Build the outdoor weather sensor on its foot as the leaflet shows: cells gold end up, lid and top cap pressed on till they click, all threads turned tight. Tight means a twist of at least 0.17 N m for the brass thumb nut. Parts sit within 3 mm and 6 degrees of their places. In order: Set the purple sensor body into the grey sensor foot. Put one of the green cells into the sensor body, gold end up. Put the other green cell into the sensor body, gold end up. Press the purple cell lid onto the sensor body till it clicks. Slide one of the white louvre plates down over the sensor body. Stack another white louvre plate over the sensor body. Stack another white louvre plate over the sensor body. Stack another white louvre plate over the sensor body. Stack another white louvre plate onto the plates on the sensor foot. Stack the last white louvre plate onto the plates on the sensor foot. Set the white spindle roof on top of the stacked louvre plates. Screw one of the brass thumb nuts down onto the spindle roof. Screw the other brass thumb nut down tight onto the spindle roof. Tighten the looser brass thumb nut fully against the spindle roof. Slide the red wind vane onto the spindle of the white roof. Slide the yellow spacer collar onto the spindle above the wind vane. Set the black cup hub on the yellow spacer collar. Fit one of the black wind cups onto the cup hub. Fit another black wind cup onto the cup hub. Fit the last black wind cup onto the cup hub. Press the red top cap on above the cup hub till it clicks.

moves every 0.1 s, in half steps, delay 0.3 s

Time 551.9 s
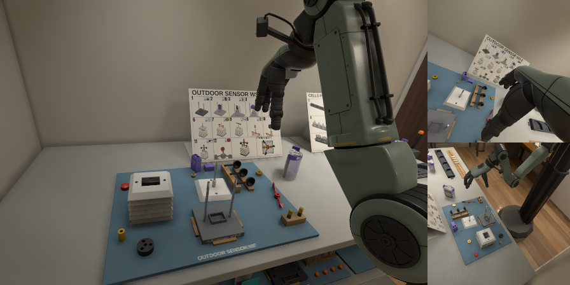C524 R536532370500600500497500600115t519487648i527625649m505626650r484626645e564543293

hold
B501500503
B505500511
B509500521
B513500531
R496502502 B517501541
B521501549
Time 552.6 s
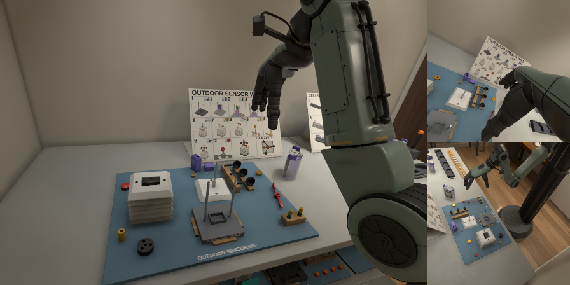C524 R532532370500600500495500600115t519487648i527625649m505626650r484626645e563543294

R496500498 B524501554
B526501558
B527502562
B527502563
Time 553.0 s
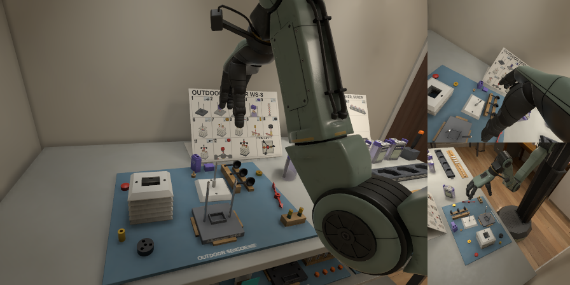C524 R510532368500600500482500598115t519487648i527625649m505626650r484626645e552543296

B526502561
B525501558
B523501554
B521501548
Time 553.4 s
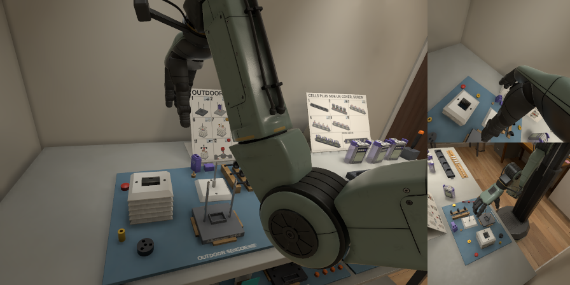C524 R479532360500600500464500593115t519487648i527625649m505626650r484626645e534543297

B518501541
B514501531
R502498500 B509501521
R504498502 B504500510
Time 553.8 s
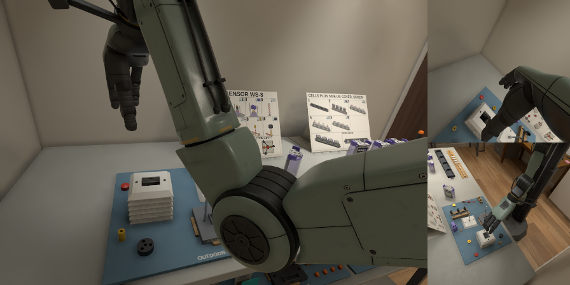C524 R455532348500600500449500586115t519487648i527625649m505626650r484626645e518543295

R506498502
hold
hold
hold
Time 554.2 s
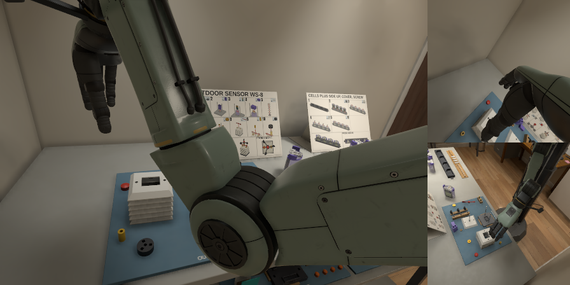C524 R447532344500600500445500583115t519487648i527625649m505626650r484626645e512543294

R517504523500510500500t500502501i500498501m500498500r500498500
R536512551500522500500t500505501i500495501m500494500r500495500
R552530574500538500500t500508501i500492501m500491500r500492500
R561546586500552500500t500510500i500491500m500490500r500490500
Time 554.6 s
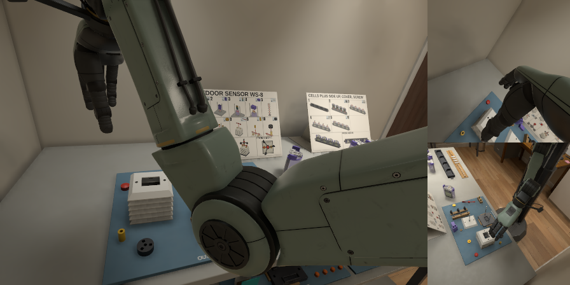C524 R448532344500600500446500584115t519487648i527625649m505626650r484626645e512543294

R563556590500558500500t500510500i500490500m500490500r500489500
R563560590502560500500t500510500i500490500m500490500r500489500
R561560590502560498500t500510500i500490500m500490500r500490500
R561562588502560498500t500511500i500490500m500489500r500490500
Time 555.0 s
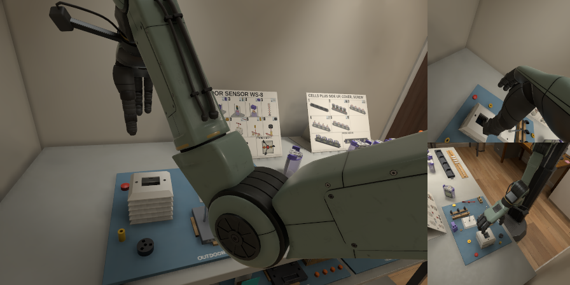C524 R459540361500600499475501597097t520498649i527614650m505615650r484615645e517545298

R561564588502560500500t500511500i500490500m500489500r500490500
R561566586502558500500t500511500i500490500m500489500r500489500
R559566584502558500500t500510500i500489500m500489500r500489500
R557566580502556498500t500509500i500494500m500494500r500490500
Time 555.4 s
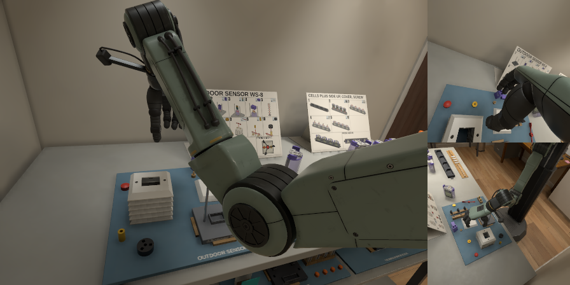C524 R473554381500600499520501598071t520511649i527601650m505601650r484602645e522546303

R548558571502550498500t500507500i500495500m500495500r500495500
R542552559502542500500t500502500i500496500m500496500r500497500
R538548553504538500500t500499500i500498500m500499500
R531546545502532500500t500506499i500494499m500498500
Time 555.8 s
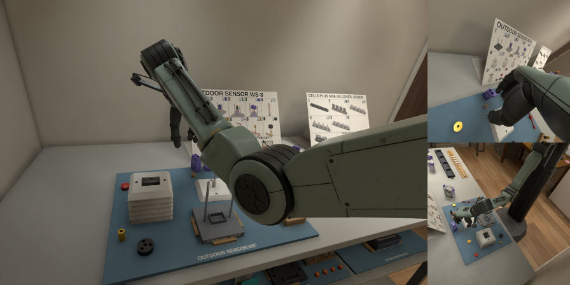C524 R486568399500600499559501581047t520523649i527590650m505589650r484588645e525542311

R523544535502524500500t500502500i500499500m500499500
R515530522502514500500t500504499i500497499m500498499
Rt500498500i500502500m500499500
Rm500500501
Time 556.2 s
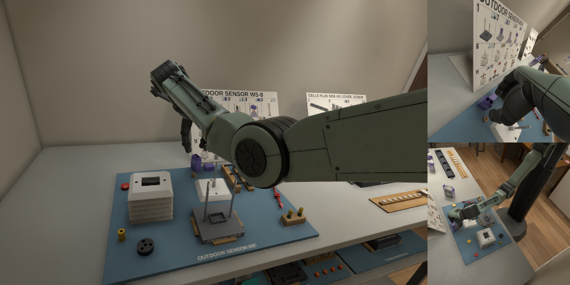C524 R493579409500600499578501562039t520527648i527584650m505586650r484586645e525533319

R500500498m500501500
R498502500500500500500
R494512504
R492524506
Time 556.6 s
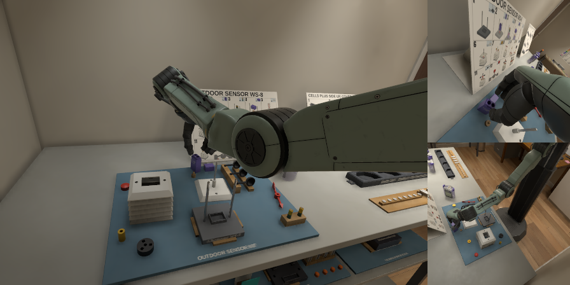C524 R495581411500600500581500559039t520527648i527585650m505586650r484586645e525530322

R494534506
R494538504
R498532502
R500518500
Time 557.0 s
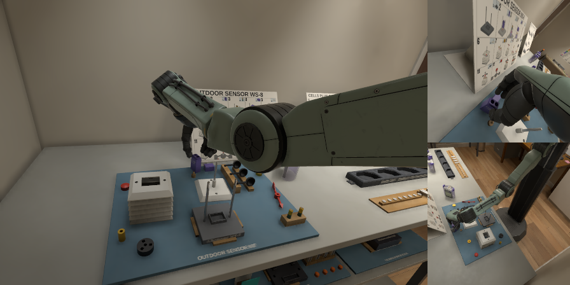C524 R493585412500600500581500559040t520526648i527586650m505586649r484586645e524528322

R500506500
hold
hold
Ri500499500r500499500
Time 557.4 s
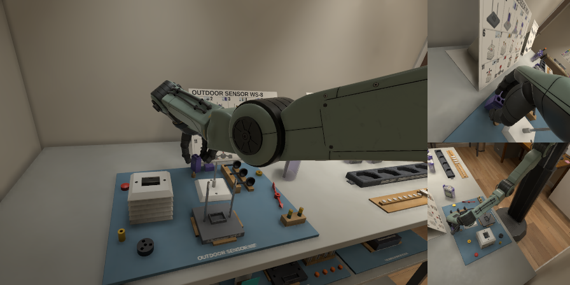C524 R493591413500600500581500559040t520526648i527586650m505586649r484586645e523526323

Rt500504500i500496500m500496500r500495500
Rt500507500i500492500m500493500r500492500
Rt500510500i500490500m500490500r500490500
Rt500510500i500495500m500490500r500495500
Rt500502500i500495500m500496500r500495500
Rt500498500i500499500
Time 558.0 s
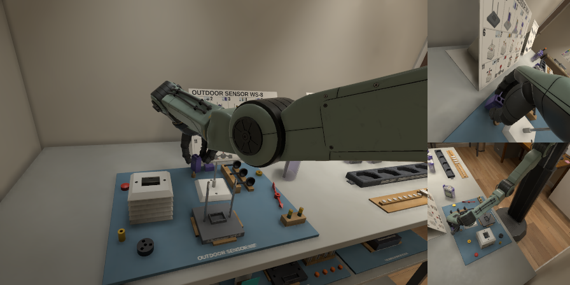C524 R493591412500600500581500559033t520530648i527581650m505582649r484582646e523526323

Rt500503499i500496499r500495500
Rt501512497i500494498m500498499
Rt501517495i500491497m500496498
Rt501515496
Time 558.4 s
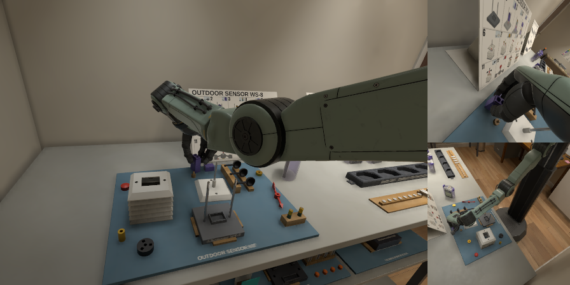C524 R493591412500600500581500559021t520535649i527575650m505575650r484574646e523526323

R500496500i500490497m500494498r500499500
R500492500
R500482500r500499500
R500474500i499490497
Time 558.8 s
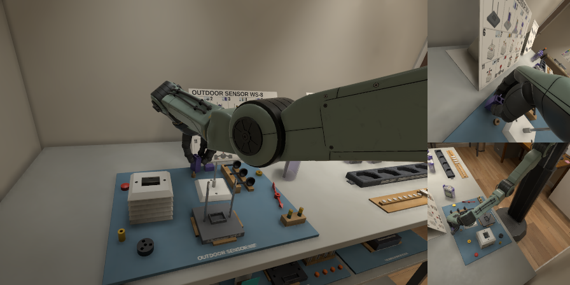C524 R493591412500600500581500559017t520538648i527574650m505575649r484571646e523526323

R500478500
hold
hold
R502474496500492500500
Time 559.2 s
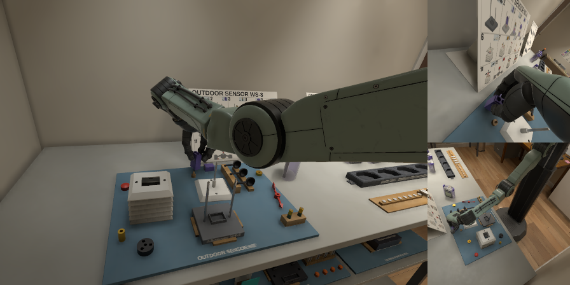C524 R493588413500600500581500559017t520538648i527574650m505575649r484570646e523527323

R504446488500486500500
R507444478500482500500
R509454472500478500500
R509460468498476500500
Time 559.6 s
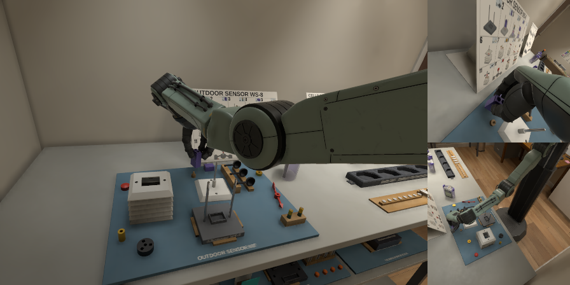C524 R493584412500600500579500561017t520538648i527574650m505574649r484570646e524529322

R507460468498478498500
R511462460500476498500
R514468448500472500500
R516470439498470500500
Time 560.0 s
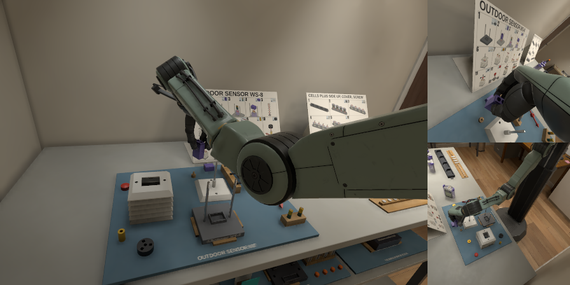C524 R495573407500600500569500572017t520538648i527574650m505574649r484570646e528539316

R518474435498470500500
R520480427498466498500
R522484419498464498500
R525492409498460500500
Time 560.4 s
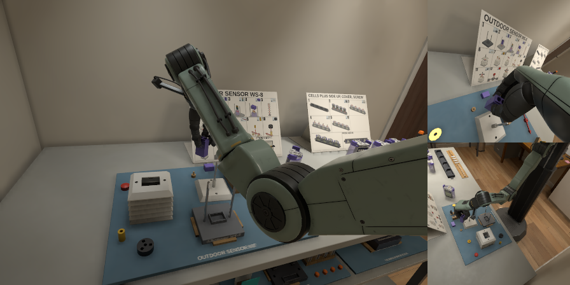C524 R498566396500600500553500585017t520538648i527574650m505574649r484570646e533550309

R527502401498456500500
R529518397498454498500
R529532399498454498500
R525554409496452500500
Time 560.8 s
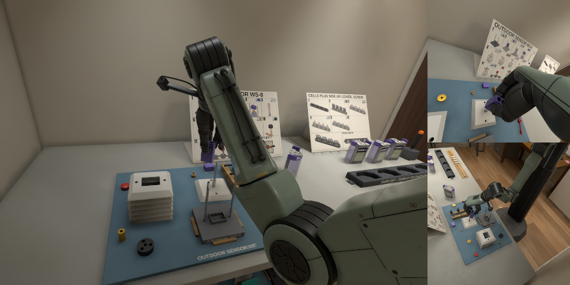C524 R502562378500600501528499596017t520538648i527574650m505574649r484570646e540561298

R522574421496452500500
R514576446498462500500
R507564474498474500500
R502542492498486500500
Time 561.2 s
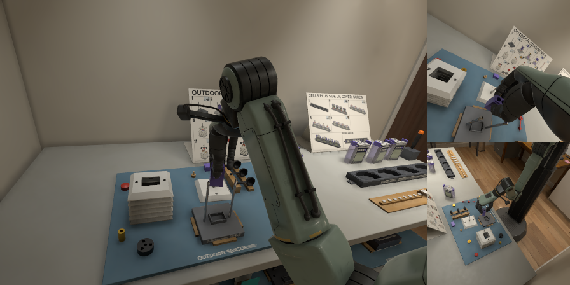C524 R508569357501600501492499600017t520538648i527574650m505574649r484570646e554573281

R500518498
hold
hold
R500504498
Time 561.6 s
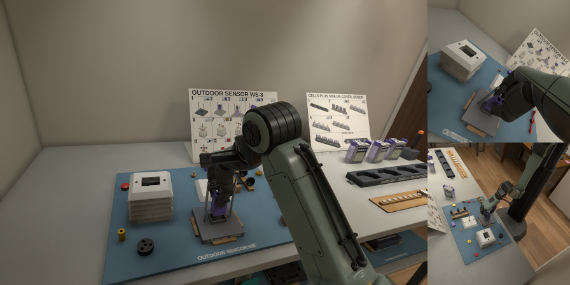C524 R511582349501600500471500596017t520538648i527574650m505574649r484570645e565578269

R500510498500498500500
R502512502
R502512504
R502510502
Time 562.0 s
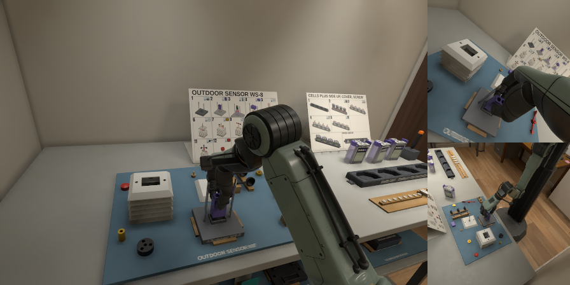C524 R511583349501600500471500596017t520538648i527574650m505574649r484570645e566578268

R500510498
R500510498
R500508500
R500504500
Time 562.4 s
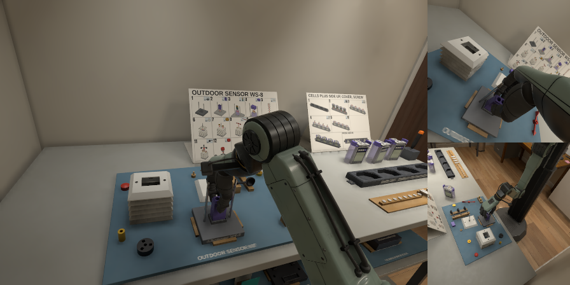C524 R511585350501600500470500595017t520538648i527574650m505574649r484570645e567578267

hold
hold
Rt501507498i500495498m500497499
Rt500499500i500499500m500499500
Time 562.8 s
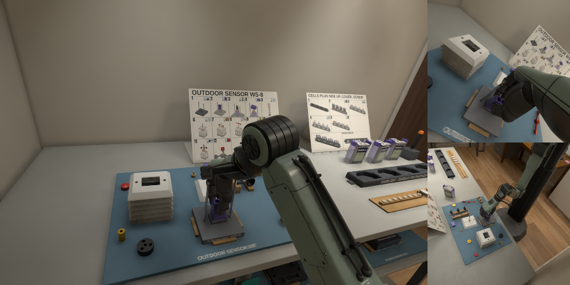C524 R511587349501600500470500596017t520538648i527574650m505574649r484570645e567578266

Ri500501500m500501500r500501500
hold
Rt500500499i500501500m500501500r500502500
Rt500499500i500501500m500502500r500502500
Rt500495500i500506500m500505500r500505500
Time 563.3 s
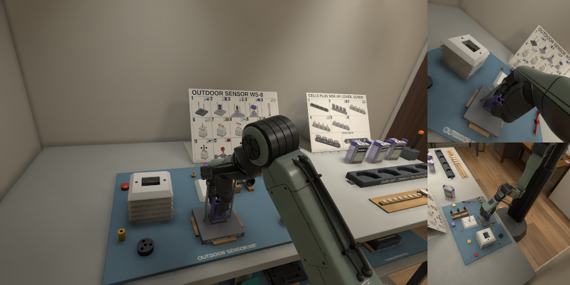C524 R511587349501600500470500596020t519536648i527574650m505575650r484570646e567578266

Rt500493501i500508500m500507500r500510500
Rr500510500
Rr500508500
Rt500499500
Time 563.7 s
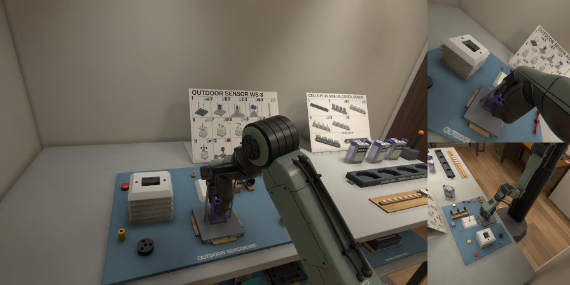C524 R511587349501600500470500596024t519534648i527577650m505578650r484573645e567578266

R500500500
hold
hold
R500494500
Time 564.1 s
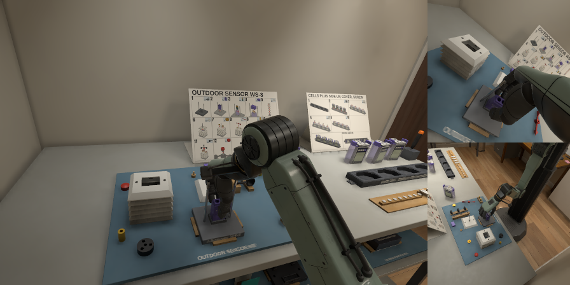C524 R511587349501600500470500596036t519529649i527584650m505583650r484584646e567578266

R500488500
R500476500
R500466500
R500454500
R500450500
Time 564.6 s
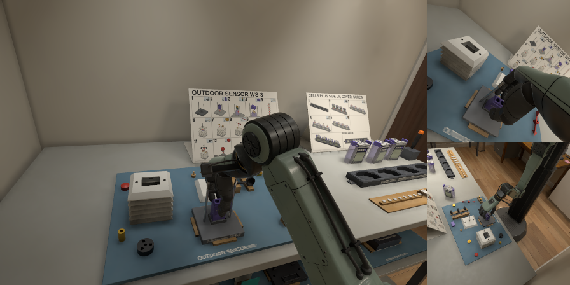C524 R511585349501600500470500596036t519529649i527584650m505583650r484584646e567578267

R500468500
R500488500
R500498500500500500500
hold
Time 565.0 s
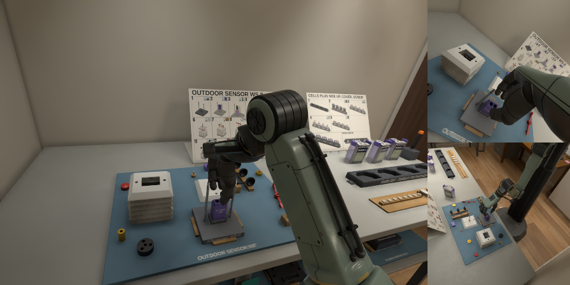C524 R511576349501600500470500596036t519529649i527584650m505583650r484584646e563577271

hold
Rt500495501i499506501m500496498r500499499
Rt500483503i498519503m501480484r500485492
Rt501473502i495532501m502473464r501469472
Rt501466498i494531497m502479454r503467448
Rt500475496i495520495m502491462r500483448
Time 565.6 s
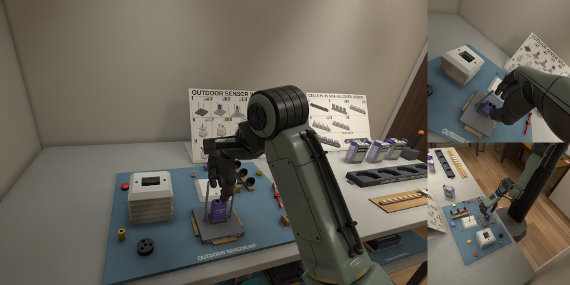C524 R511575349501600500470500596037t519528649i527585650m505582649r484584645e562577272

Rm501497483
R502500500i499506498m501498492r501499490
Rm500499495r501500496
R504500502t500502500i500499500m500500496
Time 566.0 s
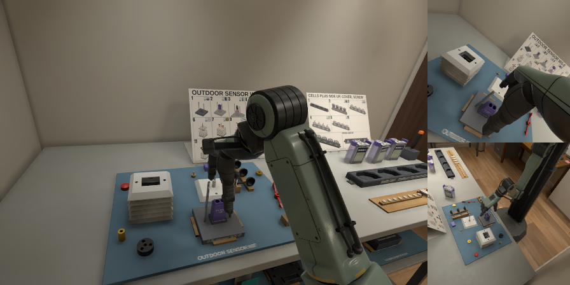C524 R511575349501600500470500595076t520491649i521619650m507554599r485547593e562576272

R528490503t500505502i500494501r500501498
R556482506502498500500t500508501i500492500
R584490509502494502500t500510501i500494499
R602502513502494502500t500511500
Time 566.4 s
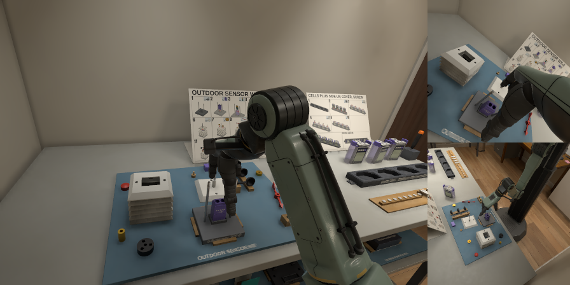C524 R511575350501600500470500596080t519488648i520621650m508552590r487548580e563577272

R604510513504494502500t500510500i500495499
R600516513504494502500t500510500i500492500
R598522511504494500500t500510500i500490500
R596526511504494500500t500510500i500490500
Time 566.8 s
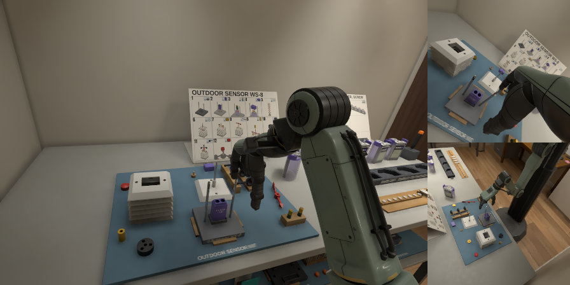C524 R528573352500600502467498594062t520499649i520610650m508552590r487548580e570578270

R594530511504494500500t500510500i500490500
R578534512502496500500t500509500i500490500
R558538508502498500500t500509500i500489500
R532528503t500509500i500489500
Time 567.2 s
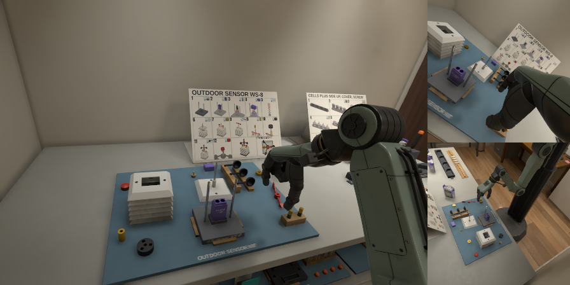C524 R550578354498600505462495593044t520512649i520599650m508552590r487548580e577579262

R512512500t500510500i500489500
Rt500510500i500495500
Rt500504500i500496500
Rt500504500
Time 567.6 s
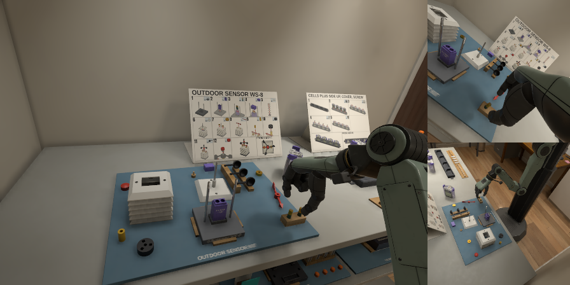C524 R563585356497600506460493591026t519524649i520585650m508552590r487548580e578580257

Rt500503499i501495499m500500499
Rt500502500i500499500m500501500
R494508498t500501500
R488520496500498500500m500500501
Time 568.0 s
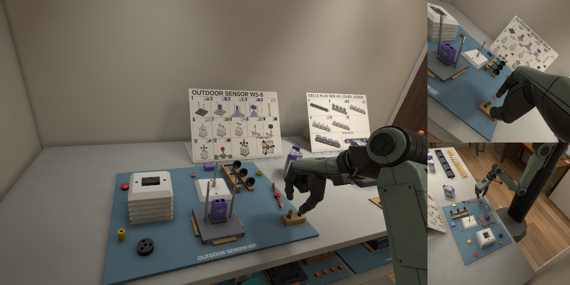C524 R563585356497600506460493592015t520532649i520579650m508552590r487548580e578580257

R488526496
R494526498
R498520500
R500512500
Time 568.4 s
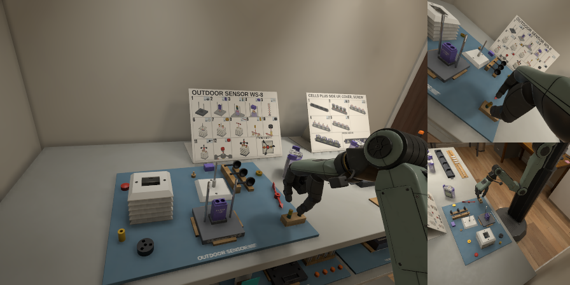C524 R562587356497600506460493591012t520534649i520578650m508553590r487548580e578580255

R500506498
hold
hold
Rt500503500i501497500
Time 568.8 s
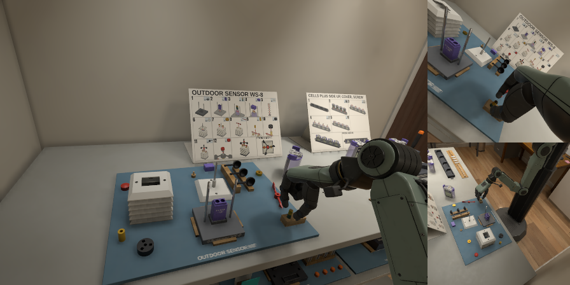C524 R561592356497600506460493591012t520534649i520578650m508552590r487548580e578580252

Rt500506500i501494500
hold
Rt500505500i500494500
Rt499505500i500494500
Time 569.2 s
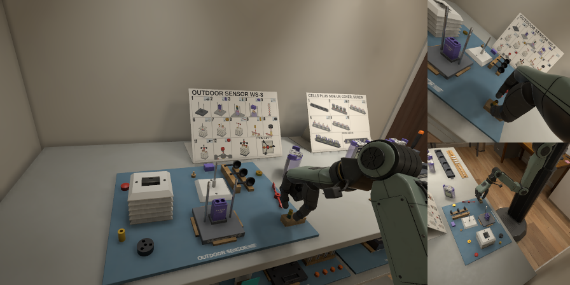C524 R561592355497600506460493591010t520536649i521576650m508552590r487548580e578580252

Rt500505500i501494500
Rt500505500i501494500
Rt501504498i501495498m500500499
Rt501509497i501490496m500500496r500500497
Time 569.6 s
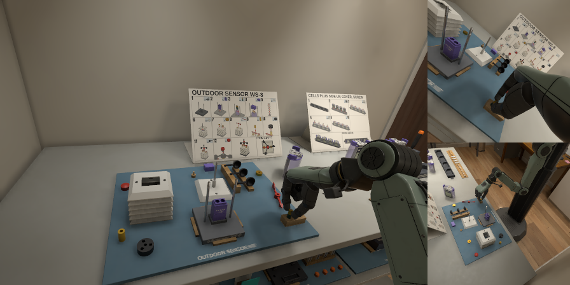C524 R561592355497600506460493591000t519542649i521569651m508552590r487548580e578580252

Rt501514495i502487494r500500496
Rm500500496
R500496500m500500496r500500497
R500484500t502513496i502487496m500500496r500500497
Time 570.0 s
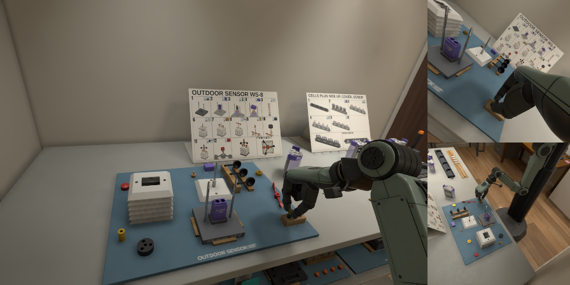C524 R561592355497600506460493591000t519543649i522567650m508552587r487548578e578580252

R500458502m500500496r500500497
R500446500m500500496r500501497
R500464500m500500496r500501497
hold
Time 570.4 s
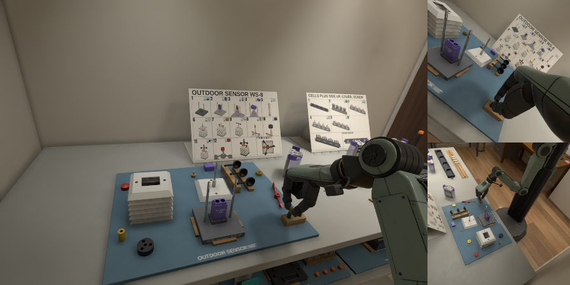C524 R561589355497600506460493591000t519543649i522567650m508553582r487548574e578580253

Rm500501497r500501497
hold
R498496492
R493486468498494502500r500502499
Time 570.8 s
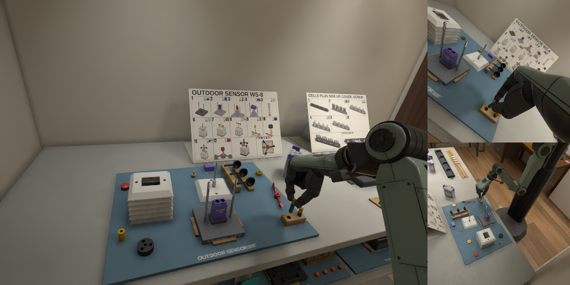C524 R561583355497600506460493591000t519543649i522567650m508553578r487550570e578580258

R480476445496486504500
R454466431494476506500
R428462434492470506500
R406464451490466508500
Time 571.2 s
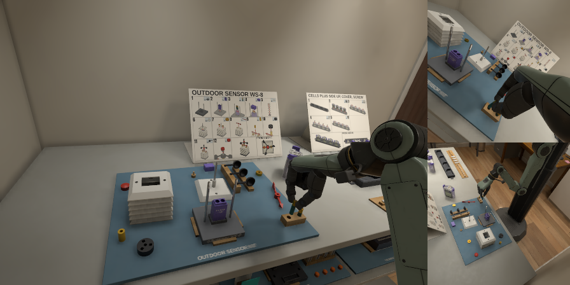C524 R560581351496600505457493590000t519543649i522567650m508554576r486551568e578580256

R393468473490464508500
R386474496490464508500
R388482517490466510500
R397492545490466510500
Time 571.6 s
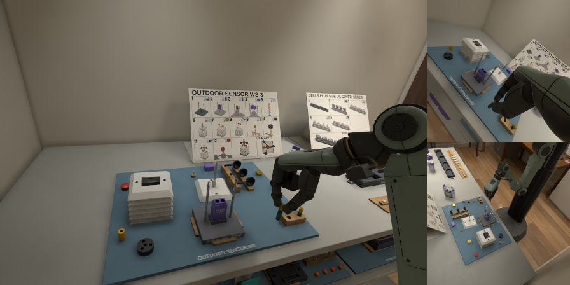C524 R543573338491600499438495578000t519543649i522567650m508554576r486552568e578580257

R414502565490468510500
R444510566494476508500
R474512553498486506500
R493506528
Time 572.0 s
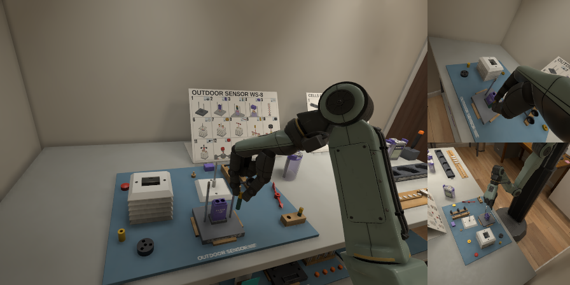C524 R520570344487599489420496560000t519543649i522567650m508554576r486552568e572577275

hold
hold
hold
R502504502
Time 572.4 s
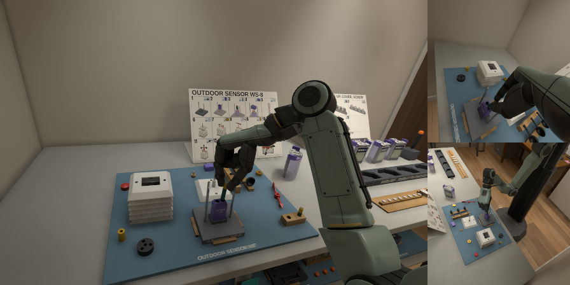C524 R514572352486598486415495552000t521543649i522567650m508554576r486552568e569574286

R502508502498502500500
R500512504
R498516506502500500500
R496512502510500496500
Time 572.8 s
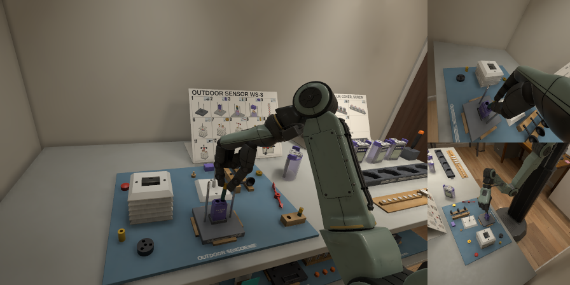C524 R514572352485598486415495553000t521543649i522567650m508554576r486552568e569574285

R494508492518500489500
R492510488522500485500
R490510486522500485500
R494508490514500490500
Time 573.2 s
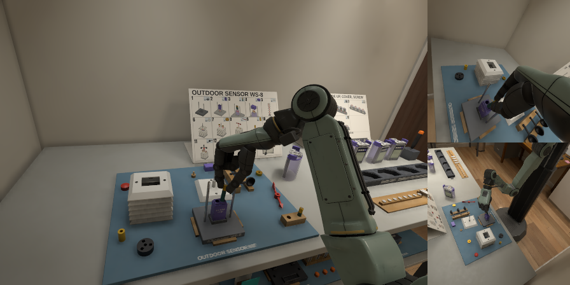C524 R514574353487599491416494553000t521543649i522567650m508554576r486552568e569574283

hold
hold
hold
R502504504490498504500
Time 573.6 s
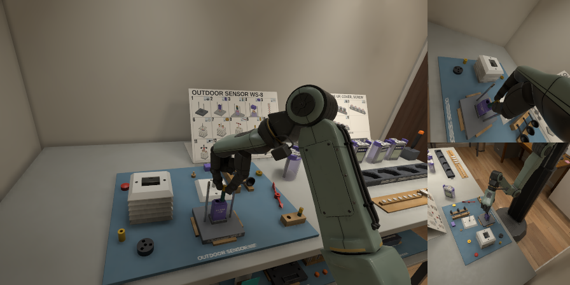C524 R513574351496600504415494553000t519543649i522567650m508554576r486552568e568576278

R504500508482498509500
R504498512480500509500
R504492512480500509500
R504492506
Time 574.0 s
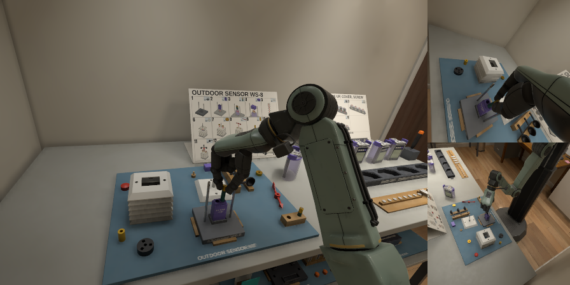C524 R514574351493600499415495552000t519543649i522567650m508554576r486552568e568576279

hold
hold
hold
R500502502504500496500
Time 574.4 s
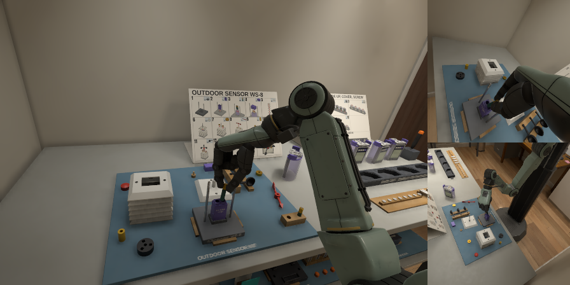C524 R514573352489599489415496553000t521543649i522567650m508554576r486552568e568574285

R500506500510500494500
R498510502508500496500
R498512504504500498500
R496508500510500494500
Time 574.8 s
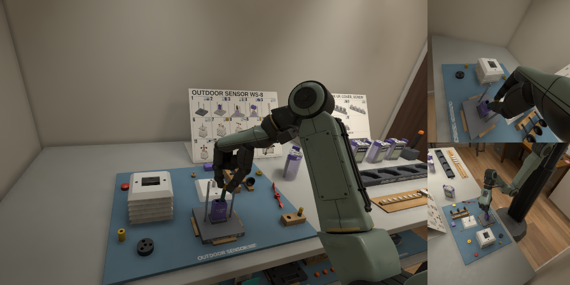C524 R514574352491599491415497553000t521543649i522567650m508554576r486552568e568574284

R494506492520500489500
R494506486524500487500
R494504486522498487500
R496502492514498492500
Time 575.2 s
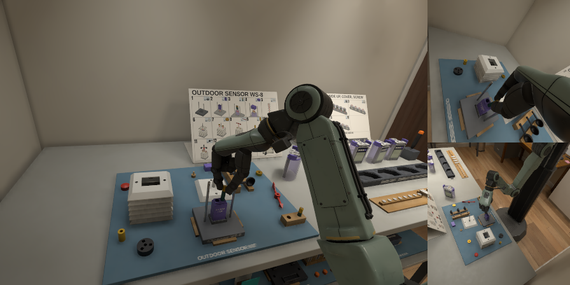C524 R514575353495600498415497553000t520543649i522567650m508554576r486552568e568575282

hold
hold
R500500500
R500502498
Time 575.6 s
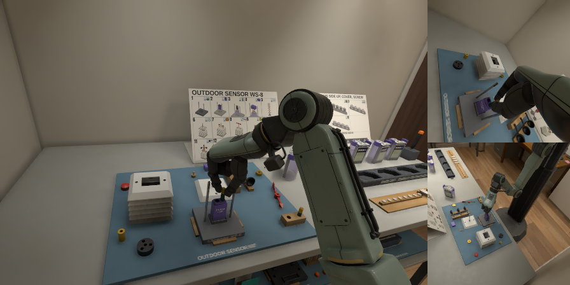C524 R513576351502599511414496552000t520543649i522567650m508554576r486552568e568577275

R500518498
R500534500
R500528500
R500514500t502510497i502490497
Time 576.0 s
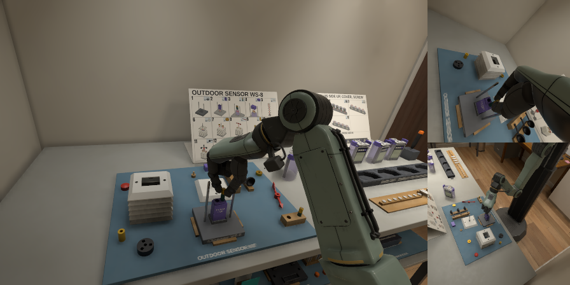C524 R513577351502599511414496552000t520543649i522567650m508554576r486552568e568577275

Rt501503499i501497499
Rt500499500i500501500
hold
Rt500499500i499502500
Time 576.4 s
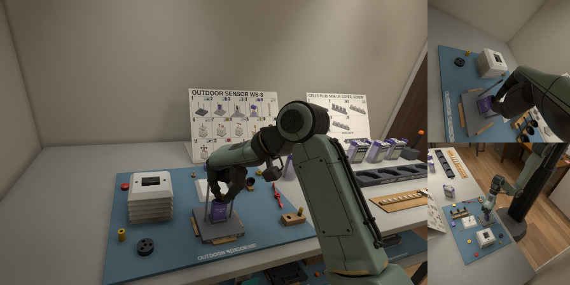C524 R513581351502599511414496552000t520543649i522567651m508554576r486552568e569577272

R500508500
Rt500497500i499504500
Rt501493500i499510500m500499503r500498503
Rt500491500i498513500m500497505r500497507
Rt501491500m500499508r500497508
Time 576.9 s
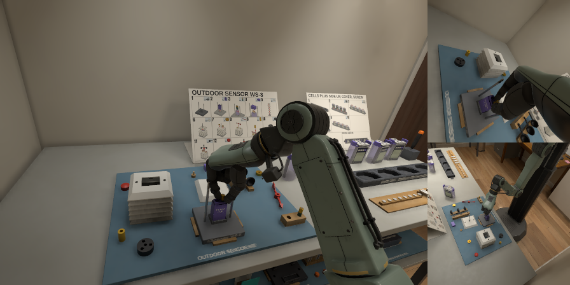C524 R513581351502599511414496552000t519541649i522568650m508554576r486552568e569577272

Rt501494500i500502500r500499507
Rt500500501i500498500m500500504r500500505
Rt499504500i500497500m500500503r500500503
Rt500505500i500498500m500500503
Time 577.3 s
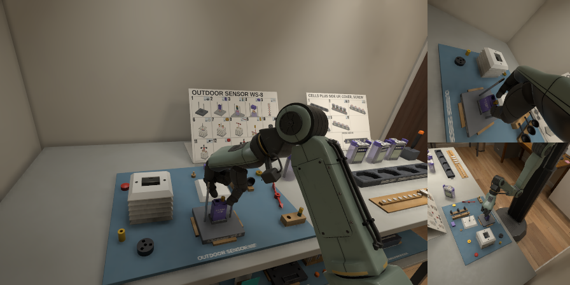C524 R513582351502599511414496552014t519533648i520580650m508551582r487549574e569578271

Rm500500503
Rm500501503
Rt500501500
hold
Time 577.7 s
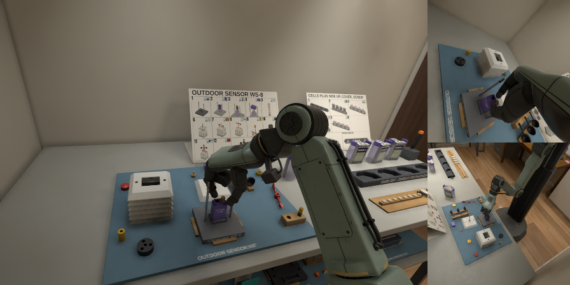C524 R513582351502599511414496552012t519534649i520578650m508552587r487549579e569578271

R500494500t500501500
R500484500t500499500i500501500
R500460500t500499500
R502436500
R518418503500502500500
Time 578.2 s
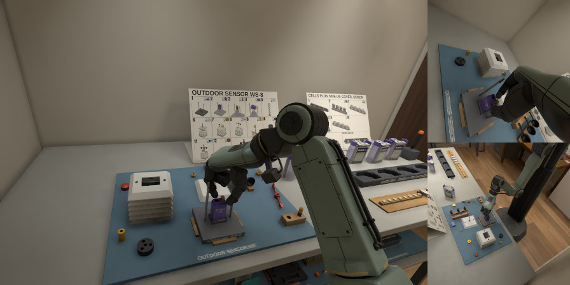C524 R513581351502599511414496552011t519535649i521577650m508553589r487549579e569578272

R540418507498504500500
R574452514496510502500
R605496517496514504500
R619526516494514504500
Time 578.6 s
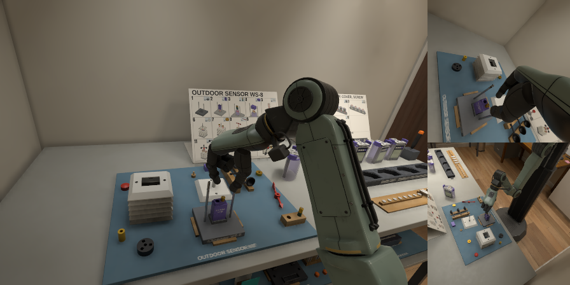C524 R514569351502599512415496552012t519534649i521578650m508553590r487549579e566575280

R619536518494514504500
R615544518496514504500
R611550517496514504500
R609556517496514502500
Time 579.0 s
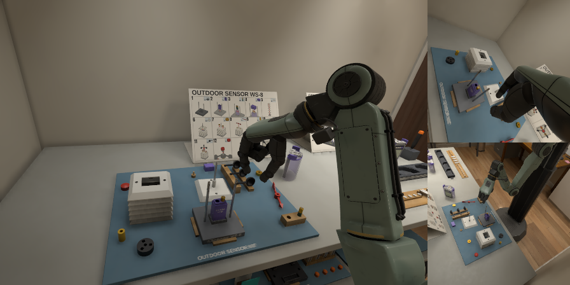C524 R535565354500600509420494559012t519534649i521578650m508553590r487549579e573575281

R603560517496514502500
R576558512496512502500
R548548507498508500500
R522526503
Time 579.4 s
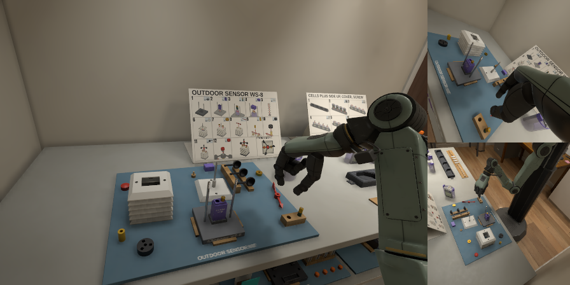C524 R559575358496600506427493568012t519534649i521578650m508553590r487549579e581577274

R506508502
hold
R500500500
R500502498
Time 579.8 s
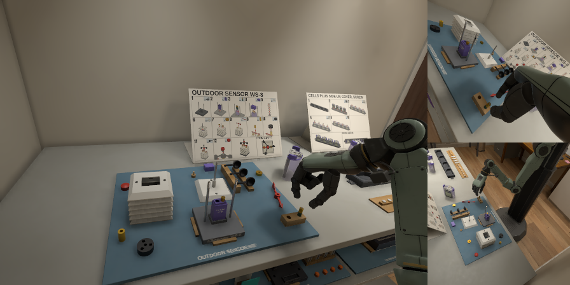C524 R571585360495600504431493572012t519534649i521578650m508553590r487549579e582578270

R494512494
R490522490
R492526492
R496526496
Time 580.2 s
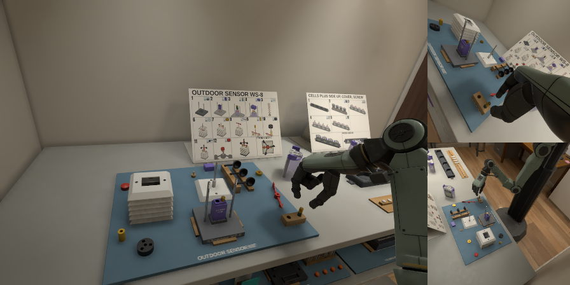C524 R571585360495600504431494572012t519534649i521578650m508553590r487549579e582578270

R500518500
R500512500
hold
hold
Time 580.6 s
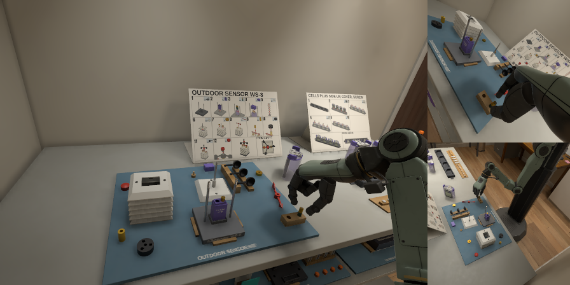C524 R569590358495600505431494572012t519534649i521578650m508553590r487549579e581579265

Rt500502500i500499500
Rt500506500i500496500
Ri500496500
Rt500505500i500495500
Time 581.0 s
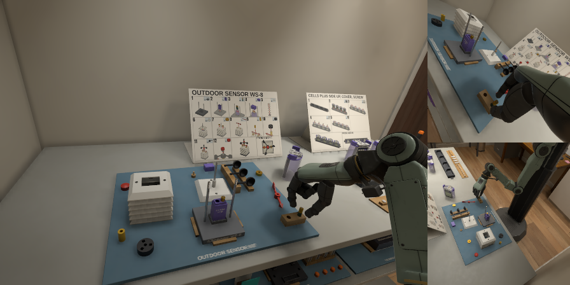C524 R569592358495600504431494572012t519534649i521578650m508553590r487549579e581579264

Rt500505500i501495500
Rt500505500i501495500
Rt500505500i501495500
Rt500500499i500495500
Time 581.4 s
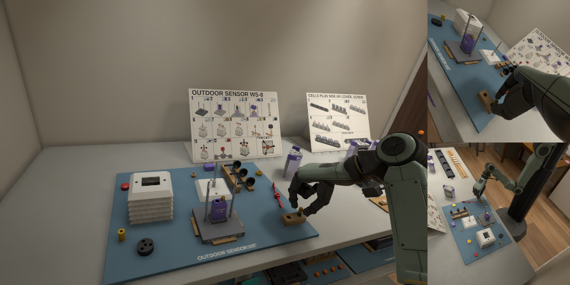C524 R569592358495600504431494572003t520541649i521573650m508553590r487549579e581579264

Rt500505498i500496498m500500499
Rt501510497i501492497m500500496r500500497
Rt502515496i502489496
R500496500i502489496m500500496r500500496
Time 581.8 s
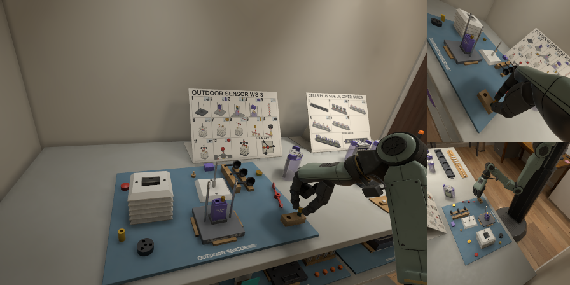C524 R569592358495600505431494572000t519542649i521569651m508553590r487549579e581579264

R500488500i502488496m500500496r500500497
R500464500t501512496m500500496r500500497
R500444500m500500496r500500497
R500458500
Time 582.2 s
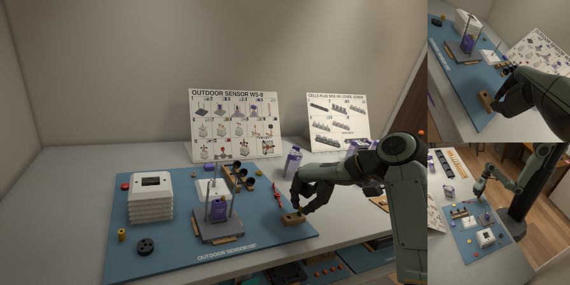C524 R570591358495600504431494572000t520545649i522569650m508553585r487549575e581579265

Rm500500496r500501497
hold
Rt502512496m500500497r500501497
R500498496m500501498
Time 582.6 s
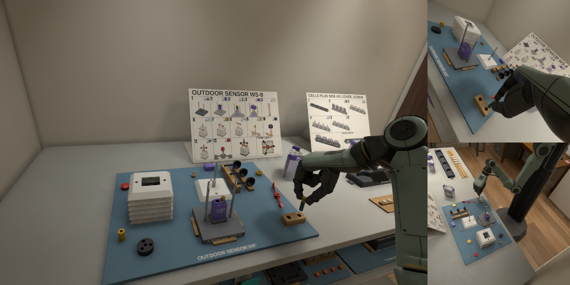C524 R570583358496600505431494572000t519545648i522569650m508553580r487549572e582578269

R495490474500500502500r500501498
R486480450498500504500
R464472435494500506500
R438466432492500506500
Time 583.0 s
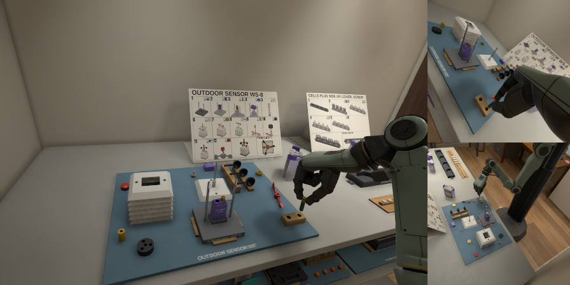C524 R569583357495600505431493572000t519545648i522569650m508554576r487550569e582578269

R414468441492500506500
R403472457492500508500
R395476473490500510500
R391478485490500510500
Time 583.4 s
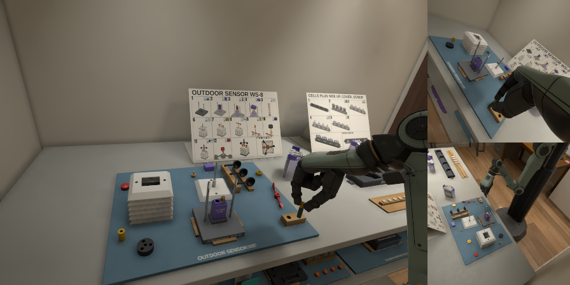C524 R559576343491600501431493572000t519545648i522569650m508554576r487551568e580579262

R390484499492500510500
R390490513492500510500
R395496535492500510500
R408504553494500510500
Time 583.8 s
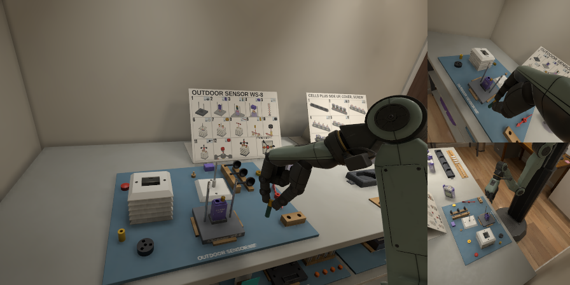C524 R536571338486599495432494573000t519545648i522569650m508554576r487551568e577579263

R438510558496500510500
R468512551498500506500
R487508530500500504500
hold
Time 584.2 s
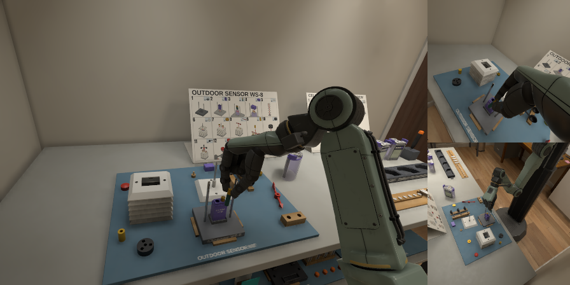C524 R515571346480597490432494573000t519545648i522569650m508554576r487551568e571577273

hold
hold
R500504500
R500508498500500502500
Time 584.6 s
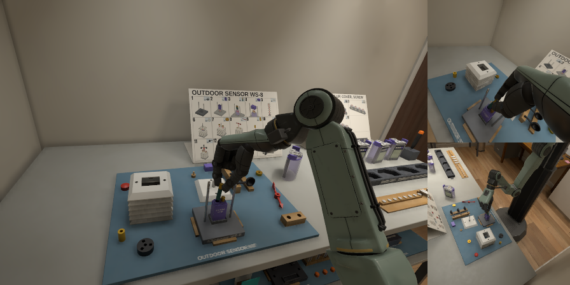C524 R512572351478597489432493573000t519545648i522569650m508554576r487551568e570576277

R500510500
R498510502500500500500
R494508498508500492500
R492504492515500484500
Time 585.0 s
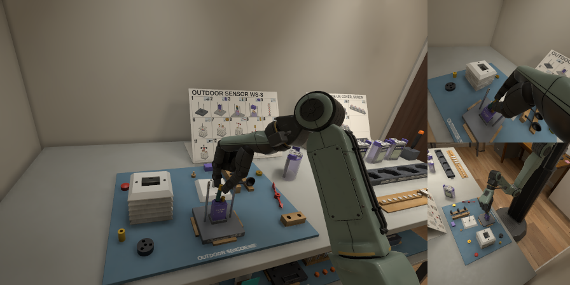C524 R512573351477597489432492573000t519545648i522569650m508554576r487551568e570577276

R490502488519500479500
R490500488517500481500
R494500492512500490500
R500502498504500496500
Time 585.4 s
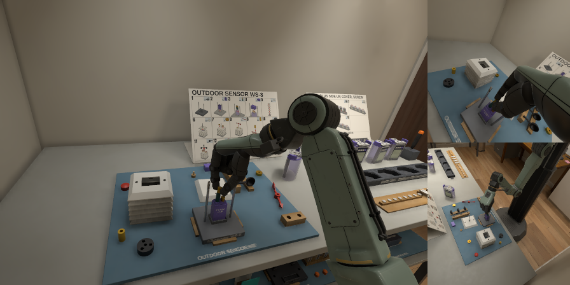C524 R511575351485599496432492573000t519545648i522569650m508554576r487551568e570577274

hold
hold
R498518500
R498534500
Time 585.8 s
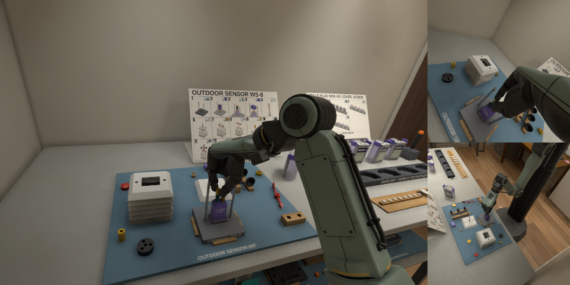C524 R511575350492600503431492572000t519545648i522569650m508554576r487551568e569577272

R500530500
R502514500t502509498i502491497r500501500
R500508500t501503499i501497499
Rt499500500i499500500r500499500
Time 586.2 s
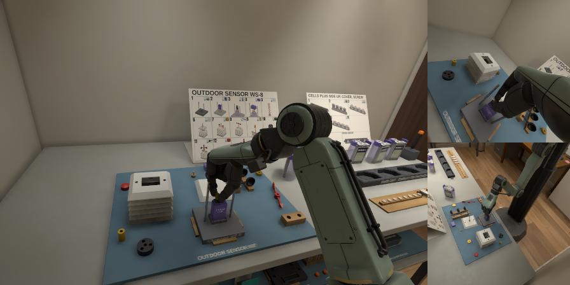C524 R510580350492600503431492572000t519545648i522569650m508554576r487551568e570578270

Rt499499500i499500500r500499500
Rt500499500i500501500
Rt500498500
Rt500496500i500503500
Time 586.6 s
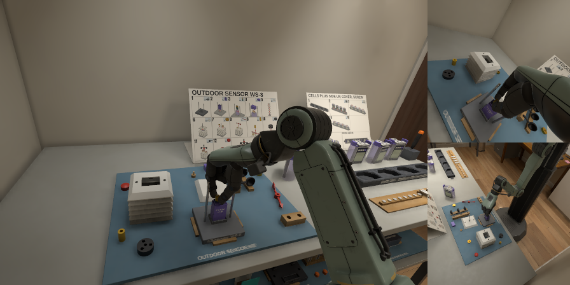C524 R510580350492600503431492572000t519544649i521570650m508554576r487551568e570578269

Rt500491500i499507499m500499503r500499502
Rt500490501i499506500m500498505r500499506
Rt500491501i499503500m500499509r500498507
Rt500498500r500498513
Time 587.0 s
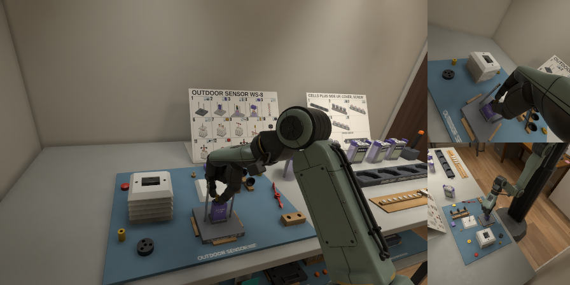C524 R510580350492600503431492572001t520543648i522572650m508554576r487551568e570578269

Rt500501500m499501505r500499510
Rt500502500m499500503r500500509
Rm500500503r500500501
hold
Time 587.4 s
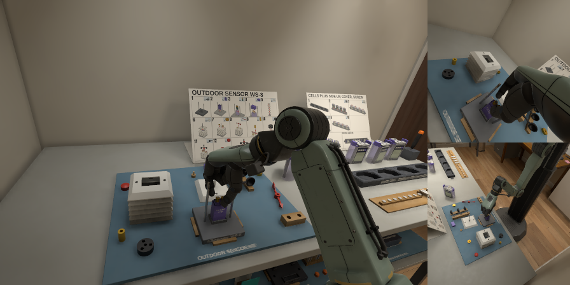C524 R510581350493600503431493572012t519534649i521577650m509552585r487548578e570578269

R500498500m500500502
R502494500r500500498
R502486500
R500478500
R498474500
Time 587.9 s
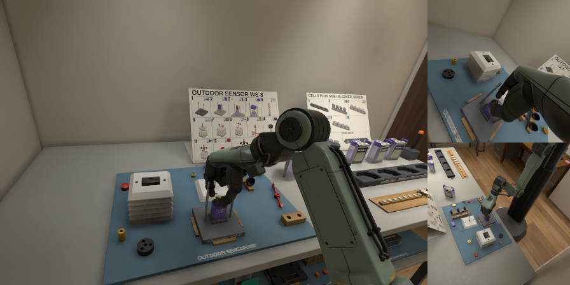C524 R510581350492600503431492572010t520535649i521577650m508552589r487548581e570578268

R498482500
R500494500
hold
hold
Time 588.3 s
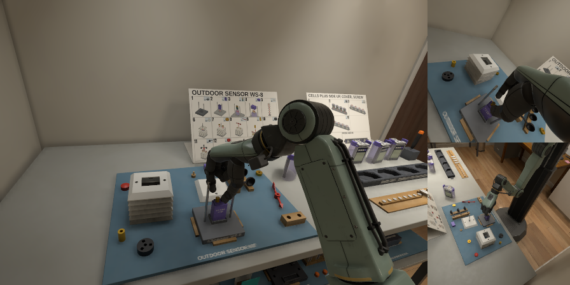C524 R510577350492600503431492572010t520535649i521577650m508552589r487549580e569578271

Rt500499500i500502501m500500501
Rt500489502i500513502m499498511r500499506
Rt500473502i501529502m498513537r499503531
Rt500460499i504538499m497547554r498526557
Rt501468498i504528498m498570543r496566555
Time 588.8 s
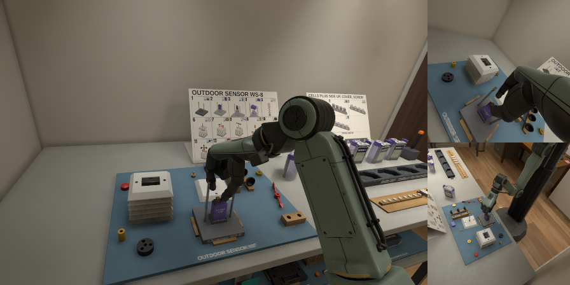C524 R510576350492600503431492572012t519535649i521579651m508552590r487548580e569578271

Rt500479497i505519496m499557519r496566534
Rt500490498m500528503r500543507
Ri502504499m500509500r501520498
Rr501511498
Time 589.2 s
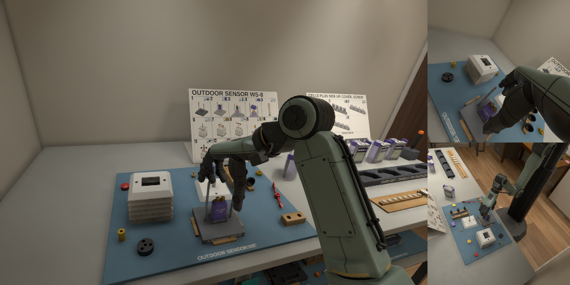C524 R510576350492600503431492572101t520494649i524619651m505608650r483593645e569577271

R500484504500502500500t500504501i501499500m500496500r500498499
R500458510500504500500t500508501i500493500m500491499r500491500
R497440530498508498500t500510501i500490500m500489500r500488500
R496436562498514498500t500510500i500490500m500489500r500490500
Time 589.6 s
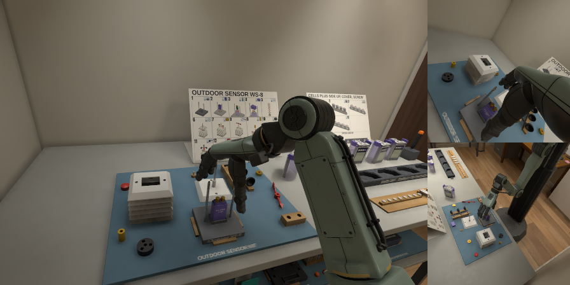C524 R511576350492600503431492572115t520487648i527624649m505625650r484625646e569578271

R495450590498516496500t500510500i500490500m500490500r500490500
R493474604498518496500t500510500i500490500m500490500r500490500
R493496608498518498500t500511500i500490500m500490500r500490500
R493512610500518498500t500511500i500490500m500489500r500489500
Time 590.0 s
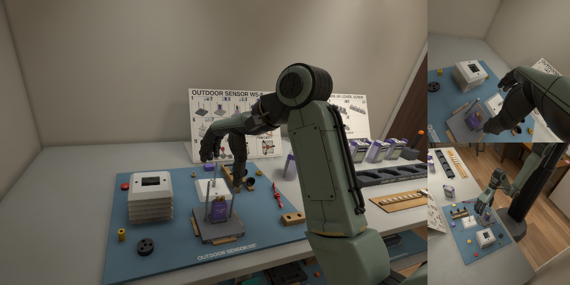C524 R510563360493600503437493577092t520500649i527611650m505611650r484610646e563574284

R495526608500518496500t500510500i500490500m500489500r500489500
R493538606502518498500t500510500i500489500m500489500r500489500
R493550602502518498500t500509500i500490500m500495500r500495500
R495558596502518498500t500509500i500495500m500495500r500495500
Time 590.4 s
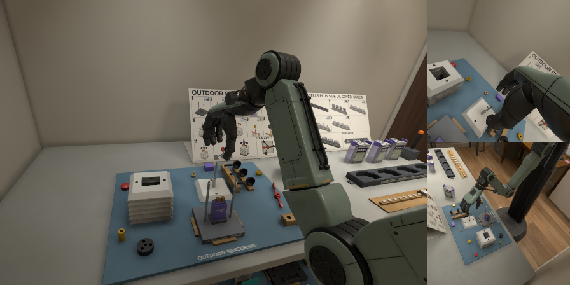C524 R509563383496600501448497585065t520514649i527598650m505597650r484596646e557565300

R497570586502518498500t500503500i500497500m500496500
R496584574502518498500t500503500
R496584552502516498500t500502500i500496500m500499500
R497570528504510498500t500501500i500499500m500499500
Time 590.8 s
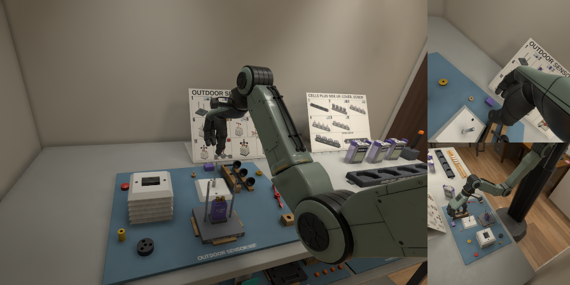C524 R508574405498600499460500591044t520525649i527587650m505588650r484588646e554559309

R498548510504506500500
R500522502
hold
R500502498
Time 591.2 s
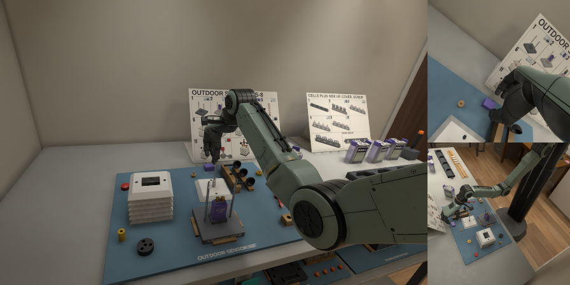C524 R507590415500600499469501595040t520526649i527585650m505586650r484586646e553556313

hold
hold
R492512498500498500500
R486524496500496500500
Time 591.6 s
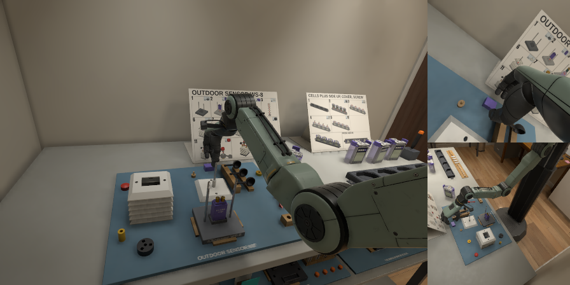C524 R507592416500600500469500595040t520526649i527585650m505585650r484586646e553557312

R490528496
R496526498
R498518500
R500510500
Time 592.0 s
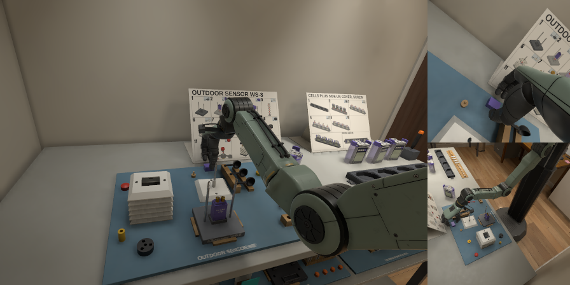C524 R505595415500600500468500595040t520526649i527585650m505585650r484586646e553557311

hold
R500502500
Rt500502500i500498500m500498500r500498500
Rt500506500i500494500m500495500r500494500
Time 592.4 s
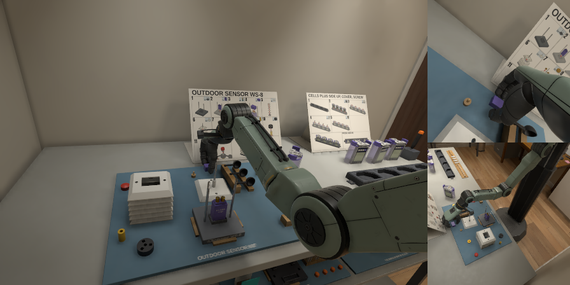C524 R505599415500600500468500595040t520526649i527585650m505585650r484586646e553558311

Rt500509500i500491500m500492500r500491500
Rt500511500i500494500r500495500
Rt500505500i500494500m500495500r500494500
Rt500504500m500495500
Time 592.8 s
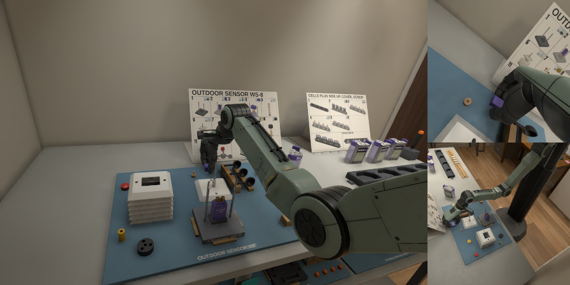C524 R505599415500600500468500595032t520530649i527581650m505582650r484582646e553558310

Rt500508497i500494498m500498499r500494500
Rt501518494i500491497m500497498
Rt501518494i500491497m500497498
R500496500i500490497m500495498
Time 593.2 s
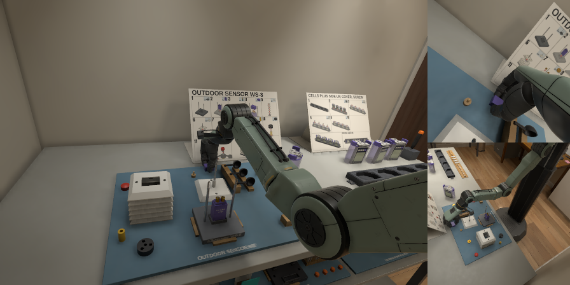C524 R505599415500600500468500595020t520536649i527575650m505575650r484575646e553558310

R500490500t502516495i500488497m501493498r500499500
R500480500
R500474500
R500482500
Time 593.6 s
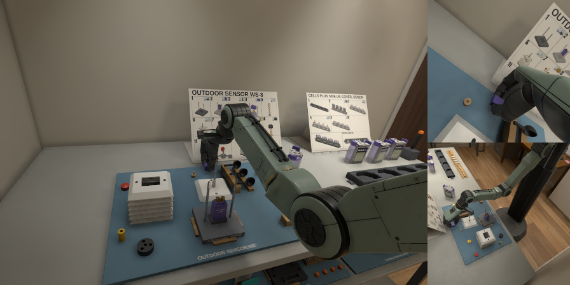C524 R505598415500600500468500595018t519539648i527575650m505577650r484571646e553558310

Rt502514496i499490497m500495498
R500500498t501513496i499491497
Rt501512496
R500494498t501511497i499492497m500496498
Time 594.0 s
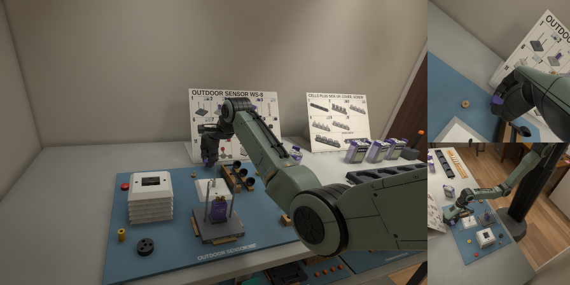C524 R505594415500600500468500595018t520539648i528575650m506576650r484571646e553557311

R502470494t502512497
R502442484t502514496i500491497
R503420458t502516495i500490497
R506416430500502500500m500495498
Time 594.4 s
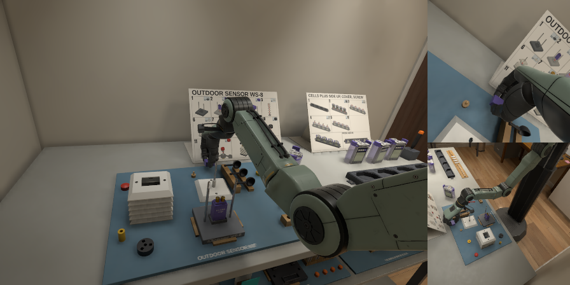C524 R505593414500600500468500595018t520538648i527575650m505576649r484571646e553557311

R507426408t502516495
R509444396498502500500
R511460388498502500500t502517495i500489496
R510472382
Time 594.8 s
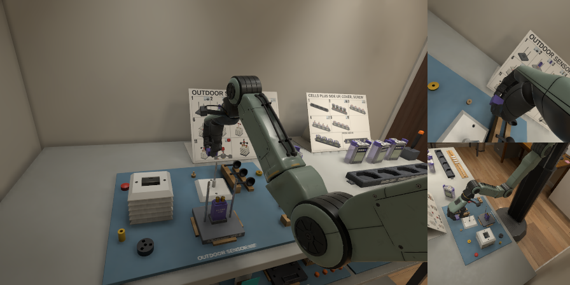C524 R506576403499600501469498595018t520538648i527575650m505576649r484571646e553559308

R512484380498500500500
R512494380498502500500
R510510380t502518495i499488497
R510524386496502500500m500494498
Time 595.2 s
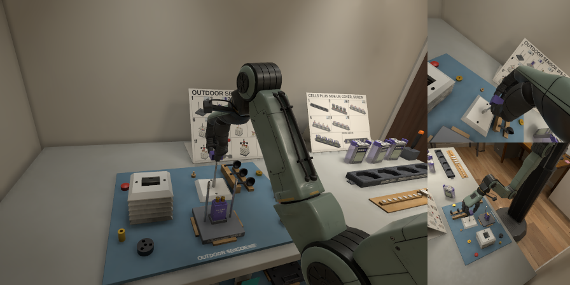C524 R508568379498600503470497595018t520539648i528575650m505576649r484571646e554567296

R507536416
R504540450t502516495
R501528478t501515495i500489496m501495498
R500510494t501513496i500490497
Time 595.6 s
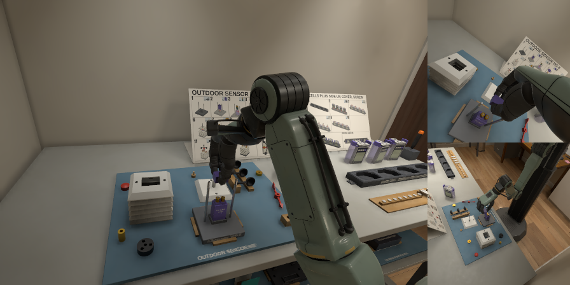C524 R511571354497600503472497596018t520539648i527575650m505576649r484571646e560575278

Rm500496499
Ri499491497
R500502498502500500500
R500508494512498498500
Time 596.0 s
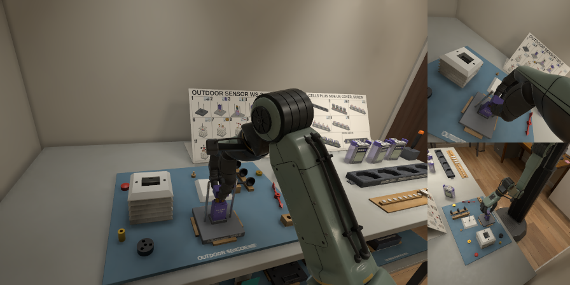C524 R511575350498600502472498596018t520538648i527575650m506576649r484571646e564577271

R498516488524498493500
R498518484530498491500
R496516486530498493500
R498512492520500497500r500497499
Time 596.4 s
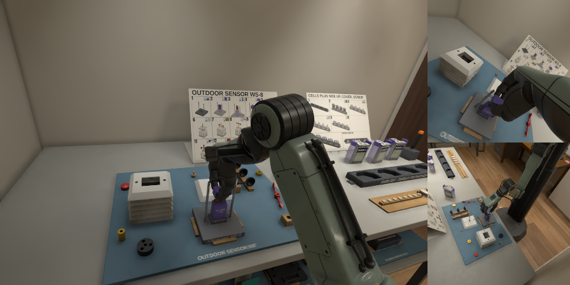C524 R511576349499600508471492595018t520538648i527575650m505576650r484571646e565578269

R500510498
R502508506500500500500
R506508510496500500500
R506504510484500502500r501500500
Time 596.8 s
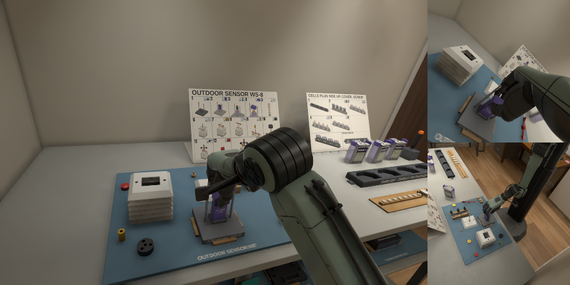C524 R510579347503597525470477593018t520538648i527575650m505576650r484570646e572579258

R504502510470500507500
R502504510468500507500
R500502508474500507500
hold
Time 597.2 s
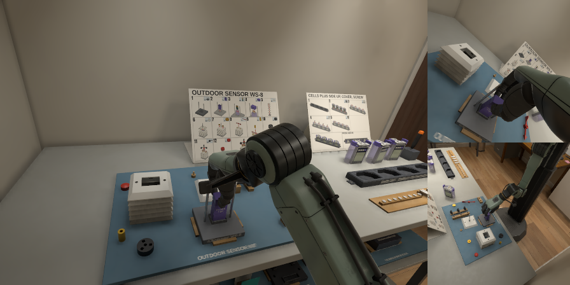C524 R511580349502599517470485594018t520538648i527575650m505576650r484569645e571579260

R500500500496500500500
hold
hold
hold
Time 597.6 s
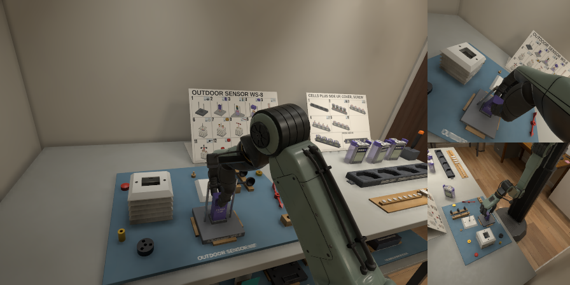C524 R511581350498600502470498595018t520538648i527575650m505576650r485569645e567578268

hold
R500504500
R500506500
R500508500
R500512500
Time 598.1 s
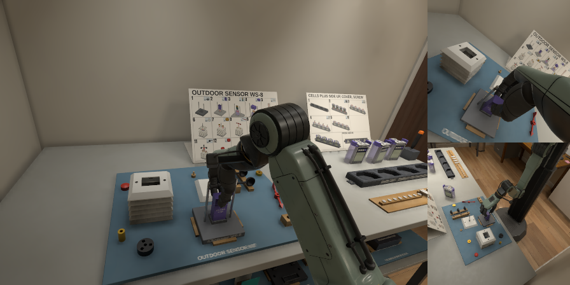C524 R511581349498600501470498595018t520538648i527575650m505576650r485569645e566578268

R500514500m501495498r499499500
R500514500
Rt501515496i500490497
Rt501516495i500489497
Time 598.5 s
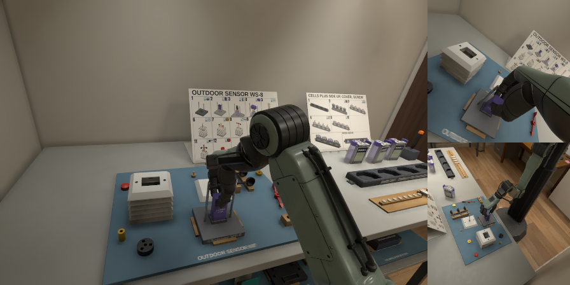C524 R511581349498600502470498595018t520538648i527575650m505575649r485569645e567578267

R500508500t501517495r500501500
R500502500
R500496500
R500490500r500499500
R500490500
Rt501515496
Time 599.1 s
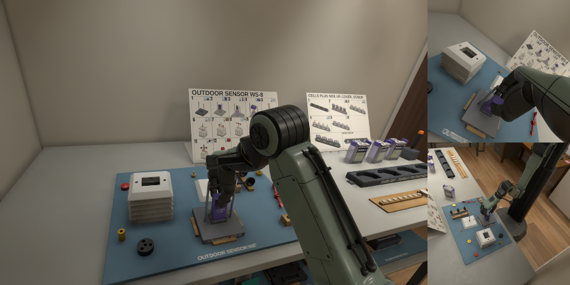C524 R511581349498600502470498595018t520538648i527575650m506575649r484569645e567578268

hold
Rt501514496i500490497r500501500
hold
R500506500t501513496i500491497
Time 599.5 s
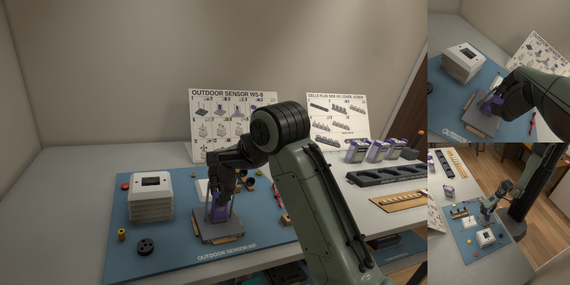C524 R511580349498600501470498595018t520538648i527575650m506576649r484568645e566578268

R500510500500500498500t501510497i500493498m500497499
R500508500t500503499i500498499m500499499
Rt500499500i500501500m500501500
hold
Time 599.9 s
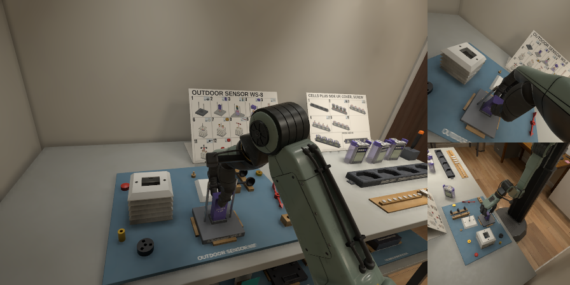C524 R511581349498600501470498595018t520538648i527575650m506576649r484569645e566578268

Ri500501500m500501500r500501500
Rt500499500i500501500m500501500r500502500
Rt500497500i500503500m500503500r500504500
Rt500492500i500507500m500507500r500509500
Rt500492500i500507500m500507500r500513500
Rt500495500m500504500r500511500
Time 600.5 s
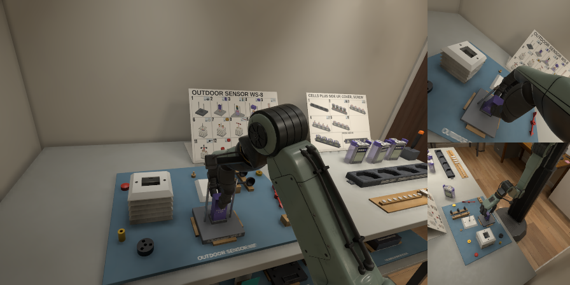C524 R511581349499600501470499595023t520535649i527577650m506578649r484571645e566578268

hold
hold
hold
hold
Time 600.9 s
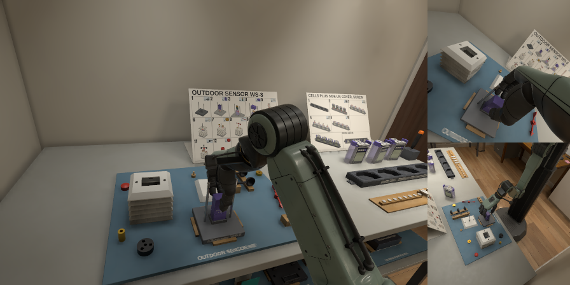C524 R511582349499600501470499595037t519528649i527584650m505584649r484584645e566578268

R500494500
R500484500500498500500t500498500i500502500m500502500r500502500
R498462502500494500500t500495500i500505500m500506500r500505500
R492438504500488500500t500492500i500509500m500509500r500508500
R476428509500464500500t500490500i500510500m500510500r500510500
R457430517498440500500t500489500i500511500m500510500r500511500
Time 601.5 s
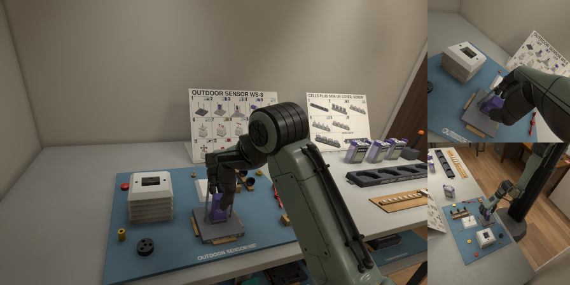C524 R511580349499600501469499595039t519527649i527585650m505585649r484586645e566578269

R439450526498430498500t500489500i500511500m500510500r500511500
R423474532500428498500t500489500i500511500m500511500r500511500
R415496535500426500500t500489500i500510500m500511500r500511500
R415508533498428502500t500489500i500510500m500511500r500510500
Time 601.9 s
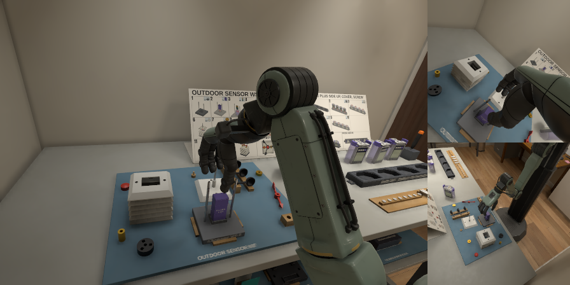C524 R506566351499600501446499584062t519516649i528597650m505597650r484597645e559574281

R419518533498432502500t500489500i500510500m500510500r500510500
R425524530500436502500t500490500m500510500r500510500
R433526526500440502500t500490499i500509499m500510500r500509500
R439528524500446502500t501492499i500507499m500508500r500508500
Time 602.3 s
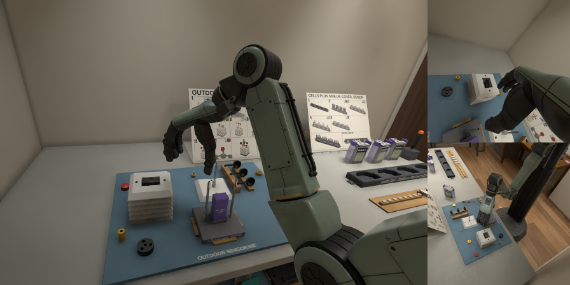C524 R488563358500600500410500543090t519502649i528611650m505611650r484612645e550565297

R443528522500450504500
R449530520500458502500i500502500
R456528515500470502500
R472518509500484502500
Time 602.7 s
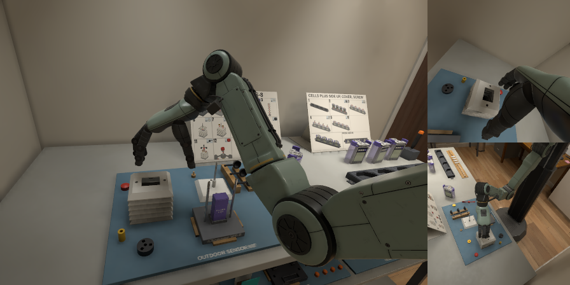C524 R473569364501600500400501498115t519488648i528623649m505624650r483624646e543555308

hold
hold
hold
R500516500
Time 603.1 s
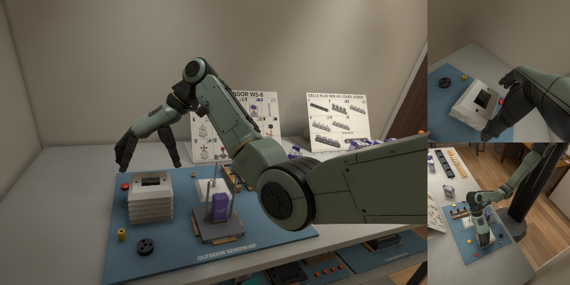C524 R464574368501600499403500474115t520487647i528625649m505626650r483626646e537547314

R500530500
R500538500
R500538500
R500528500
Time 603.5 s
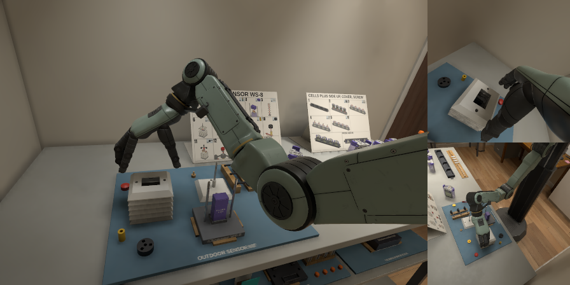C524 R464575368500600500403500474115t520487647i528625649m505626650r483626646e537548314

R500514500
hold
hold
Rt500506501i500498500m500498500r500498500
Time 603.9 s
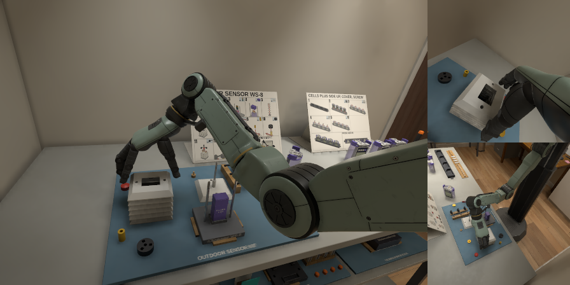C524 R464583368500600499403500475115t520487647i528625649m505626650r483626646e538550313

Rt500510501i500495501m500495500r500495500
Ri500494500m500491500r500492500
Rt499505500i500494500m500495500r500495500
Rt499501500i500495500m500495500r500495500
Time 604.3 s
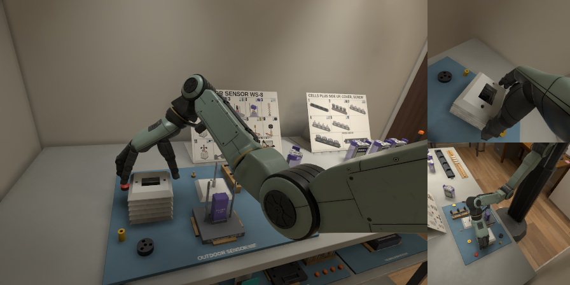C524 R464583368500600500403500475114t520491648i528623650m505624650r483625646e538550312

Rt500509501i500498501m500499500r500495500
Rt501515502i499496502m500498501
R500496500t501516502i499495502
R500490500t500512501i500492501m500495500r500499500
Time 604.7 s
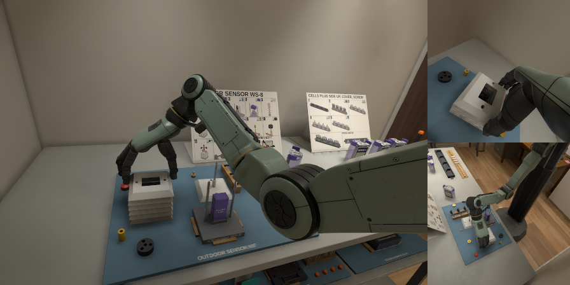C524 R464583368500600500403500475104t519495648i528617650m505618650r484617646e538550312

R500478500t500515501i500489502m500492500
R500470500t500518501i500487502m500491500
R500478500t500518501i500489501m500493500
Rt500517501i500490501
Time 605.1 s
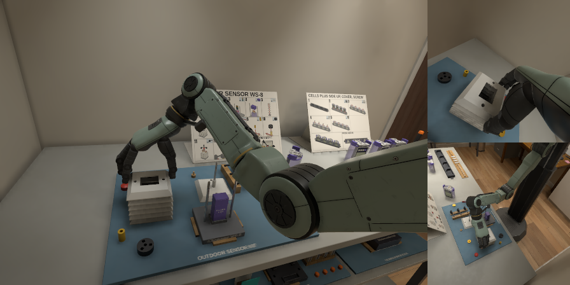C524 R464582368500600500403500475101t520499649i527619650m505620650r484614645e538550312

Rt500516501i500491501m500494500
Rt500514501i500492501m500495500
Rt500512501i500493501
R500494498t500511501i500494502m500495501e500494500
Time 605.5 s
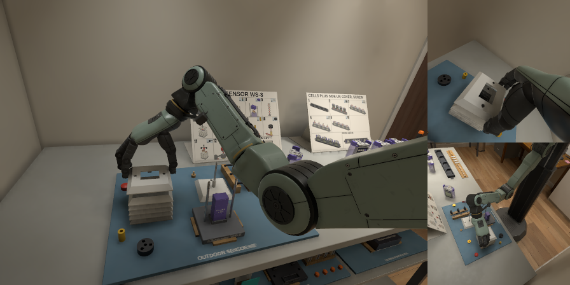C524 R464578368500600500403500475101t520498649i528618650m505619650r484614645e538549313

R500484500t500510501m500496501e500484498
R500472500t500509501e500472500
R502460500t500511501i499492501m500495500e500464500
R500452500t500515501i499491501m500494500e500458502
R500450500t501516501i500491501e498456502
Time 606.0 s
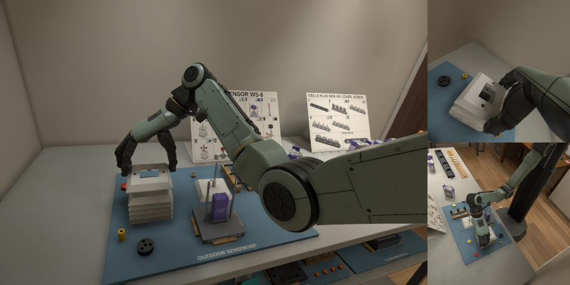C524 R464576368500600500403500475102t520498649i528619650m505620650r484614645e538547313

R500452500e498458500
R500460500t500515501e500462500
R500462500t500513501i500492501e500462500
R500464500t500512501i500493501e500462498
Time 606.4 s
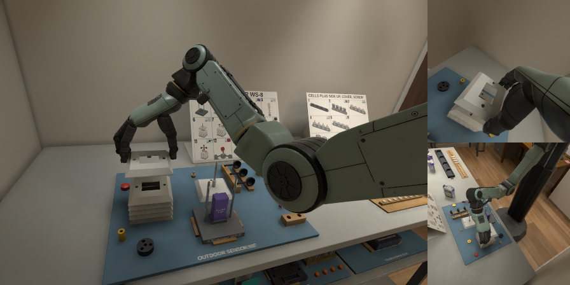C524 R464565368500600500403500475101t520498649i527618650m505619650r484614645e537538314

R500462500m500495500e500460498
R500460498t500511501e500460498
R500460500i500494501m500496500e500460498
R500460500t500510501e500460500
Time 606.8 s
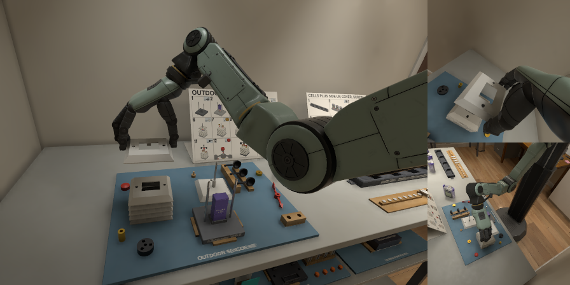C524 R464557368500600500403500475101t520498649i527618650m505619650r484614645e537530314

R502460500e500460500
R500458500t500509501i500495501e500460500
R500460500t500508501e500460500
R500462500e500460500
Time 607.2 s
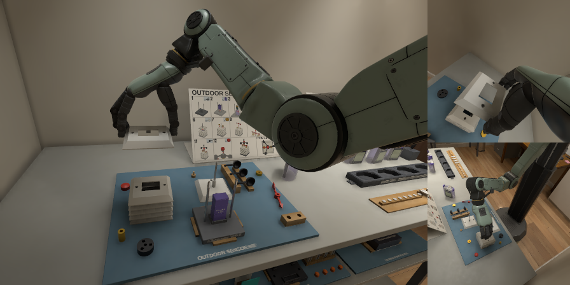C524 R464548368500600500403500475102t520498649i527618650m505619649r484614645e537521314

R500462500m500497500e500460498
R500460500e500460500
R500464500t500508501e500462498
R500474500e502466496
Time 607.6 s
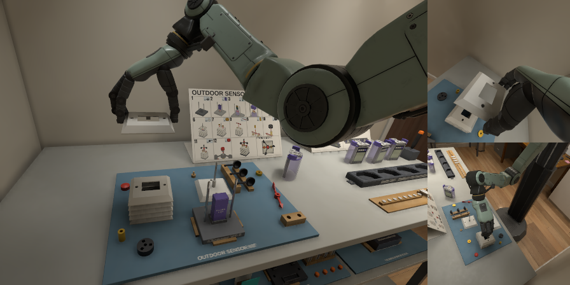C524 R464539368500600500403500475102t520498649i527618650m505619649r484614645e537512314

R500486500e502480498
R500496500
hold
R500498500
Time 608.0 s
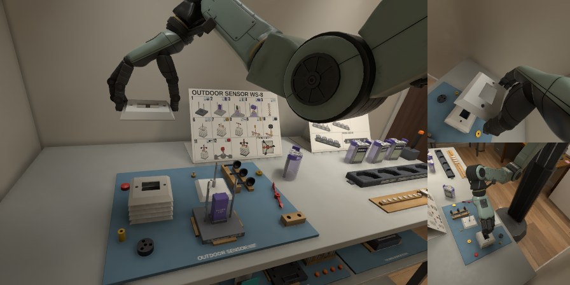C524 R464532368500600500403500475102t520497649i527618650m505619649r484614645e537504313

hold
hold
R524500493
R550506488m500497501
R572526486500498500500
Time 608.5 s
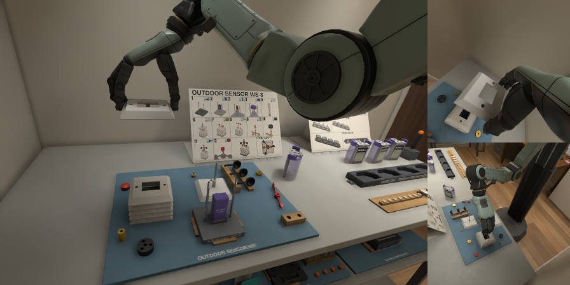C524 R464532368500600500403500475102t520497649i527618650m505619649r484614645e538503313

R586544483
R587556481498498498500m500496500
R585560481498498498500t500510501
R583564481i500494501
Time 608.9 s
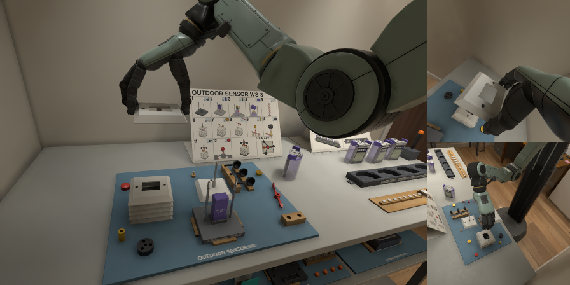C524 R474535366500600500403500474102t520498649i527618650m505619650r484614645e543509310

R581566481498498498500
R578568484t499509501
R572570484500498498500
R554562488500498498500t500508501i500495501
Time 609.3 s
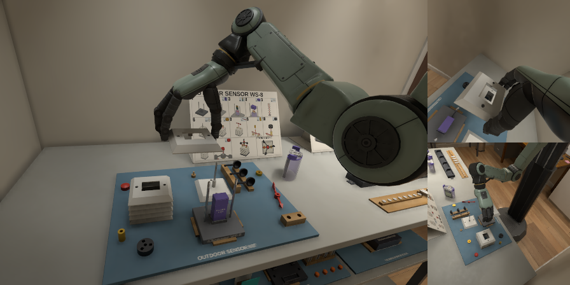C524 R493548362500600500404500473102t520498649i527618650m505619650r484614645e555518301

R534548493
R514526498
R504508498
hold
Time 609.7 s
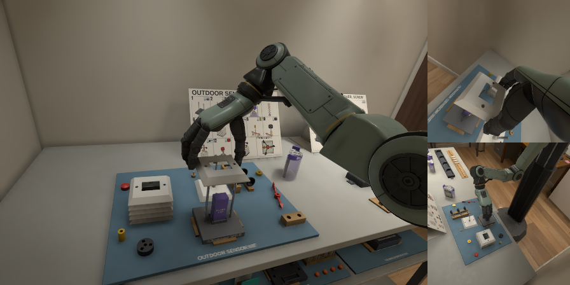C524 R508563358500600499404500472102t519497649i527618650m505619650r484614645e564524294

hold
hold
hold
R498514500
R496528500
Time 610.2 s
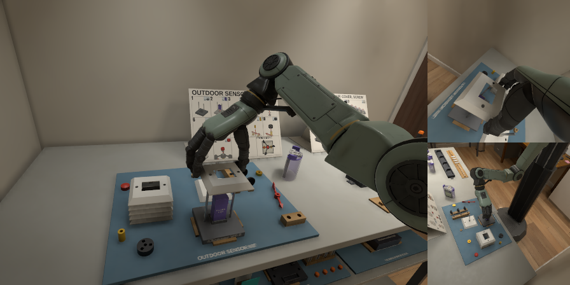C524 R510566358501600499404501472102t520497649i527618650m505619650r484614645e565525292

R498524500
R500514500
R500510500
R500510500
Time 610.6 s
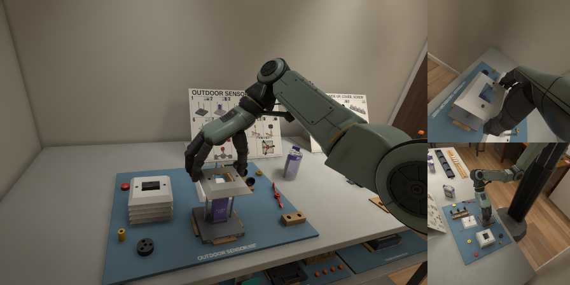C524 R509570358501600499404501471102t520497649i527618650m505619650r484614645e564525292

hold
hold
hold
R500530498
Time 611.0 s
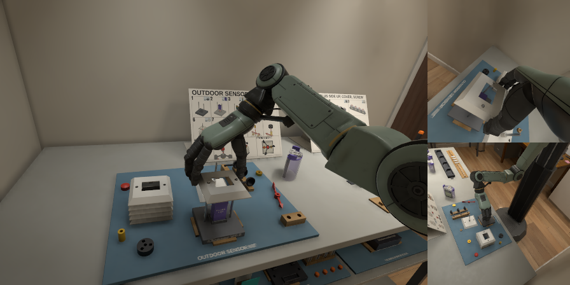C524 R509572358501600499404501472102t520497649i527618650m505619650r484614645e565525292

R500560498
R500572500
R500572502
R500572500
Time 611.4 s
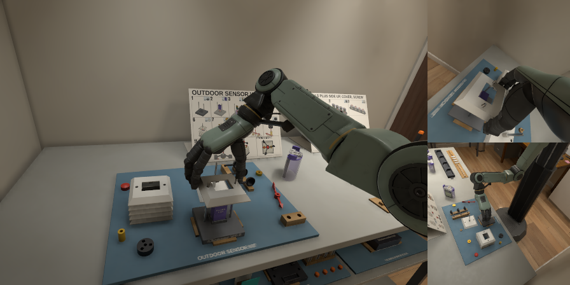C524 R509577358501600499404501472102t520497649i528618650m505619650r484614645e565525291

R500566498
R500542500
R500518500t500506501i499496501m500498500
Rt500502500i500499500m500499500
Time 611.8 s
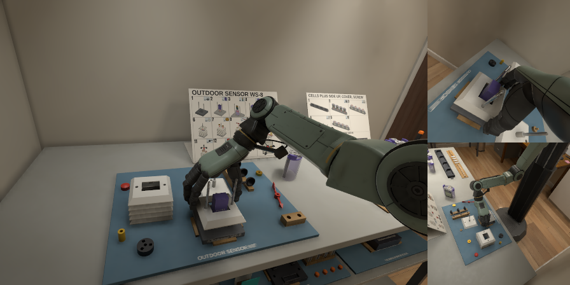C524 R509593358501600498404501471102t520497649i528618650m505619650r484614645e565525292

Rt500499500i500501500m500501500
Rr500501500
Rt500499500i500501500m500501500r500502500
Ri500501500m500501500
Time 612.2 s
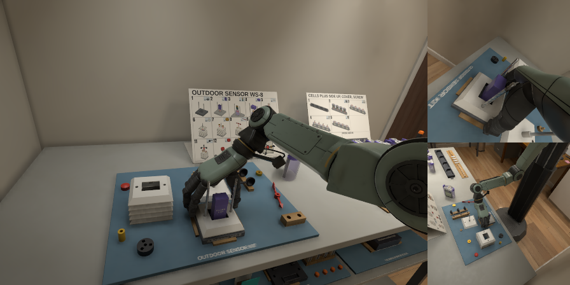C524 R509597358501600499404501472103t520496648i527618650m505619649r484614645e564525292

Rt500497500i500503500m500503500r500504500
Rt500493499i500505499m500506500r500508500
Rt500492499i500505499r500508500
Ri500502500r500507500
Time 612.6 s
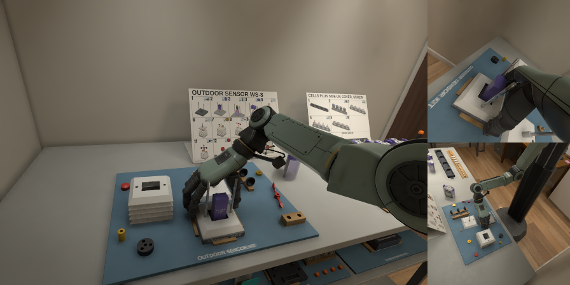C524 R509597358501600499404501472106t520495648i527620649m505621650r484616646e564525292

Ri500501500
hold
Rt500501500
hold
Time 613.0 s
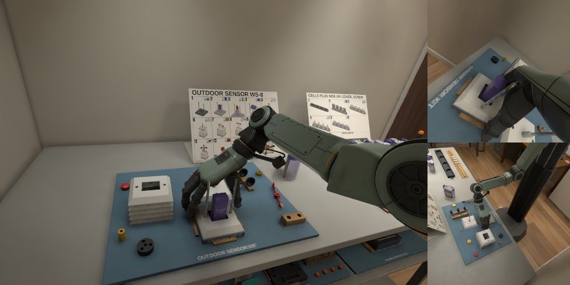C524 R509597358501600499404501472115t519486647i528626649m505626650r483625646e564525292

Ri500503499
hold
hold
hold
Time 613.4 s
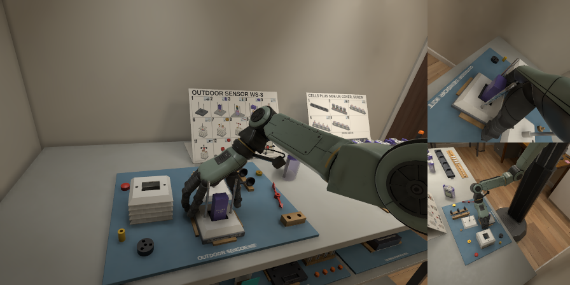C524 R509597358501600499404501472115t520487647i527623650m505626650r483626646e564525292

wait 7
R500494500
R500486502
R498468510
R497452520500504500500
R487448540500528500500
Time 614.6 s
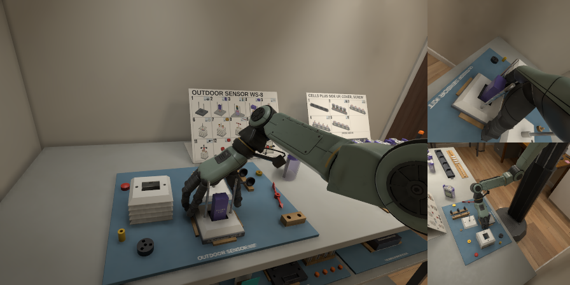C524 R509596358501600499404501472115t520487647i527624650m505626650r483626646e564525292

R476454557500552500500
R460458557500562500500
R444462550500564500500
R435468536502562500500
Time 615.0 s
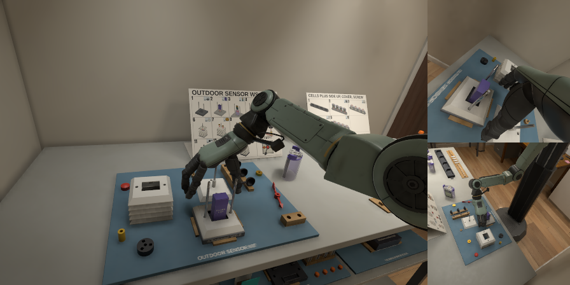C524 R507586365501600499401501486115t520487647i527624650m505626650r484626646e564524293

R431474522504560500500
R432480510504556502500
R434484502502552502500
R436488496502550500500
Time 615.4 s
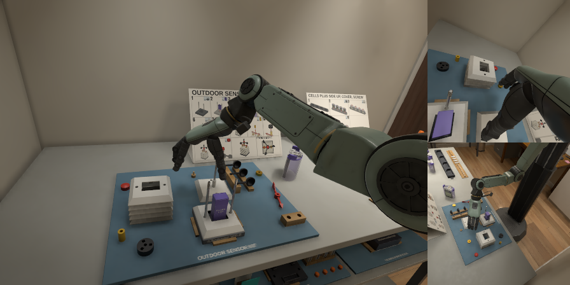C524 R495578375501600498406502533115t520487647i527624650m505626650r484626646e561524293

R438492488504550500500
R439498480502548500500
R445502472502546500500
R451504463502546500500
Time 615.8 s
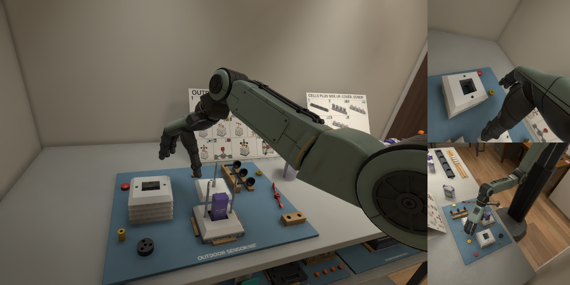C524 R481575375500600499426501567115t520487647i527624650m505626649r484626646e555525288

R459510455502546500500
R469512453502540500500
R481512453502532500500
R491510464500520500500
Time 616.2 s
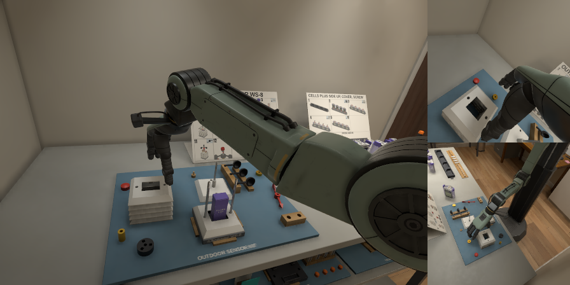C524 R469575368500600499455501589115t520487647i527624650m505626649r484626646e549524284

R498506484500508500500
R500502496
R500500500
hold
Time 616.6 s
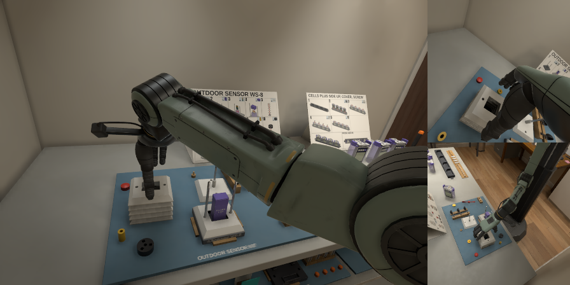C524 R466578360500600500474499597115t520487647i527624650m505626649r484626646e546525278

hold
hold
hold
R500514500
R500528500
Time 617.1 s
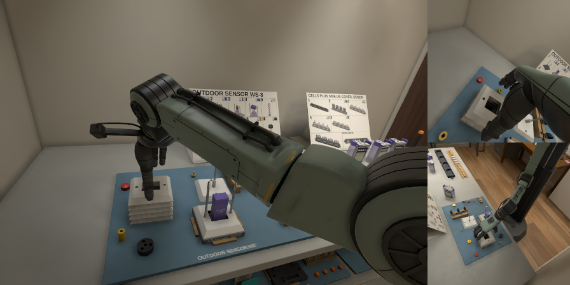C524 R466578360500600500474500597115t520487647i527624650m505626649r484626646e545525278

R500538500
R498536500
R500526500
R500514500
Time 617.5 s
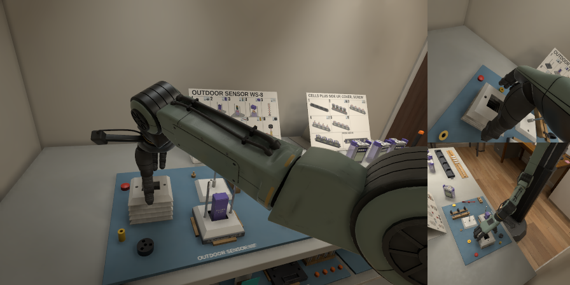C524 R466582360500600500474500597115t520487647i527624650m505626649r484626646e545525278

hold
hold
Rt500507501i500498500m500497500r500498500
Rt500510501i500495500m500494500r500495500
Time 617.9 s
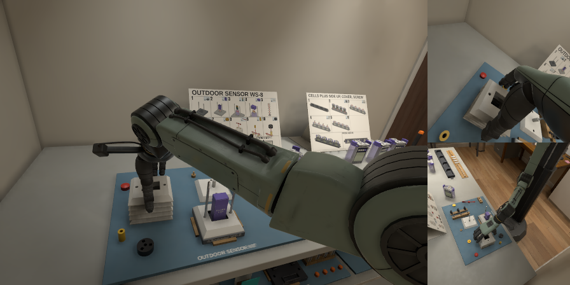C524 R466587360500600500474500597115t520487647i527624650m505626649r484626646e545525278

Ri500496500m500494500r500492500
Rt500502501i500503499m500494501r500496500
Ri500506498m500494500r500496500
Rt500514502i500501500m500498501r500497500
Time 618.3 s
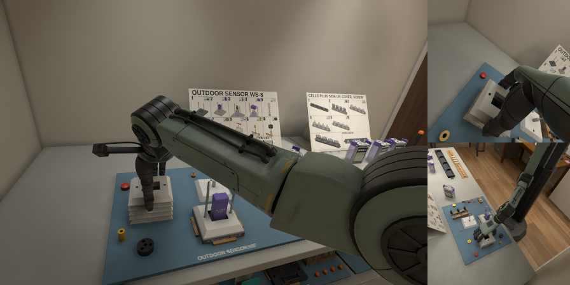C524 R465587360500600500474500597106t520494648i527617651m505622649r484622646e545525278

Rt500525501i500494501m500497500
Rt501532500i500488502m500493500
Rt500528500i500485503m500490500r500495501
R500496500t500525500m500489500
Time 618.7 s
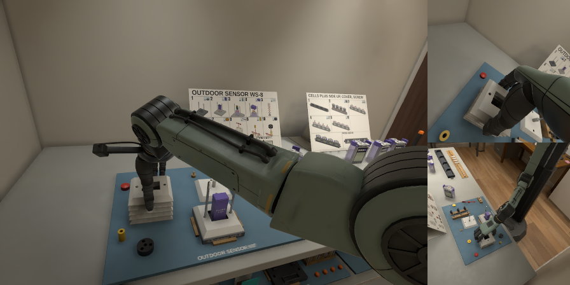C524 R466587360500600500474500597103t520497649i527619651m505618650r484617646e545525278

R500492500t499523500i500486503
R500480500t499522501m500490501
R500470500t499521501i500489503m500492501r501496500
R500478500t499520501i500490502r501497500
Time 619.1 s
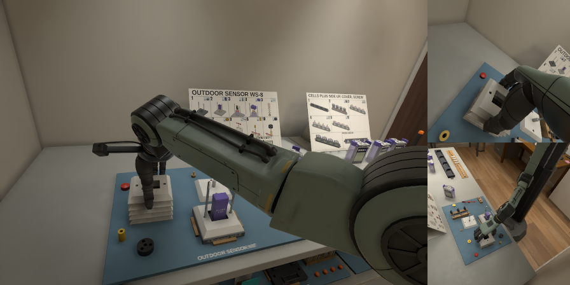C524 R466586360500600500474500597101t520499649i527619651m505619650r483618646e545525278

hold
R500500500t499523501r500497500
hold
R502494500
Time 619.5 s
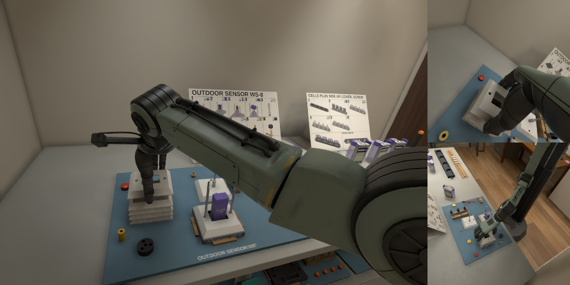C524 R466582360500600500474500597101t520497649i527617651m505617650r484617645e545525278

R510468498
R522442495500498500500
R550432488
R575436482500498500500
R595446479498496502500
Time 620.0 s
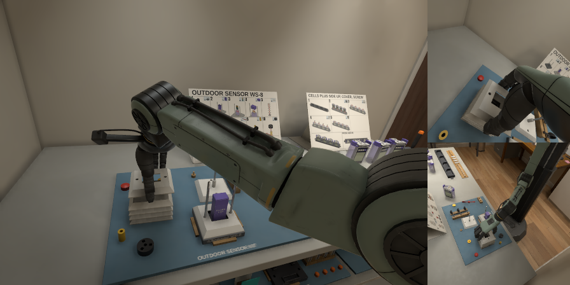C524 R466579360500600500474500597101t519497649i527617651m505617650r484616645e546526278

R611460477498496502500
R621478474500496500500
R623494472500496500500
R601510477
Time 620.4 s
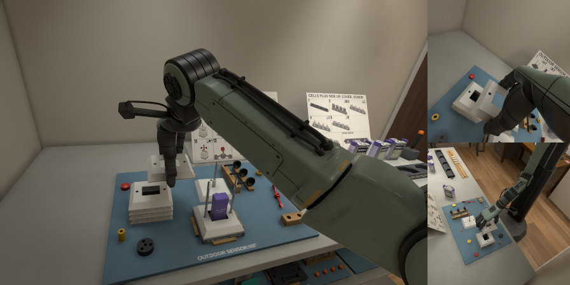C524 R481565356498600501472499596101t519497649i527617651m505617650r484616645e557530272

R572522484
R538522491
R512510498t501524501r500496501
hold
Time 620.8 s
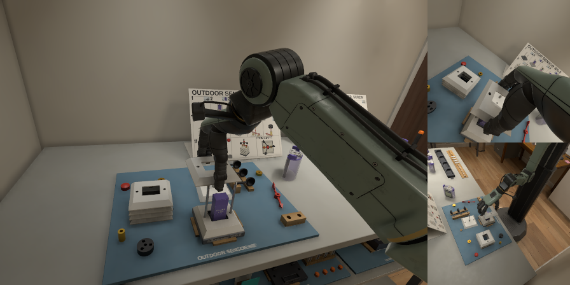C524 R506563351497600501470498595101t519497649i527617651m505617650r484616645e573534259

R500500500
hold
R500510500
R500524498
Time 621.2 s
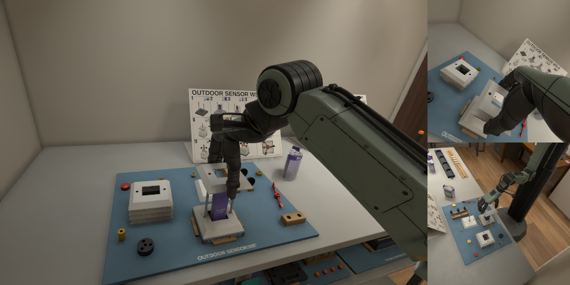C524 R511566350497600501470498595101t519497649i527617651m505617650r484616646e575534256

R500526498
R500518500
R500512500
R500510500
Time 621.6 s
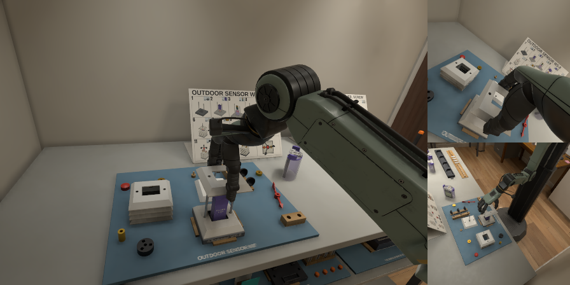C524 R511568349498600501470499595101t519497649i527617651m505617651r484616646e576534255

R500506500502500500500
hold
hold
R500528500
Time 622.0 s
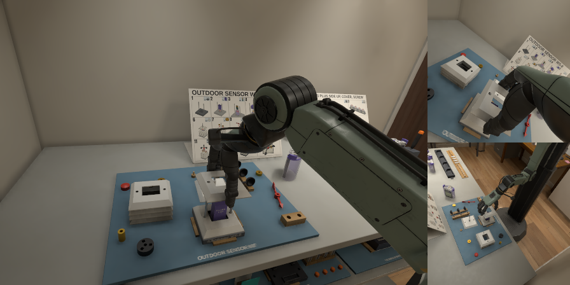C524 R511571349498600501470499595101t519497649i527617651m505617651r484616646e576534255

R500554500
R500564500m501495500r500498500
R500562500
R500562500
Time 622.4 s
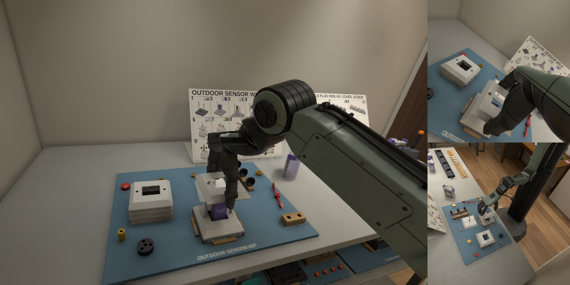C524 R511574349498600501470498595101t519497648i527617651m505617651r484616646e577534254

R500558500
R500538500
R500518500t501517502i500494502m500496500
Rt500506501i500498501m500499500r500499500
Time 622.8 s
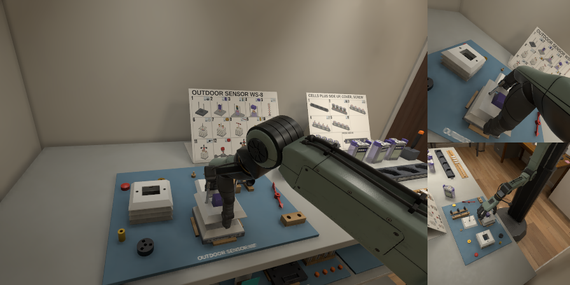C524 R511588349498600501470498595101t519497648i527617651m506617651r484616646e578534253

Rt499500500i500501500m500501500r500501500
Rt500499500
Ri500501500m500501500r500501500
Rt500500501m500501500r500502500
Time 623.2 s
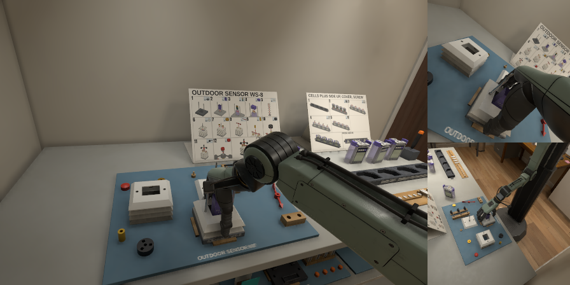C524 R511593349498600501470498595103t519496648i527618651m505618650r484616645e578534253

Rt500498500m500503500r500504500
Rt500493499i500503499m500506500r500507500
Rt500492498i500505498r500507500
Rt500495499i500506498m500504499r500505500
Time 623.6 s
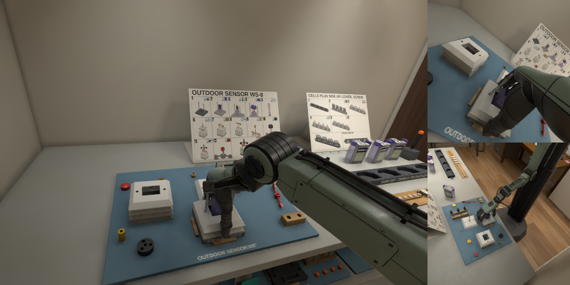C524 R511593349498600501470498595106t519494649i527618651m505619651r484618646e578534253

Rt500499500i500507498
hold
hold
hold
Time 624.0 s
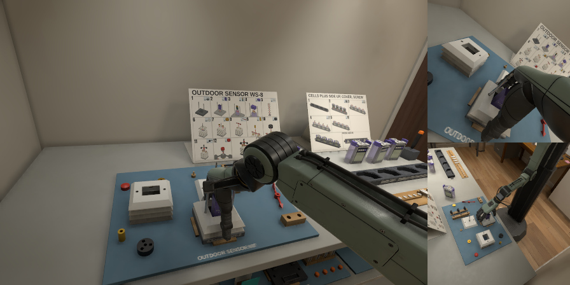C524 R511593350498600501470498595115t519486647i527619651m505625650r484626646e578534253

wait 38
R500496500
R500486500
R496462500
R486440502
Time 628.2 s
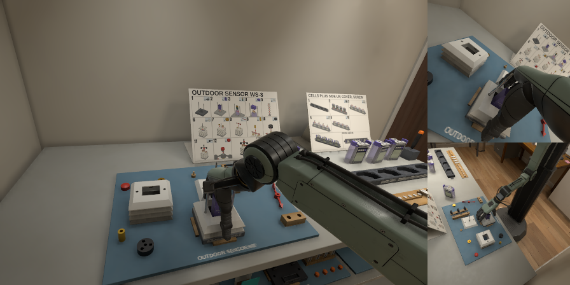C524 R511593349498600501470498595115t519487647i527625649m505625650r483626646e578534253

R448434512498502500500
R409442523498502498500
R385462528498502496500
R377482528498504498500
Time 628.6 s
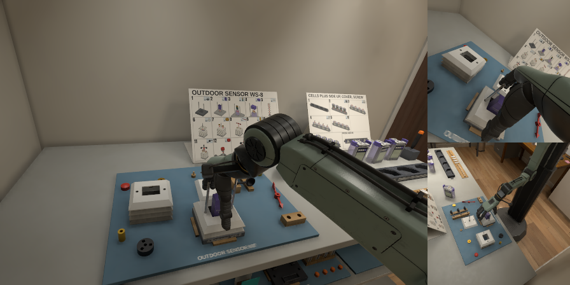C524 R508584350498600501470498595115t519487647i527625649m505625650r483626646e577534254

R377498528500504498500
R383508526
R411518519500502500500
R442526514
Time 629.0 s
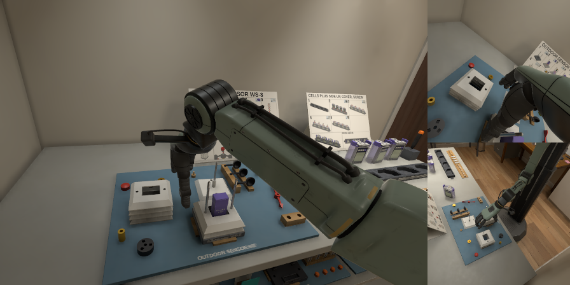C524 R483577356500600500473500596115t519487647i527625649m505625650r484626646e562531268

R472520507
hold
hold
hold
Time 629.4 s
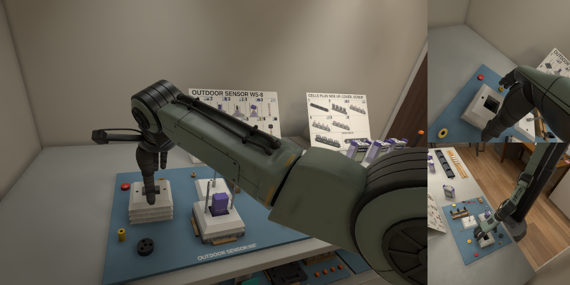C524 R466581360501600500474501597115t519487647i527625649m505626650r484626646e546525278

hold
hold
R500502502
hold
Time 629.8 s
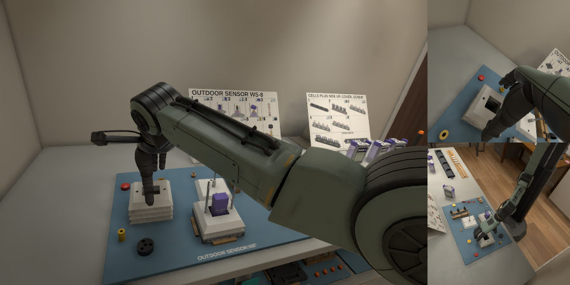C524 R466581360500600500474500597115t519487647i527625649m505626650r484626646e545525278

hold
R500500500
hold
hold
R500514500
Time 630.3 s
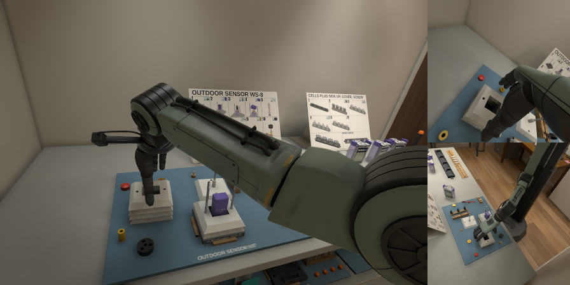C524 R466582360500600500474500597115t519487647i527625649m505626650r484626646e545525278

R500528500
R500536500
R500536500
R500526500
R500514500
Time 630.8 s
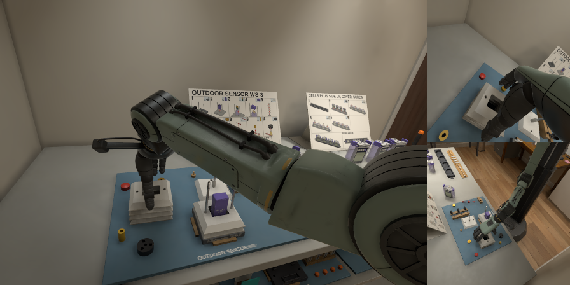C524 R466586360500600500474500597115t519487647i527625649m505626650r484626646e545525278

hold
hold
Rt500506501i500498500m500498500r500498500
Rt500509501i500495501m500494500r500495500
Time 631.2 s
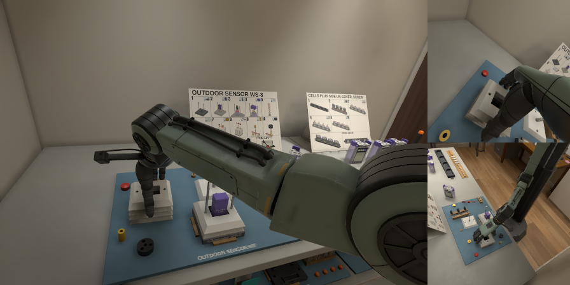C524 R466591360500600500474500597115t519487647i527625649m505625650r484626646e545525279

Rt500508501i500494500r500492500
Rt500505500i500494500m500494500r500496500
Ri500495500m500494500r500496500
Rt500509501i500496501m500498500r500495500
Rt500519502i500493502m500497500
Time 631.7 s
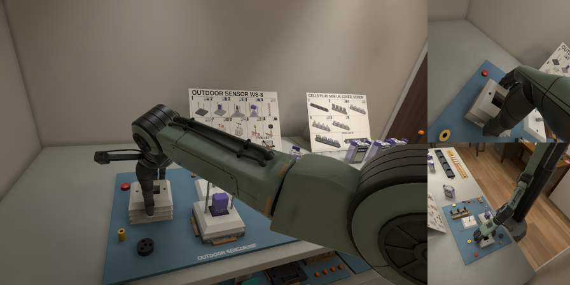C524 R466591360500600500474500597106t519495649i527619650m505620650r484621646e545525279

R500496500r500498500
R500490500t500514502i500493502m500497501
R500480500t499511502
R500472500
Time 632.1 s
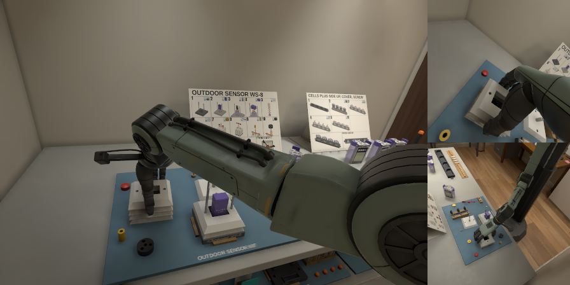C524 R466591360500600500474500597102t520497649i527618650m505618649r484617645e545525279

R500478500t499517501i500491501m500496500r500496501
Rt500525501i500487502m500494500
Rt500527501i500486502m500493500r500496501
Rt500525501
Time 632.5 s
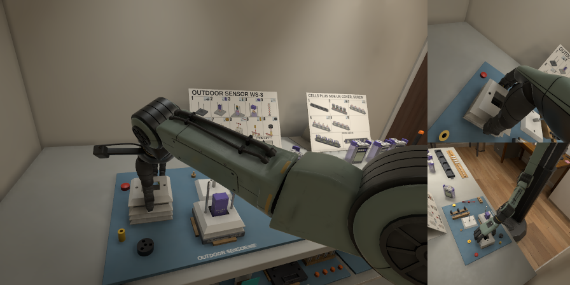C524 R466587360500600500474500597102t520497649i527617651m505618650r484617645e545525278

Rt500524501i500487502
Rt500523501m500494500r501497500
Rt500522501i500488502
R500498498
Rr500496501
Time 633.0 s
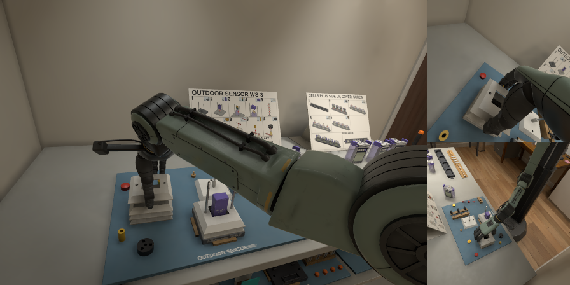C524 R466586360500600500474500597101t520498649i527618650m505618650r483617646e545525278

Rt499521501
hold
hold
R504474500
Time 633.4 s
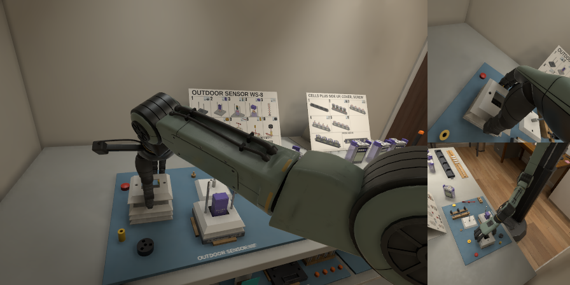C524 R466586360500600500474500597101t520498649i527618650m505618650r484618646e545525278

R512444498
R530426493500498500500r500497500
R552424488498496500500
R574434484498496500500
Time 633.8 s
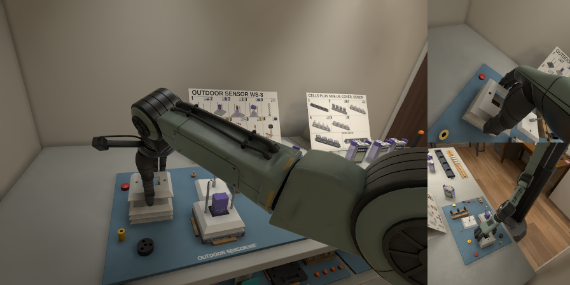C524 R466582360500600500474500597101t519498649i527618650m505618650r484617646e546525278

R589452481
R597472477498496498500
R601484477
R603496477500498498500
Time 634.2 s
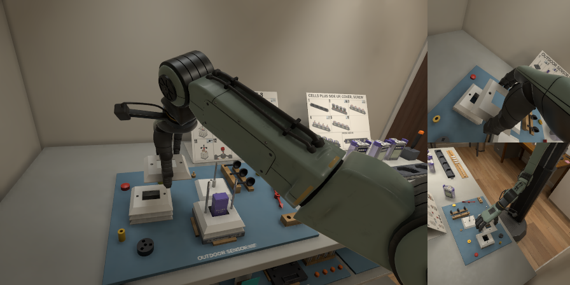C524 R479567357499600500472500596101t519498649i527618650m505618650r484618645e553528274

R601506477500498498500
R581512481498498498500
R556514486498498498500
R528510493
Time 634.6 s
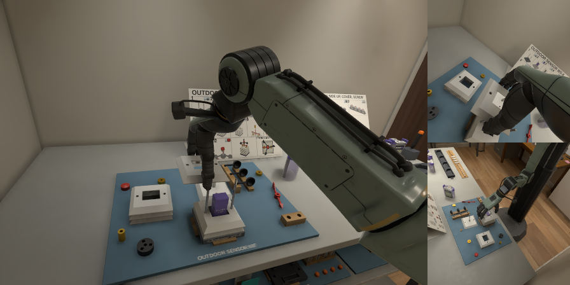C524 R501564352499600500470499595101t519498649i527618650m505618650r484617645e567533264

hold
R502502500
hold
hold
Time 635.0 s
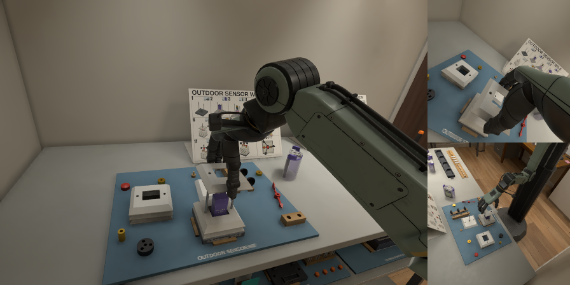C524 R511566349500600500468500595101t519498649i527618650m505618650r484617645e575534257

Rt500520501r500496501
R498508500502500498500
R498522500504502494500
R498526498502502492500i499489501r500498500
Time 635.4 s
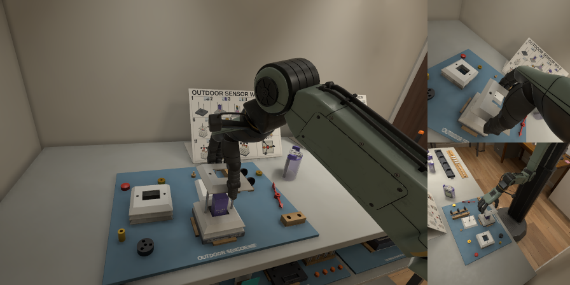C524 R511566349500600499468501595101t519498649i527618650m505618650r484617645e575534257

R498518498m500495500
R500512500
R502510500t501519501i500490502
R500508500t501518501m501495500
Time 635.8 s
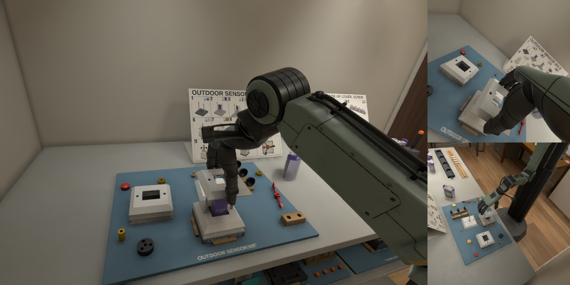C524 R511570349504600501469501595101t519498649i527617650m505618650r483616646e575534257

Rt500516501i500490502
R500500500
Rt499515502i500491502
hold
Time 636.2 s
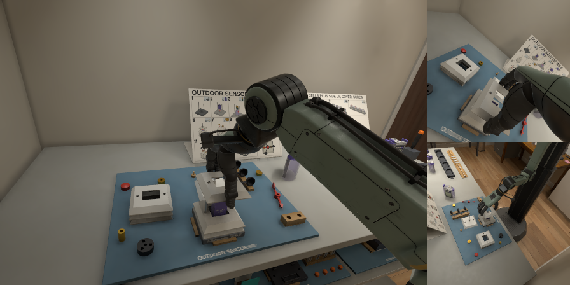C524 R511572349504600501469501595101t520498649i527618650m505618650r483617646e575534256

R500512500m500496500
R500534500t500520501i499489501m500495500r501497500
R500550500t500524501i499487502m500493500
R500554500t500525501r500496501
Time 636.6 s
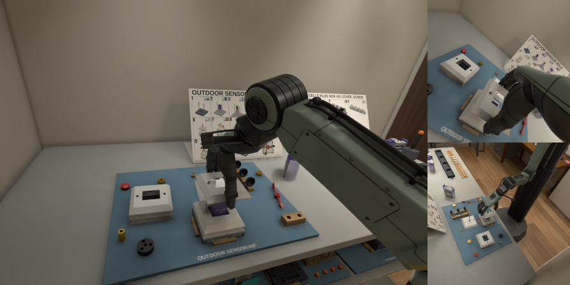C524 R511572349504600501469501595101t519498649i527618651m506618650r484617646e575534256

R500552500t500523501
R500552500
R500542500t500522501m500494500r500497500
R500526500
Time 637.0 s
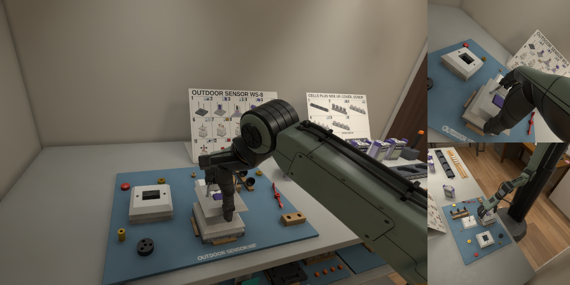C524 R511583349504600500469501595101t519498649i527618650m505618650r484616646e576534255

R500510500t500511501i500494501m500497500r500499500
Rt500501500i501500500m501500500r500500501
Rt500500501i500501500m500501500r500501500
R500502500500500500500t500500501i500501500m500501500
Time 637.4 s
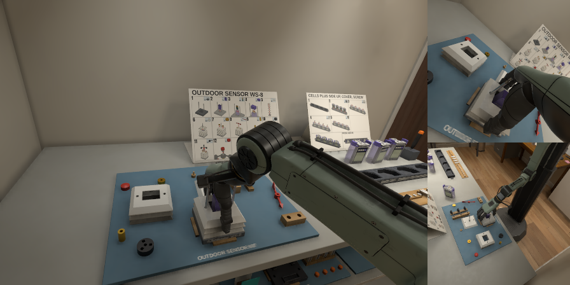C524 R511590349504600501469501595101t519498649i527617651m505618650r483616645e576534255

Rt500500501m500501500r500501500
Ri500501500m500502500r500502500
Rt500496499i500503500m500505500r500504500
Rt501492498i500504499m500506500r500507500
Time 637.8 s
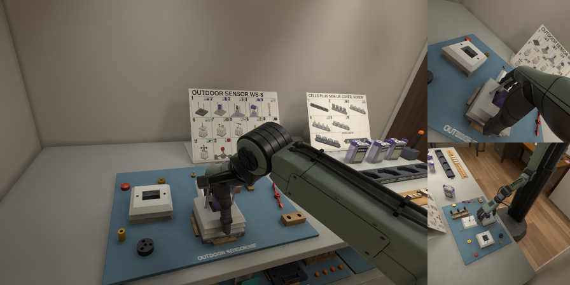C524 R511591349504600501469500595105t519495649i527619650m505619650r483618646e576534255

R500500500i500503499
Rt500496499i500502499
Ri500502500
Rr500501500
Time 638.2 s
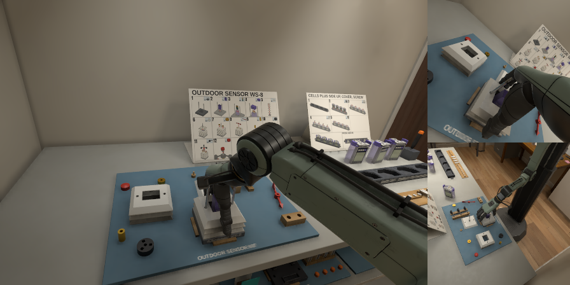C524 R511591349504600501469500595115t520490648i527623650m505625650r483624646e576534254

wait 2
R500494500
R500484500
R494464502
R478448505
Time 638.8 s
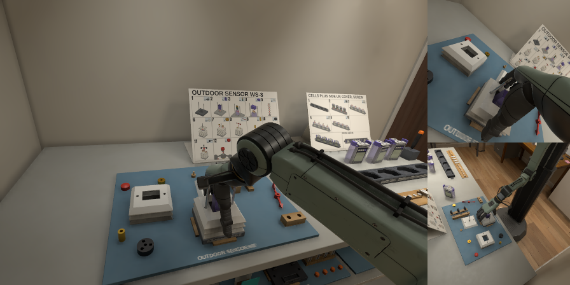C524 R511591349504600501469500595115t520487648i527625649m505626650r483626646e576534254

R440454514500502502500
R403470523
R385486528498504502500
R381498530498504504500
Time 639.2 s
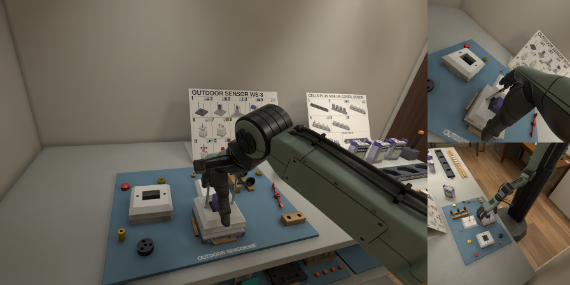C524 R507582350504600501470500595115t519487648i527625649m505626650r483626646e575534256

R383508528500504504500
R391514525500504504500
R417522519
R446528512
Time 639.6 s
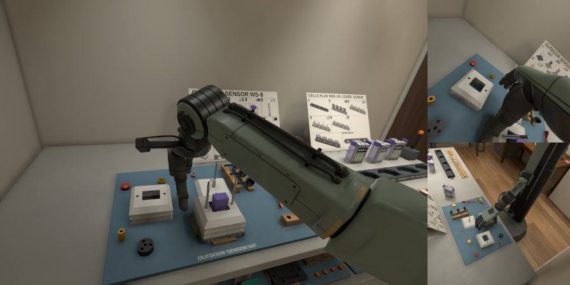C524 R482580356502600500472500596115t519487648i527625649m505626650r483626646e560531269

R474520507
hold
R502500500
R504502498500500502500
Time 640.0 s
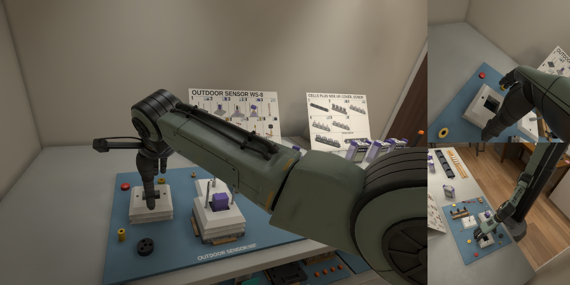C524 R466585360501600500474501596115t519487648i527625649m505626650r483626646e546525278

hold
R500514500
R500526502
R502536500
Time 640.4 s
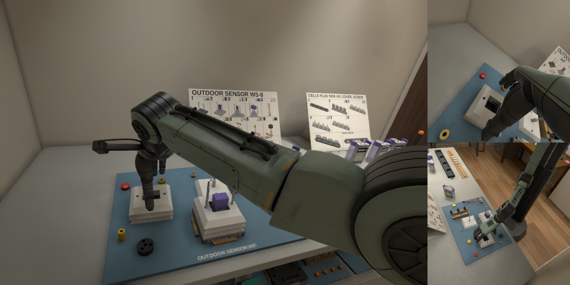C524 R466585359500600500474500596115t519487648i527625649m505626650r483626646e545525278

R502536500
R500528500
R500514500
hold
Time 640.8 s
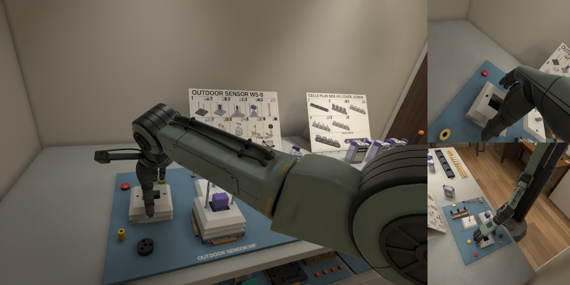C524 R466592360500600500474500596115t519487648i527625649m505626650r483626646e545525278

hold
R500500500t500501500i500495501m500498500r501498500
Rt500504501i500492501m500494500r501495500
Rt500508501m500491500r500492500
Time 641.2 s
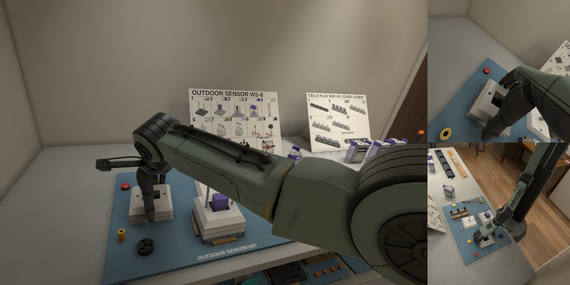C524 R466594360500600500474500596115t519487648i527625649m505626650r483626646e545525279

R500500500500502500500t500508501i500495500m500495500r500496500
Rm500495500r500496500
Rt500508502i500495501m500498500r500494500
Rt500518503i500490502m500495501r500494500
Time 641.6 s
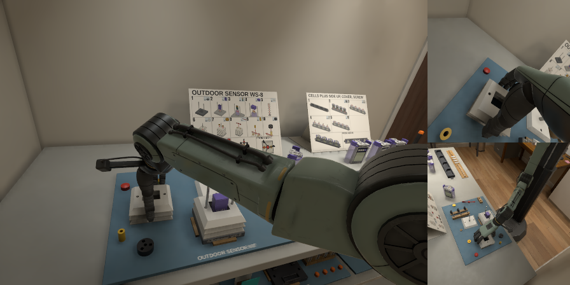C524 R466595360500600500474500597105t520494649i527617650m505618650r484620646e545525279

Rt500524503i500487502m500494501r500498500
R500498500t500523502r500497500
R500496500t500525502i500486502m500494500
R500490500t500526502i500485502m500493500r500496501
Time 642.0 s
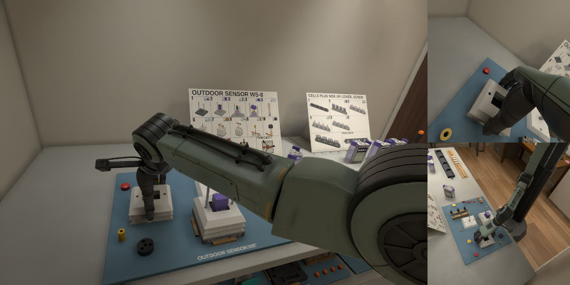C524 R466595360500600500474500597101t520496649i527616650m505617650r484616645e545525279

R500480500
R500472500
R500478500r500497500
hold
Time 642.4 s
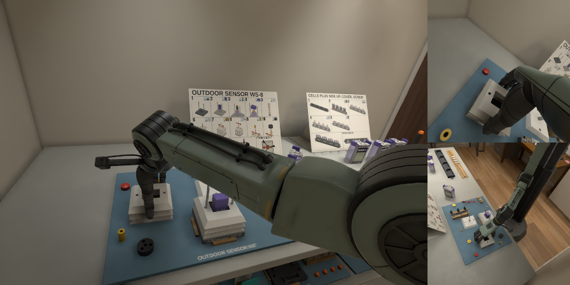C524 R466593360500600500475500597101t520497650i527616650m505617650r484616646e545525279

hold
hold
R504472500
R512442498500498500500
R530420493
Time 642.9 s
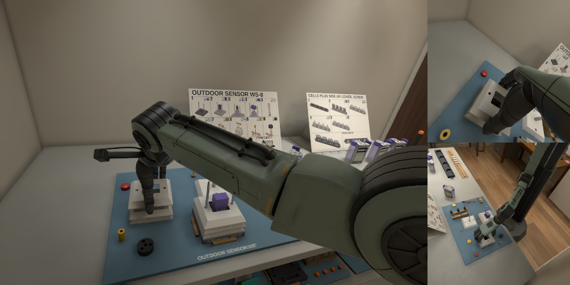C524 R466589360500600500474500597101t520497650i527616650m505617650r484616646e545525278

R552414488498498500500
R572422484498496500500
R587438481t499526502r500496501
R597456479498496498500
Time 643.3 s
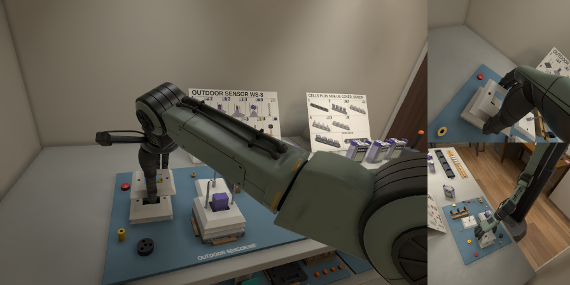C524 R469579359500600500474500596101t520497650i527616650m505617650r484616645e548526277

R603470479
R607486477498498498500
R603500477498498498500
R581516481500498498500
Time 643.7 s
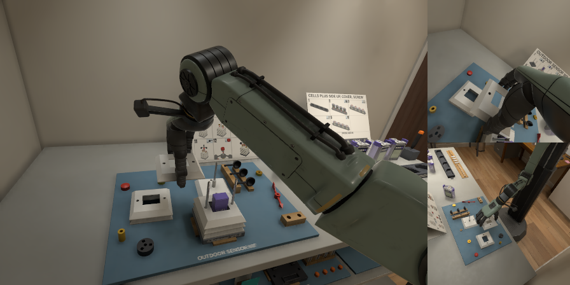C524 R487564355499600500471500596101t520497650i527616650m505617650r484616646e560531270

R554524488500498498500
R526518493
hold
R500502500
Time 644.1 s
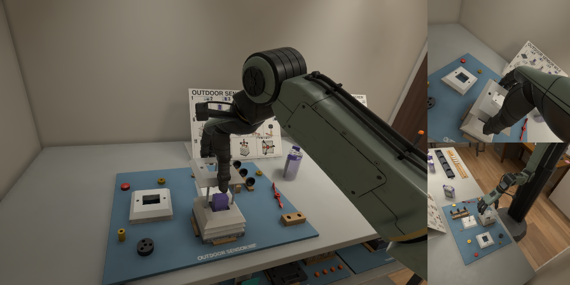C524 R508564350499600500469500595101t520497650i527616650m505617650r484616646e573534259

hold
R500502500
R500514500
R498526500500502498500
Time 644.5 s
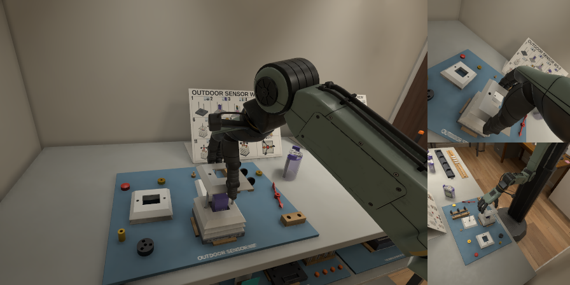C524 R511566350500600500469500595101t520497650i527616650m505617650r484616646e575534257

R498524500
R500516500500500500500
R502510500
R500508500
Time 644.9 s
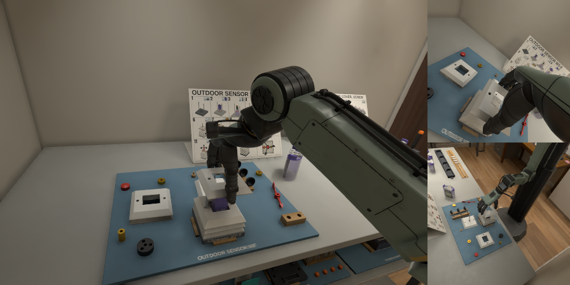C524 R511570350501600499470501595101t520497650i527616650m505617650r484616646e575534257

R500506500
hold
hold
hold
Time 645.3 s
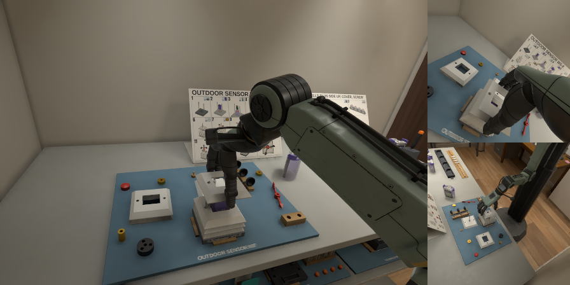C524 R511572350501600499470501595101t519496650i527616650m505616650r484616646e575534256

R500526500
R500552500
R500564500
R500560500
R500540500
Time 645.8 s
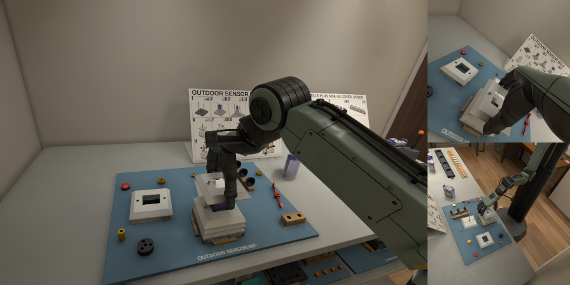C524 R511574350501600499470501595101t519496650i527616650m505616650r484616646e575534256

R500518500t500520502i499489501m500495500r501498500
Rt500507501i500496501m500498500r500499500
Rt500500501i500501500m500501500r500501500
R500502500t500499500
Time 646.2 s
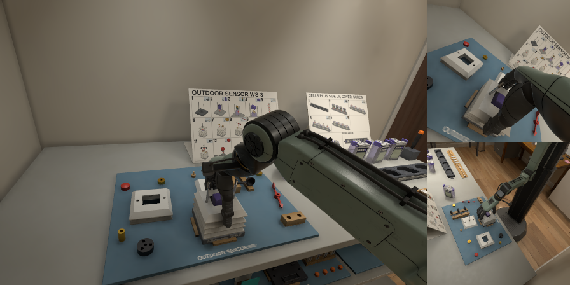C524 R511586350501600499470501595101t519496650i527615650m505616650r484616646e576534255

Ri500501500m500501500r500501500
Rt500501500i500501500m500501500r500502500
Rt500498500i500503500m500503500r500503500
Rt500495499m500507500r500507500
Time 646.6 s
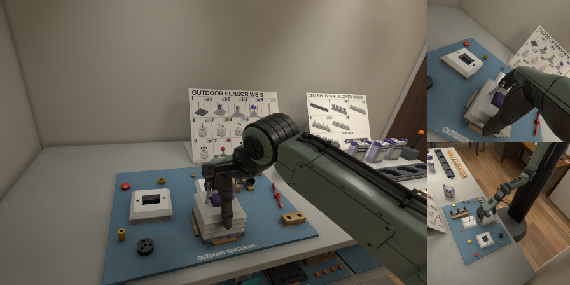C524 R511587350501600499470501595104t519494649i527617650m505617650r484617646e576534255

R500500500t500494499i500504500m500507500r500507500
Ri500505499
hold
Rt500499500
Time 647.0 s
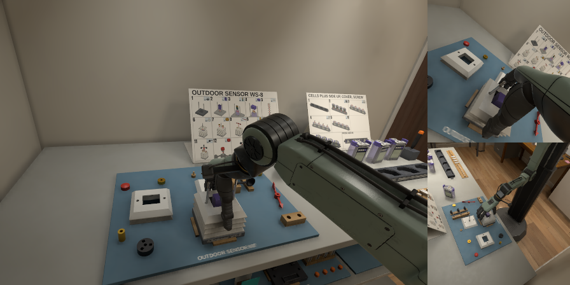C524 R511587350501600499470501595113t519490648i527621650m505623650r484623646e577534255

Rt500499500
hold
hold
hold
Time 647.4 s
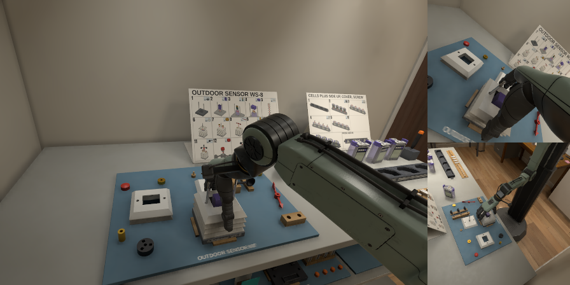C524 R511587350501600499470501595115t519487648i527625649m505626650r484626646e577534254

R500494500
R498484500
R494464502
R480446505
R440458514500502500500
R399482523
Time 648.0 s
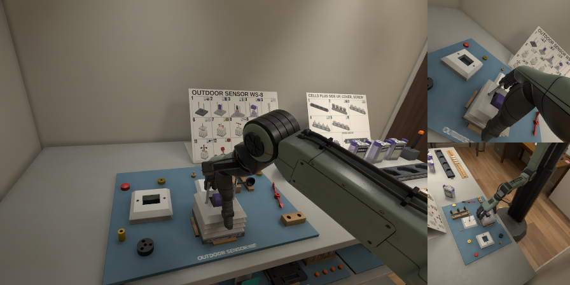C524 R511585350501600499470501595115t519487647i527625649m505626650r484626646e576534255

R381506526500504500500
R379520528
R387530526500504502500
R397534521
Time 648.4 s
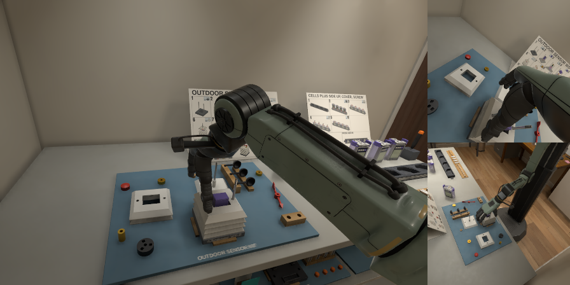C524 R495578353501600500471501596115t519487647i527625649m505626650r484626646e569533263

R420538516502502502500
R444540512
R472528507
R492510502
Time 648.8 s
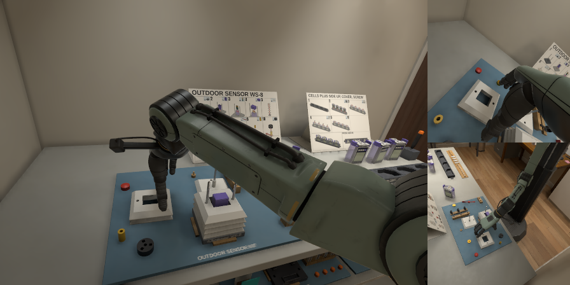C524 R471584358501600499474501596115t519487647i527625649m505626650r484626646e551528275

hold
hold
hold
hold
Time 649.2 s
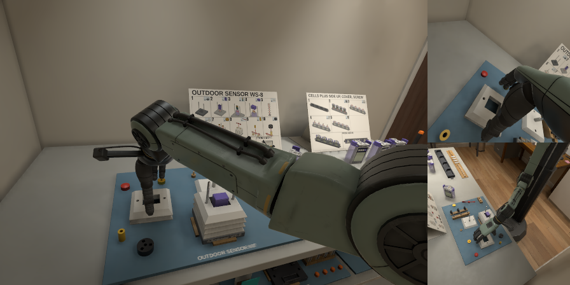C524 R466589360501600500474500597115t519487647i527625649m505626650r484626646e545525279

hold
R500502500
hold
hold
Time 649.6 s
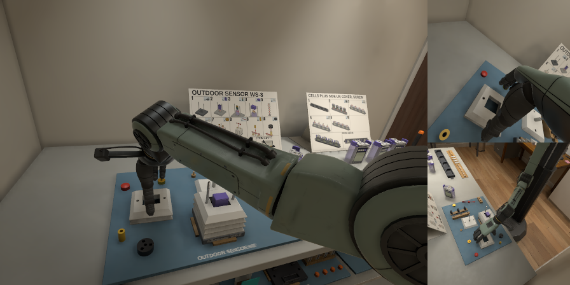C524 R466589360500600500474500597115t519487647i527625649m505626650r484626646e545525278

R498512500
R498528500
R500536500
R500536500
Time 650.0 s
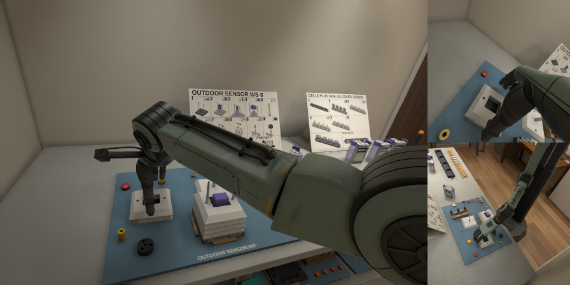C524 R466590360500600500474500597115t519487647i527625649m505626650r484626646e545525278

R502526500
R502514500
R500506500
hold
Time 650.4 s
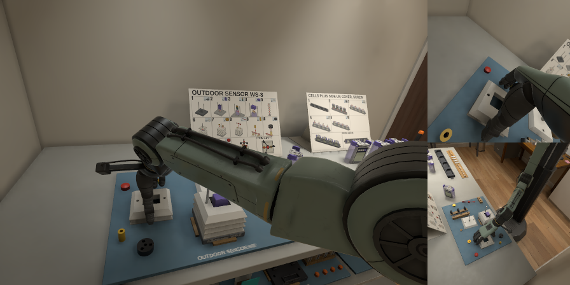C524 R466597360500600500474500597115t519487647i527625649m505626650r484626646e544524279

hold
Rt500502501i500498501m500498500r500499499
Rt500505501i500495501m500495500r500495499
Rt500508501i500494501m500492500r500492500
Rt500505501i500495500m500495500r500495500
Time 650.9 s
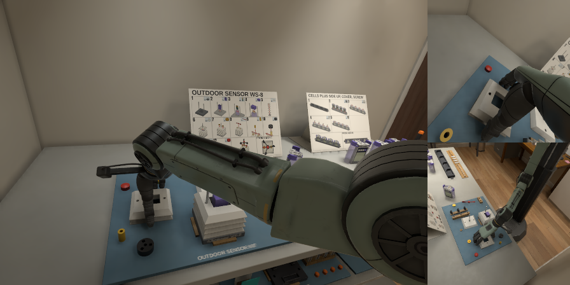C524 R466598360500600500474500597115t519487647i527625649m505626650r484626646e544524279

Ri500496500m500495500r500495500
Rt500496500i500498500m500501500
Rt500506502i500497501m500498500r500496500
Rt500518504i500491502m500495500
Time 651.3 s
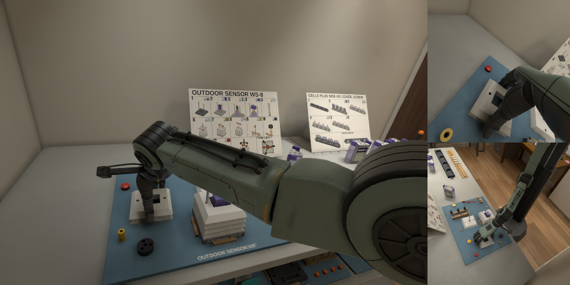C524 R466598360500600500474500597106t519493648i527618650m505619650r484619645e544524279

Rt500527504i500486502m500491500r500495501
R500496500i500485502r500494501
R500492500t500525503i500484501m500492500
R500480500r500495500
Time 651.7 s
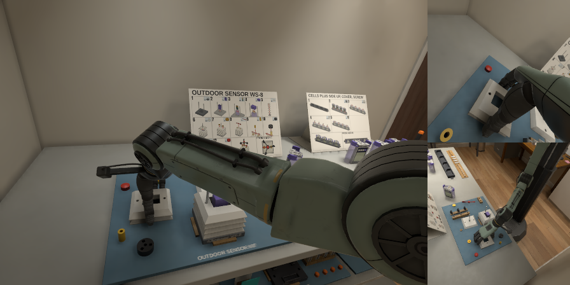C524 R466598360500600500474500597103t520494650i527616651m505617650r484616645e544524279

R502472498t499525503i500485501
R500478500t499526503
R500492500
hold
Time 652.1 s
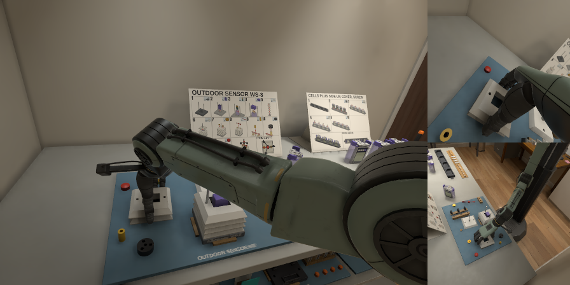C524 R466596360500600500474500597101t520495650i527615650m505615650r484614645e544525279

hold
R502470500
R508436498
R524414495500498500500
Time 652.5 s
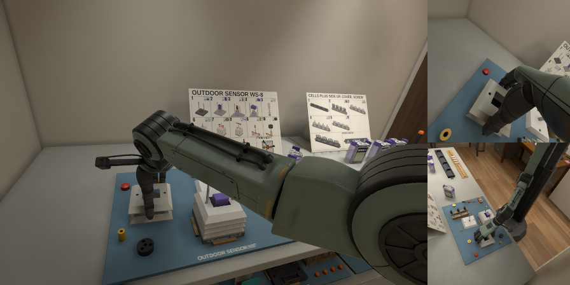C524 R466593360500600500474500597101t520495650i527614650m505615650r484614645e545525279

R540406491498496498500
R562410488498496498500
R580422484498496498500t498526503r501495501
R597442479498496498500
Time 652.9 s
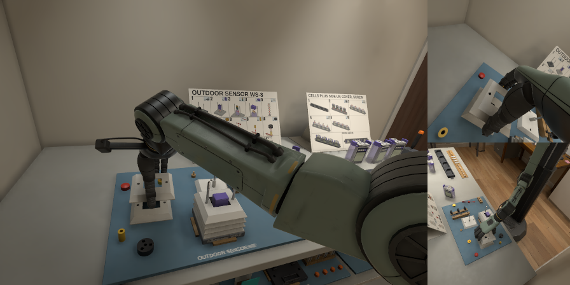C524 R468582359500600500473500596101t520495650i527614650m505615650r484614645e548526277

R607460477
R613482476498496498500
R611498477
R587516481498498498500
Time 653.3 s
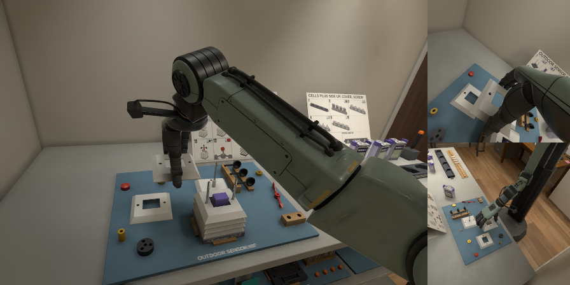C524 R484565356500600500470500595101t519495650i527614650m505615650r484614646e558530271

R558526488
R528522493
R508508498500500498500
hold
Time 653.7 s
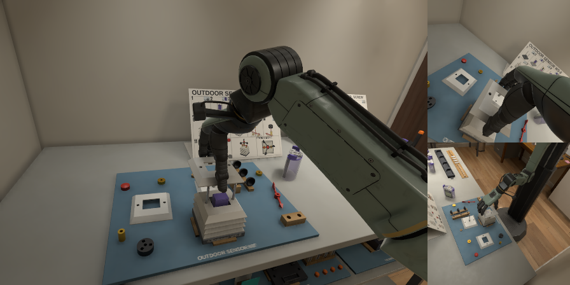C524 R507564351500600500468501595101t519495650i527614650m505615650r484614646e572534260

R500500500
R502502500
R502514500
R500526500500502498500
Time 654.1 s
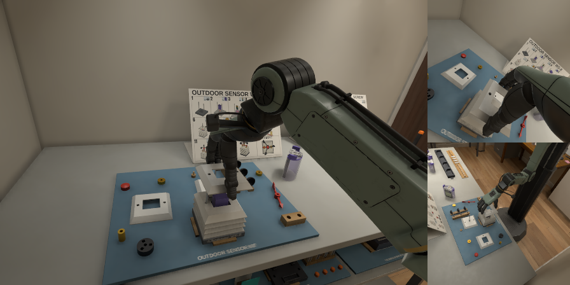C524 R510566350501600499468501595101t519495650i527614650m505615650r484614646e574534258

R500526500
R500516500
R500512500
R500510500
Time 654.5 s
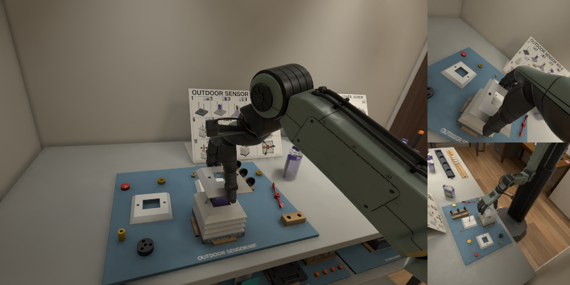C524 R511569350502600499468502595101t519495650i527614650m505615650r484614646e574534258

Rt500525503r500496500
hold
R500500500
hold
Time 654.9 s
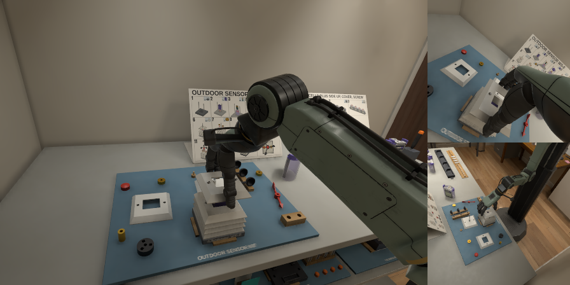C524 R511572350502600499469502595101t519495650i527614650m505615650r484614646e575534257

R500502500
R500518500
R500536500
R500546500
R500544500
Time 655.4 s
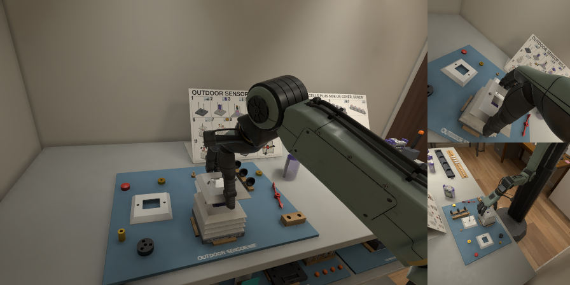C524 R511573350502600499469501595101t519494650i527614650m505615650r484614645e575534257

R500530500
R500516500t500520503i500489501m500495500
Rt500508502i500496501m500498500r500499500
Rt501500500i500501500m500501500r500501500
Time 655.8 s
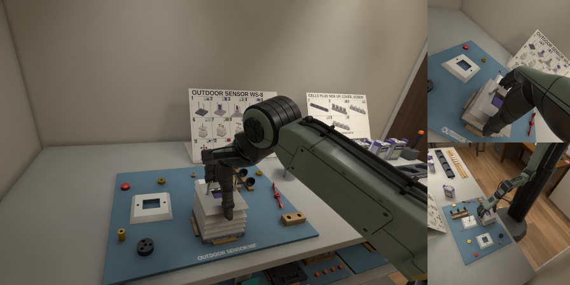C524 R511582350502600499469502595101t519494650i527614650m505615650r484614645e576534256

Rt500499500
Ri500501500m500501500r500501500
Rm500501500r500501500
Rt500499500i500503500m500503500r500503500
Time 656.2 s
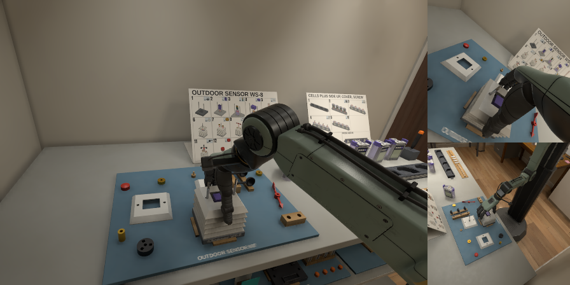C524 R511583350502600499469501595104t519492649i527615650m505616650r484615645e576534255

Rt500497499m500507500r500507500
Rt500496499i500503500m500509500r500508500
R500500500i500504500m500506500r500507500
Ri500505499
Ri500504499
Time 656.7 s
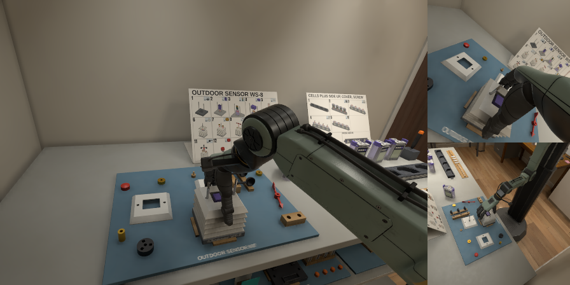C524 R511584350502600499469502595109t519491649i527619650m505620650r484619645e576534255

hold
hold
hold
R500494500
R500484500
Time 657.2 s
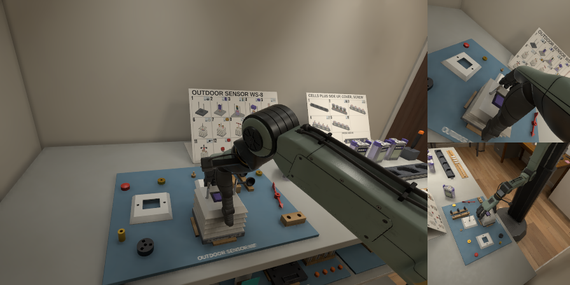C524 R511584350502600499469501595115t519488648i527625649m505625650r484626645e576534255

R500464500
R500450500
R500462500t500499500
hold
hold
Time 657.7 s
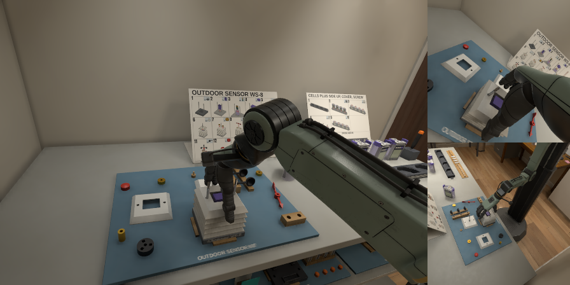C524 R511580350502600499469501595115t519488648i527625649m505625650r484626645e576534256

hold
hold
Ri499500500m500492500r500498500
Ri496500500m500465494r500477500
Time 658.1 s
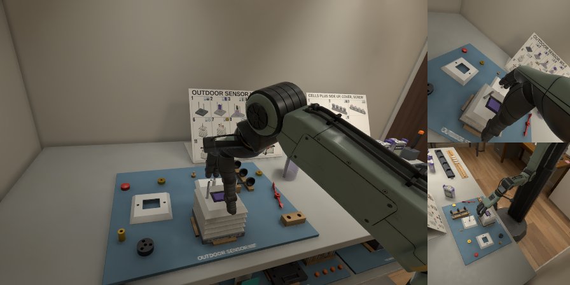C524 R511575350502600499469501595115t519487647i527625649m505625650r484626645e575534256

Ri494500499m501438470r501440484
Ri494500499m502442452r503429449
Rm503468451r502454439
Rr501485455
Rr501499482
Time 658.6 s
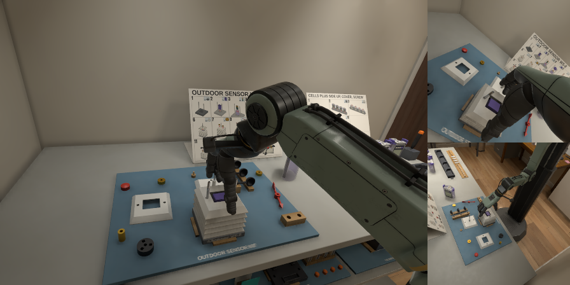C524 R511575350502600499469501595099t519487647i523625649m505584640r484594643e575534256

Rm500500496
Rm500500498
R498500502t501505501i500496501
R482492503t501509501i500489502
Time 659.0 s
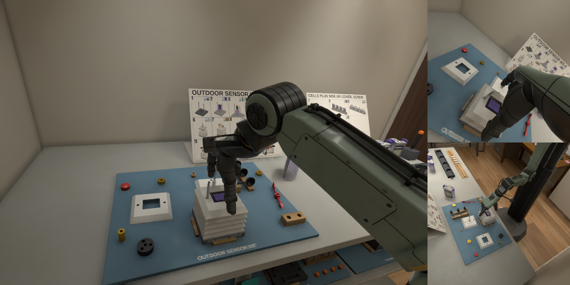C524 R511575350502600499469501595083t519487647i520625648m508553592r486548581e575534256

R458482501t500511501i500487502
R428492502502502502500t500510500i500487501
R402514505504504502500t500510500i500489500
R392534505504504502500t500510500i500490498
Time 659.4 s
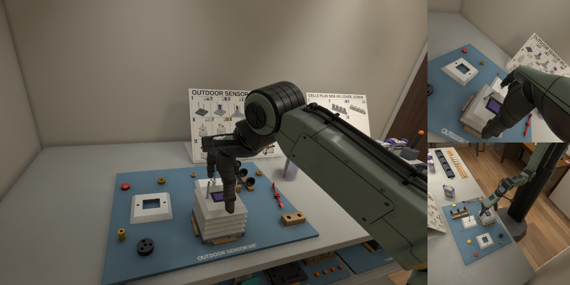C524 R509574350502600499469501595075t520492648i520620649m508553590r487548580e574534257

R396546503504504504500t500509499i500490492
R410564503504504504500t500510493i501490487
R424578502504504504500t501511485i502491484
R448578502t502510482i502492489
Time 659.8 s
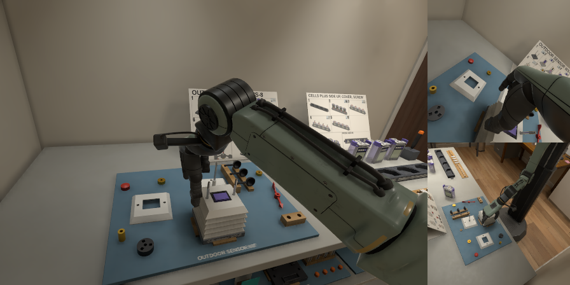C524 R490577351501600501471499596053t520505649i520603650m508553590r487548580e565532265

R474566501502502502500t501505489i501497494
R492540500t500504494i500498498
R500516500t500504498i500499499r500500499
Rt500499500i500499500
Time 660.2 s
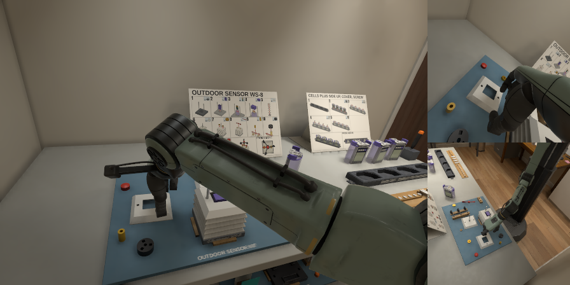C524 R473592352500600503474497596031t521520634i522589632m508553590r487548580e554529270

R502500500t501501500
Rt500501501i500497500m500500499
R496510498t500501499i500500501m501500500r500500501
R488522496t500501499i500501500m500500501
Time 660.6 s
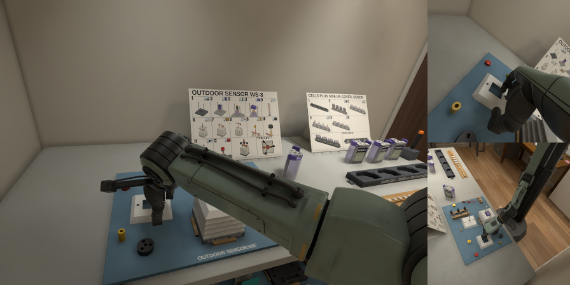C524 R472597352499600504474496597027t522524629i522587630m508553590r487548579e553529271

R488528496m500500501
R492528498
R498522500
R500514500
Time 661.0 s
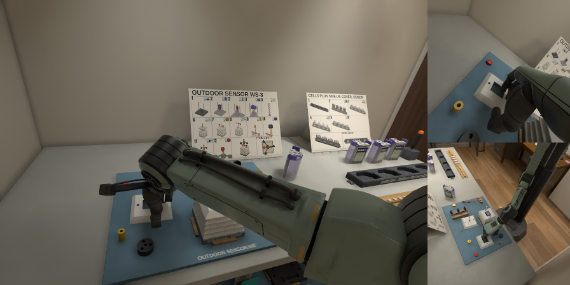C524 R471600351500600504474496597026t522525629i522587631m508553590r487548580e552529271

hold
R500502500
Rt500502500i500498500
Rt500505500i500494500
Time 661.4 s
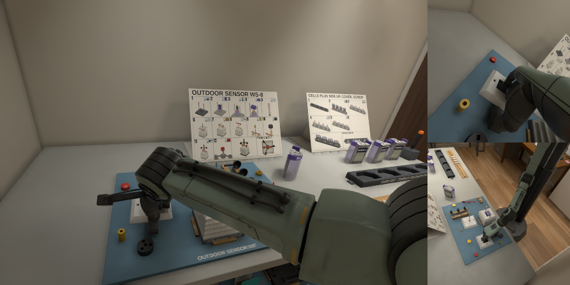C524 R470605351499600504474496597025t522526628i522587630m508553590r487548580e550528272

Rt500509500i501491500
Rt500511500i501490500
Ri501490500
Rt501496500i500500499m500500499r500500499
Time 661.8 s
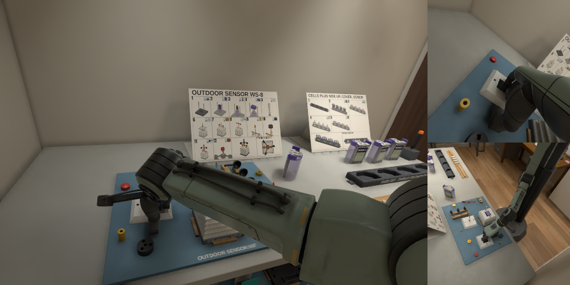C524 R470605351499600504474496597021t522528628i523583630m508553590r487548580e550528272

Rt501495499i500501498m500500496r500500497
Ri500502499r500500496
R500498500t500502500i500496500m500500496r500500496
R500490498t500503500m500500496r500500496
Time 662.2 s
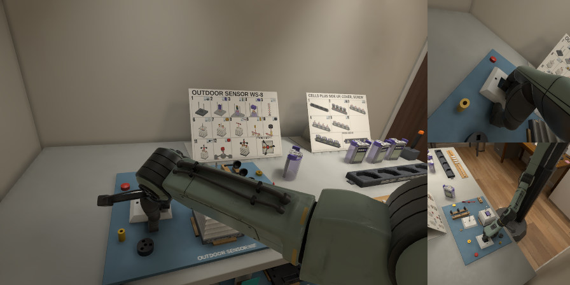C524 R470605351499600504474496597012t522533628i523577630m508553589r487548580e550528272

R500484500m500500496r500500497
R500482500t500503500i500497500m500500496r500500497
R500482500t500503500i500497499m500500496r500501497
R500480500t500503500
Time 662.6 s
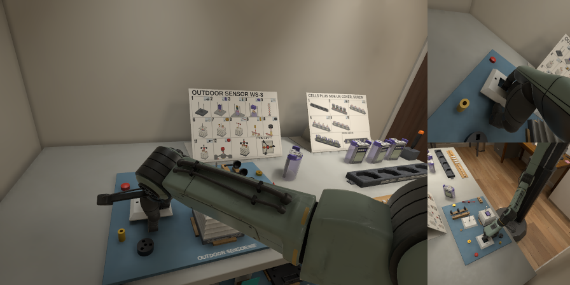C524 R470604351499600504474496597011t523534628i524574630m508553584r487549574e550528272

R500484500t500503499i501496499m500501498r500501498
R500490500r499501498
Rt500503499
Rm500500499r500501499
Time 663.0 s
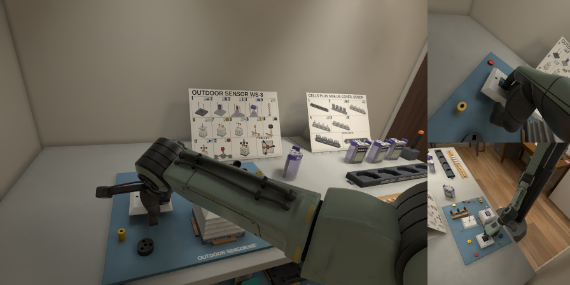C524 R470600351499600504474496597008t523536628i524573630m508553579r487550571e551529272

hold
R500492500
R502464500
R510434498502500500500
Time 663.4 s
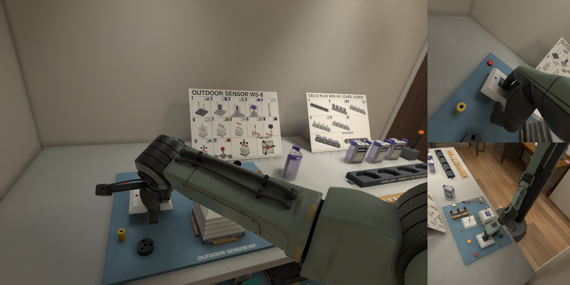C524 R470599351499600504474496597008t523536628i524573630m508554578r486551569e551529271

R528410493
R546402489502500498500
R566408486502500498500
R585424481502500498500
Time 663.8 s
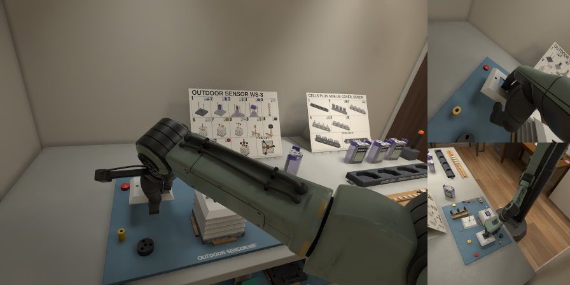C524 R471589351499600505474495596008t523536628i524573630m508554578r487551569e553529270

R601444477502500496500
R611462475502500496500
R615484474502500496500
R611502475502500496500
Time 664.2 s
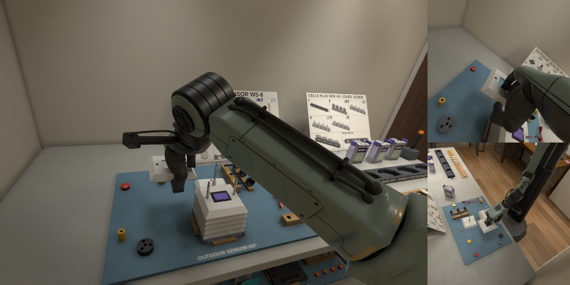C524 R487570347499600507474493596008t523536628i524573630m508554578r487551569e563532264

R585520481
R554528488
R526518495
R508506498
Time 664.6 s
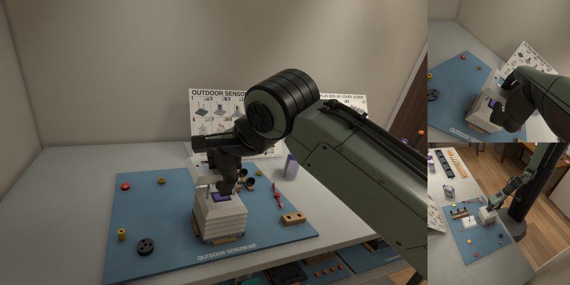C524 R511567342501600509474492596008t523536628i524573630m508554578r487551569e579534251

hold
hold
hold
hold
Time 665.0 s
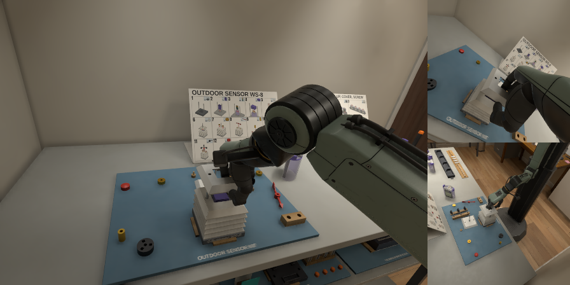C524 R516571341502600509474492596008t523536628i524573630m508554578r487551569e584534246

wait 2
R500514500
R500526500502500502500
R500524498
R500516498
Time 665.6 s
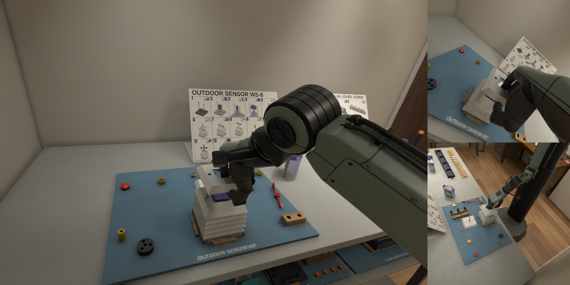C524 R516571341502600509474492596008t523536628i524573630m508554578r487551569e584534246

R500512500
R500510500
hold
R500502500
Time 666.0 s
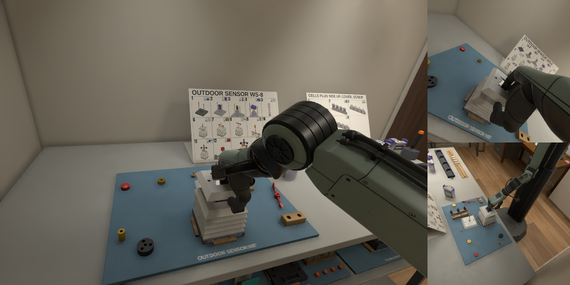C524 R516576340501600509474491596008t523536629i524573630m508554578r487551569e585534245

hold
hold
R500516500
R500530500
R500526500
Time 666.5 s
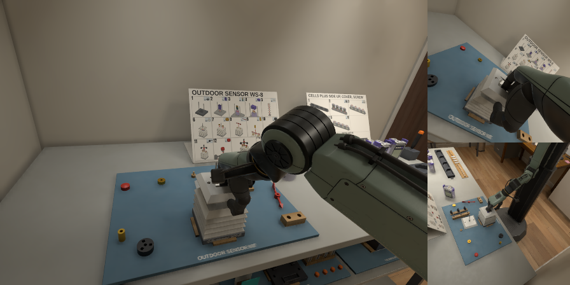C524 R516577341501600509474491596008t523536629i524573630m508554578r487551569e585534245

R500512500t500502499i500497499
R500506500t500501500i500499500
Rt500499500i500501500
hold
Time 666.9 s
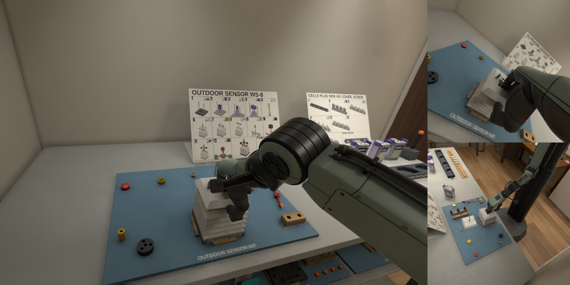C524 R516581341501600509474491596008t523536629i524573630m508554578r487551569e586534244

Rt500499500i500501500
Rt500499500i500501500
Rt500496501i500503500
Rt500493500i499509499m500499504r500499503
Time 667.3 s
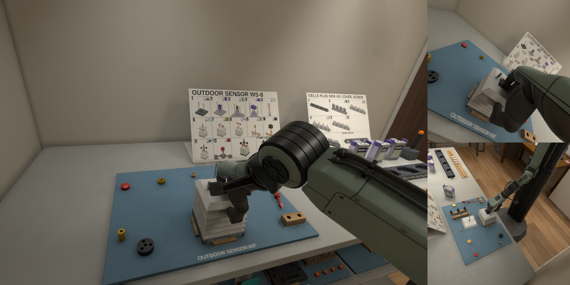C524 R516582340501600509474491596010t522535629i524574631m508554578r487551569e586533244

Rt500491500i498511499m500499507r500499506
Rt500493501m500500507r500499507
Rt500498499i499504500m500500507r500499506
Rt500500499m500500505r500499505
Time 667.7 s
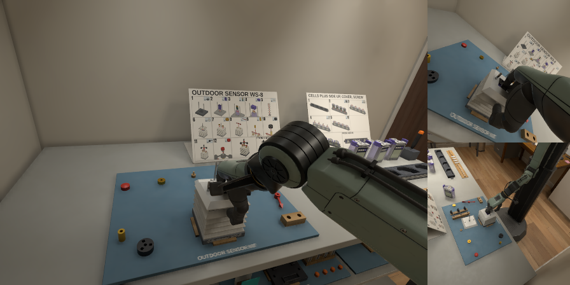C524 R516582341501600509474491596016t522531629i524578631m508553579r487551570e586533244

Rt500501499
hold
Rm500500501
hold
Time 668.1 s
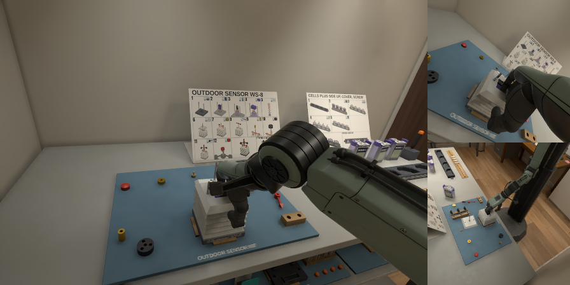C524 R516582341501600509474491596025t522525629i522587630m508552588r487549578e586533244

hold
R500496502
R500488504
R500466504
R500448502
R500462500
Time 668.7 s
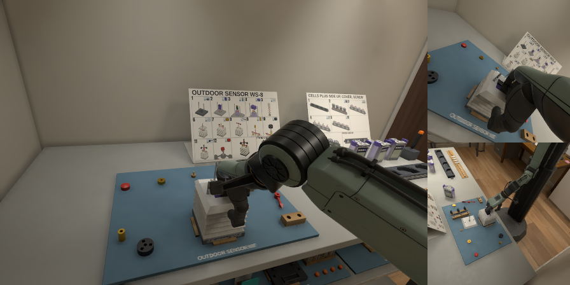C524 R516581341501600509474491596025t522526628i522587630m508552590r487549579e586534244

hold
hold
hold
Rt500499502i500501503m500500501
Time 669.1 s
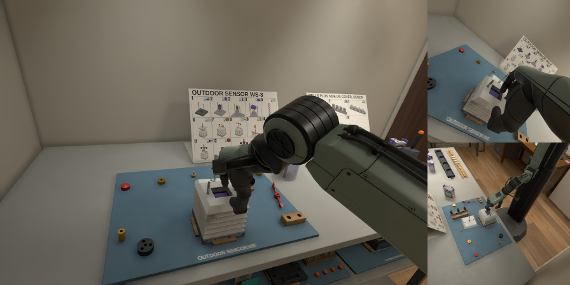C524 R516573341501600510474491596025t522526628i522587630m508552590r487549579e585534245

Rt500494510i499509512m499501513r500499506
Rt501481518i501523519m498512537r499502531
Rt500472517i503530515m497546554r498526557
Rt500470508i505522506m498568542r496566555
Rt498482501i504509500m499557519r499566531
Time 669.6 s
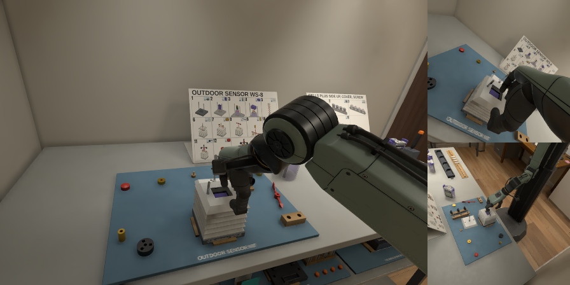C524 R516574341501600509474491596033t522521636i521594640m507552599r487547584e585534245

Rt497493499i503505499m500527503r499548508
Rt497497499m500510499r502524498
Rr500513498
Rr500506499
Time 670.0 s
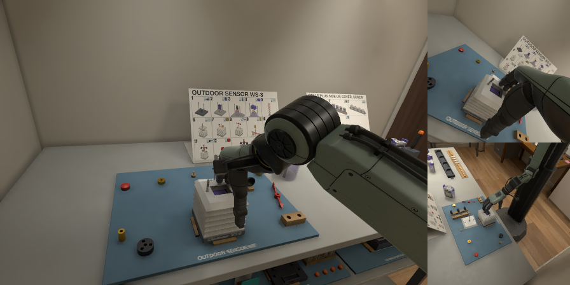C524 R516573341501600510474491596113t521489648i526622650m505621650r483611647e585534245

Rr500501500
R500490502500496500500t500503501i500498500m500496500r500496500
R498468508498484500500t500506501i500494500m500493500r500493500
R497454518498472498500t500509501i500492500m500490501r500491500
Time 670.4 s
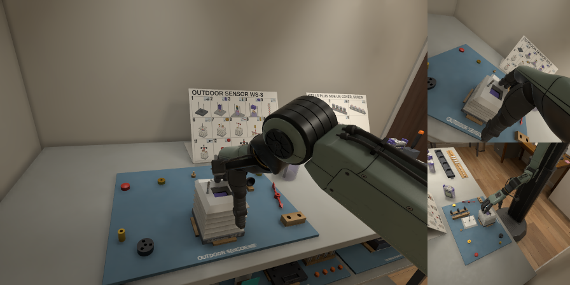C524 R516574341501600509474491596115t519487647i527623650m505626649r484628645e585534245

R497460530498460498500t500510500i500493499m500490500r500490500
R495468538496454498500t500510500i500493499m500489500r500489500
R495474546496452498500t500510500i500491500m500490500r500489500
R494482554498448498500t500510500i500490500m500490500r500490500
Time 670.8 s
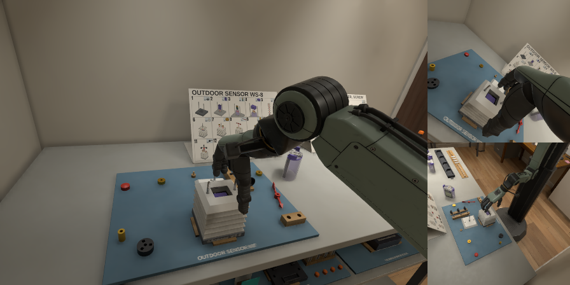C524 R515567344501600509459492591101t520495649i527614651m505617650r484618645e583534247

R494490558498446498500t500511500i500490500m500490500r500490500
R492496564496442498500t500511500i500490500m500489500r500490500
R492502570496436498500t500510500i500490500m500489500r500489500
R492508568496438498500t500510500i500489500m500489500r500489500
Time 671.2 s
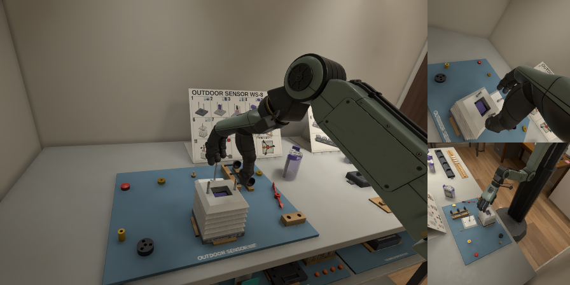C524 R514562354499600506427495569076t520508649i527602650m505604650r484604645e575534258

R494512562498442498500t500509500i500489500m500489500r500489500
R494512556498446498500t500509500i500489500m500489500r500490500
R493514548498454498500t500509500i500494500m500495500r500495500
R495516544498458498500t500503500i500496500m500496500r500495500
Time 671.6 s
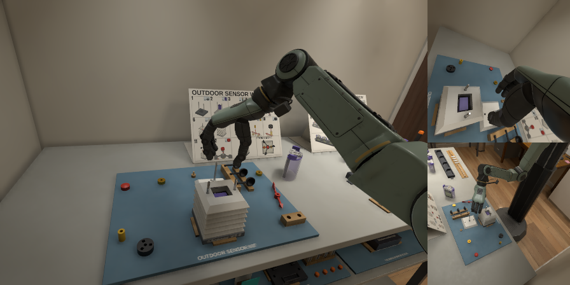C524 R512563369499600503404498528049t519521649i527589650m505589650r484590645e569529281

R495520540498460500500t500504500
R495524536498466500500t500501500i500498500
R497528526500474498500t500506499i500496499m500498499
R498518514t500502500i500500499m501500500
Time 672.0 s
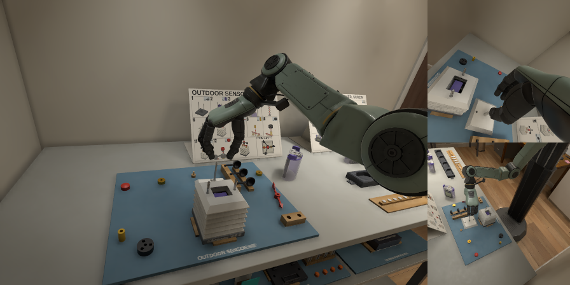C524 R511567379500600501400500493032t519529649i527580650m505581650r484582645e564520302

R500504504500496500500i500501500
R500498498
hold
Rm499500500
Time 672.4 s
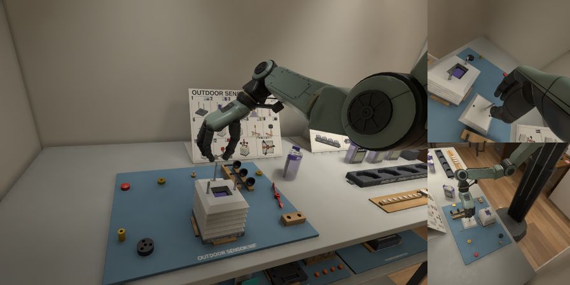C524 R510572384500600500403500477027t520533649i527578649m505580650r484580645e561512313

hold
R500508500
R500520500
R500534500
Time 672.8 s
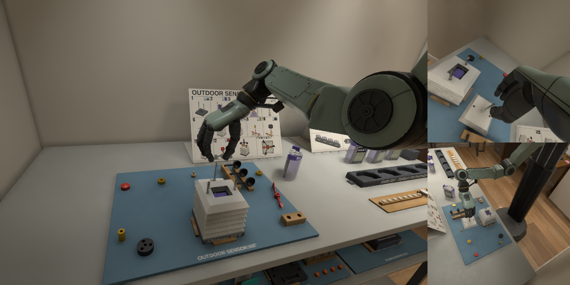C524 R510571384500600500403500477028t519533649i527579650m505580650r484580645e561512314

R500546500
R500554500
R500556500
R500556500
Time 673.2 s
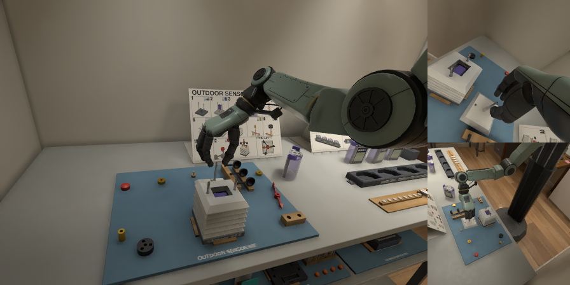C524 R510577384500600499403500477028t519533649i527579650m505580650r484580645e561511314

R500556500
R500542500
R500524500
R500508500
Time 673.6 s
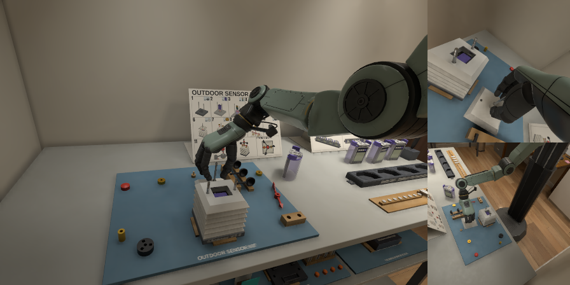C524 R510589384500600499403500477028t519533649i527579650m505580650r484580645e561509317

R500502500
hold
hold
Rt500504500i500496500m500496500r500496500
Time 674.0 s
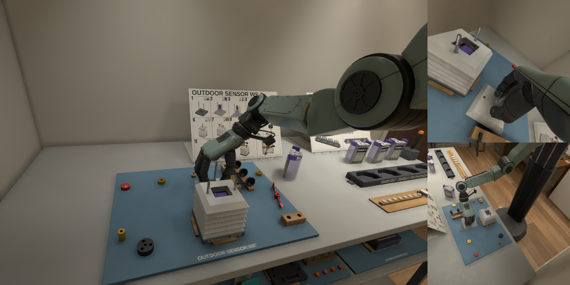C524 R510594384500600499403500477028t519533649i527579650m505580650r484580645e560507319

Rt500506500i500495500m500495500r500495500
Ri500495500m500495500r500495500
Rt500505500i500495500m500495500r500495500
Rt500505500i500495500m500495500r500495500
Rt500505500i500494500m500495500r500495500
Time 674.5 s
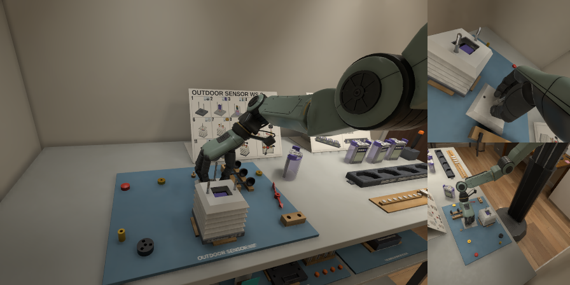C524 R510594384500600500403500477021t520536649i527576650m505577650r484577645e560507319

Rt500505500i500494500m500495500r500495500
Rt500505500i500494500m500495500r500495500
Rt500500499i500499500m500495500r500495500
Rt500502499i500497499m500497500r500495500
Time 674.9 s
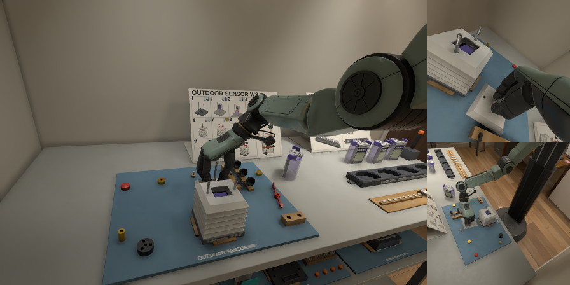C524 R510594384500600500403500477009t520542649i527570650m505570650r484571646e560507319

Rt500506498i500495498m501500499r500494500
Rt501511498i500493498m501500499
R500498500t501509498i500494498
R500494500m500498499
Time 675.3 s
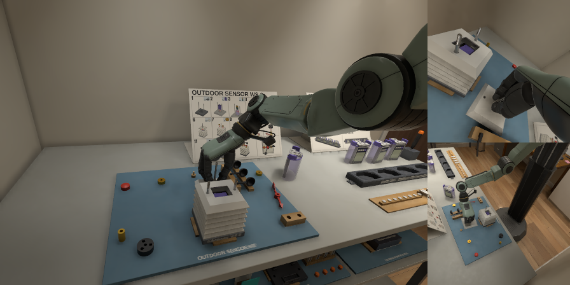C524 R510594384500600500403500477004t520543649i527567651m505565650r484564646e560507319

R500486498
R500476498m500498499
R500476500
hold
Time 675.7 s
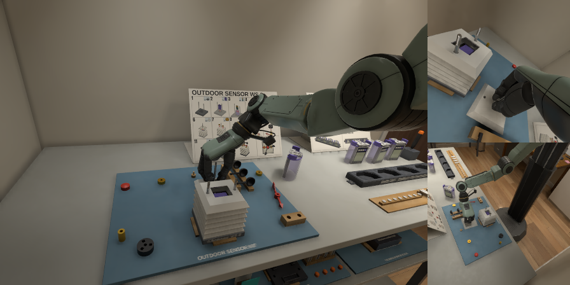C524 R510594384500600500403500477001t520545649i528566650m505566650r484560646e560507319

R500498500
hold
hold
R500470500
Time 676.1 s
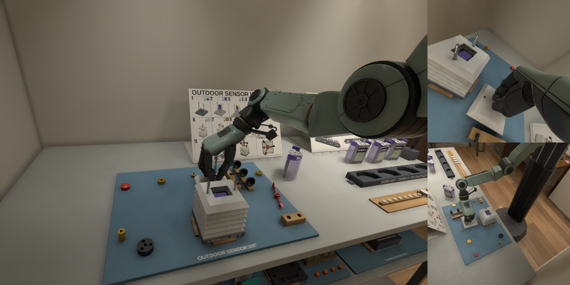C524 R510590384500600500403500477001t519546649i528566650m505566650r484560646e561509317

R500440500500502500500
R502426498500512500500
R502428494500522500500t501509497i499494498
R500434490500530500500t501510497i499493498
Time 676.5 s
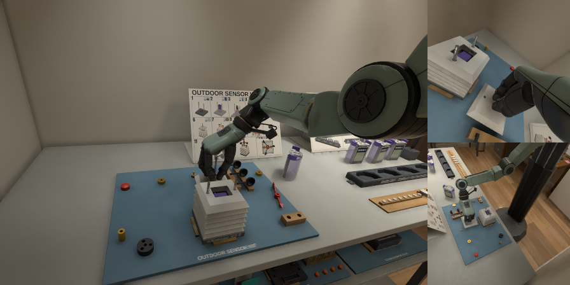C524 R510588384500600500403500477001t519546649i528566650m505566650r484560646e561510316

R500444486498540500500
R501452480498546500500m500497499
R501456472500552500500
R501458464500554500500
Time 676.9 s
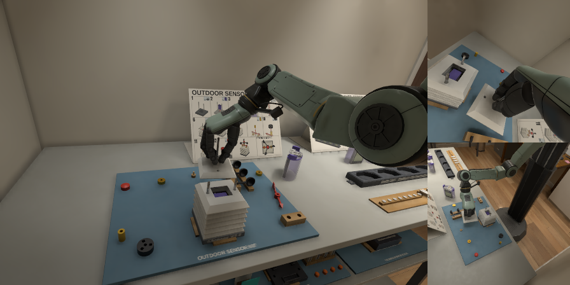C524 R510572383500600501400500492001t519546648i528566650m505566650r484560646e563516308

R501462456500558502500
R500470446500562502500
R502478440498564500500
R502484436498562500500
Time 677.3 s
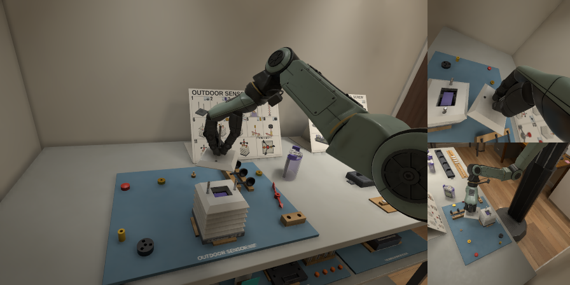C524 R510562378500600500404500529000t519546649i528566651m505566650r484560646e566525294

R500492438500560500500
R500502440500560500500
R500506440500558500500
R502508448500546500500
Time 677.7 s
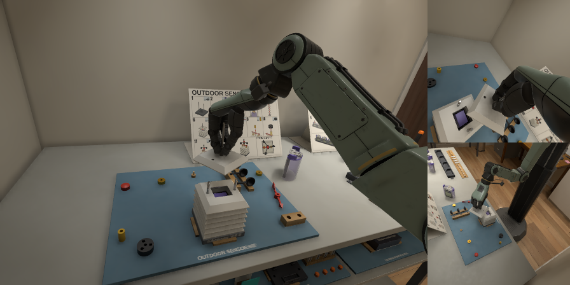C524 R511556365498600500429499570000t519546648i528566651m505566650r484560646e569531274

R503512458500530498500
R501510474498516498500
hold
Rt501508498i499494498m500498499
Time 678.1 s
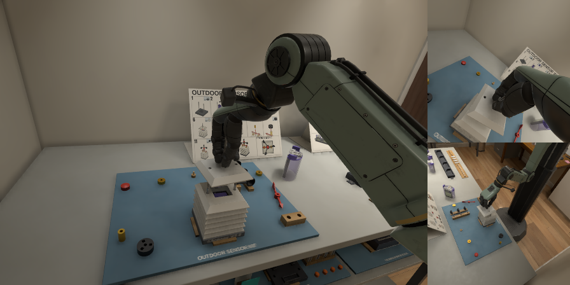C524 R511557352498600501463498593000t519546648i528565651m505566650r484560646e573534260

Rt501506498i499495498
R500502500
R500512498504498502500
R500526496508498506500
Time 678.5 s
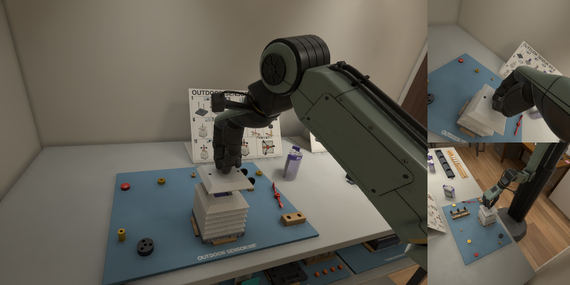C524 R511558349499600501470499595001t519546649i528566651m505566650r484560646e574534258

R502526496
R502516498504500502500
R500510500
R500510500
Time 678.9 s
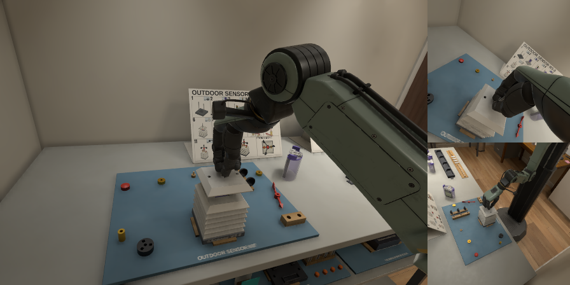C524 R511561349497600503469496595001t519546648i527566650m505566650r484560646e576534255

R500506502
hold
R500500500
hold
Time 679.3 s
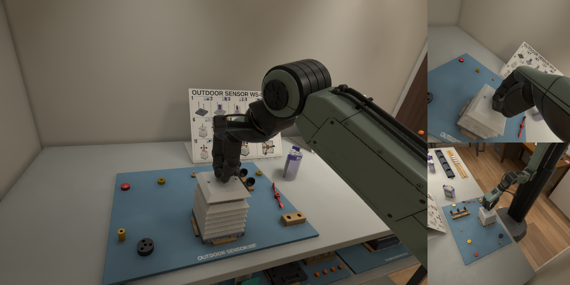C524 R511564349496600505469494595001t519546648i527566650m505566650r484560646e577534253

hold
R500508500
R500516500
R500518500
R500516498r500501500
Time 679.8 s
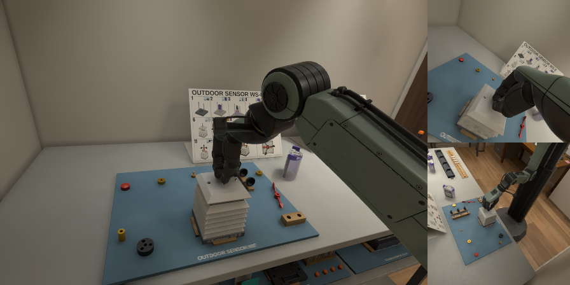C524 R511564349496600505469494595001t519546648i527566650m505566650r484560646e577534253

Rt501504499i500498499m500501500r499505501
Rt501496500i500506500m500507500r499514502
Rt501489500i500513501m501506499r498518502
Rt500488501i500514501m501507500r499515502
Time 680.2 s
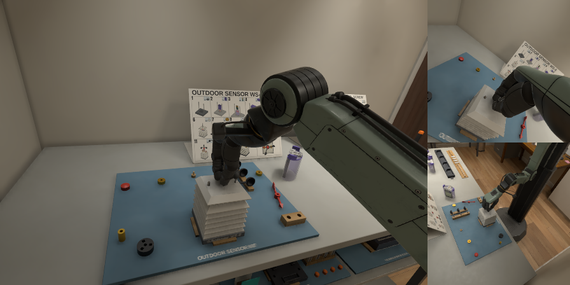C524 R511566349497600506469493595001t519546648i527565650m505566650r484559644e578534253

Rt500492500i500507499m500508500r500513503
Rr501507501
R500500500m500503500
Rr500502500
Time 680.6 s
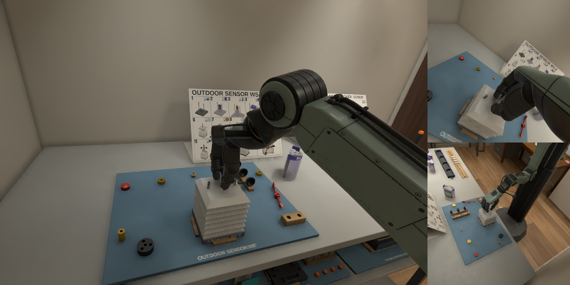C524 R511568349497600505469494595019t520537649i527577651m506573649r483573645e578534253

hold
hold
R500494500
R500484500
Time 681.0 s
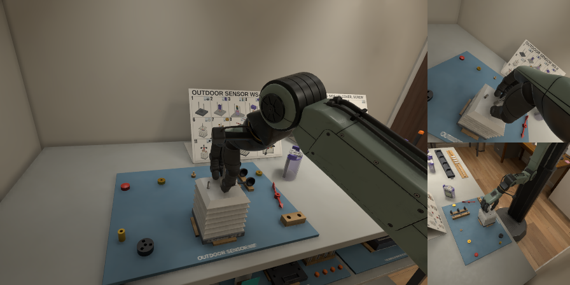C524 R511568349496600505469494595026t520534648i527579650m505579650r484580646e578534253

R500462500
R500440500t500497500i500502500m500502500r500503500
R498414502t500495500i500505500m500505500r500505500
R494402506
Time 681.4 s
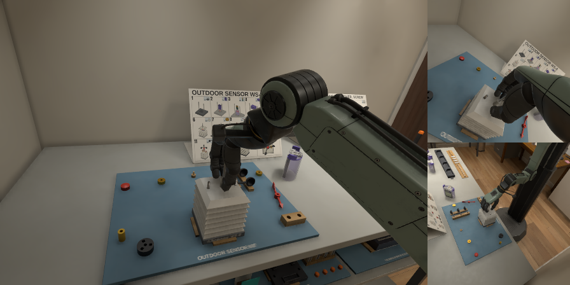C524 R511567349496600505469494595026t520534648i527579650m505579650r484579645e578534253

R471432529498498498500
R446478552498494498500
R432520564498492498500
R430550566498492498500
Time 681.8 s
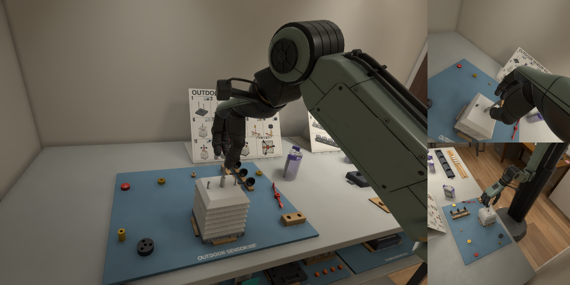C524 R511549349496600505469494595034t520530648i527583650m505583650r484583645e573534258

R432566564498494498500
R436570560500494500500
R440572556500492500500
R442574554500492500500
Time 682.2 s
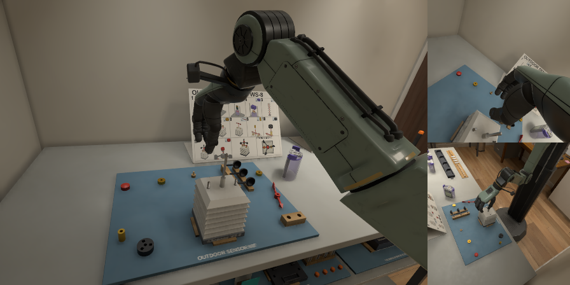C524 R497552362498600503465496593035t520529648i527584650m505584650r484584645e563531272

R446574550500494500500
R449570546500494500500
R455566541502494502500
R461560535502494502500
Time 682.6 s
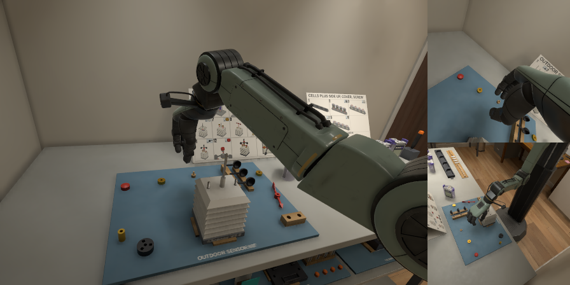C524 R484567375499600501460499591035t520529648i527584650m505584650r484584645e554526283

R465558531
R469556529502496500500
R475554523
R484540514500498502500
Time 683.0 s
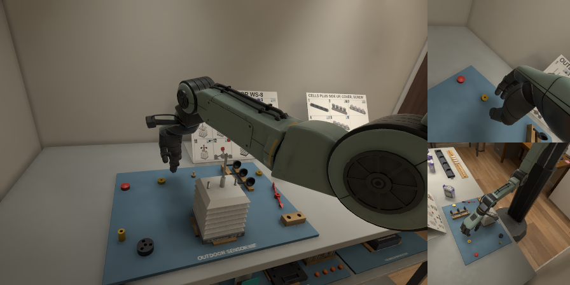C524 R474582384500600500455500590035t520529648i527584650m505584650r484584645e546520292

R494520506
hold
hold
hold
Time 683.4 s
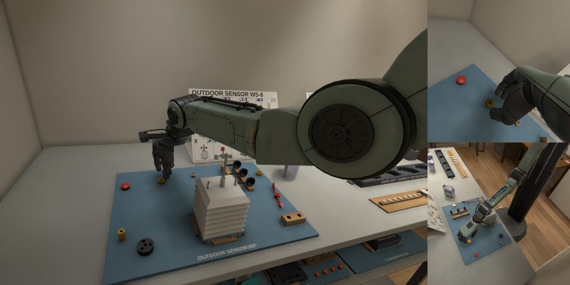C524 R469593389501600499453501588035t520529648i527584650m505584650r484584645e539513300

R492512496
R486524492
R490526494
R496522496
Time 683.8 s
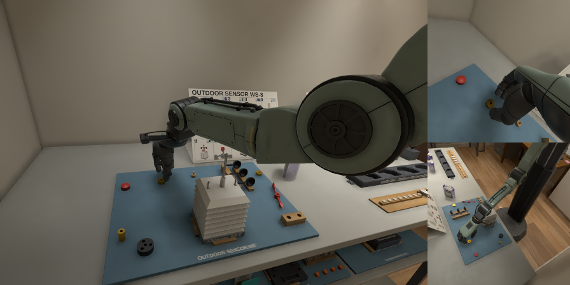C524 R469593389500600500453500588035t520529648i527584650m505584650r484584645e539513300

R498516498
R500512500
hold
R500502500
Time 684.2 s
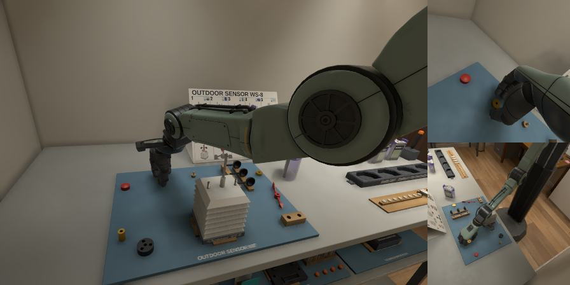C524 R466598388500600500453500589035t520529648i527584650m505584650r484584645e537511302

Rt500501500m500499500r500498500
Rt500505500i500496500m500495500r500495500
Rt500508500i500493500m500492500r500492500
Rt500510500i500490500m500495500r500495500
Rt500506500i500496500m500495500r500495500
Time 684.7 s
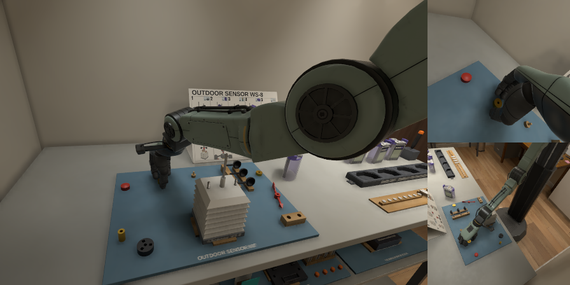C524 R466599388500600500453500589036t520529648i527583649m505584650r484584645e536510303

Rt500506499i500496500m500496500r500496500
Rt500504499i500499500m499500500r500497500
Rt501510497i500496499m500499499
Rt501515496i500493498m500498499r500496500
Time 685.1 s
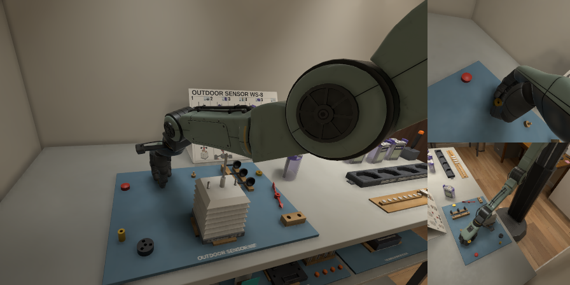C524 R466599388500600499453500588022t519534649i527575650m505576650r484576645e536510303

Rt501515496i499493498m500496499
Rt501510498
R500498500t501511497
R500492500t501512497i500493498m501496498
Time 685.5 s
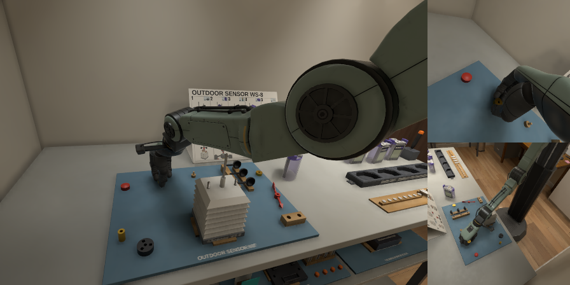C524 R466600388500600500453500588016t520539648i528573649m505575649r484572646e536510303

R500482500t501506499i500496499m501497499
R500478500
R500484500t501506498
hold
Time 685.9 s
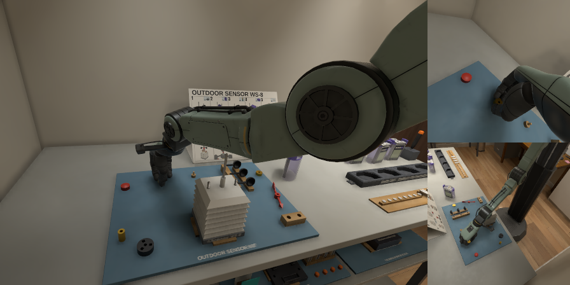C524 R466599388500600500453500589015t519540648i527573649m505575650r484570645e536511302

Rt500506498i500497499m500498499
hold
R504498502t501507499i500496499m500497499
R520486515500498500500t501507498
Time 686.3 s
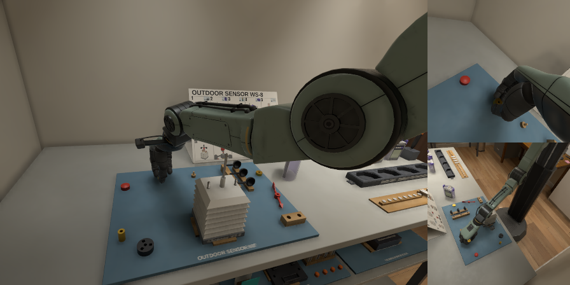C524 R466596388500600500453500588016t520539648i527573650m505575650r484570645e537512301

R541474527500494500500t501508498i500494499m500496499
R561464524500490500500r500499500
R572460510500488500500
R576454498500486500500
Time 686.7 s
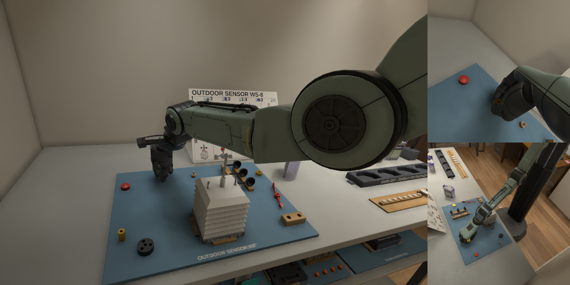C524 R468595389500600500453500588016t520539648i527573650m505575650r484570645e538512301

R578452484500486500500
R577454474498486500500
R581452463498484498500
R583450455498482498500t500507498i499496498
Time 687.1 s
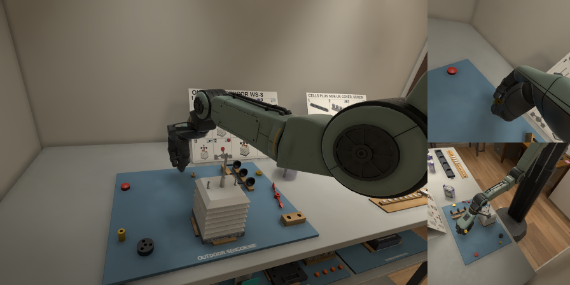C524 R483586392500600500445499584015t520539648i528572650m505575650r484569645e550519297

R582450445498482498500t500506499
R580452437498482500500
R574456428498482500500t501507498
R566462420498482498500t501508498i500496499
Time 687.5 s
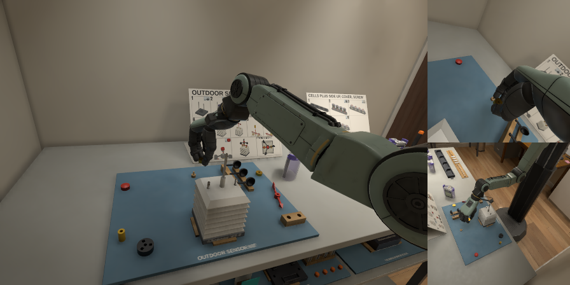C524 R500575385500600501436499577015t520539648i527572650m505575650r484569645e561526287

R549470408496484498500
R531480405496484498500
R510494422496488498500
R492506444498492498500
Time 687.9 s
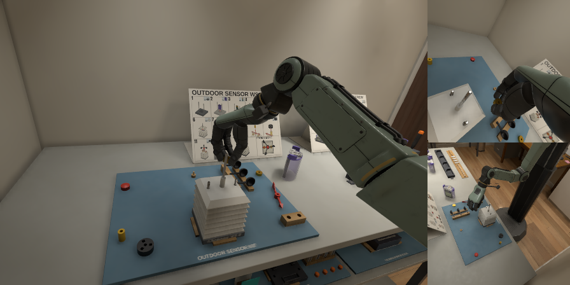C524 R517565369499600502426498567015t519539648i527572649m505574650r484569645e571531274

R489508472
Rt500504499i500498500m500498499
hold
R500500500498500500500
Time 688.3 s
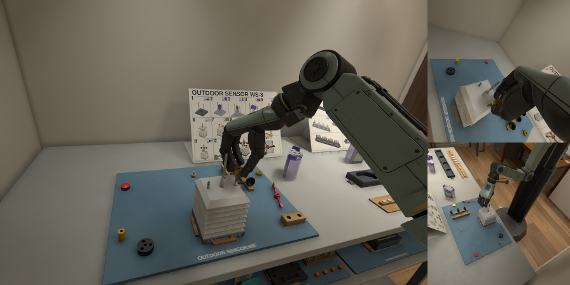C524 R520562352500600501420499560015t519539648i527572649m505574650r484569645e575534261

R500500498
R502504496t500503499
R502510496
R500512502
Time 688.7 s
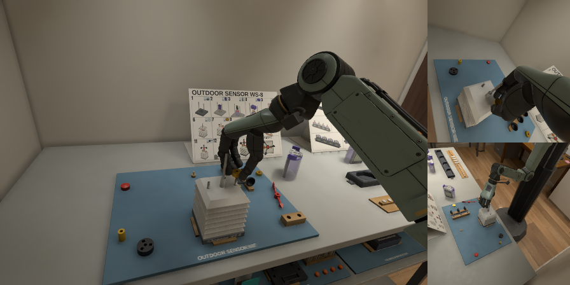C524 R519563352500600500420500560016t519538649i527573650m505574650r484569645e575534261

R498510506t500504499
R500510504t500505499
R500510498t500506499i500497499m500497499
hold
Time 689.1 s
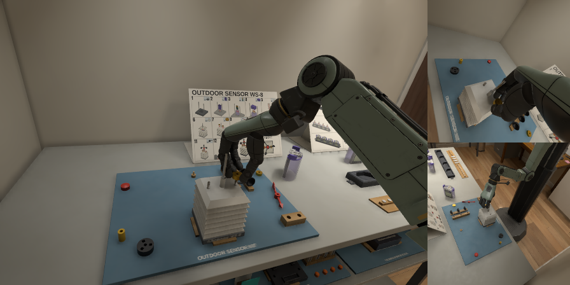C524 R519565351500600500420500560016t519538648i527572650m505574650r484569645e575534261

hold
R500500500
R500504500t500504499i500498499
R500510500m501498499
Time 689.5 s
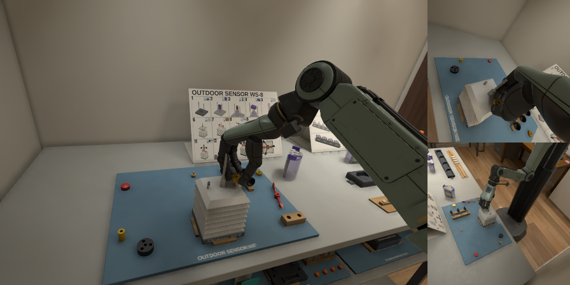C524 R519567351500600500420500560016t519538649i527572650m505574650r484569645e575534260

R500510500
R500508500500504500500
R500504502500526500500t501505499
R498502502500550500500t501507498i500497499
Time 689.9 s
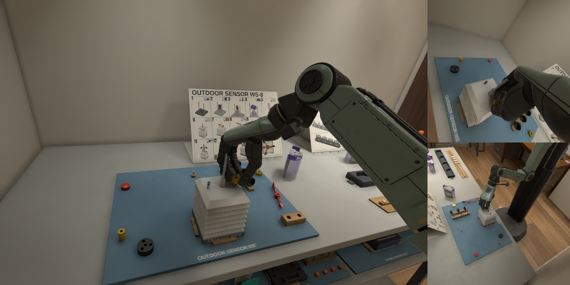C524 R519568351500600500420500560016t519538649i528572650m505574650r484569645e575534260

R498502502500560500500t501509498m500497499
R498502502500562500500t501510497i499496499
R498502502502562500500m500496499
R498500502502560500500
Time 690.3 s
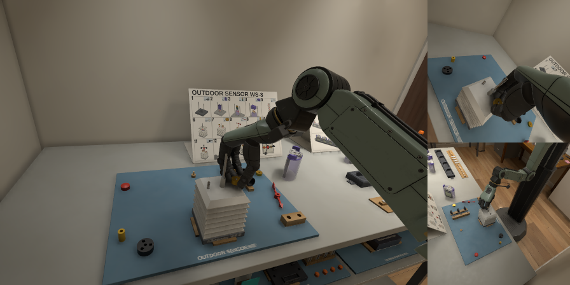C524 R519568352500600500433500574016t519538649i528571649m506574649r484569645e576534257

R500500502500552500500t501506498i500497499m500498499
R500500502500530498500t500501500i500499500m500499500
R500500502500508498500t500499500i501500500m500501500
R500500500i500501500r500501500
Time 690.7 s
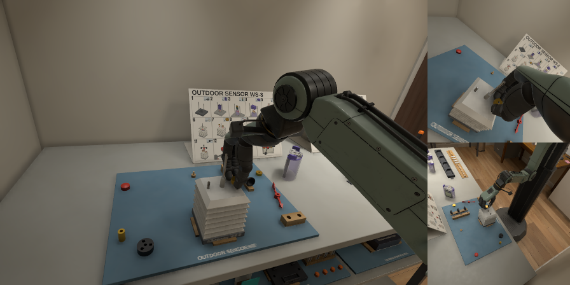C524 R519568352499600500473500596015t519539648i527572649m505574649r484569645e577534254

Rt500499500i500502500m500501500r500502500
Rm500502500r500502500
Rt500497500i500504500m500504500r500504500
Rt500493500i500508500m500507500r500510500
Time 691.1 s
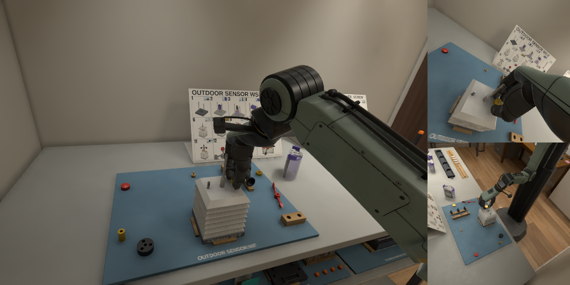C524 R519568352500600500486500599018t519536649i528572650m505575650r484569645e576534256

Ri500508500r500510500
Rr500509500
hold
hold
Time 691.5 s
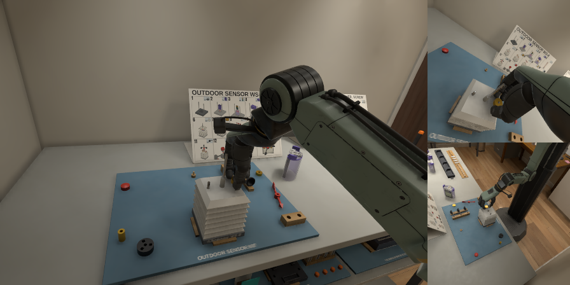C524 R519568352500600500486500599026t519533649i527577650m505580650r484574645e576534255

hold
R500498500
R502498504500500504500
R508496512497500518500
R512496516495500526500
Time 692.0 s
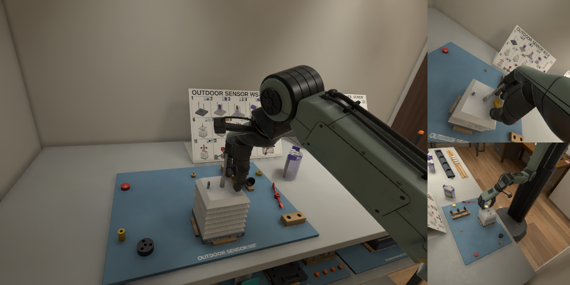C524 R519568352500600500486500599034t519529649i527582650m505583650r484583645e576534255

R508498512499500518500
Rt500501500
R500500500
Rt500503499
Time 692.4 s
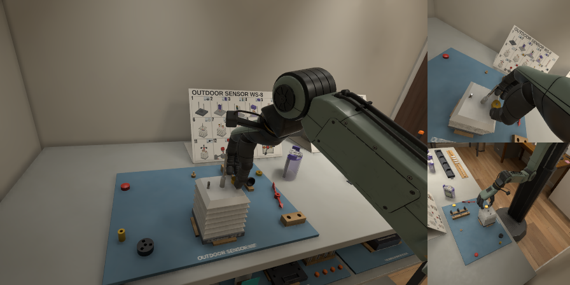C524 R520568354489599498486501599035t519529649i527582650m505583650r484583645e577534255

R496500502
R486500504t499503499
R476500511t499504500
R475500519t500505500
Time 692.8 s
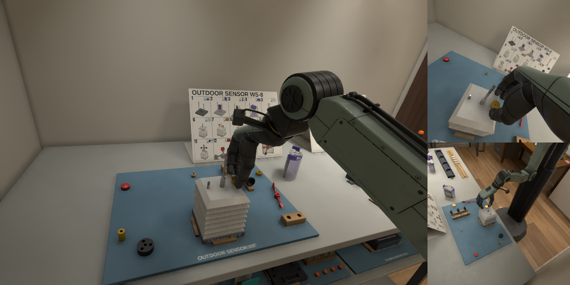C524 R520568354486599498486500599036t520528649i527582650m505583650r484583645e577534254

R483500529
R495500534t501508499
R509500532t499508499
R521500525
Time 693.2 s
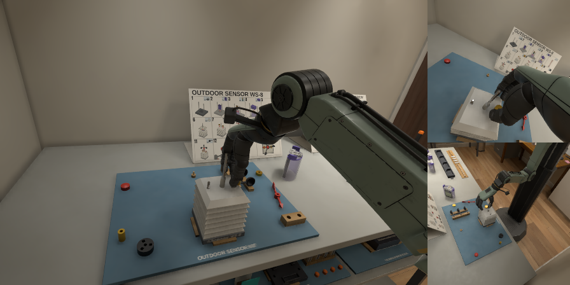C524 R516568356487599498485500599038t519525649i527582650m505583650r484583645e575534257

R528500515
R532500503t497500500
R530500493t499497500
R523502481t499495500
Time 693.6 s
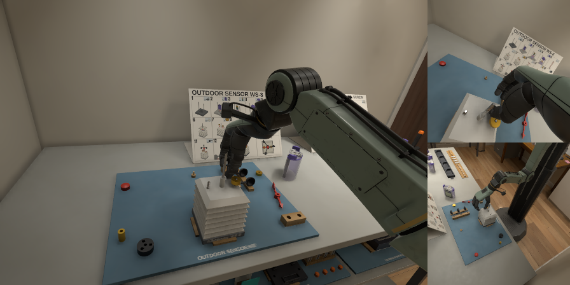C524 R516568363486599498486500599030t521534648i527582650m505583650r484583645e573534262

R517500473500500500500t499492501
R505500468t499490501
R493502466t500490502
R479502473t502491502
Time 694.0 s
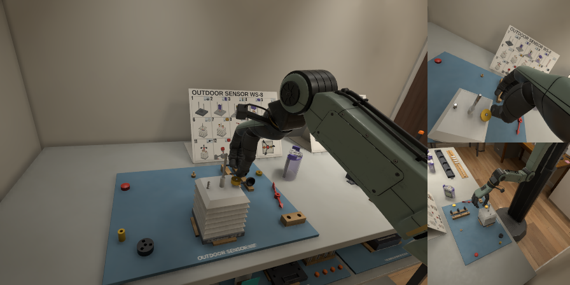C524 R523568362486599498486500599026t519537647i527582650m505583650r484583645e575534259

R471502483t503493501
R468502497t502500500
R472500507t501503500
R477500517t500504500
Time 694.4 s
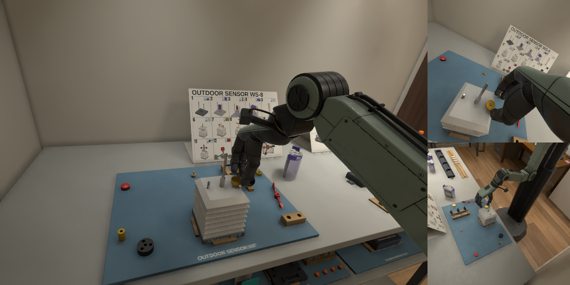C524 R522568356486599498486500599037t518527649i527582650m505583650r484583645e577534254

R485500526t500505499
R495498530t500506499
R509500530t499506499
R521500527t498506499
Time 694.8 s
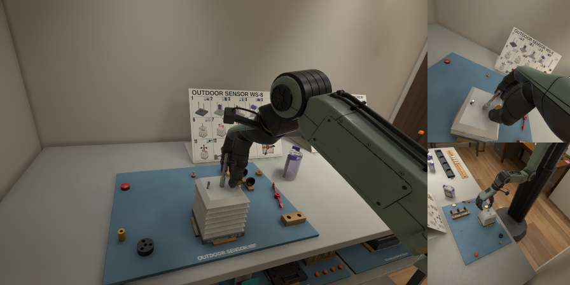C524 R516568357486599498486500599038t520525649i527582650m505583650r484583645e575534257

R531500517t496505499
R534500503t494502499
R532500491t496499500
R523500481t498497501
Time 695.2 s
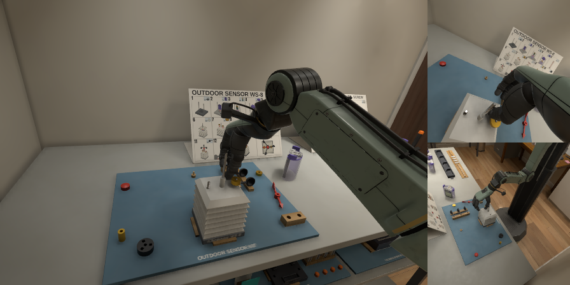C524 R516568363486599498486500599032t524531648i527582650m505583650r484583645e573534261

R515500474t499495501
R505502470t501495501
R493502468t502493501
R479502475t503493501
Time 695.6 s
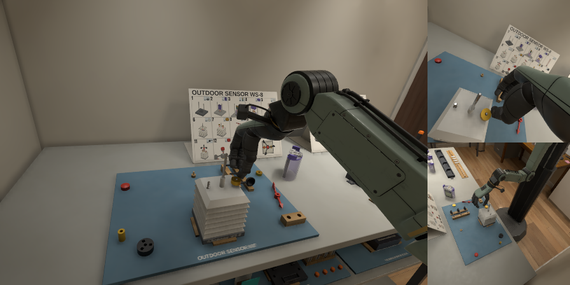C524 R523568362486599498486500599030t518534648i527582650m505583650r484583645e575534258

R471502483t504494501
R468502495t505497501
R468500509t504500501
R475500519t502502500
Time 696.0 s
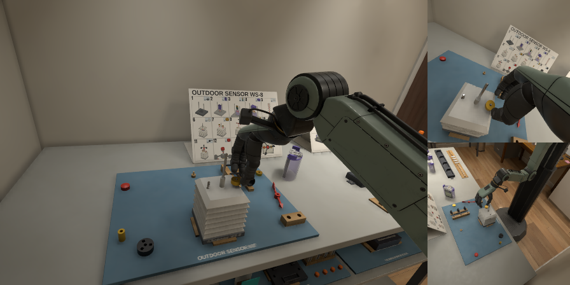C524 R522568356486599498486500599034t516529648i527582650m505583650r484583645e577534254

R485500524t500504500
R497500528
R509500530t498505499
R519498525t497504499
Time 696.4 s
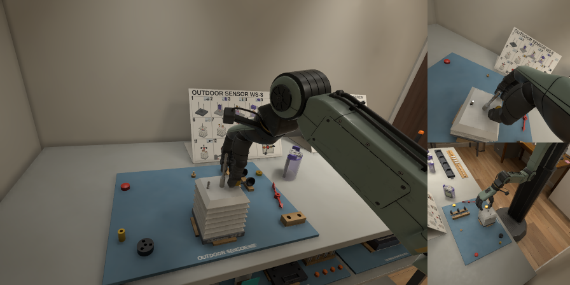C524 R516568357486599498486500599038t521526649i527582650m505583650r484583645e575534257

R527500517t495504499
R534500505t493502499
R534500491t494499500
R525500479t496497500
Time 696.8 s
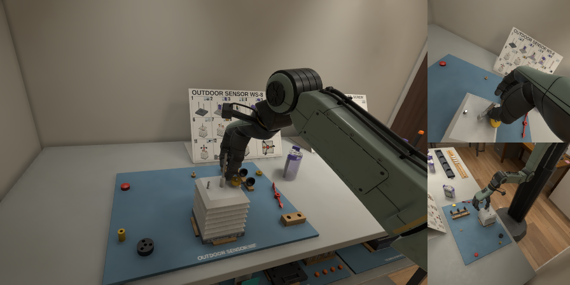C524 R516568362486599498486500599034t525530649i527582650m505583650r484583645e573534261

R515500472t497494501
R503500470t500496500
R493502470t502495501
R481502477t503497501
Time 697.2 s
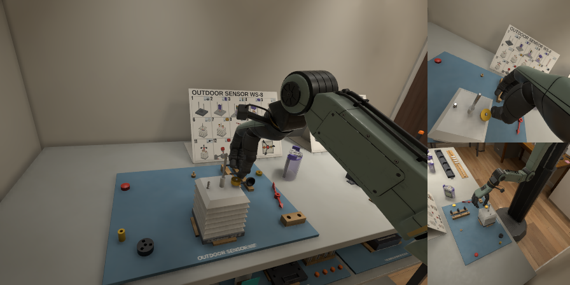C524 R523568362486599498486500599030t517533648i527582650m505583650r484583645e575534258

R477500483t504498501
R484500492t504500500
hold
Rt502502500
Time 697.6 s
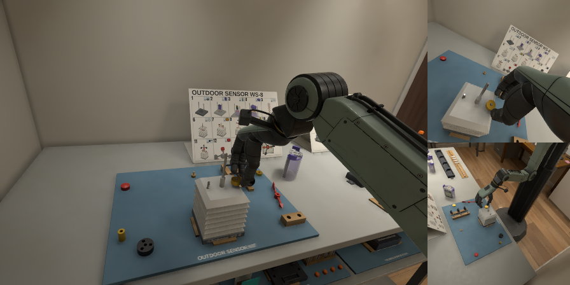C524 R522568356486599498486500599035t517528649i527582650m505583650r484583645e577534254

hold
R498500502t501503500
R484500504t500503500
R474500509t500504499
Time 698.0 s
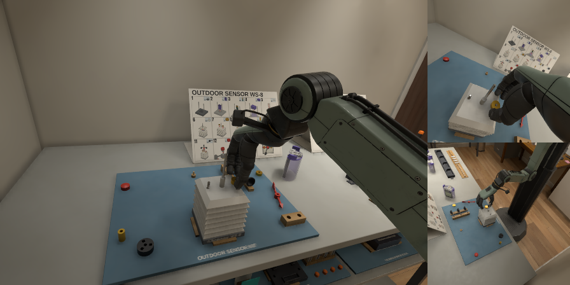C524 R520568355486599498486500599036t520527649i527582650m505583650r484583645e577534254

R477500519
R485500528t500505499
R497500532
R509500530t498504499
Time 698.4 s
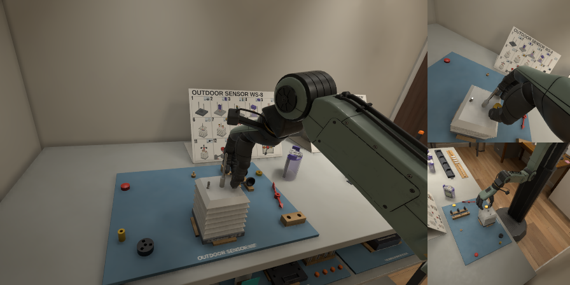C524 R517568355486599498486500599037t520527649i527582650m505583650r484583645e576534256

R521500523
R528502515t496503500
R534502505t494500500
R532500491t496498501
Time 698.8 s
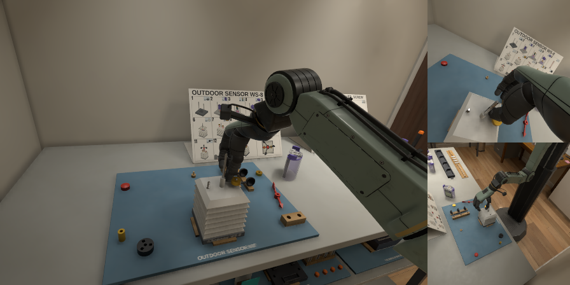C524 R515568361486599498486500599033t523530648i527582650m505583650r484583645e573534261

R525500479t499496500
R515500472t499494501
R503502468t501494501
R491500470t502495501
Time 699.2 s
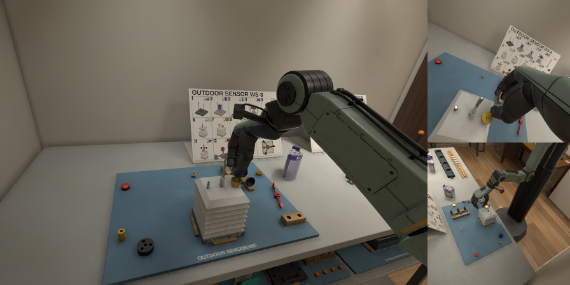C524 R522568363486599498486500599028t519535648i527582650m505583650r484583645e575534260

R481502477
R472502485t504495501
R466500495
R468500507t504500500
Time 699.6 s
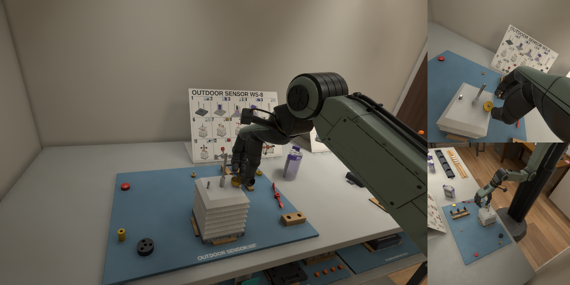C524 R523568357486599498486500599032t516531648i527582650m505583650r484583645e577534254

R477500519t502502500
R485500526t500503500
R497498530t499504499
R509500530t498505499
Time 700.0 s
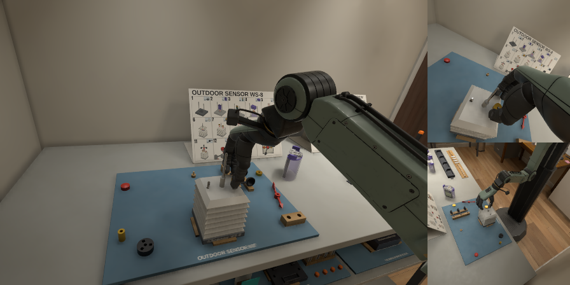C524 R517568355486599498486500599038t520526649i527582650m505583650r484583645e576534256

R519500523t497504499
R528500515
R534500505t493502499
R532500491t494499500
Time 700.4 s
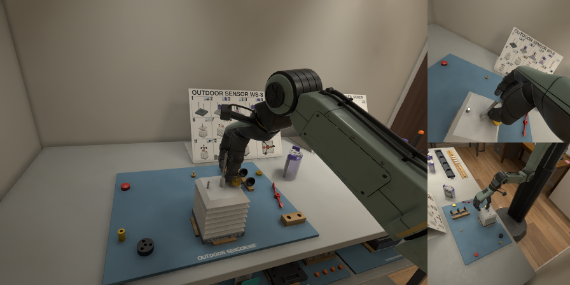C524 R515568361486599498486500599036t524528649i527582650m505583650r484583645e573534261

R525502479t495497501
R515500472t497495501
R503500470t500496501
R493500470t502496501
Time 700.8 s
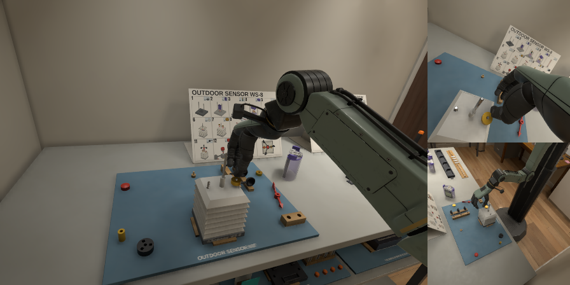C524 R522568363486599498486500599028t519535647i527582650m505583650r484583645e575534260

R481502477t503497501
R474502485t504497500
R470500497t504499500
R470498509t504501500
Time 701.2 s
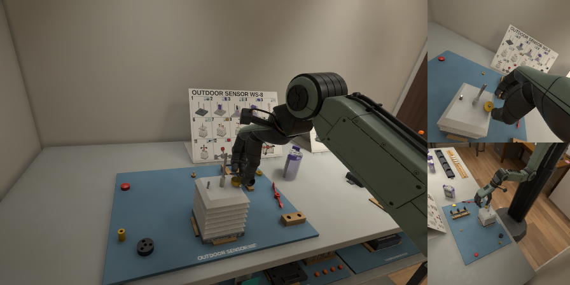C524 R523568357486599498486500599033t515530649i527582650m505583650r484583645e577534254

R475500519t503503500
R485502526
R497500530t500504499
R509500530t499505499
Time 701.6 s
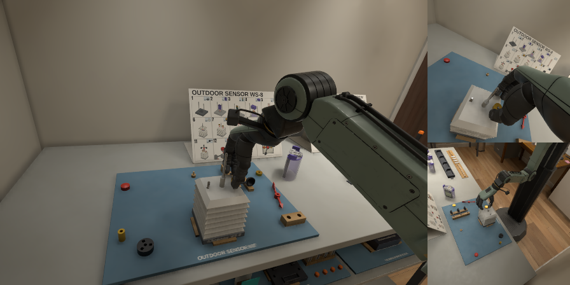C524 R517568355486599498486500599038t519525649i527582650m505583650r484583645e576534256

R519498525
R528500515t496504499
R534500505t494501500
R534500491
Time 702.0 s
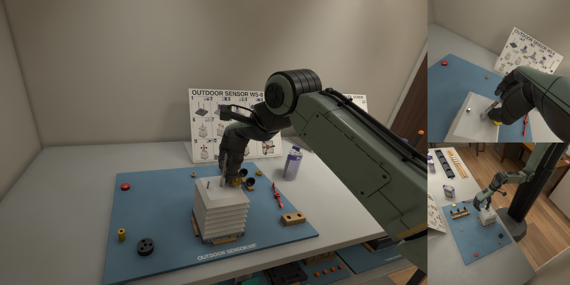C524 R515568361486599498486500599035t523528649i527582650m505583650r484583645e573534261

R525502479t496497501
R515502472t497494501
R505502468t498493501
R493500468t500492501
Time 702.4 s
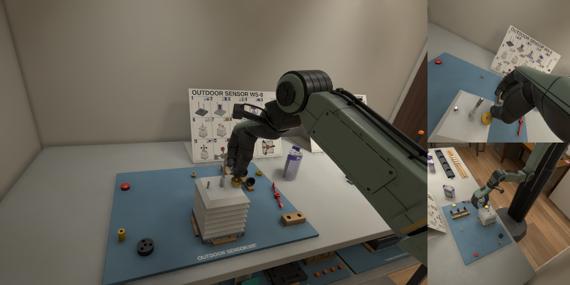C524 R522568363486599498486500599028t520536648i527582650m505583650r484583645e575534260

R481500475t502493501
R477500483t503496501
R484500492t504498500
Rt502502500
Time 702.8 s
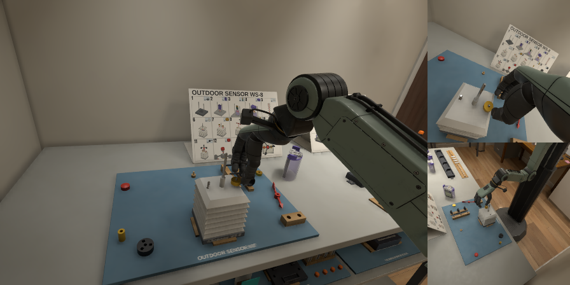C524 R523568357486599498486500599033t516530648i527582650m505583650r484583645e577534254

hold
Rt500504500
R500498500
R500492498t500504499
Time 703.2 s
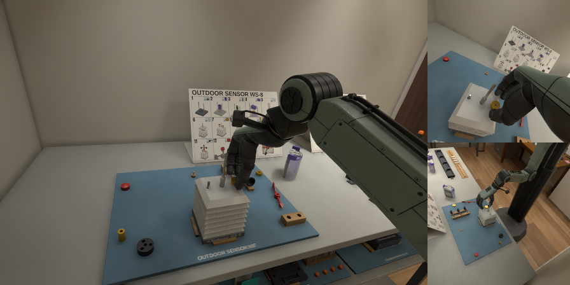C524 R520568355486599498486500599037t519526649i527582650m505583650r484583645e577534254

R504482502t500503499i500501500m500501500r500501500
R513474518500496500500
R523476539500490498500t500499500
R538498571502480496500
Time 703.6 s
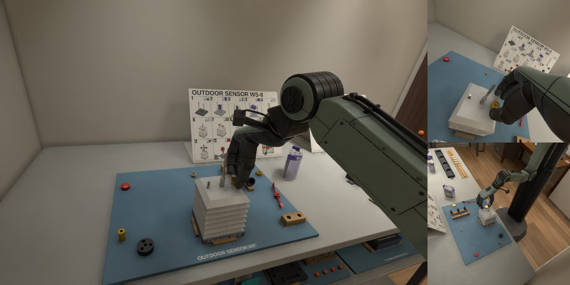C524 R520567354486599498486500599035t519528649i527582650m505583650r484583645e577534254

R549522593502472494500t500498500
R555536600502468494500
R555540598504468494500
R553544594506468494500
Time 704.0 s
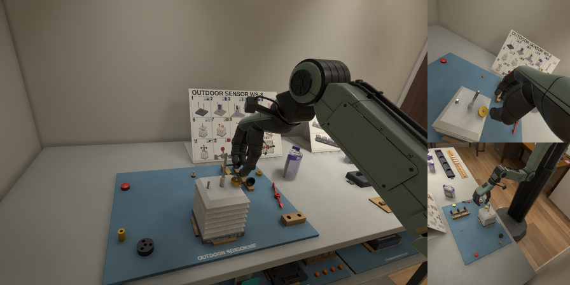C524 R525564363488599498477499597034t519530648i528583650m505584650r484584645e575534260

R551546590506470494500
R547546585506472496500
R542544577504474496500
R538542567504476496500
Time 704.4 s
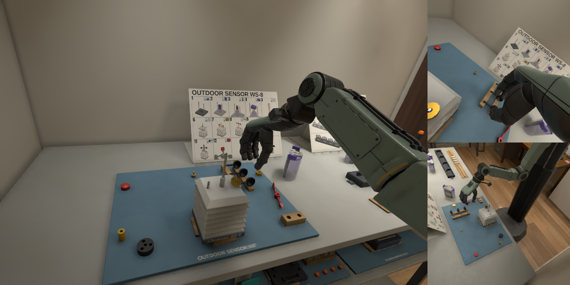C524 R537573384493600497454500589036t519528648i527583650m505584650r484584645e574531278

R532540559504480496500
R530538553504482496500
R525538547504482496500
R521542539504486496500
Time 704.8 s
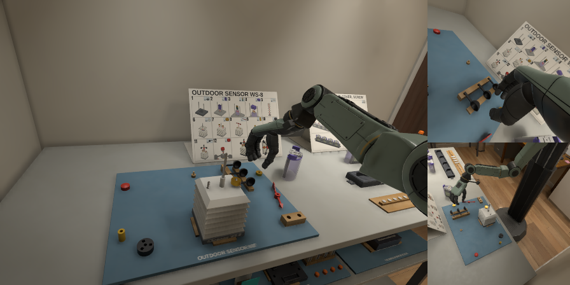C524 R547582402497600498437499578036t519528648i527583650m505584650r484584645e576524296

R515536528502490498500
R508518512
hold
hold
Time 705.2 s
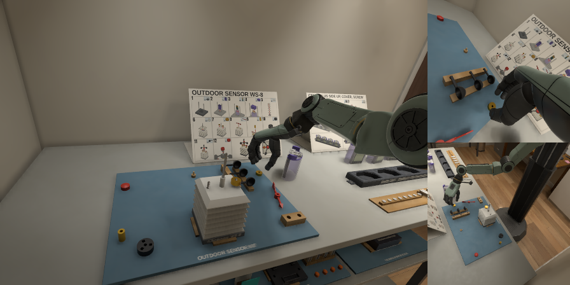C524 R553591412499600499427500569036t519528648i527583650m505584650r484584645e578515311

hold
hold
hold
R498502502
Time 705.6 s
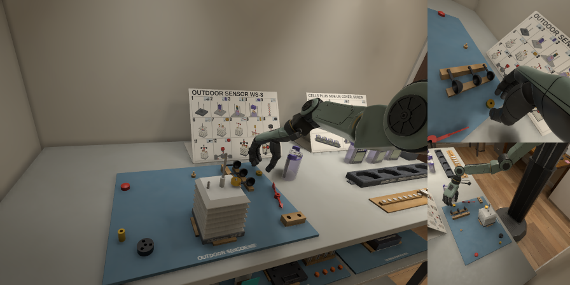C524 R554593414500600500426500567036t519528648i527583650m505584650r484584645e579513315

hold
hold
hold
R496512494
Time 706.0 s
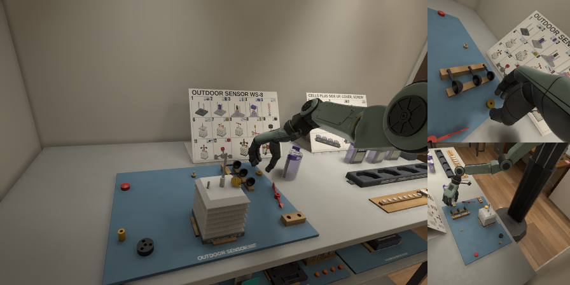C524 R554593414500600500426500567036t519528648i527583650m505584650r484584645e579513315

R492522488
R492526490
R496522496
R498516500
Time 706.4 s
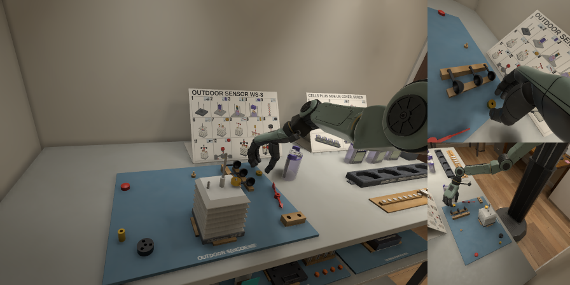C524 R553595413500600500426500567036t519528648i527583650m505584650r484584645e579513315

R500512500
hold
hold
Rt500501500m500499500r500498500
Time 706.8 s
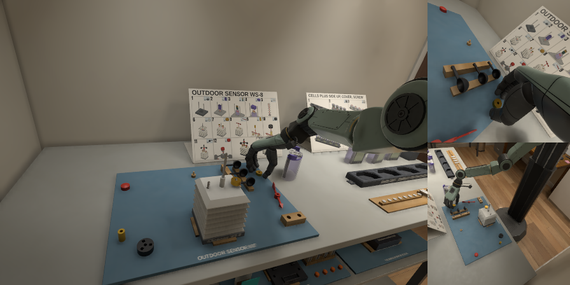C524 R552600412500600500426500567036t519528648i528583650m505584650r484584645e578512315

Rt500504500i500496500m500495500r500495500
Rt500508500i500493500m500492500r500492500
Rt500511500i500490500m500495500r500495500
Ri500496500m500495500r500495500
Rt500506499i500496500m500496500r500496500
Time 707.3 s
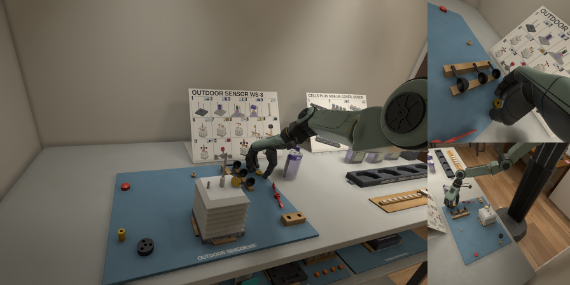C524 R552599412500600500426500567033t520529649i528582650m505581650r484581645e578512315

Ri500501500m500499500
Rt500508498i500497499m500500499
R498504500t501514497i499494499m500498499
Rt501518496i499492498m500497499
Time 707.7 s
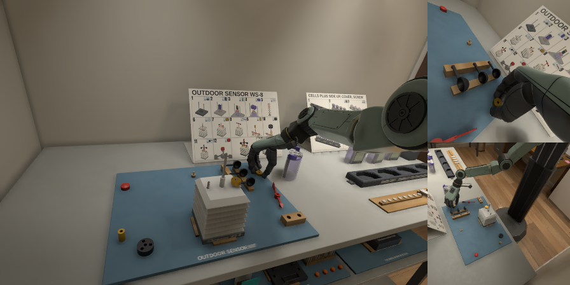C524 R552599412500600499426500567022t520533649i528574650m505574650r484574646e578512315

Rr500496500
Ri500493498m500496499
Rt502514496i500492498m500495499r500496500
R500500500
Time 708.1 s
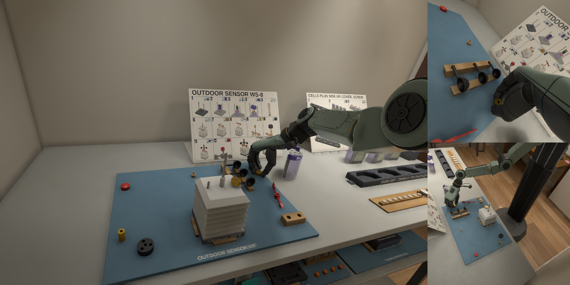C524 R552599412500600500426500567016t519538648i527572649m505574649r484573645e578512315

R500494500t501513497i500493498
R500484500t501509498i500495498m500497499
R500478500t500506499i500497499
R500484500t500505499m500498499
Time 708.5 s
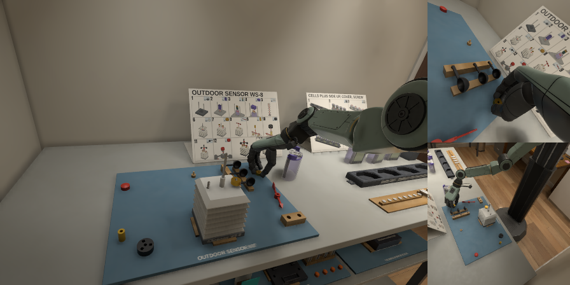C524 R552599412500600500426500567015t520539648i527572650m505574650r484569646e578512315

Rt500504499
Ri500498499
Rt501503499
hold
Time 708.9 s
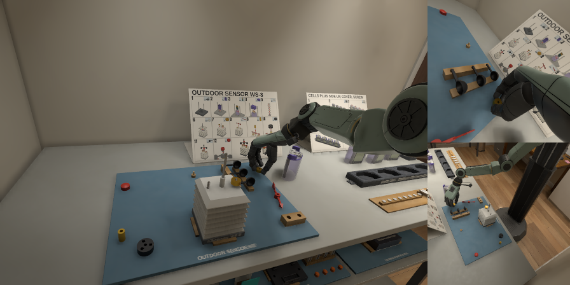C524 R552596412500600500426500567016t519538649i528572650m505574650r484568645e578514313

hold
R500498498t500506498i499497499
R500496498t500507498m501498499
Rt500507498i500496499
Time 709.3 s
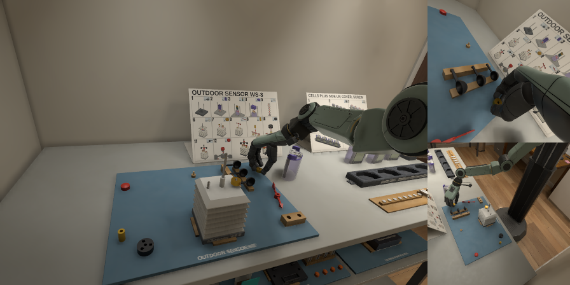C524 R552596412500600500426500567017t520537649i528572649m505574650r484568645e578514314

Rt500508498i500495499m500497499
Rt500509498
hold
R496486496500502500500
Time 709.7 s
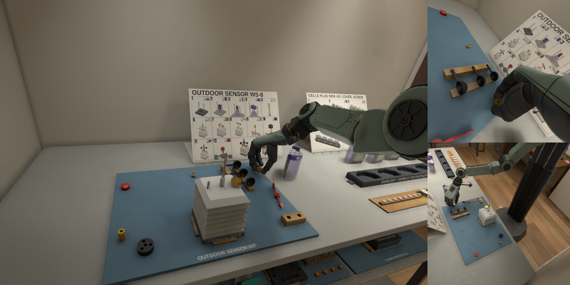C524 R552596412500600500426500567016t520538648i527572649m505574650r484568645e578514313

R490462486500506500500t501507499
R485446476500510498500t501506499i500496499
R479440469500514500500
R475440465500518500500m501497499
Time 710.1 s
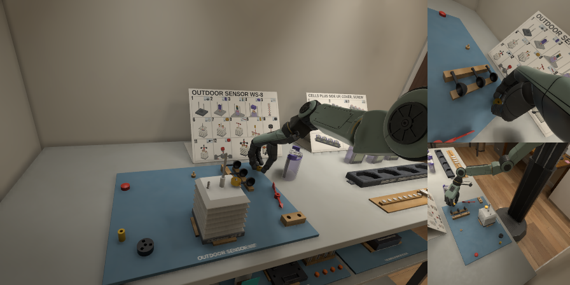C524 R551593412500600500427500568016t519538648i527572650m505574650r484568646e578515312

R473438465500518500500t500506498
R469432461498520500500t500505499i500497499
R465426453498524500500t500504499m500498499
R460418445498526500500
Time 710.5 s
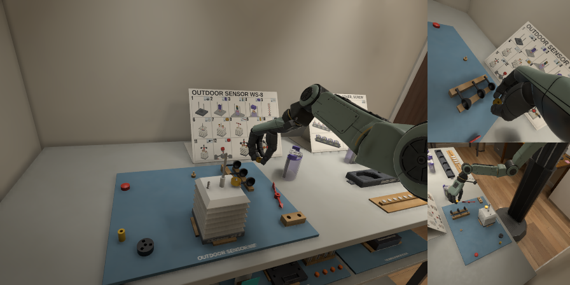C524 R547580405500600501435500576016t519538649i527572650m505574650r484568645e576522300

R456412441498526500500i499498499
R452412437498528500500
R450414436498528500500t501506498
R452418437498518498500t501507498i500497499m500497499
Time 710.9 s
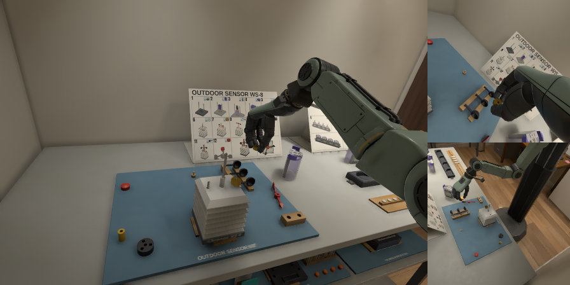C524 R539563394500600501450499587016t519537649i528572650m505574650r484568645e573527289

R456422441498502498500i500496499
R450432434498480500500t500509498i500494499m500496499
R442442424498458500500t500510497
R435466414496444500500
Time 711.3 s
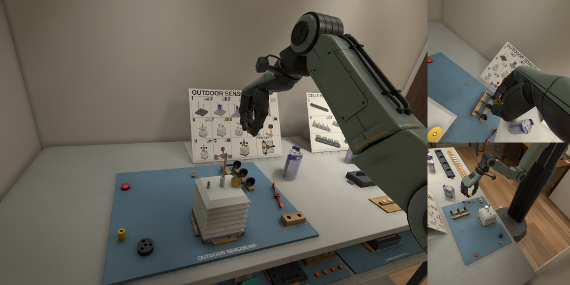C524 R529544380500600501465499594016t520538648i527572650m505574650r484568645e569529282

R433494408496440500500t501508498r500499500
R435530412498440500500t501506498i500495498
R442560422498440500500t500506499i500496498
R456588441498440500500t500506499
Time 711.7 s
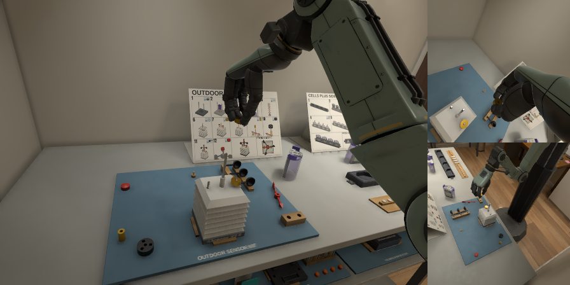C524 R516534363500600501437499578015t519539648i527572650m505574650r484568645e566529281

R471604461498442502500t500508498
R483596477498454502500
R494576488498468502500
R498546496498484502500t500507498
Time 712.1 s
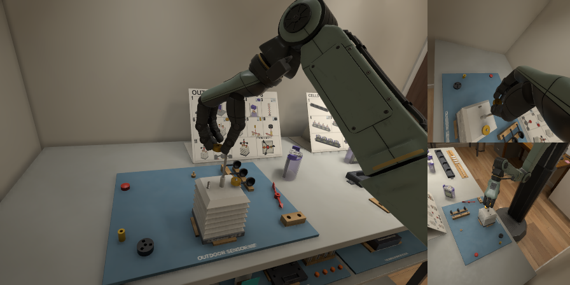C524 R505549348501600501410501543016t519537649i527571649m505573650r484567645e568532273

hold
R500502500500498500500
R500500500
Rt501509498i500496499
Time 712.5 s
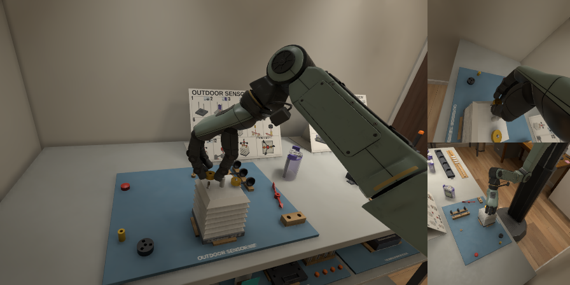C524 R503563346500600500403500524016t519538648i527572649m505573650r484567645e570532270

R500504498
R500508498
R498510500t500508498
R496510502
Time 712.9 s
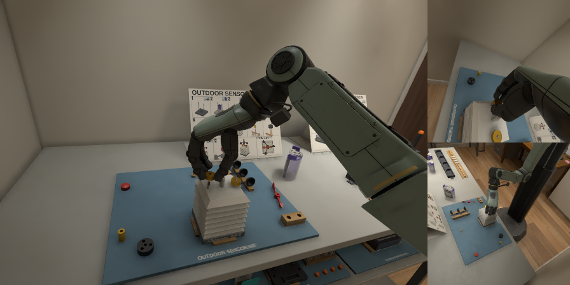C524 R503563346500600500403500524015t519538648i528572649m505573650r484567645e570532270

R498510502t500507498
R500510500
R500508500
R500504500
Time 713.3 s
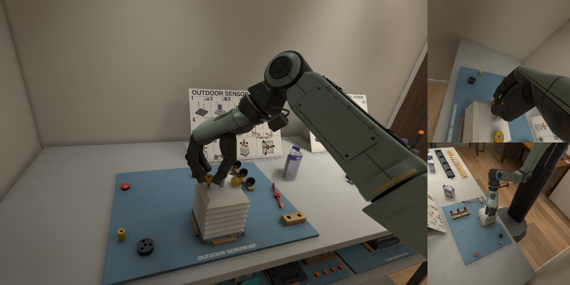C524 R503565346500600500403500524015t520538648i528572649m505573650r484567645e570532270

hold
hold
R500504500
R500510500
R500510500
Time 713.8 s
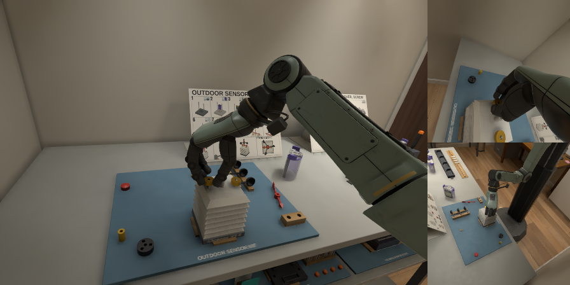C524 R503566346500600500403500524016t520538648i528572649m505573650r484567645e570532270

R500508500500504500500
R500504500500530500500
R498502500502556500500
R498502500502564500500
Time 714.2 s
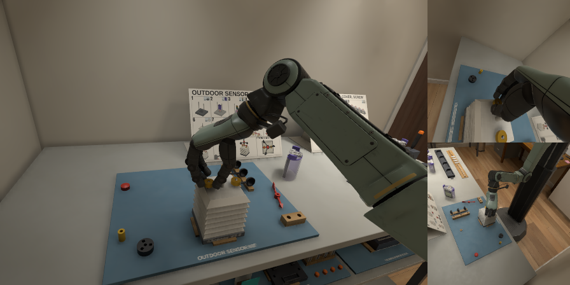C524 R503568346500600500403500524016t520538648i528572649m505573650r484567645e570532269

R498500500500562500500
R498500502500562500500
R498500502502562500500m501495498
R498498502502546500500t501504499i500499500m500498499
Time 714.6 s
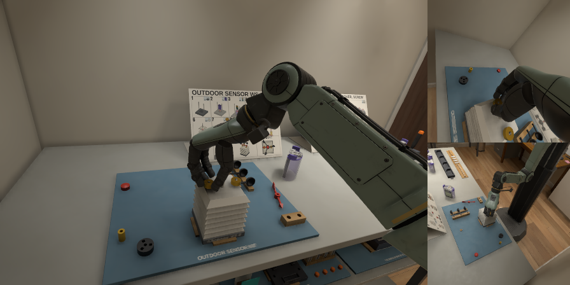C524 R503568346500600500416500555016t519538648i528571649m505573650r484567645e572533262

R500498500502520500500t499500500i500501500m499500500
R500500500500504500500t500499500m500501500r500501500
Ri500501500m500501500
Rt500499500i500501500m500501500r500502500
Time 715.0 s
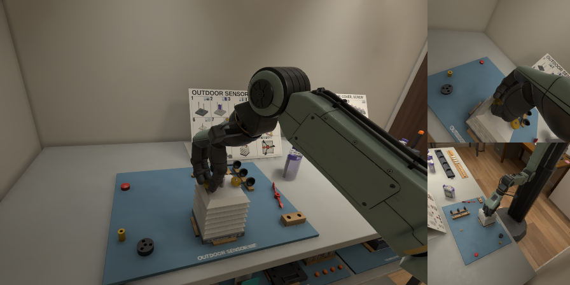C524 R502568346500600500446500584016t519537648i528571649m505574650r484567645e574534258

Ri500502500m500502500r500502500
Rt500495500i500505500m500505500r500505500
Rt501493500i500508500m500507500r500510500
Rt501495500i500507501r500510500
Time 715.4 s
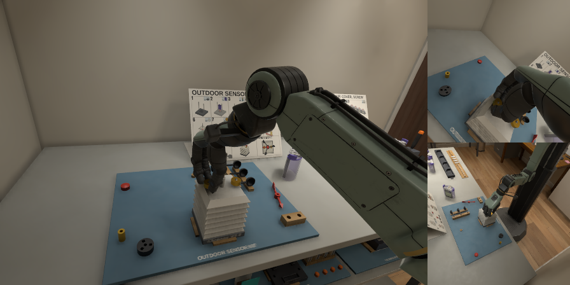C524 R503568346500600500448500585019t518535649i528573649m505575650r484569645e574534258

Rr500509500
Ri499502500
hold
R500498500i500501500
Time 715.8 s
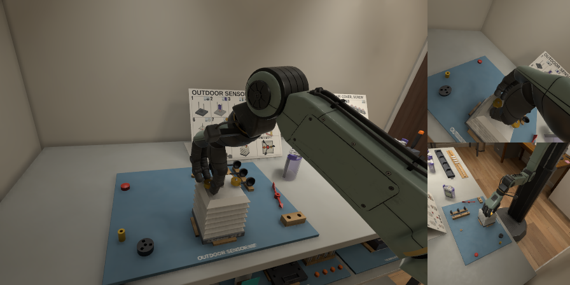C524 R502568346500600500448500585033t519530649i528581650m505582650r484579645e574534258

hold
R498498504504500492500
R494498512511500480500
R492496512513500480500
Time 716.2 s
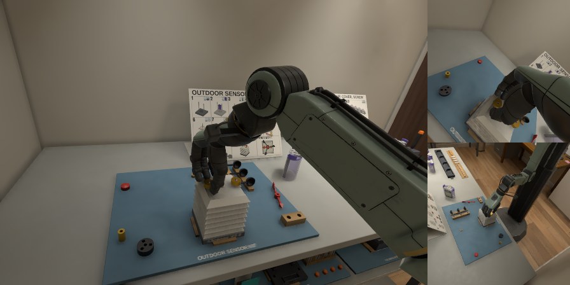C524 R502568346500600500448500585034t519529649i527582650m505583650r484583645e574534258

R494498506508500490500
hold
Rt500503500
hold
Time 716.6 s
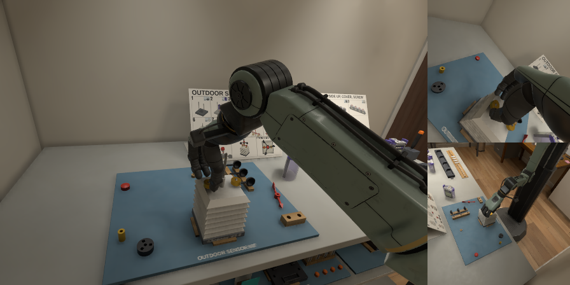C524 R502568349511599507448500585036t519528649i527583650m505583650r484583645e571534260

R492500500t501504500
R480500497
R472500501t501505499
R470500511
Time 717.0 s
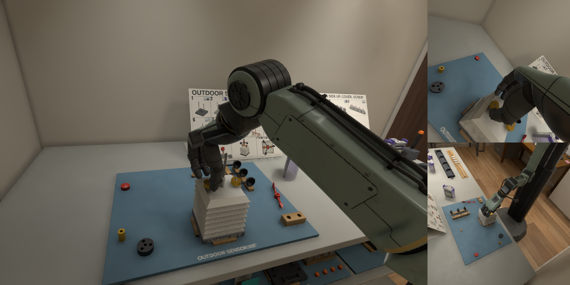C524 R502568349512599507448500585036t519527649i527583650m505583650r484583645e571533260

R477500521t501507499
R485500530t500507499
R499502532
R513502530t497505499
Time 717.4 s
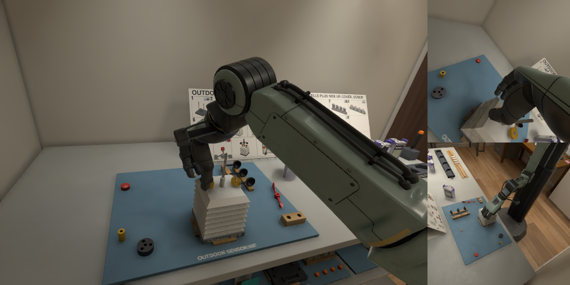C524 R496567349512599507448500585037t521527649i527583650m505583650r484583645e568533263

R525500523t496502499
R530500513t497499500
R530500501t500496501
R528502489t499494501
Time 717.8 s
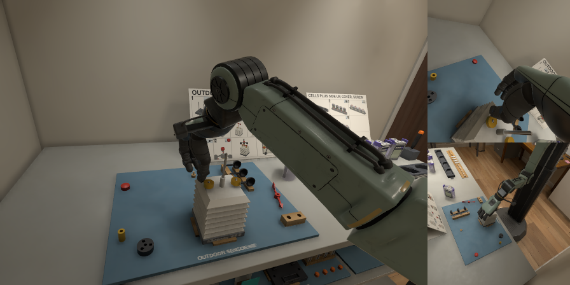C524 R497568356512599507448500585030t520534648i527583650m505583650r484583645e565532266

R521500479t500494501
R513502470t501492501
R501502466t502492501
R489502468t503492501
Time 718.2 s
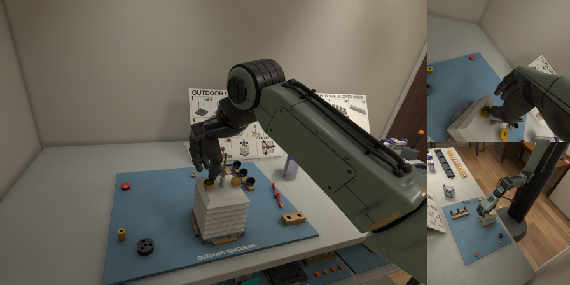C524 R503567356511599507448500585029t518535648i527583650m505583650r484583645e568533265

R477502477t504495501
R470502487
R470500499t501502500
R472500511t500504500
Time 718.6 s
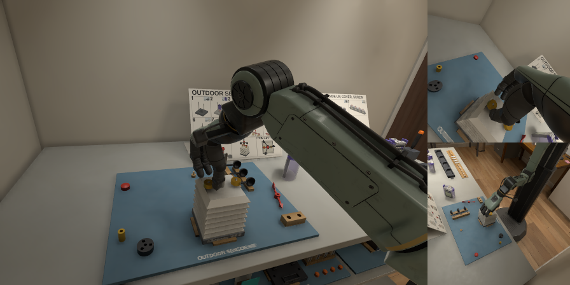C524 R503568349511599507448500585037t519526649i527583650m505583650r484583645e571534260

R479500521t499505500
R487500528t499505499
R501500530t498506499
R513500530t496506499
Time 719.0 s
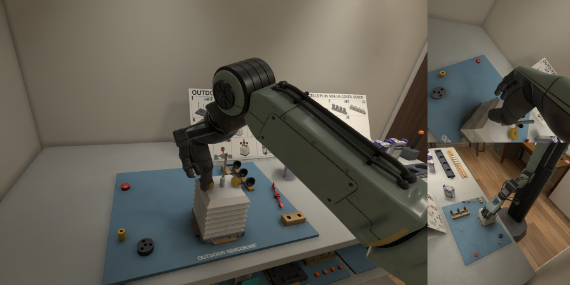C524 R496568350512599507448500585038t521526649i527583650m505583650r484583645e568533263

R525500525t494504499
R532500515t493501499
R532500501t496498500
R530500489
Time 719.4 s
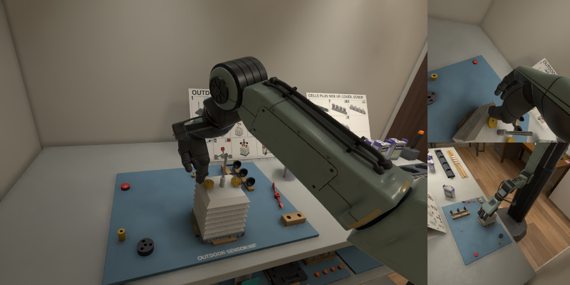C524 R496568356512599507448500585031t522533648i527583650m505583650r484583645e565532266

R521500479t501497501
R511500472t503496501
R501500470
R489502470t504497501
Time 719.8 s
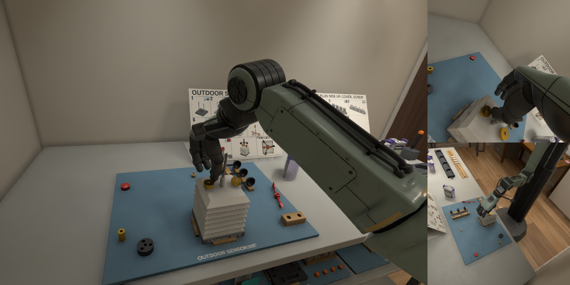C524 R503568355511599507448500585031t516533648i527583650m505583650r484583645e568533264

R477502477t505497501
R470500487t506499500
R466500499
R470502511
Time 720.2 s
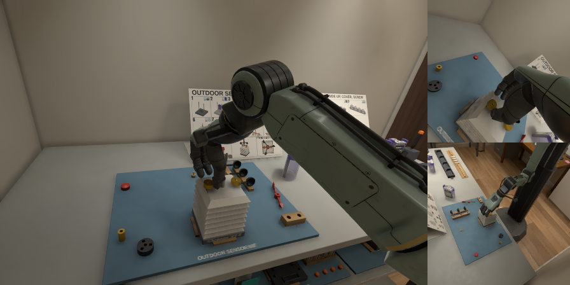C524 R503568349512599507448500585035t516528649i527583650m505583650r484583645e571534260

R479500521t501503500
R489500528500500500500t500503500
R499500530
R511500528t497502499
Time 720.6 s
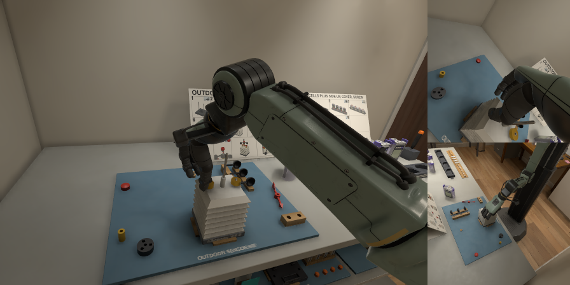C524 R496568350512599507448500585036t522527649i527583650m505583650r484583645e568533263

R523498523t495502499
R532500515t492501500
R534500501t493498500
R532502487t495495501
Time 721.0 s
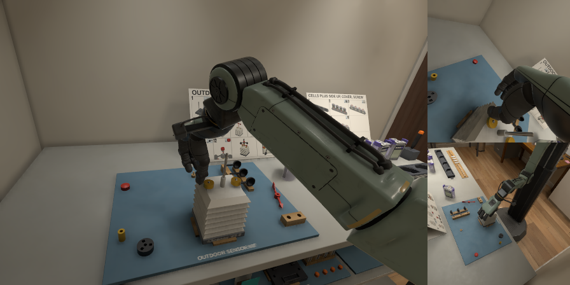C524 R496568356512599507448500585032t526532648i527583650m505583650r484583645e565532266

R523500477
R513500472t500496501
R501500470t501496501
R489502472t502496501
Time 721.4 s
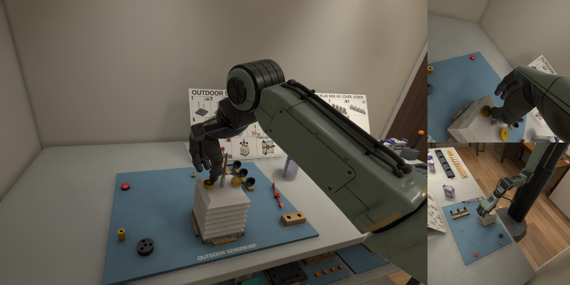C524 R503568355512599507448500585031t517532648i527583650m505583650r484583645e568533264

R485502480t503498500
R492500490t504500500
hold
Rt503502500
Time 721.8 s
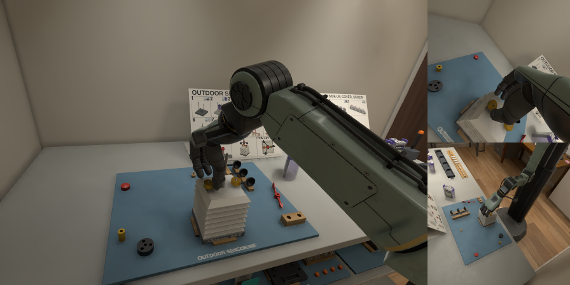C524 R503568349512599507448500585036t517527649i527583650m505583650r484583645e571533260

Rt502503499
R492500500
R480500499t501503499
R472498501t501504500
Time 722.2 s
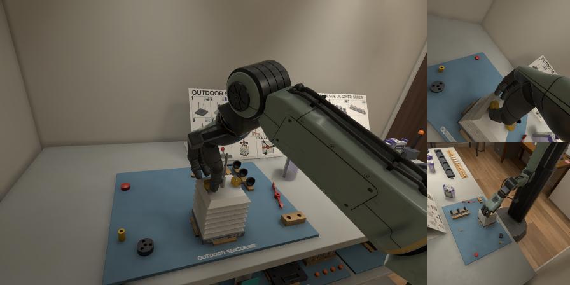C524 R502568349512599507448500585037t520527649i527583650m505583650r484583645e571534260

R470500511
R477500521t500505500
R487500530t499506499
R501500530
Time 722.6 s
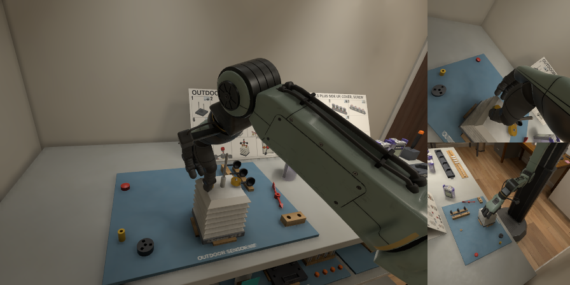C524 R498568349512599507448500585037t520526649i527583650m505583650r484583645e569533262

R513500530t497504499
R523502523
R530502513t497499500
R530500499t499497501
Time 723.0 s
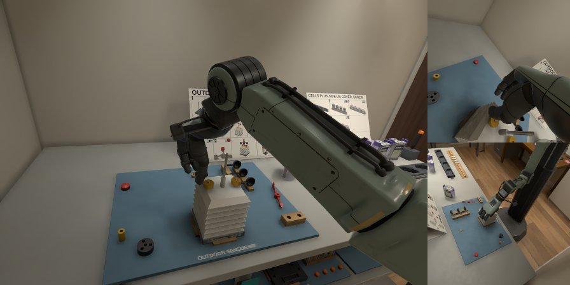C524 R495568354512599507448500585031t523532648i527583650m505583650r484583645e565532266

R530500487t498494501
R523500477t498492502
R515500470t500491501
R503502468t502491501
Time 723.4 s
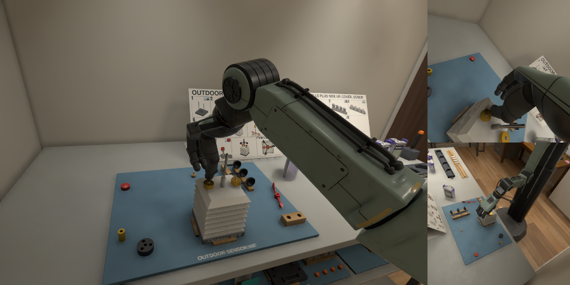C524 R501568357512599507448500585028t520536648i527583650m505583650r484583645e567533266

R489502470t503492501
R477502477
R472500487t502499500
R470500501t500503500
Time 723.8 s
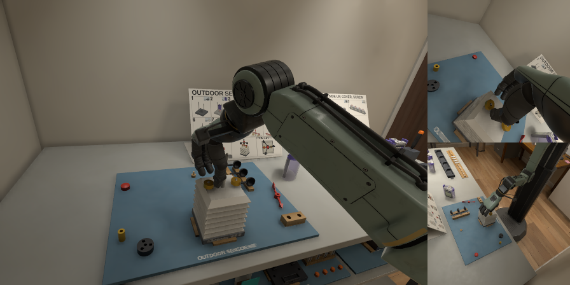C524 R504568351512599507448500585037t518527649i527583650m505583650r484583645e571533261

R472500511t500505500
R479500519
R487500528t499506499
R499500532t499507499
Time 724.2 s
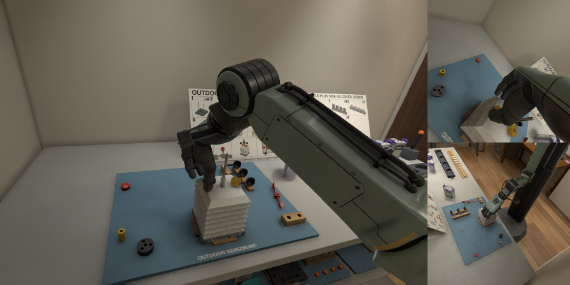C524 R498568349512599507448500585039t520525649i527583650m505583650r484583645e569533262

R513500532t497507499
R525500525t495505499
R532500515t493502499
R532500501t497498500
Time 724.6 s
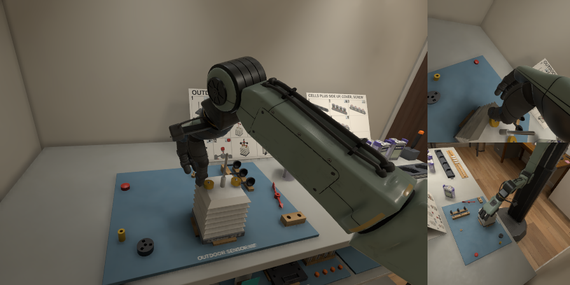C524 R495568354512599507448500585034t524530649i527583650m505583650r484583645e565532266

R530500489t498496500
R521500479t501496501
R513502472t502495501
R501500470t503495501
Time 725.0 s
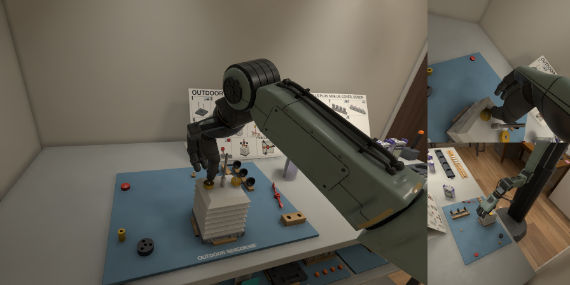C524 R502568356512599507448500585030t518534648i527583650m505583650r484583645e567533266

R489500470
R477502477t504497501
R470502487t504499500
R468500501t503501500
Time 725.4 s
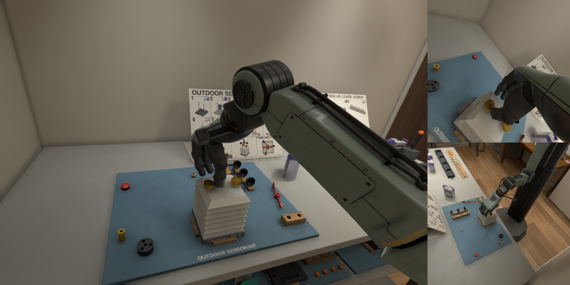C524 R504568351512599507448500585034t517530648i527583650m505583650r484583645e571533261

R472500513
R479500521t500503500
R487500528t499504500
R499500530t498504499
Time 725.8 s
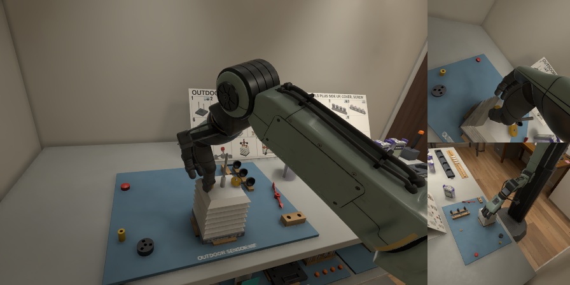C524 R498568349512599507448500585038t521526649i527583650m505583650r484583645e569533262

R511500530t497505499
R525500523t495503499
R534500515t493501500
R534500501
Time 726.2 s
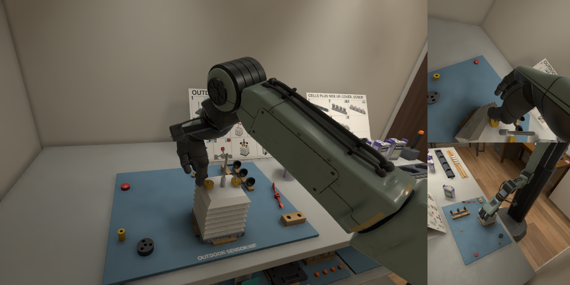C524 R495568354512599507448500585034t525529649i527583650m505583650r484583645e565532266

R530500487t496496500
R523500477
R513500472t500495501
R501502470t502495501
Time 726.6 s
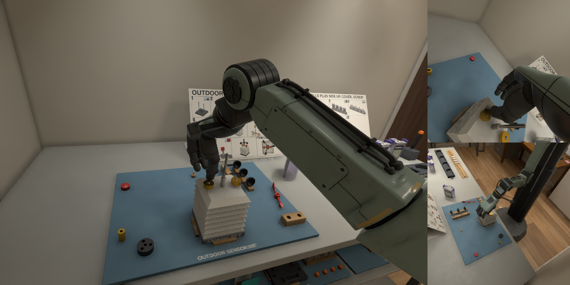C524 R502568357512599507448500585030t518534648i527583650m505583650r484583645e567533266

R489500472
R485500480t503498501
R492500492t503500500
hold
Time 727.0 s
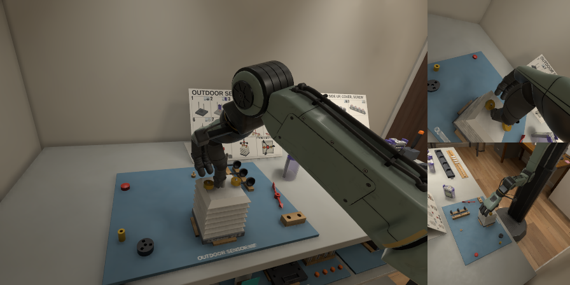C524 R504568350512599507448500585035t517528649i527583650m505583650r484583645e571533261

Rt502502500
Rt502503500
Rt501503500
R496500500
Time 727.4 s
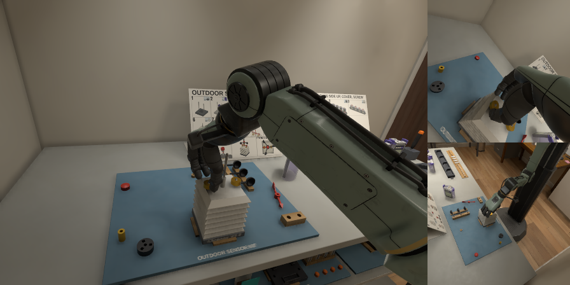C524 R502568349512599507448500585037t519527649i527583650m505583650r484583645e571534260

R486500498t500503499
R474500497t500504499
R470500505
R473500517t501505499
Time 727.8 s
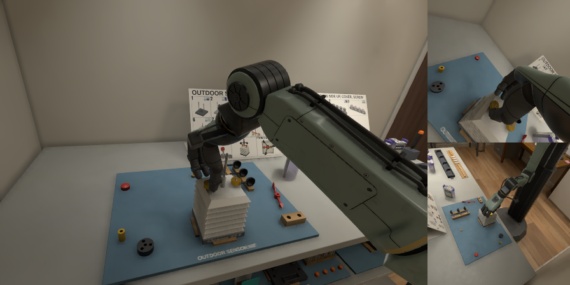C524 R502568349512599507448500585036t520527649i527583650m505583650r484583645e571533260

R481500527t501506499
R493500532t500506499
R507502532
R519500527t496503500
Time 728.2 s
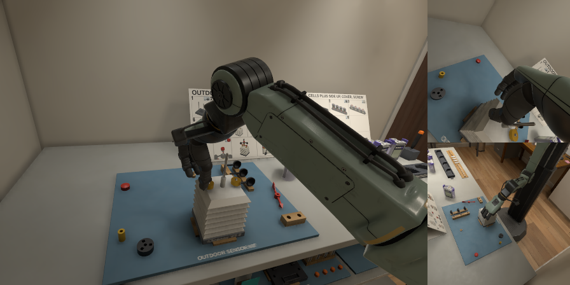C524 R496568350512599507448500585036t521528649i527583650m505583650r484583645e567533263

R529500519t495501500
R530500507t498498501
R530502493t499496501
R527502483t498493501
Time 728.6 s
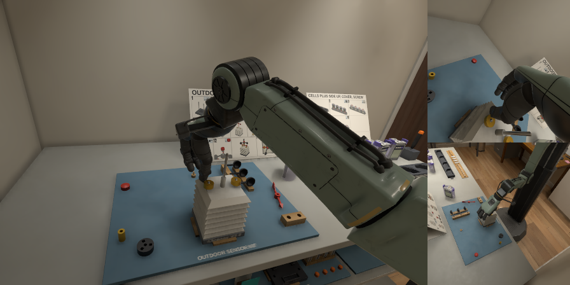C524 R498568356512599507448500585030t520533648i527583650m505583650r484583645e565532267

R519500473t499491501
R509502468t500491501
R495502468t502492501
R483502473t502495501
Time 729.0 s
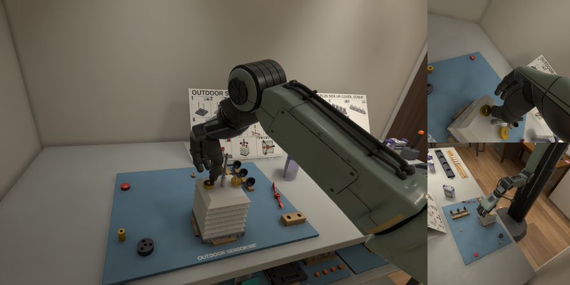C524 R503568355512599507448500585029t518535648i527583650m505583650r484583645e569533264

R473500483t502498500
R470500493t501502500
R472500507t500504500
R476500515
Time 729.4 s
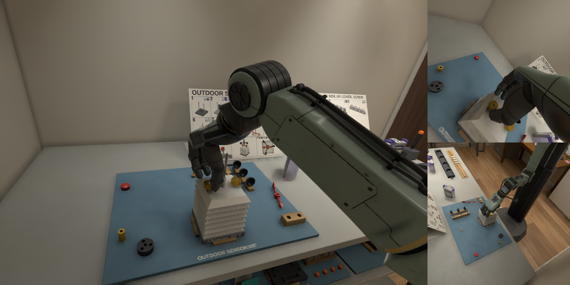C524 R502568349512599507448500585038t519525649i527583650m505583650r484583645e571534260

R483500525t500506499
R491500532t500507499
R505502534t499508499
R519502529t496507499
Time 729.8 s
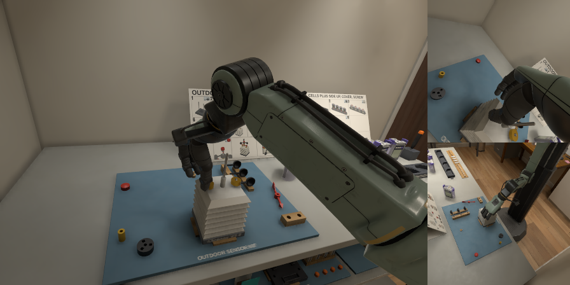C524 R496568350512599507448500585039t520524650i527583650m505583650r484583645e568533263

R531500519
R532500507t496501499
R530500495t498498500
R527500483t498495501
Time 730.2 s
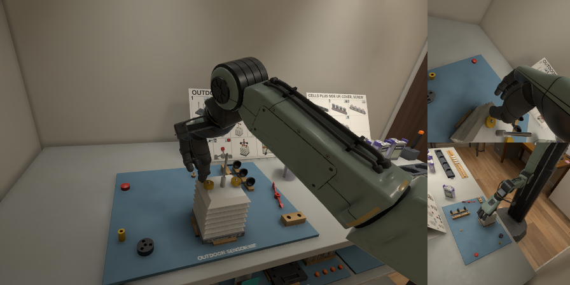C524 R497568356512599507448500585030t520533648i527583650m505583650r484583645e565532267

R517500475t501495501
R507502470t502494501
R495500470t503495501
R483502473
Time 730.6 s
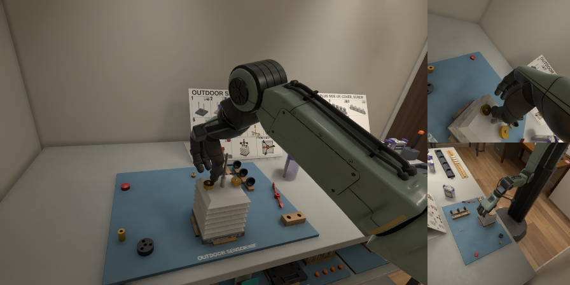C524 R503568355512599507448500585030t517534648i527583650m505583650r484583645e569533264

R473502483t504497501
R470500493
R470500507t502501500
R475500517t501502500
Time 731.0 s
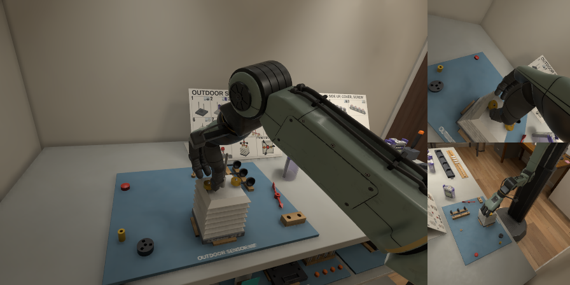C524 R502568349512599507448500585037t518527649i527583650m505583650r484583645e571534260

R483500525t500503499
R493500530t499504499
R505500530t498505499
R517500527t496505499
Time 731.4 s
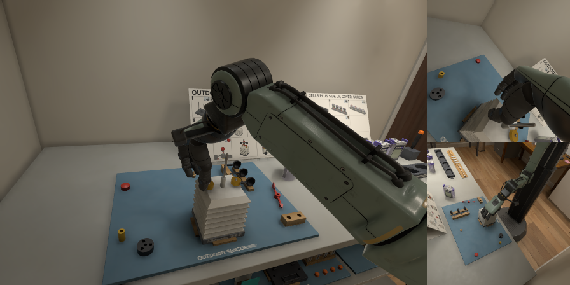C524 R496568350512599507448500585038t522525650i527583650m505583650r484583645e567533263

R529500521t493504499
R534502509t493501500
R534502493t495498500
R527502483
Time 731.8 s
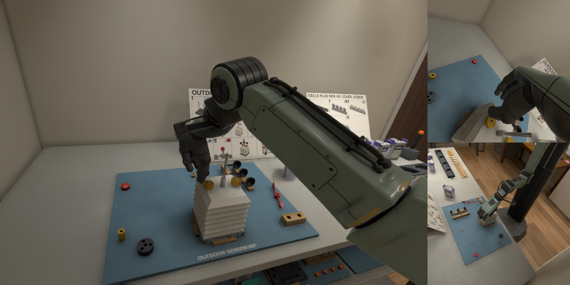C524 R497568356512599507448500585031t523532648i527583650m505583650r484583645e565532267

R517500475t500496501
R507500470
R495500472t502497501
R487502474t503498501
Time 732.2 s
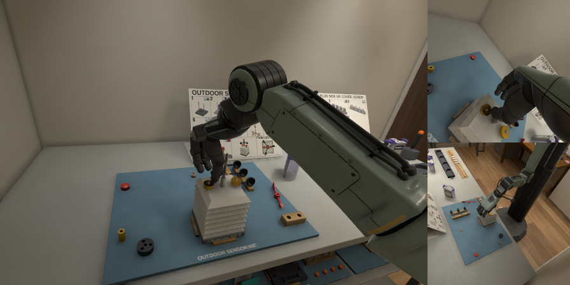C524 R503568355512599507448500585031t516532648i527583650m505583650r484583645e569533264

R488500484t504499500
hold
hold
Rt502501500
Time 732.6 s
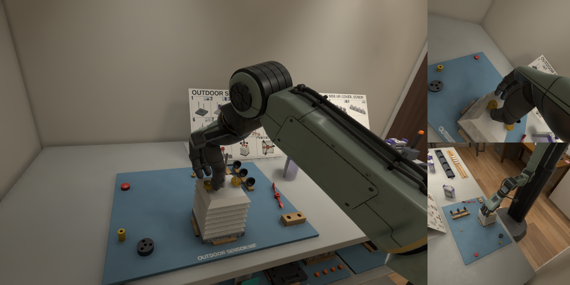C524 R502568349512599507448500585036t517528649i527583650m505583650r484583645e571534260

Rt501502500
hold
R492500500
R480500497t500502500
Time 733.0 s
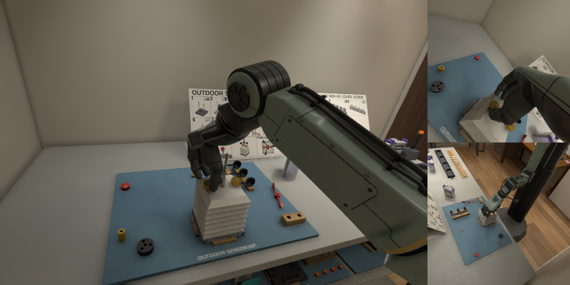C524 R502568349512599507448500585036t520528649i527583650m505583650r484583645e571534260

R472502501t500503499
R470502511
R477500521t500505499
R487500530
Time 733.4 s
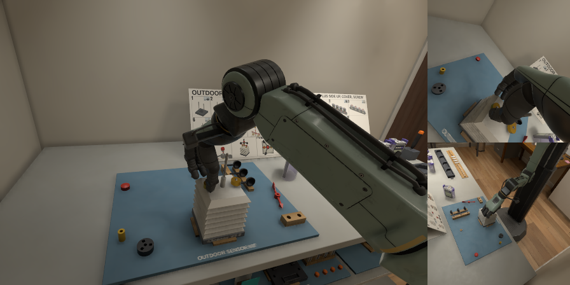C524 R499568348512599507448500585036t520527649i527583650m505583650r484583645e570533261

R501502532
R513500530t497502500
R525500523
R530502513t496499500
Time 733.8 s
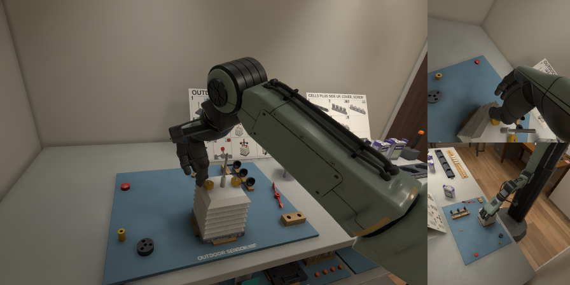C524 R495568353512599507448500585033t523531648i527583650m505583650r484583645e566533265

R530500499
R530500487t498495501
R523500477t498493501
R515502470t500493501
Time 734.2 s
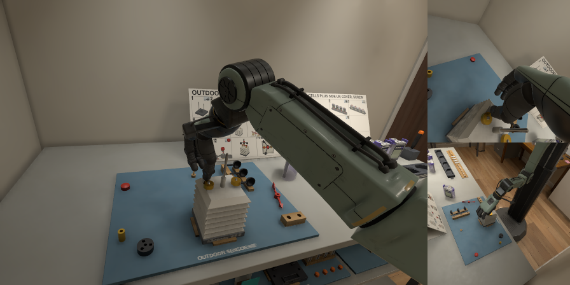C524 R500568357512599507448500585028t520535648i527583650m505583650r484583645e566532266

R503502468t501493501
R489500472t503495501
R477500479
R472500487t502501500
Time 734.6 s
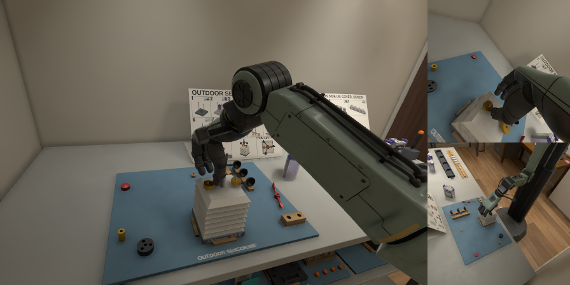C524 R504568352512599507448500585033t517530648i527583650m505583650r484583645e570533262

R470500499
R472500511t501503500
R479500521t500504500
R487500528t500505499
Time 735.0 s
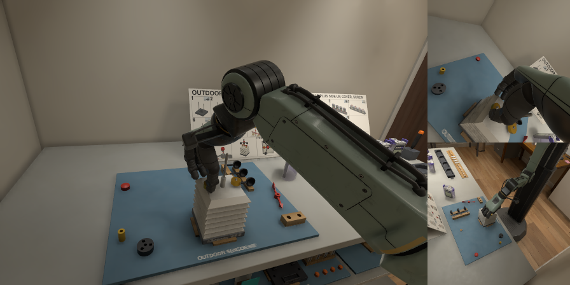C524 R499568348512599507448500585038t519526649i527583650m505583650r484583645e570533261

R499500532t499507499
R513502532t497507499
R525502525
R532502515t494501499
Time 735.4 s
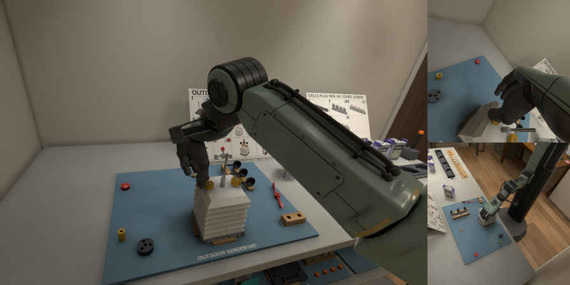C524 R495568352512599507448500585037t523527649i527583650m505583650r484583645e566533265

R532500501
R530500489t497497500
R521498479t500496501
R513500472t502496501
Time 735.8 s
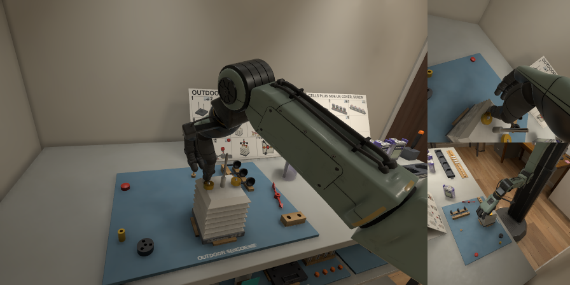C524 R500568357512599507448500585029t519535648i527583650m505583650r484583645e566532266

R501500470t503496501
R489502472
R477502477t504497501
R470500487
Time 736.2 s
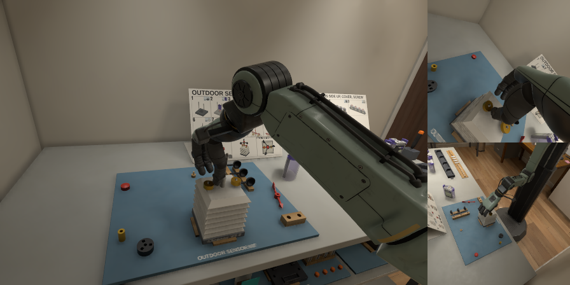C524 R504568352512599507448500585032t517532648i527583650m505583650r484583645e570533262

R468500501t503501500
R472500513
R479500521t501503500
R487500528
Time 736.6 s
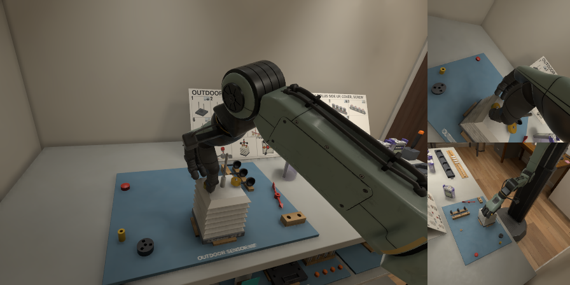C524 R499568348512599507448500585037t520526649i527583650m505583650r484583645e570533261

R499500530t498505499
R513502530
R525500523t495503499
R532500515t493500500
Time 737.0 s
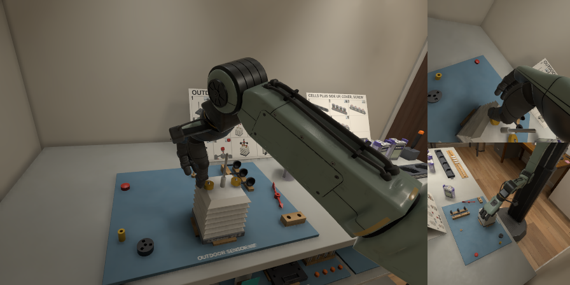C524 R495568353512599507448500585036t524528649i527583650m505583650r484583645e566533265

R532502501t495498500
R530502487
R523500477t497494501
R513500472t500495501
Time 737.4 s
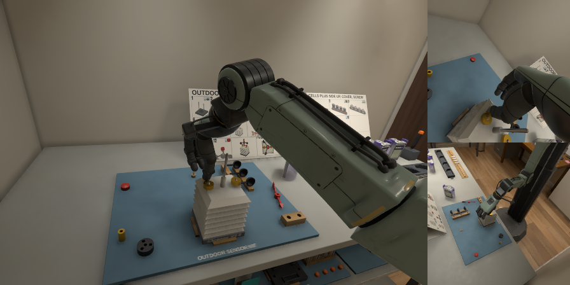C524 R500568357512599507448500585029t520535648i527583650m505583650r484583645e566532266

R501500470t501495501
R489502472t503497501
R485500480t503498500
R492500490t503500500
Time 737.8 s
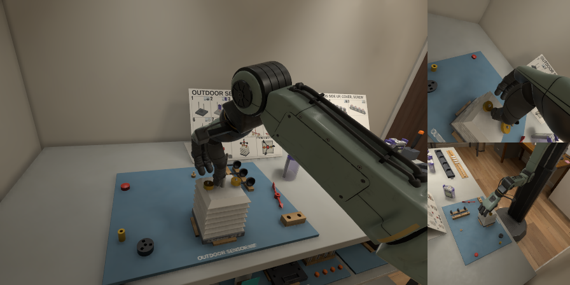C524 R504568352512599507448500585034t516530648i527583650m505583650r484583645e570533262

Rt503501500
Rt502502500
hold
R500496500t501503500
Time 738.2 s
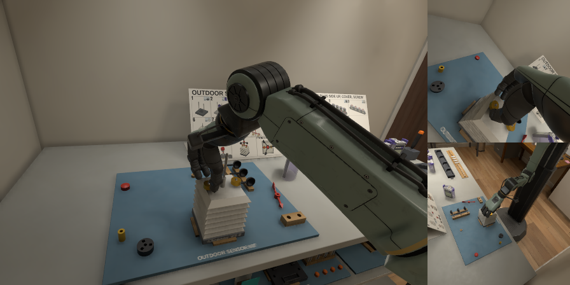C524 R502568349512599507448500585037t519527649i527583650m505583650r484583645e571534260

R502490498
R504486494498490504500t500504499i500498499m501499499r500497500
R506490490494470512500t500507498i500495499m501497499r500499500
R510494490491456518500t499501500i500499500m500499500
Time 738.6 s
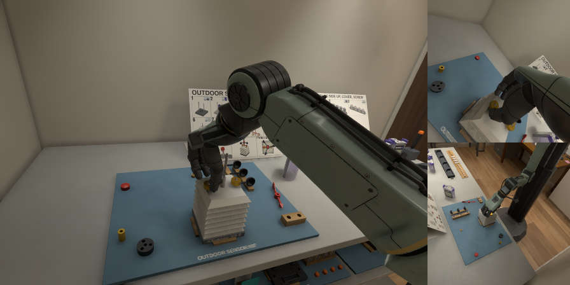C524 R502568348512599507448500585035t520528649i527583650m505583650r484583645e571534260

R510496492491450520500r500499500
R506500496494446512500t499499500i500501500
R502506498498440504500t500506499i500497500m500498500
R500508500498438502500t500501500i499500500m501500500
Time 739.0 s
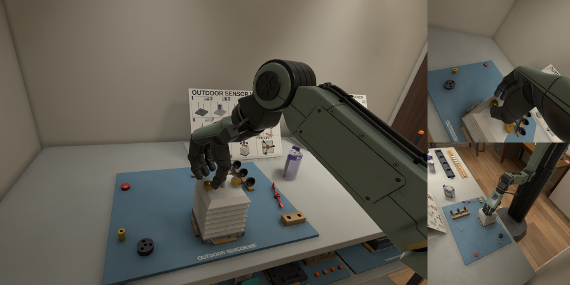C524 R503566346501600504429498570029t520532648i527580650m505581649r484582645e574534258

R502512502498450500500t500504500i500498500m500499500
R502516502500466500500t500498500i500500501r500499500
R500514500500482500500t500502500i500496500m500496500r500495500
R500510500t500503500i500495500m500495500
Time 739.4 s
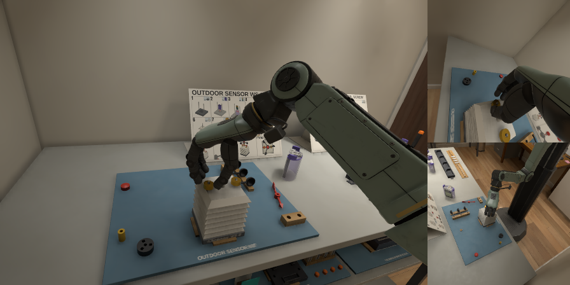C524 R503567346496600502406495533026t520534648i527579650m506580650r484580645e573533264

R500504500498502500500t500503501i500494500m500495500r500495500
R500504500498506500500t500503500i500495500m500495500r500495500
R498504500500526500500t500504500i500499500m500495500
R498504498500552500500t500503499i500497499m500499499r500497500
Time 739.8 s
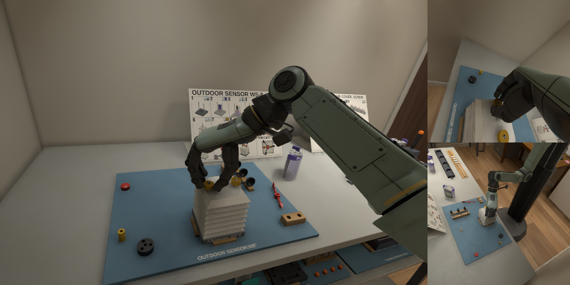C524 R504569346496600501403495522020t520536648i527575650m505576650r484576645e571533267

R500504496500564500500t502513496i500492497m500498498r500496500
R498504498502564500500t504521493i499487496m500494497
R498504500502562500500t504523492i499486495m501491496
R498502500502560500500t504523492i499486495
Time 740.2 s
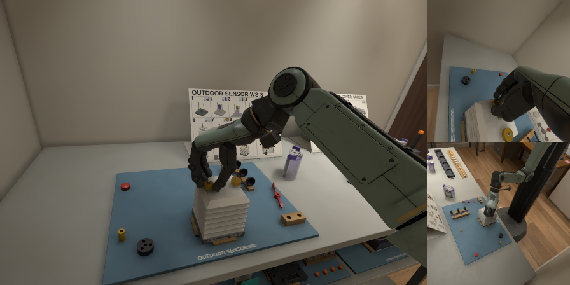C524 R503569346496600501412496546017t518538648i527573650m505575650r484571646e573533263

R500502500500558500500i499485495
R500502500500548500500t502513496i500492497m500495498
R500502500502526500500t500501500i500499500m500499500
Rt500499500i500501500m499500500r500501500
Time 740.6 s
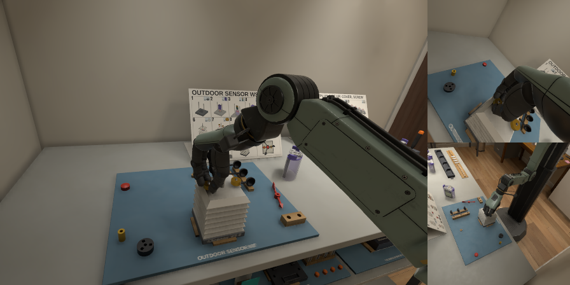C524 R503569346498600503441496581014t519540648i527571650m506575650r484568645e576534256

R502502500500498500500m500501500
R502502500500486500500t501499500i500501500r500502500
R502502500500464500500m500501500r500502500
R502502500500448500500t500496500i500504500m500504500r500504500
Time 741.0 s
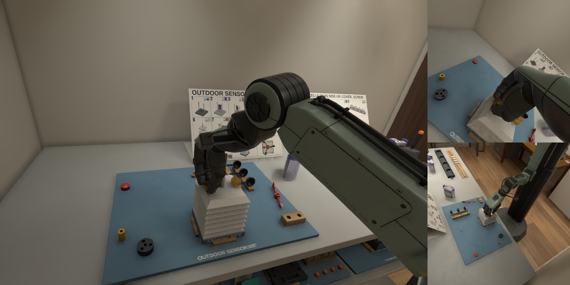C524 R503569346498600504455495589017t518539648i528573650m505576650r484569645e576534255

R504502500500442500500t499495500
R504502500500440500500t498495500m500501500
R502502502500438500500t500499501i500496500m500496500r500499500
R502502502500436500500t500502501i500494500m500495500r500498500
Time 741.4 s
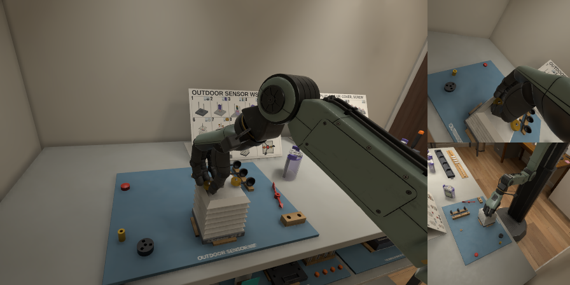C524 R503569346497600503432496573021t520538648i528576650m505579650r484572645e576534256

R502502502500436502500i500494500m500494500
R502502502498458502500t499503501m500499500
R500504502498488500500t499501500i500497499m500498499r500499500
R500504500500524500500t499510497i499492497m500496498r500497500
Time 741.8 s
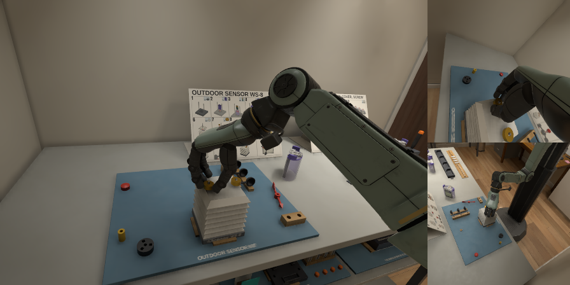C524 R503569346496600502406496534018t521537648i528573650m505577650r484572645e573533263

R500504500500554500500t500519493i499487495m501493497r500497500
R498504500500564500500t501520492
R498502502502562500500t502520493i499486495m501491497r500498500
R500502502502560500500t502521493
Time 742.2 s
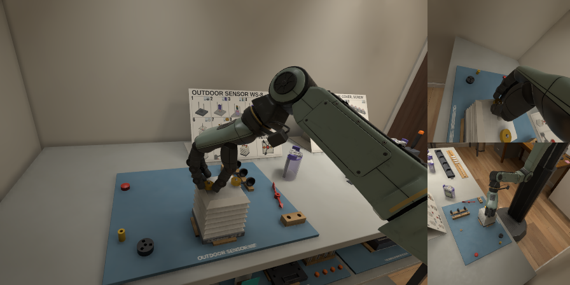C524 R503569346496600501406496535015t520540648i527571650m505575650r484569646e572533265

R500502502502560500500t503522493i499485495m500490497
R500502502502560500500
R502502502502548500500t502520493i499486495m500491497
R502502502502524500500t501518494i499487496m501492497
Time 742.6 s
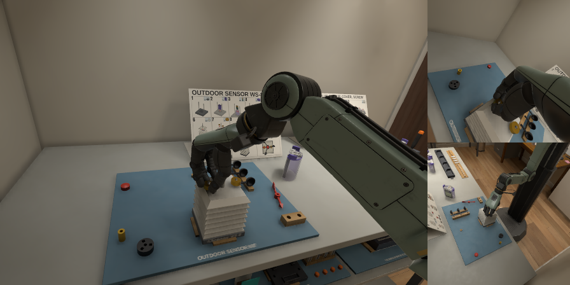C524 R503569346497600503432496574013t520540648i527570650m505575650r484567646e575534257

Rt501516495i499488496m501493497
Rt501516495i500489496
Rt501514495i500490496
Rt500508498i500494498m500496499
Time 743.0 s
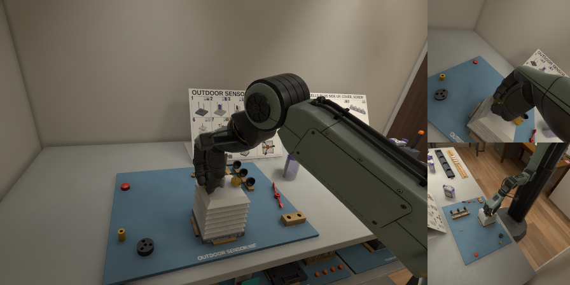C524 R502569346498600504455495589013t521540648i527570650m505575650r484567645e576534255

R502502500498502500500t500501500i499500500m500499500
Rt499500500i499501500m500501500r500501500
R502502500500498498500t500499500
R504502500500484498500i500501500m500501500r500502500
R504502500500462500500t500499500m500501500r500502500
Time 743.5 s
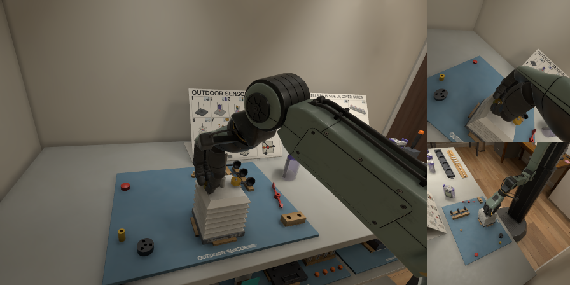C524 R503569346498600504456495590015t521539648i528571650m505575651r484567645e576534255

R504502500500448500500t499495500i500504500m500505500r500505500
R504502500500442500500t498492500i500508499r500508500
R502502500500440500500t497491501i499508499m500502500r500510500
R502502500500438502500t498500501i500495500m500495499r500498500
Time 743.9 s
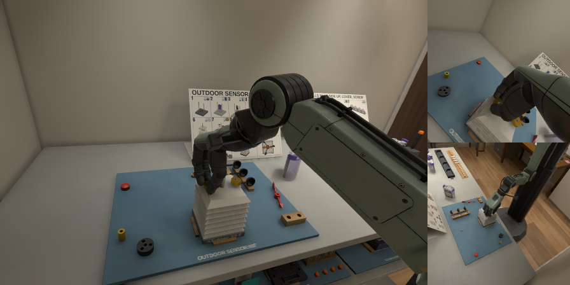C524 R503569346498600504444496583018t522539648i527574651m505577651r484569645e576534255

R502502500498434500500t499504500i500494500m500494499r500495500
R502504502500436500500i500495500m500494500
R502504504500458502500t499504500i500496500m501500500
R502502502498488502500t498502501i500496500m500501500
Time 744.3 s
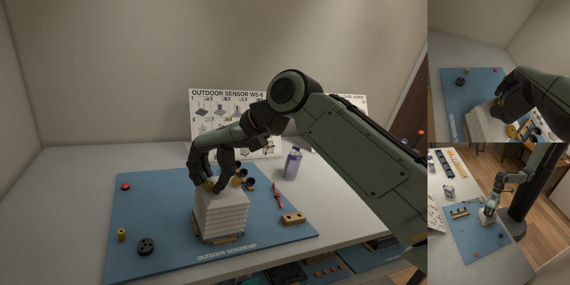C524 R503569346496600503414496551027t521534648i527580650m505579650r484577646e574534260

R500502500500524500500t498500500i500498499m500498499r500498500
R498504500500552500500t499509496i500493497m500494498
R498504500500562500500t502520492i499489495m500491497r500498500
R498502500502562500500t504523492i499488496
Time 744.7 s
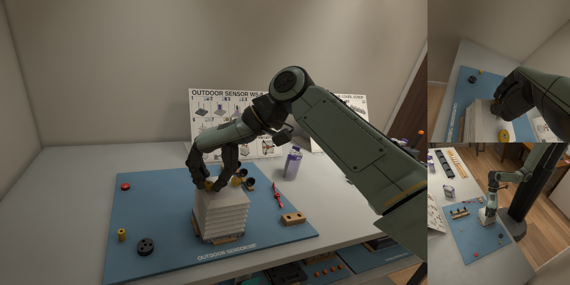C524 R504569346496600501403496523017t522539648i527573650m506577650r484572645e571533267

R498500500502562500500m500491497r500499500
R498500502502560500500m501491497
R498502502502558500500i500488496
R500500502502546500500t502512497i500493498m501495499
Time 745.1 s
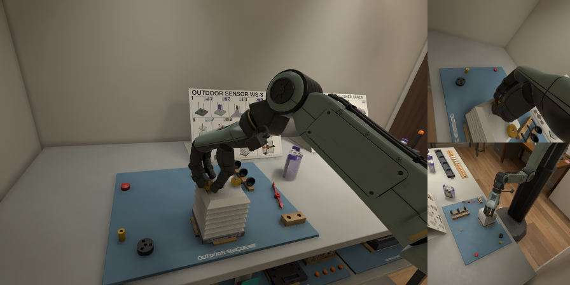C524 R503569346497600502421497561014t519540647i527571649m505575650r484569645e575534258

R500500502500526500500t500501500i499500500m500499500
R500502502500508500500t501500500i499501500m499500500r500501500
R502502502500498500500t501500500i499501500m499501500r500502500
R502502500500484500500t501500500i500501500r500502500
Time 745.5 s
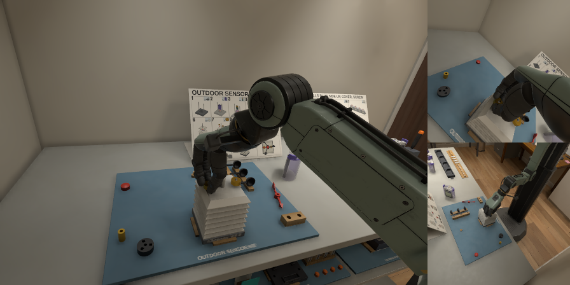C524 R503569346498600504452496588014t519541647i528571649m505576650r484569645e576534255

R502502500500462500500t501499499i500501499m500502499r500502500
R502502500500448500500t500497499i500503499m500503499r500503500
R502502500500442500500i500503500m500503500r500503500
R502500500500438502500t499497500m500502500
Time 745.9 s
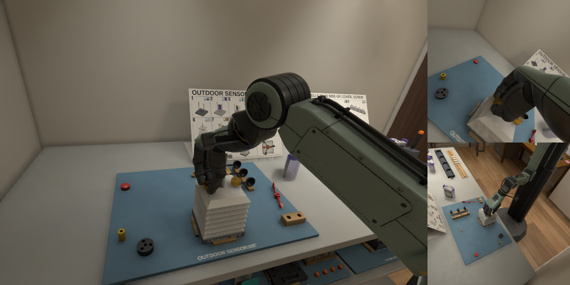C524 R503569346498600504452496587017t519539648i527574650m504577651r484571645e576534255

R502500502498438502500t500497502i500501501m501497500r500498500
R502500502498434500500t500500502i500497501m501495500
R502500502500434500500i500496500m501495500
R502502502500458502500t499502501i500494500m500495500
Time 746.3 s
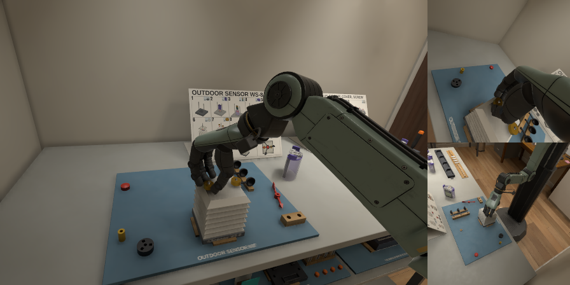C524 R503569346497600503420496560023t520537647i527577649m504580650r484574645e575534258

R500502502500488502500t499501499i500498499m500499499r500499500
R500504500500524500500t499511497i500494498m500497499r500498500
R498504498500552500500t499521493i499489496m501494497
R498502498500562502500t501524491i499487495m501493497
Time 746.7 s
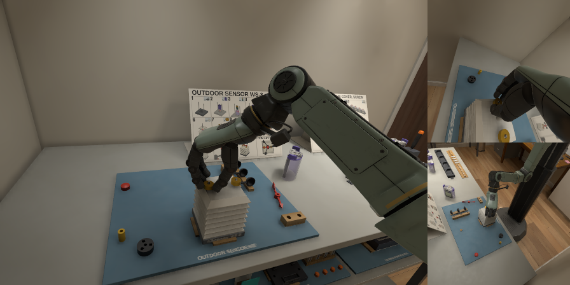C524 R504569346496600501403496523018t522538649i527573650m505575650r484571645e572533267

R498502500502562502500t503523492i499486496m501491497
R498502504502560500500m500490496r500499500
R498500504500558500500i499488496m500489496
R500502504500558500500m500488496r500498500
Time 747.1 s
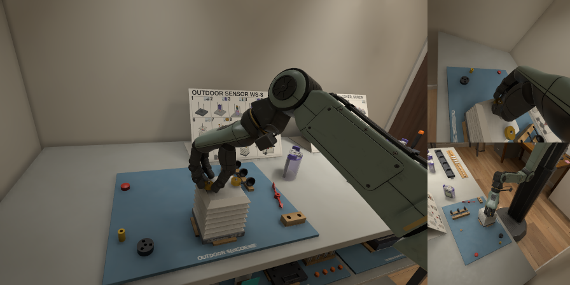C524 R503569345497600502415496552013t519541647i527571649m505576650r484569645e574534260

R502500504502548500500
R502500502502524500500t502519493i499490496m501490496
Rt502518494i499491497m501490496
Rt502517494
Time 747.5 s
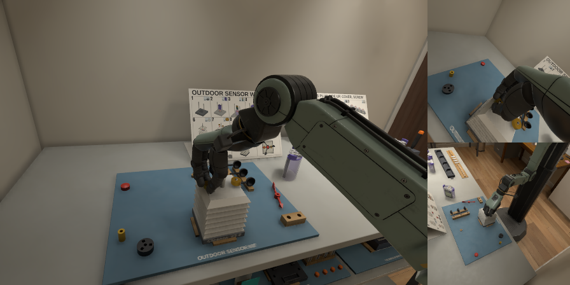C524 R502569346497600503446496584011t520542647i527569649m505575650r484568645e576534255

Ri499492497
Rt501509497i500495498m501495498
R504502500498502498500t500501500i500499500m500499500
Rt500499500i500501500m500501500r500501500
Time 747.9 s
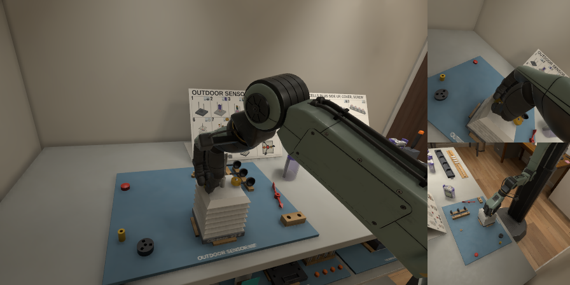C524 R502569346498600504455495589011t521542647i527570649m505575650r484567645e576534255

R504502500500498500500
R504502500500484500500m500501500r500502500
R504502500500462500500t500499500i500501500r500502500
R506502502500448500500t499495500i500504500m500504500r500505500
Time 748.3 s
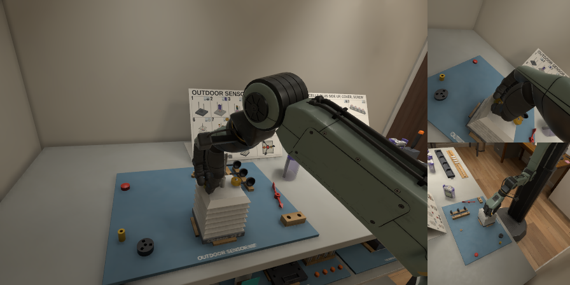C524 R502569346498600504456496590014t521540648i528571650m505576651r484567645e576534255

R504502502498442500500t498492500i499508499m500504499r500508500
R502502500498440500500t497491501i499508500m500502499r500510500
R502502500500438500500t498499502i500503501m500495500r500498500
R502502500500434500500t499502501i500503501m500495500r500495500
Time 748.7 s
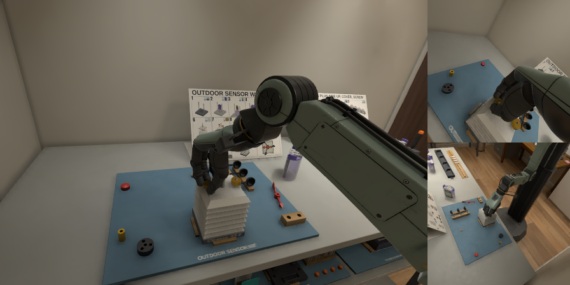C524 R503569346497600504436495577018t522539647i528574650m505578651r484570645e576534256

R502502502498434500500t499504501m500495500
R502502502498458502500t498504500m500494500r500498500
R500502502500488502500t498503500m501500500
R500504500500524500500t499503499i500496499m501499499r500501500
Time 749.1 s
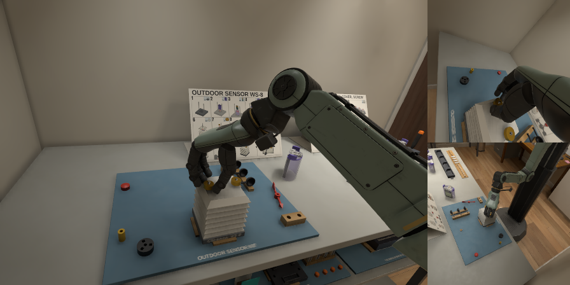C524 R503569346497600502408496540023t521536649i527580650m505577650r484573645e573533263

R498504498500552500500t499513496i500491498m501496498
R498504498500562502500t501522492i500486496m500492497
R498502500502560502500t503523491i500488496m500491496
R496502500502560500500t504523492i500491498m500488496r500499500
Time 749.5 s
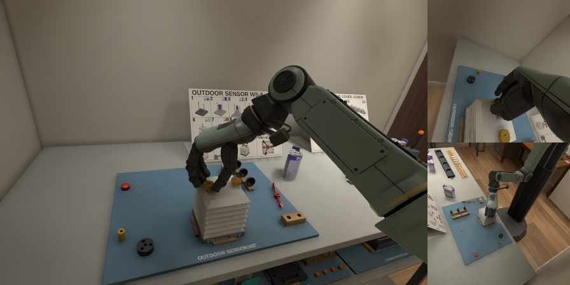C524 R504569346497600501405496531021t521539649i527581650m505576650r484572645e572533265

R496502502502560500500t504522492
R498500502500558500500
R498502502500546500500t502512496i500496498m500494497
R500502502502526500500t500501499i500500499m500499499r500501500
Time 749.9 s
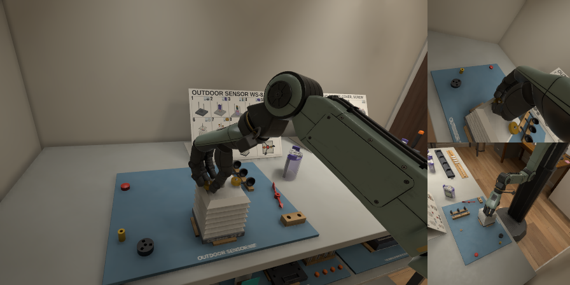C524 R503569346497600503429496570014t520542647i527574648m505576650r484573645e575534257

Rt499500500i500501500m500501500
R500502500500498500500t500499500i500501500r500502500
R500502500500484500500i500501500m500501500r500502500
R502502500500462500500t500499500i500501500m500501500r500502500
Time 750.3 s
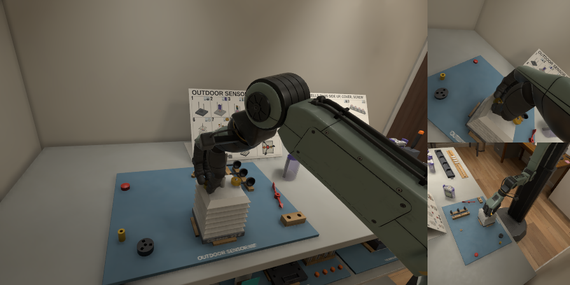C524 R503569346498600504456496589015t520541648i528574648m505576650r484572645e576534255

R502502500498448500500t500498500i500503500m500503500r500503500
R502502500498442500500t499497500
R502502500500440500500i500501500
R502502502500438502500t498495501i499502501m501495499r500497500
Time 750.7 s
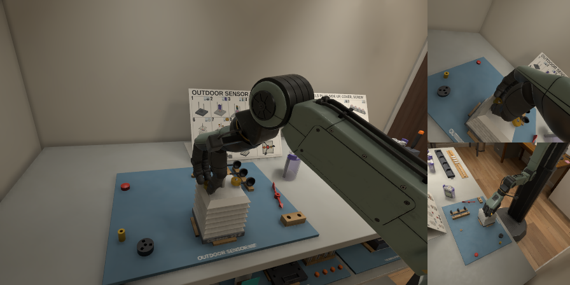C524 R503569346498600504444495583018t521540648i528576648m505578650r484574645e576534255

R502502502500434502500i499498501m501493499r500495500
R502502502500434500500i500494501
R502502502498458500500t499500500i500501500m500499499r501500500
R502502502498490500500t500510498i500498499m500498499r500501500
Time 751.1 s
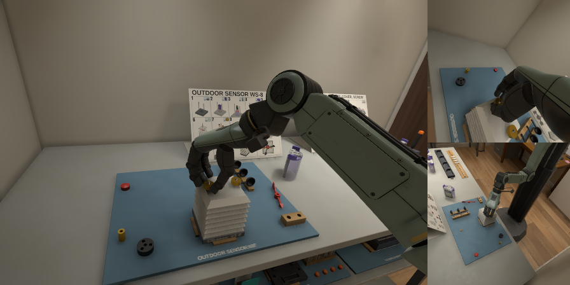C524 R503569346497600502414496551021t521538647i528578649m505579650r484576645e574534260

R502502498500524500500t501520494i499494497m500495498
R498502498500552500500t501522492i500490496m500493497
R496500498500562502500t502521492i500491497m500490496
R496500500502562502500t503520493m500489496r500499500
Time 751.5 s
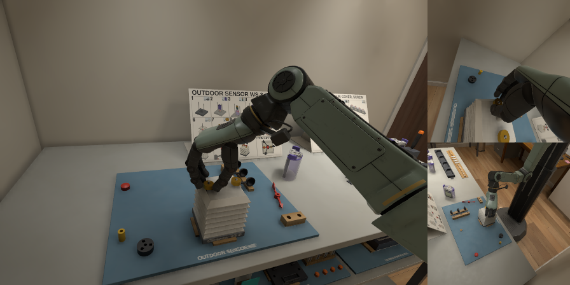C524 R504569346496600501403496524018t521538648i527577649m505575650r484573645e571533267

R496500502502560500500t505520493i499493498m501488496
R496500502502560500500
R496500502502558500500t506520493
R498500502502546500500
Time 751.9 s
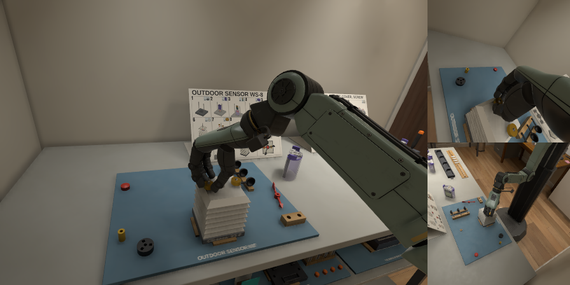C524 R504569346497600502421496561013t517542647i528573648m505576650r484573645e575534258

R498500502502524502500
hold
R500500502500500500500
hold
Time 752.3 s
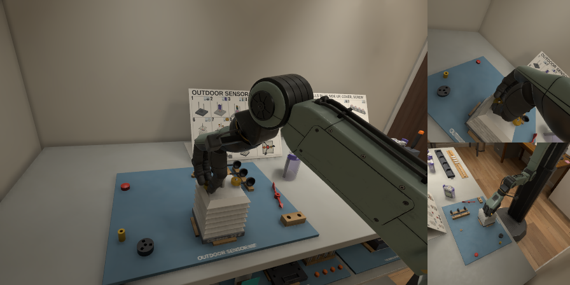C524 R503569346498600504452496588014t519542647i528573648m505576650r484572645e576534255

hold
R500500502500502500500t504512497i499496499m500494498
Rt500501500i500499500m500499500
R500500502500500500500t500499500i500501500m500501500r500501500
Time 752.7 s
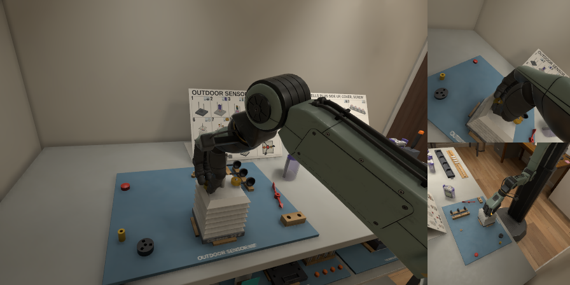C524 R503569346498600504455495589014t518542647i528573648m505576650r484572645e576534255

R500502500500492500500
R502502500500472500500t501500500i500501500m500501500r500502500
R502502500498452500500t501500500i500501500m500501500r500502500
R502502500498444500500t500498500i500502500m500502500r500503500
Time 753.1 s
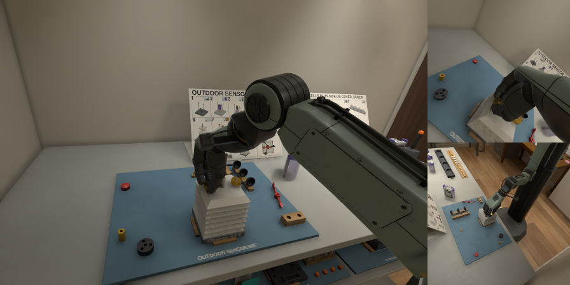C524 R503569346498600504455495589016t518540648i528574648m505577651r484572645e576534255

R502502500500442500500i500502500r500502500
R502500502500440500500t500495501i499504501m500497499r500499500
R502502502500436500500i499500501m500493499r500495500
R502502502498434502500i500495501
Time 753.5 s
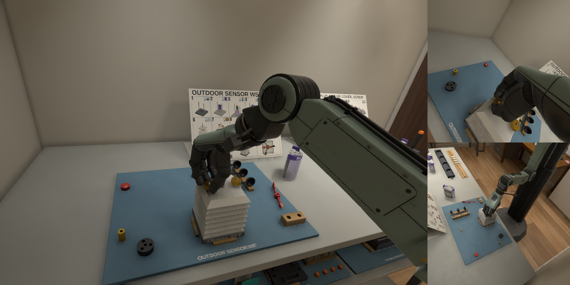C524 R503569346497600503431496572018t519539647i528576648m505578651r484575645e575534256

R502502500498448502500i500495501m500498500r500499500
Rt500508498i500499499m501498498
R500502498500512500500t500518495i500496497m501496497
R500502496500544500500t501524492i500492496m501493497
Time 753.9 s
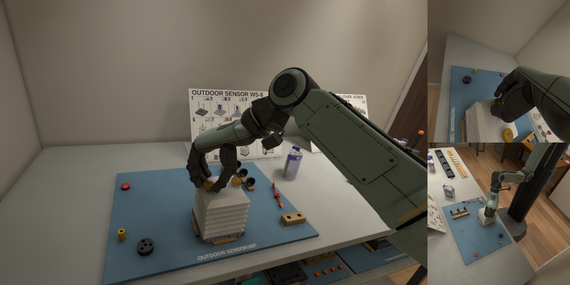C524 R503569346496600502405496532020t521536648i527576650m505574650r484572646e572533265

R498502498500560500500
R496500498500562500500t504521493i499491497m500490496r500499500
R496500500500562500500m500488496
R496500504502562500500t506516495i499495498m500489496
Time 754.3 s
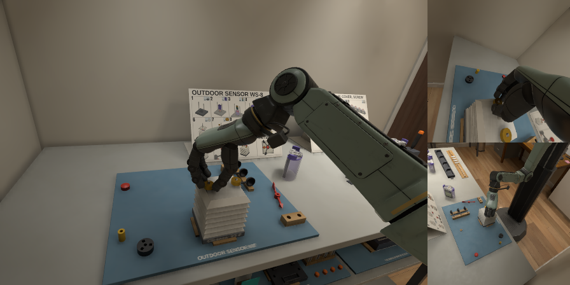C524 R504569346496600502407496537015t519540647i527573648m505575649r484573646e573533263

R500500504502560500500t503513496i500497499m501488496r500499500
R502500504502554500500t502511497m501491497
R504500504502536500500t501504499i500499500m500497499
R504502502500516500500t501501499i500501500m499500499r500501500
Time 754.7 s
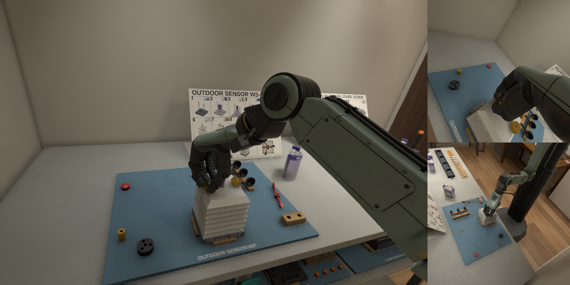C524 R503569345497600503433496574012t520543647i527571647m505576650r484572646e576534256

R504502502500502500500t501501499r500502500
R504502502500492498500t501501500i499501500m500500499r500502500
R504500500500474498500t501501500i499501500m500501500r500502500
R504502500498454500500t500499500i499502500m500502500r500503500
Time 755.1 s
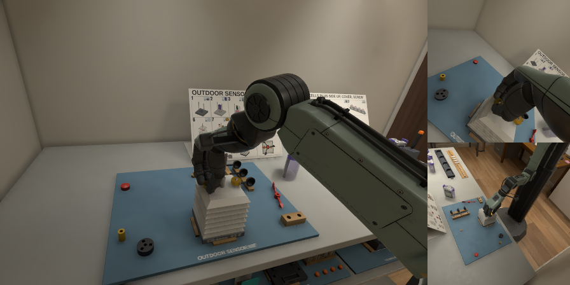C524 R502569346498600504455495589015t519540647i528572648m505578651r484571646e576534255

R504502502498444500500m500502500
R504500502500440500500
R502500500500438500500t499495501i500506502m501498500r500499500
R502502500500436500500m501494500r500496500
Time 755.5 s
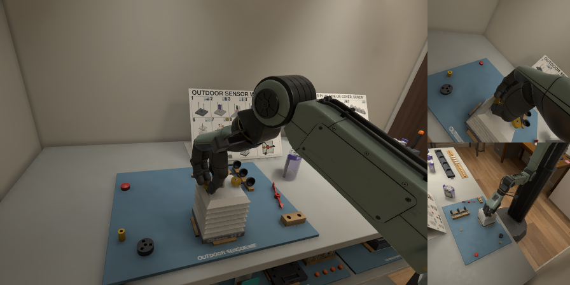C524 R503569346497600503439496579018t520540647i527574648m505579650r484574646e576534255

R502502502500434500500r500496500
R502502502498448502500t499497501m500494500
Rt500506499i500495499m500498499r500501500
R502502500498510500500t501516495i500489497m500496497
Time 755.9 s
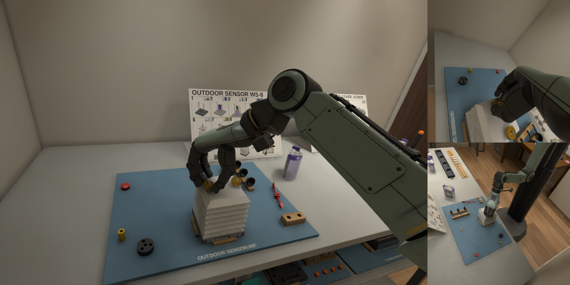C524 R503569346497600503410496544022t520537648i527580650m505578650r484574646e573534261

R500502498500542500500t502524492i500486496m500494496
R498502498502560500500t502521493m500493497
R496500498502562500500i500492498m501491497r500499500
R496500500500562500500t505520494i499492498
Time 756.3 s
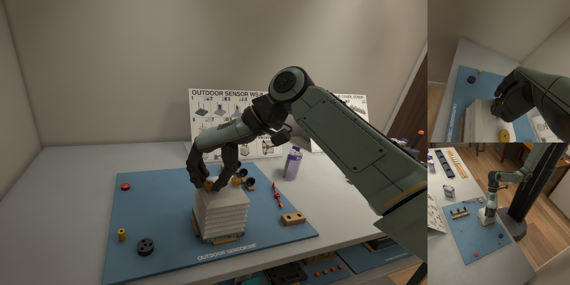C524 R504569346496600501404496527017t520539647i527575649m505576650r484573646e572533266

R496500502500560500500t507520494m501489496
R498500504502558500500t504513496i499497499m500489496r500499500
R502500504502554500500t503515495i499496499m500488496
R504500504502534500500t504518493m500487495r500499500
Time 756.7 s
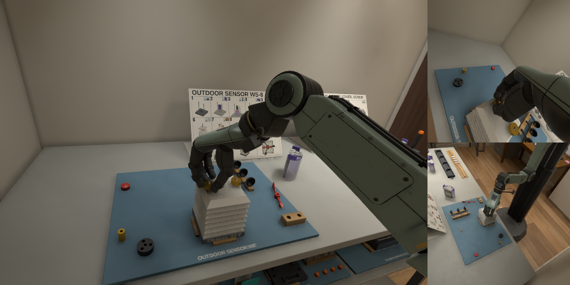C524 R503569345497600502426496567013t518542647i528571648m505577650r484573646e575534257

Rt504519493i500495498
R504500504500504500500t504520493i500494498m501485495r500499500
Rr500499500
Rt504521493r500499500
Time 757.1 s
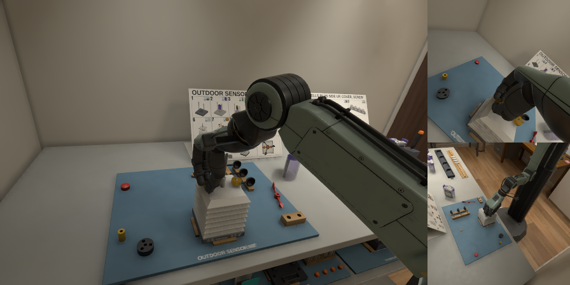C524 R502569346498600504454495588012t519543647i527570648m505577650r484572646e576534255

Rt503516495i499496499m500489496
R506502502t501506499i500499500m500496499
R506502502500502498500t500500499i500501500m500501500r500501500
R506502502498500498500t500500499r500502500
R504502502498494500500t500499499i500500499m500501499r500502500
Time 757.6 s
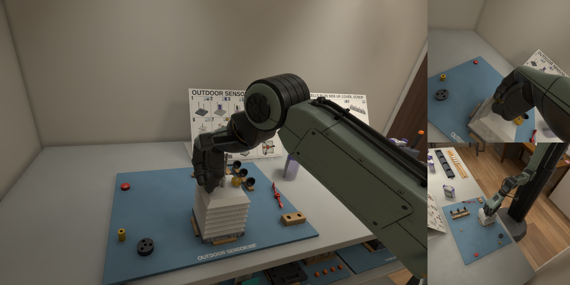C524 R502569346497600504455495589011t519542647i528569648m505577651r484570646e576534255

R506502502500474500500i500501500r500502500
R506502502500452498500t499497500i500503500m500503500r500504500
R506500502500442500500t499496500i500504500m500503500
R504500502500440500500t499496501i499503500
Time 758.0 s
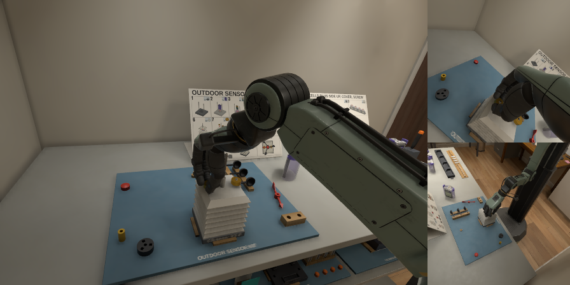C524 R502569346497600504453495588015t520541647i528571648m505578651r484572646e576534255

R504500502500440500500t499495502i499507502m500497499r500498500
R502500502498436500500t500500502i499506502m500494500r500495500
R502502500498432500500t500502501r500495500
R502502502500446500500t499503501m500495500r500495500
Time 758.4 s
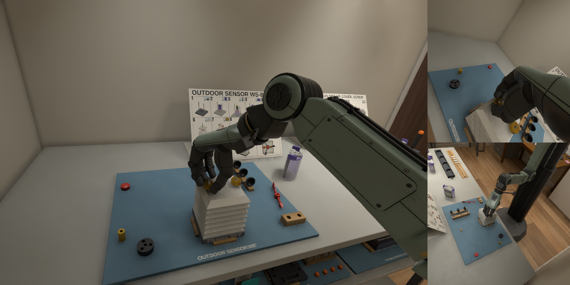C524 R503569346497600503423496564021t520538647i528575648m505581650r484576646e575534257

Rt499504500m500499499
Rt498503499i500497500m500498499r500502500
R500504500498502502500t499513495i500492498m500495498
R500504500t500522491i500487496m500492497
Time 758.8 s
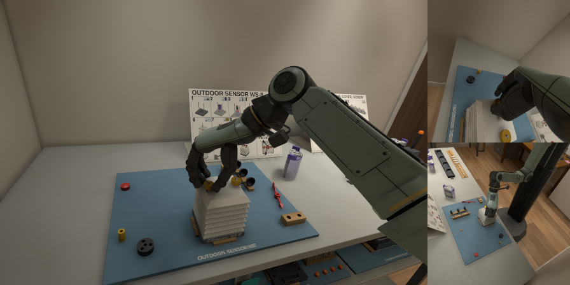C524 R503569346496600502403496525020t521539649i527580650m505576651r484570646e572533267

R500502500500502500500t501524491i500489496m501492497
Rm501490497
R498500502500502500500m501489496r500499500
R498500502500510500500
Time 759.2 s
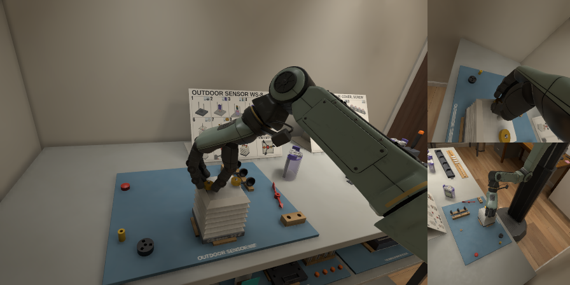C524 R504569346496600501403496524013t522542648i527573648m505575650r484572646e572533267

R498500500500522500500t500522492
R498500500500534502500
R496502502502542500500
R498502502502546500500
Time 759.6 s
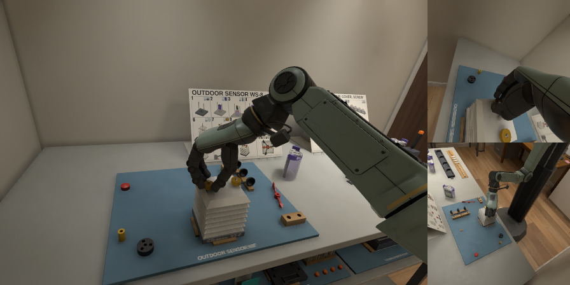C524 R504569346496600501404496528013t522542648i527573648m505576650r484571646e572533266

R498502504502548500500
R498502504500548500500t506523492i499495499m500486495
R498502504500548500500
R498502506502548500500t509523492i499496499
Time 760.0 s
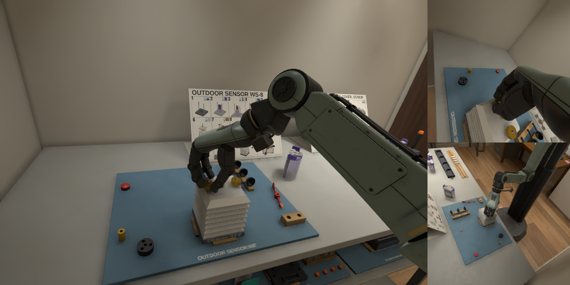C524 R503569345497600502416496555013t517542648i527571647m506578651r484571646e574534259

R500502506502548500500
R502500506500536500500t503521492i500497499m501484494r500499500
R504500506500518500500
hold
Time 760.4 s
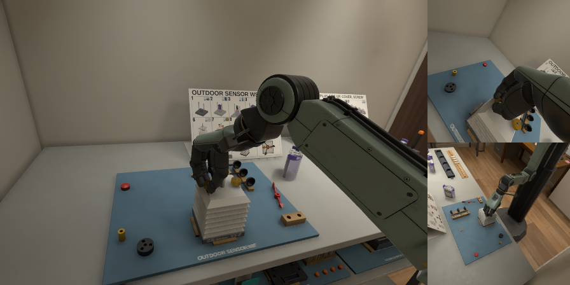C524 R502569345497600503441496580009t521545647i527569647m505577651r484571646e576534255

hold
R506502506500502498500t502516494i499500500m500488495
Rt501506498i499500500m500495498
Rt500499500i500501500m501500500
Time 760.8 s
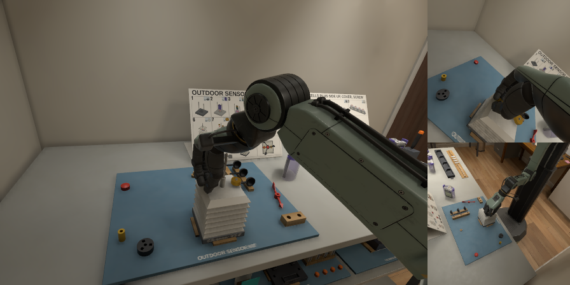C524 R502569345497600504455495589009t521545648i528567647m505578651r484570646e576534255

R506502506500498500500m500501500r500501500
R506502504500494500500i500502500m500501500r500502500
R506502504498490498500t500500499m500501500r500502500
R506502504500474498500t500498500i500504501m500503500r500504500
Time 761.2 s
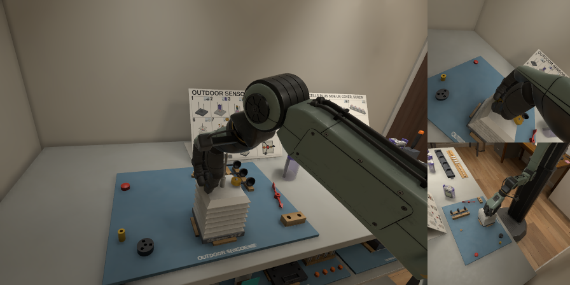C524 R502569345498600504455495589011t521543648i527567647m505578651r484570646e576534255

R506502504500454500500t499492500i500510502m500504499r500507500
R508502502500442500500t498490501i500514503m500503499r500508500
R506502502500440500500t498490501i499514503m500499499r500505500
R502502500498440500500t498498501i499504502m500497500r500497500
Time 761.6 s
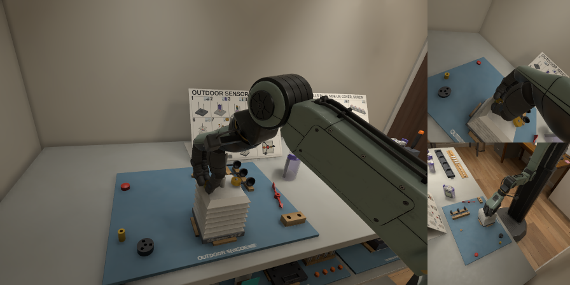C524 R502569346497600504446495584014t521541648i528568647m505580651r484573646e576534255

R502502500498436500500t499503501i500497501m500495500r500495500
R502504502500432500500i500494500m500495500r500494500
R502504502500452500500t499504500i500492499m500494499r500494500
Rt498504500i500493500m500494500r500494500
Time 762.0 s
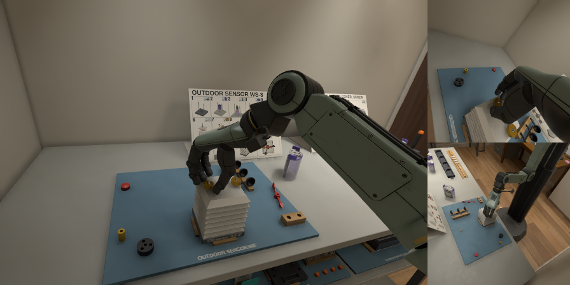C524 R503569346496600502415495553030t520534648i527584650m505581650r484579646e574534260

Ri500494500m500495500r500495500
R500504500500500500500t498498500i500494500m500501500
R500504500500502500500t499502499i500498499m500498499r500498500
R502504500500502500500t500513496i500494497m500495498
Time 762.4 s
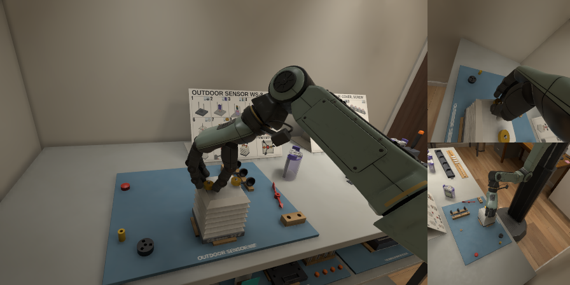C524 R503569346496600501403496523017t521538649i527575650m505575650r484571646e571533267

R502504500500502500500t501523492i499489496m500492497
R502502500500502500500t502527490i499486495m501491496
R500502500500512502500t502525491m501490496
R500502502500524502500
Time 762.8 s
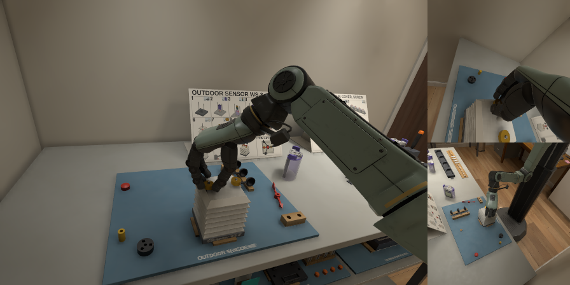C524 R503569346496600501403496525015t521539648i527572650m505575650r484568646e572533267

R500502502500536500500t502524491
R498502502500544500500t503524491
R498502502502546500500
R500502502502546500500
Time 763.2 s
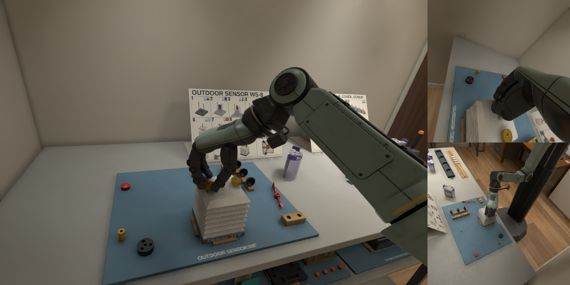C524 R503569346496600501406495534013t520541648i527571650m505575650r484567646e573533264

R500502504500548500500t508525491i500490496m500487495
R500502504500548500500
R500502504500548500500t511525491m501486494
R500502504502548500500
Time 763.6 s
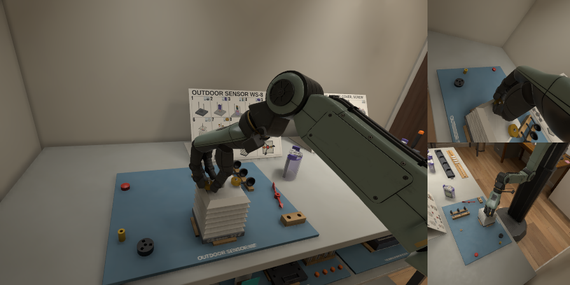C524 R503569345496600503422495563013t515541648i527569649m505577651r484567646e575534257

R502500504502534498500t507522492m501485494
R504500504
R506500504500504500500t503521492i499494498m500484494
hold
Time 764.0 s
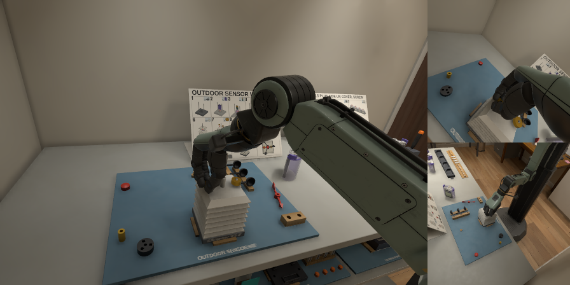C524 R502569345497600504449495586008t522544647i528565648m505577650r484567646e576534255

Rt502520492i499495498m501488495r500499500
Rt501510497i499498499m501493497
R504502504498504498500t500499500i500501500m501500500r500501500
R504502504498502498500
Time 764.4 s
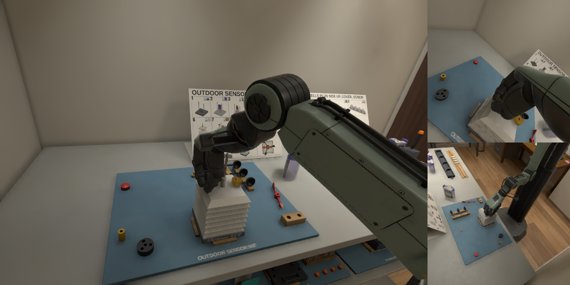C524 R502569346497600505455495589007t523544647i528565648m504577651r484567646e576534255

R506502504500498500500i500501500m500501500r500502500
R506502502500494500500t500500499i500502500r500502500
R506502502500494498500t500499500m499502500r500502500
R506502504500480498500t499494500i500508500m500505499r500506500
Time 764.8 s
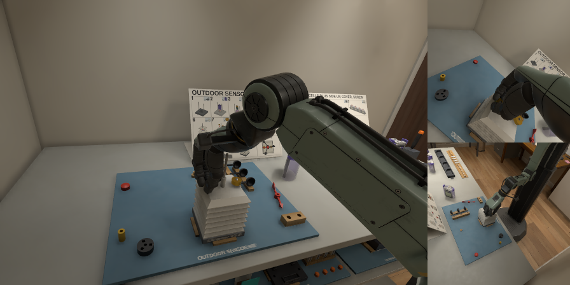C524 R502569346498600504455495589010t523542648i528565648m505578651r484568646e576534255

R506502502500460500500t498491501i500512501m500506499r500509500
R506500502498446500500t497489501i499514502m500503500r500509500
R504500502498442500500t496490501i499510502m500498500r500506500
R502502500500440500500t496495501i499505501m500499500r500499500
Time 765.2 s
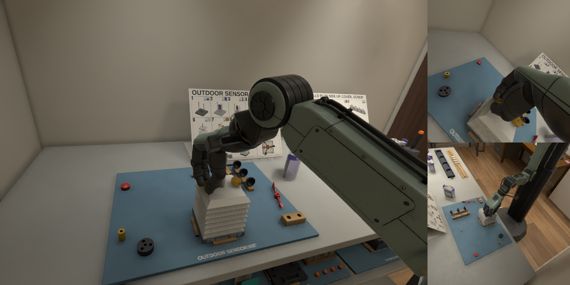C524 R503569346498600504445495583018t522539647i528571648m505582650r484573646e576534255

R502502500500436500500t499504501i500497501m500497500r500494500
R502502500500434500500i500495500m500495500
R502504502498442500500t500505500i500494500m500495500r500494500
R502504502498470500500t499505500i500493500m500494500r500494500
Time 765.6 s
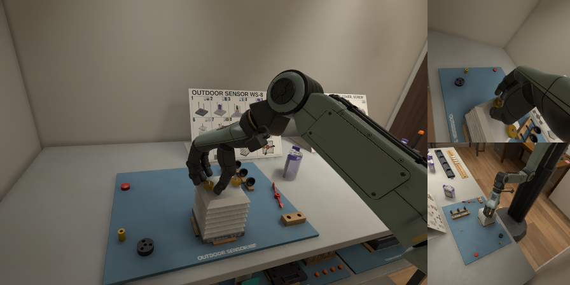C524 R503569346497600503415496552032t520531648i527583650m505582650r484578646e574534259

Rt499505500i500494500m500495500
R500504498500502500500t499504500i500493500m500495500
Rt499506499i500498499m500499499
R500504500500502500500t500509497i500495498m500497498r500499500
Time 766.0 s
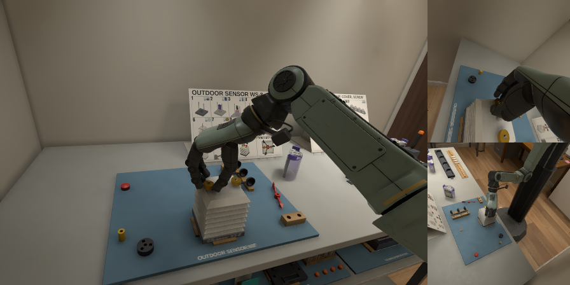C524 R504569346496600501403496522019t521538649i527575650m505576650r484570646e571533267

Rt502519493i499490496m501494497
R500504500500504502500t503526490i499485495m501491497
R500502500500510502500i499485495m501491497
R498502500500520500500
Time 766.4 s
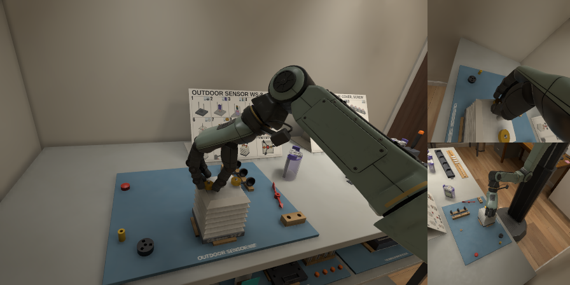C524 R504569346496600501403496524015t520540649i528572650m505575650r484568646e571533267

R498502502500532500500m500490496
R498502502500540500500
R498502502500546500500
R500502502500548500500
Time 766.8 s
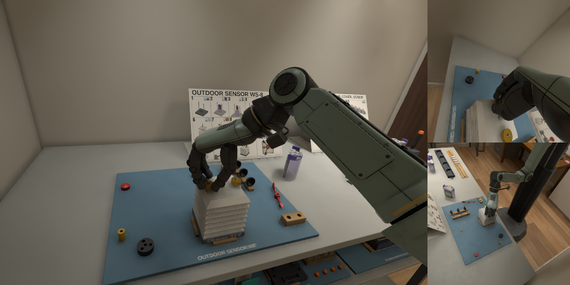C524 R503569346496600501406496535013t519541648i527570650m505575650r484568646e572533265

R500502504502548500500t508525491i499489496m501488496
R500502504502548500500
R500502504502548500500
R500502504500548500500t512524491m501487494
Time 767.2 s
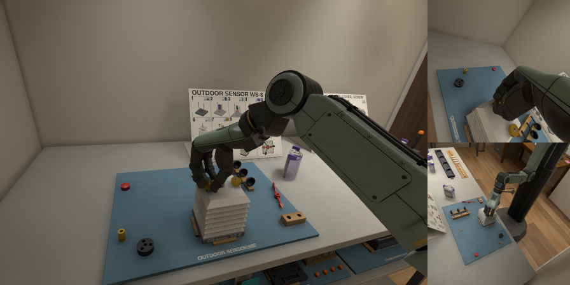C524 R503569345497600502423496564013t515541648i527569649m504577650r484568646e575534258

R502500506500542500500
Rt515525491i499491496m501486494
R504502504t505521492m501485494r500499500
hold
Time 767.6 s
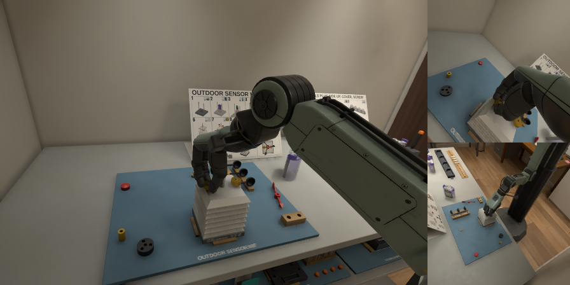C524 R502569345497600503449496586011t516542648i527567649m505578651r484568646e576534255

R506500502500502498500t500519493
hold
R504502502
Rt499512496i500495499m501491497
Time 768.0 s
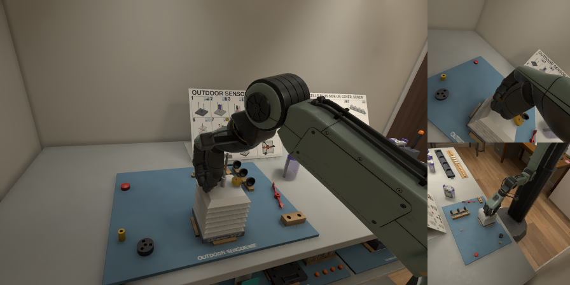C524 R502569346498600504454495589007t525545647i527566648m505576650r484567646e576534255

R504502502500502500500t500502500i500499500m500498500
Rt500499500i500501500m500501500r500501500
R506502500500498500500
R506502500500496500500t500500499i499501499m500501499r500502500
R504502502500494498500t500499500i499501500r500502500
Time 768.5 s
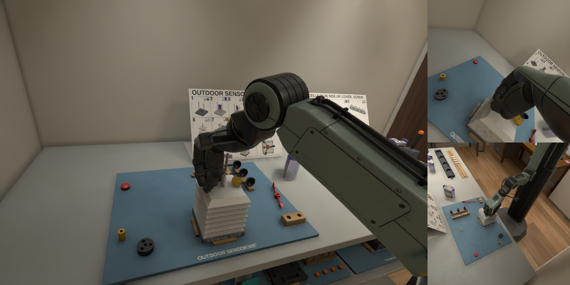C524 R502569346498600504455495589008t524544648i528566649m505577650r484567646e576534255

R504498502500492498500t500496500i500504500m500504500r500504500
R506492502500488500500t497489501i500510501m500507500r500509500
R506480502498486500500t497493501i500507501m500502500r500506500
R506458502498490500500t497495501i499508501m501500500r500507500
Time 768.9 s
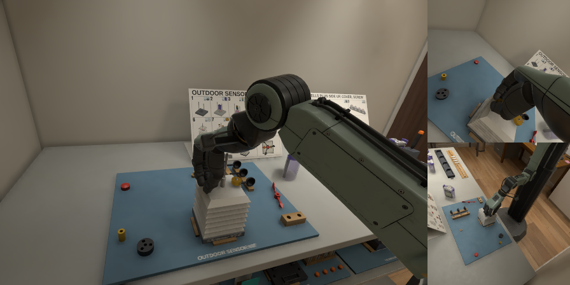C524 R502569346498600504453495588011t525543647i527569648m505579650r484569646e576534255

R512436504500488500500t498498501i500503501m501498500r500505500
R526416509500476500500t498498500m500498500
R545416517498464500500m500498500
R565438524498458500500
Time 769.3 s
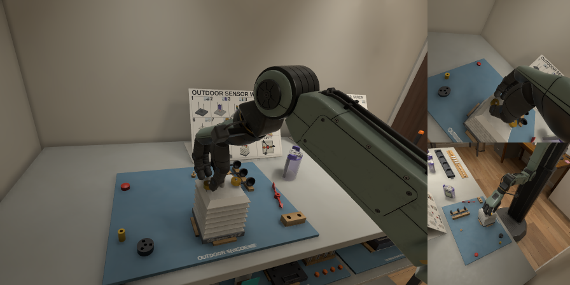C524 R503564346497600504446496584027t522535648i527578649m505582650r484577646e575534256

R569482524500458498500t499500500m500499500
R549546517500458498500
R526584509498462500500
R510580504498474500500
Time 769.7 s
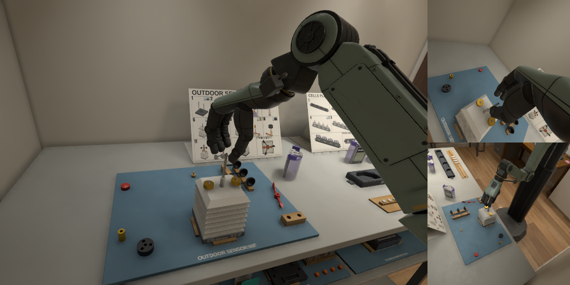C524 R513548349496600503427495568028t520533648i527580650m505580650r484581646e573533262

R502554500500486500500
R500524500
R502506500
hold
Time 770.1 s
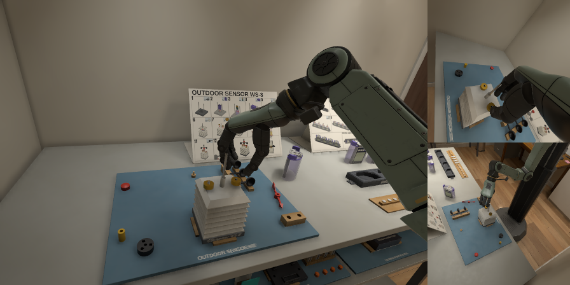C524 R520561352496600502412496546028t520533649i527580650m505580650r484581646e575533263

hold
R500514500
R502528500t500501500i500498500m500498500r500498500
R502526500t500504500i500495500m500495500r500494500
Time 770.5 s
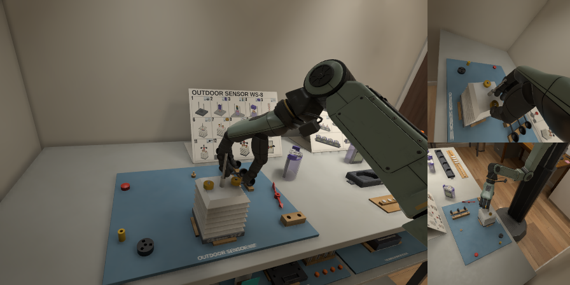C524 R520565352496600502411495544028t520533649i527580650m505580650r484581646e575533263

R500514500500502500500t500504500i500494500m500495500
R500506498t500504500i500494500m500495500r500494500
R500504496500508498500t500499500i500499500m500499500r500495500
R500502498500530498500t501509498i500494498m500498499r500495500
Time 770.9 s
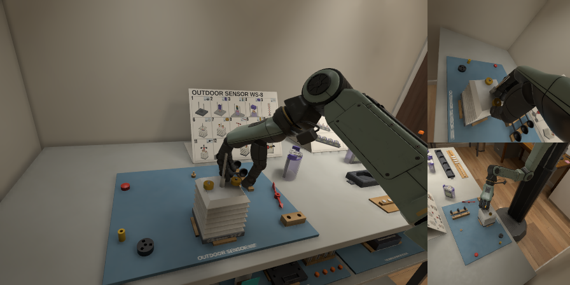C524 R520569352496600502411495545024t520534649i527577650m505577650r484578646e575534262

R498502498502552500500t502519494i500489496m500496498
R498500498502560500500t502525491i499486495m500493497
R498500498502560500500t505524492
R498500502502558500500t508524492i499485495m501490496r500498500
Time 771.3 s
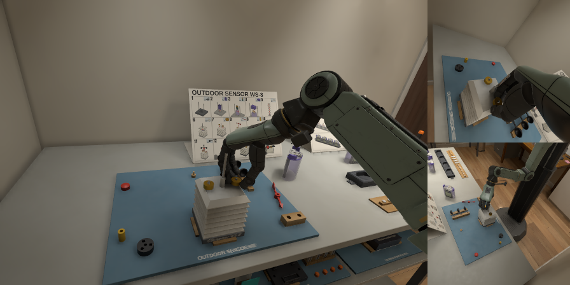C524 R520569352496600502416496554018t520537648i527574650m505574650r484571646e576534259

R498500502502558500500t512523493
R500500502502558500500t515521494i499488496
R500500502500558502500t513520494
R500500502500560502500t516519494i498489496m500492497
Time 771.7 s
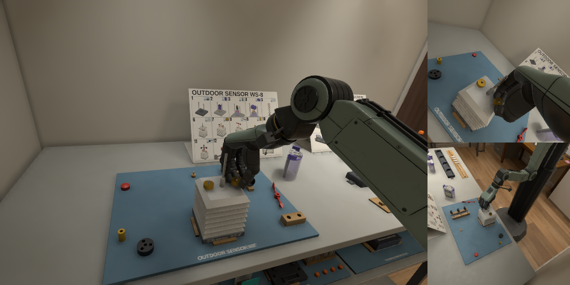C524 R520569352498600503447496585014t511540647i528572649m505574650r484569646e578534252

R500500502500562500500t519518495
R498502504500566500500t512517495i498489496m500494498
R498502504502566500500t504513496i499490497m501496498
R496502502502542500500t498505499i500496499m501500500
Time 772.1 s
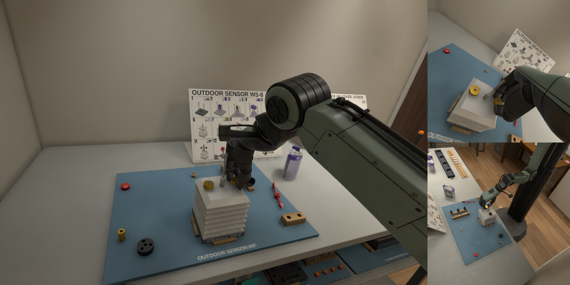C524 R520569352500600504488496599014t515540647i528573650m505573649r484568646e578534253

R498502502500516498500t496500500i501500500m500502500
R500502502498502498500i500501500r500501500
R500502500498490500500t498500500m500501500r500502500
R500502500500464500500t498499500i500501500m500501500r500502500
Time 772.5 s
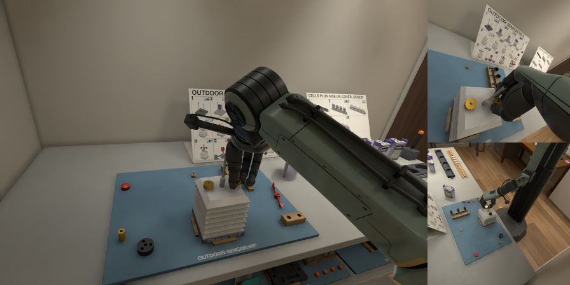C524 R520569352501600505531495595014t521540648i528574650m505572650r484568646e572534259

R500504498500440500500t498497499i500503500m500503500r500504500
R502504498500434500500t498495500i500505500m500506500r500506500
R504502498500438500500t499494500r500509500
R504502498500440500500t499494501m501503500r500508500
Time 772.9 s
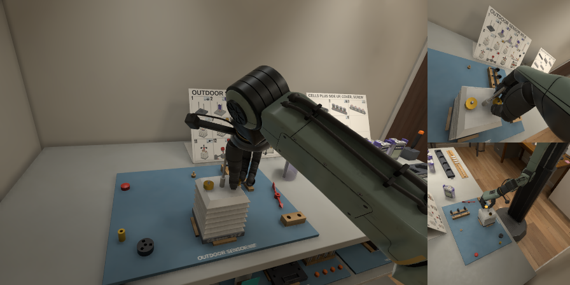C524 R519569352501600504521496598018t520538648i528575650m504575650r484569646e573534258

R502502500500440502500t500494501
R502502500500442502500
R502504498502442502500i499499500
R502504498502442502500
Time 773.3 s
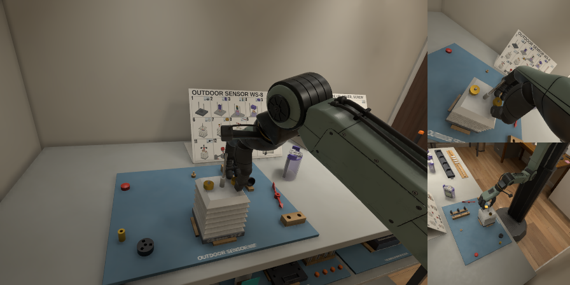C524 R520569352500600504474496597027t519534648i528580650m505580650r484578646e578534252

R504504500500440500500t499500501i500496500m500498500r500497500
R504504502500438500500t499505500i500494499m500495500r500494500
R502504502500438502500t499508500i500493499
R502504502500460502500t498504500i500494500m500495500r500494500
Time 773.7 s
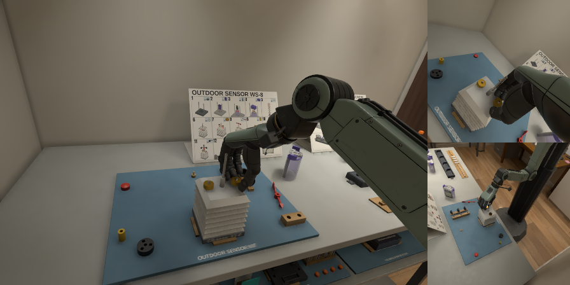C524 R520569352497600503436496577029t521532648i527579650m505580650r484580646e578534253

R502500500500490500500t499503500i500501500m500495500
R500500496500522500500t500503499i500498499m500499500r500496500
R500502496500550500500t501513496i500493497m500498498
R498500498500560500500t502522493i500487496m500495497
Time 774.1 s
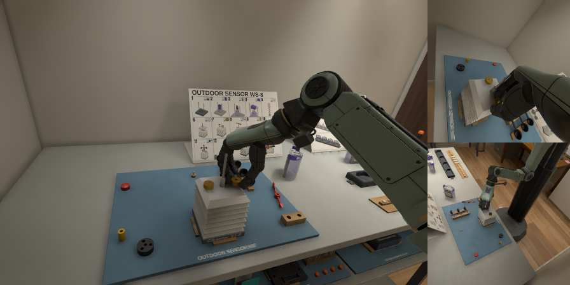C524 R520569352496600502411496546018t520537649i527574650m505575650r484574646e576534261

R498500500502560500500t505525491i499485495m500493497
R498500502502560502500i499485495m500491497r500499500
R498500502502558502500t511523492i498485495r500498500
R498500502502556500500
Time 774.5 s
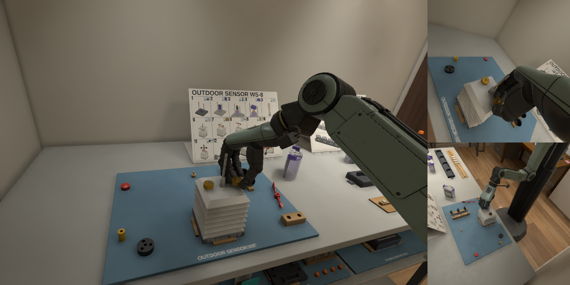C524 R520569352498600502429497570015t516540648i528574650m505575650r484570646e577534255

R498500502502558500500t512522493m501493497
R498500502500560500500t515521493i499486495
R498502502500560500500t509520494i499485495m501494498
R496502504502564500500t507519494m501495498
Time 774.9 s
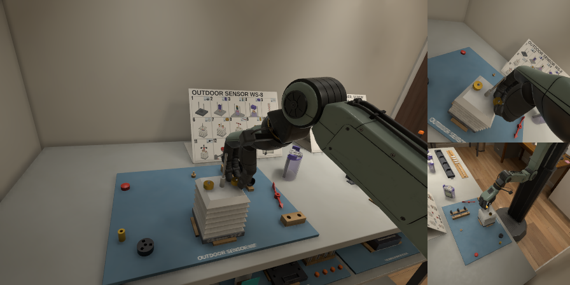C524 R520569352499600504465496593013t512541647i528573650m505573650r484568646e579534252

R496502504502568500500t505518494m500496498
R496502502500546500500i499485495
R498502502500518500500t506518494m500497498
hold
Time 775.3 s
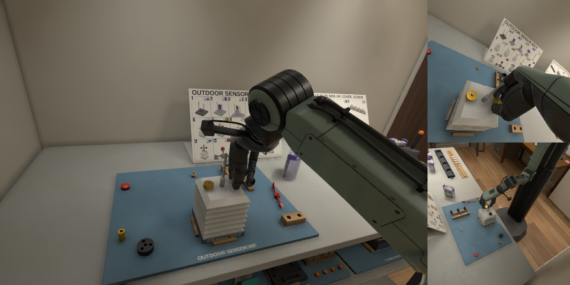C524 R520569352500600504511496599014t520540648i527574650m505572649r484568646e575534256

Ri499486495
Rt505515496i499488496m501497499
R498502502500500498500t502506499i500495499m500499500
R498502502500502498500t499500500i501500500m500501500
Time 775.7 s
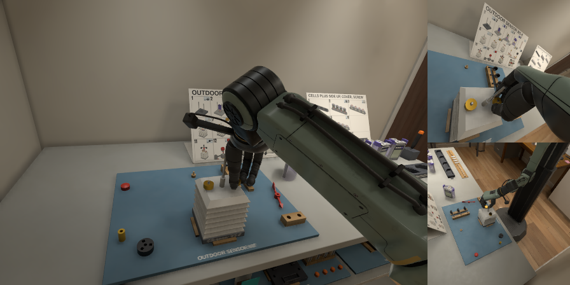C524 R520569352501600504532496595014t520540648i527574650m505572649r484568646e572534259

R498502502500500500500t500499500i500501500r500501500
R498502502500494500500m500501500r500502500
R500504500500470500500t501500500i499501500m500501500r500502500
R500504498498444500500t501499500i500502500m500503500r500503500
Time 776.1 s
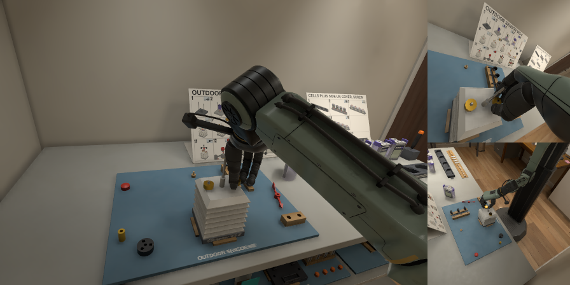C524 R520569352502600504532495595015t519539648i528575650m505572649r484568646e571534259

R502504498498434500500t500495500i500504500m500506500r500506500
R502504498500436500500t499494500m500506500r500508500
R502502498502438500500t498493500m500503500r500508500
R502502498500440502500t498494501
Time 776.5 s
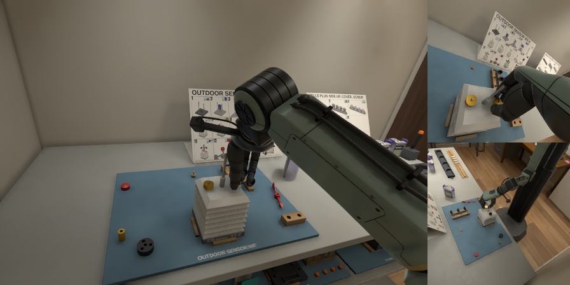C524 R519569352501600504511496599019t520538648i527577650m505575649r484571646e575534256

R502502500500442502500t498495501
R504502500500444502500t498496501
R504504500500442500500
R504504500500440500500t499500500i500497499m501499500r500498500
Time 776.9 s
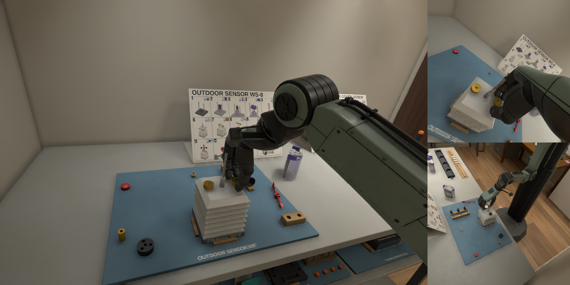C524 R519569352499600504466496594028t520533648i527580650m505580649r484580646e578534252

R502504500500438502500t499505500i500493499m501496500r500494500
R502504500500436502500t499509500i500494500
R502500502500454502500t500505500m500496500r500494500
Rt500504500i500501500m500496500r500496500
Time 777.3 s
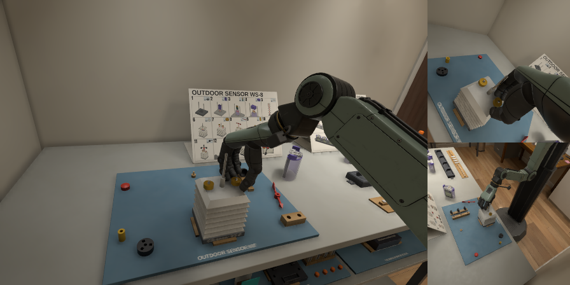C524 R520569352498600503429496571029t520531649i527579650m505580649r484580646e577534255

R500500498500516500500t500499500m500496501
R500500496502546500500t500502499i500497499m500501500r500498500
R498500498502560500500t501512497i500491498m500499499r500498500
R498502500500560500500t502522493i499486496m500495497
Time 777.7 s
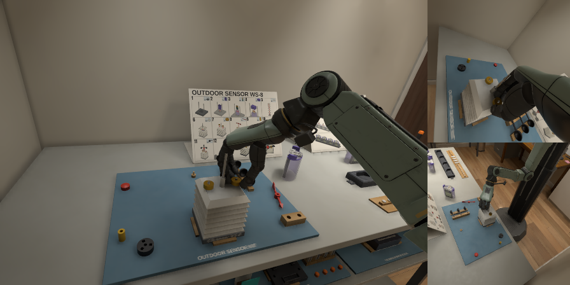C524 R520569352496600502411496545019t520537649i527575650m505574649r484572646e575534262

R498502502500558500500t505527491i499484495m500492497
R498502502502558500500t508525491
R498500502502558500500t511524492i499484495m500492497r500499500
R498500502502558500500t513522493i499485495
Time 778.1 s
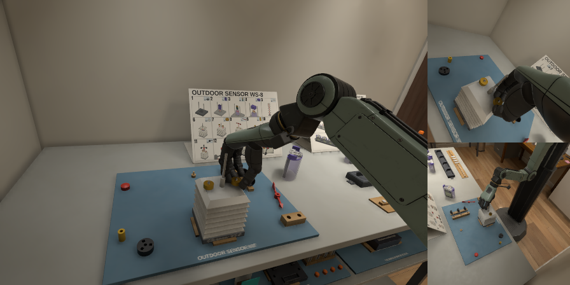C524 R520569352497600503435496576017t514539648i528574650m505575650r484570646e578534254

R498502502502558500500
R498502502502560500500t509521493m501495498
R496502502500564500500t508520494
R496502504500568500500t508519494i498485495
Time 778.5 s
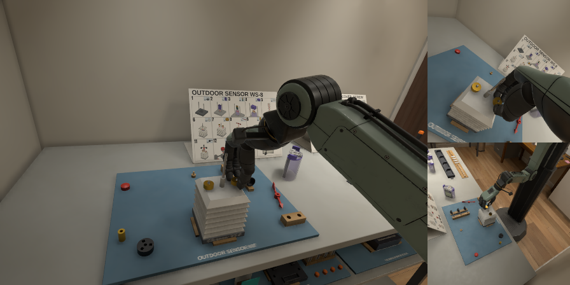C524 R520569352499600504473496596014t515541647i528574650m505573649r484569646e578534252

R498502502502554500500t504509498i499493498m500498499
R498502502500526498500t499500500i501500500m499500500
Ri501500500m500501500r500501500
R500502502500496500500t501500500i500501500m500501500
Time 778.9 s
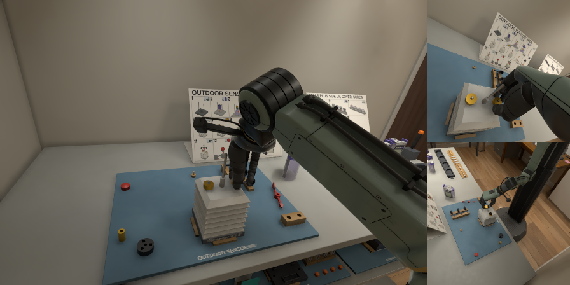C524 R520569352501600504521496598014t516540648i528574650m505573649r484569646e573534258

R500502500500476500500t501500500m500501500r500502500
R500504498500448500500t501499500i500502500m500502500r500502500
R502504498500436500500t501495500i500505500m500505500r500506500
R504502498500436500500t502494500i499504500r500508500
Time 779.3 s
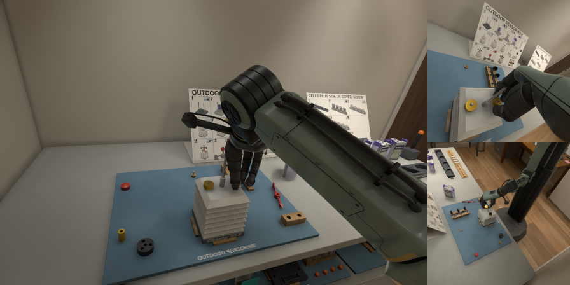C524 R519569352501600504531496595017t514538648i529575651m505574649r484570646e571534259

R502502500500438500500t503493500r500508500
R502502500500440502500t503494500
R502502498500442502500t502495501
R502502498502442502500
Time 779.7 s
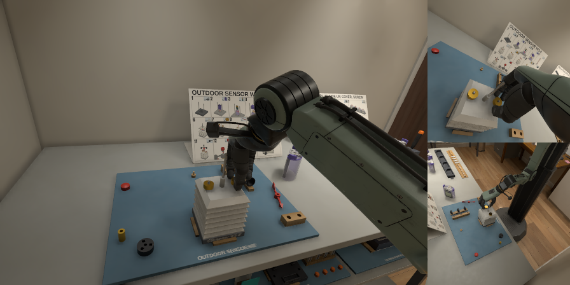C524 R520569352500600504490496599024t517536648i528580651m505579649r484576646e577534254

R502502500502442502500i500499499
R504502500500442500500t499496501i500497499m500499500r500498500
R504504502500438500500t498502501i500494500m500496501r500495500
R502504502500434500500t498506500i500496500m500496500r500494500
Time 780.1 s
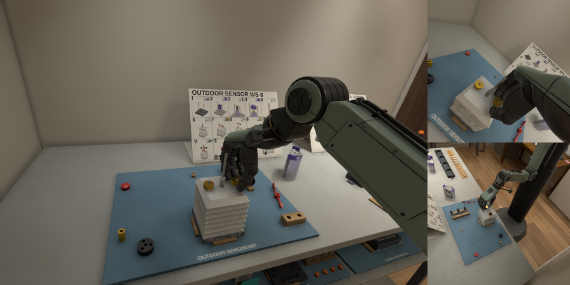C524 R520569352498600504448496586029t521532648i527580651m505579650r484580646e578534252

R502504502500450502500t497510500i500495500m500495500r500494500
R500502502500476502500t498504500i500498500m500499500r500495500
R500500498500510500500t499499500i500499500m500499500
R500500496500542500500t500508497i500494498m500498499r500497500
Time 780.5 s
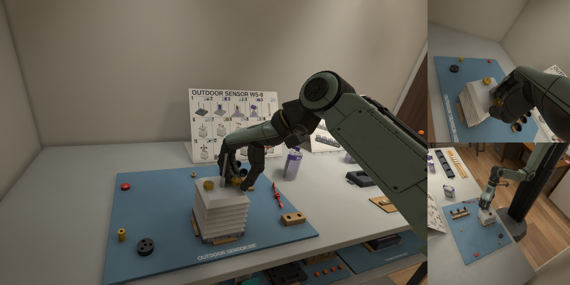C524 R520569351497600502416496554023t521534649i527575650m505577650r484576646e576534259

R498502498502558500500t501518494i500489496m501495498
R498500500502560500500t503525491i499486495m501492497
R498500502502558500500t506524492
R498500502502558500500t510523492i499486495m500491496r500499500
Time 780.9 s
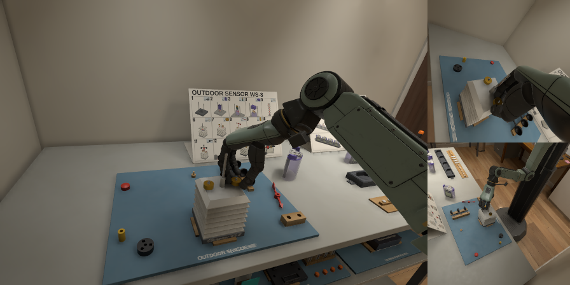C524 R520569352497600502419496558018t519538648i527574650m505575650r484571646e576534258

R498500502502558502500
R500500502502552502500
R500500502502532500500
hold
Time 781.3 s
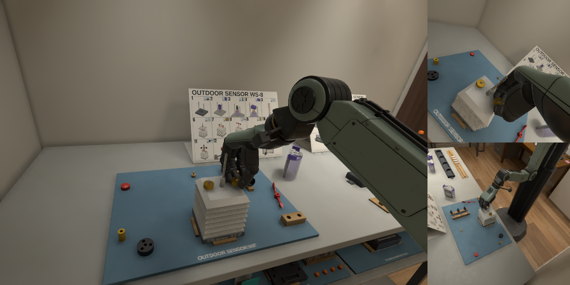C524 R520569352499600503451497587013t515541647i528572649m505575650r484569646e578534252

Rt508521493i498485495m501492497
hold
R500500502500504500500
R498502502500526500500
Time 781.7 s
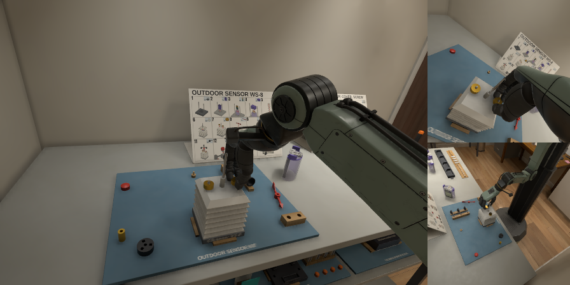C524 R520569352499600504475496597013t517541647i528573650m505574649r484569646e579534252

R498502502500548500500t505517495i499486496m501495498
R498502502502560500500t505518494i499486495
R498502502502568500500t505519494i499485495
R498502502500558500500t505518494i499486495
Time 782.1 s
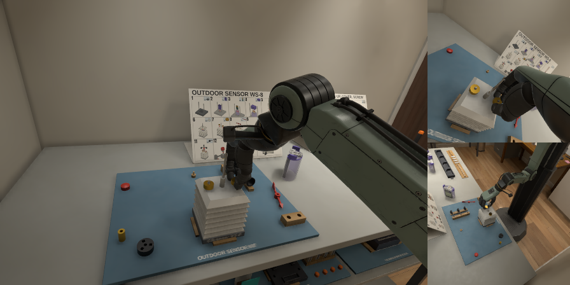C524 R520569352499600504483496598013t520541647i527574650m505573649r484569646e578534253

R498500502500530498500
hold
hold
R500502502500502500500t504514496i499489496m500496498
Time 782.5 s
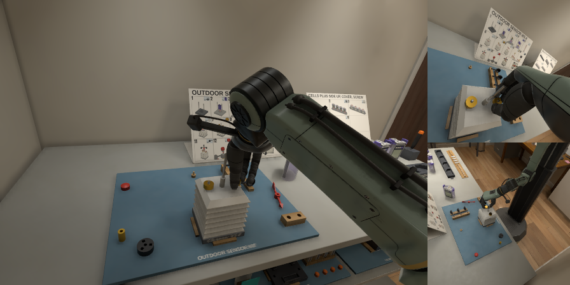C524 R519569352500600504528496596014t519540648i527574650m505573650r484569646e572534258

Rt502505499i500496499m500498500
R500502502500498500500t500499500i500501500m500501500
R500502500500490500500r500501500
R500502500500466500500i500501500m500501500r500502500
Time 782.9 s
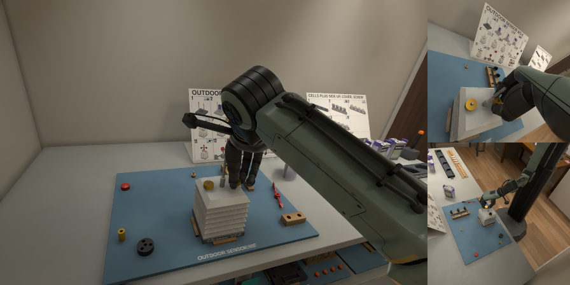C524 R519569352501600504532496595014t519540648i527573650m505573650r484569646e571534260

R502502500500442500500t500499500i500501500m500501500r500502500
R502502498502436500500t500498500i500503500m500503500r500503500
R502502498502438500500t499495500i500504500m501505500r500506500
R504502498500440500500t498494501r500508500
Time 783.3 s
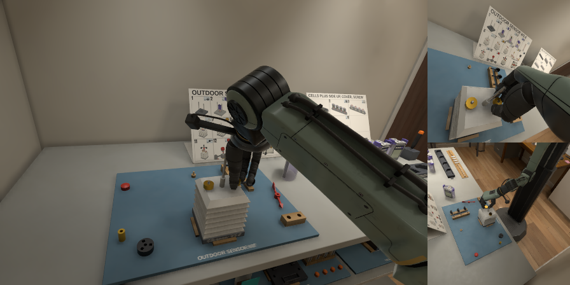C524 R519569352501600504521496598018t520538648i527575650m505575650r484570646e573534258

R504502500500442500500t498493501m500502500r500507500
R502502500502442502500t498494501
R502504498500442502500
R504504498500442500500
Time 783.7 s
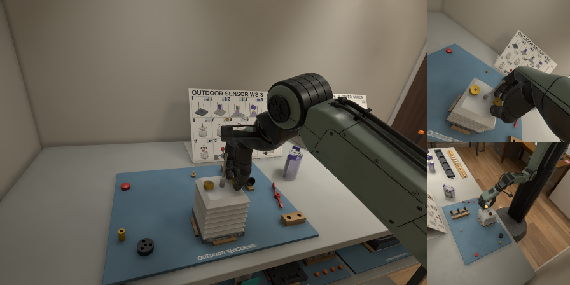C524 R519569352499600504474496596025t520535648i528579650m505579650r484576646e578534252

R504504500500442500500t499501501i500496500m500497500r500497500
R504504500500438500500t500504501i500494500m500494500r500494500
R504504500500438502500t500505500i500494500r500494500
R502500502500460502500t500507500i500495500m500494500r500494500
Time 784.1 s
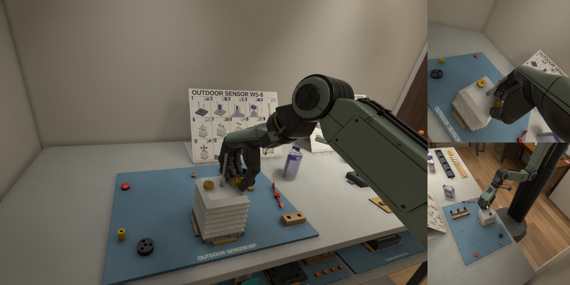C524 R520569352498600503436496576029t520532648i528579650m505580650r484580646e578534254

R500502500498490500500t500506499i500498499
R500502496500524500500t500506498i500495498m500499499r500495500
R500502496500550500500t501514495i499491497m500498498
R498500498500560500500t502517495i499489497m501496498
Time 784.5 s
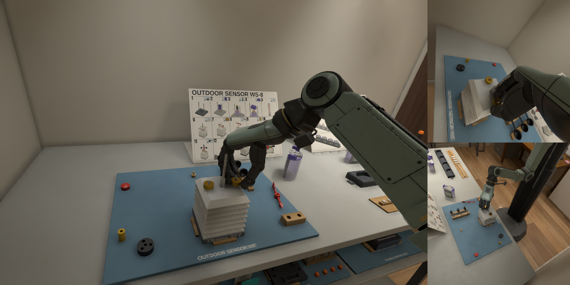C524 R520569352496600502411495546018t520536649i528575651m505573650r484573646e576534261

R498500500500560500500t504518494i499487496m501494497
R498500500502560500500t507521493i499486495m501493497
R498502500502560500500t510520494i499487496m500493497
R498502500502558500500t513518495
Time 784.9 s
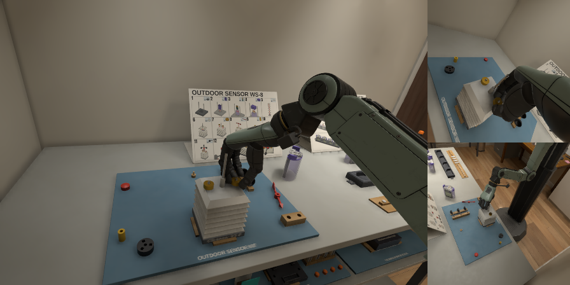C524 R520569352497600503428496570015t516539648i528573650m505573650r484568646e577534255

R498502500500558500500t516516496i499489497m500494498
R498502502500560500500t513514496m500495498
R498502502502562500500t516514496i498490496m500496498
R496502502500566502500m500497499
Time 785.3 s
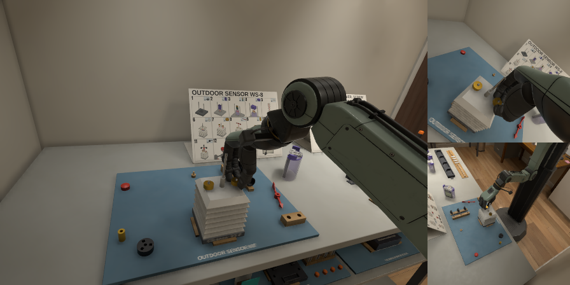C524 R520569352499600504465496593014t513540647i528573650m505573650r484568646e579534252

R494502502500570502500t511511497i499492497m500499500
R492502502500550500500t501505499i500495499m500501500
R492502504500522498500t494500500i501498500m500501500
R494502504500504500500i501499500m500501500r500501500
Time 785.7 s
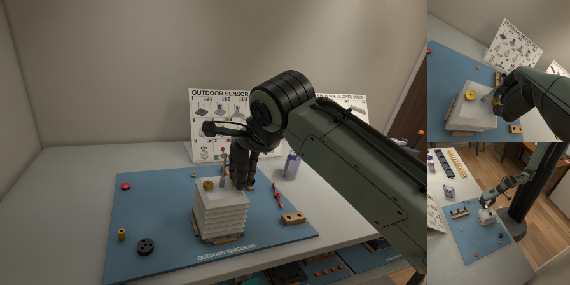C524 R520569352500600504510496599013t515540647i527574650m505570648r484568646e575534256

R498502502500494500500t498500500m500501500r500502500
R500502498500470500500t500500499i500501500r500502500
R500502498500444500500t500498500i500502500m500502500r500503500
R502502498500436500500t502494500i500506500m500506500r500507500
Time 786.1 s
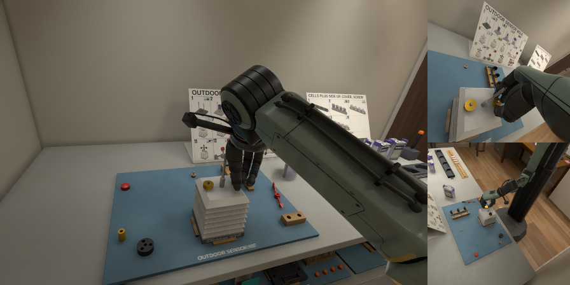C524 R520569352501600504532496595016t510538648i528574651m505571649r484568646e571534260

R502502498502436500500t506494500i499506499m501508500r500509500
R502502500502438502500t508494501i499503500r500508500
R502502500500442502500t508495502i499500500m500502501
R502502498500444502500t507495502
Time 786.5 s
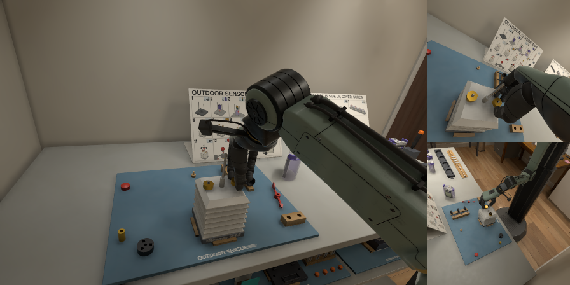C524 R519569352500600504499496600021t511536647i529577651m505575649r484573646e576534255

R502502498500444500500
R502504498500442500500
R502504500500442502500t498500501i500497500m500498500r500497500
R504504500500438502500t496504500i500494500m500495500r500494500
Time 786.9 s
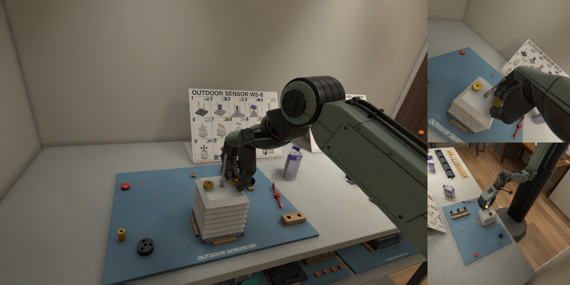C524 R520569352498600504456496590029t521532648i527580650m505580650r484581646e578534252

R504504500500436500500t495508500i500494500m500495500r500494500
R504504502500454500500t495505500i500494500m500494500r500494500
R502504502500484502500t498504500i500498500m500495500
R500502498500518500500t499506498i500494498m500498499r500495500
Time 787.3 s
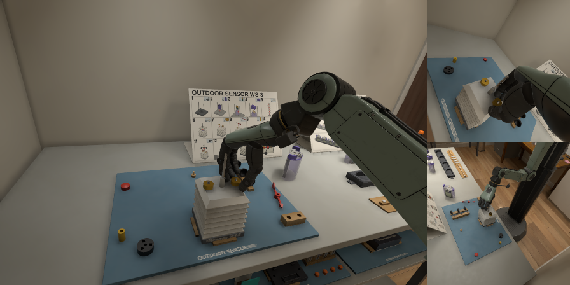C524 R520569351497600502421496562025t524534649i527577650m505578650r484578646e577534257

R500502498500546500500t500516495i500490497m500498498r500496500
R498502498502560500500t501520493i499487496m501495497
R498500500502560500500t503518494i499489496
R498500502502558500500t507518494i499488496m501493497r500498500
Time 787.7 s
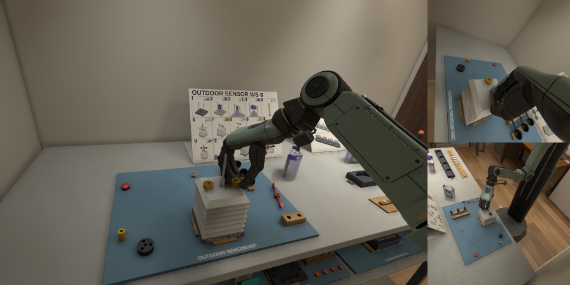C524 R520569352496600502414496551017t520538649i527574651m505573650r484571646e576534260

R498500504502558500500t510518495
R500500502502558500500t513518495i499489497m500493498
R500502502502550502500t516517496i498490497m500494498
R500500502500528502500t514516496
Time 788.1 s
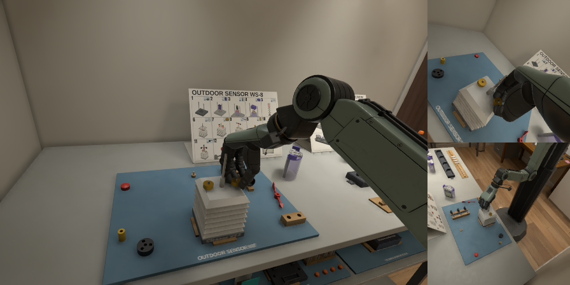C524 R520569351498600503444496583014t512540648i528572650m505574650r484568646e578534252

R500500502500510500500t515513497i498492497m500497499
Rt513509498i498493497
Rm500498499
R500502502500510502500t514511498
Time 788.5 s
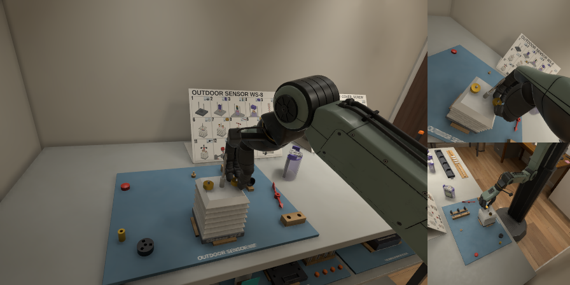C524 R520569352499600504473496596014t511540648i528572651m505573650r484567646e579534252

R500502502500532502500t515514497i499491497m500497499
R498502502500552502500t517517496i499489497
R494502500500564502500i499487496
R492502502500570500500t514515496
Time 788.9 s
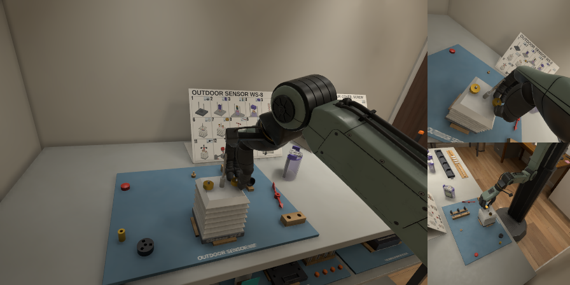C524 R520569352500600505476495597014t511539648i528573650m505572649r484567646e578534252

R492502502500554500500t511514496i499488496
R492502502500524500500t510513496
R492502504500506500500t510512497
hold
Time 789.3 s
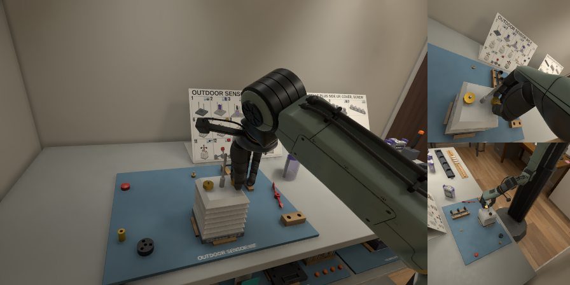C524 R521569352501600504521496598013t517539648i528574651m505570649r484567646e574534257

hold
Rt504506499i500495499
R492502502500502500500t499500500i500501500
R494502502500500500500t500499500m500501500r500501500
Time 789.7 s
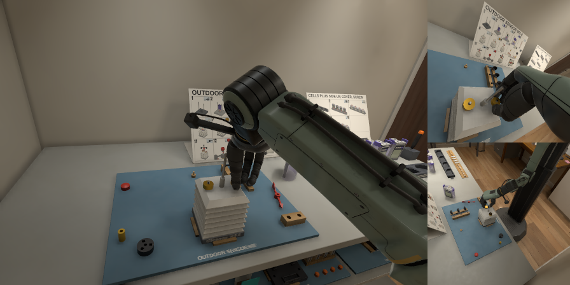C524 R520569352502600504532496595014t517539648i527574651m505570649r484567646e571534259

R494504502500496500500
R496504500500476500500t502499500i500501500m500501500r500502500
R498504498500448500500t503499500i500502500m500502500r500502500
R500504498500436502500t503494500i500506500m500507500r500506500
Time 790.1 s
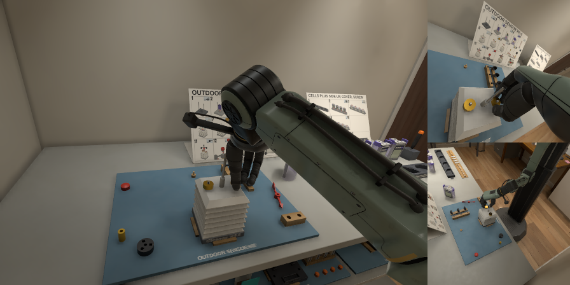C524 R520569352502600504532496595016t515538648i527576651m505570649r484567646e571534260

R502502498500436502500t503493500i500504499m500509500r500509500
R502502498500438500500t503493501r500509500
R502502498502440500500t503495501m500502501r500507500
R502502498502442502500
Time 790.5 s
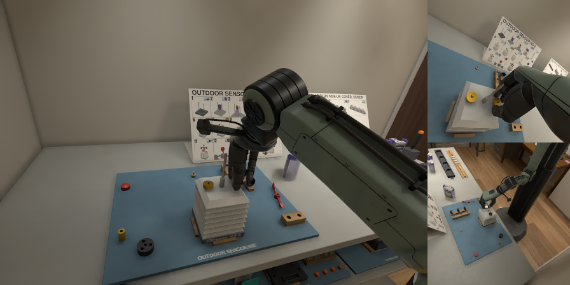C524 R519569352500600504501496600021t517536648i527578651m505574649r484570646e576534255

R502504498500442502500i500499500
R502504500500442500500
R504504500500442500500t498498501m500499500r500498500
R504504500500440502500t497503500i500497500m500495500r500494500
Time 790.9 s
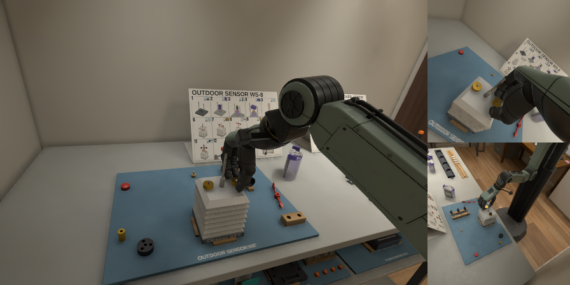C524 R519569352499600504458496591030t522531648i527580650m505580650r484580646e579534252

R504504500500436502500t497507500i500496500
R502504502500448500500t497510500i500495500m500495500r500494500
R500500502t499504500i500495500m500499500r500496500
R500500498500510500500t500499500i500499500m500499500r500496500
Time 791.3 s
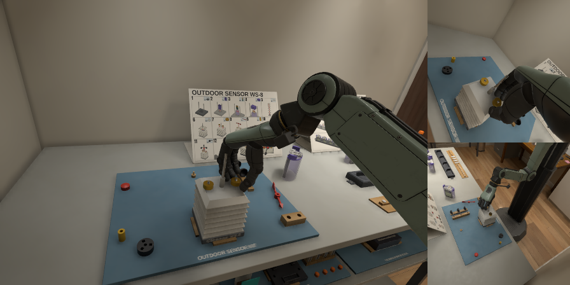C524 R520569352497600503423496564028t523532649i527579650m505578650r483578646e577534256

R500500496500542500500t500509497i500495498m501497499
R498500498500558500500t501519494i499490497m501494498
R498500500502560500500t502525491i499486495m501492497
R498500502502560500500t505524491
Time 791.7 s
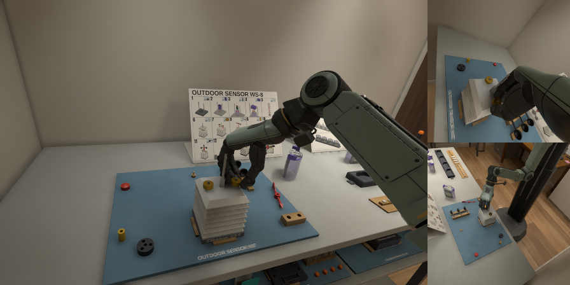C524 R520569352496600502413496549019t520536649i527575650m505574650r483572646e576534260

R498500502502558500500t509524491i499486495m500490496r500498500
R498500504502556502500t512524492
R498500502502556502500t510523493i499487496
R500500502502558500500t513522493i499488496m501492497
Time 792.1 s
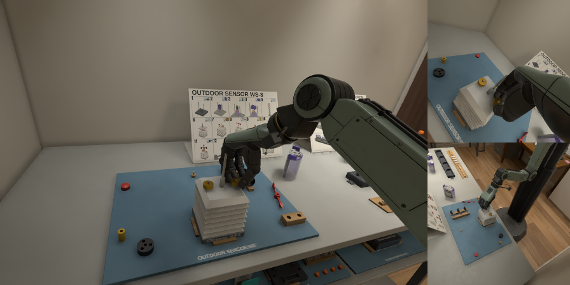C524 R520569351498600503442497582014t513540647i528573649m506574650r484570646e578534253

R500500504500560500500
R500500504500566502500t519520494i498490496m500493497
R496500504500570502500t520518495i498490497m500496498
R494502504500558500500t507511497i499493498m500499499
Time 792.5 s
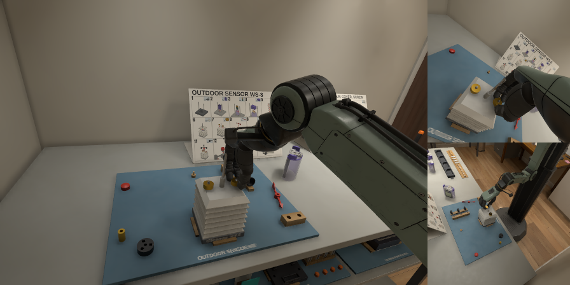C524 R520569352500600504481496598013t509541647i528572649m505573650r484569646e578534252

R492502504500532500500t494502499i501497499m500502501
Rt492501499i501498499r500501500
R496502504500498500500t495500499m501502500
R498502502500480500500i500500499m501502500r500502500
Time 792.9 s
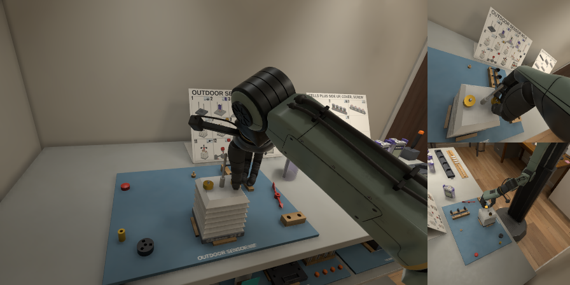C524 R520569352501600504528496596013t519540648i527576650m505569648r484568646e572534258

R498502500500454500500t500500499i500501500m500502500r500502500
R500502498500436500500t500497499i500505500m500505500r500505500
R502502498500434500500t504495501i500505501m500507500r500508500
R502502498500438500500t507494502r500509500
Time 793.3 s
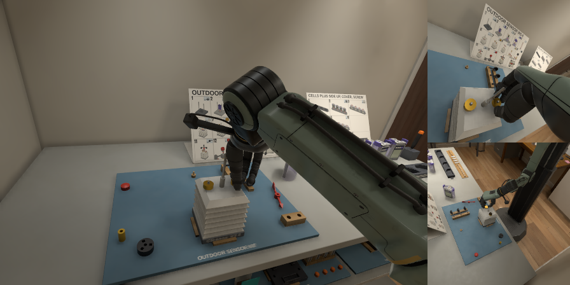C524 R520569352501600504527495596017t511538647i528574649m506573649r484570646e572534258

R502502498500442502500t509495502i499501500
R502502498500444502500t508495502
R502504498500442500500t506496501
R502504498500442500500t503496501m500499500
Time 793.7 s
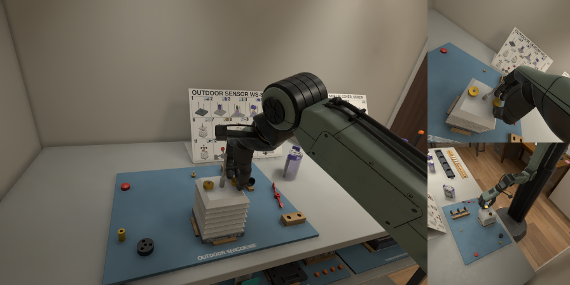C524 R519569352500600504480496598026t515535647i528580650m505580649r483578646e578534253

R502504498498442502500i500501501m500501501r500498500
R504504498498440502500t496502500i500498500m500497500r500495500
R504504500500436500500t495507500i500495500m500495500r500494500
R504504500500446500500t495504500i500494500m500495500r500494500
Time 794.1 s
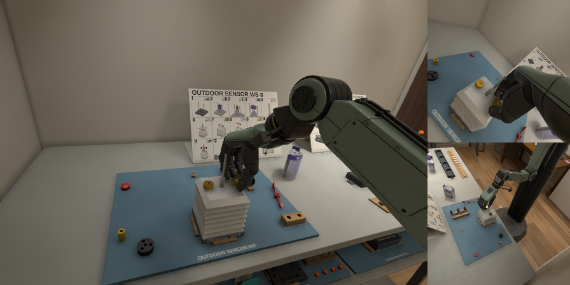C524 R520569352498600504441496581028t524533649i527580650m505580649r483581646e578534253

R502504502500472500500t497503500i500495500m500495500r500495500
R500500500498502500500t499504500i500501500m500495500
R500500496500536500500t500503499i500498499m500500499r500497499
R498500498500556500500t501512496i500492497m500498498
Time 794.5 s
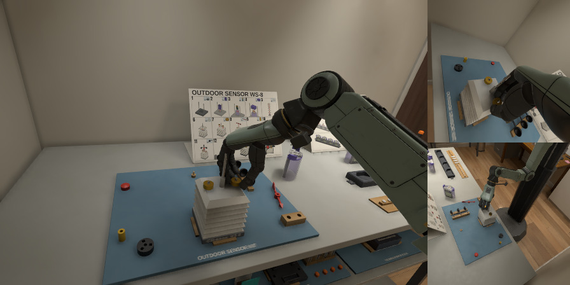C524 R520569352496600503412496548020t520537649i527576650m505576650r483574646e576534260

R498500500500560500500t503520493i500487496m500496497
R498500500502560500500t505525491i499484495m500493497
R498500502502560500500
R498500502502558502500t511523492m500493498r500499500
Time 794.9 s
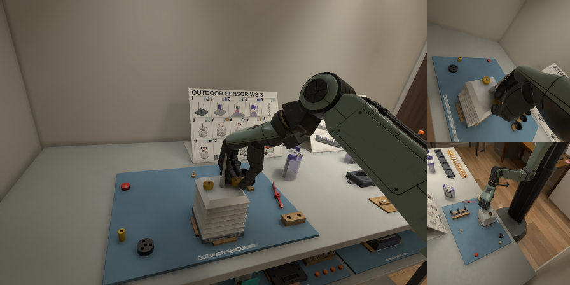C524 R520569352497600502424496565017t518539648i527575650m505574649r483570645e577534256

R498500502502554502500i499485495
R498500502502536500500
R498500502502514500500
hold
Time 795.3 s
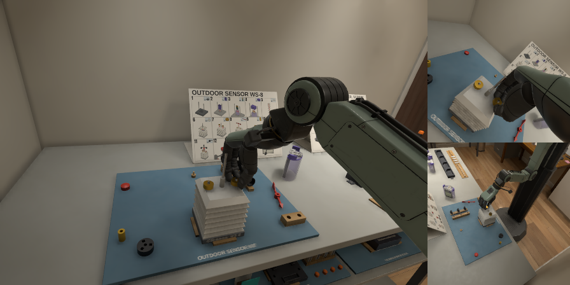C524 R520569352498600503459496591014t515541647i527574650m505573649r483570645e579534252

R498502502500500500500t507522493m501496499
R498502502500502500500
R498502502500520500500t507520493
R496502502500544500500i499485495m500497498
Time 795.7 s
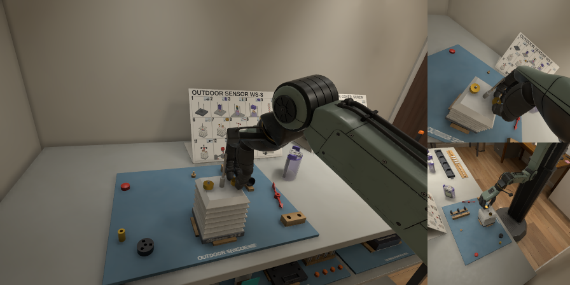C524 R520569352499600504475495597014t518541648i528575650m505572649r483569645e579534252

R496502502500558500500t507519494i499486495
R496502504500566500500t506518494
R496502504500562500500
R496502504500536498500t506519494i498485495
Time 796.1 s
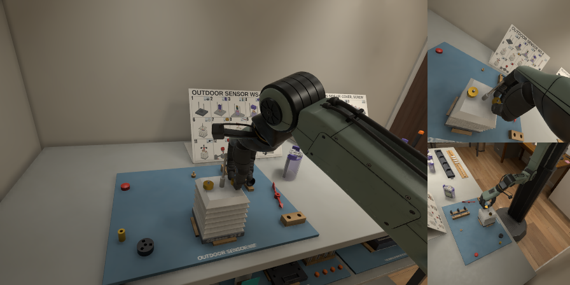C524 R520569352500600504497496600014t519541648i528575650m505572649r483569645e577534253

hold
Rt507520493
hold
R500502502500500500500t504513496i499490497m500498499
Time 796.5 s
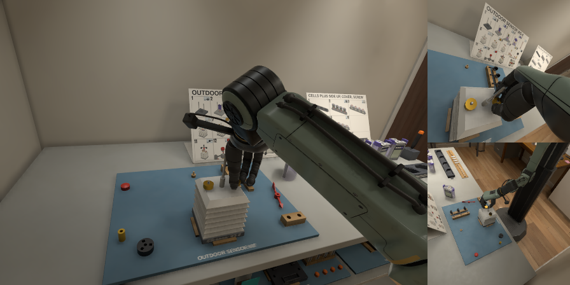C524 R520569352501600504531496595014t519540648i528575650m505572649r483569645e572534259

Rt501503499i500498499m500499500
Rt500499500i500501500m500501500
Rr500501500
R498502500500488500500t500499500i500501500m500502500r500502500
R500502500500460500500i500501500r500502500
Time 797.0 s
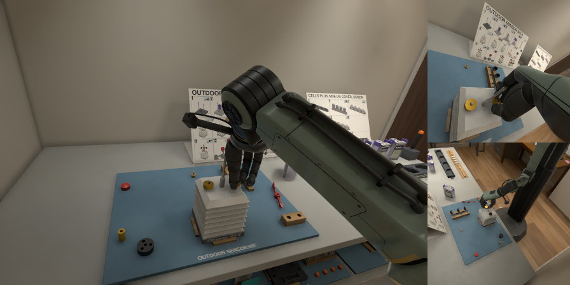C524 R520569352501600504532496595016t519539648i527576650m505572649r483569645e571534259

R502502498500438500500t500497500i500504500m500504500r500504500
R502502498500434500500t500496500i500503500m500505500r500504500
R502502498500438500500t499496500
R502502498500440500500t499496500m500501500
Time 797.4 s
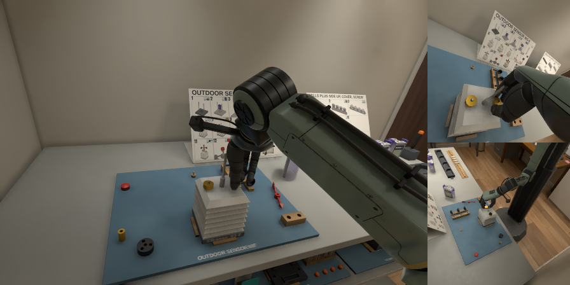C524 R519569352501600504512496599019t520537648i527577650m504574649r483571645e574534257

R502502500502442502500
R502502500502444502500m500499500
R504502498500444500500
R504502500500442500500
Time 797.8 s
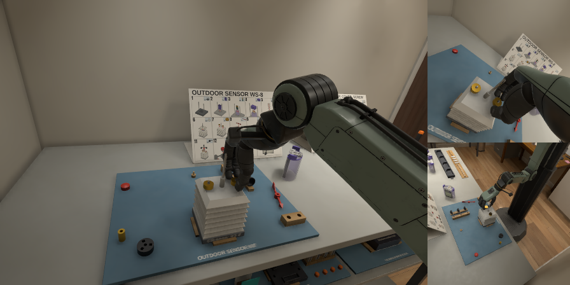C524 R519569352499600504466496594026t519534648i527580650m504578649r483575645e578534252

R502502500498440502500t500500501i500496500m501499501r500498500
R502502502498436502500t500504501i500494500m501497501r500497500
R502502502500442500500t500507501i500494500m500496501
R502500502500466500500t500504500i500494500m500495500
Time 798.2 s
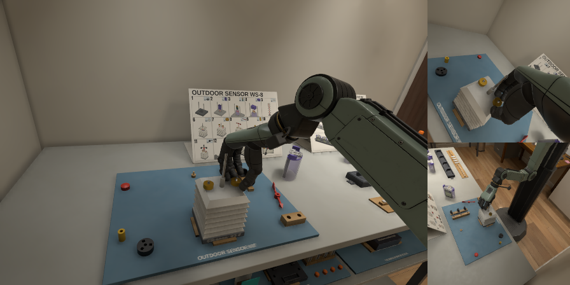C524 R520569352497600503430496571026t520533648i527580650m505578649r483575645e578534253

R502500498498496500500t500500499i500498500m500499500r500499500
R500502496500530500500t500510497i500492497m500498498r500497500
R498502496500554500500t501519494i500488495m500496497
R500502498500562500500t503525492i499485495m500493497
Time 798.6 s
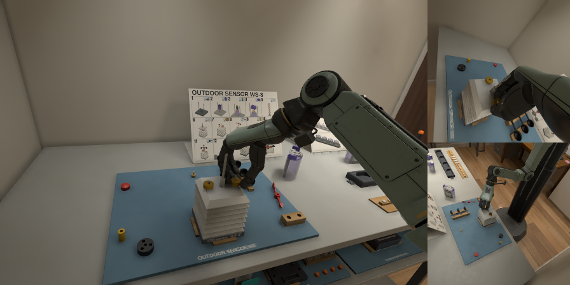C524 R520569352496600502411496545019t520536649i527575651m505573650r483572645e576534261

R498500500502560500500t505524492
R498500502502558500500t508524492i499486495m501491497
R500500502502558500500t512523492
R500500502502558500500t514521494i499488496
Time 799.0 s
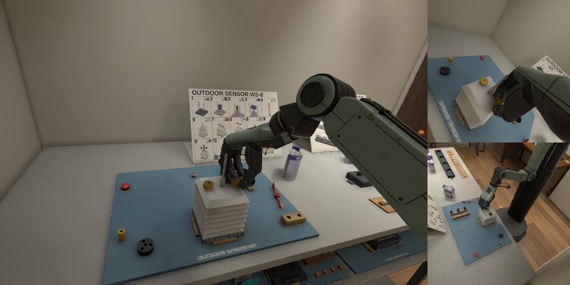C524 R520569352497600503434496575015t514539648i528573650m505575650r483569645e577534255

R500500502500558500500t517518495i498490497m500493497
R500500502500560500500
R500500502500562500500t519515496i498491497m500494498
R500500502500568500500i498492497
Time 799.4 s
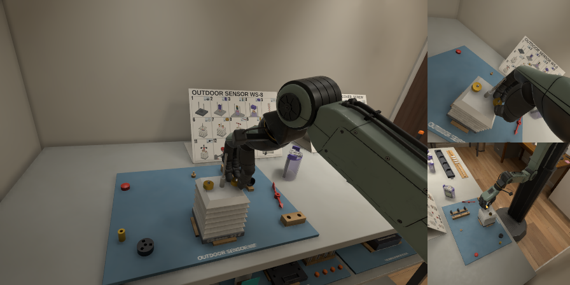C524 R519569352499600504472496596013t510541647i529571649m505573650r483569645e579534252

R500500502500566500500t511516495i498490496m501495498
R500502502500542500500t508516495i498488496
R500500502500516500500t506515496i499489496
Rt507518494i499487496m501494497
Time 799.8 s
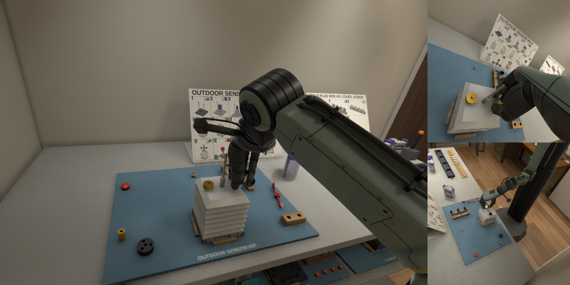C524 R519569352501600504519496598014t521540648i528573650m505572650r483569645e575534256

Rt507519494
Rt505514496i499491497m500495498
R502502502500502498500t502505499i499497499m500498500
Rt500499500i500501500m500501500
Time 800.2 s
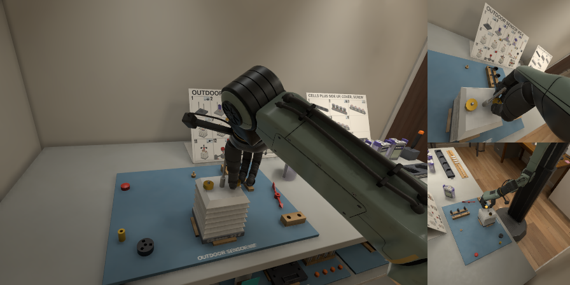C524 R519569352501600504531496595014t520540648i528572650m505573650r483569645e571534259

R502502500500498500500r500501500
R502502500500490500500t500499500i500501500m500501500r500502500
R502502500500466500500i500501500m500501500r500502500
R502502498500442500500t500498500i500503500m500503500r500504500
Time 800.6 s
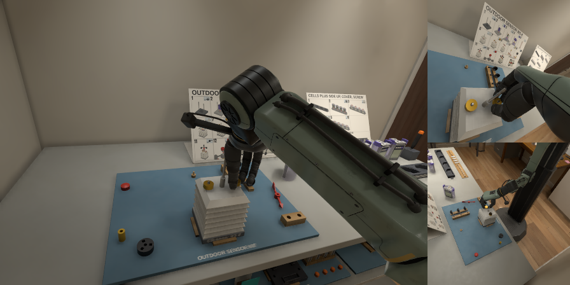C524 R519569352502600504532496595016t519538648i528574650m505574650r483569645e571534260

R502502498500436500500t500496500i500504500m500505500r500504500
R502502498500438500500t500495500
R502502498500438502500t500495500m500502500
R502502500502440502500t499496500
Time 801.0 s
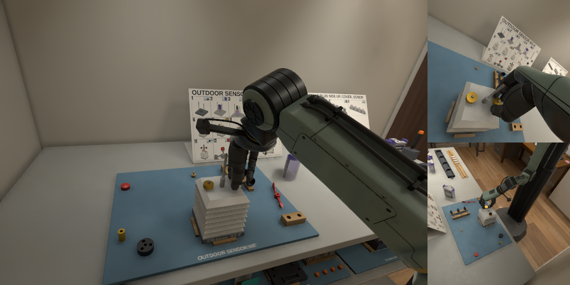C524 R519569352501600504502496600020t520537648i528576650m505576650r483572645e575534256

R502502500502444502500
R502502498500444502500
R502502500500442502500
R502502502500440500500t498498501i499496500m500497500r500498500
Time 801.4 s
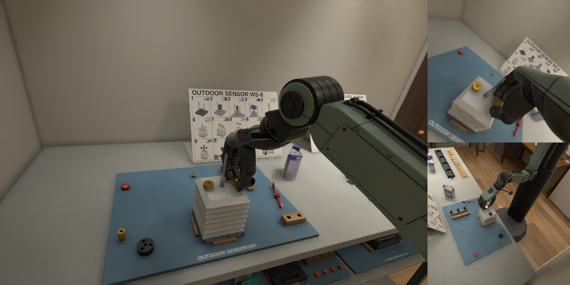C524 R520569352499600504459496591026t521533648i528578650m505579650r483574645e579534252

R502502502500436500500t498502502i499494500m500495500r500497500
R502502502500438502500t499506501i499494500m500495500
R502500500500460502500t500505501i500498500m500495500
R500502498500490500500t500506500m500496500
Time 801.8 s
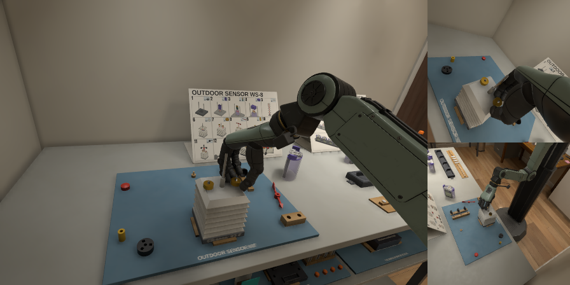C524 R520569352498600503424496565025t520533648i528576650m505577650r483573645e577534255

R500502498500524500500t500505498i500493498m500499499r500497500
R500502496500550500500t501513496i499489497m500498499r500496500
R498502498500560500500t502518494i499486496m501495497
R498502500502560500500m501493497
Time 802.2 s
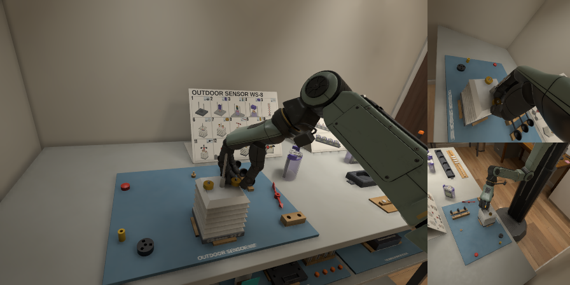C524 R520569352496600502413496549018t519537650i528575651m505573650r483571645e576534261

R498502500502558500500t506518495
R500502502502558500500t510517495i499490496
R500502502502558500500t513516496i499491497
R500502502502558502500t516514497i499492498
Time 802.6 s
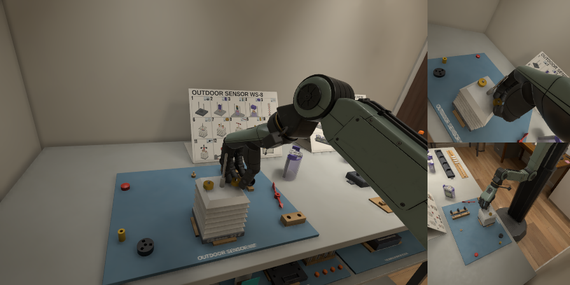C524 R520569352498600503441496581015t513539648i528572650m505575650r483568645e578534253

R502500502500560502500t515512497i498492498
R502500502500562500500t518512497i498493497
R500502502500568500500t514513497i498491497m500493498r500498500
R498500502500570500500t513513497m500495498
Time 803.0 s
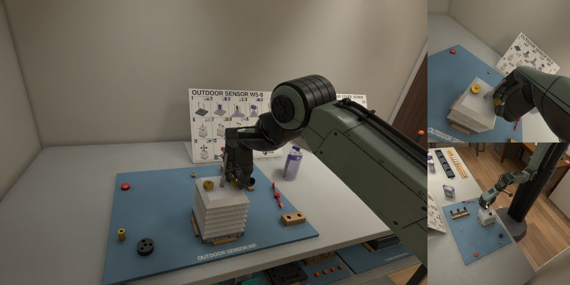C524 R519569352499600504480496598012t508540647i529570650m505574650r483568645e578534252

R498500502500548500500t516514497i498489497m500495498
R500500500500520500500t510514497i498490497
Rt508512497i499491497m500496499
hold
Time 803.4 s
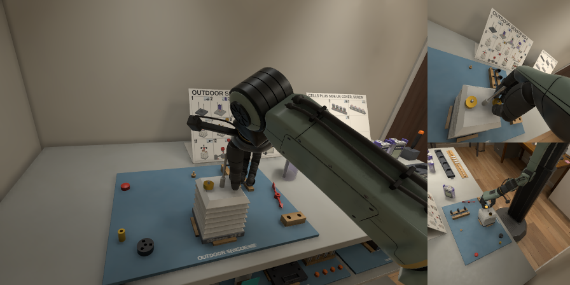C524 R519569352501600504527495596014t518539648i528572651m505572650r483566645e573534258

Rt506510498i499492498m500497499
Rt502504499i499497499m500499499
R500502502500502500500t499500500i499500500m500501500
Rt500499500i500501500r500501500
R500502500500496498500m500501500r500502500
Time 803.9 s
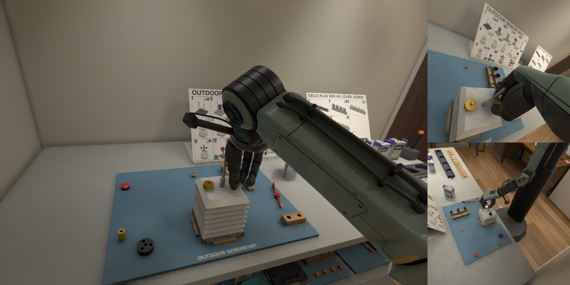C524 R519569352501600504531496595014t519539648i528572651m505571650r484566645e571534259

R500502500500472498500t501499500i500501500m500501500r500502500
R500504498500444500500t501498500i500502500m500503500r500503500
R502504498500434502500t500494500i500507499m501507499r500507500
R504502498502436502500t500492500m501508499r500510500
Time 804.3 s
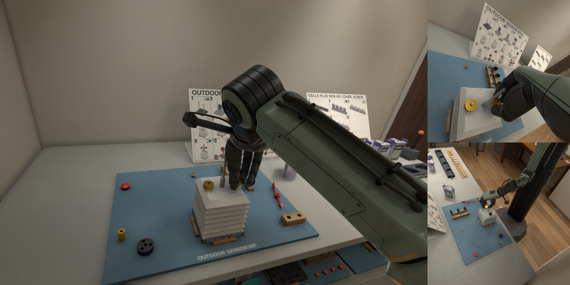C524 R519569352501600504531496595017t518537649i528574651m504573650r484567645e571534259

R504502500502440500500t499492500i500504499m501504500r500510500
R502502500502442500500t499494501
R500502498500442502500i500499500
R502502498500442502500m500499500
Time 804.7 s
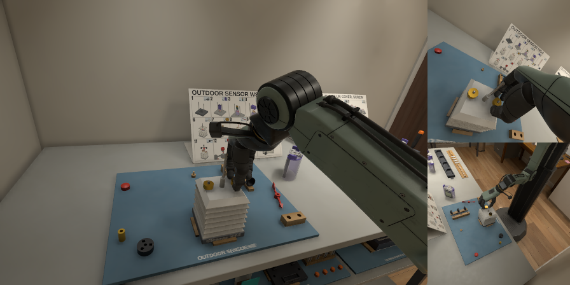C524 R520569352500600504487496599027t520534648i528580650m505580649r483574645e577534253

R504504500502442502500
R504504502502442500500t499501500i500498500m500499500r500499500
R502504502500440500500t499506500i500495500m500495500r500496500
R502504502500436502500t498509500i500495500
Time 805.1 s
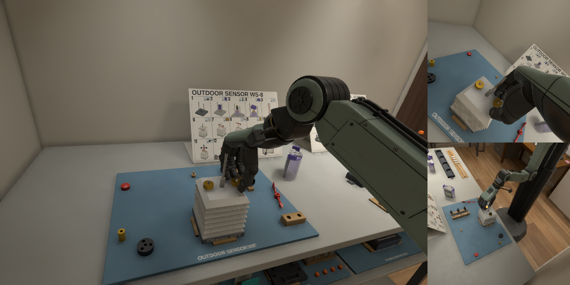C524 R519569352498600503446496584032t520530649i528580650m506580650r483580645e578534252

R502500502500454502500t500506500i500495500m500495500r500496500
Rt500505500i500495500m500495500r500496500
R500500498500518500500t500503499i500497499m499500500r500495500
R500500496500548500500t501513496i499492497m500499499r500495500
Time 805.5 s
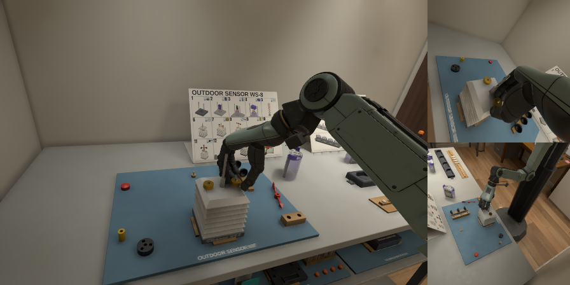C524 R520569352496600502415496552022t520535649i528576650m506576650r483577645e576534259

R498500498500560500500t502522493i499489496m500496498
R498500500502560500500t503523492i499487496m501493497
R498500502502560500500t506524491i499486495m500491496
R498500504502558500500t509523492
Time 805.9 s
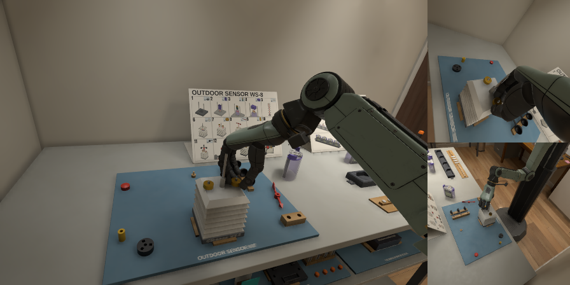C524 R520569352496600502420496559017t519538649i528574650m505574650r483571645e576534257

R498500504502558500500t512520493i499489496m500492496
R498500504502558500500t516520494m501493497
R500500504502560502500t519520495
R500500504502560502500t518521494
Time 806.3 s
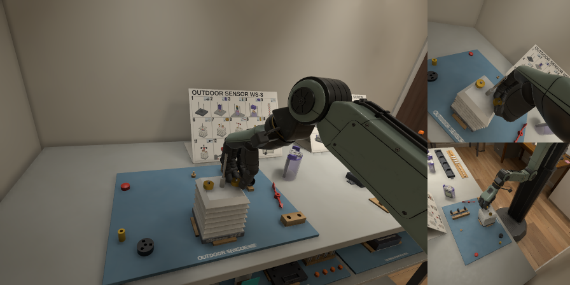C524 R520570351498600503453497588014t510540647i528572649m505574649r484570645e578534252

R500500504500566500500
R500498504500572500500t524521494i498489497m500491497r500498500
R496500502500554500500t522520494m500494498
R494500502500524500500t519519494m500499500
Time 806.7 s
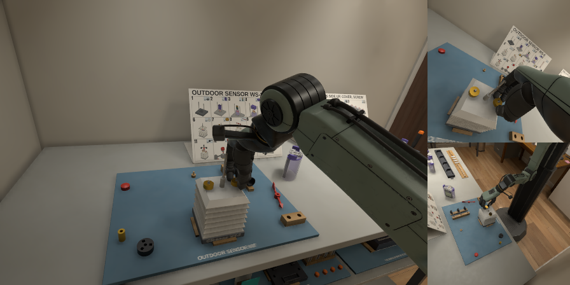C524 R519570352500600505494495600012t506542646i529571649m505574649r484570645e577534253

Rt517518495i498488496m500501501
Rt516516495i498489496
Rt512514496i499490496
R496502504500502500500t507507499i500495499
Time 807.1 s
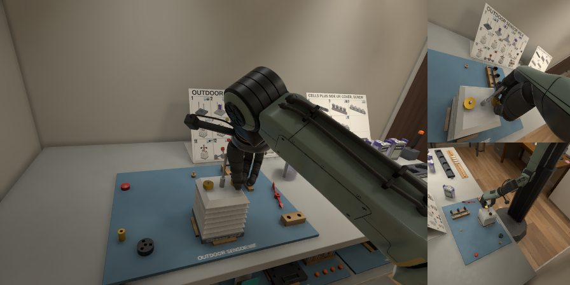C524 R520569352502600504531495595011t513541647i528574650m505569647r484568645e572534259

Rt500501500i501500500
Rt501500500i500501500m500501500r500501500
R496502502498496500500t501500500
R496502502498476500500t502500500i500501500m500502500r500502500
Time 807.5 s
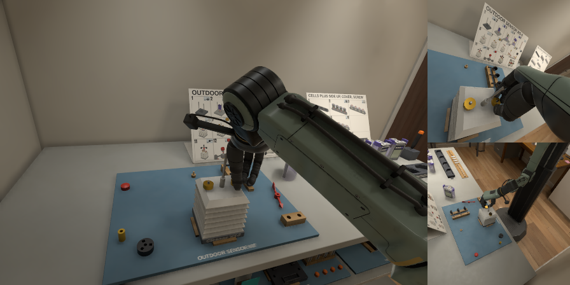C524 R520569352502600505531495595012t513540648i528574650m505569648r484568645e572534259

R496502500500450500500t502499500i500502500m500502500r500502500
R498502498500436502500t503495500i500505500m500506500r500506500
R500502498500434502500t506494500m500509501r500510500
R502502498500438502500t508493501i499503500m500508501
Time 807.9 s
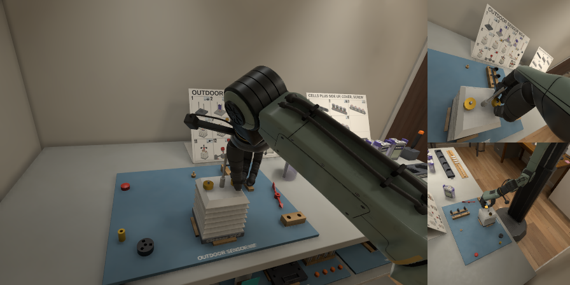C524 R520569352502600504525496597016t511538648i528575650m505571648r484569645e573534258

R502502498500440500500t507495501m500503501
R502502498500442500500t506496501i499500500
R502502498500444502500
R502502500500442502500
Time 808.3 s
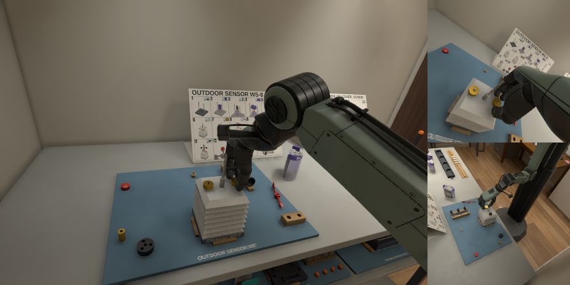C524 R520569352499600504478496598027t517533648i528580650m505580649r483578645e578534252

R502502500500442502500t498498501i500498500
R502502500500440502500t496503500i500495500m500496500r500496500
R502504500500436500500t495507500i500494500
R502504502500450500500i500494500m500496500r500496500
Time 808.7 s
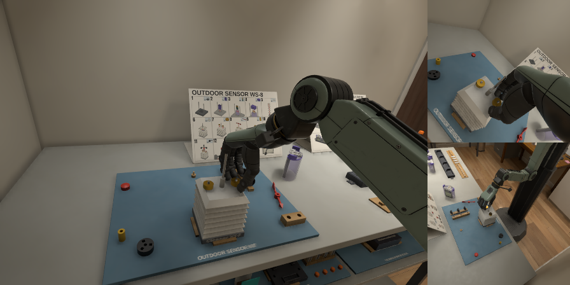C524 R520569352498600503439496579029t524531648i527580650m505580649r483580645e578534253

R502500502500476502500i500499500m500496500r500496500
R500500500500510500500t500499500m500496500r500496500
R500500498500542500500t500504499i500495499m501500500r500495500
R498500498500558500500t501514496i500490497m500499499r500496500
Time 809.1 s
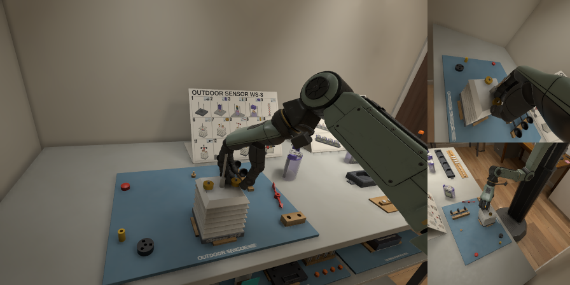C524 R520569352496600502412496547020t520537649i527575650m505576650r484576645e576534261

R498500500500560500500t502523492i499485495m500495497
R498500502502558500500t505526491i499483494m500493497
R498500502502558500500m501493497r500499500
R500500502502558500500t511524492
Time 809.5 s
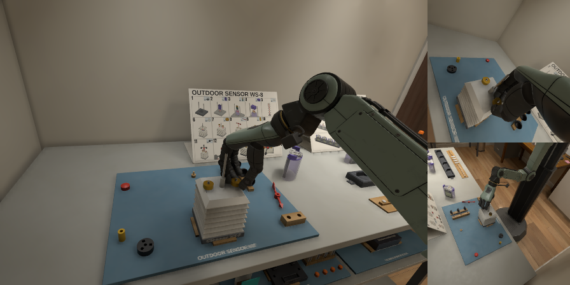C524 R520569351497600502426496567017t518538648i528574650m505574650r483570645e577534256

R500502502502556500500t514523493i499486495
R500502504500558500500t514522493
R500502504500560500500t515521493i498487495
R500502504502564500500t512520494i498489496
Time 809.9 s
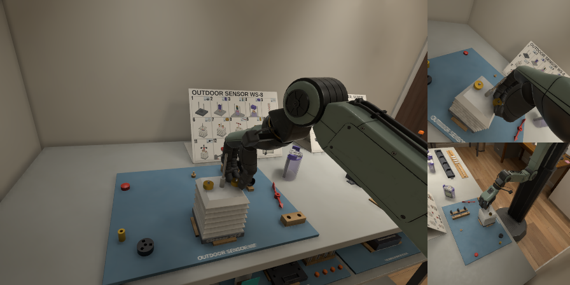C524 R520569352499600504461496592014t512539647i528572650m506574649r484569645e579534252

R502502504500568500500t512520494
R502502504500558500500
R502502504500532498500
hold
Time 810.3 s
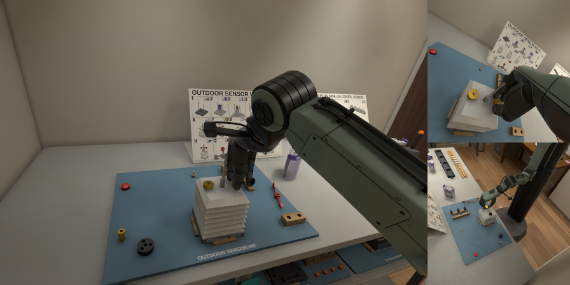C524 R519569352500600505505495600013t517540648i528571650m506574649r484569645e576534255

Rt508520494m500494498
hold
Rt505511497i499494498m500496499
R502502502500502500500t500501500i500499500m501500500
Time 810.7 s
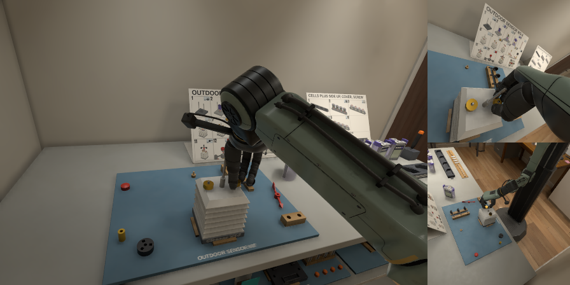C524 R519569352501600504531495595014t519539648i528571650m506574649r484569645e571534259

Rt500499500i500501500m500501500r500501500
R502502500500498498500
R502504500500482498500t501500500i500501500m500501500r500502500
R502504498498454500500t501500500i500501500m500502500r500502500
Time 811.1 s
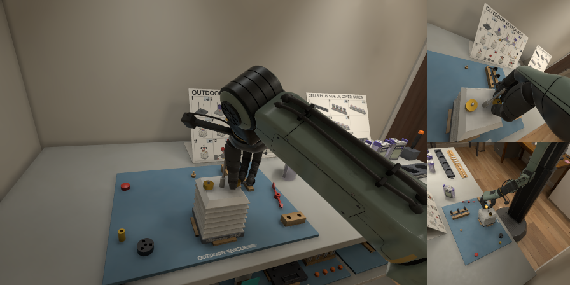C524 R519569352501600505532495595016t518538648i528571650m506574650r484569645e571534259

R504504498498436500500t500496500i500505500m500505500r500505500
R504502498500436500500t500495500i500507500m500505500r500508500
R504502498502438502500t499494500i499505500m500503500r500508500
R502502498500440502500t499496500
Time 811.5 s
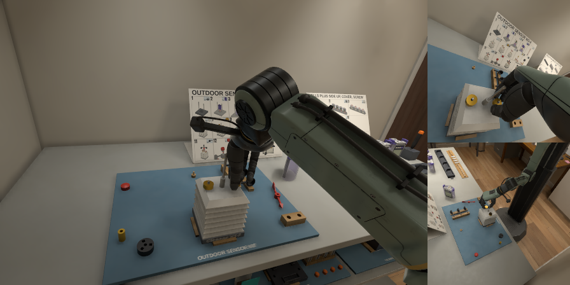C524 R519569352501600504510496599019t520537648i528573650m505576650r483571645e574534257

R502502498500442500500
R500502500500444500500
R502502500500444502500
R502502500500442502500t499497500
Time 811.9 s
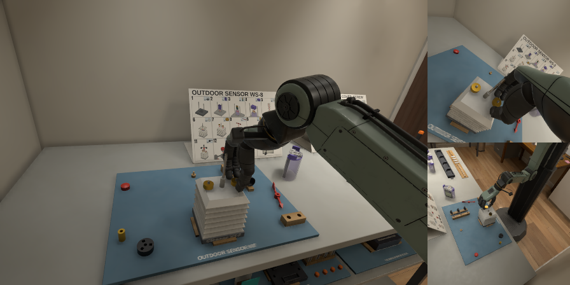C524 R520569352499600504465496593028t520532648i527579650m505580650r483579645e578534252

R502502500500438502500t499502500i500496500m500497500r500497500
R504502502500436500500t499506500i500495500m500496500r500496500
R502502502500446500500t500510500i500495500m500496500r500496500
R500500502500472502500t500505500i500495500m500495500r500496500
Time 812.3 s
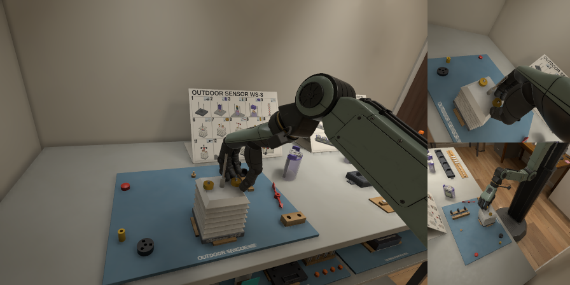C524 R520569351497600503429496570029t520531648i527579650m505580650r483580645e578534254

R500500500498504502500t500498500i500500499m500496500r500496500
R500500498500536500500t500500499i500498499m500499500r500496500
R498500498500556500500t501509498i500494498m500500499r500496500
R498500498500560500500t502518495i500489497m500497498
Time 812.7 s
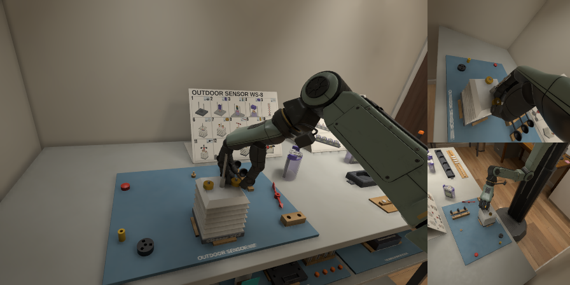C524 R520569352496600502411495546019t519536649i527575651m505574650r483574645e576534261

R498500500502560500500t503526492i499485495m500493497
R498500502502558500500t507525491
R498500502502558500500t510524492i499485495
R498500504502558500500t513524492
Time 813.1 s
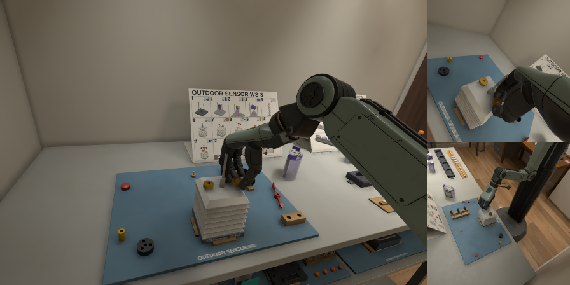C524 R520569352497600503436496577017t515538648i528573649m505574649r483570645e577534254

R500500504502558500500t511522493m501493497
R502500504502560500500t512522493i498488496m501492497
R502500506500562500500
R502500506500568500500t514521493i498490496
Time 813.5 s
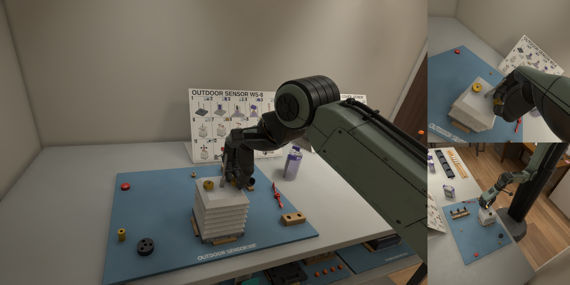C524 R519569351499600504474496597013t513540647i528570649m505574649r483570645e579534252

R502500504500564500500t515521494
R504500504500538498500t515520494i498491497
Rm500492497
Rt514520494m500493497
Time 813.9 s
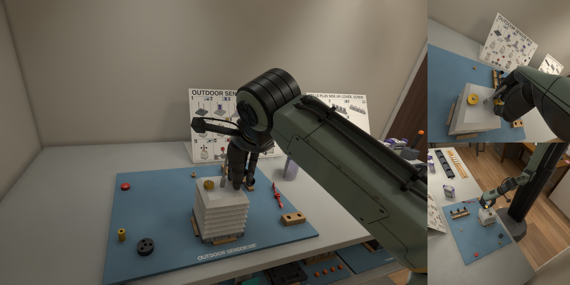C524 R519569352500600504521496598013t514540647i528570649m505575650r483570645e574534257

Rt515520494
Rt510513497i499494498m500495498
R504502502500504500500t502503500i500499500m500499500
Rt499500500i500501500m500501500
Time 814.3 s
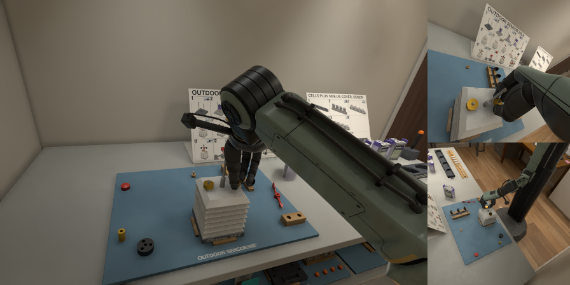C524 R519569352501600504530496595014t515540648i528570649m505574650r483570645e571534259

R506502500500500500500t500500499r500501500
R506502500500490498500t501500500i500501500m500501500r500502500
R504502498500464498500t501500500i500501500m500502500r500502500
R504502498500444500500t501497500i500504500m500504500r500504500
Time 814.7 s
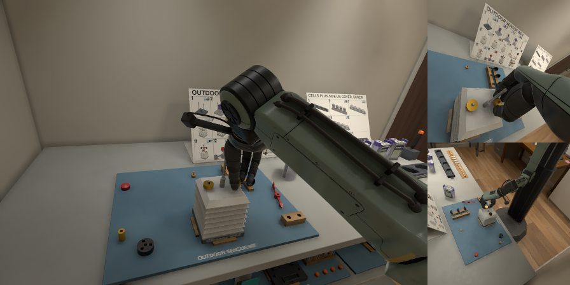C524 R519569352501600504531496595016t513538648i528571650m505575650r483570645e571534260

R504502498500438500500t502495500i499508500m500504500r500508500
R504502498500438500500t504495500r500508500
R502502498500440502500t504496501i499504500
R502502500500442502500t503497501
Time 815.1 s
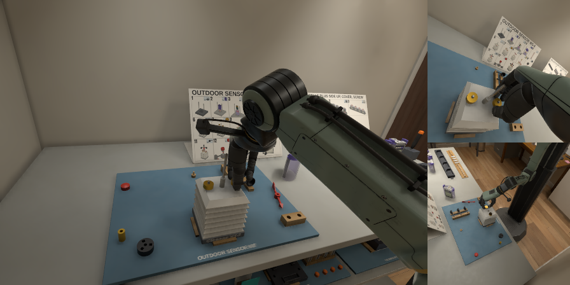C524 R519569352500600504502496600022t515536648i528575650m505578650r483573645e575534256

R502502500500442500500t501502501i500496500m501496500r500496500
R502502498500442500500t499504500m501495500
R502502500500448502500t499504500i500495500m500495500r500496500
R502502500500470502500t499504500i500495500m500495500r500496500
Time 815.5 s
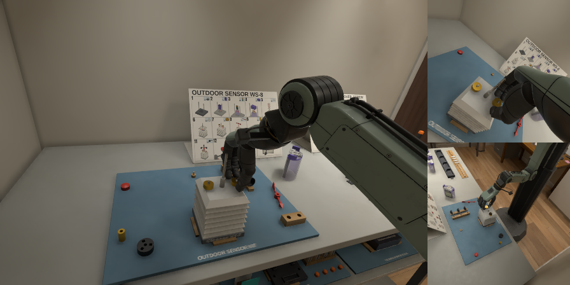C524 R520569352499600504459496591028t521532648i527580650m505580650r483580645e579534252

Ri500495500m500495500r500496500
R500502500500500500500t499499500i500499500m500499500r500495500
R500504500500502500500t500509497i500495498m500498498r500496500
R502504500500502500500t501519494i500490496m500495497
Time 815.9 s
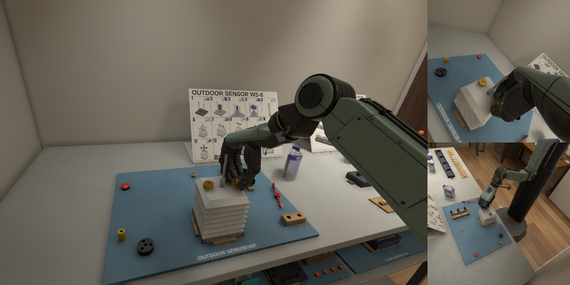C524 R520569352497600503435496575018t521537649i527574650m505574650r483574645e578534254

R502502500500502500500t502525491i499486495m500493497
R500502502502504500500t502523492
R500500502502506500500i499486495m501492497r500499500
R500500502500516500500
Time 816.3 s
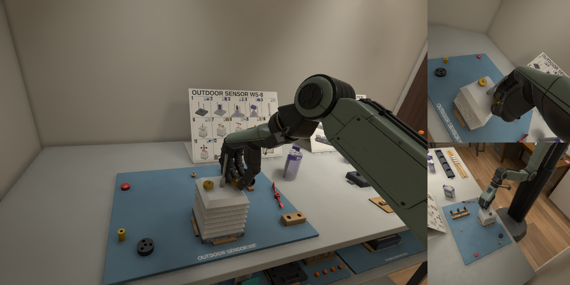C524 R520569352497600503436496577015t520539648i528573650m505573649r483569645e578534254

R500500504500530500500
R500500502502540500500
R500502502502544500500
R500502504500546500500t506523492m500490496
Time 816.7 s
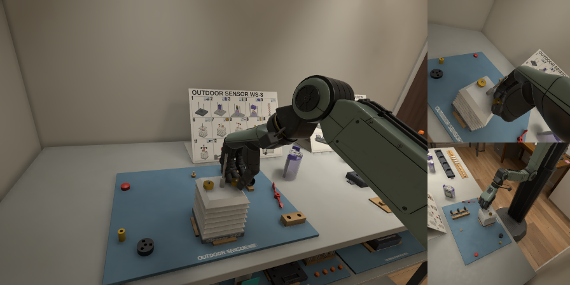C524 R520569351498600503443496582014t519540648i528572649m505573650r483568645e578534253

R502502506500546500500
R502502506500548500500t509523492i499489496
R504502504500548500500t506523492i499490497m501488496r500499500
R504502502500546498500
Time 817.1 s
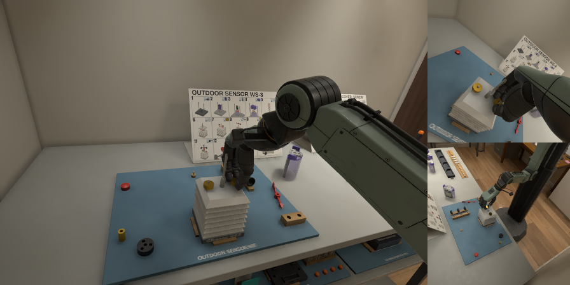C524 R519569352499600504473496596013t518540647i528570649m505575650r483568645e579534252

R504502502500548498500t507523492i499492497m501486495
R504502502500548498500
R504502502500544498500t509524492m501485493
R504502502500526500500
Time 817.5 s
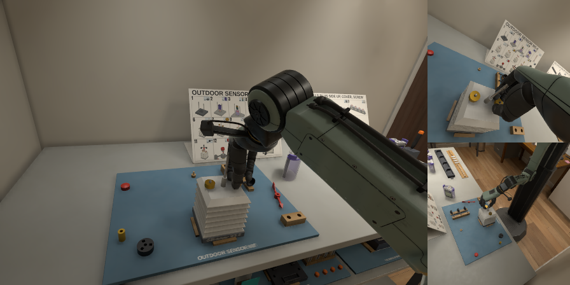C524 R519569352500600505507495600013t517540647i528568649m505576651r484568645e576534255

R506502500498510500500
Rt501518493m501484493
hold
Rt500512496i499497499m500488496
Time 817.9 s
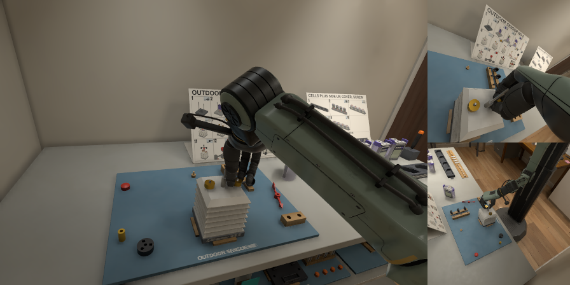C524 R519569353501600505531495595007t524544647i528565648m505576651r484567645e572534259

R506502498500502498500t500504499i500499500m500496499
Rt500499500i500501500m500501500
R506502498498500500500r500501500
R506502498498496500500i500501500r500502500
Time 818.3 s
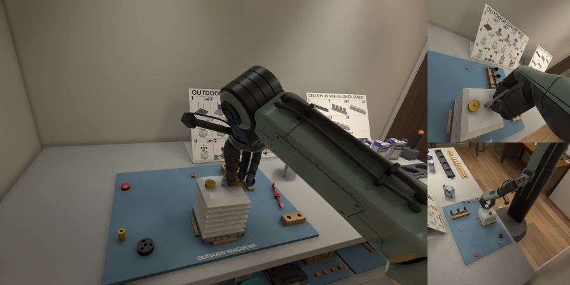C524 R519569353501600505531495595007t524544647i527566648m505576651r484567645e571534259

R506502498498494498500t500499500i500501500m500501500r500502500
R506502498500490498500t500497500i500503500m500504500r500504500
R506502498500470500500t497493500i499509500m500505499r500508500
R508502496498450500500t494491501i499512501m500502499r500510500
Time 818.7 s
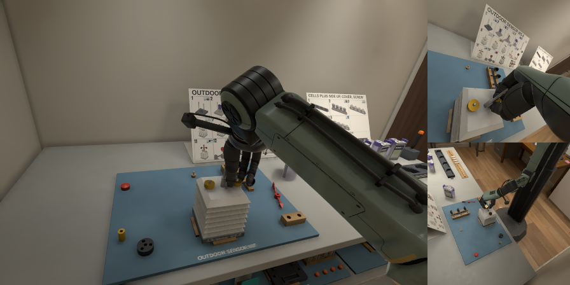C524 R519569353501600504530495595011t525542647i528567648m505577651r484569645e571534259

R506500496500440500500t493491501i499512502m500499499
R504502498500438500500t493492501i500505502
R502502498500440500500i500500501
R500502500500442502500
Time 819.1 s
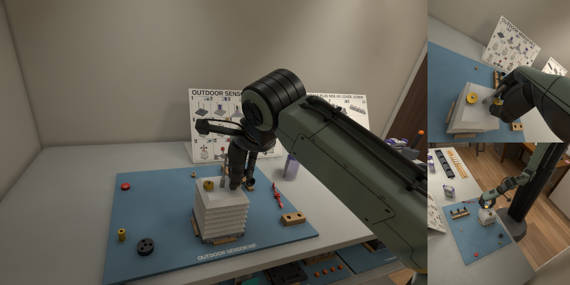C524 R519569352500600504504496600026t522535648i527578649m505581650r483578645e575534256

R502504500500442502500t500503501i500497500m500497500r500497500
R504504498500442500500t501505500i500494500m500495500r500496500
R504504498500446500500t501506500i500494500m500495500r500496500
R502504502500466502500t500505500i500494500m500495500r500496500
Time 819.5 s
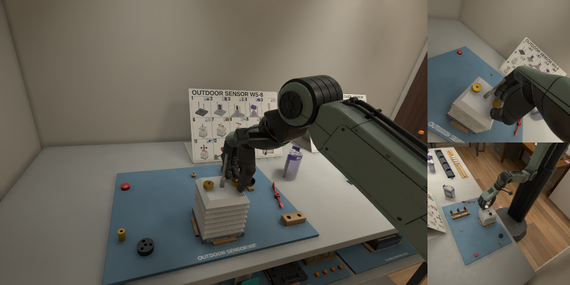C524 R519569352498600504460496592031t518530648i527580650m505580650r483580645e578534252

R500504502500490502500t500504500i500498500m500495500r500496500
Rt500504500m500495500r500496500
R500504500500502500500t500501499i500497499m500499499r500495500
R500504500500504500500t501510497i500491497m500497498r500494500
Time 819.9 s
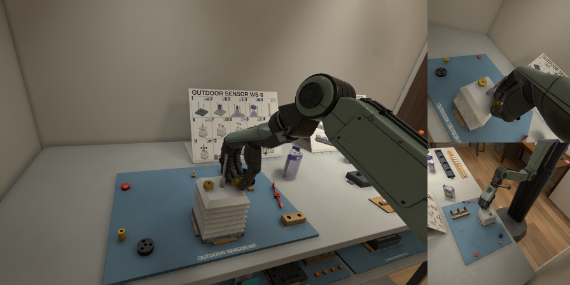C524 R520569352497600503434496575019t520536649i527574651m505574650r483574645e578534254

Rt502520493i499486495m501495497
R500502500502502500500t503527491i499483494m501493497
R500502500502506500500m501493497
R500502500500516500500t503524492
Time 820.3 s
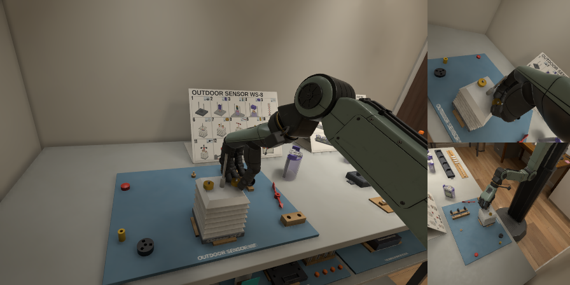C524 R520569352497600503436496577016t519538648i528573650m505572650r483568645e578534254

R500502502500528500500m500492497
R500502502500538500500
R500502502502544500500
R500502502502546500500t508525491i499486495
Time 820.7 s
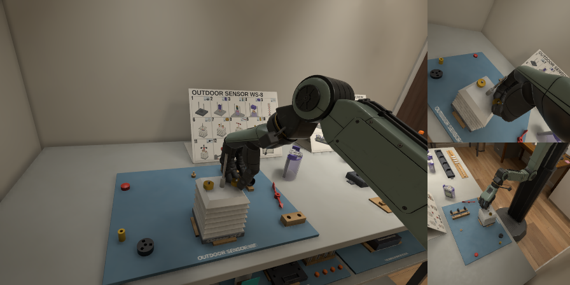C524 R520569352498600503443496582014t518539648i528572650m505572650r484567645e578534253

R502502504500546500500
R502502504500546500500t512525491m501490495
R502502504500548498500
R502502504500548498500
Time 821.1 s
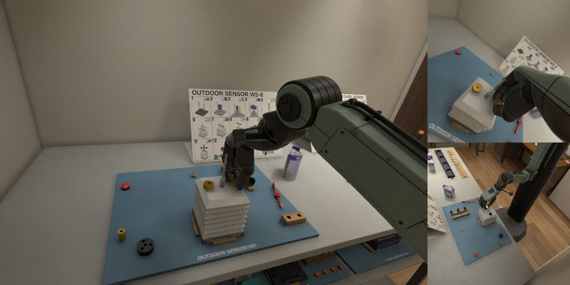C524 R519569351498600504472495596014t514539648i528571650m505574650r484567645e579534251

R504502502500548500500t507523492m501488495
R504502502500548500500
R504502504500544498500
R506502502500528498500t511524492i498491497m500486495
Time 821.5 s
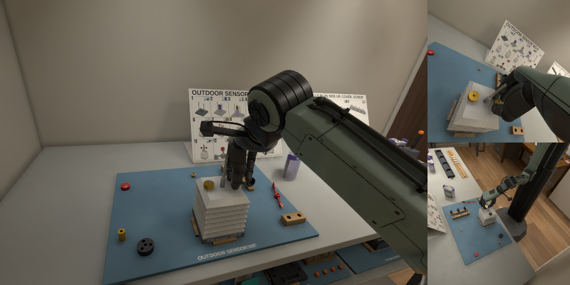C524 R519569352500600505506495600013t518540648i528568649m505575650r484567645e576534255

hold
hold
Rt503518493m501485493
Rt501515494i500494497m501487494
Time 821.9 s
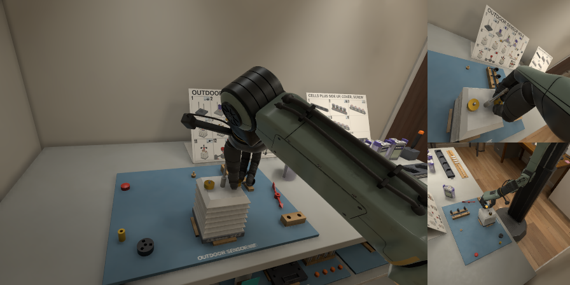C524 R519569352501600505530495595011t518541647i528566649m505576651r484567645e572534259

R506502498498502500500t500507498i500497499m501494498
R506502498498504500500t500499500i500501500m500500501
R506502498498502498500m500501500r500501500
R506502496498498498500m500501500
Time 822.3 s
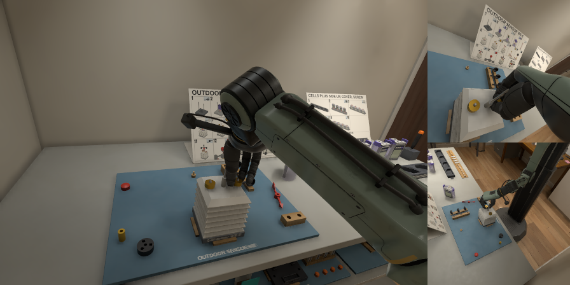C524 R519569353501600505531495595007t525544647i527565648m504575650r484567645e571534259

R506502498498494500500t500500499i499501500r500502500
R506502498500492500500t500499500i499502500m500502500r500503500
R506502498500478500500t499494500i499508500m500505499r500507500
R506502496498456498500t496491501i500512501r500510500
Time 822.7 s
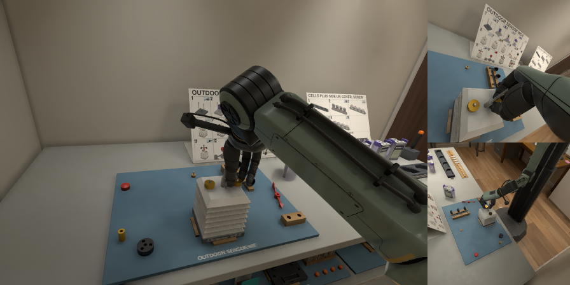C524 R519569353501600504530495595010t525542647i528567649m504577651r483567645e571534260

R506500496498444500500t494490501i500513501m501501499r500509500
R506500498500440500500t493491502i500507501
R502502498500440500500t494493501i500501500
R500502498500442500500i500498500
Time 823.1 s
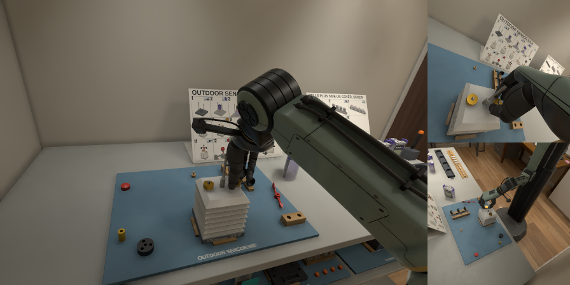C524 R519569352501600504507496600025t523536647i527577649m504581650r483576645e574534257

R502504498500442502500t498500500i500499500m500499500r500499500
R504504498500442502500t501505500i500497500m500495500r500496500
R504504500500442502500i500496500
R502502500502458500500t501505500i500496500m500495500r500496500
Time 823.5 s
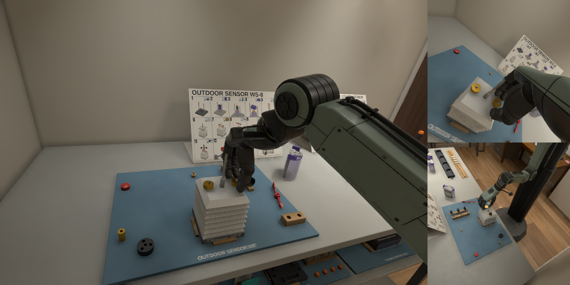C524 R519569352499600504464496593032t518529648i527581650m505580650r483580645e578534252

R502502502502482500500t500504500i500496500m500495500r500496500
Rt499503500i500496500m500495500r500496500
R500504500500502500500t499504500i500496500m500495500r500496500
R500504500500504500500t500504500i500501500m500501500r500496500
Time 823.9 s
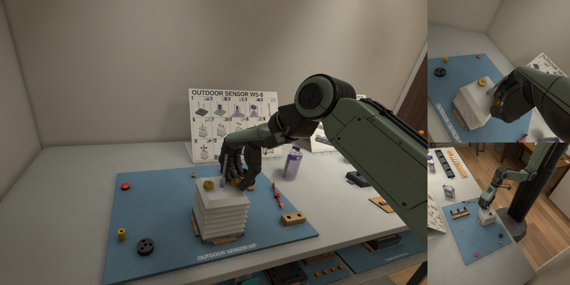C524 R520569352498600504435496576022t520535648i527577650m505574650r483575645e578534253

Rt500505499i500497499m500498499r500496500
R500504500500502500500t501515495i500491497m500495497
R500504500500504500500t502523492i500485495m501491496
R500502500500512502500t503524491i500485495m501491496
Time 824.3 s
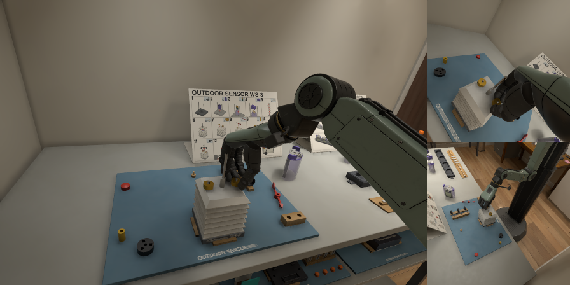C524 R520569352498600504436496577018t519537649i527575650m505573650r483570645e578534253

R498502500500522502500r500499500
R498502500500534500500m500491497
R498502502500542500500
R498502502500544500500t506524492m500490496
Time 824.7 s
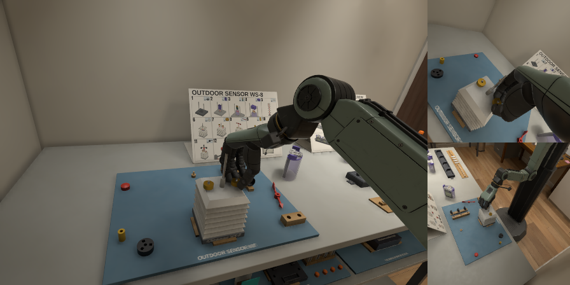C524 R520569352497600503441496581014t519539648i528573649m505572650r484568645e578534253

R500502502500546500500
R500502502500546498500t510524492
R500502502500546498500
R498502502500546500500t512524492
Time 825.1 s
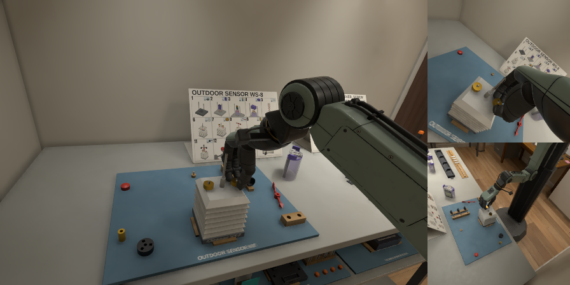C524 R519569352498600504469496595014t514539648i529572649m505573650r484567645e579534251

R498502504500546500500
R498502504500548500500t514524492
R500502502500548498500
R502500502500534498500
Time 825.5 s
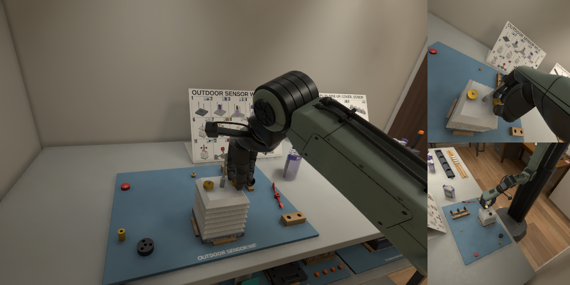C524 R519569352500600504503496600012t515540647i529571649m504571650r484567645e577534254

R504500502500516500500
hold
R504502502t513525491m501488495
hold
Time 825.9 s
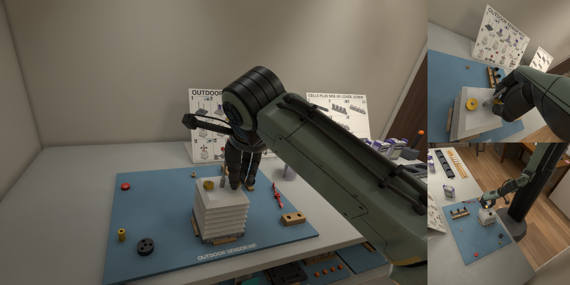C524 R519569352501600504530495595012t516539648i529569649m504573650r484567645e572534259

Rt508514496i499495498m501493497
Rt501501500i500499500m500499500
Rt500499500i500501500m500501500r500501500
hold
R502502500498496498500t501500500i500501500m500501500r500502500
R502502500498494498500i500501500m500502500r500502500
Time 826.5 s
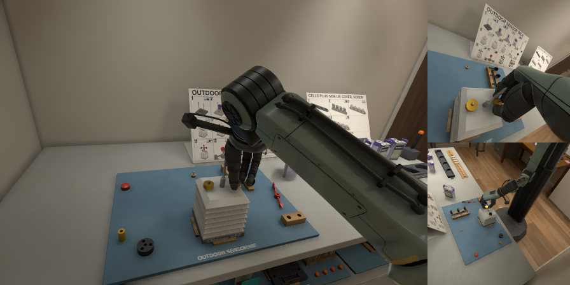C524 R519569352501600505531495595015t515538648i529570649m504573651r484567645e571534259

R502502500500484500500t501497500i500505500m500505500r500505500
R502502498500462500500t503495500i499509501m500506500r500509500
R502502498500446500500t504495501i498508501m501504500r500510500
R502502498500440502500t503495501i498503501
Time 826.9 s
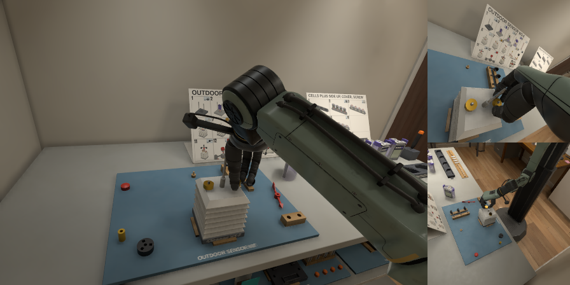C524 R519569352501600504528496596018t515536648i529572649m504575650r483569645e571534259

R502502498500440502500t502496500m501500499
R502504498500440500500t501497500
R502502498500440500500t500498501i500499500m500499500
R502502498500442502500t498503501i500495500m500495500r500496500
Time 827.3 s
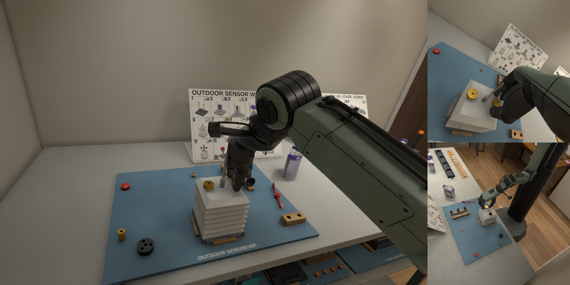C524 R520569352500600504489496599028t521532648i527580650m505580650r483580645e577534254

R502502500502442502500i500494500
R504504500502452500500t498505500i500494500m500495500r500496500
R502504500500474500500t498505500i500494500m500495500r500496500
R500504500500494500500t498504500i500499499m500495500r500496500
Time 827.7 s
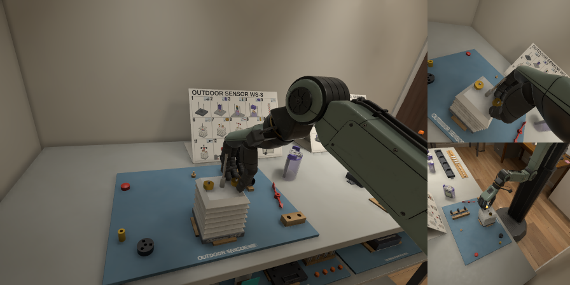C524 R520569352498600503447496585024t522533649i527576650m505577650r483578645e578534252

R500504500500502500500t498505500m500501500r500496500
Rt499508498i500492498m500498499r500494500
R500504500500502502500t501517494i499486496m500494497r500494500
R500504502500504502500t502525490i499481494m501490496
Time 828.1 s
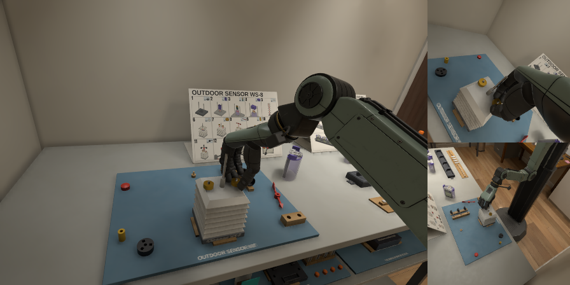C524 R520569352498600503435496576017t521537649i527574650m505573651r483573645e578534254

R500504502500504500500
R500502502500508500500t503525491r500498500
R500502502500518500500
R500502502502530500500
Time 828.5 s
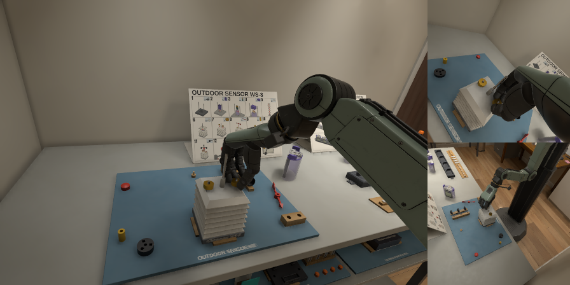C524 R520569352497600503437496577014t520539648i527571650m505572650r483567645e578534253

R500502502502540500500
R500502502500546500500
R502502504500546500500t508526491m500490496
R502502504500546498500
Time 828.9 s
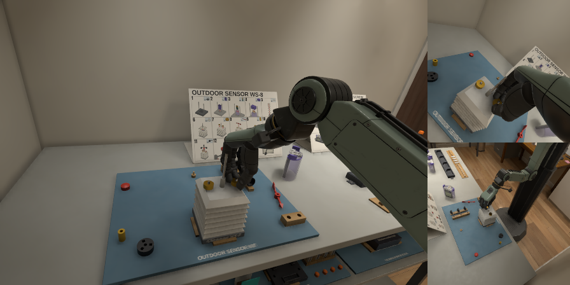C524 R519569352498600504451496587014t517539648i528570650m506573650r483565645e578534252

R504502504500548498500t511526490i499487495
R504504502500548500500t505524491m501488495
R504504502500548500500
R504502502500548498500t506523492i499491497m500485494
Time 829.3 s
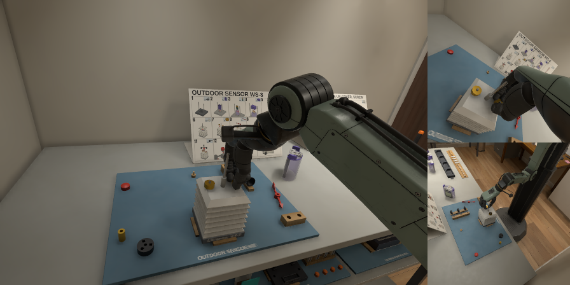C524 R519569352499600504483496598011t520541648i527567649m505574650r483565645e578534252

R504504502500548498500
R506504500498540498500m500481492r500499500
R508504498498522498500t501515494i499492497m501482493
R508504496
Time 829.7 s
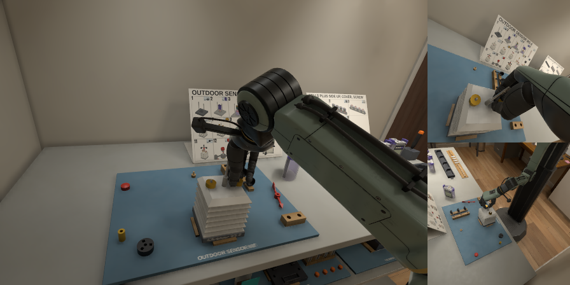C524 R519569353500600505518495598003t523547646i527562647m505577651r483565645e575534256

hold
R508504496
Rt501510497i500496498m500489496
R508504494498504500500t500502500i500499500m500498500
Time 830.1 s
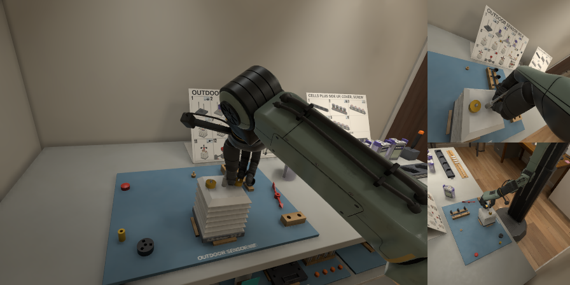C524 R518569353501600505530495595004t522545647i527560647m505577651r483564645e571534259

Rt500500499i500501500m500501500r500501500
R508504496498500498500t500500499i500501500
R506504496498496498500t500499500i500501500m500500499r500502500
R506504496498496500500t500499500i500502500m500500499r500502500
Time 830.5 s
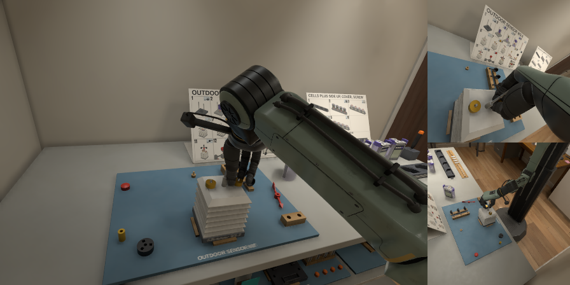C524 R519569353501600505531495595006t522544647i527560648m505578652r484564645e571534260

R506500498498494500500t500496500i500505500m500503499r500504500
R506496498498488500500t499489501i500513501m500506499r500509500
R506482498500484498500t499493501i499515502m500501499r500506500
R506460498500488498500t498494501i499519502m500501499r500510500
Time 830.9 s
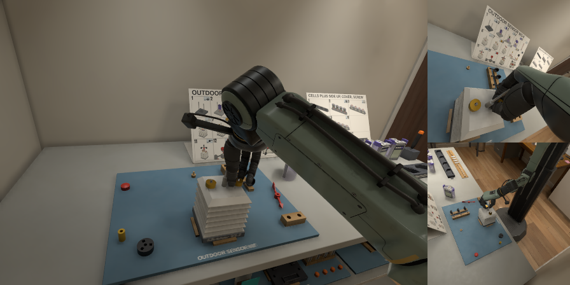C524 R519569353501600505529495596008t522543647i527561647m505580651r483566645e572534259

R500442500500482500500t498498501i500510502m500498500
R496440500498462500500i500502501m500498500
R492444496498444500500m500497500
R488444494500438502500
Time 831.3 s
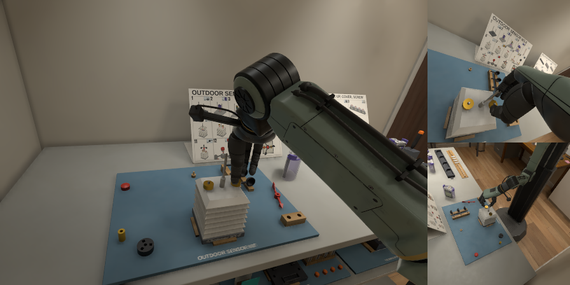C524 R520563352501600505519495598028t521534648i527581649m505583650r483577645e573534258

R482448493500436502500
R472458489500436500500t500499500
R462476485500438500500
R457504483498438500500
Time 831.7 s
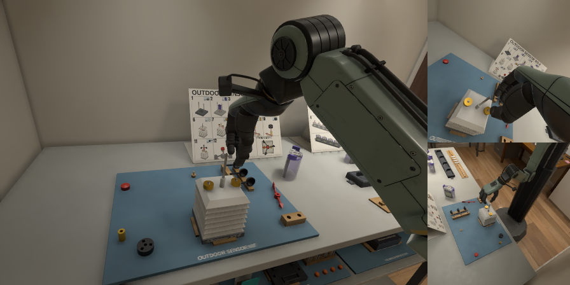C524 R517550351499600504477496597028t520533649i527580650m505580650r483580645e574534258

R459528483498436500500
R468542487498436502500
R478550491498438502500
R484556494498438502500
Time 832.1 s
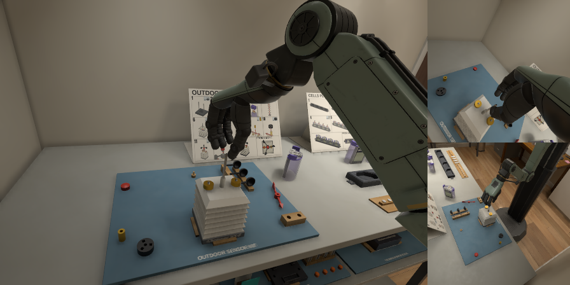C524 R509547348498600504434496575028t520532649i527580650m505580650r483580645e572533262

R488554496498444502500
R494548498498458502500
R498538498500474500500
R500518498500490500500
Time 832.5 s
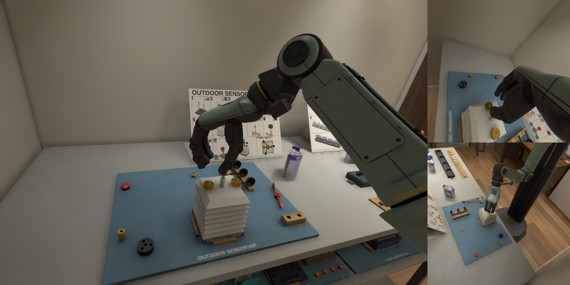C524 R504558346496600502407496537028t520532649i527580650m505580650r483580645e572533266

hold
R500500500
hold
R500506502
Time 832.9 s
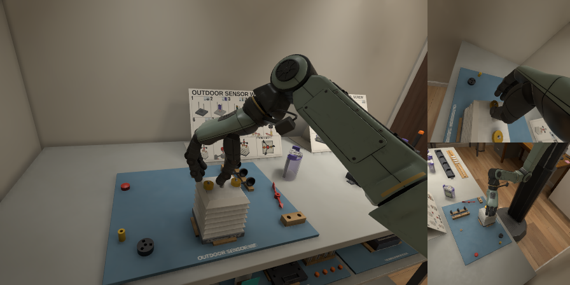C524 R504564346496600501402496521028t520532649i527580650m505580650r483580645e571532269

R500520502
R500528502t500503500i501498500m500497500r500498500
R500522500500502500500t500505500i501495500m500495500r500496500
R500510500m500495500r500496500
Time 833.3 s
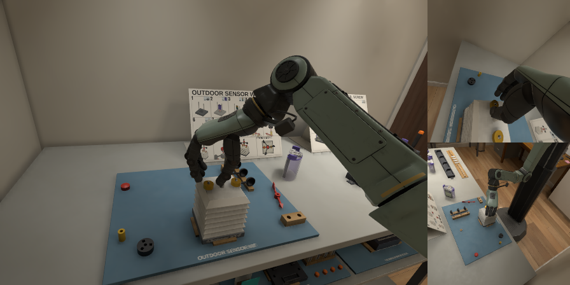C524 R504565346496600501402496521028t520532649i527580650m505580650r483580645e571532269

R500504500500502500500t500504500i500495500m500495500r500496500
R498504500500504500500t500504500i500495500m500495500r500496500
R498504498500504500500t500505500i499500500m500500499r500496500
R500504498500504500500t500504499i500498499m500499499r500494500
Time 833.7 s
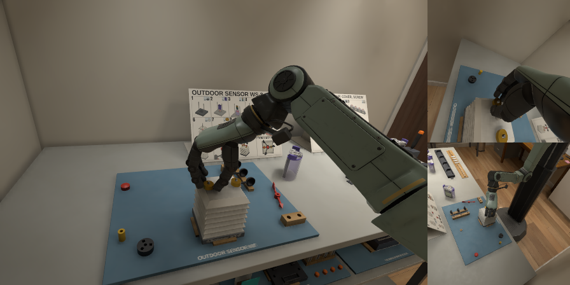C524 R504569346496600501403496522020t520536649i528575650m505575650r484576645e571533268

Rt502514496i500493498m500496498
R500504500500502500500t503523492i500487496m500492497
R500504500500504500500t503526491i499486495m501491497
Ri499485495m501490497
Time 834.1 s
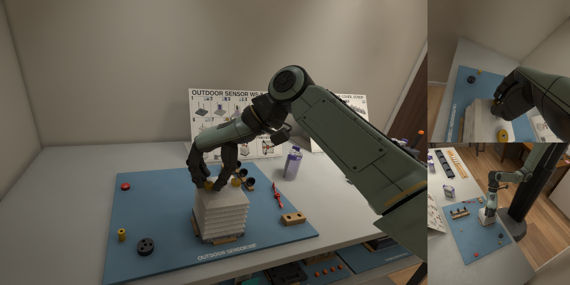C524 R503569346496600501403496525018t519537649i527574650m505574650r483570645e571533267

Rr500499500
Ri499486495
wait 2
R500504500500520500500
R500504500500538500500
R498502500500544500500
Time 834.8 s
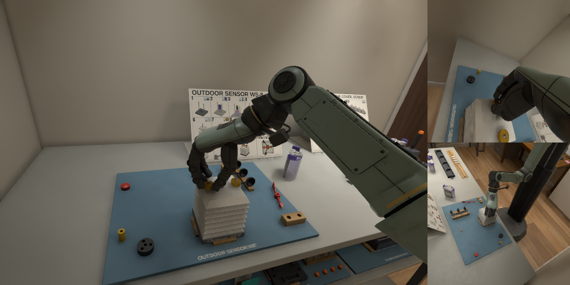C524 R503569346496600501404496527014t520539648i528572650m505573650r484567645e572533267

R498502500500544500500
R500502502502544500500t507525491i499488496m500489495
R500504502502544500500
R500502502500544500500
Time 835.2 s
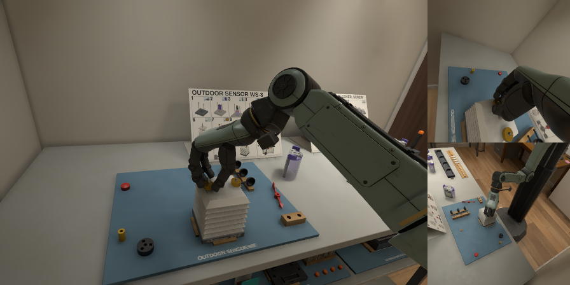C524 R503569346496600502412496547014t517539648i528571649m505574651r484567645e573534262

R500502504500546500500t511525491i499490496
R500502506502546500500
R502502506502542500500t514525492m501488495
R502502504500528500500
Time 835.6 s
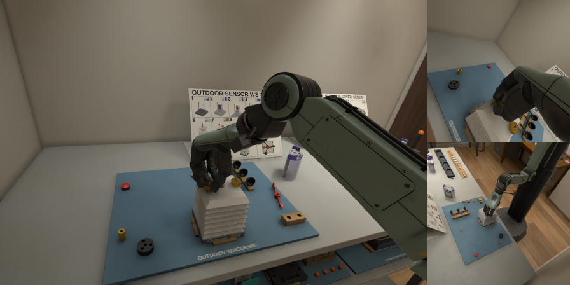C524 R503569346497600503432496573012t514540648i528569649m504574651r484567645e575534257

R504502504t517524491i498492497m501486494
hold
Rt519525491
Rt513519494i499494498m501489496
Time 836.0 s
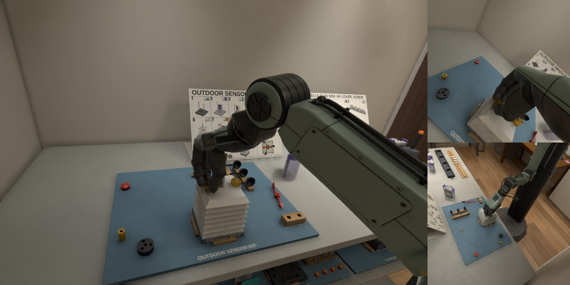C524 R502569346498600504454496588012t511541647i528568648m504576651r484567645e576534255

Rt495504499i500499500m501496499
R506502502500504500500t487490503i501503501m500501501
R508502502500502498500m500502501r500501500
R508504502500496498500t488492501i501504500m500502500r500502500
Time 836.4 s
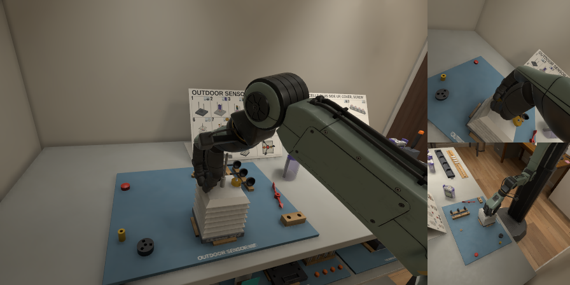C524 R502569346498600504454495589002t528549645i527565648m504574650r484567645e575534256

R506504502500494500500t491495500m500502500r500502500
R506502504500494500500t491496499i500503500m500503500r500504500
R506496504500490500500t494492499i499509501m500506499r500509500
R504488502500486500500t497491500i499512501m501504499r500510500
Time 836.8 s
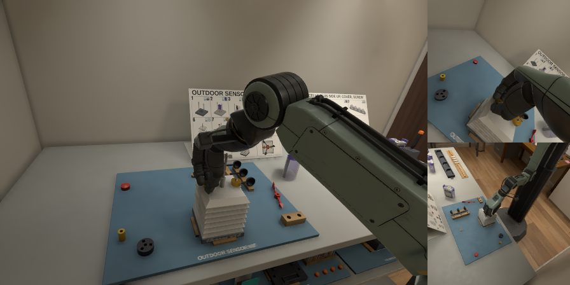C524 R502569346498600504454495589014t520540648i529569649m504577651r484568645e575534255

R504478502500490500500t504495501i499511501m501501499r500508500
R500466500t506499501i499503501
R498452500t505501501r500502500
R500446500
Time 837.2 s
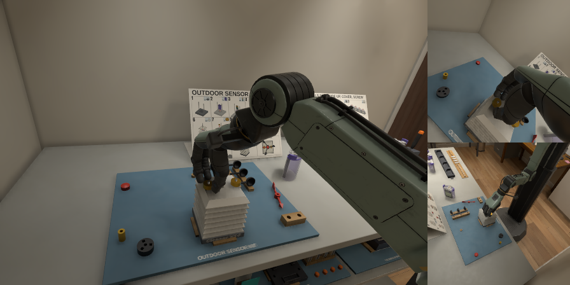C524 R503568346497600504448495585029t512532647i528578649m505582650r483577645e576534255

R500464500i500499500
Rt501501500i500499500
R500500500
hold
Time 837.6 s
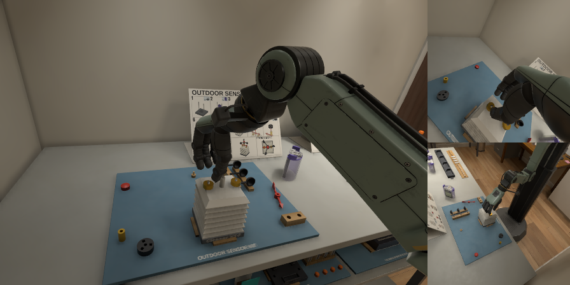C524 R503558346497600504446495584031t518531649i527581650m505581650r483581645e574534258

hold
Rt500495501i499507502m500495497r500499500
Rt500482503i497521503m501480483r501488494
Rt500467501i495533500m502473463r502470472
Rt501465498i494531497m502479450r503469447
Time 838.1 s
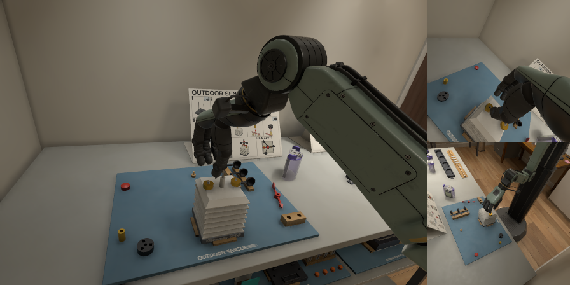C524 R503557346497600504446495584030t519531649i527581650m505581650r483581645e573534258

Rt500474496i495522496m502493462r502483449
Rt500487497i497511497r501496466
Rm500500494r500500490
Rm500500498r500501495
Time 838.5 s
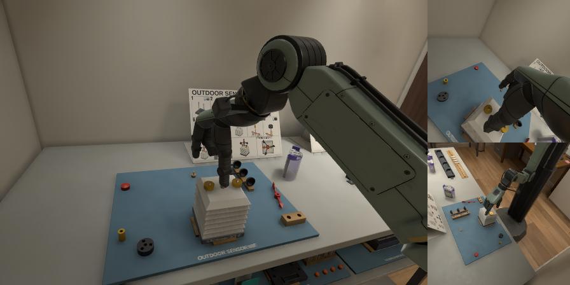C524 R503557346497600504446495584070t520495650i521618650m508552601r486548602e573534258

hold
R508498506500496500500t500502501i500497501m500500499r500501498
R531494519500490500500t500506501i500493501
R551498534500484498500t500509501i500491501
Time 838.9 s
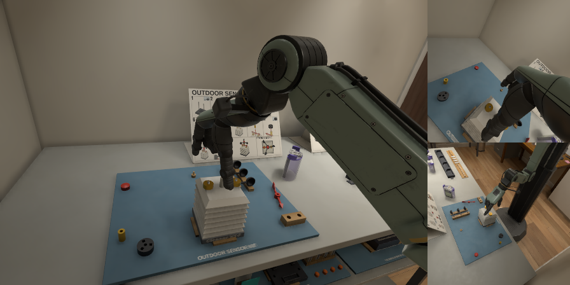C524 R503557346497600504446495584081t519487648i519623649m508552590r487548581e573534258

R565514544500474498500t500511501i500490500
R574530550498468500500i500491499
R580540552498464500500t500506499i500490500
R582544554500462498500t500504498i500490500
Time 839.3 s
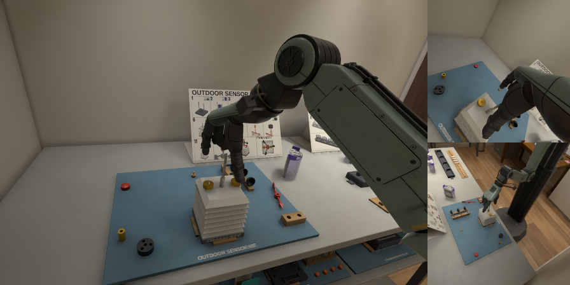C524 R511557351498600504438496579070t519494649i519614650m508552590r486548580e574534259

R584548555500462498500t500507499i500490500
R586554557500460498500t500509500i500490500
R586556555500460498500t500510500i500490500
R580554552500460498500t500511500i500489500
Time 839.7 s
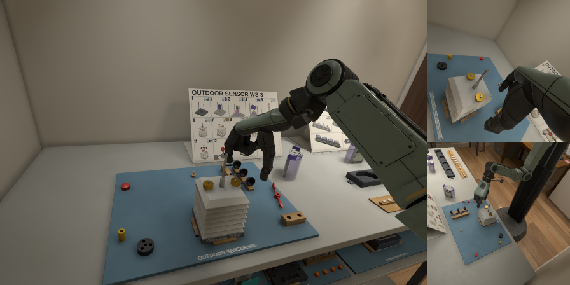C524 R528566363497600502419496558053t520504649i519601650m508552590r486548580e575533266

R574550548500464498500t500511500i501489500
R565548542500468498500t500511500i500495500
R559548538500470498500t500510500i500496500
R551546534500474498500t500501500i500499500
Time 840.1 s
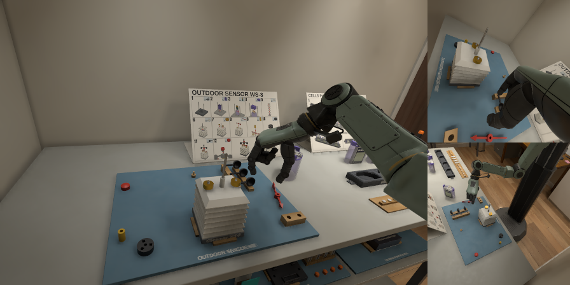C524 R546578375497600501405497531034t519517649i520587650m508552589r486548580e578530282

R541544527502480498500t501504499i501491498m500500499r500500499
R527536517502486498500t500501500i500498500m500501500r501500500
R512518508t500504500m500500501r500500501
Rt500504501m500500501r500500501
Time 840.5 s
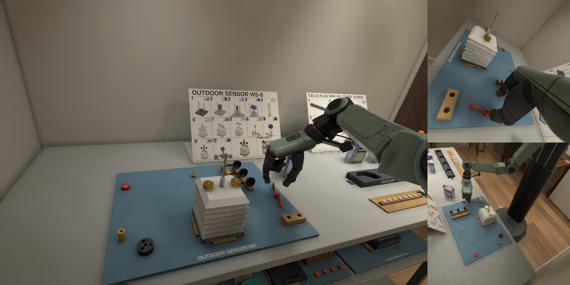C524 R559589383497600500401497510023t519525649i520582650m508552589r486548580e583523299

Rt501507499i501493499m500500499r500500499
Rt500502500i500501500m499500500r500500499
R500506496
R498518488m500500501
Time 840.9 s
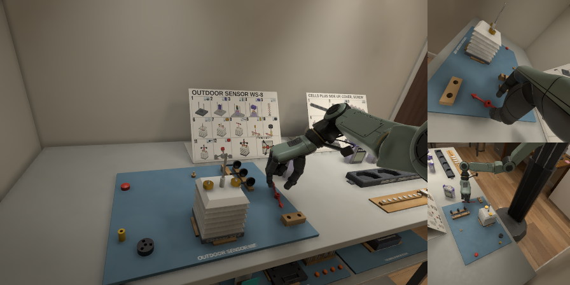C524 R561592384498600500400498506017t520530649i520580650m508552590r487548580e584520304

R498528486500502500500
R498528490
R500524496
R500516500
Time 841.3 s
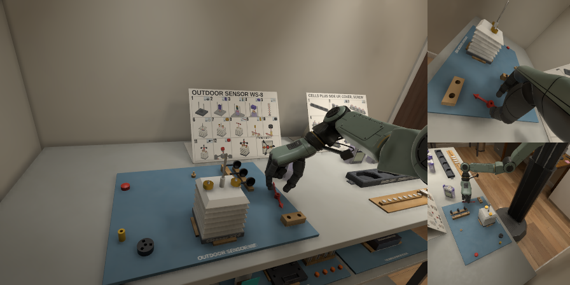C524 R561595383498600500400498506016t520531649i521581650m508552590r487548579e584521303

R500508500
R500504500
Rt499502500i500499500
Rt499505500i500495500
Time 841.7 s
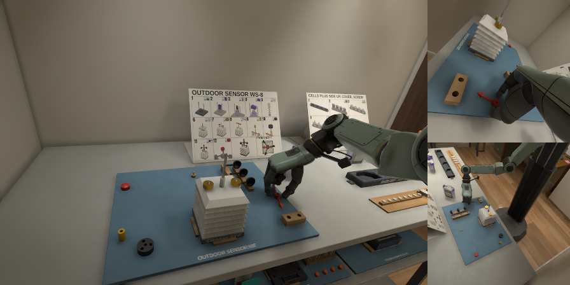C524 R561599382498600500400498507016t520531649i520581650m508552590r487548579e584521302

Rt499509500i500492500
Rt499511500i501490500
Rt499505499i500497499m500500499
Rt499511497i501493498m500500497r500500498
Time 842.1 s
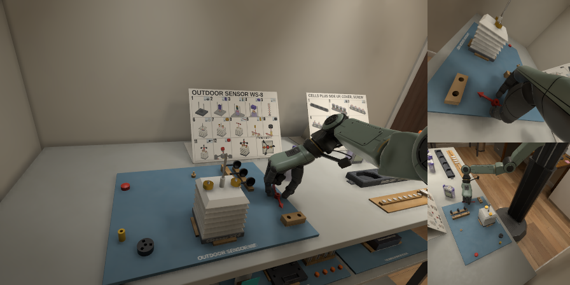C524 R561599382498600500400498507014t520532649i521578650m508552590r487548579e584521302

Rt500516496i502489497m500499496r500500496
Rt501517496i502488497m500500496
Rt501516496m500500496r500500496
R498500500m500500496r500500497
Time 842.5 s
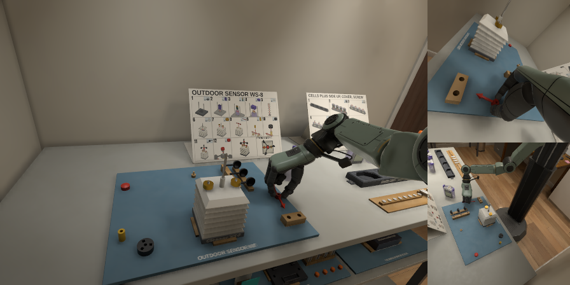C524 R561599382498600500400498507005t520537649i522570649m508553588r487548578e584521302

R498496500m500500496r500500497
R498484500t503514496m500500496r500501497
R500474500500500500500
R500480498i502489496m500500496r500501497
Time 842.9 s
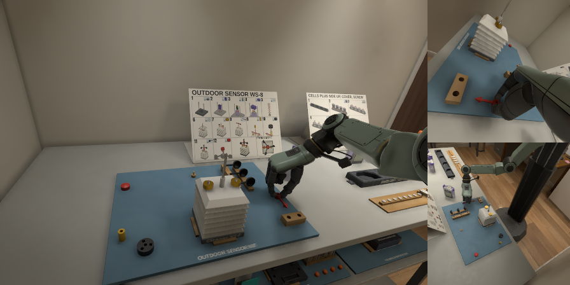C524 R561599382498600500400498507003t518539649i522570650m508552583r487548573e584521302

hold
Rm500501497r500501498
hold
Rt504513496m500501499r500502499
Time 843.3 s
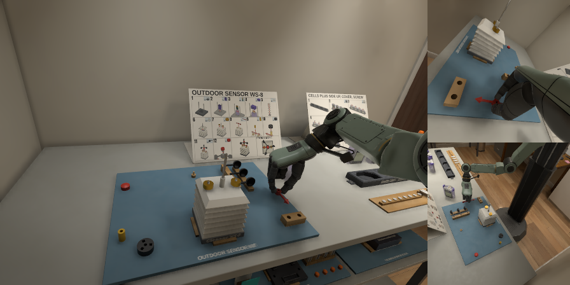C524 R561595382498600500400498507003t519540649i522570650m508553578r487550570e584521301

hold
R498486496500504500500
R490462492500512500500
R480446487500522500500
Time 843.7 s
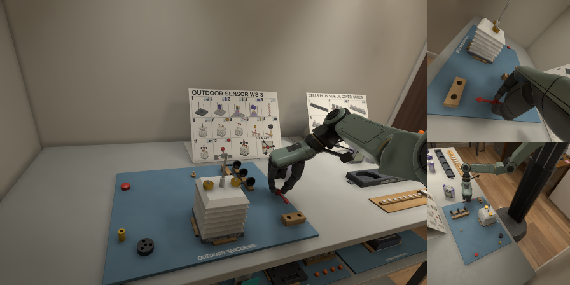C524 R561595382498600500400498507003t519540649i522570650m508554576r487551568e584521301

R471440483502532500500
R467440477502538500500
R463440475502540500500
R457438473502544500500
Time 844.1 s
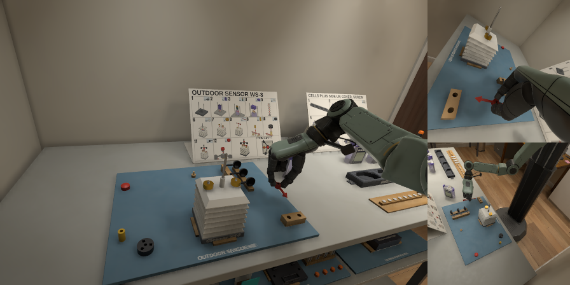C524 R558587380498600501402498519003t519540649i522570650m508554576r487552568e582525295

R453434469502546502500
R449430466502548502500
R445430464502552500500
R443432464502552500500t504513497i501488496
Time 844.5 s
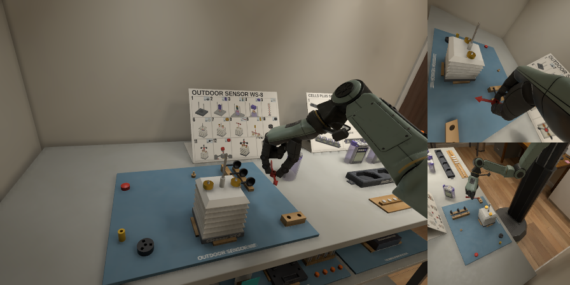C524 R549573374499600503413498549003t519540649i522570650m508554576r487552568e579530280

R443434464502550502500
R443438464502550502500
R443442462502548500500
R441446464502546500500
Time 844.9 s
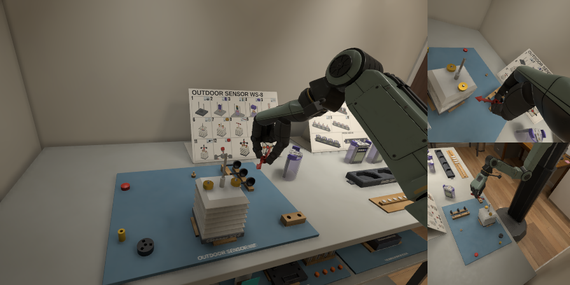C524 R537558366500600505438496578003t520539649i522570650m508554576r487552568e576533266

R441454464502544500500
R439462464502542500500
R439468462502542500500
R451492467500536500500
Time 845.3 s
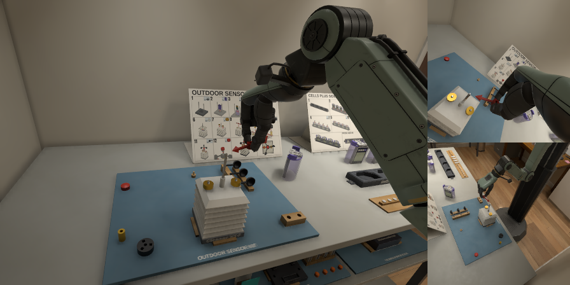C524 R525545358502600507470494595004t521539649i522570650m508554576r487552568e573533262

R465522477500526500500
R482526489500514500500
R494512496
R500502500498500500500
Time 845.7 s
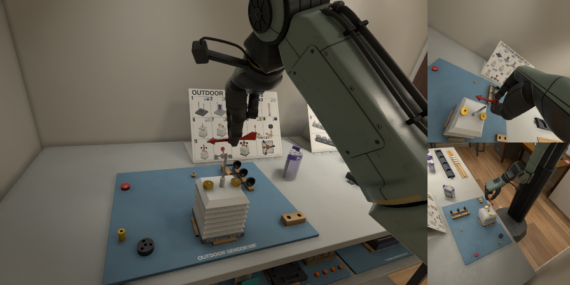C524 R513541351504600508498493600004t521539649i522570650m508554576r487552568e567533265

hold
hold
R498506496502494502500
R498512492506486502500
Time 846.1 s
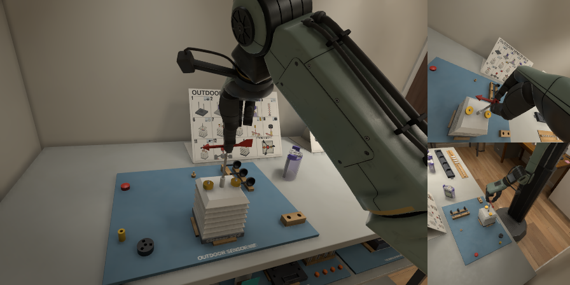C524 R512544350504600507503493600004t521539649i522570650m508554576r487552568e566533264

R502516496506488500500
R504512504
R504512504
R500512500
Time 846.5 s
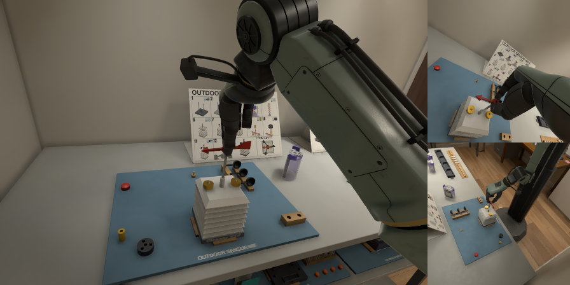C524 R511545349503599510496490599004t521539649i522570650m508554576r487552568e568533262

R498508498
hold
hold
hold
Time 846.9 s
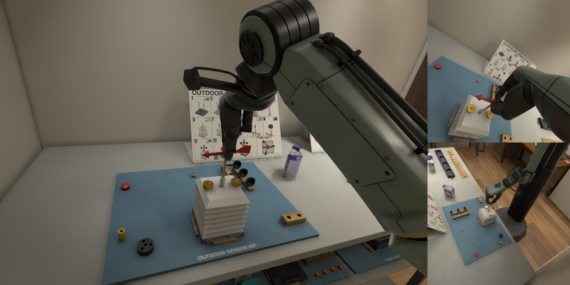C524 R512548350503599510496490599004t521539649i522570650m508554576r487552568e570533260

R500526500
R500554500
R500564500
R500558500
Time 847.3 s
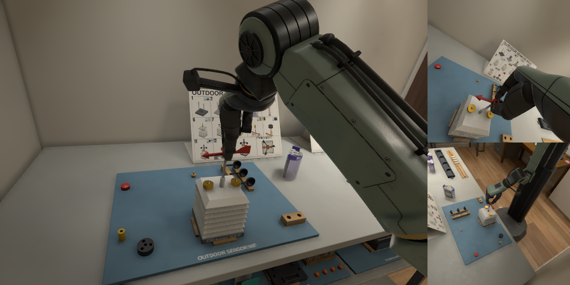C524 R512549350503599511496489599004t521539649i521570650m508554576r487552568e570533260

R500538498
R502518498t502510497i502491497
R500506500t501503499i501497499
Rt500499500i499500500
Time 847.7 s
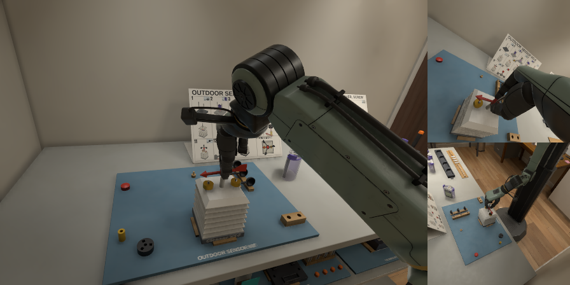C524 R512562350504599510496490599004t521539649i521570650m508554576r487552568e574534257

R500500500i499500500
Rt500499500i499501500
hold
Rt501497500i500503500
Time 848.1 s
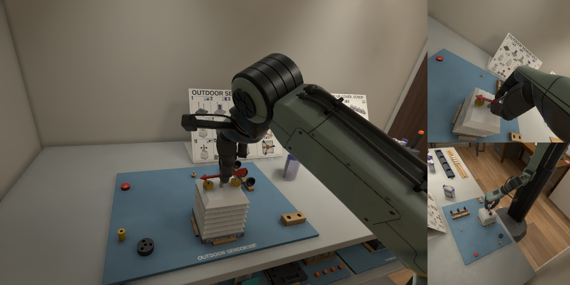C524 R512563350503599510496490599006t520538649i521571650m508554576r487552568e574534256

Rt500494500i499507500m500498503r500499503
Ri499508500m500499506r500499506
Ri499505500m500498506r500499506
Rt499500499m500500507r500499506
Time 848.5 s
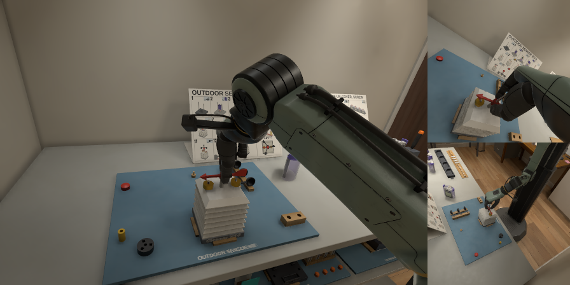C524 R512563350503599510496490599009t521536649i521574650m508554576r487552568e575534256

Rr500498505
Rm500501505r500498505
hold
Rm500500503
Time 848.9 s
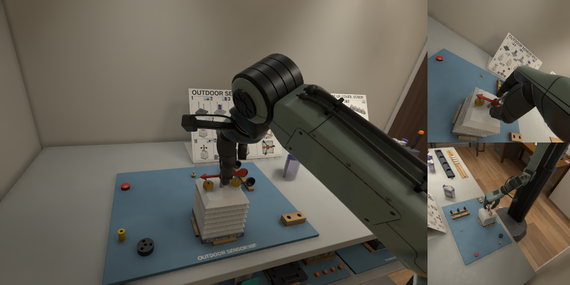C524 R512563350503599510496490599015t520532649i520581650m508552584r487550576e575534256

Rm500500502
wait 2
R500494500
R498486500
R492466498
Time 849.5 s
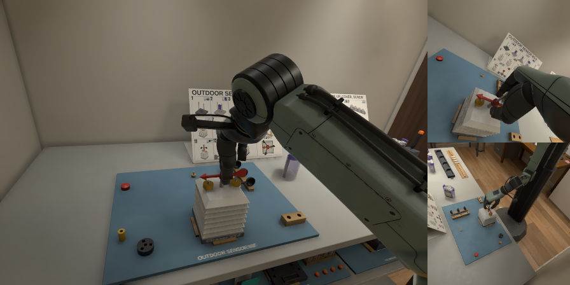C524 R512563350503599510496490599015t520532648i520580650m508552589r487548580e575534256

R480452493500498500500
R447470484500498502500m499500501
R417502475498498502500
R403530471
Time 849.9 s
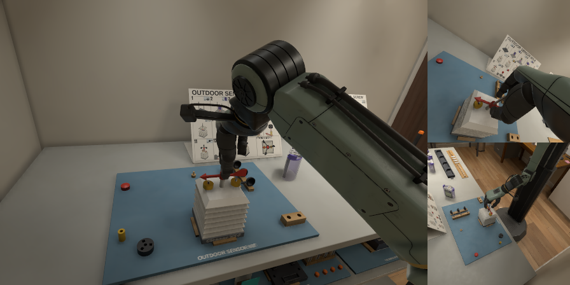C524 R511557349503599511495489599015t520532648i520580650m508552589r487548580e573534257

R405546471
R409556471496498502500
R415560473496498504500
R419566474
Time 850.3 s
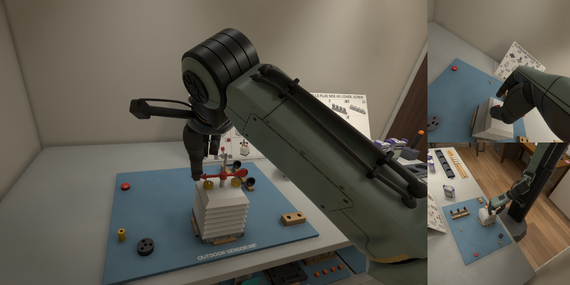C524 R493560344502599510494490599015t519532648i520580650m508552590r487548580e566533261

R419570474498498504500
R421572476
R429574478498498504500
R447564484
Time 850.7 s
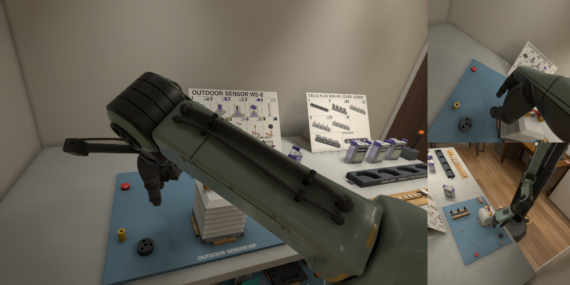C524 R474573338501600508494492599015t519532648i520580650m508552590r487548580e557531264

R468550489498498502500
R486526496
R498508498
R500500500
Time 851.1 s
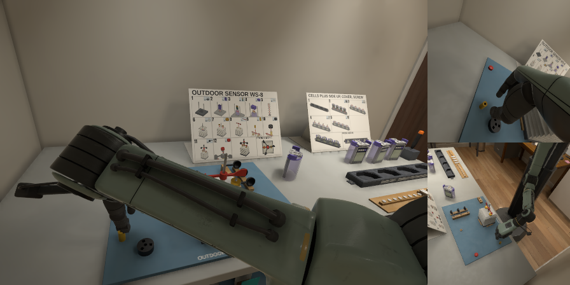C524 R460588333500600507493493599015t519532648i520580650m508552590r487548580e547528266

hold
R500502502
R494512500
R488522500
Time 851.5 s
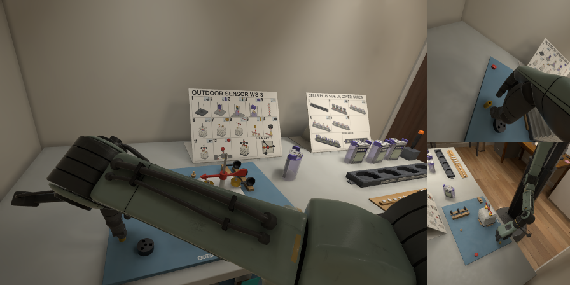C524 R459590333500600507492493599015t519532648i520580650m508552590r487548580e545528266

R488526500
R494526498
R500520498
R500510500
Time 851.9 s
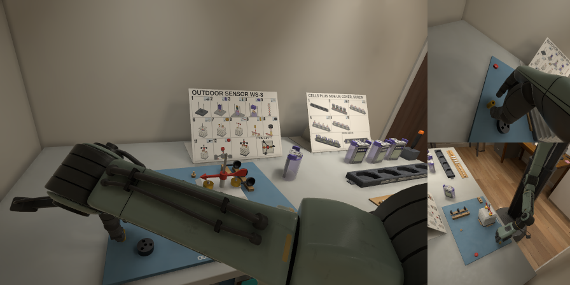C524 R457594333500600507492493599015t519532648i520580650m508552590r487548580e544527267

R500504502
hold
hold
Ri500498500
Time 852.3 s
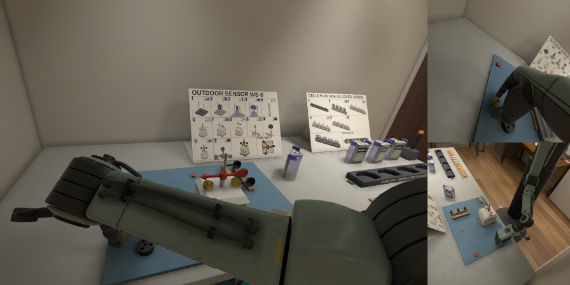C524 R457597333500600507492493599015t519532648i520580650m508552590r487548580e542526267

Rt500504500i501495500
hold
Ri500495500
Rt500503500i500495500
Rt500503500i500495500
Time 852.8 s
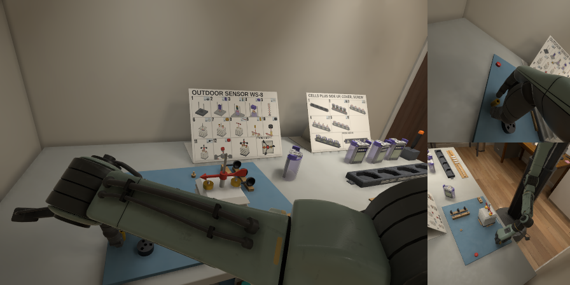C524 R457597333499600507492493599013t520533648i521579650m508552590r487548580e542526267

Rt500503500i501495500
Rt500503500i501496500
Rt499503500
Rt500501500
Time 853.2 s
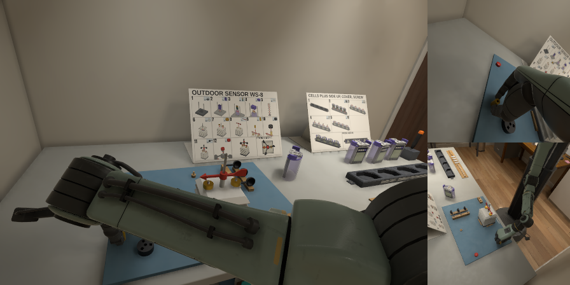C524 R457597333499600507492493599005t520538648i521572650m507552590r487548580e542526267

Rt501505499i501493498m501500498r500500498
Rt501510497i501488496m501499496r500500496
Rt501512496i502487495
R500496500t501513496i502487496m500500496r500500496
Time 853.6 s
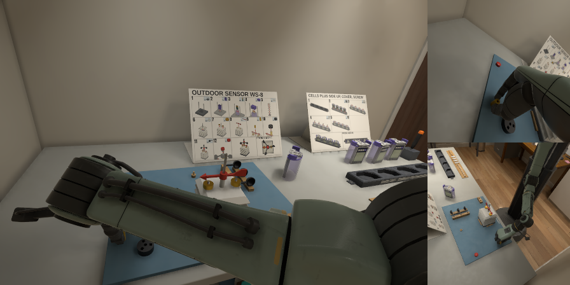C524 R457597333499600507492493599003t519539649i522570651m507552590r487548580e542526267

R500490500m500500496r500500497
R500482500m500500496r500500497
R502478498m500500496r500501497
R500486500
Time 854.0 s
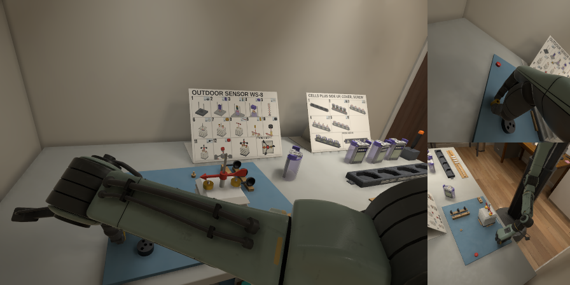C524 R457597333499600507492493599000t520540648i522568650m508551586r487548575e542526267

R500496500m500500496r500501497
hold
Rm500501497r500501497
R502496500
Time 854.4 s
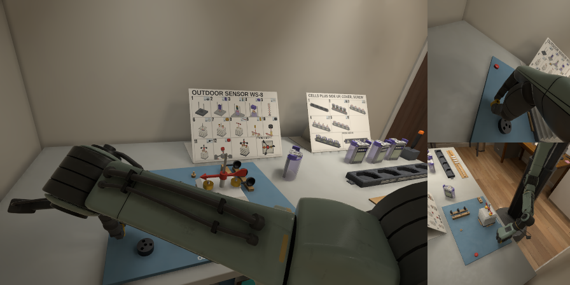C524 R457593333499600507492493599001t520540648i522568650m508552580r487549571e543527267

R516474504500502500500
R532448509m500501499r499501499
R553428516500504500500
R569418522500504502500
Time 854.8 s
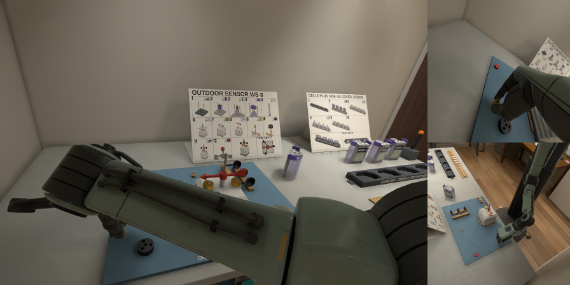C524 R457593333500600507492493599001t520540648i522568650m508553577r487550568e543527267

R577414526500504502500
R581416528500506500500
R581418528500506498500
R583420525500506498500
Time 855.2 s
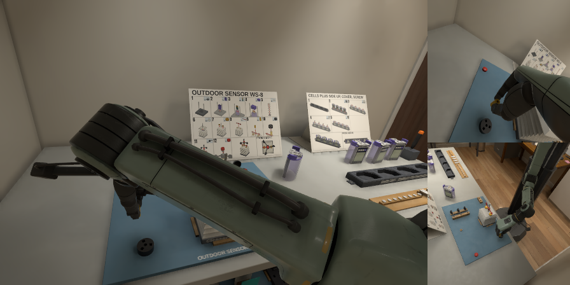C524 R468578336498600507495493600002t519540648i522568650m508554576r486551567e552530265

R585420527500506500500
R587424527500506500500
R591426529500506498500
R589434529500506498500
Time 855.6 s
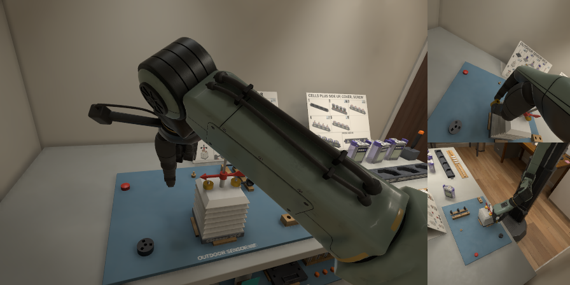C524 R485560342498600507499493600002t519540648i522568650m508554576r486551567e561532263

R573458524
R553484516500502498500
R528496509500502498500
hold
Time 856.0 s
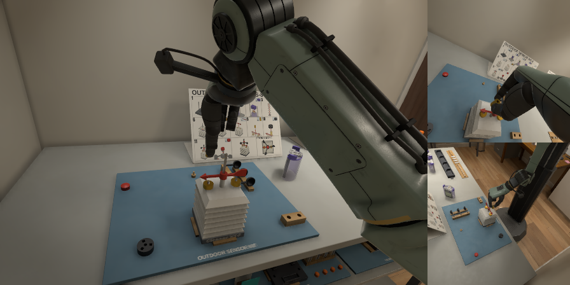C524 R505544348497600507503493600002t519540648i522568650m508554576r486551567e565533264

hold
hold
hold
R500508498
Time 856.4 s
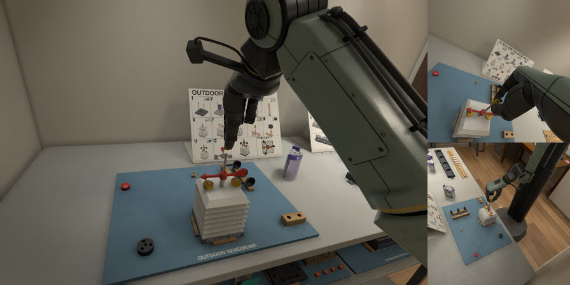C524 R512542350497600507504493600002t519540648i522568650m508554576r486551567e567533263

R500516498
R502516502
R502512504
R500510502
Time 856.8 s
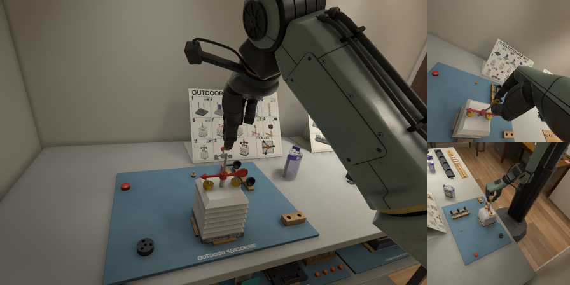C524 R512543350498600507504493600002t519540648i522568650m508554576r486551567e568533263

R500510500
Rt503513497
hold
hold
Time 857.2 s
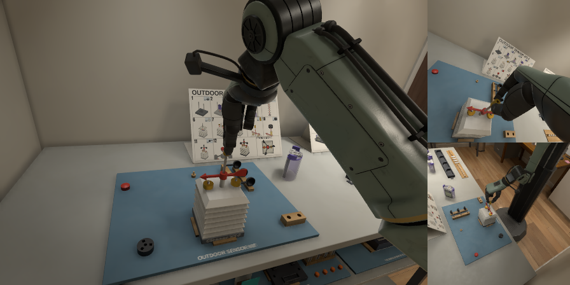C524 R512546350498600507504493600002t519540648i522568650m508554576r486551567e569533262

hold
R500520500t501512496i502488496
R500540500
R500548500
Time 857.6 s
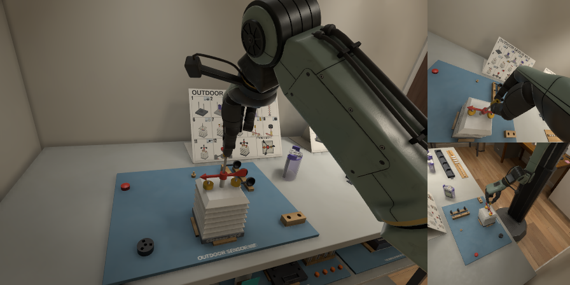C524 R512546350498600507504493600001t521540649i522568650m508554576r486551567e569533262

R500544500
R500530500
R500516500t501510498i502491497
Rt500503499i500497499
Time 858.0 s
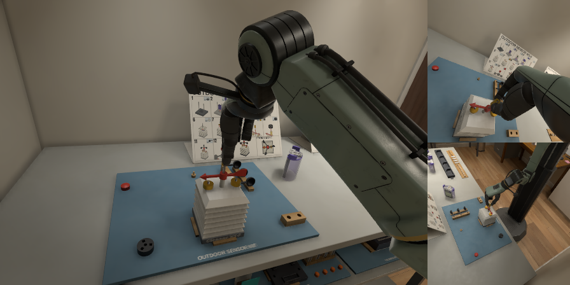C524 R512553350498600507504493600001t521540648i522568650m508554576r486551567e571534260

Rt500499500i499500500
Ri500501500
Rt500499500i500501500
hold
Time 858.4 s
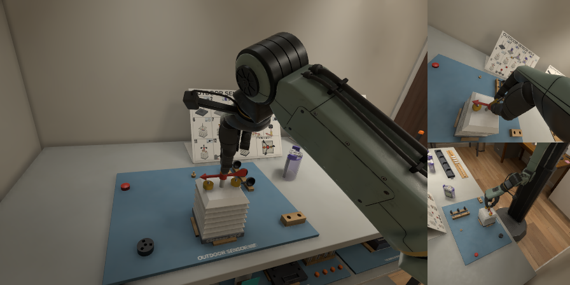C524 R512558350498600507504493600002t520540649i522568651m508554576r486551567e572534258

Rt500497500i499503500
Rt500493500i499509499m500499503r500499504
Rt500493500i499510499m500500505r500499506
Rt499496500i499507500m500497507r501499506
Rt499500500m500499508r501499506
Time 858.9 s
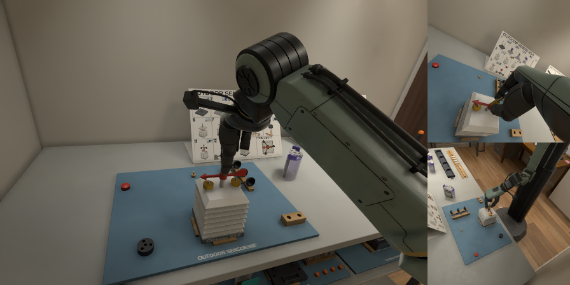C524 R512558350498600507504493600006t520537649i521570651m508554576r486551567e573534258

Rt500502500m499501505r500499506
Rt500502500i500499500m499502504r500499505
Rm500500503
Rm500500503
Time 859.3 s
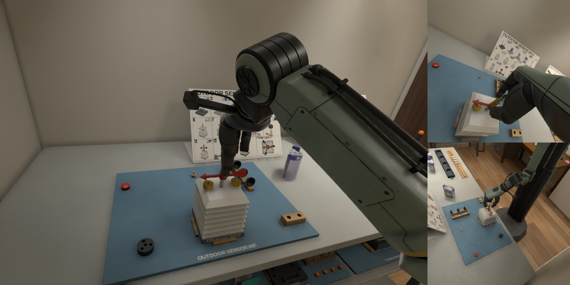C524 R512558350498600507504493600015t519531649i520580650m509551584r487550574e573534258

hold
hold
R500494500
R496486498t500499500i500501500
R482478491500498500500t500495500i499505500
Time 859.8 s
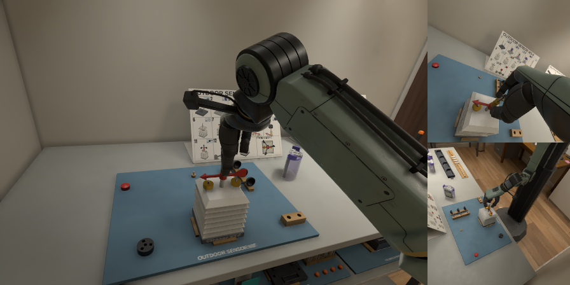C524 R512558350498600507504493600014t520533649i520579650m508553589r487549579e573534258

R463476479500494498500t500492500i499508500
R437500464498486498500t500490500i499510500
R412530453496476498500
R406552449496472498500
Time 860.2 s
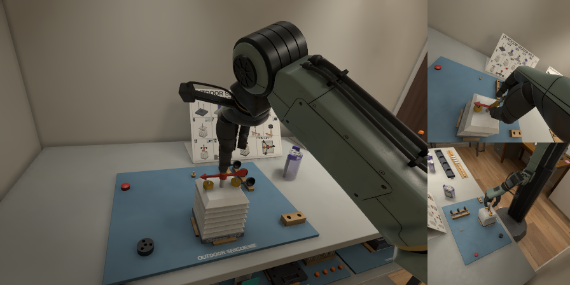C524 R509554349498600507503493600018t519530649i520582650m508553589r487549579e571534259

R410566451498472498500
R421578454498472500500
R429586460496472500500
R441598468496472500500
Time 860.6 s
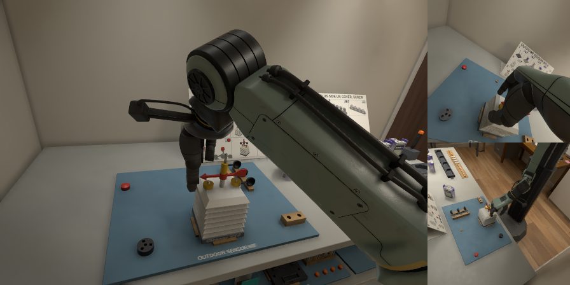C524 R491561339499600505485495599031t519522649i519591650m508553589r487549579e568533260

R455604475496472502500
R474590485498480502500
R490566492498488502500
R498534498
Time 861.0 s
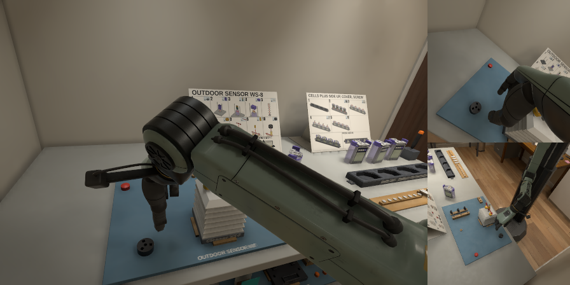C524 R476581330500600503465497594031t519522649i519591650m508553589r487549579e565533260

R502512500500498502500
hold
hold
R494512498
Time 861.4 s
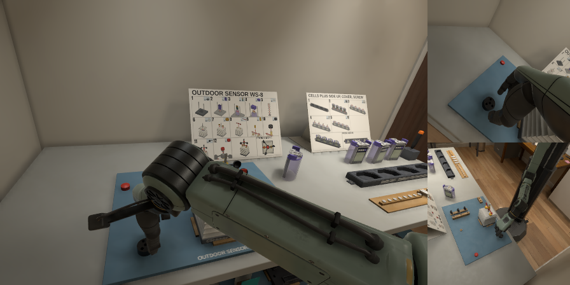C524 R474593329500600502458498591031t519522649i519591650m508553589r487549579e565533260

R488522494
R490524494500502500500
R494524498
R498518500
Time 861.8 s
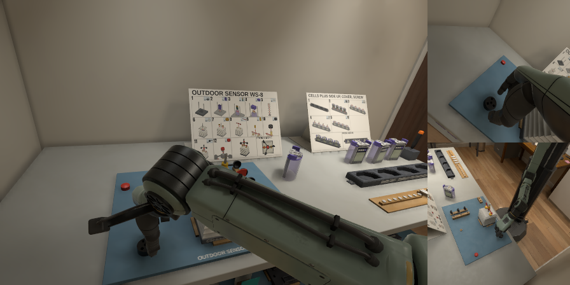C524 R473595328499600502457498590031t519522649i519591650m508553589r487549579e565533260

R502510500
R502504500
hold
Rt500503500i500497500
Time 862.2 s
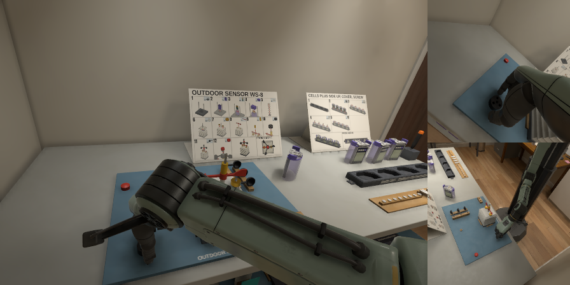C524 R471599328499600502458498591031t519522649i519591650m508553589r487549579e564533260

Rt500506500i500493500
Rt500510500i501490500
Rt500512500i500493500
Ri501493500
Rt500505499i500494499
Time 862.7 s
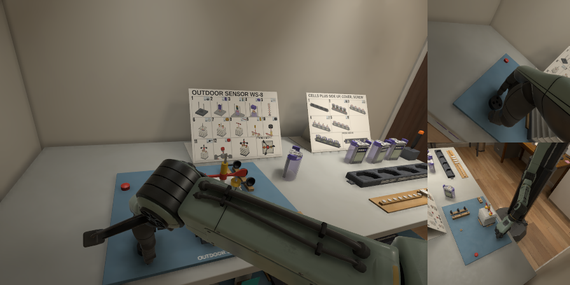C524 R472599328499600501458498591029t519522649i520588650m508553589r487549579e564533260

Rt501510497i502488497m500500497r500500497
Rt501517496i502484496m500500496
Rt502519496m500500496r500500496
R500500502t502518496m500500496r500500497
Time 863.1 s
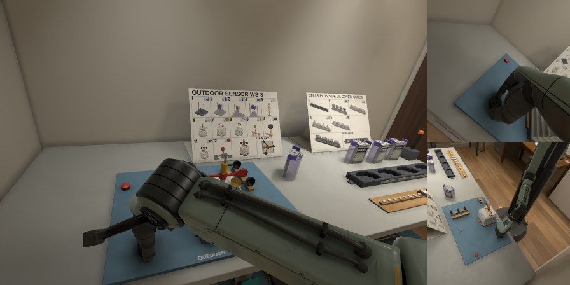C524 R472599328499600501458499591020t519528649i520580651m508553589r487549579e564533260

R500496502m500500496r500500497
R500486502i502486496m500500496r500500497
R502478500t501516497i502486496m500500496r500501497
R502482498t501515497m500500496r500501497
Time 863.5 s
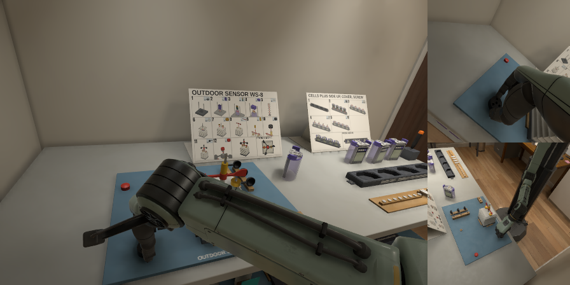C524 R472599328499600501458498591018t519528649i521577650m508553584r487549575e564533260

hold
Ri502487496m500501497r500501497
Rt502514497i502488496
Ri502488497r500501498
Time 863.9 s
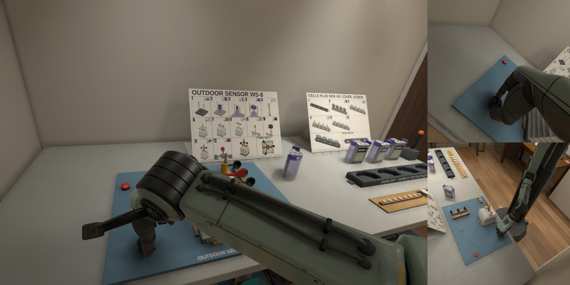C524 R472596328499600502458498591017t519529649i520577650m508553579r487550571e564533260

Rt502515497i502487497r500501499
R502484502500502500500t502517496i502486496
R506458506500508500500
R516432512500516500500t502515497
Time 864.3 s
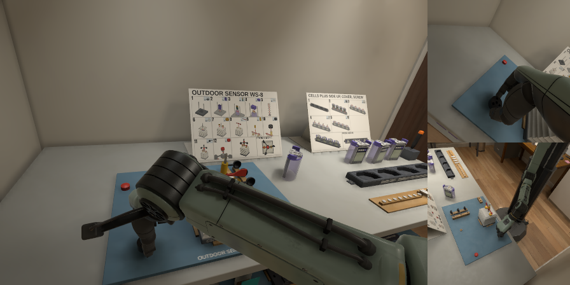C524 R472596328499600502458498591018t519529649i521578650m508554576r487551568e564533260

R533414517500528500500
R545406523500534498500t501516497i502485496
R553406528500536498500
R557412534500536498500
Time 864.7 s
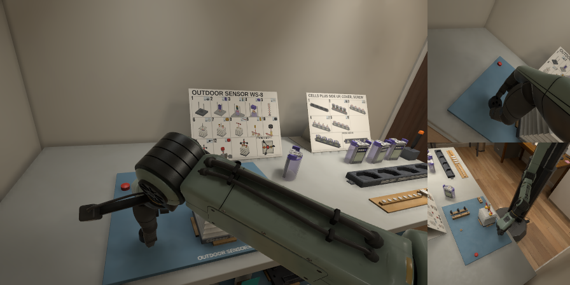C524 R473587329499600502464498593018t519529649i521578650m508554576r487551568e565533260

R561416536498536498500
R565418538498538498500t502514497i502486496
R567420538500538496500t502513497i502487496
R571424540500536496500
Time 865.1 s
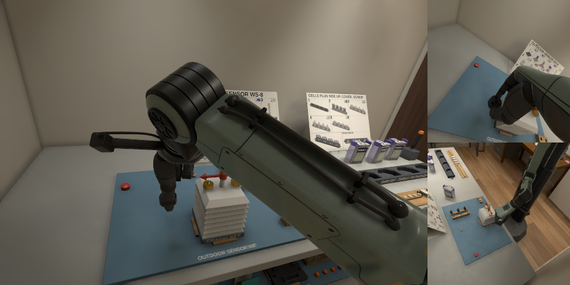C524 R485567335499600502489497599017t519530649i520578650m508554576r487551568e564533261

R575430544500536498500t501512497i502488497
R569450540500532498500t501515497i502486497
R555478530500522498500t501516496i502485496
R535496519500512498500
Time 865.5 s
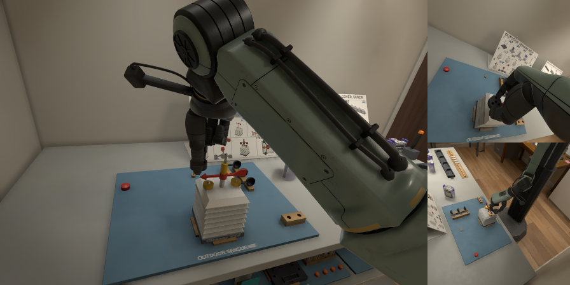C524 R500550343500600502517498599018t520529649i521578650m508554576r487551568e560532265

R514500508t501514497i502486496
R502500502
R500500500500500498500
hold
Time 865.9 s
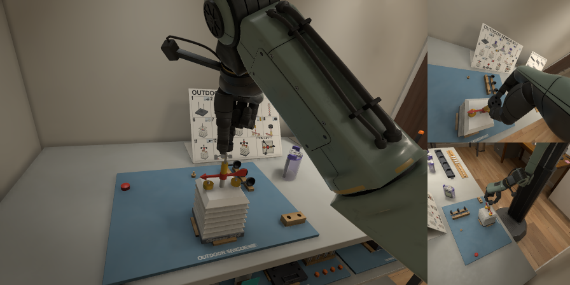C524 R512544350500600501533499594017t520530649i520578650m508554576r487551568e560531269

R500504498502502500500t501513497i502487496
R500512496502506504500
R502516496502506504500
R506514502500504502500t501515497i502486496
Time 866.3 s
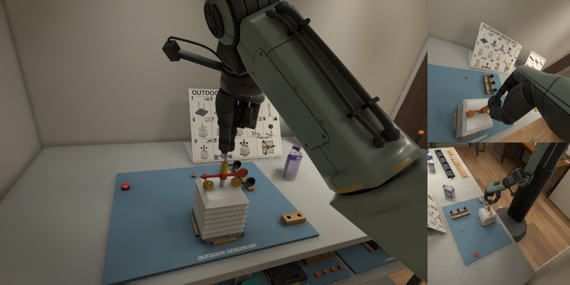C524 R512544350501600501534498594017t520530649i520578650m508554576r487551568e560531269

R504512504i502485496
R500510502t501516496
R498508498
hold
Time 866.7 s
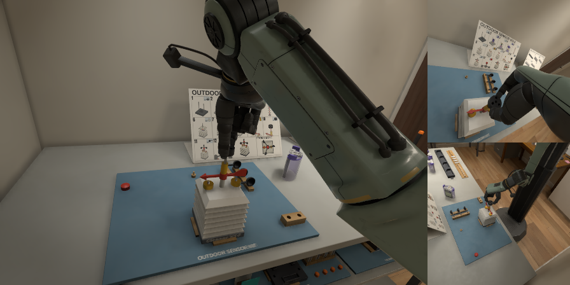C524 R512546350499600503537498593017t520529649i520578650m508554576r487551568e561531268

hold
hold
R500514500
R500528500
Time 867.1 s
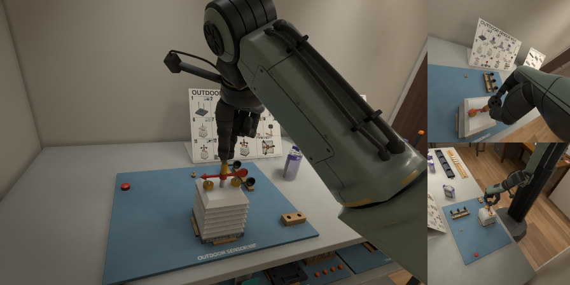C524 R512548350499600502537498593017t520530648i520578650m508554576r487551568e562532267

R500524500
R500512500t501511498i502488497
R500504500t500504499i500496499
Rt500499500i500501500
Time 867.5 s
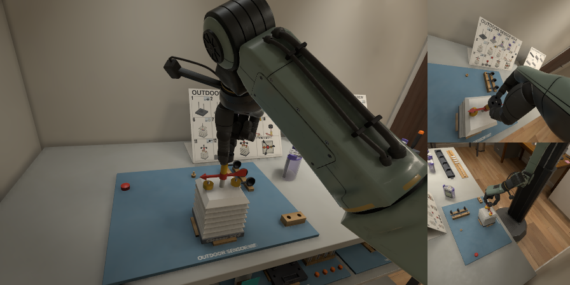C524 R512551350499600502537498593017t520530648i520578650m508554576r487551568e563532266

hold
Ri500501500
Rt500499500
Rt500497500i499502500
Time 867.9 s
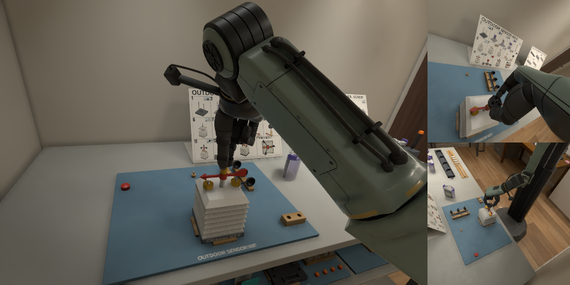C524 R512553350499600502537498593019t519529649i520579650m508554576r487551568e563532266

Rt500493500i499508500m500499504r500499503
Rt500493500i499509500m500500507r500497507
Rt500497500m500500507r500497508
Rm500500507r500499507
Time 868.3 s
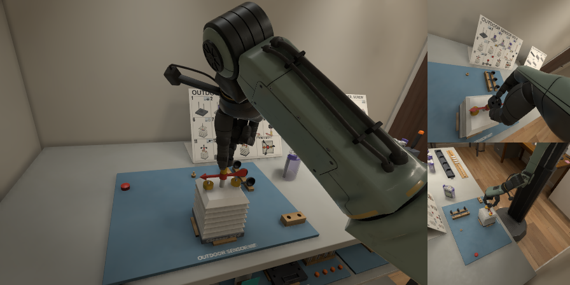C524 R512553350499600502537498593021t519527649i520581650m508554576r487551568e563532266

Rt500501500m500499506r500500505
hold
Rm500500502r500500502
Rm500500502
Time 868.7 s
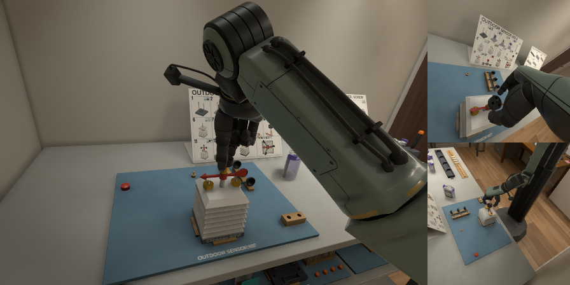C524 R512553350499600502537498593031t519522649i519590650m508553584r487548576e563532266

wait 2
R500494500
R500486502t500502500i500496500
R502466508500498502500t500505500i501493500
R507452522502496502500t500508500i501490500
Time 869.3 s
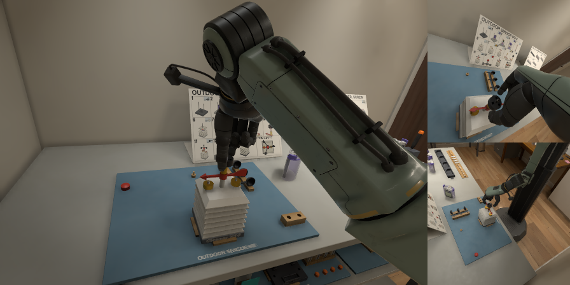C524 R512553350499600502537498593030t519522649i519590650m508552590r487549580e563532266

R514468558502488502500t500510500
R523496591500482504500t500501500
R527522605500480504500t500503499i501494498m500500499r500500499
R527540605502480506500t499500500i500497500m499500500r500499500
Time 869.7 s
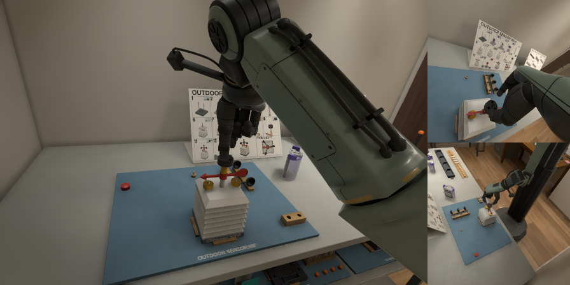C524 R513546352498600503536498593022t519527649i520583650m508552590r487549580e561531268

R525552599504478506500t500503500i500499500r500500501
R525558593504478506500t500503501r500500501
R525564591504480506500t501504499i501496499r500500499
R525568591504480506500t501509498i501490498m501500497r500500497
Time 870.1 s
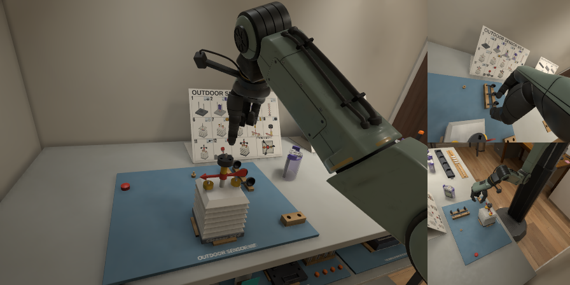C524 R518549373495600502522499598014t519532648i521577649m508552589r487548579e562530277

R523572589504480506500t500501500i499500500m501500500r500500499
R521574585506480506500i499504501m500500501r500500501
R520574573506482506500i499506501
R518572561504484506500
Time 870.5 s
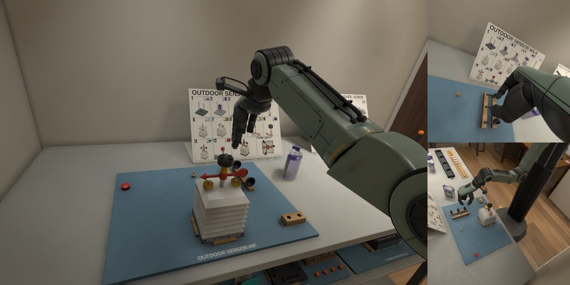C524 R523563394491600501505499600006t520537648i521573649m508552589r487548579e564527286

R514566550504486504500t500499500
R509558534504490504500
R505542518502494502500
R502520506502498502500
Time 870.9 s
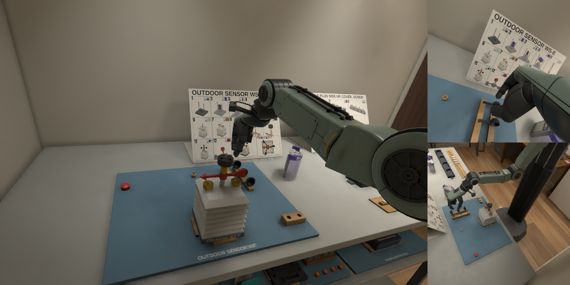C524 R527579410487599501491498600010t520536649i521577650m508552590r487548580e565523297

hold
R500502496
hold
hold
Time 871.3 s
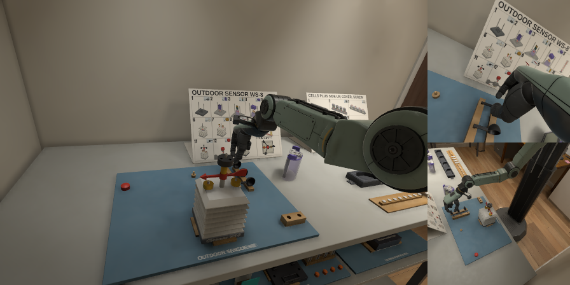C524 R528587416485599502486496599010t519535648i521577650m508552590r487548580e566520303

hold
R498502500
hold
hold
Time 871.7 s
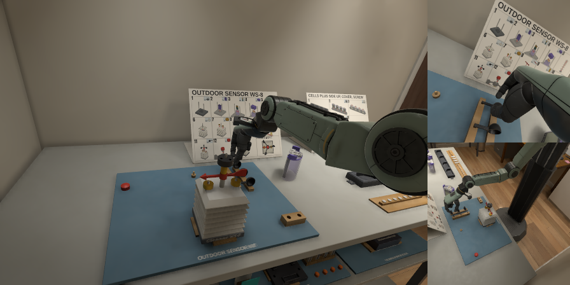C524 R528588415485599502486496599010t519535648i521577650m508552590r487548580e566520302

hold
R494514500500502500500
R488526498500504500500
R490530496
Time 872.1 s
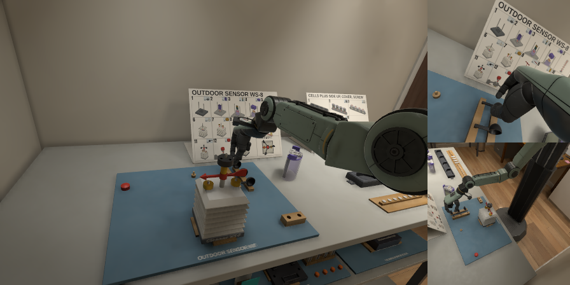C524 R528588415485599502486496599010t519535648i521577650m508552590r487548580e566520302

R494528498
R498520500
R500510500
R500504500
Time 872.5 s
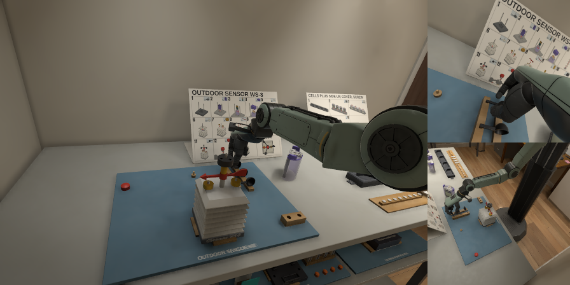C524 R526593415485599502488496599010t519535648i521577650m508552590r487548580e565520303

hold
hold
Rt500501500i500499500
Rt500505500i500496500
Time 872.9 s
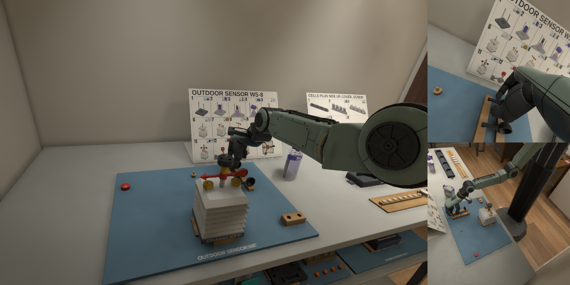C524 R526596415485599502488496599010t519535648i521577650m508552590r487548580e564519304

hold
Rt500504500i501496500
Rt500504500i501496500
Rt500504500i501496500
Rt500504500i500496500
Rt500504500i500496500
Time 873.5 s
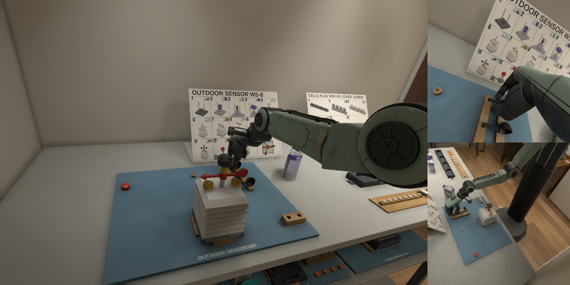C524 R526596415485599502488496599004t520540648i521573650m508552590r487548580e564519304

Rt500504500i500496500
Rt499500500i500498500
Rt500504498i501496498m500500499r500500499
Rt501509497i502491497m500500496r500500497
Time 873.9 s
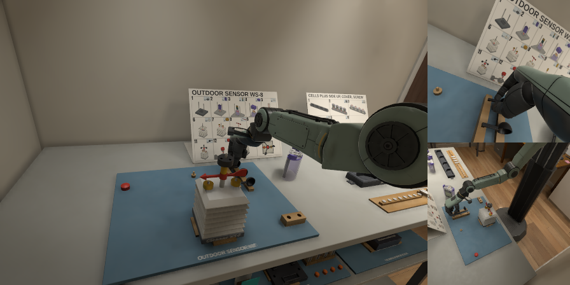C524 R526596415485599502488496599000t520544649i522568650m508552590r487548580e564519304

Rt502513496i502489496r500500496
R500496500m500500496r500500496
R500488500i501489496m500500496r500500497
R500472500m500500496r500500497
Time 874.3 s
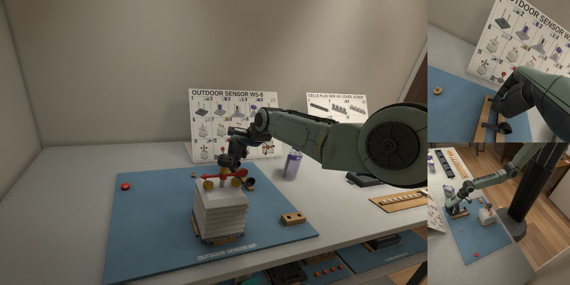C524 R526596415485599502488496599000t520545648i522566650m508552588r487548578e564519304

R500462500m500500496r500501497
R500472500m500500496r500501497
Rm500500496r500501497
hold
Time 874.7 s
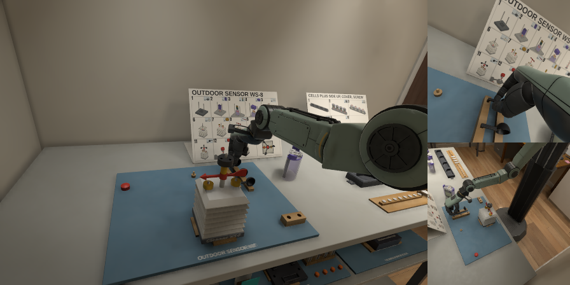C524 R526593415485599503488496599000t520546648i522566650m508553583r487548574e565520303

Rm500501497r500501497
R500496498
R500474486502506500500
R497452472504512500500r500502499
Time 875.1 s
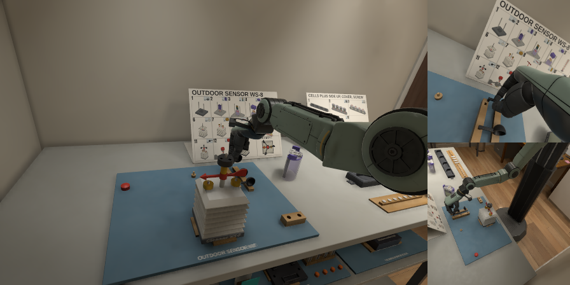C524 R526589415485599503488496599000t520546648i522566650m508553578r487550570e565520302

R495442456506518500500
R494442442506524502500
R492440430508528502500
R491438418510532502500
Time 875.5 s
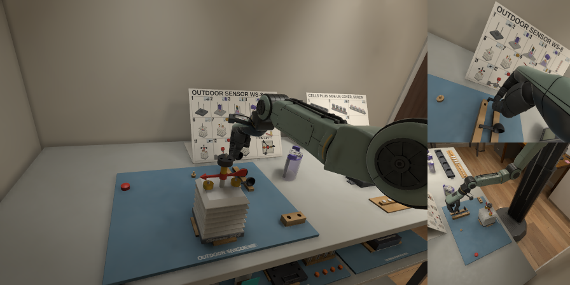C524 R526584412485599505492494599000t520546648i522566650m508554576r487551567e565523297

R489436408510534502500
R489438404508536502500
R489442404508536502500
R487446402510536502500
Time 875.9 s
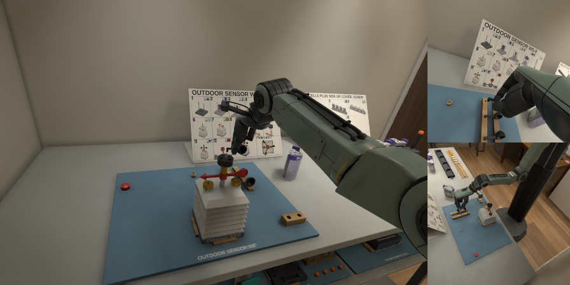C524 R524570398485598515513487598000t520546648i522566650m508554576r487552567e566529280

R487450400510536502500
R487452398508534502500
R487458396508534502500
R487466394508536502500
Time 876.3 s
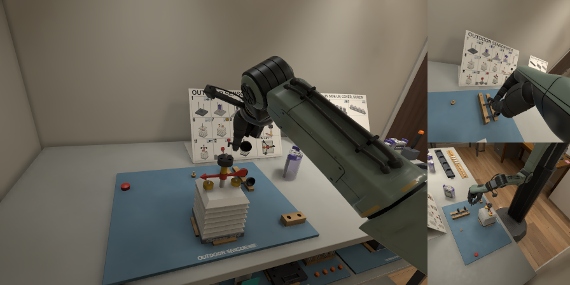C524 R522557377489596526539480590000t520546648i522566650m508554576r487552567e569533266

R487482404508532502500
R490504430504522500500
R495516460500512500500
R500512484
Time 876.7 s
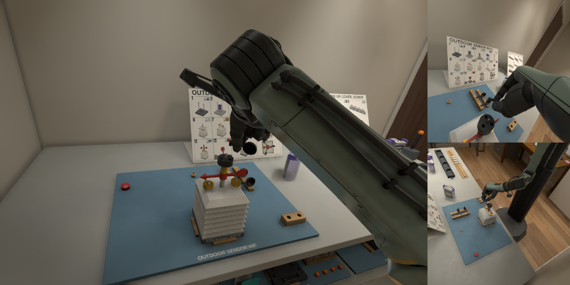C524 R519547355495593537561474574000t520546648i522566650m508554576r487552567e570534259

hold
hold
hold
R498504500
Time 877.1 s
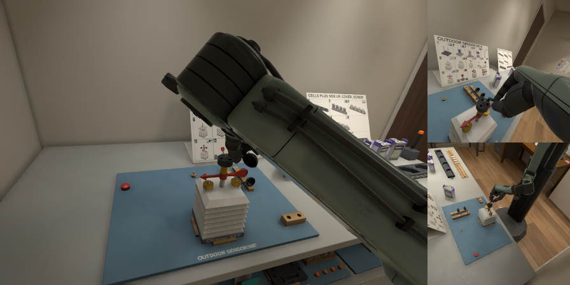C524 R518549344499592540569472567000t520546648i522566650m508554576r487552567e571534257

R498510498502498500500
R500512498
R500510498
R500506494
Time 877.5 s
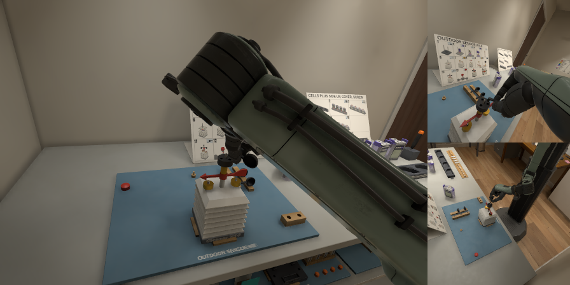C524 R518549344499592539569473567000t520546648i522566650m508554576r487552567e571534257

R502504492498500500500
R502500500482500503500
R502498510464500505500
R500500514466500505500
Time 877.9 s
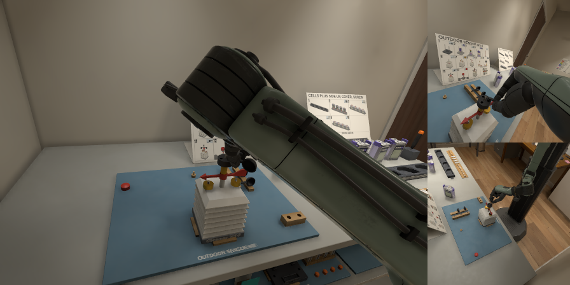C524 R518551344498592540569472567000t520546648i522566650m508554576r487552567e572534256

R498502512476500503500
R498500506488500500500
hold
R500500500500500500500
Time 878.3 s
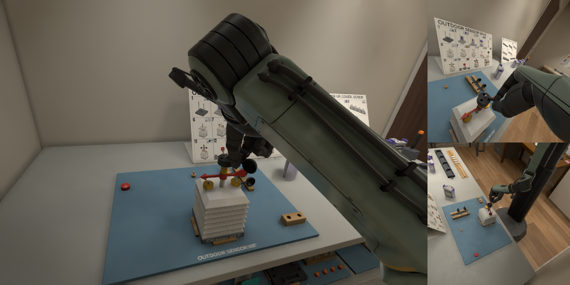C524 R518552344495597522569487571000t520546648i522566650m508554576r487552567e567533260

hold
hold
R500504500
R500506500t502509497i502492497
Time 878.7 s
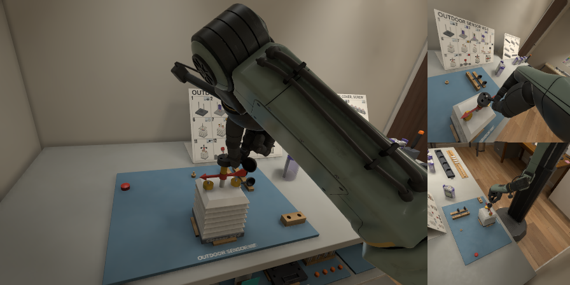C524 R518552345495599516569492572000t520546648i522566650m508554576r487552567e565533262

Rt501503499i501497499
R500502500t500499500i500501500
hold
Rt500499500
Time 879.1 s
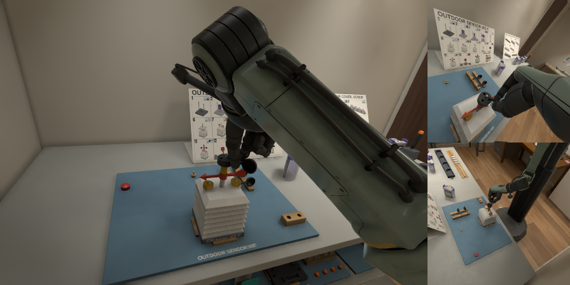C524 R518552345495599516569492572000t520546648i522566650m508554576r487552567e566533262

Rt500499500i500501500
Rt500497500i499503500
Rt500493500i499508500m500499503r500498503
Rt500493500m500500505r500497507
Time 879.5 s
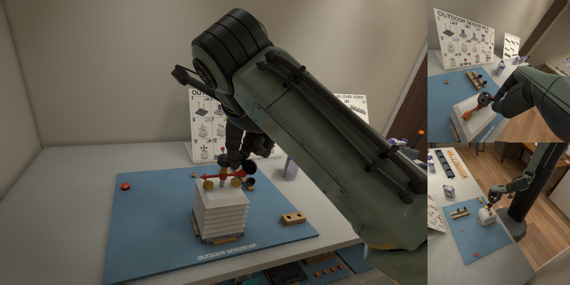C524 R518553345495599516569492572000t520544648i522568650m508554576r487552567e566533262

Rm500497507r500497508
Rm500499508r500498507
Rm500500506r500499505
Rm500502504r500500504
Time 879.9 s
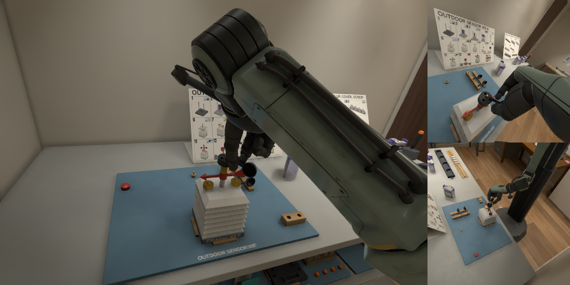C524 R518553345495599516569492572006t519538648i521574650m508553579r487550570e566533262

Rm500500503
Rm500500503
hold
hold
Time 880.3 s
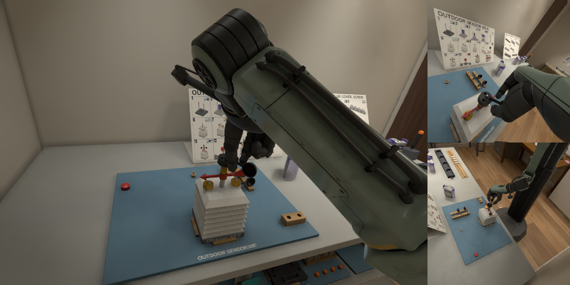C524 R518553345495599516569492572009t519537648i521576650m508552587r487548579e566533262

R500494500
R500484500t500499500i499501500
R500464508
R505452522500496500500
R514478560498480500500
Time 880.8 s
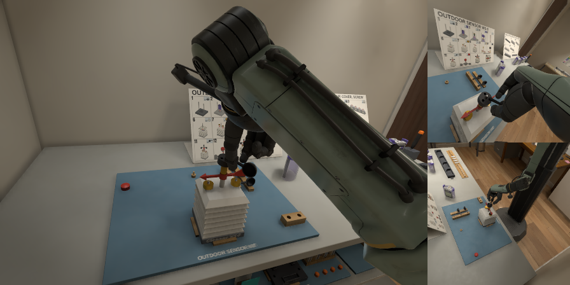C524 R518552345495599516569492572009t519536648i521576650m508552590r487548580e566533262

R525520595498464500500
R529546609498456500500
R529560607500456502500
R525566601502456502500
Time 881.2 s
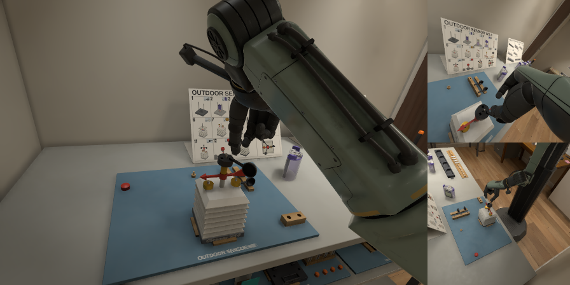C524 R520546354494599515561492579010t519535648i521577650m508552590r487548580e563532265

R523570597502456502500
R523576595500456502500
R525580591500456502500
R523580581502460502500
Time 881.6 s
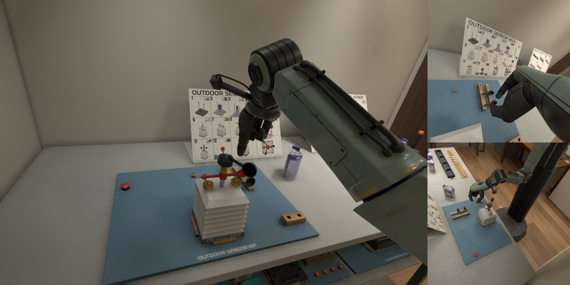C524 R526559377489599509532495595010t519535648i521577650m508552590r487548580e567532270

R518578571502462502500
R514572556502470502500
R509562536502478502500
R505544518502488502500
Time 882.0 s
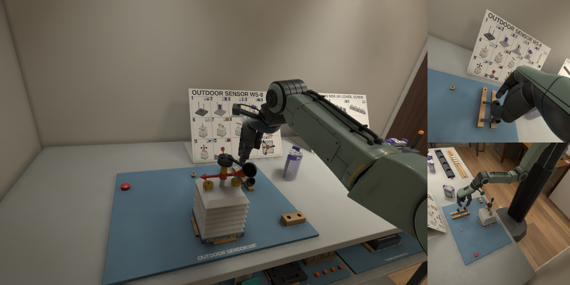C524 R530577395487599503500497600010t519535648i521577650m508552590r487548580e569530280

R502518506
hold
R500500498502500500500
hold
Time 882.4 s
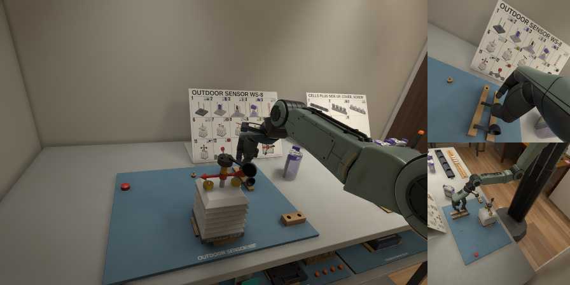C524 R532588403485599501486497599010t519535648i521577650m508552590r487548580e569527289

hold
R494510498500502500500
R488522496500504500500
R488528496
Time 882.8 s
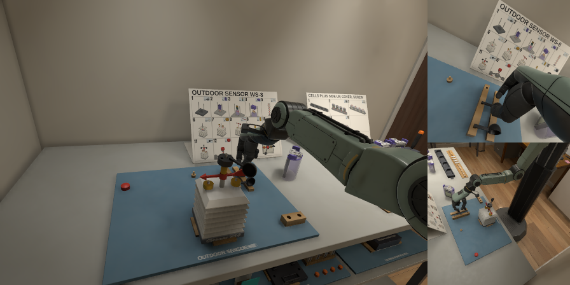C524 R532588402485599502486496599010t519535648i521577650m508552590r487548580e570527288

R494528498
R498524500
R500516500
hold
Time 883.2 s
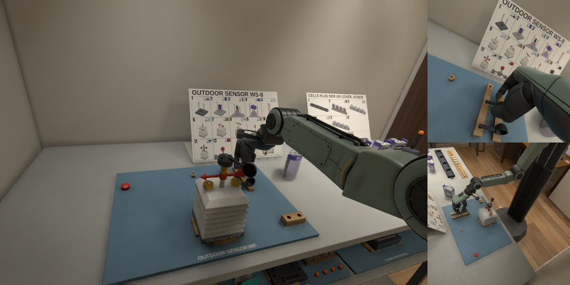C524 R530592402486599502488496599010t519535648i521577650m508552590r487548580e569527289

R500502500
Rt500501500i500498500
Rt500504500i501495500
hold
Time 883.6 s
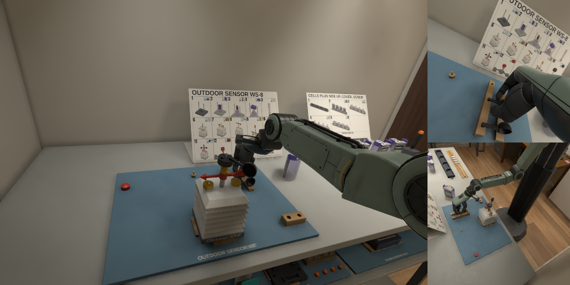C524 R530595402485599502488496599010t519535648i521577650m508552590r487548580e569527289

Rt500504500i501495500
Rt500503500i500495500
Rt500503500i500495500
Rt500504500i500495500
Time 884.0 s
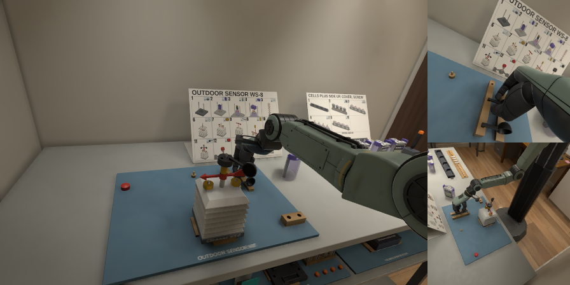C524 R530596402485599503488496599004t519539648i521572650m508552590r487548580e569527289

Rt500504500i501495500
Rt500504500i501495500
Rt500502500i500497499
Rt501506498i501492497m500500497r500500498
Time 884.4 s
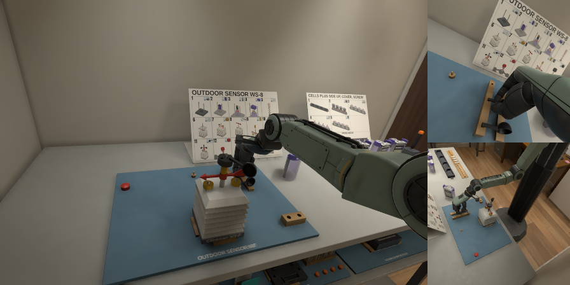C524 R530596402485599503488496599000t520543649i522567651m508552590r487548580e569527289

Rt501511496i502488495m500499496r500500496
R500500498t502515495i502491496m500500496
R500496498i501493496m500500496r500500496
R500488498t501513495m500500496r500500497
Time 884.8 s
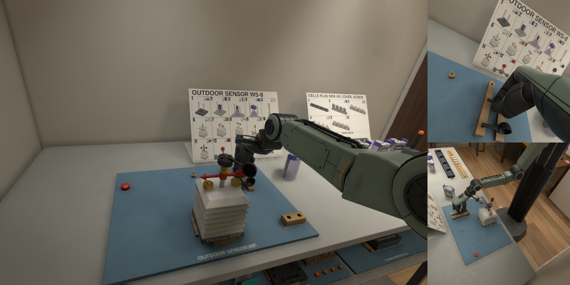C524 R530595402485599503488496599000t520542649i522562650m508552588r487548578e569527289

R500472500t501513496i501491496m500500496r500500497
R500462500i502489496m500500496r500501497
R500472500
Rt502510497i502488495m500500496r500501497
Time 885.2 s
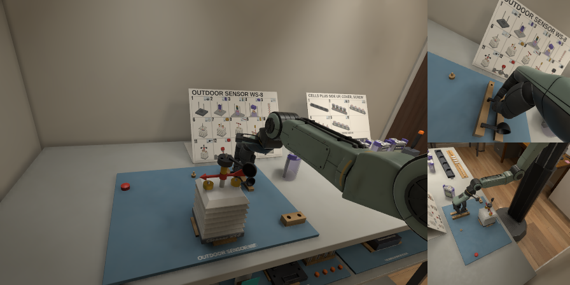C524 R530594402485599503488496599000t519545648i522564650m508552583r487548574e569527289

hold
Rm500501497r500501497
R498494498500498500500
R494472486498488500500
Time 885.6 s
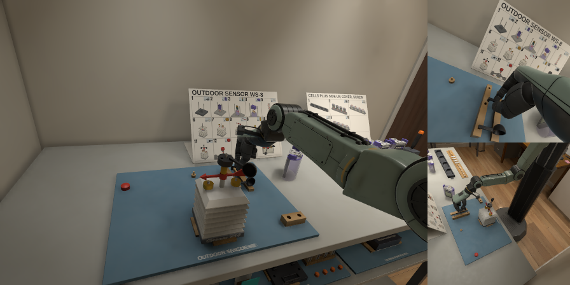C524 R530589402486599503488496599000t519545648i522564650m508552578r487550570e569527288

R487448470496474498500i502489496m500501499r500501499
R478430451492456494500
R470420435488440494500
R466418429486432494500
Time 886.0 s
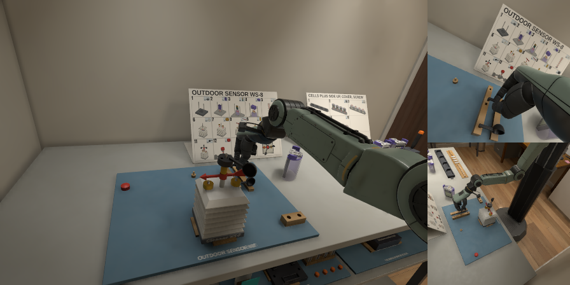C524 R529585400486599501481496598000t519545648i522564650m508553576r487551568e569527287

R464422427486430494500
R462424423486430494500
R461426419486430492500
R461430417486430492500
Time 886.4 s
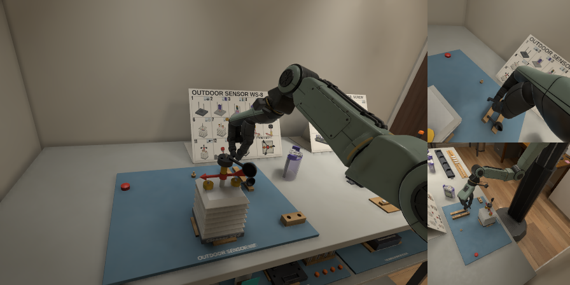C524 R523568385493599489441505581000t519545648i522564650m508554575r487551567e569527287

R461438419486434494500
R468460433488450496500
R476482451490470496500
R487494474494486498500
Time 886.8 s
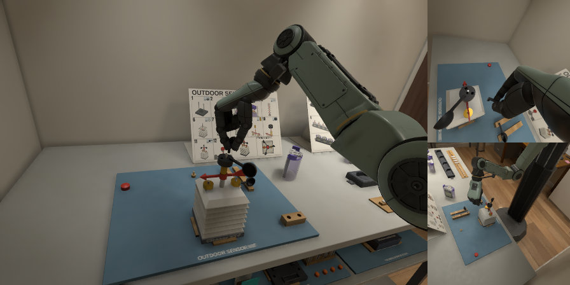C524 R515553367507598481409514540000t519545648i522564650m508554575r487551567e566525293

hold
hold
R502500502498500502500
R504504500502502508500
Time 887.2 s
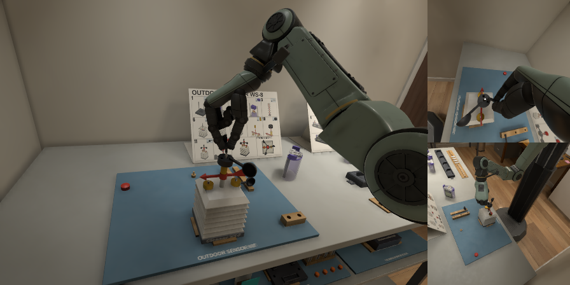C524 R511549358513597479404517521000t519545648i522564650m508554575r487551567e562523295

R506508500506502514500
R506510500506500512500
R502510500
R496506504
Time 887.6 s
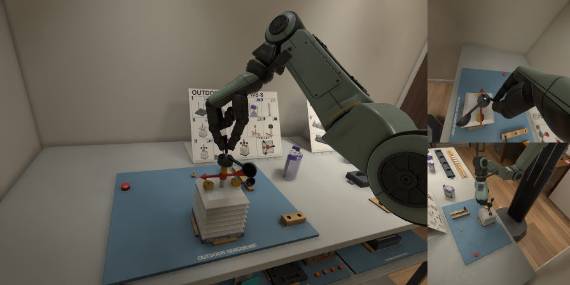C524 R512549358509598480403513522000t519545648i522564650m508554575r487551567e563524294

R492504506502500502500
R500502502510500516500
R510502496517500529500
R514502490517500529500
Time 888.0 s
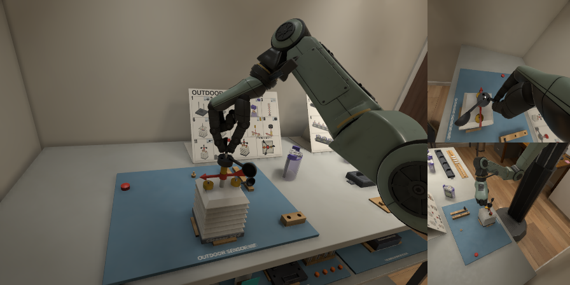C524 R511551359505598482403509522000t519545648i522564650m508554575r487551567e565525292

R510502490513500522500
R504504496506500512500
Rt503511496
hold
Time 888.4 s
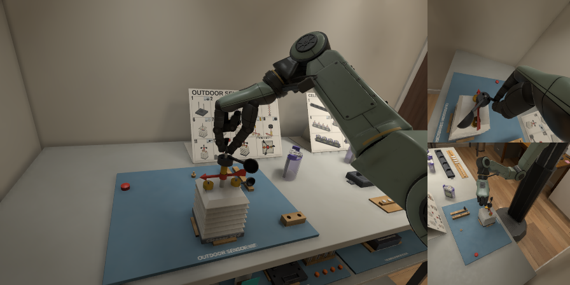C524 R512551358487599493403489521000t520545648i522564650m508554575r487551567e570528284

hold
hold
hold
hold
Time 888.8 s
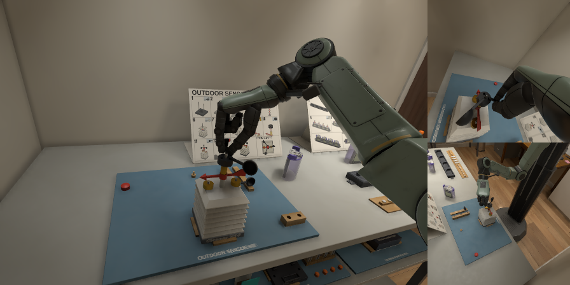C524 R512552358484599494403485521000t520545648i522564650m508554575r487551567e571530282

hold
R500498498
R500498498
hold
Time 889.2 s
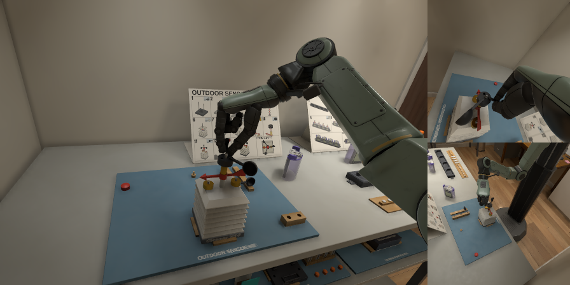C524 R512552358484599494403486521000t520545648i522564650m508554575r487551567e571529282

hold
R500504500
R500506500
R500502500
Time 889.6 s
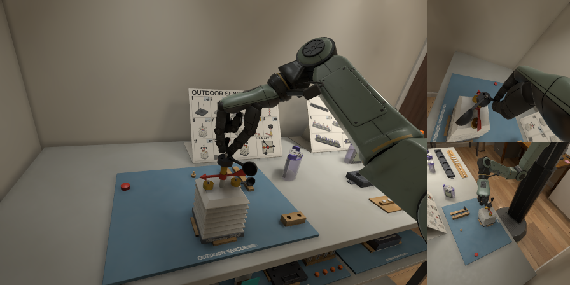C524 R512552358484599494403486521000t520545648i522564650m508554575r487551567e571530282

R502498498500504500500
R506496498500522500500
R510498496500540500500
R514500494500548500500
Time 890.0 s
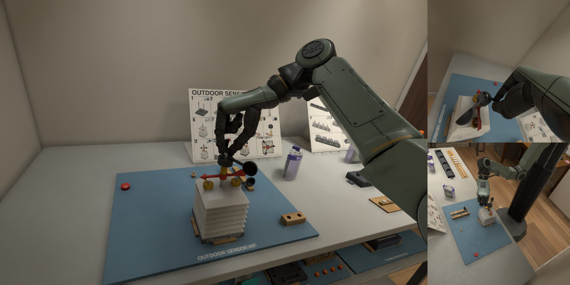C524 R512552358484599494403486521000t520545648i522564650m508554575r487551567e571530281

R514500492500548500500
R512500492500548500500
R512502492502550500500
R510502490502550500500
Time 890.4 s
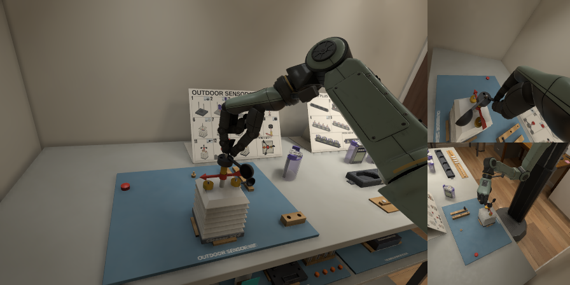C524 R515552357483599499414486549000t520545648i522564650m508554575r487551567e573532273

R510500488502548500500
R510500486500548500500
R508502486500550498500
R504502488500550498500
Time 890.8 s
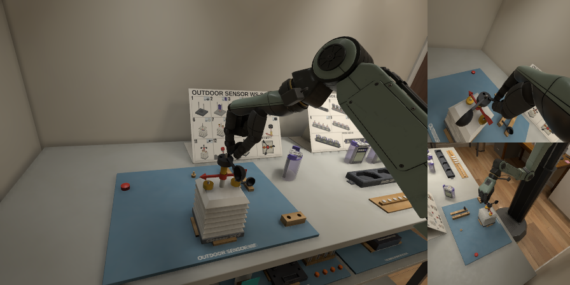C524 R517552356484599505437486577000t520545648i522564650m508554575r487551567e576534260

R504500486500548500500
R504500484500548500500
R502500486500548498500
R500500486502550498500
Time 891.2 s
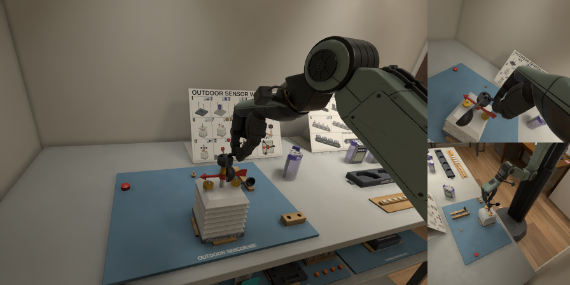C524 R519552353487599510470486594000t520545648i522564650m508554575r487551567e578534252

R498500486502550500500
R498500486500548500500
R496500486498548498500
R494502486498550498500
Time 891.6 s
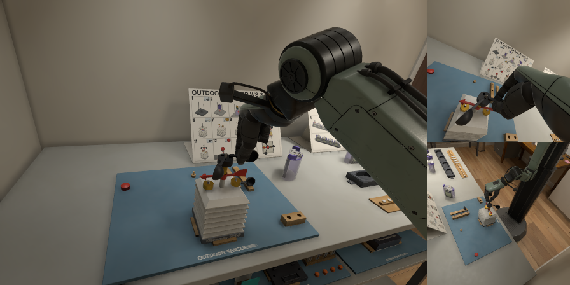C524 R520552350491598515506485599000t520545648i522564650m508554575r487551567e579534251

R492502486498550498500
R492500488498548498500
R492500488500546498500
R494500492500528500500
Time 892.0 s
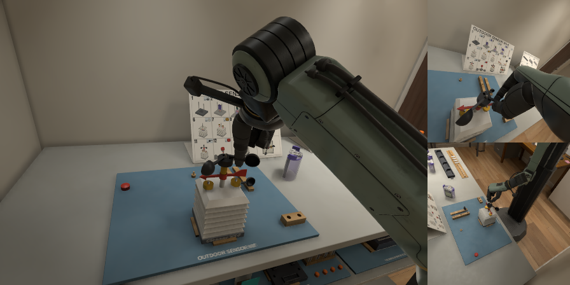C524 R520552347497598517542485590000t520545648i522564650m508554575r487551567e574534256

R496500498498510500500
hold
hold
hold
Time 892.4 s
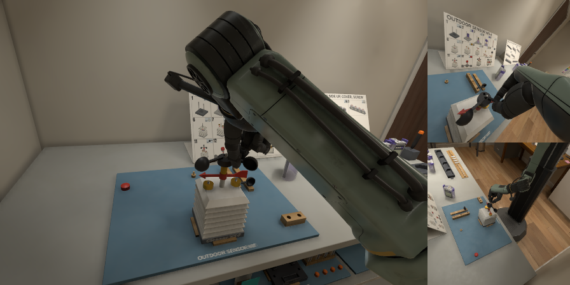C524 R518552345502598518563485576000t520545648i522564650m508554575r487551567e566533261

hold
hold
R498502502
hold
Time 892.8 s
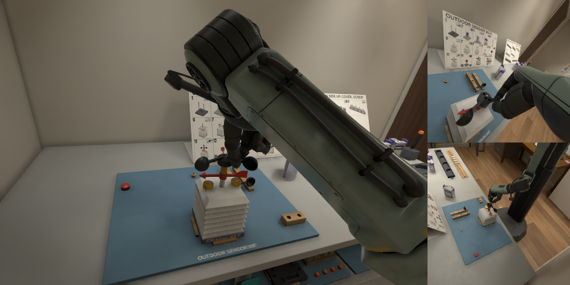C524 R518552345502599517564486576000t520545648i522564650m508554575r487551567e565533262

hold
hold
R498504500
R498506500t503508498i501492497
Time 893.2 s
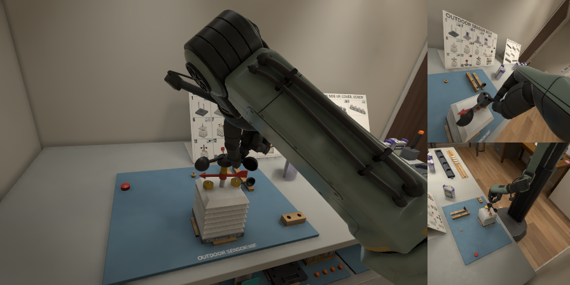C524 R518552345502599517564486576000t520545648i522564650m508554575r487551567e565533262

Rt501503499i500497499
Rt500499500i501500500
R498502502i500501500
Rt500499500
Ri500501500
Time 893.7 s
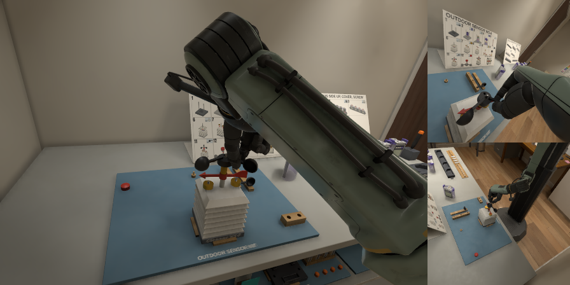C524 R518552345502599517564486576000t519545648i522565650m508554575r487551567e565533262

Rt501497500i500503500
Rt501493500i499508500m500498503r500499504
Rt500493501i498508500m500499505r500498506
Ri499506500m500499509r500499507
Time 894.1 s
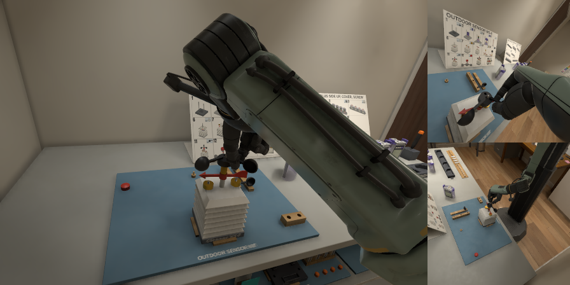C524 R518553345502599517564486576000t519543648i522567650m508554575r487551567e565533262

Rt500499501m500500508r500499507
Ri500501500r500499506
Rm500500503r500499504
Rm500500503
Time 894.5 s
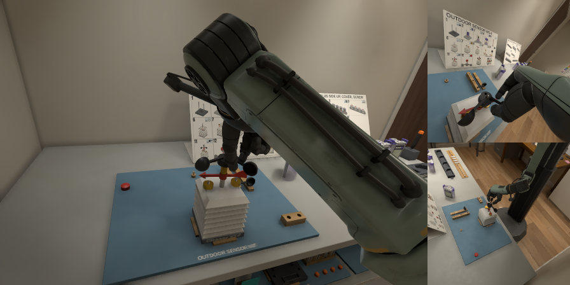C524 R518553345502599517564486576008t519536648i521575650m508553581r487550573e565533262

Rr500500501
Rm500500502
hold
hold
hold
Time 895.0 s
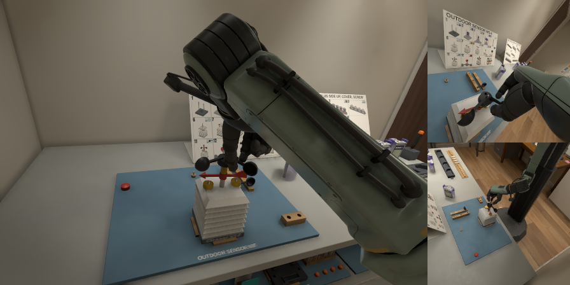C524 R518553345502599517564486576008t520537649i521576650m508552589r487549579e565533262

hold
R502498500
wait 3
R500496498
R500486500t500499500i500501500
R502466508
R507454520500496500500
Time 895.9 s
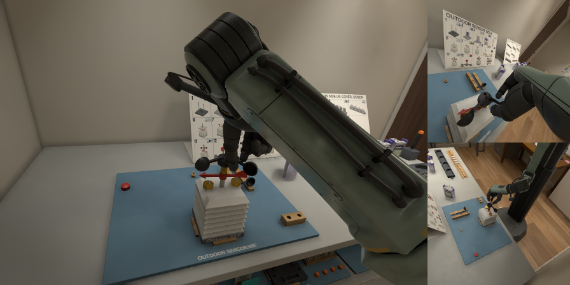C524 R518552345502599517564486576008t520537649i521576650m508552589r487549579e565533262

R520476549498480502500t500499500
R534510579496462502500i499501500
R543532591494456504500
R541542591496454506500
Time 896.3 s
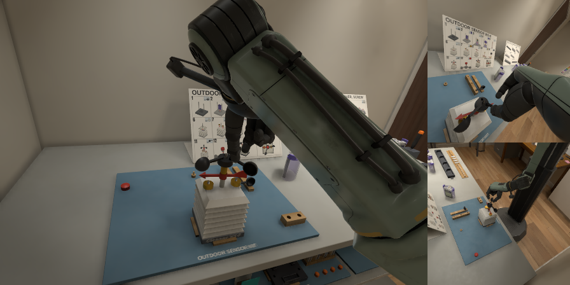C524 R519546347502599517563486577010t519536649i521577650m508552589r487549579e563532264

R539552589498454506500
R537560585498452506500
R535566583498452506500
R534572579498452506500
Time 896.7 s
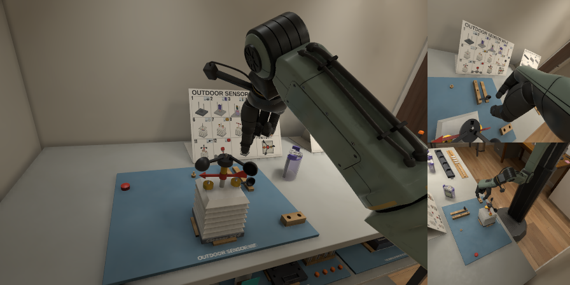C524 R527551365494599511536491593011t519535649i521577650m508552589r487549579e569533266

R530574565500458506500
R519566541500472504500
R509546520502484502500
R502522506
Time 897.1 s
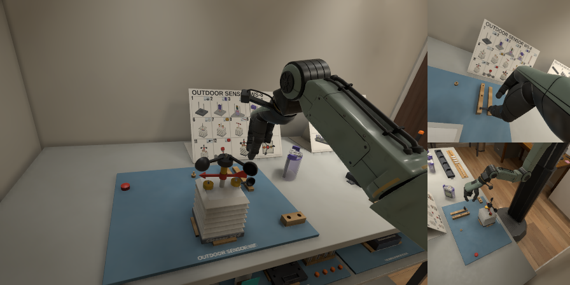C524 R534565383488599504501496600011t519535649i521577650m508552589r487549580e572532272

hold
R500500498500500502500
hold
R500500502500500500500
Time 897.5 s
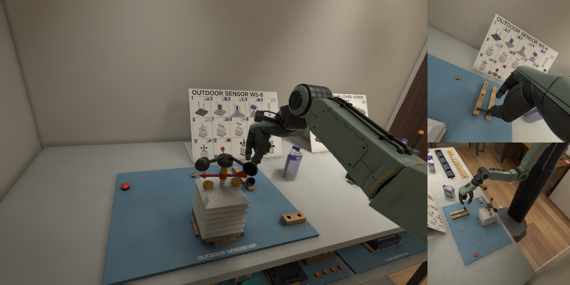C524 R536575389486599502486496599011t519535649i521577650m508552589r487549580e573531276

R500504500
R500516500e500516500
R500534500e500534500
R500544500e500544500
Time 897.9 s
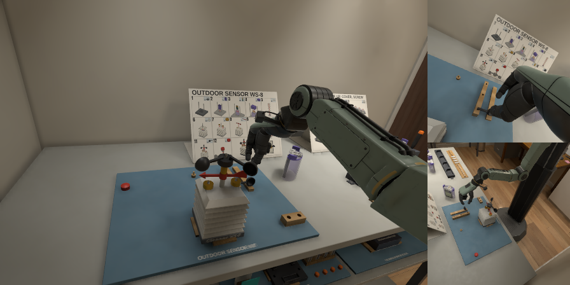C524 R536575389485599502486496599011t519535649i521577650m508552589r487549580e573531275

R500546500e500544498
R500540500e500542500
R500524500e500530500
R500508500
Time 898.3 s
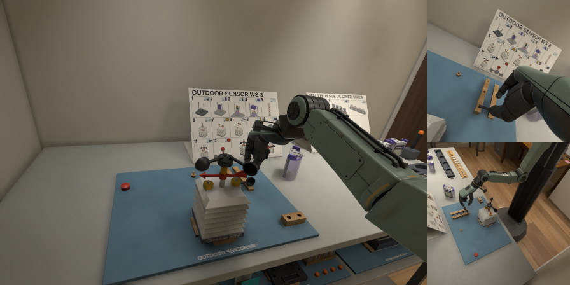C524 R536582389485599502486496599011t519535649i521577650m508552589r487549580e573537275

hold
hold
hold
R492514498500502500500
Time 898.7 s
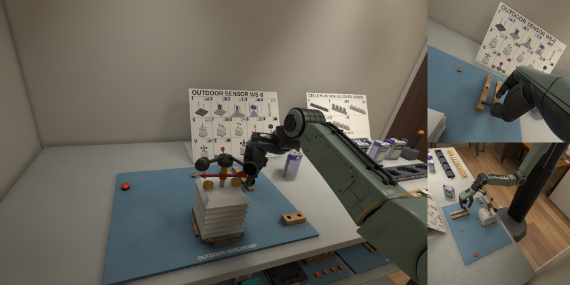C524 R536588389485599502486496599011t519535649i521577650m508552589r487549580e573544275

R486526496500504500500
R490530496
R496528498
R498520500
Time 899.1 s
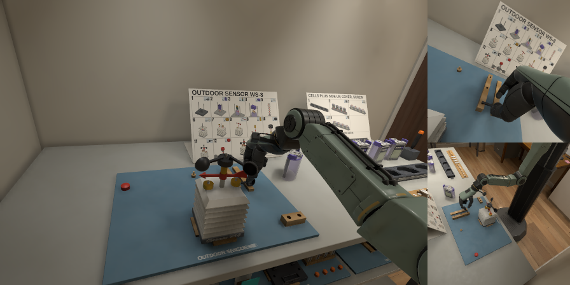C524 R536589389485599502487496599011t519535649i521577650m508552589r487549580e573543275

R500512500
hold
hold
hold
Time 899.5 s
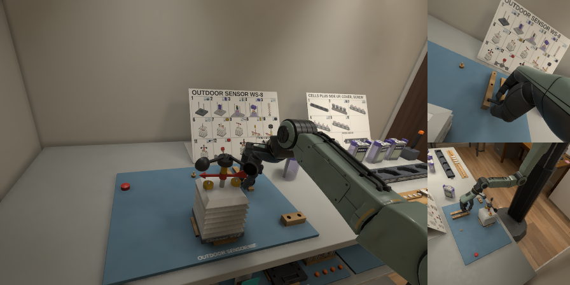C524 R534595389485599502488496599011t519535649i521577650m508552589r487549580e572544275

R500500500t500505500i500497500
Rt500506500i501495500
Rt500506500
Rt500506500i501495500
Rt500505500i500495500
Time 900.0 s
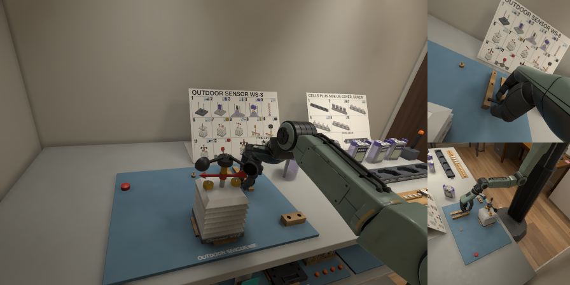C524 R534595389485599502488496599009t519536649i521577650m508552589r487549580e573544275

Rt500505500i500495500
Rt500506500i500495500
Rt500502499i500498500
Rt501505498i501495498m500500499r500500499
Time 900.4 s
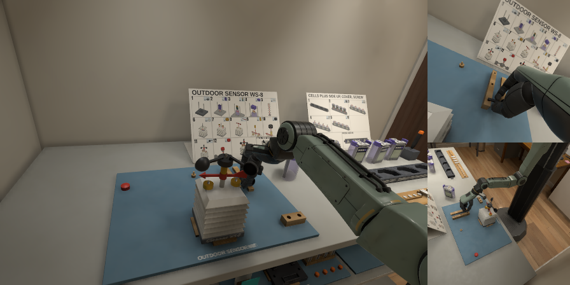C524 R534595389485599502488496599000t520544649i522570650m508552589r487549580e573544275

Rt501510496i502490496m500500496r500500496
Rt501514495i502488495
Rm500500496r500500496
R500498500m500500496r500500497
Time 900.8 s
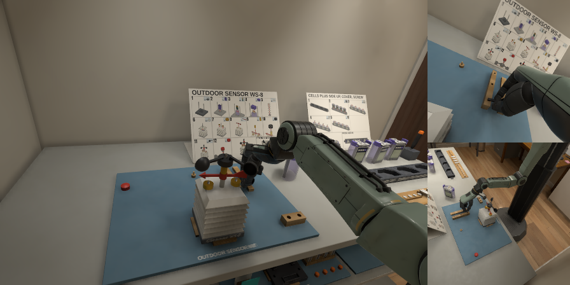C524 R534595389485599502488496599000t519546649i522568650m508552589r487549579e573544275

R500494500t502512496m500500496r500500497
R500482500m500500496r500501497
R500464500
R500464500m500500496r500501497
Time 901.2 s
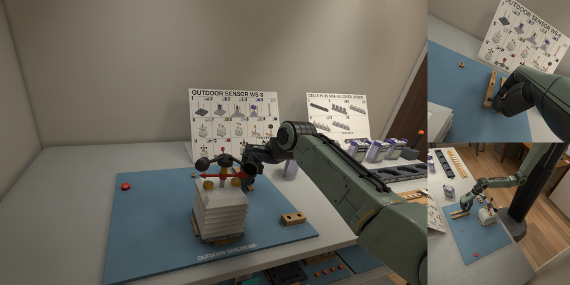C524 R534595389485599502488496599000t519547648i522567650m508553584r487549574e573544275

R500482500
Rm500501497r500501497
hold
hold
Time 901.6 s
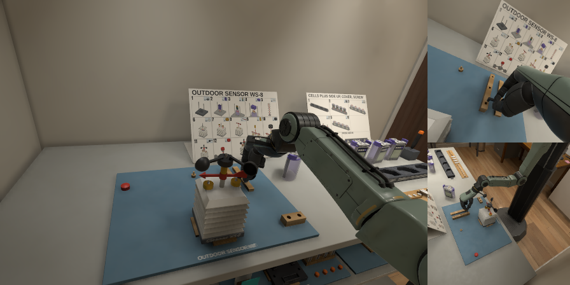C524 R534589389485599503488495599000t519547648i522567650m508553579r487550571e572544275

R496472494500490502500
R490444484502476504500
R481426473502456510500
R471420461502440512500
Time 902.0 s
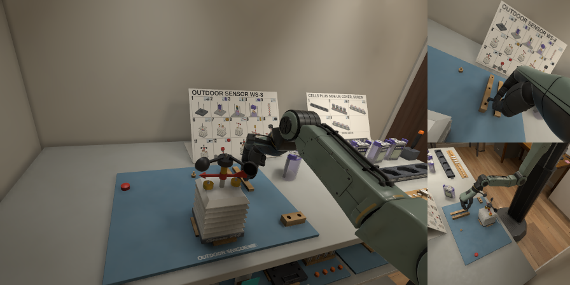C524 R534588388485599502487496599000t519547648i522567650m508554576r487551568e572543275

R465416453502432514500
R462420449502430514500
R460424445500430514500
R456426443500430514500
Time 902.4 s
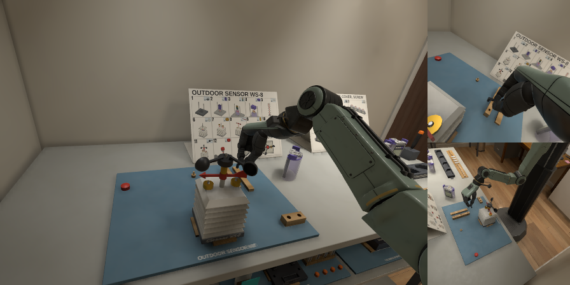C524 R529572381479598498453491588000t519547648i522567650m508554576r487551568e574543276

R452430439500430516500
R454438439500432514500
R460462449500448510500
R469484461498466508500
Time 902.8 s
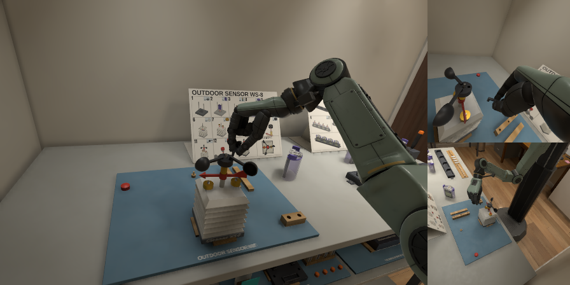C524 R520555369473596488417483553000t519547648i522567650m508554576r487551568e574541284

R483496479
R494498492
R500498498498498502500
R500500500
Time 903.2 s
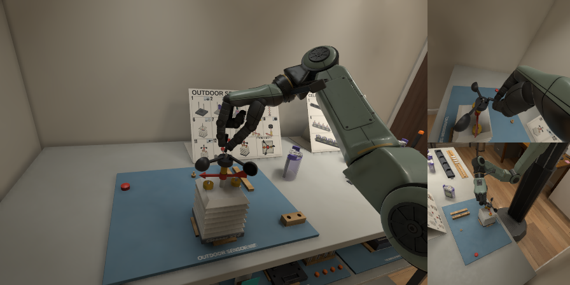C524 R512548358472594480405477523000t519547648i522567650m508554576r487551568e572538291

hold
hold
hold
R502504498506500504500
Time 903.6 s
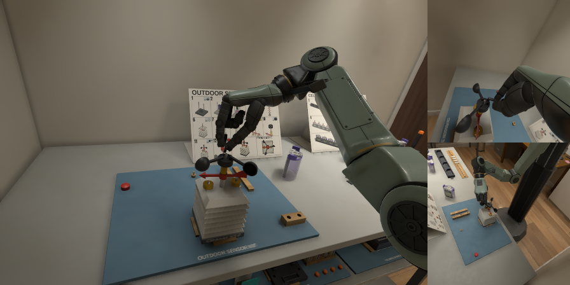C524 R512548358471593479405476522000t519547648i522567650m508554576r487551568e571538291

R506508498510500510500
R504510498t503512496r500501499
R502510500
R504508504
R506504508502500498500
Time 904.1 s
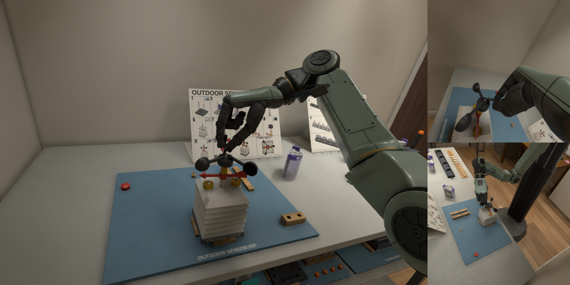C524 R512549358468593482406472521000t519547648i522567650m508554576r487551568e572539289

R500500502507500482500
R492498496515502468500
R488500492515502470500
R490500492509502478500
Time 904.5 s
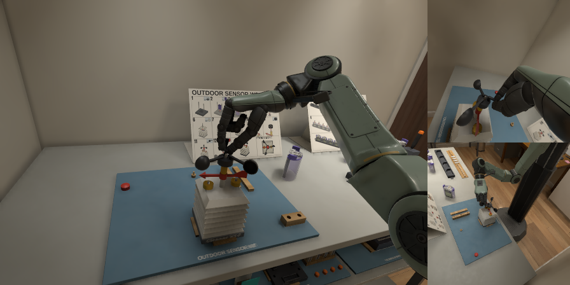C524 R513551359468593483406471520000t521547648i522567650m508554576r487552567e573539288

R494500496506502490500
R500502498502500498500
hold
R500500500
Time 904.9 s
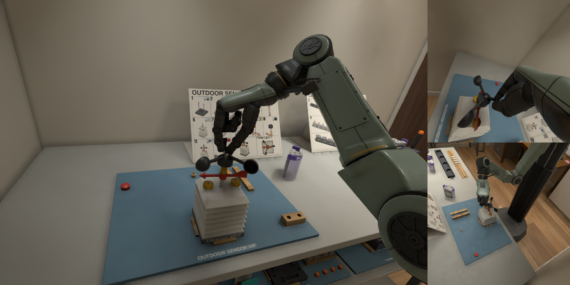C524 R512551358488599492403489520000t520547648i522567650m508554576r487552567e569539288

hold
hold
R500504500
R500506500
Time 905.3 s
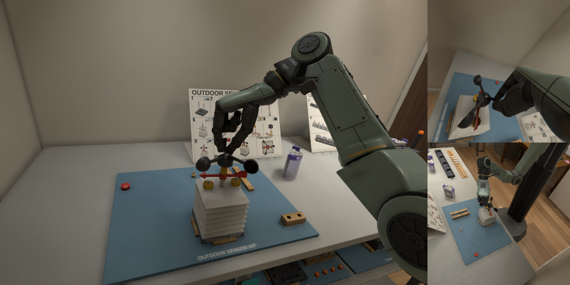C524 R512551358489599493402490520000t520547648i522567650m508554576r487552567e569539288

hold
R498502498
hold
hold
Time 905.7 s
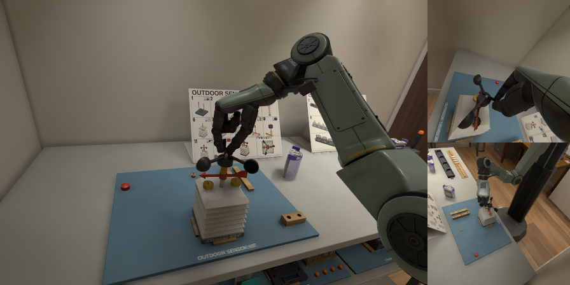C524 R512552358489599493402490520000t520547648i522567650m508554576r487552567e569539288

R500498500
R502496500500504500500
R506496498500520500500
R510498498500538500500
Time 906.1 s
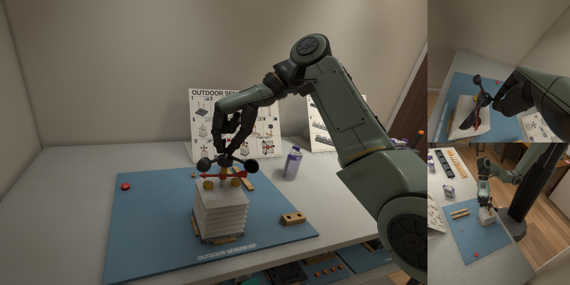C524 R512552358489599493402490520000t520547648i522567650m508554576r487552567e569539288

R512498496500546500500
R514500494500546500500
R514500494502546500500
R512500492502548498500
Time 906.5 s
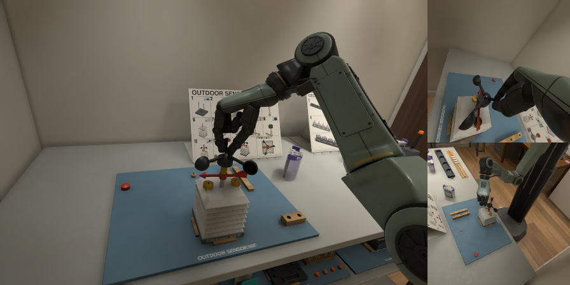C524 R513552358488599495407490534000t520547648i522567650m508554576r487552567e570541284

R510500490500548498500
R510500490500546500500
R510502490500546500500
R508500490502546500500
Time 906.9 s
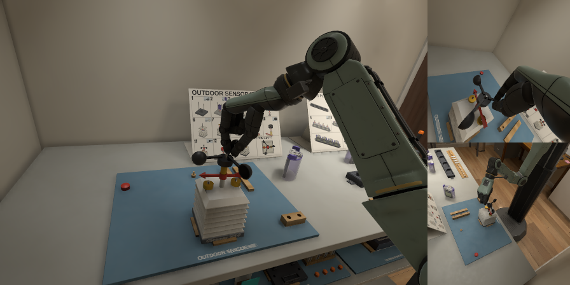C524 R516551357487599500425490565000t520547648i522567650m508554576r487552567e572544272

R506500488502546500500
R506500488500548498500
R504500488500548498500
R504502488500544500500
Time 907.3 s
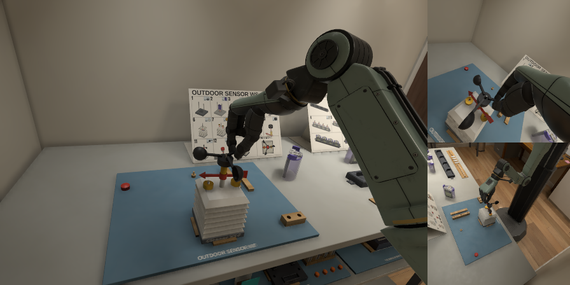C524 R518551355487599504452490587000t520547648i522567650m508554576r487552567e573545263

R502502492500526500500
hold
hold
hold
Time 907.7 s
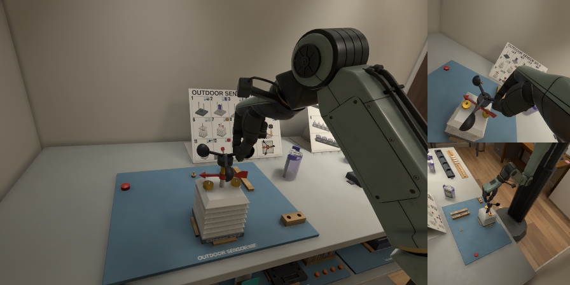C524 R519551352489599508485490598000t520547648i522567650m508554576r487552567e574546259

hold
hold
R498500500
hold
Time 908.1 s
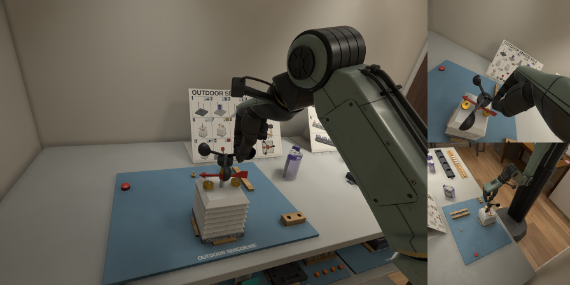C524 R519551352490599509489490599000t520547648i522567650m508554576r487552567e574546259

hold
R498500496500514500500
R500500492500524500500
R500500494500516500500
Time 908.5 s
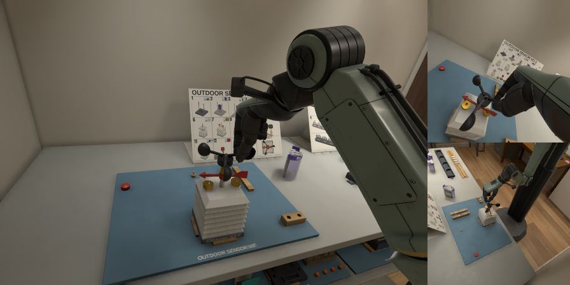C524 R519551352490599509488490599000t520547648i522567650m508554576r487552567e574546259

R498500498500506500500
hold
hold
R498504500
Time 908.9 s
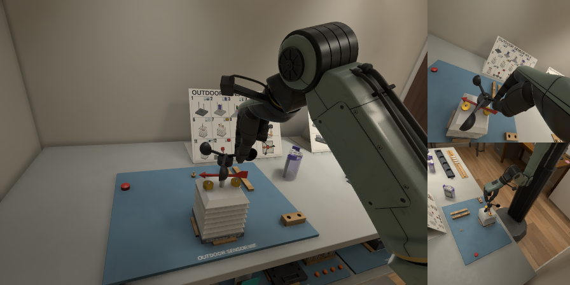C524 R519551351491599510500490600000t520547648i522567650m508554576r487552567e573546259

R498506500t502509497i501491497
Rt501503499i501497499
Rt500499500i500501500
hold
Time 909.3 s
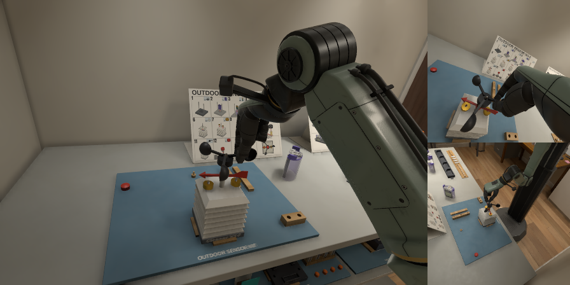C524 R519552351491599510500490600000t519547648i522567650m508554576r487552567e573546259

Rt501499500
Rt501499500i500501500
Rt501497500i500503500
Rt501491500i499508500m500500502r500499504
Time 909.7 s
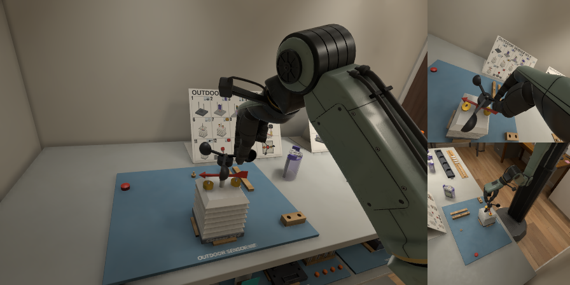C524 R519552351491599510500490600000t519546648i522569650m508554576r487552567e573546259

Rt500492500m500497505r500497507
Ri499504500m500499508r500497508
Rm500500504r500498507
Rm500500503r500500505
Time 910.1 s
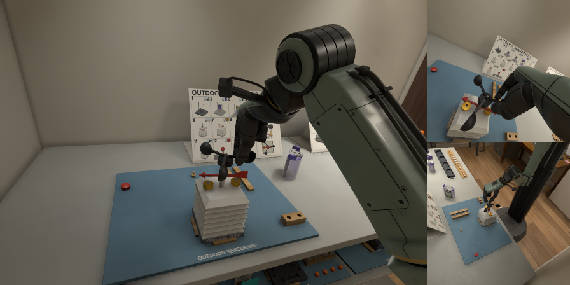C524 R519552351491599510500490600005t520540649i521574650m508553578r487551569e573546259

Rm500500503r500500503
Rr500500502
Rm499500503
Rm499500503
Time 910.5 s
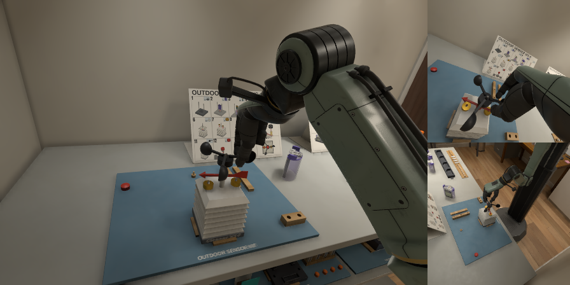C524 R519552351491599510500490600009t520537648i521577650m508552584r487548578e573546259

hold
Rm500501502
hold
R502500500
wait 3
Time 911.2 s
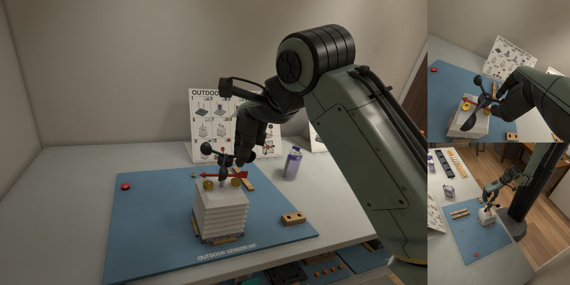C524 R519552351491599510500490600009t520536648i521577650m508552589r487548579e573546259

R500494500
R500486500
R500474500
R500466500
R500476500
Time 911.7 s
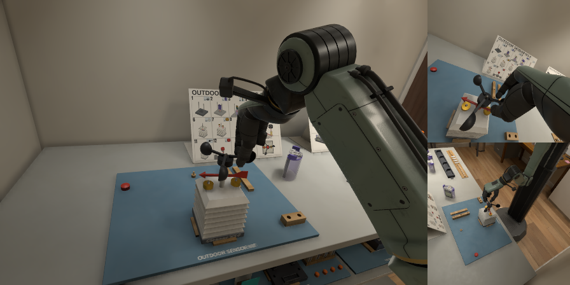C524 R519552351491599510500490600009t520536648i521577650m508553589r487548579e573546259

hold
hold
hold
Rt500498501i500502501m500500501
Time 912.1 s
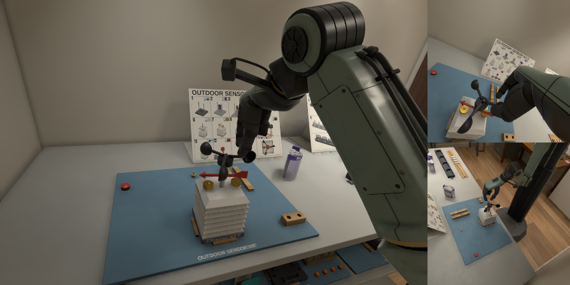C524 R519546351491599510500490600009t520536648i521577650m508553589r487548579e571545262

Rt499488503i500514503m500498512r500499506
Rt500473503i502529503m498514538r499503530
Rt500460499i505538499m497549554r497534559
Rt501467497i506531496m498564544r496567556
Rt500478496i504519496m500549518r498565530
Ri502508498m500524502r500543505
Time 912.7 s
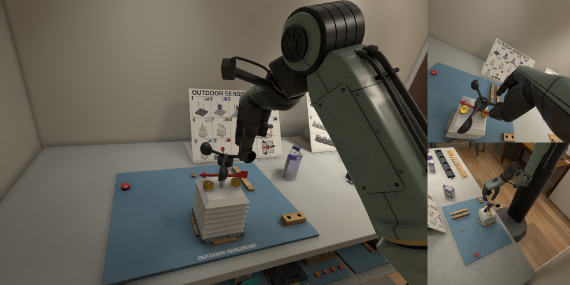C524 R519546351491599510500490600030t519523652i521593653m507552607r487546591e571545262

Rm500514499r501519498
Rm500509500
R490488502500498498500t500504501i500497501m500493500r500495499
R474470509500494498500t500507501i500493501m500488500r500490500
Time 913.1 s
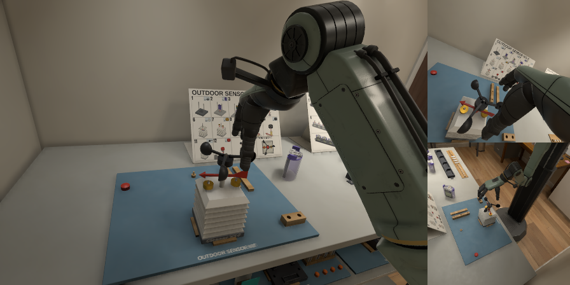C524 R519546351491599510500490600113t519489648i527625649m505617650r483618647e571545262

R447472520498490498500t500510501i500491501m500489500r500488500
R415494533498484498500t500510500i500490500m500492500r500489500
R397518539498478496500t500510500i500491500m500491500r500489500
R395534539498478496500t500510500i500490500m500490500r500490500
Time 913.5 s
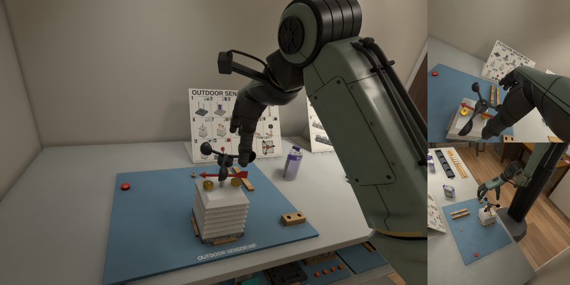C524 R517543352492599510498490599108t519492649i527621650m505616650r484619645e568545265

R399542539498478498500t500511500i500490500m500489500r500490500
R401550537498478498500t500511500i500490500m500489500r500490500
R403556535500478498500t500510500i500490500m500489500r500489500
R405560535500478498500t500509500i500490500m500489500r500489500
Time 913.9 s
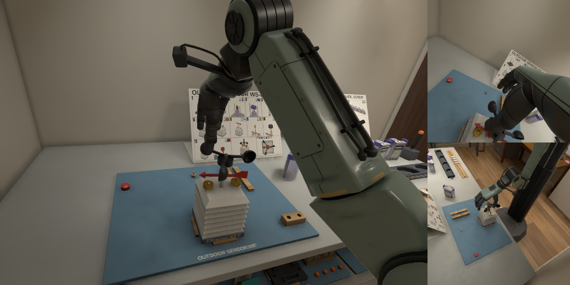C524 R497546360494600506484493598082t519505649i527608650m505604650r484604645e557541276

R407562535500478500500t500510500i500490500m500495500r500495500
R413564535500478500500t500509500i500494500m500496500r500496500
R419566531500478500500t500503500i500494500
R427564526500480500500t500503500
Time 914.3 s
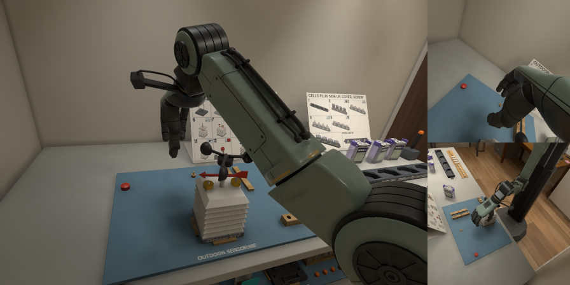C524 R475558368496600503467496594055t519518649i527595650m505590650r484590645e547536283

R433562524500482500500t500503499i500496499m500499500
R445560520500484500500t500502500i500499500
R455560517500486500500
R458558515502488500500t500499500i500501500
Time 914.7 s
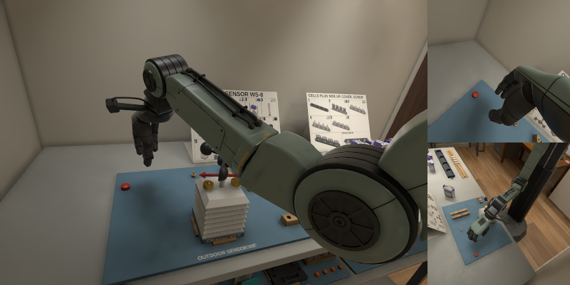C524 R457572374498600501452499588042t519525649i527586650m505586650r484587645e538530291

R466558513502488500500
R478556509500490500500
R492540504
R500516502
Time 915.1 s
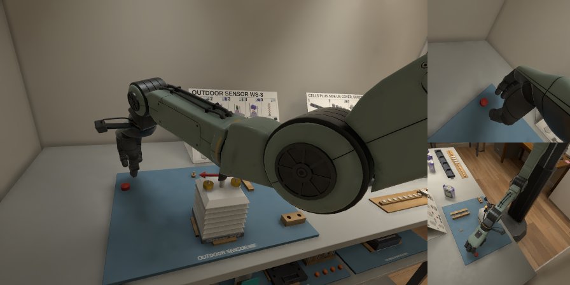C524 R446584378500600500443500582039t519527649i527585650m505585650r484586645e530522298

hold
hold
R494514496
R488526492
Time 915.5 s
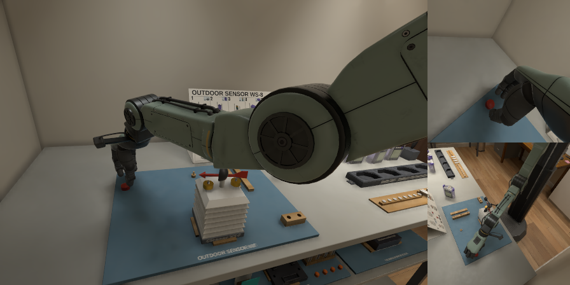C524 R443593380501600500439501579040t519526649i527586650m505585650r484586645e526517301

R490528494
R496526496
R500518498
R500510498
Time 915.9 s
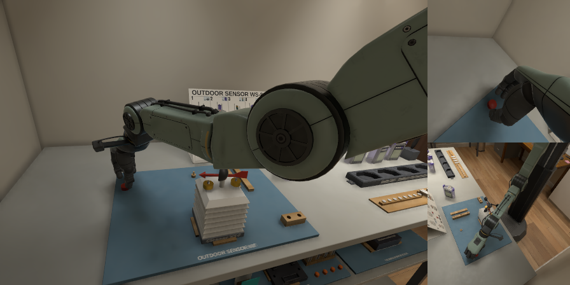C524 R442595379500600500439500579040t519526649i527586650m505585650r484586645e525516301

R500506500
hold
hold
Rt500502500i501499500m500498500r500498500
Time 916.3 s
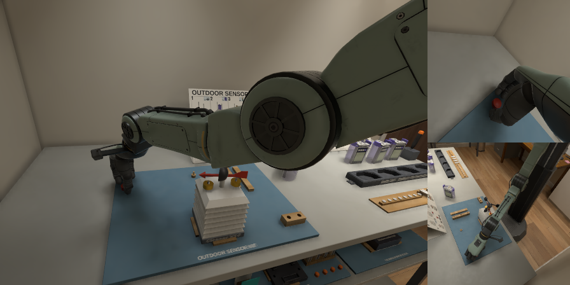C524 R441599378500600500439500579040t519526649i527585650m505585650r484586645e523514303

Rt500505500i500496500m500495500r500495500
R502504498500498500500t500509500i500492500m500492500r500492500
Rt500512500i500489500m500495500r500490500
R502504500500500500500t500505500i500495500m500495500r500495500
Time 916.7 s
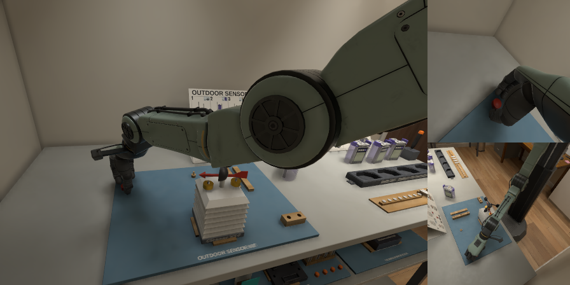C524 R441599379500600500439500579039t519526649i527585650m505584650r484585645e523514303

Rt500507499i500496500m500495500r500496500
Rt500503499i500499500m499500500
Rt501508498i500497499m500500499
Rt501513497i500495498m500499499
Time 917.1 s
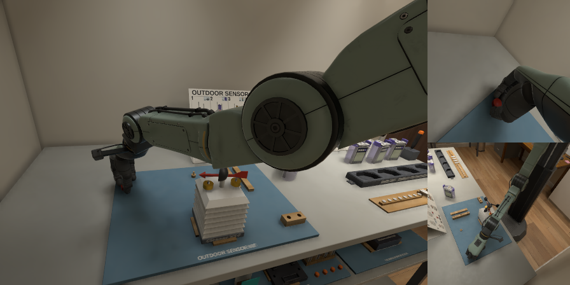C524 R441599378500600500439500579025t519532649i527575650m505577650r484576645e523514302

Rt501514497i500494498m500497499
Rr500496500
R500500500i500494499
R500494500
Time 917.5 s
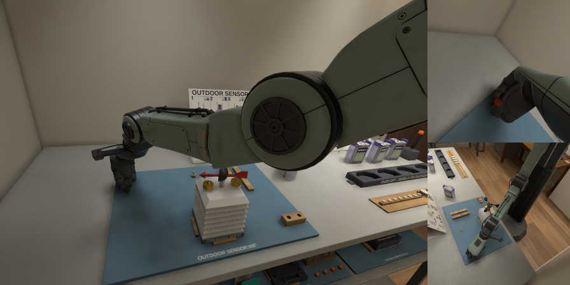C524 R441599378500600500439500579019t519536648i527573649m505575649r484574645e523514303

R498484500t501507498
R500478500t500505499r500499500
R500484500
R500494500t501506499i499495499
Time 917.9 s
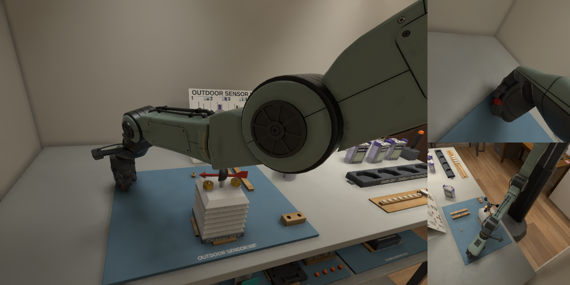C524 R441599378500600500439500579018t520537648i528573650m505575649r484570645e524515302

hold
hold
R508474498t501506499m501499500
R516446494500498500500t501505499i500496498
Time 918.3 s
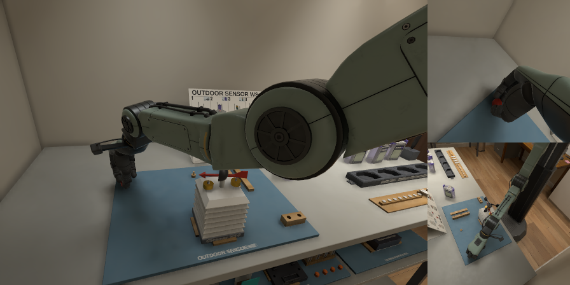C524 R441596378500600500439500579018t519536649i527573650m505575649r484570645e525516301

R528438489
R536440485500498500500
R540442485500496498500t501507498
R545440483498496498500t501508498i500495499
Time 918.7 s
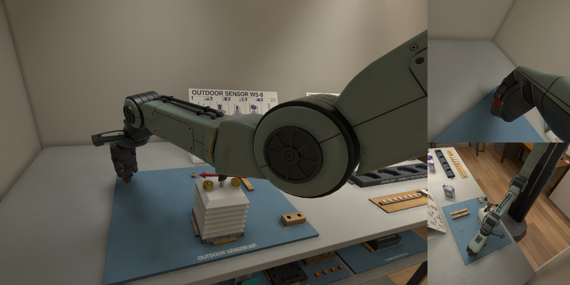C524 R443589377500600500438500579019t519536649i527573650m506575650r484570645e528520299

R553436478498496498500t501509498i500494499m500498499
R563432474498496498500i500493498
R571430470498496498500t501509498i499492498m500496499
R577430468498496498500t501508498i499493498m500497499r500499500
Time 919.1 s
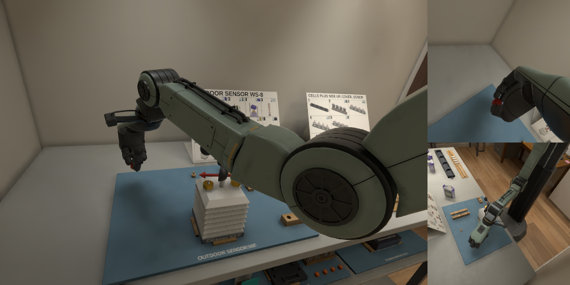C524 R453575374500600501436499577018t520537649i527573650m506575650r484569645e536527294

R581432465498494498500i499494498
R585434465498494498500t501507498i500495498
R589436465498494498500i500496499
R591438463i500495499m500498500
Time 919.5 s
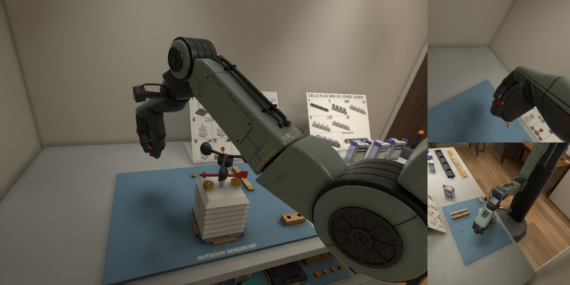C524 R468560367500600501434499575018t520537649i527572650m505574649r484569645e545534288

R593444461498496498500
R595452459498494498500i500494498m500498499
R599464459496494496500
R593484461496494496500t500506499i500495498
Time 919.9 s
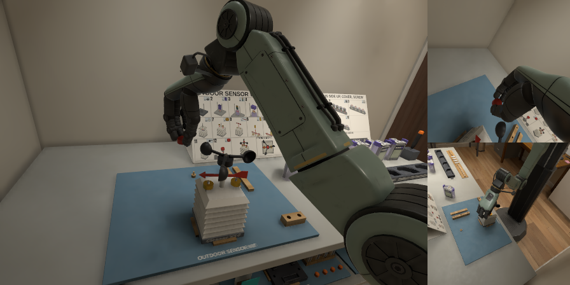C524 R488546359499600501431499573018t520537648i527573650m505575650r484569645e554538284

R565512472t500507499
R536530485498498498500t501508498
R514522496t501508498
Rt501505499i499497499m500499500
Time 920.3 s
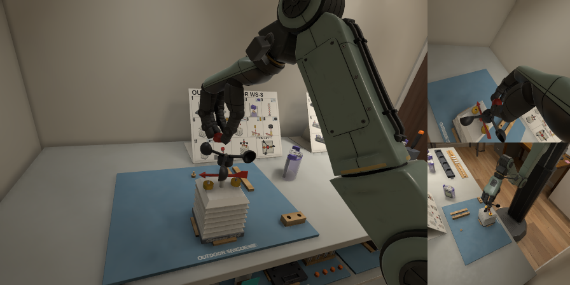C524 R508540350500600501428499570018t519536649i528572650m505574649r484569645e563542279

Ri499496499
hold
R502502498
R502510496
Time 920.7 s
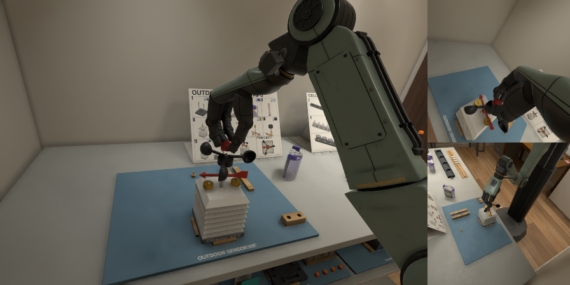C524 R510544349500600500428500569018t519536649i527573650m505575650r484569645e566543274

R502516498i500496499
R500514502502500500500
R498510506t501504499
R500508502i500497499
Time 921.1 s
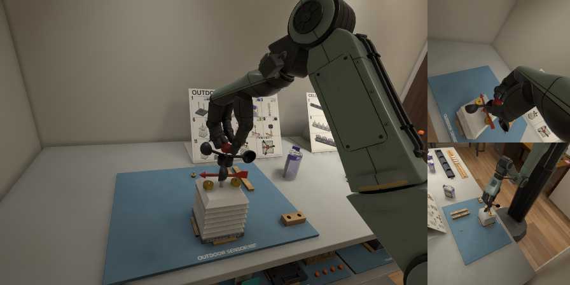C524 R511545348501600500428501569019t519536649i527572650m505575650r484569645e567543274

R500506500
R500504500t500505499
hold
Ri500497499
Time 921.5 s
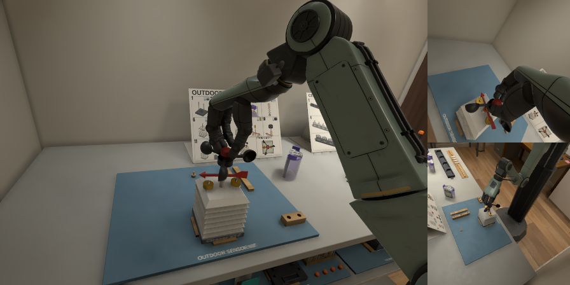C524 R511548349501600501428500569019t520536649i527572650m505574650r484569645e567544272

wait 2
R500504500t500506499
R500506500
R500508500i499496499
R500510500t500507498m500498499
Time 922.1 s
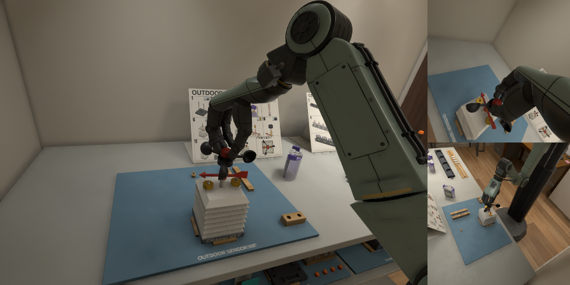C524 R511548349501600501428500569019t520536649i528572650m505574650r484569645e568544272

R500512500
R500514500
Rt501508499i500495499
R500508502t501511498i500494499
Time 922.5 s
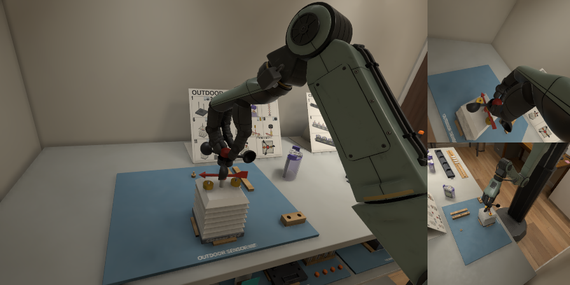C524 R511548349500600501428499569018t519536649i527572650m505574649r484569645e568544271

R500502502i500494498m500498499
R500498502t501510498i500495499
R500494502t501507498i500496499m500498500
R500492502t500506498i500497499m501499500
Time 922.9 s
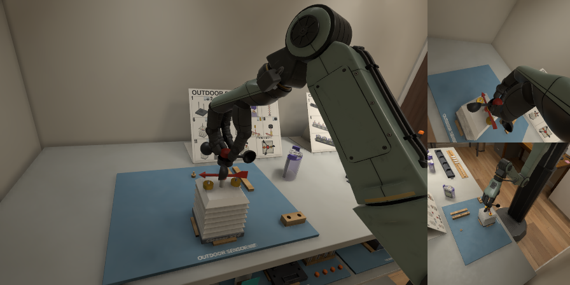C524 R511549349500600501428499569017t520536649i527572650m505574649r484569645e568544271

Rt500505499i500498499
Rt500504499
hold
Rm500499500
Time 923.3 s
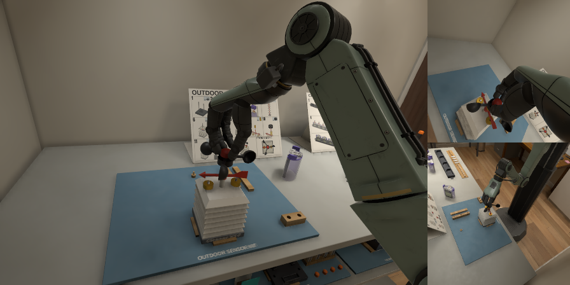C524 R511548349501600501428500569018t520536649i528572650m505574649r484569645e568544272

Rt500503500i500499500
Rt500501500m500499500
Rt500500499i500501500m500501500
Rt500499500r500501500
Rt500499500i500502500m500502500r500502500
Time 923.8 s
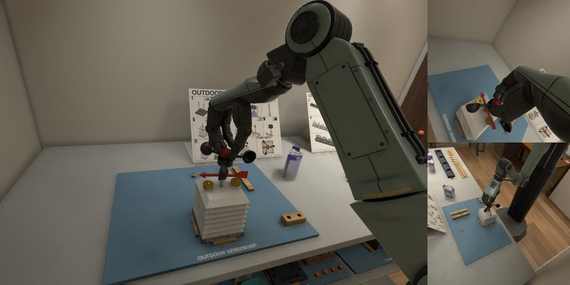C524 R511548349501600501428500569020t520535649i528572650m506574650r484569645e568544272

Rt500499500m500502500r500502500
Rt500497500i500504500m500504500r500504500
Rt500494500i500509500m500507500r500510500
Ri500510500m500508500r500514500
Rm500505500
hold
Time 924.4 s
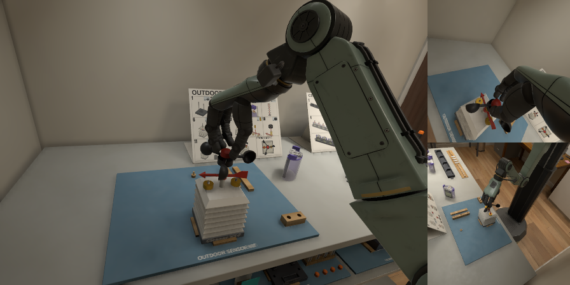C524 R511547349501600501428500569025t520532649i528575650m506577650r484571645e567544272

hold
Ri499500500
hold
hold
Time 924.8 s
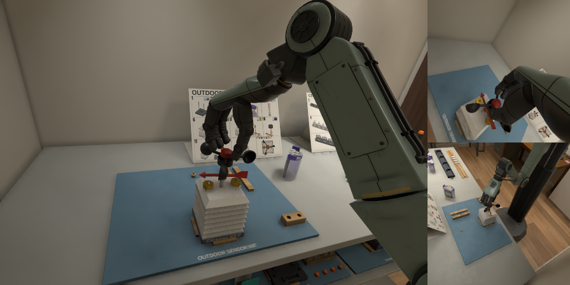C524 R511548349501600501428500569038t520527649i527585650m506585650r484585645e567544272

hold
R500494500
R500486498i500501500m500501500r500501500
R492472486
R479464471
R451474454
R422494446498498500500
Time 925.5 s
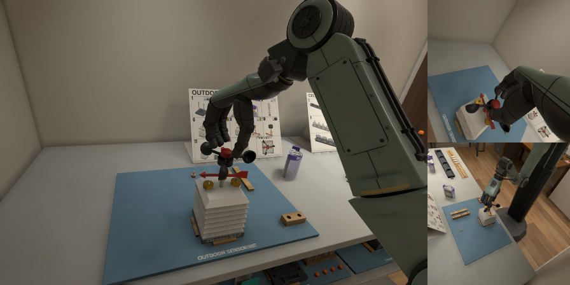C524 R510545349501600501428500570039t520527649i527585650m506585650r484586645e567543273

R417528481498496500500
R431556528
R464570567498498502500
R495570584500498504500
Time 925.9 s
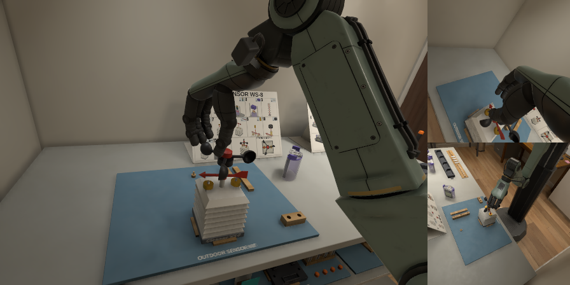C524 R498542339501600501427500569039t520527649i527586650m506586650r484586645e563543273

R514556574
R520538551502498502500
R515520528
hold
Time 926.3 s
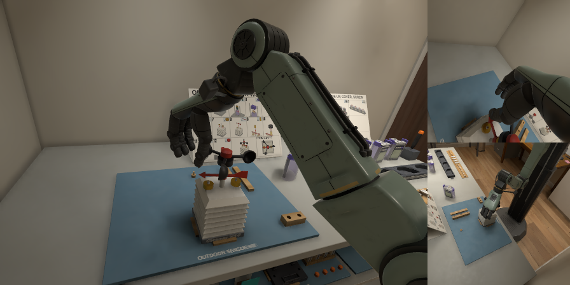C524 R491557353501600499426501568039t520527649i527586650m506586650r484586645e560542276

hold
hold
R500510500
R500522500
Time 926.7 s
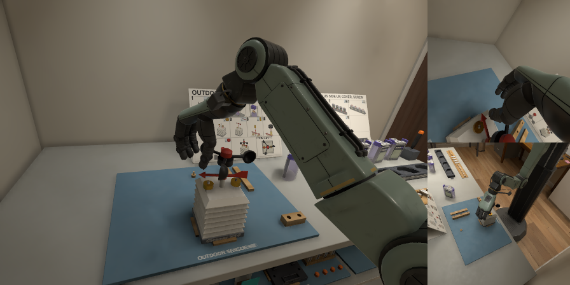C524 R494560358500600500426500567039t520527649i527586650m506586650r484586645e561542278

R500520500
R500512500
R502506496
R502502494
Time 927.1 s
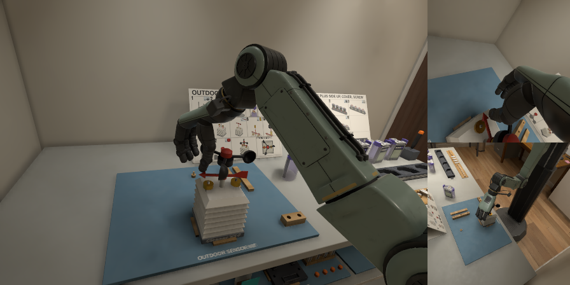C524 R494563358500600500426500567039t520527649i527586650m506586650r484586645e562542277

R500498492
R500498492
R500500494
R500500494
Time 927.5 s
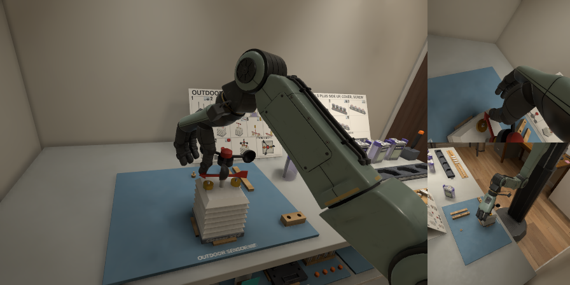C524 R494564357500600500426500567039t520527649i527586650m506586650r484586645e563542276

R498500494
R500500494
R500500496
hold
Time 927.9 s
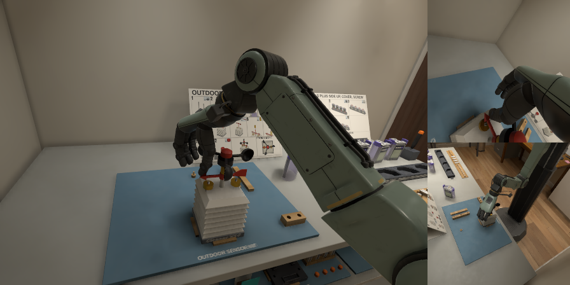C524 R494564356500600500426500567039t520527649i527586650m506586650r484586645e563543274

R498500504
R498498508
R498484506
R500472502
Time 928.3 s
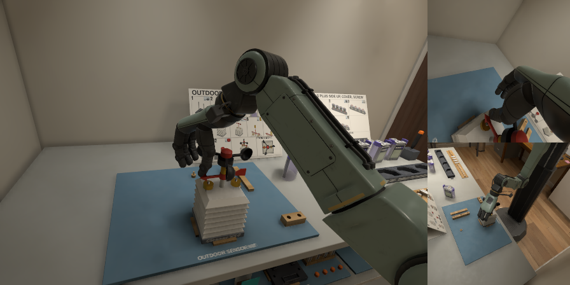C524 R493564355500600500426500567039t520527649i527586650m506586650r484586645e563543274

R500478500
hold
hold
hold
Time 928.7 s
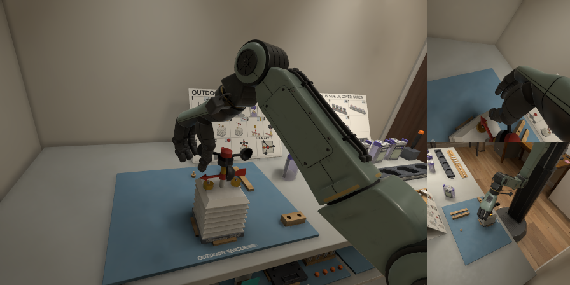C524 R493560356500600500426500567039t520527649i527586650m506586650r484586645e562542276

R500474500
R504446500
R514426504500492500500
R530422507500480500500
R557446516498464500500
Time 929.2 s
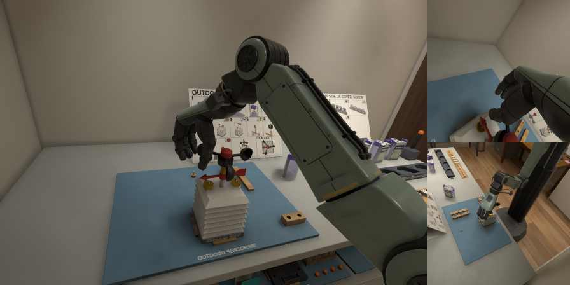C524 R493558356500600500426500567039t520527649i527586650m506586650r484586645e561542277

R579482520498454500500
R565516516498462500500
R534534509498478500500
R512526504500490498500
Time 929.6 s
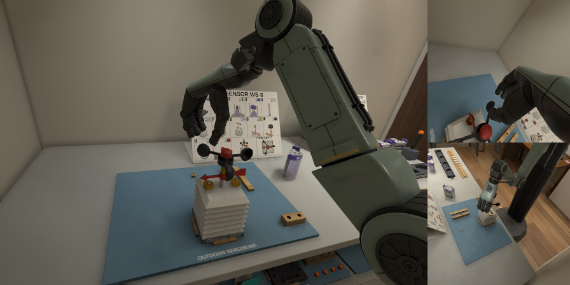C524 R500543358500600501417500555039t520527649i527586650m506586650r484586645e560539285

R502510500
hold
hold
R502512500
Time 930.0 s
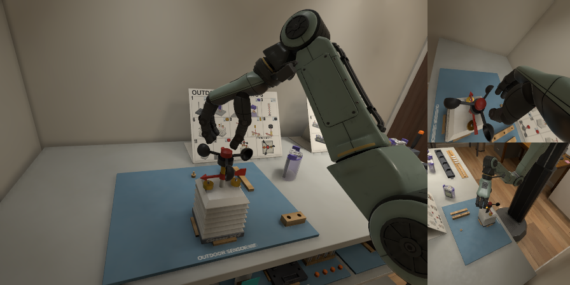C524 R509548360500600500408500538039t520527649i527586650m506586650r484586645e565539287

R502522500
R500520500
R500510500
R502504496
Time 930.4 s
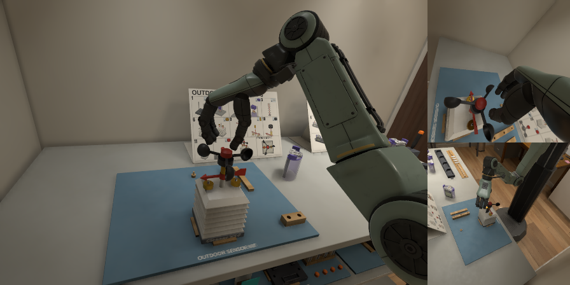C524 R509549360500600500407500538039t520527649i527586650m506586650r484586645e565539287

R504502494
R504500494
R504500494
R504500496
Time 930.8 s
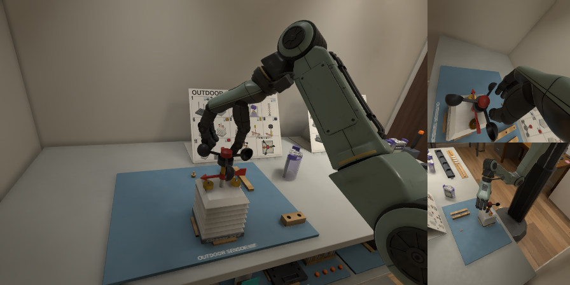C524 R510552360500600500407500538039t520527649i527586650m506586650r484586645e566540285

R504500496
R504500496
R504500496
hold
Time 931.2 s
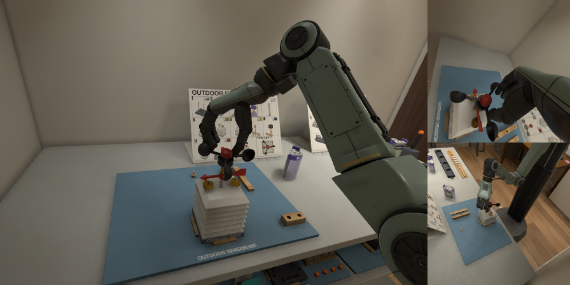C524 R510552359500600500408500538039t520527649i527586650m506586650r484586645e566540284

Rt499499499
R500500504
R498498506
R498484504
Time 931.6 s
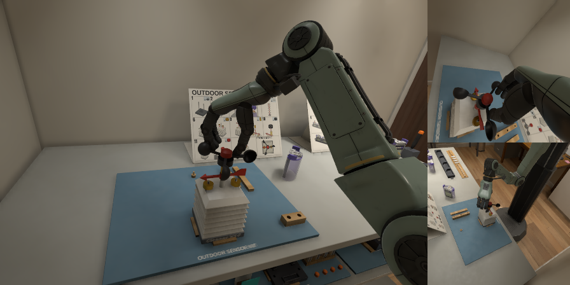C524 R511552358500600500408500538039t520527649i527586650m506586650r484586645e567541283

R500472502
R500478500
hold
hold
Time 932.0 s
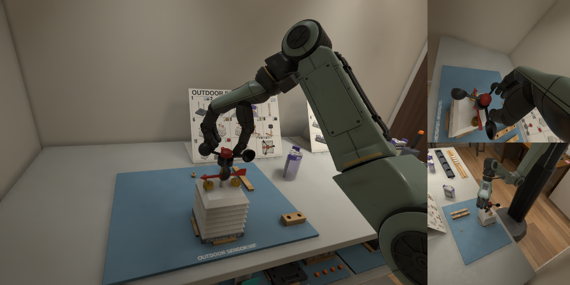C524 R511551359500600500407500538040t519526648i527586650m506586650r484586645e566540284

hold
R500472500
R502442502500502500500t500498501i500502500m500502500r500503500
R514430504500514500500t500495501i500506500m500506500r500506500
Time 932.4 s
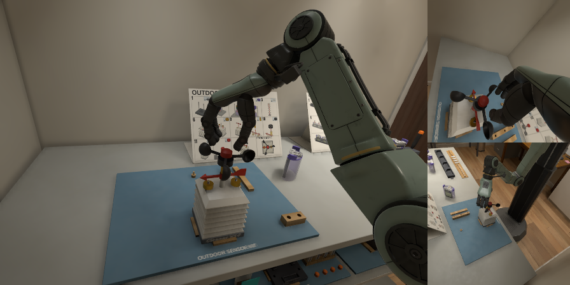C524 R511548359500600500407500538040t519526648i527586650m506586650r484586645e566540286

R528436503498528500500t500492500i500509500m500509500r500509500
R544458505498544500500t500490500i500510500m500510500r500510500
R554482506500558500500t501490500i500509500m500509500r500509500
R558498506500564500500
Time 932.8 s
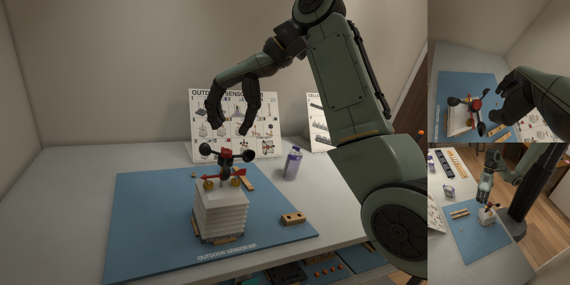C524 R513536359500600500411500545048t519523649i527590650m506590650r484591645e564538290

R556506506500562498500
R550512506500546498500t500499500
R538514505500528498500
R522512503500514498500
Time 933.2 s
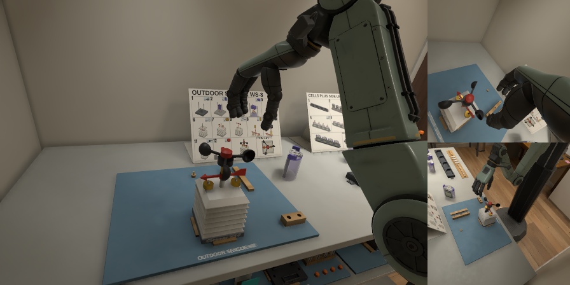C524 R525532360499600500438499578069t520512649i527600650m506600650r484601645e566539287

hold
hold
hold
hold
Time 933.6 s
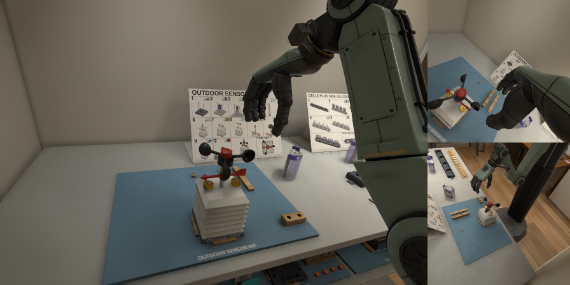C524 R532535361499600500454500589070t520512649i527600650m505600650r484601645e568541282

R480488497500510500500t500501500i500499500m500498500r500498500
R458480493500522500500t500505500i500495500m500495500r500495500
R438496494500536500500t500508500i500492500m500492500r500492500
R428520492500548500500t500510500i500490500m500490500r500490500
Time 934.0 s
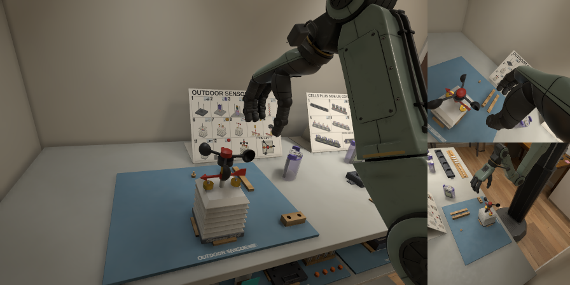C524 R531534361500600500455500589070t520512649i527600650m505600650r484601645e568541282

R424538490500556498500t500510500i500494500m500495500r500495500
R424550490502560500500t500503500i500495500m500495500r500495500
R434554492502554500500t500503500i500495500m500496500r500496500
R454552493500538500500i500498500m500499500
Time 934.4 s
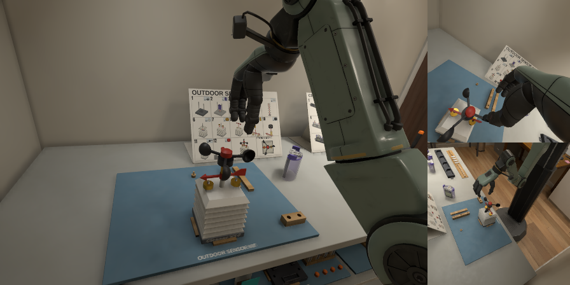C524 R517536360500600499484501599051t520521649i527591650m506590650r484591645e561540282

R474538497500522500500t500508498i500496499m500498499
R490518500t500502500i500499500m500499500
Rt500503500i500497500
Rt500498500i500501500
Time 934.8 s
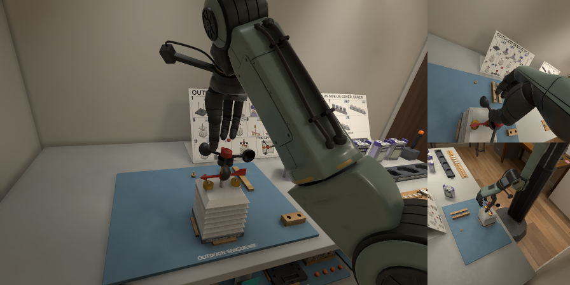C524 R505547358500600500519500598043t520525649i527586650m506587650r484587645e553539278

Rt500499500
R500506500
R500516500
R500520500
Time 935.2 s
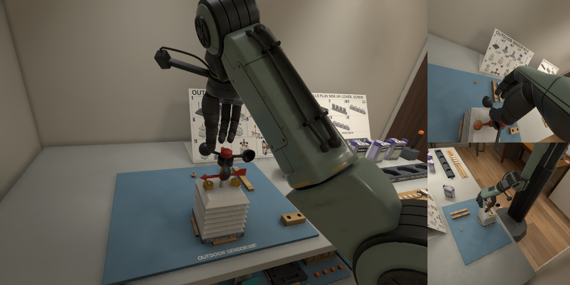C524 R504548358500600500521500598038t520528648i527585650m506586650r484587645e552539278

R502516498500502500500
R502510500
R502504504
R504500506
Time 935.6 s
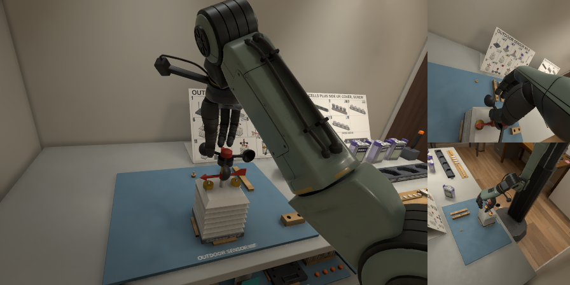C524 R504551358500600500521500598040t520527649i527586650m506586650r484587645e553540277

R504500506
R502500506
hold
hold
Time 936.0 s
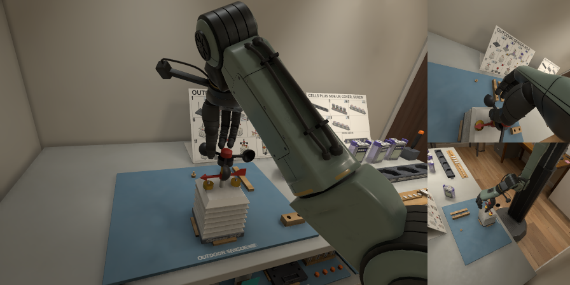C524 R505552359500600500522500598040t520527649i527586650m506586650r484587645e554540277

R496500496
R496492494
R498478496
R500474498
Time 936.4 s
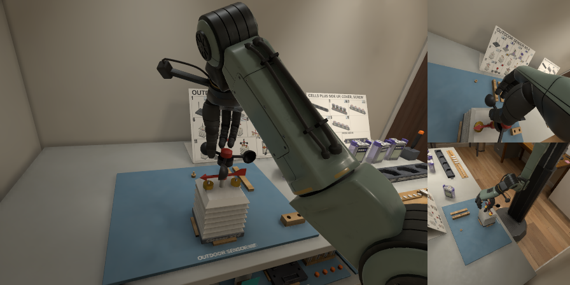C524 R505552360500600500522500598040t520527649i527586650m506586650r484587645e554540277

R500486500
hold
hold
hold
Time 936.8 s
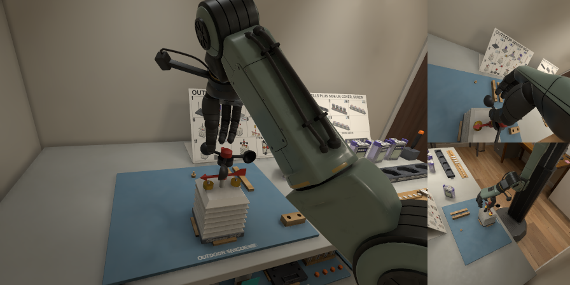C524 R504548359500600500522500598040t520527649i527586650m506586650r484587645e552539278

R500468500
R504438500500498500500t500498500i500502500m500502500r500502500
R530428503500488500500t500494500i500505500m500505500r500505500
R560434506500478500500t500491500i500508500m500508500r500508500
R586462507500468500500t500489500i500510500m500510500r500510500
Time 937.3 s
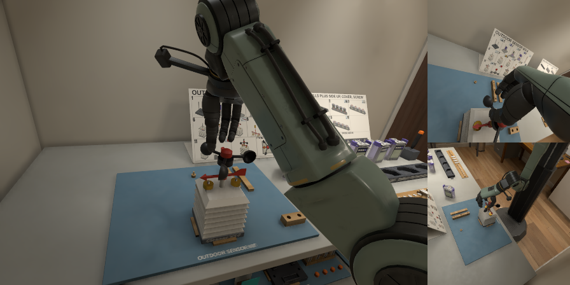C524 R504545359500600500522500598040t520527649i527586650m506586650r484587645e551539279

R600490509498462500500t500490500i500510500m500510500r500510500
R590506507498466500500
R568514506500476500500r500503500
R538514503500488500500
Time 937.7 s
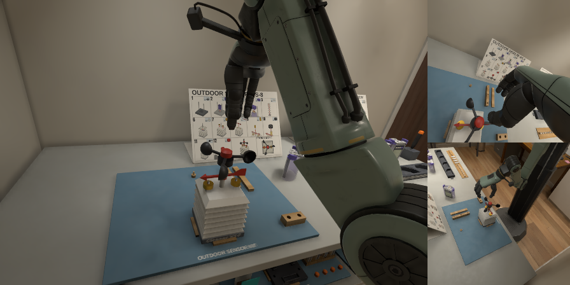C524 R516532360500600501506499600057t519518649i527594650m506594650r484595645e554538283

R514506502
R502502500500500498500
hold
hold
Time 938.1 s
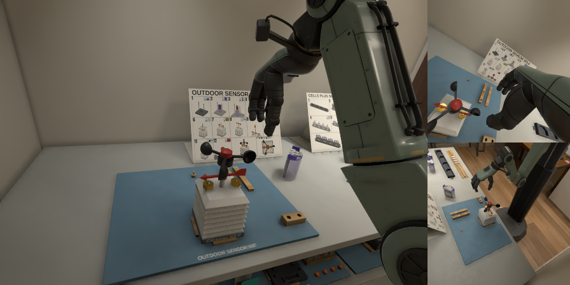C524 R531534361499600500487500599070t519512649i527601650m505601650r484601646e565541280

hold
hold
hold
hold
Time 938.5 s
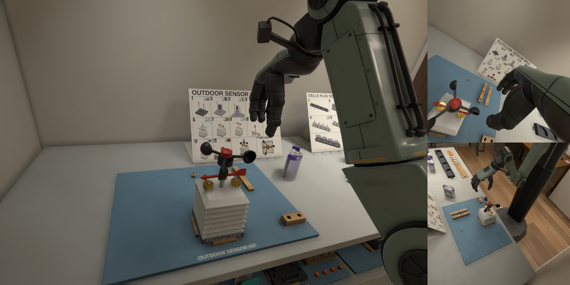C524 R532535361500600500486500599070t519512649i527601650m505601650r484601646e565541280

hold
hold
hold
hold
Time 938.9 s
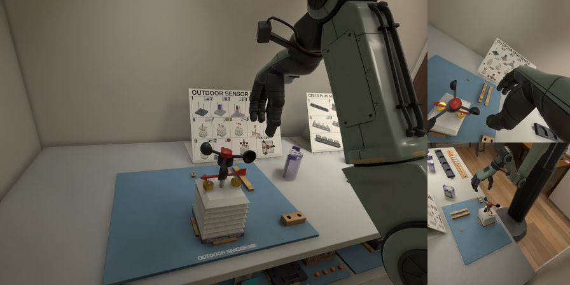C524 R531535361500600500487500599070t519512649i527601650m505601650r484601646e565541280

hold
hold
hold
hold
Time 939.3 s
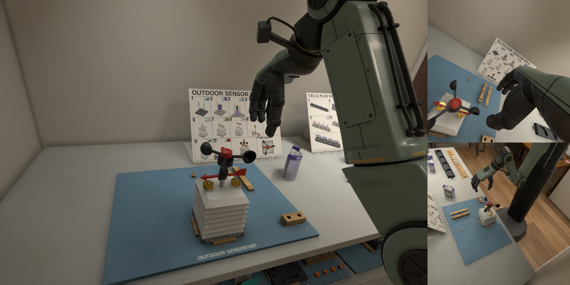C524 R531535361500600500487500599070t519512649i527601650m505601650r484601646e565541280

done
